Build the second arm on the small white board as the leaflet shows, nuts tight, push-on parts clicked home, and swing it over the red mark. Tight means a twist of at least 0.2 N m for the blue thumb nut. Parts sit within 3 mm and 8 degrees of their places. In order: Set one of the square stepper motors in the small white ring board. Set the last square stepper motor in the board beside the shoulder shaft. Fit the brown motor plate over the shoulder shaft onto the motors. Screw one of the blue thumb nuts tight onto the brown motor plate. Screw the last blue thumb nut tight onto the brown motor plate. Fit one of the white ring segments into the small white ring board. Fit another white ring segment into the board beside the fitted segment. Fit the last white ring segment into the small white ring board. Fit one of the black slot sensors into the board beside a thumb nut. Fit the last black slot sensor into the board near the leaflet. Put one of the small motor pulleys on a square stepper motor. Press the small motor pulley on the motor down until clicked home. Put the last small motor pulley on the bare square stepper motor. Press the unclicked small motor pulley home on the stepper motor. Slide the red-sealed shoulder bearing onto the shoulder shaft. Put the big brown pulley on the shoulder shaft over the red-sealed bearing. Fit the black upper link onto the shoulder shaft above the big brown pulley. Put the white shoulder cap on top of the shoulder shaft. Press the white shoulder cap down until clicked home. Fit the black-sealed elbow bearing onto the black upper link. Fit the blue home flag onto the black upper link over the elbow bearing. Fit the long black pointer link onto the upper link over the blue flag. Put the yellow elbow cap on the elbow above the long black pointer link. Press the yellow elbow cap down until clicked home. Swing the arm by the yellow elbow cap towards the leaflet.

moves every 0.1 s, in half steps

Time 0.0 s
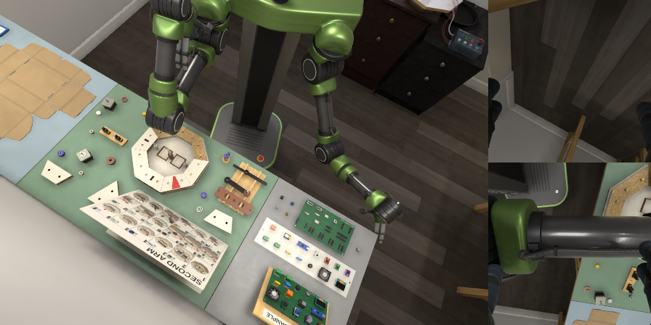C568 R470668415500600500477500403126t500425646i512574647m488574647e453689363 L679781289526588460528533590126t500575645i512426647m488426647e622753369

R499500503 L499498503
L501498508494500496500
L505498517486500493500
L512496534483500490500
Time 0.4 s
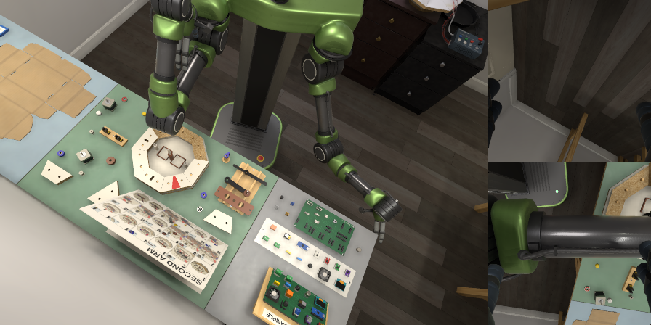C568 R470668415500600500477500403126t500425646i512574647m488574647e453689363 L680781290528586456529536589126t500575645i512426647m488426647e621754371

L516494552486500491500
L520494572488500492500
L516498588
L512502588494500496500
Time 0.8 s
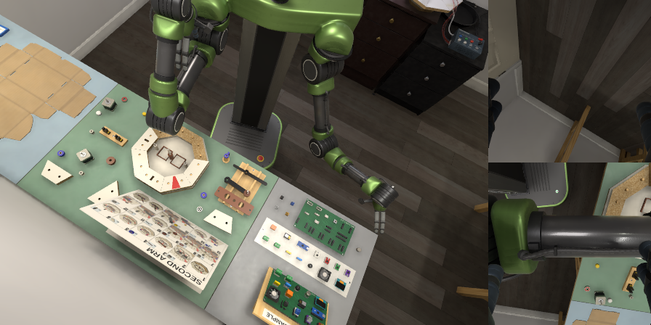C568 R470668415500600500477500403126t500425646i512574647m488574647e453689363 L683781301531582451530540586126t500575645i512426647m488426647e619761380

L507502572
L506500547
L503498525
hold
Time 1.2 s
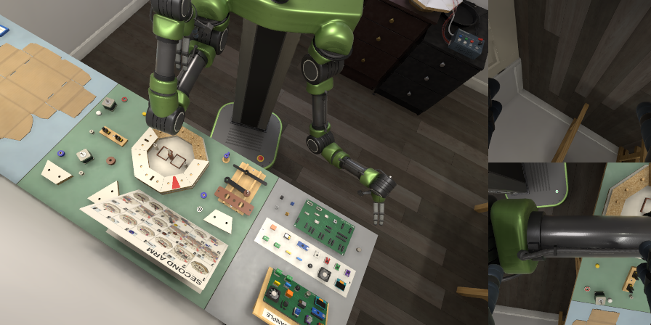C568 R470668415500600500477500403126t500425646i512574647m488574647e453690363 L684781309532581450531541586126t500575645i512426647m488426647e618766387

hold
hold
L499498503
hold
L499498503
L500496504
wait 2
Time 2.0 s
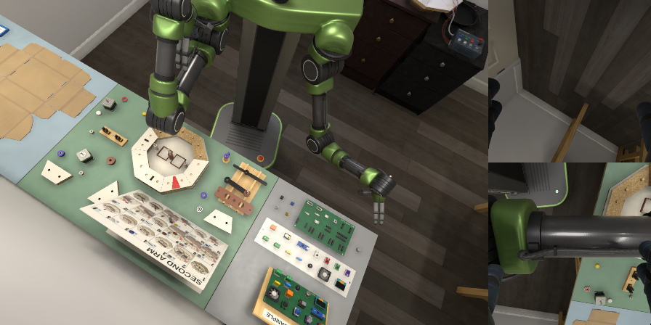C568 R470668415500600500477500403126t500425646i512574647m488574647e453689363 L684781309532581450531541586126t500575645i512426647m488426647e618766387

L499498503
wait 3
R499496503 L498494501
R499490503e500492500 L498488501e499490498
R499480503e500484500 L498478501e499480498
R499472503e498474501 L499470503e498470501
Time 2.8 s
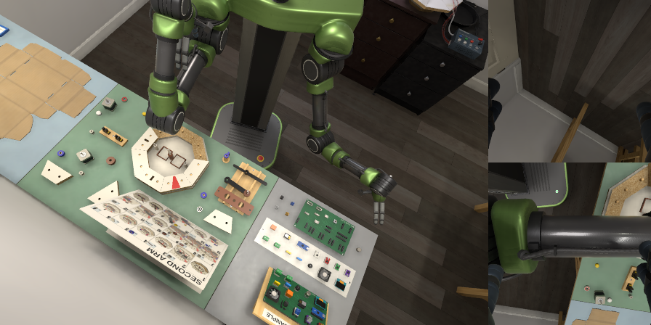C568 R470667415500600500477500403126t500425646i512574647m488574647e453688362 L683780309532581450531541586126t500575645i512426647m488426647e618765387

R497464503e498468501 L499462503e498462501
R497456503e500460500 L499454503e500454500
R499448503e500450500 L501446502e499448498
R499440503e500442500 L501438502e501444497
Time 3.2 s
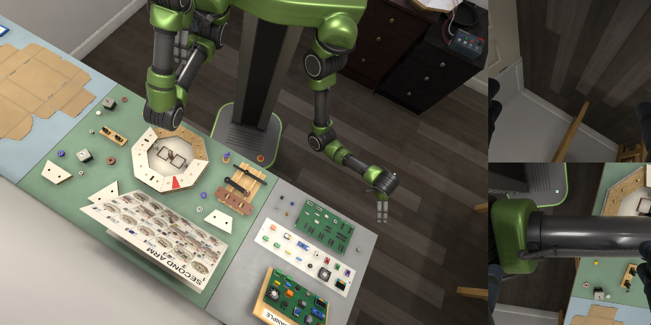C568 R470660415500600500477500403126t500425646i512574647m488574647e453682363 L683773309532581450531541586126t500575645i512426647m488426647e618758387

R500432504e500434500 L501430502e502440495
R500432504e500436500 L499430503e500440496
R499434503e500438500 L498432501e500440496
R499440503e500444500 L498438501e499442498
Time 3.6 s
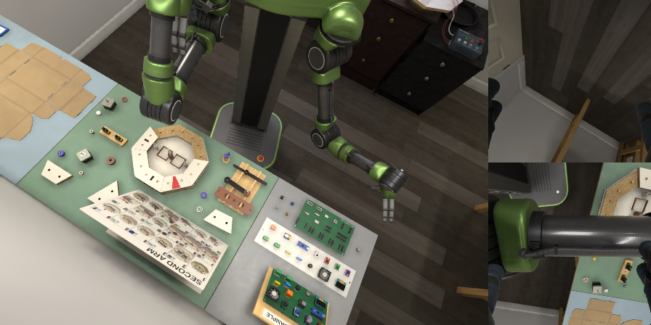C568 R470650415500600500477500403126t500425646i512574647m488574647e453671362 L684763309532581450531541586126t500575645i512426647m488426647e618749386

R499442503e500446500 L498440501e499442498
R499444503e500446500 L499442503e499442498
R499442503e500446500 L499440503e499442498
R499442503e500444500 L501440502e499442498
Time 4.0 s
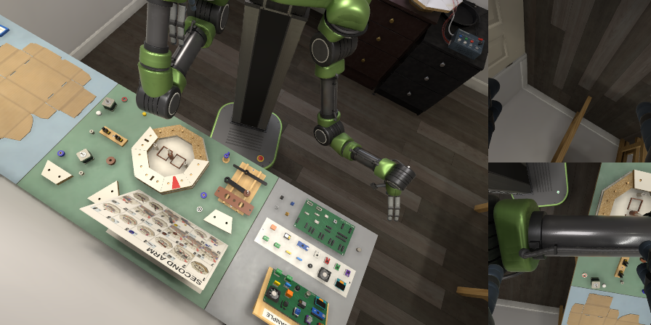C568 R470641415500600500477500403126t500425646i512574647m488574647e453662362 L683754309532581450531541586126t500575645i512426647m488426647e618740386

R499442503e500446500 L501440502e499442498
R497442503e500444500 L501440502e499442498
R497444503e500446500 L499442503e499442498
R497444503e500448500 L499442503e497442499
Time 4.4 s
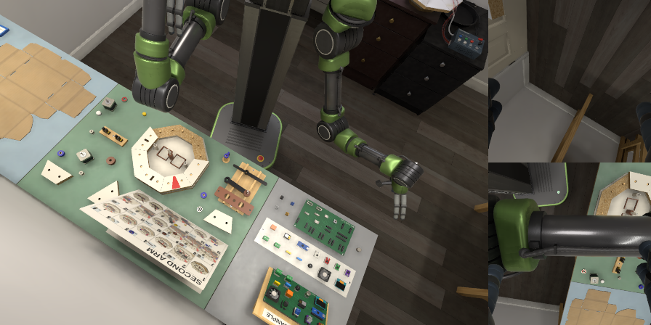C568 R470632415500600500477500403126t500425646i512574647m488574647e453653362 L684745309532581450531541586126t500575645i512426647m488426647e618731386

R500442504e500446500 L499440503e499442498
R500442504e500446500 L498440501e499442498
R500442504e500446500 L498440501e499442498
R499444503e500448500 L498442501e499442498
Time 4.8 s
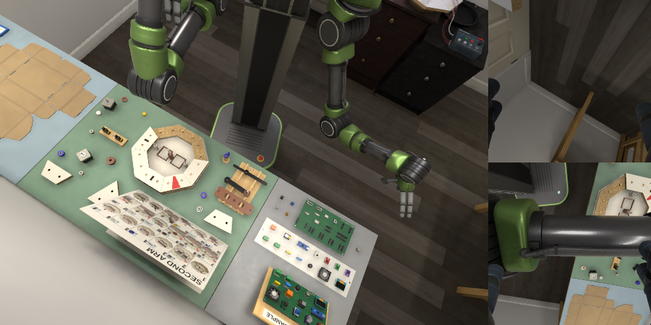C568 R470623415500600500477500403126t500425646i512574647m488574647e453644362 L684736309532581450531541586126t500575645i512426647m488426647e618722386

R499442503e500446500 L499440503e499442498
R499442503e500446500 L499440503e499442498
R499442503e500446500 L499440503e499442498
R499444503e500448500 L499442503e500442500
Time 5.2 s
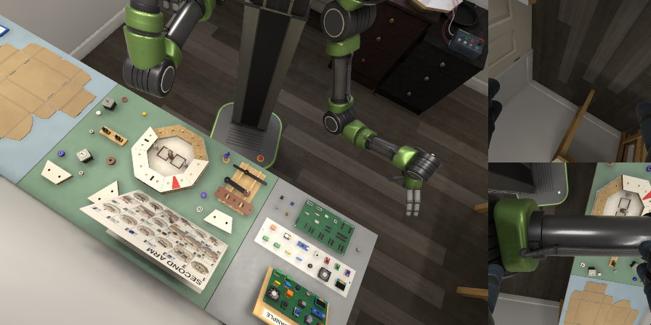C568 R470614415500600500477500403126t500425646i512574647m488574647e453635362 L684726309532581450531541586126t500575645i512426647m488426647e618713386

R499442503e500446500 L499440503e499442498
R499444503e500446500 L499442503e499442498
R499444503e500448500 L499442503e499442498
R498444505e500446500 L499440503e499442498
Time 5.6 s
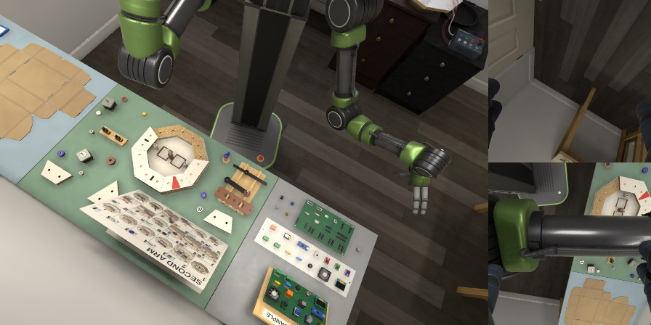C568 R470605414500600500477500403126t500425646i512574647m488574647e453626362 L684718309532581450531541586126t500575645i512426647m488426647e618704386

R498442505e500444500 L499440503e499442498
R498444505e500446500 L499442503e499442498
R499444503e500446500 L499442503e499442498
R499440503e500444500 L499440503e499442498
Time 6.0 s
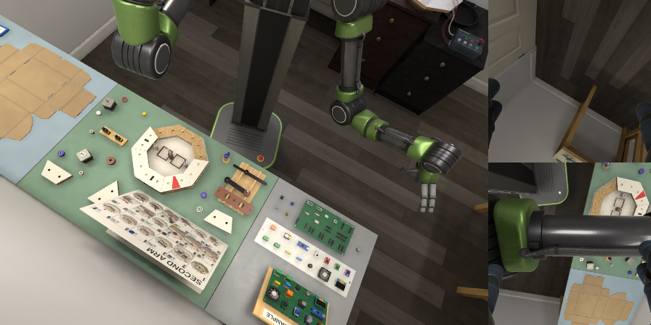C568 R470596415500600500477500403126t500425646i512574647m488574647e453617363 L684709309532581450531541586126t500575645i512426647m488426647e618695386

R499440503e500444500 L499440503e499442498
R499440503e500444500 L499438503e499442498
R500444504e500448500 L499442503e499442498
R498444505e500446500 L499440503e499442498
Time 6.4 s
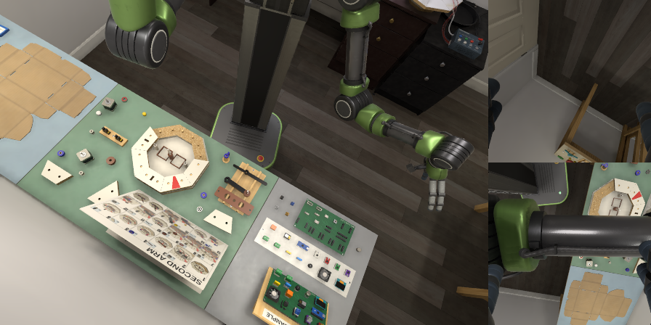C568 R470588414500600500477500403126t500425646i512574647m488574647e453608362 L684701309532581450531541586126t500575645i512426647m488426647e618686386

R498442505e500446500 L499440503e499442498
R497444503e500448500 L499440503e499442498
R499442503e500446500 L499440503e499442498
R499444503e500448500 L499442503e499442498
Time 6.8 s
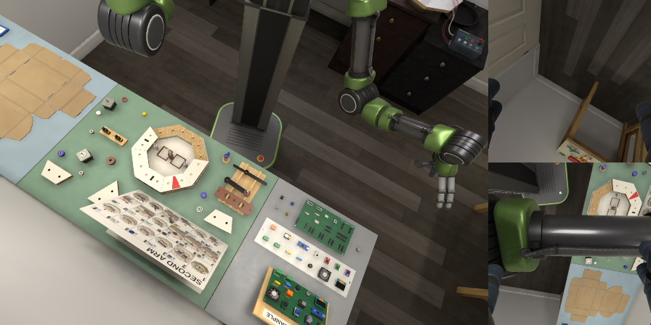C568 R470578415500600500477500403126t500425646i512574647m488574647e453599363 L684690309532581450531541586126t500575645i512426647m488426647e618677386

R499448503e500452500 L499448503e498444501
R499456503e500460500 L499454503e496446501
R499466503e500470500 L499464503e496456501
R500474504 L499472503e498468501
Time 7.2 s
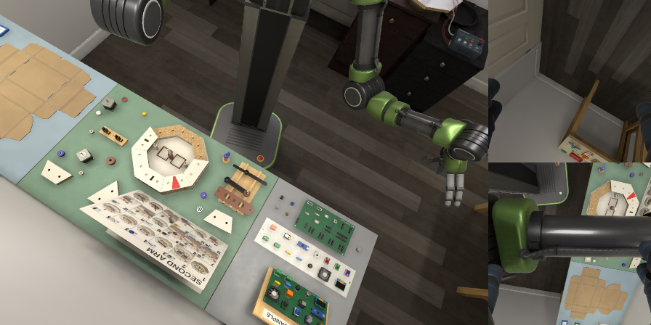C568 R470570414500600500477500403126t500425645i512574647m488574647e453591363 L684683309532581450531541586126t500575645i512426647m488426647e618668387

R498484505 L499482503e499480498
hold
hold
hold
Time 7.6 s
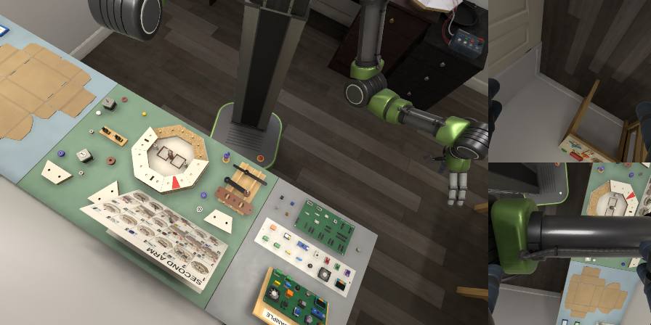C568 R470568415500600500477500403126t500425646i512574647m488574647e453590363 L684681309532581450531541586126t500575645i512426647m488426647e618666387

R499498503
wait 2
R499494503 L499492503
R499482503e500486500 L499482503e499484498
R498466505e500468500 L499464503e499466498
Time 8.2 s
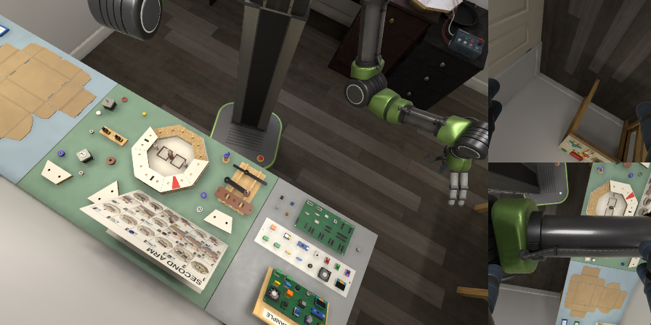C568 R470567414500600500477500403126t500425645i512574647m488574647e453589363 L684680309532581450531541586126t500575645i512426647m488426647e618665387

R498446505e500450500 L499444503e499450498
R498434505e500438500 L499432503e500442496
R498434505e500438500 L497430503e500440496
R498436505e500440500 L499434503e500440496
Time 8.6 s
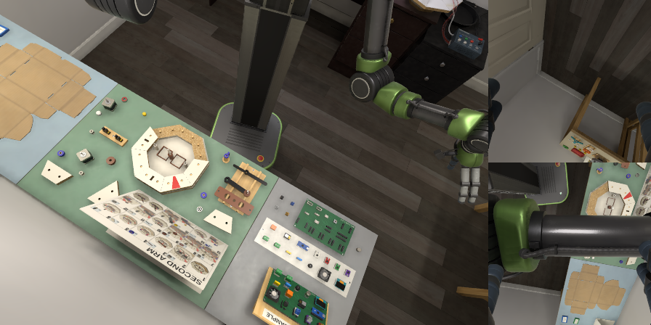C568 R470557415500600500477500403126t500425646i512574647m488574647e453580362 L684670309532581450531541586126t500575645i512426647m488426647e618657387

R499446503e500450500 L499444503e499442498
R499460503e500464500 L499458503e496450501
hold
hold
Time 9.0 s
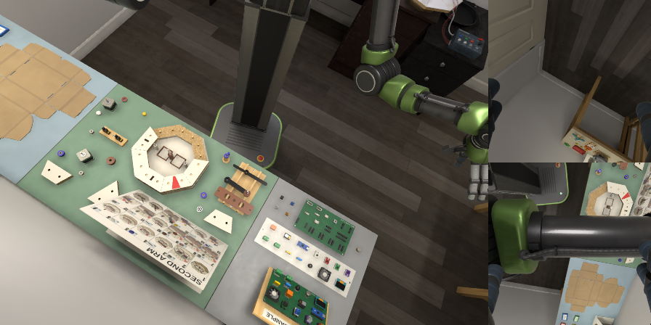C568 R470551414500600500477500403126t500425646i512574647m488574647e453573363 L684664309532581450531541586126t500575645i512426647m488426647e618649387

hold
hold
hold
B504495495
B511485487
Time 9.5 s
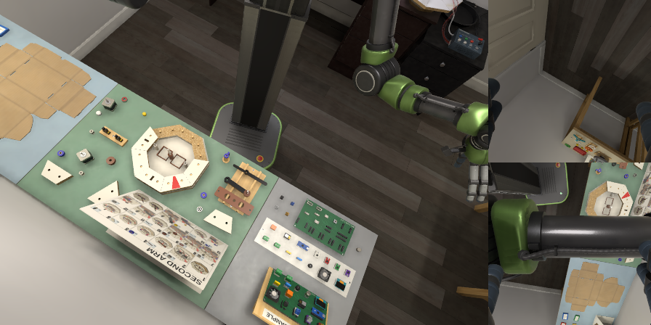C568 R470551415500600500476500403126t500425646i512574647m488574647e452572363 L682664307531581450531541586126t500575645i512426647m488426647e617649386

L494496500 B520474479
B527465471
B532457464
B536451459
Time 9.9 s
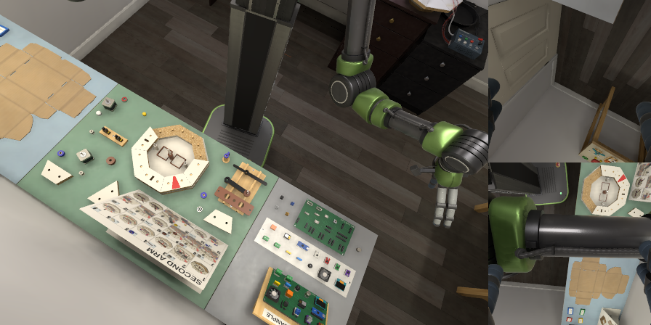C568 R446551414500600500467500406126t500425646i512574647m488574647e427573365 L648664287526581447539541582126t500575645i512426647m488426647e594649374

B538448457
B538448457
B535451458
B532456462
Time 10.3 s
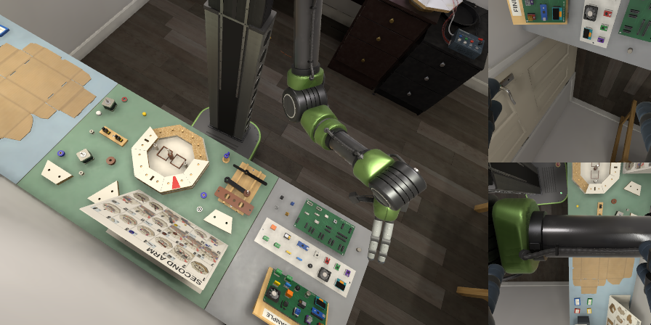C568 R416551416500600500456500410126t500426646i512574647m488574647e393572369 L601664266520581445549541577126t500575645i512426647m488426647e559649358

B528462468
B522471475
B515481483
B507491492
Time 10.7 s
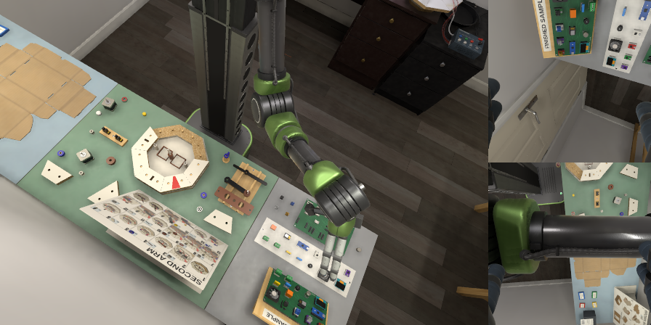C568 R399552420501600500450500413126t500426646i512574647m488574647e372572374 L574663257517581443554540574126t500575645i512426647m488426647e536649351

hold
hold
hold
hold
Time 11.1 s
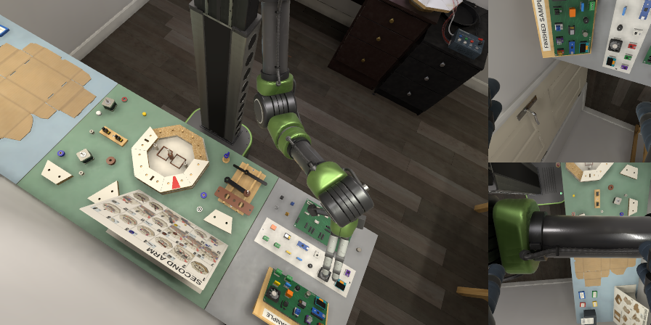C568 R404551420500600500450500413126t500426646i512574647m488574647e371572375 L577664257516581443554541574126t500575645i512426647m488426647e535649351

hold
hold
hold
hold
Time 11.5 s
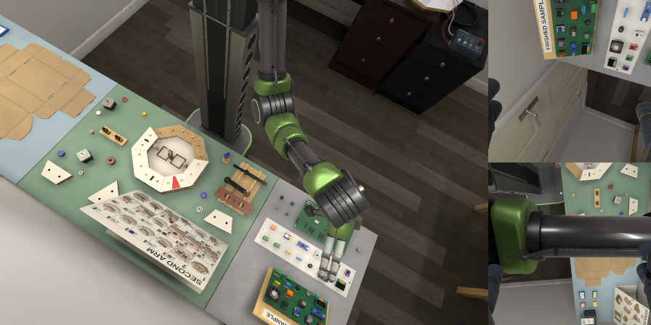C568 R401551419500600500450500413126t500425646i512574647m488574647e371573375 L575664257516581443554541573126t500575645i512426647m488426647e535649351

hold
R502500499515500490500t500503500i500497500m500497500 L500504511t500497500i500504500m500504500
R493502492532500477500t500511500i500489500m500489500 L490510517498500501500t500488500i500512500m500512500
R477508479556502458500t500512500i500488500m500488500 L474520527t500488500i500512500m500512500
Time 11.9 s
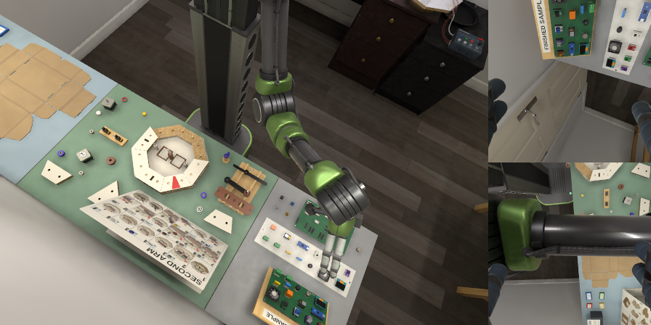C568 R402551419507599510450512414117t500432646i512566647m488566647e371576375 L576665259516581443554541573117t500568646i512434647m488434647e535649352

R467514470576502443500t500511499i500489499m500489499 L463528536499502503500t500489500i500511500m500511500
R456522460595502432500t500510499i500490499m500490499 L457534543t500489500i500511500m500511500
R450530451609502422500t500511500i500489500m500489500 L455538548500502504500t500489500i500511500m500511500
R447538444614502418500t500512500i500488500m500488500 L454542553500500504500t500489500i500511500m500511500
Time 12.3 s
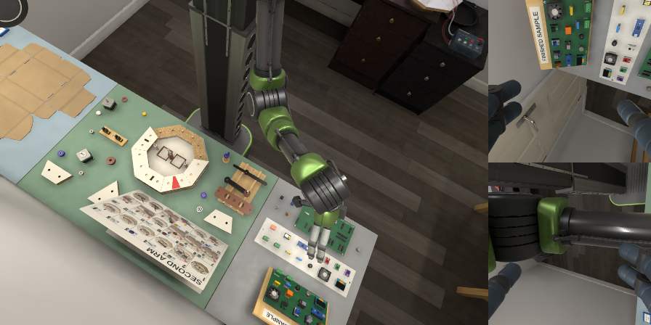C568 R396554413540573556465569436091t500445645i512553647m488553647e375605382 L568671264514581443554542573090t500554646i512447647m488447647e532653359

R446548440615502417500t500513500i500487500m500487500 L453544555500500506500t500489500i500511500m500511500
R444558436614500418500t500512500i500488500m500488500 L453546560502500506500t500489500i500511500m500511500
R442566435614500418500t500512500i500488500m500488500 L453546560502502506500t500489500i500511500m500511500
R438574432612500419500t500504500i500496500m500496500 L451546561504502505500t500497500i500502500m500502500
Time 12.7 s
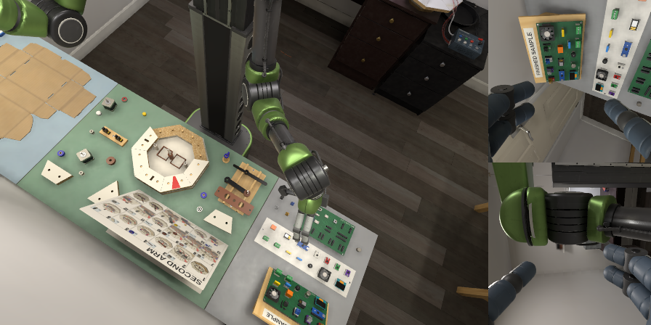C568 R387561403559503581505600492062t500460646i512539647m488539647e388637400 L561678273512581443553543573065t500542646i512460647m488460647e528657369

R436580431610500419500t500516498i500488499m500488499 L449546561504502505500t500485498i500512499m500512499
R434588427608500420500t500503500i500498500m500498500 L450548563505502507500t500499500i500501500m500501500
R436592427604500422500t500515497i500488498m500488498 L451548565505502507500t500485497i500512498m500512498
R435596425601500425500t500496501i500501501m500501501 L451550565507502508500t500502500i500499500m500499500
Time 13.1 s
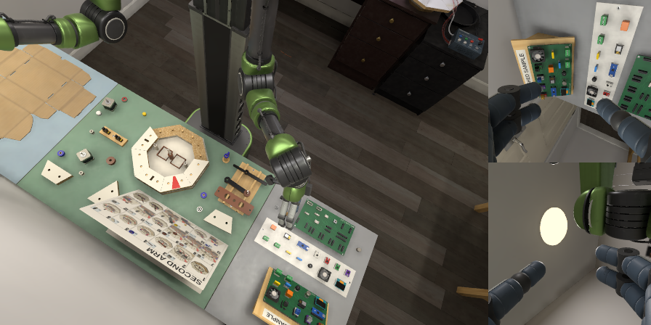C568 R377572391545435562545576547043t500470644i512531646m488531646e406655425 L553686283509583445552543574048t500532645i512467646m488467646e525660380

R437596424598500426500 L451550567507500506500i500499500m500499500
R437598424595500430500i500505501m500505501 L450550568509500507500t500506501
R437598424591500431500 L448552570509502507500
R437598424588500435500 L448550570509502507500
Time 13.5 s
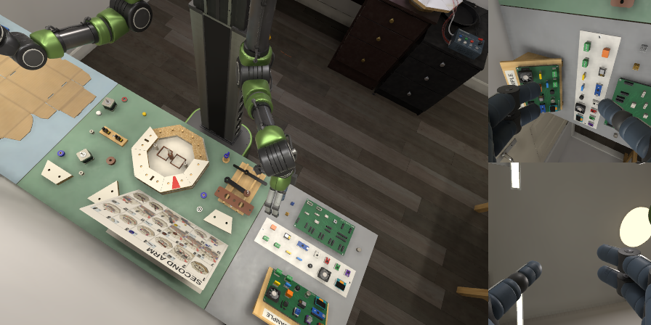C568 R366587377513403518565522573054t500464646i512535647m488535647e421661445 L545694294506586449551541575055t500537645i512464646m488464646e522661390

R440598425587500437500 L449552572509502507500
R442598426584500441500 L450552574511502506500
R446600429583502443500 L449552577511502506500
R451602436581502444500 L451550576511500506500
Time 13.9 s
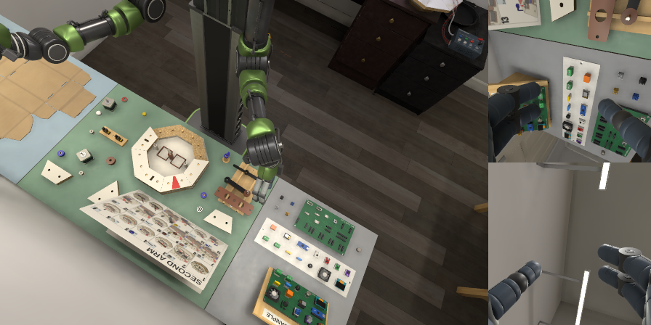C568 R356603364481406473563467570054t500464646i512535647m488535647e431661457 L536703305502589454551539577055t500537645i512464646m488464646e521661401

R455604442580502446500 L455546570511500506500
R462608453578502447500 L464536555509500505500
R470610463578502447500 L473526541506502504500
R477614475579502449500 L484516526
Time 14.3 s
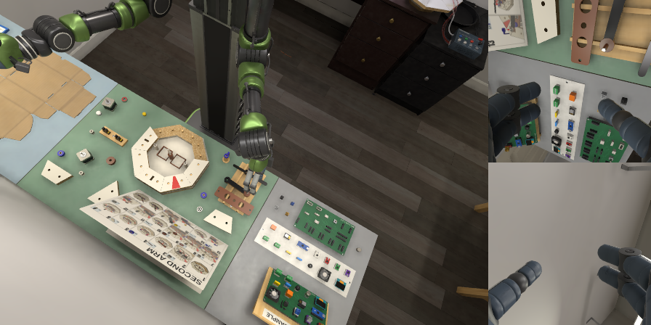C568 R349621355457434438548425546054t500464646i512535647m488535647e436660462 L531708314500591458550536579055t500537645i512464646m488464646e522660408

R485616489579502449500 L493508514503500501500
R493618505579502451500
R502620521579502451500
R510622537579504451500
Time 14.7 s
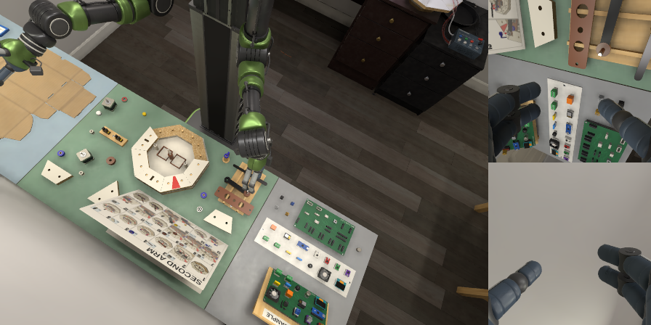C568 R347641355444479420525404508054t500464646i512535647m488535647e437660464 L530709315500591459550536579055t500537645i512464646m488464646e522660410

R518624551578504452500
R526626565578504452500
R531630576576502454500
R537636587575502455500
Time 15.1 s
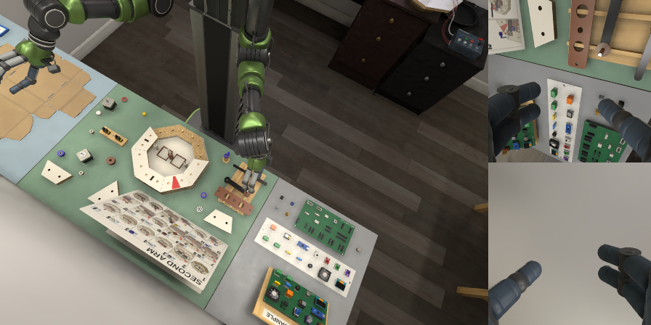C568 R351663365443527422501406467054t500464646i512535647m488535647e437660463 L530709315500591459550536579055t500537645i512464646m488464646e522660409

R542644593574500458500
R546654598572500458500
R549664601570498459500
R552670602568496460500
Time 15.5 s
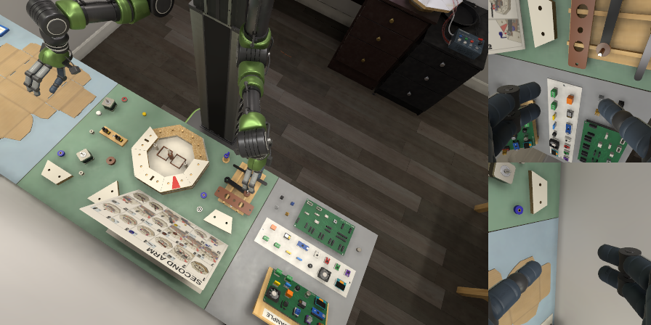C568 R358688380454565440482427434054t500464646i512535647m488535647e438660463 L530709315500591459550536579055t500537645i512464646m488464646e522660409

R552672604565494463500
R554666601561492465500
R553660599556490467500
R550646592552490468500
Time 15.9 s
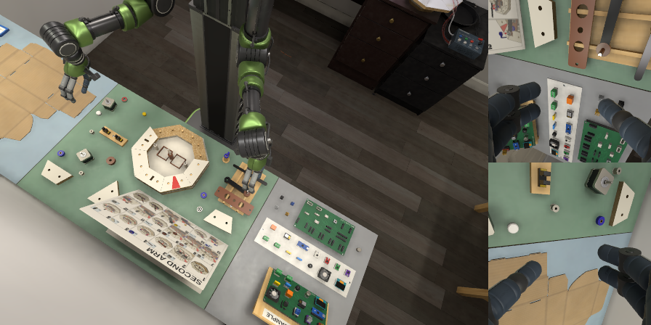C568 R367715396471588463474456414054t500464646i512535647m488535647e438659463 L530709315500591459550536579055t500537645i512464646m488464646e522660409

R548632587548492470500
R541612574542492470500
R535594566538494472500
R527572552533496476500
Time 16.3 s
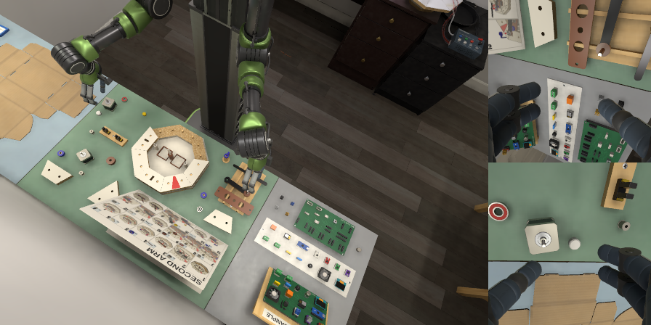C568 R373732407485597482473478406054t500464646i512535647m488535647e436660461 L530709315500591459550536579055t500537645i512464646m488464646e522660409

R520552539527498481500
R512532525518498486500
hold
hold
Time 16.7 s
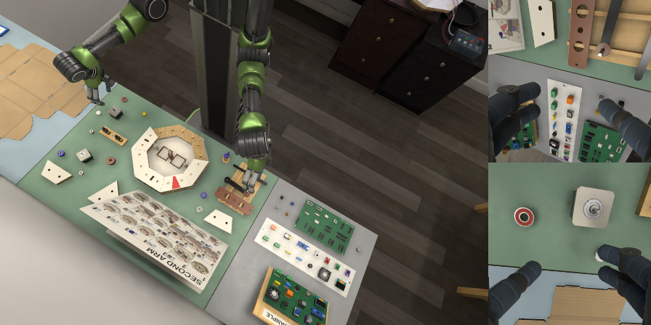C568 R375739412494600494473493404054t500464646i512535647m488535647e433661458 L530709315500591459550536579055t500537645i512464646m488464646e522660409

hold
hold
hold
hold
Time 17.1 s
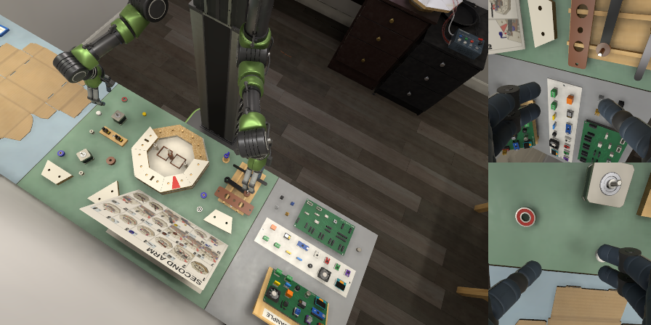C568 R375739413495600494473493404054t500464646i512535647m488535647e433661458 L530709315500591459550536579055t500537645i512464646m488464646e522660409

R503494497501494502500
R506488493501484502500
R513484484503460501500
R520486475504436500500
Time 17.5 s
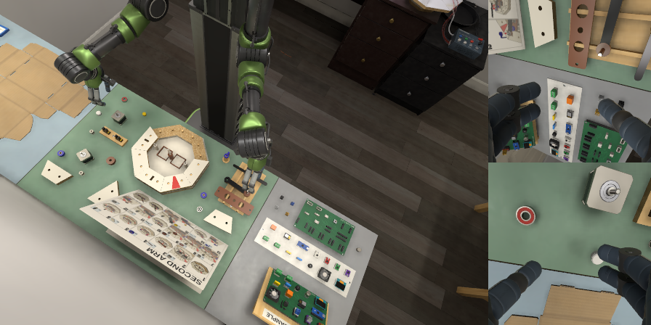C568 R376737411495600495485494401054t500464646i512535647m488535647e433661458 L530709315500591459550536579055t500537645i512464646m488464646e522660409

R528494463506414500500
R532500457509398501500
R535504452508390499500
R536506451508386499500
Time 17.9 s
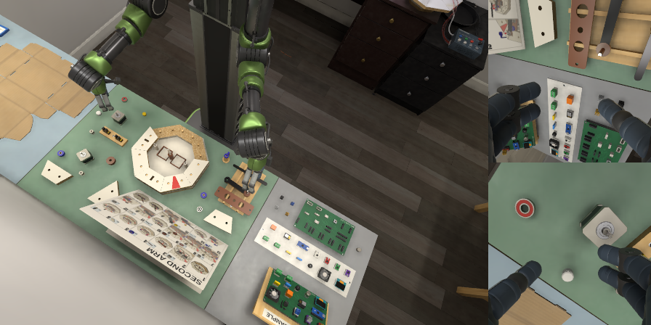C568 R381737404497600497538498408054t500464646i512535647m488535647e433660461 L530709315500591459550536579055t500537645i512464646m488464646e522660409

R536506451506388498500
R534506456506394498500
R528504463504412499500
R520502475502436499500
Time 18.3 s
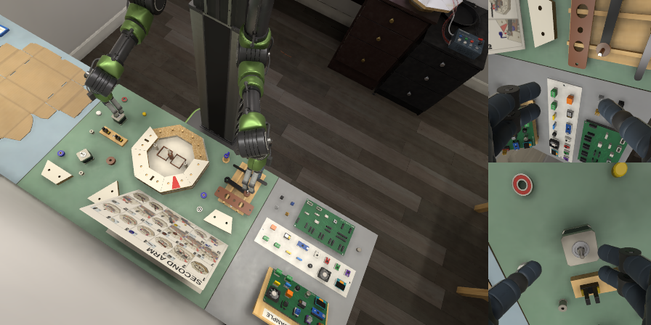C568 R386738397500600500581500442054t500464646i512535647m488535647e432660464 L530709315500591459550536579055t500537645i512464646m488464646e522660409

R513502484500462500500
hold
hold
hold
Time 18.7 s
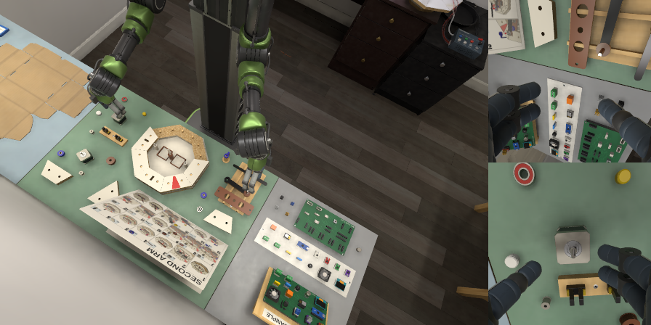C568 R388738395500600500588500452054t500464646i512535647m488535647e431660465 L530709315500591459550536579055t500537645i512464646m488464646e522660409

hold
R503514501
R505528502500504500500
R507542501
R507548501500506500500
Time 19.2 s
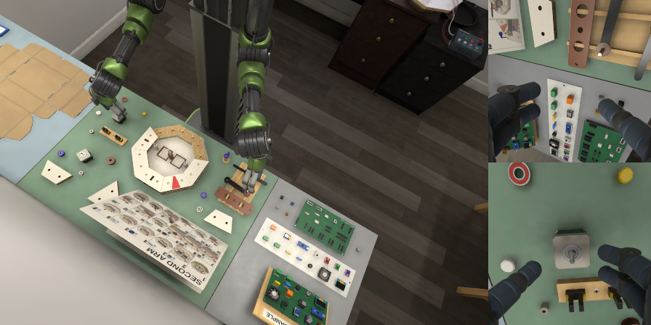C568 R388742395500600500587500451054t500464646i512535647m488535647e431660464 L530709315500591459550536579055t500537645i512464646m488464646e522660409

R507546501
R504540500
R502532499
R501526502
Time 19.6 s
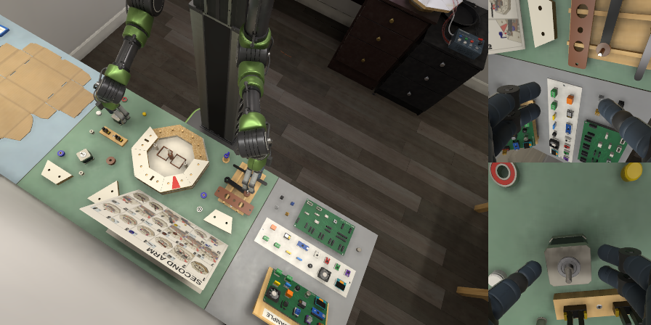C568 R389749395500600500586500449054t500464646i512535647m488535647e430660462 L530709315500591459550536579055t500537645i512464646m488464646e522660409

hold
hold
hold
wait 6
Rt500505500i500495500m500495500
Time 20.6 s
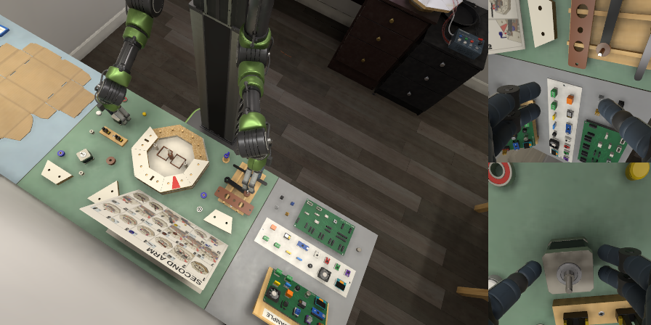C568 R389751395500600500586500449054t500464646i512535647m488535647e430661461 L530709315500591459550536579055t500537645i512464646m488464646e522660409

hold
Rt500505500i500495500m500495500
Rt500506500i500495500m500495500
Rt500506500i500495500m500495500
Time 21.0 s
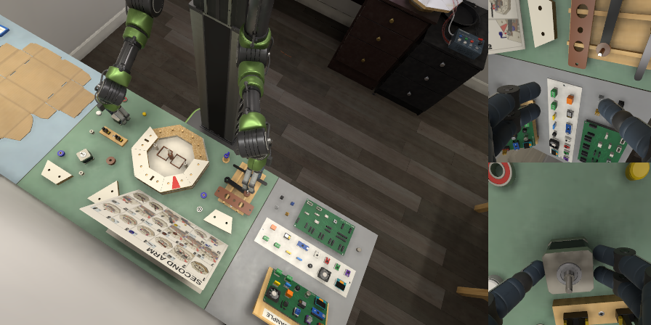C568 R389751395500600500586500449043t500469646i512530647m488530647e430661461 L530709315500591459550536579055t500537645i512464646m488464646e522660409

Rt500506500i500495500m500495500
Rt500500499i500495500m500495500
Rt500506498i500495499m500495499
Rt500517494i500488496m500488496
Rt500527490i500482494m500482494
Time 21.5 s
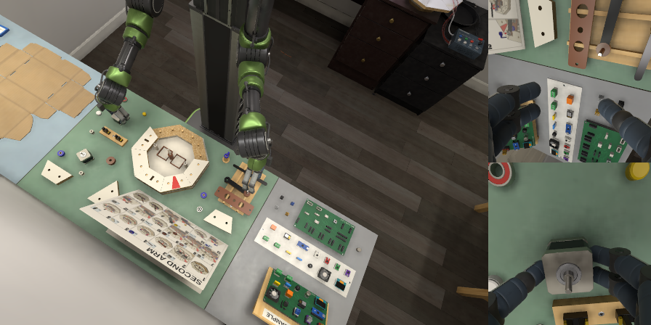C568 R389751395500600500586500449037t500472645i512526647m488526647e430661461 L530709315500591459550536579055t500537645i512464646m488464646e522660409

R503494501500498500500t500528489i500480493m500480493
R507482497500494500500
R525468486500480500500
R548452468500460500500
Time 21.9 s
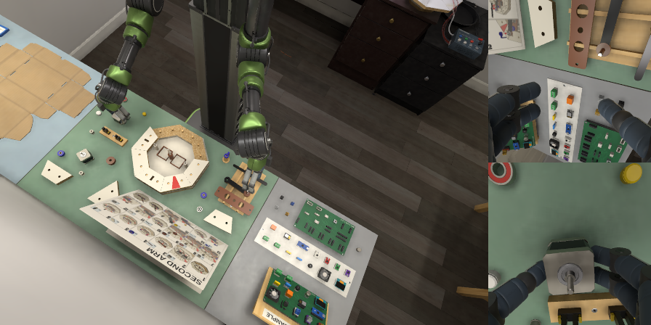C568 R391748394500600500589500454036t500473645i512526646m488526646e430660462 L530709315500591459550536579055t500537645i512464646m488464646e522660409

R574440447500436500500t500526490
R597436429499416498500
R612436419499402498500
R620438413499394498500
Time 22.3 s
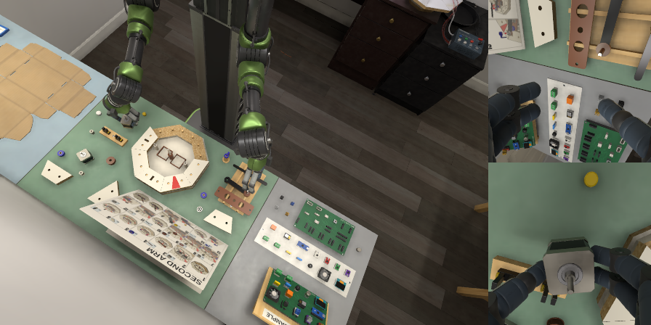C568 R405739383500600500600500497036t500474645i512526646m488526646e427660465 L530709315500591459550536579055t500537645i512464646m488464646e522660409

R623438410499392498500
R625438409499390498500
R625438409497390499500
R623440410497392499500
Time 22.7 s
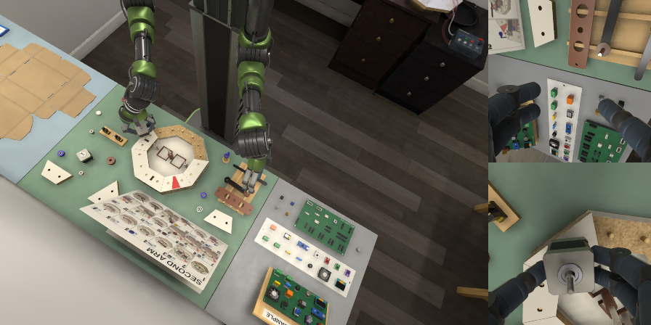C568 R425730369500600501585500553036t500474644i512526646m488526646e424660462 L530709315500591459550536579055t500537645i512464646m488464646e522660409

R612454419497402499500
R595480432499418498500
R569518451499440498500
R542556470499462498500
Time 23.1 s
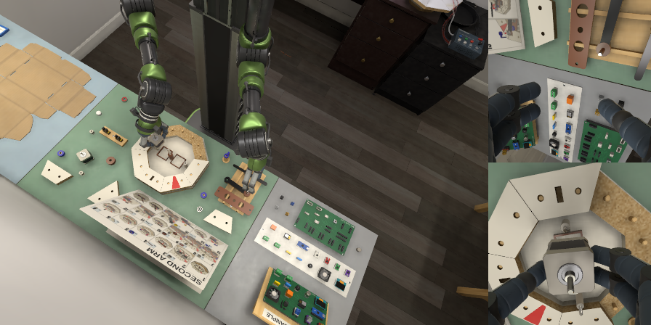C568 R438727359500600501557500582036t500474644i512526646m488526646e425661456 L530709314500591459549536579055t500537645i512464646m488464646e522660409

R518580486
R507588497
R503576501
R501556502
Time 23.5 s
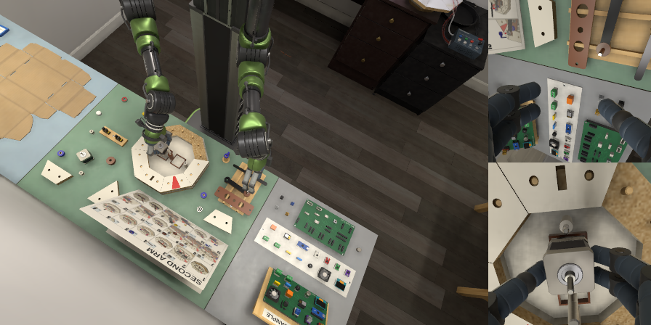C568 R441740357500600501550499587036t500474644i512526646m488526646e426661452 L530709314500591459550536579055t500537645i512464646m488464646e522660409

R501532502
hold
hold
hold
hold
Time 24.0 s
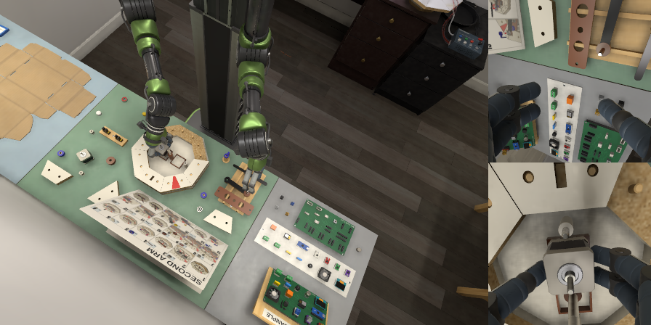C568 R441744357501600500550499587036t500474644i512526646m488526646e426661451 L530709314500591459550536579055t500537645i512464646m488464646e522660410

R504504500
R509508496502500499500 L501498502
hold
hold
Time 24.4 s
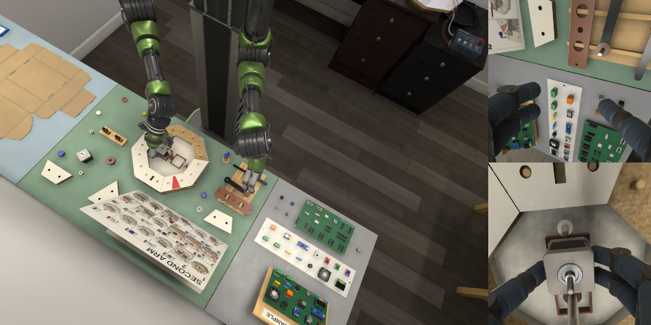C568 R442745356501600501550499587036t500474644i512526646m488526646e427661449 L530709314500591459550536579055t500537645i512464646m488464646e522660409

hold
hold
hold
R501502502
R502506499502500499500
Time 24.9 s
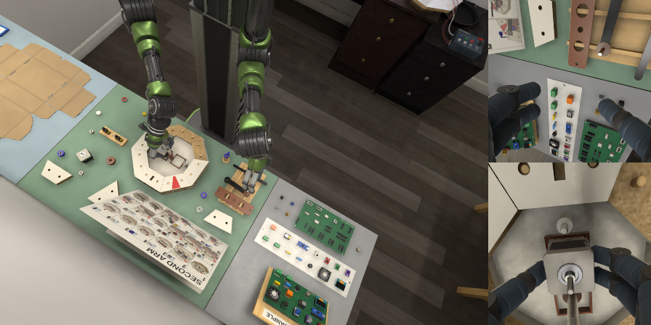C568 R442746356501600501550498587036t500474644i512526646m488526646e427661449 L530709314500591459549536579055t500537645i512464646m488464646e522660409

R502506499
hold
Rt500525491i500479493m500479493
hold
hold
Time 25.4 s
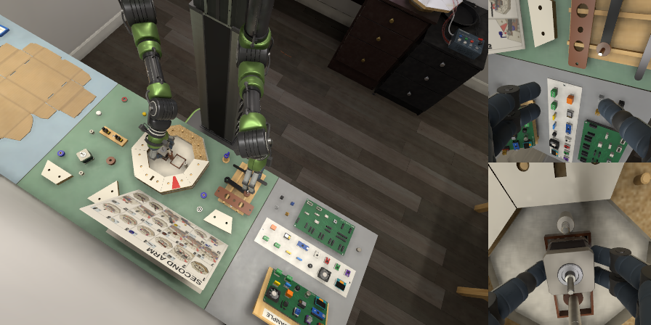C568 R442747356501600502550497587036t500474644i512526646m488526646e427661448 L530709314500591459550536579055t500537645i512464646m488464646e522660409

R500504504
R500508504
R499510503
hold
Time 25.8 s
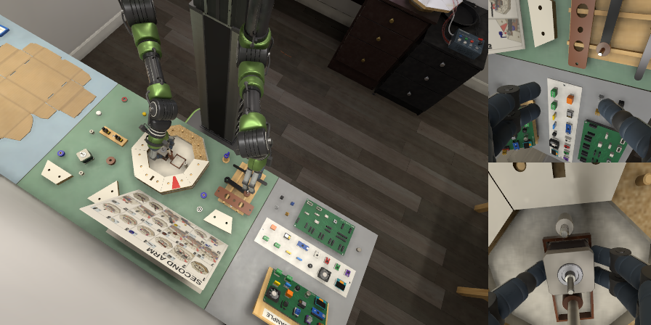C568 R442748356501600502550497587036t500474644i512526646m488526646e427661448 L530709314500591459549536579055t500537645i512464646m488464646e522660409

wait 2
Rt500519494i500484495m500484495
R501498502t500507499i500494499m500494499
Rt500499500i500501500m500501500
R501494502t500498500i500502500m500502500
R501486502t500497500i500503500m500503500
R499474503t500496500i500504500m500504500
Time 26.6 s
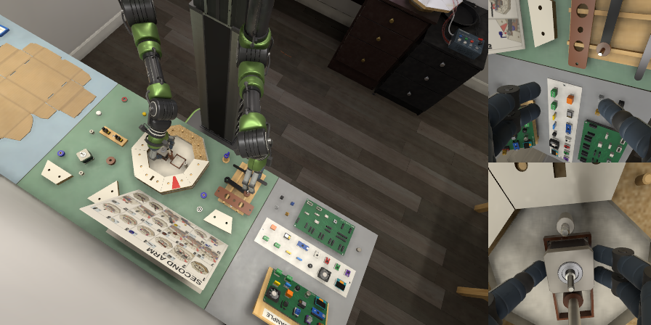C568 R442747356501600502550498587042t500470645i512530647m488530647e427661448 L530709314500591459550536579055t500537645i512464646m488464646e522660409

R492454501t500493500i500506500m500506500
R478438500499502498500
R449438497497504499500
R416452495498508501500
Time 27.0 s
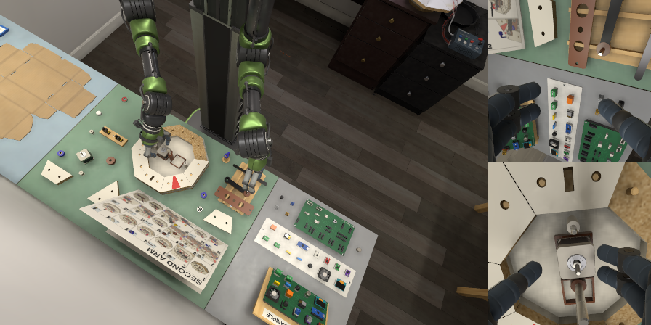C568 R438739355502600501551498586053t500464645i512535647m488535647e426661451 L530709314500591459549536579055t500537645i512464646m488464646e522660409

R383472493499512503500t500499501
R362488489501516502500
R348498487501516502500
R344504487499516503500
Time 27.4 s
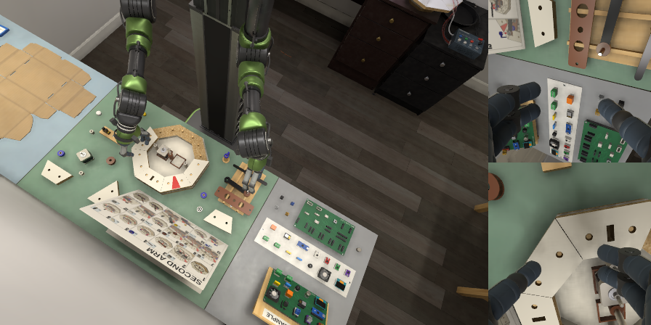C568 R416736353502600502557498582054t500463646i512535647m488535647e426661452 L530709314500591459550536579055t500537645i512464646m488464646e522660409

R342504488499516503500
R342506488497518503500
R342504488499518503500
R342504488499518503500
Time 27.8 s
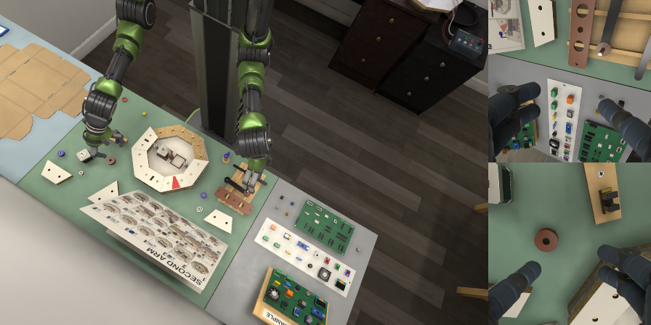C568 R392738351501600501565498576054t500463646i512535647m488535647e425661446 L530709314500591459550536579055t500537645i512464646m488464646e522660409

R346504486499516503500
R356504489499514503500
R380502492499512503500
R412502494499510503500
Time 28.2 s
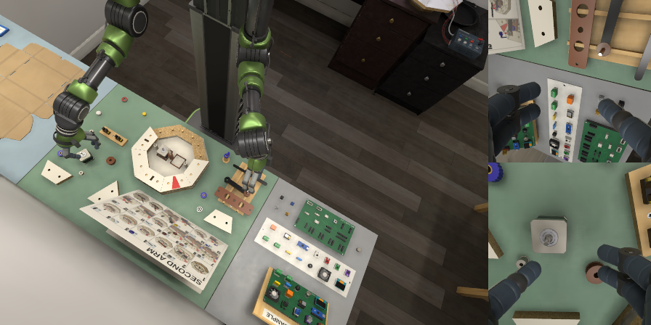C568 R370738349501600500570499571054t500463646i512535647m488535647e419660437 L530709314500591459550536579055t500537645i512464646m488464646e522660409

R447500497
hold
hold
hold
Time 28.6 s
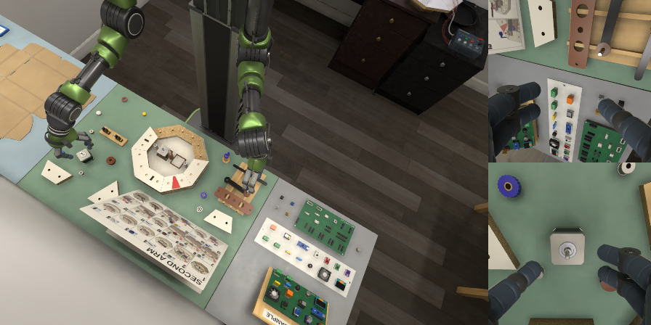C568 R365738348500600500572500569054t500463646i512535647m488535647e417659434 L530709315500591459550536579055t500537645i512464646m488464646e522660410

hold
R500514500500506500500
R498530501500512500500
R496542501500514500500
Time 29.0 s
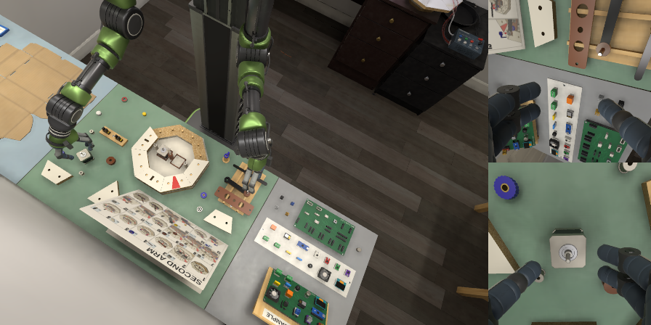C568 R365741348500600500574500567054t500463646i512535647m488535647e417659433 L530709315500591459550536579055t500537645i512464646m488464646e522660410

R496546501500514500500
R498544501
R501540502
R501532502498502501500
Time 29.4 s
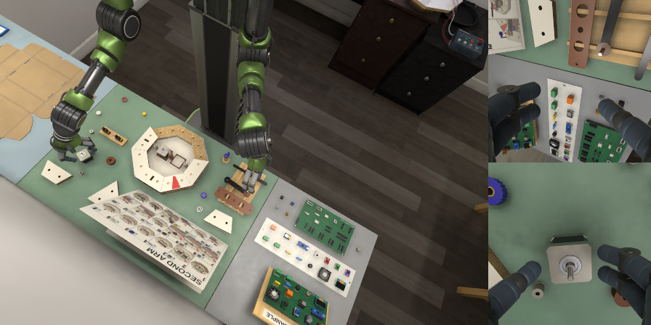C568 R364748348500600500578499563054t500463646i512535647m488535647e415658430 L530709314500591459550536579055t500537645i512464646m488464646e522660410

R501526504
hold
hold
hold
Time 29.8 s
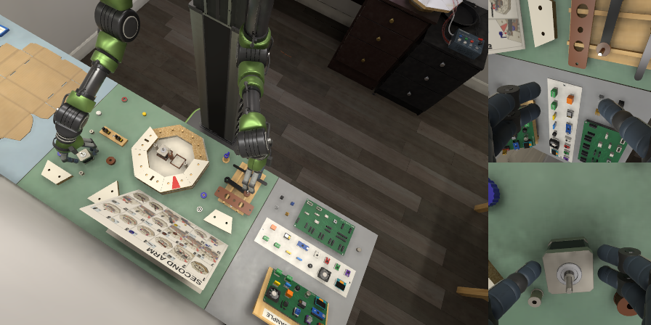C568 R364751348500600500578500563054t500463646i512535647m488535647e414658429 L530709314500591459550536579055t500537645i512464646m488464646e522660410

hold
Rt500504500i500496500m500496500
Rt500505500i500495500m500495500
Rt500505500i500495500m500495500
Rt500505500i500495500m500495500
Rt500506500i500495500m500495500
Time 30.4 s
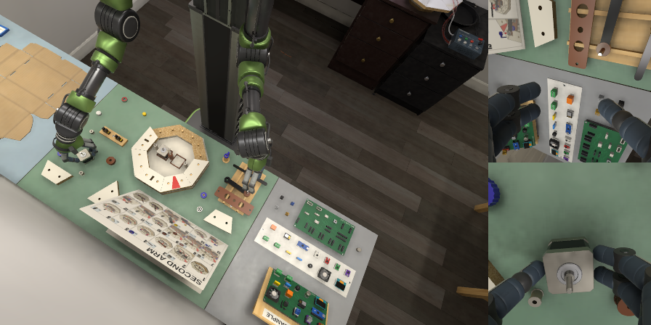C568 R364751348500600500578500563045t500468646i512530647m488530647e414658429 L530709314500591459550536579055t500537645i512464646m488464646e522660410

Rt500506500i500495500m500495500
Rt500506500i500495500m500495500
Rt500506498i500495499m500496499
Rt500516494i500488496m500488496
Rt500525489i500480493m500480493
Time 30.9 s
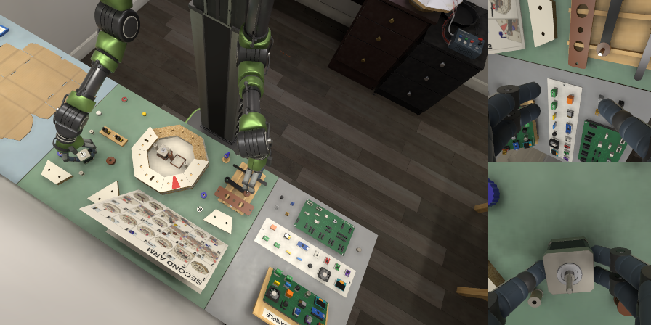C568 R364751348500600500578500563037t500473645i512527647m488527647e414658429 L530709314500591459550536579055t500537645i512464646m488464646e522660410

Rt500527489i500479493m500479493
R507488501i500479493m500479493
R518476501500498500500i500478493m500478493
R545458499500494500500
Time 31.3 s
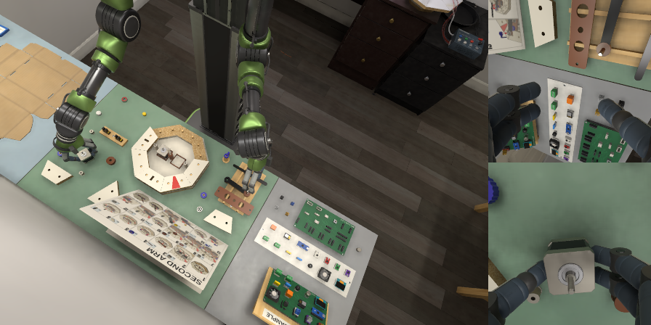C568 R366749348500600500577500563036t500474645i512527646m488527646e415658429 L530709314500591459550536579055t500537645i512464646m488464646e522660410

R577446499500492500500
R612438500500488500500
R636438501500484500500
R651438500500482500500
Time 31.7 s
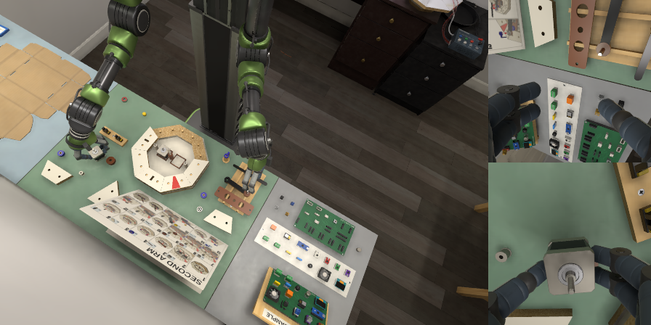C568 R383740348500600500573500568035t500474645i512527646m488527646e421660438 L530709315500591459549536579055t500537645i512464646m488464646e522660410

R657440500500482500500
R659440499500482500500
R658442501499482498500
R660442501501482497500
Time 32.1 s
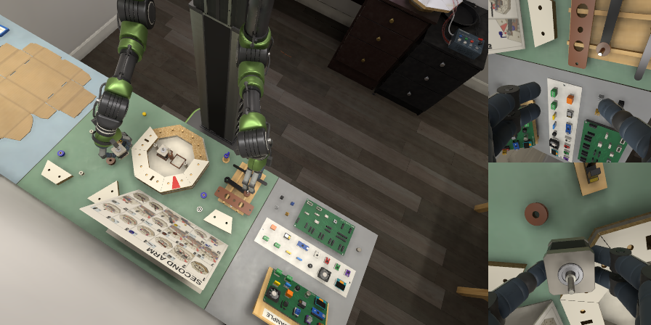C568 R407731348499600500566501575035t500474645i512527646m488527646e426661446 L530709314500591459550536579055t500537645i512464646m488464646e522660409

R660442501501482497500
R660440501501482497500
R660440501499482498500
R660442501499482498500
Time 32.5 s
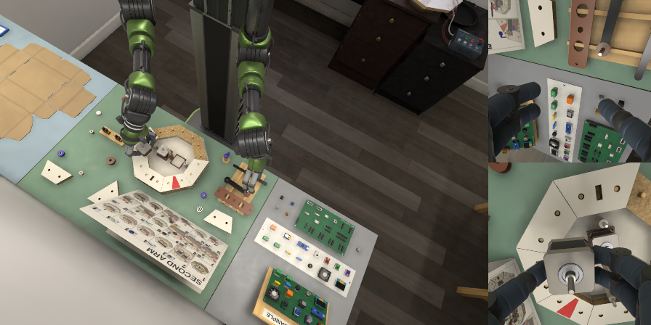C568 R432722348500600500558501581035t500474645i512527646m488527646e427661447 L530709314500591459550536579055t500537645i512464646m488464646e522660409

R655446500501482497500
R638466501502484499500
R614490500502486499500
R578532501
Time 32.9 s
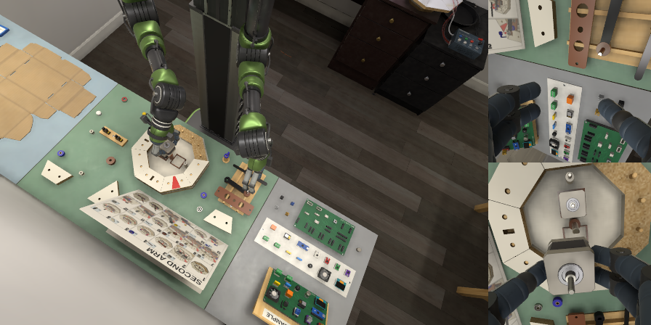C568 R453718347499600500551500586035t500474645i512527646m488527646e429661443 L530709314500591459549536579055t500537645i512464646m488464646e522660409

R546566501499494498500
R520594503
R508604503
R501602504
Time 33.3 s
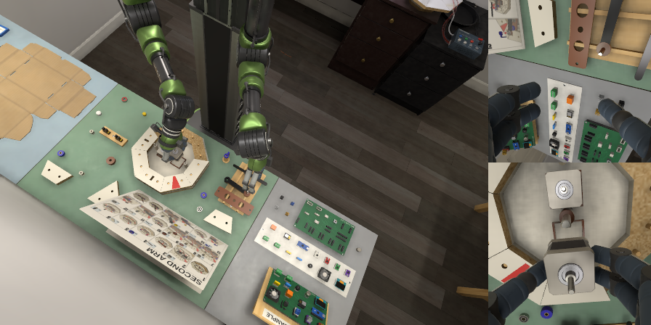C568 R457732347500600500550500587035t500474645i512527646m488527646e431660440 L530709314500591459550536579055t500537645i512464646m488464646e522660409

R499590503
R500568504
R499546503
R501524502
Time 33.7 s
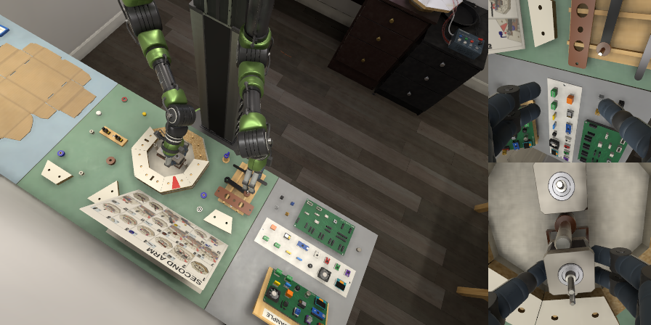C568 R457743347500600500550500587035t500474645i512527646m488527646e432660438 L530709314500591459549536579055t500537645i512464646m488464646e522660409

hold
hold
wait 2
R493502505502500499500
R490504506504500499500
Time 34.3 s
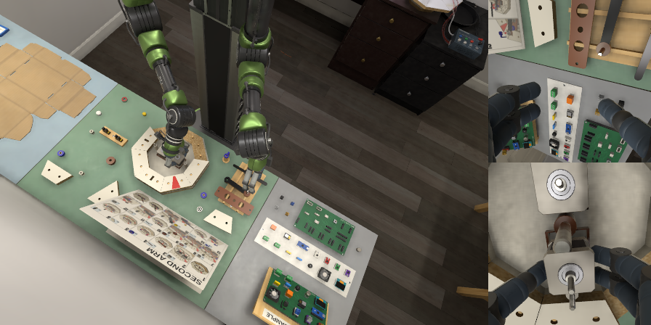C568 R457744347500600500550500587035t500474645i512527646m488527646e432660437 L530709314500591459549536579055t500537645i512464646m488464646e522660409

R490504506
R493502505504500499500t500525491
hold
hold
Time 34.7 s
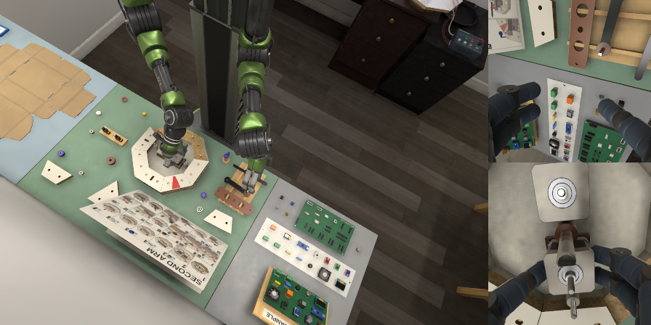C568 R456745348501600502550498587035t500474645i512527646m488527646e432660437 L530709314500591459549536579055t500537645i512464646m488464646e522660409

hold
R501502502499500498500
R501506502497500499500
R501506502
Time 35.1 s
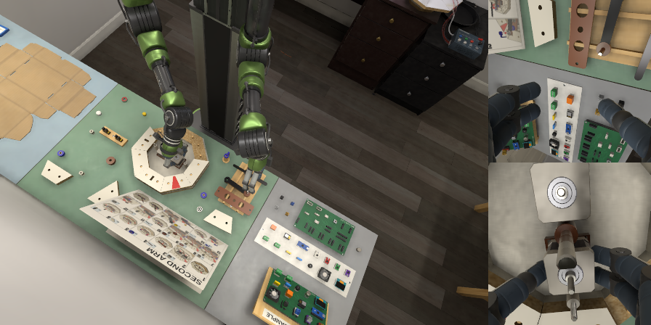C568 R456746348502600502550498587035t500474645i512527646m488527646e432660437 L530709314500591459549536579055t500537645i512464646m488464646e522660409

hold
hold
hold
R500504500
R500508500
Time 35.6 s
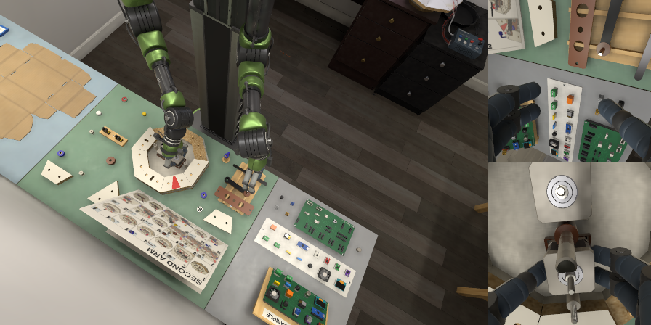C568 R456747348502600501550498587035t500474645i512527646m488527646e432660437 L530709314500591459549536579055t500537645i512464646m488464646e522660409

R501508502
R499504503
hold
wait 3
Rt500513497i500488497m500488497 L498516494504500500500
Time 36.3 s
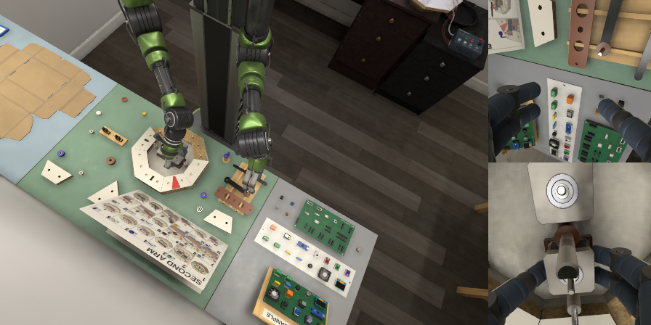C568 R456748348502600501550498587035t500474645i512527646m488527646e432660436 L530709314500591459549536579055t500537645i512464646m488464646e522660409

Rt500499500i500499500m500499500 L497536482511500500500
Rt500499500i500501500m500501500 L495572461522500500500
R501494502t500498500i500503500m500503500 L493602440530502501500
R499486503t500497500i500504500m500504500 L493624434541502501500
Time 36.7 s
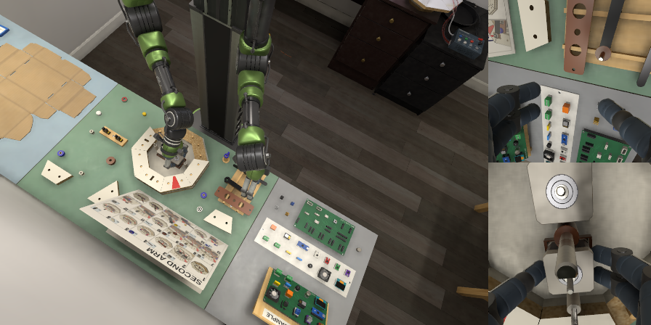C568 R456748348502600501550498587040t500471645i512529647m488528647e432660436 L530719310500595467550528582055t500537645i512464646m488464646e522661399

R495472504t500494500i500507500m500507500 L493630440548502500500
R477456512500506500500t500493500 L495608455548500500500
R452442519500510500500t500495500i500504500m500504500 L496580469541500501500
R412442533500518500500 L498544484528500500500
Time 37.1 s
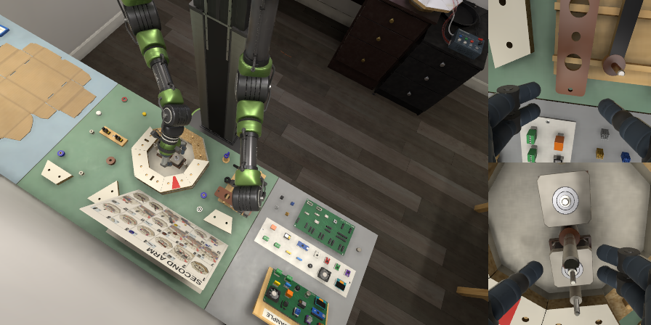C568 R454744348502600501551498586052t500465645i512534647m488534647e431660440 L529736302499599489550510586055t500537645i512464646m488464646e521659374

R379450547500524500500
R353460557501530502500
R341466561499532503500
R337468561499534503500
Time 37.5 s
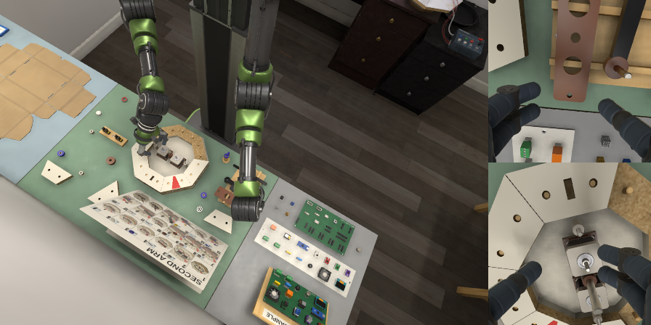C568 R433735356502600501563498577054t500464645i512535647m488535647e426661452 L529740300500600499550502587055t500537645i512464646m488464646e521657368

R334470560499534503500 L499500503
R334470560499534503500
R334470560500534504500
R339472560500532504500
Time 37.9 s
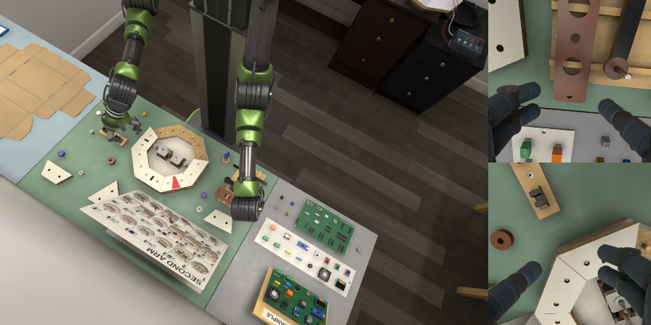C568 R407730365502600500576498565054t500464645i512535647m488535647e427661461 L529740300500600499550502587055t500537645i512464646m488464646e521657368

R348472557500530504500
R375478548499526503500
R406484535499520503500
R442490521
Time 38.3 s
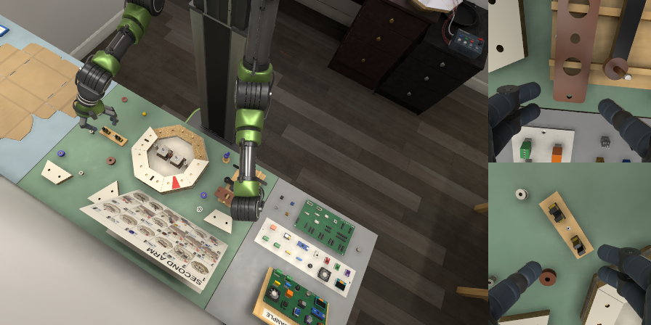C568 R386727372501600499585499552054t500464645i512535647m488535647e431660462 L528740301500600498550502587055t500537645i512464646m488464646e521657368

hold
hold
hold
L501498502
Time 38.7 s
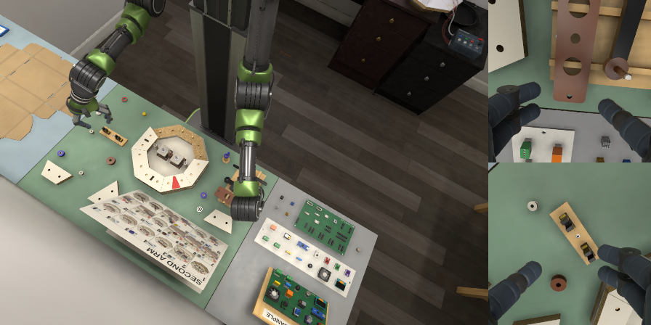C568 R382726373500600499586500550054t500464645i512535647m488535647e431660462 L528740300500600498550502587055t500537645i512464646m488464646e521657368

hold
L501502502
L501516502
L501534502503500501500
L501552502
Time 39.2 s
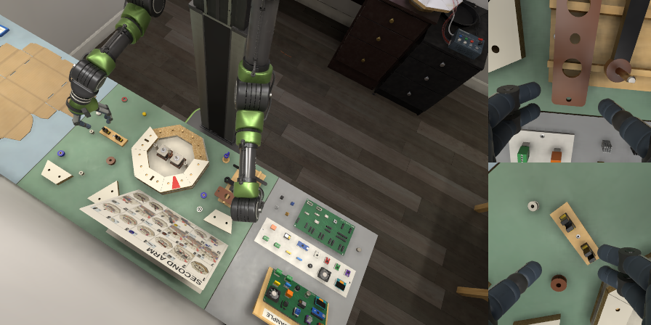C568 R382726373500600499586500550054t500464645i512535647m488535647e431660462 L529744301499600499550501587055t500537645i512464646m488464646e521657367

L501560502
L501554502
L501540502
L499522503
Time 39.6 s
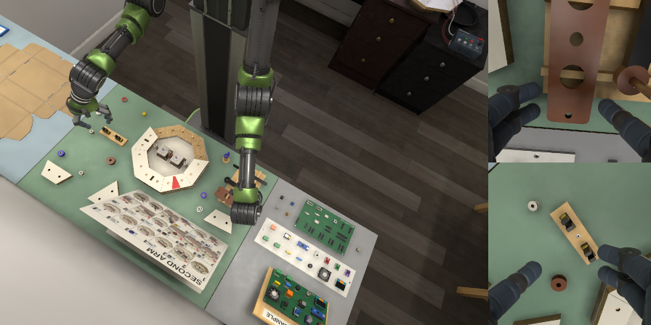C568 R382726373500600499586500550054t500464645i512535647m488535647e431660462 L529752300499600500550501587055t500537645i512464646m488464646e521655362

hold
L499502503
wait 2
Lt500496500i500504500m500504500
Lt500495500i500505500m500505500
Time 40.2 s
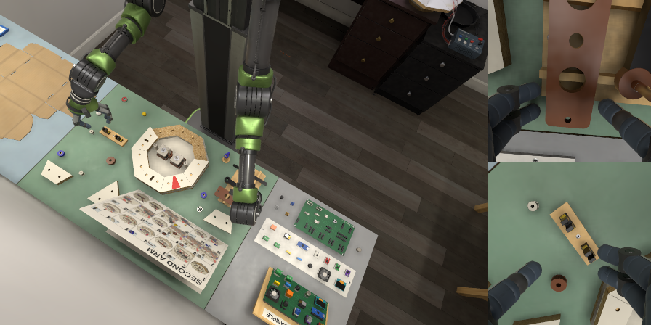C568 R382726373500600499586500550054t500464645i512535647m488535647e431660462 L528753301499600500550501587055t500536645i512465646m488465646e521655361

hold
L501498502t500495500i500505500m500505500
Lt500495500i500505500m500505500
Lt500495500i500505500m500505500
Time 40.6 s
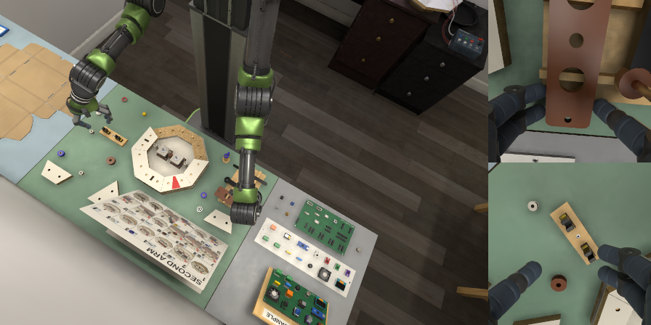C568 R382726373500600499586500550054t500464645i512535647m488535647e431660462 L529753301499600500550501587043t500530645i512470647m488470647e521655361

Lt500500501i500505500m500505500
Lt500490497i500508498m500507498
Lt500478492i500515495m500515495
Lt500469487i500521493m500521493
Li500522493m500522493
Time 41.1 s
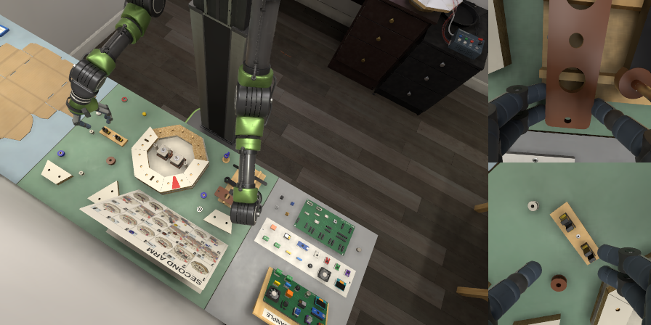C568 R382726373500600499586500550054t500464645i512535647m488535647e431660462 L529753301499600500550501587038t500527644i512472646m488472646e521655361

L501490502i500524493m500524493
L499476503500502500500
L497452503500504500500i500524492
L490428508500510500500
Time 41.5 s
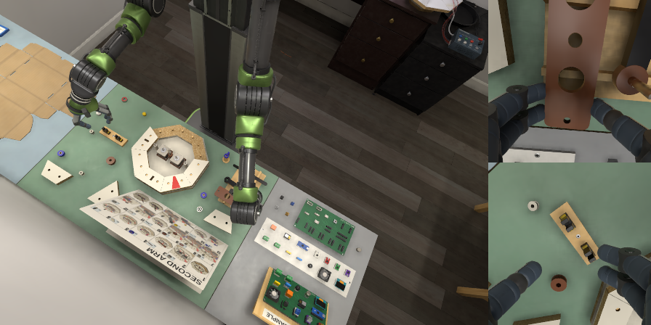C568 R382726373500600499586500550054t500464645i512535647m488535647e431660462 L528750300499600500551501586037t500527644i512472646m488472646e521655363

L467420520497530499500
L441422535497556499500
L407440559500588500500
L385456578502612499500
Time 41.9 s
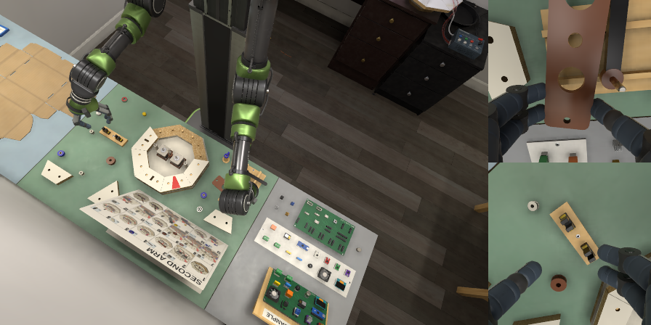C568 R382726373500600499586500550054t500464645i512535647m488535647e431660462 L521738304499600499570501571037t500527644i512472646m488472646e519659375

L369470591502630499500
L362476596502636499500
L361478594502638499500
L361478594500640500500
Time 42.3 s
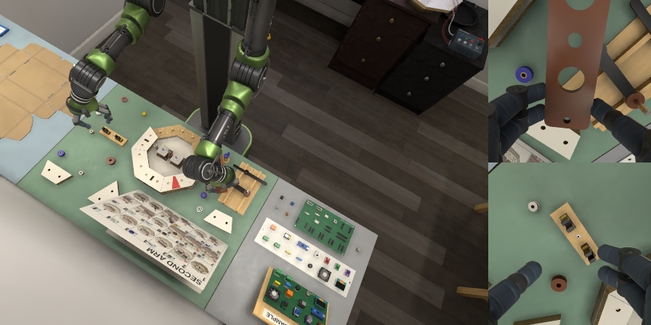C568 R382726374500600499586500550054t500464645i512535647m488535647e431660462 L500734318500600500600500508037t500527644i512472646m488472646e520661392

L360480593501640502500
L359480595501640502500
L359480593501640502500
L359480593501640502500
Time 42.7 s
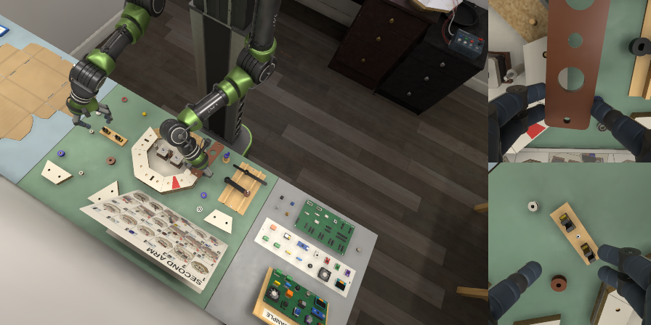C568 R382726373500600499586500550054t500464645i512535647m488535647e431660462 L477731333501600500577499437037t500527644i512472646m488472646e527661400

L359480593501640502500
L359482593501640502500
L360482593501640504500
L363484589501636504500
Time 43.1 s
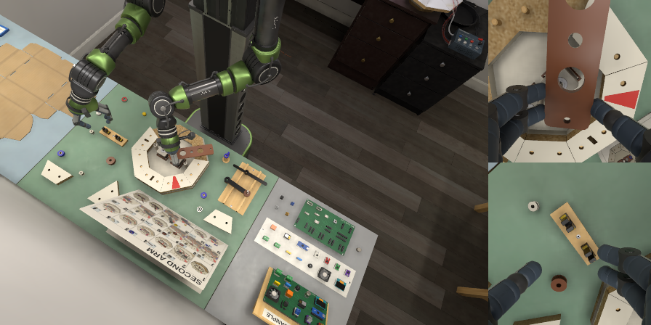C568 R382726373500600499586500550054t500464645i512535647m488535647e431660462 L455728347502600500512500401037t500527644i512472646m488472646e530661399

L379492579501618504500
L401502564501596504500
L435512543501564502500
L463516526501536502500t500473490m500524492
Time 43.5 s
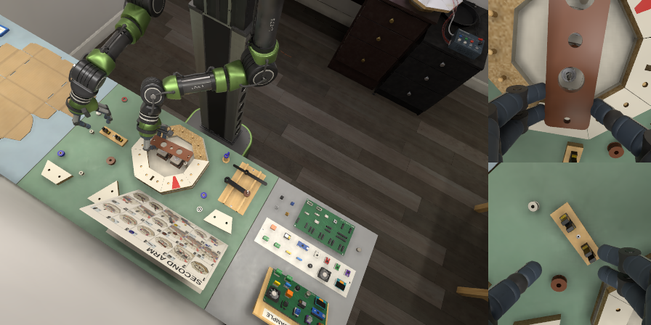C568 R382726373500600499586500550054t500464645i512535647m488535647e431660462 L438728357502600499456500410037t500527644i512472646m488472646e528661397

L483512511501516502500
hold
L499502503
L501500502501500502500
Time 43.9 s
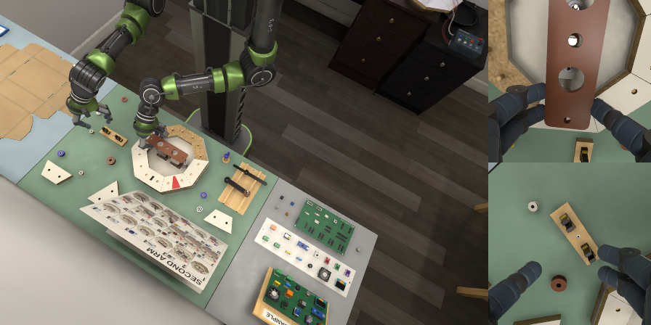C568 R382726373500600499586500550054t500464645i512535647m488535647e431660462 L436729359501600500450500413037t500527644i512472646m488472646e527661397

hold
hold
L501504502501500497500
L501510504502500495500
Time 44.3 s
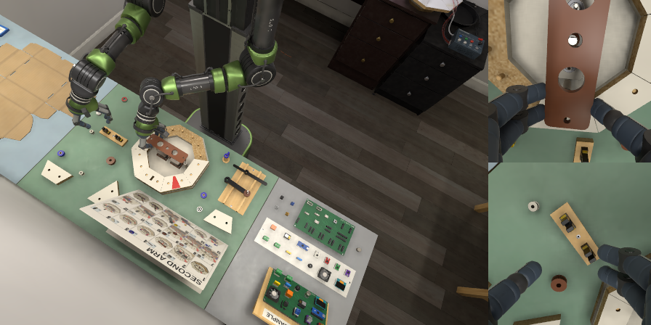C568 R382726373500600499586500550054t500464645i512535647m488535647e431660462 L436730359501600500450501413037t500527644i512472646m488472646e527661397

L501516504504500494500
L501518504503500492500
L501516504
L501512504
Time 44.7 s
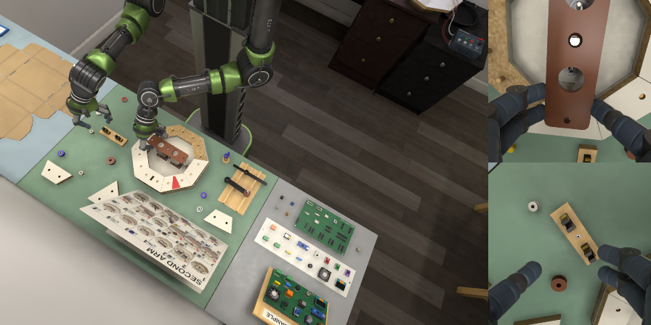C568 R382726373500600499586500550054t500464645i512535647m488535647e431660462 L436733359505600502450504413037t500527644i512472646m488472646e524661396

L501508504
hold
hold
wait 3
L502506499
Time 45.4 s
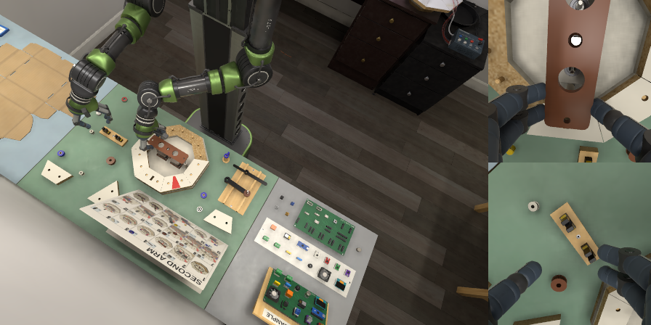C568 R382726373500600499586500550054t500464645i512535647m488535647e431660462 L436733359505600502450504413037t500527644i512472646m488472646e524661396

L502516499500502500500
L503524501
L501528502
L503528501
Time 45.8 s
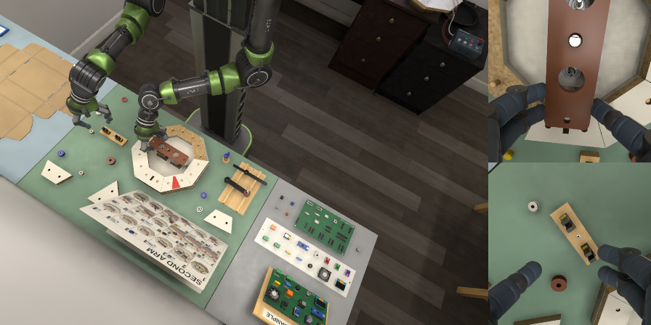C568 R382726373500600499586500550054t500464645i512535647m488535647e431660462 L436737359505600502450504414037t500527644i512472646m488472646e523661396

L502526499
L502522499
L500516500
hold
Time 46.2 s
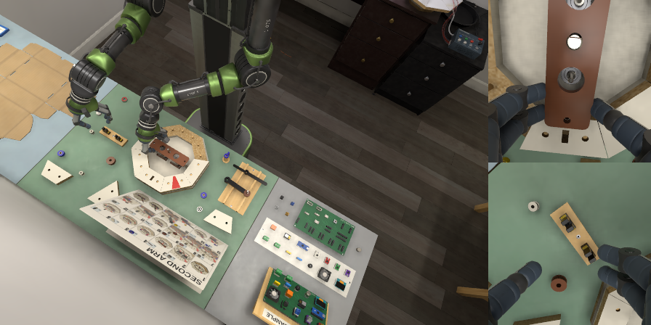C568 R382726374500600499586500550054t500464645i512535647m488535647e431660462 L436741359505600502450504414037t500527644i512472646m488472646e522661396

L501504502
hold
hold
hold
L503508501t500474491i500525491m500525492
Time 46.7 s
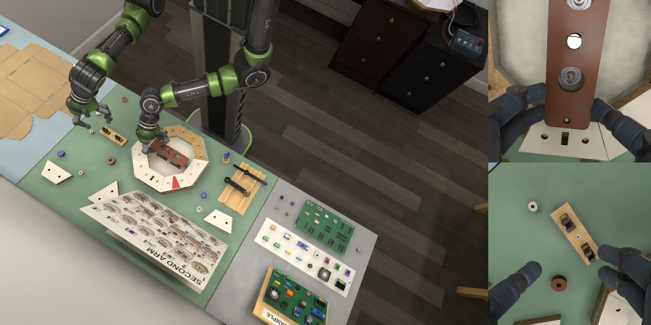C568 R382726373500600499586500550054t500464645i512535647m488535647e431660462 L436741359505600502450504414037t500527644i512472646m488472646e522661396

L503516501
L501520502
L501518502
L500512500
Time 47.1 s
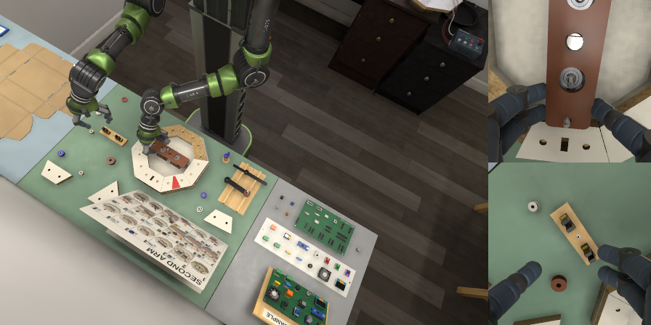C568 R382726374500600499586500550054t500464645i512535647m488535647e431660462 L436744359505600502450504414037t500527644i512473646m488473646e521661395

hold
hold
hold
R489504494500502500500t500504501i500496500m500496500 Lt500479493i500519494m500518494
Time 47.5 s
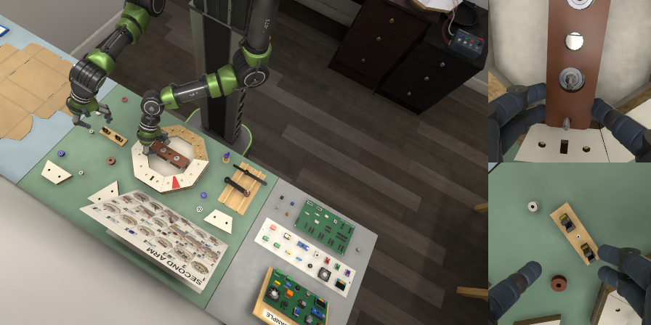C568 R382726374500600499586500550054t500464645i512535647m488535647e431660462 L436745359505600502450504414037t500527644i512472646m488473646e521661395

R471510486500504500500t500510501i500495500m500495500 L503500501t500493499i500507499m500506499
R443520471500508500500t500505500i500495500m500495500 L503498501t500501500i500499500m500499500
R419530459500510500500t500506500i500495500m500495500 L503496501t500502500i500498500m500498500
R397536448501512502500i500495500m500495500 L503488501t500503500i500497500m500497500
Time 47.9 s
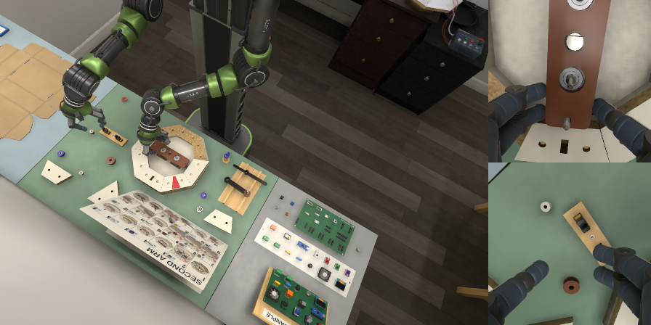C568 R375729370501600499588500548042t500471646i512530647m488530647e428661455 L436744359505600502450504414042t500529645i512470647m488471647e521661395

R386540442501514502500t500503499i500498499m500498499 L502478499t500504500i500496500m500496500
R381542440501516502500t500510497i500492498m500492498 L504452499500498500500t500507500i500494500m500494500
R379542441500516500500t500504499i500497499m500497499 L511430496500496500500
R383540444500514500500t500507498i500494499m500494499 L534416482500488500500i500497500
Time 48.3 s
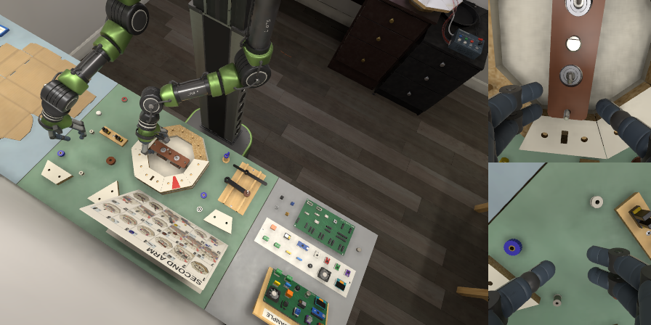C568 R356736360501600500591499540028t500479644i512524645m488524645e418660438 L436739359505600502450504413053t500535645i512465647m488465646e523661396

R390536445499514503500t500495501i500501501m500502501 L560416467500480500500t500502501
R411530456499512503500m500502501 L591426448498470501500
R435520468t500494502 L615438432498462501500
R463510483 L631446424496456501500
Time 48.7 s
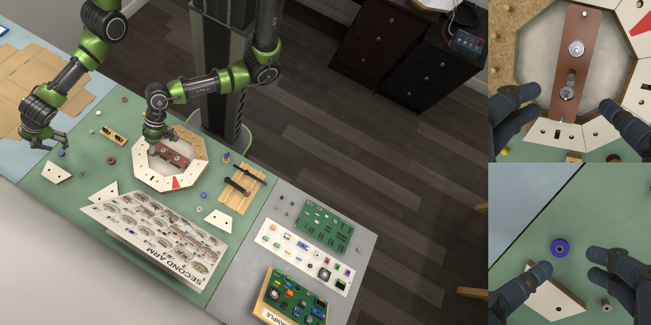C568 R341742352501600500594499534033t500474645i512524646m488525646e406655423 L448726352504600502462504407056t500537646i512465647m488464646e532661400

R482504492 L638450419496452501500
R495500498 L640452418496452500500
L640454418496452500500
L639454416497452499500
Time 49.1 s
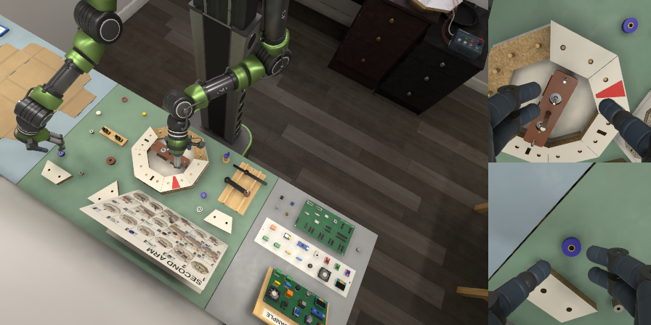C568 R338742351500600500594500534034t500473646i512524646m488525646e403653421 L469719339502600502487502401056t500537646i512465647m488464646e538659408

L641454416497452499500
L641454416498450501500
L641454416496450500500
L641454417496452500500
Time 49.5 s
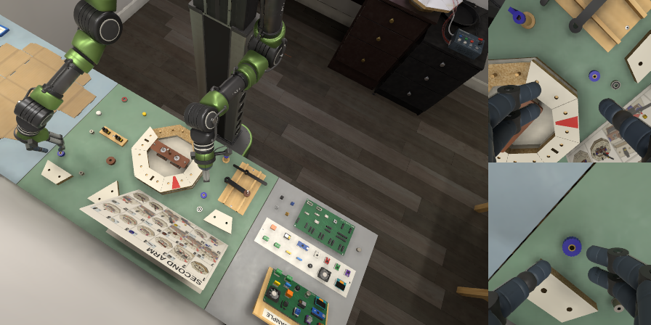C568 R338742351500600500594500534034t500473646i512524646m488525646e403653421 L491712325500600502514502401056t500537646i512465647m488464646e534658415

L641454417496452500500
L638454419497454499500
L630458422497456499500
L606466436497464499500
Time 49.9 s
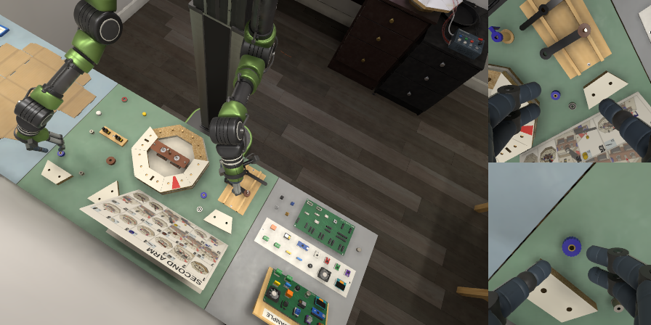C568 R338742351500600500594500534034t500473646i512524646m488525646e403653421 L512704313499600501538501408056t500537646i512465647m488464646e526660412

L580474453500472500500
L549484472
L527490487499492498500
hold
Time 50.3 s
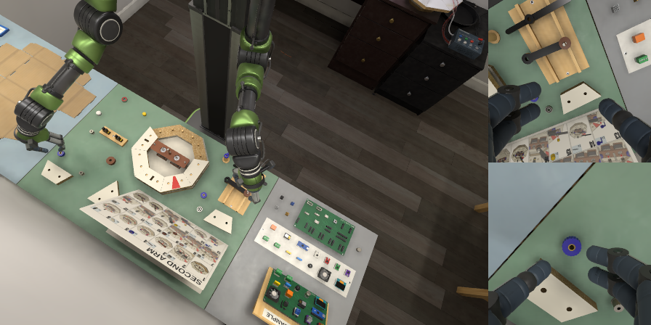C568 R338742351500600500594500534034t500473646i512524646m488525646e403653421 L522701306499600501549501413056t500537646i512465647m488464646e523661406

hold
hold
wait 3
L500500500
hold
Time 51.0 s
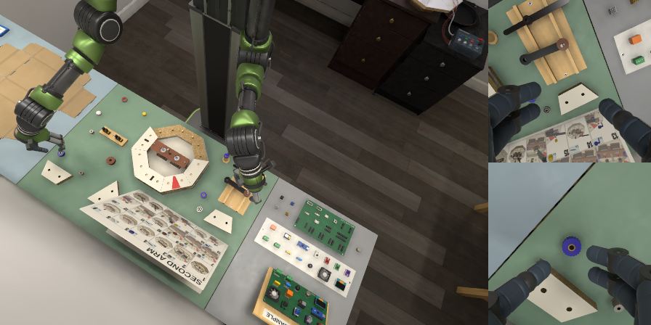C568 R338742351500600500594500534034t500473646i512524646m488525646e403653421 L522701306500600500549500413056t500537646i512465647m488464646e523661406

hold
hold
R501516502
R501536502
R501554502500502500500
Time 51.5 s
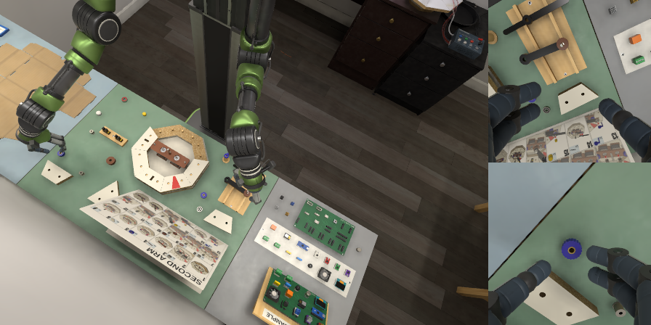C568 R338746351500600500594500534034t500473646i512524646m488525646e403653420 L522701306500600500549500413056t500537646i512465647m488464646e523661406

R501562502
R501554502
R503540503
R503522503
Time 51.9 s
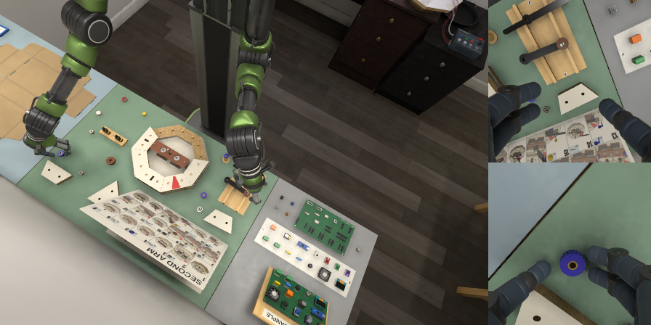C568 R338754351500600500594500533034t500473646i512525646m488525646e398649414 L522701306500600500549500413056t500537646i512465647m488464646e523661406

hold
hold
hold
R501500502
Rt500501500
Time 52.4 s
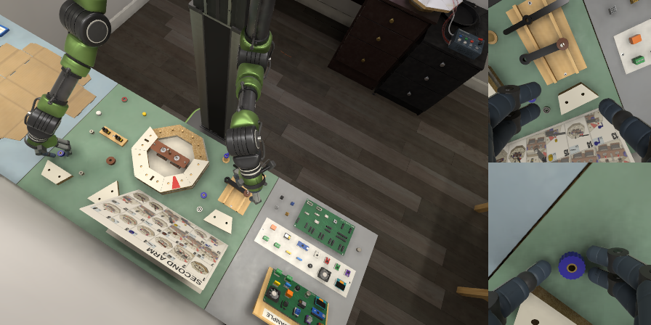C568 R338755351500600500594500533034t500473646i512525646m488525646e398649413 L522701306500600500549500413056t500537646i512465647m488464646e523661406

hold
Rt500504500i500496500m500496500
Rt500505500
Rt500505500i500495500m500496500
Rt500505500i500496500m500496500
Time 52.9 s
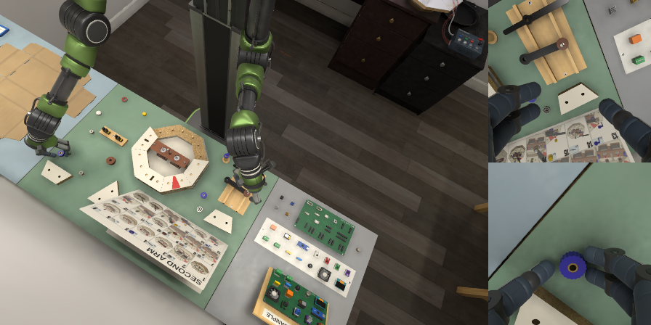C568 R338755351500600500594500533027t500477646i512521646m488522646e398649413 L522701306500600500549500413056t500537646i512465647m488464646e523661406

Rt500505500i500496500m500496500
Rt500505500i500495500m500496500
Rt500505500m500496500
Rt500501500i500501500m500496500
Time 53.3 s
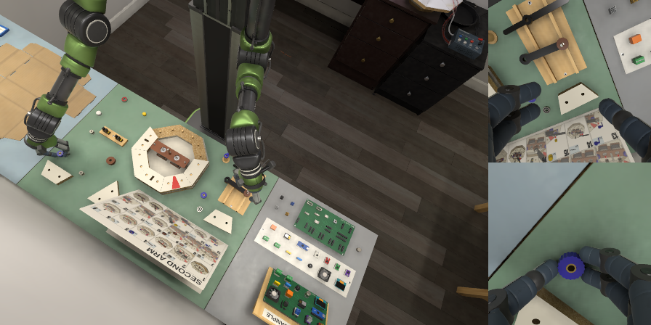C568 R338755351500600500594500533019t500481646i512518647m488518646e398649413 L522701306500600500549500413056t500537646i512465647m488464646e523661406

Ri500501500m500495500
Rt500505498i500496499m500498499
Rt500511496i500491497m500494497
Rt500517493i500487495m500490495
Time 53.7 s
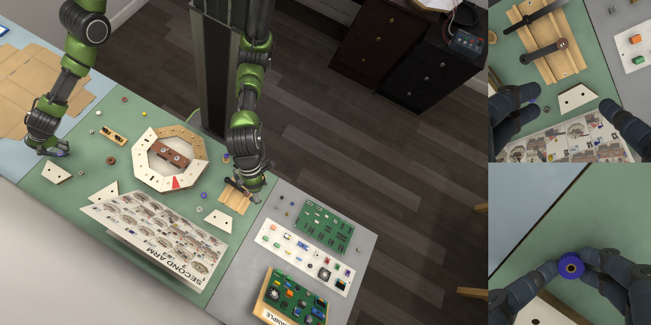C568 R338755351500600500594500533017t500482645i512517647m488516646e398649413 L522701306500600500549500413056t500537646i512465647m488464646e523661406

R501498504t500516493i500487495m500489495
R503486503500498500500t500515494m500489496
R510474503500496500500
R534456499500490500500
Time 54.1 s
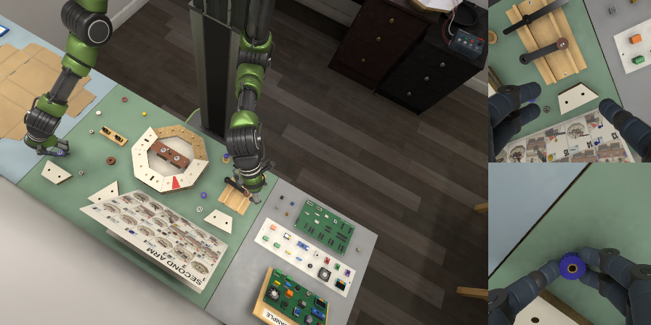C568 R338753351500600500594500534015t500484644i512517646m488516646e399650415 L522701306500600500549500413056t500537646i512465647m488464646e523661406

R564446498500480500500
R604446495500468500500
R637454492500456500500
R658462491500450500500
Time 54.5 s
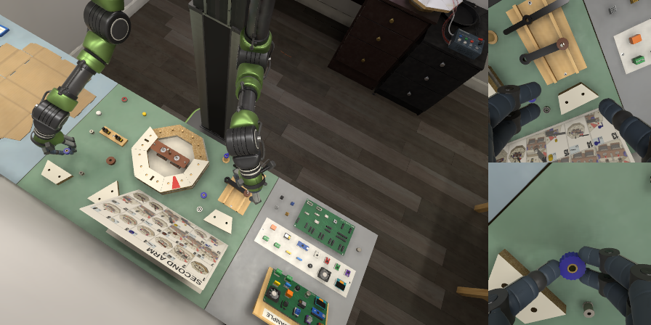C568 R352746350500600500589500547015t500484644i512517646m488516646e410656426 L522701306500600500549500413056t500537646i512465647m488464646e523661406

R669466491499446498500
R672468489499446498500
R672470489499444498500
R672470489499444498500
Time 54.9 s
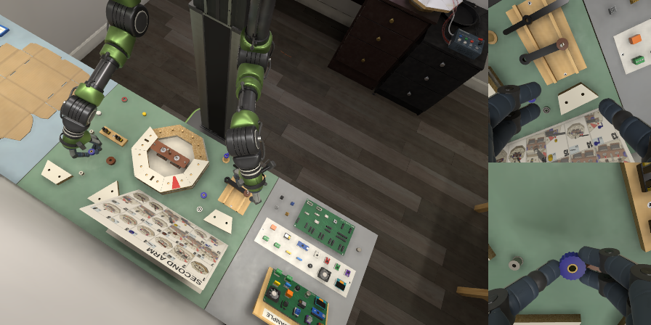C568 R378740348500600500571500570015t500484644i512517646m488516646e421660438 L522701306500600500549500413056t500537646i512465647m488464646e523661406

R673470491499444498500
R675470490499444498500
R675470490499444498500
R675470490501444497500
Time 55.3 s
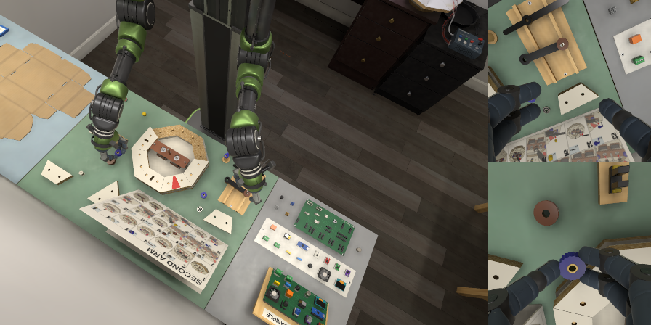C568 R405736346499600500547501588015t500484644i512517646m488516646e425661446 L522701306500600500549500413056t500537646i512465647m488464646e523661406

R672470489501444497500
R672470489501444497500
R672472489499446498500
R675472490499446498500
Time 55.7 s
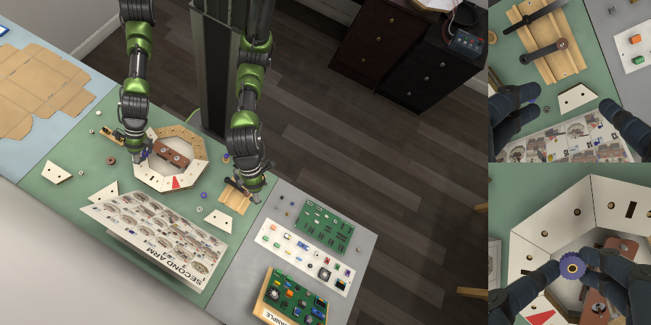C568 R432731345499600500519500598015t500484644i512517646m488516646e427661447 L522701306500600500549500413056t500537646i512465647m488464646e523661406

R672472489499446498500
R660482490501450497500
R637500492501456497500
R600526497501468497500
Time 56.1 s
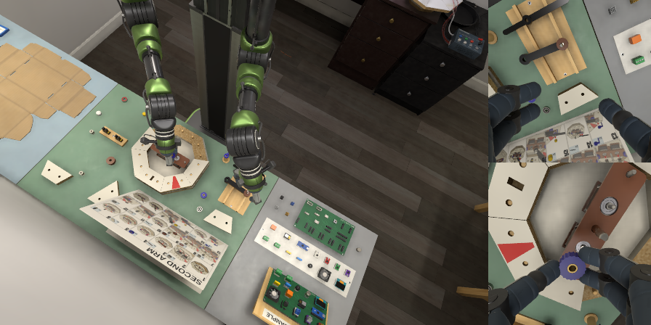C568 R457728343499600500491500600015t500484644i512517646m488516646e429661442 L523701306500600500549500413056t500537646i512465647m488464646e523661406

R562546499499480498500
R532548500499490498500
R513540501
hold
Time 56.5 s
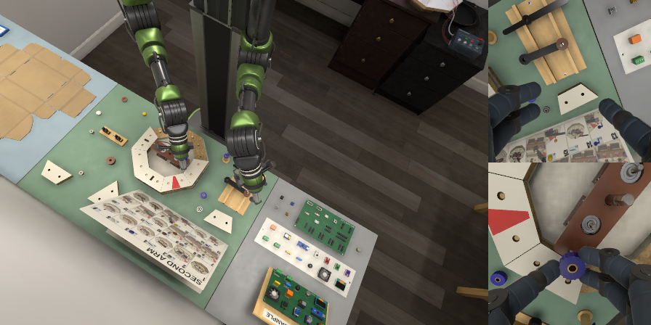C568 R465735342500600500483500598015t500484644i512517646m488516646e431660438 L523701306500600500549500413056t500537646i512465647m488464646e523661406

hold
hold
hold
hold
R499506503
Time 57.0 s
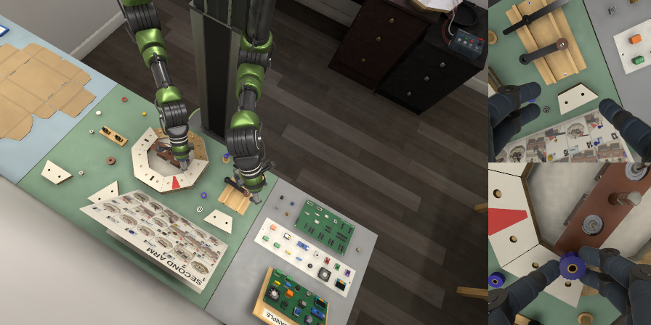C568 R465736342500600500483500598015t500484644i512517646m488516646e431660438 L523701306500600500549500413056t500537646i512465647m488464646e523661406

R499512503
R499514503
R499512503t500513495i500486495
R499508503
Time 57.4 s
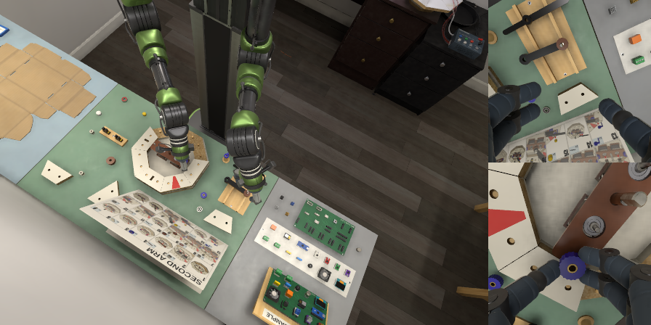C568 R465738342500600500483500598015t500484644i512517646m488516646e431660437 L523701306500600500549500413056t500537646i512465647m488464646e523661406

hold
hold
hold
R501504502
R501508502500506500500
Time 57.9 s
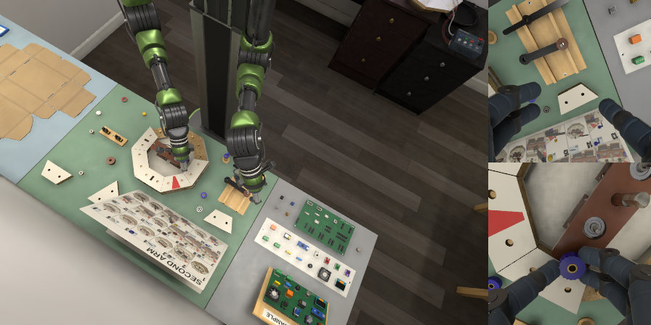C568 R465739342500600500483500598015t500484644i512517646m488516646e431660437 L523701306500600500549500413056t500537646i512465647m488464646e523661406

R501508502500534500500
R499504503500568500500
R497502503500602500500
R497502503500626500500
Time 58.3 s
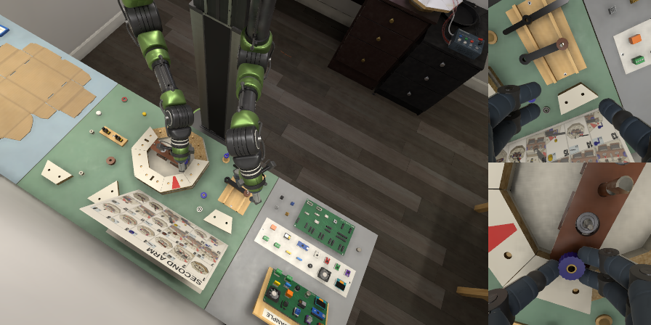C568 R465740342501600501510499599015t500483645i512516646m488515645e433660435 L523701306500600500549500413056t500537646i512465647m488464646e523661406

R497502503498640501500
R497502503499648503500
R497500503499650503500
R500500504500652504500
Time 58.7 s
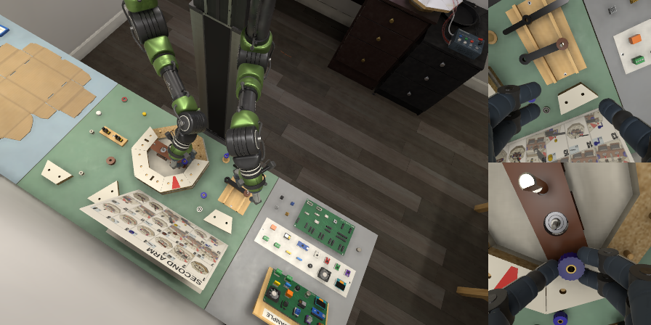C568 R465740342502600500577499564015t500483645i512516646m488514645e439657426 L522701306500600500549500413056t500537646i512465647m488464646e523661406

R500500504500652504500
R500500504501652504500
R500500504501652502500
R500500504503652501500
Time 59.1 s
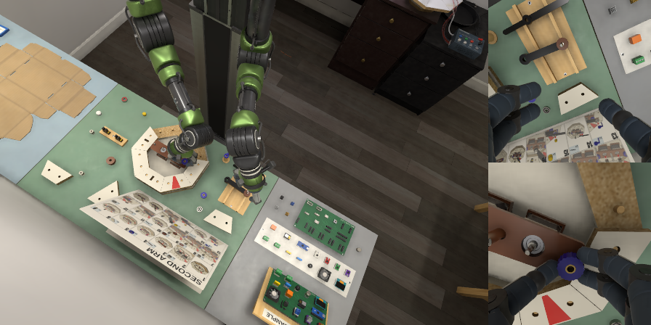C568 R465740343501600499600499498015t500482645i512515646m488514645e446651412 L522701306500600500549500413056t500537646i512465647m488464646e523661406

R502500506503652501500
R502500506504652499500
R502500506502652499500
R502500506502652499500i500489496m500492497
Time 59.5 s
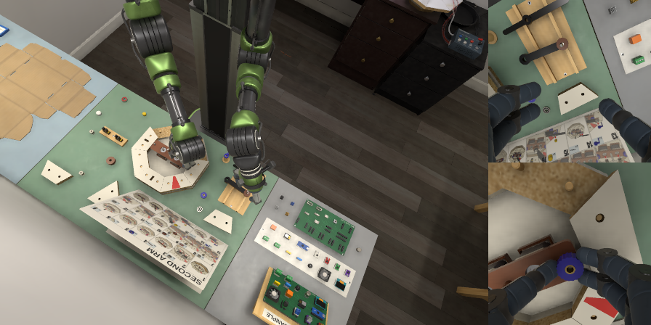C568 R465740343499600498558499419015t500482645i512515646m488514645e447644400 L522701306500600500549500413056t500537646i512465647m488464646e523661406

R503500503504654499500
R503500503503654497500
R503500503501654497500
R503500503501652497500
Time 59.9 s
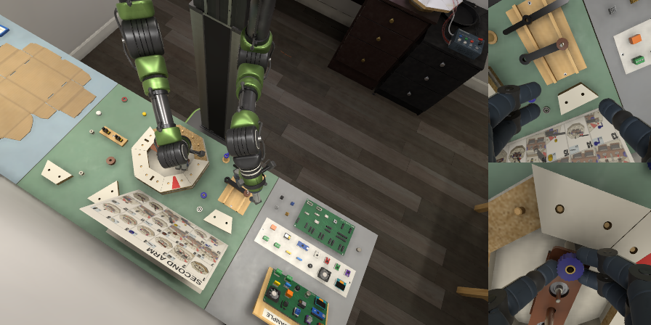C568 R465740343498600499479499402015t500482645i512515646m488514645e441645400 L523701306500600500549500413056t500537646i512465647m488464646e523661406

R504500500500652496500
R504500500499652496500
R504500500499654496500
R504500499499654496500
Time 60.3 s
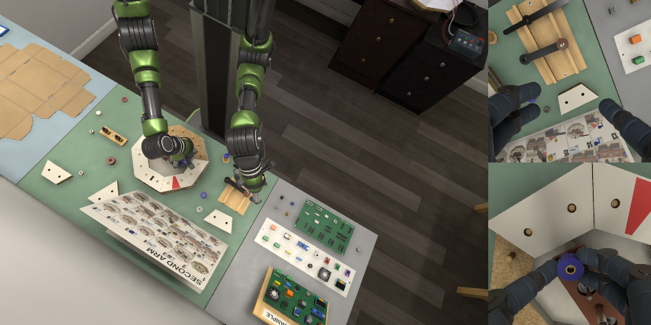C568 R465740343498600500414498448015t500482645i512515646m488514645e434653412 L523701306500600500549500413056t500537646i512465647m488464646e523661406

R502500499499654496500
R502500499497652497500
R502500499497650497500
R499500498497648497500
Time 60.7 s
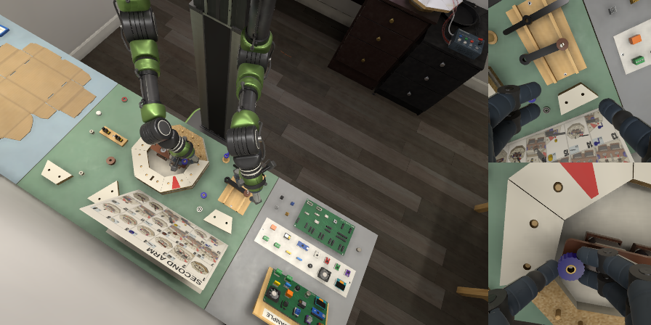C568 R465740343498600502404498528015t500483645i512515646m488514645e431658427 L523701306500600500549500413056t500537646i512465647m488464646e523661406

R499500498497640497500
R499500498495626498500
R501500497495592498500
R502500499495554498500
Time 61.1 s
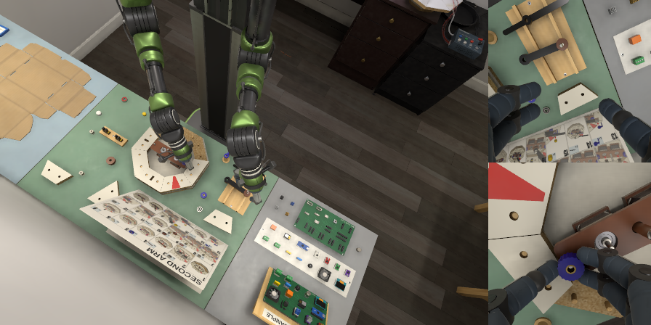C568 R465740343500600502444498583015t500483645i512515646m488514645e431660435 L523701306500600500549500413056t500537646i512465647m488464646e523661406

hold
R500500500
hold
hold
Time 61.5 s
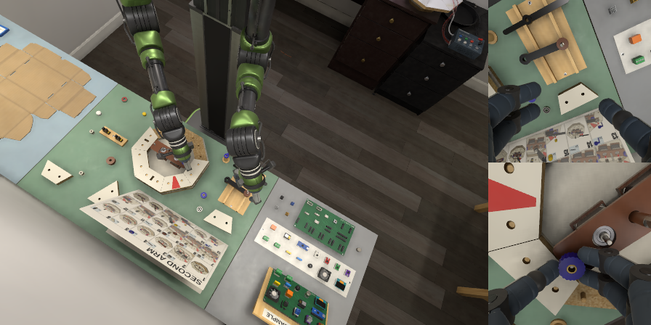C568 R465740342501600501453500588015t500483645i512516646m488515645e431660436 L522701306500600500549500413056t500537646i512465647m488464646e523661406

Rt500512496i500489496m500491497
R498498501t500505499i500495499m500496499
R498496501t500499500i500501500m500501500
R499494503498494501500t500498500i500502500m500502500
R499494503498466501500t500497500i500503500m500503500
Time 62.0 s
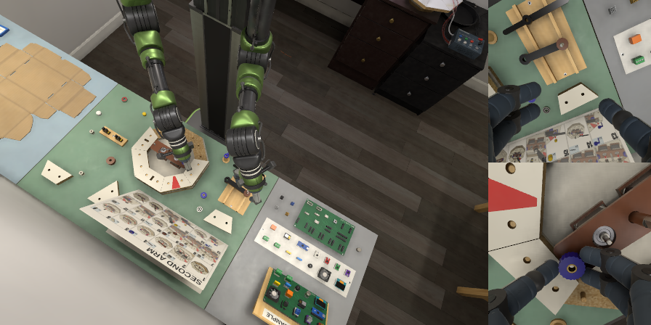C568 R465740342501600500452500588020t500481645i512519646m488517646e431660437 L523701306500600500549500413056t500537646i512465647m488464646e523661406

R499492503501432502500t500496500i500503500m500503500
R501494502500396500500
R501494504500374500500i500502500m500503500
R503496501499360496500t500498500i500502500
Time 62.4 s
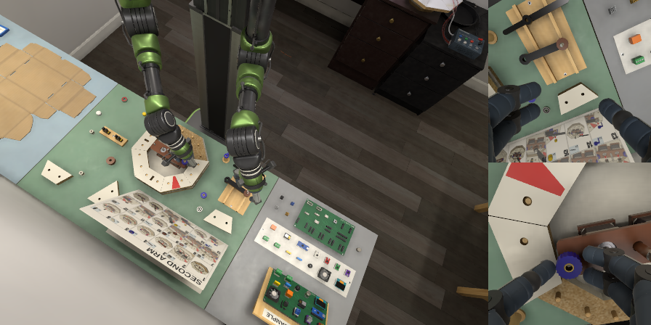C568 R465739343498600501414498551026t500478645i512521646m488521646e431659433 L522701306500600500549500413056t500537646i512465647m488464646e523661406

R504496500499352496500m500502500
R504496500499350496500
R503496501501348497500m500501500
R501496502501348497500
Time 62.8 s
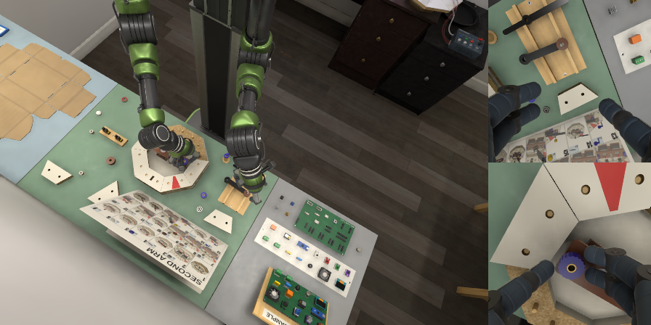C568 R465739343499600499404499472028t500477645i512522646m488522646e432656421 L523701306500600500549500413056t500537646i512465647m488464646e523661406

R499496503502348499500
R500496504502348499500
R498496505503350501500
R498496505503350501500
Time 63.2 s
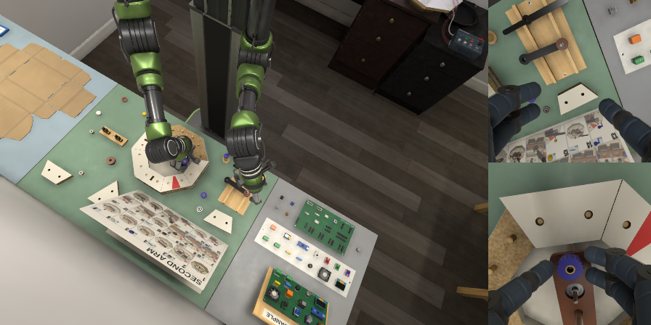C568 R465739343500600498455499411029t500476645i512522646m488522646e437649406 L523701306500600500549500413056t500537646i512465647m488464646e523661406

R498496505503348503500
R498496505503348503500
R495498504501348504500
R495498504501348504500
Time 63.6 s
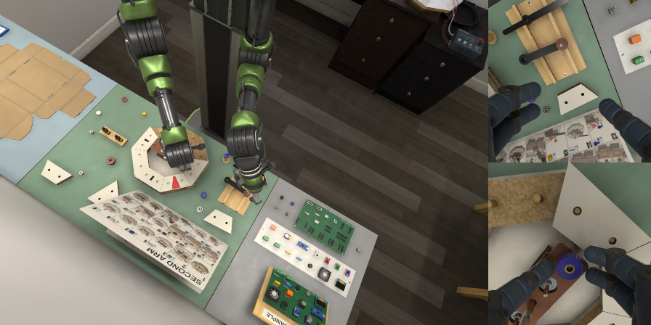C568 R465739343501600499535499406029t500476645i512522646m488522646e444644399 L523701306500600500549500413056t500537646i512465647m488464646e523661406

R497498503501348502500
R496496501499348503500
R496498501499348503500
R496498501497348503500
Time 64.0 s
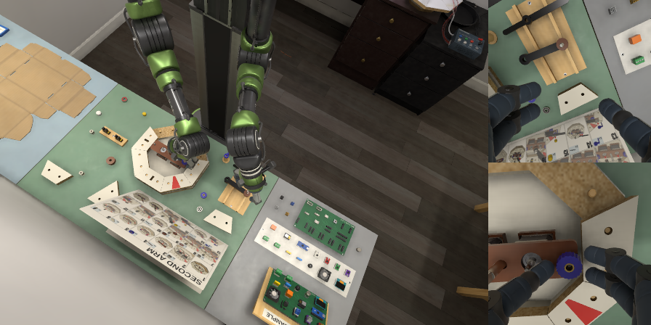C568 R465739343502600500592498462029t500476645i512522646m488522646e447647406 L523701306500600500549500413056t500537646i512465647m488464646e523661406

R498498501497348503500
R498498501497348503500
R498498501497348503500
R498498501496348501500
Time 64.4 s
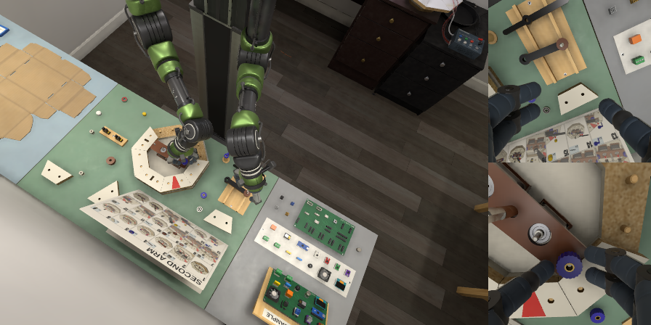C568 R465739343501600501591499542029t500476645i512522646m488522646e443654420 L523701306500600500549500413056t500537646i512465647m488464646e523661406

R498498501496348501500
R500496500496350500500
R500496500496352500500
R502498499495360498500
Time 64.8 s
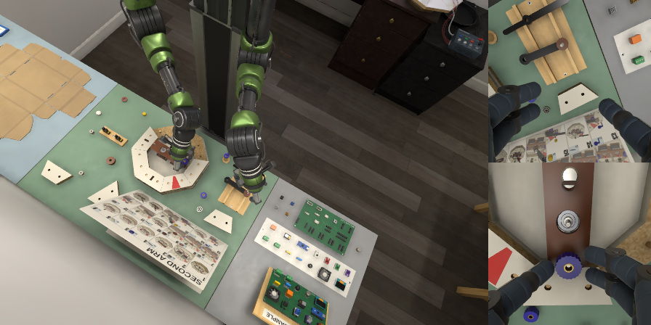C568 R465739343500600503532498595029t500476645i512522646m488522646e435659432 L523701306500600500549500413056t500537646i512465647m488464646e523661406

R501502497495374498500
R500502496493408499500
R500500496495446498500
R499498498
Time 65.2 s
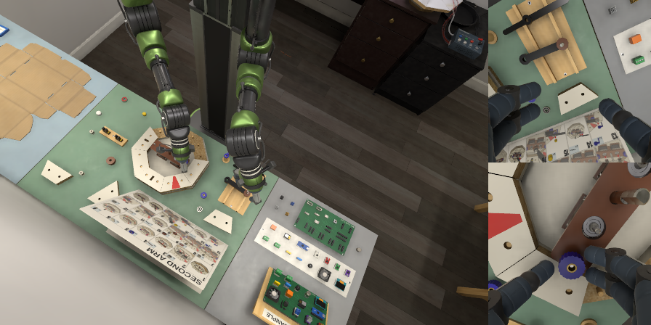C568 R465740342499600500484499599029t500476645i512522646m488522646e432660436 L522701306500600500549500413056t500537646i512465647m488464646e523661406

hold
hold
hold
Rt500502500i500498500m500499500
Rt500504500i500495500m500496500
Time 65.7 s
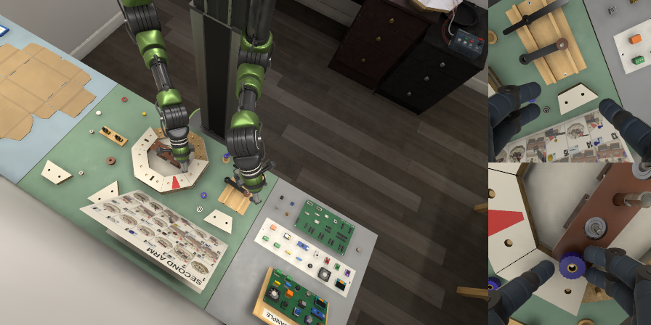C568 R465740342500600500482500598027t500477645i512522646m488522646e432660437 L523701306500600500549500413056t500537646i512465647m488464646e523661406

Rt500504500
Rt500504500i500495500m500496500
Rt500504500i500495500m500496500
Rt500504500i500501500m500496500
Rt500499500m500496500
Rt500504498i500495498m500498499
Rt500510496i500490497m500493497
hold
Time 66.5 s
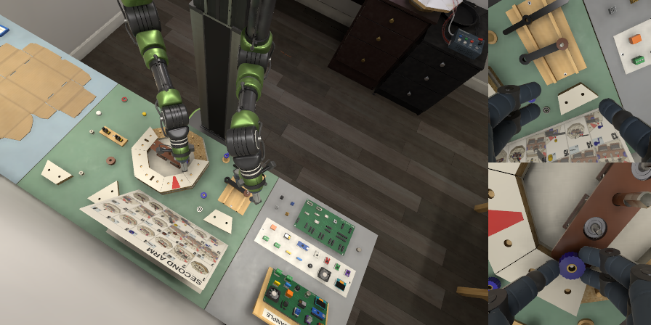C568 R465740342500600500482500598017t500483645i512517646m488517646e432660437 L523701306500600500549500413056t500537646i512465647m488464646e523661406

R501498502498502501500t500511496i500490497m500492497
R499498503500528500500i500491497
R499498503500562500500
R499500503500598500500
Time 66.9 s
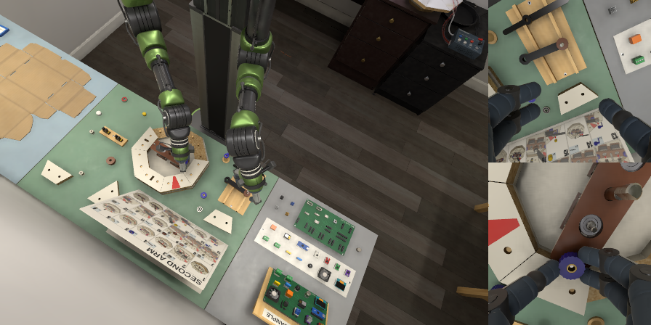C568 R465740342500600501500499600016t500483645i512517646m488516646e432660436 L522701306500600500549500413056t500537646i512465647m488464646e523661406

R499500503500622500500t500511496i500491497m500492497
R499498503498638501500t500514495i500489497m500491497
R497498503499646503500t500516493i500488496m500490496
R499498503499650503500
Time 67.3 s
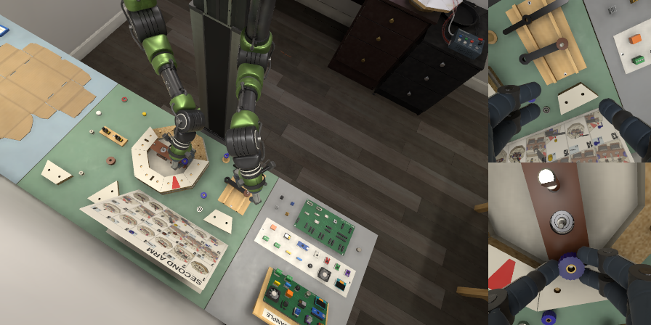C568 R465740342501600501559498581015t500483645i512516646m488516646e437658430 L522701306500600500549500413056t500537646i512465647m488464646e523661406

R499498503499652503500
R500498504500652504500t500515494
R500498504501652504500
R500498504501652504500
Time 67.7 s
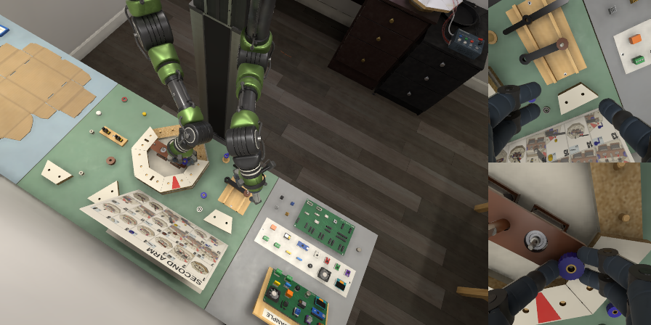C568 R465740343501600499600499502015t500483644i512516646m488515645e444653417 L522701306500600500549500413056t500537646i512465647m488464646e523661406

R501498504503652501500
R501498504503652501500
R501498504503652501500
R501496504503652501500
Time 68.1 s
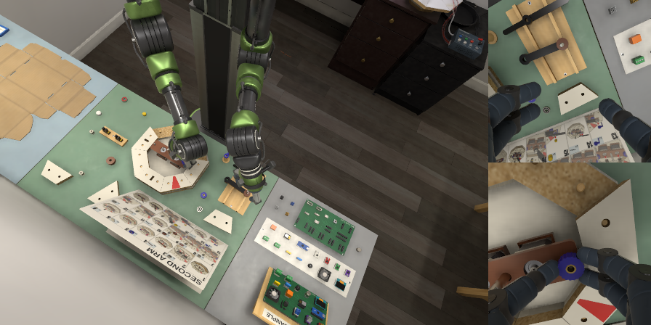C568 R465740343500600499569499428015t500483644i512516646m488515645e447645403 L522701306500600500549500413056t500537646i512465647m488464646e523661406

R501498504502654499500
R503498503502654499500
R503498503501654497500
R503498503501652497500
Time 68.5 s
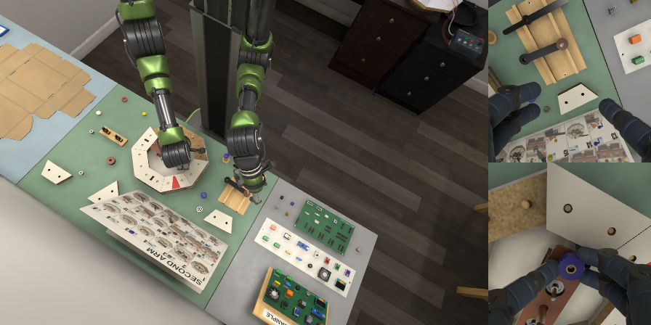C568 R465740343499600499504499400015t500483644i512516646m488515645e443644399 L523701306500600500549500413056t500537646i512465647m488464646e523661406

R503498501500652496500
R503498501500652496500
R503498501500652496500
R502498499500652496500
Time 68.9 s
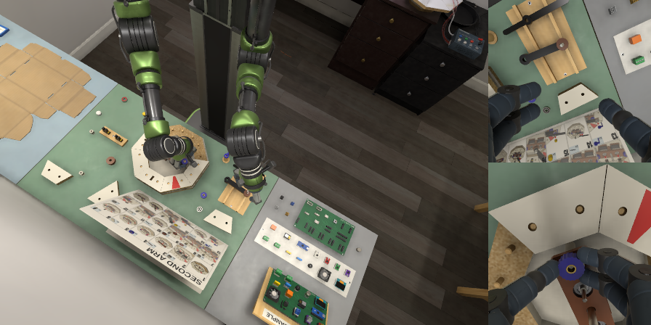C568 R465740343498600500423499436015t500483644i512516646m488515645e436651408 L523701306500600500549500413056t500537646i512465647m488464646e523661406

R502498499499654496500
R502498499499654496500
R502498499499654498500
R500498500497652497500
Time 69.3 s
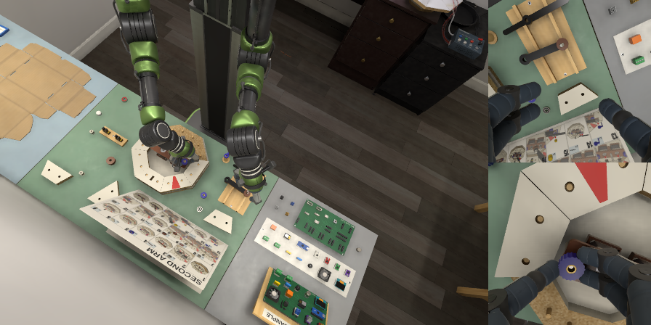C568 R465740343498600501401498514015t500483644i512516646m488516645e432657423 L523701306500600500549500413056t500537646i512465647m488464646e523661406

R500498500497648499500
R500498500497640497500
R500498500495630498500
R500498500495600498500
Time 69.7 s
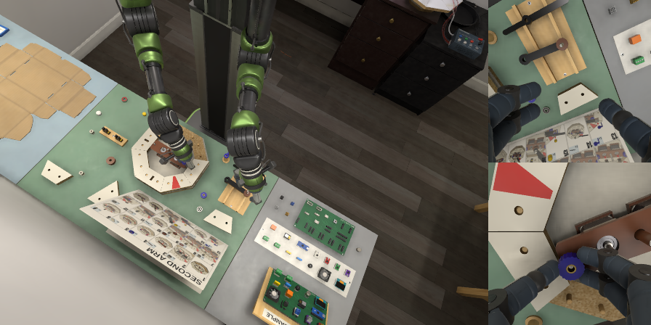C568 R465740343499600502438498578015t500483644i512516646m488516645e431660434 L523701306500600500549500413056t500537646i512465647m488464646e523661406

R500498500495560498500
hold
Rt500510496i500492497m500494498
hold
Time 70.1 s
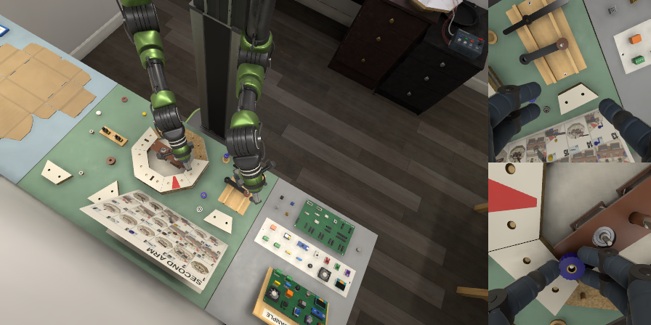C568 R465740342501600500453500588016t500483644i512516646m488516645e431660437 L522701306500600500549500413056t500537646i512465647m488464646e523661406

hold
R501498502t500509497
Rt500504499i500496499m500496499
R501496502t500499500i500499500m500499500
Rt500498500i500501500m500502500
Rt500497500i500503500m500503500
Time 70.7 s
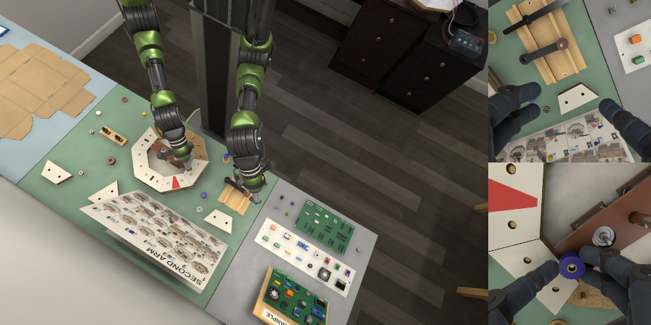C568 R465740342500600500453500588020t500481645i512518647m488518646e431660437 L522701306500600500549500413056t500537646i512465647m488464646e523661406

Rt500497500i500504500m500504500
hold
Rm500501500
Rt500498500i500502500m500501500
Rm500501500
R499498503t500498501
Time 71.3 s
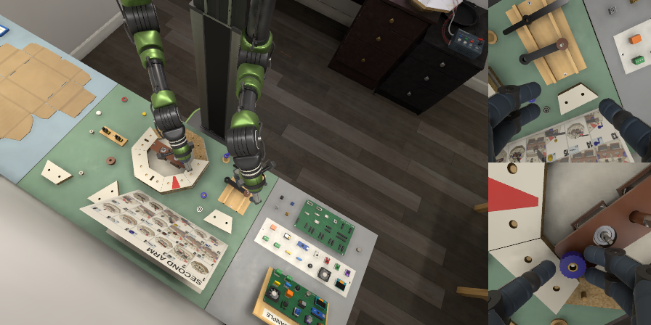C568 R465740342500600500453500588027t500478645i512523647m488522646e431660437 L523701306500600500549500413056t500537646i512465647m488464646e523661406

R499496503500480500500
R500496504501446502500
R500496504501410502500t500499500m500501501
R501498502500382500500
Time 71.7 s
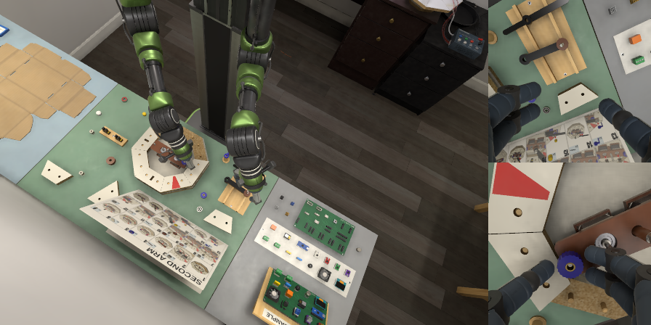C568 R465740343499600501429498571029t500476646i512523647m488523647e431660435 L523701306500600500549500413056t500537646i512465647m488464646e523661406

R501498502499366498500m500501500
R502496499499356496500
R503496501500350496500
R503496501500348496500
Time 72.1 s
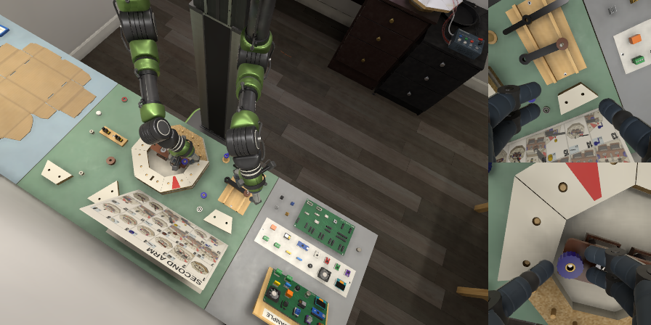C568 R465740343499600500400499501030t500476645i512523647m488523646e431658426 L522701306500600500549500413056t500537646i512465647m488464646e523661406

R501496502501348497500
R501496502501348497500
R500496504502348499500
R500496504503348501500
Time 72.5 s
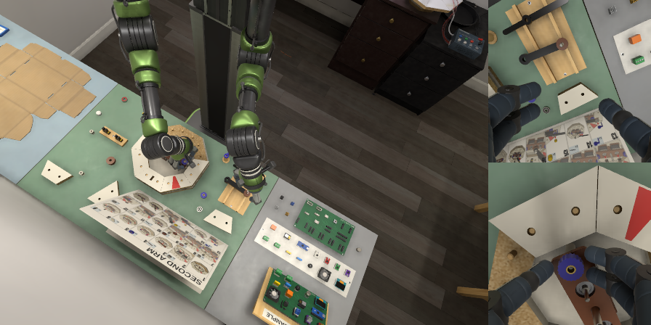C568 R465740343500600498432499427030t500476645i512523647m488523646e435652411 L523701306500600500549500413056t500537646i512465647m488464646e523661406

R498496505503348501500
R498496505503348503500
R496496506503348503500
R497496503501348504500
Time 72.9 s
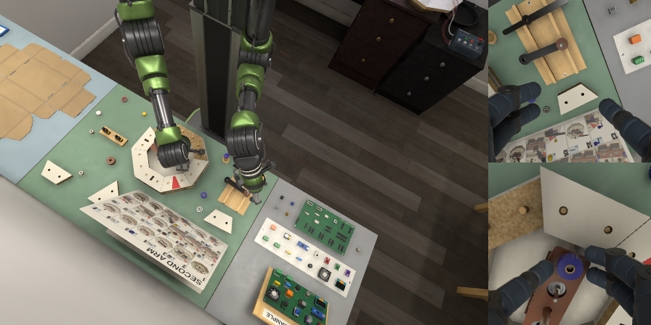C568 R465740343501600499507499400030t500476645i512523647m488523646e442645400 L523701306500600500549500413056t500537646i512465647m488464646e523661406

R497496503501348502500
R497496503501348502500
R496498501499348503500
R496498501499348503500
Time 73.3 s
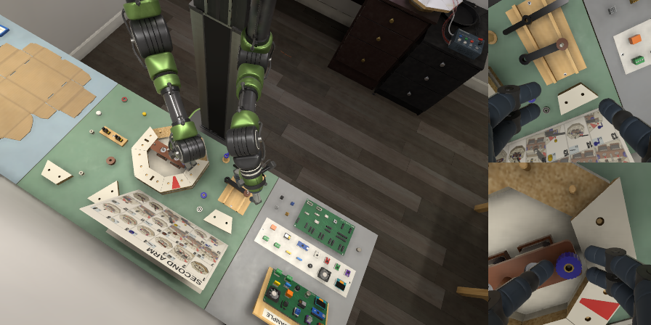C568 R465740343502600500578499437030t500476645i512523647m488523646e447645402 L523701306500600500549500413056t500537646i512465647m488464646e523661406

R496498501500348504500
R496498501499348503500
R498498501497348503500
R498498501496348501500
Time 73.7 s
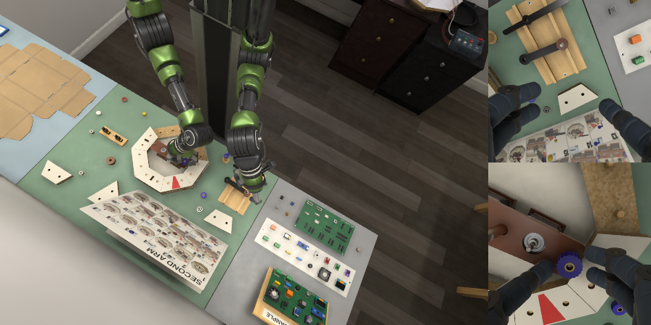C568 R465740343501600501599499515030t500476645i512523647m488523646e445652414 L523701306500600500549500413056t500537646i512465647m488464646e523661406

R498498501496348501500
R498498501496348501500
R500496500496350500500
R500496500496352500500
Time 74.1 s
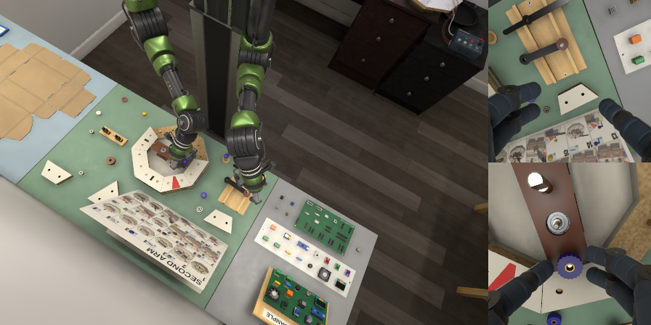C568 R465740343500600502557498582030t500476645i512523647m488523646e438658428 L523701306500600500549500413056t500537646i512465647m488464646e523661406

R500498500495358498500
R500502500495368498500
R501502497493392499500
R500500496493432499500
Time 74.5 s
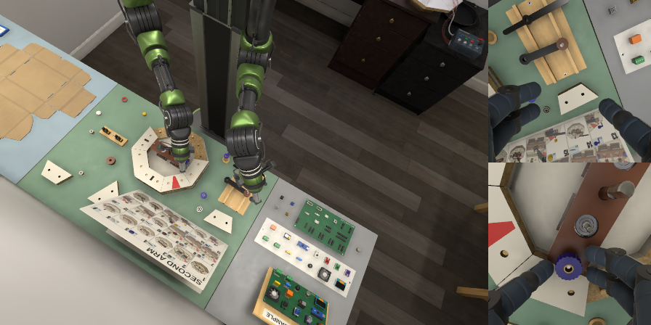C568 R465740343499600502492498600030t500476645i512523647m488523646e432660436 L522701306500600500549500413056t500537646i512465647m488464646e523661406

R500498496495466498500
hold
hold
hold
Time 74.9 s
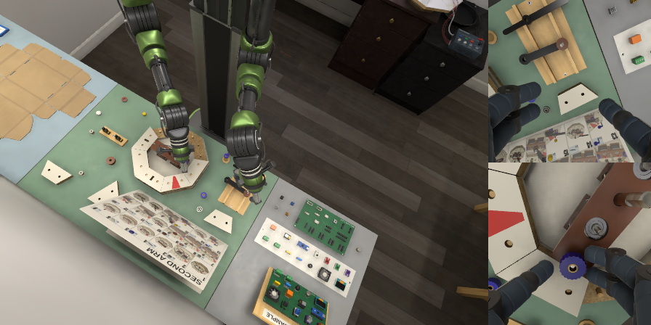C568 R465740342500600500482500598030t500476645i512523647m488523646e432660437 L523701306500600500549500413056t500537646i512465647m488464646e523661406

hold
Rt500505500i500494500m500496500
hold
Rt500505500m500496500
Rt500505500i500499500m500496500
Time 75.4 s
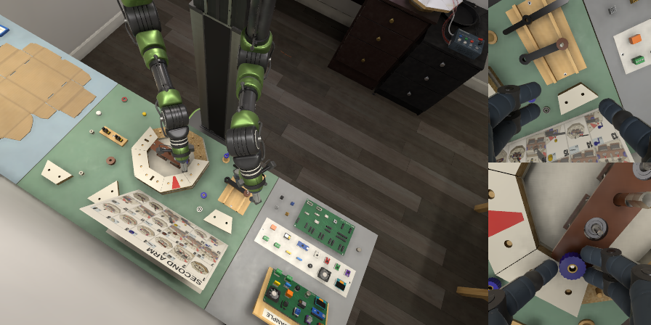C568 R465740342500600500482500598022t500480645i512519647m488520646e432660437 L523701306500600500549500413056t500537646i512465647m488464646e523661406

Rt500505500m500496500
Rt500502500m500496500
Rt500503499i500496499m500499500
Rt500509496i500491497m500494498
Rt500515493i500486495m500489496
Rt500517493i500485495m500487495
R500498504500514500500t500516493m500487495
R500498504500546500500i500486495
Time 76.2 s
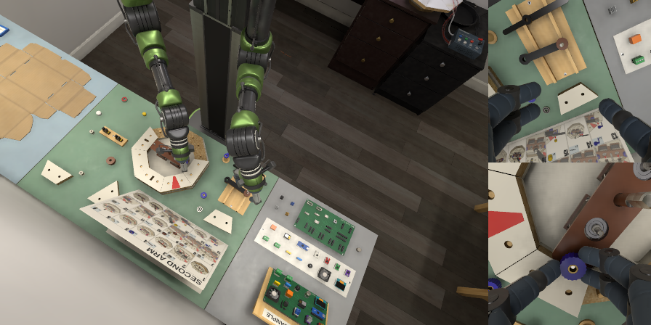C568 R465740342500600500484500599015t500484645i512517647m488517646e432660437 L522701306500600500549500413056t500537646i512465647m488464646e523661406

R500498504500582500500
R500498504500614500500
R500498504498634501500
R499498503499644503500
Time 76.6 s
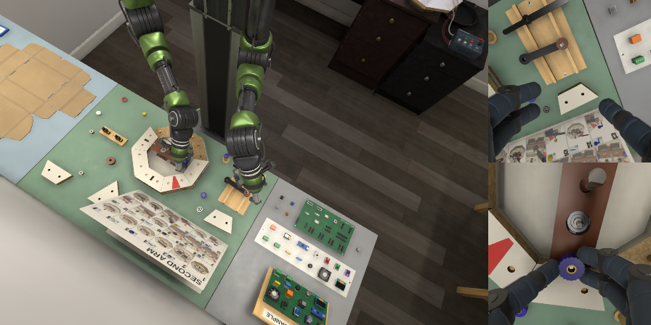C568 R465740342501600501534498594015t500483645i512516646m488516646e435659433 L522701306500600500549500413056t500537646i512465647m488464646e523661406

R499498503497650503500i500489496m500490496
R499498503499652503500
R501498504499654503500
R501498504501654502500
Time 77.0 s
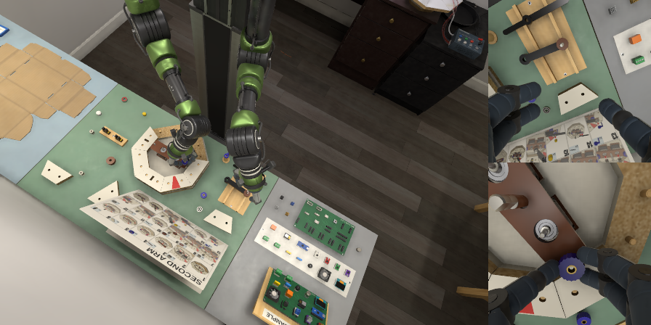C568 R465740343501600500592499540015t500483645i512515646m488516646e442655422 L522701306500600500549500413056t500537646i512465647m488464646e523661406

R501498504501652502500
R501496504501652504500
R501496504503652503500
R501496504503652501500
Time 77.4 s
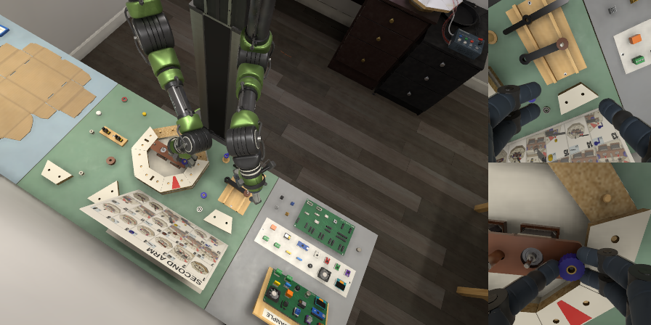C568 R465740343501600499591499460015t500483645i512515646m488516646e447648407 L522701306500600500549500413056t500537646i512465647m488464646e523661406

R503496501503652501500
R503496501502652499500
R503496501502654499500
R503496501502654499500
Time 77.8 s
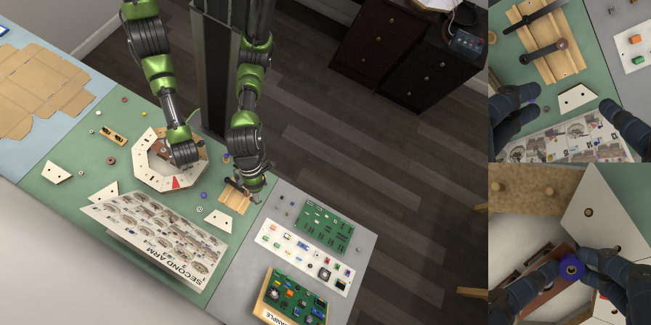C568 R465740343500600499533499406015t500483645i512515646m488516646e445643399 L523701306500600500549500413056t500537646i512465647m488464646e523661406

R503498501502654499500
R503498501501652497500
R502498499501652497500
R502498499499652498500
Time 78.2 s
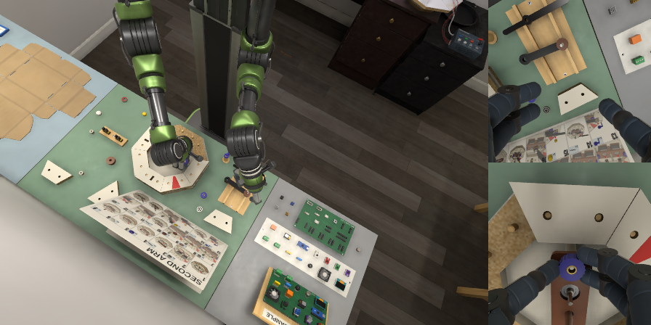C568 R465741343499600500453499412015t500483645i512515646m488516646e438648404 L523701306500600500549500413056t500537646i512465647m488464646e523661406

R502498499499654498500
R500498500499654498500
R500498500499654496500
R500498500499654496500
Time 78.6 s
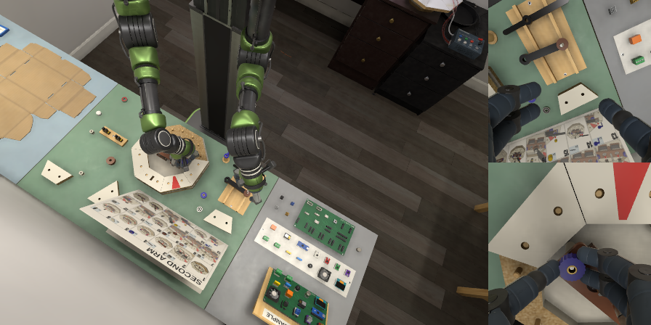C568 R466741343498600500403498475015t500484645i512516646m488516646e433655418 L523701306500600500549500413056t500537646i512465647m488464646e523661406

R500498500499652496500
R498498501497650497500
R498498501497646499500
R499498503496636500500
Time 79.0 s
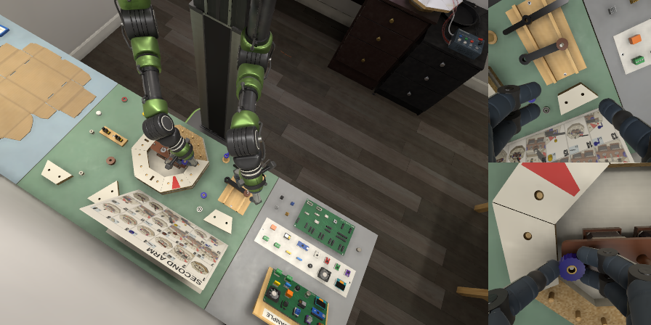C568 R465741342499600502410498544015t500483645i512516646m488516646e431659431 L523701306500600500549500413056t500537646i512465647m488464646e523661406

R501496502495616498500
R501496502495576498500
R501496502495542498500
hold
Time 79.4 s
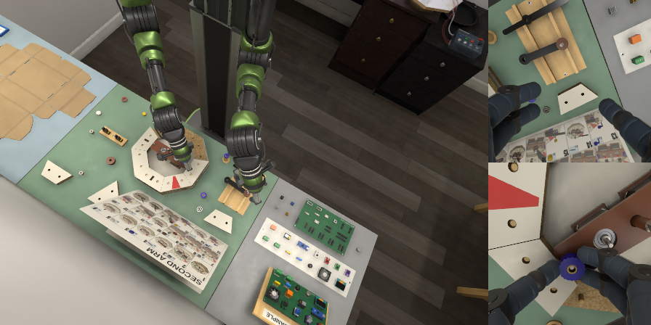C568 R465740342500600501451499587015t500484645i512516646m488516646e431660436 L522701306500600500549500413056t500537646i512465647m488464646e523661406

Ri500489496m500489496
Rt500511496i500493497m500492497
R501498502
Rt500508497i500495498m500495498
R501496502t500502500i500498500m500498500
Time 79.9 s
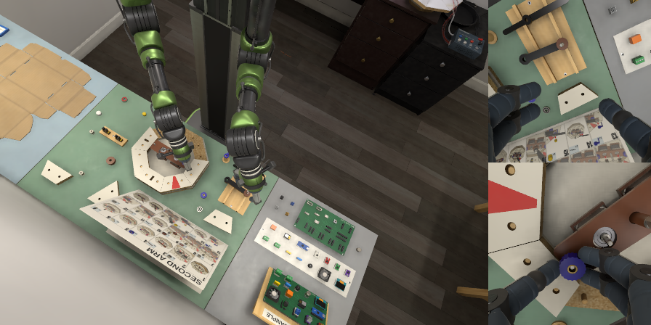C568 R465740342500600500454500589016t500483645i512517646m488517646e431660437 L522701306500600500549500413056t500537646i512465647m488464646e523661406

Rt500499500i500501500m500501500
R501494502t500498500i500501500m500502500
R501494502500490500500t500497499i500502499m500503499
R500494504500458500500t500496500i500503500m500503500
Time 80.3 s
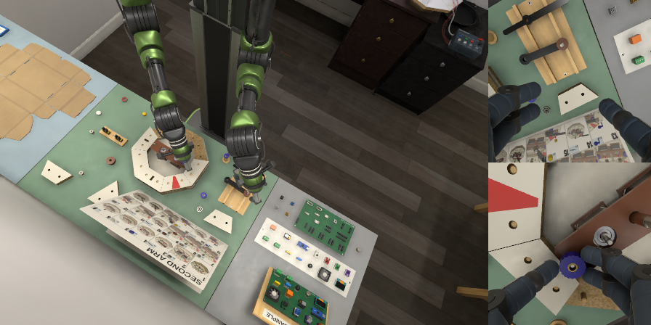C568 R465740342500600500453500588021t500481645i512519647m488519646e431660437 L522701306500600500549500413056t500537646i512465647m488464646e523661406

R500496504502424499500t500497500m500503500
R500496504500392500500t500498500i500503500m500501500
R501498502499372498500t500498500m500501500
R502496499499358498500
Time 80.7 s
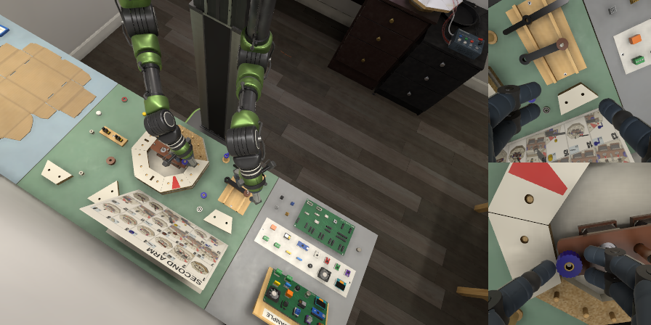C568 R465740343499600501412498548027t500478645i512523647m488521646e431659433 L523701306500600500549500413056t500537646i512465647m488464646e523661406

R503496501499352496500m500501501
R503496501500348496500t500499501
R501496502501348497500
R501496502502348499500
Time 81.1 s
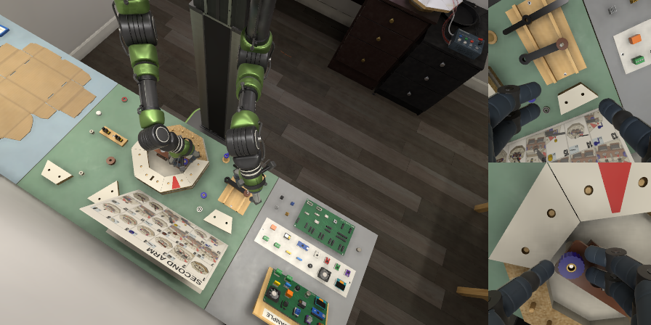C568 R465740343499600499405499469029t500476646i512523647m488523647e432656420 L523701306500600500549500413056t500537646i512465647m488464646e523661406

R500496504502348499500
R500496504502348499500
R498496505503348501500
R498496505503348501500
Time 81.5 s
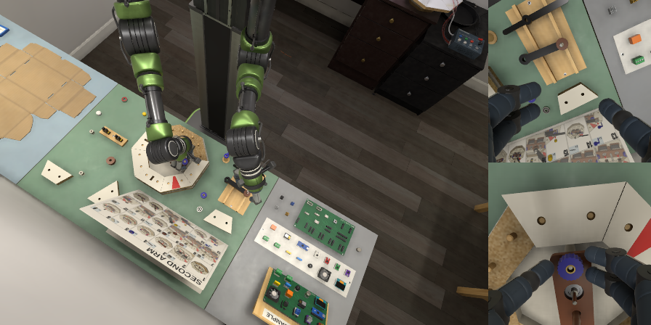C568 R465740343501600498459499409029t500476646i512523647m488523647e437649405 L523701306500600500549500413056t500537646i512465647m488464646e523661406

R496498506503348503500
R496498506503348503500
R495498504501348504500
R495496504501348504500
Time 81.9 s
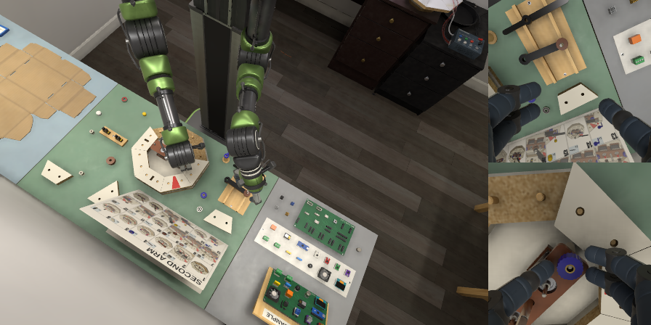C568 R465740343501600500539499408029t500476646i512523647m488523647e444644399 L523701306500600500549500413056t500537646i512465647m488464646e523661406

R496496501499348503500
R496496501499348503500
R496498501499348503500
R496498501499348503500
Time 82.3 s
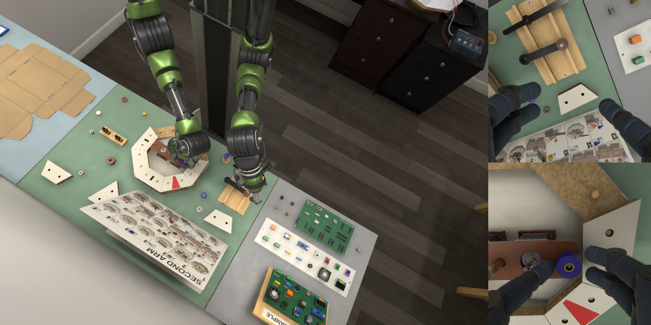C568 R465740343502600500594499466029t500476646i512523647m488523647e447648406 L523701306500600500549500413056t500537646i512465647m488464646e523661406

R498498501497348503500
R498498501497348503500
R498498501496348501500
R498498501496348501500
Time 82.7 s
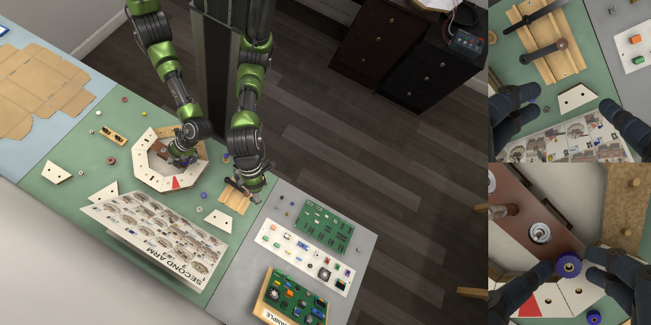C568 R465740343501600502593498536029t500476646i512523647m488523647e443655420 L523701306500600500549500413056t500537646i512465647m488464646e523661406

R498498501496348500500
R500498500496350500500
R500496500496354500500
R501500497495362498500
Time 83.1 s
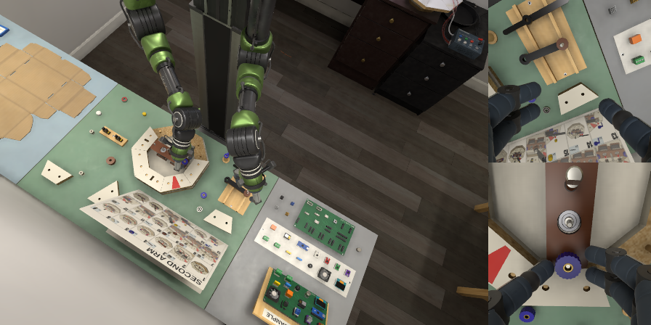C568 R465740343500600503528497596029t500476646i512523647m488522647e435659432 L523701306500600500549500413056t500537646i512465647m488464646e523661406

R500502496493378499500
R500502496492416497500
hold
R499498498
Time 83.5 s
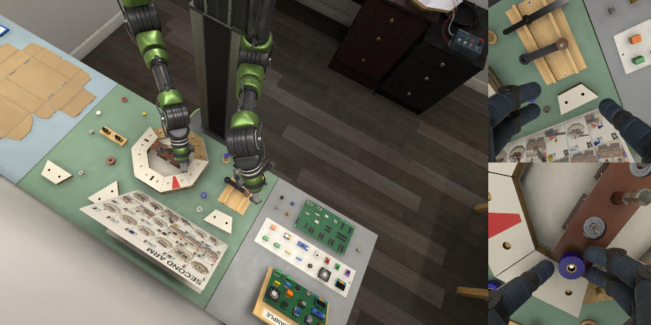C568 R465740342500600500484500599029t500476646i512523647m488522647e432660436 L522701306500600500549500413056t500537646i512465647m488464646e523661406

R500498500497494499500
hold
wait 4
R500500504
R498500505
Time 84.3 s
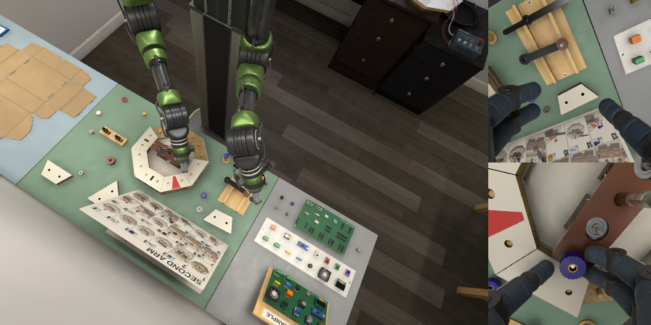C568 R465740342500600500482500598029t500476646i512523647m488523647e432660437 L523701306500600500549500413056t500537646i512465647m488464646e523661406

hold
hold
hold
Rt500505500i500496500m500495500
Rt500506500i500495500m500494500
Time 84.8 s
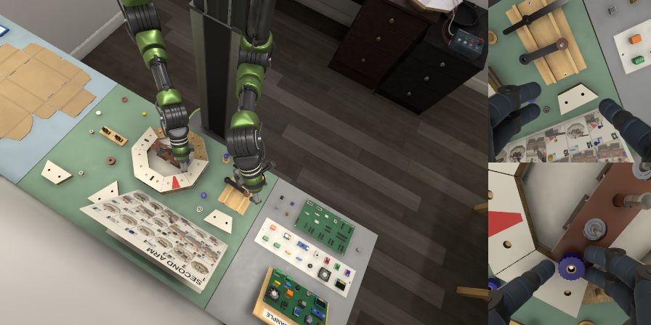C568 R465740342500600500482500598025t500478646i512521647m488521647e431660437 L523701306500600500549500413056t500537646i512465647m488464646e523661406

Rt500506500i500495500m500494500
Rt500506500i500495500m500494500
Rt500501500i500495500m500499500
Ri500495500m500499499
Rt500506498i500497499m500494498
Rt500513495i500494497m500490496
R501498502500504500500t500515494i500492496m500488496
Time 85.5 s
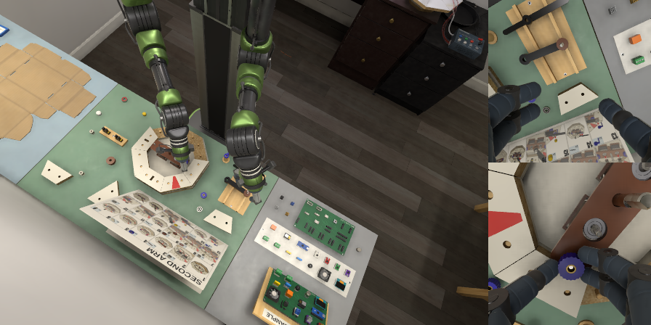C568 R465740342500600500482500598018t500482646i512516647m488517647e431660437 L523701306500600500549500413056t500537646i512465647m488464646e523661406

R499498503502534499500
R499498503502568499500i500491497
R497498503500604500500
R497498503499626503500t500516493i500490496m500488495
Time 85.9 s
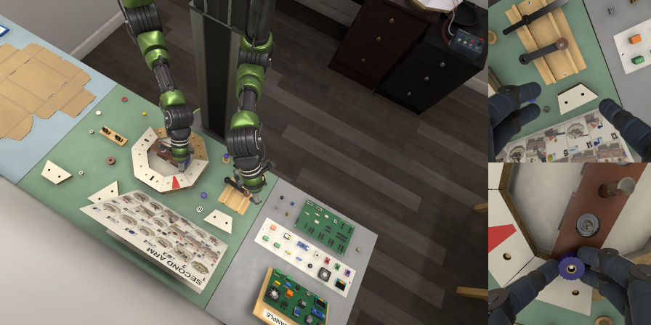C568 R465741342501600501510499599016t500483645i512516646m488516647e433660435 L523701306500600500549500413056t500537646i512465647m488464646e523661406

R497498503499640503500t500518492i500489496m500487495
R497498503499648503500t500519492i500489496
R498498505499652503500
R498498505499652503500
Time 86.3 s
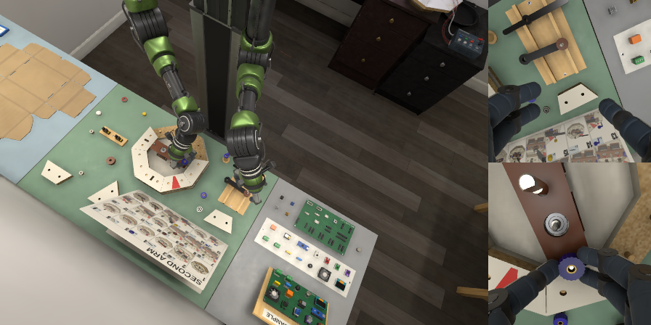C568 R465741342501600501577499564015t500483645i512516646m488515646e439657426 L523701306500600500549500413056t500537646i512465647m488464646e523661406

R498496505499652503500
R500496504501652502500
R500498506503652503500
R500498506503652501500
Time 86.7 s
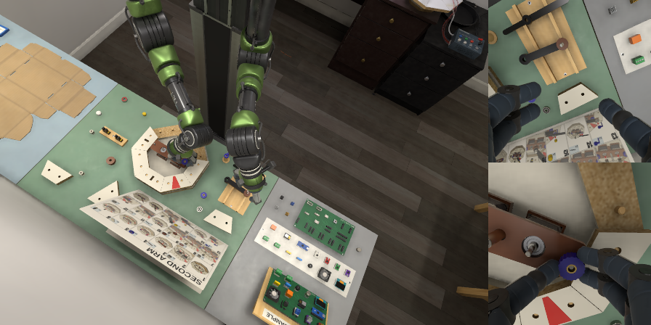C568 R464741343501600499599499487015t500483645i512516646m488515646e446651412 L522701306500600500549500413056t500537646i512465647m488464646e523661406

R502496506503652501500
R502496506503652501500
R501496504504652499500
R501496504504652499500
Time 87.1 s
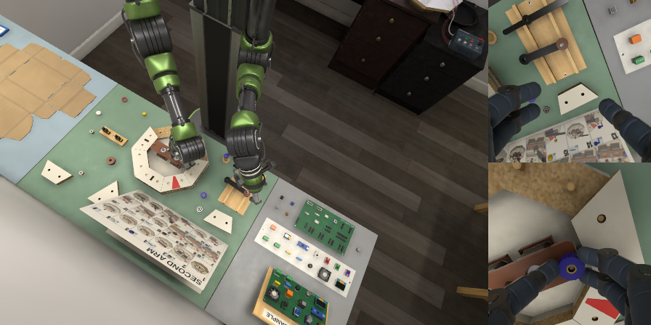C568 R465741343500600498566499425015t500483645i512516646m488515646e447644400 L522701306500600500549500413056t500537646i512465647m488464646e523661406

R501498504502654499500
R503498503502654499500
R503498503501654497500
R503498501501652497500
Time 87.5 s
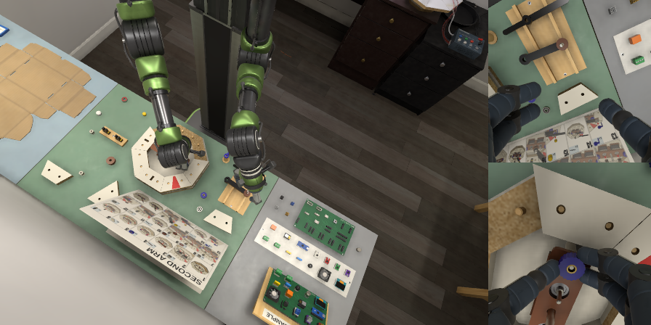C568 R465741343498600499490499401015t500483645i512516646m488515646e441645401 L523701306500600500549500413056t500537646i512465647m488464646e523661406

R503498501500652496500
R502498499499652496500
R502498499499654496500
R500498500499654496500
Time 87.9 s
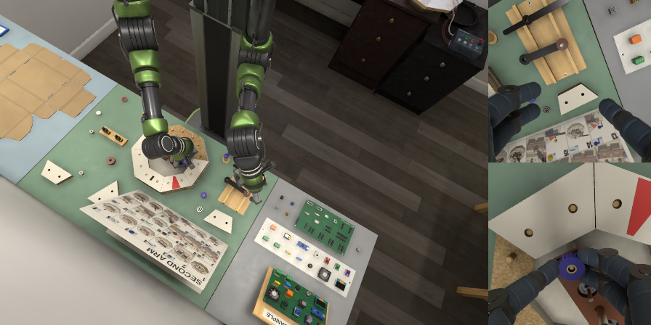C568 R465741343498600500415499448015t500483645i512516646m488515646e434653413 L523701306500600500549500413056t500537646i512465647m488464646e523661406

R500498500499654496500t500517493i500488495
R500498500499652498500
R498498501497650499500
R498498501497648499500
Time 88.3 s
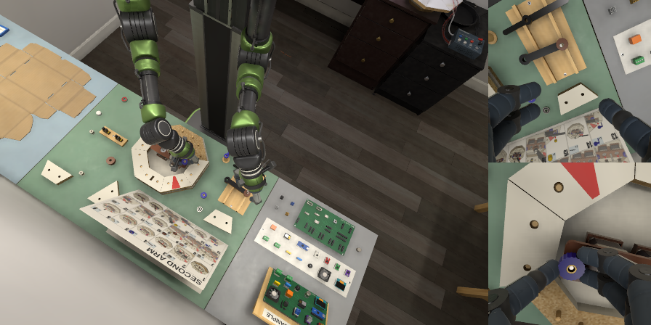C568 R465741343498600502404498528015t500483645i512516646m488515646e431658427 L523701306500600500549500413056t500537646i512465647m488464646e523661406

R498496501495640498500
R498496501495626498500
R498496501495592498500
R500496500495554498500
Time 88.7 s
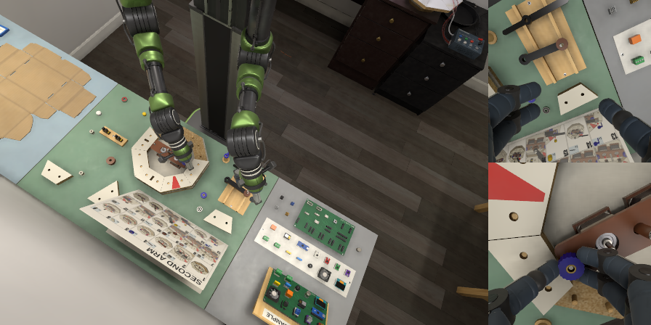C568 R465741343500600502444498583015t500483645i512515646m488515646e431660436 L523701306500600500549500413056t500537646i512465647m488464646e523661406

hold
hold
hold
hold
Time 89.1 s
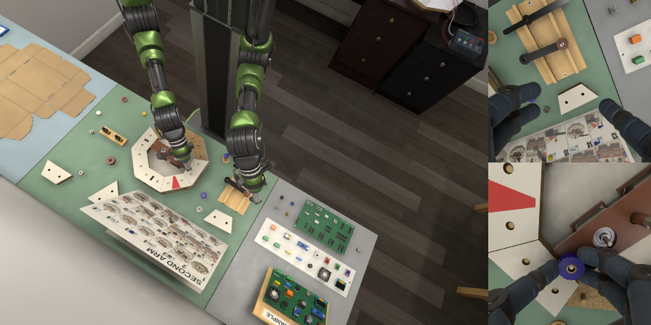C568 R465741342501600500453500589015t500483645i512516646m488515646e431660437 L522701306500600500549500413056t500537646i512465647m488464646e523661406

R499496503t500515494i500490496m500489496
R499494503t500506498i500496499m500495499
Rt500499500i500501500m500501500
R499492503500494500500t500498500i500502500m500502500
R499492503500466500500t500497500i500503500m500502500
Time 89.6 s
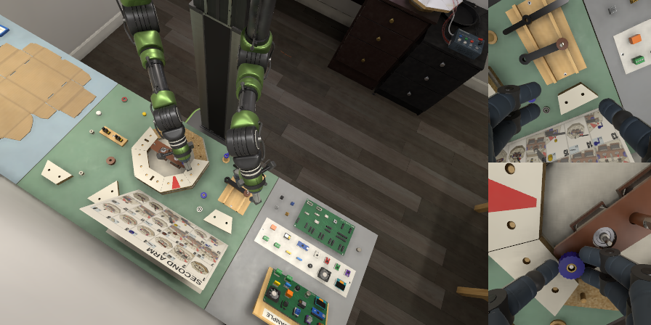C568 R465740342500600500452500588020t500481646i512518646m488518647e431660437 L523701306500600500549500413056t500537646i512465647m488464646e523661406

R500492504501432502500t500496499i500503499m500503499
R500496504500396500500t500495500i500504500m500505499
R501498504500374500500
R503498501499360498500m500503500
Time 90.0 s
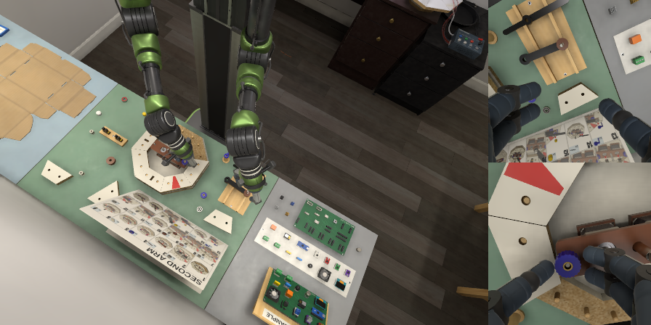C568 R465740343498600501414498551028t500476645i512522646m488522646e431659433 L523701306500600500549500413056t500537646i512465647m488464646e523661406

R504496499499352496500
R503496501500350496500
R503496501501348497500i500501500
R501496504501348497500
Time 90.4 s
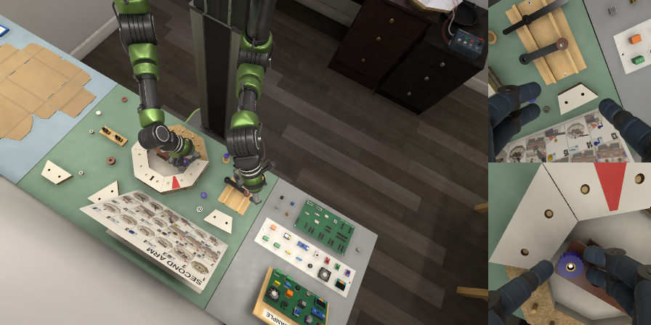C568 R465740343499600499404499472029t500476645i512522646m488523646e432656421 L523701306500600500549500413056t500537646i512465647m488464646e523661406

R500496504502348499500
R498496505504348499500
R498496505503348501500
R498496505503348501500
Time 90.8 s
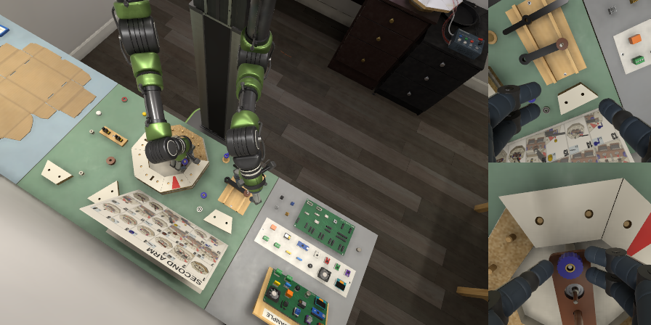C568 R465740343501600498455499411030t500476645i512523646m488523646e437649406 L523701306500600500549500413056t500537646i512465647m488464646e523661406

R498496505503348503500
R496496506503348503500
R496496506501348504500
R495498504501348504500
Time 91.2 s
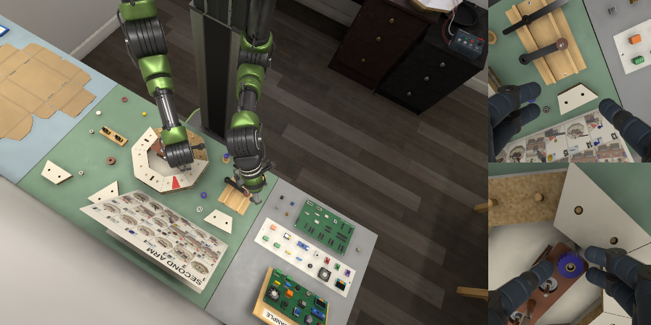C568 R465740343501600499535499406030t500476645i512523646m488523646e444644399 L523701306500600500549500413056t500537646i512465647m488464646e523661406

R497498503499348503500
R496498501499348503500
R497498503499348503500
R496498501499348503500
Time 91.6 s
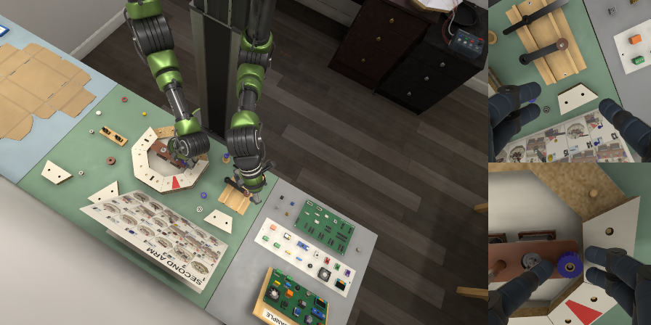C568 R465740343502600500593498462030t500476645i512523646m488523646e447648406 L523701306500600500549500413056t500537646i512465647m488464646e523661406

R498498501499348503500
R498502501497356503500
R498508501497372503500
R498508501497410503500
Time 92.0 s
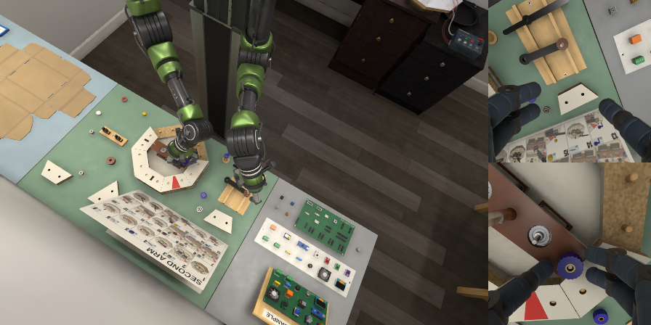C568 R465740343501600501593499536030t500476645i512523646m488523646e443654419 L523701306500600500549500413056t500537646i512465647m488464646e523661406

R498506501496448501500
hold
hold
hold
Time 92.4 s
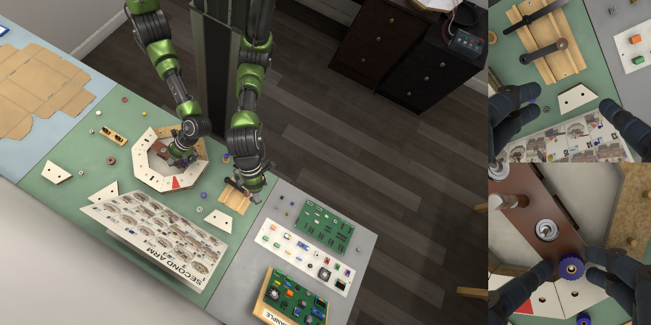C568 R465741343500600500587500550030t500476645i512523646m488523646e441656423 L523701306500600500549500413056t500537646i512465647m488464646e523661406

hold
Rt500503500i500498500m500497500
Rt500505500i500496500m500496500
Rm500496500
Rt500505500i500496500m500496500
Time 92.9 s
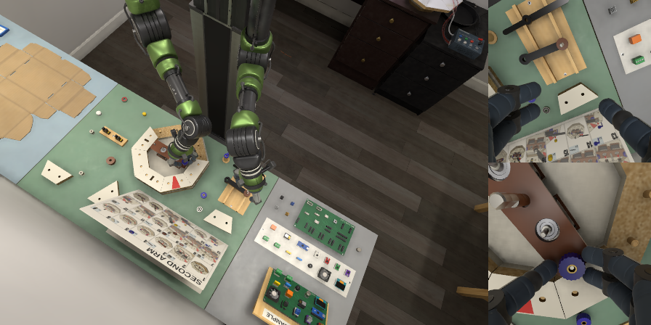C568 R464741342500600500586500550022t500480645i512519646m488519646e441656423 L523701306500600500549500413056t500537646i512465647m488464646e523661406

Rt500505500i500496500m500496500
Rt500505500i500496500m500496500
Rt500500501i500499500m500501500
Rt500506498i500497499m500496499
Rt500512495i500492497m500491497
Rt500517492i500488495m500486495
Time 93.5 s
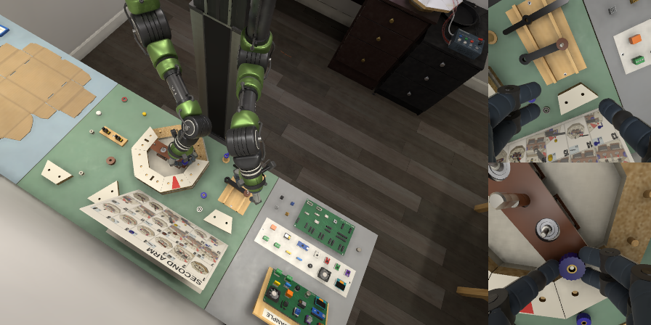C568 R464741342500600500586500550016t500483645i512517646m488517646e441656423 L523701306500600500549500413056t500537646i512465647m488464646e523661406

R500500504500504500500
R500500504500528500500t500516493i500488496m500487495
R500500504500558500500t500515494
R500500506500592500500
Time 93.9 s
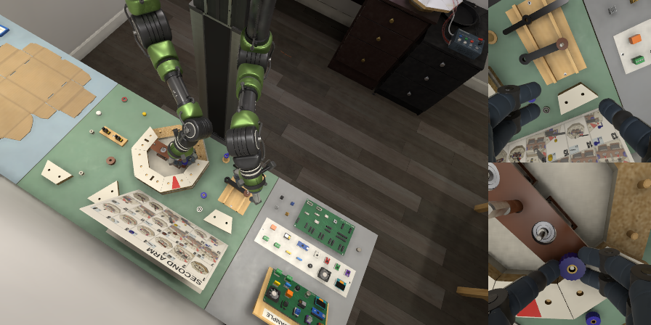C568 R464741343500600500594500535015t500484644i512516646m488516646e442655421 L522701306500600500549500413056t500537646i512465647m488464646e523661406

R500500506500614500500
R500500506502628499500
R500500506502632499500
R502500506502634499500
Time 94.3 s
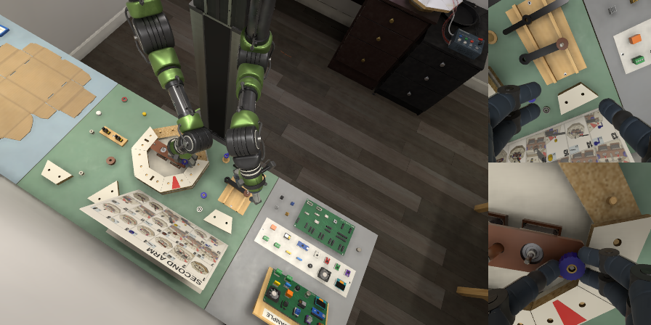C568 R464741343500600499595499469015t500484644i512516646m488516646e446649410 L522701306500600500549500413056t500537646i512465647m488464646e523661406

R502500506503636501500
R502500506503636501500
R502500506502636499500
R501500504502626499500
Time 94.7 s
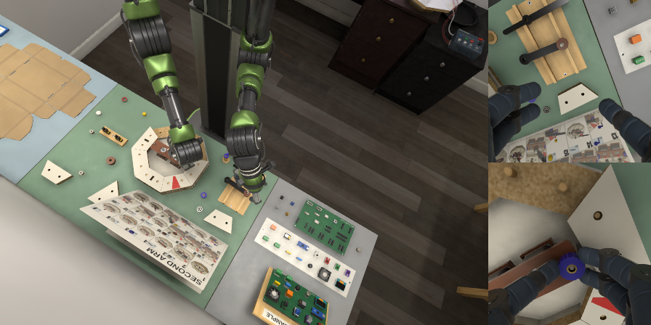C568 R465741343500600499550500414015t500484644i512516646m488516646e447643399 L522701306500600500549500413056t500537646i512465647m488464646e523661406

R501500504502614499500
R501500504502582499500
hold
hold
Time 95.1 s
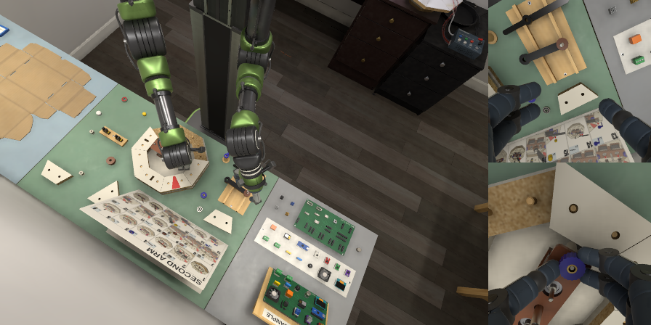C568 R465741343500600500511500401015t500484644i512516646m488516646e444643397 L523701306500600500549500413056t500537646i512465647m488464646e523661406

hold
hold
hold
R501500502500510500500
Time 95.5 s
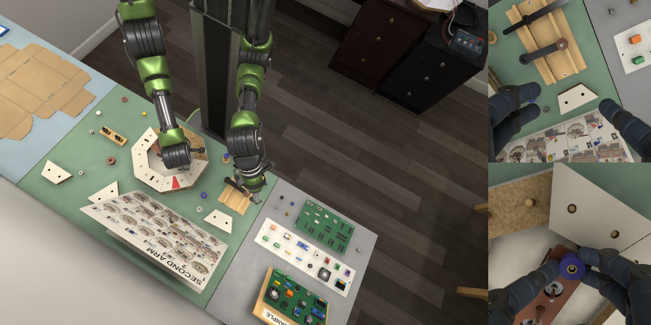C568 R465741343500600500509500400015t500484644i512516646m488516646e443643397 L523701306500600500549500413056t500537646i512465647m488464646e523661406

R501500502500518500500t500524488i500482492m500481492
R501500502500526500500t500531482i500476488m500475488
R501500502500532500500i500475488
R501500502500534500500t500531482m500475488
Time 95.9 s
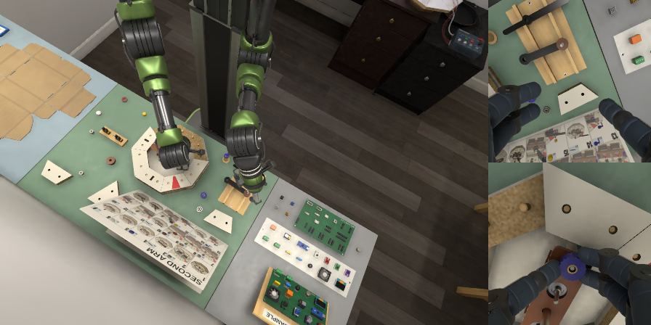C568 R465741343500600500496500400014t500485644i512516645m488515645e443643398 L523701306500600500549500413056t500537646i512465647m488464646e523661406

R501498502500536500500
R501498502500536500500
R501498502499536498500
R501498502499536498500
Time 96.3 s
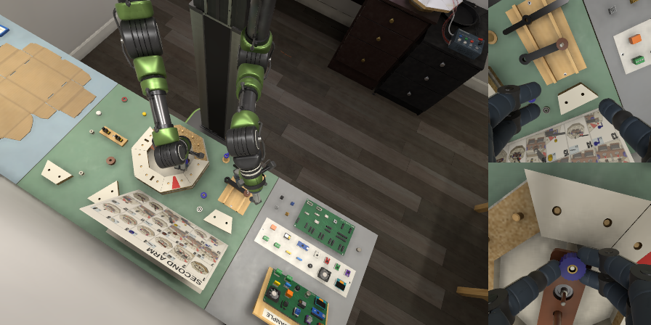C568 R465741344500600500478500403014t500485644i512516645m488515645e441645399 L523701306500600500549500413056t500537646i512465647m488464646e523661406

R501498502499536498500
R500498500500536500500
R500498500500536500500
R500498500500536500500
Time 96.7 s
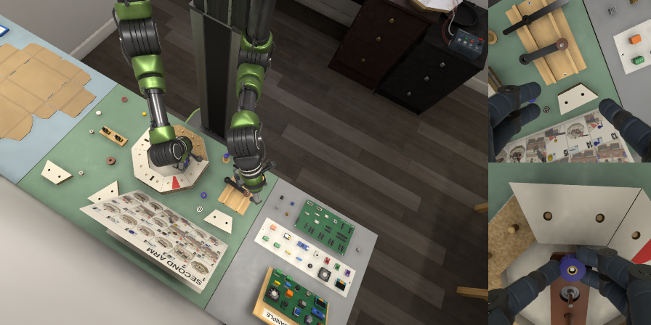C568 R465741343500600500460500409013t500484644i512514645m488516646e439646402 L523701306500600500549500413056t500537646i512465647m488464646e523661406

R499498503500536500500
R499500503500536500500i500478490m500474488
R497500503500536500500
R497500503500536500500
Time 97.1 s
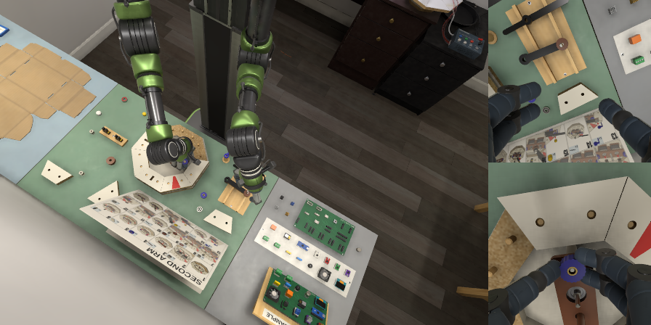C568 R466741343500600500443500418013t500485644i512513645m488516646e437648404 L523701306500600500549500413056t500537646i512465647m488464646e523661406

R497500503500536500500
R497500503500536500500
R497500503500536500500
R497500503500536500500
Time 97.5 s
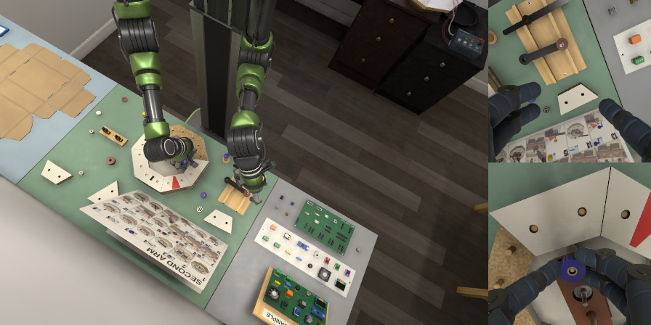C568 R466741343499600500429500429013t500485644i512513645m488517646e436650407 L523701306500600500549500413056t500537646i512465647m488464646e523661406

R497500503500536500500
R495500504500534500500i500480490m500472487
R496500506499532498500
hold
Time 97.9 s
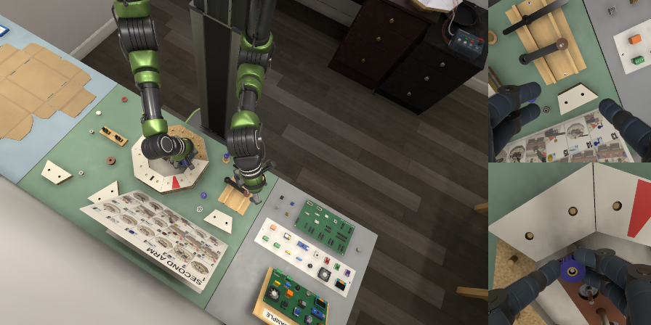C568 R466741343500600500418500442013t500485644i512513645m488517646e435652410 L523701306500600500549500413056t500537646i512465647m488464646e523661406

hold
hold
R496500506
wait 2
R496498506t500516493i500490496m500485495 Lt500491500i500508500m500508500
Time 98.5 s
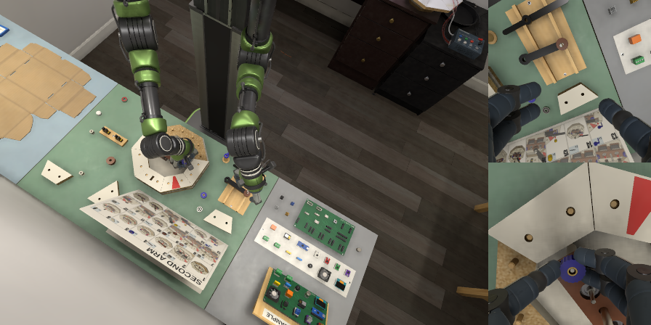C568 R466741343500600500417500445013t500484644i512513645m488517646e434652412 L523701306500600500549500413056t500537646i512465647m488464646e523661406

Rt500499500i500499500m500499500 Lt500496499i500503500m500502500
R496496506t500499500i500501500m500501500 Lt500487497i500510498m500510498
R496494506t500498500i500503500m500502500 L497500503500498500500t500495500i500505500m500505500
R497486508t500498500i500504500m500503500 L487510505500490500500
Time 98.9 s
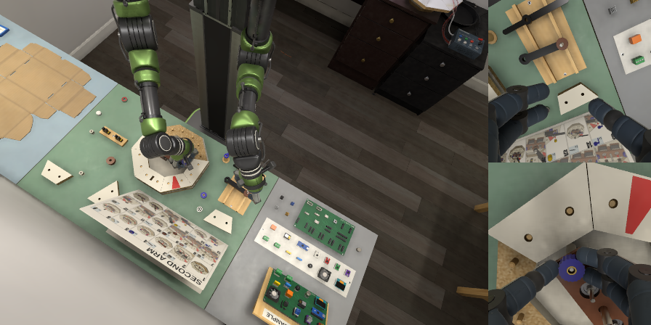C568 R465740343500600500416500445019t500481645i512516646m488519646e434652412 L522702306500600500550500413037t500527645i512473646m488472646e523661406

R497474508t500494500i500508500m500506500 L475526508500478500500t500501501i500499501m500500501
R496452510t500492500i500509500 L451552511500460500500t500489497i500508498m500508498
R490434517t500494501i500508500 L431576515500444500500t500499500i500502500m500502500
R471430542499500503500i500504501 L412596518500430500500t500493498i500506499m500505499
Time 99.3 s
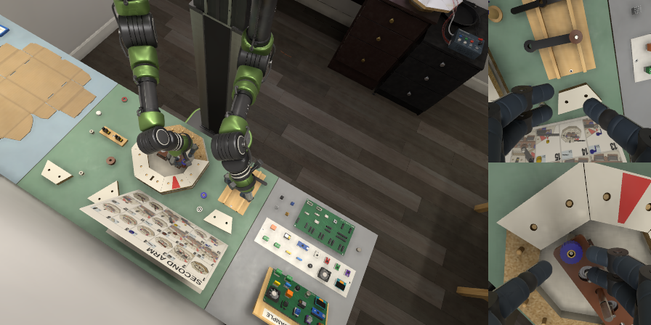C568 R465733344500600500416500446034t500474645i512525646m488525647e433654416 L515710307499600501567501426029t500523644i512477646m488476646e524661404

R451438571497500503500 L402606520500422500500t500505502i500498501m500498501
R428460604495500504500 L398610519499416498500
R411478628494500502500 L398610519499416498500
R402490643493500505500 L400606519499418498500
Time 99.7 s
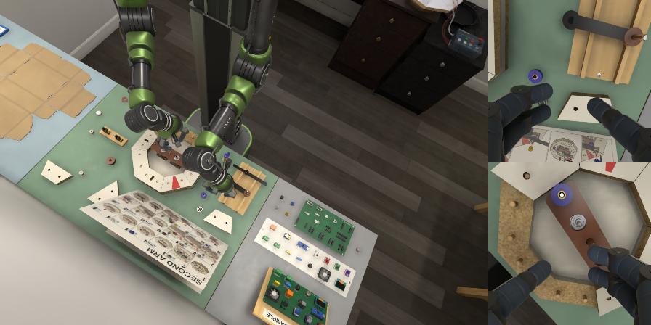C568 R454727359499600497416497446034t500474645i512525647m488525647e429660434 L499728310500600500593500462034t500526646i512475646m488475646e522661395

R400496648493500505500 L406600518498422501500
R401498650493500505500 L424582515498436501500
R401500650493500505500 L445560513500452500500
R401500650493500505500 L469536508500470500500
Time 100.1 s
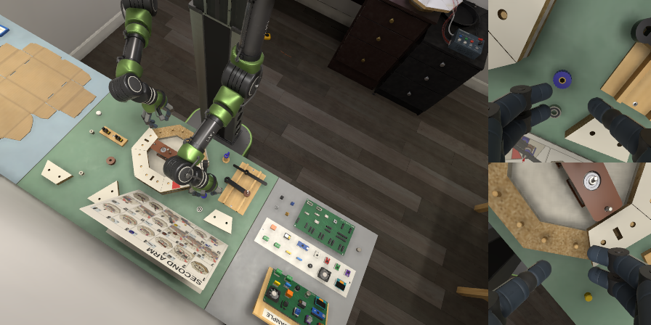C568 R437726382497600493416493446034t500474646i512525647m488525647e426661460 L487741312500600500600500495034t500526646i512475646m488475646e514660384

R401498650493500505500
R405498646493500505500
R412498636494500507500 L499500503
R429500613496500506500
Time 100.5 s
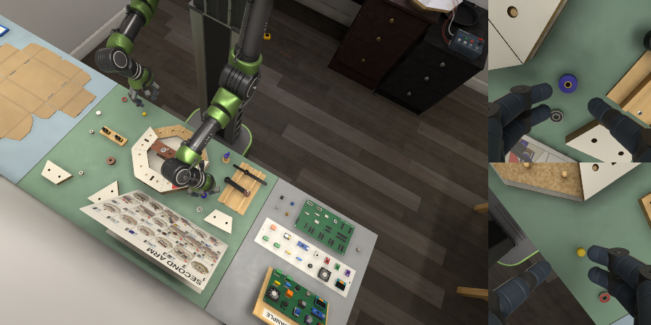C568 R422726404495599488416490447034t500474646i512525647m488525647e435656481 L486742313500600500600500500034t500526646i512475646m488475646e513660382

R447500584
R469500551
hold
hold
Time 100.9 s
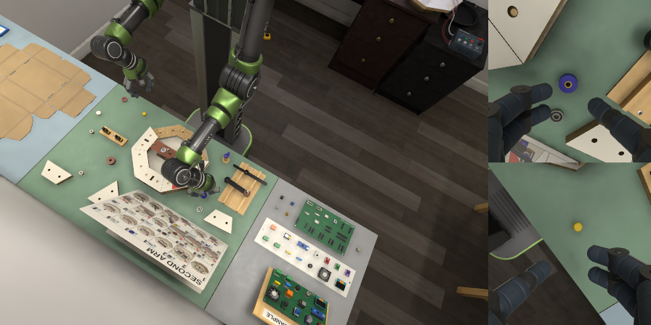C568 R417726412494599488416488447034t500474646i512525647m488525647e444653485 L486742312500600500600500500034t500526646i512475646m488475646e513660381

hold
hold
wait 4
R502500499
hold
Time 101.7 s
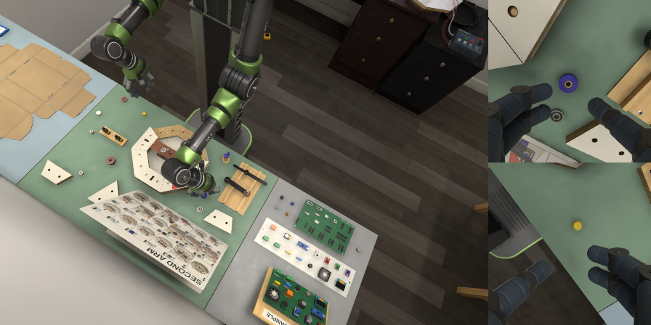C568 R417726412494599488416488447034t500474646i512525647m488525647e444653485 L486742312500600500600500500034t500526646i512475646m488475646e513660382

hold
R501500502498500501500
hold
hold
hold
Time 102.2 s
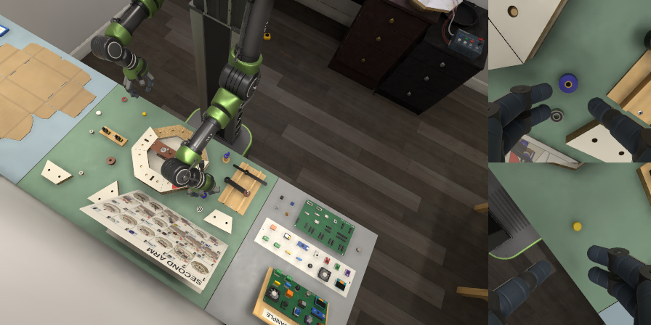C568 R417726412493599488416488447034t500474646i512525647m488525647e444653486 L486742312500600500600500500034t500526646i512475646m488475646e513660382

L501516502
L501536502
L501554504
L500562504
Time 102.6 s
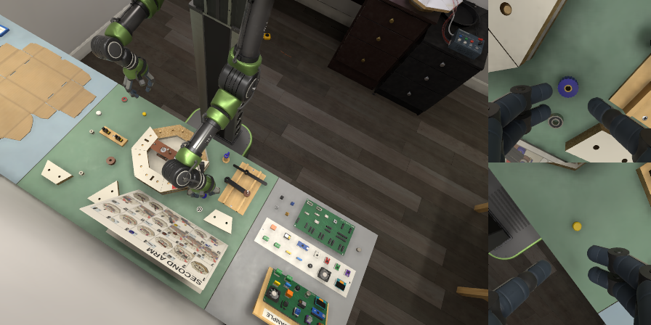C568 R417726412493599488416488447034t500474646i512525647m488525647e444653486 L486747312500600500600500500034t500526646i512475646m488475646e512659380

L502554506
L501540504
L501522502
hold
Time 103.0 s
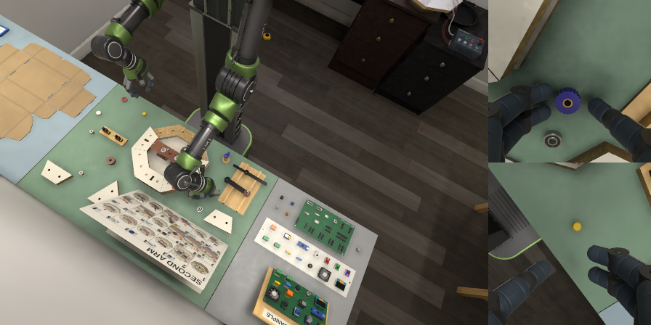C568 R417726412493599488416488447034t500474646i512525647m488525647e444653486 L486754313500600500600500500034t500526646i512475646m488475646e510659377

hold
hold
hold
Lt500494499i500505500m500504500
hold
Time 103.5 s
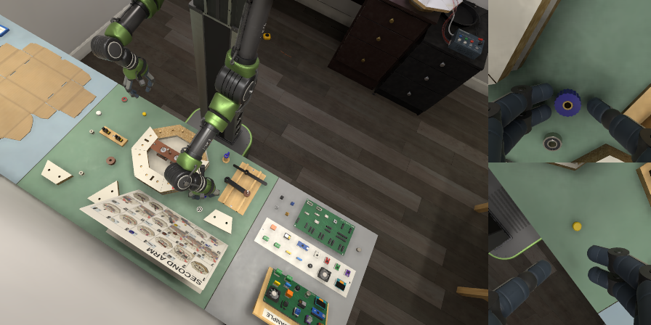C568 R417726412493599488416488447034t500474646i512525647m488525647e444653486 L485755313500600500600500500030t500524645i512477646m488476646e510659377

Lt500494500m500504500
Lt500496500i500505500m500504500
Lt500496500i500505500m500504500
Lt500495500m500504500
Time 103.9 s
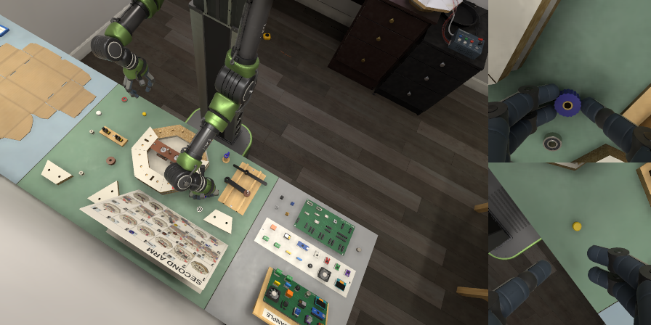C568 R417726412493599488416488447034t500474646i512525647m488525647e444653486 L486755313500600500600500500020t500519645i512482647m488481646e510659377

Lt500500501i500499500m500504500
Lt500501500i500499500m500504500
Lm500505500
Lt500492498i500506499m500503499
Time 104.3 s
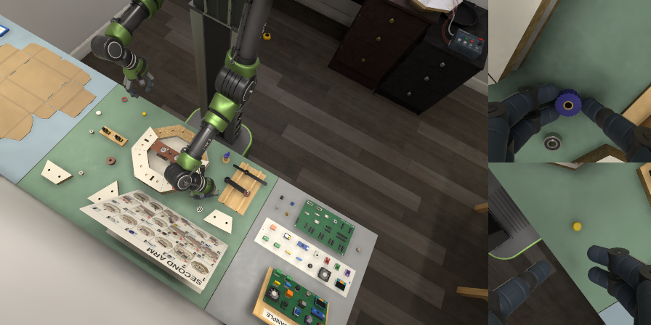C568 R417726412493599488416488447034t500474646i512525647m488525647e444653486 L485755313500600500600500500020t500520646i512481647m488484647e510659377

Lt500487495i500509497m500505497
Lt500490497i500506498m500503498
L501492502t500491497i500507498m500506498
L501480502t500491497i500509497m500508498
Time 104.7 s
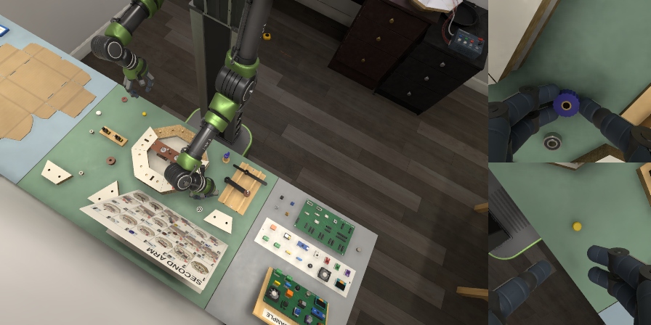C568 R417726412493599488416488447034t500474646i512525647m488525647e444653486 L486754313500600500600500500017t500516645i512482647m488483646e510659377

L498460505498494501500t500490496i500510496m500509497
L488440509497482503500t500489496
L473432519494460507500
L454438529492432512500t500488496i500511497m500509497
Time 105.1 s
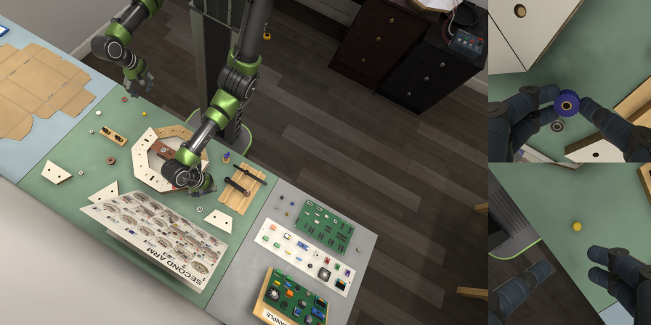C568 R417726412493599488416488447034t500474646i512525647m488525647e444653486 L483746314498600497599502512016t500516645i512482646m488483646e512659380

L438454540491408514500t500487495i500512496m500511496
L429466543490394519500t500485494i500513496m500512496
L435474541493400520500i500513495
L447482534496418517500
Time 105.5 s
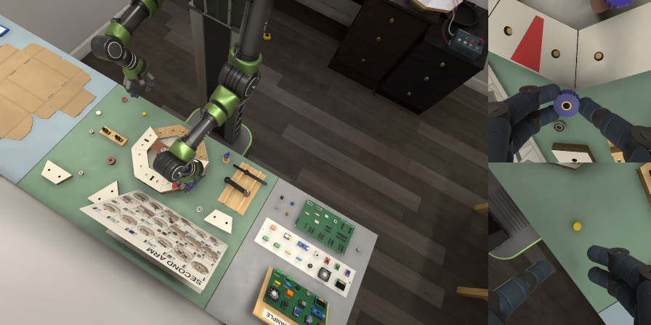C568 R417726412493599488416488447034t500474646i512525647m488525647e444653486 L472740320492599488579514560015t500516645i512483646m488484646e512660383

L465488525499444513500
hold
L492496507500486504500
L499498503
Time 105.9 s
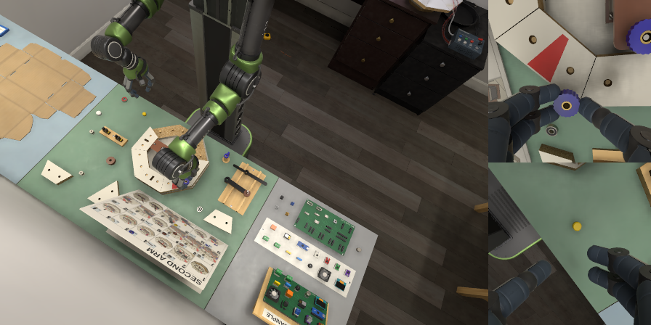C568 R417726412493599488416488447034t500474646i512525647m488525647e444653486 L469739322490599486566517573015t500516645i512483646m488484646e513660384

hold
hold
hold
B496502500
B485507500
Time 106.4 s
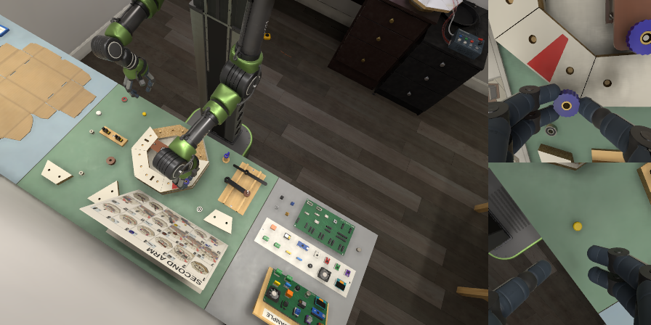C568 R417726413494599488416488447034t500474646i512525647m488525647e444653486 L469739323490599486565517574015t500516645i512483646m488484646e514660384

B471513500
B463517500
B465516500
B476512500
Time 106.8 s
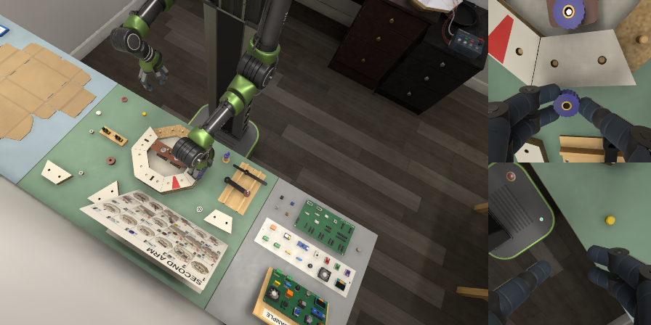C568 R432726423493599487416487447034t500474646i512525647m488525647e456652495 L484739333489598485565518574015t500516645i512483646m488484646e526660393

hold
hold
R481506486
hold
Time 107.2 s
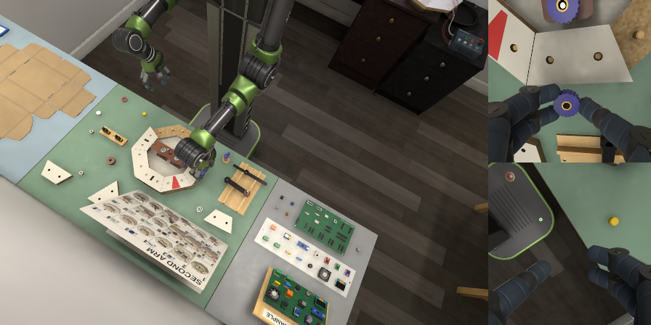C568 R430727421494599488416488447034t500474646i512525647m488525647e458653495 L482740331490599486565517574015t500516645i512483646m488484646e527660394

hold
hold
hold
hold
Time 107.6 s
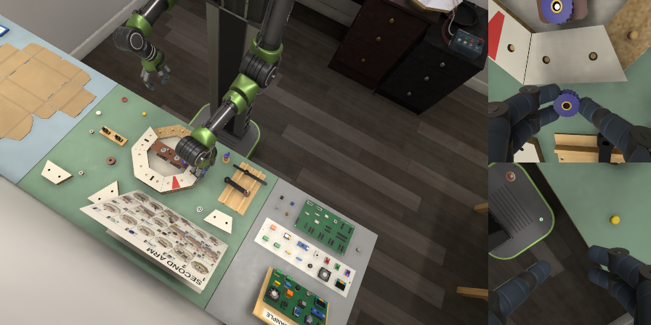C568 R432726423493599487416487447034t500474646i512525647m488525647e458652496 L484739333490598486565518574015t500516645i512483646m488484646e528660395

hold
hold
hold
hold
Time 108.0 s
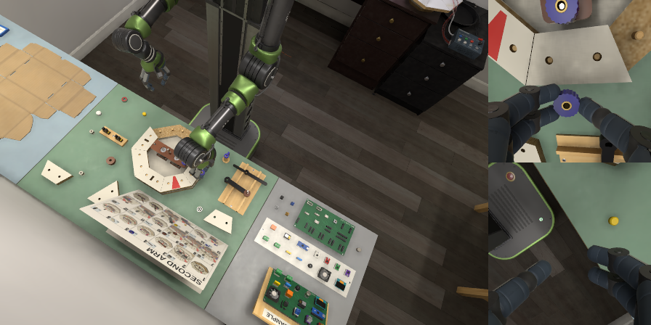C568 R431726422493599488416488447034t500474646i512525647m488525647e458653496 L483739332490599486565517574015t500516645i512483646m488484646e528660394

hold
L495494509501486502500
L479490513502470506500
L457484522506442509500t500486495i500513495m500512495
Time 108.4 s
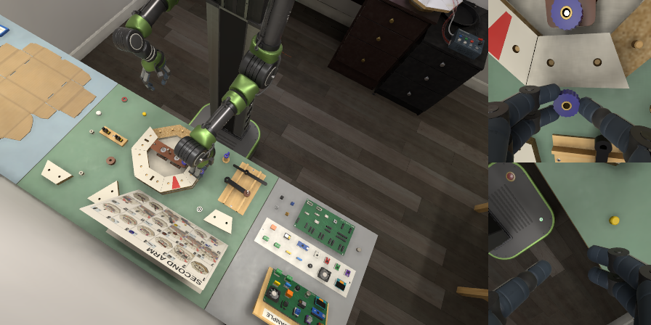C568 R431726422493599488416488447034t500474646i512525647m488525647e458653496 L482739333490598485558518579015t500516645i512483646m488484646e528660394

L439478531512418508500
L428472542516396509500
L422468548519384510500
L420466554519378510500
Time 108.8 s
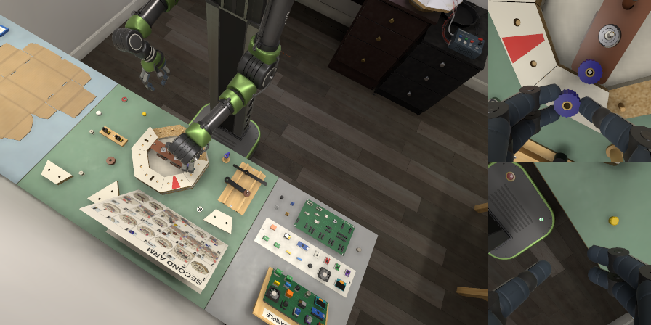C568 R431726422493599488416488447034t500474646i512525647m488525647e458653496 L470735339493599487507513599015t500516645i512483646m488484646e527660394

L417466557519376510500
L416466555518374508500
L414466554516374509500
L414466554516374507500
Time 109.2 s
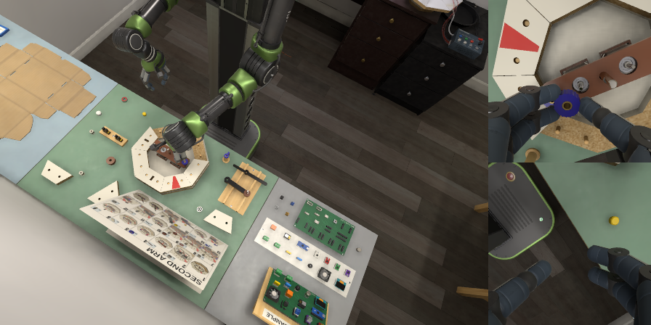C568 R431726422493599488416488447034t500474646i512525647m488525647e458653496 L457730347497600492443505582015t500516645i512483646m488484646e528660397

L414466554513374506500
L414466554512372504500
L414466554510374504500
L415472551508378503500
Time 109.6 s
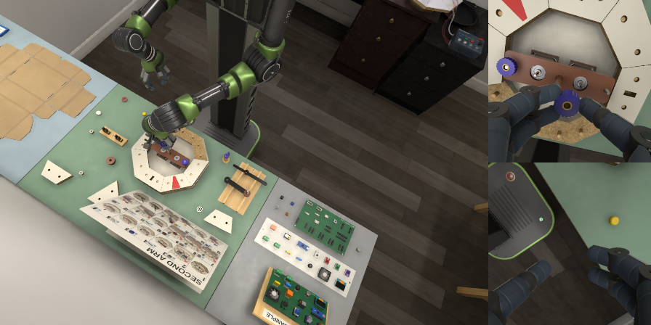C568 R431726422493599488416488447034t500474646i512525647m488525647e458653496 L444724355501600497404501527015t500516645i512483646m488484646e531661401

L420482547506388504500
L436508539503410503500
L453534528503436503500
L473558517501462502500
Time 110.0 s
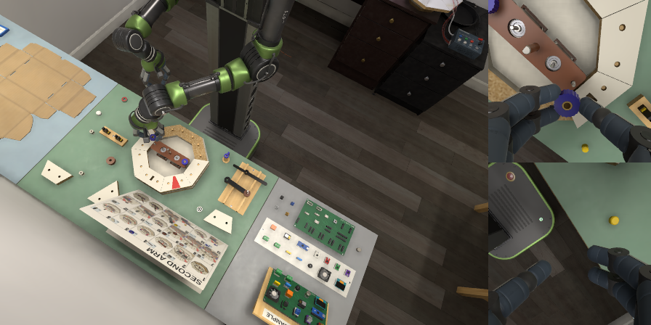C568 R431726422493599488416488447034t500474646i512525647m488525647e458653496 L434726361501600500402501480015t500516645i512483646m488484646e528661402

L487568510501480502500
L497560503
L501544502
L503524501
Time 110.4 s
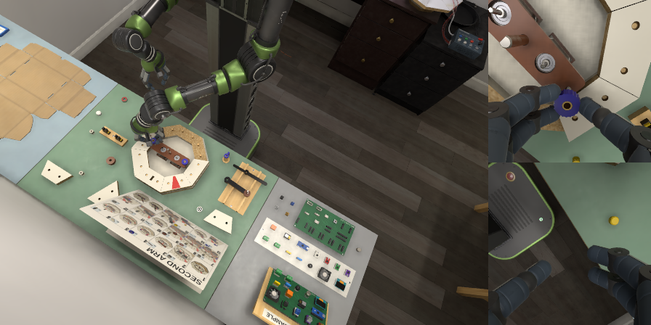C568 R431726422493599488416488447034t500474646i512525647m488525647e458653496 L433735361501600500403501474015t500516645i512483646m488484646e526660401

hold
hold
hold
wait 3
L500502500
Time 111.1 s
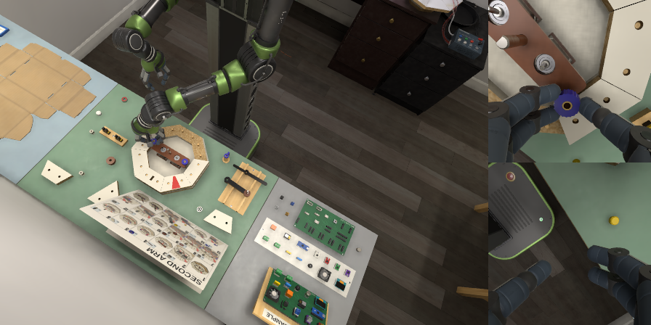C568 R431726422493599488416488447034t500474646i512525647m488525647e458653496 L433736362500600500403500474015t500516645i512483646m488484646e526660401

L499504498
L499508498
L499510498
L500510500
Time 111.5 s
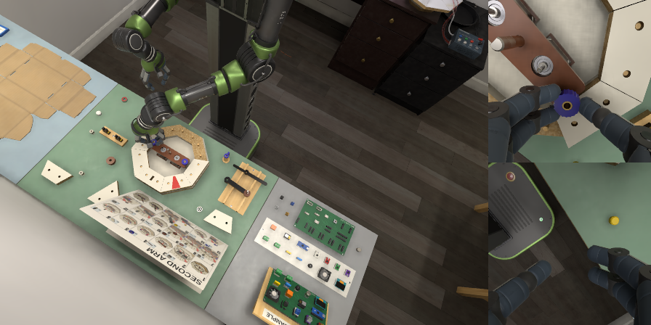C568 R431726422493599488416488447034t500474646i512525647m488525647e458653496 L432738361501600500403500474015t500516645i512483646m488484646e525660401

L501510502
hold
hold
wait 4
L503498501
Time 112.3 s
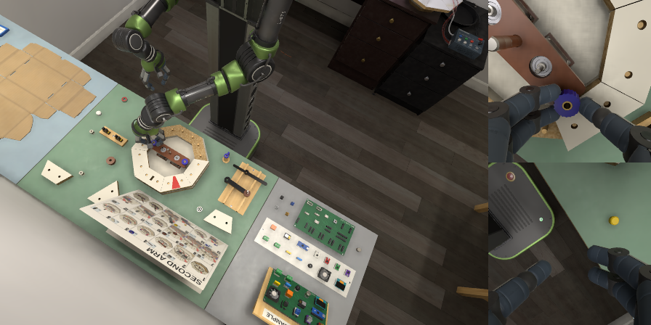C568 R431726422493599488416488447034t500474646i512525647m488525647e458653496 L432739361500600500403500474015t500516645i512483646m488484646e525660400

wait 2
L503504501
L503508501500506500500
L503508501500534500500
L503504501500570500500
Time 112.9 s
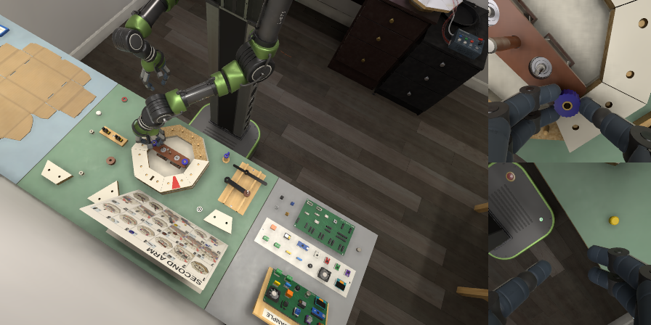C568 R431726422493599488416488447034t500474646i512525647m488525647e458653496 L433740361501600500402501478015t500516645i512483646m488484646e525660400

L503502501500604500500
L504500500501626502500
L504500500501640502500
L504500500501648504500
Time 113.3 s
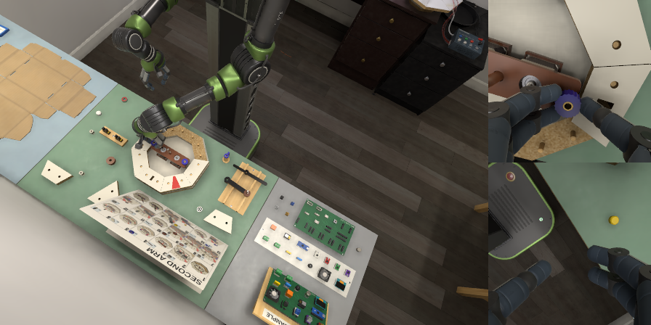C568 R431726423493599488416488447034t500474646i512525647m488525647e458653496 L433740362502600499407502538015t500517646i512484646m488485645e520659396

L504498500503652501500
L504498500503652501500
L504498499502652499500
L504500499502652499500
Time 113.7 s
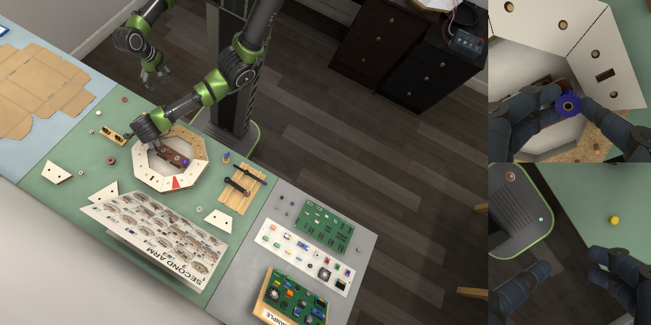C568 R431726423493599488416488447034t500474646i512525647m488525647e458653496 L433740362500600498455502589015t500517646i512484646m488485645e509656389

L506498498502652499500
L505498496501652497500
L505498496501652497500
L503498497501652497500t500484494m500509497
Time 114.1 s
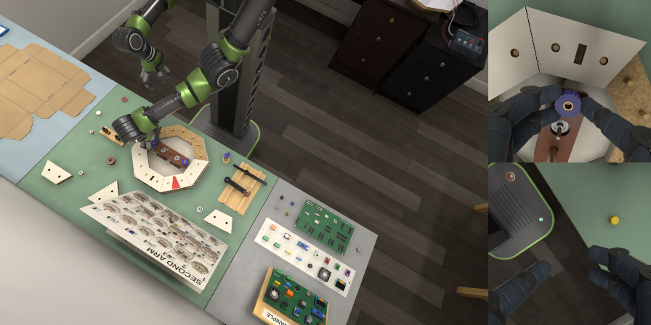C568 R431726423493599488416488447034t500474646i512525647m488525647e458653496 L433740362498600499544502590015t500517646i512484646m488485645e496649384

L503498497501652497500
L503498497499652496500
L501498497497652497500
L501500497497654499500
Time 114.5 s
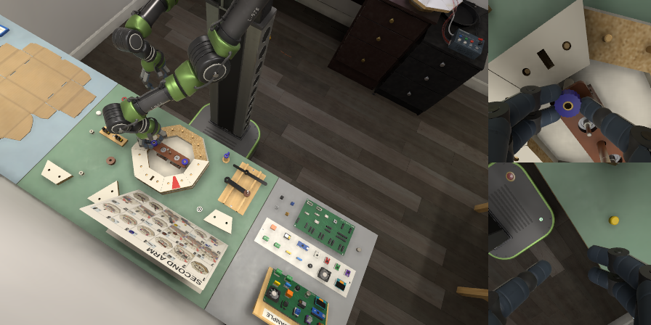C568 R431726422493599488416488447034t500474646i512525647m488525647e458653496 L433740361498600501592501538015t500517646i512484646m488485645e489646386

L501500497497654499500
L500500496497654499500
L499498498497652499500
L499498498496652500500
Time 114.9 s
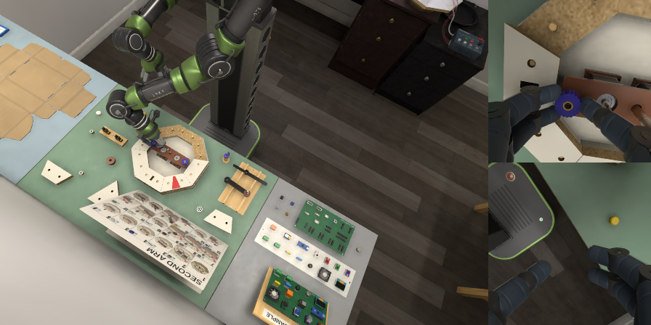C568 R431726422493599488416488447034t500474646i512525647m488525647e458653496 L433740361499600502586502449015t500517645i512484646m488485645e494650393

L499500498496652500500
L499500498496654501500
L500500500496654501500
L500498500496654501500
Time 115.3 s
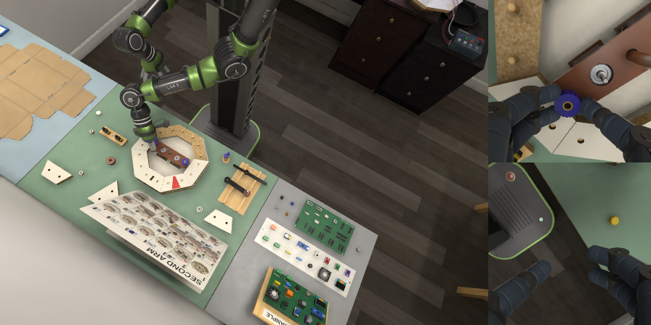C568 R431726422493599488416488447034t500474646i512525647m488525647e458653496 L433740361500600502521502402015t500517645i512484646m488485646e508656398

L501500502497652503500
L501500502497648503500
L501500502497638503500
L501498502497626503500
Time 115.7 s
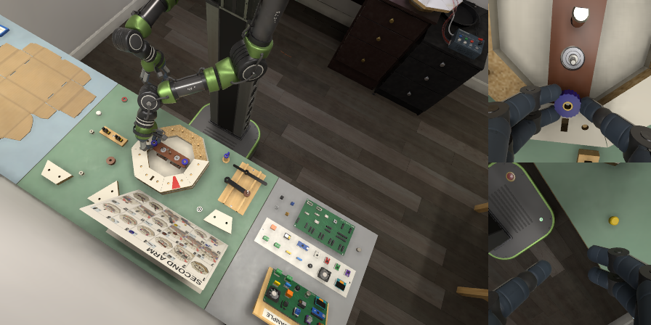C568 R431726422493599488416488447034t500474646i512525647m488525647e458653496 L433740361502600501444502417015t500517645i512484646m488485646e520660400

L500498500498592505500
L500498500498554505500
hold
hold
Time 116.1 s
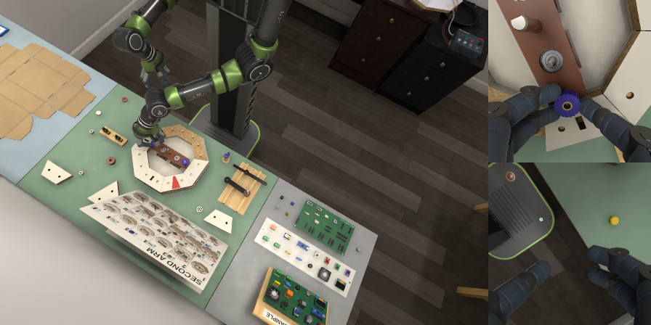C568 R431726422493599488416488447034t500474646i512525647m488525647e458653496 L432740361501600500417501445015t500516645i512483646m488484646e524660401

hold
L502500499500502500500
hold
hold
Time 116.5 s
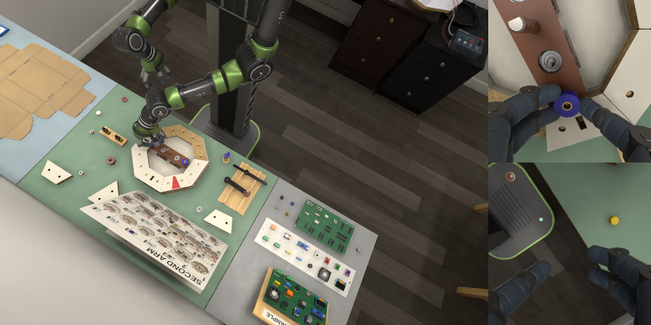C568 R431726422493599488416488447034t500474646i512525647m488525647e458653496 L432740361500600500415500447015t500516645i512483646m488484646e524660401

hold
L503498501t500487495i500510497
L503496501t500495498i500504499m500504499
L503494501t500501500i500499500m500499500
L502494499500494500500t500502500i500498500m500498500
L504492499500466500500t500503500i500497500m500497500
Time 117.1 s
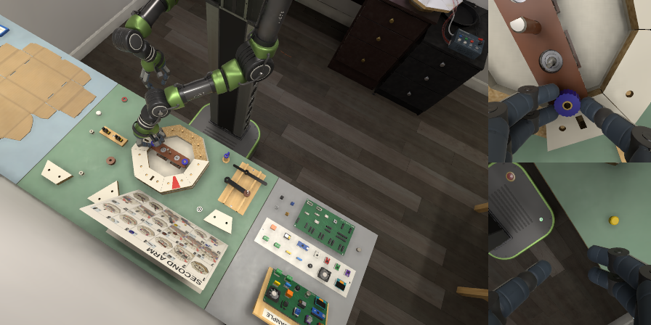C568 R431726422493599488416488447034t500474646i512525647m488525647e458653496 L433740361500600500416500445020t500519646i512481646m488482646e525660401

L504492499500432500500t500503500i500496500m500496500
L504494500500396500500t500505500i500496500m500495500
L502496499498374501500i500498500m500497500
L499496498496360501500i500499500m500498500
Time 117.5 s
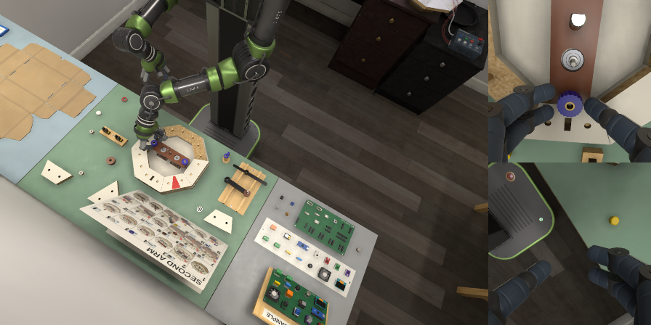C568 R431726422493599488416488447034t500474646i512525647m488525647e458653496 L433739361501600501456502410028t500523646i512478646m488478646e521660401

L499496496496352501500
L499496498496350500500
L502498499497348499500
L503498501499348498500
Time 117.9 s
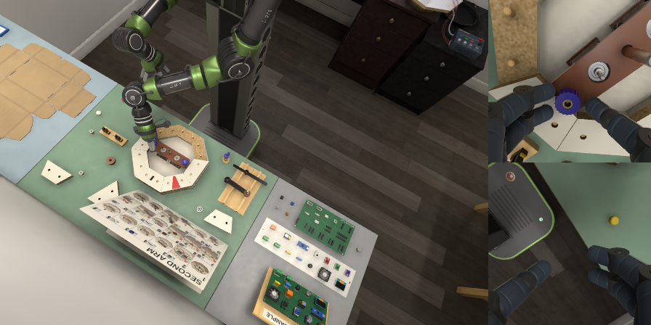C568 R431726422493599488416488447034t500474646i512525647m488525647e458653496 L433739361499600500535501406029t500524646i512478646m488477646e509657398

L504496500499348498500
L503496501501348497500
L505496502501348497500
L503496503503350497500
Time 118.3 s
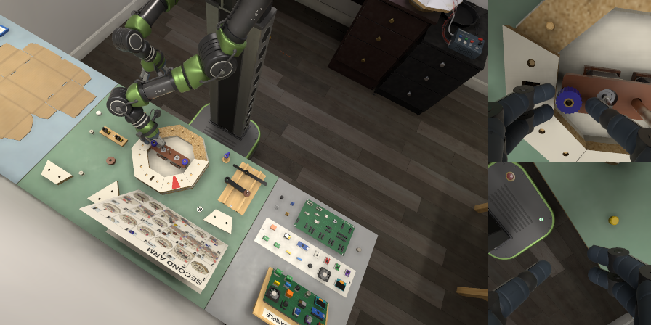C568 R431726422493599488416488447034t500474646i512525647m488525647e458653496 L433739361498600499593501462029t500524646i512478646m488477646e495651393

L505496502503350497500
L503496503504348499500
L503496503504348499500
L503496503504348499500
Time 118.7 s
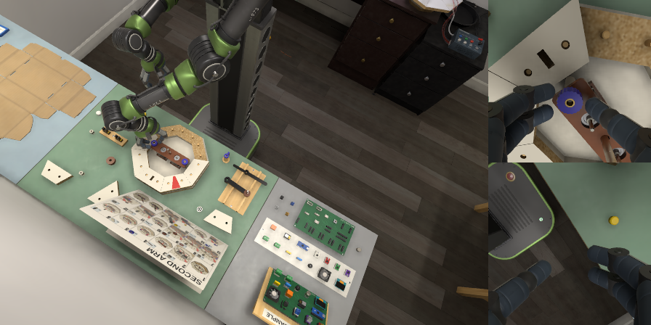C568 R431726422493599488416488447034t500474646i512525647m488525647e458653496 L433739361499600499591501542029t500524646i512478646m488477646e489646386

L503498503504348499500
L501498504503348501500
L501498504503348501500
L501498504503348501500
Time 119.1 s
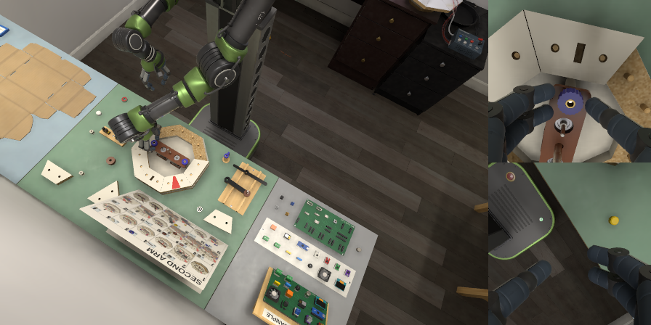C568 R431726422493599488416488447034t500474646i512525647m488525647e458653496 L433739361500600499530501595029t500524646i512478646m488477646e496649384

L501498504503348501500
L501498502503348501500
L501498502501348504500
L499498503501348504500
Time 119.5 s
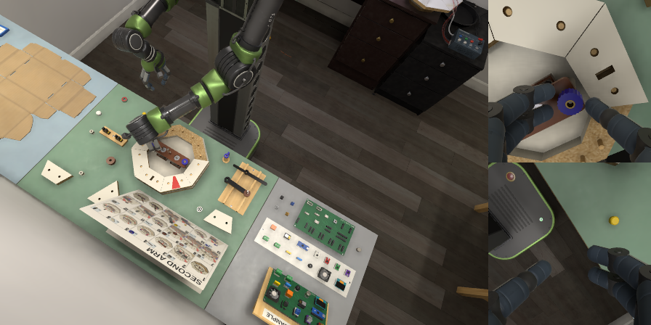C568 R431726422493599488416488447034t500474646i512525647m488525647e458653496 L433739361502600500451501587029t500524646i512478646m488477646e509655388

L499498503500348504500
L498496501499350503500
L500496500499354503500
L499498498497362503500
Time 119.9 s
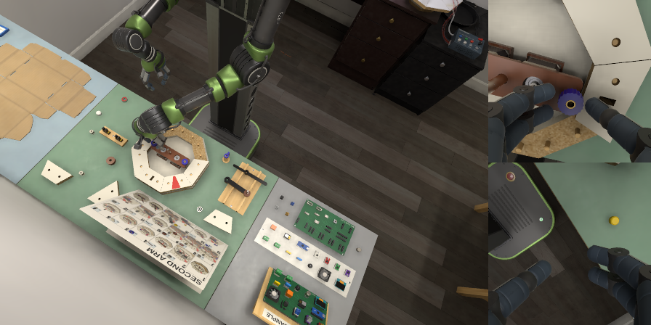C568 R431726422493599488416488447034t500474646i512525647m488525647e458653496 L433739361503600501403502524029t500524646i512478646m488477646e520659396

L497502499498374505500
L496502500496408506500
L496500500498446505500
L496498501
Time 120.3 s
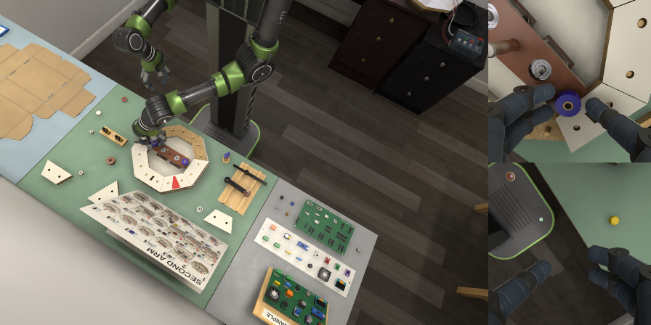C568 R431726422493599488416488447034t500474646i512525647m488525647e458653496 L433739361500600501403500476029t500524646i512478646m488477646e525660400

hold
hold
L503500501498500501500
hold
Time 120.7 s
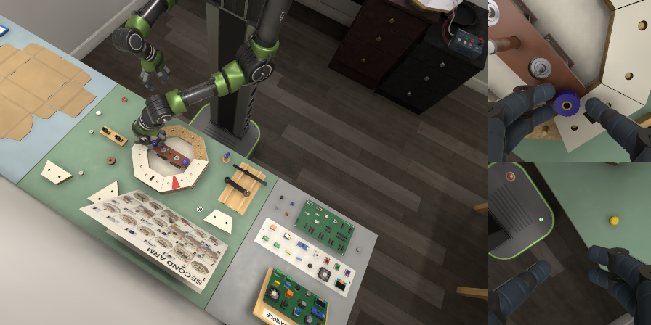C568 R431726422493599488416488447034t500474646i512525647m488525647e458653496 L432739361500600500403500474029t500524646i512478646m488477646e525660400

hold
Lt500497500i500502500m500502500
Lt500495500i500505500m500505500
Lt500494500
Lt500495500i500505500m500505500
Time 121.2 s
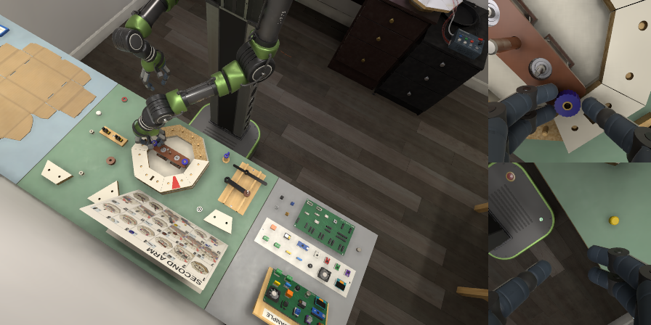C568 R431726422493599488416488447034t500474646i512525647m488525647e458653496 L433740361500600500403500475022t500520646i512481646m488481646e525660400

Lt500494500i500505500m500505500
Lt500499500i500505500m500499500
Lt500497499i500501500m500502500
Lt500491496i500506498m500507498
Lt500486494i500509496m500511496
hold
L501498502500502500500i500509496
L503498501500528500500t500487495i500509497m500510497
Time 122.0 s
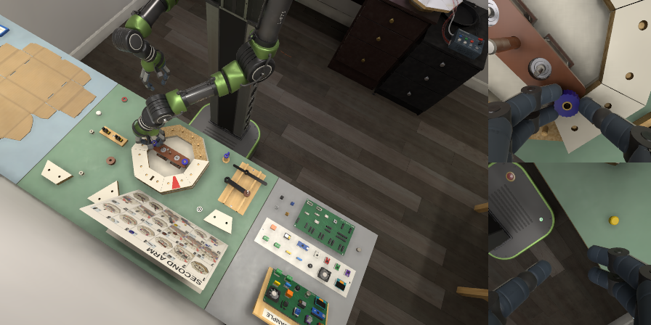C568 R431726422493599488416488447034t500474646i512525647m488525647e458653496 L432740361500600500403500475016t500517645i512484646m488483646e525660400

L503498501500562500500i500510497
L503498503500598500500
L503498503500622500500t500484494i500511496m500512496
L503498503501638502500t500482492i500512495m500513495
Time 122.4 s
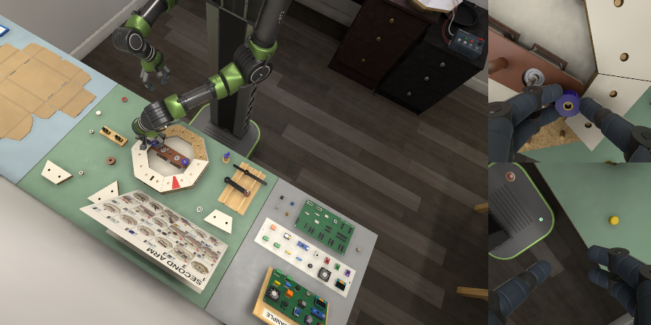C568 R431726422493599488416488447034t500474646i512525647m488525647e458653496 L433740361501600499401501516016t500517645i512485646m488484646e522660398

L503498503503646503500m500512495
L503498501503650503500
L504498500503652501500t500482493
L504498500503654501500
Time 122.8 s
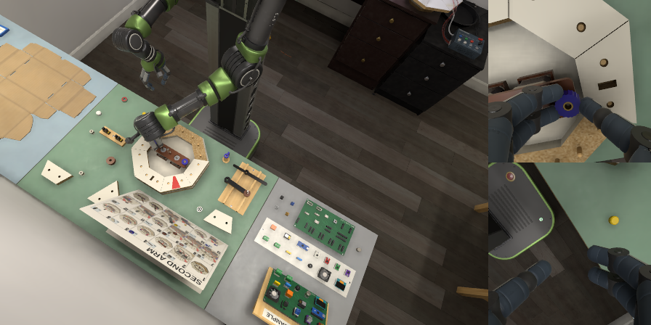C568 R431726422493599488416488447034t500474646i512525647m488525647e458653496 L433740362500600499442501582015t500517645i512485646m488484646e513657391

L504498500502654499500
L504498500502652499500
L506498500501652497500
L506498498501652497500
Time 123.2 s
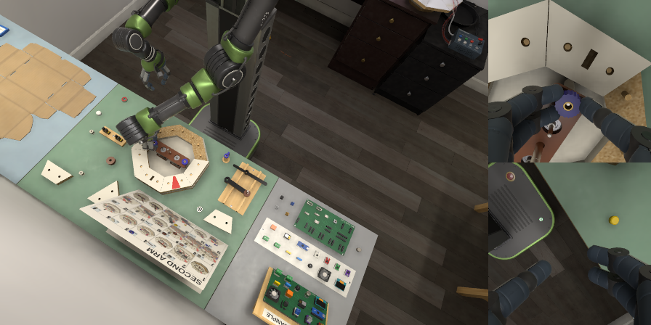C568 R431726423493599488416488447034t500474646i512525647m488525647e458653496 L433740362499600499521501598015t500517645i512485646m488484646e499651384

L506498498501652497500
L506498498501652497500
L503498497499652496500
L503498497499652496500
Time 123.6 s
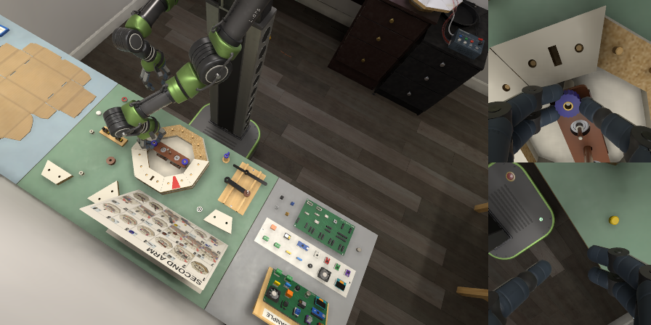C568 R431726423493599488416488447034t500474646i512525647m488525647e458653496 L433740362499600500586501551015t500517645i512485646m488484646e490646384

L503498497497652497500
L503498497497652499500
L503498497497652499500
L500498496497652499500
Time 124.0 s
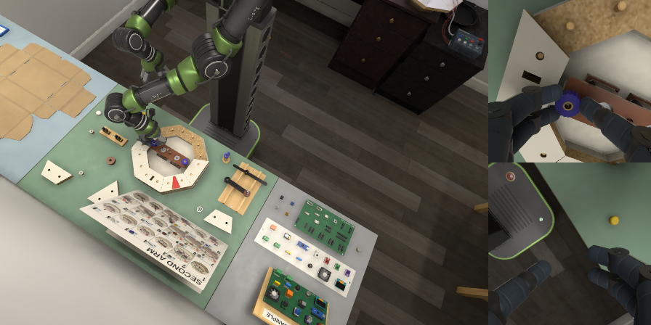C568 R431726422493599488416488447034t500474646i512525647m488525647e458653496 L433740361499600501596501472015t500517645i512485646m488484646e492649391

L500498496497654499500
L499498496496654500500
L499498498496654501500
L499498498496652501500
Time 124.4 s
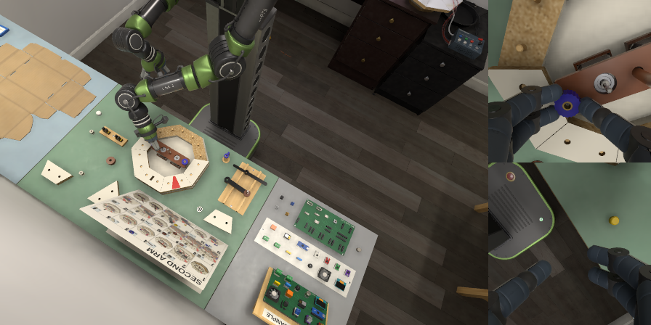C568 R431726422493599488416488447034t500474646i512525647m488525647e458653496 L433740361500600502544501410015t500517645i512485646m488484646e504655397

L499498498496652501500
L500498500497652503500
L500498500497650503500
L501498502497642503500
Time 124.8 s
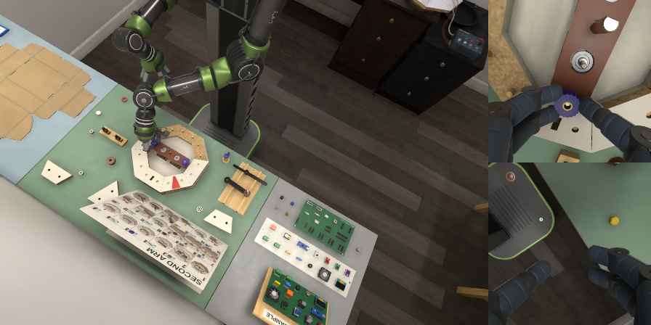C568 R431726422493599488416488447034t500474646i512525647m488525647e458653496 L433740361501600502464502407015t500517645i512485646m488484646e518659400

L501498502498630505500
L500498500498600505500
L500498500498562505500
hold
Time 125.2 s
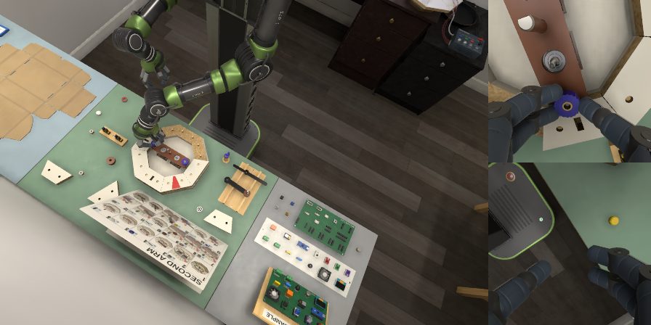C568 R431726422493599488416488447034t500474646i512525647m488525647e458653496 L433740361501600500418501443015t500516645i512485646m488483646e524660401

hold
hold
hold
Lt500484493m500512496
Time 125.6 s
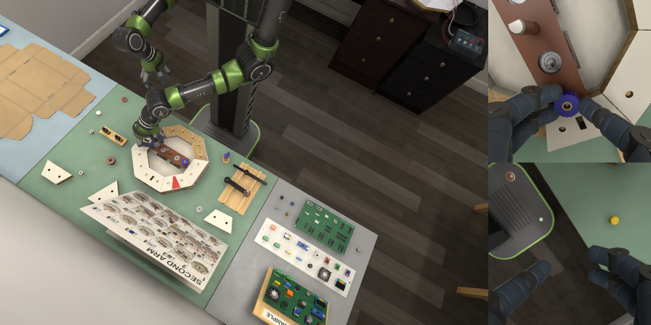C568 R431726422493599488416488447034t500474646i512525647m488525647e458653496 L433740361500600500415500447015t500516645i512484646m488483646e525660401

Lt500492497i500506498m500506498
L503496501t500501500i500500501m500501500
Lt500502500i500499500m500499500
Lt500503500i500498500m500498500
Lt500503500i500496500m500496500
Lt500505500i500495500m500495500
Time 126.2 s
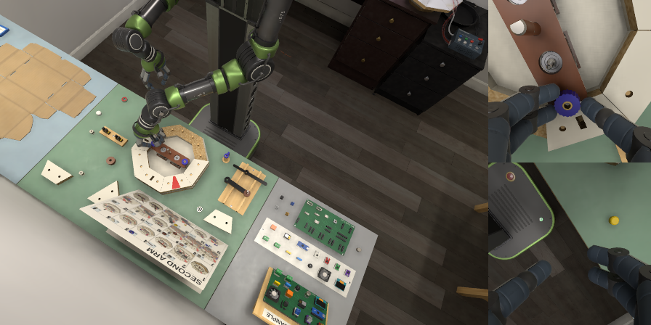C568 R431726422493599488416488447034t500474646i512525647m488525647e458653496 L433740361500600500415500447022t500520645i512482647m488480647e525660401

hold
Lm500498500
hold
Li500499500
hold
L501498502
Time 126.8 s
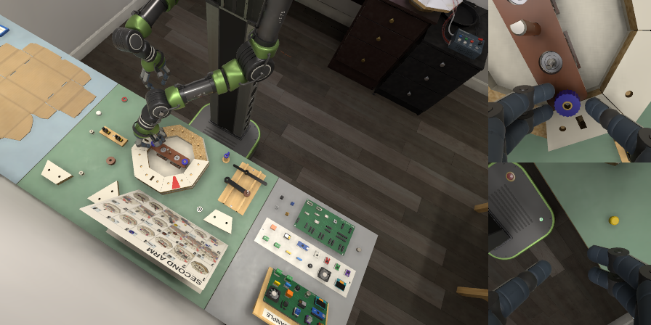C568 R431726422493599488416488447034t500474646i512525647m488525647e458653496 L433740361500600500415500447030t500524645i512477647m488477647e525660401

L501496502500478500500
L503496501500446500500
L502496499500408500500
L502498499500382500500
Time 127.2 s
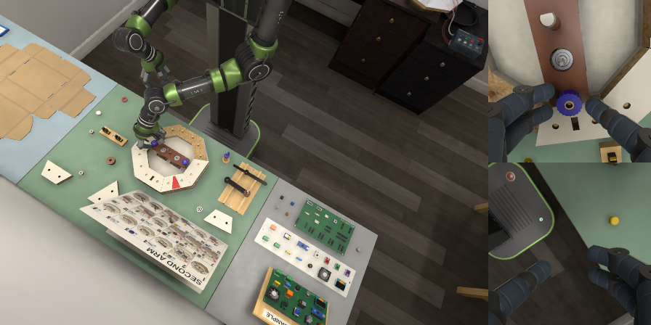C568 R431726422493599488416488447034t500474646i512525647m488525647e458653496 L433739361501600501435501424030t500524645i512477647m488477647e524660401

L501496497498364501500
L499496498498356501500
L499496498496350500500
L501496497497348499500
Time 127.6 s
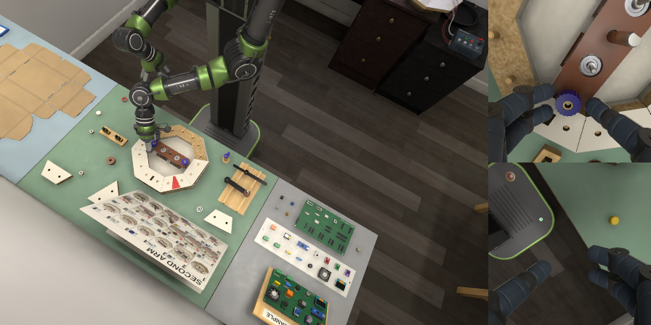C568 R431726422493599488416488447034t500474646i512525647m488525647e458653496 L433739361499600501507501400030t500524645i512477647m488477647e514658399

L502496499497348497500
L503496501499348496500
L503496501501348497500
L503496503501348497500
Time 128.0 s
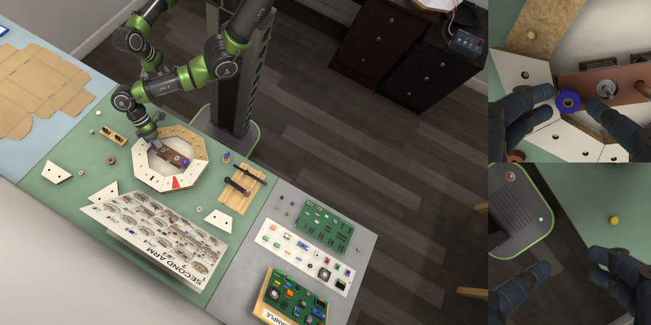C568 R431726422493599488416488447034t500474646i512525647m488525647e458653496 L433739361499600500578501438030t500524645i512477647m488477647e499653395

L505496502501350497500
L505496502503350497500
L505496502503348497500
L503498503504348499500
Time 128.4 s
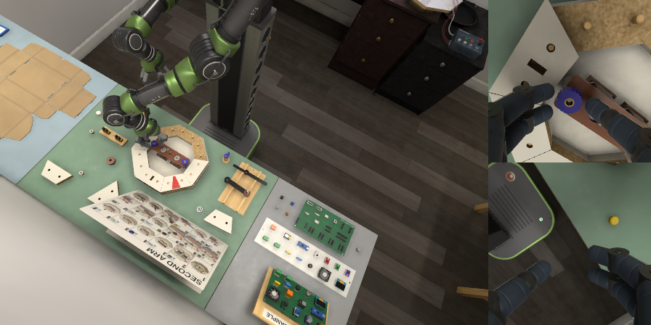C568 R431726422493599488416488447034t500474646i512525647m488525647e458653496 L433739361500600499599501515030t500524645i512477647m488477647e489647388

L503498503504348499500
L501498504503348501500
L501498504503348501500
L501498504503348501500
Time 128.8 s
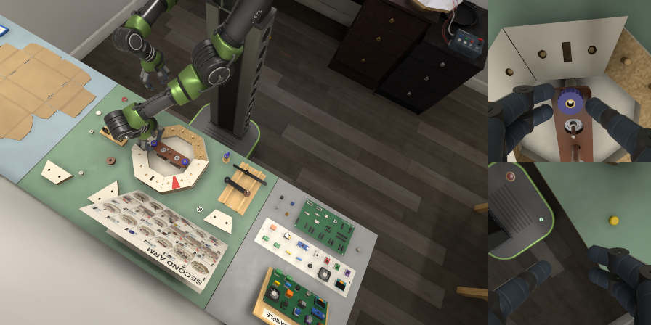C568 R431726422493599488416488447034t500474646i512525647m488525647e458653496 L433739361500600499556501583030t500524645i512477647m488477647e492647383

L501496504503348501500
L501498504503348501500
L501498504503348503500
L501498502503348503500
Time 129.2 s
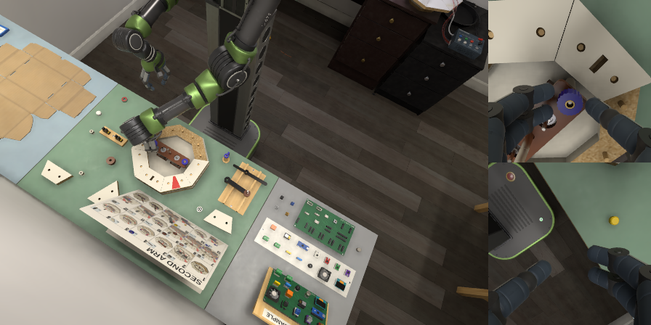C568 R431726422493599488416488447034t500474646i512525647m488525647e458653496 L433739361501600499478501597030t500524645i512477647m488477647e504653386

L501498502501348504500
L501496502501348504500
L499496503499350503500
L500496500499352503500
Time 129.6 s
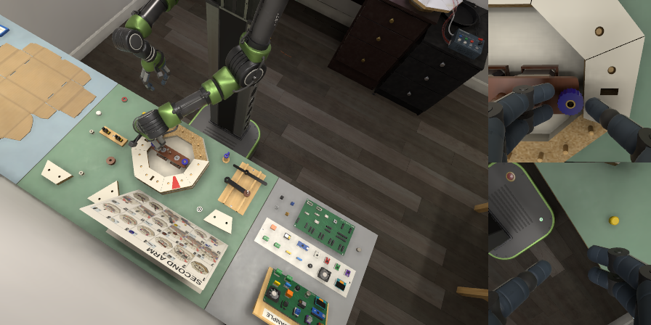C568 R431726422493599488416488447034t500474646i512525647m488525647e458653496 L433739361502600500413502550030t500524645i512477647m488477647e517658394

L498498501499358503500
L497502499498368505500
L496502500496392506500
L496502500496432506500
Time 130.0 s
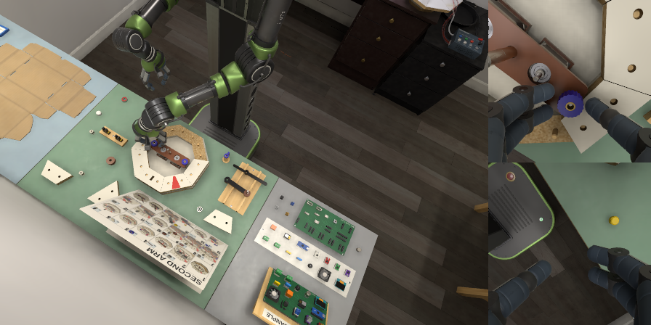C568 R431726422493599488416488447034t500474646i512525647m488525647e458653496 L433740361501600501401501484030t500524645i512477647m488477647e524660399

L496498500498466505500
hold
hold
hold
hold
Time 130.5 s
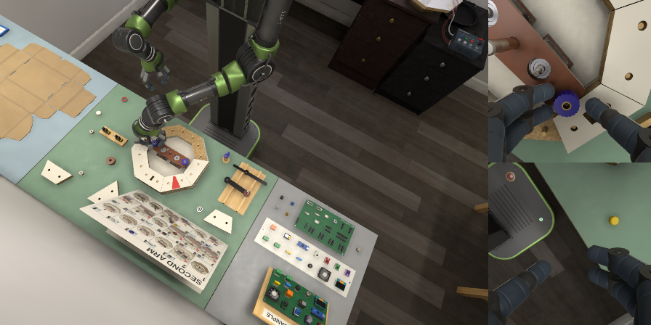C568 R431726422493599488416488447034t500474646i512525647m488525647e458653496 L432740361499600500403499475030t500524645i512477647m488477647e525660400

Lt500495500i500505500m500505500
hold
Lt500495500i500505500m500505500
Lt500495500i500506500m500505500
Lt500495500i500505500m500500499
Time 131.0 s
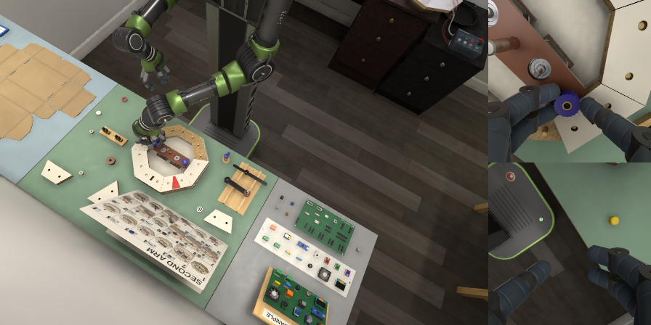C568 R431726422493599488416488447034t500474646i512525647m488525647e458653496 L433740361499600500403499475019t500518646i512483647m488481647e525660400

Lt500499500i500503500
Lt500495498i500505498m500506498
Lt500489495i500509496m500511497
L503500501500514500500t500490496i500508497m500510498
L503500503500548500500t500489495i500509496m500510497
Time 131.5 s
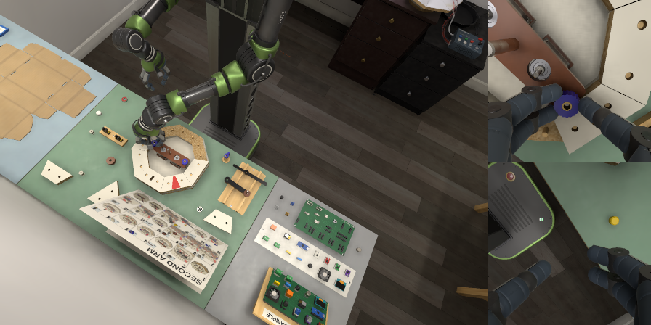C568 R431726422493599488416488447034t500474646i512525647m488525647e458653496 L433740361500600500402500478016t500517645i512484647m488482646e525660400

L503500503500584500500i500508497
L503500503500614500500
L501498504500632500500t500486494i500509497m500510497
L501498504501644502500t500484493m500510496
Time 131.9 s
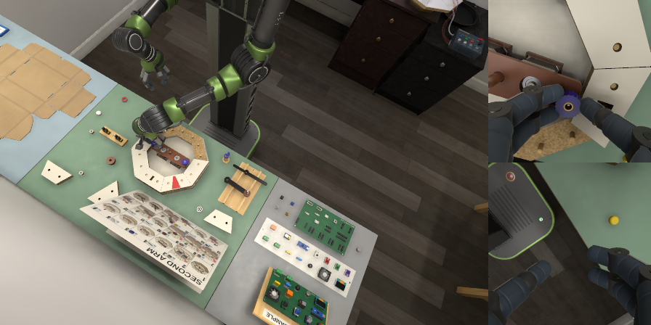C568 R431726422493599488416488447034t500474646i512525647m488525647e458653496 L433740361501600499407501536016t500518645i512486646m488484646e521660397

L503498503501650504500t500483493i500510496m500511496
L503498503503652503500
L505498502503652501500
L505498502502652499500
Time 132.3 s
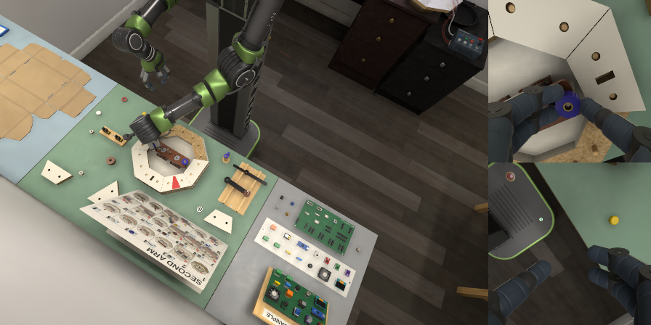C568 R431726422493599488416488447034t500474646i512525647m488525647e458653496 L433740362500600499453501588015t500517644i512486646m488484646e511656390

L506498500502652499500
L506498500503652497500
L506498498503652497500
L506498498501652497500
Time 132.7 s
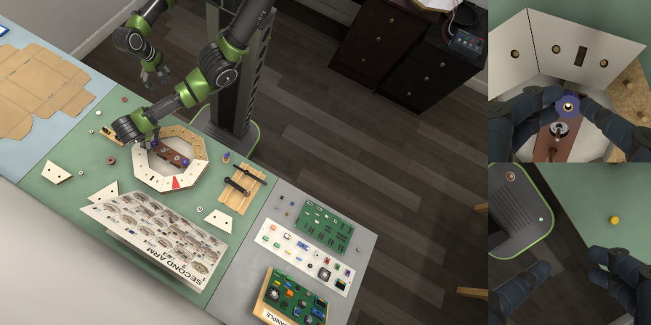C568 R431726423493599488416488447034t500474646i512525647m488525647e458653496 L433740362499600500543501590015t500517644i512486646m488484646e497650384

L506498498501652497500
L505496496499652498500
L505498496499652496500
L505498496497652497500
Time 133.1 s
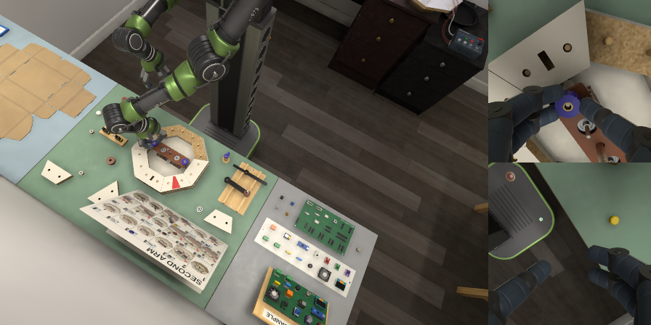C568 R431726423493599488416488447034t500474646i512525647m488525647e458653496 L433740362499600501595501530015t500517644i512486646m488484646e489646385

L502498495497652497500
L502498495497652499500
L502498495497654499500
L500498496497654499500
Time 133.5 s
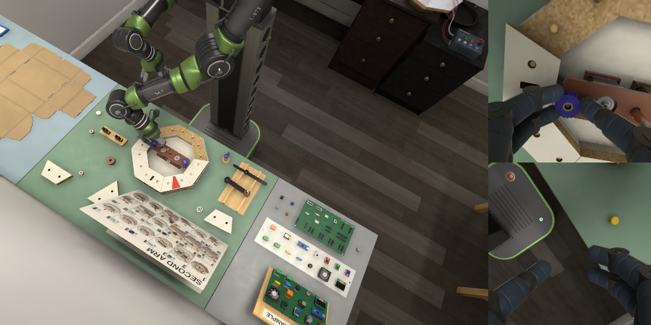C568 R431726423493599488416488447034t500474646i512525647m488525647e458653496 L434740361499600501587501451015t500517644i512486646m488484646e493649392

L500498496496654500500
L499498496496652501500
L499498496496652501500
L497498499496654501500
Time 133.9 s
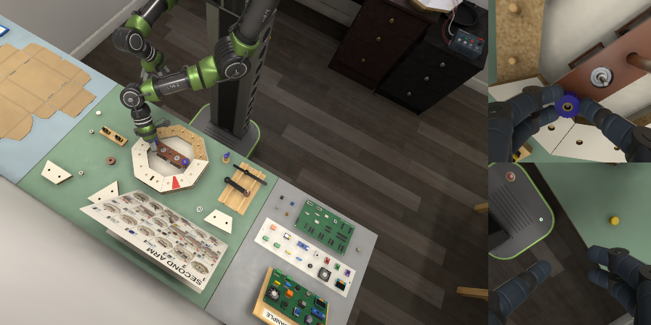C568 R431726422493599488416488447034t500474646i512525647m488525647e458653496 L433740361501600502523502403015t500517644i512486646m488483646e506656398

L497498499496652501500
L497498499497650503500
L498498501497646503500
L498498501498636505500
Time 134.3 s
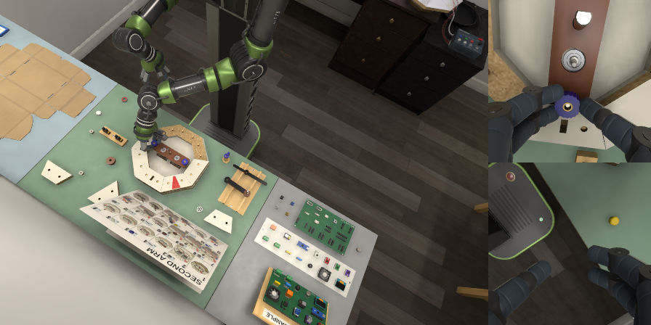C568 R431726422493599488416488447034t500474646i512525647m488525647e458653496 L433740361502600501445502416015t500517644i512486646m488484646e519659400

L498498501496616506500
L498496501496576506500
L500496500498540505500
hold
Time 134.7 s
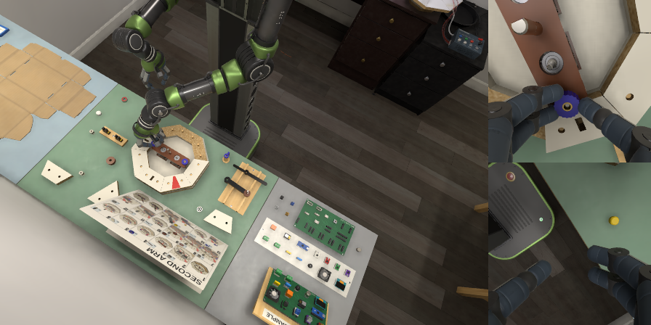C568 R431726422493599488416488447034t500474646i512525647m488525647e458653496 L433740361500600500416500445015t500517644i512486646m488483646e524660401

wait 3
Lt500490497i500507498m500508498
L501496502t500498499i500502499m500502499
Lt500501500i500499500m500499500
L501494502500496500500t500502500i500498500m500498500
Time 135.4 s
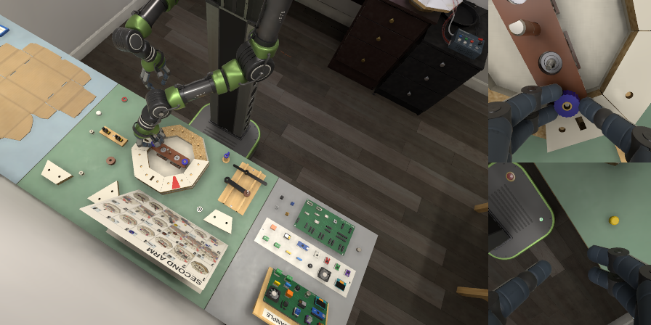C568 R431726422493599488416488447034t500474646i512525647m488525647e458653496 L433740361500600500416500446018t500518645i512484646m488482646e525660401

L503494501500466500500t500503500i500497500m500497500
L503494501500432500500t500503500i500497500m500497500
L503496501500396500500
L502498499500374500500t500502500i500496500
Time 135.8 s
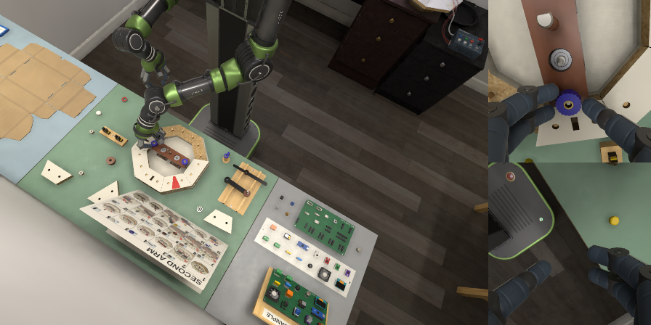C568 R431726422493599488416488447034t500474646i512525647m488525647e458653496 L433740361500600501434501425024t500521645i512481646m488478646e523660401

L499498498497360499500t500502500
L499498498497352499500
L499496498496350500500m500499500
L502496499497348499500t500501501i500499500
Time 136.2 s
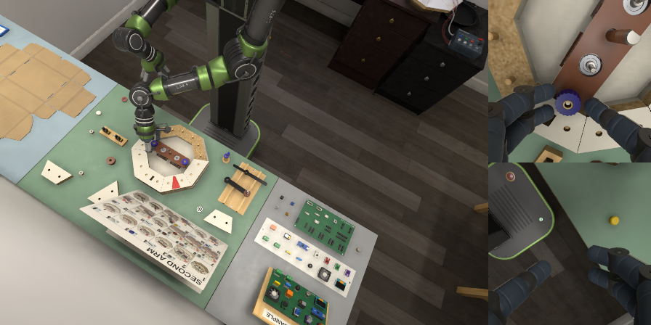C568 R431726422493599488416488447034t500474646i512525647m488525647e458653496 L433740361500600501505501400028t500523645i512478647m488478647e512658399

L504496500497348499500
L504496500499348498500
L504496500501348497500
L503496503501350497500
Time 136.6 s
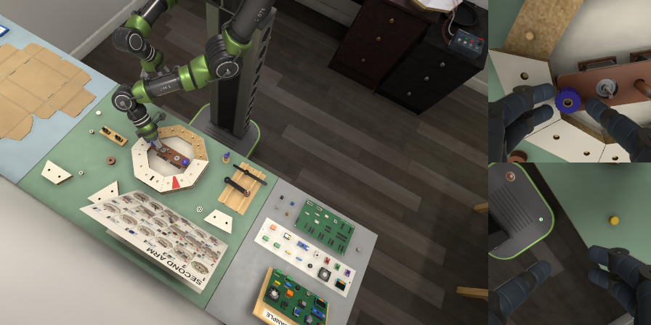C568 R431726422493599488416488447034t500474646i512525647m488525647e458653496 L433739361498600499577501436029t500524646i512477647m488477647e498652395

L503498503503350497500
L503498503503350497500
L505496502504348499500
L504496505504348499500
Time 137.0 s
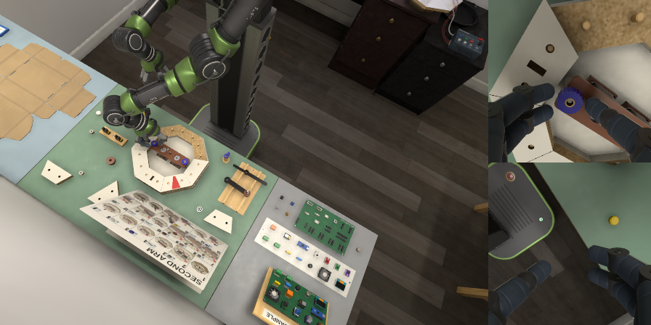C568 R431726422493599488416488447034t500474646i512525647m488525647e458653496 L433740361499600499599501512029t500524646i512477647m488477647e489646387

L504496505504348499500
L503498503504348499500
L503498501503348501500
L501498502503348501500
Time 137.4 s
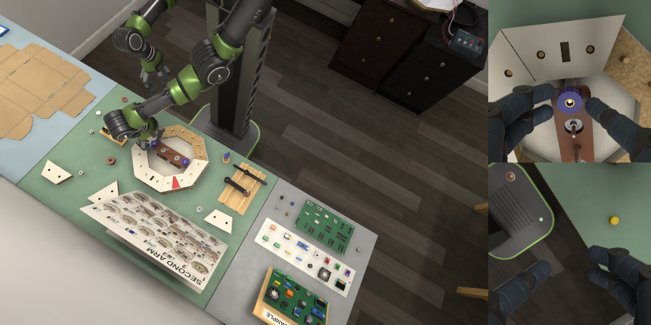C568 R431726422493599488416488447034t500474646i512525647m488525647e458653496 L433739361501600499558501581029t500524646i512477647m488477647e493647383

L501498502503348501500
L501498504503348501500
L501498504503348503500
L501498504501348504500
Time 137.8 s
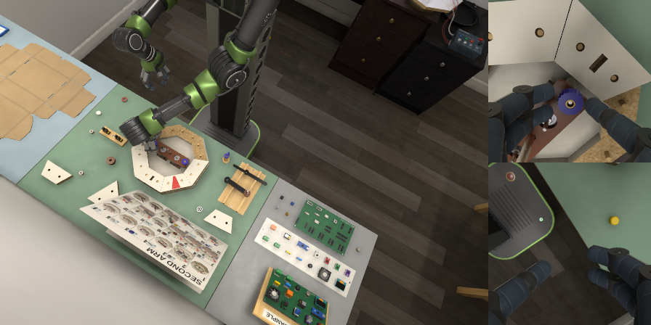C568 R431726422493599488416488447034t500474646i512525647m488525647e458653496 L433739361501600499480501598029t500524646i512477647m488477647e505654387

L501498502501348504500
L500498500501348502500
L498498501499350503500
L498498501499352503500
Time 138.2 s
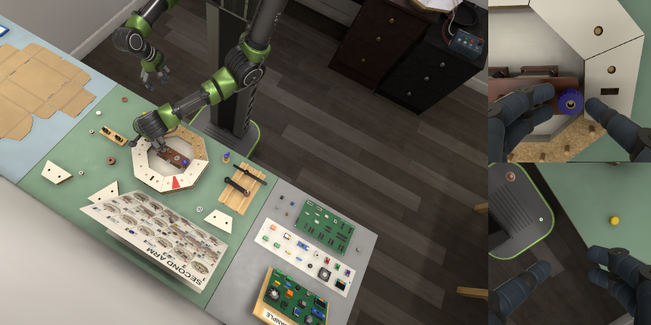C568 R431726422493599488416488447034t500474646i512525647m488525647e458653496 L433740361502600501414502552029t500524646i512477647m488477647e518659394

L498500501497362503500
L497502499498374505500
L496502500496408506500
hold
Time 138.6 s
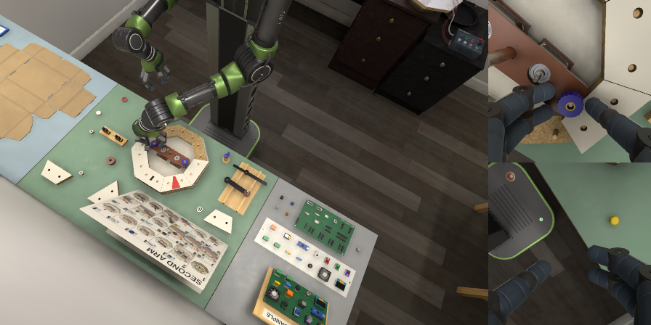C568 R431726422493599488416488447034t500474646i512525647m488525647e458653496 L433740361501600501401502484029t500524646i512477647m488477647e524660400

hold
L501498502499492503500
hold
hold
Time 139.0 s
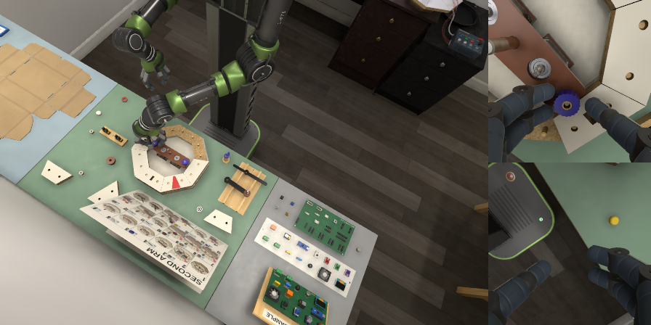C568 R431726422493599488416488447034t500474646i512525647m488525647e458653496 L432740361500600500403500475029t500524646i512477647m488477647e525660400

hold
Lt500497500i500502500m500502500
Lt500494500i500505500m500505500
hold
Lt500494500i500505500m500505500
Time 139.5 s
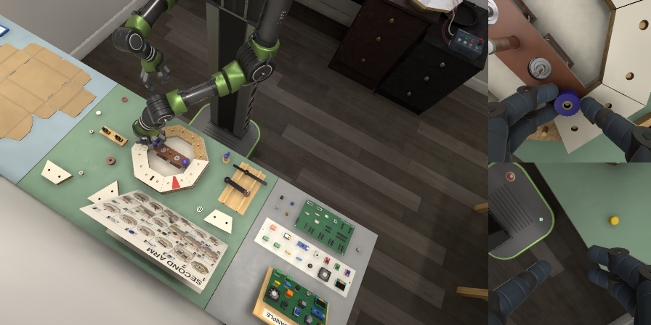C568 R431726422493599488416488447034t500474646i512525647m488525647e458653496 L433740361499600500403499474020t500518646i512482647m488481647e525660400

Lt500494500i500505500m500505500
Lt500499500i500505500m500502500
Lt500496498i500502499m500502499
Lt500490495i500507497m500507497
Lt500483492i500511495m500512495
Lt500482492i500513495m500513495
L502498499500502500500
L503498501500528500500
L503498501499562498500
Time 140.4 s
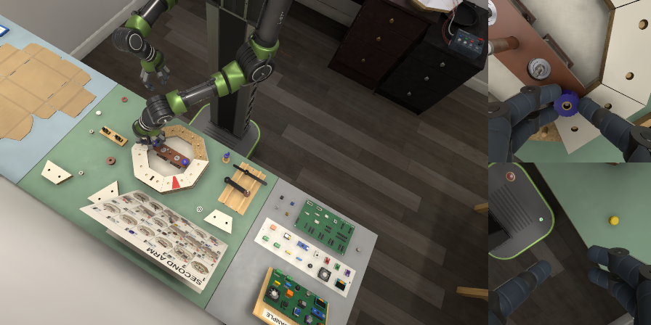C568 R431726422493599488416488447034t500474646i512525647m488525647e458653496 L432740361500600500403500477015t500516645i512484646m488483646e525660400

L503500503500598500500
L503498503500622500500
L503498503501638502500
L503498503501648504500
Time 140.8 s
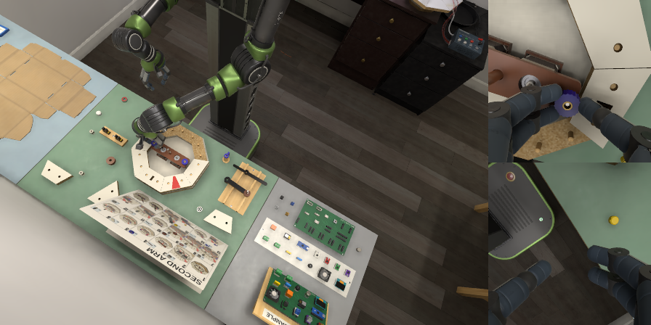C568 R431726422493599488416488447034t500474646i512525647m488525647e458653496 L432740361502600499406502534015t500516645i512484646m488484646e520659397

L504498500503652503500
L504498500503652503500
L504498500503652501500
L504498500502652499500
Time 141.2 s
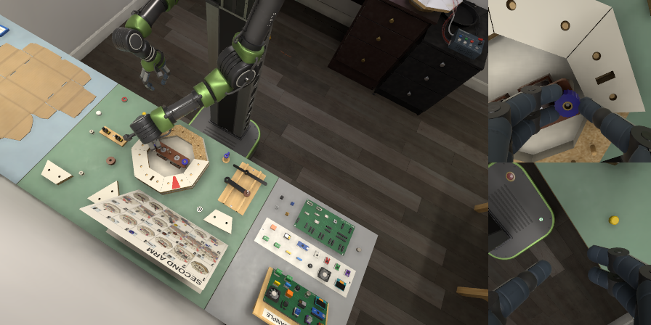C568 R431726423493599488416488447034t500474646i512525647m488525647e458653496 L433740362500600499460501592015t500517645i512484646m488484646e509656389

L506498498502652499500
L506498498502652499500
L506498498501652497500
L503498497501652497500
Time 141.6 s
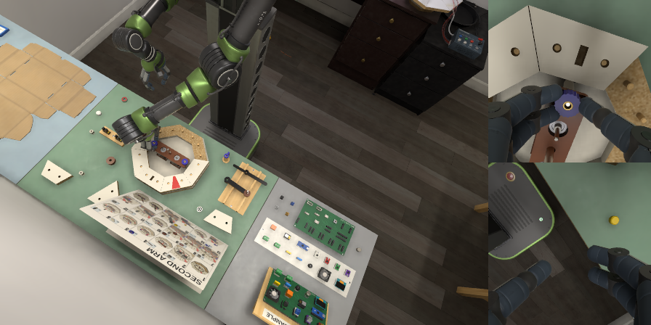C568 R431726423493599488416488447034t500474646i512525647m488525647e458653496 L433740362499600499540501591015t500517645i512484646m488484646e496649384

L503498497501652497500
L503498497501652497500
L503498497499654498500
L503498497497654499500
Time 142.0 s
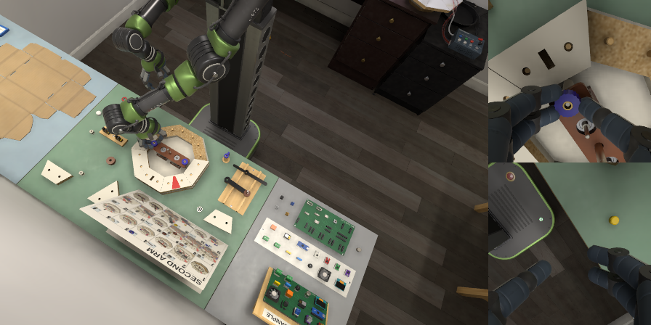C568 R431726423493599488416488447034t500474646i512525647m488525647e458653496 L433740362499600501595501533015t500517645i512484646m488484646e488645385

L501498497497654499500
L500498496497652499500
L500498496497652499500
L501498497496652500500
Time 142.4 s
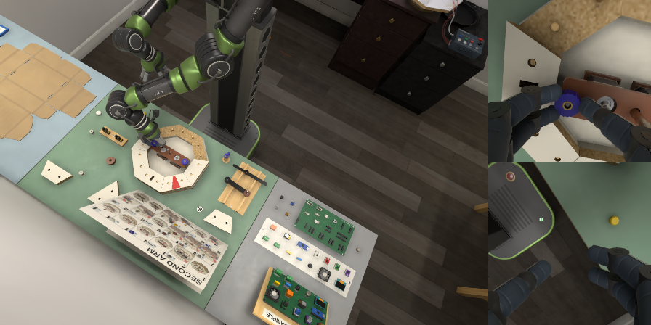C568 R431726422493599488416488447034t500474646i512525647m488525647e458653496 L433740361499600501588501453015t500516645i512484646m488484646e494650392

L499498498496654500500
L499498498496654500500
L499498498496654501500
L500498500496654501500
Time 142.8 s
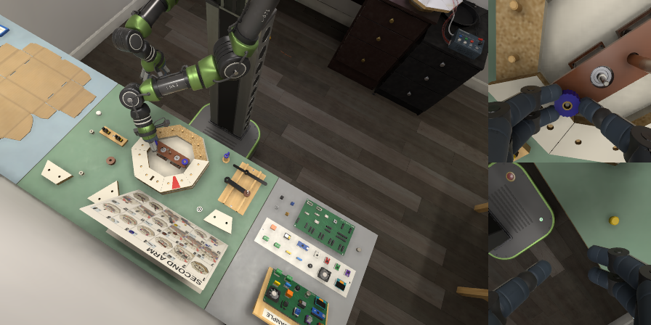C568 R431726422493599488416488447034t500474646i512525647m488525647e458653496 L433740361500600501525501403015t500516645i512484646m488484646e507656398

L500498500497652503500
L500498500497650503500
L501498502497642503500
L501498502497630503500
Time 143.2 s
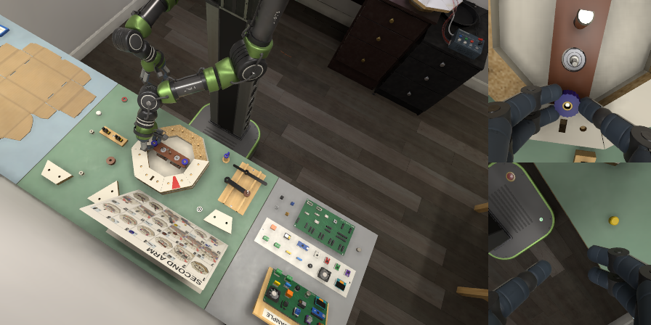C568 R431726422493599488416488447034t500474646i512525647m488525647e458653496 L433740361501600501447502415015t500516645i512484646m488484646e520660400

L500498500498600505500
L500498500498562505500
hold
hold
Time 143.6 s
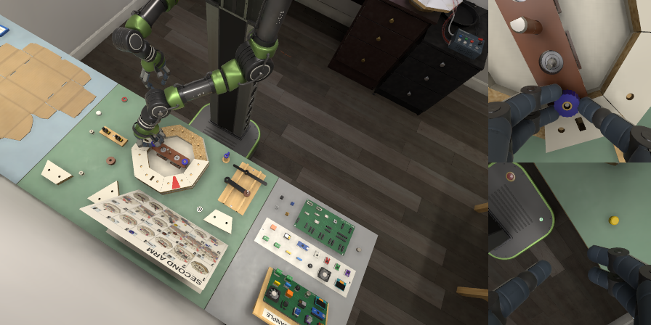C568 R431726422493599488416488447034t500474646i512525647m488525647e458653496 L433740361500600500416500445015t500516645i512484646m488484646e524660401

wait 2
Lt500484494m500511496
Lt500492497i500506498m500506498
L503496501t500501500i500501500m500501500
L503494501t500502500i500499500m500499500
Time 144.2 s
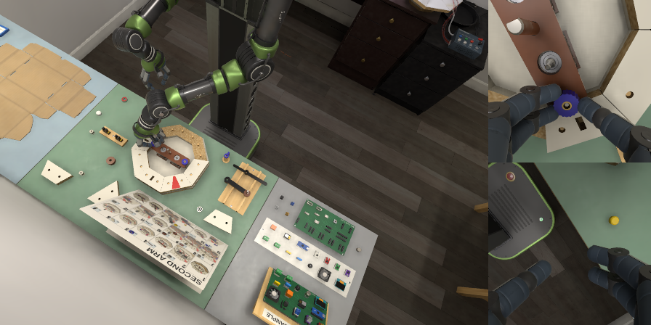C568 R431726422493599488416488447034t500474646i512525647m488525647e458653496 L433740361500600500415500447017t500517645i512483646m488483646e525660401

L503494501500494500500t500503500i500498500m500498500
L502494499500466500500t500503500i500496500m500496500
L503494501500432500500t500503500i500496500m500496500
L503496501500398500500t500503500
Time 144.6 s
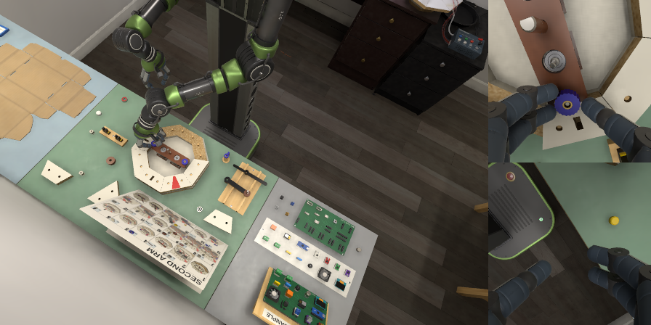C568 R431726422493599488416488447034t500474646i512525647m488525647e458653496 L433740361500600500424500435024t500521645i512480647m488479646e524660401

L502496499499376498500t500503500i500498500
L499496498497362499500
L499496498497354499500i500499500
L499496498496352500500
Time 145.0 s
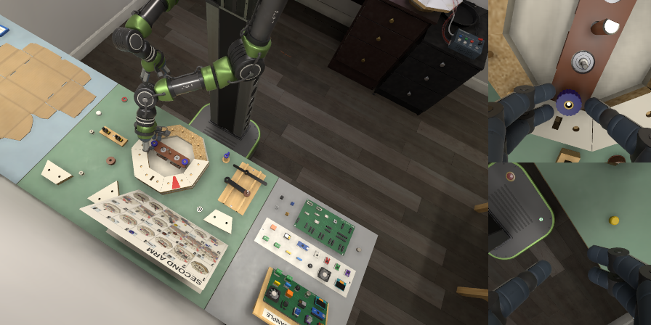C568 R431726422493599488416488447034t500474646i512525647m488525647e458653496 L433740361500600501483501401028t500523645i512478647m488478647e516659400

L502496499497350499500i500499500
L502496499497350499500
L504496500499350498500
L504498500501350497500
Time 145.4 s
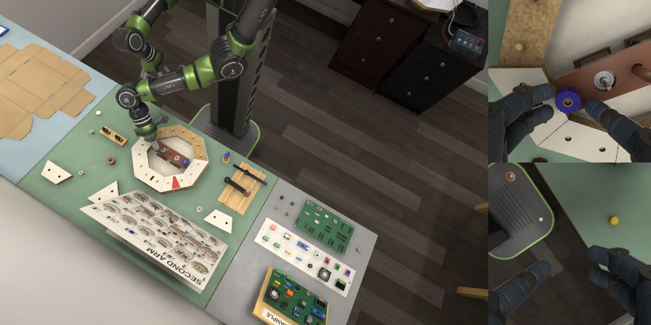C568 R431726422493599488416488447034t500474646i512525647m488525647e458653496 L433739361499600500560501420029t500524645i512477647m488478647e502654396

L505498502501352497500
L503496503503352497500
L503496503503352497500
L503502503503360497500
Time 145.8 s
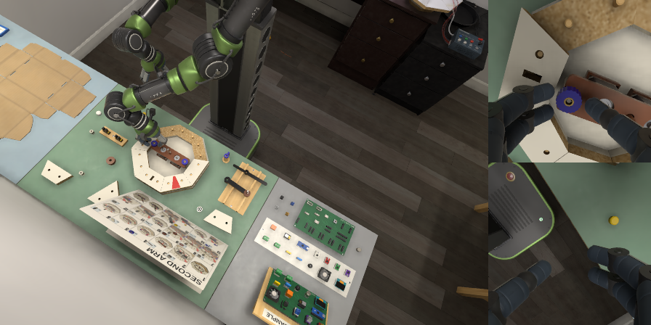C568 R431726422493599488416488447034t500474646i512525647m488525647e458653496 L433740361499600499599501488029t500524645i512477647m488478647e490648389

L504508505503374497500
L503508503502410499500
hold
hold
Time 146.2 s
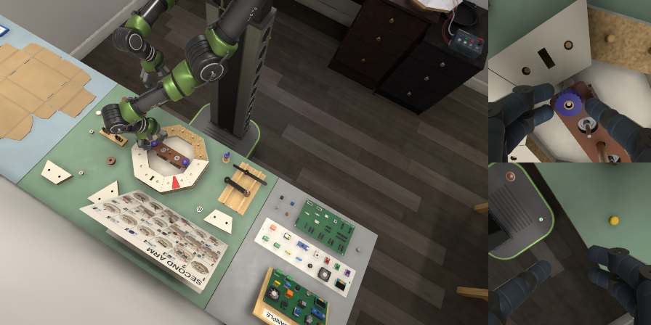C568 R431726422493599488416488447034t500474646i512525647m488525647e458653496 L433741361500600499590500543029t500524645i512477647m488478647e487645384

hold
L503498501502498499500
hold
hold
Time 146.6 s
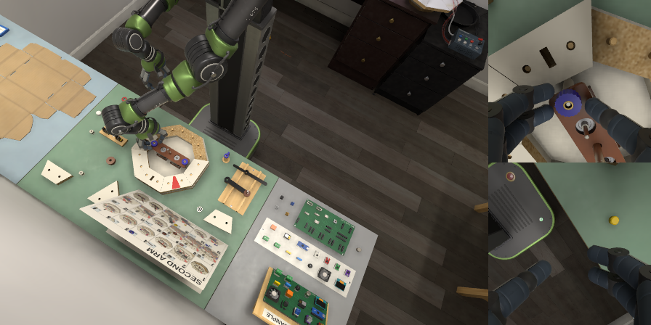C568 R431726422493599488416488447034t500474646i512525647m488525647e458653496 L433741361501600500589500546029t500524645i512477647m488478647e487644384

hold
Lt500497500i500503500m500503500
Lt500496500i500505500m500505500
Lt500496500i500505500
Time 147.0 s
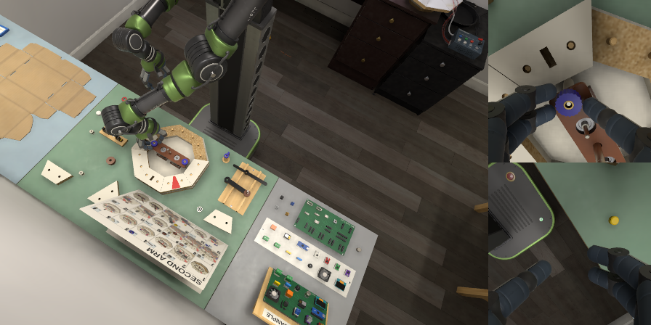C568 R431726422493599488416488447034t500474646i512525647m488525647e458653496 L433741361501600500589499546023t500521645i512480647m488481647e487644384

Lt500496500i500505500m500505500
L503500501t500496500i500505500m500505500
Lt500501500i500505500m500505500
Lt500499500i500501500m500501500
Lt500493498i500505498m500504498
Lt500486495i500509496m500508497
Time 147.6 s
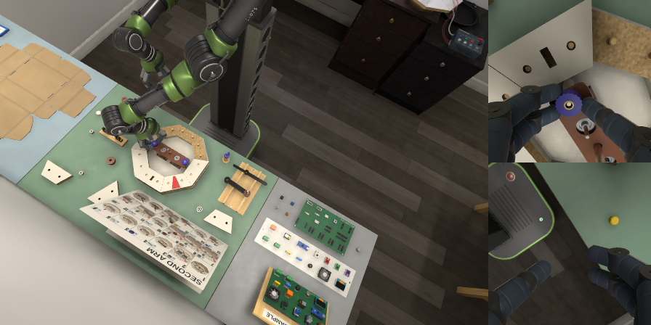C568 R431726422493599488416488447034t500474646i512525647m488525647e458653496 L433741361501600500589499546017t500519645i512483647m488485646e487644384

Lt500482492i500514494m500512495
L503498501500504500500
L502498499500528500500t500484493m500513495
L502498499498558501500
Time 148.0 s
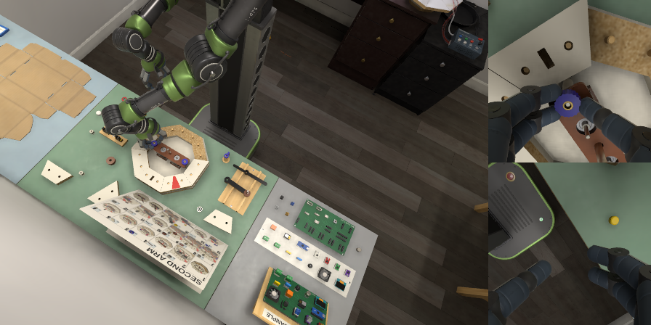C568 R431726422493599488416488447034t500474646i512525647m488525647e458653496 L433741361501600500592499539015t500517644i512484646m488485646e487644384

L502498499499588503500i500514495
L502498499499610503500
L502498499500622500500
L502498499499628498500
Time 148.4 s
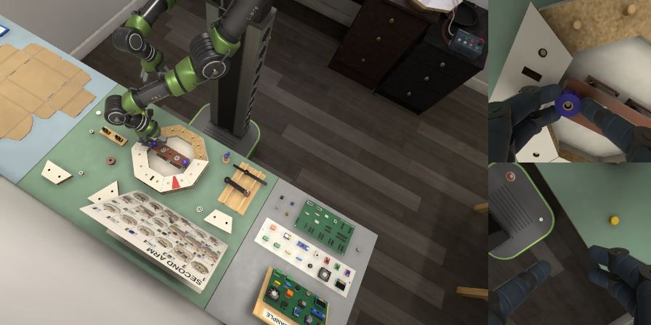C568 R431726423493599488416488447034t500474646i512525647m488525647e458653496 L433741361499600500598501482015t500517644i512484646m488485646e489647389

L502498499499630498500
L502498499497632499500
L502498499498632501500
L502498499498630501500
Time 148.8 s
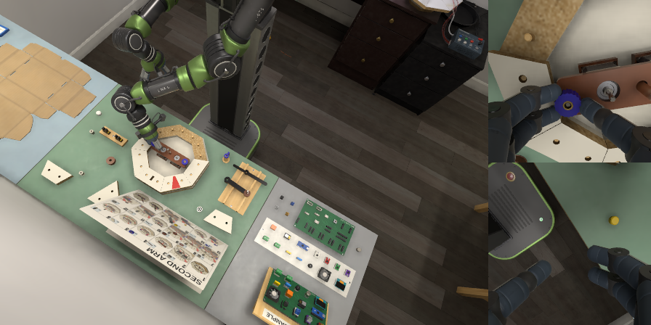C568 R431726422493599488416488447034t500474646i512525647m488525647e458653496 L433741361500600501563501422015t500517644i512484646m488485646e498652395

L502498499498622501500
L502498499497608499500
L502498499497578499500
hold
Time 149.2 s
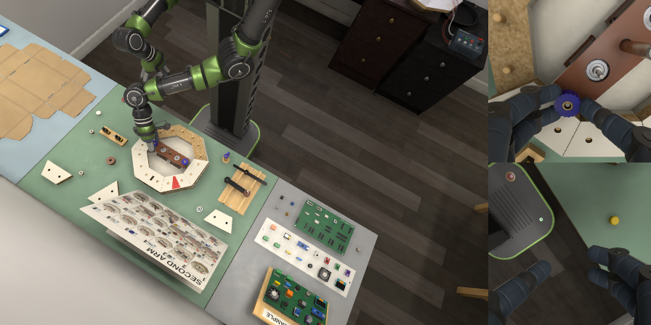C568 R431726422493599488416488447034t500474646i512525647m488525647e458653496 L433741361501600500512500401015t500517644i512483647m488485646e509657398

hold
hold
hold
hold
L504498499501506502500
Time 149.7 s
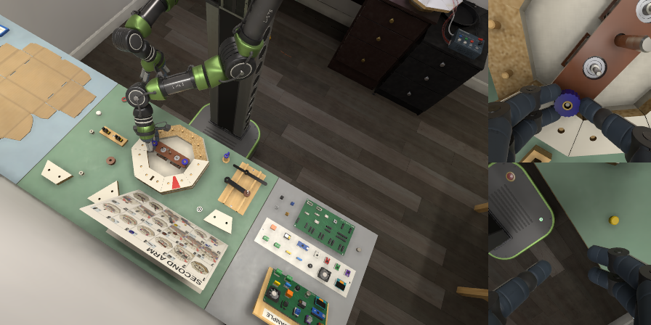C568 R431726422493599488416488447034t500474646i512525647m488525647e458653496 L433741361501600500507500400015t500517644i512483647m488485646e510657399

L504498499501514502500t500477489i500522491m500519492
L504498499501524502500t500470483i500528486m500525487
L502498499500528500500t500469483m500526487
L502498499500532500500
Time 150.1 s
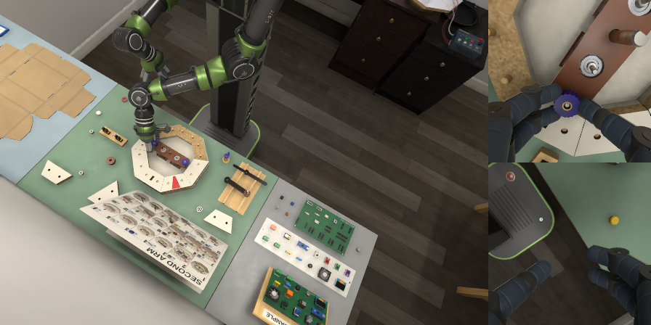C568 R431726422493599488416488447034t500474646i512525647m488525647e458653496 L433741361500600500496500400014t500516644i512484646m488485646e513658399

L502498499498532501500
L502498499498534501500
L502498499498534501500
L502498499500534500500
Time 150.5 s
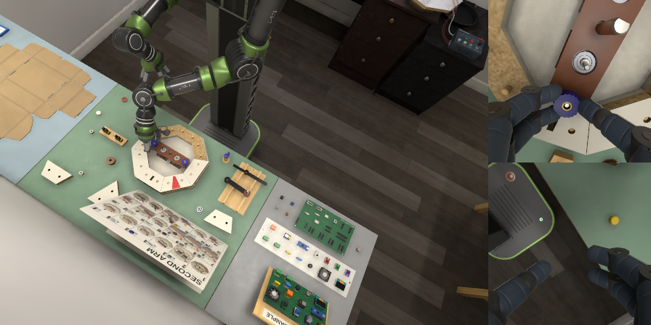C568 R431726422493599488416488447034t500474646i512525647m488525647e458653496 L433741361500600499478500402014t500516644i512484646m488485646e516659400

L503498501500534500500
L503498501501534502500
L503498501501534502500
L503498501501534502500
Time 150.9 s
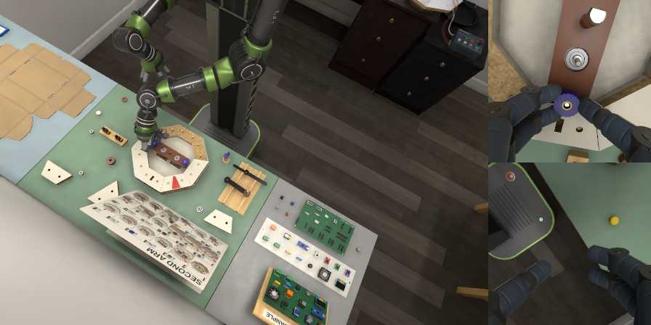C568 R431726422493599488416488447034t500474646i512525647m488525647e458653496 L433741361500600500460500408014t500516644i512484646m488486646e519659400

L504498500500534500500
L504498499500534500500
L504498499500534500500
L504498499500534500500
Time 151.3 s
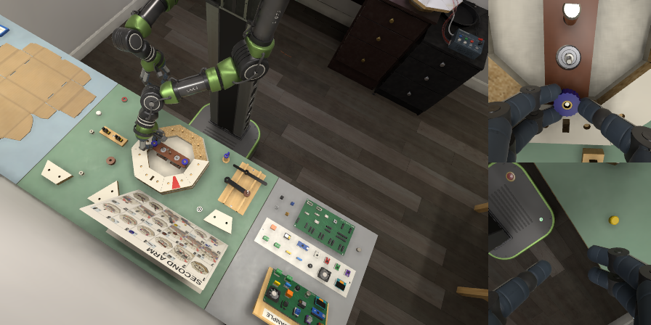C568 R431726423493599488416488447034t500474646i512525647m488525647e458653496 L432741361500600500444500417013t500516644i512484646m488487646e521660401

L504498499500534500500
L504498499500534500500
L504498499500534500500
L504498499500534500500
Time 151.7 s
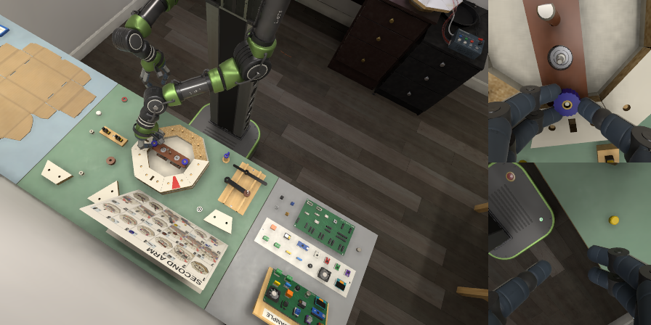C568 R431726423493599488416488447034t500474646i512525647m488525647e458653496 L432741361500600500430500429013t500516644i512483646m488487646e523660401

L504498499500534500500
L504498499500532500500t500471484i500529486
L504498499501528502500
L506498498501520502500
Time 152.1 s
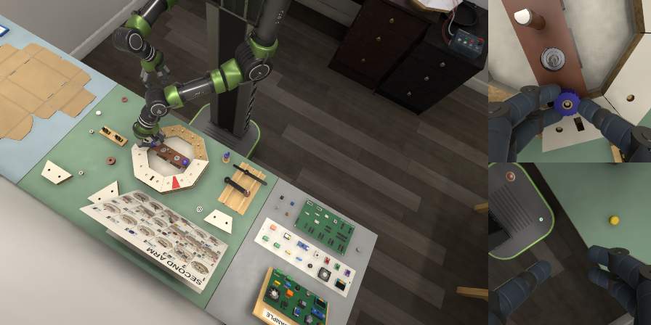C568 R431726423493599488416488447034t500474646i512525647m488525647e458653496 L432741361500600499419500442013t500516644i512483646m488488646e524660401

hold
hold
hold
hold
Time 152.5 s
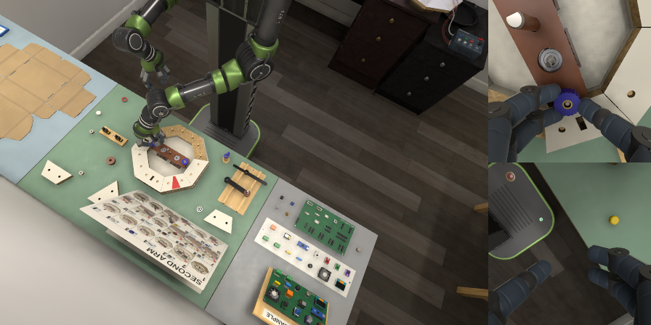C568 R431726423493599488416488447034t500474646i512525647m488525647e458653496 L432741362499600500416499446013t500516644i512483646m488488646e525660401

hold
L505496496t500484493i500516494m500512495
L505494496t500499500i500501500m500501500
L506492498t500501500i500499500m500499500
L506492498502498499500t500503500i500498500m500498500
L506490498502476499500t500503499i500498499m500497499
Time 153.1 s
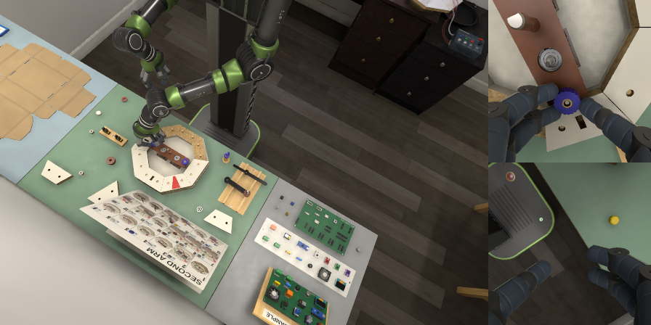C568 R431726423493599488416488447034t500474646i512525647m488525647e458653496 L432740361499600499416499446018t500518645i512480647m488485647e525660401

L506492498502450499500t500505500i500496499m500493499
L506494498502422499500t500505501m500493500
L504498500500406500500t500503501m500494500
L502504499499402498500t500502501i500499500m500497500
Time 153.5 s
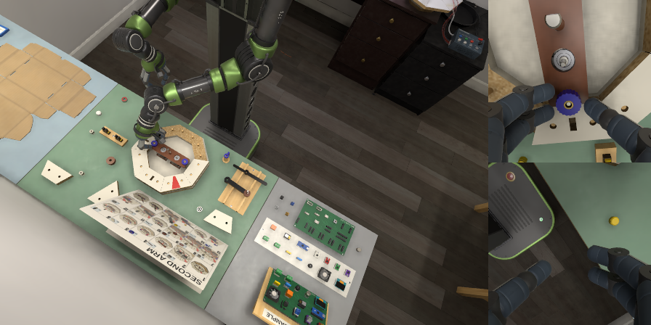C568 R431726422493599488416488447034t500474646i512525647m488525647e458653496 L433739361500600501438501421029t500523645i512477646m488477646e523660401

L500508500497412499500
L499508498497438499500m500501500
hold
hold
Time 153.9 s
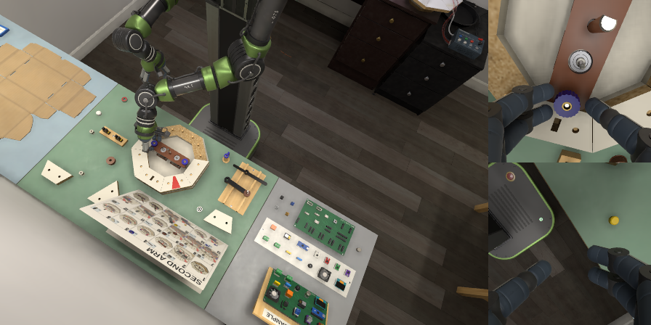C568 R431726422493599488416488447034t500474646i512525647m488525647e458653496 L433741361500600500471500404030t500524645i512477646m488477646e517659400

hold
L501498502500498500500
hold
L501500502
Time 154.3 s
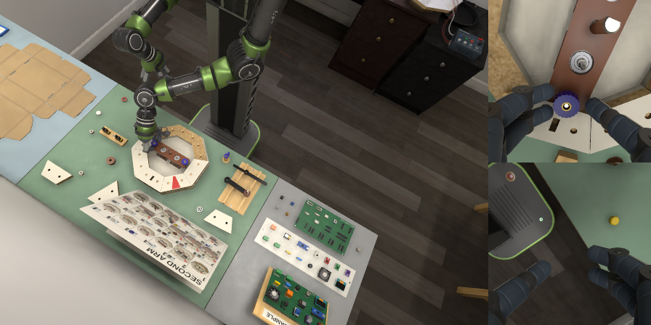C568 R431726422493599488416488447034t500474646i512525647m488525647e458653496 L433741361500600500475500403030t500524645i512477646m488477646e517659400

hold
Lt500496500i500503500m500503500
Lt500495500i500504500m500504500
Li500504500m500504500
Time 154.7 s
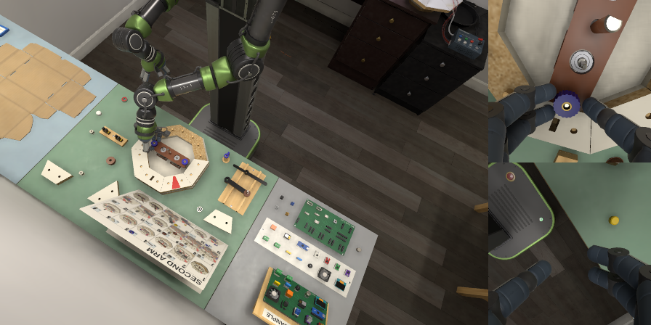C568 R431726422493599488416488447034t500474646i512525647m488525647e458653496 L433741361500600500475500403023t500520645i512479646m488480646e516659400

L503498501t500495500i500504500m500504500
Lt500495500i500504500m500504500
Lt500495500i500504500m500499500
Lt500499500i500500501m500501500
Lt500487494i500509496m500510496
Lt500476487i500519492m500521492
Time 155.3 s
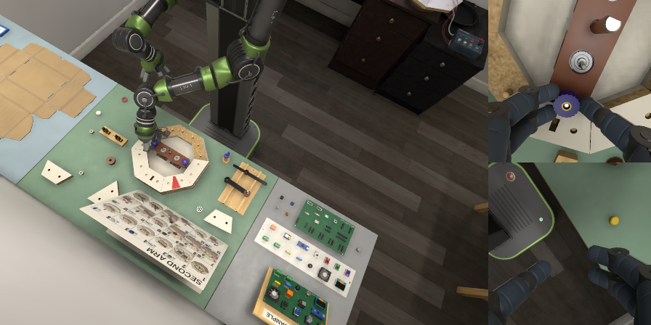C568 R431726422493599488416488447034t500474646i512525647m488525647e458653496 L433741361500600500475500403018t500517646i512482647m488482647e517659400

Lt500476487i500519492
Lt500474486i500520492m500522491
L501498504501506502500t500472484i500522490m500524489
L501498504501510502500t500470482i500524489m500527488
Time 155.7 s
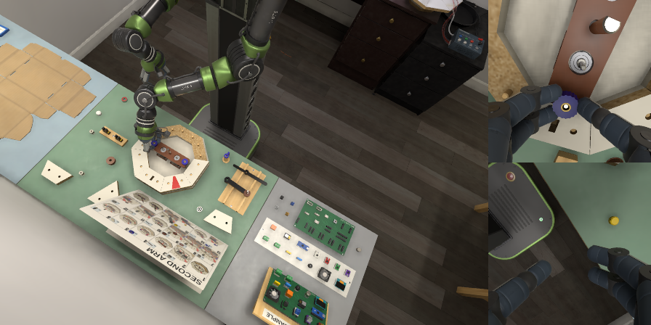C568 R431726422493599488416488447034t500474646i512525647m488525647e458653496 L433741361500600500474500403014t500515644i512484646m488483646e517659400

L501498504500516500500
L501498502498520501500m500526488
L501498502498522501500
L503498501498524501500
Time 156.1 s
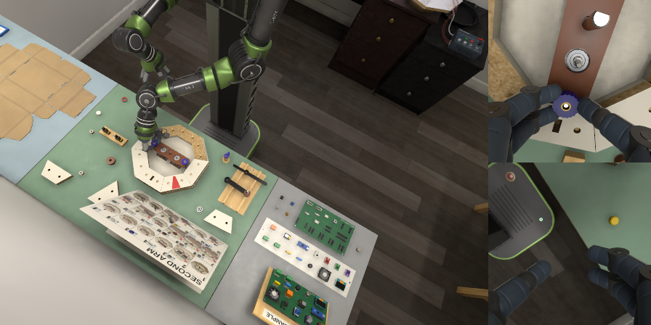C568 R431726422493599488416488447034t500474646i512525647m488525647e458653496 L433741361500600500465500407014t500515644i512484646m488484646e518659400

L503498503500524500500
L503498501500524500500
L503498501500524500500
L503498501500524500500
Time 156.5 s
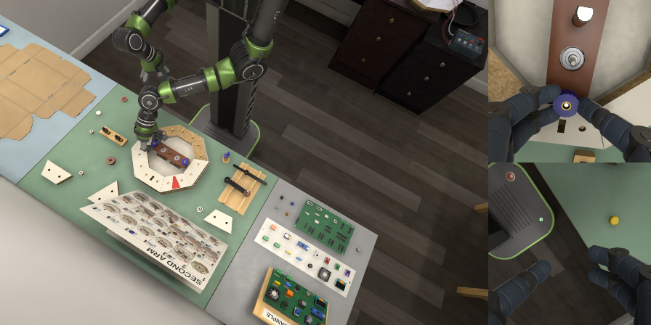C568 R431726422493599488416488447034t500474646i512525647m488525647e458653496 L432741361500600500454500411014t500515644i512483646m488485646e519660400

L504498500498524501500i500526488m500524489
L504498500498524501500
L504498500498524501500
L504498500500524500500
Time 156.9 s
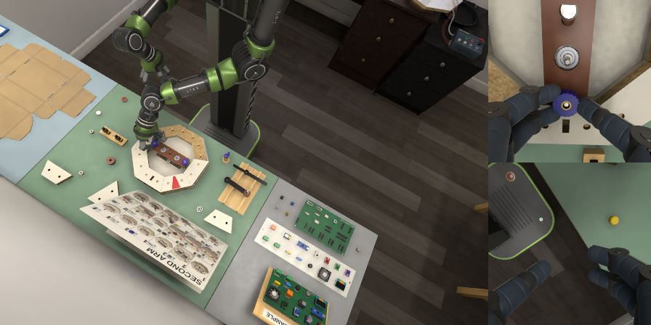C568 R431726422493599488416488447034t500474646i512525647m488525647e458653496 L432741361500600500443500418013t500515644i512483646m488485646e521660401

L504498500500524500500
L504498500500524500500
L504498500498524501500
L504498500498524501500
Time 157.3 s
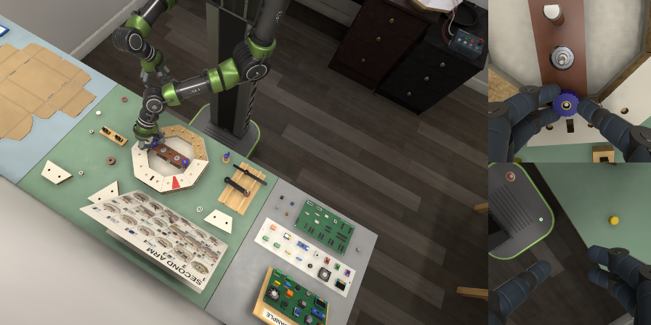C568 R431726422493599488416488447034t500474646i512525647m488525647e458653496 L432741361500600500434500425013t500515644i512483646m488485646e522660401

L504498500498526501500
L504498500500526500500
L504498500500526500500
L504498500500526500500
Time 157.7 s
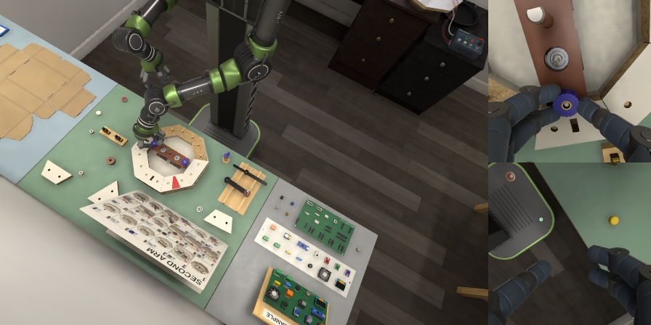C568 R431726422493599488416488447034t500474646i512525647m488525647e458653496 L432741361500600500426500433014t500515644i512483646m488485646e523660401

L504498500498524501500
L504498500498522501500
hold
hold
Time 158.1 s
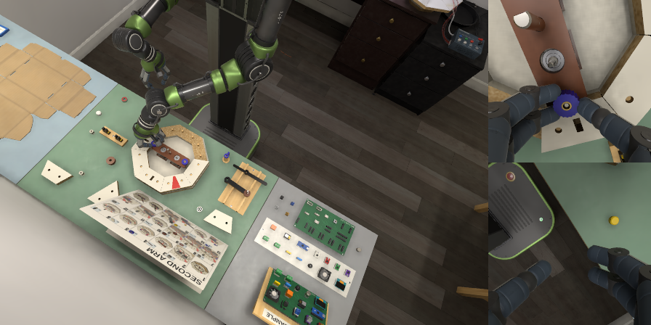C568 R431726422493599488416488447034t500474646i512525647m488525647e458653496 L432741361500600500420500440014t500515644i512483646m488485646e524660401

hold
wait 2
Rt500492500i500508500m500508500 L504496500500504500500t500484493i500514495m500512496
Rt500483500i500517500m500517500 Lt500499500i500501500m500501500
Rt500484500i500517500m500517500 L504494500t500501500i500499500m500499500
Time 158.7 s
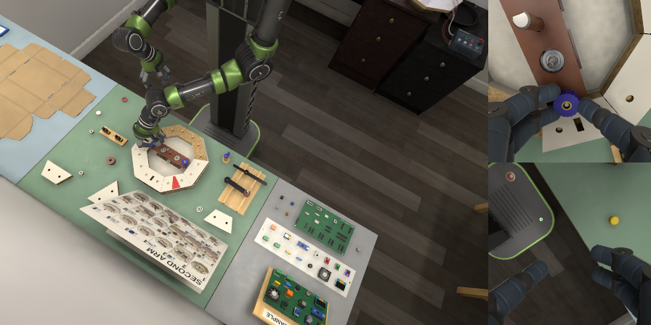C568 R431726422493599488416488447047t500467646i512532647m488531647e458653496 L432741361500600500419500441016t500516645i512482647m488484646e524660401

R501498497t500489500 L504494500t500502500i500498500m500497500
R495494483500506500500 L504486500t500503499i500497499m500496499
R487490458497514499500 L504474500500500500500t500506500i500494500m500493500
R471482417497528497500 L514448499500496500500t500508500m500493500
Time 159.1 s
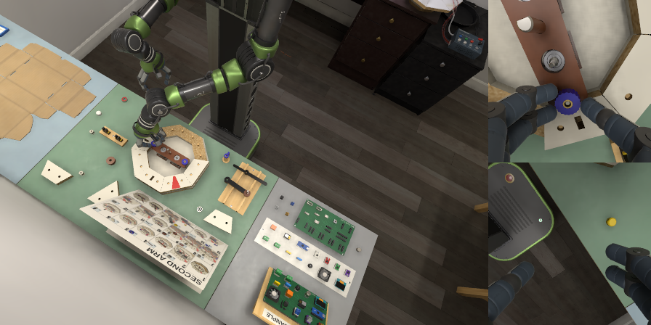C568 R430726420493599488415488449069t500456646i512543647m488543647e457654494 L433739361500600500419500442024t500520644i512479646m488480646e525660401

R456476380496542495500 L531426496500488500500t500506501
R449468357499552492500 L561406491500476500500
R448464349504558490500 L589398486500462500500i500499500m500499500
R447460347508560488500 L615394482500452500500
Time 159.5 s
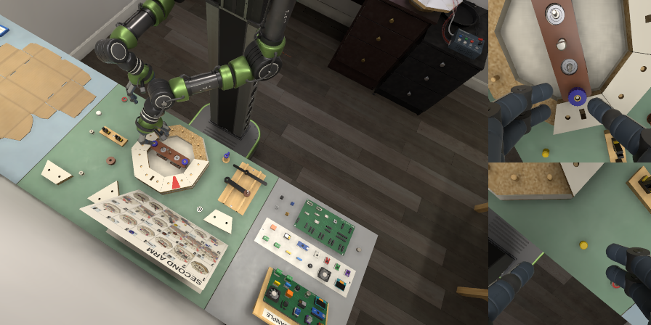C568 R423722400494599489405491472070t500456646i512543647m488543647e449659478 L440726360500600500425500434034t500526645i512476647m488475646e533661404

R447458347508562488500 L633394481500446500500
R446458345506562489500 L641396482500442500500
R445458341505562491500 L645396481499440498500
R444458339504562494500 L645396481501438497500
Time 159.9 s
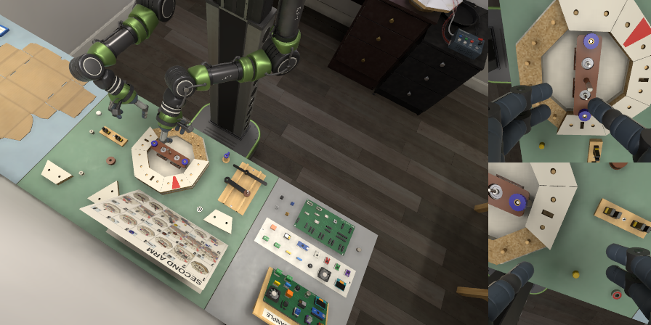C568 R416717378497600495400497501070t500456646i512543647m488543647e438661456 L458712357499600500444499417034t500526645i512475647m488475646e547660411

R443458337504562494500 L644396479501438497500
R446460343504560494500 L644398479501438497500
R449462352503558497500 L643398479499440498500
R458468379503546497500 L639400481499442498500
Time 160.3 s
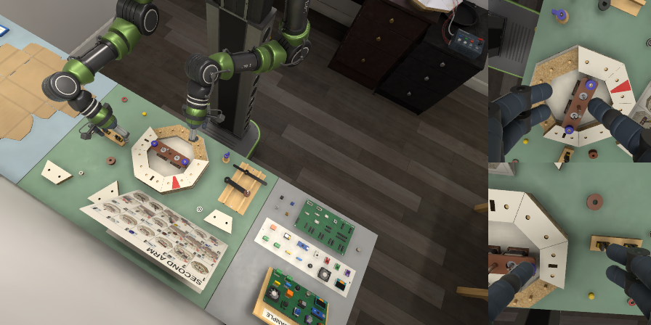C568 R406710350499600499407499537070t500456646i512543647m488543647e428657435 L483694353499600500479500402034t500526645i512475647m488475646e556658420

R469476411502536499500 L631406484499446498500
R482486449 L610424488501454497500
L581442493501466497500
R497496493498504501500 L551466497500478496500
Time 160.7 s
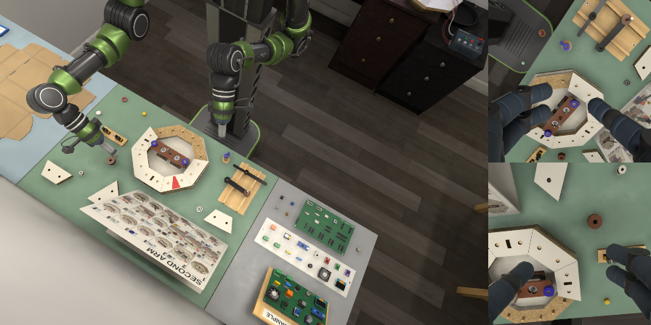C568 R402707339500600501414499551070t500456646i512543647m488543647e424653425 L501681350499600500505500400034t500526645i512475647m488475646e556657427

hold
L510494498499496498500
hold
hold
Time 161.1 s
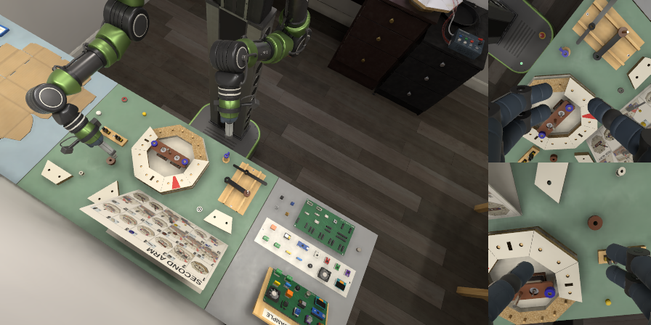C568 R401707338500600500414500552070t500456646i512543647m488543647e424652425 L504679350500600500509500400034t500526645i512475647m488475646e555657427

L501498502
hold
hold
R501498504
L499498503
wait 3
L501500504
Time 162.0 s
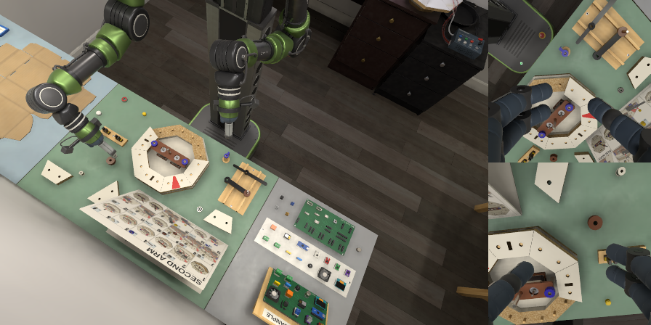C568 R402707338500600500414500552070t500456646i512543647m488543647e424653425 L504678350500600500509500400034t500526645i512475647m488475646e555657427

R501506502e499506498 L501506504e499508498
R501518502e499518498 L501518504e499520498
R501534502e499536498 L501536502e499538498
R501550502e499548498 L501552502e500550500
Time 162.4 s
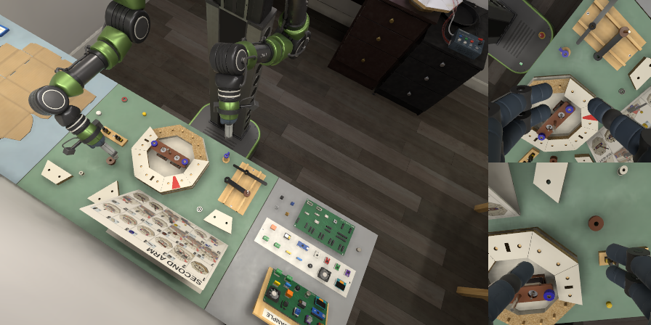C568 R402710338500600500414500552070t500456646i512543647m488543647e424655425 L504682350500600500509500400034t500526645i512475647m488475646e555659427

R501566502e499556498 L501566502e503556501
R501568502e499558498 L501568502e503558501
R501566502e499558498 L501566502e501558502
R501560502e499558498 L501560502e500558500
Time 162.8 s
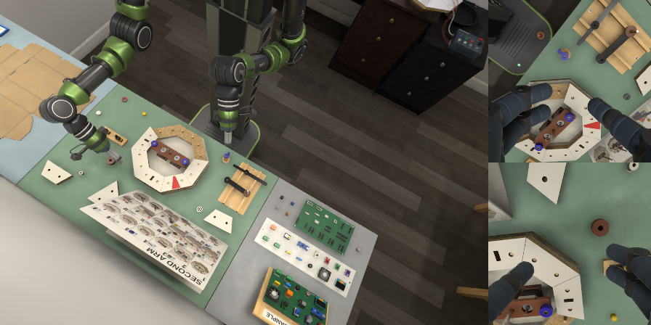C568 R401721338500600500414500552070t500456646i512543647m488543647e424664425 L504693350500600500509500400034t500526645i512475647m488475646e556668428

R501558502e499558498 L501558502e499558498
R501556502e499558498 L501556502e499558498
R501554502e499558498 L501554502e499558498
R501554502e499556498 L501554502e499558498
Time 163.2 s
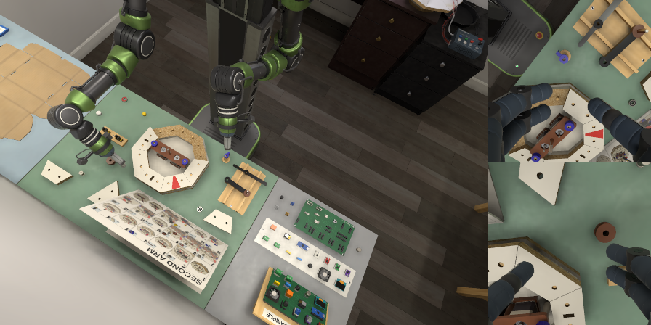C568 R401730338500600500414500552070t500456646i512543647m488543647e424673425 L504702350500600500509500400034t500526645i512475647m488475646e556677428

R501554502e499556498 L501556502e499558498
R501556502e499556498 L501556502e499558498
R501552502e499556498 L501554502e499558496
R501544502e499556498 L501544502e495560493
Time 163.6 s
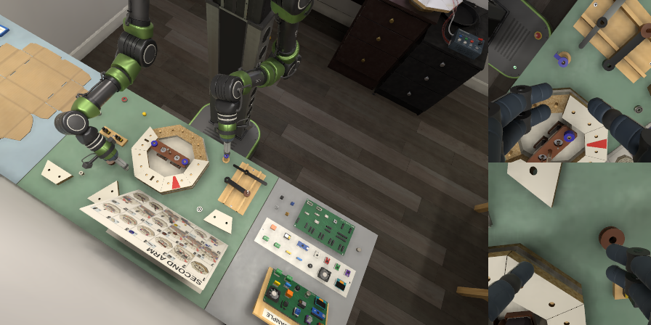C568 R402739338500600500414500552070t500456646i512543647m488543647e424682425 L504711350500600500509500400034t500526645i512475647m488475646e556686428

R501530502e499544498 L501530502e495548493
hold
hold
hold
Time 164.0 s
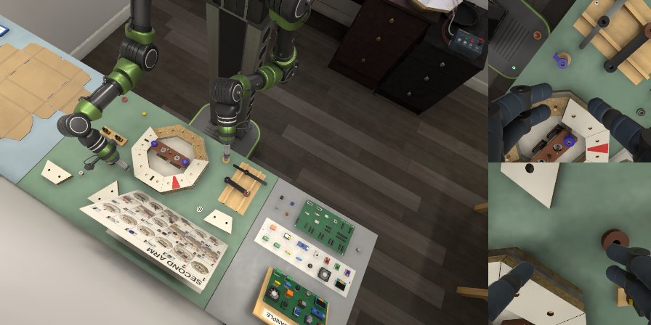C568 R401742338500600500414500552070t500456646i512543647m488543647e424688425 L504713350500600500509500400034t500526645i512475647m488475646e555692427

hold
R497500486500506500500
R488500466500514500500
R476500434500526500500
R465500406500536500500
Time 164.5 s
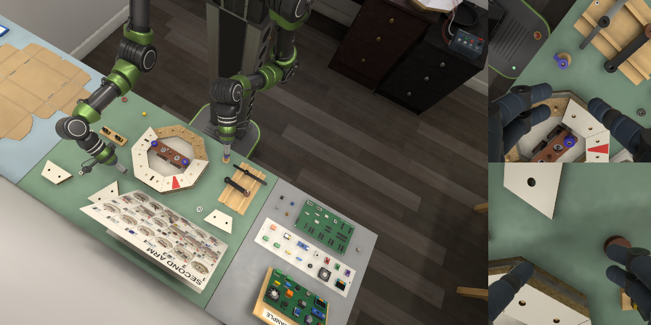C568 R400742334500600501418500557070t500456646i512543647m488543647e422686422 L504713350500600500509500400034t500526645i512475647m488475646e555692427

R458500385498542501500
R457500382498544501500
R464498398498540501500
R472498425498530501500
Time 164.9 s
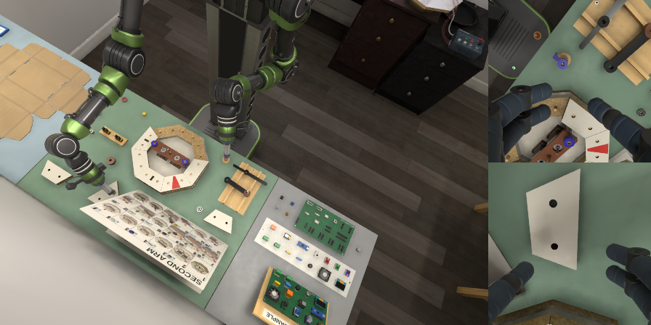C568 R393742316500600501433499574070t500456646i512543647m488543647e417675407 L504713350500600500509500400034t500526645i512475647m488475646e555692427

R484498455498518501500
hold
R498498494498504501500
hold
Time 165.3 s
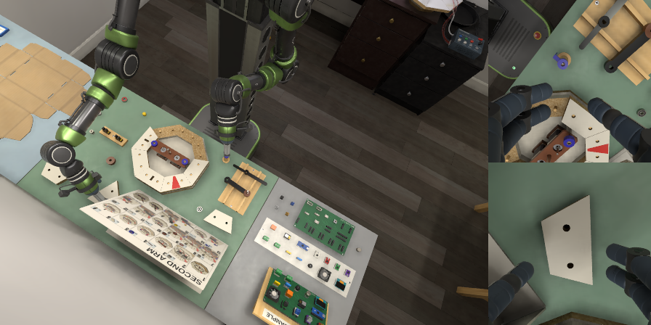C568 R391742310500600501439500579070t500456646i512543647m488543647e415671402 L504713350500600500509500400034t500526645i512475647m488475646e556692427

hold
hold
R500516500
R499536498
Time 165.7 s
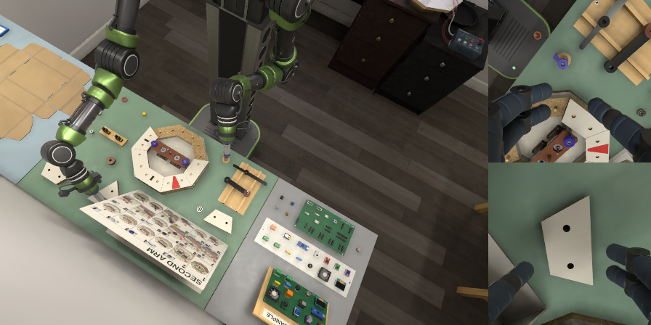C568 R391743310500600500439500579070t500456646i512543647m488543647e415671402 L504713350500600500509500400034t500526645i512475647m488475646e555692427

R499554498
R500560500
R500552500
R500538504
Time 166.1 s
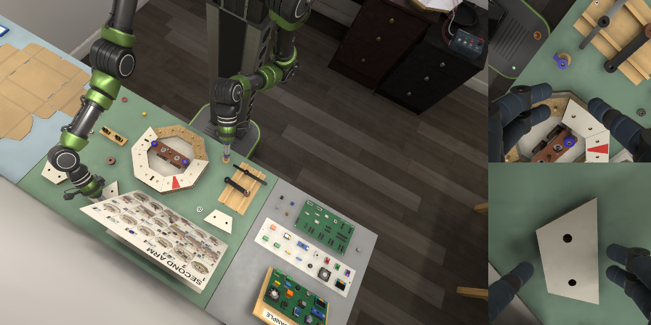C568 R391752309500600501439500579070t500456646i512543647m488543647e413666398 L504713350500600500509500400034t500526645i512475647m488475646e555692427

R500522504
hold
R501502502
hold
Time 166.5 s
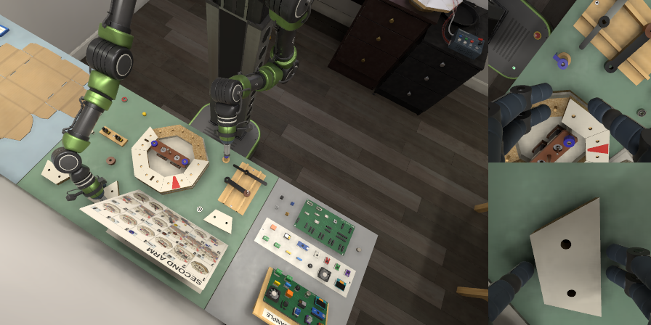C568 R391755310500600500439500579070t500456646i512543647m488543647e412665396 L504713350500600500509500400034t500526645i512475647m488475646e556692427

hold
hold
Rt500504500i500496500m500496500
Rt500505500i500495500m500495500
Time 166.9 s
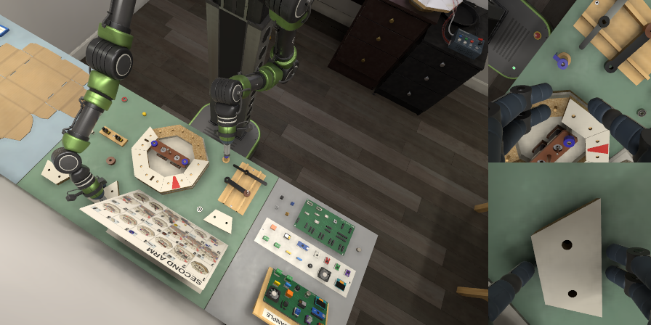C568 R391755309500600500439500579067t500458646i512542647m488542647e412664396 L504713350500600500509500400034t500526645i512475647m488475646e555692427

Rm500495500
Rt500505500i500495500m500495500
Rt500505500i500495500m500495500
Rt500505500i500495500m500495500
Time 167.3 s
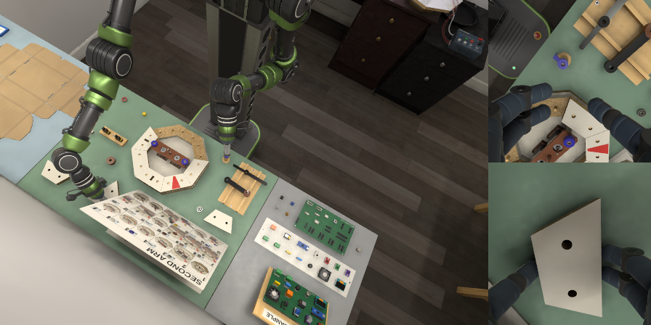C568 R391755309500600500439500579056t500463646i512537647m488536647e412664396 L504713350500600500509500400034t500526645i512475647m488475646e555692427

Rt500501500i500495500m500495500
Ri500495500m500501500
Rt500507498i500495499m500495499
Rt500521495i500487497m500486497
Rt500532489i500478494m500476494
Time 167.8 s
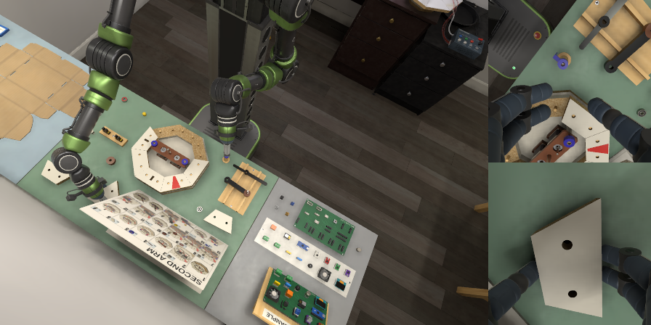C568 R391755310500600500439500579052t500465645i512535646m488535646e412664396 L504713350500600500509500400034t500526645i512475647m488475646e555692427

Rt500533488i500475493m500474493
R501496504t500532489i500473493m500473493 L504498499
R501484502m500472493 L513498484
R501466502 L526500464
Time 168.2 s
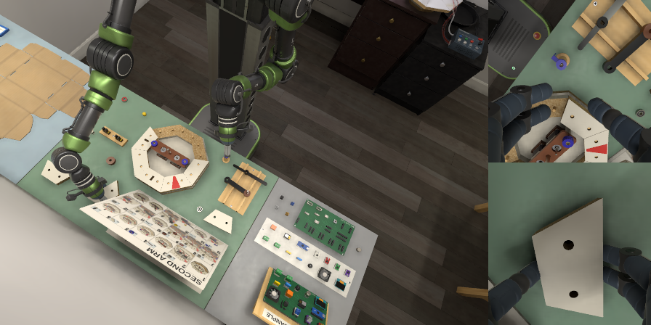C568 R391754310500600500439500579051t500467644i512535646m488535646e412665397 L505713349500600500509500400034t500526645i512475647m488475646e555692427

R500434500 L547502434
R501404502 L563502410
R501380504 L564500407
R506370509 L556500424
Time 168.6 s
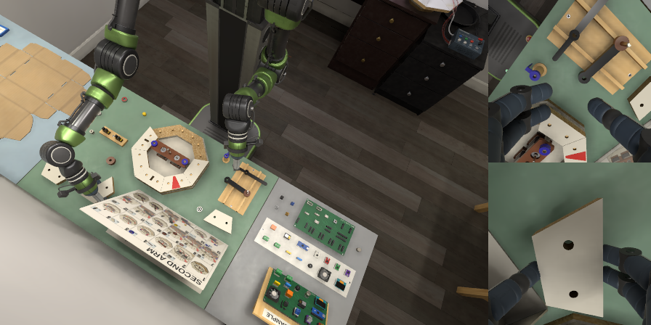C568 R391739309500600500439500579051t500467644i512535646m488535646e415670401 L514714336499600501509501400034t500526645i512475647m488475646e546694425

R522380523500500500500 L536498451
R543400543
R571432571 L508498493
R595460591
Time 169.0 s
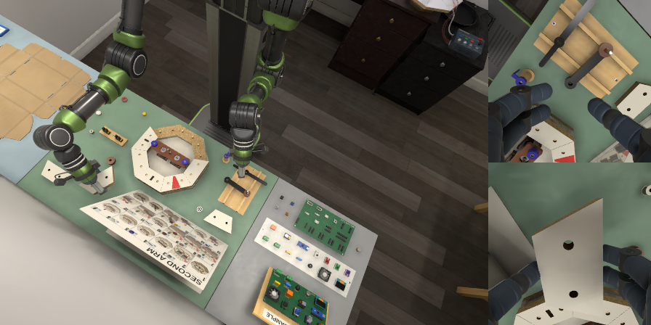C568 R398724316500600499439500579051t500467644i512535646m488535646e419677408 L517714331500600500509500400034t500526645i512475647m488475646e542695422

R612480608
R618490612502494499500
R611496606502478499500
R598498594502458499500
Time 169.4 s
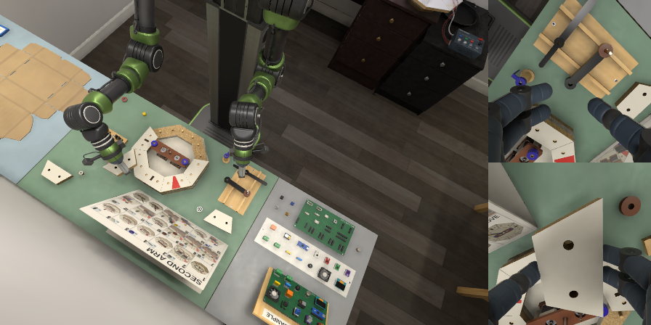C568 R415723333499600499435500576051t500467644i512535646m488535646e429688424 L517714331500600500509500400034t500526645i512475647m488475646e542695422

R578498576502428499500
R562498559500402500500
R547500537496382501500
R539502517491376504500
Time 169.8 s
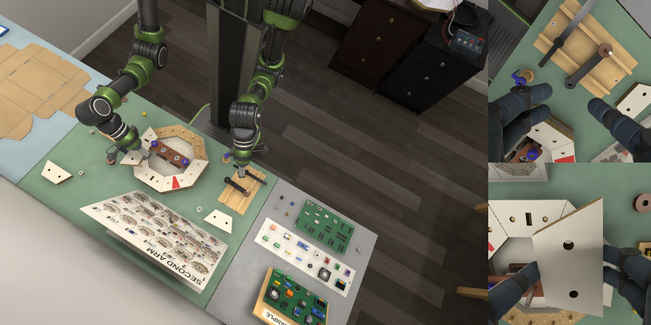C568 R425723342498600498406499534051t500467644i512535646m488535646e432690429 L517714331500600500509500400034t500526645i512475647m488475646e542695422

R527500487480388510500
R517498463469406515500
R509498447463422519500
R508498439460426523500
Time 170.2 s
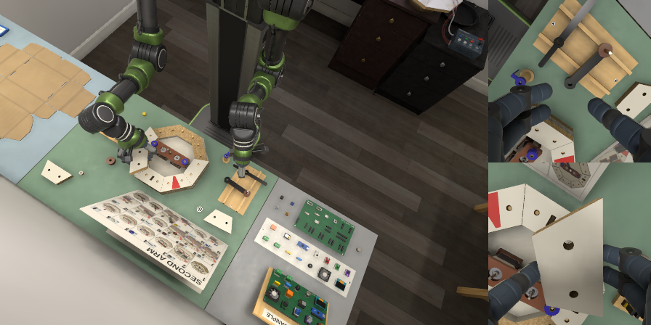C568 R427723336495598480402492483051t500467644i512535646m488535646e432689425 L517714331500600500509500400034t500526645i512475647m488475646e542695422

R512498428455416533500
R520496421452400543500
R536494428454388551500
R547492440460382555500
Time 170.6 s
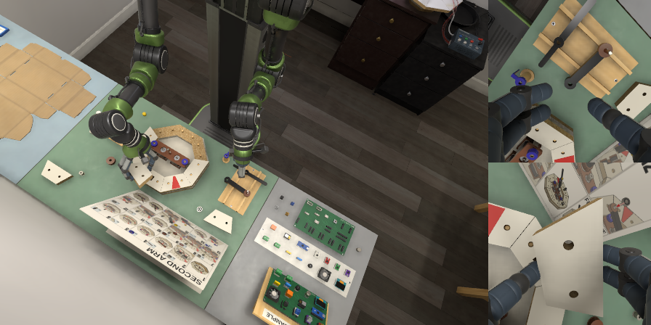C568 R430722324492590456422467447051t500467644i512535646m488535646e434688422 L517714331500600500509500400034t500526645i512475647m488475646e542695422

R560490461467382558500
R567490480475384562500
R572492501482386563500
R575492520489388565500
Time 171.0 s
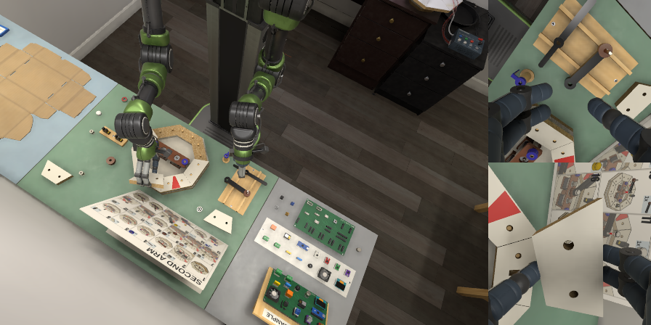C568 R441721319499578438490438422051t500467644i512535646m488535646e440688423 L517714331500600500509500400034t500526645i512475647m488475646e542695422

R577496540497388564500
R578494559504388563500
R573496581510388563500
R565498599517386564500
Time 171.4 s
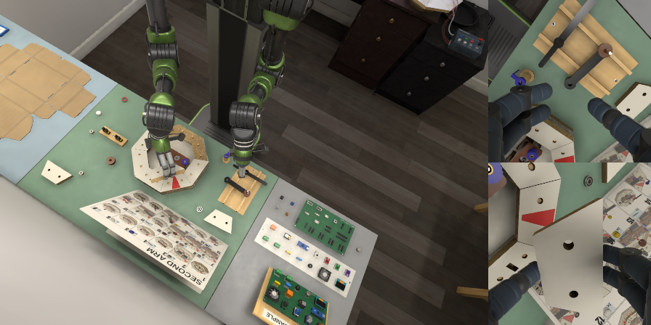C568 R453720328510581442556448436051t500467644i512535646m488535646e445691429 L517714331500600500509500400034t500526645i512475647m488475646e542695422

R553502621527384562500
R543504640537380561500
R528504661549376558500t500530490m500472492
R515504673556374555500
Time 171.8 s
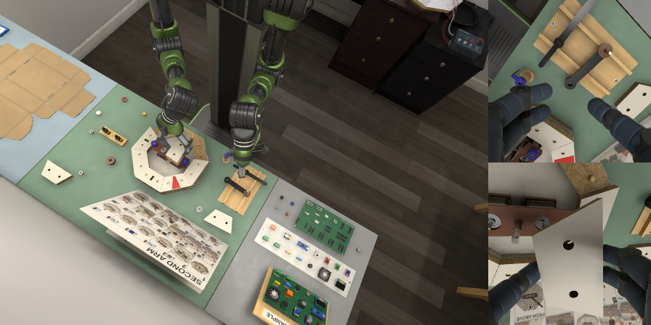C568 R460721347512592463594478475051t500467644i512535646m488535646e447694441 L517714331500600500509500400034t500526645i512475647m488475646e542695422

R505502673558372548500
R502500656553370541500
R510498621536368531500
R520502582520372518500
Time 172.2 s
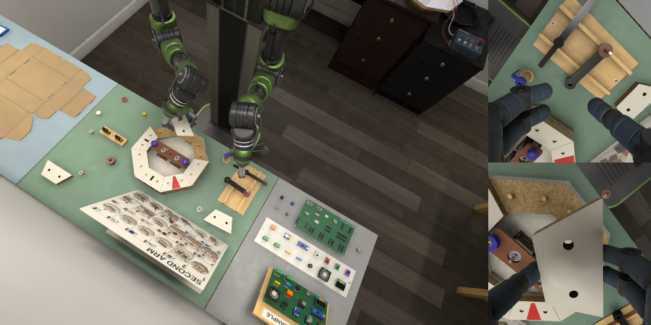C568 R461722374501600498587500549051t500467644i512535646m488535646e443696456 L517714331500600500509500400034t500526645i512475647m488475646e542695422

R525516552507386508500
R525534535503406501500
R517560521500438500500
R510578513499464498500
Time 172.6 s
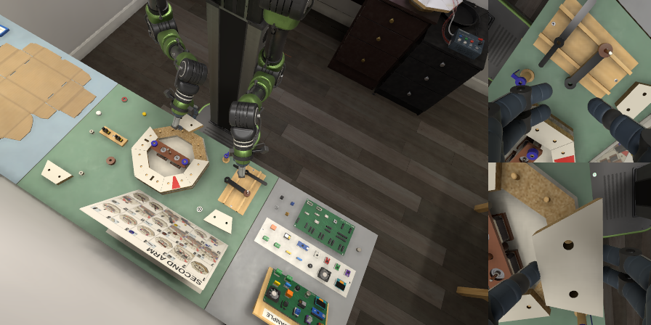C568 R465728379499600500554500584051t500467644i512535646m488535646e438696467 L517714331500600500509500400034t500526645i512475647m488475646e542695422

R505566507
R502542506
hold
hold
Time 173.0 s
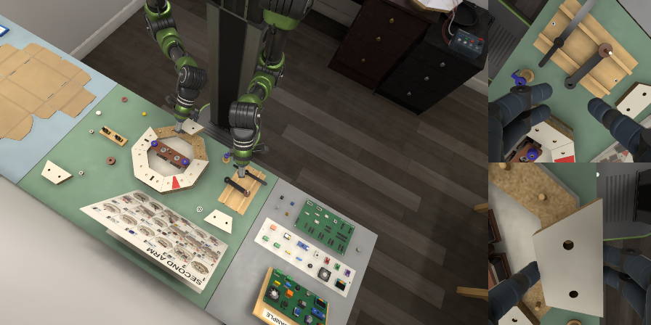C568 R465735380500600500550500586051t500467644i512535646m488535646e436696470 L517714331500600500509500400034t500526645i512475647m488475646e542695422

hold
hold
R501526502
R501550502
R501556502
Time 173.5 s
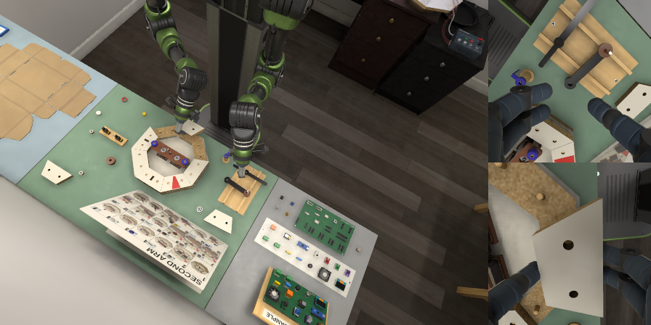C568 R465738380500600500550500586051t500467644i512535646m488535646e435696471 L517714331500600500509500400034t500526645i512475647m488475646e542695422

R501544502
R500524500498500501500
hold
hold
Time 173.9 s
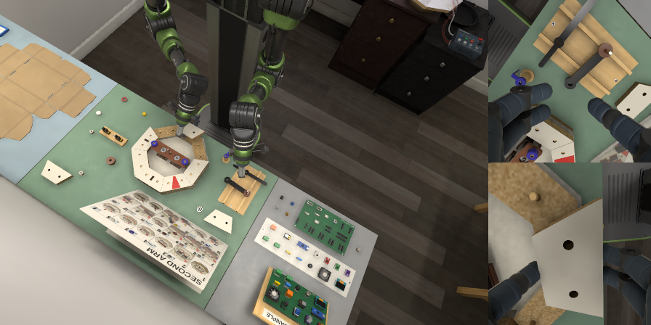C568 R465743380500600500550500586051t500467644i512535646m488535646e435695472 L517714331500600500509500400034t500526645i512475647m488475646e542695422

hold
hold
R497500499
R495502498502500499500
R493504494503500497500
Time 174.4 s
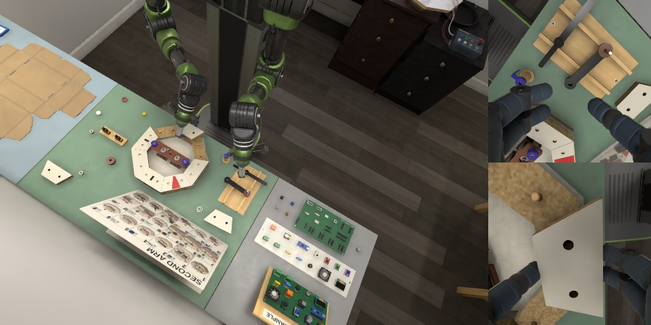C568 R465744380500600500550500586051t500467644i512535646m488535646e435695472 L517714331500600500509500400034t500526645i512475647m488475646e542695422

R493504492
R493504492503500497500
R493506494
R496508495
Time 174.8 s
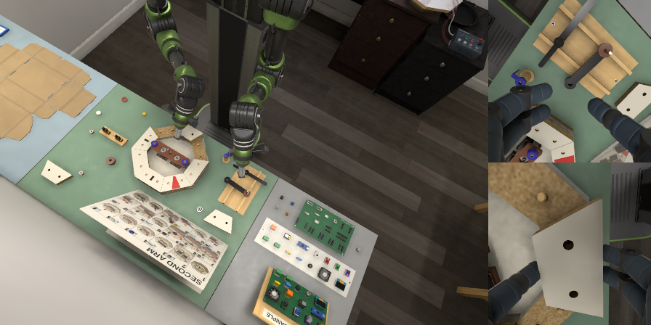C568 R464745378502600502550498586051t500467644i512535646m488535646e436696471 L517714331500600500509500400034t500526645i512475647m488475646e542695422

R497508499
R500508500
hold
hold
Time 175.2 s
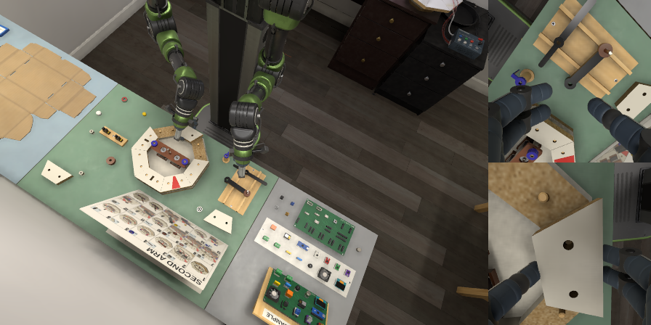C568 R463746378502600502550497586051t500467644i512535646m488535646e436696471 L517714331500600500509500400034t500526645i512475647m488475646e542695422

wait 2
R501506502
R501514502
R499514503
hold
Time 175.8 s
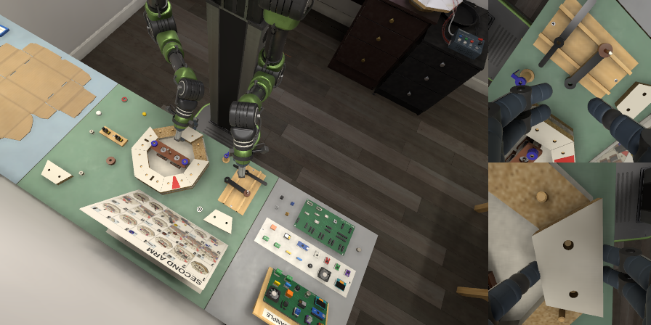C568 R463748378502600502550497586051t500467644i512535646m488535646e436696471 L517714331500600500509500400034t500526645i512475647m488475646e542695422

hold
R501502502
hold
Rt500530491i500473492
Rt500523495i500479495m500478495 L501500502500498500500t500504500i500495500m500496500
R501500502t500508499i500493499m500492499 L499502498500486500500t500513500i500487500m500487500
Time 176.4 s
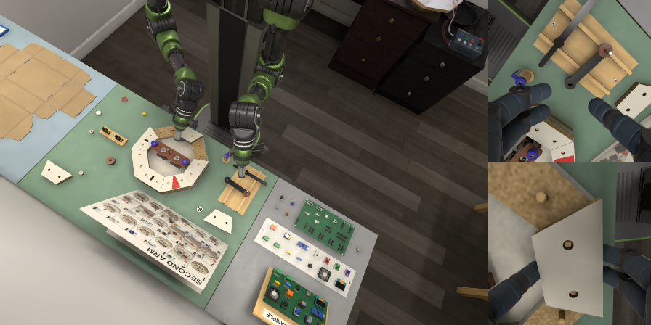C568 R463748378502600502550498586052t500466645i512535646m488535646e436696471 L517714331500600500510500400038t500528645i512473647m488473646e542695422

Rt500499500i500501500m500501500 L497504493500468500500t500517500i500483500m500483500
R501498502t500498500i500502500m500502500 L494510485500438500500i500486500
R501496502t500498500i500503500m500503500 L491514478500410500500
R501488502t500497500i500504500m500504500 L489518472499386498500
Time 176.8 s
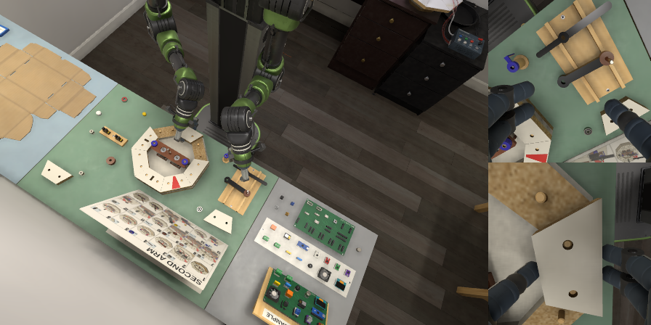C568 R464748378502600502550498586057t500463645i512537646m488537646e436696471 L517715329499600500536501407067t500543645i512458647m488458646e541695417

R499476503t500492500i500507500m500507500 L486520465498374501500
R494452502i500505500m500505500 L476520445489368511500
R489430504500502500500i500503500m500503500 L467520423478368520500
R477428512500504500500t500498501 L460514406470384527500
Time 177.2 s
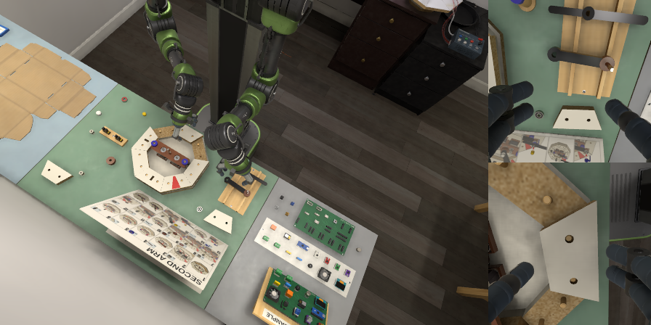C568 R462740378502600502551498586070t500456645i512543646m488543646e436696471 L512719319495600492591502459069t500544645i512457647m488457646e536696404

R465438516500506500500 L458510400467404530500
R456450520500508500500 L457506399466422533500
R447454523500510500500 L456506397467428537500
R416456533501516502500 L456510386467416548500
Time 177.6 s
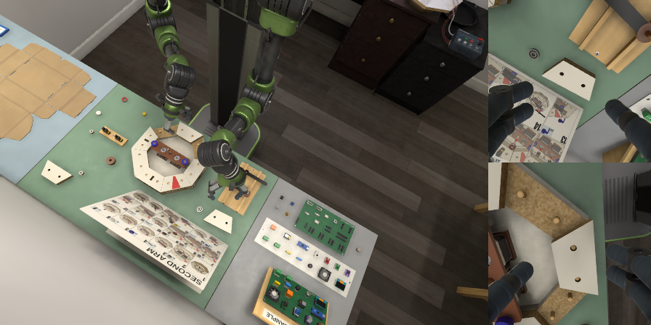C568 R455732381502600501554498584070t500456646i512543646m488543646e436695474 L505721302485594470599516501069t500544645i512457647m488457646e531695393

R381458548501524502500 L456514375469400558500
R355458558499530503500 L466518378477388565500
R344458562499532503500 L477520389486384568500
R339458567500532504500 L492522411497382568500
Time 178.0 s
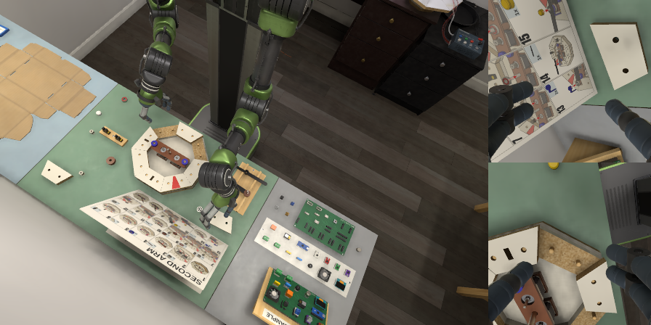C568 R433725389502600501567498574070t500456646i512543646m488543646e438693483 L499724283479583448571549550069t500544645i512457647m488457646e527693382

R339458567500532504500 L503524432508384568500
R338458565500532504500 L513526456520384565500
R338458565500532504500 L517528478527386562500
R342460563500532504500 L520528503538384558500
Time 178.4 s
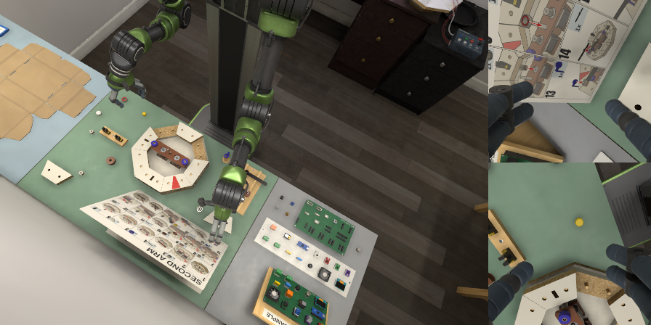C568 R408719399502600500579499562070t500456646i512543646m488543646e449692486 L501728275486582444508557582069t500544645i512457647m488457646e528691374

R350462560500530504500 L522528523545382553500
R376468552500524504500 L523526551557378546500
R406476540500518504500 L523522573565380539500
R443484525 L519516585565394528500
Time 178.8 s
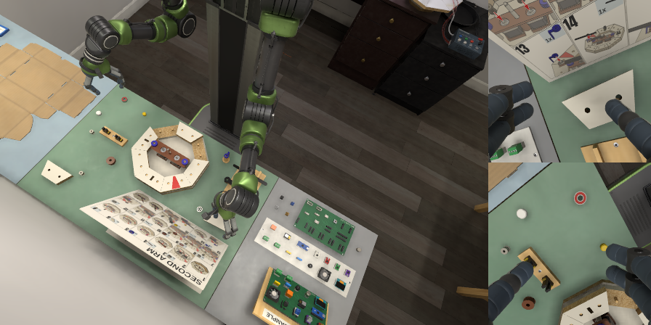C568 R390715406501600500585500552070t500456646i512543646m488543646e454694477 L504732281494592460449531580069t500544645i512457647m488457646e531690373

L515512587561410517500
L512508584555424508500
L509506576551426503500
R499500503500500500500 L502510549538412504500
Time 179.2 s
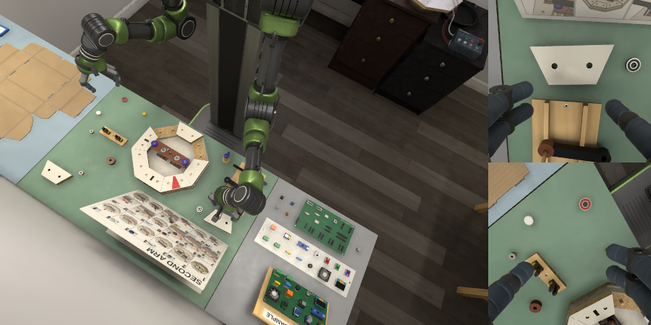C568 R387714407500600500587500550070t500456646i512543646m488543646e453694475 L506735296499600492413503548069t500544645i512457647m488457646e533691376

L497516519525392503500
R501500502 L493520492512376504500
L489520478505368502500
L488520470501364502500
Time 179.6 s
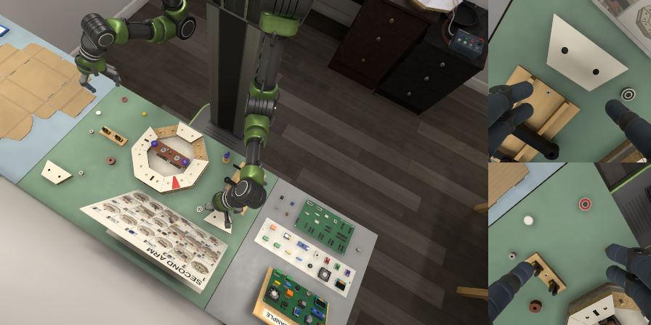C568 R387714407500600500587500550070t500456646i512543646m488543646e453694475 L505738295501600501401501485069t500544645i512457647m488457646e533693382

L487520468498364501500
L488520466496368500500
L487520468496378500500
L489514472496400500500
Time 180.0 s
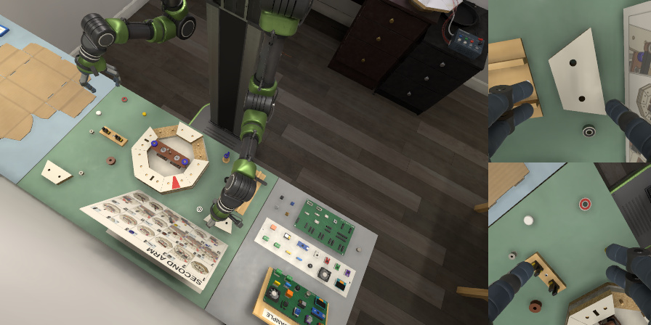C568 R387714407500600500587500550070t500456646i512543646m488543646e453694475 L503741290500600502435501424069t500544645i512457647m488457646e533694387

L492510480496424500500
L496506489496454500500
L498502494
hold
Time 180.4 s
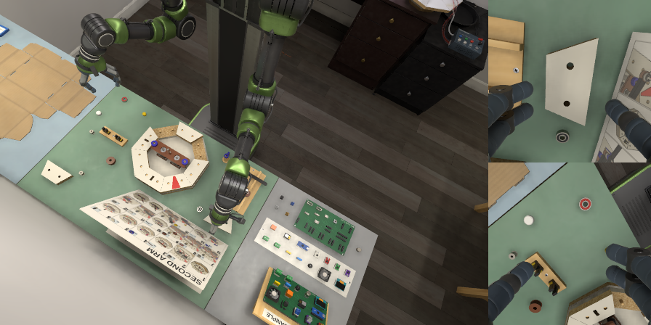C568 R387714407500600500587500550070t500456646i512543646m488543646e453694475 L502743288500600500457500410069t500544645i512457647m488457646e532694387

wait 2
L501498502500500500500
L501502502
L503516503
L503536503
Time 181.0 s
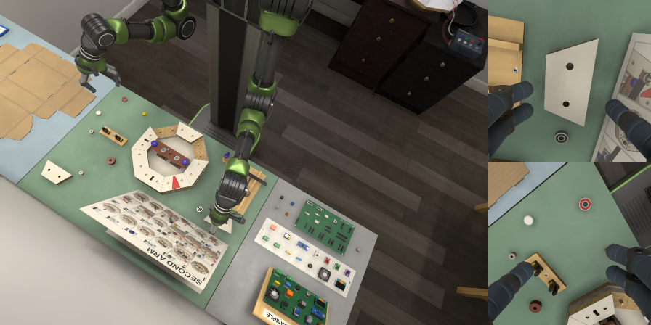C568 R387714407500600500587500550070t500456646i512543646m488543646e453694475 L502743288500600500457500410069t500544645i512457647m488457646e532694387

L503552503
L503560503
L503552503
L503540501
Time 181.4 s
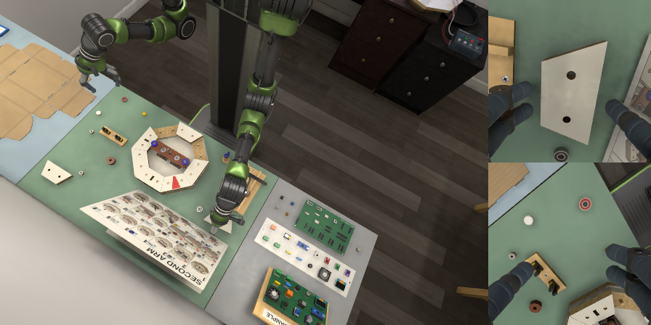C568 R387714407500600500587500550070t500456646i512543646m488543646e453694475 L503752288500600500457500410069t500544645i512457647m488457646e532694388

L501524502
hold
hold
hold
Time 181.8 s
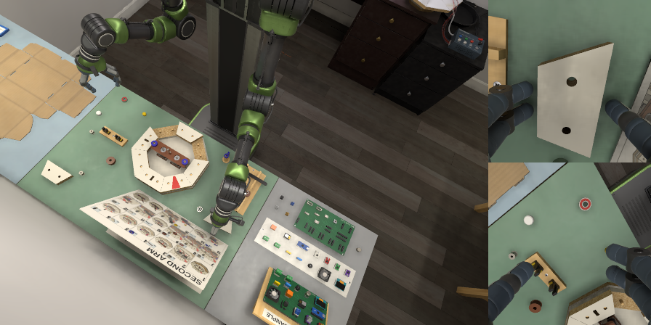C568 R387714407500600500587500550070t500456646i512543646m488543646e453694475 L503755288500600500457500410069t500544645i512457647m488457646e532694388

hold
Lt500496500i500504500m500504500
Lt500495500i500505500m500505500
Lt500495500i500505500m500505500
Lt500495500i500505500m500505500
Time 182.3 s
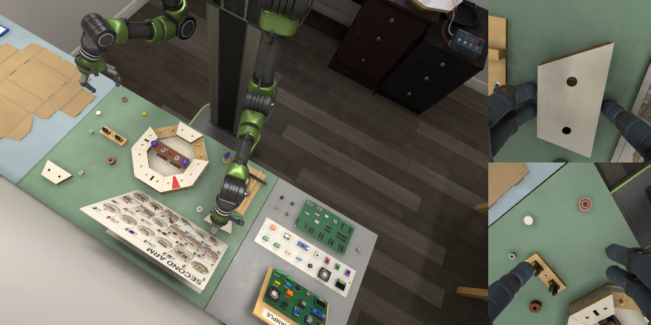C568 R387714407500600500587500550070t500456646i512543646m488543646e453694475 L503755288500600500457500410060t500539645i512461647m488462646e532694388

Lt500495500i500505500m500505500
Lt500495500i500505500m500505500
Lt500499500i500505500m500500501
Lt500494499i500505499m500505500
Lt500481495i500514497m500514497
Lt500469490i500523494m500524494
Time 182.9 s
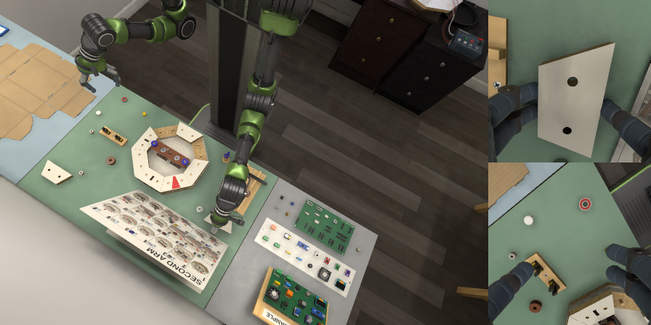C568 R387714407500600500587500550070t500456646i512543646m488543646e453694475 L503755288500600500457500410053t500535645i512465647m488465647e532694388

L501496502t500467488i500525493m500525493
L499488507500504500500i500527493m500527493
L493478514500510500500
L477462535500524500500
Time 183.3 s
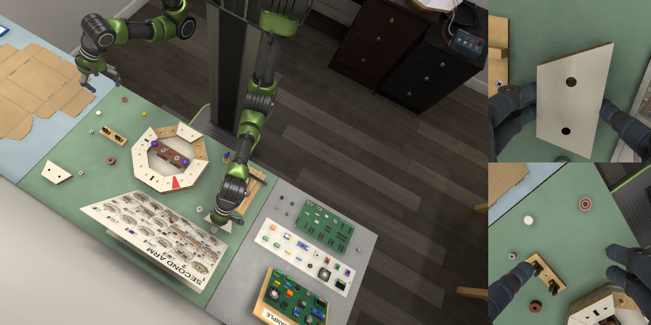C568 R387714407500600500587500550070t500456646i512543646m488543646e453694475 L503754289500600500456500410051t500534644i512465646m488465646e532695388

L462452561500540500500
L442446588500560500500
L429446608500574500500
L421446620500584500500
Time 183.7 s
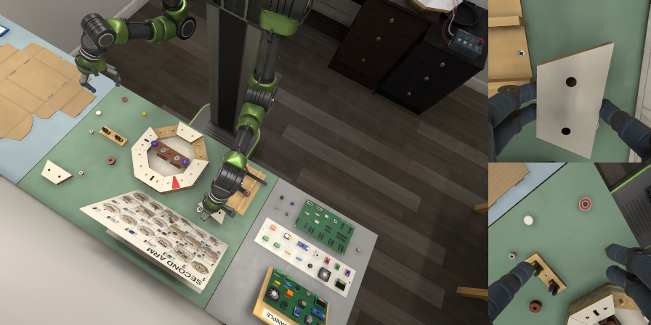C568 R387714407500600500587500550070t500456646i512543646m488543646e453694475 L495746300500600500433500425051t500534644i512465646m488465646e533696396

L419448625501588502500
L418448628503588501500
L418450628503588501500
L420450623503586501500
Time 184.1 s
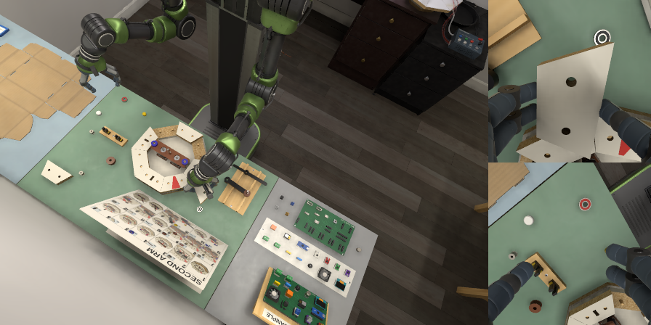C568 R387714407500600500587500550070t500456646i512543646m488543646e453694475 L484739317501600499409500458051t500534644i512465646m488465646e535696403

L424454617503582501500
L439460595503568501500
L454472572501550502500
L473482545501530502500
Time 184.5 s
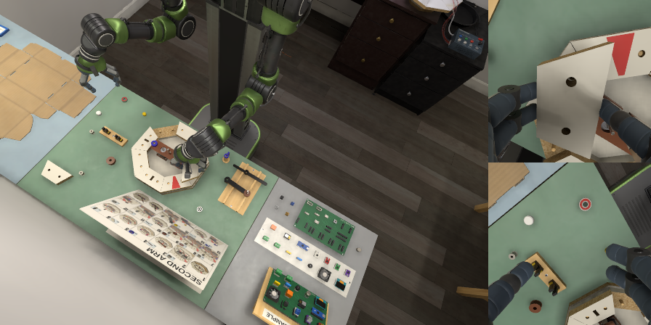C568 R387714407500600500587500550070t500456646i512543646m488543646e453694475 L472732334500600499400500499051t500534644i512465646m488465646e536696405

hold
hold
hold
L501498502502500499500
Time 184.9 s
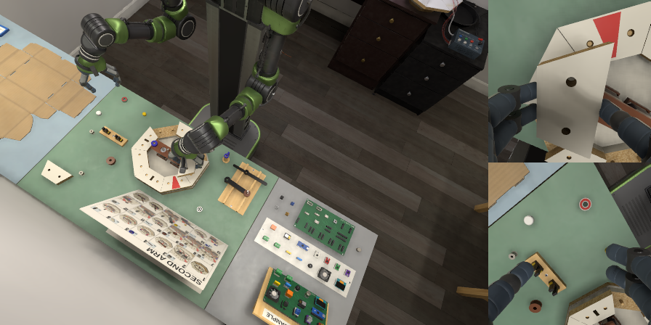C568 R387714407500600500587500550070t500456646i512543646m488543646e453694475 L469731338500600499400500509051t500534644i512465646m488465646e536696405

hold
hold
B500501500
B502508500
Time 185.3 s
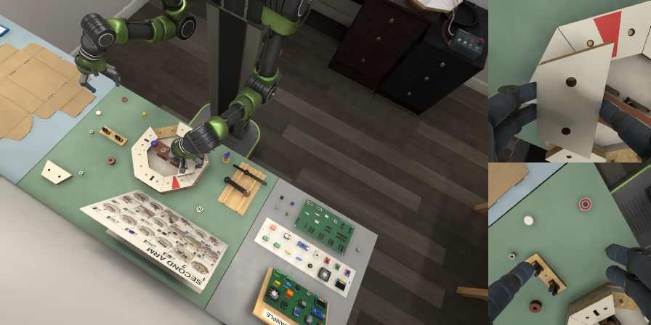C568 R387714407500600500587500550070t500456646i512543646m488543646e453694475 L469731338500600500400500509051t500534644i512465646m488465646e536696404

B505517500
B506521500
L508502493 B504515500
hold
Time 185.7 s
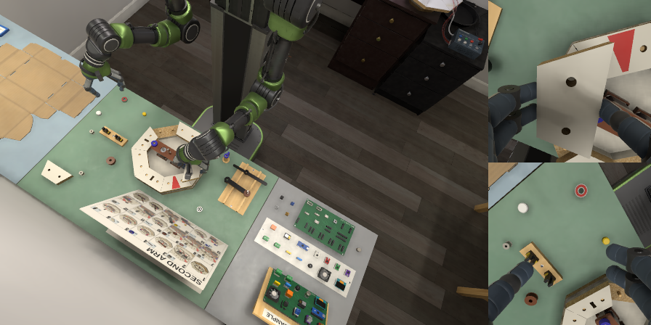C568 R392714401500600500587500550070t500456646i512543646m488543646e458694470 L475731332500600501400500509051t500534644i512465646m488465646e541696399

hold
L492494512
hold
hold
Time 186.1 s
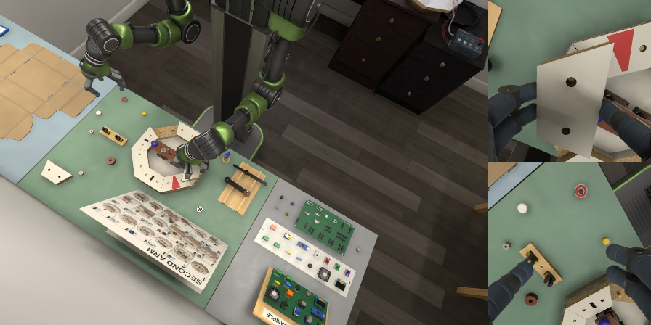C568 R391714403500600500587500550070t500456646i512543646m488543646e458694470 L474731334500600500400500509051t500534644i512465646m488465646e541696399

hold
hold
hold
hold
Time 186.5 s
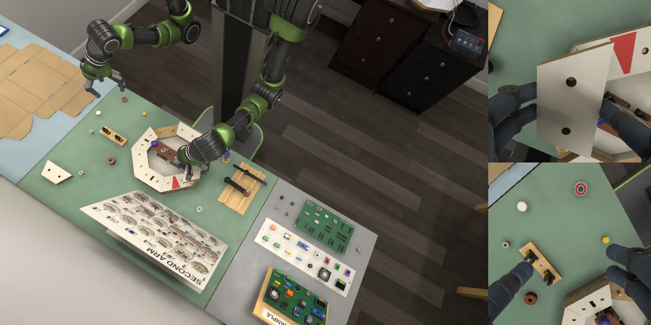C568 R392714402500600500587500550070t500456646i512543646m488543646e458694470 L475731333500600500400500509051t500534644i512465646m488465646e541696399

hold
Lt500469490m500528492
hold
hold
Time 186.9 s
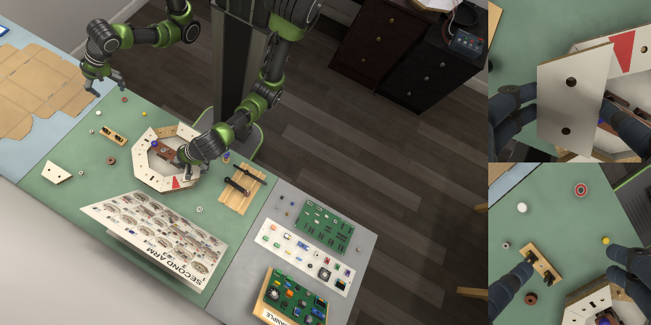C568 R392714402500600500587500550070t500456646i512543646m488543646e458694470 L475731333500600500400500509051t500534644i512465646m488465646e541696399

L496492510500506500500
L486484525500516500500
L466480555500538500500
L445482584500558500500
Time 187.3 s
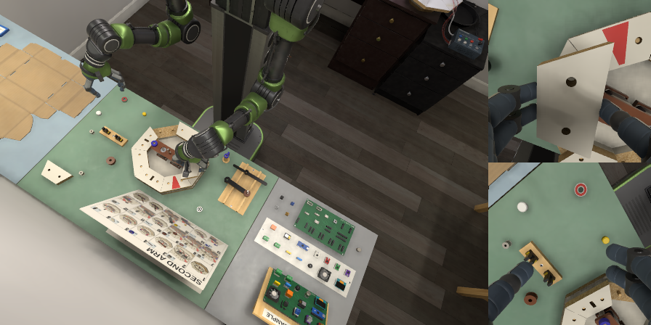C568 R392714402500600500587500550070t500456646i512543646m488543646e458694470 L473729336500600500401500516051t500534644i512465646m488465646e540696399

L425488614500578500500
L413492632501592502500
L407496643501600502500
L405498646503602501500
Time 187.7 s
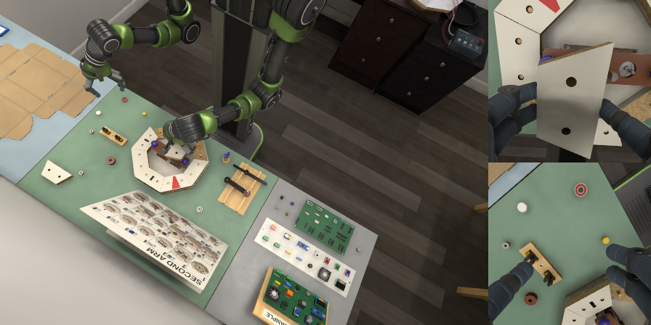C568 R392714402500600500587500550070t500456646i512543646m488543646e458694470 L460728354500600499419501558051t500534644i512465646m488465646e538696397

L405500646503600501500
L411506639503596501500
L426526616503580501500
L443548590503562501500
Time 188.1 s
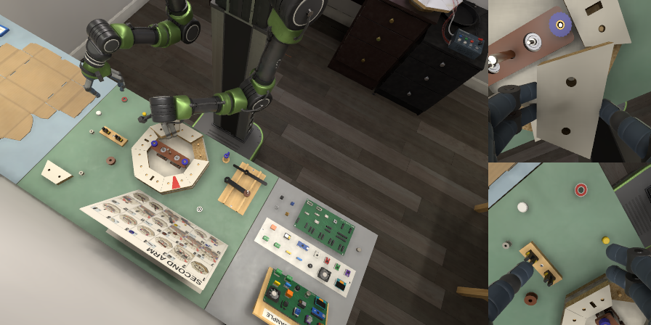C568 R392714402500600500587500550070t500456646i512543646m488543646e458694470 L445729376500600499458501591051t500534644i512465646m488465646e529695395

L467568556503538501500
L484576530
L496566512501508502500
L501548504
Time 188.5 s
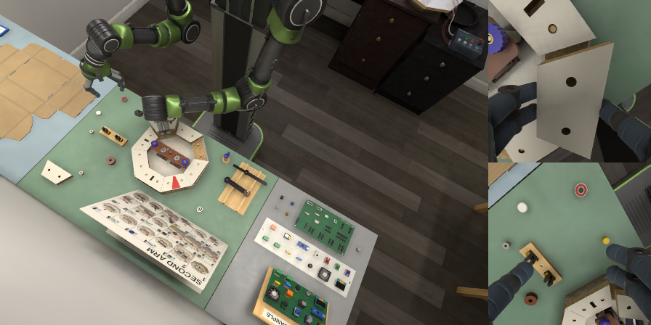C568 R392714402500600500587500550070t500456646i512543646m488543646e458694470 L441740383500600500474500596051t500534644i512465646m488465646e526695395

L503526501
hold
hold
hold
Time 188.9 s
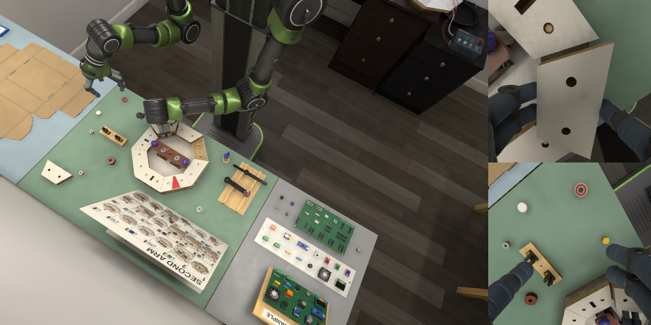C568 R392714402500600500587500550070t500456646i512543646m488543646e458694470 L441744383500600500474500597051t500534644i512465646m488465646e526695395

L503500501
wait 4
L502500499
hold
hold
hold
L504500499499500498500
L502502495497500499500
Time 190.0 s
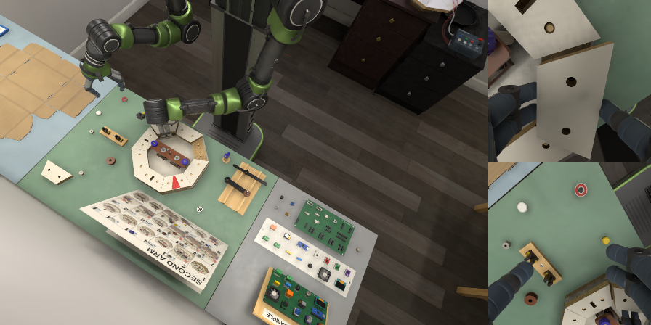C568 R392714402500600500587500550070t500456646i512543646m488543646e458694470 L441744383500600500474500597051t500534644i512465646m488465646e526695395

L503504492497500497500
L501506493
L502508495497500499500
L501508497
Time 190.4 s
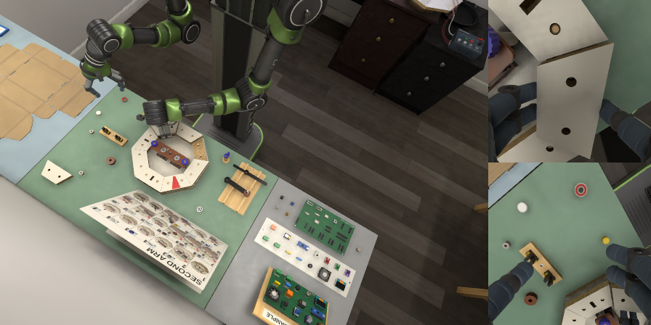C568 R392714402500600500587500550070t500456646i512543646m488543646e458694470 L441745381501600498474502597051t500534644i512465646m488465646e526695395

L502506499
hold
hold
hold
L501508502
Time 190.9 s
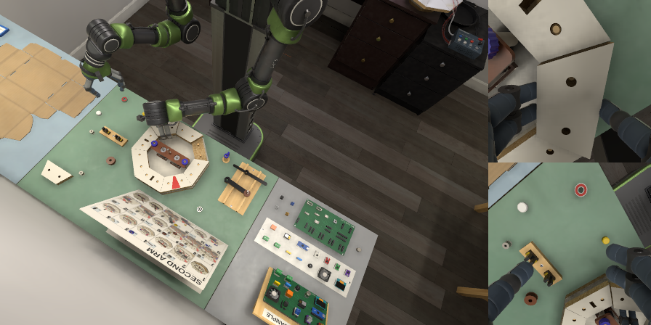C568 R392714402500600500587500550070t500456646i512543646m488543646e458694470 L441746381501600498474502597051t500534644i512465646m488465646e526695395

L503514501t500470491i500527492m500528491
L503514501
hold
hold
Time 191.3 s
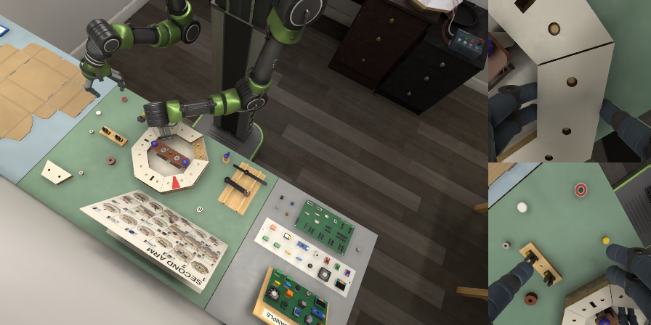C568 R392714402500600500587500550070t500456646i512543646m488543646e458694470 L441748381501600498474502597051t500534645i512466646m488466646e526695395

hold
hold
R498500494500514500500 Lt500484497i500514498m500514497
R492504486500532500500 Lt500501500i500501500m500501500
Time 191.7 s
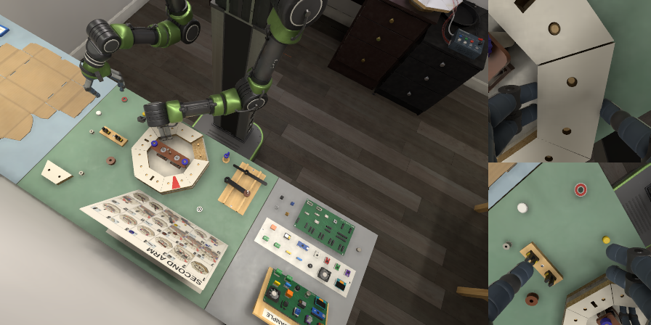C568 R391714402500600500588500547070t500456646i512543646m488543646e458694470 L441748381501600498474502597052t500535645i512465646m488465646e526695395

R483510473500564500500 L501496502t500501500i500499500m500499500
R472516462500592500500 Lt500502500i500498500m500498500
R465518451500614500500 L501488502t500503500i500497500m500497500
R461518445499626503500 L503476501t500507500i500493500m500493500
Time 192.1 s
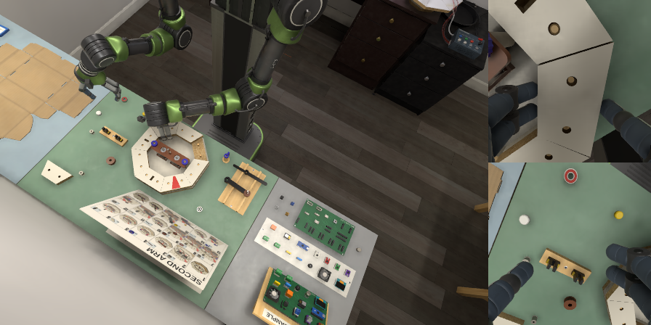C568 R387717396501600500600499501070t500456646i512543646m488543646e451696462 L441747381501600498474502597059t500538645i512462646m488462646e526695395

R454518432495632504500 L504452499500498500500t500507500
R447518422487632505500 L509432496500496500500
R439516412478616509500 L520430492500492500500i500498500
R435512408468596513500 L532438487500488500500
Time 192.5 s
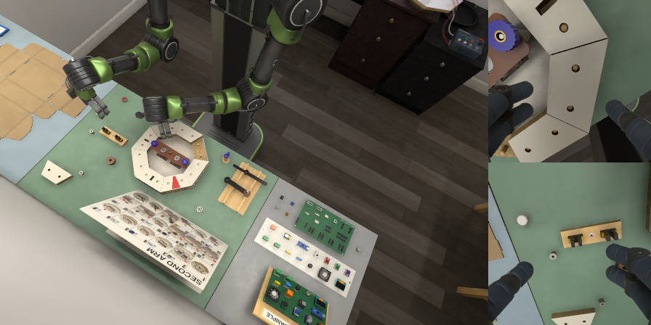C568 R378720383496600493578498437070t500456646i512543646m488543646e439695445 L443738380501600498472502596070t500544645i512457646m488457646e526695395

R432510406463578515500 L542450485500484500500
R431508403456574513500 L551454482500480500500
R419512388445586509500 L578454469498466501500
R404516375437604504500 L609456454498452501500
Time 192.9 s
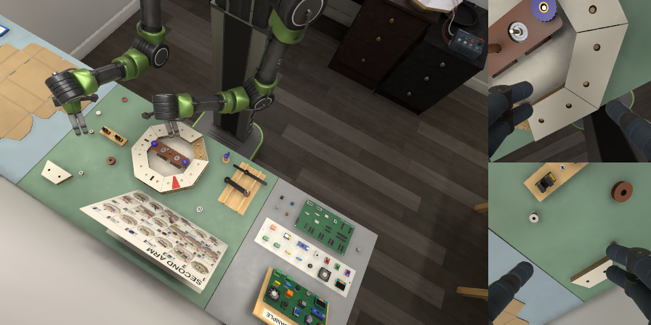C568 R366722366482595473544483412070t500456646i512543646m488543646e432693435 L451730376501600498459502591070t500544645i512457646m488457646e532696396

R399520377435616494500 L634456442498440501500
R404524390439622483500 L647456437498436501500
R418526414448622471500 L651456435498434501500
R432528437454622460500 L651456435497432499500
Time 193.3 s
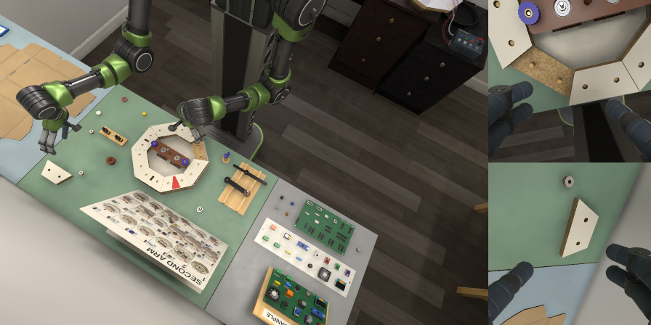C568 R351726348468586461481454413070t500456646i512543646m488543646e420686423 L474723366500600498431501572070t500544645i512457646m488457646e548696405

R449528460464622452500 L651456435497432499500
R466528479472622447500 L651456437497432499500
R488526496483624440500 L651456437497432499500
R506524509492626436500 L653456435496432500500
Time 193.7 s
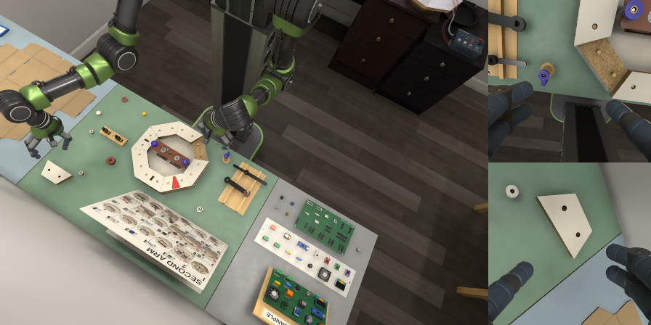C568 R345731344469590470422458455070t500456646i512543646m488543646e409679416 L497717356500600498409501542070t500544645i512457646m488457646e552694418

R527518524506628433500 L652456428494432500500
R542512535517630431500 L653456419489432500500
R544510530521632435500 L655454408483434500500
R535510516522634446500 L655456403478434500500
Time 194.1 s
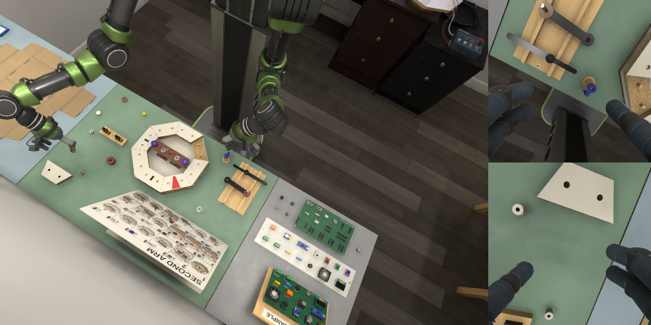C568 R351734349490599492402491519070t500456646i512543646m488543646e403676416 L521709343500600493400500506070t500544645i512457646m488457646e544694423

R512514491514636464500 L645468431482438499500
R487516468507636480500 L627488466493446499500
R473518455501636491500 L591514491504460500500
R464520448499636496500 L559536498512474502500
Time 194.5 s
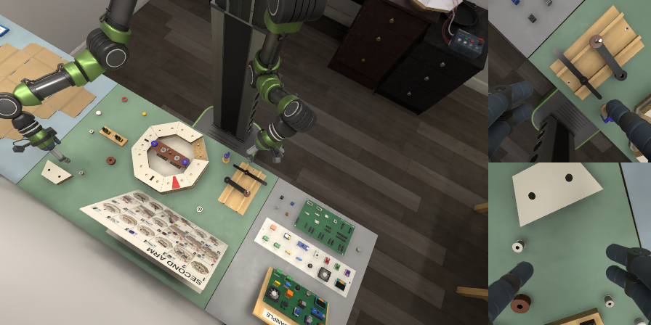C568 R350737345500600501440499580070t500456646i512543646m488543646e403676416 L539708337502599490402499478070t500544645i512457646m488457646e537694419

R461520445498636501500 L532542498513486501500
R457522442499636503500 L516536496512494502500
R460520443497632503500 L507522497
R462518444498624505500
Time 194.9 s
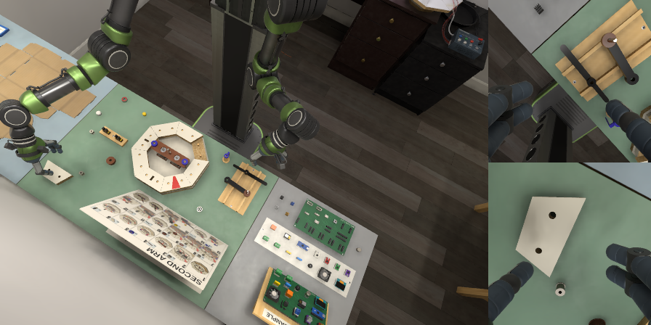C568 R343740336502600502510498599070t500456646i512543646m488543646e404676414 L542713336501600496403500474070t500544645i512457646m488457646e536694418

R469514454496600506500
R475508465498574505500
R486504480498546505500
hold
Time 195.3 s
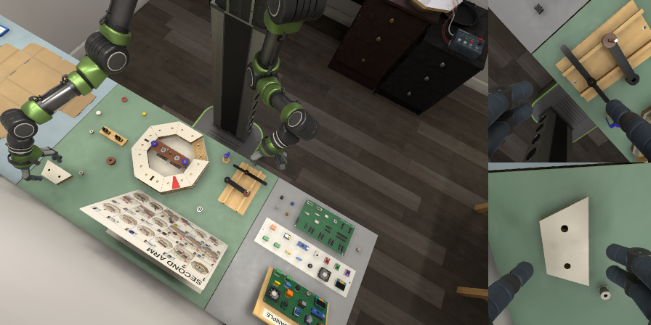C568 R339742330501600500548500588070t500456646i512543646m488543646e404673410 L542714336501600496403500474070t500544645i512457646m488457646e536694418

hold
hold
hold
hold
R501516502
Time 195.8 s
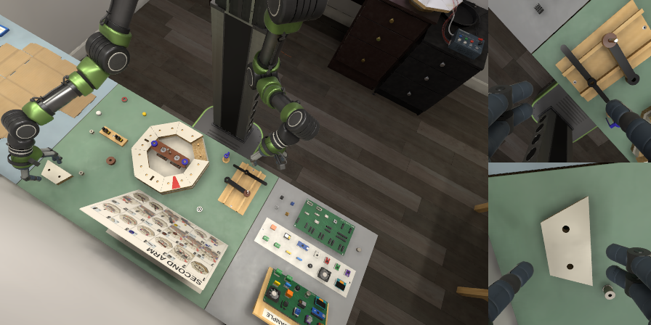C568 R339742330500600500550500586070t500456646i512543646m488543646e405673410 L542714336501600496403500474070t500544645i512457646m488457646e536694418

R498534501
R498552501
R498560501
R501554502
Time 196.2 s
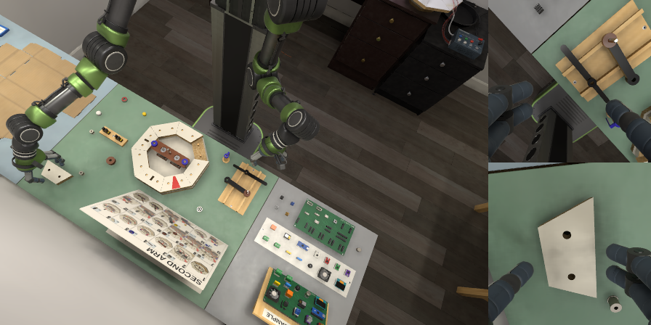C568 R339749330500600500550500586070t500456646i512543646m488543646e403671408 L542714336501600496403500474070t500544645i512457646m488457646e536694418

R501538502
R501522504
hold
hold
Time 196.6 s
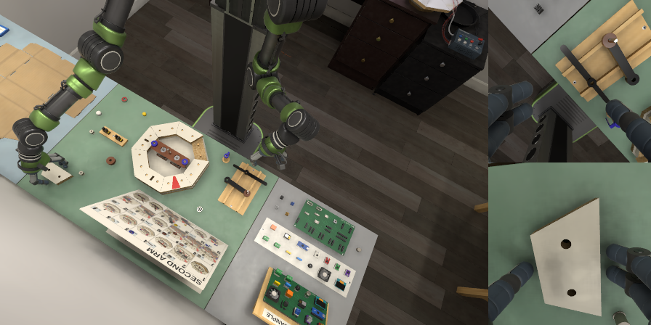C568 R339755330500600500550500586070t500456646i512543646m488543646e402669406 L542714336501600496403500474070t500544645i512457646m488457646e536694418

hold
R503498501
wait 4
R503498501
hold
hold
Rt500505500i500495500m500495500
hold
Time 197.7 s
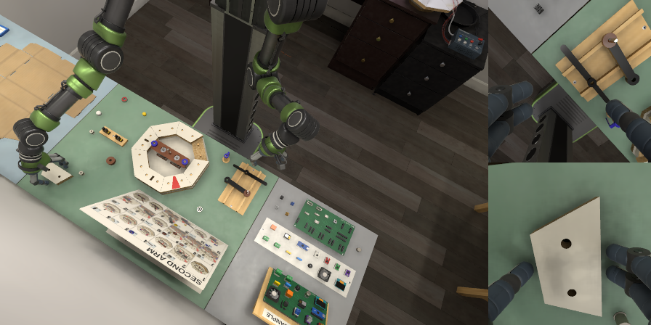C568 R339755330500600500550500586069t500456646i512542646m488542646e402669406 L542714336501600496403500474070t500544645i512457646m488457646e536694418

Ri500495500m500495500
Rt500505500i500495500m500495500
Rt500505500i500495500m500495500
Rt500505500i500495500m500495500
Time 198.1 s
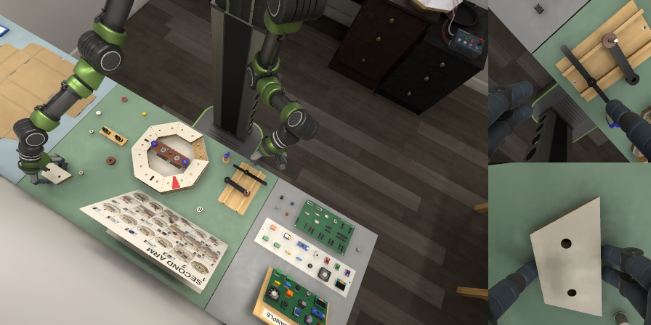C568 R339755330500600500550500586057t500462646i512536646m488536646e402669406 L542714336501600496403500474070t500544645i512457646m488457646e536694418

Rt500500499i500495500m500495500
Rt500507499
Rt500520495i500487497m500487497
Rt500532490i500479495m500478495
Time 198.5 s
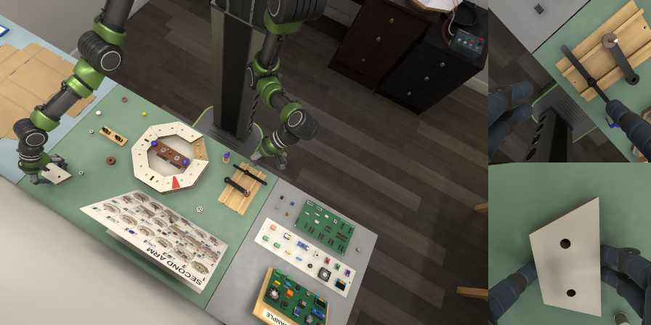C568 R339755330500600500550500586053t500464645i512534647m488534647e402669406 L542714336501600496403500474070t500544645i512457646m488457646e536694418

R503490501t500533488i500475493m500475493
R503476501t500533489i500473493m500473493
R503452501500496500500t500532489
R508424503500492500500
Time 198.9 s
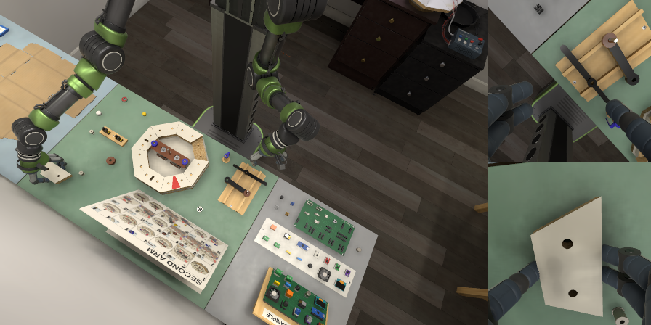C568 R339752330500600500550500587051t500466644i512534646m488535646e403670407 L542714336501600496403500474070t500544645i512457646m488457646e536695418

R524414512500476500500
R549418521500452500500
R580438533500424500500
R605460542500398500500
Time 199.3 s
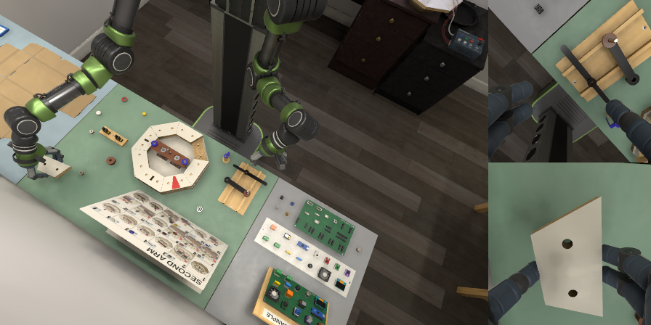C568 R345740332499600500531500595051t500466644i512534646m488535646e408677413 L542714336501600496403500474070t500544645i512457646m488457646e536694418

R623476548500380500500
R632486550499370498500
R636488549499364498500
R636490549501364497500
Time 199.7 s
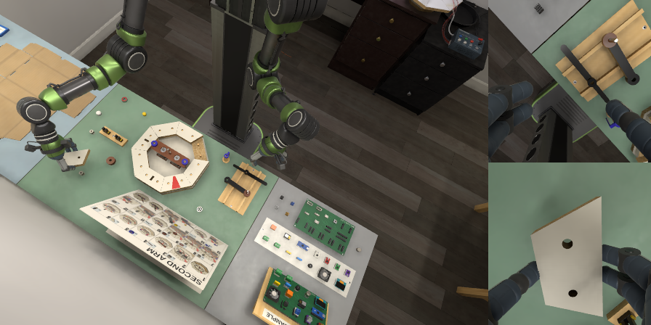C568 R362737339499600500475500597051t500466644i512534646m488535646e416685421 L542714336501600496403500474070t500544645i512457646m488457646e536695418

R637490551501364497500
R637490551501364497500
R626492534494364507500
R605494499481366523500
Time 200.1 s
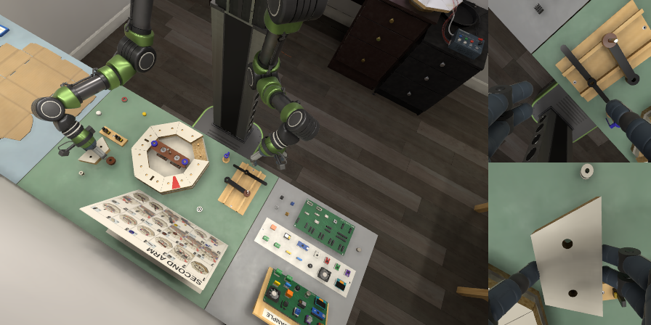C568 R385735347497600499412498547051t500466644i512534646m488535646e423688425 L542714336501600496403500474070t500544645i512457646m488457646e536695418

R588496467467366537500
R585496442460368546500
R592492433460368551500
R604490432465372553500
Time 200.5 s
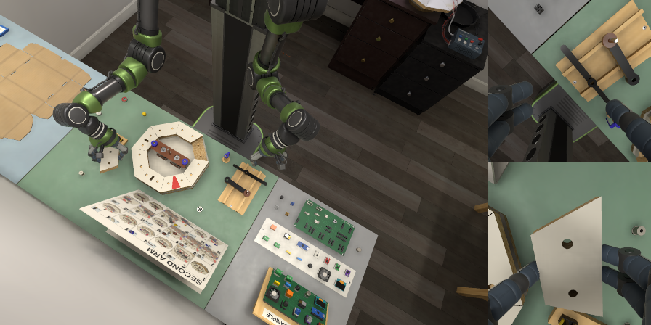C568 R398735340484595473405478479051t500466644i512534646m488535646e430690427 L542714336501600496403500474070t500544645i512457646m488457646e536695418

R617488438473374552500
R628488442480376551500
R637486449487378548500
R645486459491378549500
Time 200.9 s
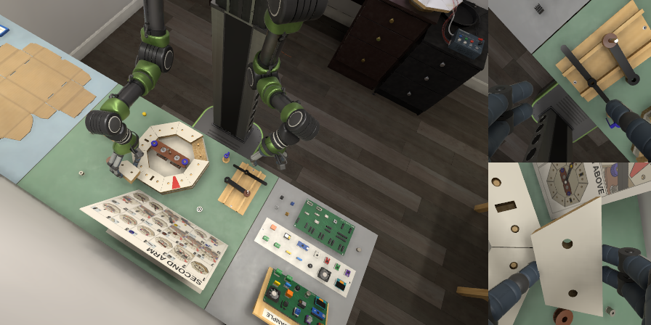C568 R417733329485585450447450431051t500466644i512534646m488535646e438692427 L542714336501600496403500474070t500544645i512457646m488457646e536695418

R652486471496380549500
R656488487500380548500
R657488504504380548500
R655486522509380548500
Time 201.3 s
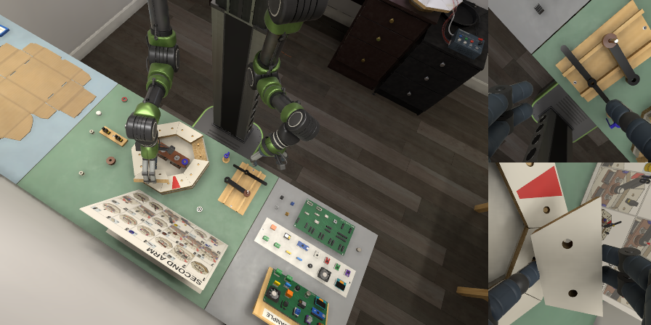C568 R442731325499582443514444418051t500466644i512534646m488535646e446692427 L542714336501600496403500474070t500544645i512457646m488457646e536695418

R651488539510380548500
R645488554515380548500
R631490575521378548500
R616490596528376549500
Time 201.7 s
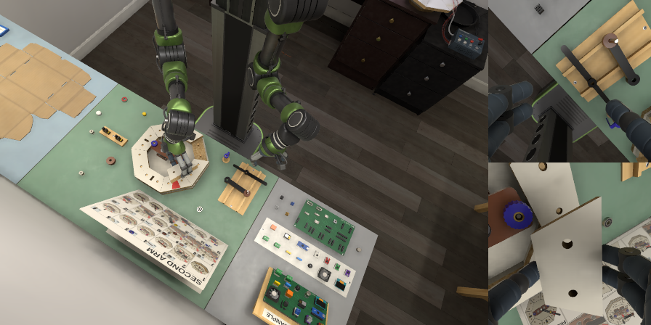C568 R465729332511588453574461445051t500466644i512534646m488535646e452693431 L542714336501600496403500474070t500544645i512457646m488457646e536695417

R591492621535376549500
R562494645540378546500
R540510637545392542500
R529532598549414536500t500531490i500473492m500473492
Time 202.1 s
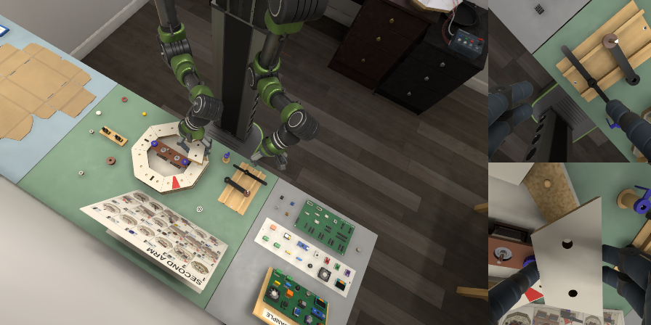C568 R478729353510598480600490500051t500466644i512534646m488535646e454695440 L542714336501600496403500474070t500544645i512457646m488457646e536695417

R522554554541442527500
R515572522528466517500
R507570508
R504556505
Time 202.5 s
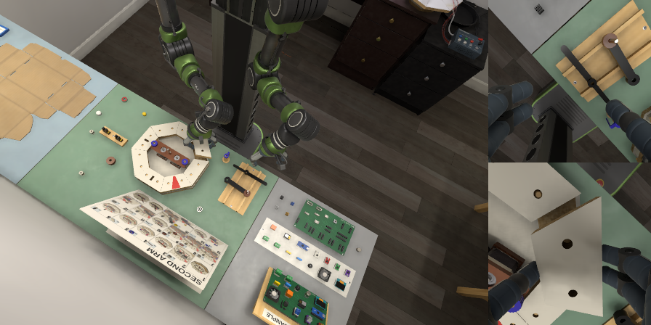C568 R480739360500600500597500525051t500466644i512534646m488535646e455694439 L542714336501600496403500474070t500544645i512457646m488457646e536695417

R500536504
R500518504
hold
hold
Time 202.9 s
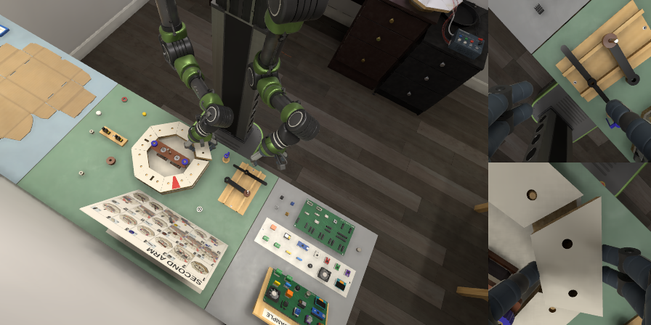C568 R480743360500600500597500526051t500466644i512534646m488535646e455694439 L542714336501600496403500474070t500544645i512457646m488457646e536695417

hold
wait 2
R497498503
hold
R497500503
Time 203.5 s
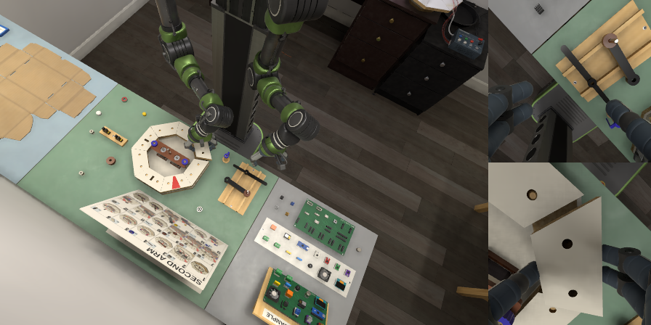C568 R480743360500600500597500526051t500466644i512534646m488535646e455694440 L542714336501600496403500474070t500544645i512457646m488457646e536695417

hold
hold
R496500501
R492500501499500498500
R490502502500502496500
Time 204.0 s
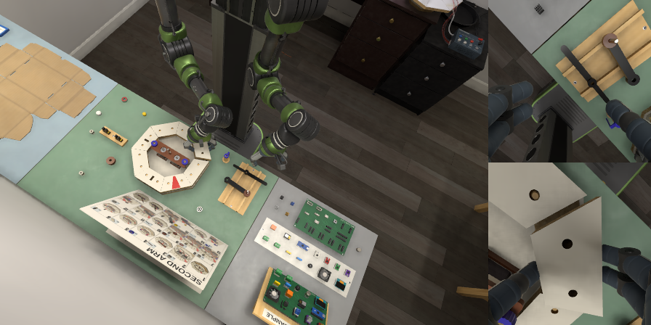C568 R480744360500600500597500526051t500466644i512534646m488535646e455694440 L542714336501600496403500474070t500544645i512457646m488457646e536695417

R487502501
R487504501500502496500
R489506500
R494508500
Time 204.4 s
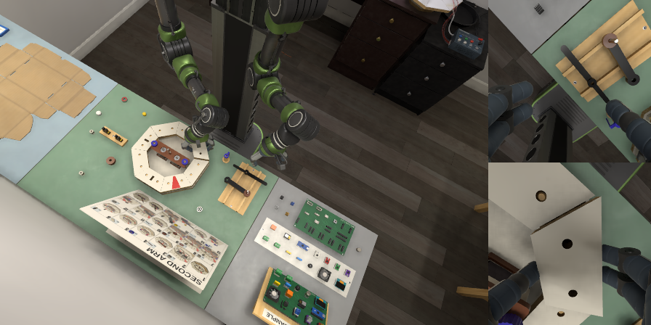C568 R478745360502600501597497525051t500466644i512534646m488535646e454695440 L542714336501600496403500474070t500544645i512457646m488457646e536695417

R496508501
R499506503
hold
hold
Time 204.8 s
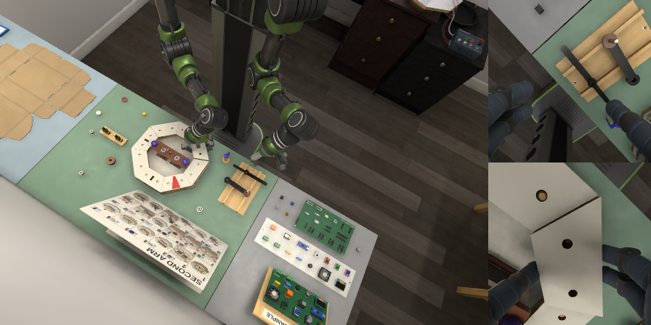C568 R477746360503600501597497525051t500466644i512534646m488535646e454695441 L542714336501600496403500474070t500544645i512457646m488457646e536695417

hold
R499508503
R499514503
R499516503
hold
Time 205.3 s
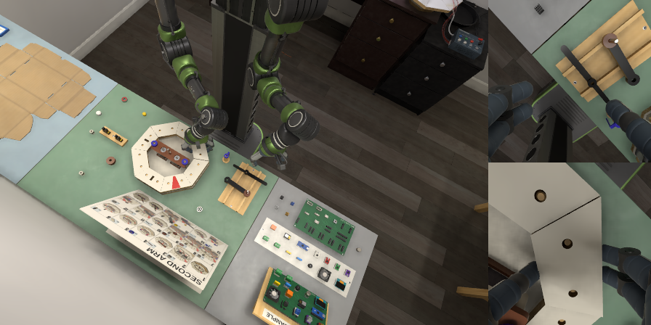C568 R477748360503600501597497525051t500466644i512534646m488535646e454695441 L542714336501600496403500474070t500544645i512457646m488457646e536695417

hold
hold
R499500503t500523494i500479495m500479495 Lt500495500i500504500m500504500
R499498503t500508499i500493499m500493499 Lt500487500i500512500m500512500
Rt500499500i500501500m500501500 Li500512500m500512500
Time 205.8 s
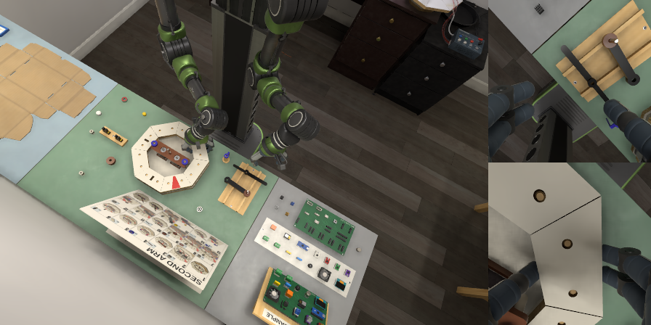C568 R477748360503600500597497525052t500466644i512535646m488535646e454695441 L542714336501600496403500474066t500542645i512458647m488458646e536695417

R499496503t500498500i500502500m500502500 L497498503499502498500t500488500i500512500m500512500
R499488503t500497500i500503500m500503500 L484500504495514498500t500489500i500512500m500512500
R501476502t500496500i500504500m500503500 L470504499489532494500t500496500i500504500m500504500
R501448502t500492500i500506500m500507500 L441506472475564491500t500493499i500506499m500506499
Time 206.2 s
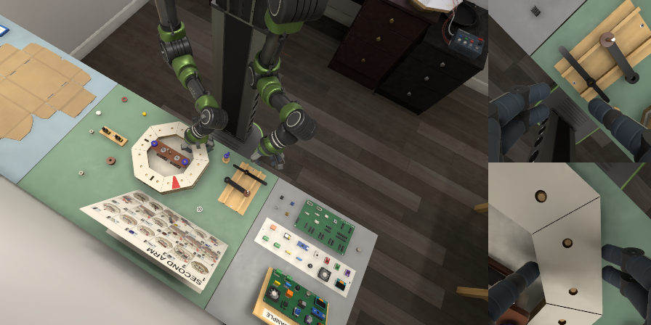C568 R477747360503600500597497525059t500462645i512538647m488538647e454695441 L540714336502600494402501480035t500526645i512474647m488474646e537694418

R499422503499500498500t500494501m500505500 L414508442462592485500t500498500i500503500m500503500
R496394506494500496500 L381510425452614483500t500496500i500505500m500504500
R490382508486500493500 L354512425449626481500t500500501i500501500m500501500
R476390505482504492500 L326512436448632482500t500488496i500510497m500509497
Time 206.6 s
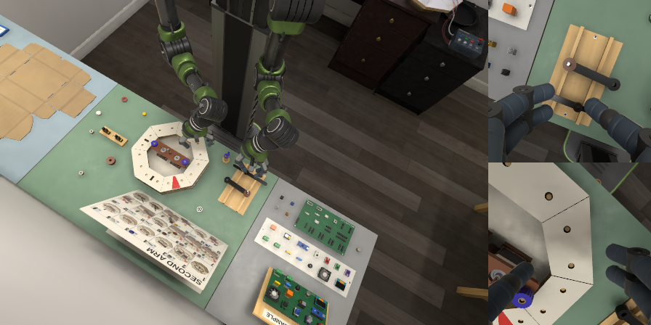C568 R477732360504600498597496525069t500456645i512543647m488543647e453695441 L525716325502596471406512533028t500523645i512478646m488477646e542695414

R457408506479508491500 L306512453450634483500t500499500i500501500m500502500
R425432523484514493500 L290512470450632483500t500494498i500505499m500505499
R395452549490518497500 L281514486452632483500t500505503i500497502m500498502
R371466575496520501500 L276516506454630482500t500504502i500498501
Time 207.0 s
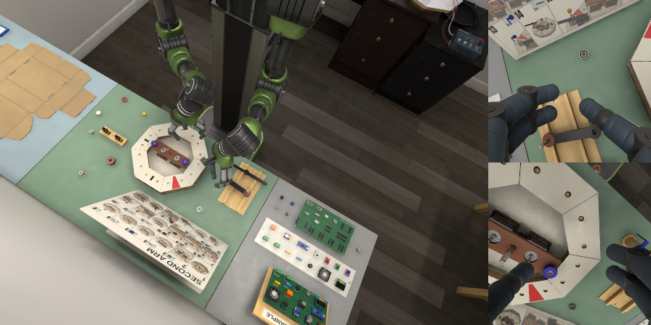C568 R468720362508599488598494520069t500456646i512543647m488543647e450696447 L493718317483586451452536580019t500518644i512482646m488481645e543696404

R358472598501520504500 L276518523457628478500
R352476613507520506500 L282520542458626476500
R350476627514520507500 L290522556457624474500
R351476639520520507500 L305526572458622471500
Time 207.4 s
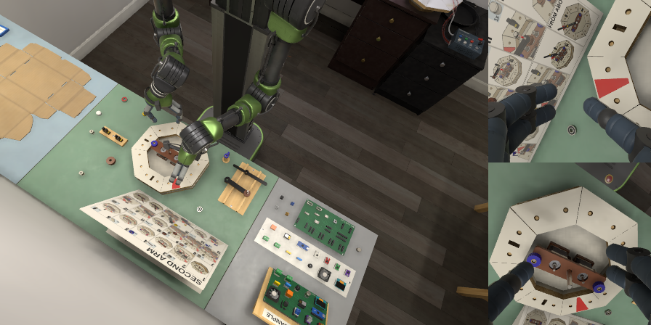C568 R444716378505599489600496509069t500456646i512543647m488543647e444696463 L458721321459578452516558580026t500522646i512480646m488479647e534696393

R354476647525520507500 L319528581459622467500
R357476639519520505500 L340530590461620462500
R361476627513520506500 L359530595461620457500
R362476613506520504500 L382530599464620452500
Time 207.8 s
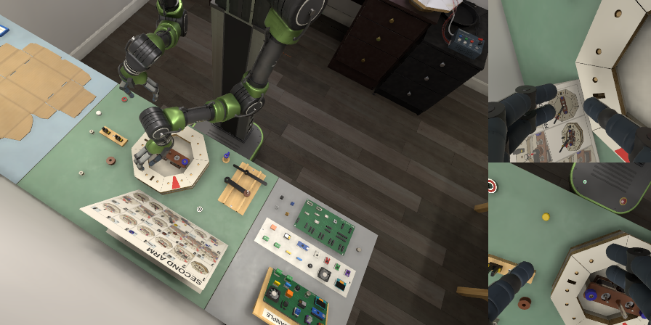C568 R424713398503600498600497499069t500456646i512543647m488543647e449694477 L433725333448578465564563544026t500522646i512479646m488479647e520693388

R364476606504520505500 L405530601466622447500
R363476604501520504500 L434530598470624441500
R366476601501520504500 L458528594474624435500
R383480590501516504500 L484520578481610437500
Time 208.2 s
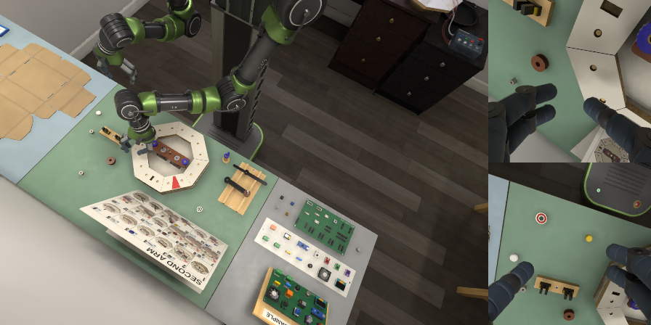C568 R400708416502600499599497487069t500456646i512543647m488543647e460693476 L418731350457589485588538472026t500522646i512479646m488479647e507689389

R404482573502514506500 L503514561488592442500
R421486562502512506500 L515508548494578448500
R427488555501510504500 L515506543496574452500
R421494560501512504500 L498508544497590456500
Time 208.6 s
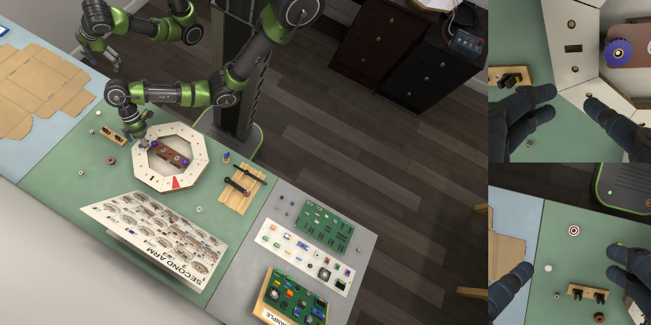C568 R385706427501600500598499480069t500456646i512543647m488543647e462694467 L419734359482598495572510431026t500522646i512479646m488479647e500686392

R416504564501512502500 L472510543499610460500
R427524555501510502500 L436514539499626470500
R449540540501508502500 L408518535497634482500
R475544523 L392518531498634494500
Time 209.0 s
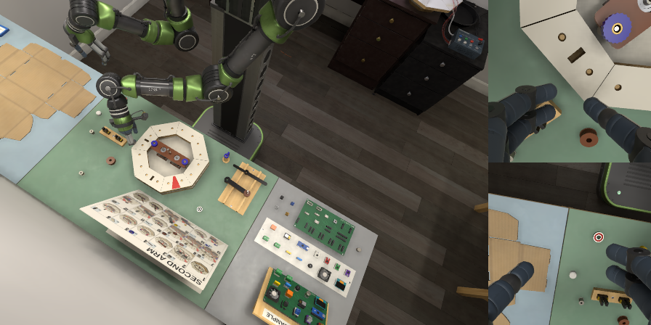C568 R373709435501600500597499474069t500456646i512543647m488543647e459695461 L411736366500600500518500402026t500522646i512479646m488479647e494683394

R491536510 L391516529500626500500
R500522504 L408512524501604502500
L429508518500578504500
L457506511500548504500
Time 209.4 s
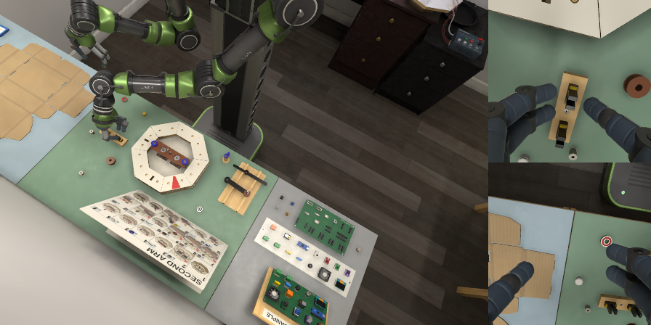C568 R372714437500600500596500473069t500456646i512543647m488543647e460695462 L396739370502600500458501409026t500522646i512479646m488479647e488679395

hold
hold
hold
hold
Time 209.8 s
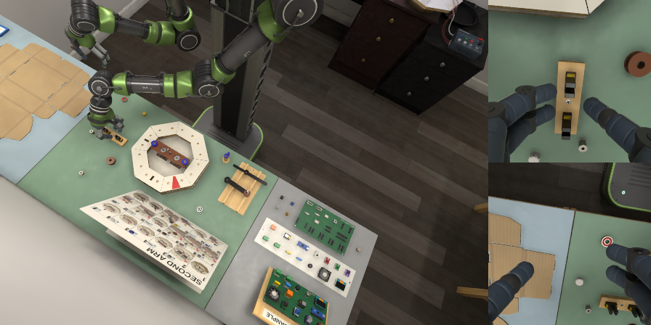C568 R371714437500600500596500473069t500456646i512543647m488543647e461695462 L393739370500600500449500414026t500522646i512479646m488479647e488679395

hold
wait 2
R504498499
R506498498
hold
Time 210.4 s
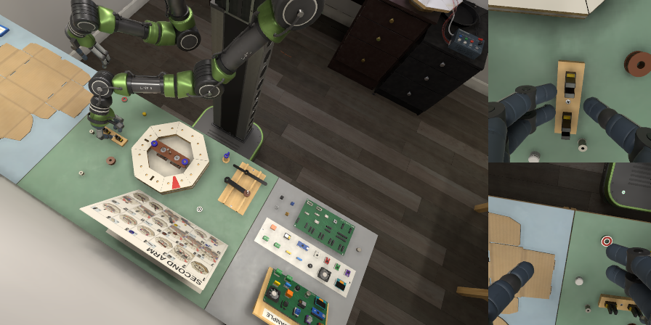C568 R372714436500600500596500473069t500456646i512543647m488543647e461695462 L393739370500600500449500414026t500522646i512479646m488479647e488679395

R504498500
hold
hold
L502514499
L504528499500498500500
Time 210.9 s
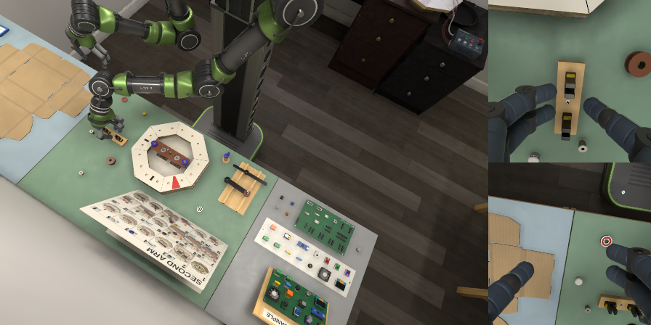C568 R372714436500600500596500473069t500456646i512543647m488543647e461695462 L393740370500600500449500414026t500522646i512479646m488479647e488679395

L504540499
L504542499
L502542499
L503538501
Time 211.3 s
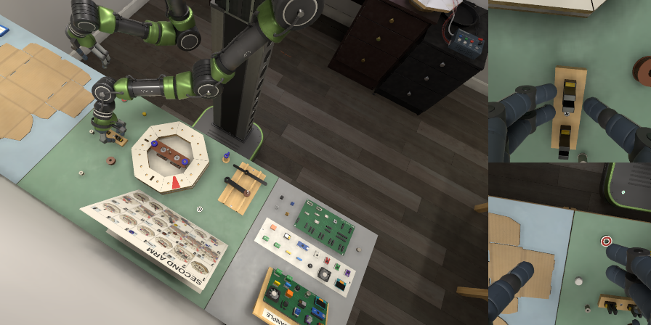C568 R372714436500600500596500473069t500456646i512543647m488543647e461695462 L393747370500600500450500414026t500522646i512479646m488479647e487679394

L503532501
L503526501
L503516501
hold
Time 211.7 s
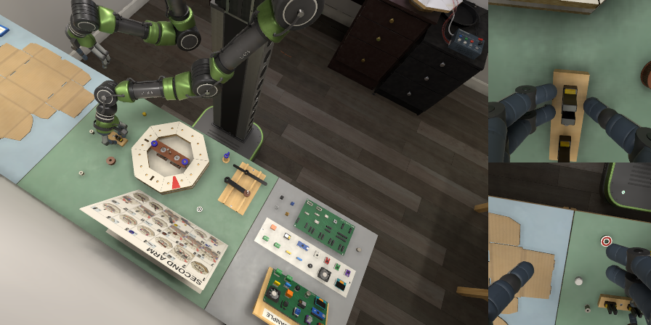C568 R372714436500600500596500473069t500456646i512543647m488543647e461695462 L393751370500600500450500414026t500522646i512479646m488479647e486678394

hold
hold
Lt500495500i500504500m500504500
Li500505500m500505500
Lt500494500m500505500
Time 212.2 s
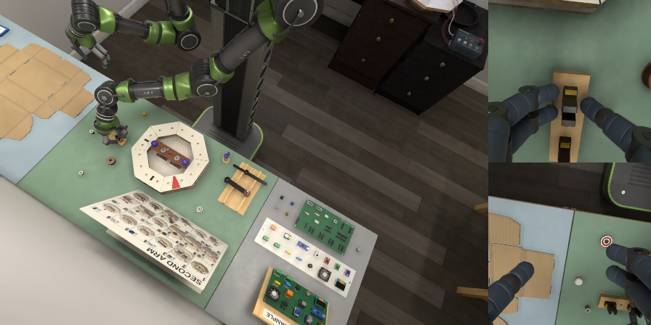C568 R372714436500600500596500473069t500456646i512543647m488543647e461695462 L393751370500600500450500414018t500518646i512483647m488483647e486678394

Lt500494500i500505500m500505500
Lt500495500i500505500m500505500
Lt500494500i500505500m500505500
Lt500499500i500502500m500503500
Lt500494497i500504498m500505498
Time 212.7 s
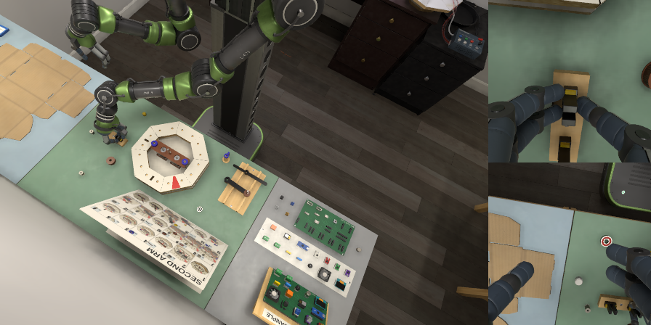C568 R372714436500600500596500473069t500456646i512543647m488543647e461695462 L393751370500600500450500414010t500514646i512486647m488487647e486678394

Lt500488494i500509496m500509496
Lt500483492i500512495m500512494
Lt500485493
L503490501t500485493i500512495m500512495
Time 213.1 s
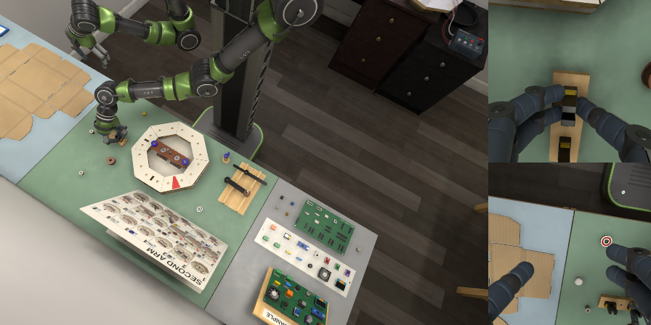C568 R372714436500600500596500473069t500456646i512543647m488543647e461695462 L393751370500600500450500414007t500512645i512487646m488488646e486678394

L504478500
L517458500
L535444497
L566442493
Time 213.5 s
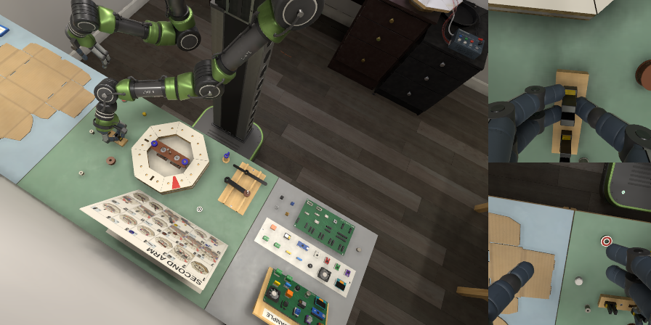C568 R372714436500600500596500473069t500456646i512543647m488543647e461695462 L395746370500600500450500414007t500511644i512487646m488488646e489680395

L598448491
L621458490
L631466488
L618482489
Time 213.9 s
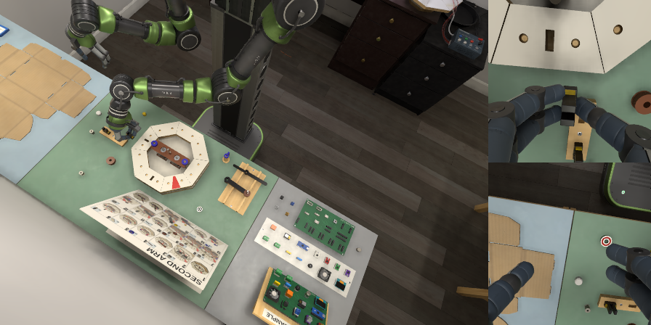C568 R372714436500600500596500473069t500456646i512543647m488543647e461695462 L408740368500600500450500414007t500511644i512487646m488488646e505689395

L596496492
L562508494
L535514497
hold
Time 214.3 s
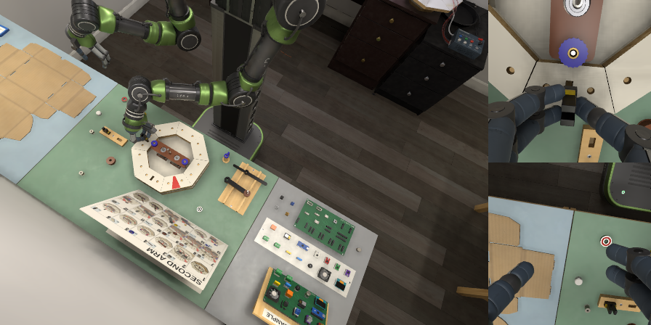C568 R372714436500600500596500473069t500456646i512543647m488543647e461695462 L423739367500600500450500414007t500511644i512487646m488488646e516693396

hold
hold
Lt500487494
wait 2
L501500502501500497500
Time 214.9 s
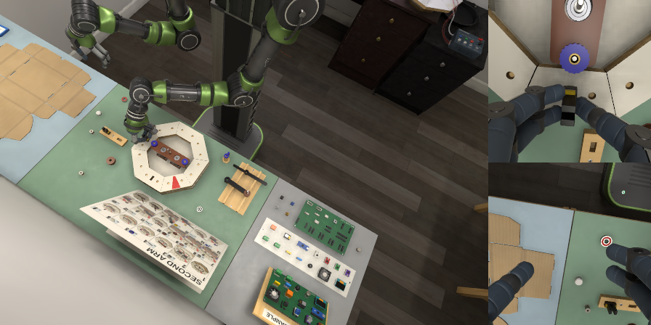C568 R372714436500600500596500473069t500456646i512543647m488543647e461695462 L423740367500600500450500414007t500511644i512487646m488488646e517693396

L501502502503502497500
L500504500502502495500
L500506500502502495500
L500508500
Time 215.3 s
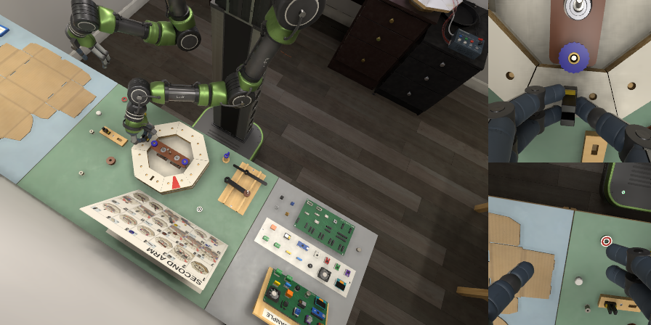C568 R372714436500600500596500473069t500456646i512543647m488543647e461695462 L423741367503600501449503414007t500511644i512487646m488488646e515692396

L503510501
hold
hold
hold
hold
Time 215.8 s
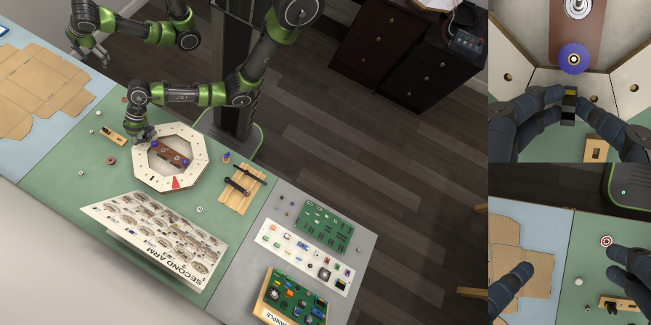C568 R372714436500600500596500473069t500456646i512543647m488543647e461695462 L423742367504600501449503414007t500511644i512487646m488488646e515692396

L503504501
L503508501
L503508501
hold
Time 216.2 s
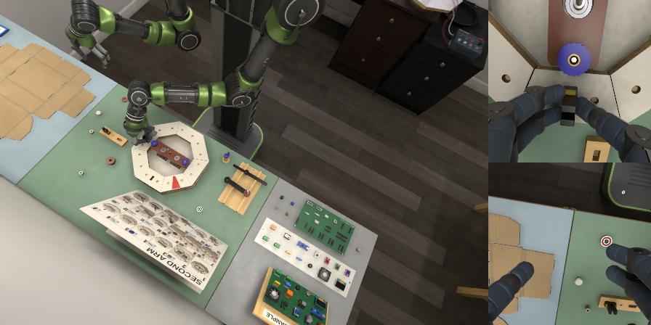C568 R372714436500600500596500473069t500456646i512543647m488543647e461695462 L423743367504600501449503414007t500511644i512488646m488488646e515692396

hold
hold
R502500495500514500500t500508500i500492500m500492500 Lt500493498i500507498m500506498
R504504488500532500500t500512500i500488500m500488500 L503498501t500499500i500500501m500501500
R506510476500562500500t500512500i500488500m500488500 Lt500501500i500498500m500498500
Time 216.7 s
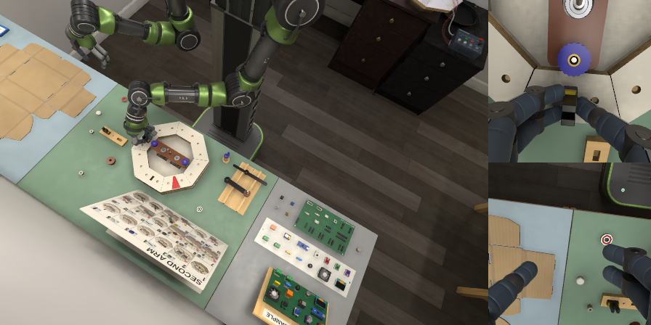C568 R372714436500600500595500468058t500462646i512537647m488537647e460695462 L423743367503600501449503414008t500512645i512487647m488487647e515692396

R504514462498590501500t500512500i500488500m500488500 L503496501t500502500i500497500m500497500
R492518443488612509500t500512500i500488500m500488500 L502492499t500503499i500496499m500496499
R473518427479622517500t500505499i500497500m500497500 L502484499t500507500i500494500m500494500
R451514416469612525500t500514495i500489497m500489497 L502474499t500508500
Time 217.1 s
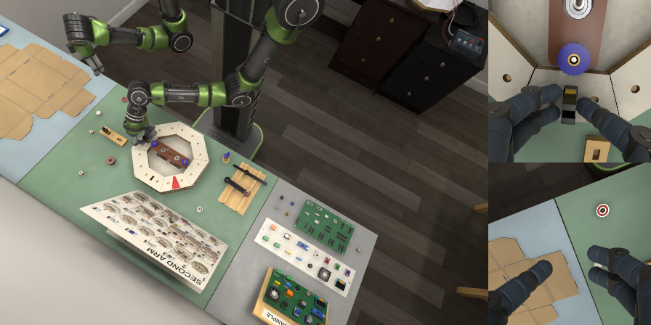C568 R371717428496600496565499424032t500475646i512525647m488525647e451696459 L423743367504600502449503414016t500516645i512483646m488483646e515692396

R435510412463594530500t500503499i500498499m500498499 L503466501i500496500m500496500
R424506412457578532500t500512497i500490498m500490498 L504460500m500498500
R418504408452572530500t500496503i500500502m500500502 L508456499
R412506398438582527500t500504500i500497500m500497500 L526448490
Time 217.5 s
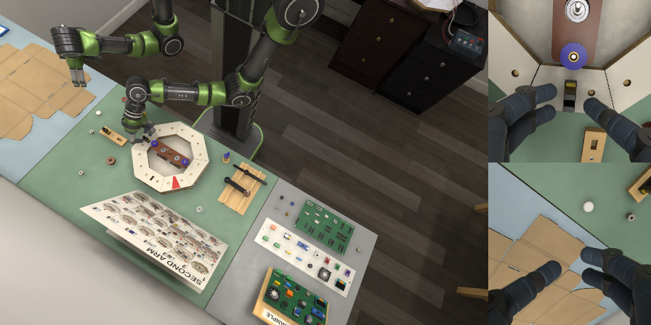C568 R359719413475595481523487404017t500484643i512518645m488518645e442696453 L423737367503600501449503414026t500522645i512479646m488480646e515692396

R408508388425596522500t500494502i500503501m500503501 L549442476
R417512391418608511500 L584450458501500502500
R433514402417612497500 L612464442499500503500
R455518421422612482500 L636480430499500503500
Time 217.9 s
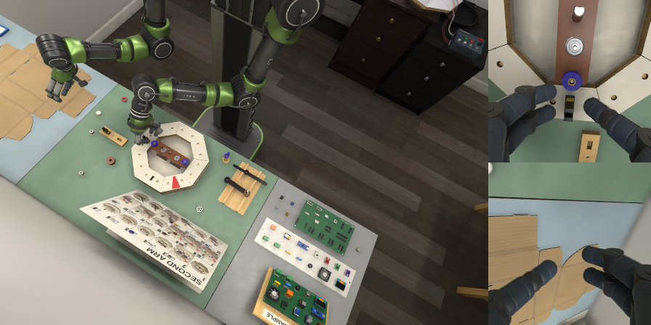C568 R345721395452580465475449417024t500479645i512520646m488520646e434695447 L433729361503600502449503414026t500522645i512479646m488480646e523694396

R478522440426610467500 L644486425499500503500
R503526458433608456500 L650490423
R526528473440608447500 L651490425498500501500
R553530487451610436500 L647492426496500501500
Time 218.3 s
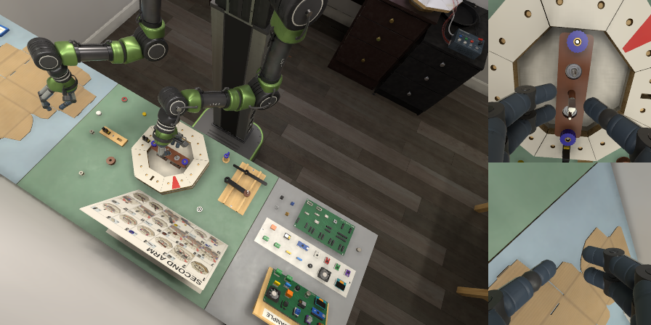C568 R342724387446577467428437470025t500478645i512521646m488521646e430694445 L456727349501600501449502414026t500522645i512479646m488480646e539696399

R575530498460610428500 L637492432
R585526509474598429500 L604494448497500503500
R586520515487584434500 L570494465
R585516518496572441500 L545496478
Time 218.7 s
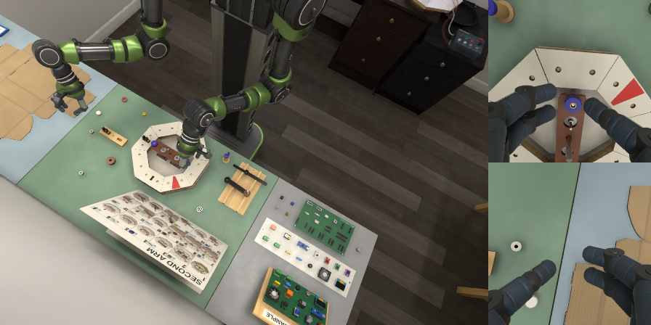C568 R354729387462590479409468526025t500478645i512521646m488521646e431695447 L474726340499600501449500414026t500522645i512479646m488480646e548696406

R581514519502566445500 L531498485
R578512518506564450500 L520498490
R578510518509566453500
R578510516513566456500
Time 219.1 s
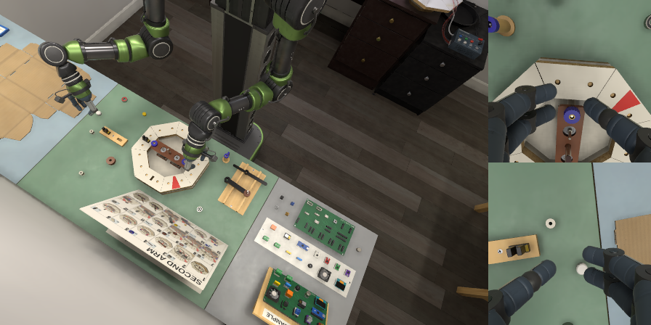C568 R367732390483598491419492558025t500478645i512521646m488521646e434695449 L478726338499600500449500414026t500522645i512479646m488480646e549696407

R574510513514570460500
R556512495510588470500
R535516475504608483500
R520520458501624493500
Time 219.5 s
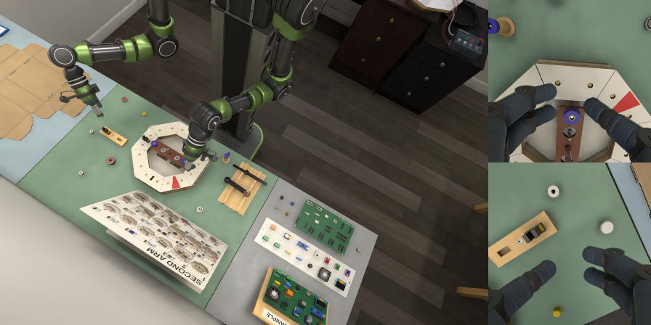C568 R377734391499600501452499588025t500478645i512521646m488521646e440696452 L478726338499600500449500414026t500522645i512479646m488480646e549696407

R513522452499630498500
R510520449498630501500
R509520451497622503500
R504514457495600504500
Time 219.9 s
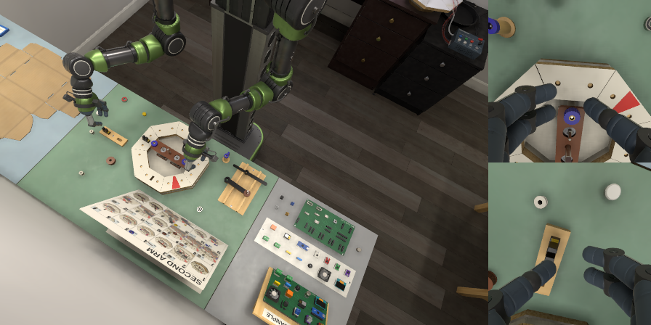C568 R379738383502600502520498598025t500478645i512521646m488521646e445696455 L478726338499600500449500414026t500522645i512479646m488480646e549696407

R503510469496574506500
R501504480497546503500
hold
R501500497
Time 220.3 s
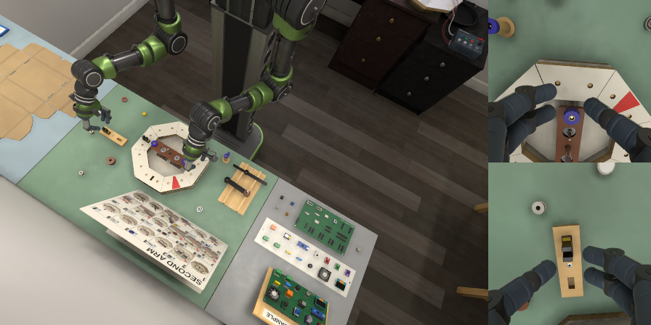C568 R379739379501600500550500586025t500478645i512521646m488521646e446696456 L478726338499600500449500414026t500522645i512479646m488480646e549696407

hold
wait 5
R501500504
hold
hold
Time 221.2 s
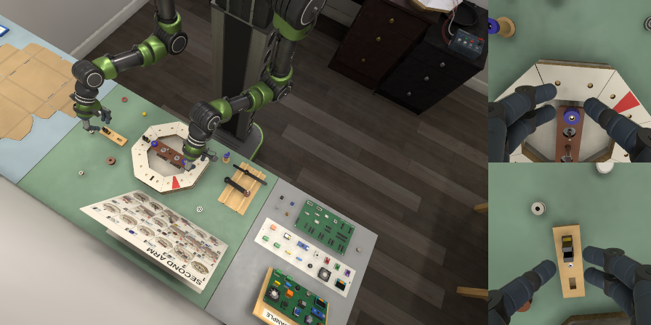C568 R379739379500600500551500586025t500478645i512521646m488521646e447696456 L478726338499600500449500414026t500522645i512479646m488480646e549696407

R501498502
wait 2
R502514499
R501528497500498500500
R501542497
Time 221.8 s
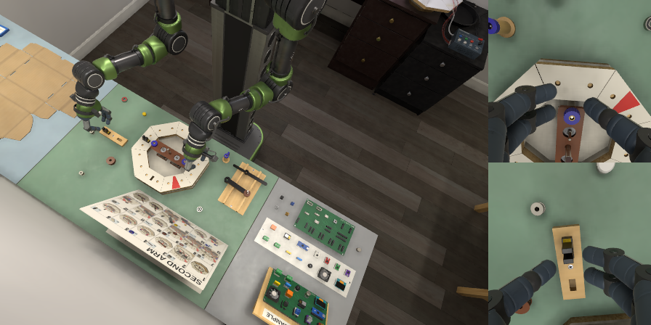C568 R379741379500600500551500586025t500478645i512521646m488521646e447696456 L478726338499600500449500414026t500522645i512479646m488480646e549696407

R501544497
R500542500
R500538500
R501532502
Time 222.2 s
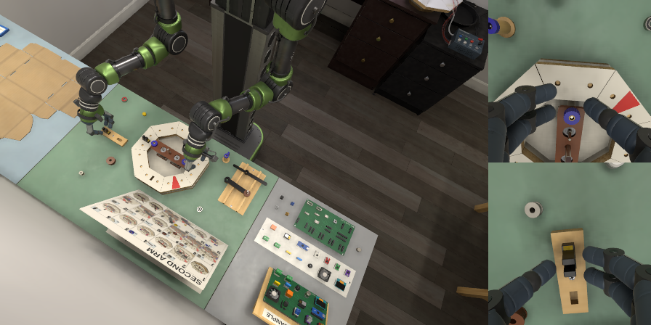C568 R379748378500600500550500586025t500478645i512521646m488521646e447696456 L478726338499600500449500414026t500522645i512479646m488480646e549696407

R501526502
R501516502
hold
hold
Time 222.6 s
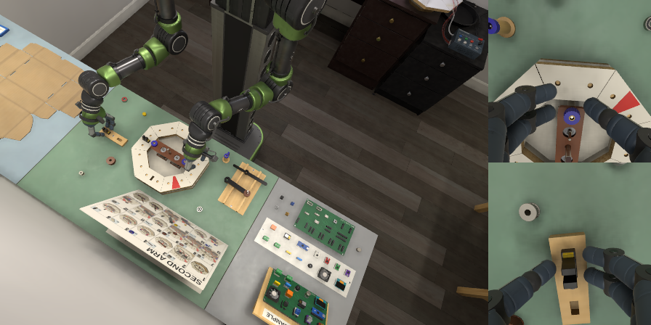C568 R379751378500600500550500586025t500478645i512521646m488521646e447696456 L478726338499600500449500414026t500522645i512479646m488480646e549696407

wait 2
Rt500504500i500496500m500496500
hold
Rt500504500
Rt500504500i500496500m500496500
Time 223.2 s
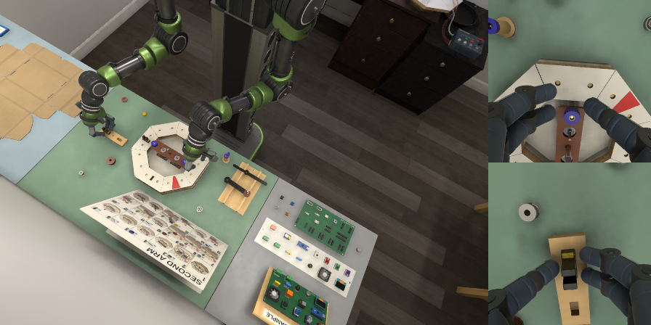C568 R379751378500600500550500586019t500481645i512518646m488518646e447696457 L478726338499600500449500414026t500522645i512479646m488480646e549696407

Rt500504500i500496500m500496500
Rt500504500
Rt500504500i500496500m500496500
Rt500504500i500496500m500496500
Rt500501500i500501500m500501500
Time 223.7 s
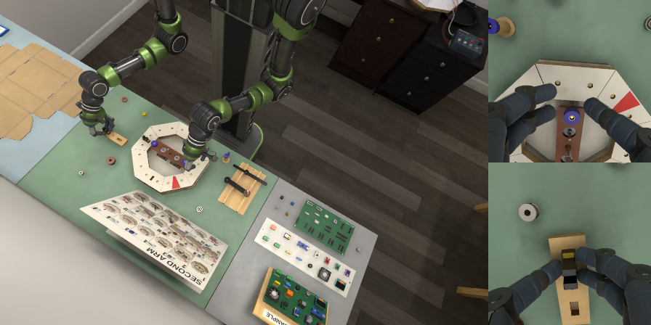C568 R379751378500600500550500586011t500486645i512514646m488514646e447696457 L478726338499600500449500414026t500522645i512479646m488480646e549696407

Rt500506497i500496498m500496498
Rt500512494i500492496m500492496
Rt500515493i500488495m500488495
R503492501t500513494
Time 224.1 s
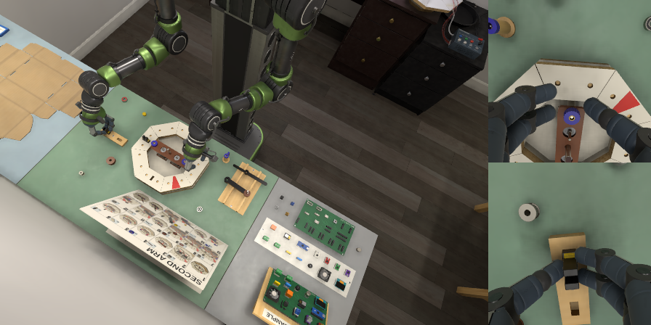C568 R379751378500600500550500586007t500489644i512513646m488513646e447696456 L478726338499600500449500414026t500522645i512479646m488480646e549696407

R503482501
R506462498500496500500
R513440490500490500500
R531432470500474500500
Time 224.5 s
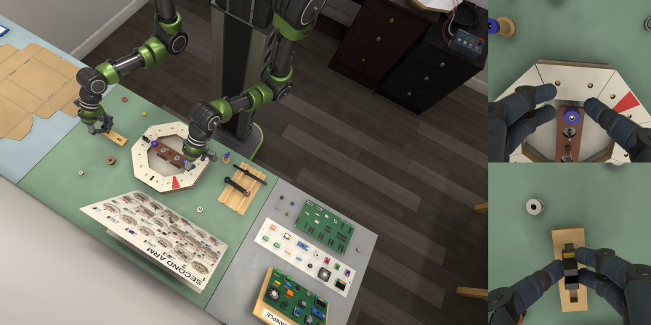C568 R380745377500600500548500588007t500489644i512513646m488513646e447696456 L478726338499600500449500414026t500522645i512479646m488480646e549696407

R558438446500452500500
R587456422500430500500
R608472403500414500500
R620484391500404500500
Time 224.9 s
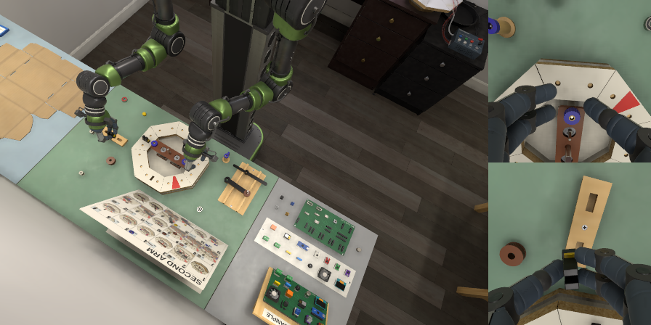C568 R393738365500600500513500599007t500489644i512513646m488513646e444696454 L478726338500600500449500414026t500522645i512479646m488480646e549696407

R624490386499398498500
R627492382499396498500
R629492381499396498500
R629492381499396498500
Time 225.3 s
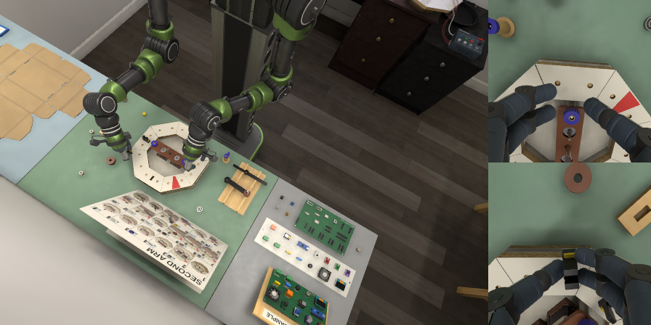C568 R412737347499600501459499591007t500489644i512513646m488513646e440695443 L478726337500600500449500414026t500522645i512479646m488480646e549696407

R628494384499398498500
R618498392499406496500
R600508410499420496500
R575514435499440496500
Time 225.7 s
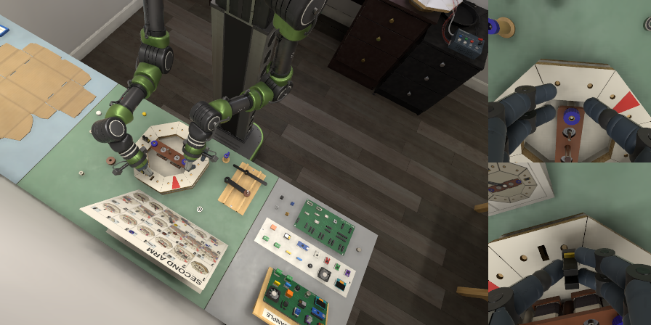C568 R430738330499600501420499560007t500489644i512513646m488513646e438691426 L478726337499600500449500414026t500522645i512479646m488480646e549696407

R545518462499464498500
R523516482499482498500
hold
hold
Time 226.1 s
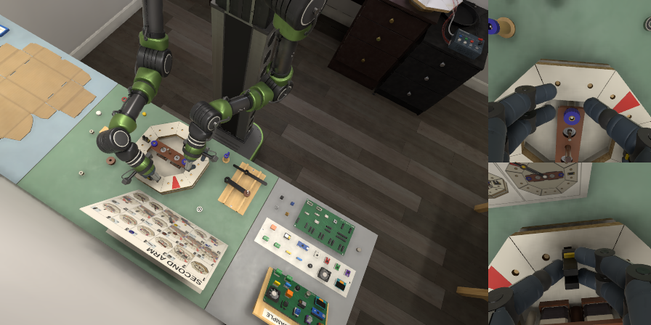C568 R434740327500600501414500551007t500489644i512513646m488513646e438689420 L478726337499600500449500414026t500522645i512479646m488480646e550696408

hold
hold
R502502499501498502500
R501504497502498506500
R501508497
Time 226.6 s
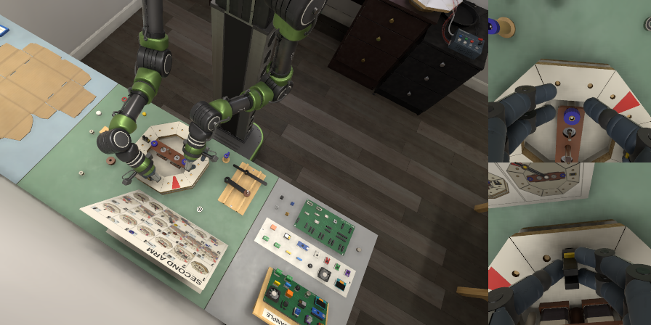C568 R434741326499600501413499550007t500489644i512513646m488513646e438689419 L478726337499600500449500414026t500522645i512479646m488480646e550696407

R502508499
R501508502
R501504502
hold
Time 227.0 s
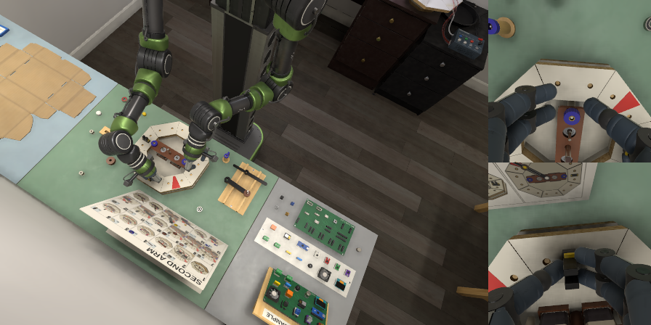C568 R434742326498600501413497550007t500489644i512513646m488513646e438688419 L478726337499600500449500414026t500522645i512479646m488480646e550696407

hold
hold
R501504502t500511495i500488495m500488495
R501508502
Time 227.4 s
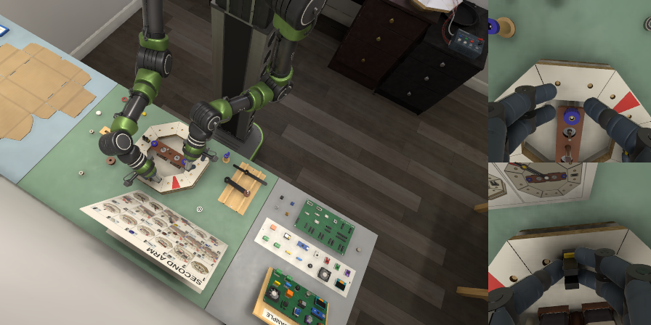C568 R434743326498600501413497550007t500489644i512513646m488513646e438688419 L478726337499600500449500414026t500522645i512479646m488480646e549696407

R501508502
hold
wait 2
Rt500506498i500494498m500494498
R501498502t500499500i500499500m500499500
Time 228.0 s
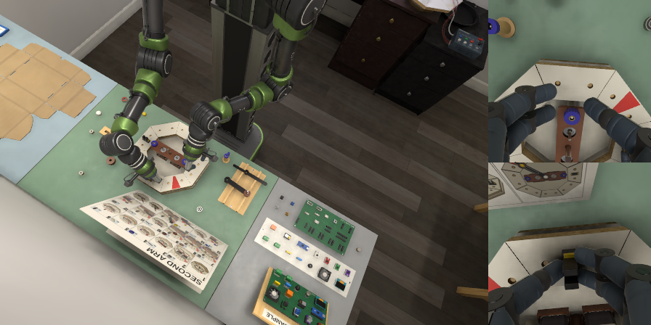C568 R434743326498600501413497550007t500488644i512513646m488513646e438688419 L478726337499600500449500414026t500522645i512479646m488480646e549696407

R501496502t500499500i500502500m500502500
R501496502t500498500i500503500m500503500
R501492502t500497500i500504500m500504500
R501486502t500493500i500505500m500505500
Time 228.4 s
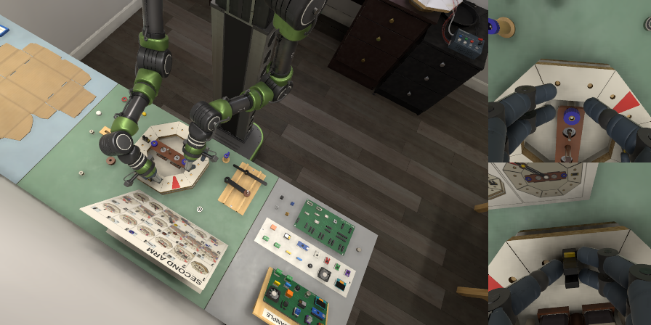C568 R434743326498600501413497550014t500485644i512516646m488516646e438688419 L478726337499600500449500414026t500522645i512479646m488480646e549696407

R501474502
R501464502t500495500i500503500m500503500
R501460502t500497501m500502501
R501462502i500502501
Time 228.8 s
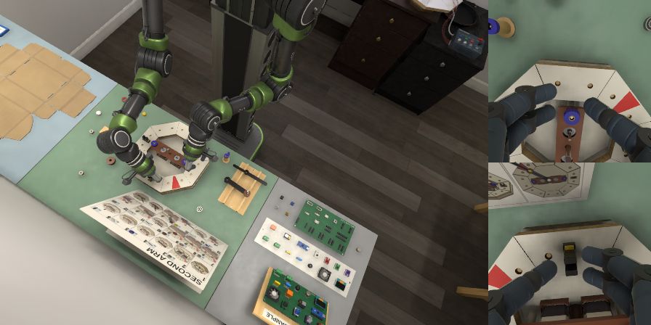C568 R434738326498600501413497550024t500479645i512520646m488520646e438688418 L478726337499600500449500414026t500522645i512479646m488480646e550696407

hold
R501490502
hold
hold
hold
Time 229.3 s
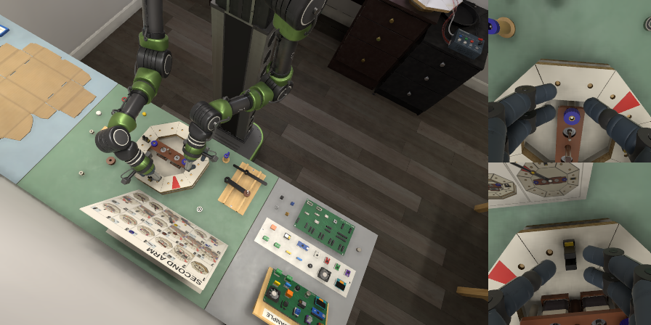C568 R434736326498600501413497550026t500478645i512521647m488521647e438688418 L478726337499600500449500414026t500522645i512479646m488480646e550696407

Rt500499500m500501500
Rt500492503i500507502m500508502
Rt500475505i500524504m500525504
Rt500460502i500537502m500537502
Rt500460499i500545498m500544498
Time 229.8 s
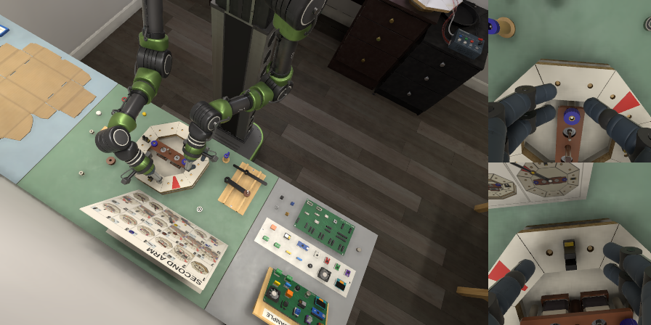C568 R434736326498600501413497550082t500449650i512548651m488548651e438688418 L478726337499600500449500414026t500522645i512479646m488480646e550696407

Rt500469495i500532496m500532496
Ri500519496m500519496
hold
hold
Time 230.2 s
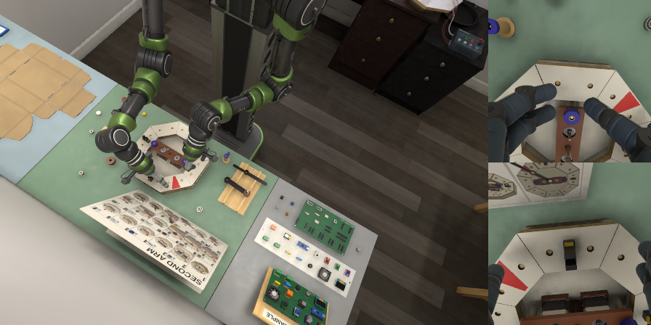C568 R434736326498600501413497550126t500426646i512574647m488573647e438688418 L478726337499600500449500414026t500522645i512479646m488480646e550696407

R488494503500502500500t500504500i500497500m500497500
R474490504500508500500t500512500i500488500m500488500
R438492506500520500500t500512500
R404500508498530501500t500511499i500490499m500490499
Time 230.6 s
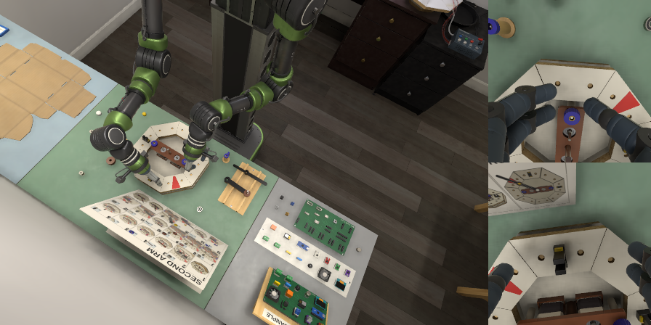C568 R429735326498600502416497555108t500437646i512562647m488562647e437688418 L478726337499600500449500414026t500522645i512479646m488480646e550696407

R369510512497542499500t500511499i500490499m500490499
R348520513497548499500t500511500i500490500m500489500
R335526514497552499500t500512500i500489500m500488500
R329528515498554501500t500513496i500488499m500488498
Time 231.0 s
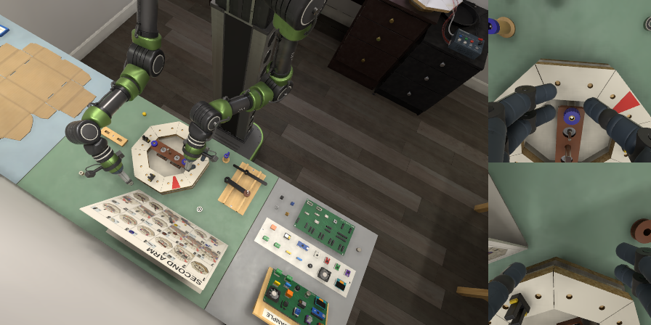C568 R405738328499600501433499574082t500450645i512550647m488550647e430688419 L478726337499600500449500414026t500522645i512479646m488480646e550696407

R329528515498554501500t500512493i500489496m500488495
R330528516498554501500t500513486i500488490m500488488
R334528515498554501500t500512487i500487485m500487486
R344526515498550501500t500511491i500489488m500489489
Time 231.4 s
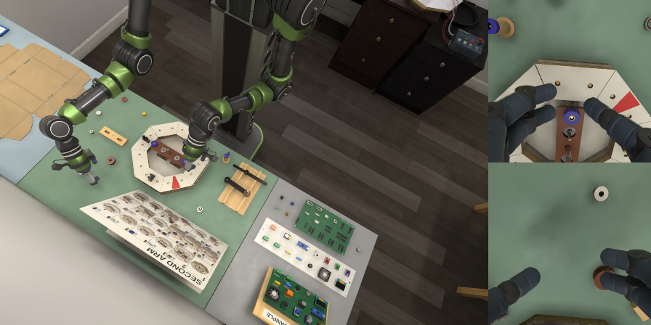C568 R382743329500600501454500589053t500465633i512536638m488535636e421684417 L478726337499600500449500414026t500522645i512479646m488480646e550696408

R372520513499542503500t500511496i500490493m500490494
R405514510499530503500t500510499i500490498m500490498
R445508507499518503500t500505500i500494500m500495500
Rt500505500i500495500m500495500
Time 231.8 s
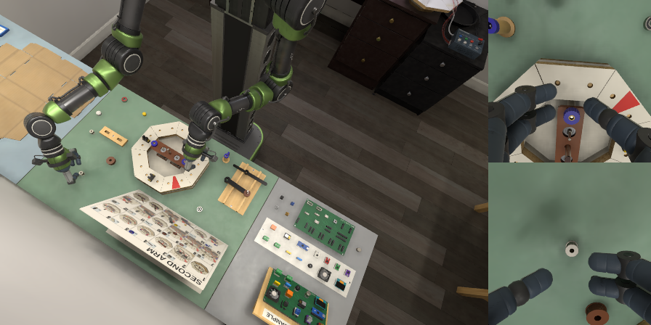C568 R364746331500600500472500596030t500477630i512524631m488523631e413681415 L478726338499600500449500414026t500522645i512479646m488480646e550696408

Rt500501500i500499500m500499500
Rt500504498i500497499m500497499
Rt500501500i500497500m500497500
Rt500503499i500497499m500498499
R502500499t500506497i500495498m500496498
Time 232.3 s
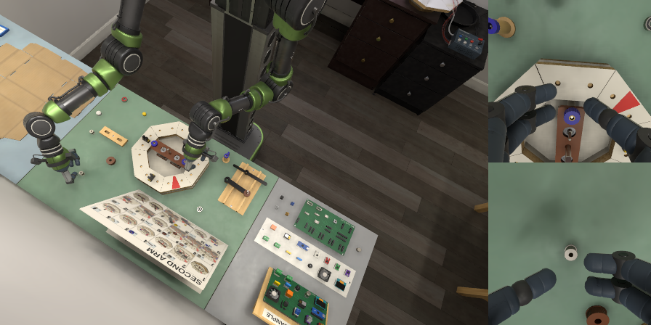C568 R363746331500600500474500597022t500480629i512520630m488520630e413680415 L478726338499600500449500414026t500522645i512479646m488480646e550696408

R502514499t500500501i500499500m500499500
R504528499t500498501m500500501
R504540500
R504542500
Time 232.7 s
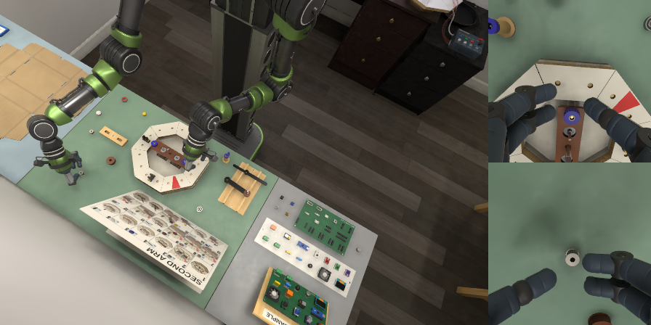C568 R363750331500600500474500596022t500480629i512519630m488519630e413680414 L478726338499600500449500414026t500522645i512479646m488480646e550696408

R503542501
R503538501
R501532502
R501524502
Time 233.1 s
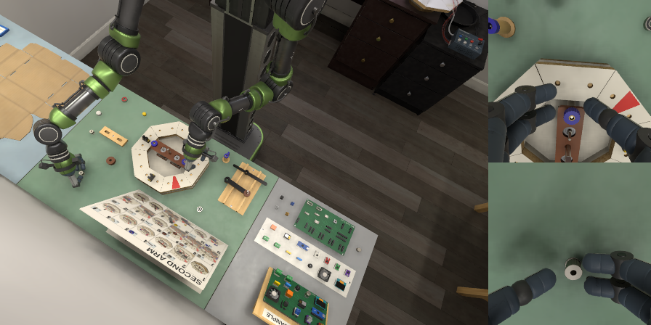C568 R363757331500600500474500596022t500480629i512519630m488519631e412679413 L478726338499600500449500414026t500522645i512479646m488480646e550696408

R501516502
hold
hold
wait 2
Rt500505500i500495500m500495500
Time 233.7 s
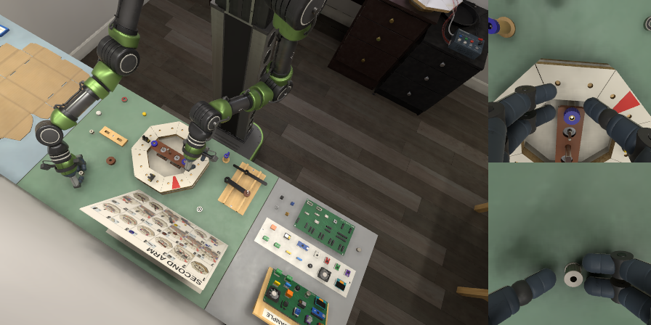C568 R363758331500600500474500596022t500480629i512519630m488519631e411678413 L478726338499600500449500414026t500522645i512479646m488480646e550696408

hold
Ri500495500m500495500
Rt500505500i500495500m500495500
Rt500504500i500495500m500495500
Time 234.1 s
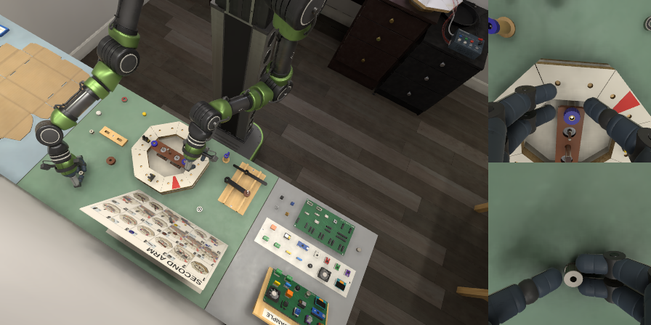C568 R363758331500600500474500596010t500486629i512513631m488513631e411678413 L478726338499600500449500414026t500522645i512479646m488480646e550696408

Rt500505500i500495500m500495500
Rt500499500i500498500m500495500
Rt500501499i500499499m500499499
Rt500504497i500498498m500498498
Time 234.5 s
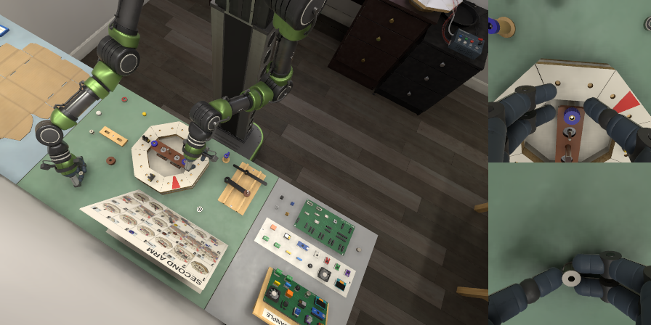C568 R363758331499600500474500596008t500486629i512511631m488511631e411678413 L478726338499600500449500414026t500522645i512479646m488480646e550696408

Rt500504498i500499499m500500499
R504490500500502500500i500498499m500499499
R512478502m500498499
R534458504500504500500
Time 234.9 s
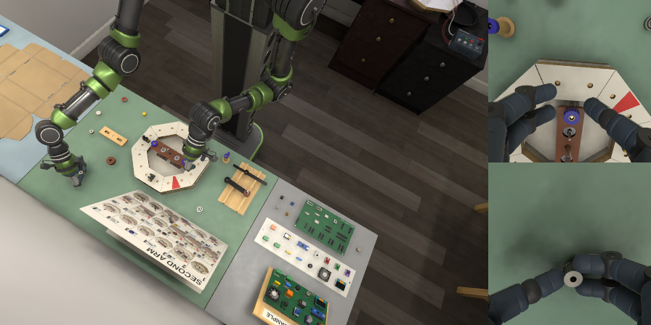C568 R364757331499600500475500597007t500488629i512512631m488511631e412679413 L478726337499600500449500414026t500522645i512479646m488480646e550696408

R563436507500508500500
R594420510500514500500
R619410513500518500500t500503499
R619418513500518500500i500497499
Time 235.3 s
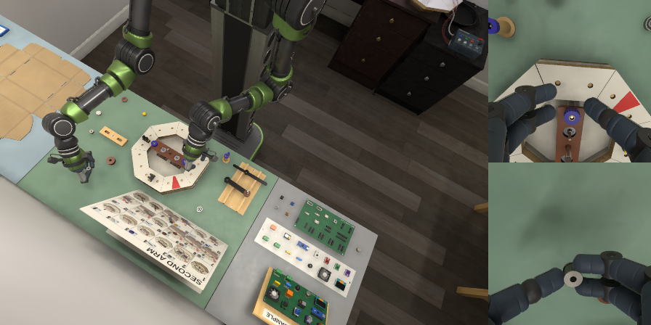C568 R378745332499600499481500598006t500488629i512512631m488511631e422686420 L478726338499600500449500414026t500522645i512479646m488480646e550696408

R601434511502514499500m500497498
R569456507502510499500
R538476504
hold
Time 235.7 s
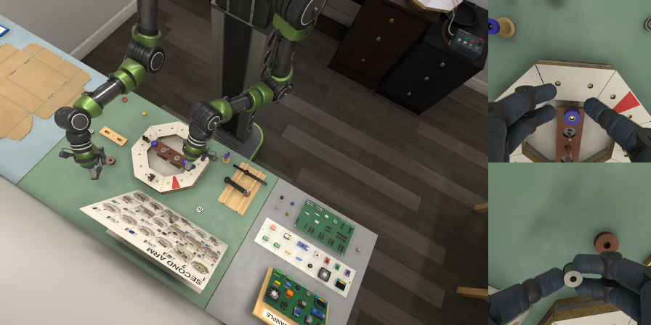C568 R389738333499600500487500599006t500488629i512511631m488511630e429690425 L478726337499600500449500414026t500522645i512479646m488480646e549696407

hold
hold
hold
B496502500
B486506500
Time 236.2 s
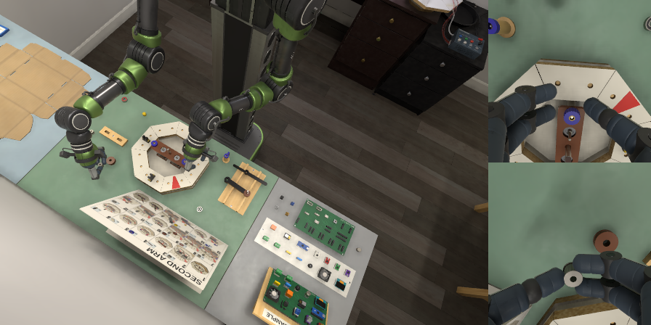C568 R389738333500600500487499599006t500488629i512511631m488511630e430690426 L478726338500600500449500414026t500522645i512479646m488480646e550696408

R503496503 B471512500
B458517500
R510488509498500501500 B451521500
B450521500
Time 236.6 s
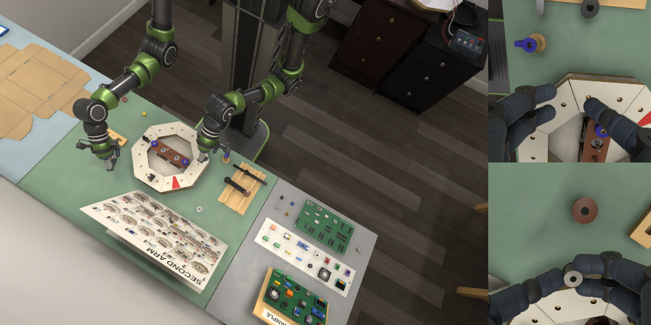C568 R403737344500600500487500599006t500488629i512511631m488511630e443690437 L492726348500600500449500414026t500522645i512479646m488480646e564696419

L502500499500500500500 B455519500
B466514500
B482508500
R491508495
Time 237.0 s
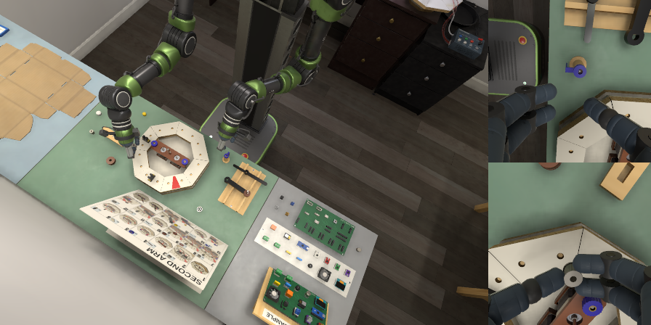C568 R417736354499600500487500599006t500488629i512511631m488511630e456690446 L506726359499600500449499414026t500522645i512479646m488480646e576696428

hold
hold
hold
hold
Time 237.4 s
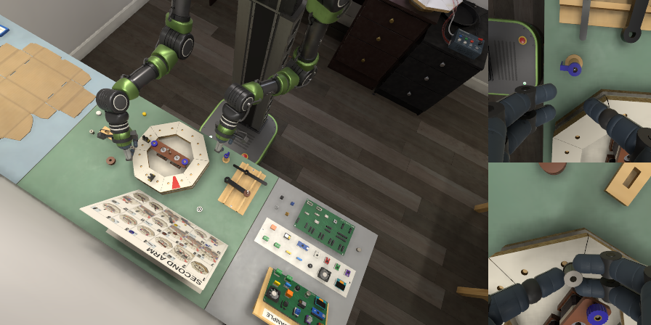C568 R415738352500600500487500599006t500488629i512511631m488511630e455690445 L504727357500600500449500414026t500522645i512479646m488480646e576696427

hold
hold
Ri500496498
hold
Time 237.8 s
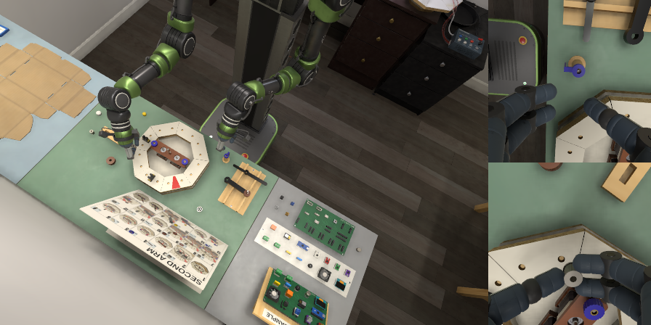C568 R416737353500600500487500599006t500488629i512511631m488511630e456690446 L505726358500600500449500414026t500522645i512479646m488480646e576696428

hold
hold
hold
hold
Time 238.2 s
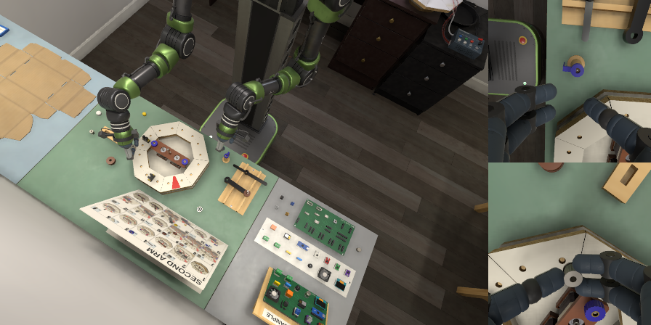C568 R416738353500600500487500599006t500488629i512511631m488511630e456690446 L505726358500600500449500414026t500522645i512479646m488480646e576696428

R520496503500502500500
R545494506500506500500
R585490509500512500500
R617488513500518500500
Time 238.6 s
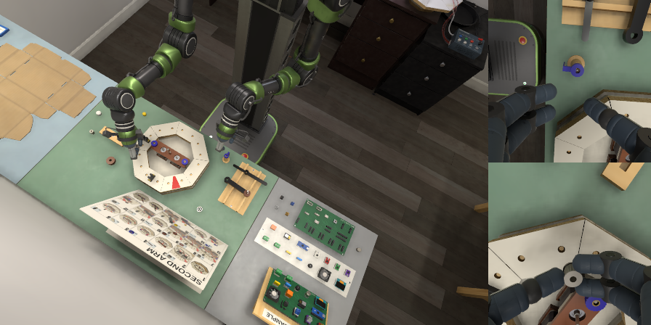C568 R421737353500600500490500599006t500488629i512511631m488511630e458691448 L505726358500600500449500414026t500522645i512479646m488480646e576696428

R627496516500518500500
R616504514500516500500
R581512508500512500500
R547516505
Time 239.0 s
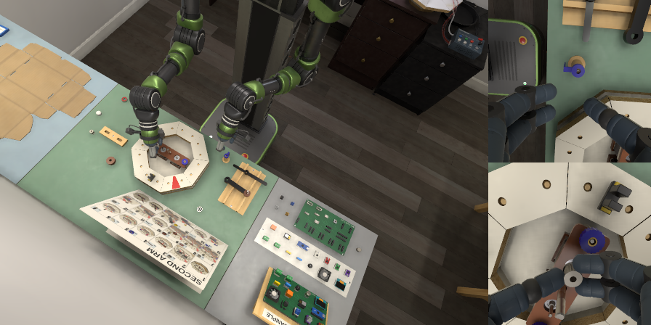C568 R439737355499600500499500600006t500488629i512511631m488511630e465694454 L505726358500600500449500414026t500522645i512479646m488480646e576696427

hold
R508508503
hold
hold
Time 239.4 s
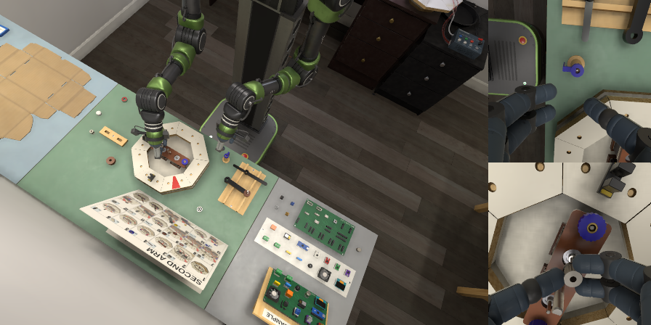C568 R442739355500600500500500600006t500488629i512511631m488511630e466694455 L505726358500600500449500414026t500522645i512479646m488480646e576696427

hold
hold
R501504502
R499510503
R499514503
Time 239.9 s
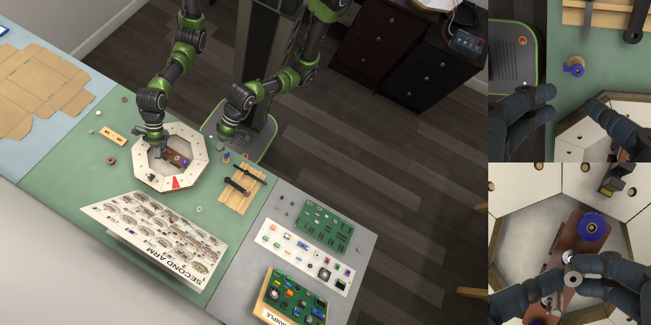C568 R442740356500600500500500600006t500488629i512511631m488511630e466694455 L505726358500600500449500414026t500522645i512479646m488480646e576696427

R499512503
R501508502
hold
hold
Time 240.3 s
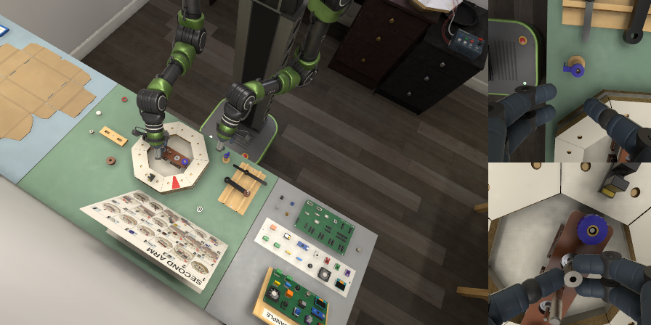C568 R442741356500600500500500600006t500488629i512511630m488511630e466694456 L505726358500600500449500414026t500522645i512479646m488480646e576696427

hold
hold
R501508502
R501516502
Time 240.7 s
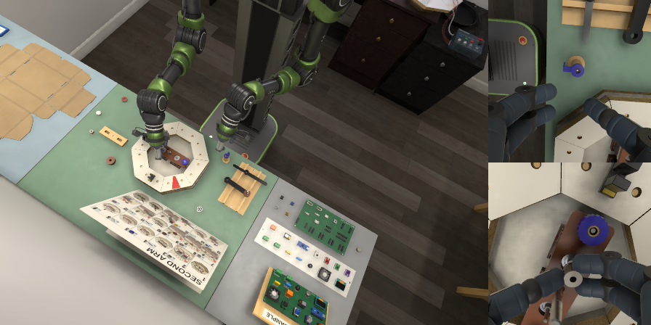C568 R442742356500600500500500600006t500488629i512511630m488511630e466694456 L505726358500600500449500414026t500522645i512479646m488480646e576696427

R501518502
hold
hold
hold
hold
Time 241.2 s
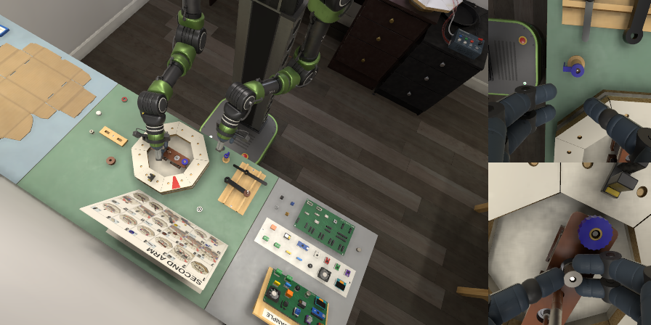C568 R442744356500600500500500600006t500488629i512511630m488511630e466694456 L505726358500600500449500414026t500522645i512479646m488480646e576696427

R501498502t500501500i500498499m500498500
Rt500501500i500499500m500499500
R501496502t500498500i500502500m500502500
R501492502t500497500i500503500m500503500
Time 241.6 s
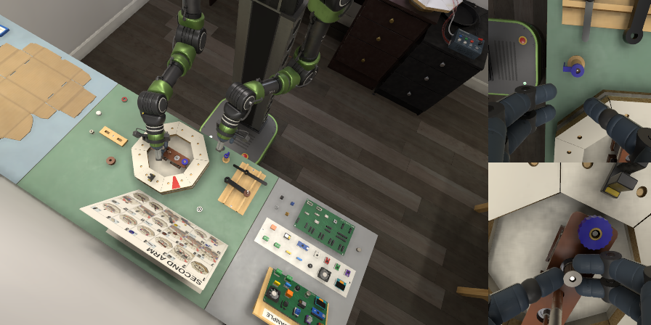C568 R442744356500600500500500600008t500487629i512512631m488512631e466694456 L505726358500600500449500414026t500522645i512479646m488480646e576696427

R501486502t500496500i500504500m500505500
R500480504497500499500t500494500i500507500m500507500
R500474504
R500474506
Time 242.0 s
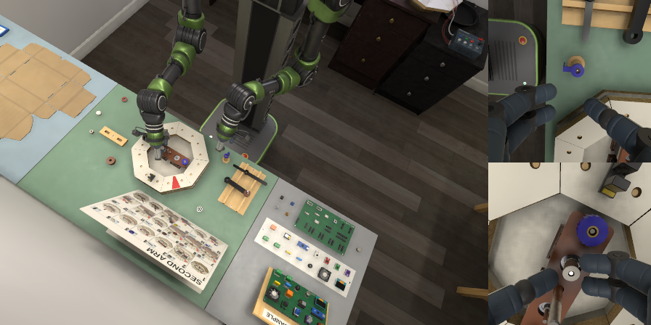C568 R442741356500600500500500600020t500481629i512518631m488518631e467694456 L505726358500600500449500414026t500522645i512479646m488480646e576696427

hold
Rt500499500
hold
hold
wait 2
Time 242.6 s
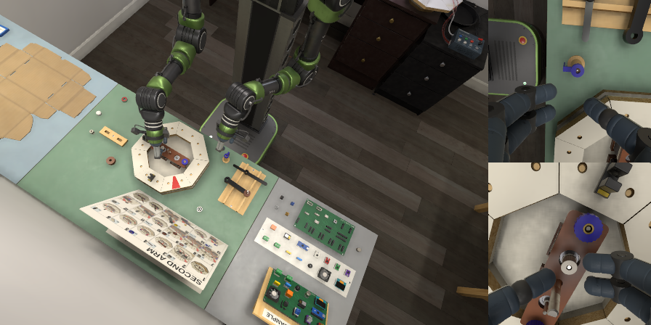C568 R442739356500600499500501600023t500479629i512520631m488520631e467694456 L505726358500600500449500414026t500522645i512479646m488480646e576696427

Rt500505500i500495500m500495500
hold
R501500502t500505500i500495500m500495500
R501502502t500505500i500495500m500495500
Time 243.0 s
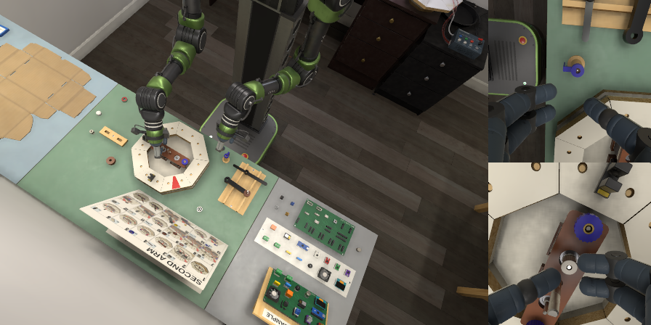C568 R442739356500600499500501600013t500484629i512515631m488515631e467694456 L505726358500600500449500414026t500522645i512479646m488480646e576696427

R501504502t500505500i500495500m500495500
Rt500505500i500495500m500495500
R501502502t500505500i500495500m500495500
R501504502t500505500i500495500m500495500
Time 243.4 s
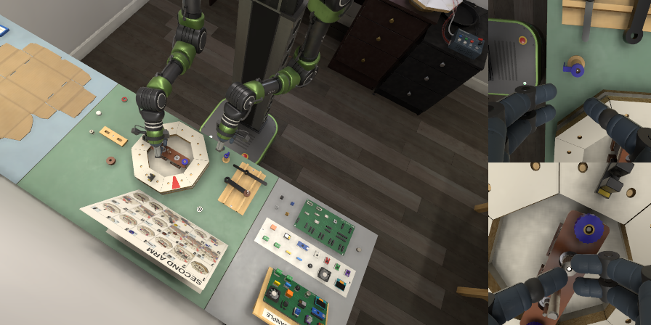C568 R442740356500600499500501600001t500490629i512509631m488509631e467694457 L505726358500600500449500414026t500522645i512479646m488480646e576696427

R501508502t500505500i500495500m500495500
R501512502t500502499i500498499m500498499
R501518502t500508494i500493496m500494496
R501522502t500514489i500488492m500489492
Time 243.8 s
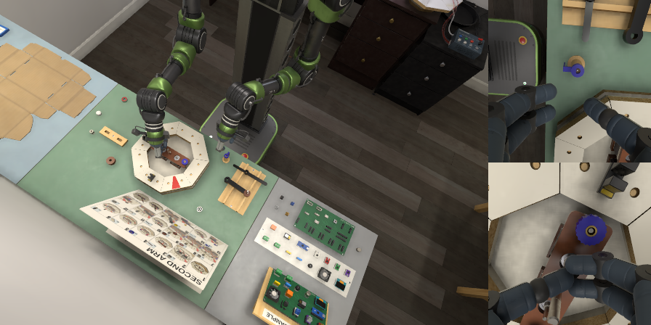C568 R442741356500600499500501600000t500496626i512504629m488504629e467694457 L505726358500600500449500414026t500522645i512479646m488480646e576696427

R501526504t500517486i500485490m500485490
R501528504t500514489i500488493m500487493
R501526502t500512492m500489495
Rt500510494i500490496
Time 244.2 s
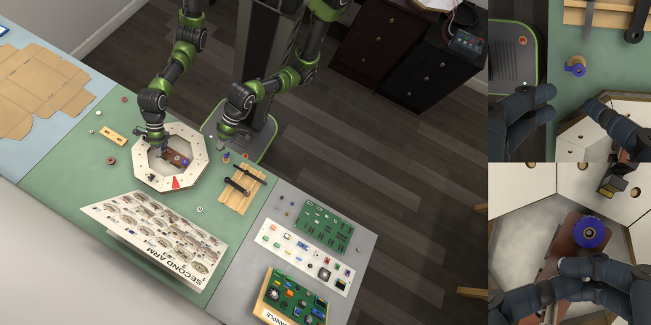C568 R442743357500600499500501600000t500501622i512501625m488501625e467694457 L505726358500600500449500414026t500522645i512479646m488480646e576696427

hold
hold
R500510500t500509494i500491497m500491497
R500498500t500502498i500497500m500497500
R500490500t500489504i500509504m500509504
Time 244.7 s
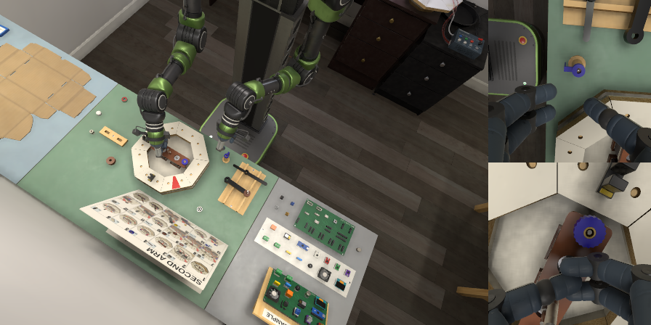C568 R442742356500600499500501600000t500500623i512501626m488502626e467694457 L505726358500600500449500414026t500522645i512479646m488480646e576696427

R500482500t500481506i500516504m500516504
R501480502t500481506i500517504m500517504
R501480504t500485504i500513502
R501486504
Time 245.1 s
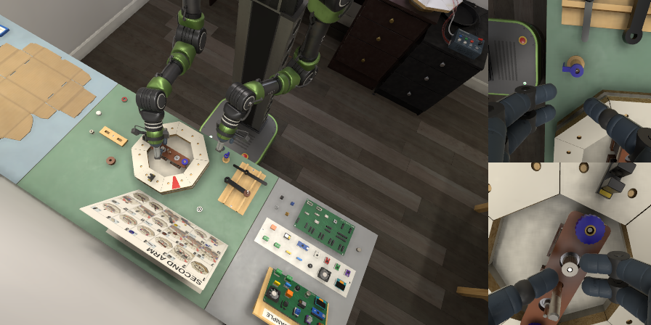C568 R442740356500600499500501600020t500481629i512518630m488518630e467694456 L505726358500600500449500414026t500522645i512479646m488480646e576696427

R501490502t500498500
hold
R500496500
hold
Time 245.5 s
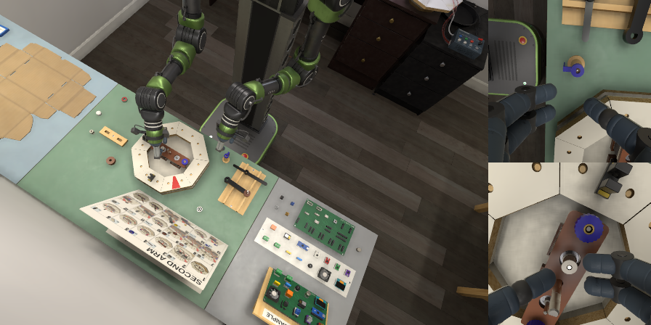C568 R442739356500600499500501600023t500479629i512520630m488519631e466694456 L505726358500600500449500414026t500522645i512479646m488480646e576696427

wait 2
R493494505500498500500
R480488508500496500500
R448486515500490500500
R417488525500484500500
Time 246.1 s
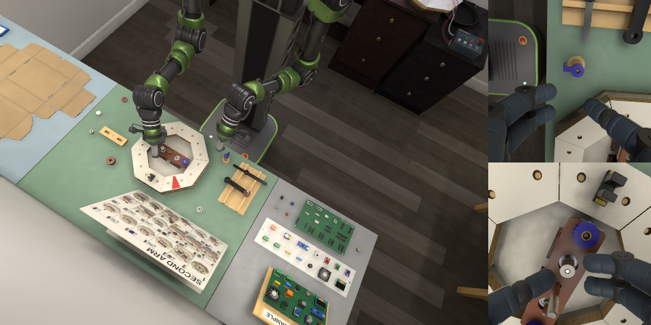C568 R439738357500600499498501600023t500480629i512520630m488519631e466694456 L505726358500600500449500414026t500522645i512479646m488480646e576696427

R386496533500478500500
R367504538500472500500
R355508541500470500500
R351510542498470501500
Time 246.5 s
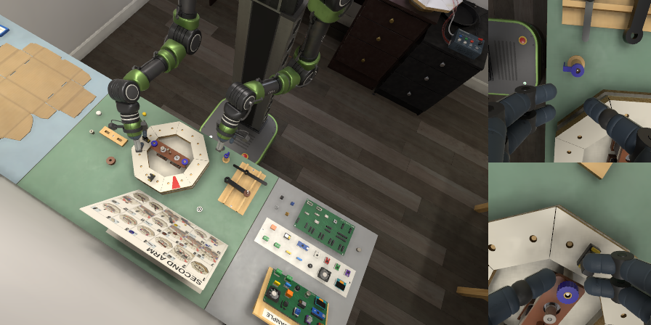C568 R419738362501600500485500599023t500480629i512520630m488519631e460693454 L505726358500600500449500414026t500522645i512479646m488480646e576696427

R349512543498470501500
R349512543499470503500
R349510543501470502500
R349510543501470502500
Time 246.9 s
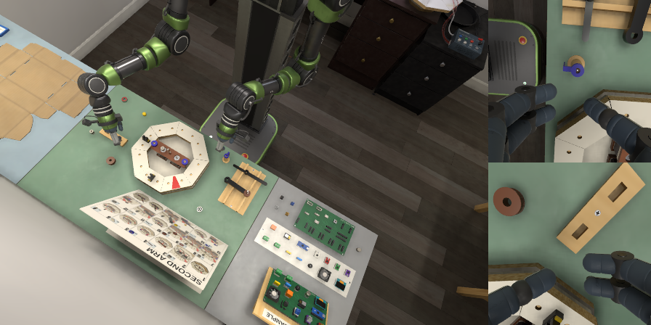C568 R395740369500600499469501595023t500480629i512520630m488519631e448689449 L505726358500600500449500414026t500522645i512479646m488480646e576696428

R351510542500470500500
R356510543500470500500
R373514538500474500500
R399518532501478502500
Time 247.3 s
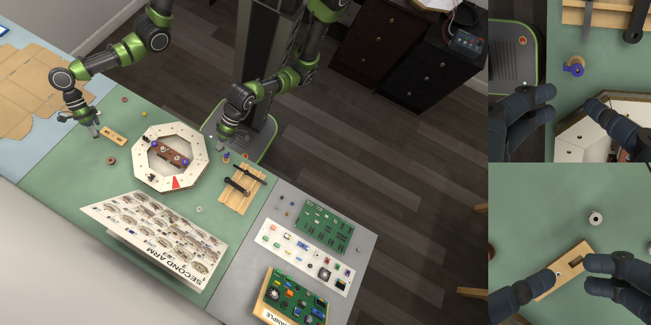C568 R372742375501600500454501589023t500480629i512520630m488519631e432681444 L505726358500600500449500414026t500522645i512479646m488480646e576696428

R434518522
R464516512501492502500
R485510506
hold
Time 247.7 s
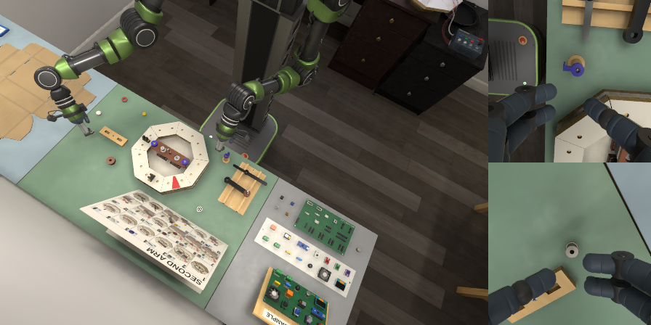C568 R363745378501600500448500586023t500480629i512520630m488519631e424676442 L505726358500600500449500414026t500522645i512479646m488480646e576696428

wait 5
R502496499
hold
hold
R504514500
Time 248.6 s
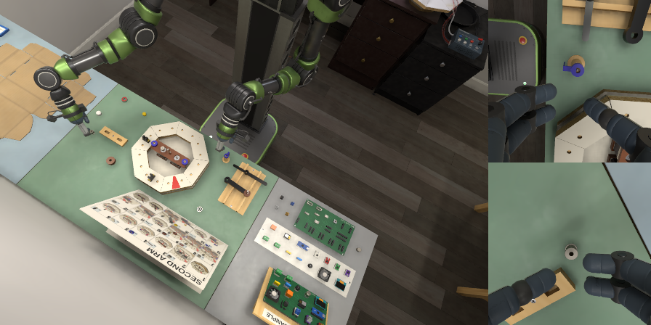C568 R363746377500600500448500585023t500480629i512520630m488519631e424675442 L505726358500600500449500414026t500522645i512479646m488480646e576696428

R504528500
R504540500
R504542499
R502542499
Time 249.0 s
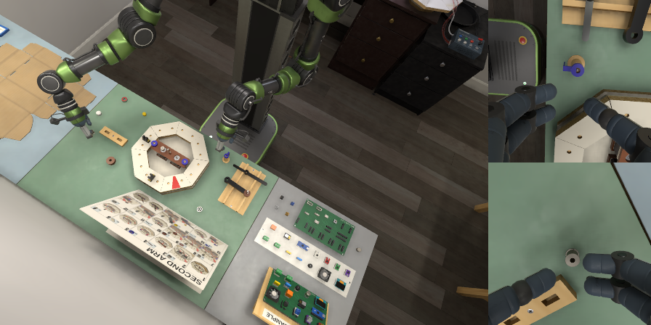C568 R363751377500600500448500586023t500480629i512520630m488519631e423674441 L505726358500600500449500414026t500522645i512479646m488480646e576696428

R503538501
R503532501
R503524501
R503516503
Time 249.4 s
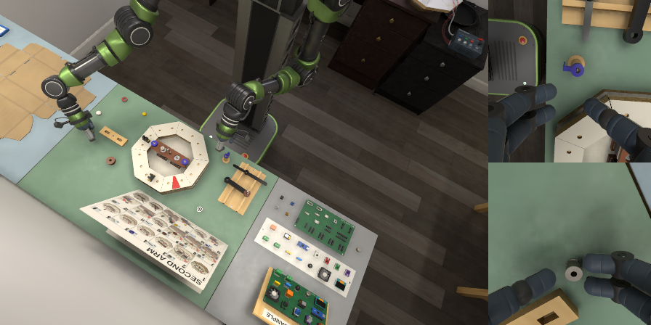C568 R363757377500600500448500585023t500480629i512520630m488519631e421672439 L505726358500600500449500414026t500522645i512479646m488480646e576696428

hold
hold
R503498501
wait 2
Rt500505500i500495500m500495500
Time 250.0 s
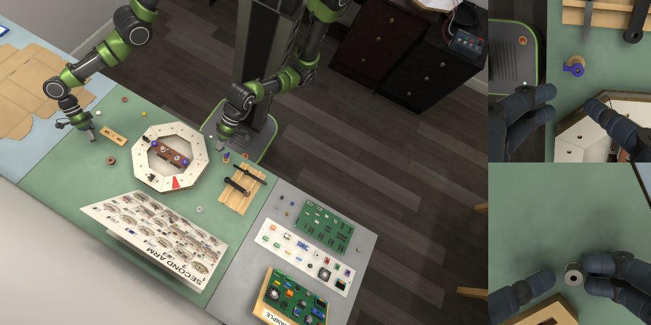C568 R363758377500600500448500585022t500480629i512520630m488519631e421672439 L505726358500600500449500414026t500522645i512479646m488480646e576696428

hold
Rm500495500
Rt500505500i500495500m500495500
Rt500505500i500495500m500495500
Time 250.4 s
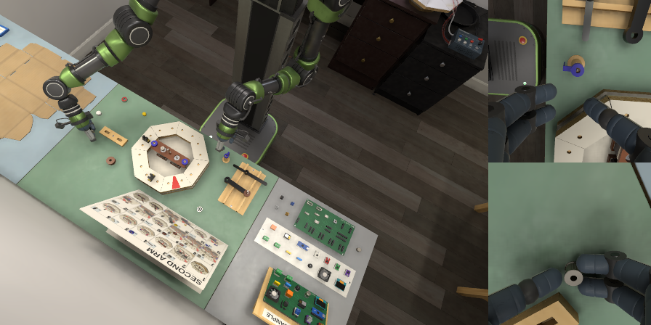C568 R363758377500600500448500585010t500486629i512514630m488513631e421672439 L505726358500600500449500414026t500522645i512479646m488480646e576696428

Rm500495500
Rt500499500i500498500m500495500
Rt500501499i500499499m500499499
Rt500504497i500498498m500498498
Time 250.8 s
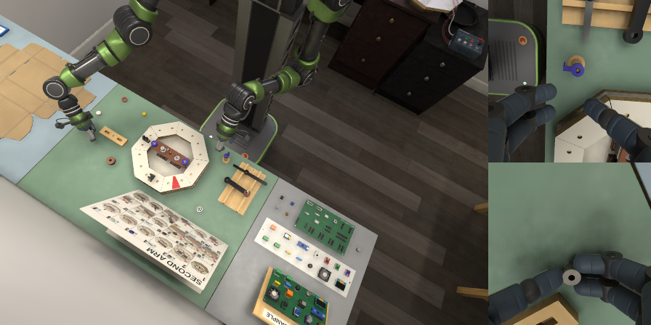C568 R363758377500600500448500585008t500486630i512512631m488511631e421672439 L505726358500600500449500414026t500522645i512479646m488480646e576696428

Rt500504498i500499499m500500499
R504492500500496500500t500503499
R508484499500492500500i500498499m500499499
R517474495498474501500
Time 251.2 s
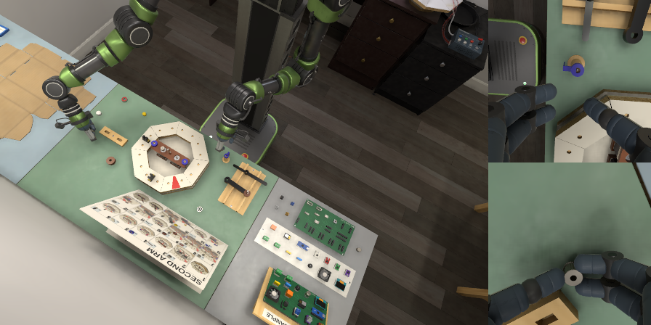C568 R364757377500600500446500584007t500488629i512512630m488511631e421672439 L505726358500600500449500414026t500522645i512479646m488480646e576696428

R535466490498450501500m500498499
R554464485500422500500
R569466479500396500500
R580468474502380499500t500503499i500497499
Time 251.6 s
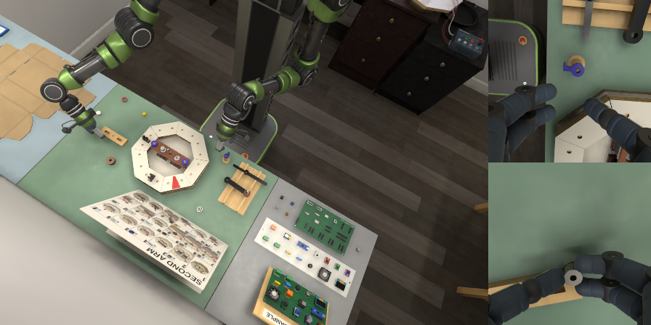C568 R372752375499600499416500554007t500488629i512512630m488511631e422672437 L505726358500600500449500414026t500522645i512479646m488480646e576696428

R584470473502372499500
R584474467499368503500t500503498m500497498
R575478457495368509500
R565480442491366516500t500503498i500496498
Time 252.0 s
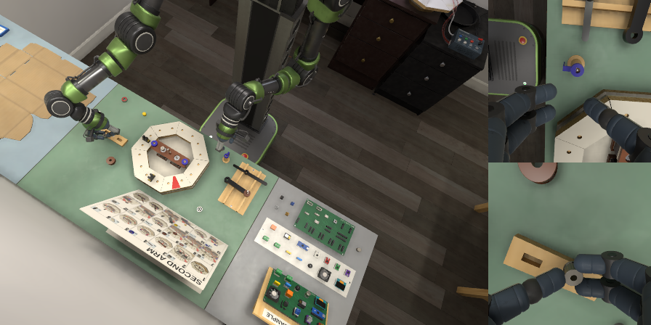C568 R384749369497600497401497486006t500488628i512512631m488511630e425669429 L505726358500600500449500414026t500522645i512479646m488480646e576696428

R558484429488368524500t500503499
R558484423487368527500
R564484423488368529500
R573480430493368526500
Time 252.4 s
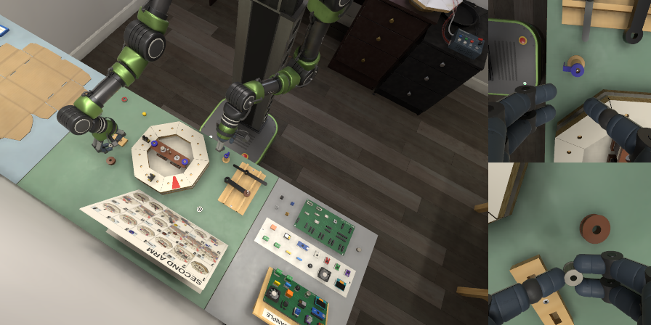C568 R392746356489598484436481425006t500488629i512512630m488511630e434669422 L505726358500600500449500414026t500522645i512479646m488480646e576696428

R582476441498368527500
R592472455505370524500
R602470470510370520500
R609466487519370516500
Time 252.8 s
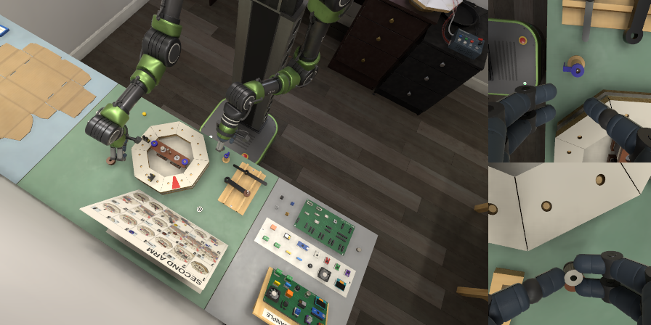C568 R407742349490597478504479402006t500488629i512512630m488511630e446675422 L505726358500600500449500414026t500522645i512479646m488480646e576696428

R613466507526370511500
R614464526533368506500
R614464543539368501500
R609464540537368500500
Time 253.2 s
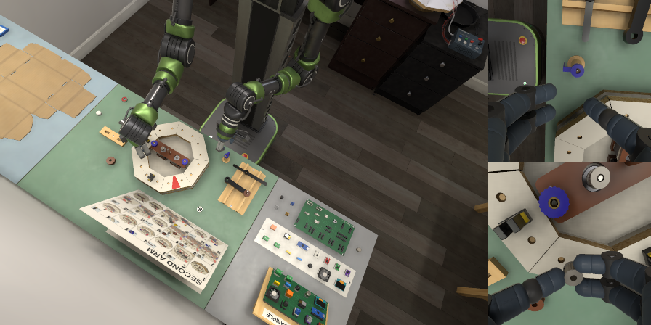C568 R425737352498600491568495427006t500488629i512512630m488511630e458681427 L505726358500600500449500414026t500522645i512479646m488480646e576696428

R601468520527368502500
R592472498514368503500
R588474484505368502500
R586474478503366501500
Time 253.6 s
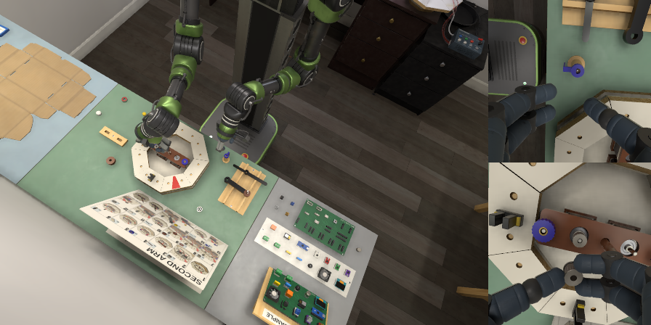C568 R440732352500600500600500491006t500488629i512512630m488511630e467687435 L505726358500600500449500414026t500522645i512479646m488480646e576696428

R585474477500366500500
R579482477498374501500
R572496480498388501500
R556516484498412501500
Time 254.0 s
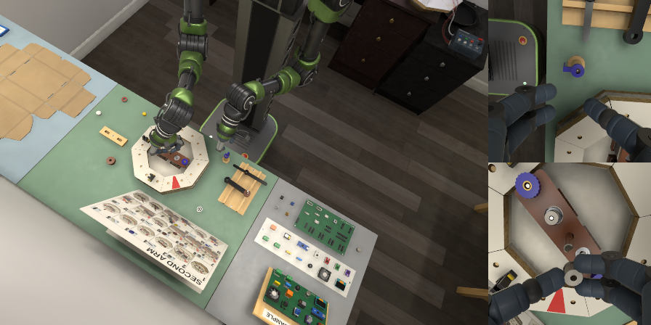C568 R452730348500600501584500555006t500488629i512512630m488511630e471690442 L505726358500600500449500414026t500522645i512479646m488480646e576696428

R539540489498440501500
R519550494497466499500
R508546499
R503530501
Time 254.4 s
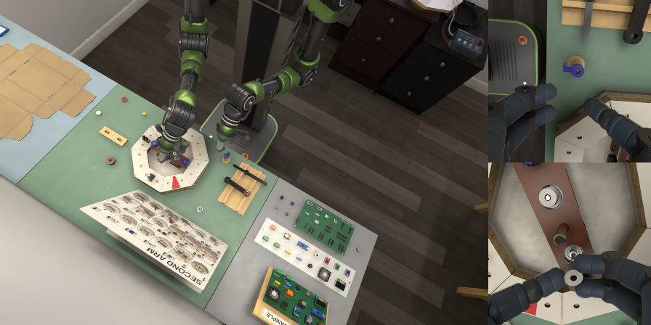C568 R455737347500600500571500571006t500488629i512512630m488511630e471691445 L505726358500600500449500414026t500522645i512479646m488480646e576696427

R501516502
hold
hold
hold
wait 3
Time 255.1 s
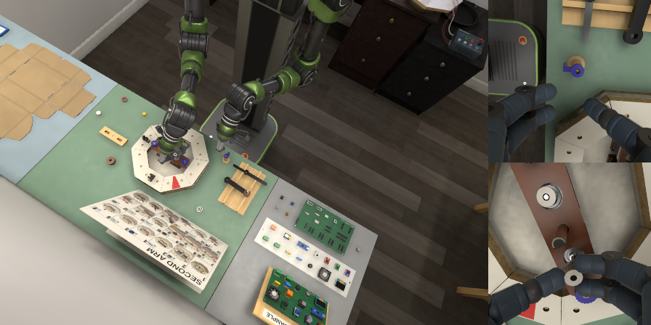C568 R455739347500600499571500571006t500488629i512512630m488511630e471691446 L505726358500600500449500414026t500522645i512479646m488480646e576696428

R500500504
hold
hold
R499498503
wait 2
R501502502
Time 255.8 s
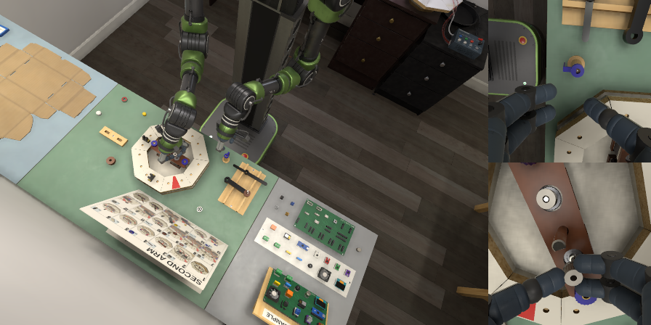C568 R455739347500600499571500571006t500488629i512512630m488511630e471691446 L505726358500600500449500414026t500522645i512479646m488480646e576696427

R503506503
R503510503
R503512503
hold
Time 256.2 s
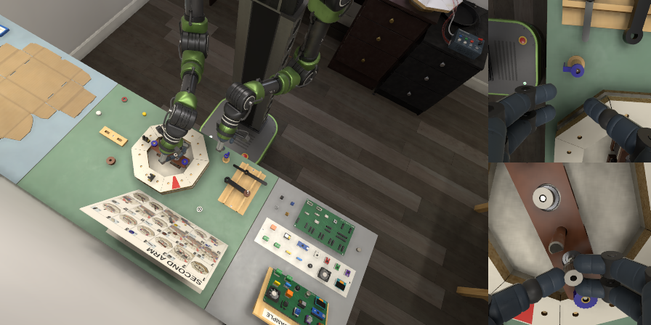C568 R456740347500600499571500571006t500488629i512512630m488511630e471692446 L505726358500600500449500414026t500522645i512479646m488480646e576696427

hold
hold
hold
hold
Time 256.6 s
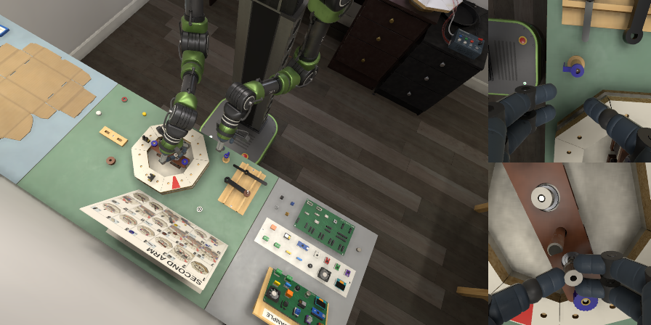C568 R456741347500600500571500571006t500488629i512512630m488511630e471692446 L505726358500600500449500414026t500522645i512479646m488480646e576696427

Ri500495497m500498500
R501500502
R499508503
R498518501
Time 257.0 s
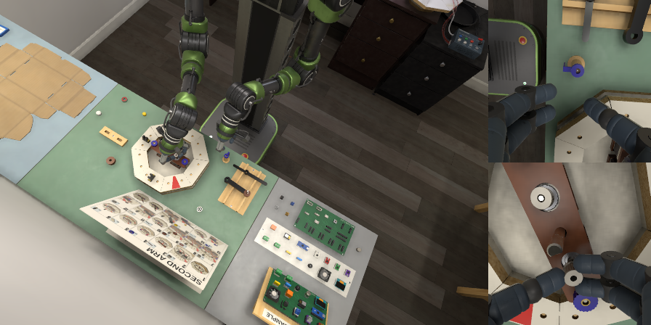C568 R456742348500600499571500571006t500488629i512512630m488511631e471692446 L505726358500600500449500414026t500522645i512479646m488480646e576696427

hold
R501510502
hold
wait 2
Rt500501499i500498499m500499499
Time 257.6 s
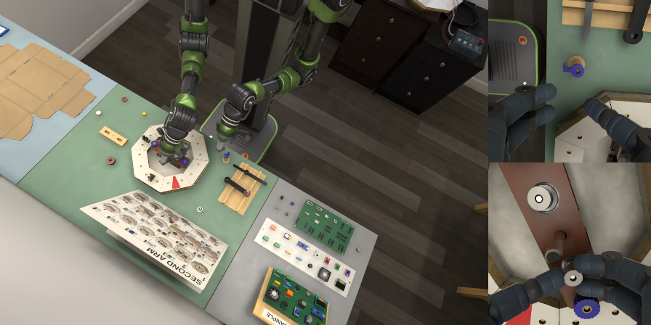C568 R456743347500600499571500571006t500488629i512512630m488511631e471692447 L505726358500600500449500414026t500522645i512479646m488480646e576696427

R500498500t500501500i500499500m500499500
R500496500t500498500i500502500m500502500
R501492502t500497500i500503500m500503500
R501488504t500496500i500504500m500505500
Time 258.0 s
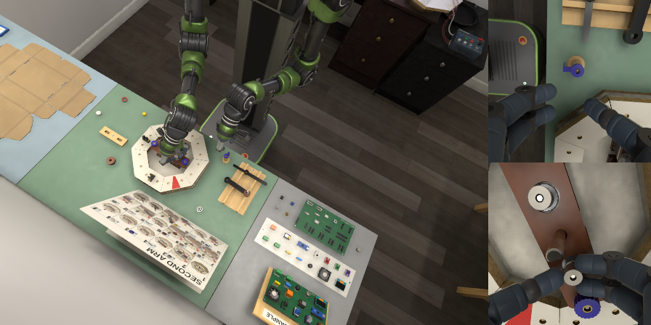C568 R456743347500600499571500571010t500486629i512513630m488513631e471692446 L505726358500600500449500414026t500522645i512479646m488480646e576696427

R502482506t500494500i500507500m500507500
R502478506502500499500t500495500i500505500
R502476506t500496500
R501480504
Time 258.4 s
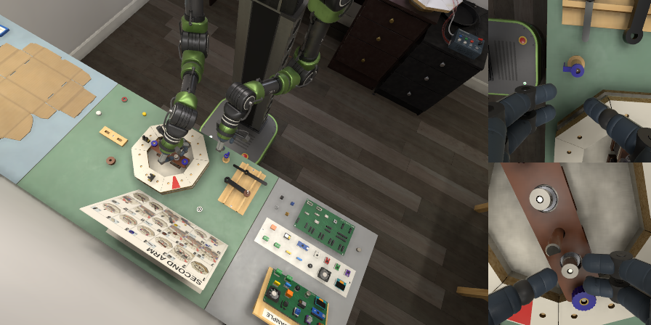C568 R456740348500600500571500571021t500480629i512519630m488519631e471692447 L505726358500600500449500414026t500522645i512479646m488480646e576696427

hold
hold
hold
hold
R501500502t500505500i500495500m500494499
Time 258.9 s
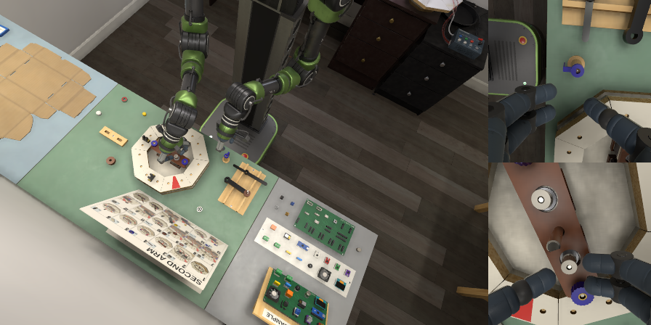C568 R456739348500600500571500571023t500480629i512519630m488520631e471692446 L505726358500600500449500414026t500522645i512479646m488480646e576696427

R501502502
Rt500505500m500495500
R501502502t500505500i500495500m500495500
R501502502t500505500i500495500m500495500
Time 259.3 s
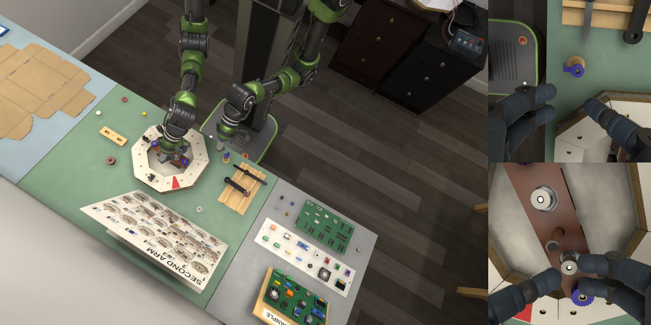C568 R456739348500600500571500571011t500485629i512514630m488514631e471692446 L505726358500600500449500414026t500522645i512479646m488480646e576696427

R501504502t500505500i500495500m500495500
Rt500505500i500495500m500495500
R501504502t500505500i500495500m500495500
R501506502t500505500i500495500m500495500
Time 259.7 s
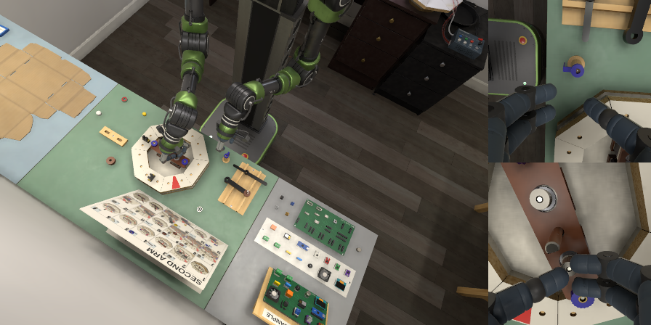C568 R456740348500600500571500571000t500491629i512508631m488508631e471692446 L505726358500600500449500414026t500522645i512479646m488480646e576696427

R501512502t500502499i500499499m500499499
R499518503t500508495i500494497m500494497
R499522503t500514490i500489493m500489493
R500526504t500517486i500485490m500485490
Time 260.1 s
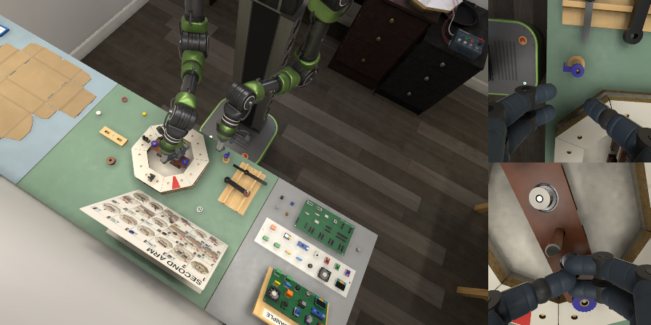C568 R456741348500600500571500571000t500498626i512504628m488504628e471692446 L505726358500600500449500414026t500522645i512479646m488480646e576696427

R501528504t500514488i500487492m500487492
R499528503t500512491i500489494
Rt500510493i500490496m500490496
Rt500509494
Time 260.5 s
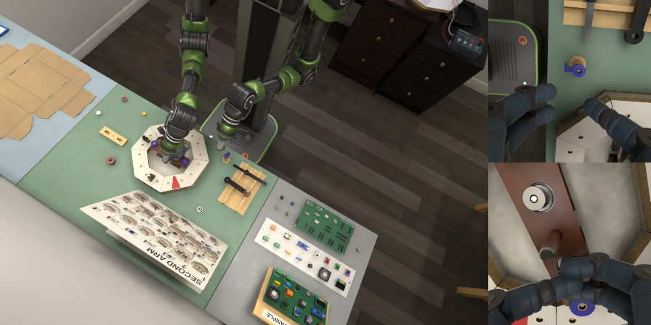C568 R456743348500600499571500571000t500502622i512501625m488501625e471691446 L505726358500600500449500414026t500522645i512479646m488480646e576696427

Rt500509494
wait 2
R496510501t500507496i500493499m500493498
R496498501t500495502i500504503m500503503
R496488501t500482505i500515505m500515505
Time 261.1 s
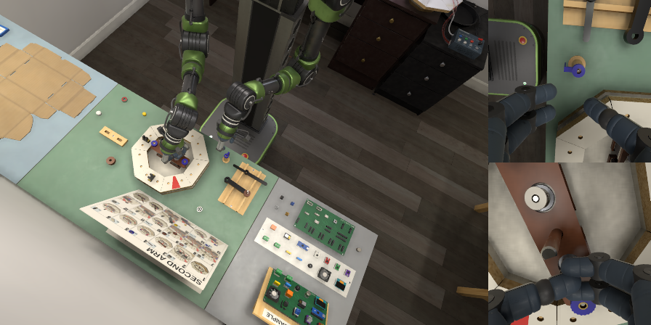C568 R456742348500600500571500571000t500499624i512503626m488502627e471692447 L505726358500600500449500414026t500522645i512479646m488480646e576696427

R499482503t500479506i500518505m500518505
R500480504t500481505i500517504m500518504
R502482506t500489503
R501486504t500496501m500504501
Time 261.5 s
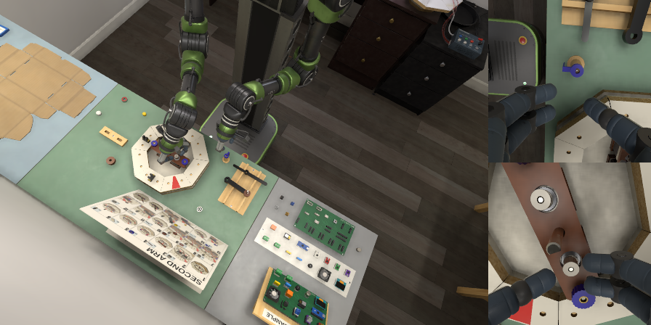C568 R456740348500600500571500571024t500479629i512520631m488520631e471692447 L505726358500600500449500414026t500522645i512479646m488480646e576696427

R501490502i500501500m500501500
hold
hold
Rt500501500i500499500m500499500
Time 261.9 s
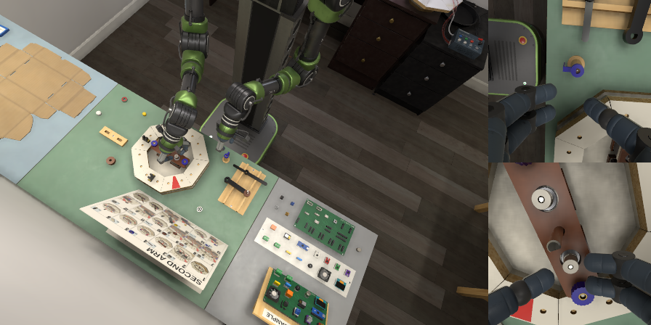C568 R456739348500600500571500571025t500478629i512521631m488520631e471692446 L505726357500600500449500414026t500522645i512479646m488480646e576696427

hold
hold
R501484502t500495500i500505500m500505500
R498470505i500505500
R486454519500504500500
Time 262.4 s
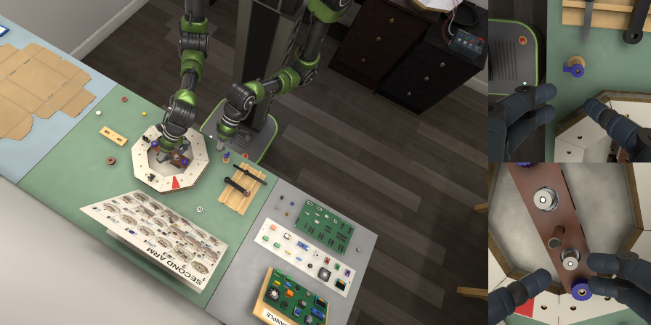C568 R456736348500600500571500571031t500475629i512524631m488524631e471692446 L505726358500600500449500414026t500522645i512479646m488480646e576696428

R469452536501508502500
R442468566501512502500
R420488590500516500500
R404508610500520500500
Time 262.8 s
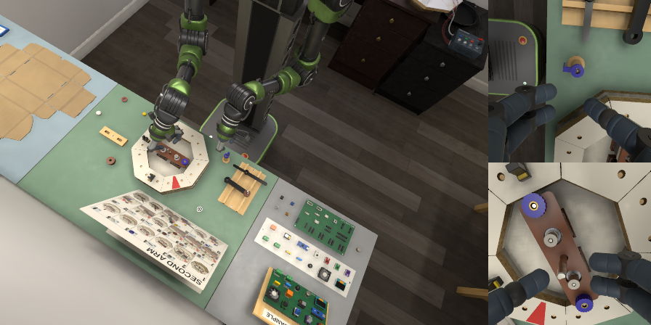C568 R447732358500600500575500566033t500474629i512525631m488525631e470693452 L505726358500600500449500414026t500522645i512479646m488480646e576696427

R394520618500522500500
R392526623500524500500
R390528624501524502500
R391528626501524502500
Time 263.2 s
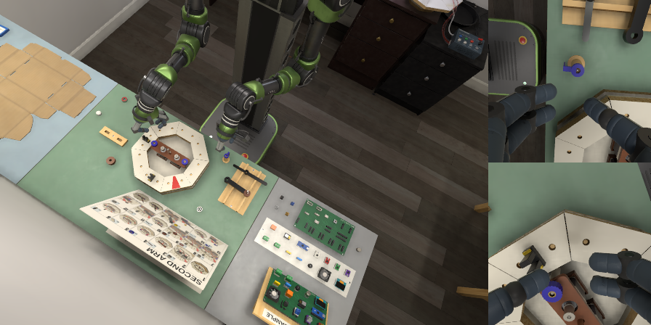C568 R429736377501600500583500556033t500474629i512525631m488525631e470696466 L505726358500600500449500414026t500522645i512479646m488480646e576696427

R390526624501524502500
R391528626501524502500
R390528624501524502500
R390528624501524502500
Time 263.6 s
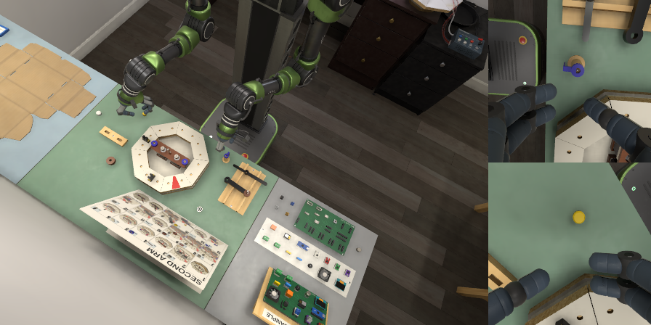C568 R412740396501600500590500544033t500474629i512525631m488525631e472696476 L505726358500600500449500414026t500522645i512479646m488480646e576696427

R390528624501524502500
R394526622501524502500
R402526615501522502500
R419520593501518502500
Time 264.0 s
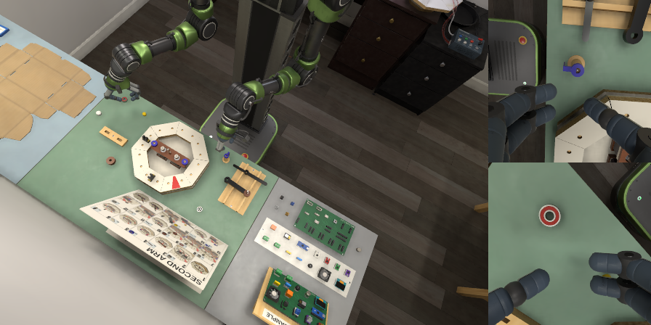C568 R395745415501600500595499533033t500474629i512525631m488525631e475696478 L505726358500600500449500414026t500522645i512479646m488480646e576696427

R440514569501514502500
R463508543
hold
hold
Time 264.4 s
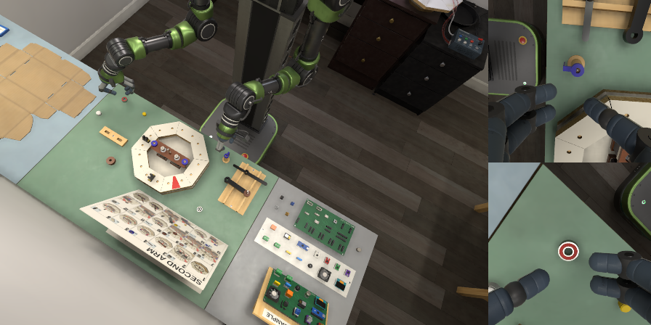C568 R389746422500600500596500528033t500474629i512525631m488525631e475696478 L505726358500600500449500414026t500522645i512479646m488480646e576696427

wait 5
R502498499
hold
hold
R502514499
R499530498
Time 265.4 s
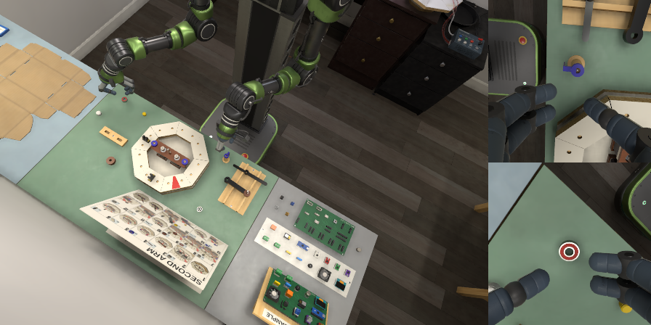C568 R389746422500600500596500528033t500474629i512525631m488525631e475696478 L505726358500600500449500414026t500522645i512479646m488480646e576696427

R499544498
R497550499
R500546500
R500540500
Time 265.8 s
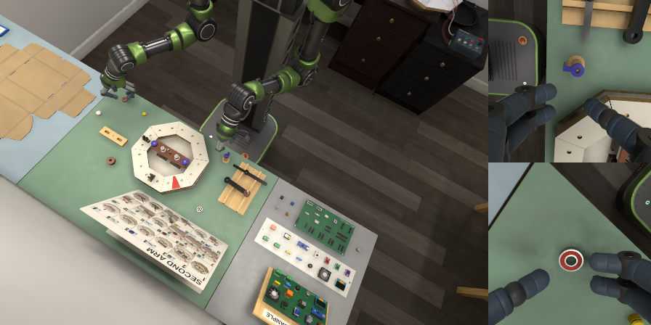C568 R388754421500600500596500528033t500474629i512525631m488525631e475696477 L505726358500600500449500414026t500522645i512479646m488480646e576696427

R501532502
R501526502
R501516502
hold
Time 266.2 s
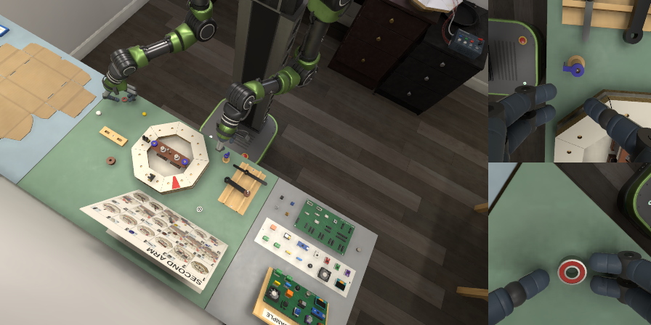C568 R388758421500600500596500528033t500474629i512525631m488525631e474696477 L505726358500600500449500414026t500522645i512479646m488480646e576696427

hold
R503502501
Rt500500501
hold
Rt500503501i500496500m500495500
Rt500505501i500495500
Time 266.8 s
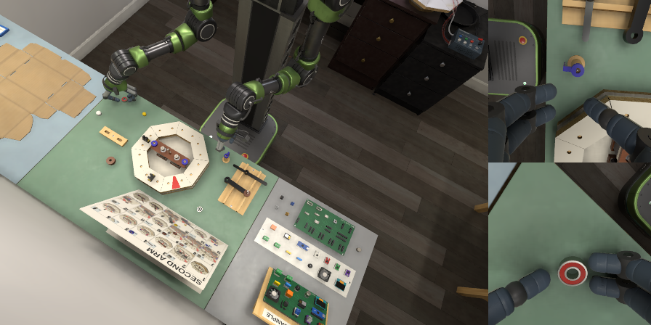C568 R388759421499600500596501528030t500475629i512523631m488523631e474696477 L505726358500600500449500414026t500522645i512479646m488480646e576696427

Rt500505500i500495500m500495500
Rt500505500i500495500m500495500
Rt500505500i500495500m500495500
Ri500495500m500495500
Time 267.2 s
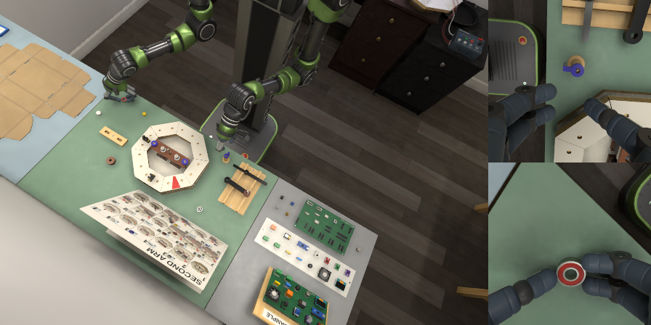C568 R388759421500600500596500528019t500481629i512518631m488517631e474696477 L505726358500600500449500414026t500522645i512479646m488480646e576696427

Rt500499501i500499500m500495500
Rt500501500i500499499m500499499
Rt500503498i500497498m500498498
Rt500505498i500496498m500497498
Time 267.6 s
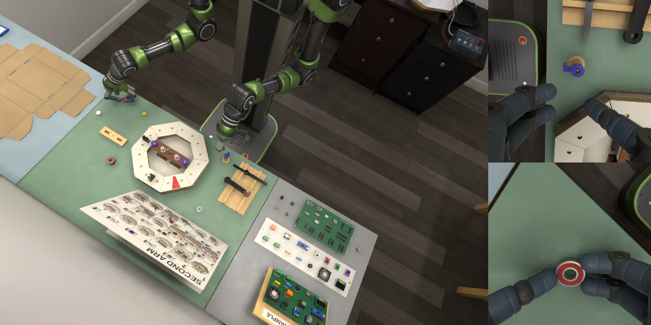C568 R388759421500600500596500528018t500481629i512517631m488516631e474696477 L505726358500600500449500414026t500522645i512479646m488480646e576696427

R503500501m500497498
R504492499
R510480492500498500500
R524464475500494500500t500504498
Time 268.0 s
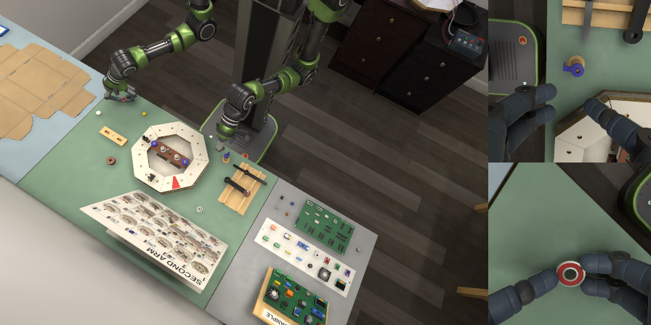C568 R389757420500600500596500529018t500482629i512517631m488516631e475696477 L505726358500600500449500414026t500522645i512479646m488480646e576696427

R545450452500490500500
R568446423500484500500
R587446400500480500500
R599450387500476500500
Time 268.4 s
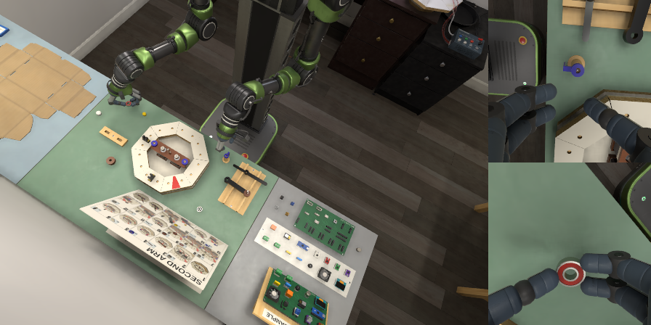C568 R399750408499600500593500537017t500482628i512517631m488516631e475696478 L505726358500600500449500414026t500522645i512479646m488480646e576696427

R605450380499476498500
R607452380499474498500
R609452379499474498500
R609452379499474498500
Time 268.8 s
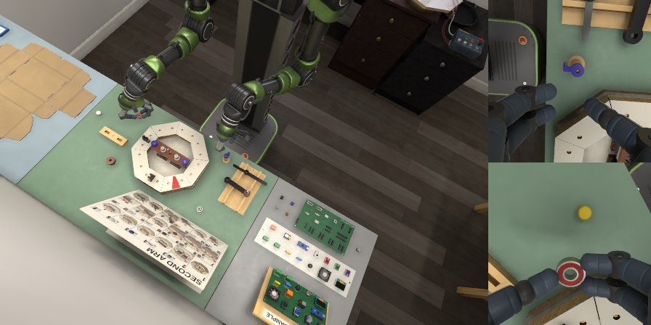C568 R416742389499600501587500549017t500482628i512517631m488516631e472696475 L505726358500600500449500414026t500522645i512479646m488480646e576696427

R609452379499476498500
R608452377499476498500
R608452377499474498500
R607454380499474498500
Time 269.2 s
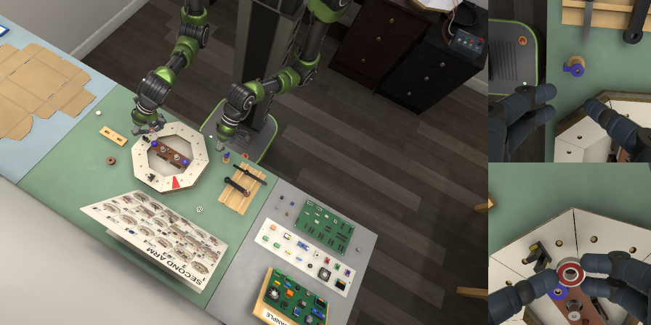C568 R432735370499600501580500561017t500482628i512517631m488516631e469695464 L505726358500600500449500414026t500522645i512479646m488480646e576696427

R604458383499476498500
R591470399499480498500
R573484419499484498500
R548498448499488498500
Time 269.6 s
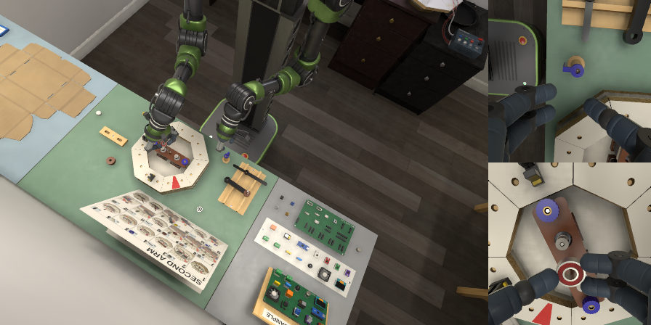C568 R446731354500600501573500569017t500482628i512517631m488516631e469693451 L505726357500600500449500414026t500522645i512479646m488480646e576696427

R526508473
R512508491
hold
hold
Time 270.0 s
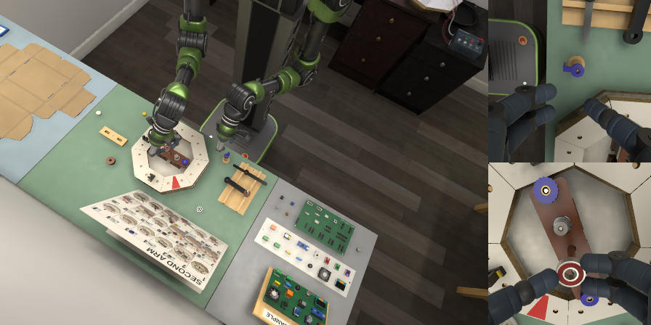C568 R449732352500600501571499570017t500482628i512517631m488516631e470692448 L505726358500600500449500414026t500522645i512479646m488480646e576696427

hold
R501502502
R503506501
R503510501
R503512501
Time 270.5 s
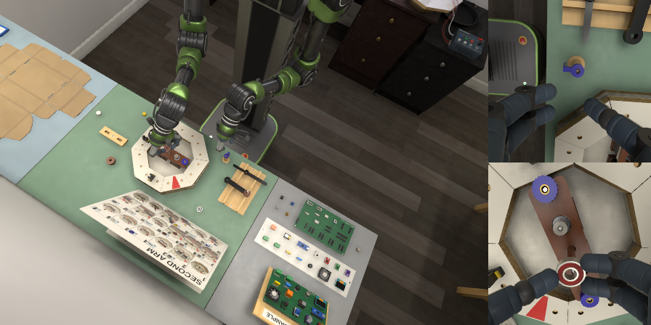C568 R449733352500600501571499570017t500482628i512517631m488516631e470692448 L505726358500600500449500414026t500522645i512479646m488480646e576696428

R503514501
R501512504
R501508504
hold
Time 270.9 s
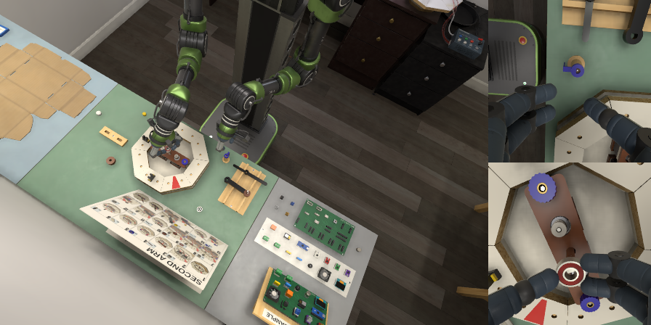C568 R449735352500600501571499570017t500482628i512517631m488516631e470692449 L505726358500600500449500414026t500522645i512479646m488480646e576696427

hold
hold
R501508502
R501518502
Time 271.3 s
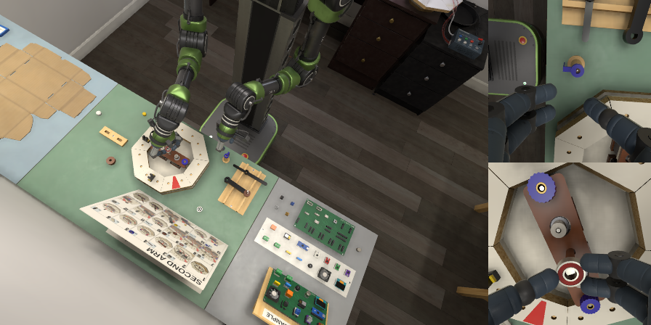C568 R449736352500600501571499570017t500482628i512517631m488516631e470692449 L505726358500600500449500414026t500522645i512479646m488480646e576696427

R501528502
R501534502
R501538502
R501536502
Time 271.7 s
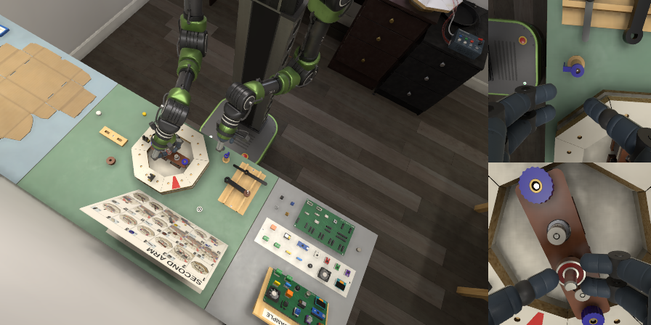C568 R449741352500600501571499570017t500482628i512517631m488516631e470692449 L505726358500600500449500414026t500522645i512479646m488480646e576696427

R501530502
R501522502
R501514502
hold
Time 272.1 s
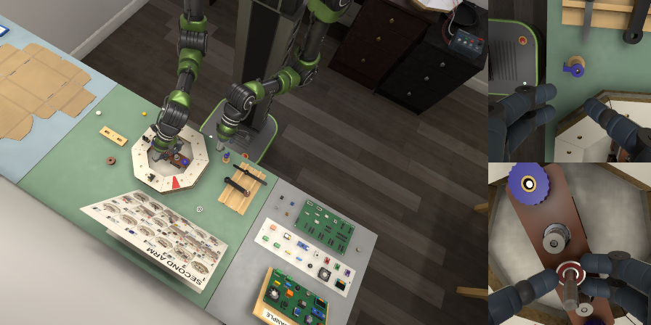C568 R449745352500600501571499570017t500482628i512517631m488516631e470693450 L505726358500600500449500414026t500522645i512479646m488480646e576696427

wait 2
R501500502t500502500i500498499m500498499
Rt500501500i500500501m500500501
R501498502t500498500i500502500m500502500
R501496502t500497500i500503500m500503500
R501490502t500496500i500504500m500504500
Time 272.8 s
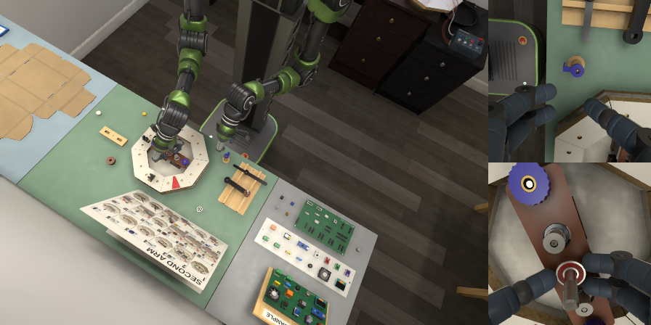C568 R449745352500600501571499570022t500480629i512520631m488518631e470693450 L505726358500600500449500414026t500522645i512479646m488480646e576696427

R501478502t500494500i500506500m500507500
R501456502
R496434501t500497501
R478426500
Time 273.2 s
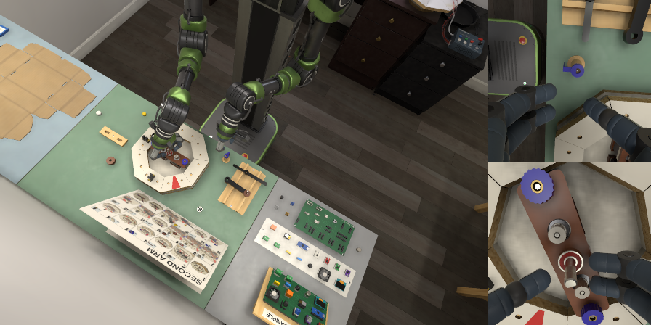C568 R449738352500600500571500570032t500475629i512525631m488524631e470693450 L505726358500600500449500414026t500522645i512479646m488480646e576696427

R452434498
R413464494
R380496490
R356524489
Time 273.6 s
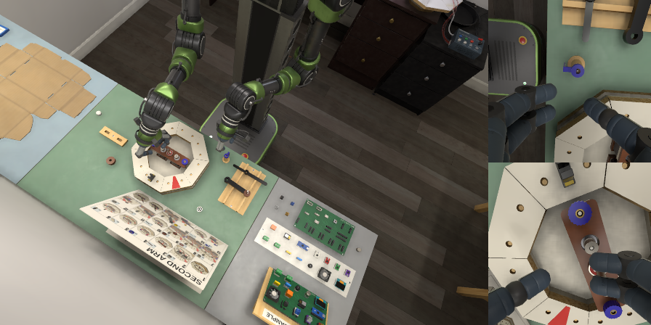C568 R435733350500600501571499570033t500475630i512525631m488525631e467691446 L505726358500600500449500414026t500522645i512479646m488480646e576696427

R342540488
R336546488
R334548489
R338546489497500503500
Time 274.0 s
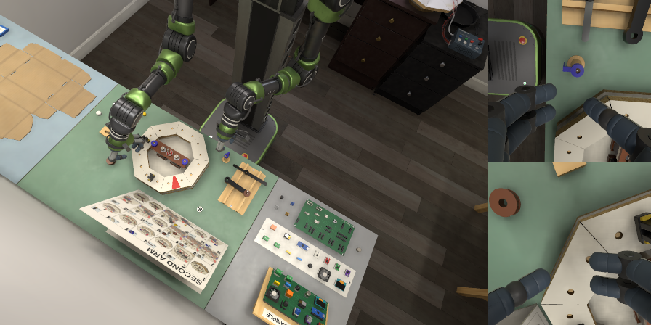C568 R410740348501600501571499571033t500475630i512525631m488525631e458688440 L505726358500600500449500414026t500522645i512479646m488480646e576696428

R347544490
R376536492
R408526496
R447514497
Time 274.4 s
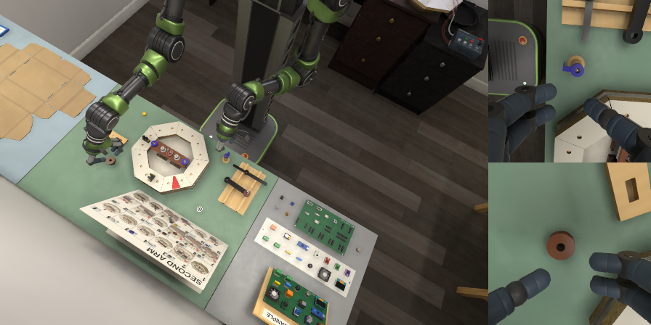C568 R392746346500600500571500571033t500475630i512525631m488525631e448682433 L505726358500600500449500414026t500522645i512479646m488480646e576696428

R474506500498500501500
hold
hold
hold
hold
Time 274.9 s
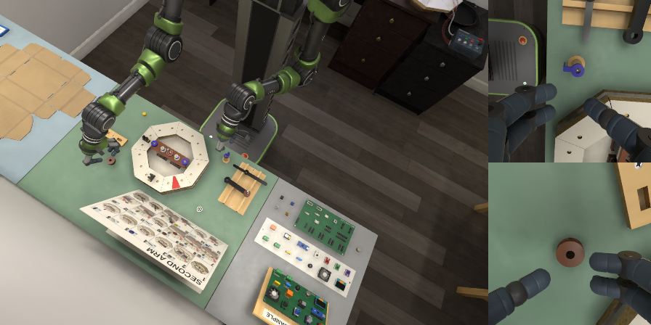C568 R388747346500600500571500571033t500475630i512525631m488525631e446681432 L505726358500600500449500414026t500522645i512479646m488480646e576696428

R503510501t500495500i500504500m500504500
R503522501
R503536501
R502542499
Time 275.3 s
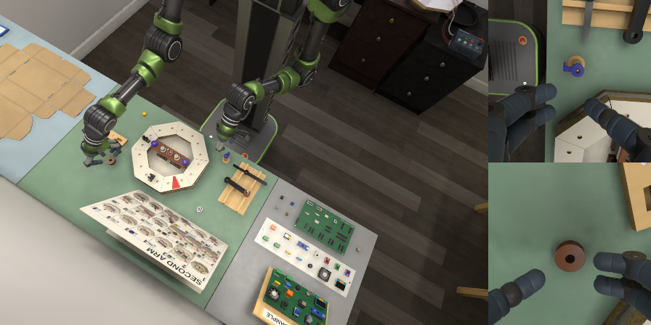C568 R388750346500600500571500570041t500470630i512529631m488528631e446681432 L505726358500600500449500414026t500522645i512479646m488480646e576696428

R500544500
R500542500
R501536502
R501530502
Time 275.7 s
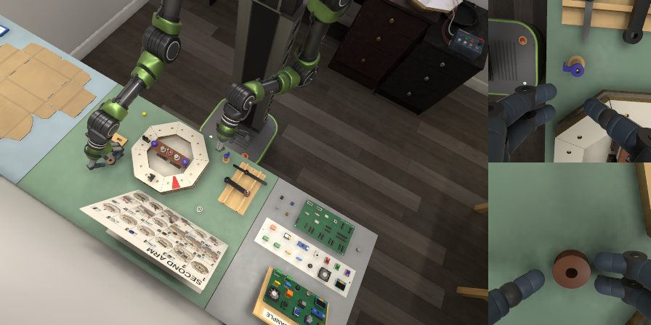C568 R388757346500600500571500571042t500470630i512529631m488529631e444680430 L505726358500600500449500414026t500522645i512479646m488480646e576696428

hold
R503510501
hold
R503502503
hold
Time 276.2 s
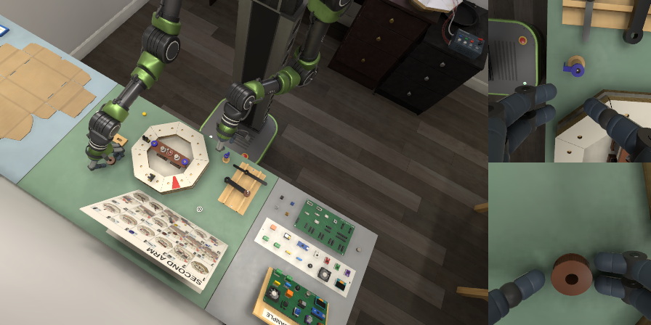C568 R388759346500600499571501570041t500470629i512529631m488529631e444679430 L505726358500600500449500414026t500522645i512479646m488480646e576696428

hold
Rt500504501i500495500m500495500
hold
Rt500505500i500495499m500495499
Rt500505500i500495500m500495500
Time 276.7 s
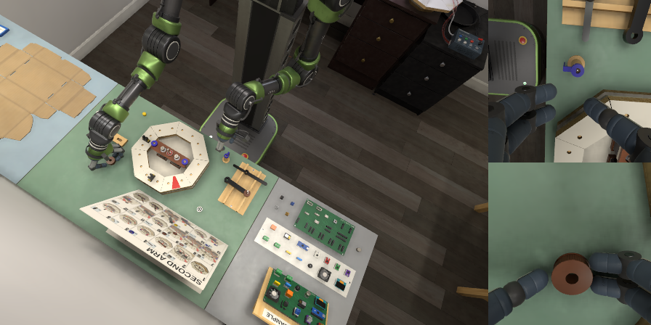C568 R388759346499600499571501571034t500473630i512524631m488524631e444679430 L505726358500600500449500414026t500522645i512479646m488480646e576696428

Rt500505500i500495500m500495500
Rt500505500i500495500m500495500
Rt500499500i500499500m500495500
Rt500502499i500499499m500499499
Rt500504498i500497498m500498498
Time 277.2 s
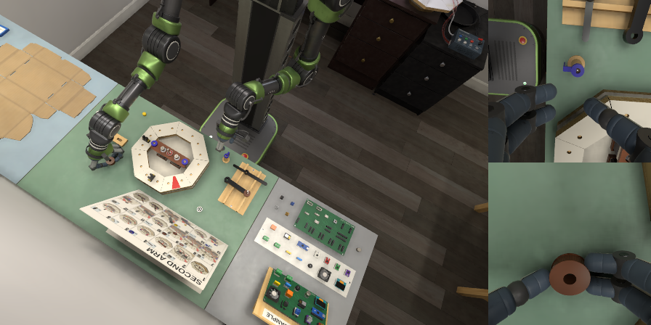C568 R388759346500600499571501571027t500476629i512521631m488520631e444679430 L505726358500600500449500414026t500522645i512479646m488480646e576696428

Rt500507497i500496498m500497498
R501498502
R501486502
R503470503t500505498
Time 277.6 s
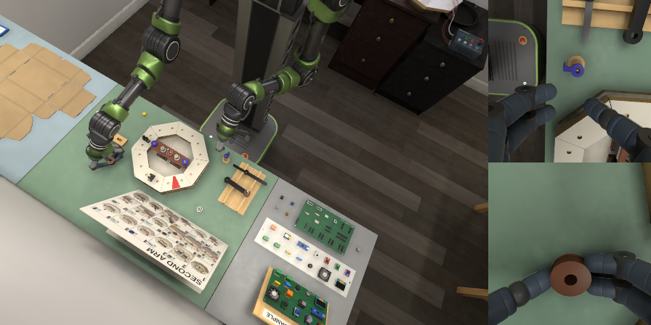C568 R388759346500600500571500571026t500478628i512521630m488521631e444679430 L505726358500600500449500414026t500522645i512479646m488480646e576696428

R517446504m500496498
R539428506
R575422509
R608426511
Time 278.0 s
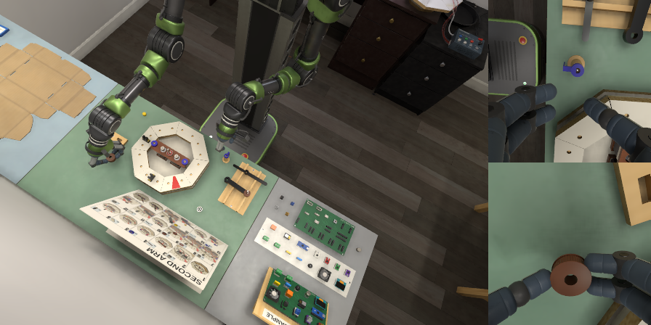C568 R393749346500600499571501570026t500478628i512521630m488521631e448683434 L505726358500600500449500414026t500522645i512479646m488480646e576696428

R637434514
R653442516
R660446518
R662448517
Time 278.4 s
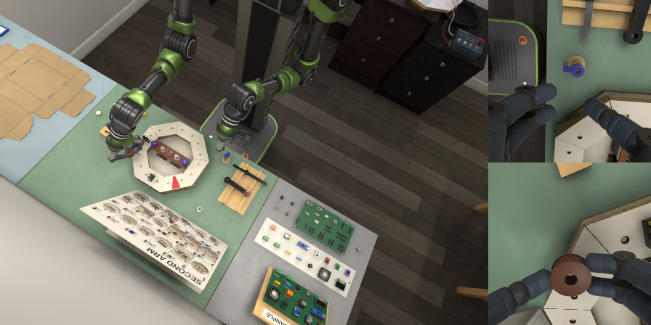C568 R415740348499600499571501571026t500478628i512521630m488521631e459689442 L505726358500600500449500414026t500522645i512479646m488480646e576696428

R662450517
R657454517
R638466516
R610482512
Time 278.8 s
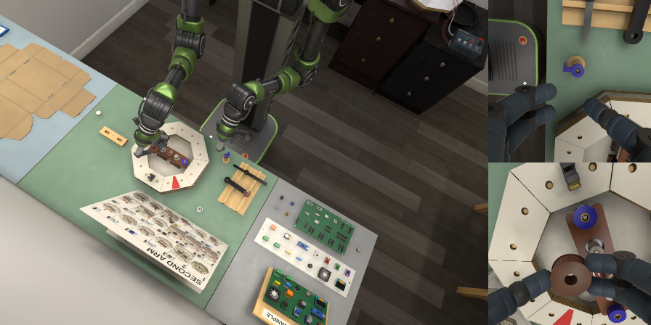C568 R439732351499600499571501571026t500478628i512521630m488521630e467692448 L505726358500600500449500414026t500522645i512479646m488480646e576696427

R572498508
R541508505
hold
hold
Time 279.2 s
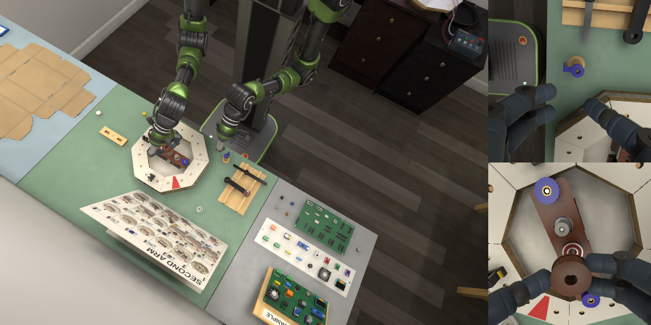C568 R448733352499600500571501571026t500478628i512521630m488521630e470692449 L505726358500600500449500414026t500522645i512479646m488480646e576696427

hold
hold
R503504503
R503508503
R503512503
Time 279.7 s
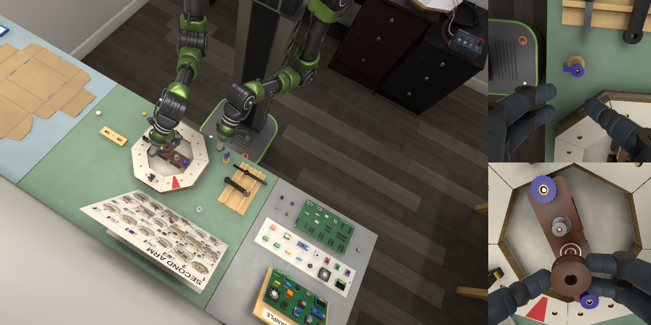C568 R449734352500600500571500570026t500478628i512521630m488521630e470692449 L505726358500600500449500414026t500522645i512479646m488480646e576696427

R501512502
R501508502
hold
hold
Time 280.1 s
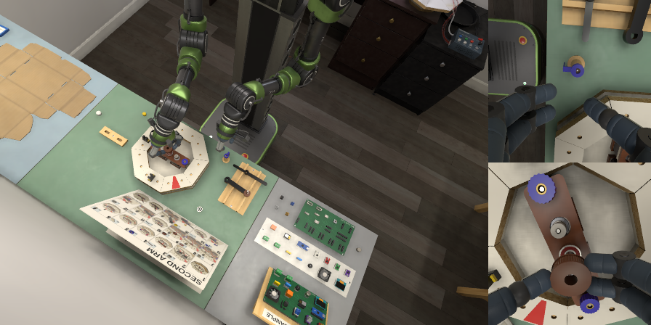C568 R449735352500600500571500570026t500478628i512521630m488520630e470693450 L505726358500600500449500414026t500522645i512479646m488480646e576696427

hold
hold
Rt500504499i500495498
hold
hold
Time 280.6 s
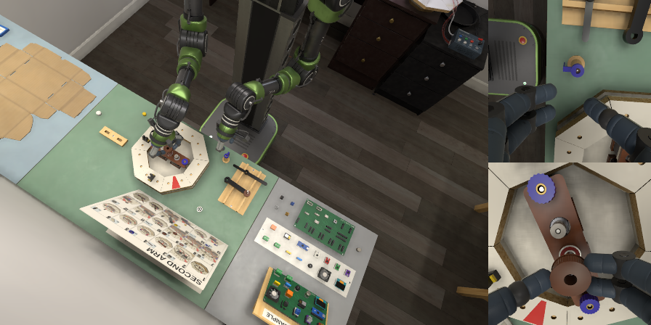C568 R449735352500600500571500571026t500477629i512521630m488520630e470693450 L505726358500600500449500414026t500522645i512479646m488480646e576696428

hold
R500510504
R500522504
R500534504
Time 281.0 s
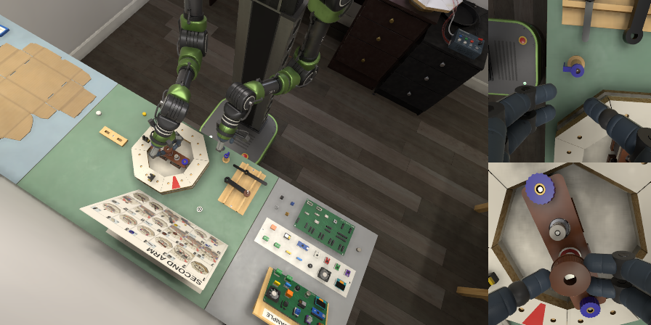C568 R449737352500600500571500571026t500477629i512520630m488520630e470693450 L505726358500600500449500414026t500522645i512479646m488480646e576696428

R501538502
R501534502
R501528502
hold
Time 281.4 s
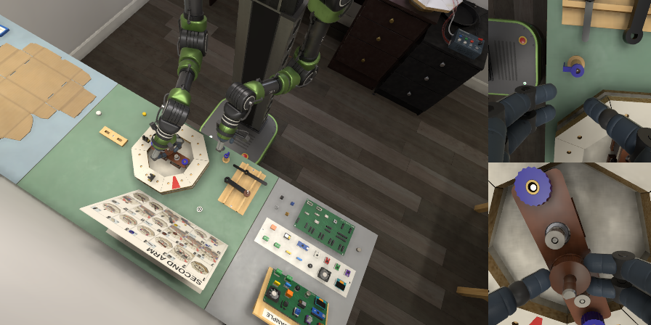C568 R449743352500600500571500571026t500477629i512520630m488520630e470693450 L505726358500600500449500414026t500522645i512479646m488480646e576696427

hold
hold
hold
Rt500502499i500498499m500498499 L516496498500492500500
R501498502t500501500i500500501m500500501 L536492494500484500500
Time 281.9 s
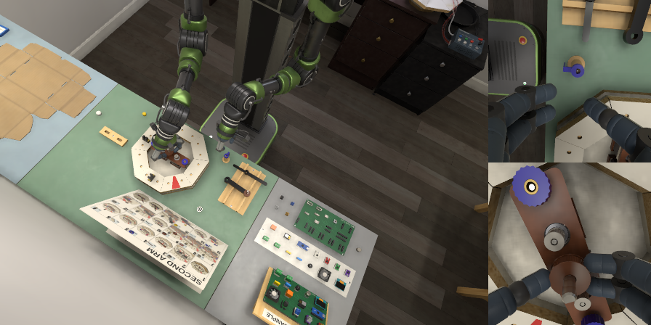C568 R449743352500600500571500571026t500477629i512520630m488520630e470693451 L505726358500600500449500414026t500522645i512479646m488480646e576696428

Rt500498500i500502500m500502500 L570486487500468500500
R501496502t500497500i500503500m500503500 L600480480500454500500
R501490502t500496500i500504500m500504500 L623474474500442500500
R501482502t500494500i500507500m500507500 L637472471499434498500
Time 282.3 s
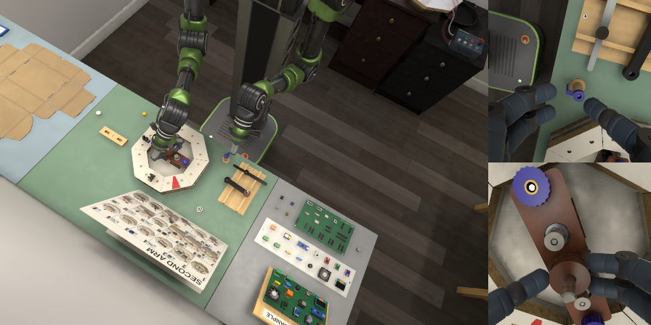C568 R449743352500600500571500571032t500474629i512523631m488523630e470693451 L519724354499600500469500405026t500522645i512479646m488480646e579695433

R501462502t500496500 L643470471499432498500
R503446501 L647470469499430498500
R517436493500498500500 L647470469499430498500
R540438486500496500500 L648470471499430498500
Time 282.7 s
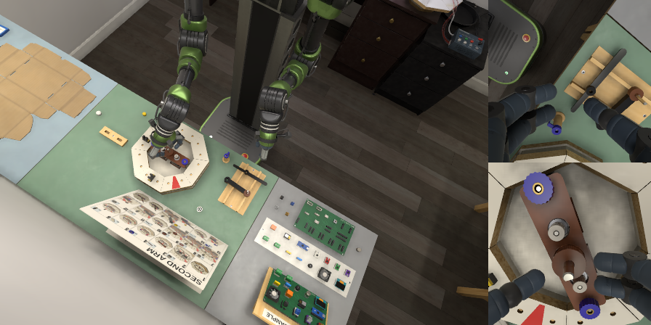C568 R449737352500600500571500571041t500470629i512529631m488528630e470693450 L538720350499600500501500400026t500522645i512479646m488480646e577694439

R575460472500494500500 L643470471499432498500
R605486460500492500500 L637472471499436498500
R628508449500490500500 L611476477501448497500
R639522444502488499500 L584482484501462497500
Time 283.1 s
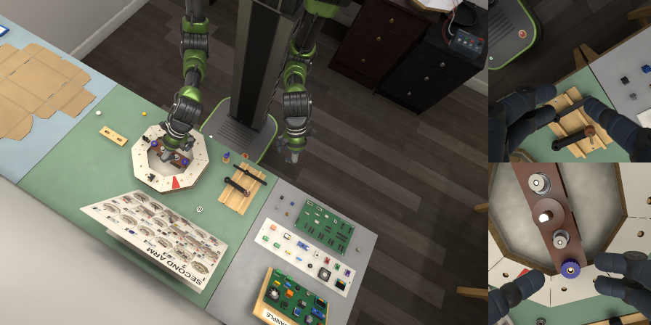C568 R463732346500600500568501573041t500470629i512529631m488529630e473691445 L562715345499600500539501408026t500522645i512479646m488480646e571694438

R646528444500486500500 L550488491500476496500
R648530445500486500500 L526494496
R648530445499486498500
R648528445499488498500
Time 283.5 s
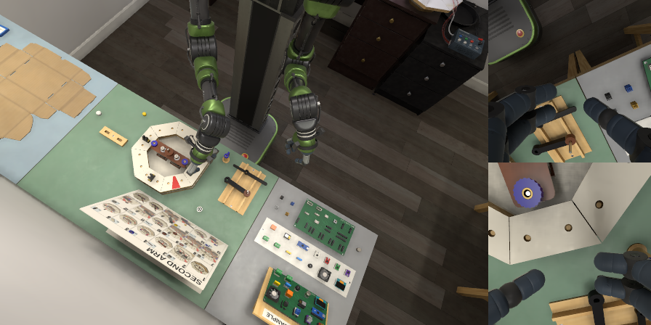C568 R483736338499600500563500578041t500470629i512529631m488529630e481687435 L569714343500600500548500413026t500522645i512479646m488480646e570695436

R644528445499488498500
R634526448499488498500
R610522458499490498500
R581514472
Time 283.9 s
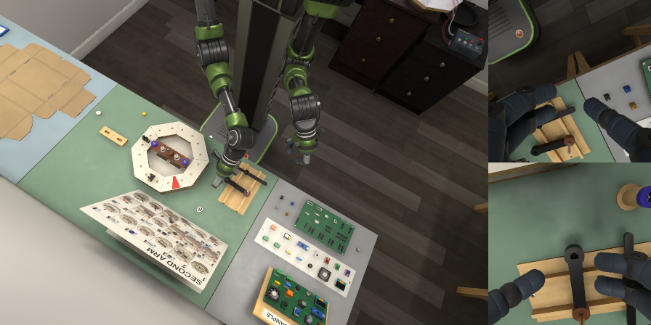C568 R508741328500600501557500582041t500470629i512529631m488529630e490679424 L569714343500600500549500413026t500522645i512479646m488480646e570695436

R548508485
R524502495
hold
hold
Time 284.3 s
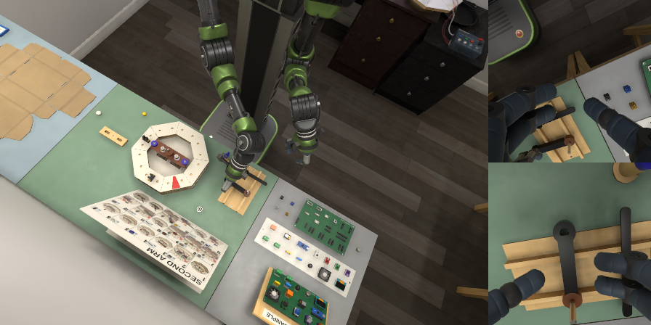C568 R514742326500600500556500583041t500470629i512529631m488529630e493676421 L569714343500600500549500413026t500522645i512479646m488480646e570695436

hold
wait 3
R496498501 L497498503
hold
hold
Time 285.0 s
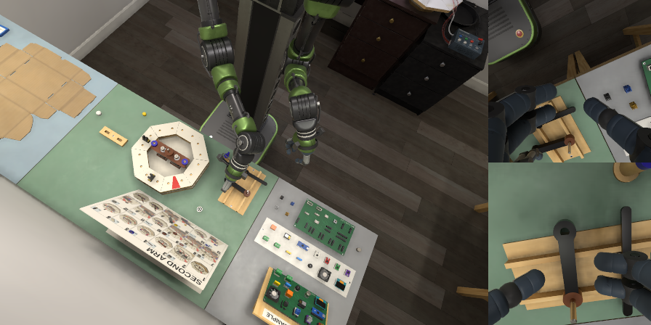C568 R514742326500600500556500583041t500470629i512529631m488529630e493676421 L569714343500600500549500413026t500522645i512479646m488480646e570695436

hold
hold
R501496502t500505500i500495500m500495500
R500494500500498500500
Ri500495500m500495500
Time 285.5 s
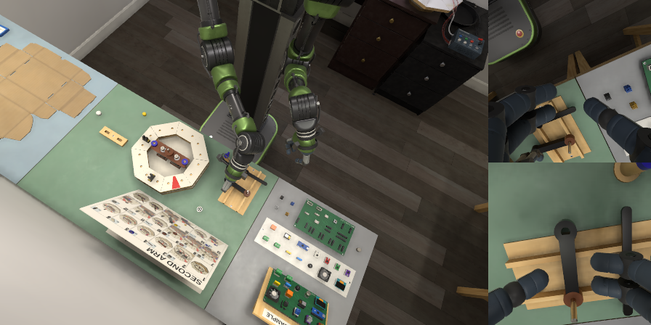C568 R514742326500600500556500583034t500474629i512525631m488525630e493675421 L569714343500600500549500413026t500522645i512479646m488480646e570695436

R499498498i500499500m500499500
R500510500t500504499i500497499m500497499
R500524500t500501500i500499500m500499500
R501536502t500503499i500497499m500498499
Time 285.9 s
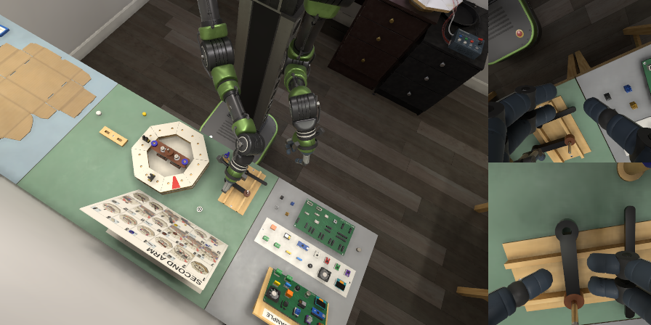C568 R514744325500600501556499583029t500477629i512523630m488523630e494675420 L569714343500600500549500413026t500522645i512479646m488480646e570695436

R499542503t500499501i500500501m500500501
R499544503
R499542503
R499538503
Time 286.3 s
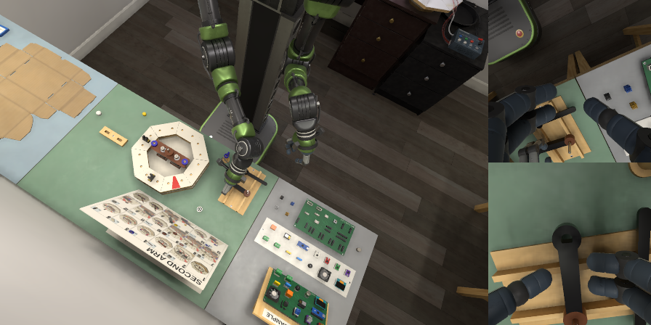C568 R514751325500600501556499583030t500476630i512523631m488523631e494673418 L569714343500600500549500413026t500522645i512479646m488480646e570695436

R500530504
R500520504
hold
hold
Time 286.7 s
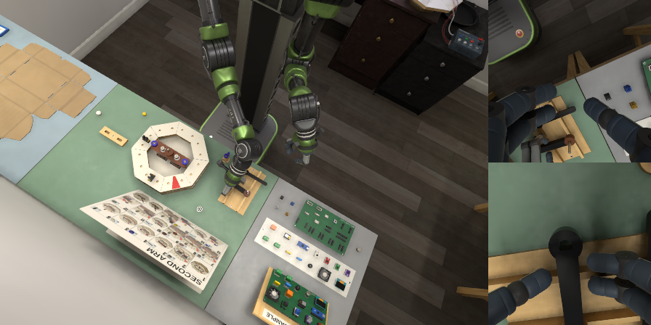C568 R514755325500600500556500583030t500476630i512523631m488523631e495672417 L569714343500600500549500413026t500522645i512479646m488480646e570695436

R499500503
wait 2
Rt500504500i500495500m500495500
Rt500505500
Rt500505500i500494500m500495500
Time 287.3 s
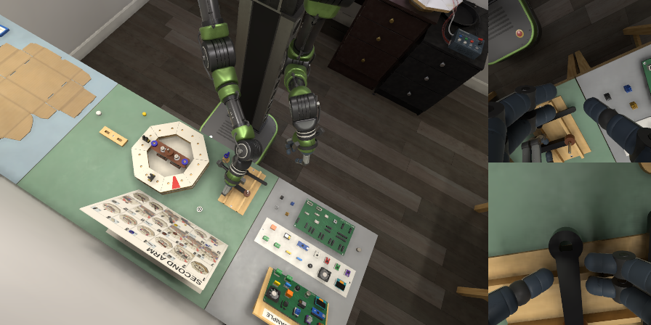C568 R514755325500600500556500583024t500479630i512520631m488520631e495672417 L569714343500600500549500413026t500522645i512479646m488480646e570695436

Rt500505500i500494500m500495500
Rt500505500i500494500m500495500
Rt500505500i500494500m500495500
Rt500500499i500500499m500497500
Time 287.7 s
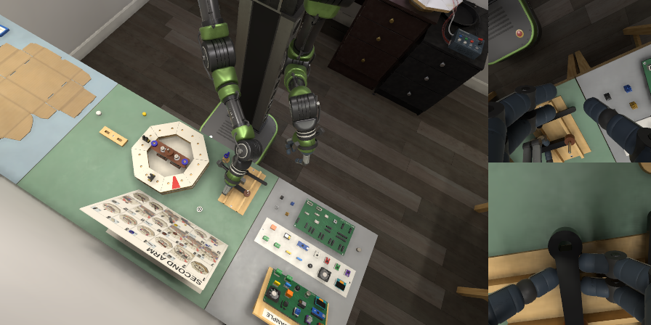C568 R514755325500600500556500583015t500483630i512515632m488515631e495672417 L569714343500600500549500413026t500522645i512479646m488480646e570695436

Rt500504497i500497498m500497498
Rt500508495i500494496m500495496
Rt500511494i500492496m500493496
R499496503
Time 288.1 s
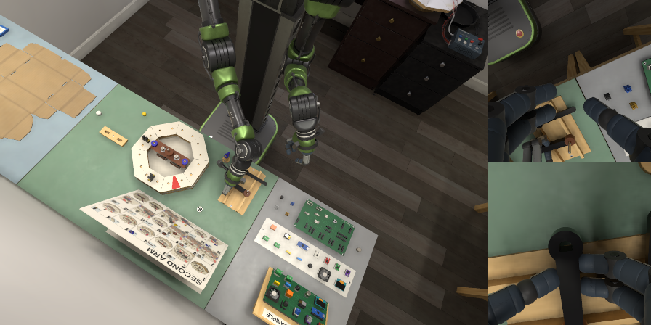C568 R514755325500600500556500583013t500484629i512514631m488515630e495672417 L569714343500600500549500413026t500522645i512479646m488480646e570695436

R499486503t500509495
R495472504
R478454511
R454438520
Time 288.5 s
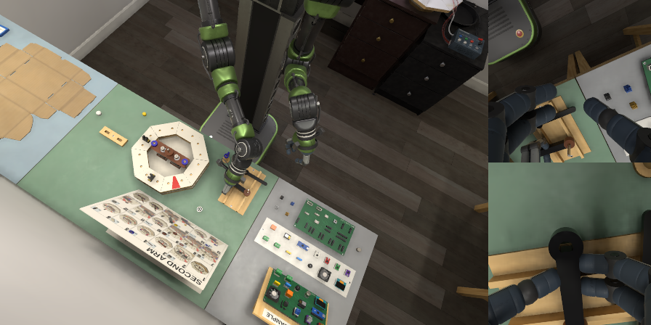C568 R513752325500600500556500583013t500485628i512514631m488515630e494674419 L569714343500600500549500413026t500522645i512479646m488480646e570695436

R419434535500498500500
R389438546500496500500
R365446556500494500500
R354450561
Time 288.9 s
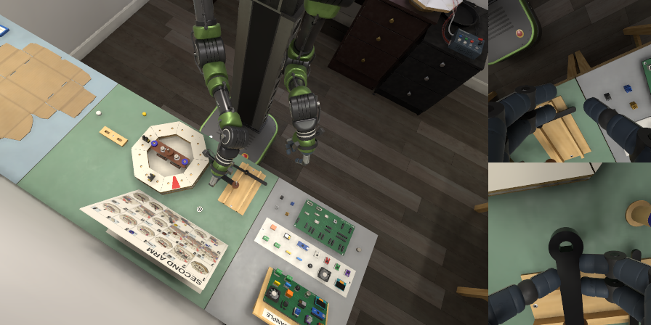C568 R499742331500600500554500584013t500485628i512514631m488515631e485683429 L569714343500600500549500413026t500522645i512479646m488480646e570695436

R349452565500494500500 L499498503
R347452565
R349454565501494502500
R353458563
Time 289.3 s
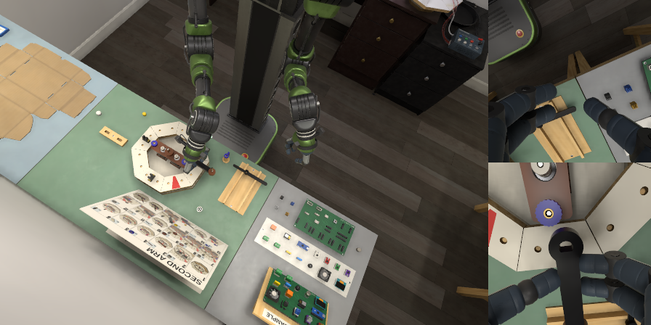C568 R475735341501600500552500585013t500485628i512514631m488515631e476690441 L569714343500600500549500413026t500522645i512479646m488480646e570695436

R373472555501496502500
R397486544
R434500529500498500500
R462508517
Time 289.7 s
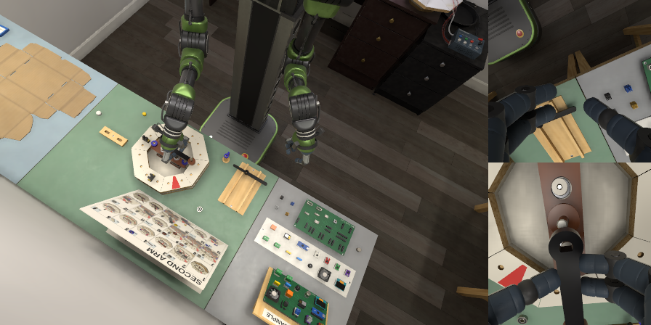C568 R457732348500600500550500586013t500485628i512514631m488515631e471692448 L569714343500600500549500413026t500522645i512479646m488480646e570695436

R484508509
hold
R499502503
hold
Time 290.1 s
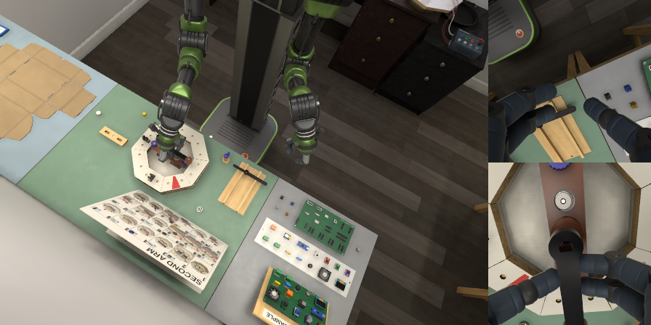C568 R455733349500600500550500587013t500485628i512514631m488515631e470692449 L569714343500600500549500413026t500522645i512479646m488480646e570695436

hold
Rt500508496i500492496m500492496
hold
R501500502502500499500
R501502502505500496500
R501506502506500493500
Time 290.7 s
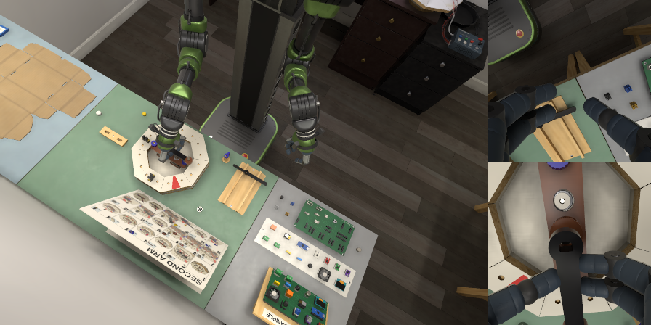C568 R455733349501600502550498587012t500485628i512514630m488515630e470692448 L569714343500600500549500413026t500522645i512479646m488480646e570695436

R500508500506500493500
R501510502
R501508502
R501506502
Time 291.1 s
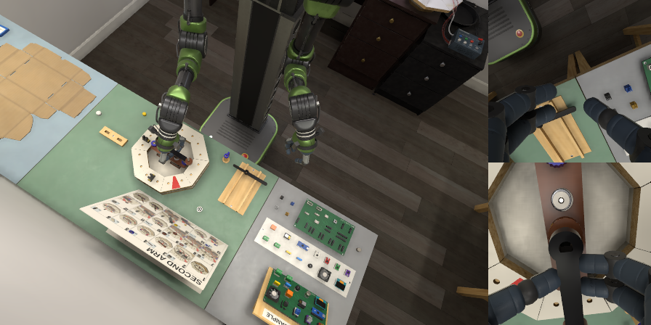C568 R455735349504600504550495586012t500485628i512514630m488515630e470692447 L569714343500600500549500413026t500522645i512479646m488480646e570695436

hold
hold
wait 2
R501508502
R501518502
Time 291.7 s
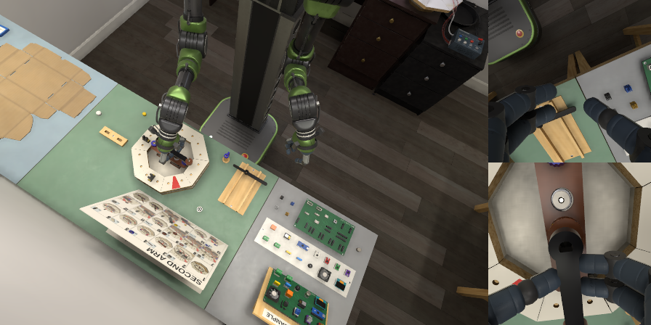C568 R455735349504600504550495586012t500485628i512514630m488515630e470692447 L569714343500600500549500413026t500522645i512479646m488480646e570695436

R501522502
R499520503
R499512503
hold
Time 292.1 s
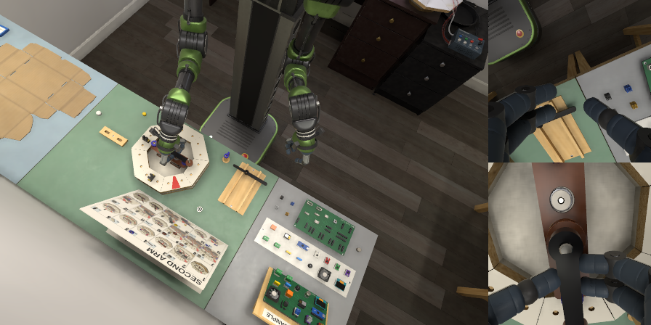C568 R455739349504600504550495586012t500485628i512514630m488514630e470692447 L569714343500600500549500413026t500522645i512479646m488480646e570695436

R501502502
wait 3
Rt500510495i500491495m500490494
R501502502t500516490i500486492m500486491
Rt500518488i500484491m500484490
R499504503
R499508503
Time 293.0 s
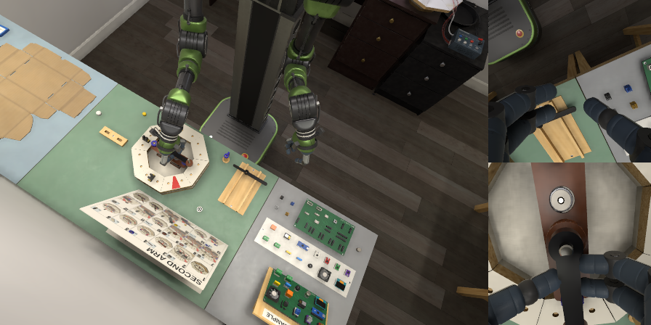C568 R455739349504600504550495586011t500485628i512514630m488514630e470692447 L569714343500600500549500413026t500522645i512479646m488480646e570695436

R499514503
R499518503
R499522503
R499522503
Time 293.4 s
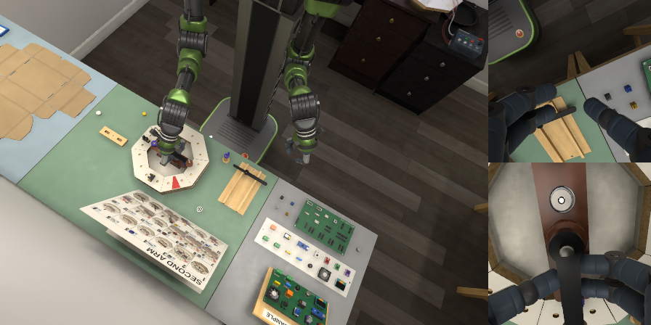C568 R455740349504600503550495586011t500486627i512514629m488514629e470692447 L569714344500600500549500413026t500522645i512479646m488480646e570695436

hold
R500512504t500518488m500485493
R500502504
R500494504
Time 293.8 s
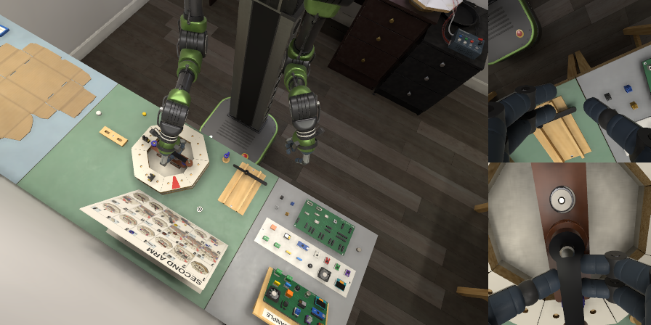C568 R455740349504600504550495586011t500486627i512515629m488515629e470692447 L569714344500600500549500413026t500522645i512479646m488480646e570695436

R501488504
R501488504
R501488504
hold
hold
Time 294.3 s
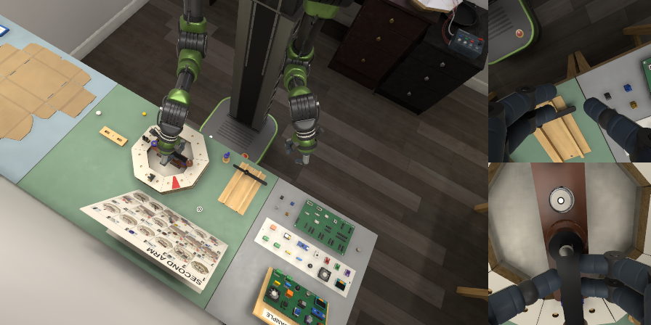C568 R455739349504600504550494586011t500485628i512514630m488514630e470692448 L568714343501600500549500413026t500522645i512479646m488480646e570695436

hold
Rt500515491i500488494m500488494
R501488502t500505497i500496498m500496498
Rt500499500i500501500m500501500
R499486503t500498500i500502500m500502500
R499480503t500498499i500503499m500503499
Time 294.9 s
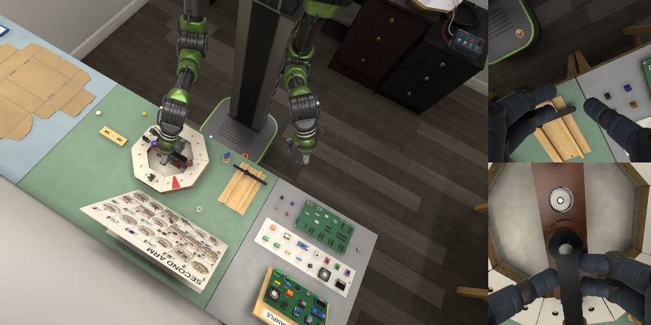C568 R455738349504600504550495586016t500483629i512516631m488516631e470692448 L569714343500600500549500413026t500522645i512479646m488480646e570695436

R493476505500502500500t500497499i500504499m500504499
R476474516500506500500t500494500i500507500m500507500
R454472529500512500500
R419484550501520502500t500496501
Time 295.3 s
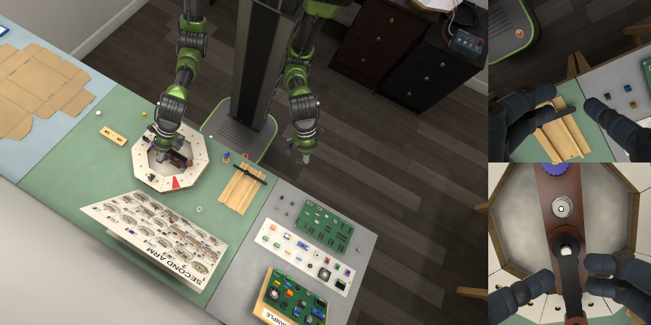C568 R452734350504600503552495585026t500478628i512521631m488521630e469692448 L569714343500600500549500413026t500522645i512479646m488480646e570695436

R389496568501528502500
R367510581499532503500
R358518587499536503500
R355522590500536504500
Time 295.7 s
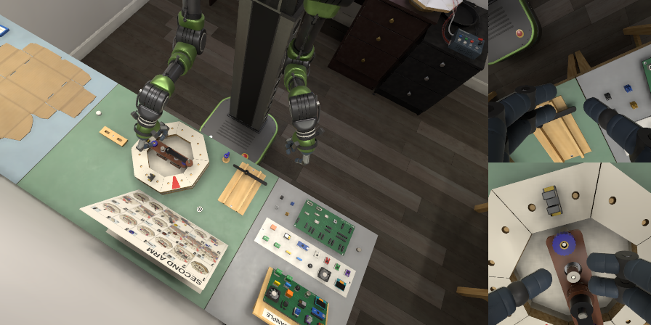C568 R433735361504600503565496576029t500476629i512523631m488523631e466694455 L569714343500600500549500413026t500522645i512479646m488480646e570695436

R353522589500538504500
R353522589500538504500
R353522589500538504500
R353524591500536504500
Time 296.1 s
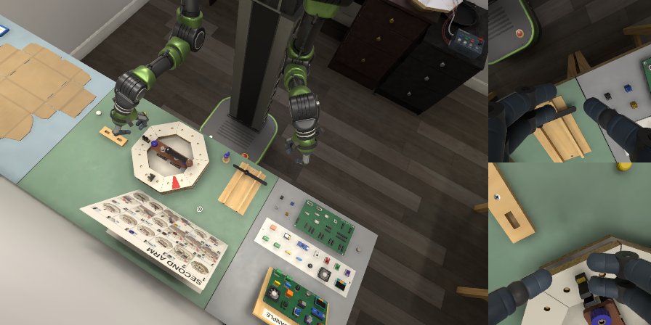C568 R410739375503600501579497561029t500476629i512523631m488523631e464694460 L569714343500600500549500413026t500522645i512479646m488480646e570695436

R352524592500536504500
R351524590500536504500
R353522589500538504500
R356522588500536504500
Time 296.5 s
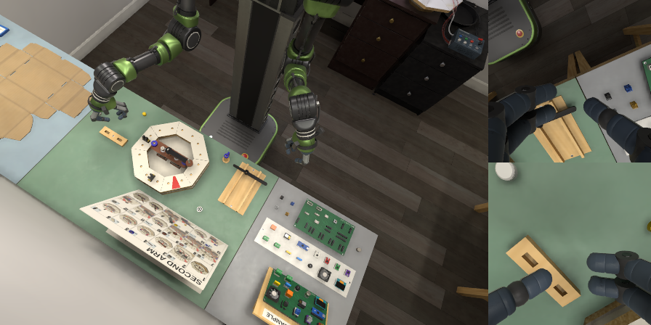C568 R386743389502600501590498544029t500476629i512523631m488523631e459694460 L568714343500600500549500413026t500522645i512479646m488480646e570695436

R365520582500534504500
R389516568499528503500
R419510550499520503500
R452506530501512502500
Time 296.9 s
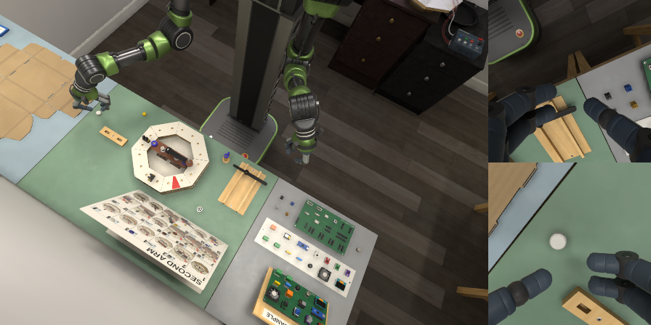C568 R367746400501600500596499528029t500476629i512523631m488523631e451692459 L568714343501600500549500413026t500522645i512479646m488480646e570695436

hold
hold
hold
hold
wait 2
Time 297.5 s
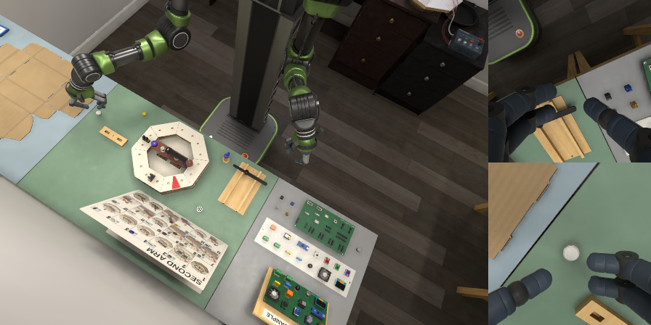C568 R364746402500600501597500526029t500476629i512523631m488523631e450692459 L568714343501600500549500413026t500522645i512479646m488480646e570695436

R503498501
R504498500
hold
hold
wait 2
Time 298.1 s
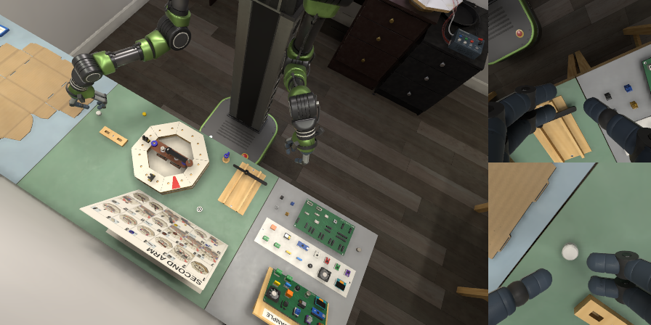C568 R365746402500600501597500526029t500476629i512523631m488523631e450692459 L568714343501600500549500413026t500522645i512479646m488480646e570695436

R500514500t500501500i500499500m500499500
R500530500t500503499i500497499m500497499
R500542500t500501500i500499500m500499500
R500546500
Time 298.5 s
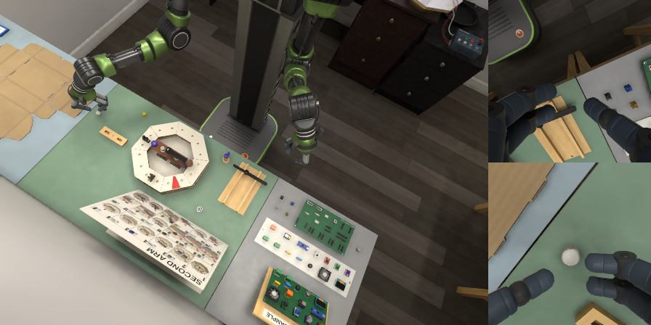C568 R365751401500600501597500526026t500478629i512521630m488521630e450692458 L568714343501600500549500413026t500522645i512479646m488480646e570695436

R500544500
R501538502
R501532502
R501524502
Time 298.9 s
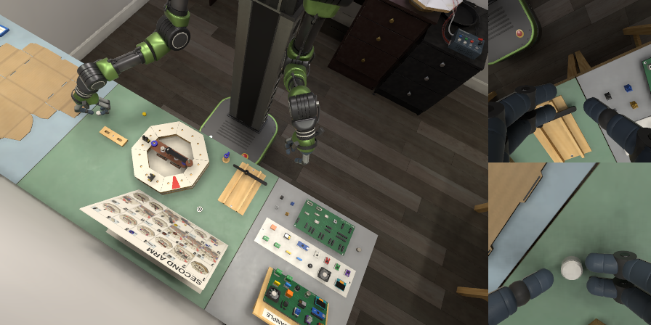C568 R364757401500600501597500526027t500478629i512522631m488522630e450692458 L568714343501600500549500413026t500522645i512479646m488480646e570695436

R501516502
hold
hold
hold
hold
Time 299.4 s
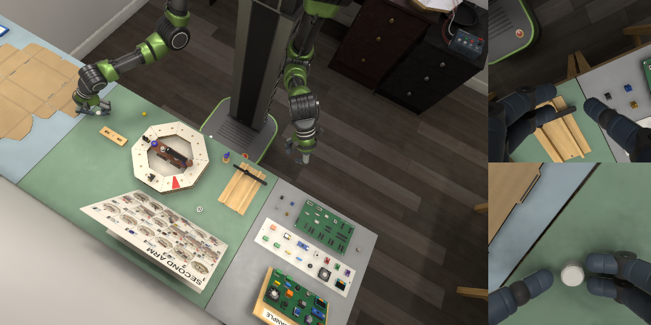C568 R364759402500600501597500526027t500478629i512522631m488522630e449692458 L568714343501600500549500413026t500522645i512479646m488480646e570695436

Rt500504500i500496500m500496500
Ri500495500m500495500
Rt500504500i500495500m500495500
Rt500504500i500495500m500495500
Rt500504500i500495500m500495500
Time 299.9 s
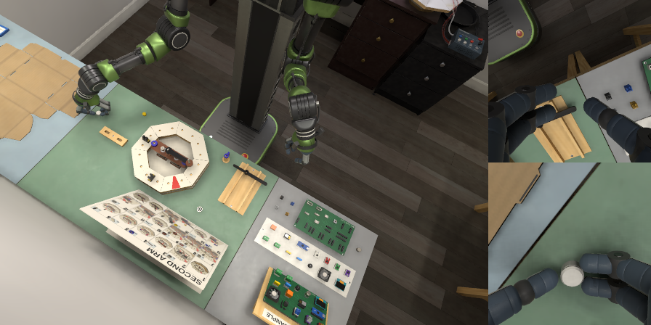C568 R364759402500600501597500526018t500482629i512517631m488517630e449692458 L568714343501600500549500413026t500522645i512479646m488480646e570695436

Rt500504500i500495500m500495500
Ri500495500m500495500
Rt500501499i500499499m500499499
Rt500503498i500499498m500499498
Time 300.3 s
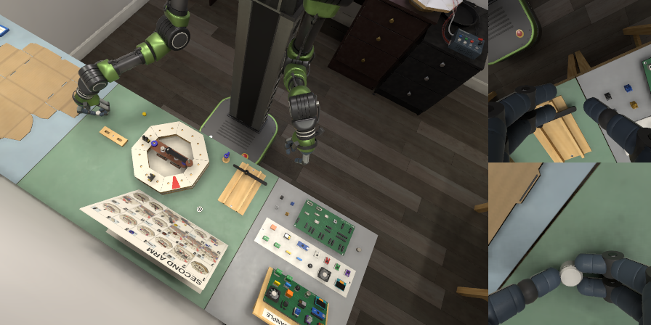C568 R364758402500600501597500526012t500484630i512513631m488513631e449692458 L568714343501600500549500413026t500522645i512479646m488480646e570695436

Rt500504497i500498498m500498498
R502496499
R504486499i500497499m500497499
R509472496498498501500t500503499
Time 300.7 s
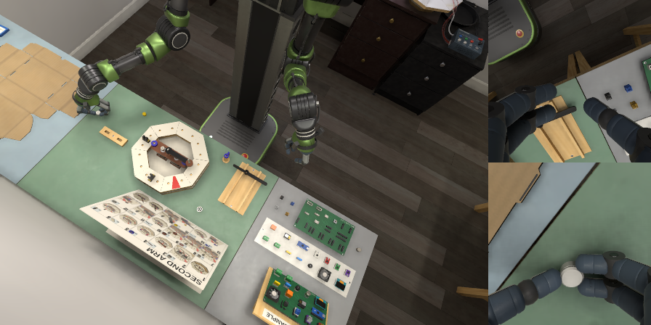C568 R364758401500600501597500526011t500485628i512514630m488514630e449692458 L568714343501600500549500413026t500522645i512479646m488480646e570695436

R530454484500492500500
R556442469500486500500
R591440446500476500500
R620446433500468500500
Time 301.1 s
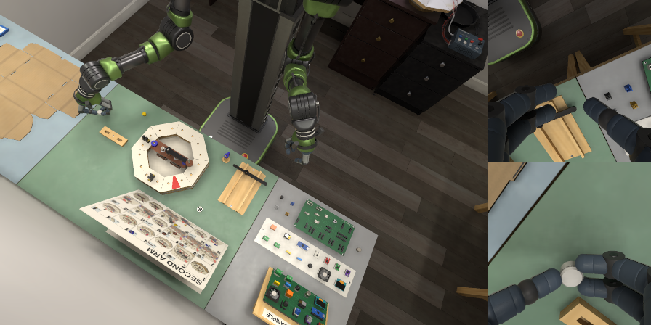C568 R371751397500600500595500532011t500485628i512513630m488514630e454693459 L568713343501600500549500413026t500522645i512479646m488480646e570695436

R638452421500464500500
R648456417500462500500
R651458414499460498500
R653460413499460498500
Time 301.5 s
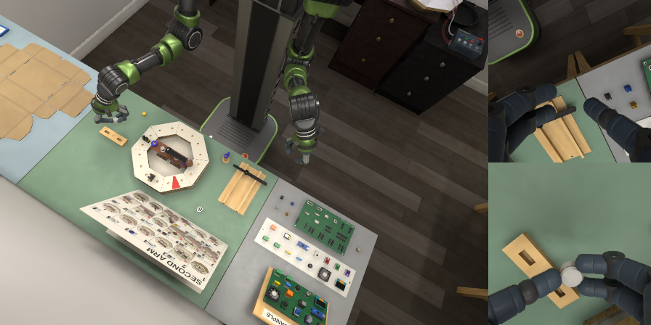C568 R393743384499600500586501550011t500485628i512513630m488514630e461694461 L569714343501600500549500413026t500522645i512479646m488480646e570695436

R653460413499460498500
R653460413499460498500
R652458411499460498500
R652458411499458498500
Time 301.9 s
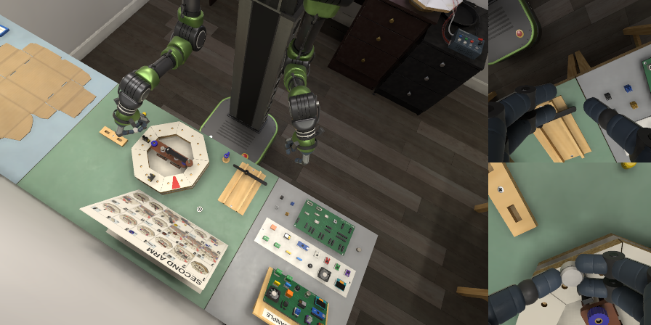C568 R417737370499600500573501568011t500485628i512513630m488514630e465695460 L568714343501600500549500413026t500522645i512479646m488480646e570695436

R650460412499460498500
R645462416499460498500
R628474427499466498500
R605488441499472498500
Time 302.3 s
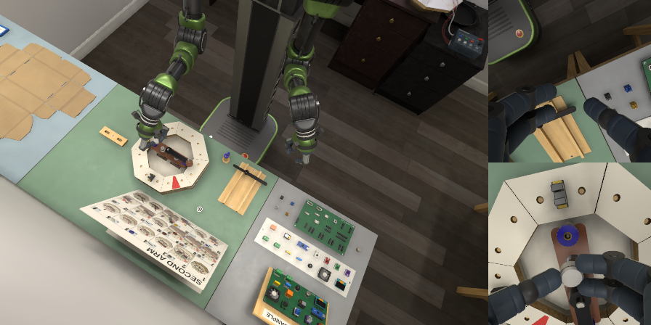C568 R440731357499600500557501582011t500485628i512513630m488514630e468694454 L569714343501600500549500413026t500522645i512479646m488480646e570695436

R571502461499482498500
R539510480
R517510493
hold
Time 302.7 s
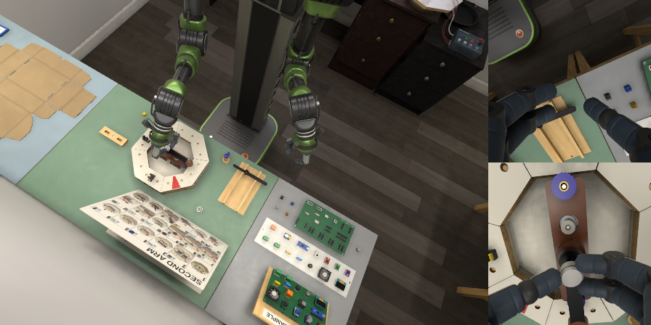C568 R449732352499600500551500586011t500485628i512513630m488514630e469693451 L569714343500600500549500413026t500522645i512479646m488480646e570695436

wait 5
R499498503
hold
hold
R500504504
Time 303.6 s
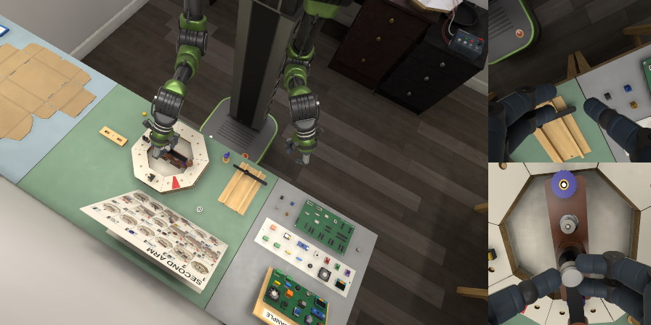C568 R449733352500600500550500586011t500485628i512513630m488514630e469693451 L569714343500600500549500413026t500522645i512479646m488480646e570695436

R498508505
R498512505
R497512503
R499508503
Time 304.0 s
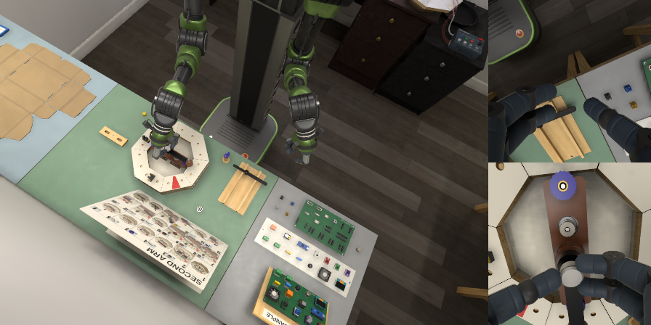C568 R449734352500600500550500586011t500485628i512513630m488514630e469693452 L569714343500600500549500413026t500522645i512479646m488480646e570695436

hold
hold
hold
R501504502
R501506502
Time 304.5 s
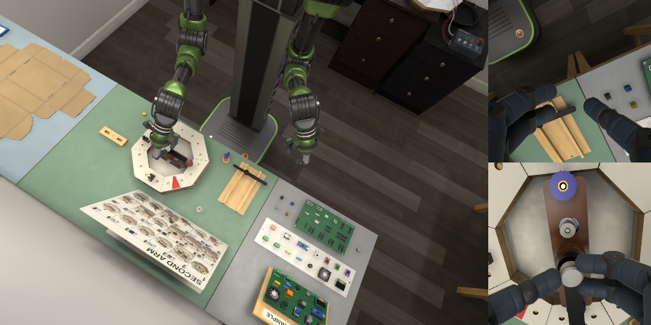C568 R449735352500600500550500586011t500485628i512513630m488514630e469693452 L569714343500600500549500413026t500522645i512479646m488480646e570695436

hold
hold
hold
hold
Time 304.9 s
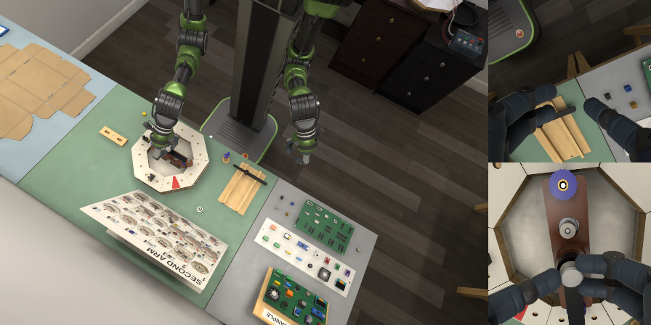C568 R449736352500600500550500586011t500485628i512513630m488514630e469693452 L569714343500600500549500413026t500522645i512479646m488480646e570695436

Rt500501500i500498499m500498499
R499498503t500501500i500499500m500499500
R499496503t500499500i500502500m500502500
R499494503t500497500i500503500m500503500
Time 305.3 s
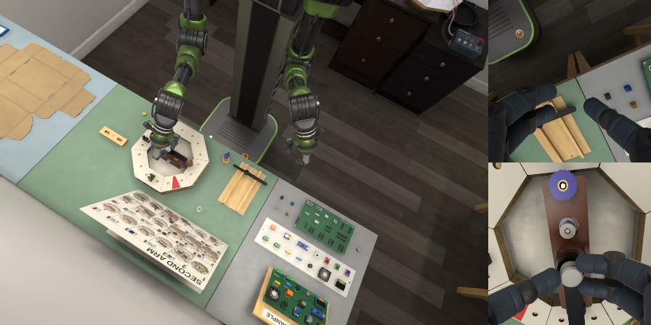C568 R449736352500600500550500586013t500484629i512514631m488514631e469693452 L569714343500600500549500413026t500522645i512479646m488480646e570695436

R501488502t500496500i500505500m500505500
R501482504t500494500i500507500m500507500
R501476504
R501476504
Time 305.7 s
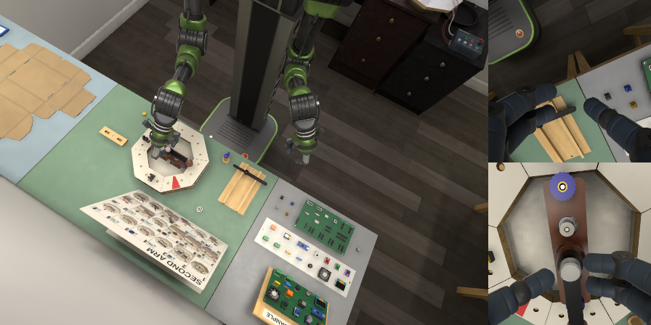C568 R449733352500600500550500586026t500478629i512521631m488521631e469693452 L569714343500600500549500413026t500522645i512479646m488480646e570695436

R501482504
hold
hold
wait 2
Rt500504500i500495500m500495500
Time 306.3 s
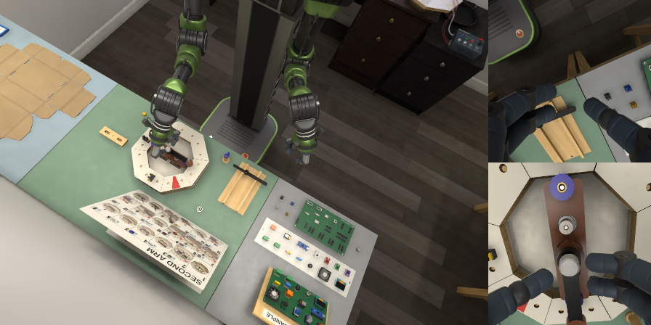C568 R449731352500600500550500586027t500477629i512522631m488522631e469693452 L569714343500600500549500413026t500522645i512479646m488480646e570695436

R501500502
R501502502t500504500i500495500m500495500
Rt500504500i500495500m500495500
R501504502t500504500i500495500m500495500
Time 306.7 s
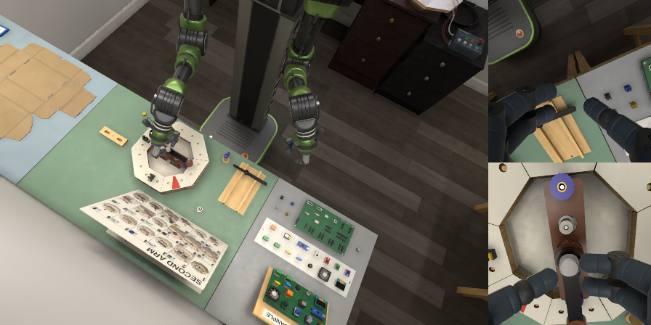C568 R449732352500600500550500586017t500482629i512516631m488516631e469693452 L569714343500600500549500413026t500522645i512479646m488480646e570695436

Rt500504500i500495500m500495500
R499504503t500504501i500495500m500495500
R499504503t500504501i500495500m500495500
R499508503t500505500i500495500m500495500
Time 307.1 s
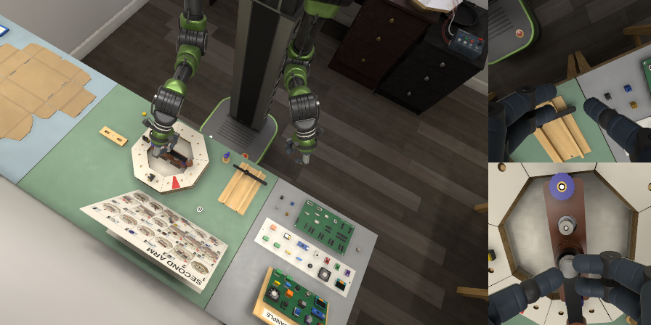C568 R449732352500600500550500586007t500487630i512510631m488511631e469693452 L569714343500600500549500413026t500522645i512479646m488480646e570695436

R501512502t500505500i500495500m500495500
R501518502t500501500i500495500m500495500
R501522504t500505497i500497498m500497498
R502528506t500511492i500493495m500493495
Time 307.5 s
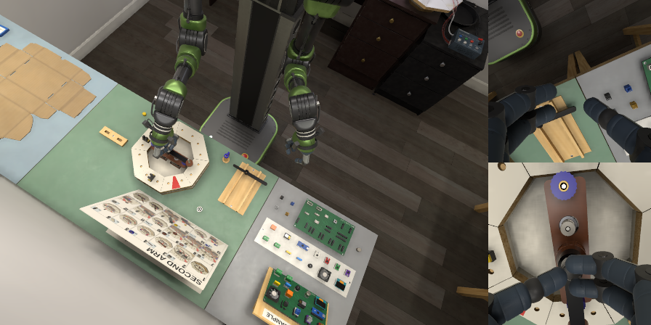C568 R449734352499600499551501586000t500489629i512505630m488506630e469693452 L569714343500600500549500413026t500522645i512479646m488480646e570695436

R502532506t500518486i500489492m500489492
Rt500518486i500489493m500489493
Rt500516489
Rt500514491i500494497m500494498
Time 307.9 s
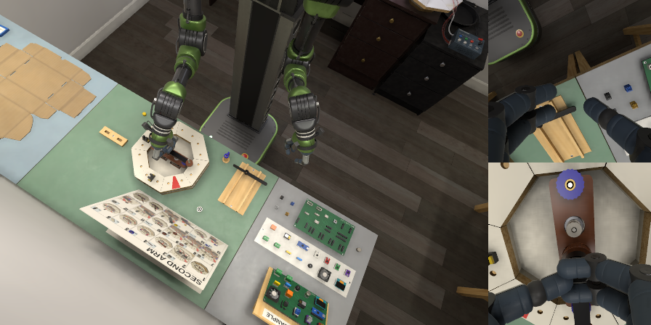C568 R448735351499600499551502586000t500494624i512499624m488499624e469693451 L568714343501600500549500413026t500522645i512479646m488480646e570695436

R509522516504498499500
hold
hold
hold
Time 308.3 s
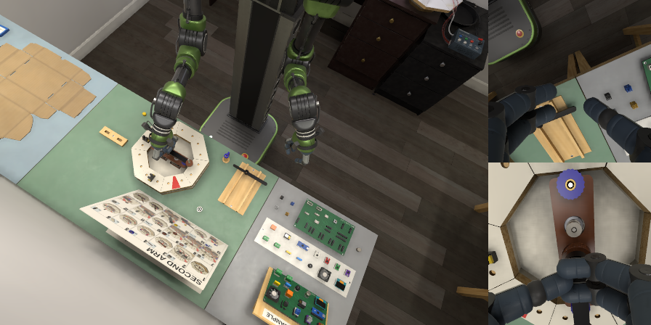C568 R448735351500600499550501587000t500494624i512499625m488499624e469693451 L568714343501600500549500413026t500522645i512479646m488480646e570695436

R509510516t500514492i500495498
R509498516t500507496i500501501m500501501
R509488516t500494502i500513504m500513504
R508482514t500485504i500522505m500522505
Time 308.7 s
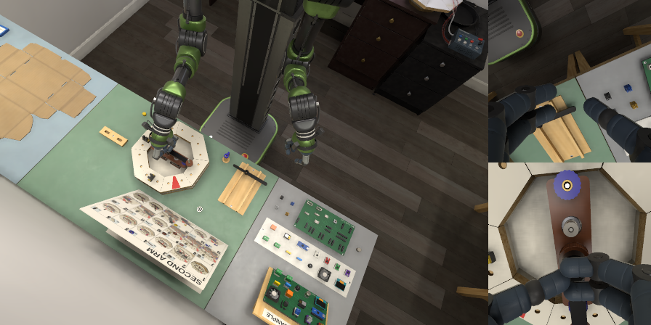C568 R448734352500600500550500587000t500490626i512504627m488505627e469693451 L568714343501600500549500413026t500522645i512479646m488480646e570695436

R506480510t500484504
R502482506i500515503m500513503
R498488501t500495501i500506501
R497492499
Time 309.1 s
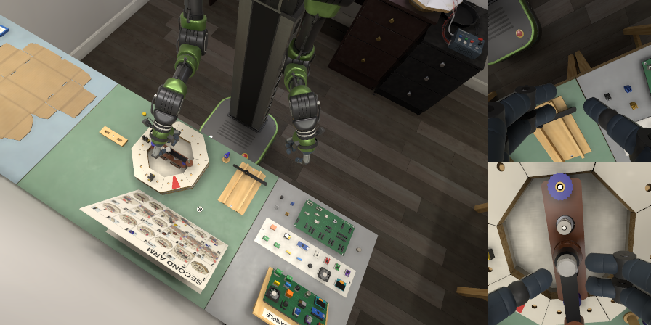C568 R449732353500600500550500587027t500477629i512522631m488521631e469693452 L569714344500600500549500413026t500522645i512479646m488480646e570695436

hold
Rt500501500
hold
R501498504
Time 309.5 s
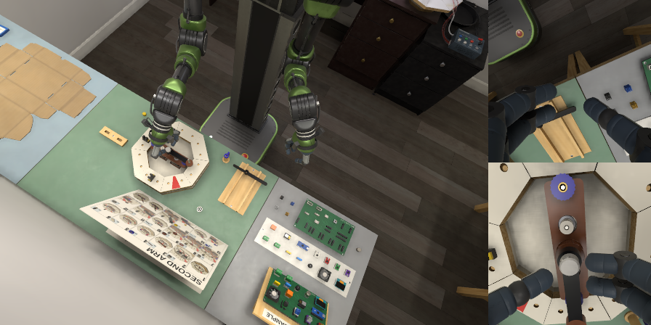C568 R449731352500600500550500587027t500477629i512522631m488521631e469693451 L569714343501600500549500413026t500522645i512479646m488480646e570695436

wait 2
Lm500499500
Lt500507503i500492503m500492503
Lt500525505i500475505m500475505
Lt500542503i500463503m500463503
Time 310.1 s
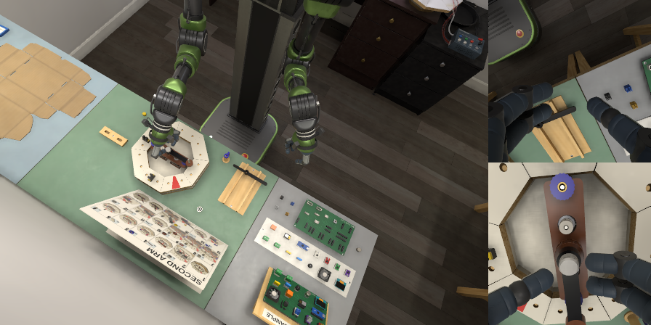C568 R449731352500600500550500587027t500477629i512522631m488521631e469693451 L569714343501600500549500413033t500526647i512475648m488475648e570695436

Lt500543498i500456497m500456497
Lt500531495i500468495m500467495
Lm500481496
hold
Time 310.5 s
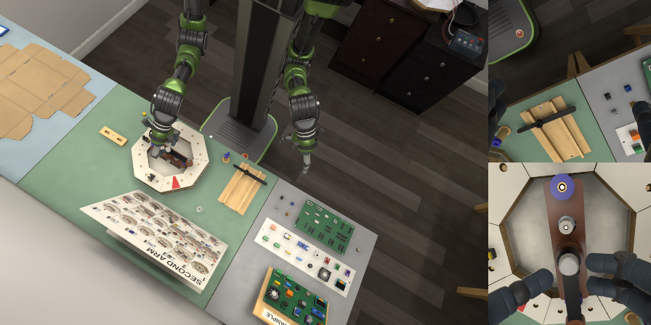C568 R449731352500600500550500587027t500477629i512522631m488521631e469693451 L569714343500600500549500413126t500573646i512429647m488428647e570695436

hold
R500496517 L485504495498502501500t500496500i500504500m500504500
R501494534 L464512484498506501500t500488500i500512500m500512500
R501490566 L431524467500512500500t500488500i500512500
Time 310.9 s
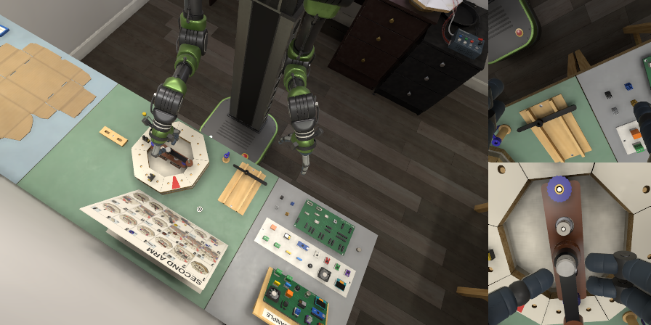C568 R449731354500600500550500587027t500477629i512522631m488521631e469693453 L567714342500600500548500412121t500570646i512432647m488431647e570695435

R502486592 L401536451500518500500t500489499i500511499m500510499
R503484615 L376546438501522502500t500489500i500511500m500510500
R503482626 L360550431501524502500t500488500i500512500m500511500
R503482630 L355552429501524502500t500488500i500512500m500512500
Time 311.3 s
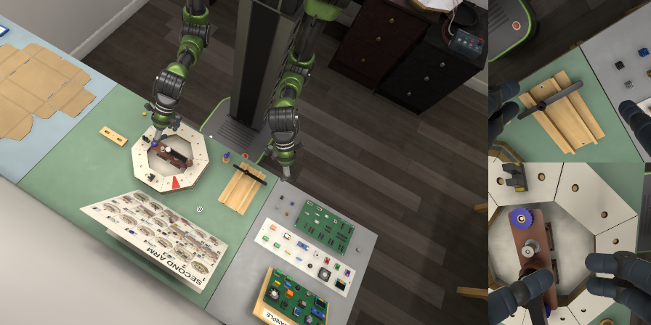C568 R449729370500600500550500587027t500477629i512522631m488521631e471696468 L550721333500600500538500408092t500555646i512447647m488445647e570696425

R502482624 L353552428498524501500t500488498i500512497m500511500
R502484603 L353554428498524501500t500488493i500512492m500511495
R503488577 L352554426499524503500t500487487i500513486m500512490
R501492545 L352554426499524503500t500488486i500512487m500513485
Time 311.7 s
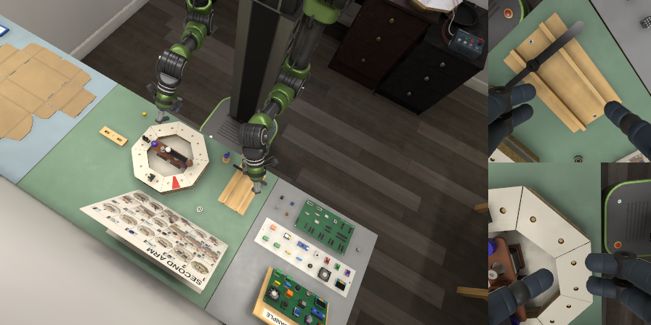C568 R449726387500600500550500587027t500477629i512522631m488521631e474696483 L526730322501600500526500403061t500540639i512463639m488460643e563696411

R501496523 L352554426499524503500t500489490i500510491m500511488
L352554426499526503500t500489495i500510496m500510493
L354552425499526503500t500491498i500506499m500510497
L357550428499524503500i500505500m500506499
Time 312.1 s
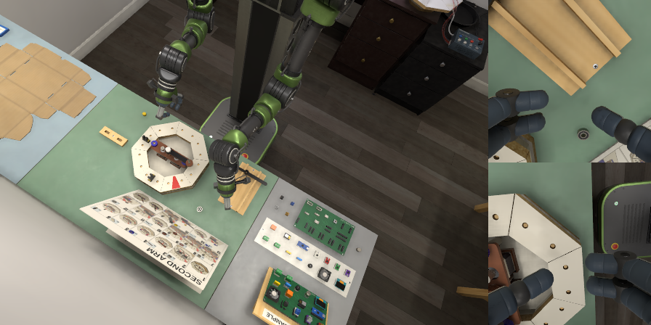C568 R449726390500600500550500587027t500477629i512522631m488521631e474696486 L503738309501600501513501401035t500526630i512475630m488473631e551691396

L367548432499522503500t500499500i500501500m500502500
L390538445499518503500t500497499i500503499m500501499
L419528459498514501500t500499500i500501500m500502500
L452516476t500497499i500502499m500502499
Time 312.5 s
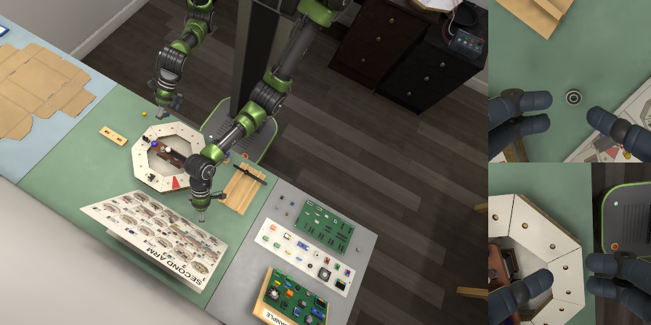C568 R449726390500600500550500587027t500477629i512522631m488521631e474696486 L484745300501600501502501400029t500523629i512478630m488477630e538684384

Lt500495498i500504499m500504499
Lt500501501i500500501m500501501
Lt500502501m500500501
hold
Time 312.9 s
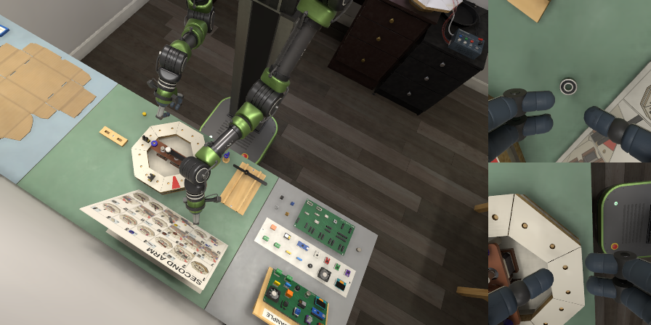C568 R449726390500600500550500587027t500477629i512522631m488521631e474696486 L481746298501600500500500400026t500522629i512479631m488479630e536682382

Li500499500
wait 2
L503498501
L504498500
hold
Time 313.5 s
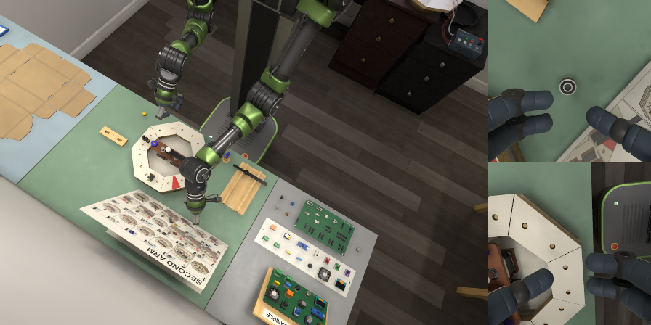C568 R449726390500600500550500587027t500477629i512522631m488521631e474696486 L481747298500600500500500400028t500523629i512478631m488478631e536682382

hold
hold
L503514501
L503530501
L503544501
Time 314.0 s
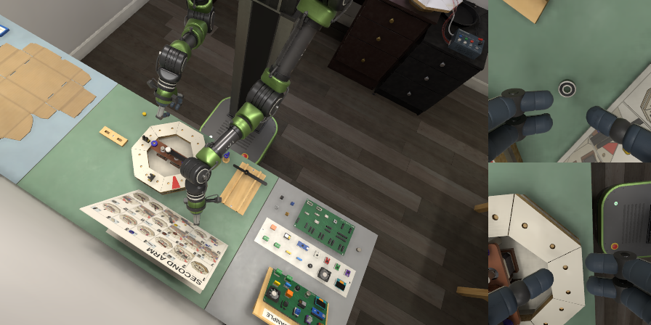C568 R449726390500600500550500587027t500477629i512522631m488521631e474696486 L482748298500600500500500400028t500523629i512478631m488478631e536682382

L503548501
L503544501
L503540501
L503532501
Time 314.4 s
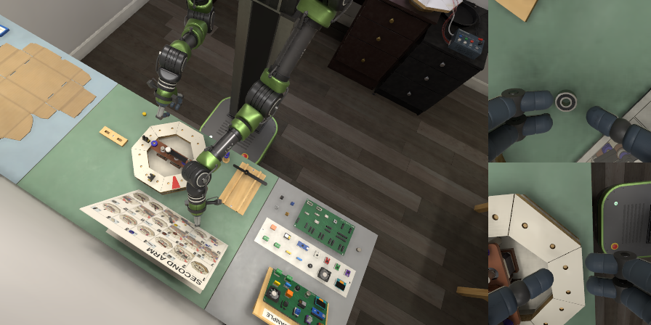C568 R449726390500600500550500587027t500477629i512522631m488521631e474696486 L482756298500600500500500400028t500523629i512478631m488478631e535681381

L501526502
hold
L501506502
hold
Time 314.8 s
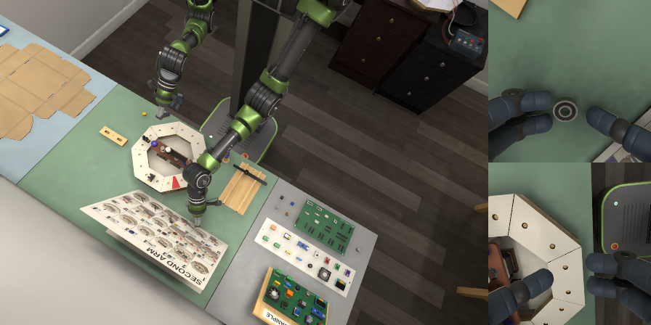C568 R449726390500600500550500587027t500477629i512522631m488521631e474696486 L482759298500600500500500400028t500523629i512478631m488478631e535680380

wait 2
Lt500496500i500504500m500504500
Li500505500m500505500
Lt500496500i500505500m500505500
Lt500496501i500505500m500505500
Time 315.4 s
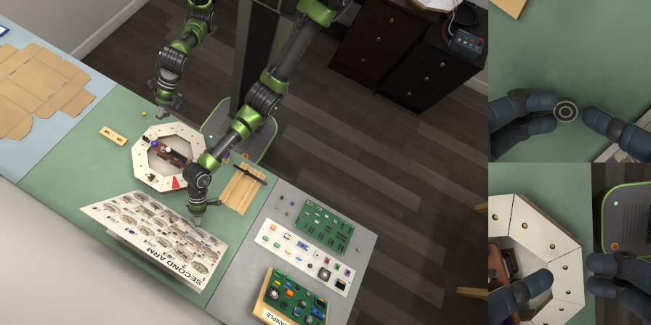C568 R449726390500600500550500587027t500477629i512522631m488521631e474696486 L482759298500600500500500400019t500519629i512482631m488483631e535680380

Lt500496501i500505500m500505500
Lt500496500i500505500m500505500
Li500505500m500505500
Lt500498499i500501499m500501499
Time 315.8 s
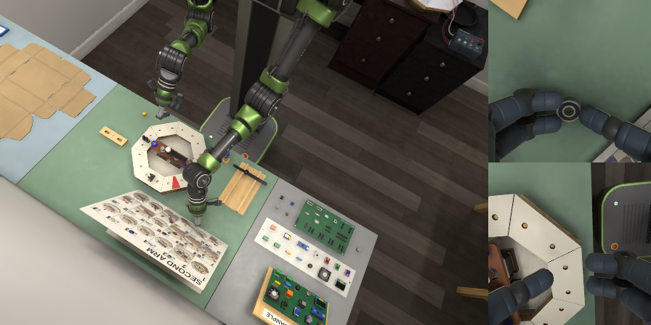C568 R449726390500600500550500587027t500477629i512522631m488521631e474696486 L482759298500600500500500400013t500517630i512486631m488487631e535680380

Lt500495497i500503498m500503498
Lt500492495i500505496m500505496
L501498502t500492495i500506496
L500488504i500507497m500506497
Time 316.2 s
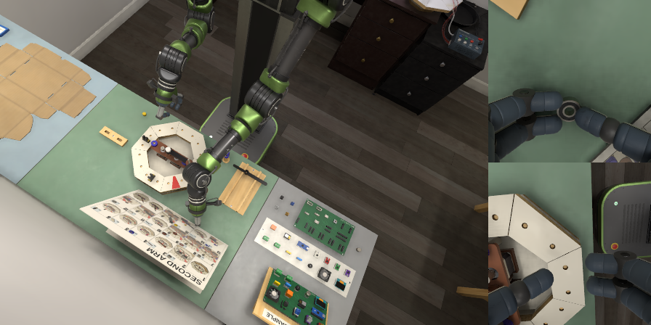C568 R449726390500600500550500587027t500477629i512522631m488521631e474696486 L482759298500600500500500400010t500513627i512486631m488487630e535680380

L500476511500502500500t500495498i500506497
L494450528501506502500
L488424550501510502500
L479404577500514500500
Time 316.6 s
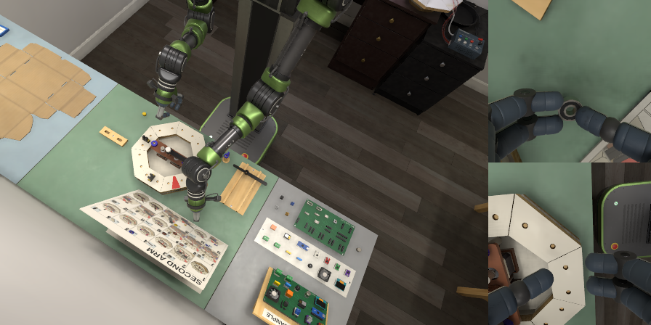C568 R449726390500600500550500587027t500477629i512522631m488521631e474696486 L481751302500600500497500400010t500514627i512486630m488488630e537683384

L473394599500518500500
L469388611500520500500
L468388618500522500500
L469386620502522499500
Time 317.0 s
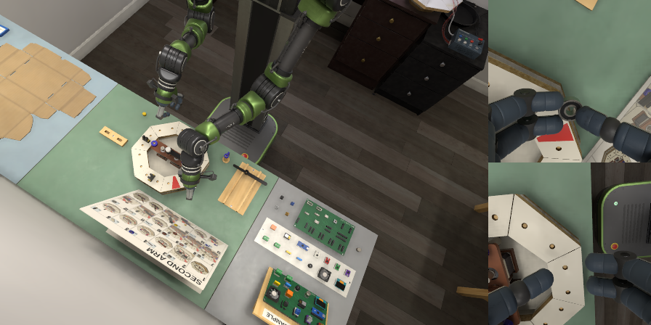C568 R449726390500600500550500587027t500477629i512522631m488521631e474696486 L476734319500600499486499401010t500514628i512486630m488488630e541688394

L470392620502522499500
L472412608502520499500
L475440594502516499500
L483484565502512499500t500493497m500504498
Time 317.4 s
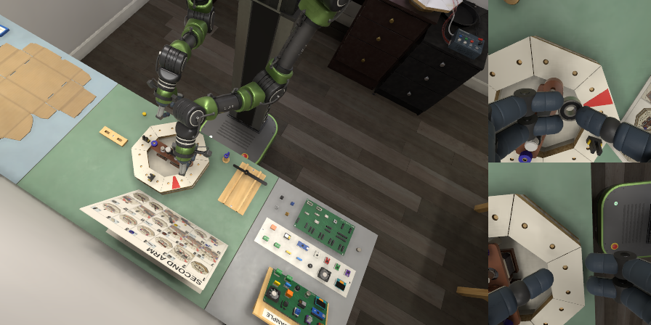C568 R449726390500600500550500587027t500477629i512522631m488521631e474696486 L471721336500600499476499403010t500514628i512486630m488488630e542691401

L489518541
L496534521
L499532509
L501520504
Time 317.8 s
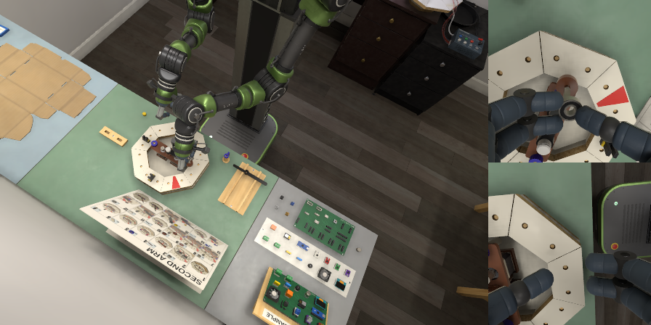C568 R449726390500600500550500587027t500477629i512522631m488521631e474696486 L470725339500600500474500403010t500514628i512486630m488488630e543691404

hold
hold
hold
hold
L501502502t500493495i500505498
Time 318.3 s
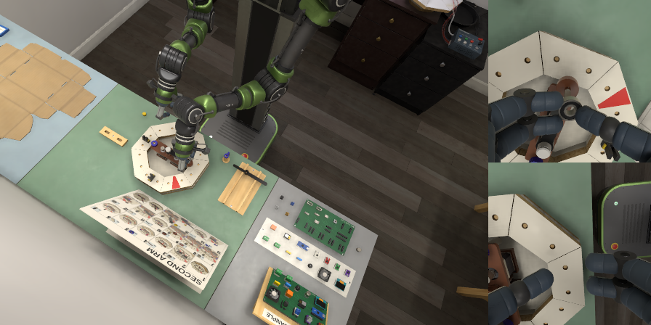C568 R449726390500600500550500587027t500477629i512522631m488521631e474696486 L470726339500600500474500403010t500514628i512486630m488488630e544691404

L501506504
L500508506
L500510506
L501510504
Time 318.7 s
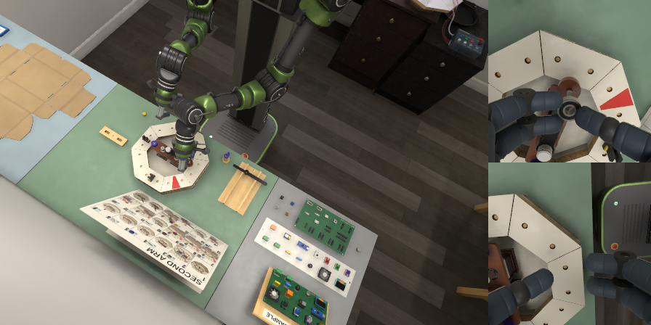C568 R449726390500600500550500587027t500477629i512522631m488521631e474696486 L470728340500600500474500403010t500513627i512486631m488487631e544692404

L501510502
hold
hold
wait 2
L503508501
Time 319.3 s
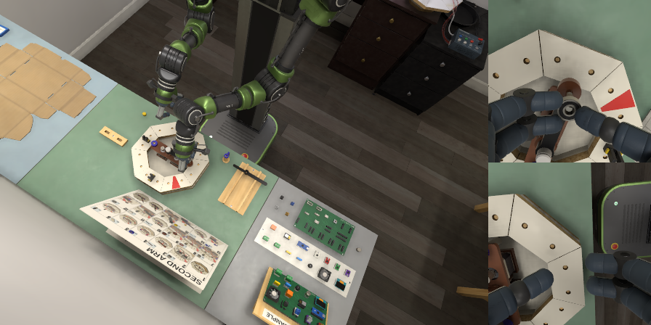C568 R449726390500600500550500587027t500477629i512522631m488521631e474696486 L470729340500600500474500403010t500513627i512486631m488487631e544692404

L503520501
L503532501
L501536502
L501532504
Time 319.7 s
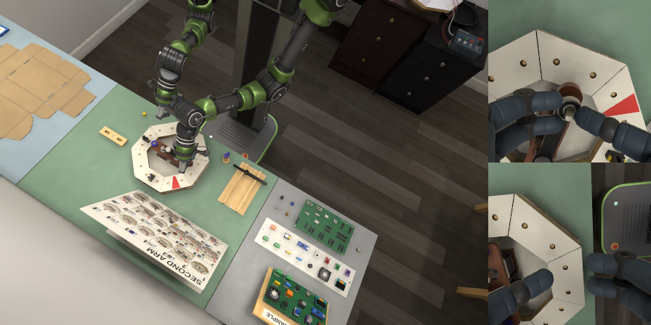C568 R449726390500600500550500587027t500477629i512522631m488521631e474696486 L470733340500600500474500403010t500513627i512486631m488487631e545692405

L501526502
hold
L503508501
hold
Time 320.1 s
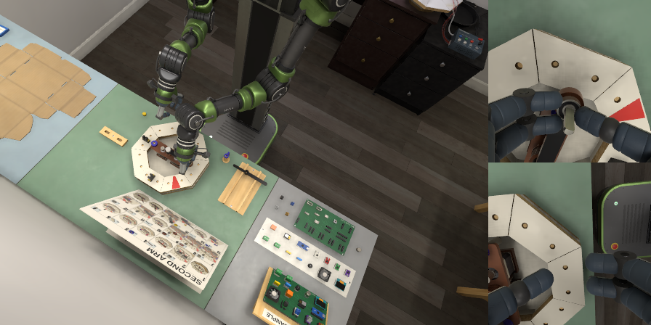C568 R449726390500600500550500587027t500477629i512522631m488521631e474696486 L470736340500600500474500403009t500513627i512485631m488487631e545692405

hold
Lt500496497i500505497m500504498
L501500502t500499499i500502499m500501499
L501498502t500501500i500499500m500499500
L501496502t500502500i500498500m500497500
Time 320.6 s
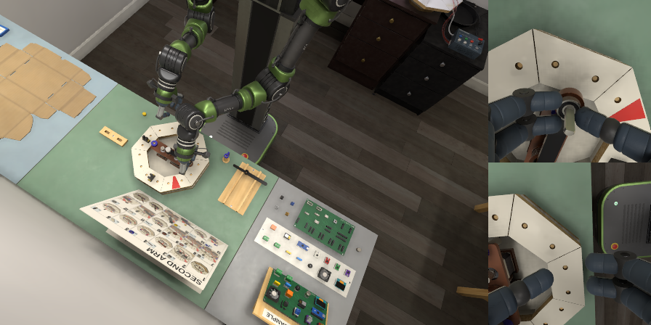C568 R449726390500600500550500587027t500477629i512522631m488521631e474696486 L470736340500600500474500403010t500513626i512485631m488487631e545692405

L501490502t500504501i500496500m500496500
L503480501t500505501i500495500m500495500
L505462502500498500500t500507502i500494500m500493500
L510446504500492500500t500506502
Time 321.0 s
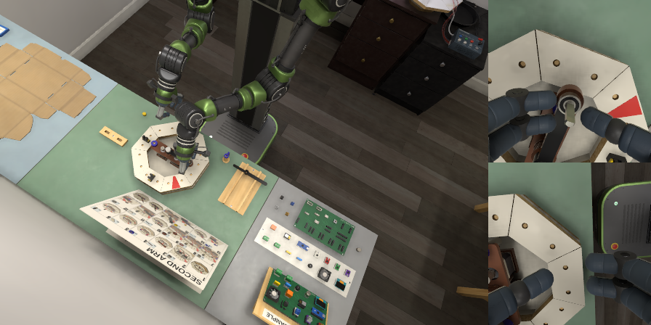C568 R449726390500600500550500587027t500477629i512522631m488521631e474696486 L470733340500600500475500403022t500519628i512480631m488480631e545692405

L528446510499474503500
L549458519497452503500t500503501i500499499
L577486530498424505500
L597512537497402508500
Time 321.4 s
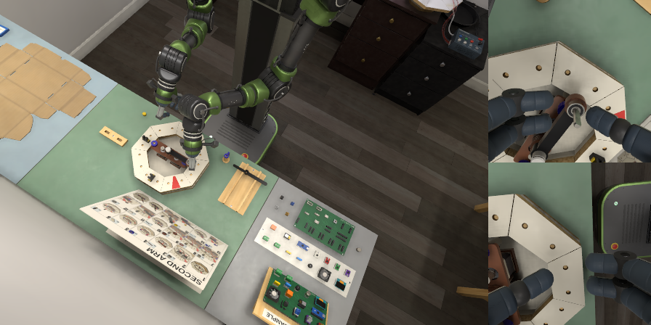C568 R449726390500600500550500587027t500477629i512522631m488521631e474696486 L478727343498600499502499400028t500523629i512478630m488478631e548693407

L611530542497388510500
L616538542498380512500
L618540541500380511500
L611538540502386510500
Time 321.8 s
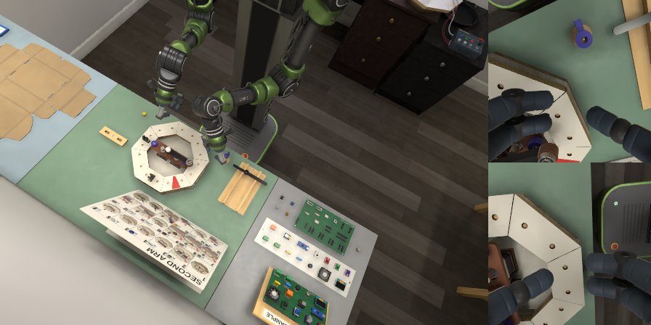C568 R449726390500600500550500587027t500477629i512522631m488521631e474696486 L495733349493600495561501421028t500523629i512478630m488478631e557695413

L592532532502406510500
L570524524502430506500
L543514515501458504500
hold
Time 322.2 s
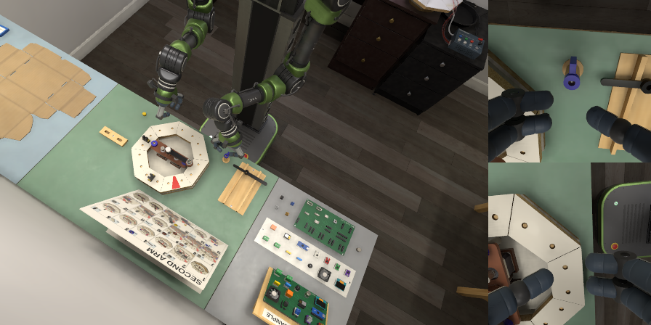C568 R449726390500600500550500587027t500477629i512522631m488521631e474696486 L506737353491599493585504447028t500523629i512478630m488478631e564696417

hold
hold
hold
L501516504504500494500
L501530504507500491500
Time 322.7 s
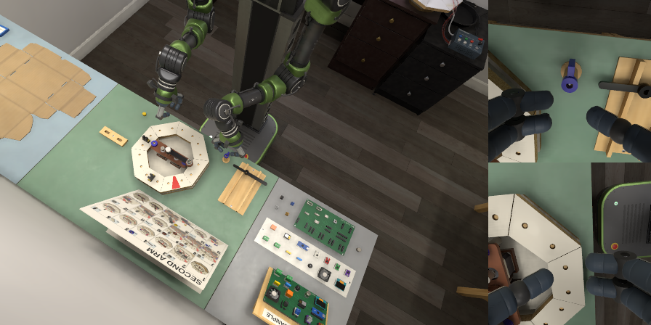C568 R449726390500600500550500587027t500477629i512522631m488521631e474696486 L507737353491599493586504450028t500523629i512478630m488478631e564696417

L501542504510500487500
L501546502512502487500
L501544502509502490500
L501540502506502493500
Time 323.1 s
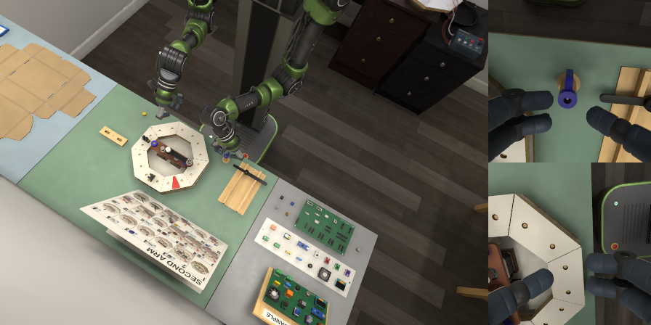C568 R449726390500600500550500587027t500477629i512522631m488521631e474696486 L507744353498600499586501450028t500523629i512478630m488478631e561696415

L501532502
L501526502
L501516502
hold
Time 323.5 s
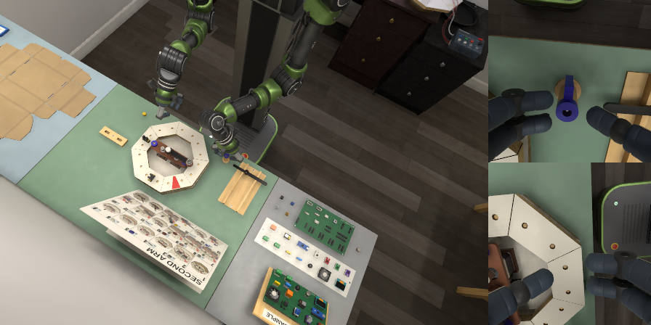C568 R449726390500600500550500587027t500477629i512522631m488521631e474696486 L507749354500600500586500449028t500523629i512478630m488478631e560696415

hold
hold
hold
Lt500496500i500505500m500505500
hold
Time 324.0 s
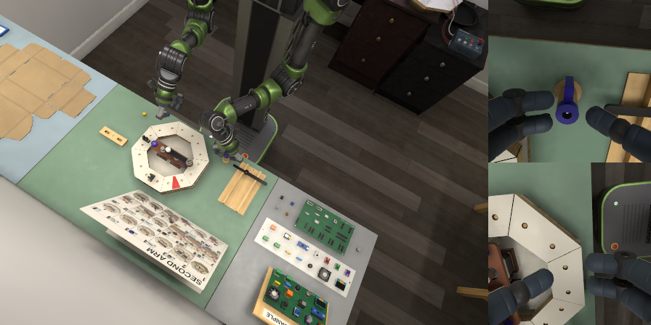C568 R449726390500600500550500587027t500477629i512522631m488521631e474696486 L507749354500600500586500449024t500521629i512480630m488480631e560696415

Lt500496500m500505500
Lt500496501i500505500m500505500
Lt500496500i500505500m500505500
Lt500495500i500505500m500505500
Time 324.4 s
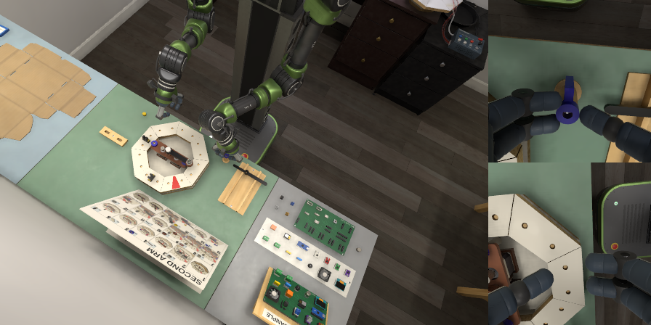C568 R449726390500600500550500587027t500477629i512522631m488521631e474696486 L507749354500600500586500449014t500517629i512485630m488485631e560696415

Lt500495500i500505500m500505500
Lt500499500i500501500m500501499
L503500501t500498498i500502499m500502498
Lt500497497i500503498m500504497
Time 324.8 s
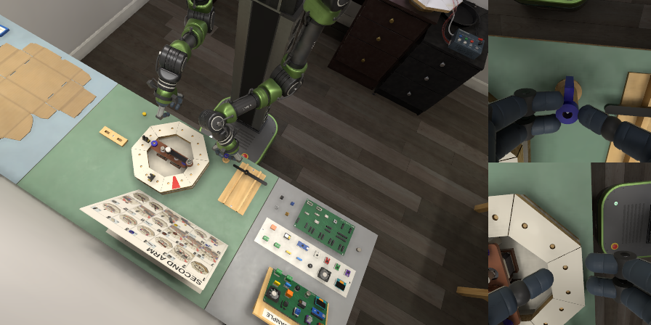C568 R449726390500600500550500587027t500477629i512522631m488521631e474696486 L507749354500600500586500449012t500515629i512486631m488486631e560696415

L503494501t500496497m500504498
L503482501i500504498
L503458501497500503500t500497499m500505498
L501428502491502510500
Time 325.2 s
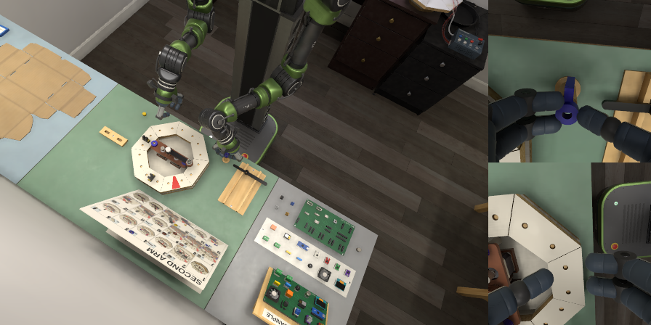C568 R449726390500600500550500587027t500477629i512522631m488521631e474696486 L507746353499600499586501449011t500515629i512487631m488486631e561696415

L488410496491516510500
L468406489500540500500
L442420480505568491500
L419438470504598490500
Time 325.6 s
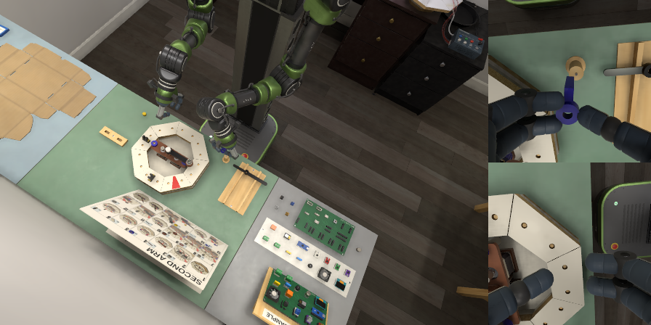C568 R449726390500600500550500587027t500477629i512522631m488521631e474696486 L501732352498600499572501431011t500515629i512487630m488487630e559696414

L403456463501618493500
L394466461499630498500
L391470460498636501500
L390472458497636503500
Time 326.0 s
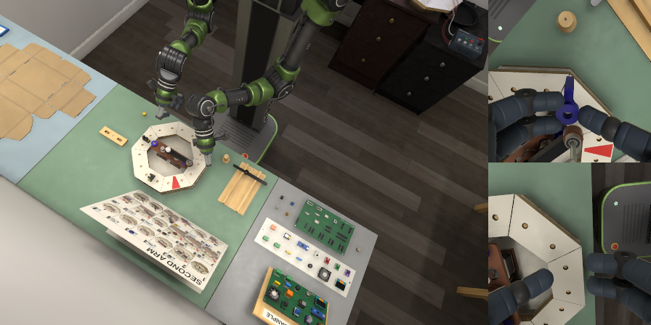C568 R449726390500600500550500587027t500477629i512522631m488521631e474696486 L485727345501600501511501401011t500515629i512487630m488487630e552694409

L400480460497626503500
L413490466497606503500
L436502474497578503500
L460510486499548503500
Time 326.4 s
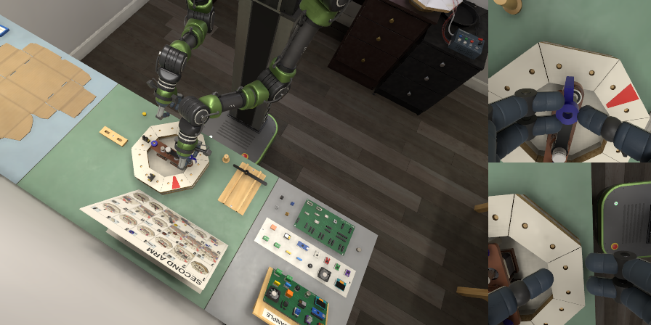C568 R449726390500600500550500587027t500477629i512522631m488521631e474696486 L471726340501600500456501410011t500515629i512487630m488487630e546692405

L483512494499526503500
L496510500
hold
L501502502
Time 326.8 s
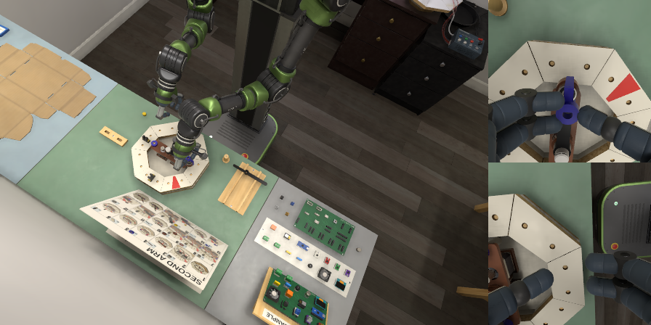C568 R449726390500600500550500587027t500477629i512522631m488521631e474696486 L470727339500600500450500414011t500515629i512487630m488487630e546692404

L500500500501500502500
hold
Lm500502499
hold
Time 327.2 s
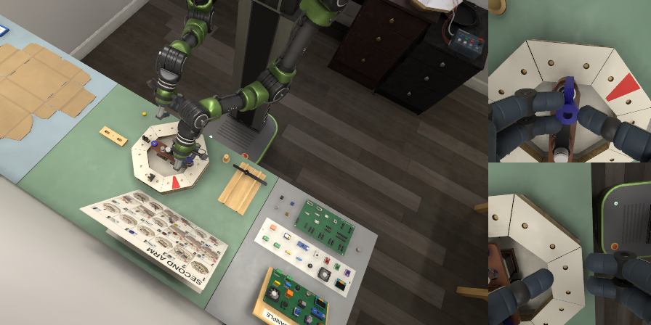C568 R449726390500600500550500587027t500477629i512522631m488521631e474696486 L470727339500600500450500414011t500515629i512487630m488487631e546692404

L503500503
L503502503500502500500
L503504503500506500500
L501506504
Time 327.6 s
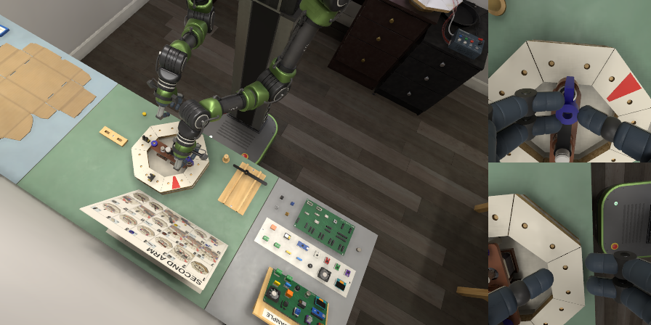C568 R449726390500600500550500587027t500477629i512522631m488521631e474696486 L470728339500600500448500414011t500515629i512487630m488487631e546692404

L501508504500506500500
L501510504
hold
L503504501
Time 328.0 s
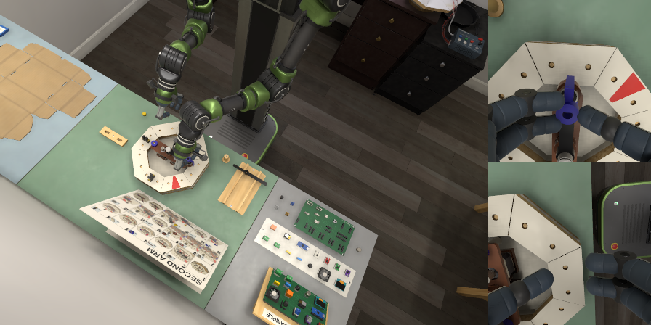C568 R449726390500600500550500587027t500477629i512522631m488521631e474696486 L470729340500600500447500416011t500515629i512487630m488487631e547693405

hold
hold
L501500502
hold
hold
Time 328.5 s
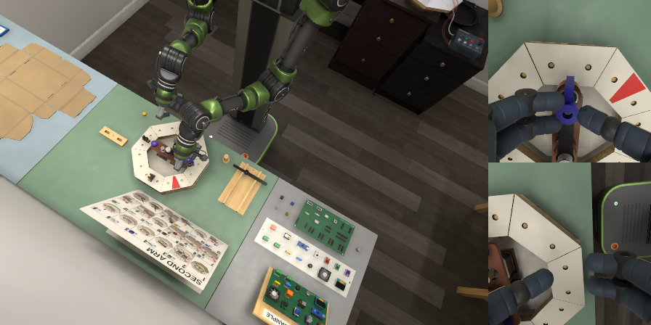C568 R449726390500600500550500587027t500477629i512522631m488521631e474696486 L470730340500600500446500416011t500515629i512487630m488487631e547693405

L501506502
L501514502
L503524501
L503528501
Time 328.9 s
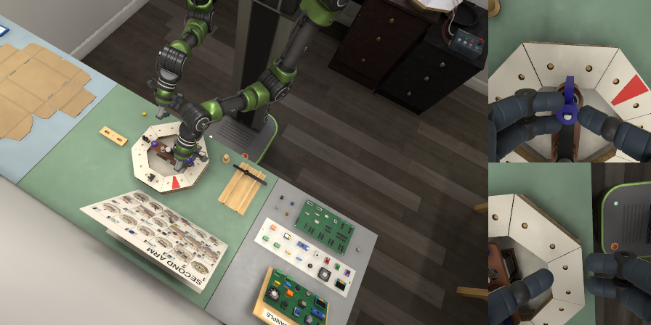C568 R449726390500600500550500587027t500477629i512522631m488521631e474696486 L470732340500600500446500416011t500515629i512487630m488487631e547693405

L501524502
L501518502
hold
hold
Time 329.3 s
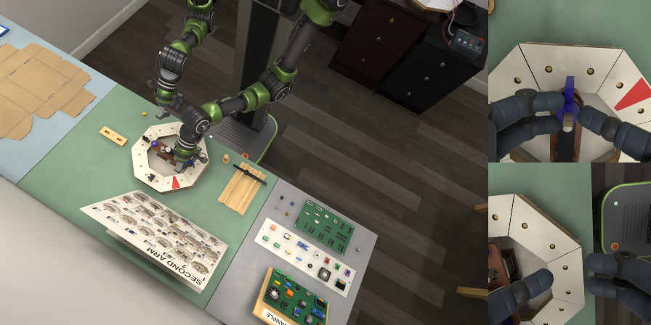C568 R449726390500600500550500587027t500477629i512522631m488521631e474696486 L470735340500600500446500416011t500515629i512487630m488487630e548693405

hold
Lt500497499
L501498502t500499500i500501500m500501500
Lt500501500i500499500m500499500
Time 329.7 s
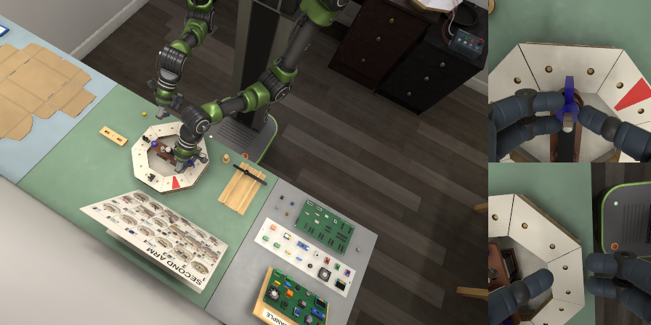C568 R449726390500600500550500587027t500477629i512522631m488521631e474696486 L470735340500600500446500416012t500516630i512487630m488487630e548693405

L501494502t500502500i500498500m500497500
L501488502t500503499i500496500m500496500
L503480501t500504500i500495500m500495500
L509462501500498500500t500506500i500493500m500494500
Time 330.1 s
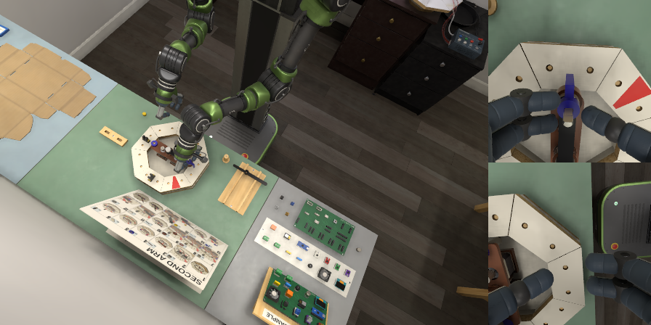C568 R449726390500600500550500587027t500477629i512522631m488521631e474696486 L470733340500600500446500416020t500519629i512483631m488482631e548693405

R504500500 L522446500500494500500t500504500
R516502491 L553438498500488500500
R533506480 L587438497500480500500
R563512459 L623448496500470500500
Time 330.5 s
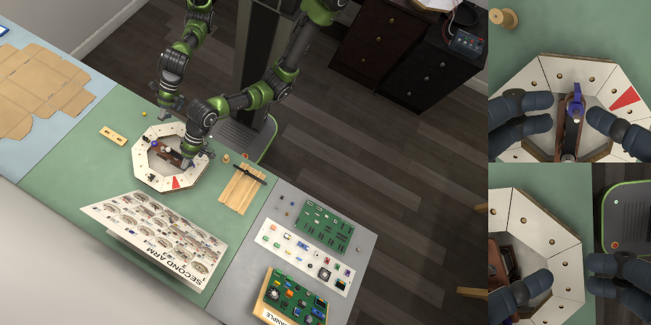C568 R452727388500600500550500587027t500477629i512522631m488521631e474696485 L478724339500600500453500412027t500523629i512478631m488479631e550693406

R591518442 L649456494500464500500
R614522429 L663462493499460498500
R625524420 L669466492499458498500
R631526417 L670466494501458497500
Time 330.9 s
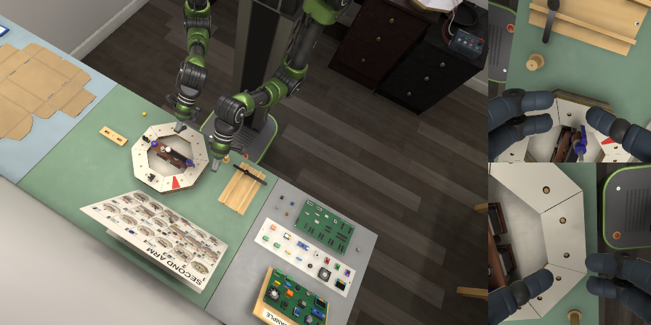C568 R469730377499600501550500587027t500477629i512522631m488521631e472696477 L503718338499600500472499404027t500523629i512478631m488479631e561696413

R633526417 L670468494501458497500
R633526417 L670466494501458497500
R633526417 L671466496499458498500
R633526417 L673466495499458498500
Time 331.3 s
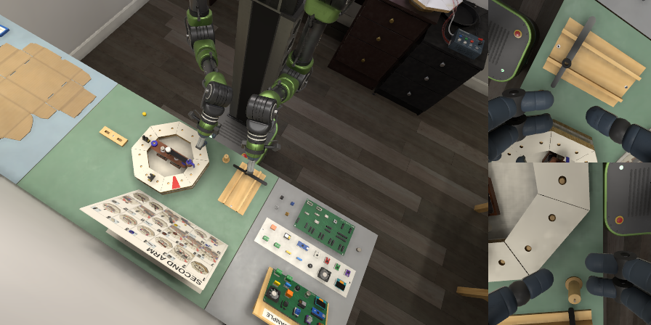C568 R490735363499600501550500587027t500477629i512522631m488521631e476695462 L530713337499600500495500400027t500523629i512478631m488478631e568696421

R633526417 L673468495499458498500
R633524417 L670468494499458498500
R631524417 L670468494501456497500
R627524419 L670466494501456497500
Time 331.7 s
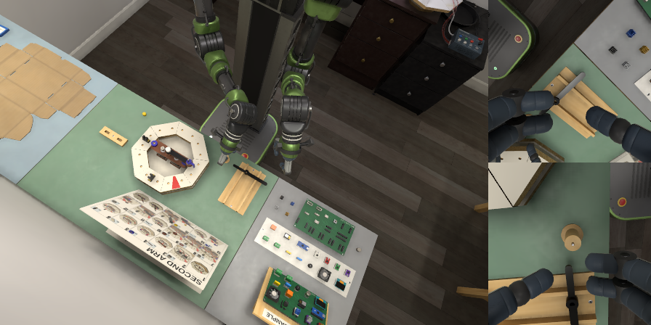C568 R508739351499600501550500587027t500477629i512522631m488521631e485690446 L553708336499600500515500401027t500523629i512478631m488478631e569696426

R618522425 L670466494501458497500
R598518439 L666468496499460498500
R573512456 L656468496499462498500
R542506475 L628474498499468496500
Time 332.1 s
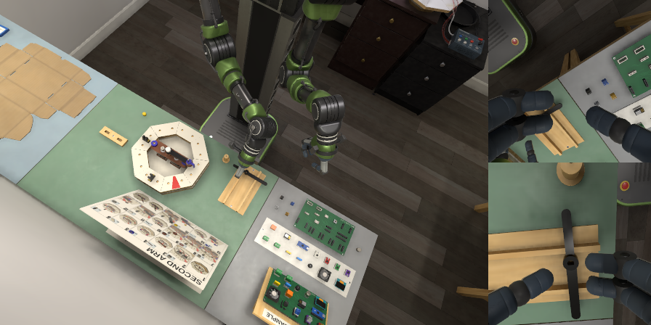C568 R526742339499600501550500587027t500477629i512522631m488521631e495683432 L582703334498600500539500408027t500523629i512478631m488479631e568696422

R520502490 L594480499500476496500
L556488501
L529492501
hold
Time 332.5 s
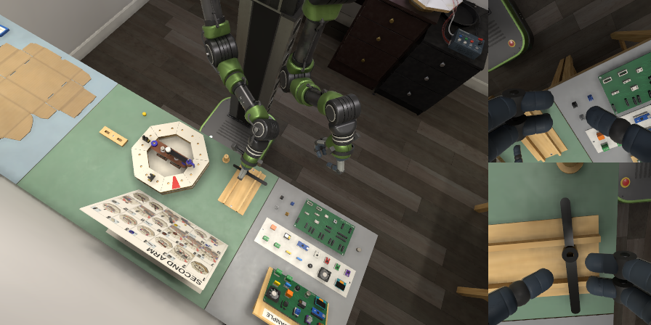C568 R527743339500600500550500587027t500477629i512522631m488521631e496681430 L592701334500600500546500411027t500523629i512478631m488478631e569696418

hold
hold
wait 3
L497498503
hold
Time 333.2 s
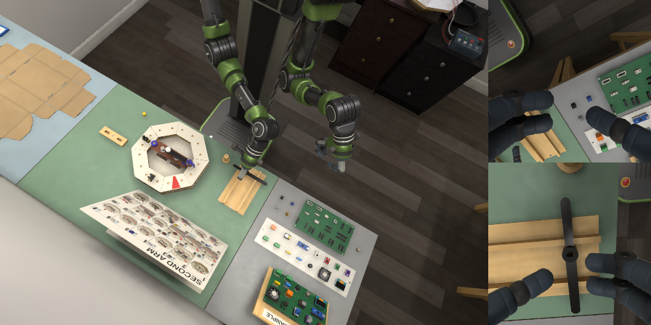C568 R527743339500600500550500587027t500477629i512522631m488521631e496681430 L592701334500600500546500411027t500523629i512478631m488478631e569696418

hold
hold
R500514500
R502530499
R502542499
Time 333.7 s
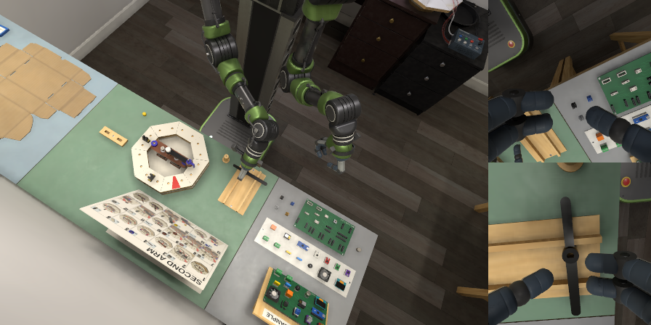C568 R528745338500600500550500587027t500477629i512522631m488521631e496681430 L592701334500600500546500411027t500523629i512478631m488478631e569696418

R502544499
R500542500
R501538502
R499532503
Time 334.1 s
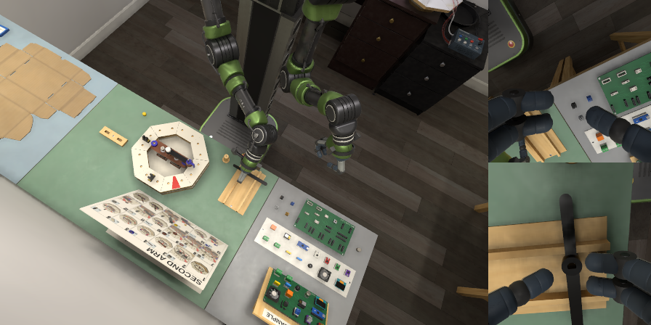C568 R528752338500600500550500587027t500477629i512522631m488521631e497680428 L592701334500600500546500411027t500523629i512478631m488478631e569696418

R499526503
R499516503
hold
hold
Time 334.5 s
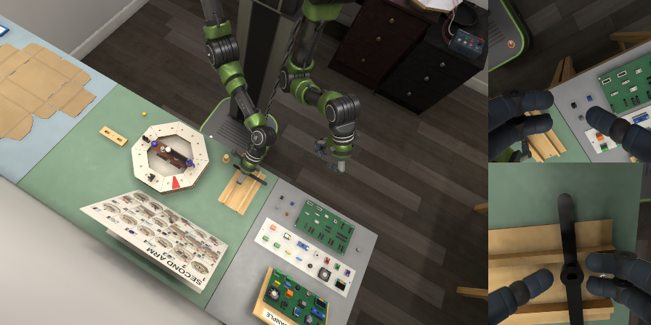C568 R528755338500600500550500587027t500477629i512522630m488521631e498679428 L592701334500600500546500411027t500523629i512478631m488479631e569696418

hold
Rt500504500i500496500m500496500
Rt500505500i500495500m500495500
Rm500495500
Rt500505500i500495500m500495500
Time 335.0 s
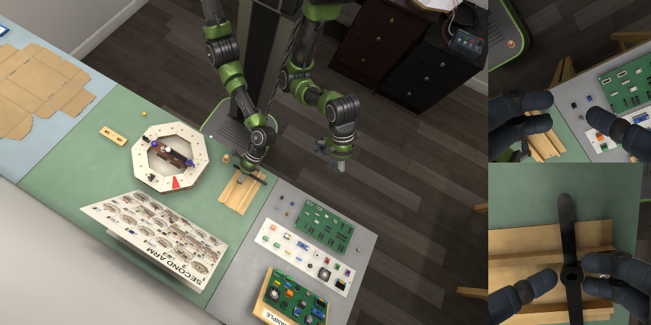C568 R528755338500600500550500587018t500482629i512518630m488517631e498679428 L592701334500600500546500411027t500523629i512478631m488478631e569696418

Rt500505500i500495500m500495500
Rt500505500m500495500
Rt500500501i500500501m500499500
Rt500502499i500499500m500499499
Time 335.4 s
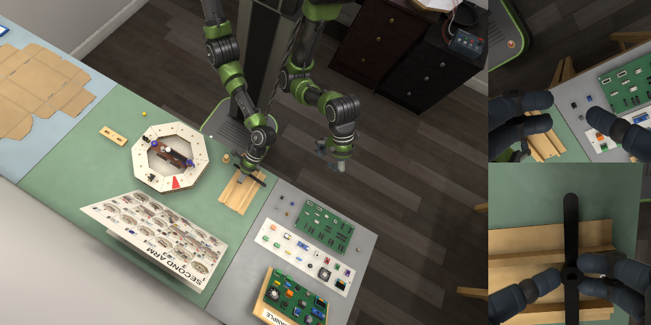C568 R528755338500600500550500587012t500485630i512515631m488514631e498679428 L592701334500600500546500411027t500523629i512478631m488478631e569696418

R499498503t500503497i500498499m500498498
R499488503
R497474503t500504498i500497499m500497499
R488446503
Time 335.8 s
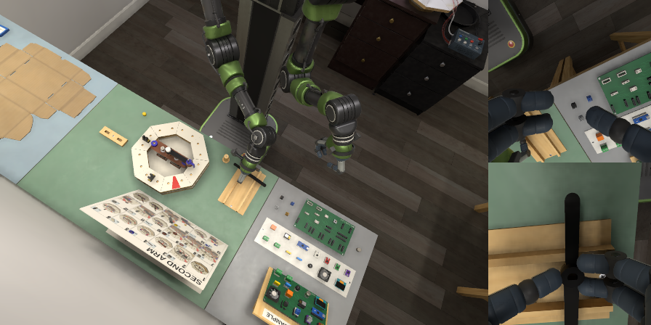C568 R528754338500600500550500587012t500485629i512515631m488514631e497679428 L592701334500600500546500411027t500523629i512478631m488478631e569696418

R473426502
R439416505
R405418506
R374428508
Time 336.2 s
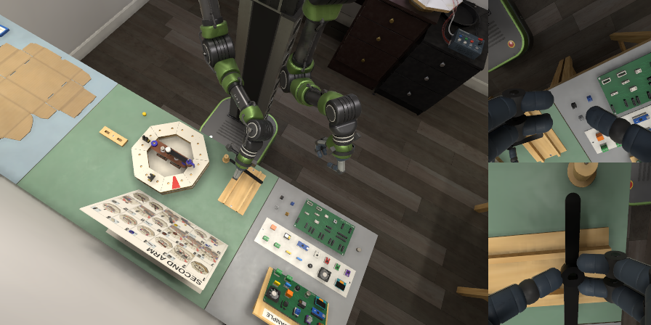C568 R520742338500600500550500587011t500486629i512515631m488514631e493683432 L592701334500600500546500411027t500523629i512478631m488479631e569696418

R354436507
R343440507
R340442508 L499498503
R340444508
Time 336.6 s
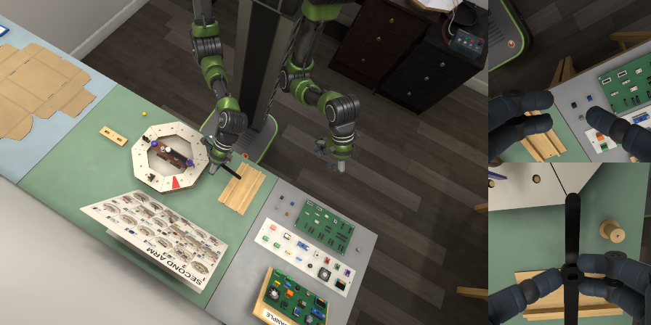C568 R497732339500600500550500587011t500486629i512515631m488514631e483687437 L592701334500600500546500411027t500523629i512478631m488478631e569696418

R346448508
R366462509
R393478506i500496498
R429496507
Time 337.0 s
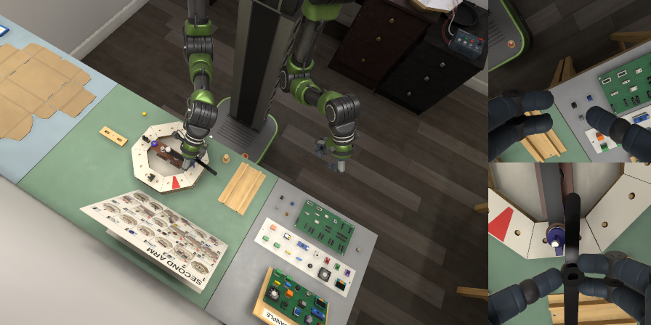C568 R475726339500600500550500587011t500486629i512515631m488514631e476689439 L592701334500600500546500411027t500523629i512478631m488478631e569696418

R460506503
hold
hold
hold
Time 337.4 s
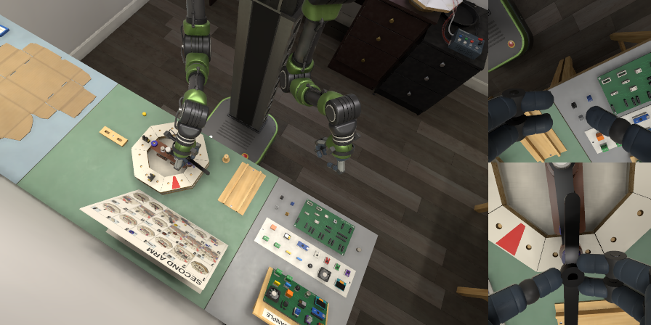C568 R470727339500600500550500587011t500486629i512515631m488514631e474689439 L592701334500600500546500411027t500523629i512478631m488478631e569696418

hold
R499500503500496500500
R499500503500492500500
R499502503500490500500
R499502503498488501500
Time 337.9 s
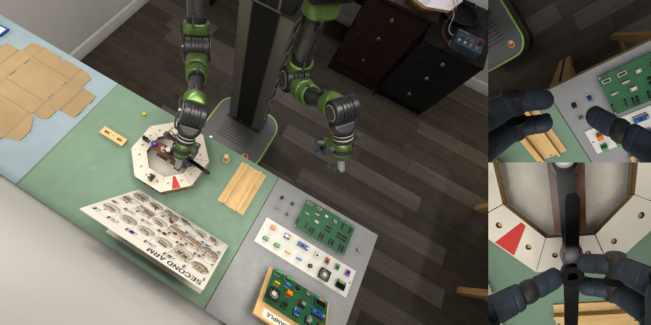C568 R470727339500600501547500588011t500486629i512515631m488514631e474689439 L592701334500600500546500411027t500523629i512478631m488478631e569696418

R501504504497488499500
R501504504499488498500
R501506504t500502499m500497498
R499508503
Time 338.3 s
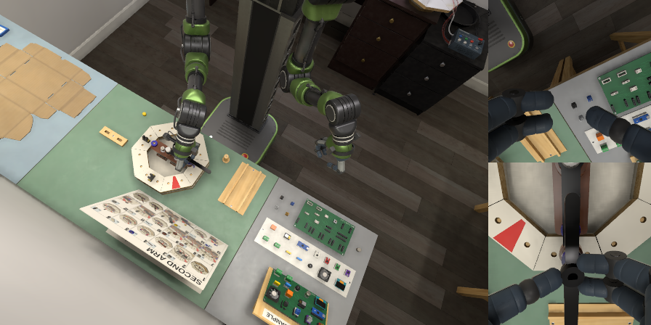C568 R470728340500600500542500591011t500486629i512515631m488514631e474689440 L592701334500600500546500411027t500523629i512478631m488478631e569696418

hold
R499504503
hold
hold
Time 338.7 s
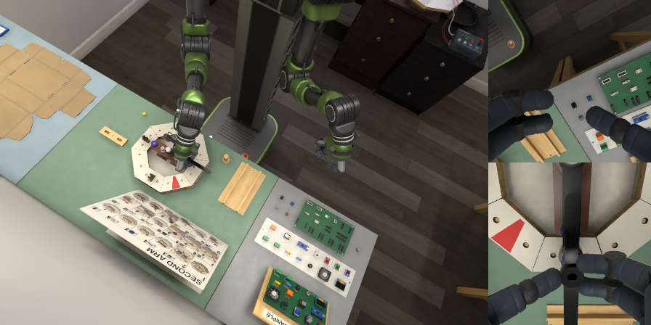C568 R470729339500600500541500591011t500485629i512514630m488514630e474689440 L592701334500600500546500411027t500523629i512478631m488478631e569696418

hold
R499508503
R499518503
R499522503
R499520503
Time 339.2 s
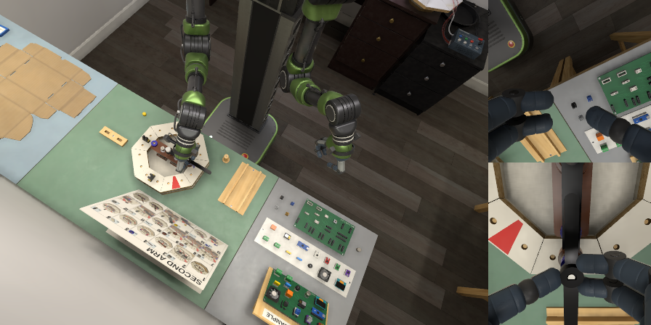C568 R470731339500600500541500591012t500485629i512514630m488513630e474690441 L592701334500600500546500411027t500523629i512478631m488478631e569696418

R499514503
hold
hold
hold
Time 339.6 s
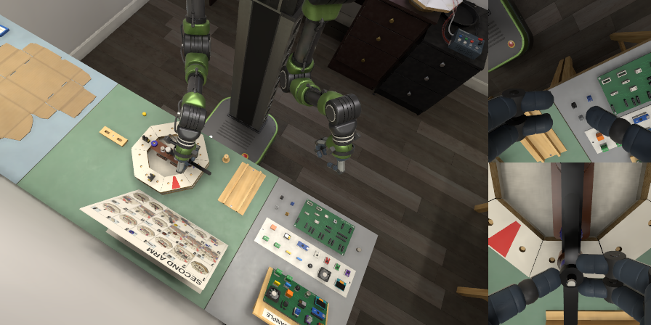C568 R470733339500600500541500591012t500485629i512514630m488513630e474690441 L592701334500600500546500411027t500523629i512478631m488478631e569696418

R499500503t500502500m500498500
R499498503t500501500i500499500m500499500
Rt500499500i500501500m500501500
R499496503t500498499i500502500m500503500
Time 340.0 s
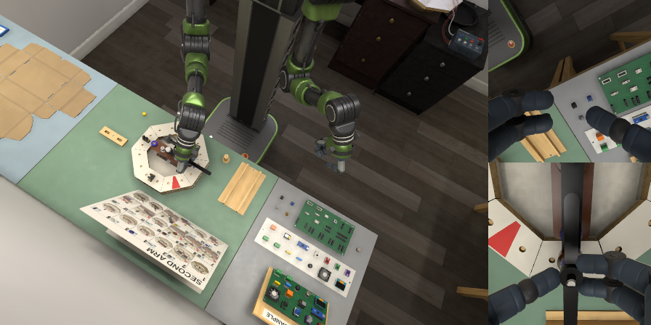C568 R470733339500600500541500591013t500484630i512514630m488514630e474690441 L592701334500600500546500411027t500523629i512478631m488478631e569696418

R499490503t500497499i500504500m500504500
R499482503t500496500i500505500m500505500
R496466506t500495500i500506500m500506500
R490454513500502500500
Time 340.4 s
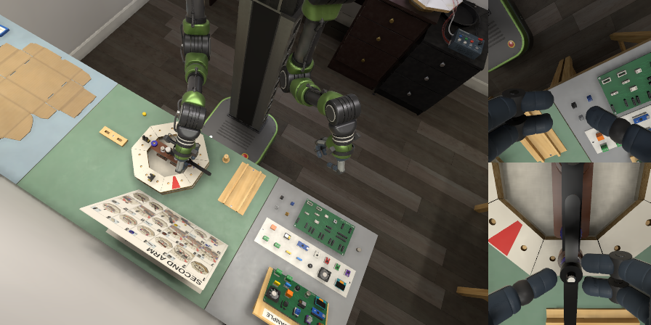C568 R470731340500600500541500591020t500481629i512518630m488518630e474690441 L592701334500600500546500411027t500523629i512478631m488478631e569696418

R474456532498508501500
R455470555500514500500
R431496580500522500500
R411516600500528500500
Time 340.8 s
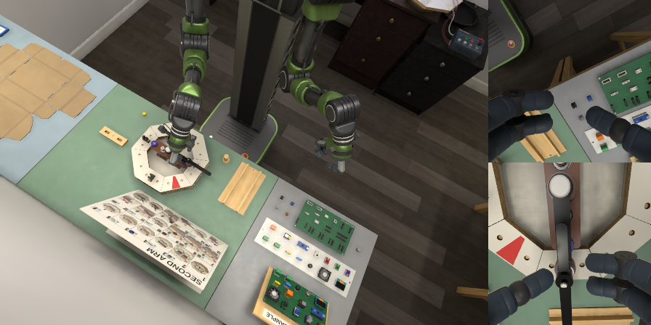C568 R464726346500600500546500589027t500478629i512522630m488521630e472691446 L592701334500600500546500411027t500523629i512478631m488478631e569696418

R401532613500532500500
R397540619500532500500
R397542619501532502500
R397542619501532502500
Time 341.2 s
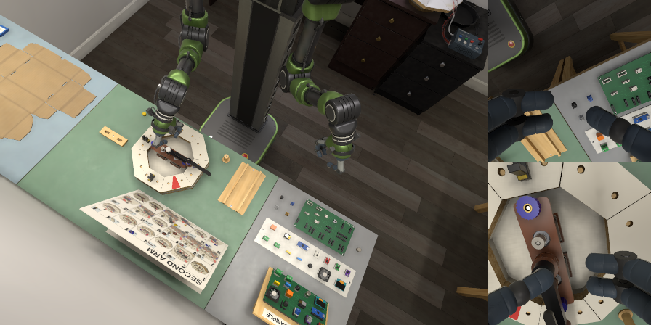C568 R448731364501600499561500579027t500478629i512522630m488521630e470695461 L592701334500600500546500411027t500523629i512478631m488478631e569696418

R397542619501532502500
R398542621501534502500
R398542621501534502500
R399542618501532502500
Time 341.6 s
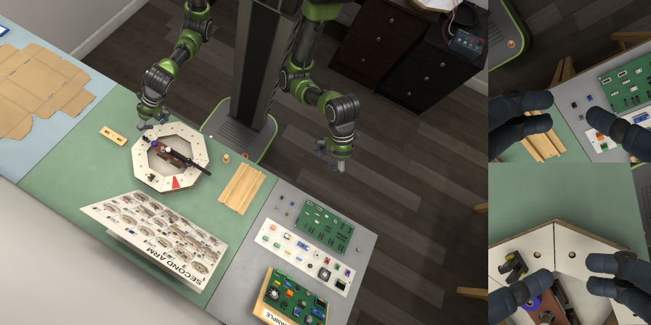C568 R432738382500600499574500567027t500478629i512522630m488521630e472696475 L592701334500600500546500411027t500523629i512478631m488479631e569696418

R402542615500532500500
R408538608501530502500
R424532589501524502500
R443524568501518502500
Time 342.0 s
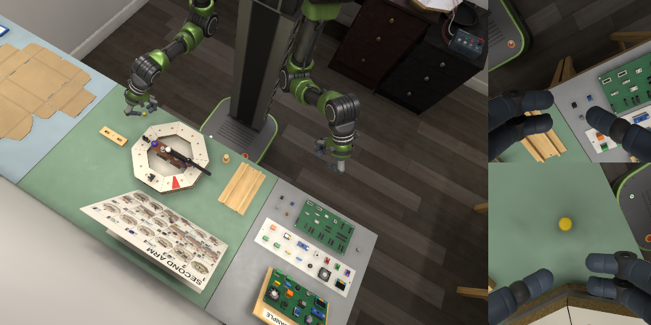C568 R417744399500600499584500554027t500478629i512522630m488522630e476696482 L592701334500600500546500411027t500523629i512478631m488478631e569696418

R466514539
R483506522
hold
hold
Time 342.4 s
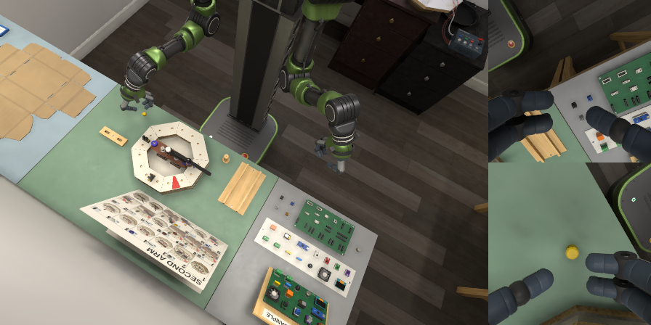C568 R412746404500600500587500550027t500478629i512522630m488522630e478696483 L592701334500600500546500411027t500523629i512478631m488479631e569696418

hold
hold
R502514499t500501500i500499500m500499500
R502530499t500503498i500498499m500498499
R504542499t500501500i500499500m500499500
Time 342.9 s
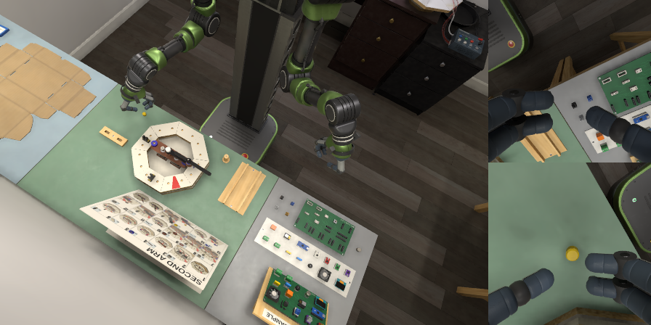C568 R412748404500600500587500550025t500478629i512521630m488521630e478696483 L592701334500600500546500411027t500523629i512478631m488478631e569696418

R502546499t500503499i500498499m500498499
R502544499t500500502i500499501m500499501
R503540501t500501500i500499500m500499500
R501532502t500499501i500501501m500501501
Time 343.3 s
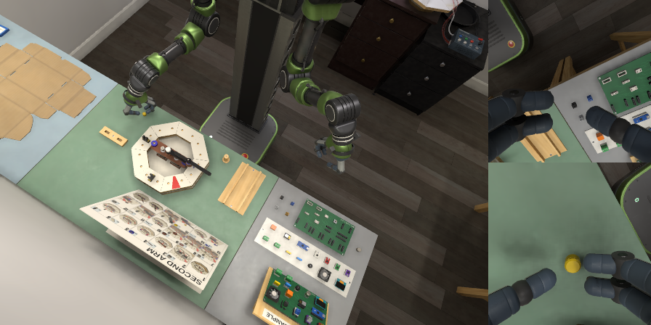C568 R413755404500600500587500550023t500480629i512520630m488520630e478696483 L592701334500600500546500411027t500523629i512478631m488478631e569696418

R501526502i500500501m500500501
Rm500500501
R501508502i500499500m500499500
hold
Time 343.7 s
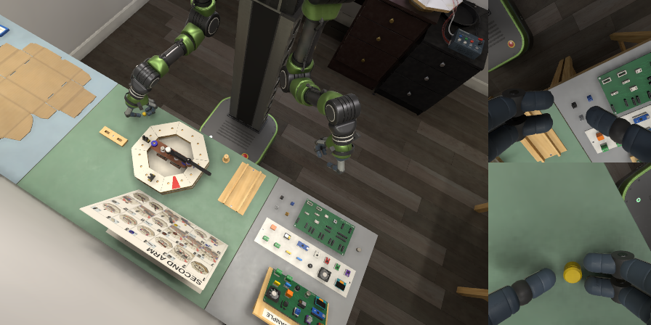C568 R413758404500600500587500550023t500479630i512520631m488520631e478696483 L592701334500600500546500411027t500523629i512478631m488478631e569696418

Rm500500499
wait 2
Rt500505500i500495500m500495500
hold
Rt500505500i500495500
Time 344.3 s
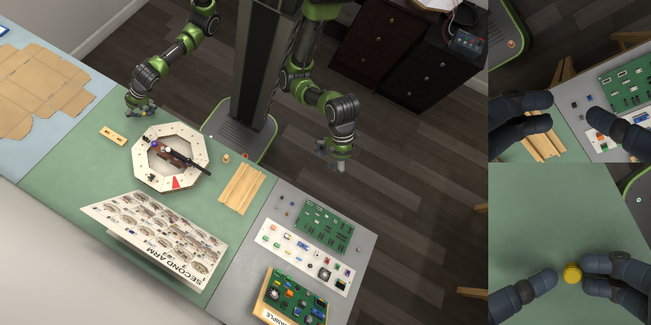C568 R413758404500600500587500550017t500483630i512516631m488516630e478696483 L592701334500600500546500411027t500523629i512478631m488478631e569696418

Rt500505500i500495500m500495500
Rt500505500i500495500m500495500
Rt500505500i500495500m500495500
Rt500501500i500498500m500495500
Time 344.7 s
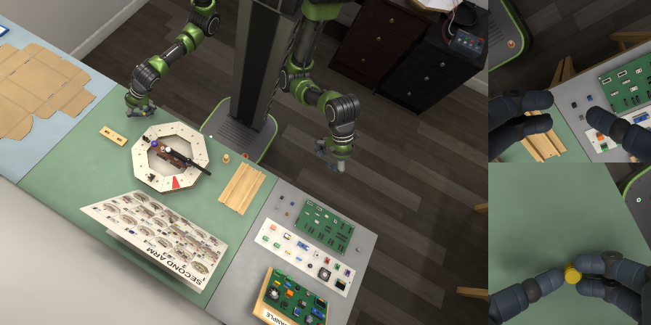C568 R413758404500600500587500550007t500487630i512512631m488512631e478696483 L592701334500600500546500411027t500523629i512478631m488478631e569696418

Rt500502498i500499499m500499499
Rt500504497i500497498m500498498
hold
R500494500m500497498
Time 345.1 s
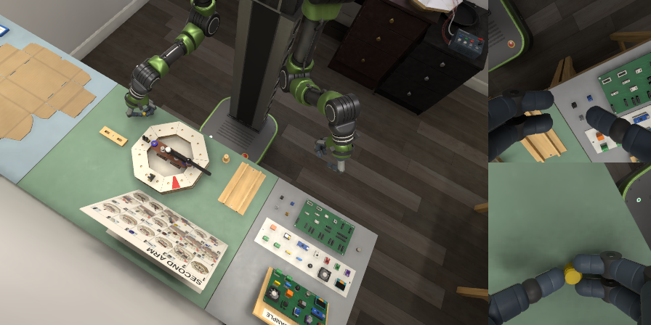C568 R413758404500600500587500550006t500488629i512511631m488511630e478696483 L592701334500600500546500411027t500523629i512478631m488479631e569696418

R502482499t500504498
R511464489
R526446473
R546436449
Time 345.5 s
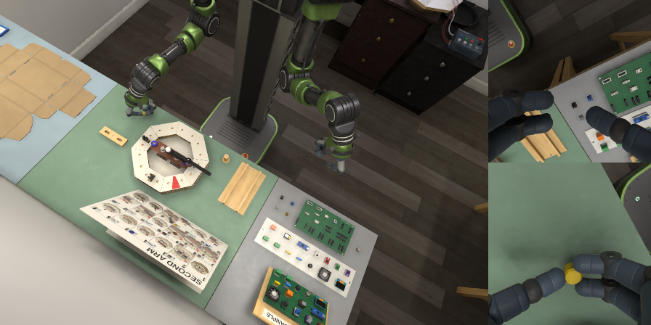C568 R414754402500600500587501550006t500488629i512511631m488511630e477696483 L592701334500600500546500411027t500523629i512478631m488479631e569696418

R570436422
R587440405
R597444392
R602444388
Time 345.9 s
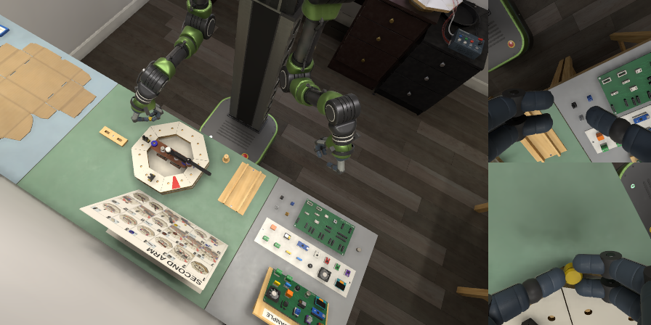C568 R426745388499600500587501550006t500488629i512511631m488511630e473696477 L592701334500600500546500411027t500523629i512478631m488478631e569696418

R604446387
R605446387
R605446387
R603446386
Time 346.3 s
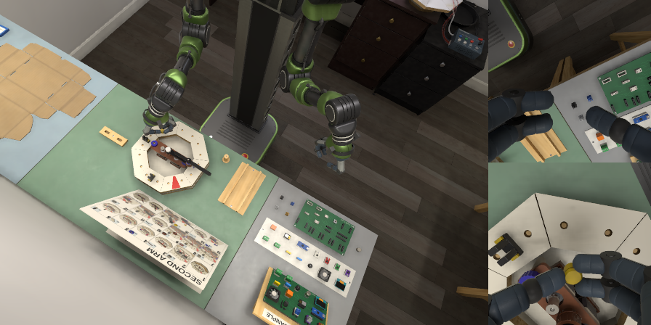C568 R442736370499600500587501550006t500488629i512511631m488511630e471695463 L592701334500600500546500411027t500523629i512478631m488478631e569696418

R603446386
R604446387
R602448390
R594456400
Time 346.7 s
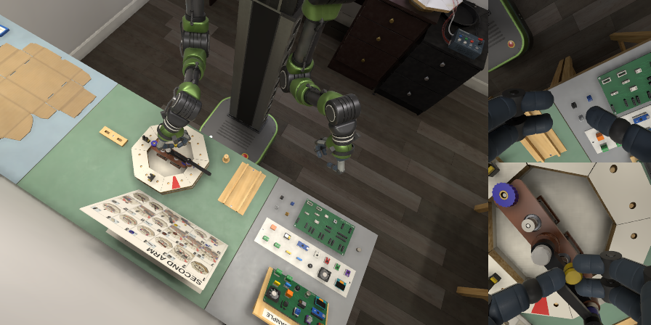C568 R458728352499600500587501550006t500488629i512511631m488511630e473691445 L592701334500600500546500411027t500523629i512478631m488479631e569696418

R578472415
R556488441
R532502466
R514508486
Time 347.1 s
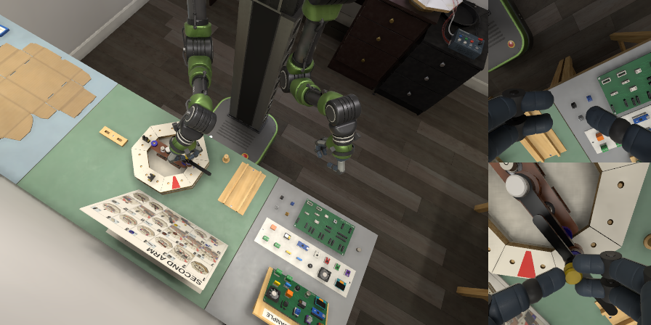C568 R469725340499600500587500550006t500488629i512511631m488511630e476686434 L592701334500600500546500411027t500523629i512478631m488479631e569696418

hold
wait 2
R501500502
hold
Rt500503499i500496498
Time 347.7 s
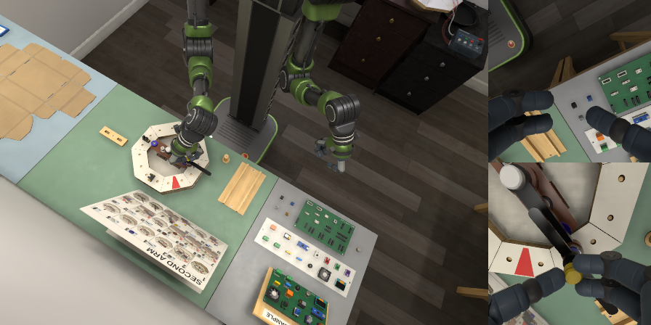C568 R470726340500600500587500550006t500488629i512511631m488511630e477686433 L592701334500600500546500411027t500523629i512478631m488479631e569696418

R499502503
R501506502
R501510502
R501512502
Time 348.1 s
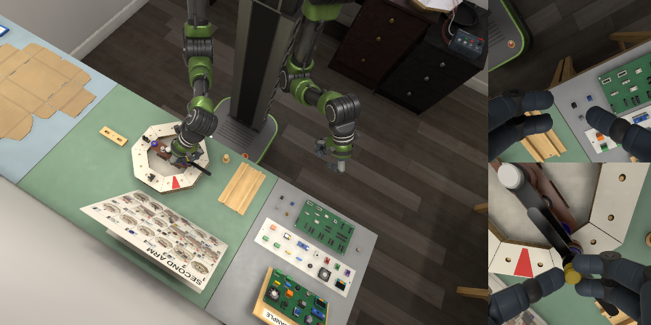C568 R470727339500600500587500550006t500488629i512511631m488511630e477686433 L592701334500600500546500411027t500523629i512478631m488478631e569696418

R499510503
hold
Ri500498499
Rt500502499m500498499
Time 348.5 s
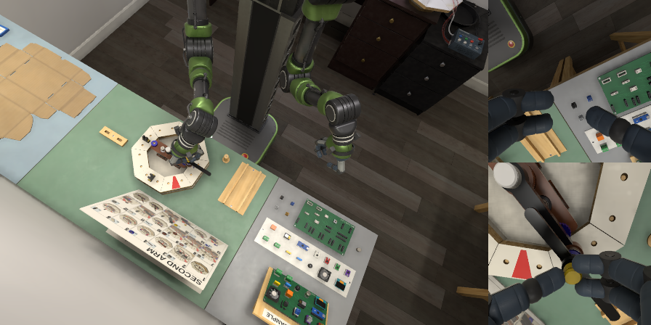C568 R470729339500600500587500550006t500488629i512511630m488511630e477686434 L592701334500600500546500411027t500523629i512478631m488479631e569696418

hold
hold
R499500503
R499504503t500503499
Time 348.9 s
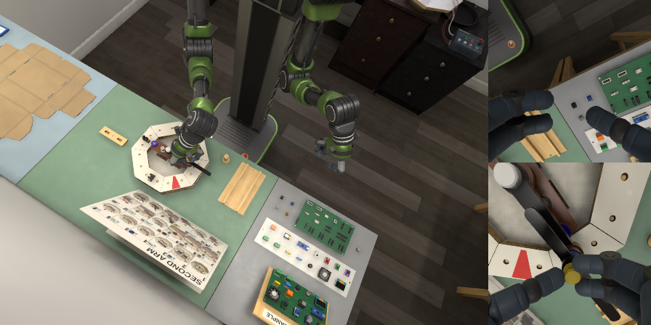C568 R470729339500600500587500550006t500488629i512511630m488511630e477686434 L592701334500600500546500411027t500523629i512478631m488479631e569696418

hold
hold
hold
Rt500502499
R499498503t500501500i500499500m500499500
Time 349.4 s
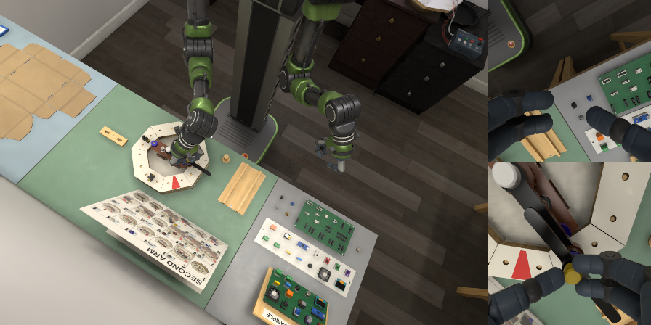C568 R470729339500600500587500550006t500488630i512511630m488511630e477686434 L592701334500600500546500411027t500523629i512478631m488478631e569696418

R499496503t500499500i500501500m500501500
R501494502t500498500i500502500m500502500
R501488504t500496500i500504500m500504500
R503482503t500495500i500505500m500505500
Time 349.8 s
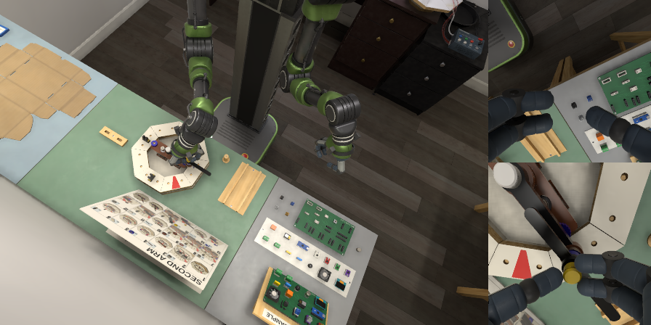C568 R470728339500600500587500550012t500485630i512514631m488514630e477686434 L592701334500600500546500411027t500523629i512478631m488478631e569696418

R504478505t500494500i500507500m500507500
R504478505i500505500m500505500
R501482504
Rm500501500
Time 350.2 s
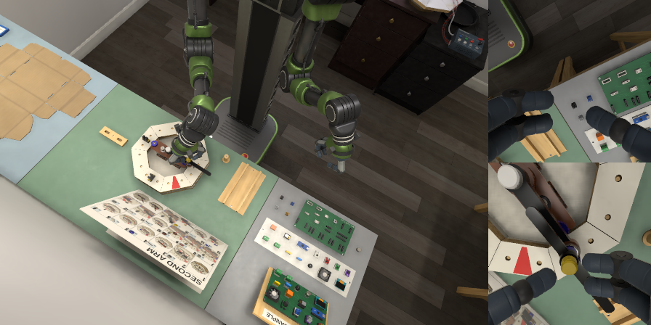C568 R470725340500600500587500550022t500480630i512519631m488520631e477686433 L592701334500600500546500411027t500523629i512478631m488478631e569696418

hold
R499498503
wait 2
Rt500506500i500495500m500495500
R499500503
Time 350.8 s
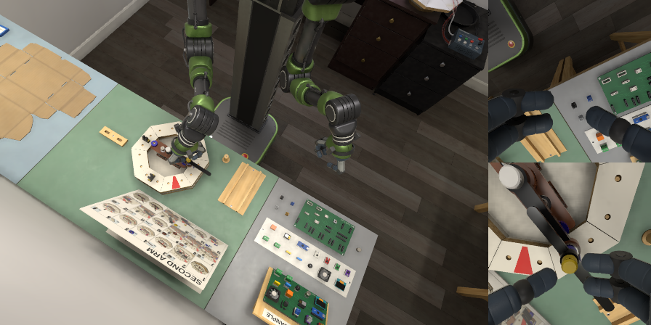C568 R470725340500600500587500550018t500482630i512517631m488518631e477686433 L592701334500600500546500411027t500523629i512478631m488478631e569696418

R499502503i500495500m500495500
Rt500506500i500495500m500495500
R499502503t500506500i500495500m500495500
R499502503t500506500i500495500m500495500
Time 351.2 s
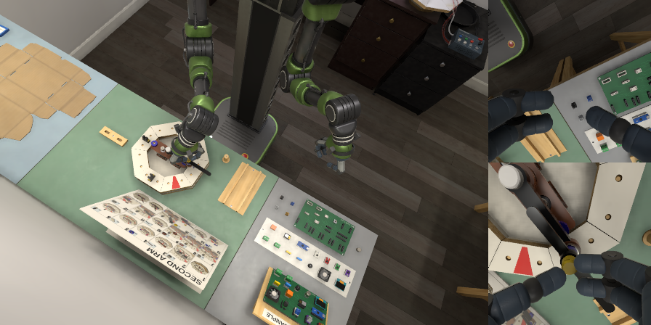C568 R470726340500600500587500550005t500489630i512512631m488512631e477686433 L592701334500600500546500411027t500523629i512478631m488478631e569696418

R499504503t500506500i500495500m500495500
Rt500505500i500495500m500495500
R500508504i500495500m500495500
R500512504t500503498i500498499m500499499
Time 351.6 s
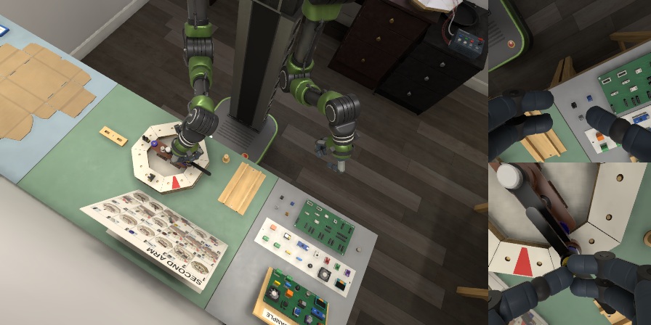C568 R470726340500600500587500550000t500495630i512506631m488506631e477686433 L592701334500600500546500411027t500523629i512478631m488479631e569696418

R501518504t500508494i500494496m500494496
R501524504t500514489i500489493m500489493
R501528504t500517486i500485490m500485491
R500528504i500487492m500487492
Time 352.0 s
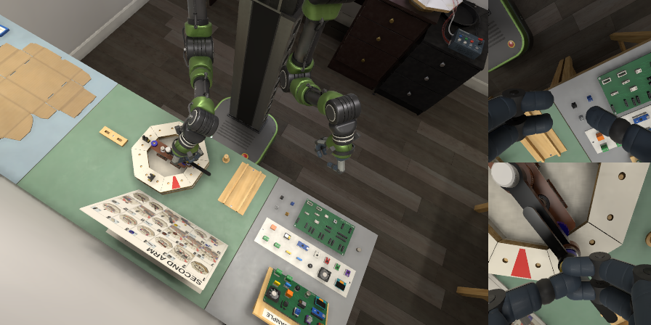C568 R470728339500600499587501550000t500502623i512501626m488501626e477686434 L592701334500600500546500411027t500523629i512478631m488479631e569696418

R500526504502500499500t500512490i500489494m500489494
Rt500509494i500492497m500493497
R496520506m500493498
hold
hold
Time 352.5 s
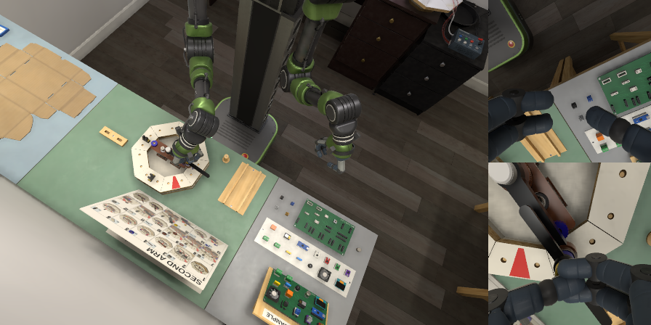C568 R471729339500600499587501550000t500503622i512500624m488499624e477686433 L592701334500600500546500411027t500523629i512478631m488478631e569696418

Rt500509494
Rt500508495i500494499m500495499
Rt500504498i500497501m500498501
Rt500500501i500500504m500501503
R497510508t500497503i500503505m500504505
R497500508t500497503i500503505m500504505
R497490508t500504498i500498501m500498501
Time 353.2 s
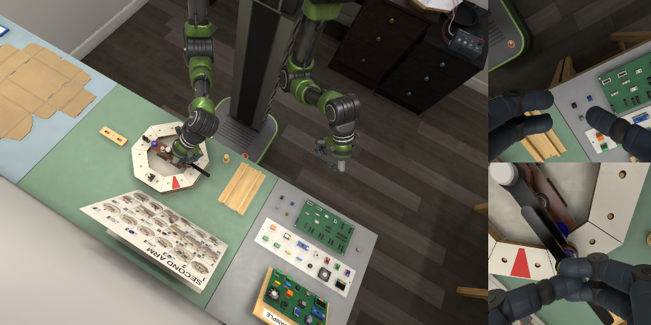C568 R470728339500600499587500550000t500501623i512501626m488501626e477686433 L592701334500600500546500411027t500523629i512478631m488478631e569696418

R499482507t500511492i500492496m500492496
R498480505t500510493m500492496
R500482504t500505497i500495498m500496498
Rt500501500i500498500m500499500
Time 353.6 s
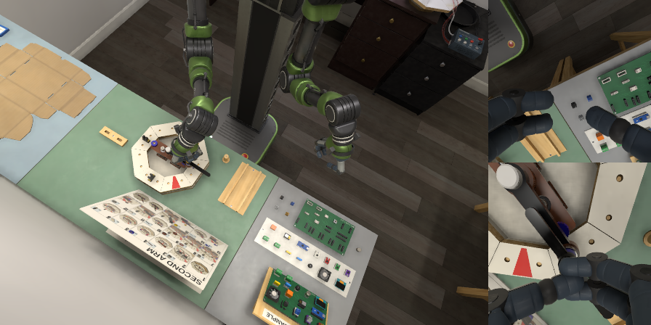C568 R470726340500600500587500550000t500502624i512500627m488500627e477686433 L592701334500600500546500411027t500523629i512478631m488478631e569696418

Rt500500501i500499501m500500501
Rt500499502i500500501m500501501
Rt500496503i500502502m500502502
Rt500494503i500503502m500504502
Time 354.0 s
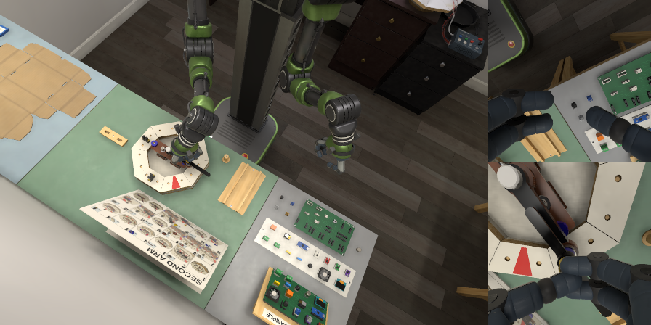C568 R470726340500600500587500550000t500501625i512501629m488501629e477686433 L592701334500600500546500411027t500523629i512478631m488478631e569696418

R499498503t500492503i500506502m500506502
R499496503t500485504i500512503m500513503
Rt500480504i500518503m500518503
R499494503t500480503i500518502m500517502
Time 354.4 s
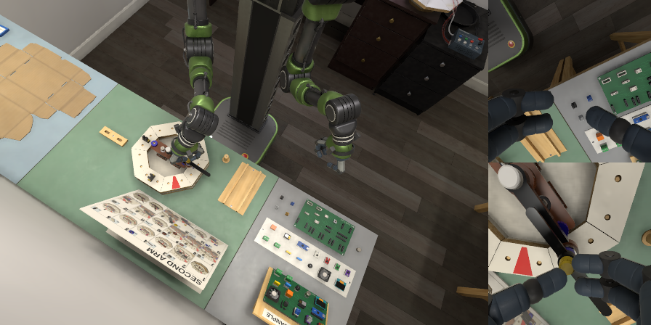C568 R470726340500600500587500550011t500486629i512514631m488514631e477686433 L592701334500600500546500411027t500523629i512478631m488479631e569696418

Ri500511500
Rt500495500i500504500
Ri500501500m500501500
Rt500500501
hold
Rt500501500
Ri500499499m500499499
R498502501t500501500
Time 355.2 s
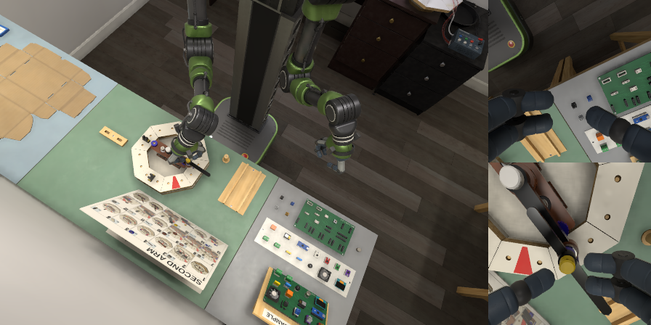C568 R470725340500600500587500550024t500479629i512520631m488520631e477686433 L592701334500600500546500411027t500523629i512478631m488478631e569696418

R495504498
R492510497
R493516499
R496520500
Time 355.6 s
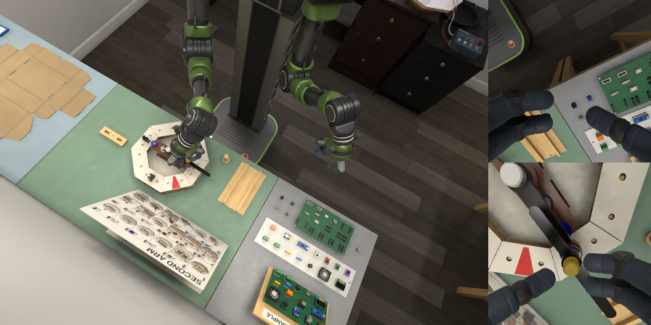C568 R469727339500600500587500550023t500479629i512520630m488520630e477686433 L592701334500600500546500411027t500523629i512478631m488478631e569696418

R498520501
R499514503
R499508503
hold
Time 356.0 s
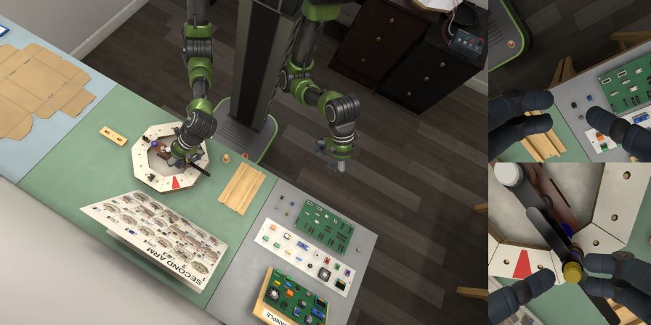C568 R469729339500600500587500550023t500479629i512520630m488520630e476686433 L592701334500600500546500411027t500523629i512478631m488479631e569696418

hold
hold
Rt500505500i500495500m500495500
hold
Rt500505500i500495500m500495500
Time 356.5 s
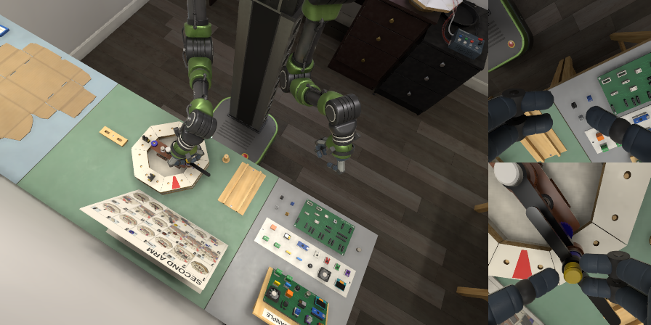C568 R469730339500600500587500550016t500483629i512516630m488516630e476686433 L592701334500600500546500411027t500523629i512478631m488478631e569696418

Rt500505500i500495500m500495500
Rt500505500i500495500m500495500
Rt500505500i500495500m500495500
Rt500503500i500498500m500495500
Rt500501499i500499499m500499499
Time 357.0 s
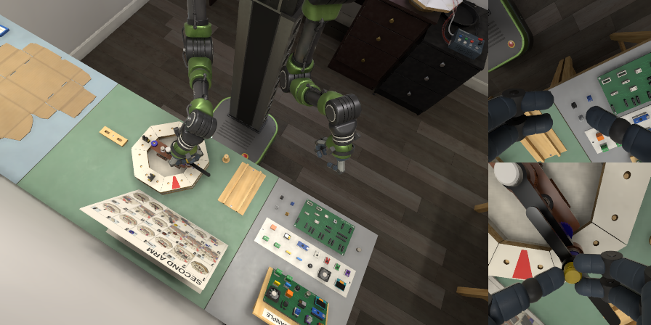C568 R469729339500600500587500550007t500487630i512512631m488511631e476686433 L592701334500600500546500411027t500523629i512478631m488478631e569696418

Rt500503497i500498498m500498498
Rt500505496i500497497
R498500501500502500500i500497498
R497498497500508500500i500496499m500497499
R493498492500516500500t500504498
R485498484498528501500i500496499
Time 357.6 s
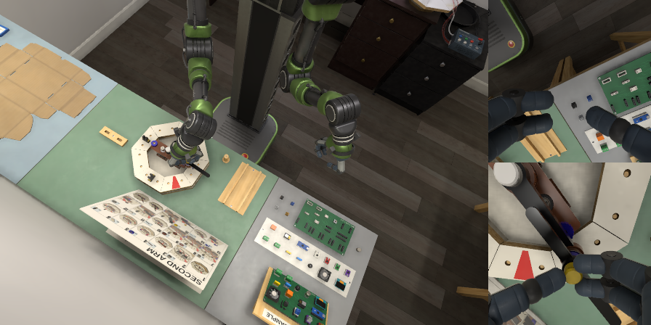C568 R469730338500600500588500547006t500488629i512512630m488511630e476685432 L592701334500600500546500411027t500523629i512478631m488478631e569696418

R477498479498540501500m500497498
R467498472500552500500
R459498469500560500500t500505498m500496498
R453498469500564500500
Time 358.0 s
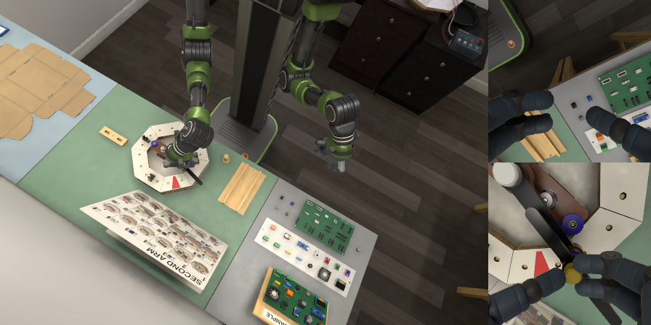C568 R465730334500600500597500524006t500488629i512511630m488511630e476681424 L592701334500600500546500411027t500523629i512478631m488478631e569696418

R453498474500566500500
R453498480500562500500
R460498486501554502500
R468498491501540502500
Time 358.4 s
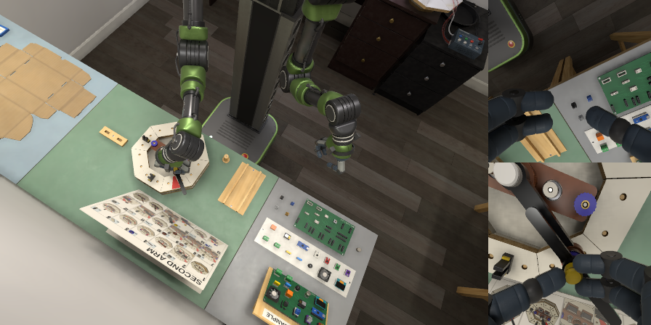C568 R458730330500600500599500490006t500488629i512512631m488511630e473674414 L592701334500600500546500411027t500523629i512478631m488478631e569696418

R476498494500528500500
hold
hold
R497498503498502501500
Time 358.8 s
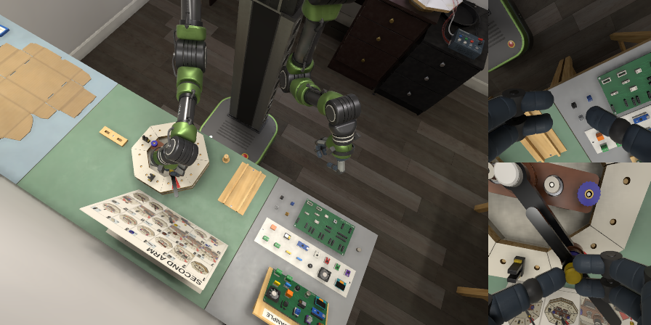C568 R455730329500600500598500478006t500488629i512512631m488511630e472671411 L592701334500600500546500411027t500523629i512478631m488478631e569696418

R499498503
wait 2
R499498503500500500500t500503499i500497499m500497499
R499496503t500501500i500499500m500499500
Rt500499500i500501500m500501500
R501494502t500498500i500503500m500503500
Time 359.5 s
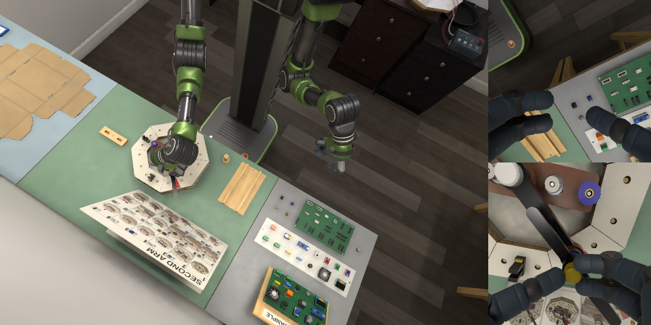C568 R455729329500600500597500478007t500488630i512512631m488512631e472671411 L592701334500600500546500411027t500523629i512478631m488478631e569696418

R501488502t500496499i500504499m500504499
R501478504t500494500i500506500m500506500
R504462511497500499500t500486500i500513500m500513500
R512446525494500500500t500480504i500520504m500520505
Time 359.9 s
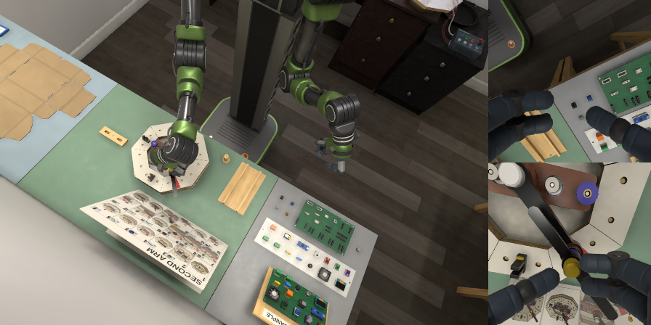C568 R455727329500600500597500478021t500481630i512519631m488519631e472671412 L592701334500600500546500411027t500523629i512478631m488478631e569696418

R528440553487500499500t500480508i500519508m500519508
R545442585478500498500
R561454614471500497500
R567464628468500496500
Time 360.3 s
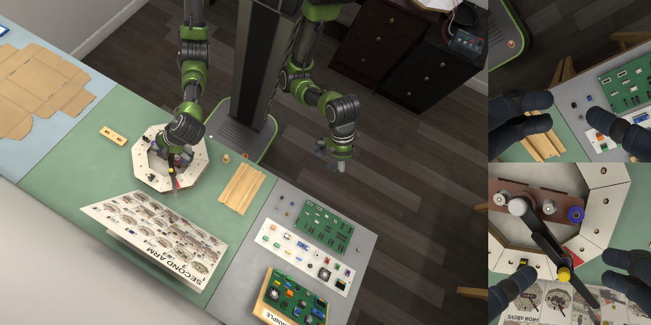C568 R461718339501599489597497478059t500461637i512537638m488537638e474681425 L592701334500600500546500411027t500523629i512478631m488478631e569696418

R561476615471500497500
R546484589477500496500m500501500
R529490555
hold
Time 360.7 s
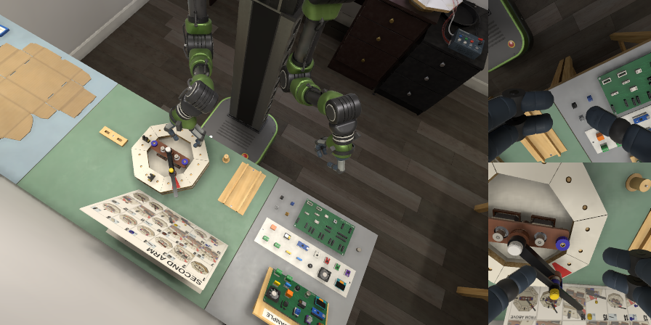C568 R469715354502597475597492479060t500461638i512538639m488538638e476690443 L592701334500600500546500411027t500523629i512478631m488479631e569696418

hold
hold
hold
hold
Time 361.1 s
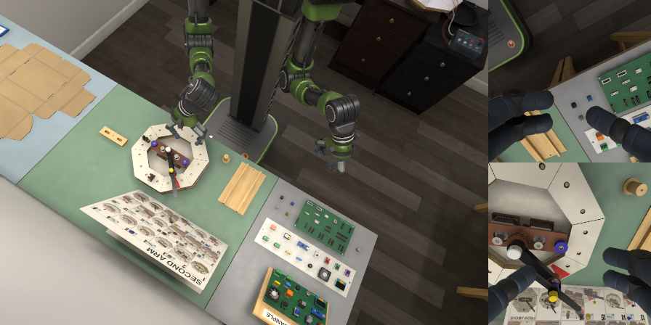C568 R470714355503597475597492479060t500461638i512538639m488538638e476691445 L592701334500600500546500411027t500523629i512478631m488478631e569696418

hold
hold
hold
hold
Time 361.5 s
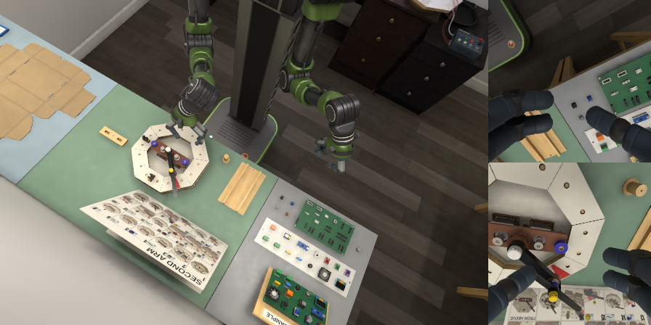C568 R470714355503597475597492479060t500461638i512538639m488538638e476691445 L592701334500600500546500411027t500523629i512478631m488478631e569696418

hold
hold
hold
hold
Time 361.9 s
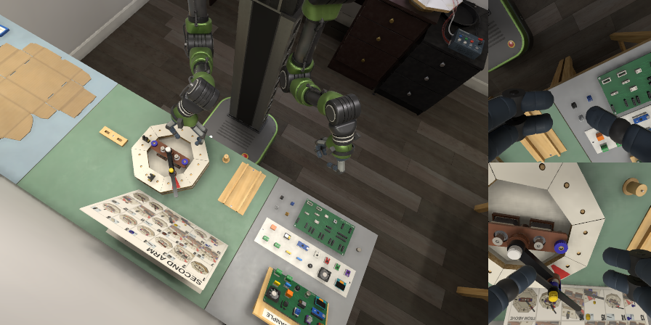C568 R470714355503597475597492479060t500461638i512538639m488538638e476691445 L592701334500600500546500411027t500523629i512478631m488478631e569696418

done
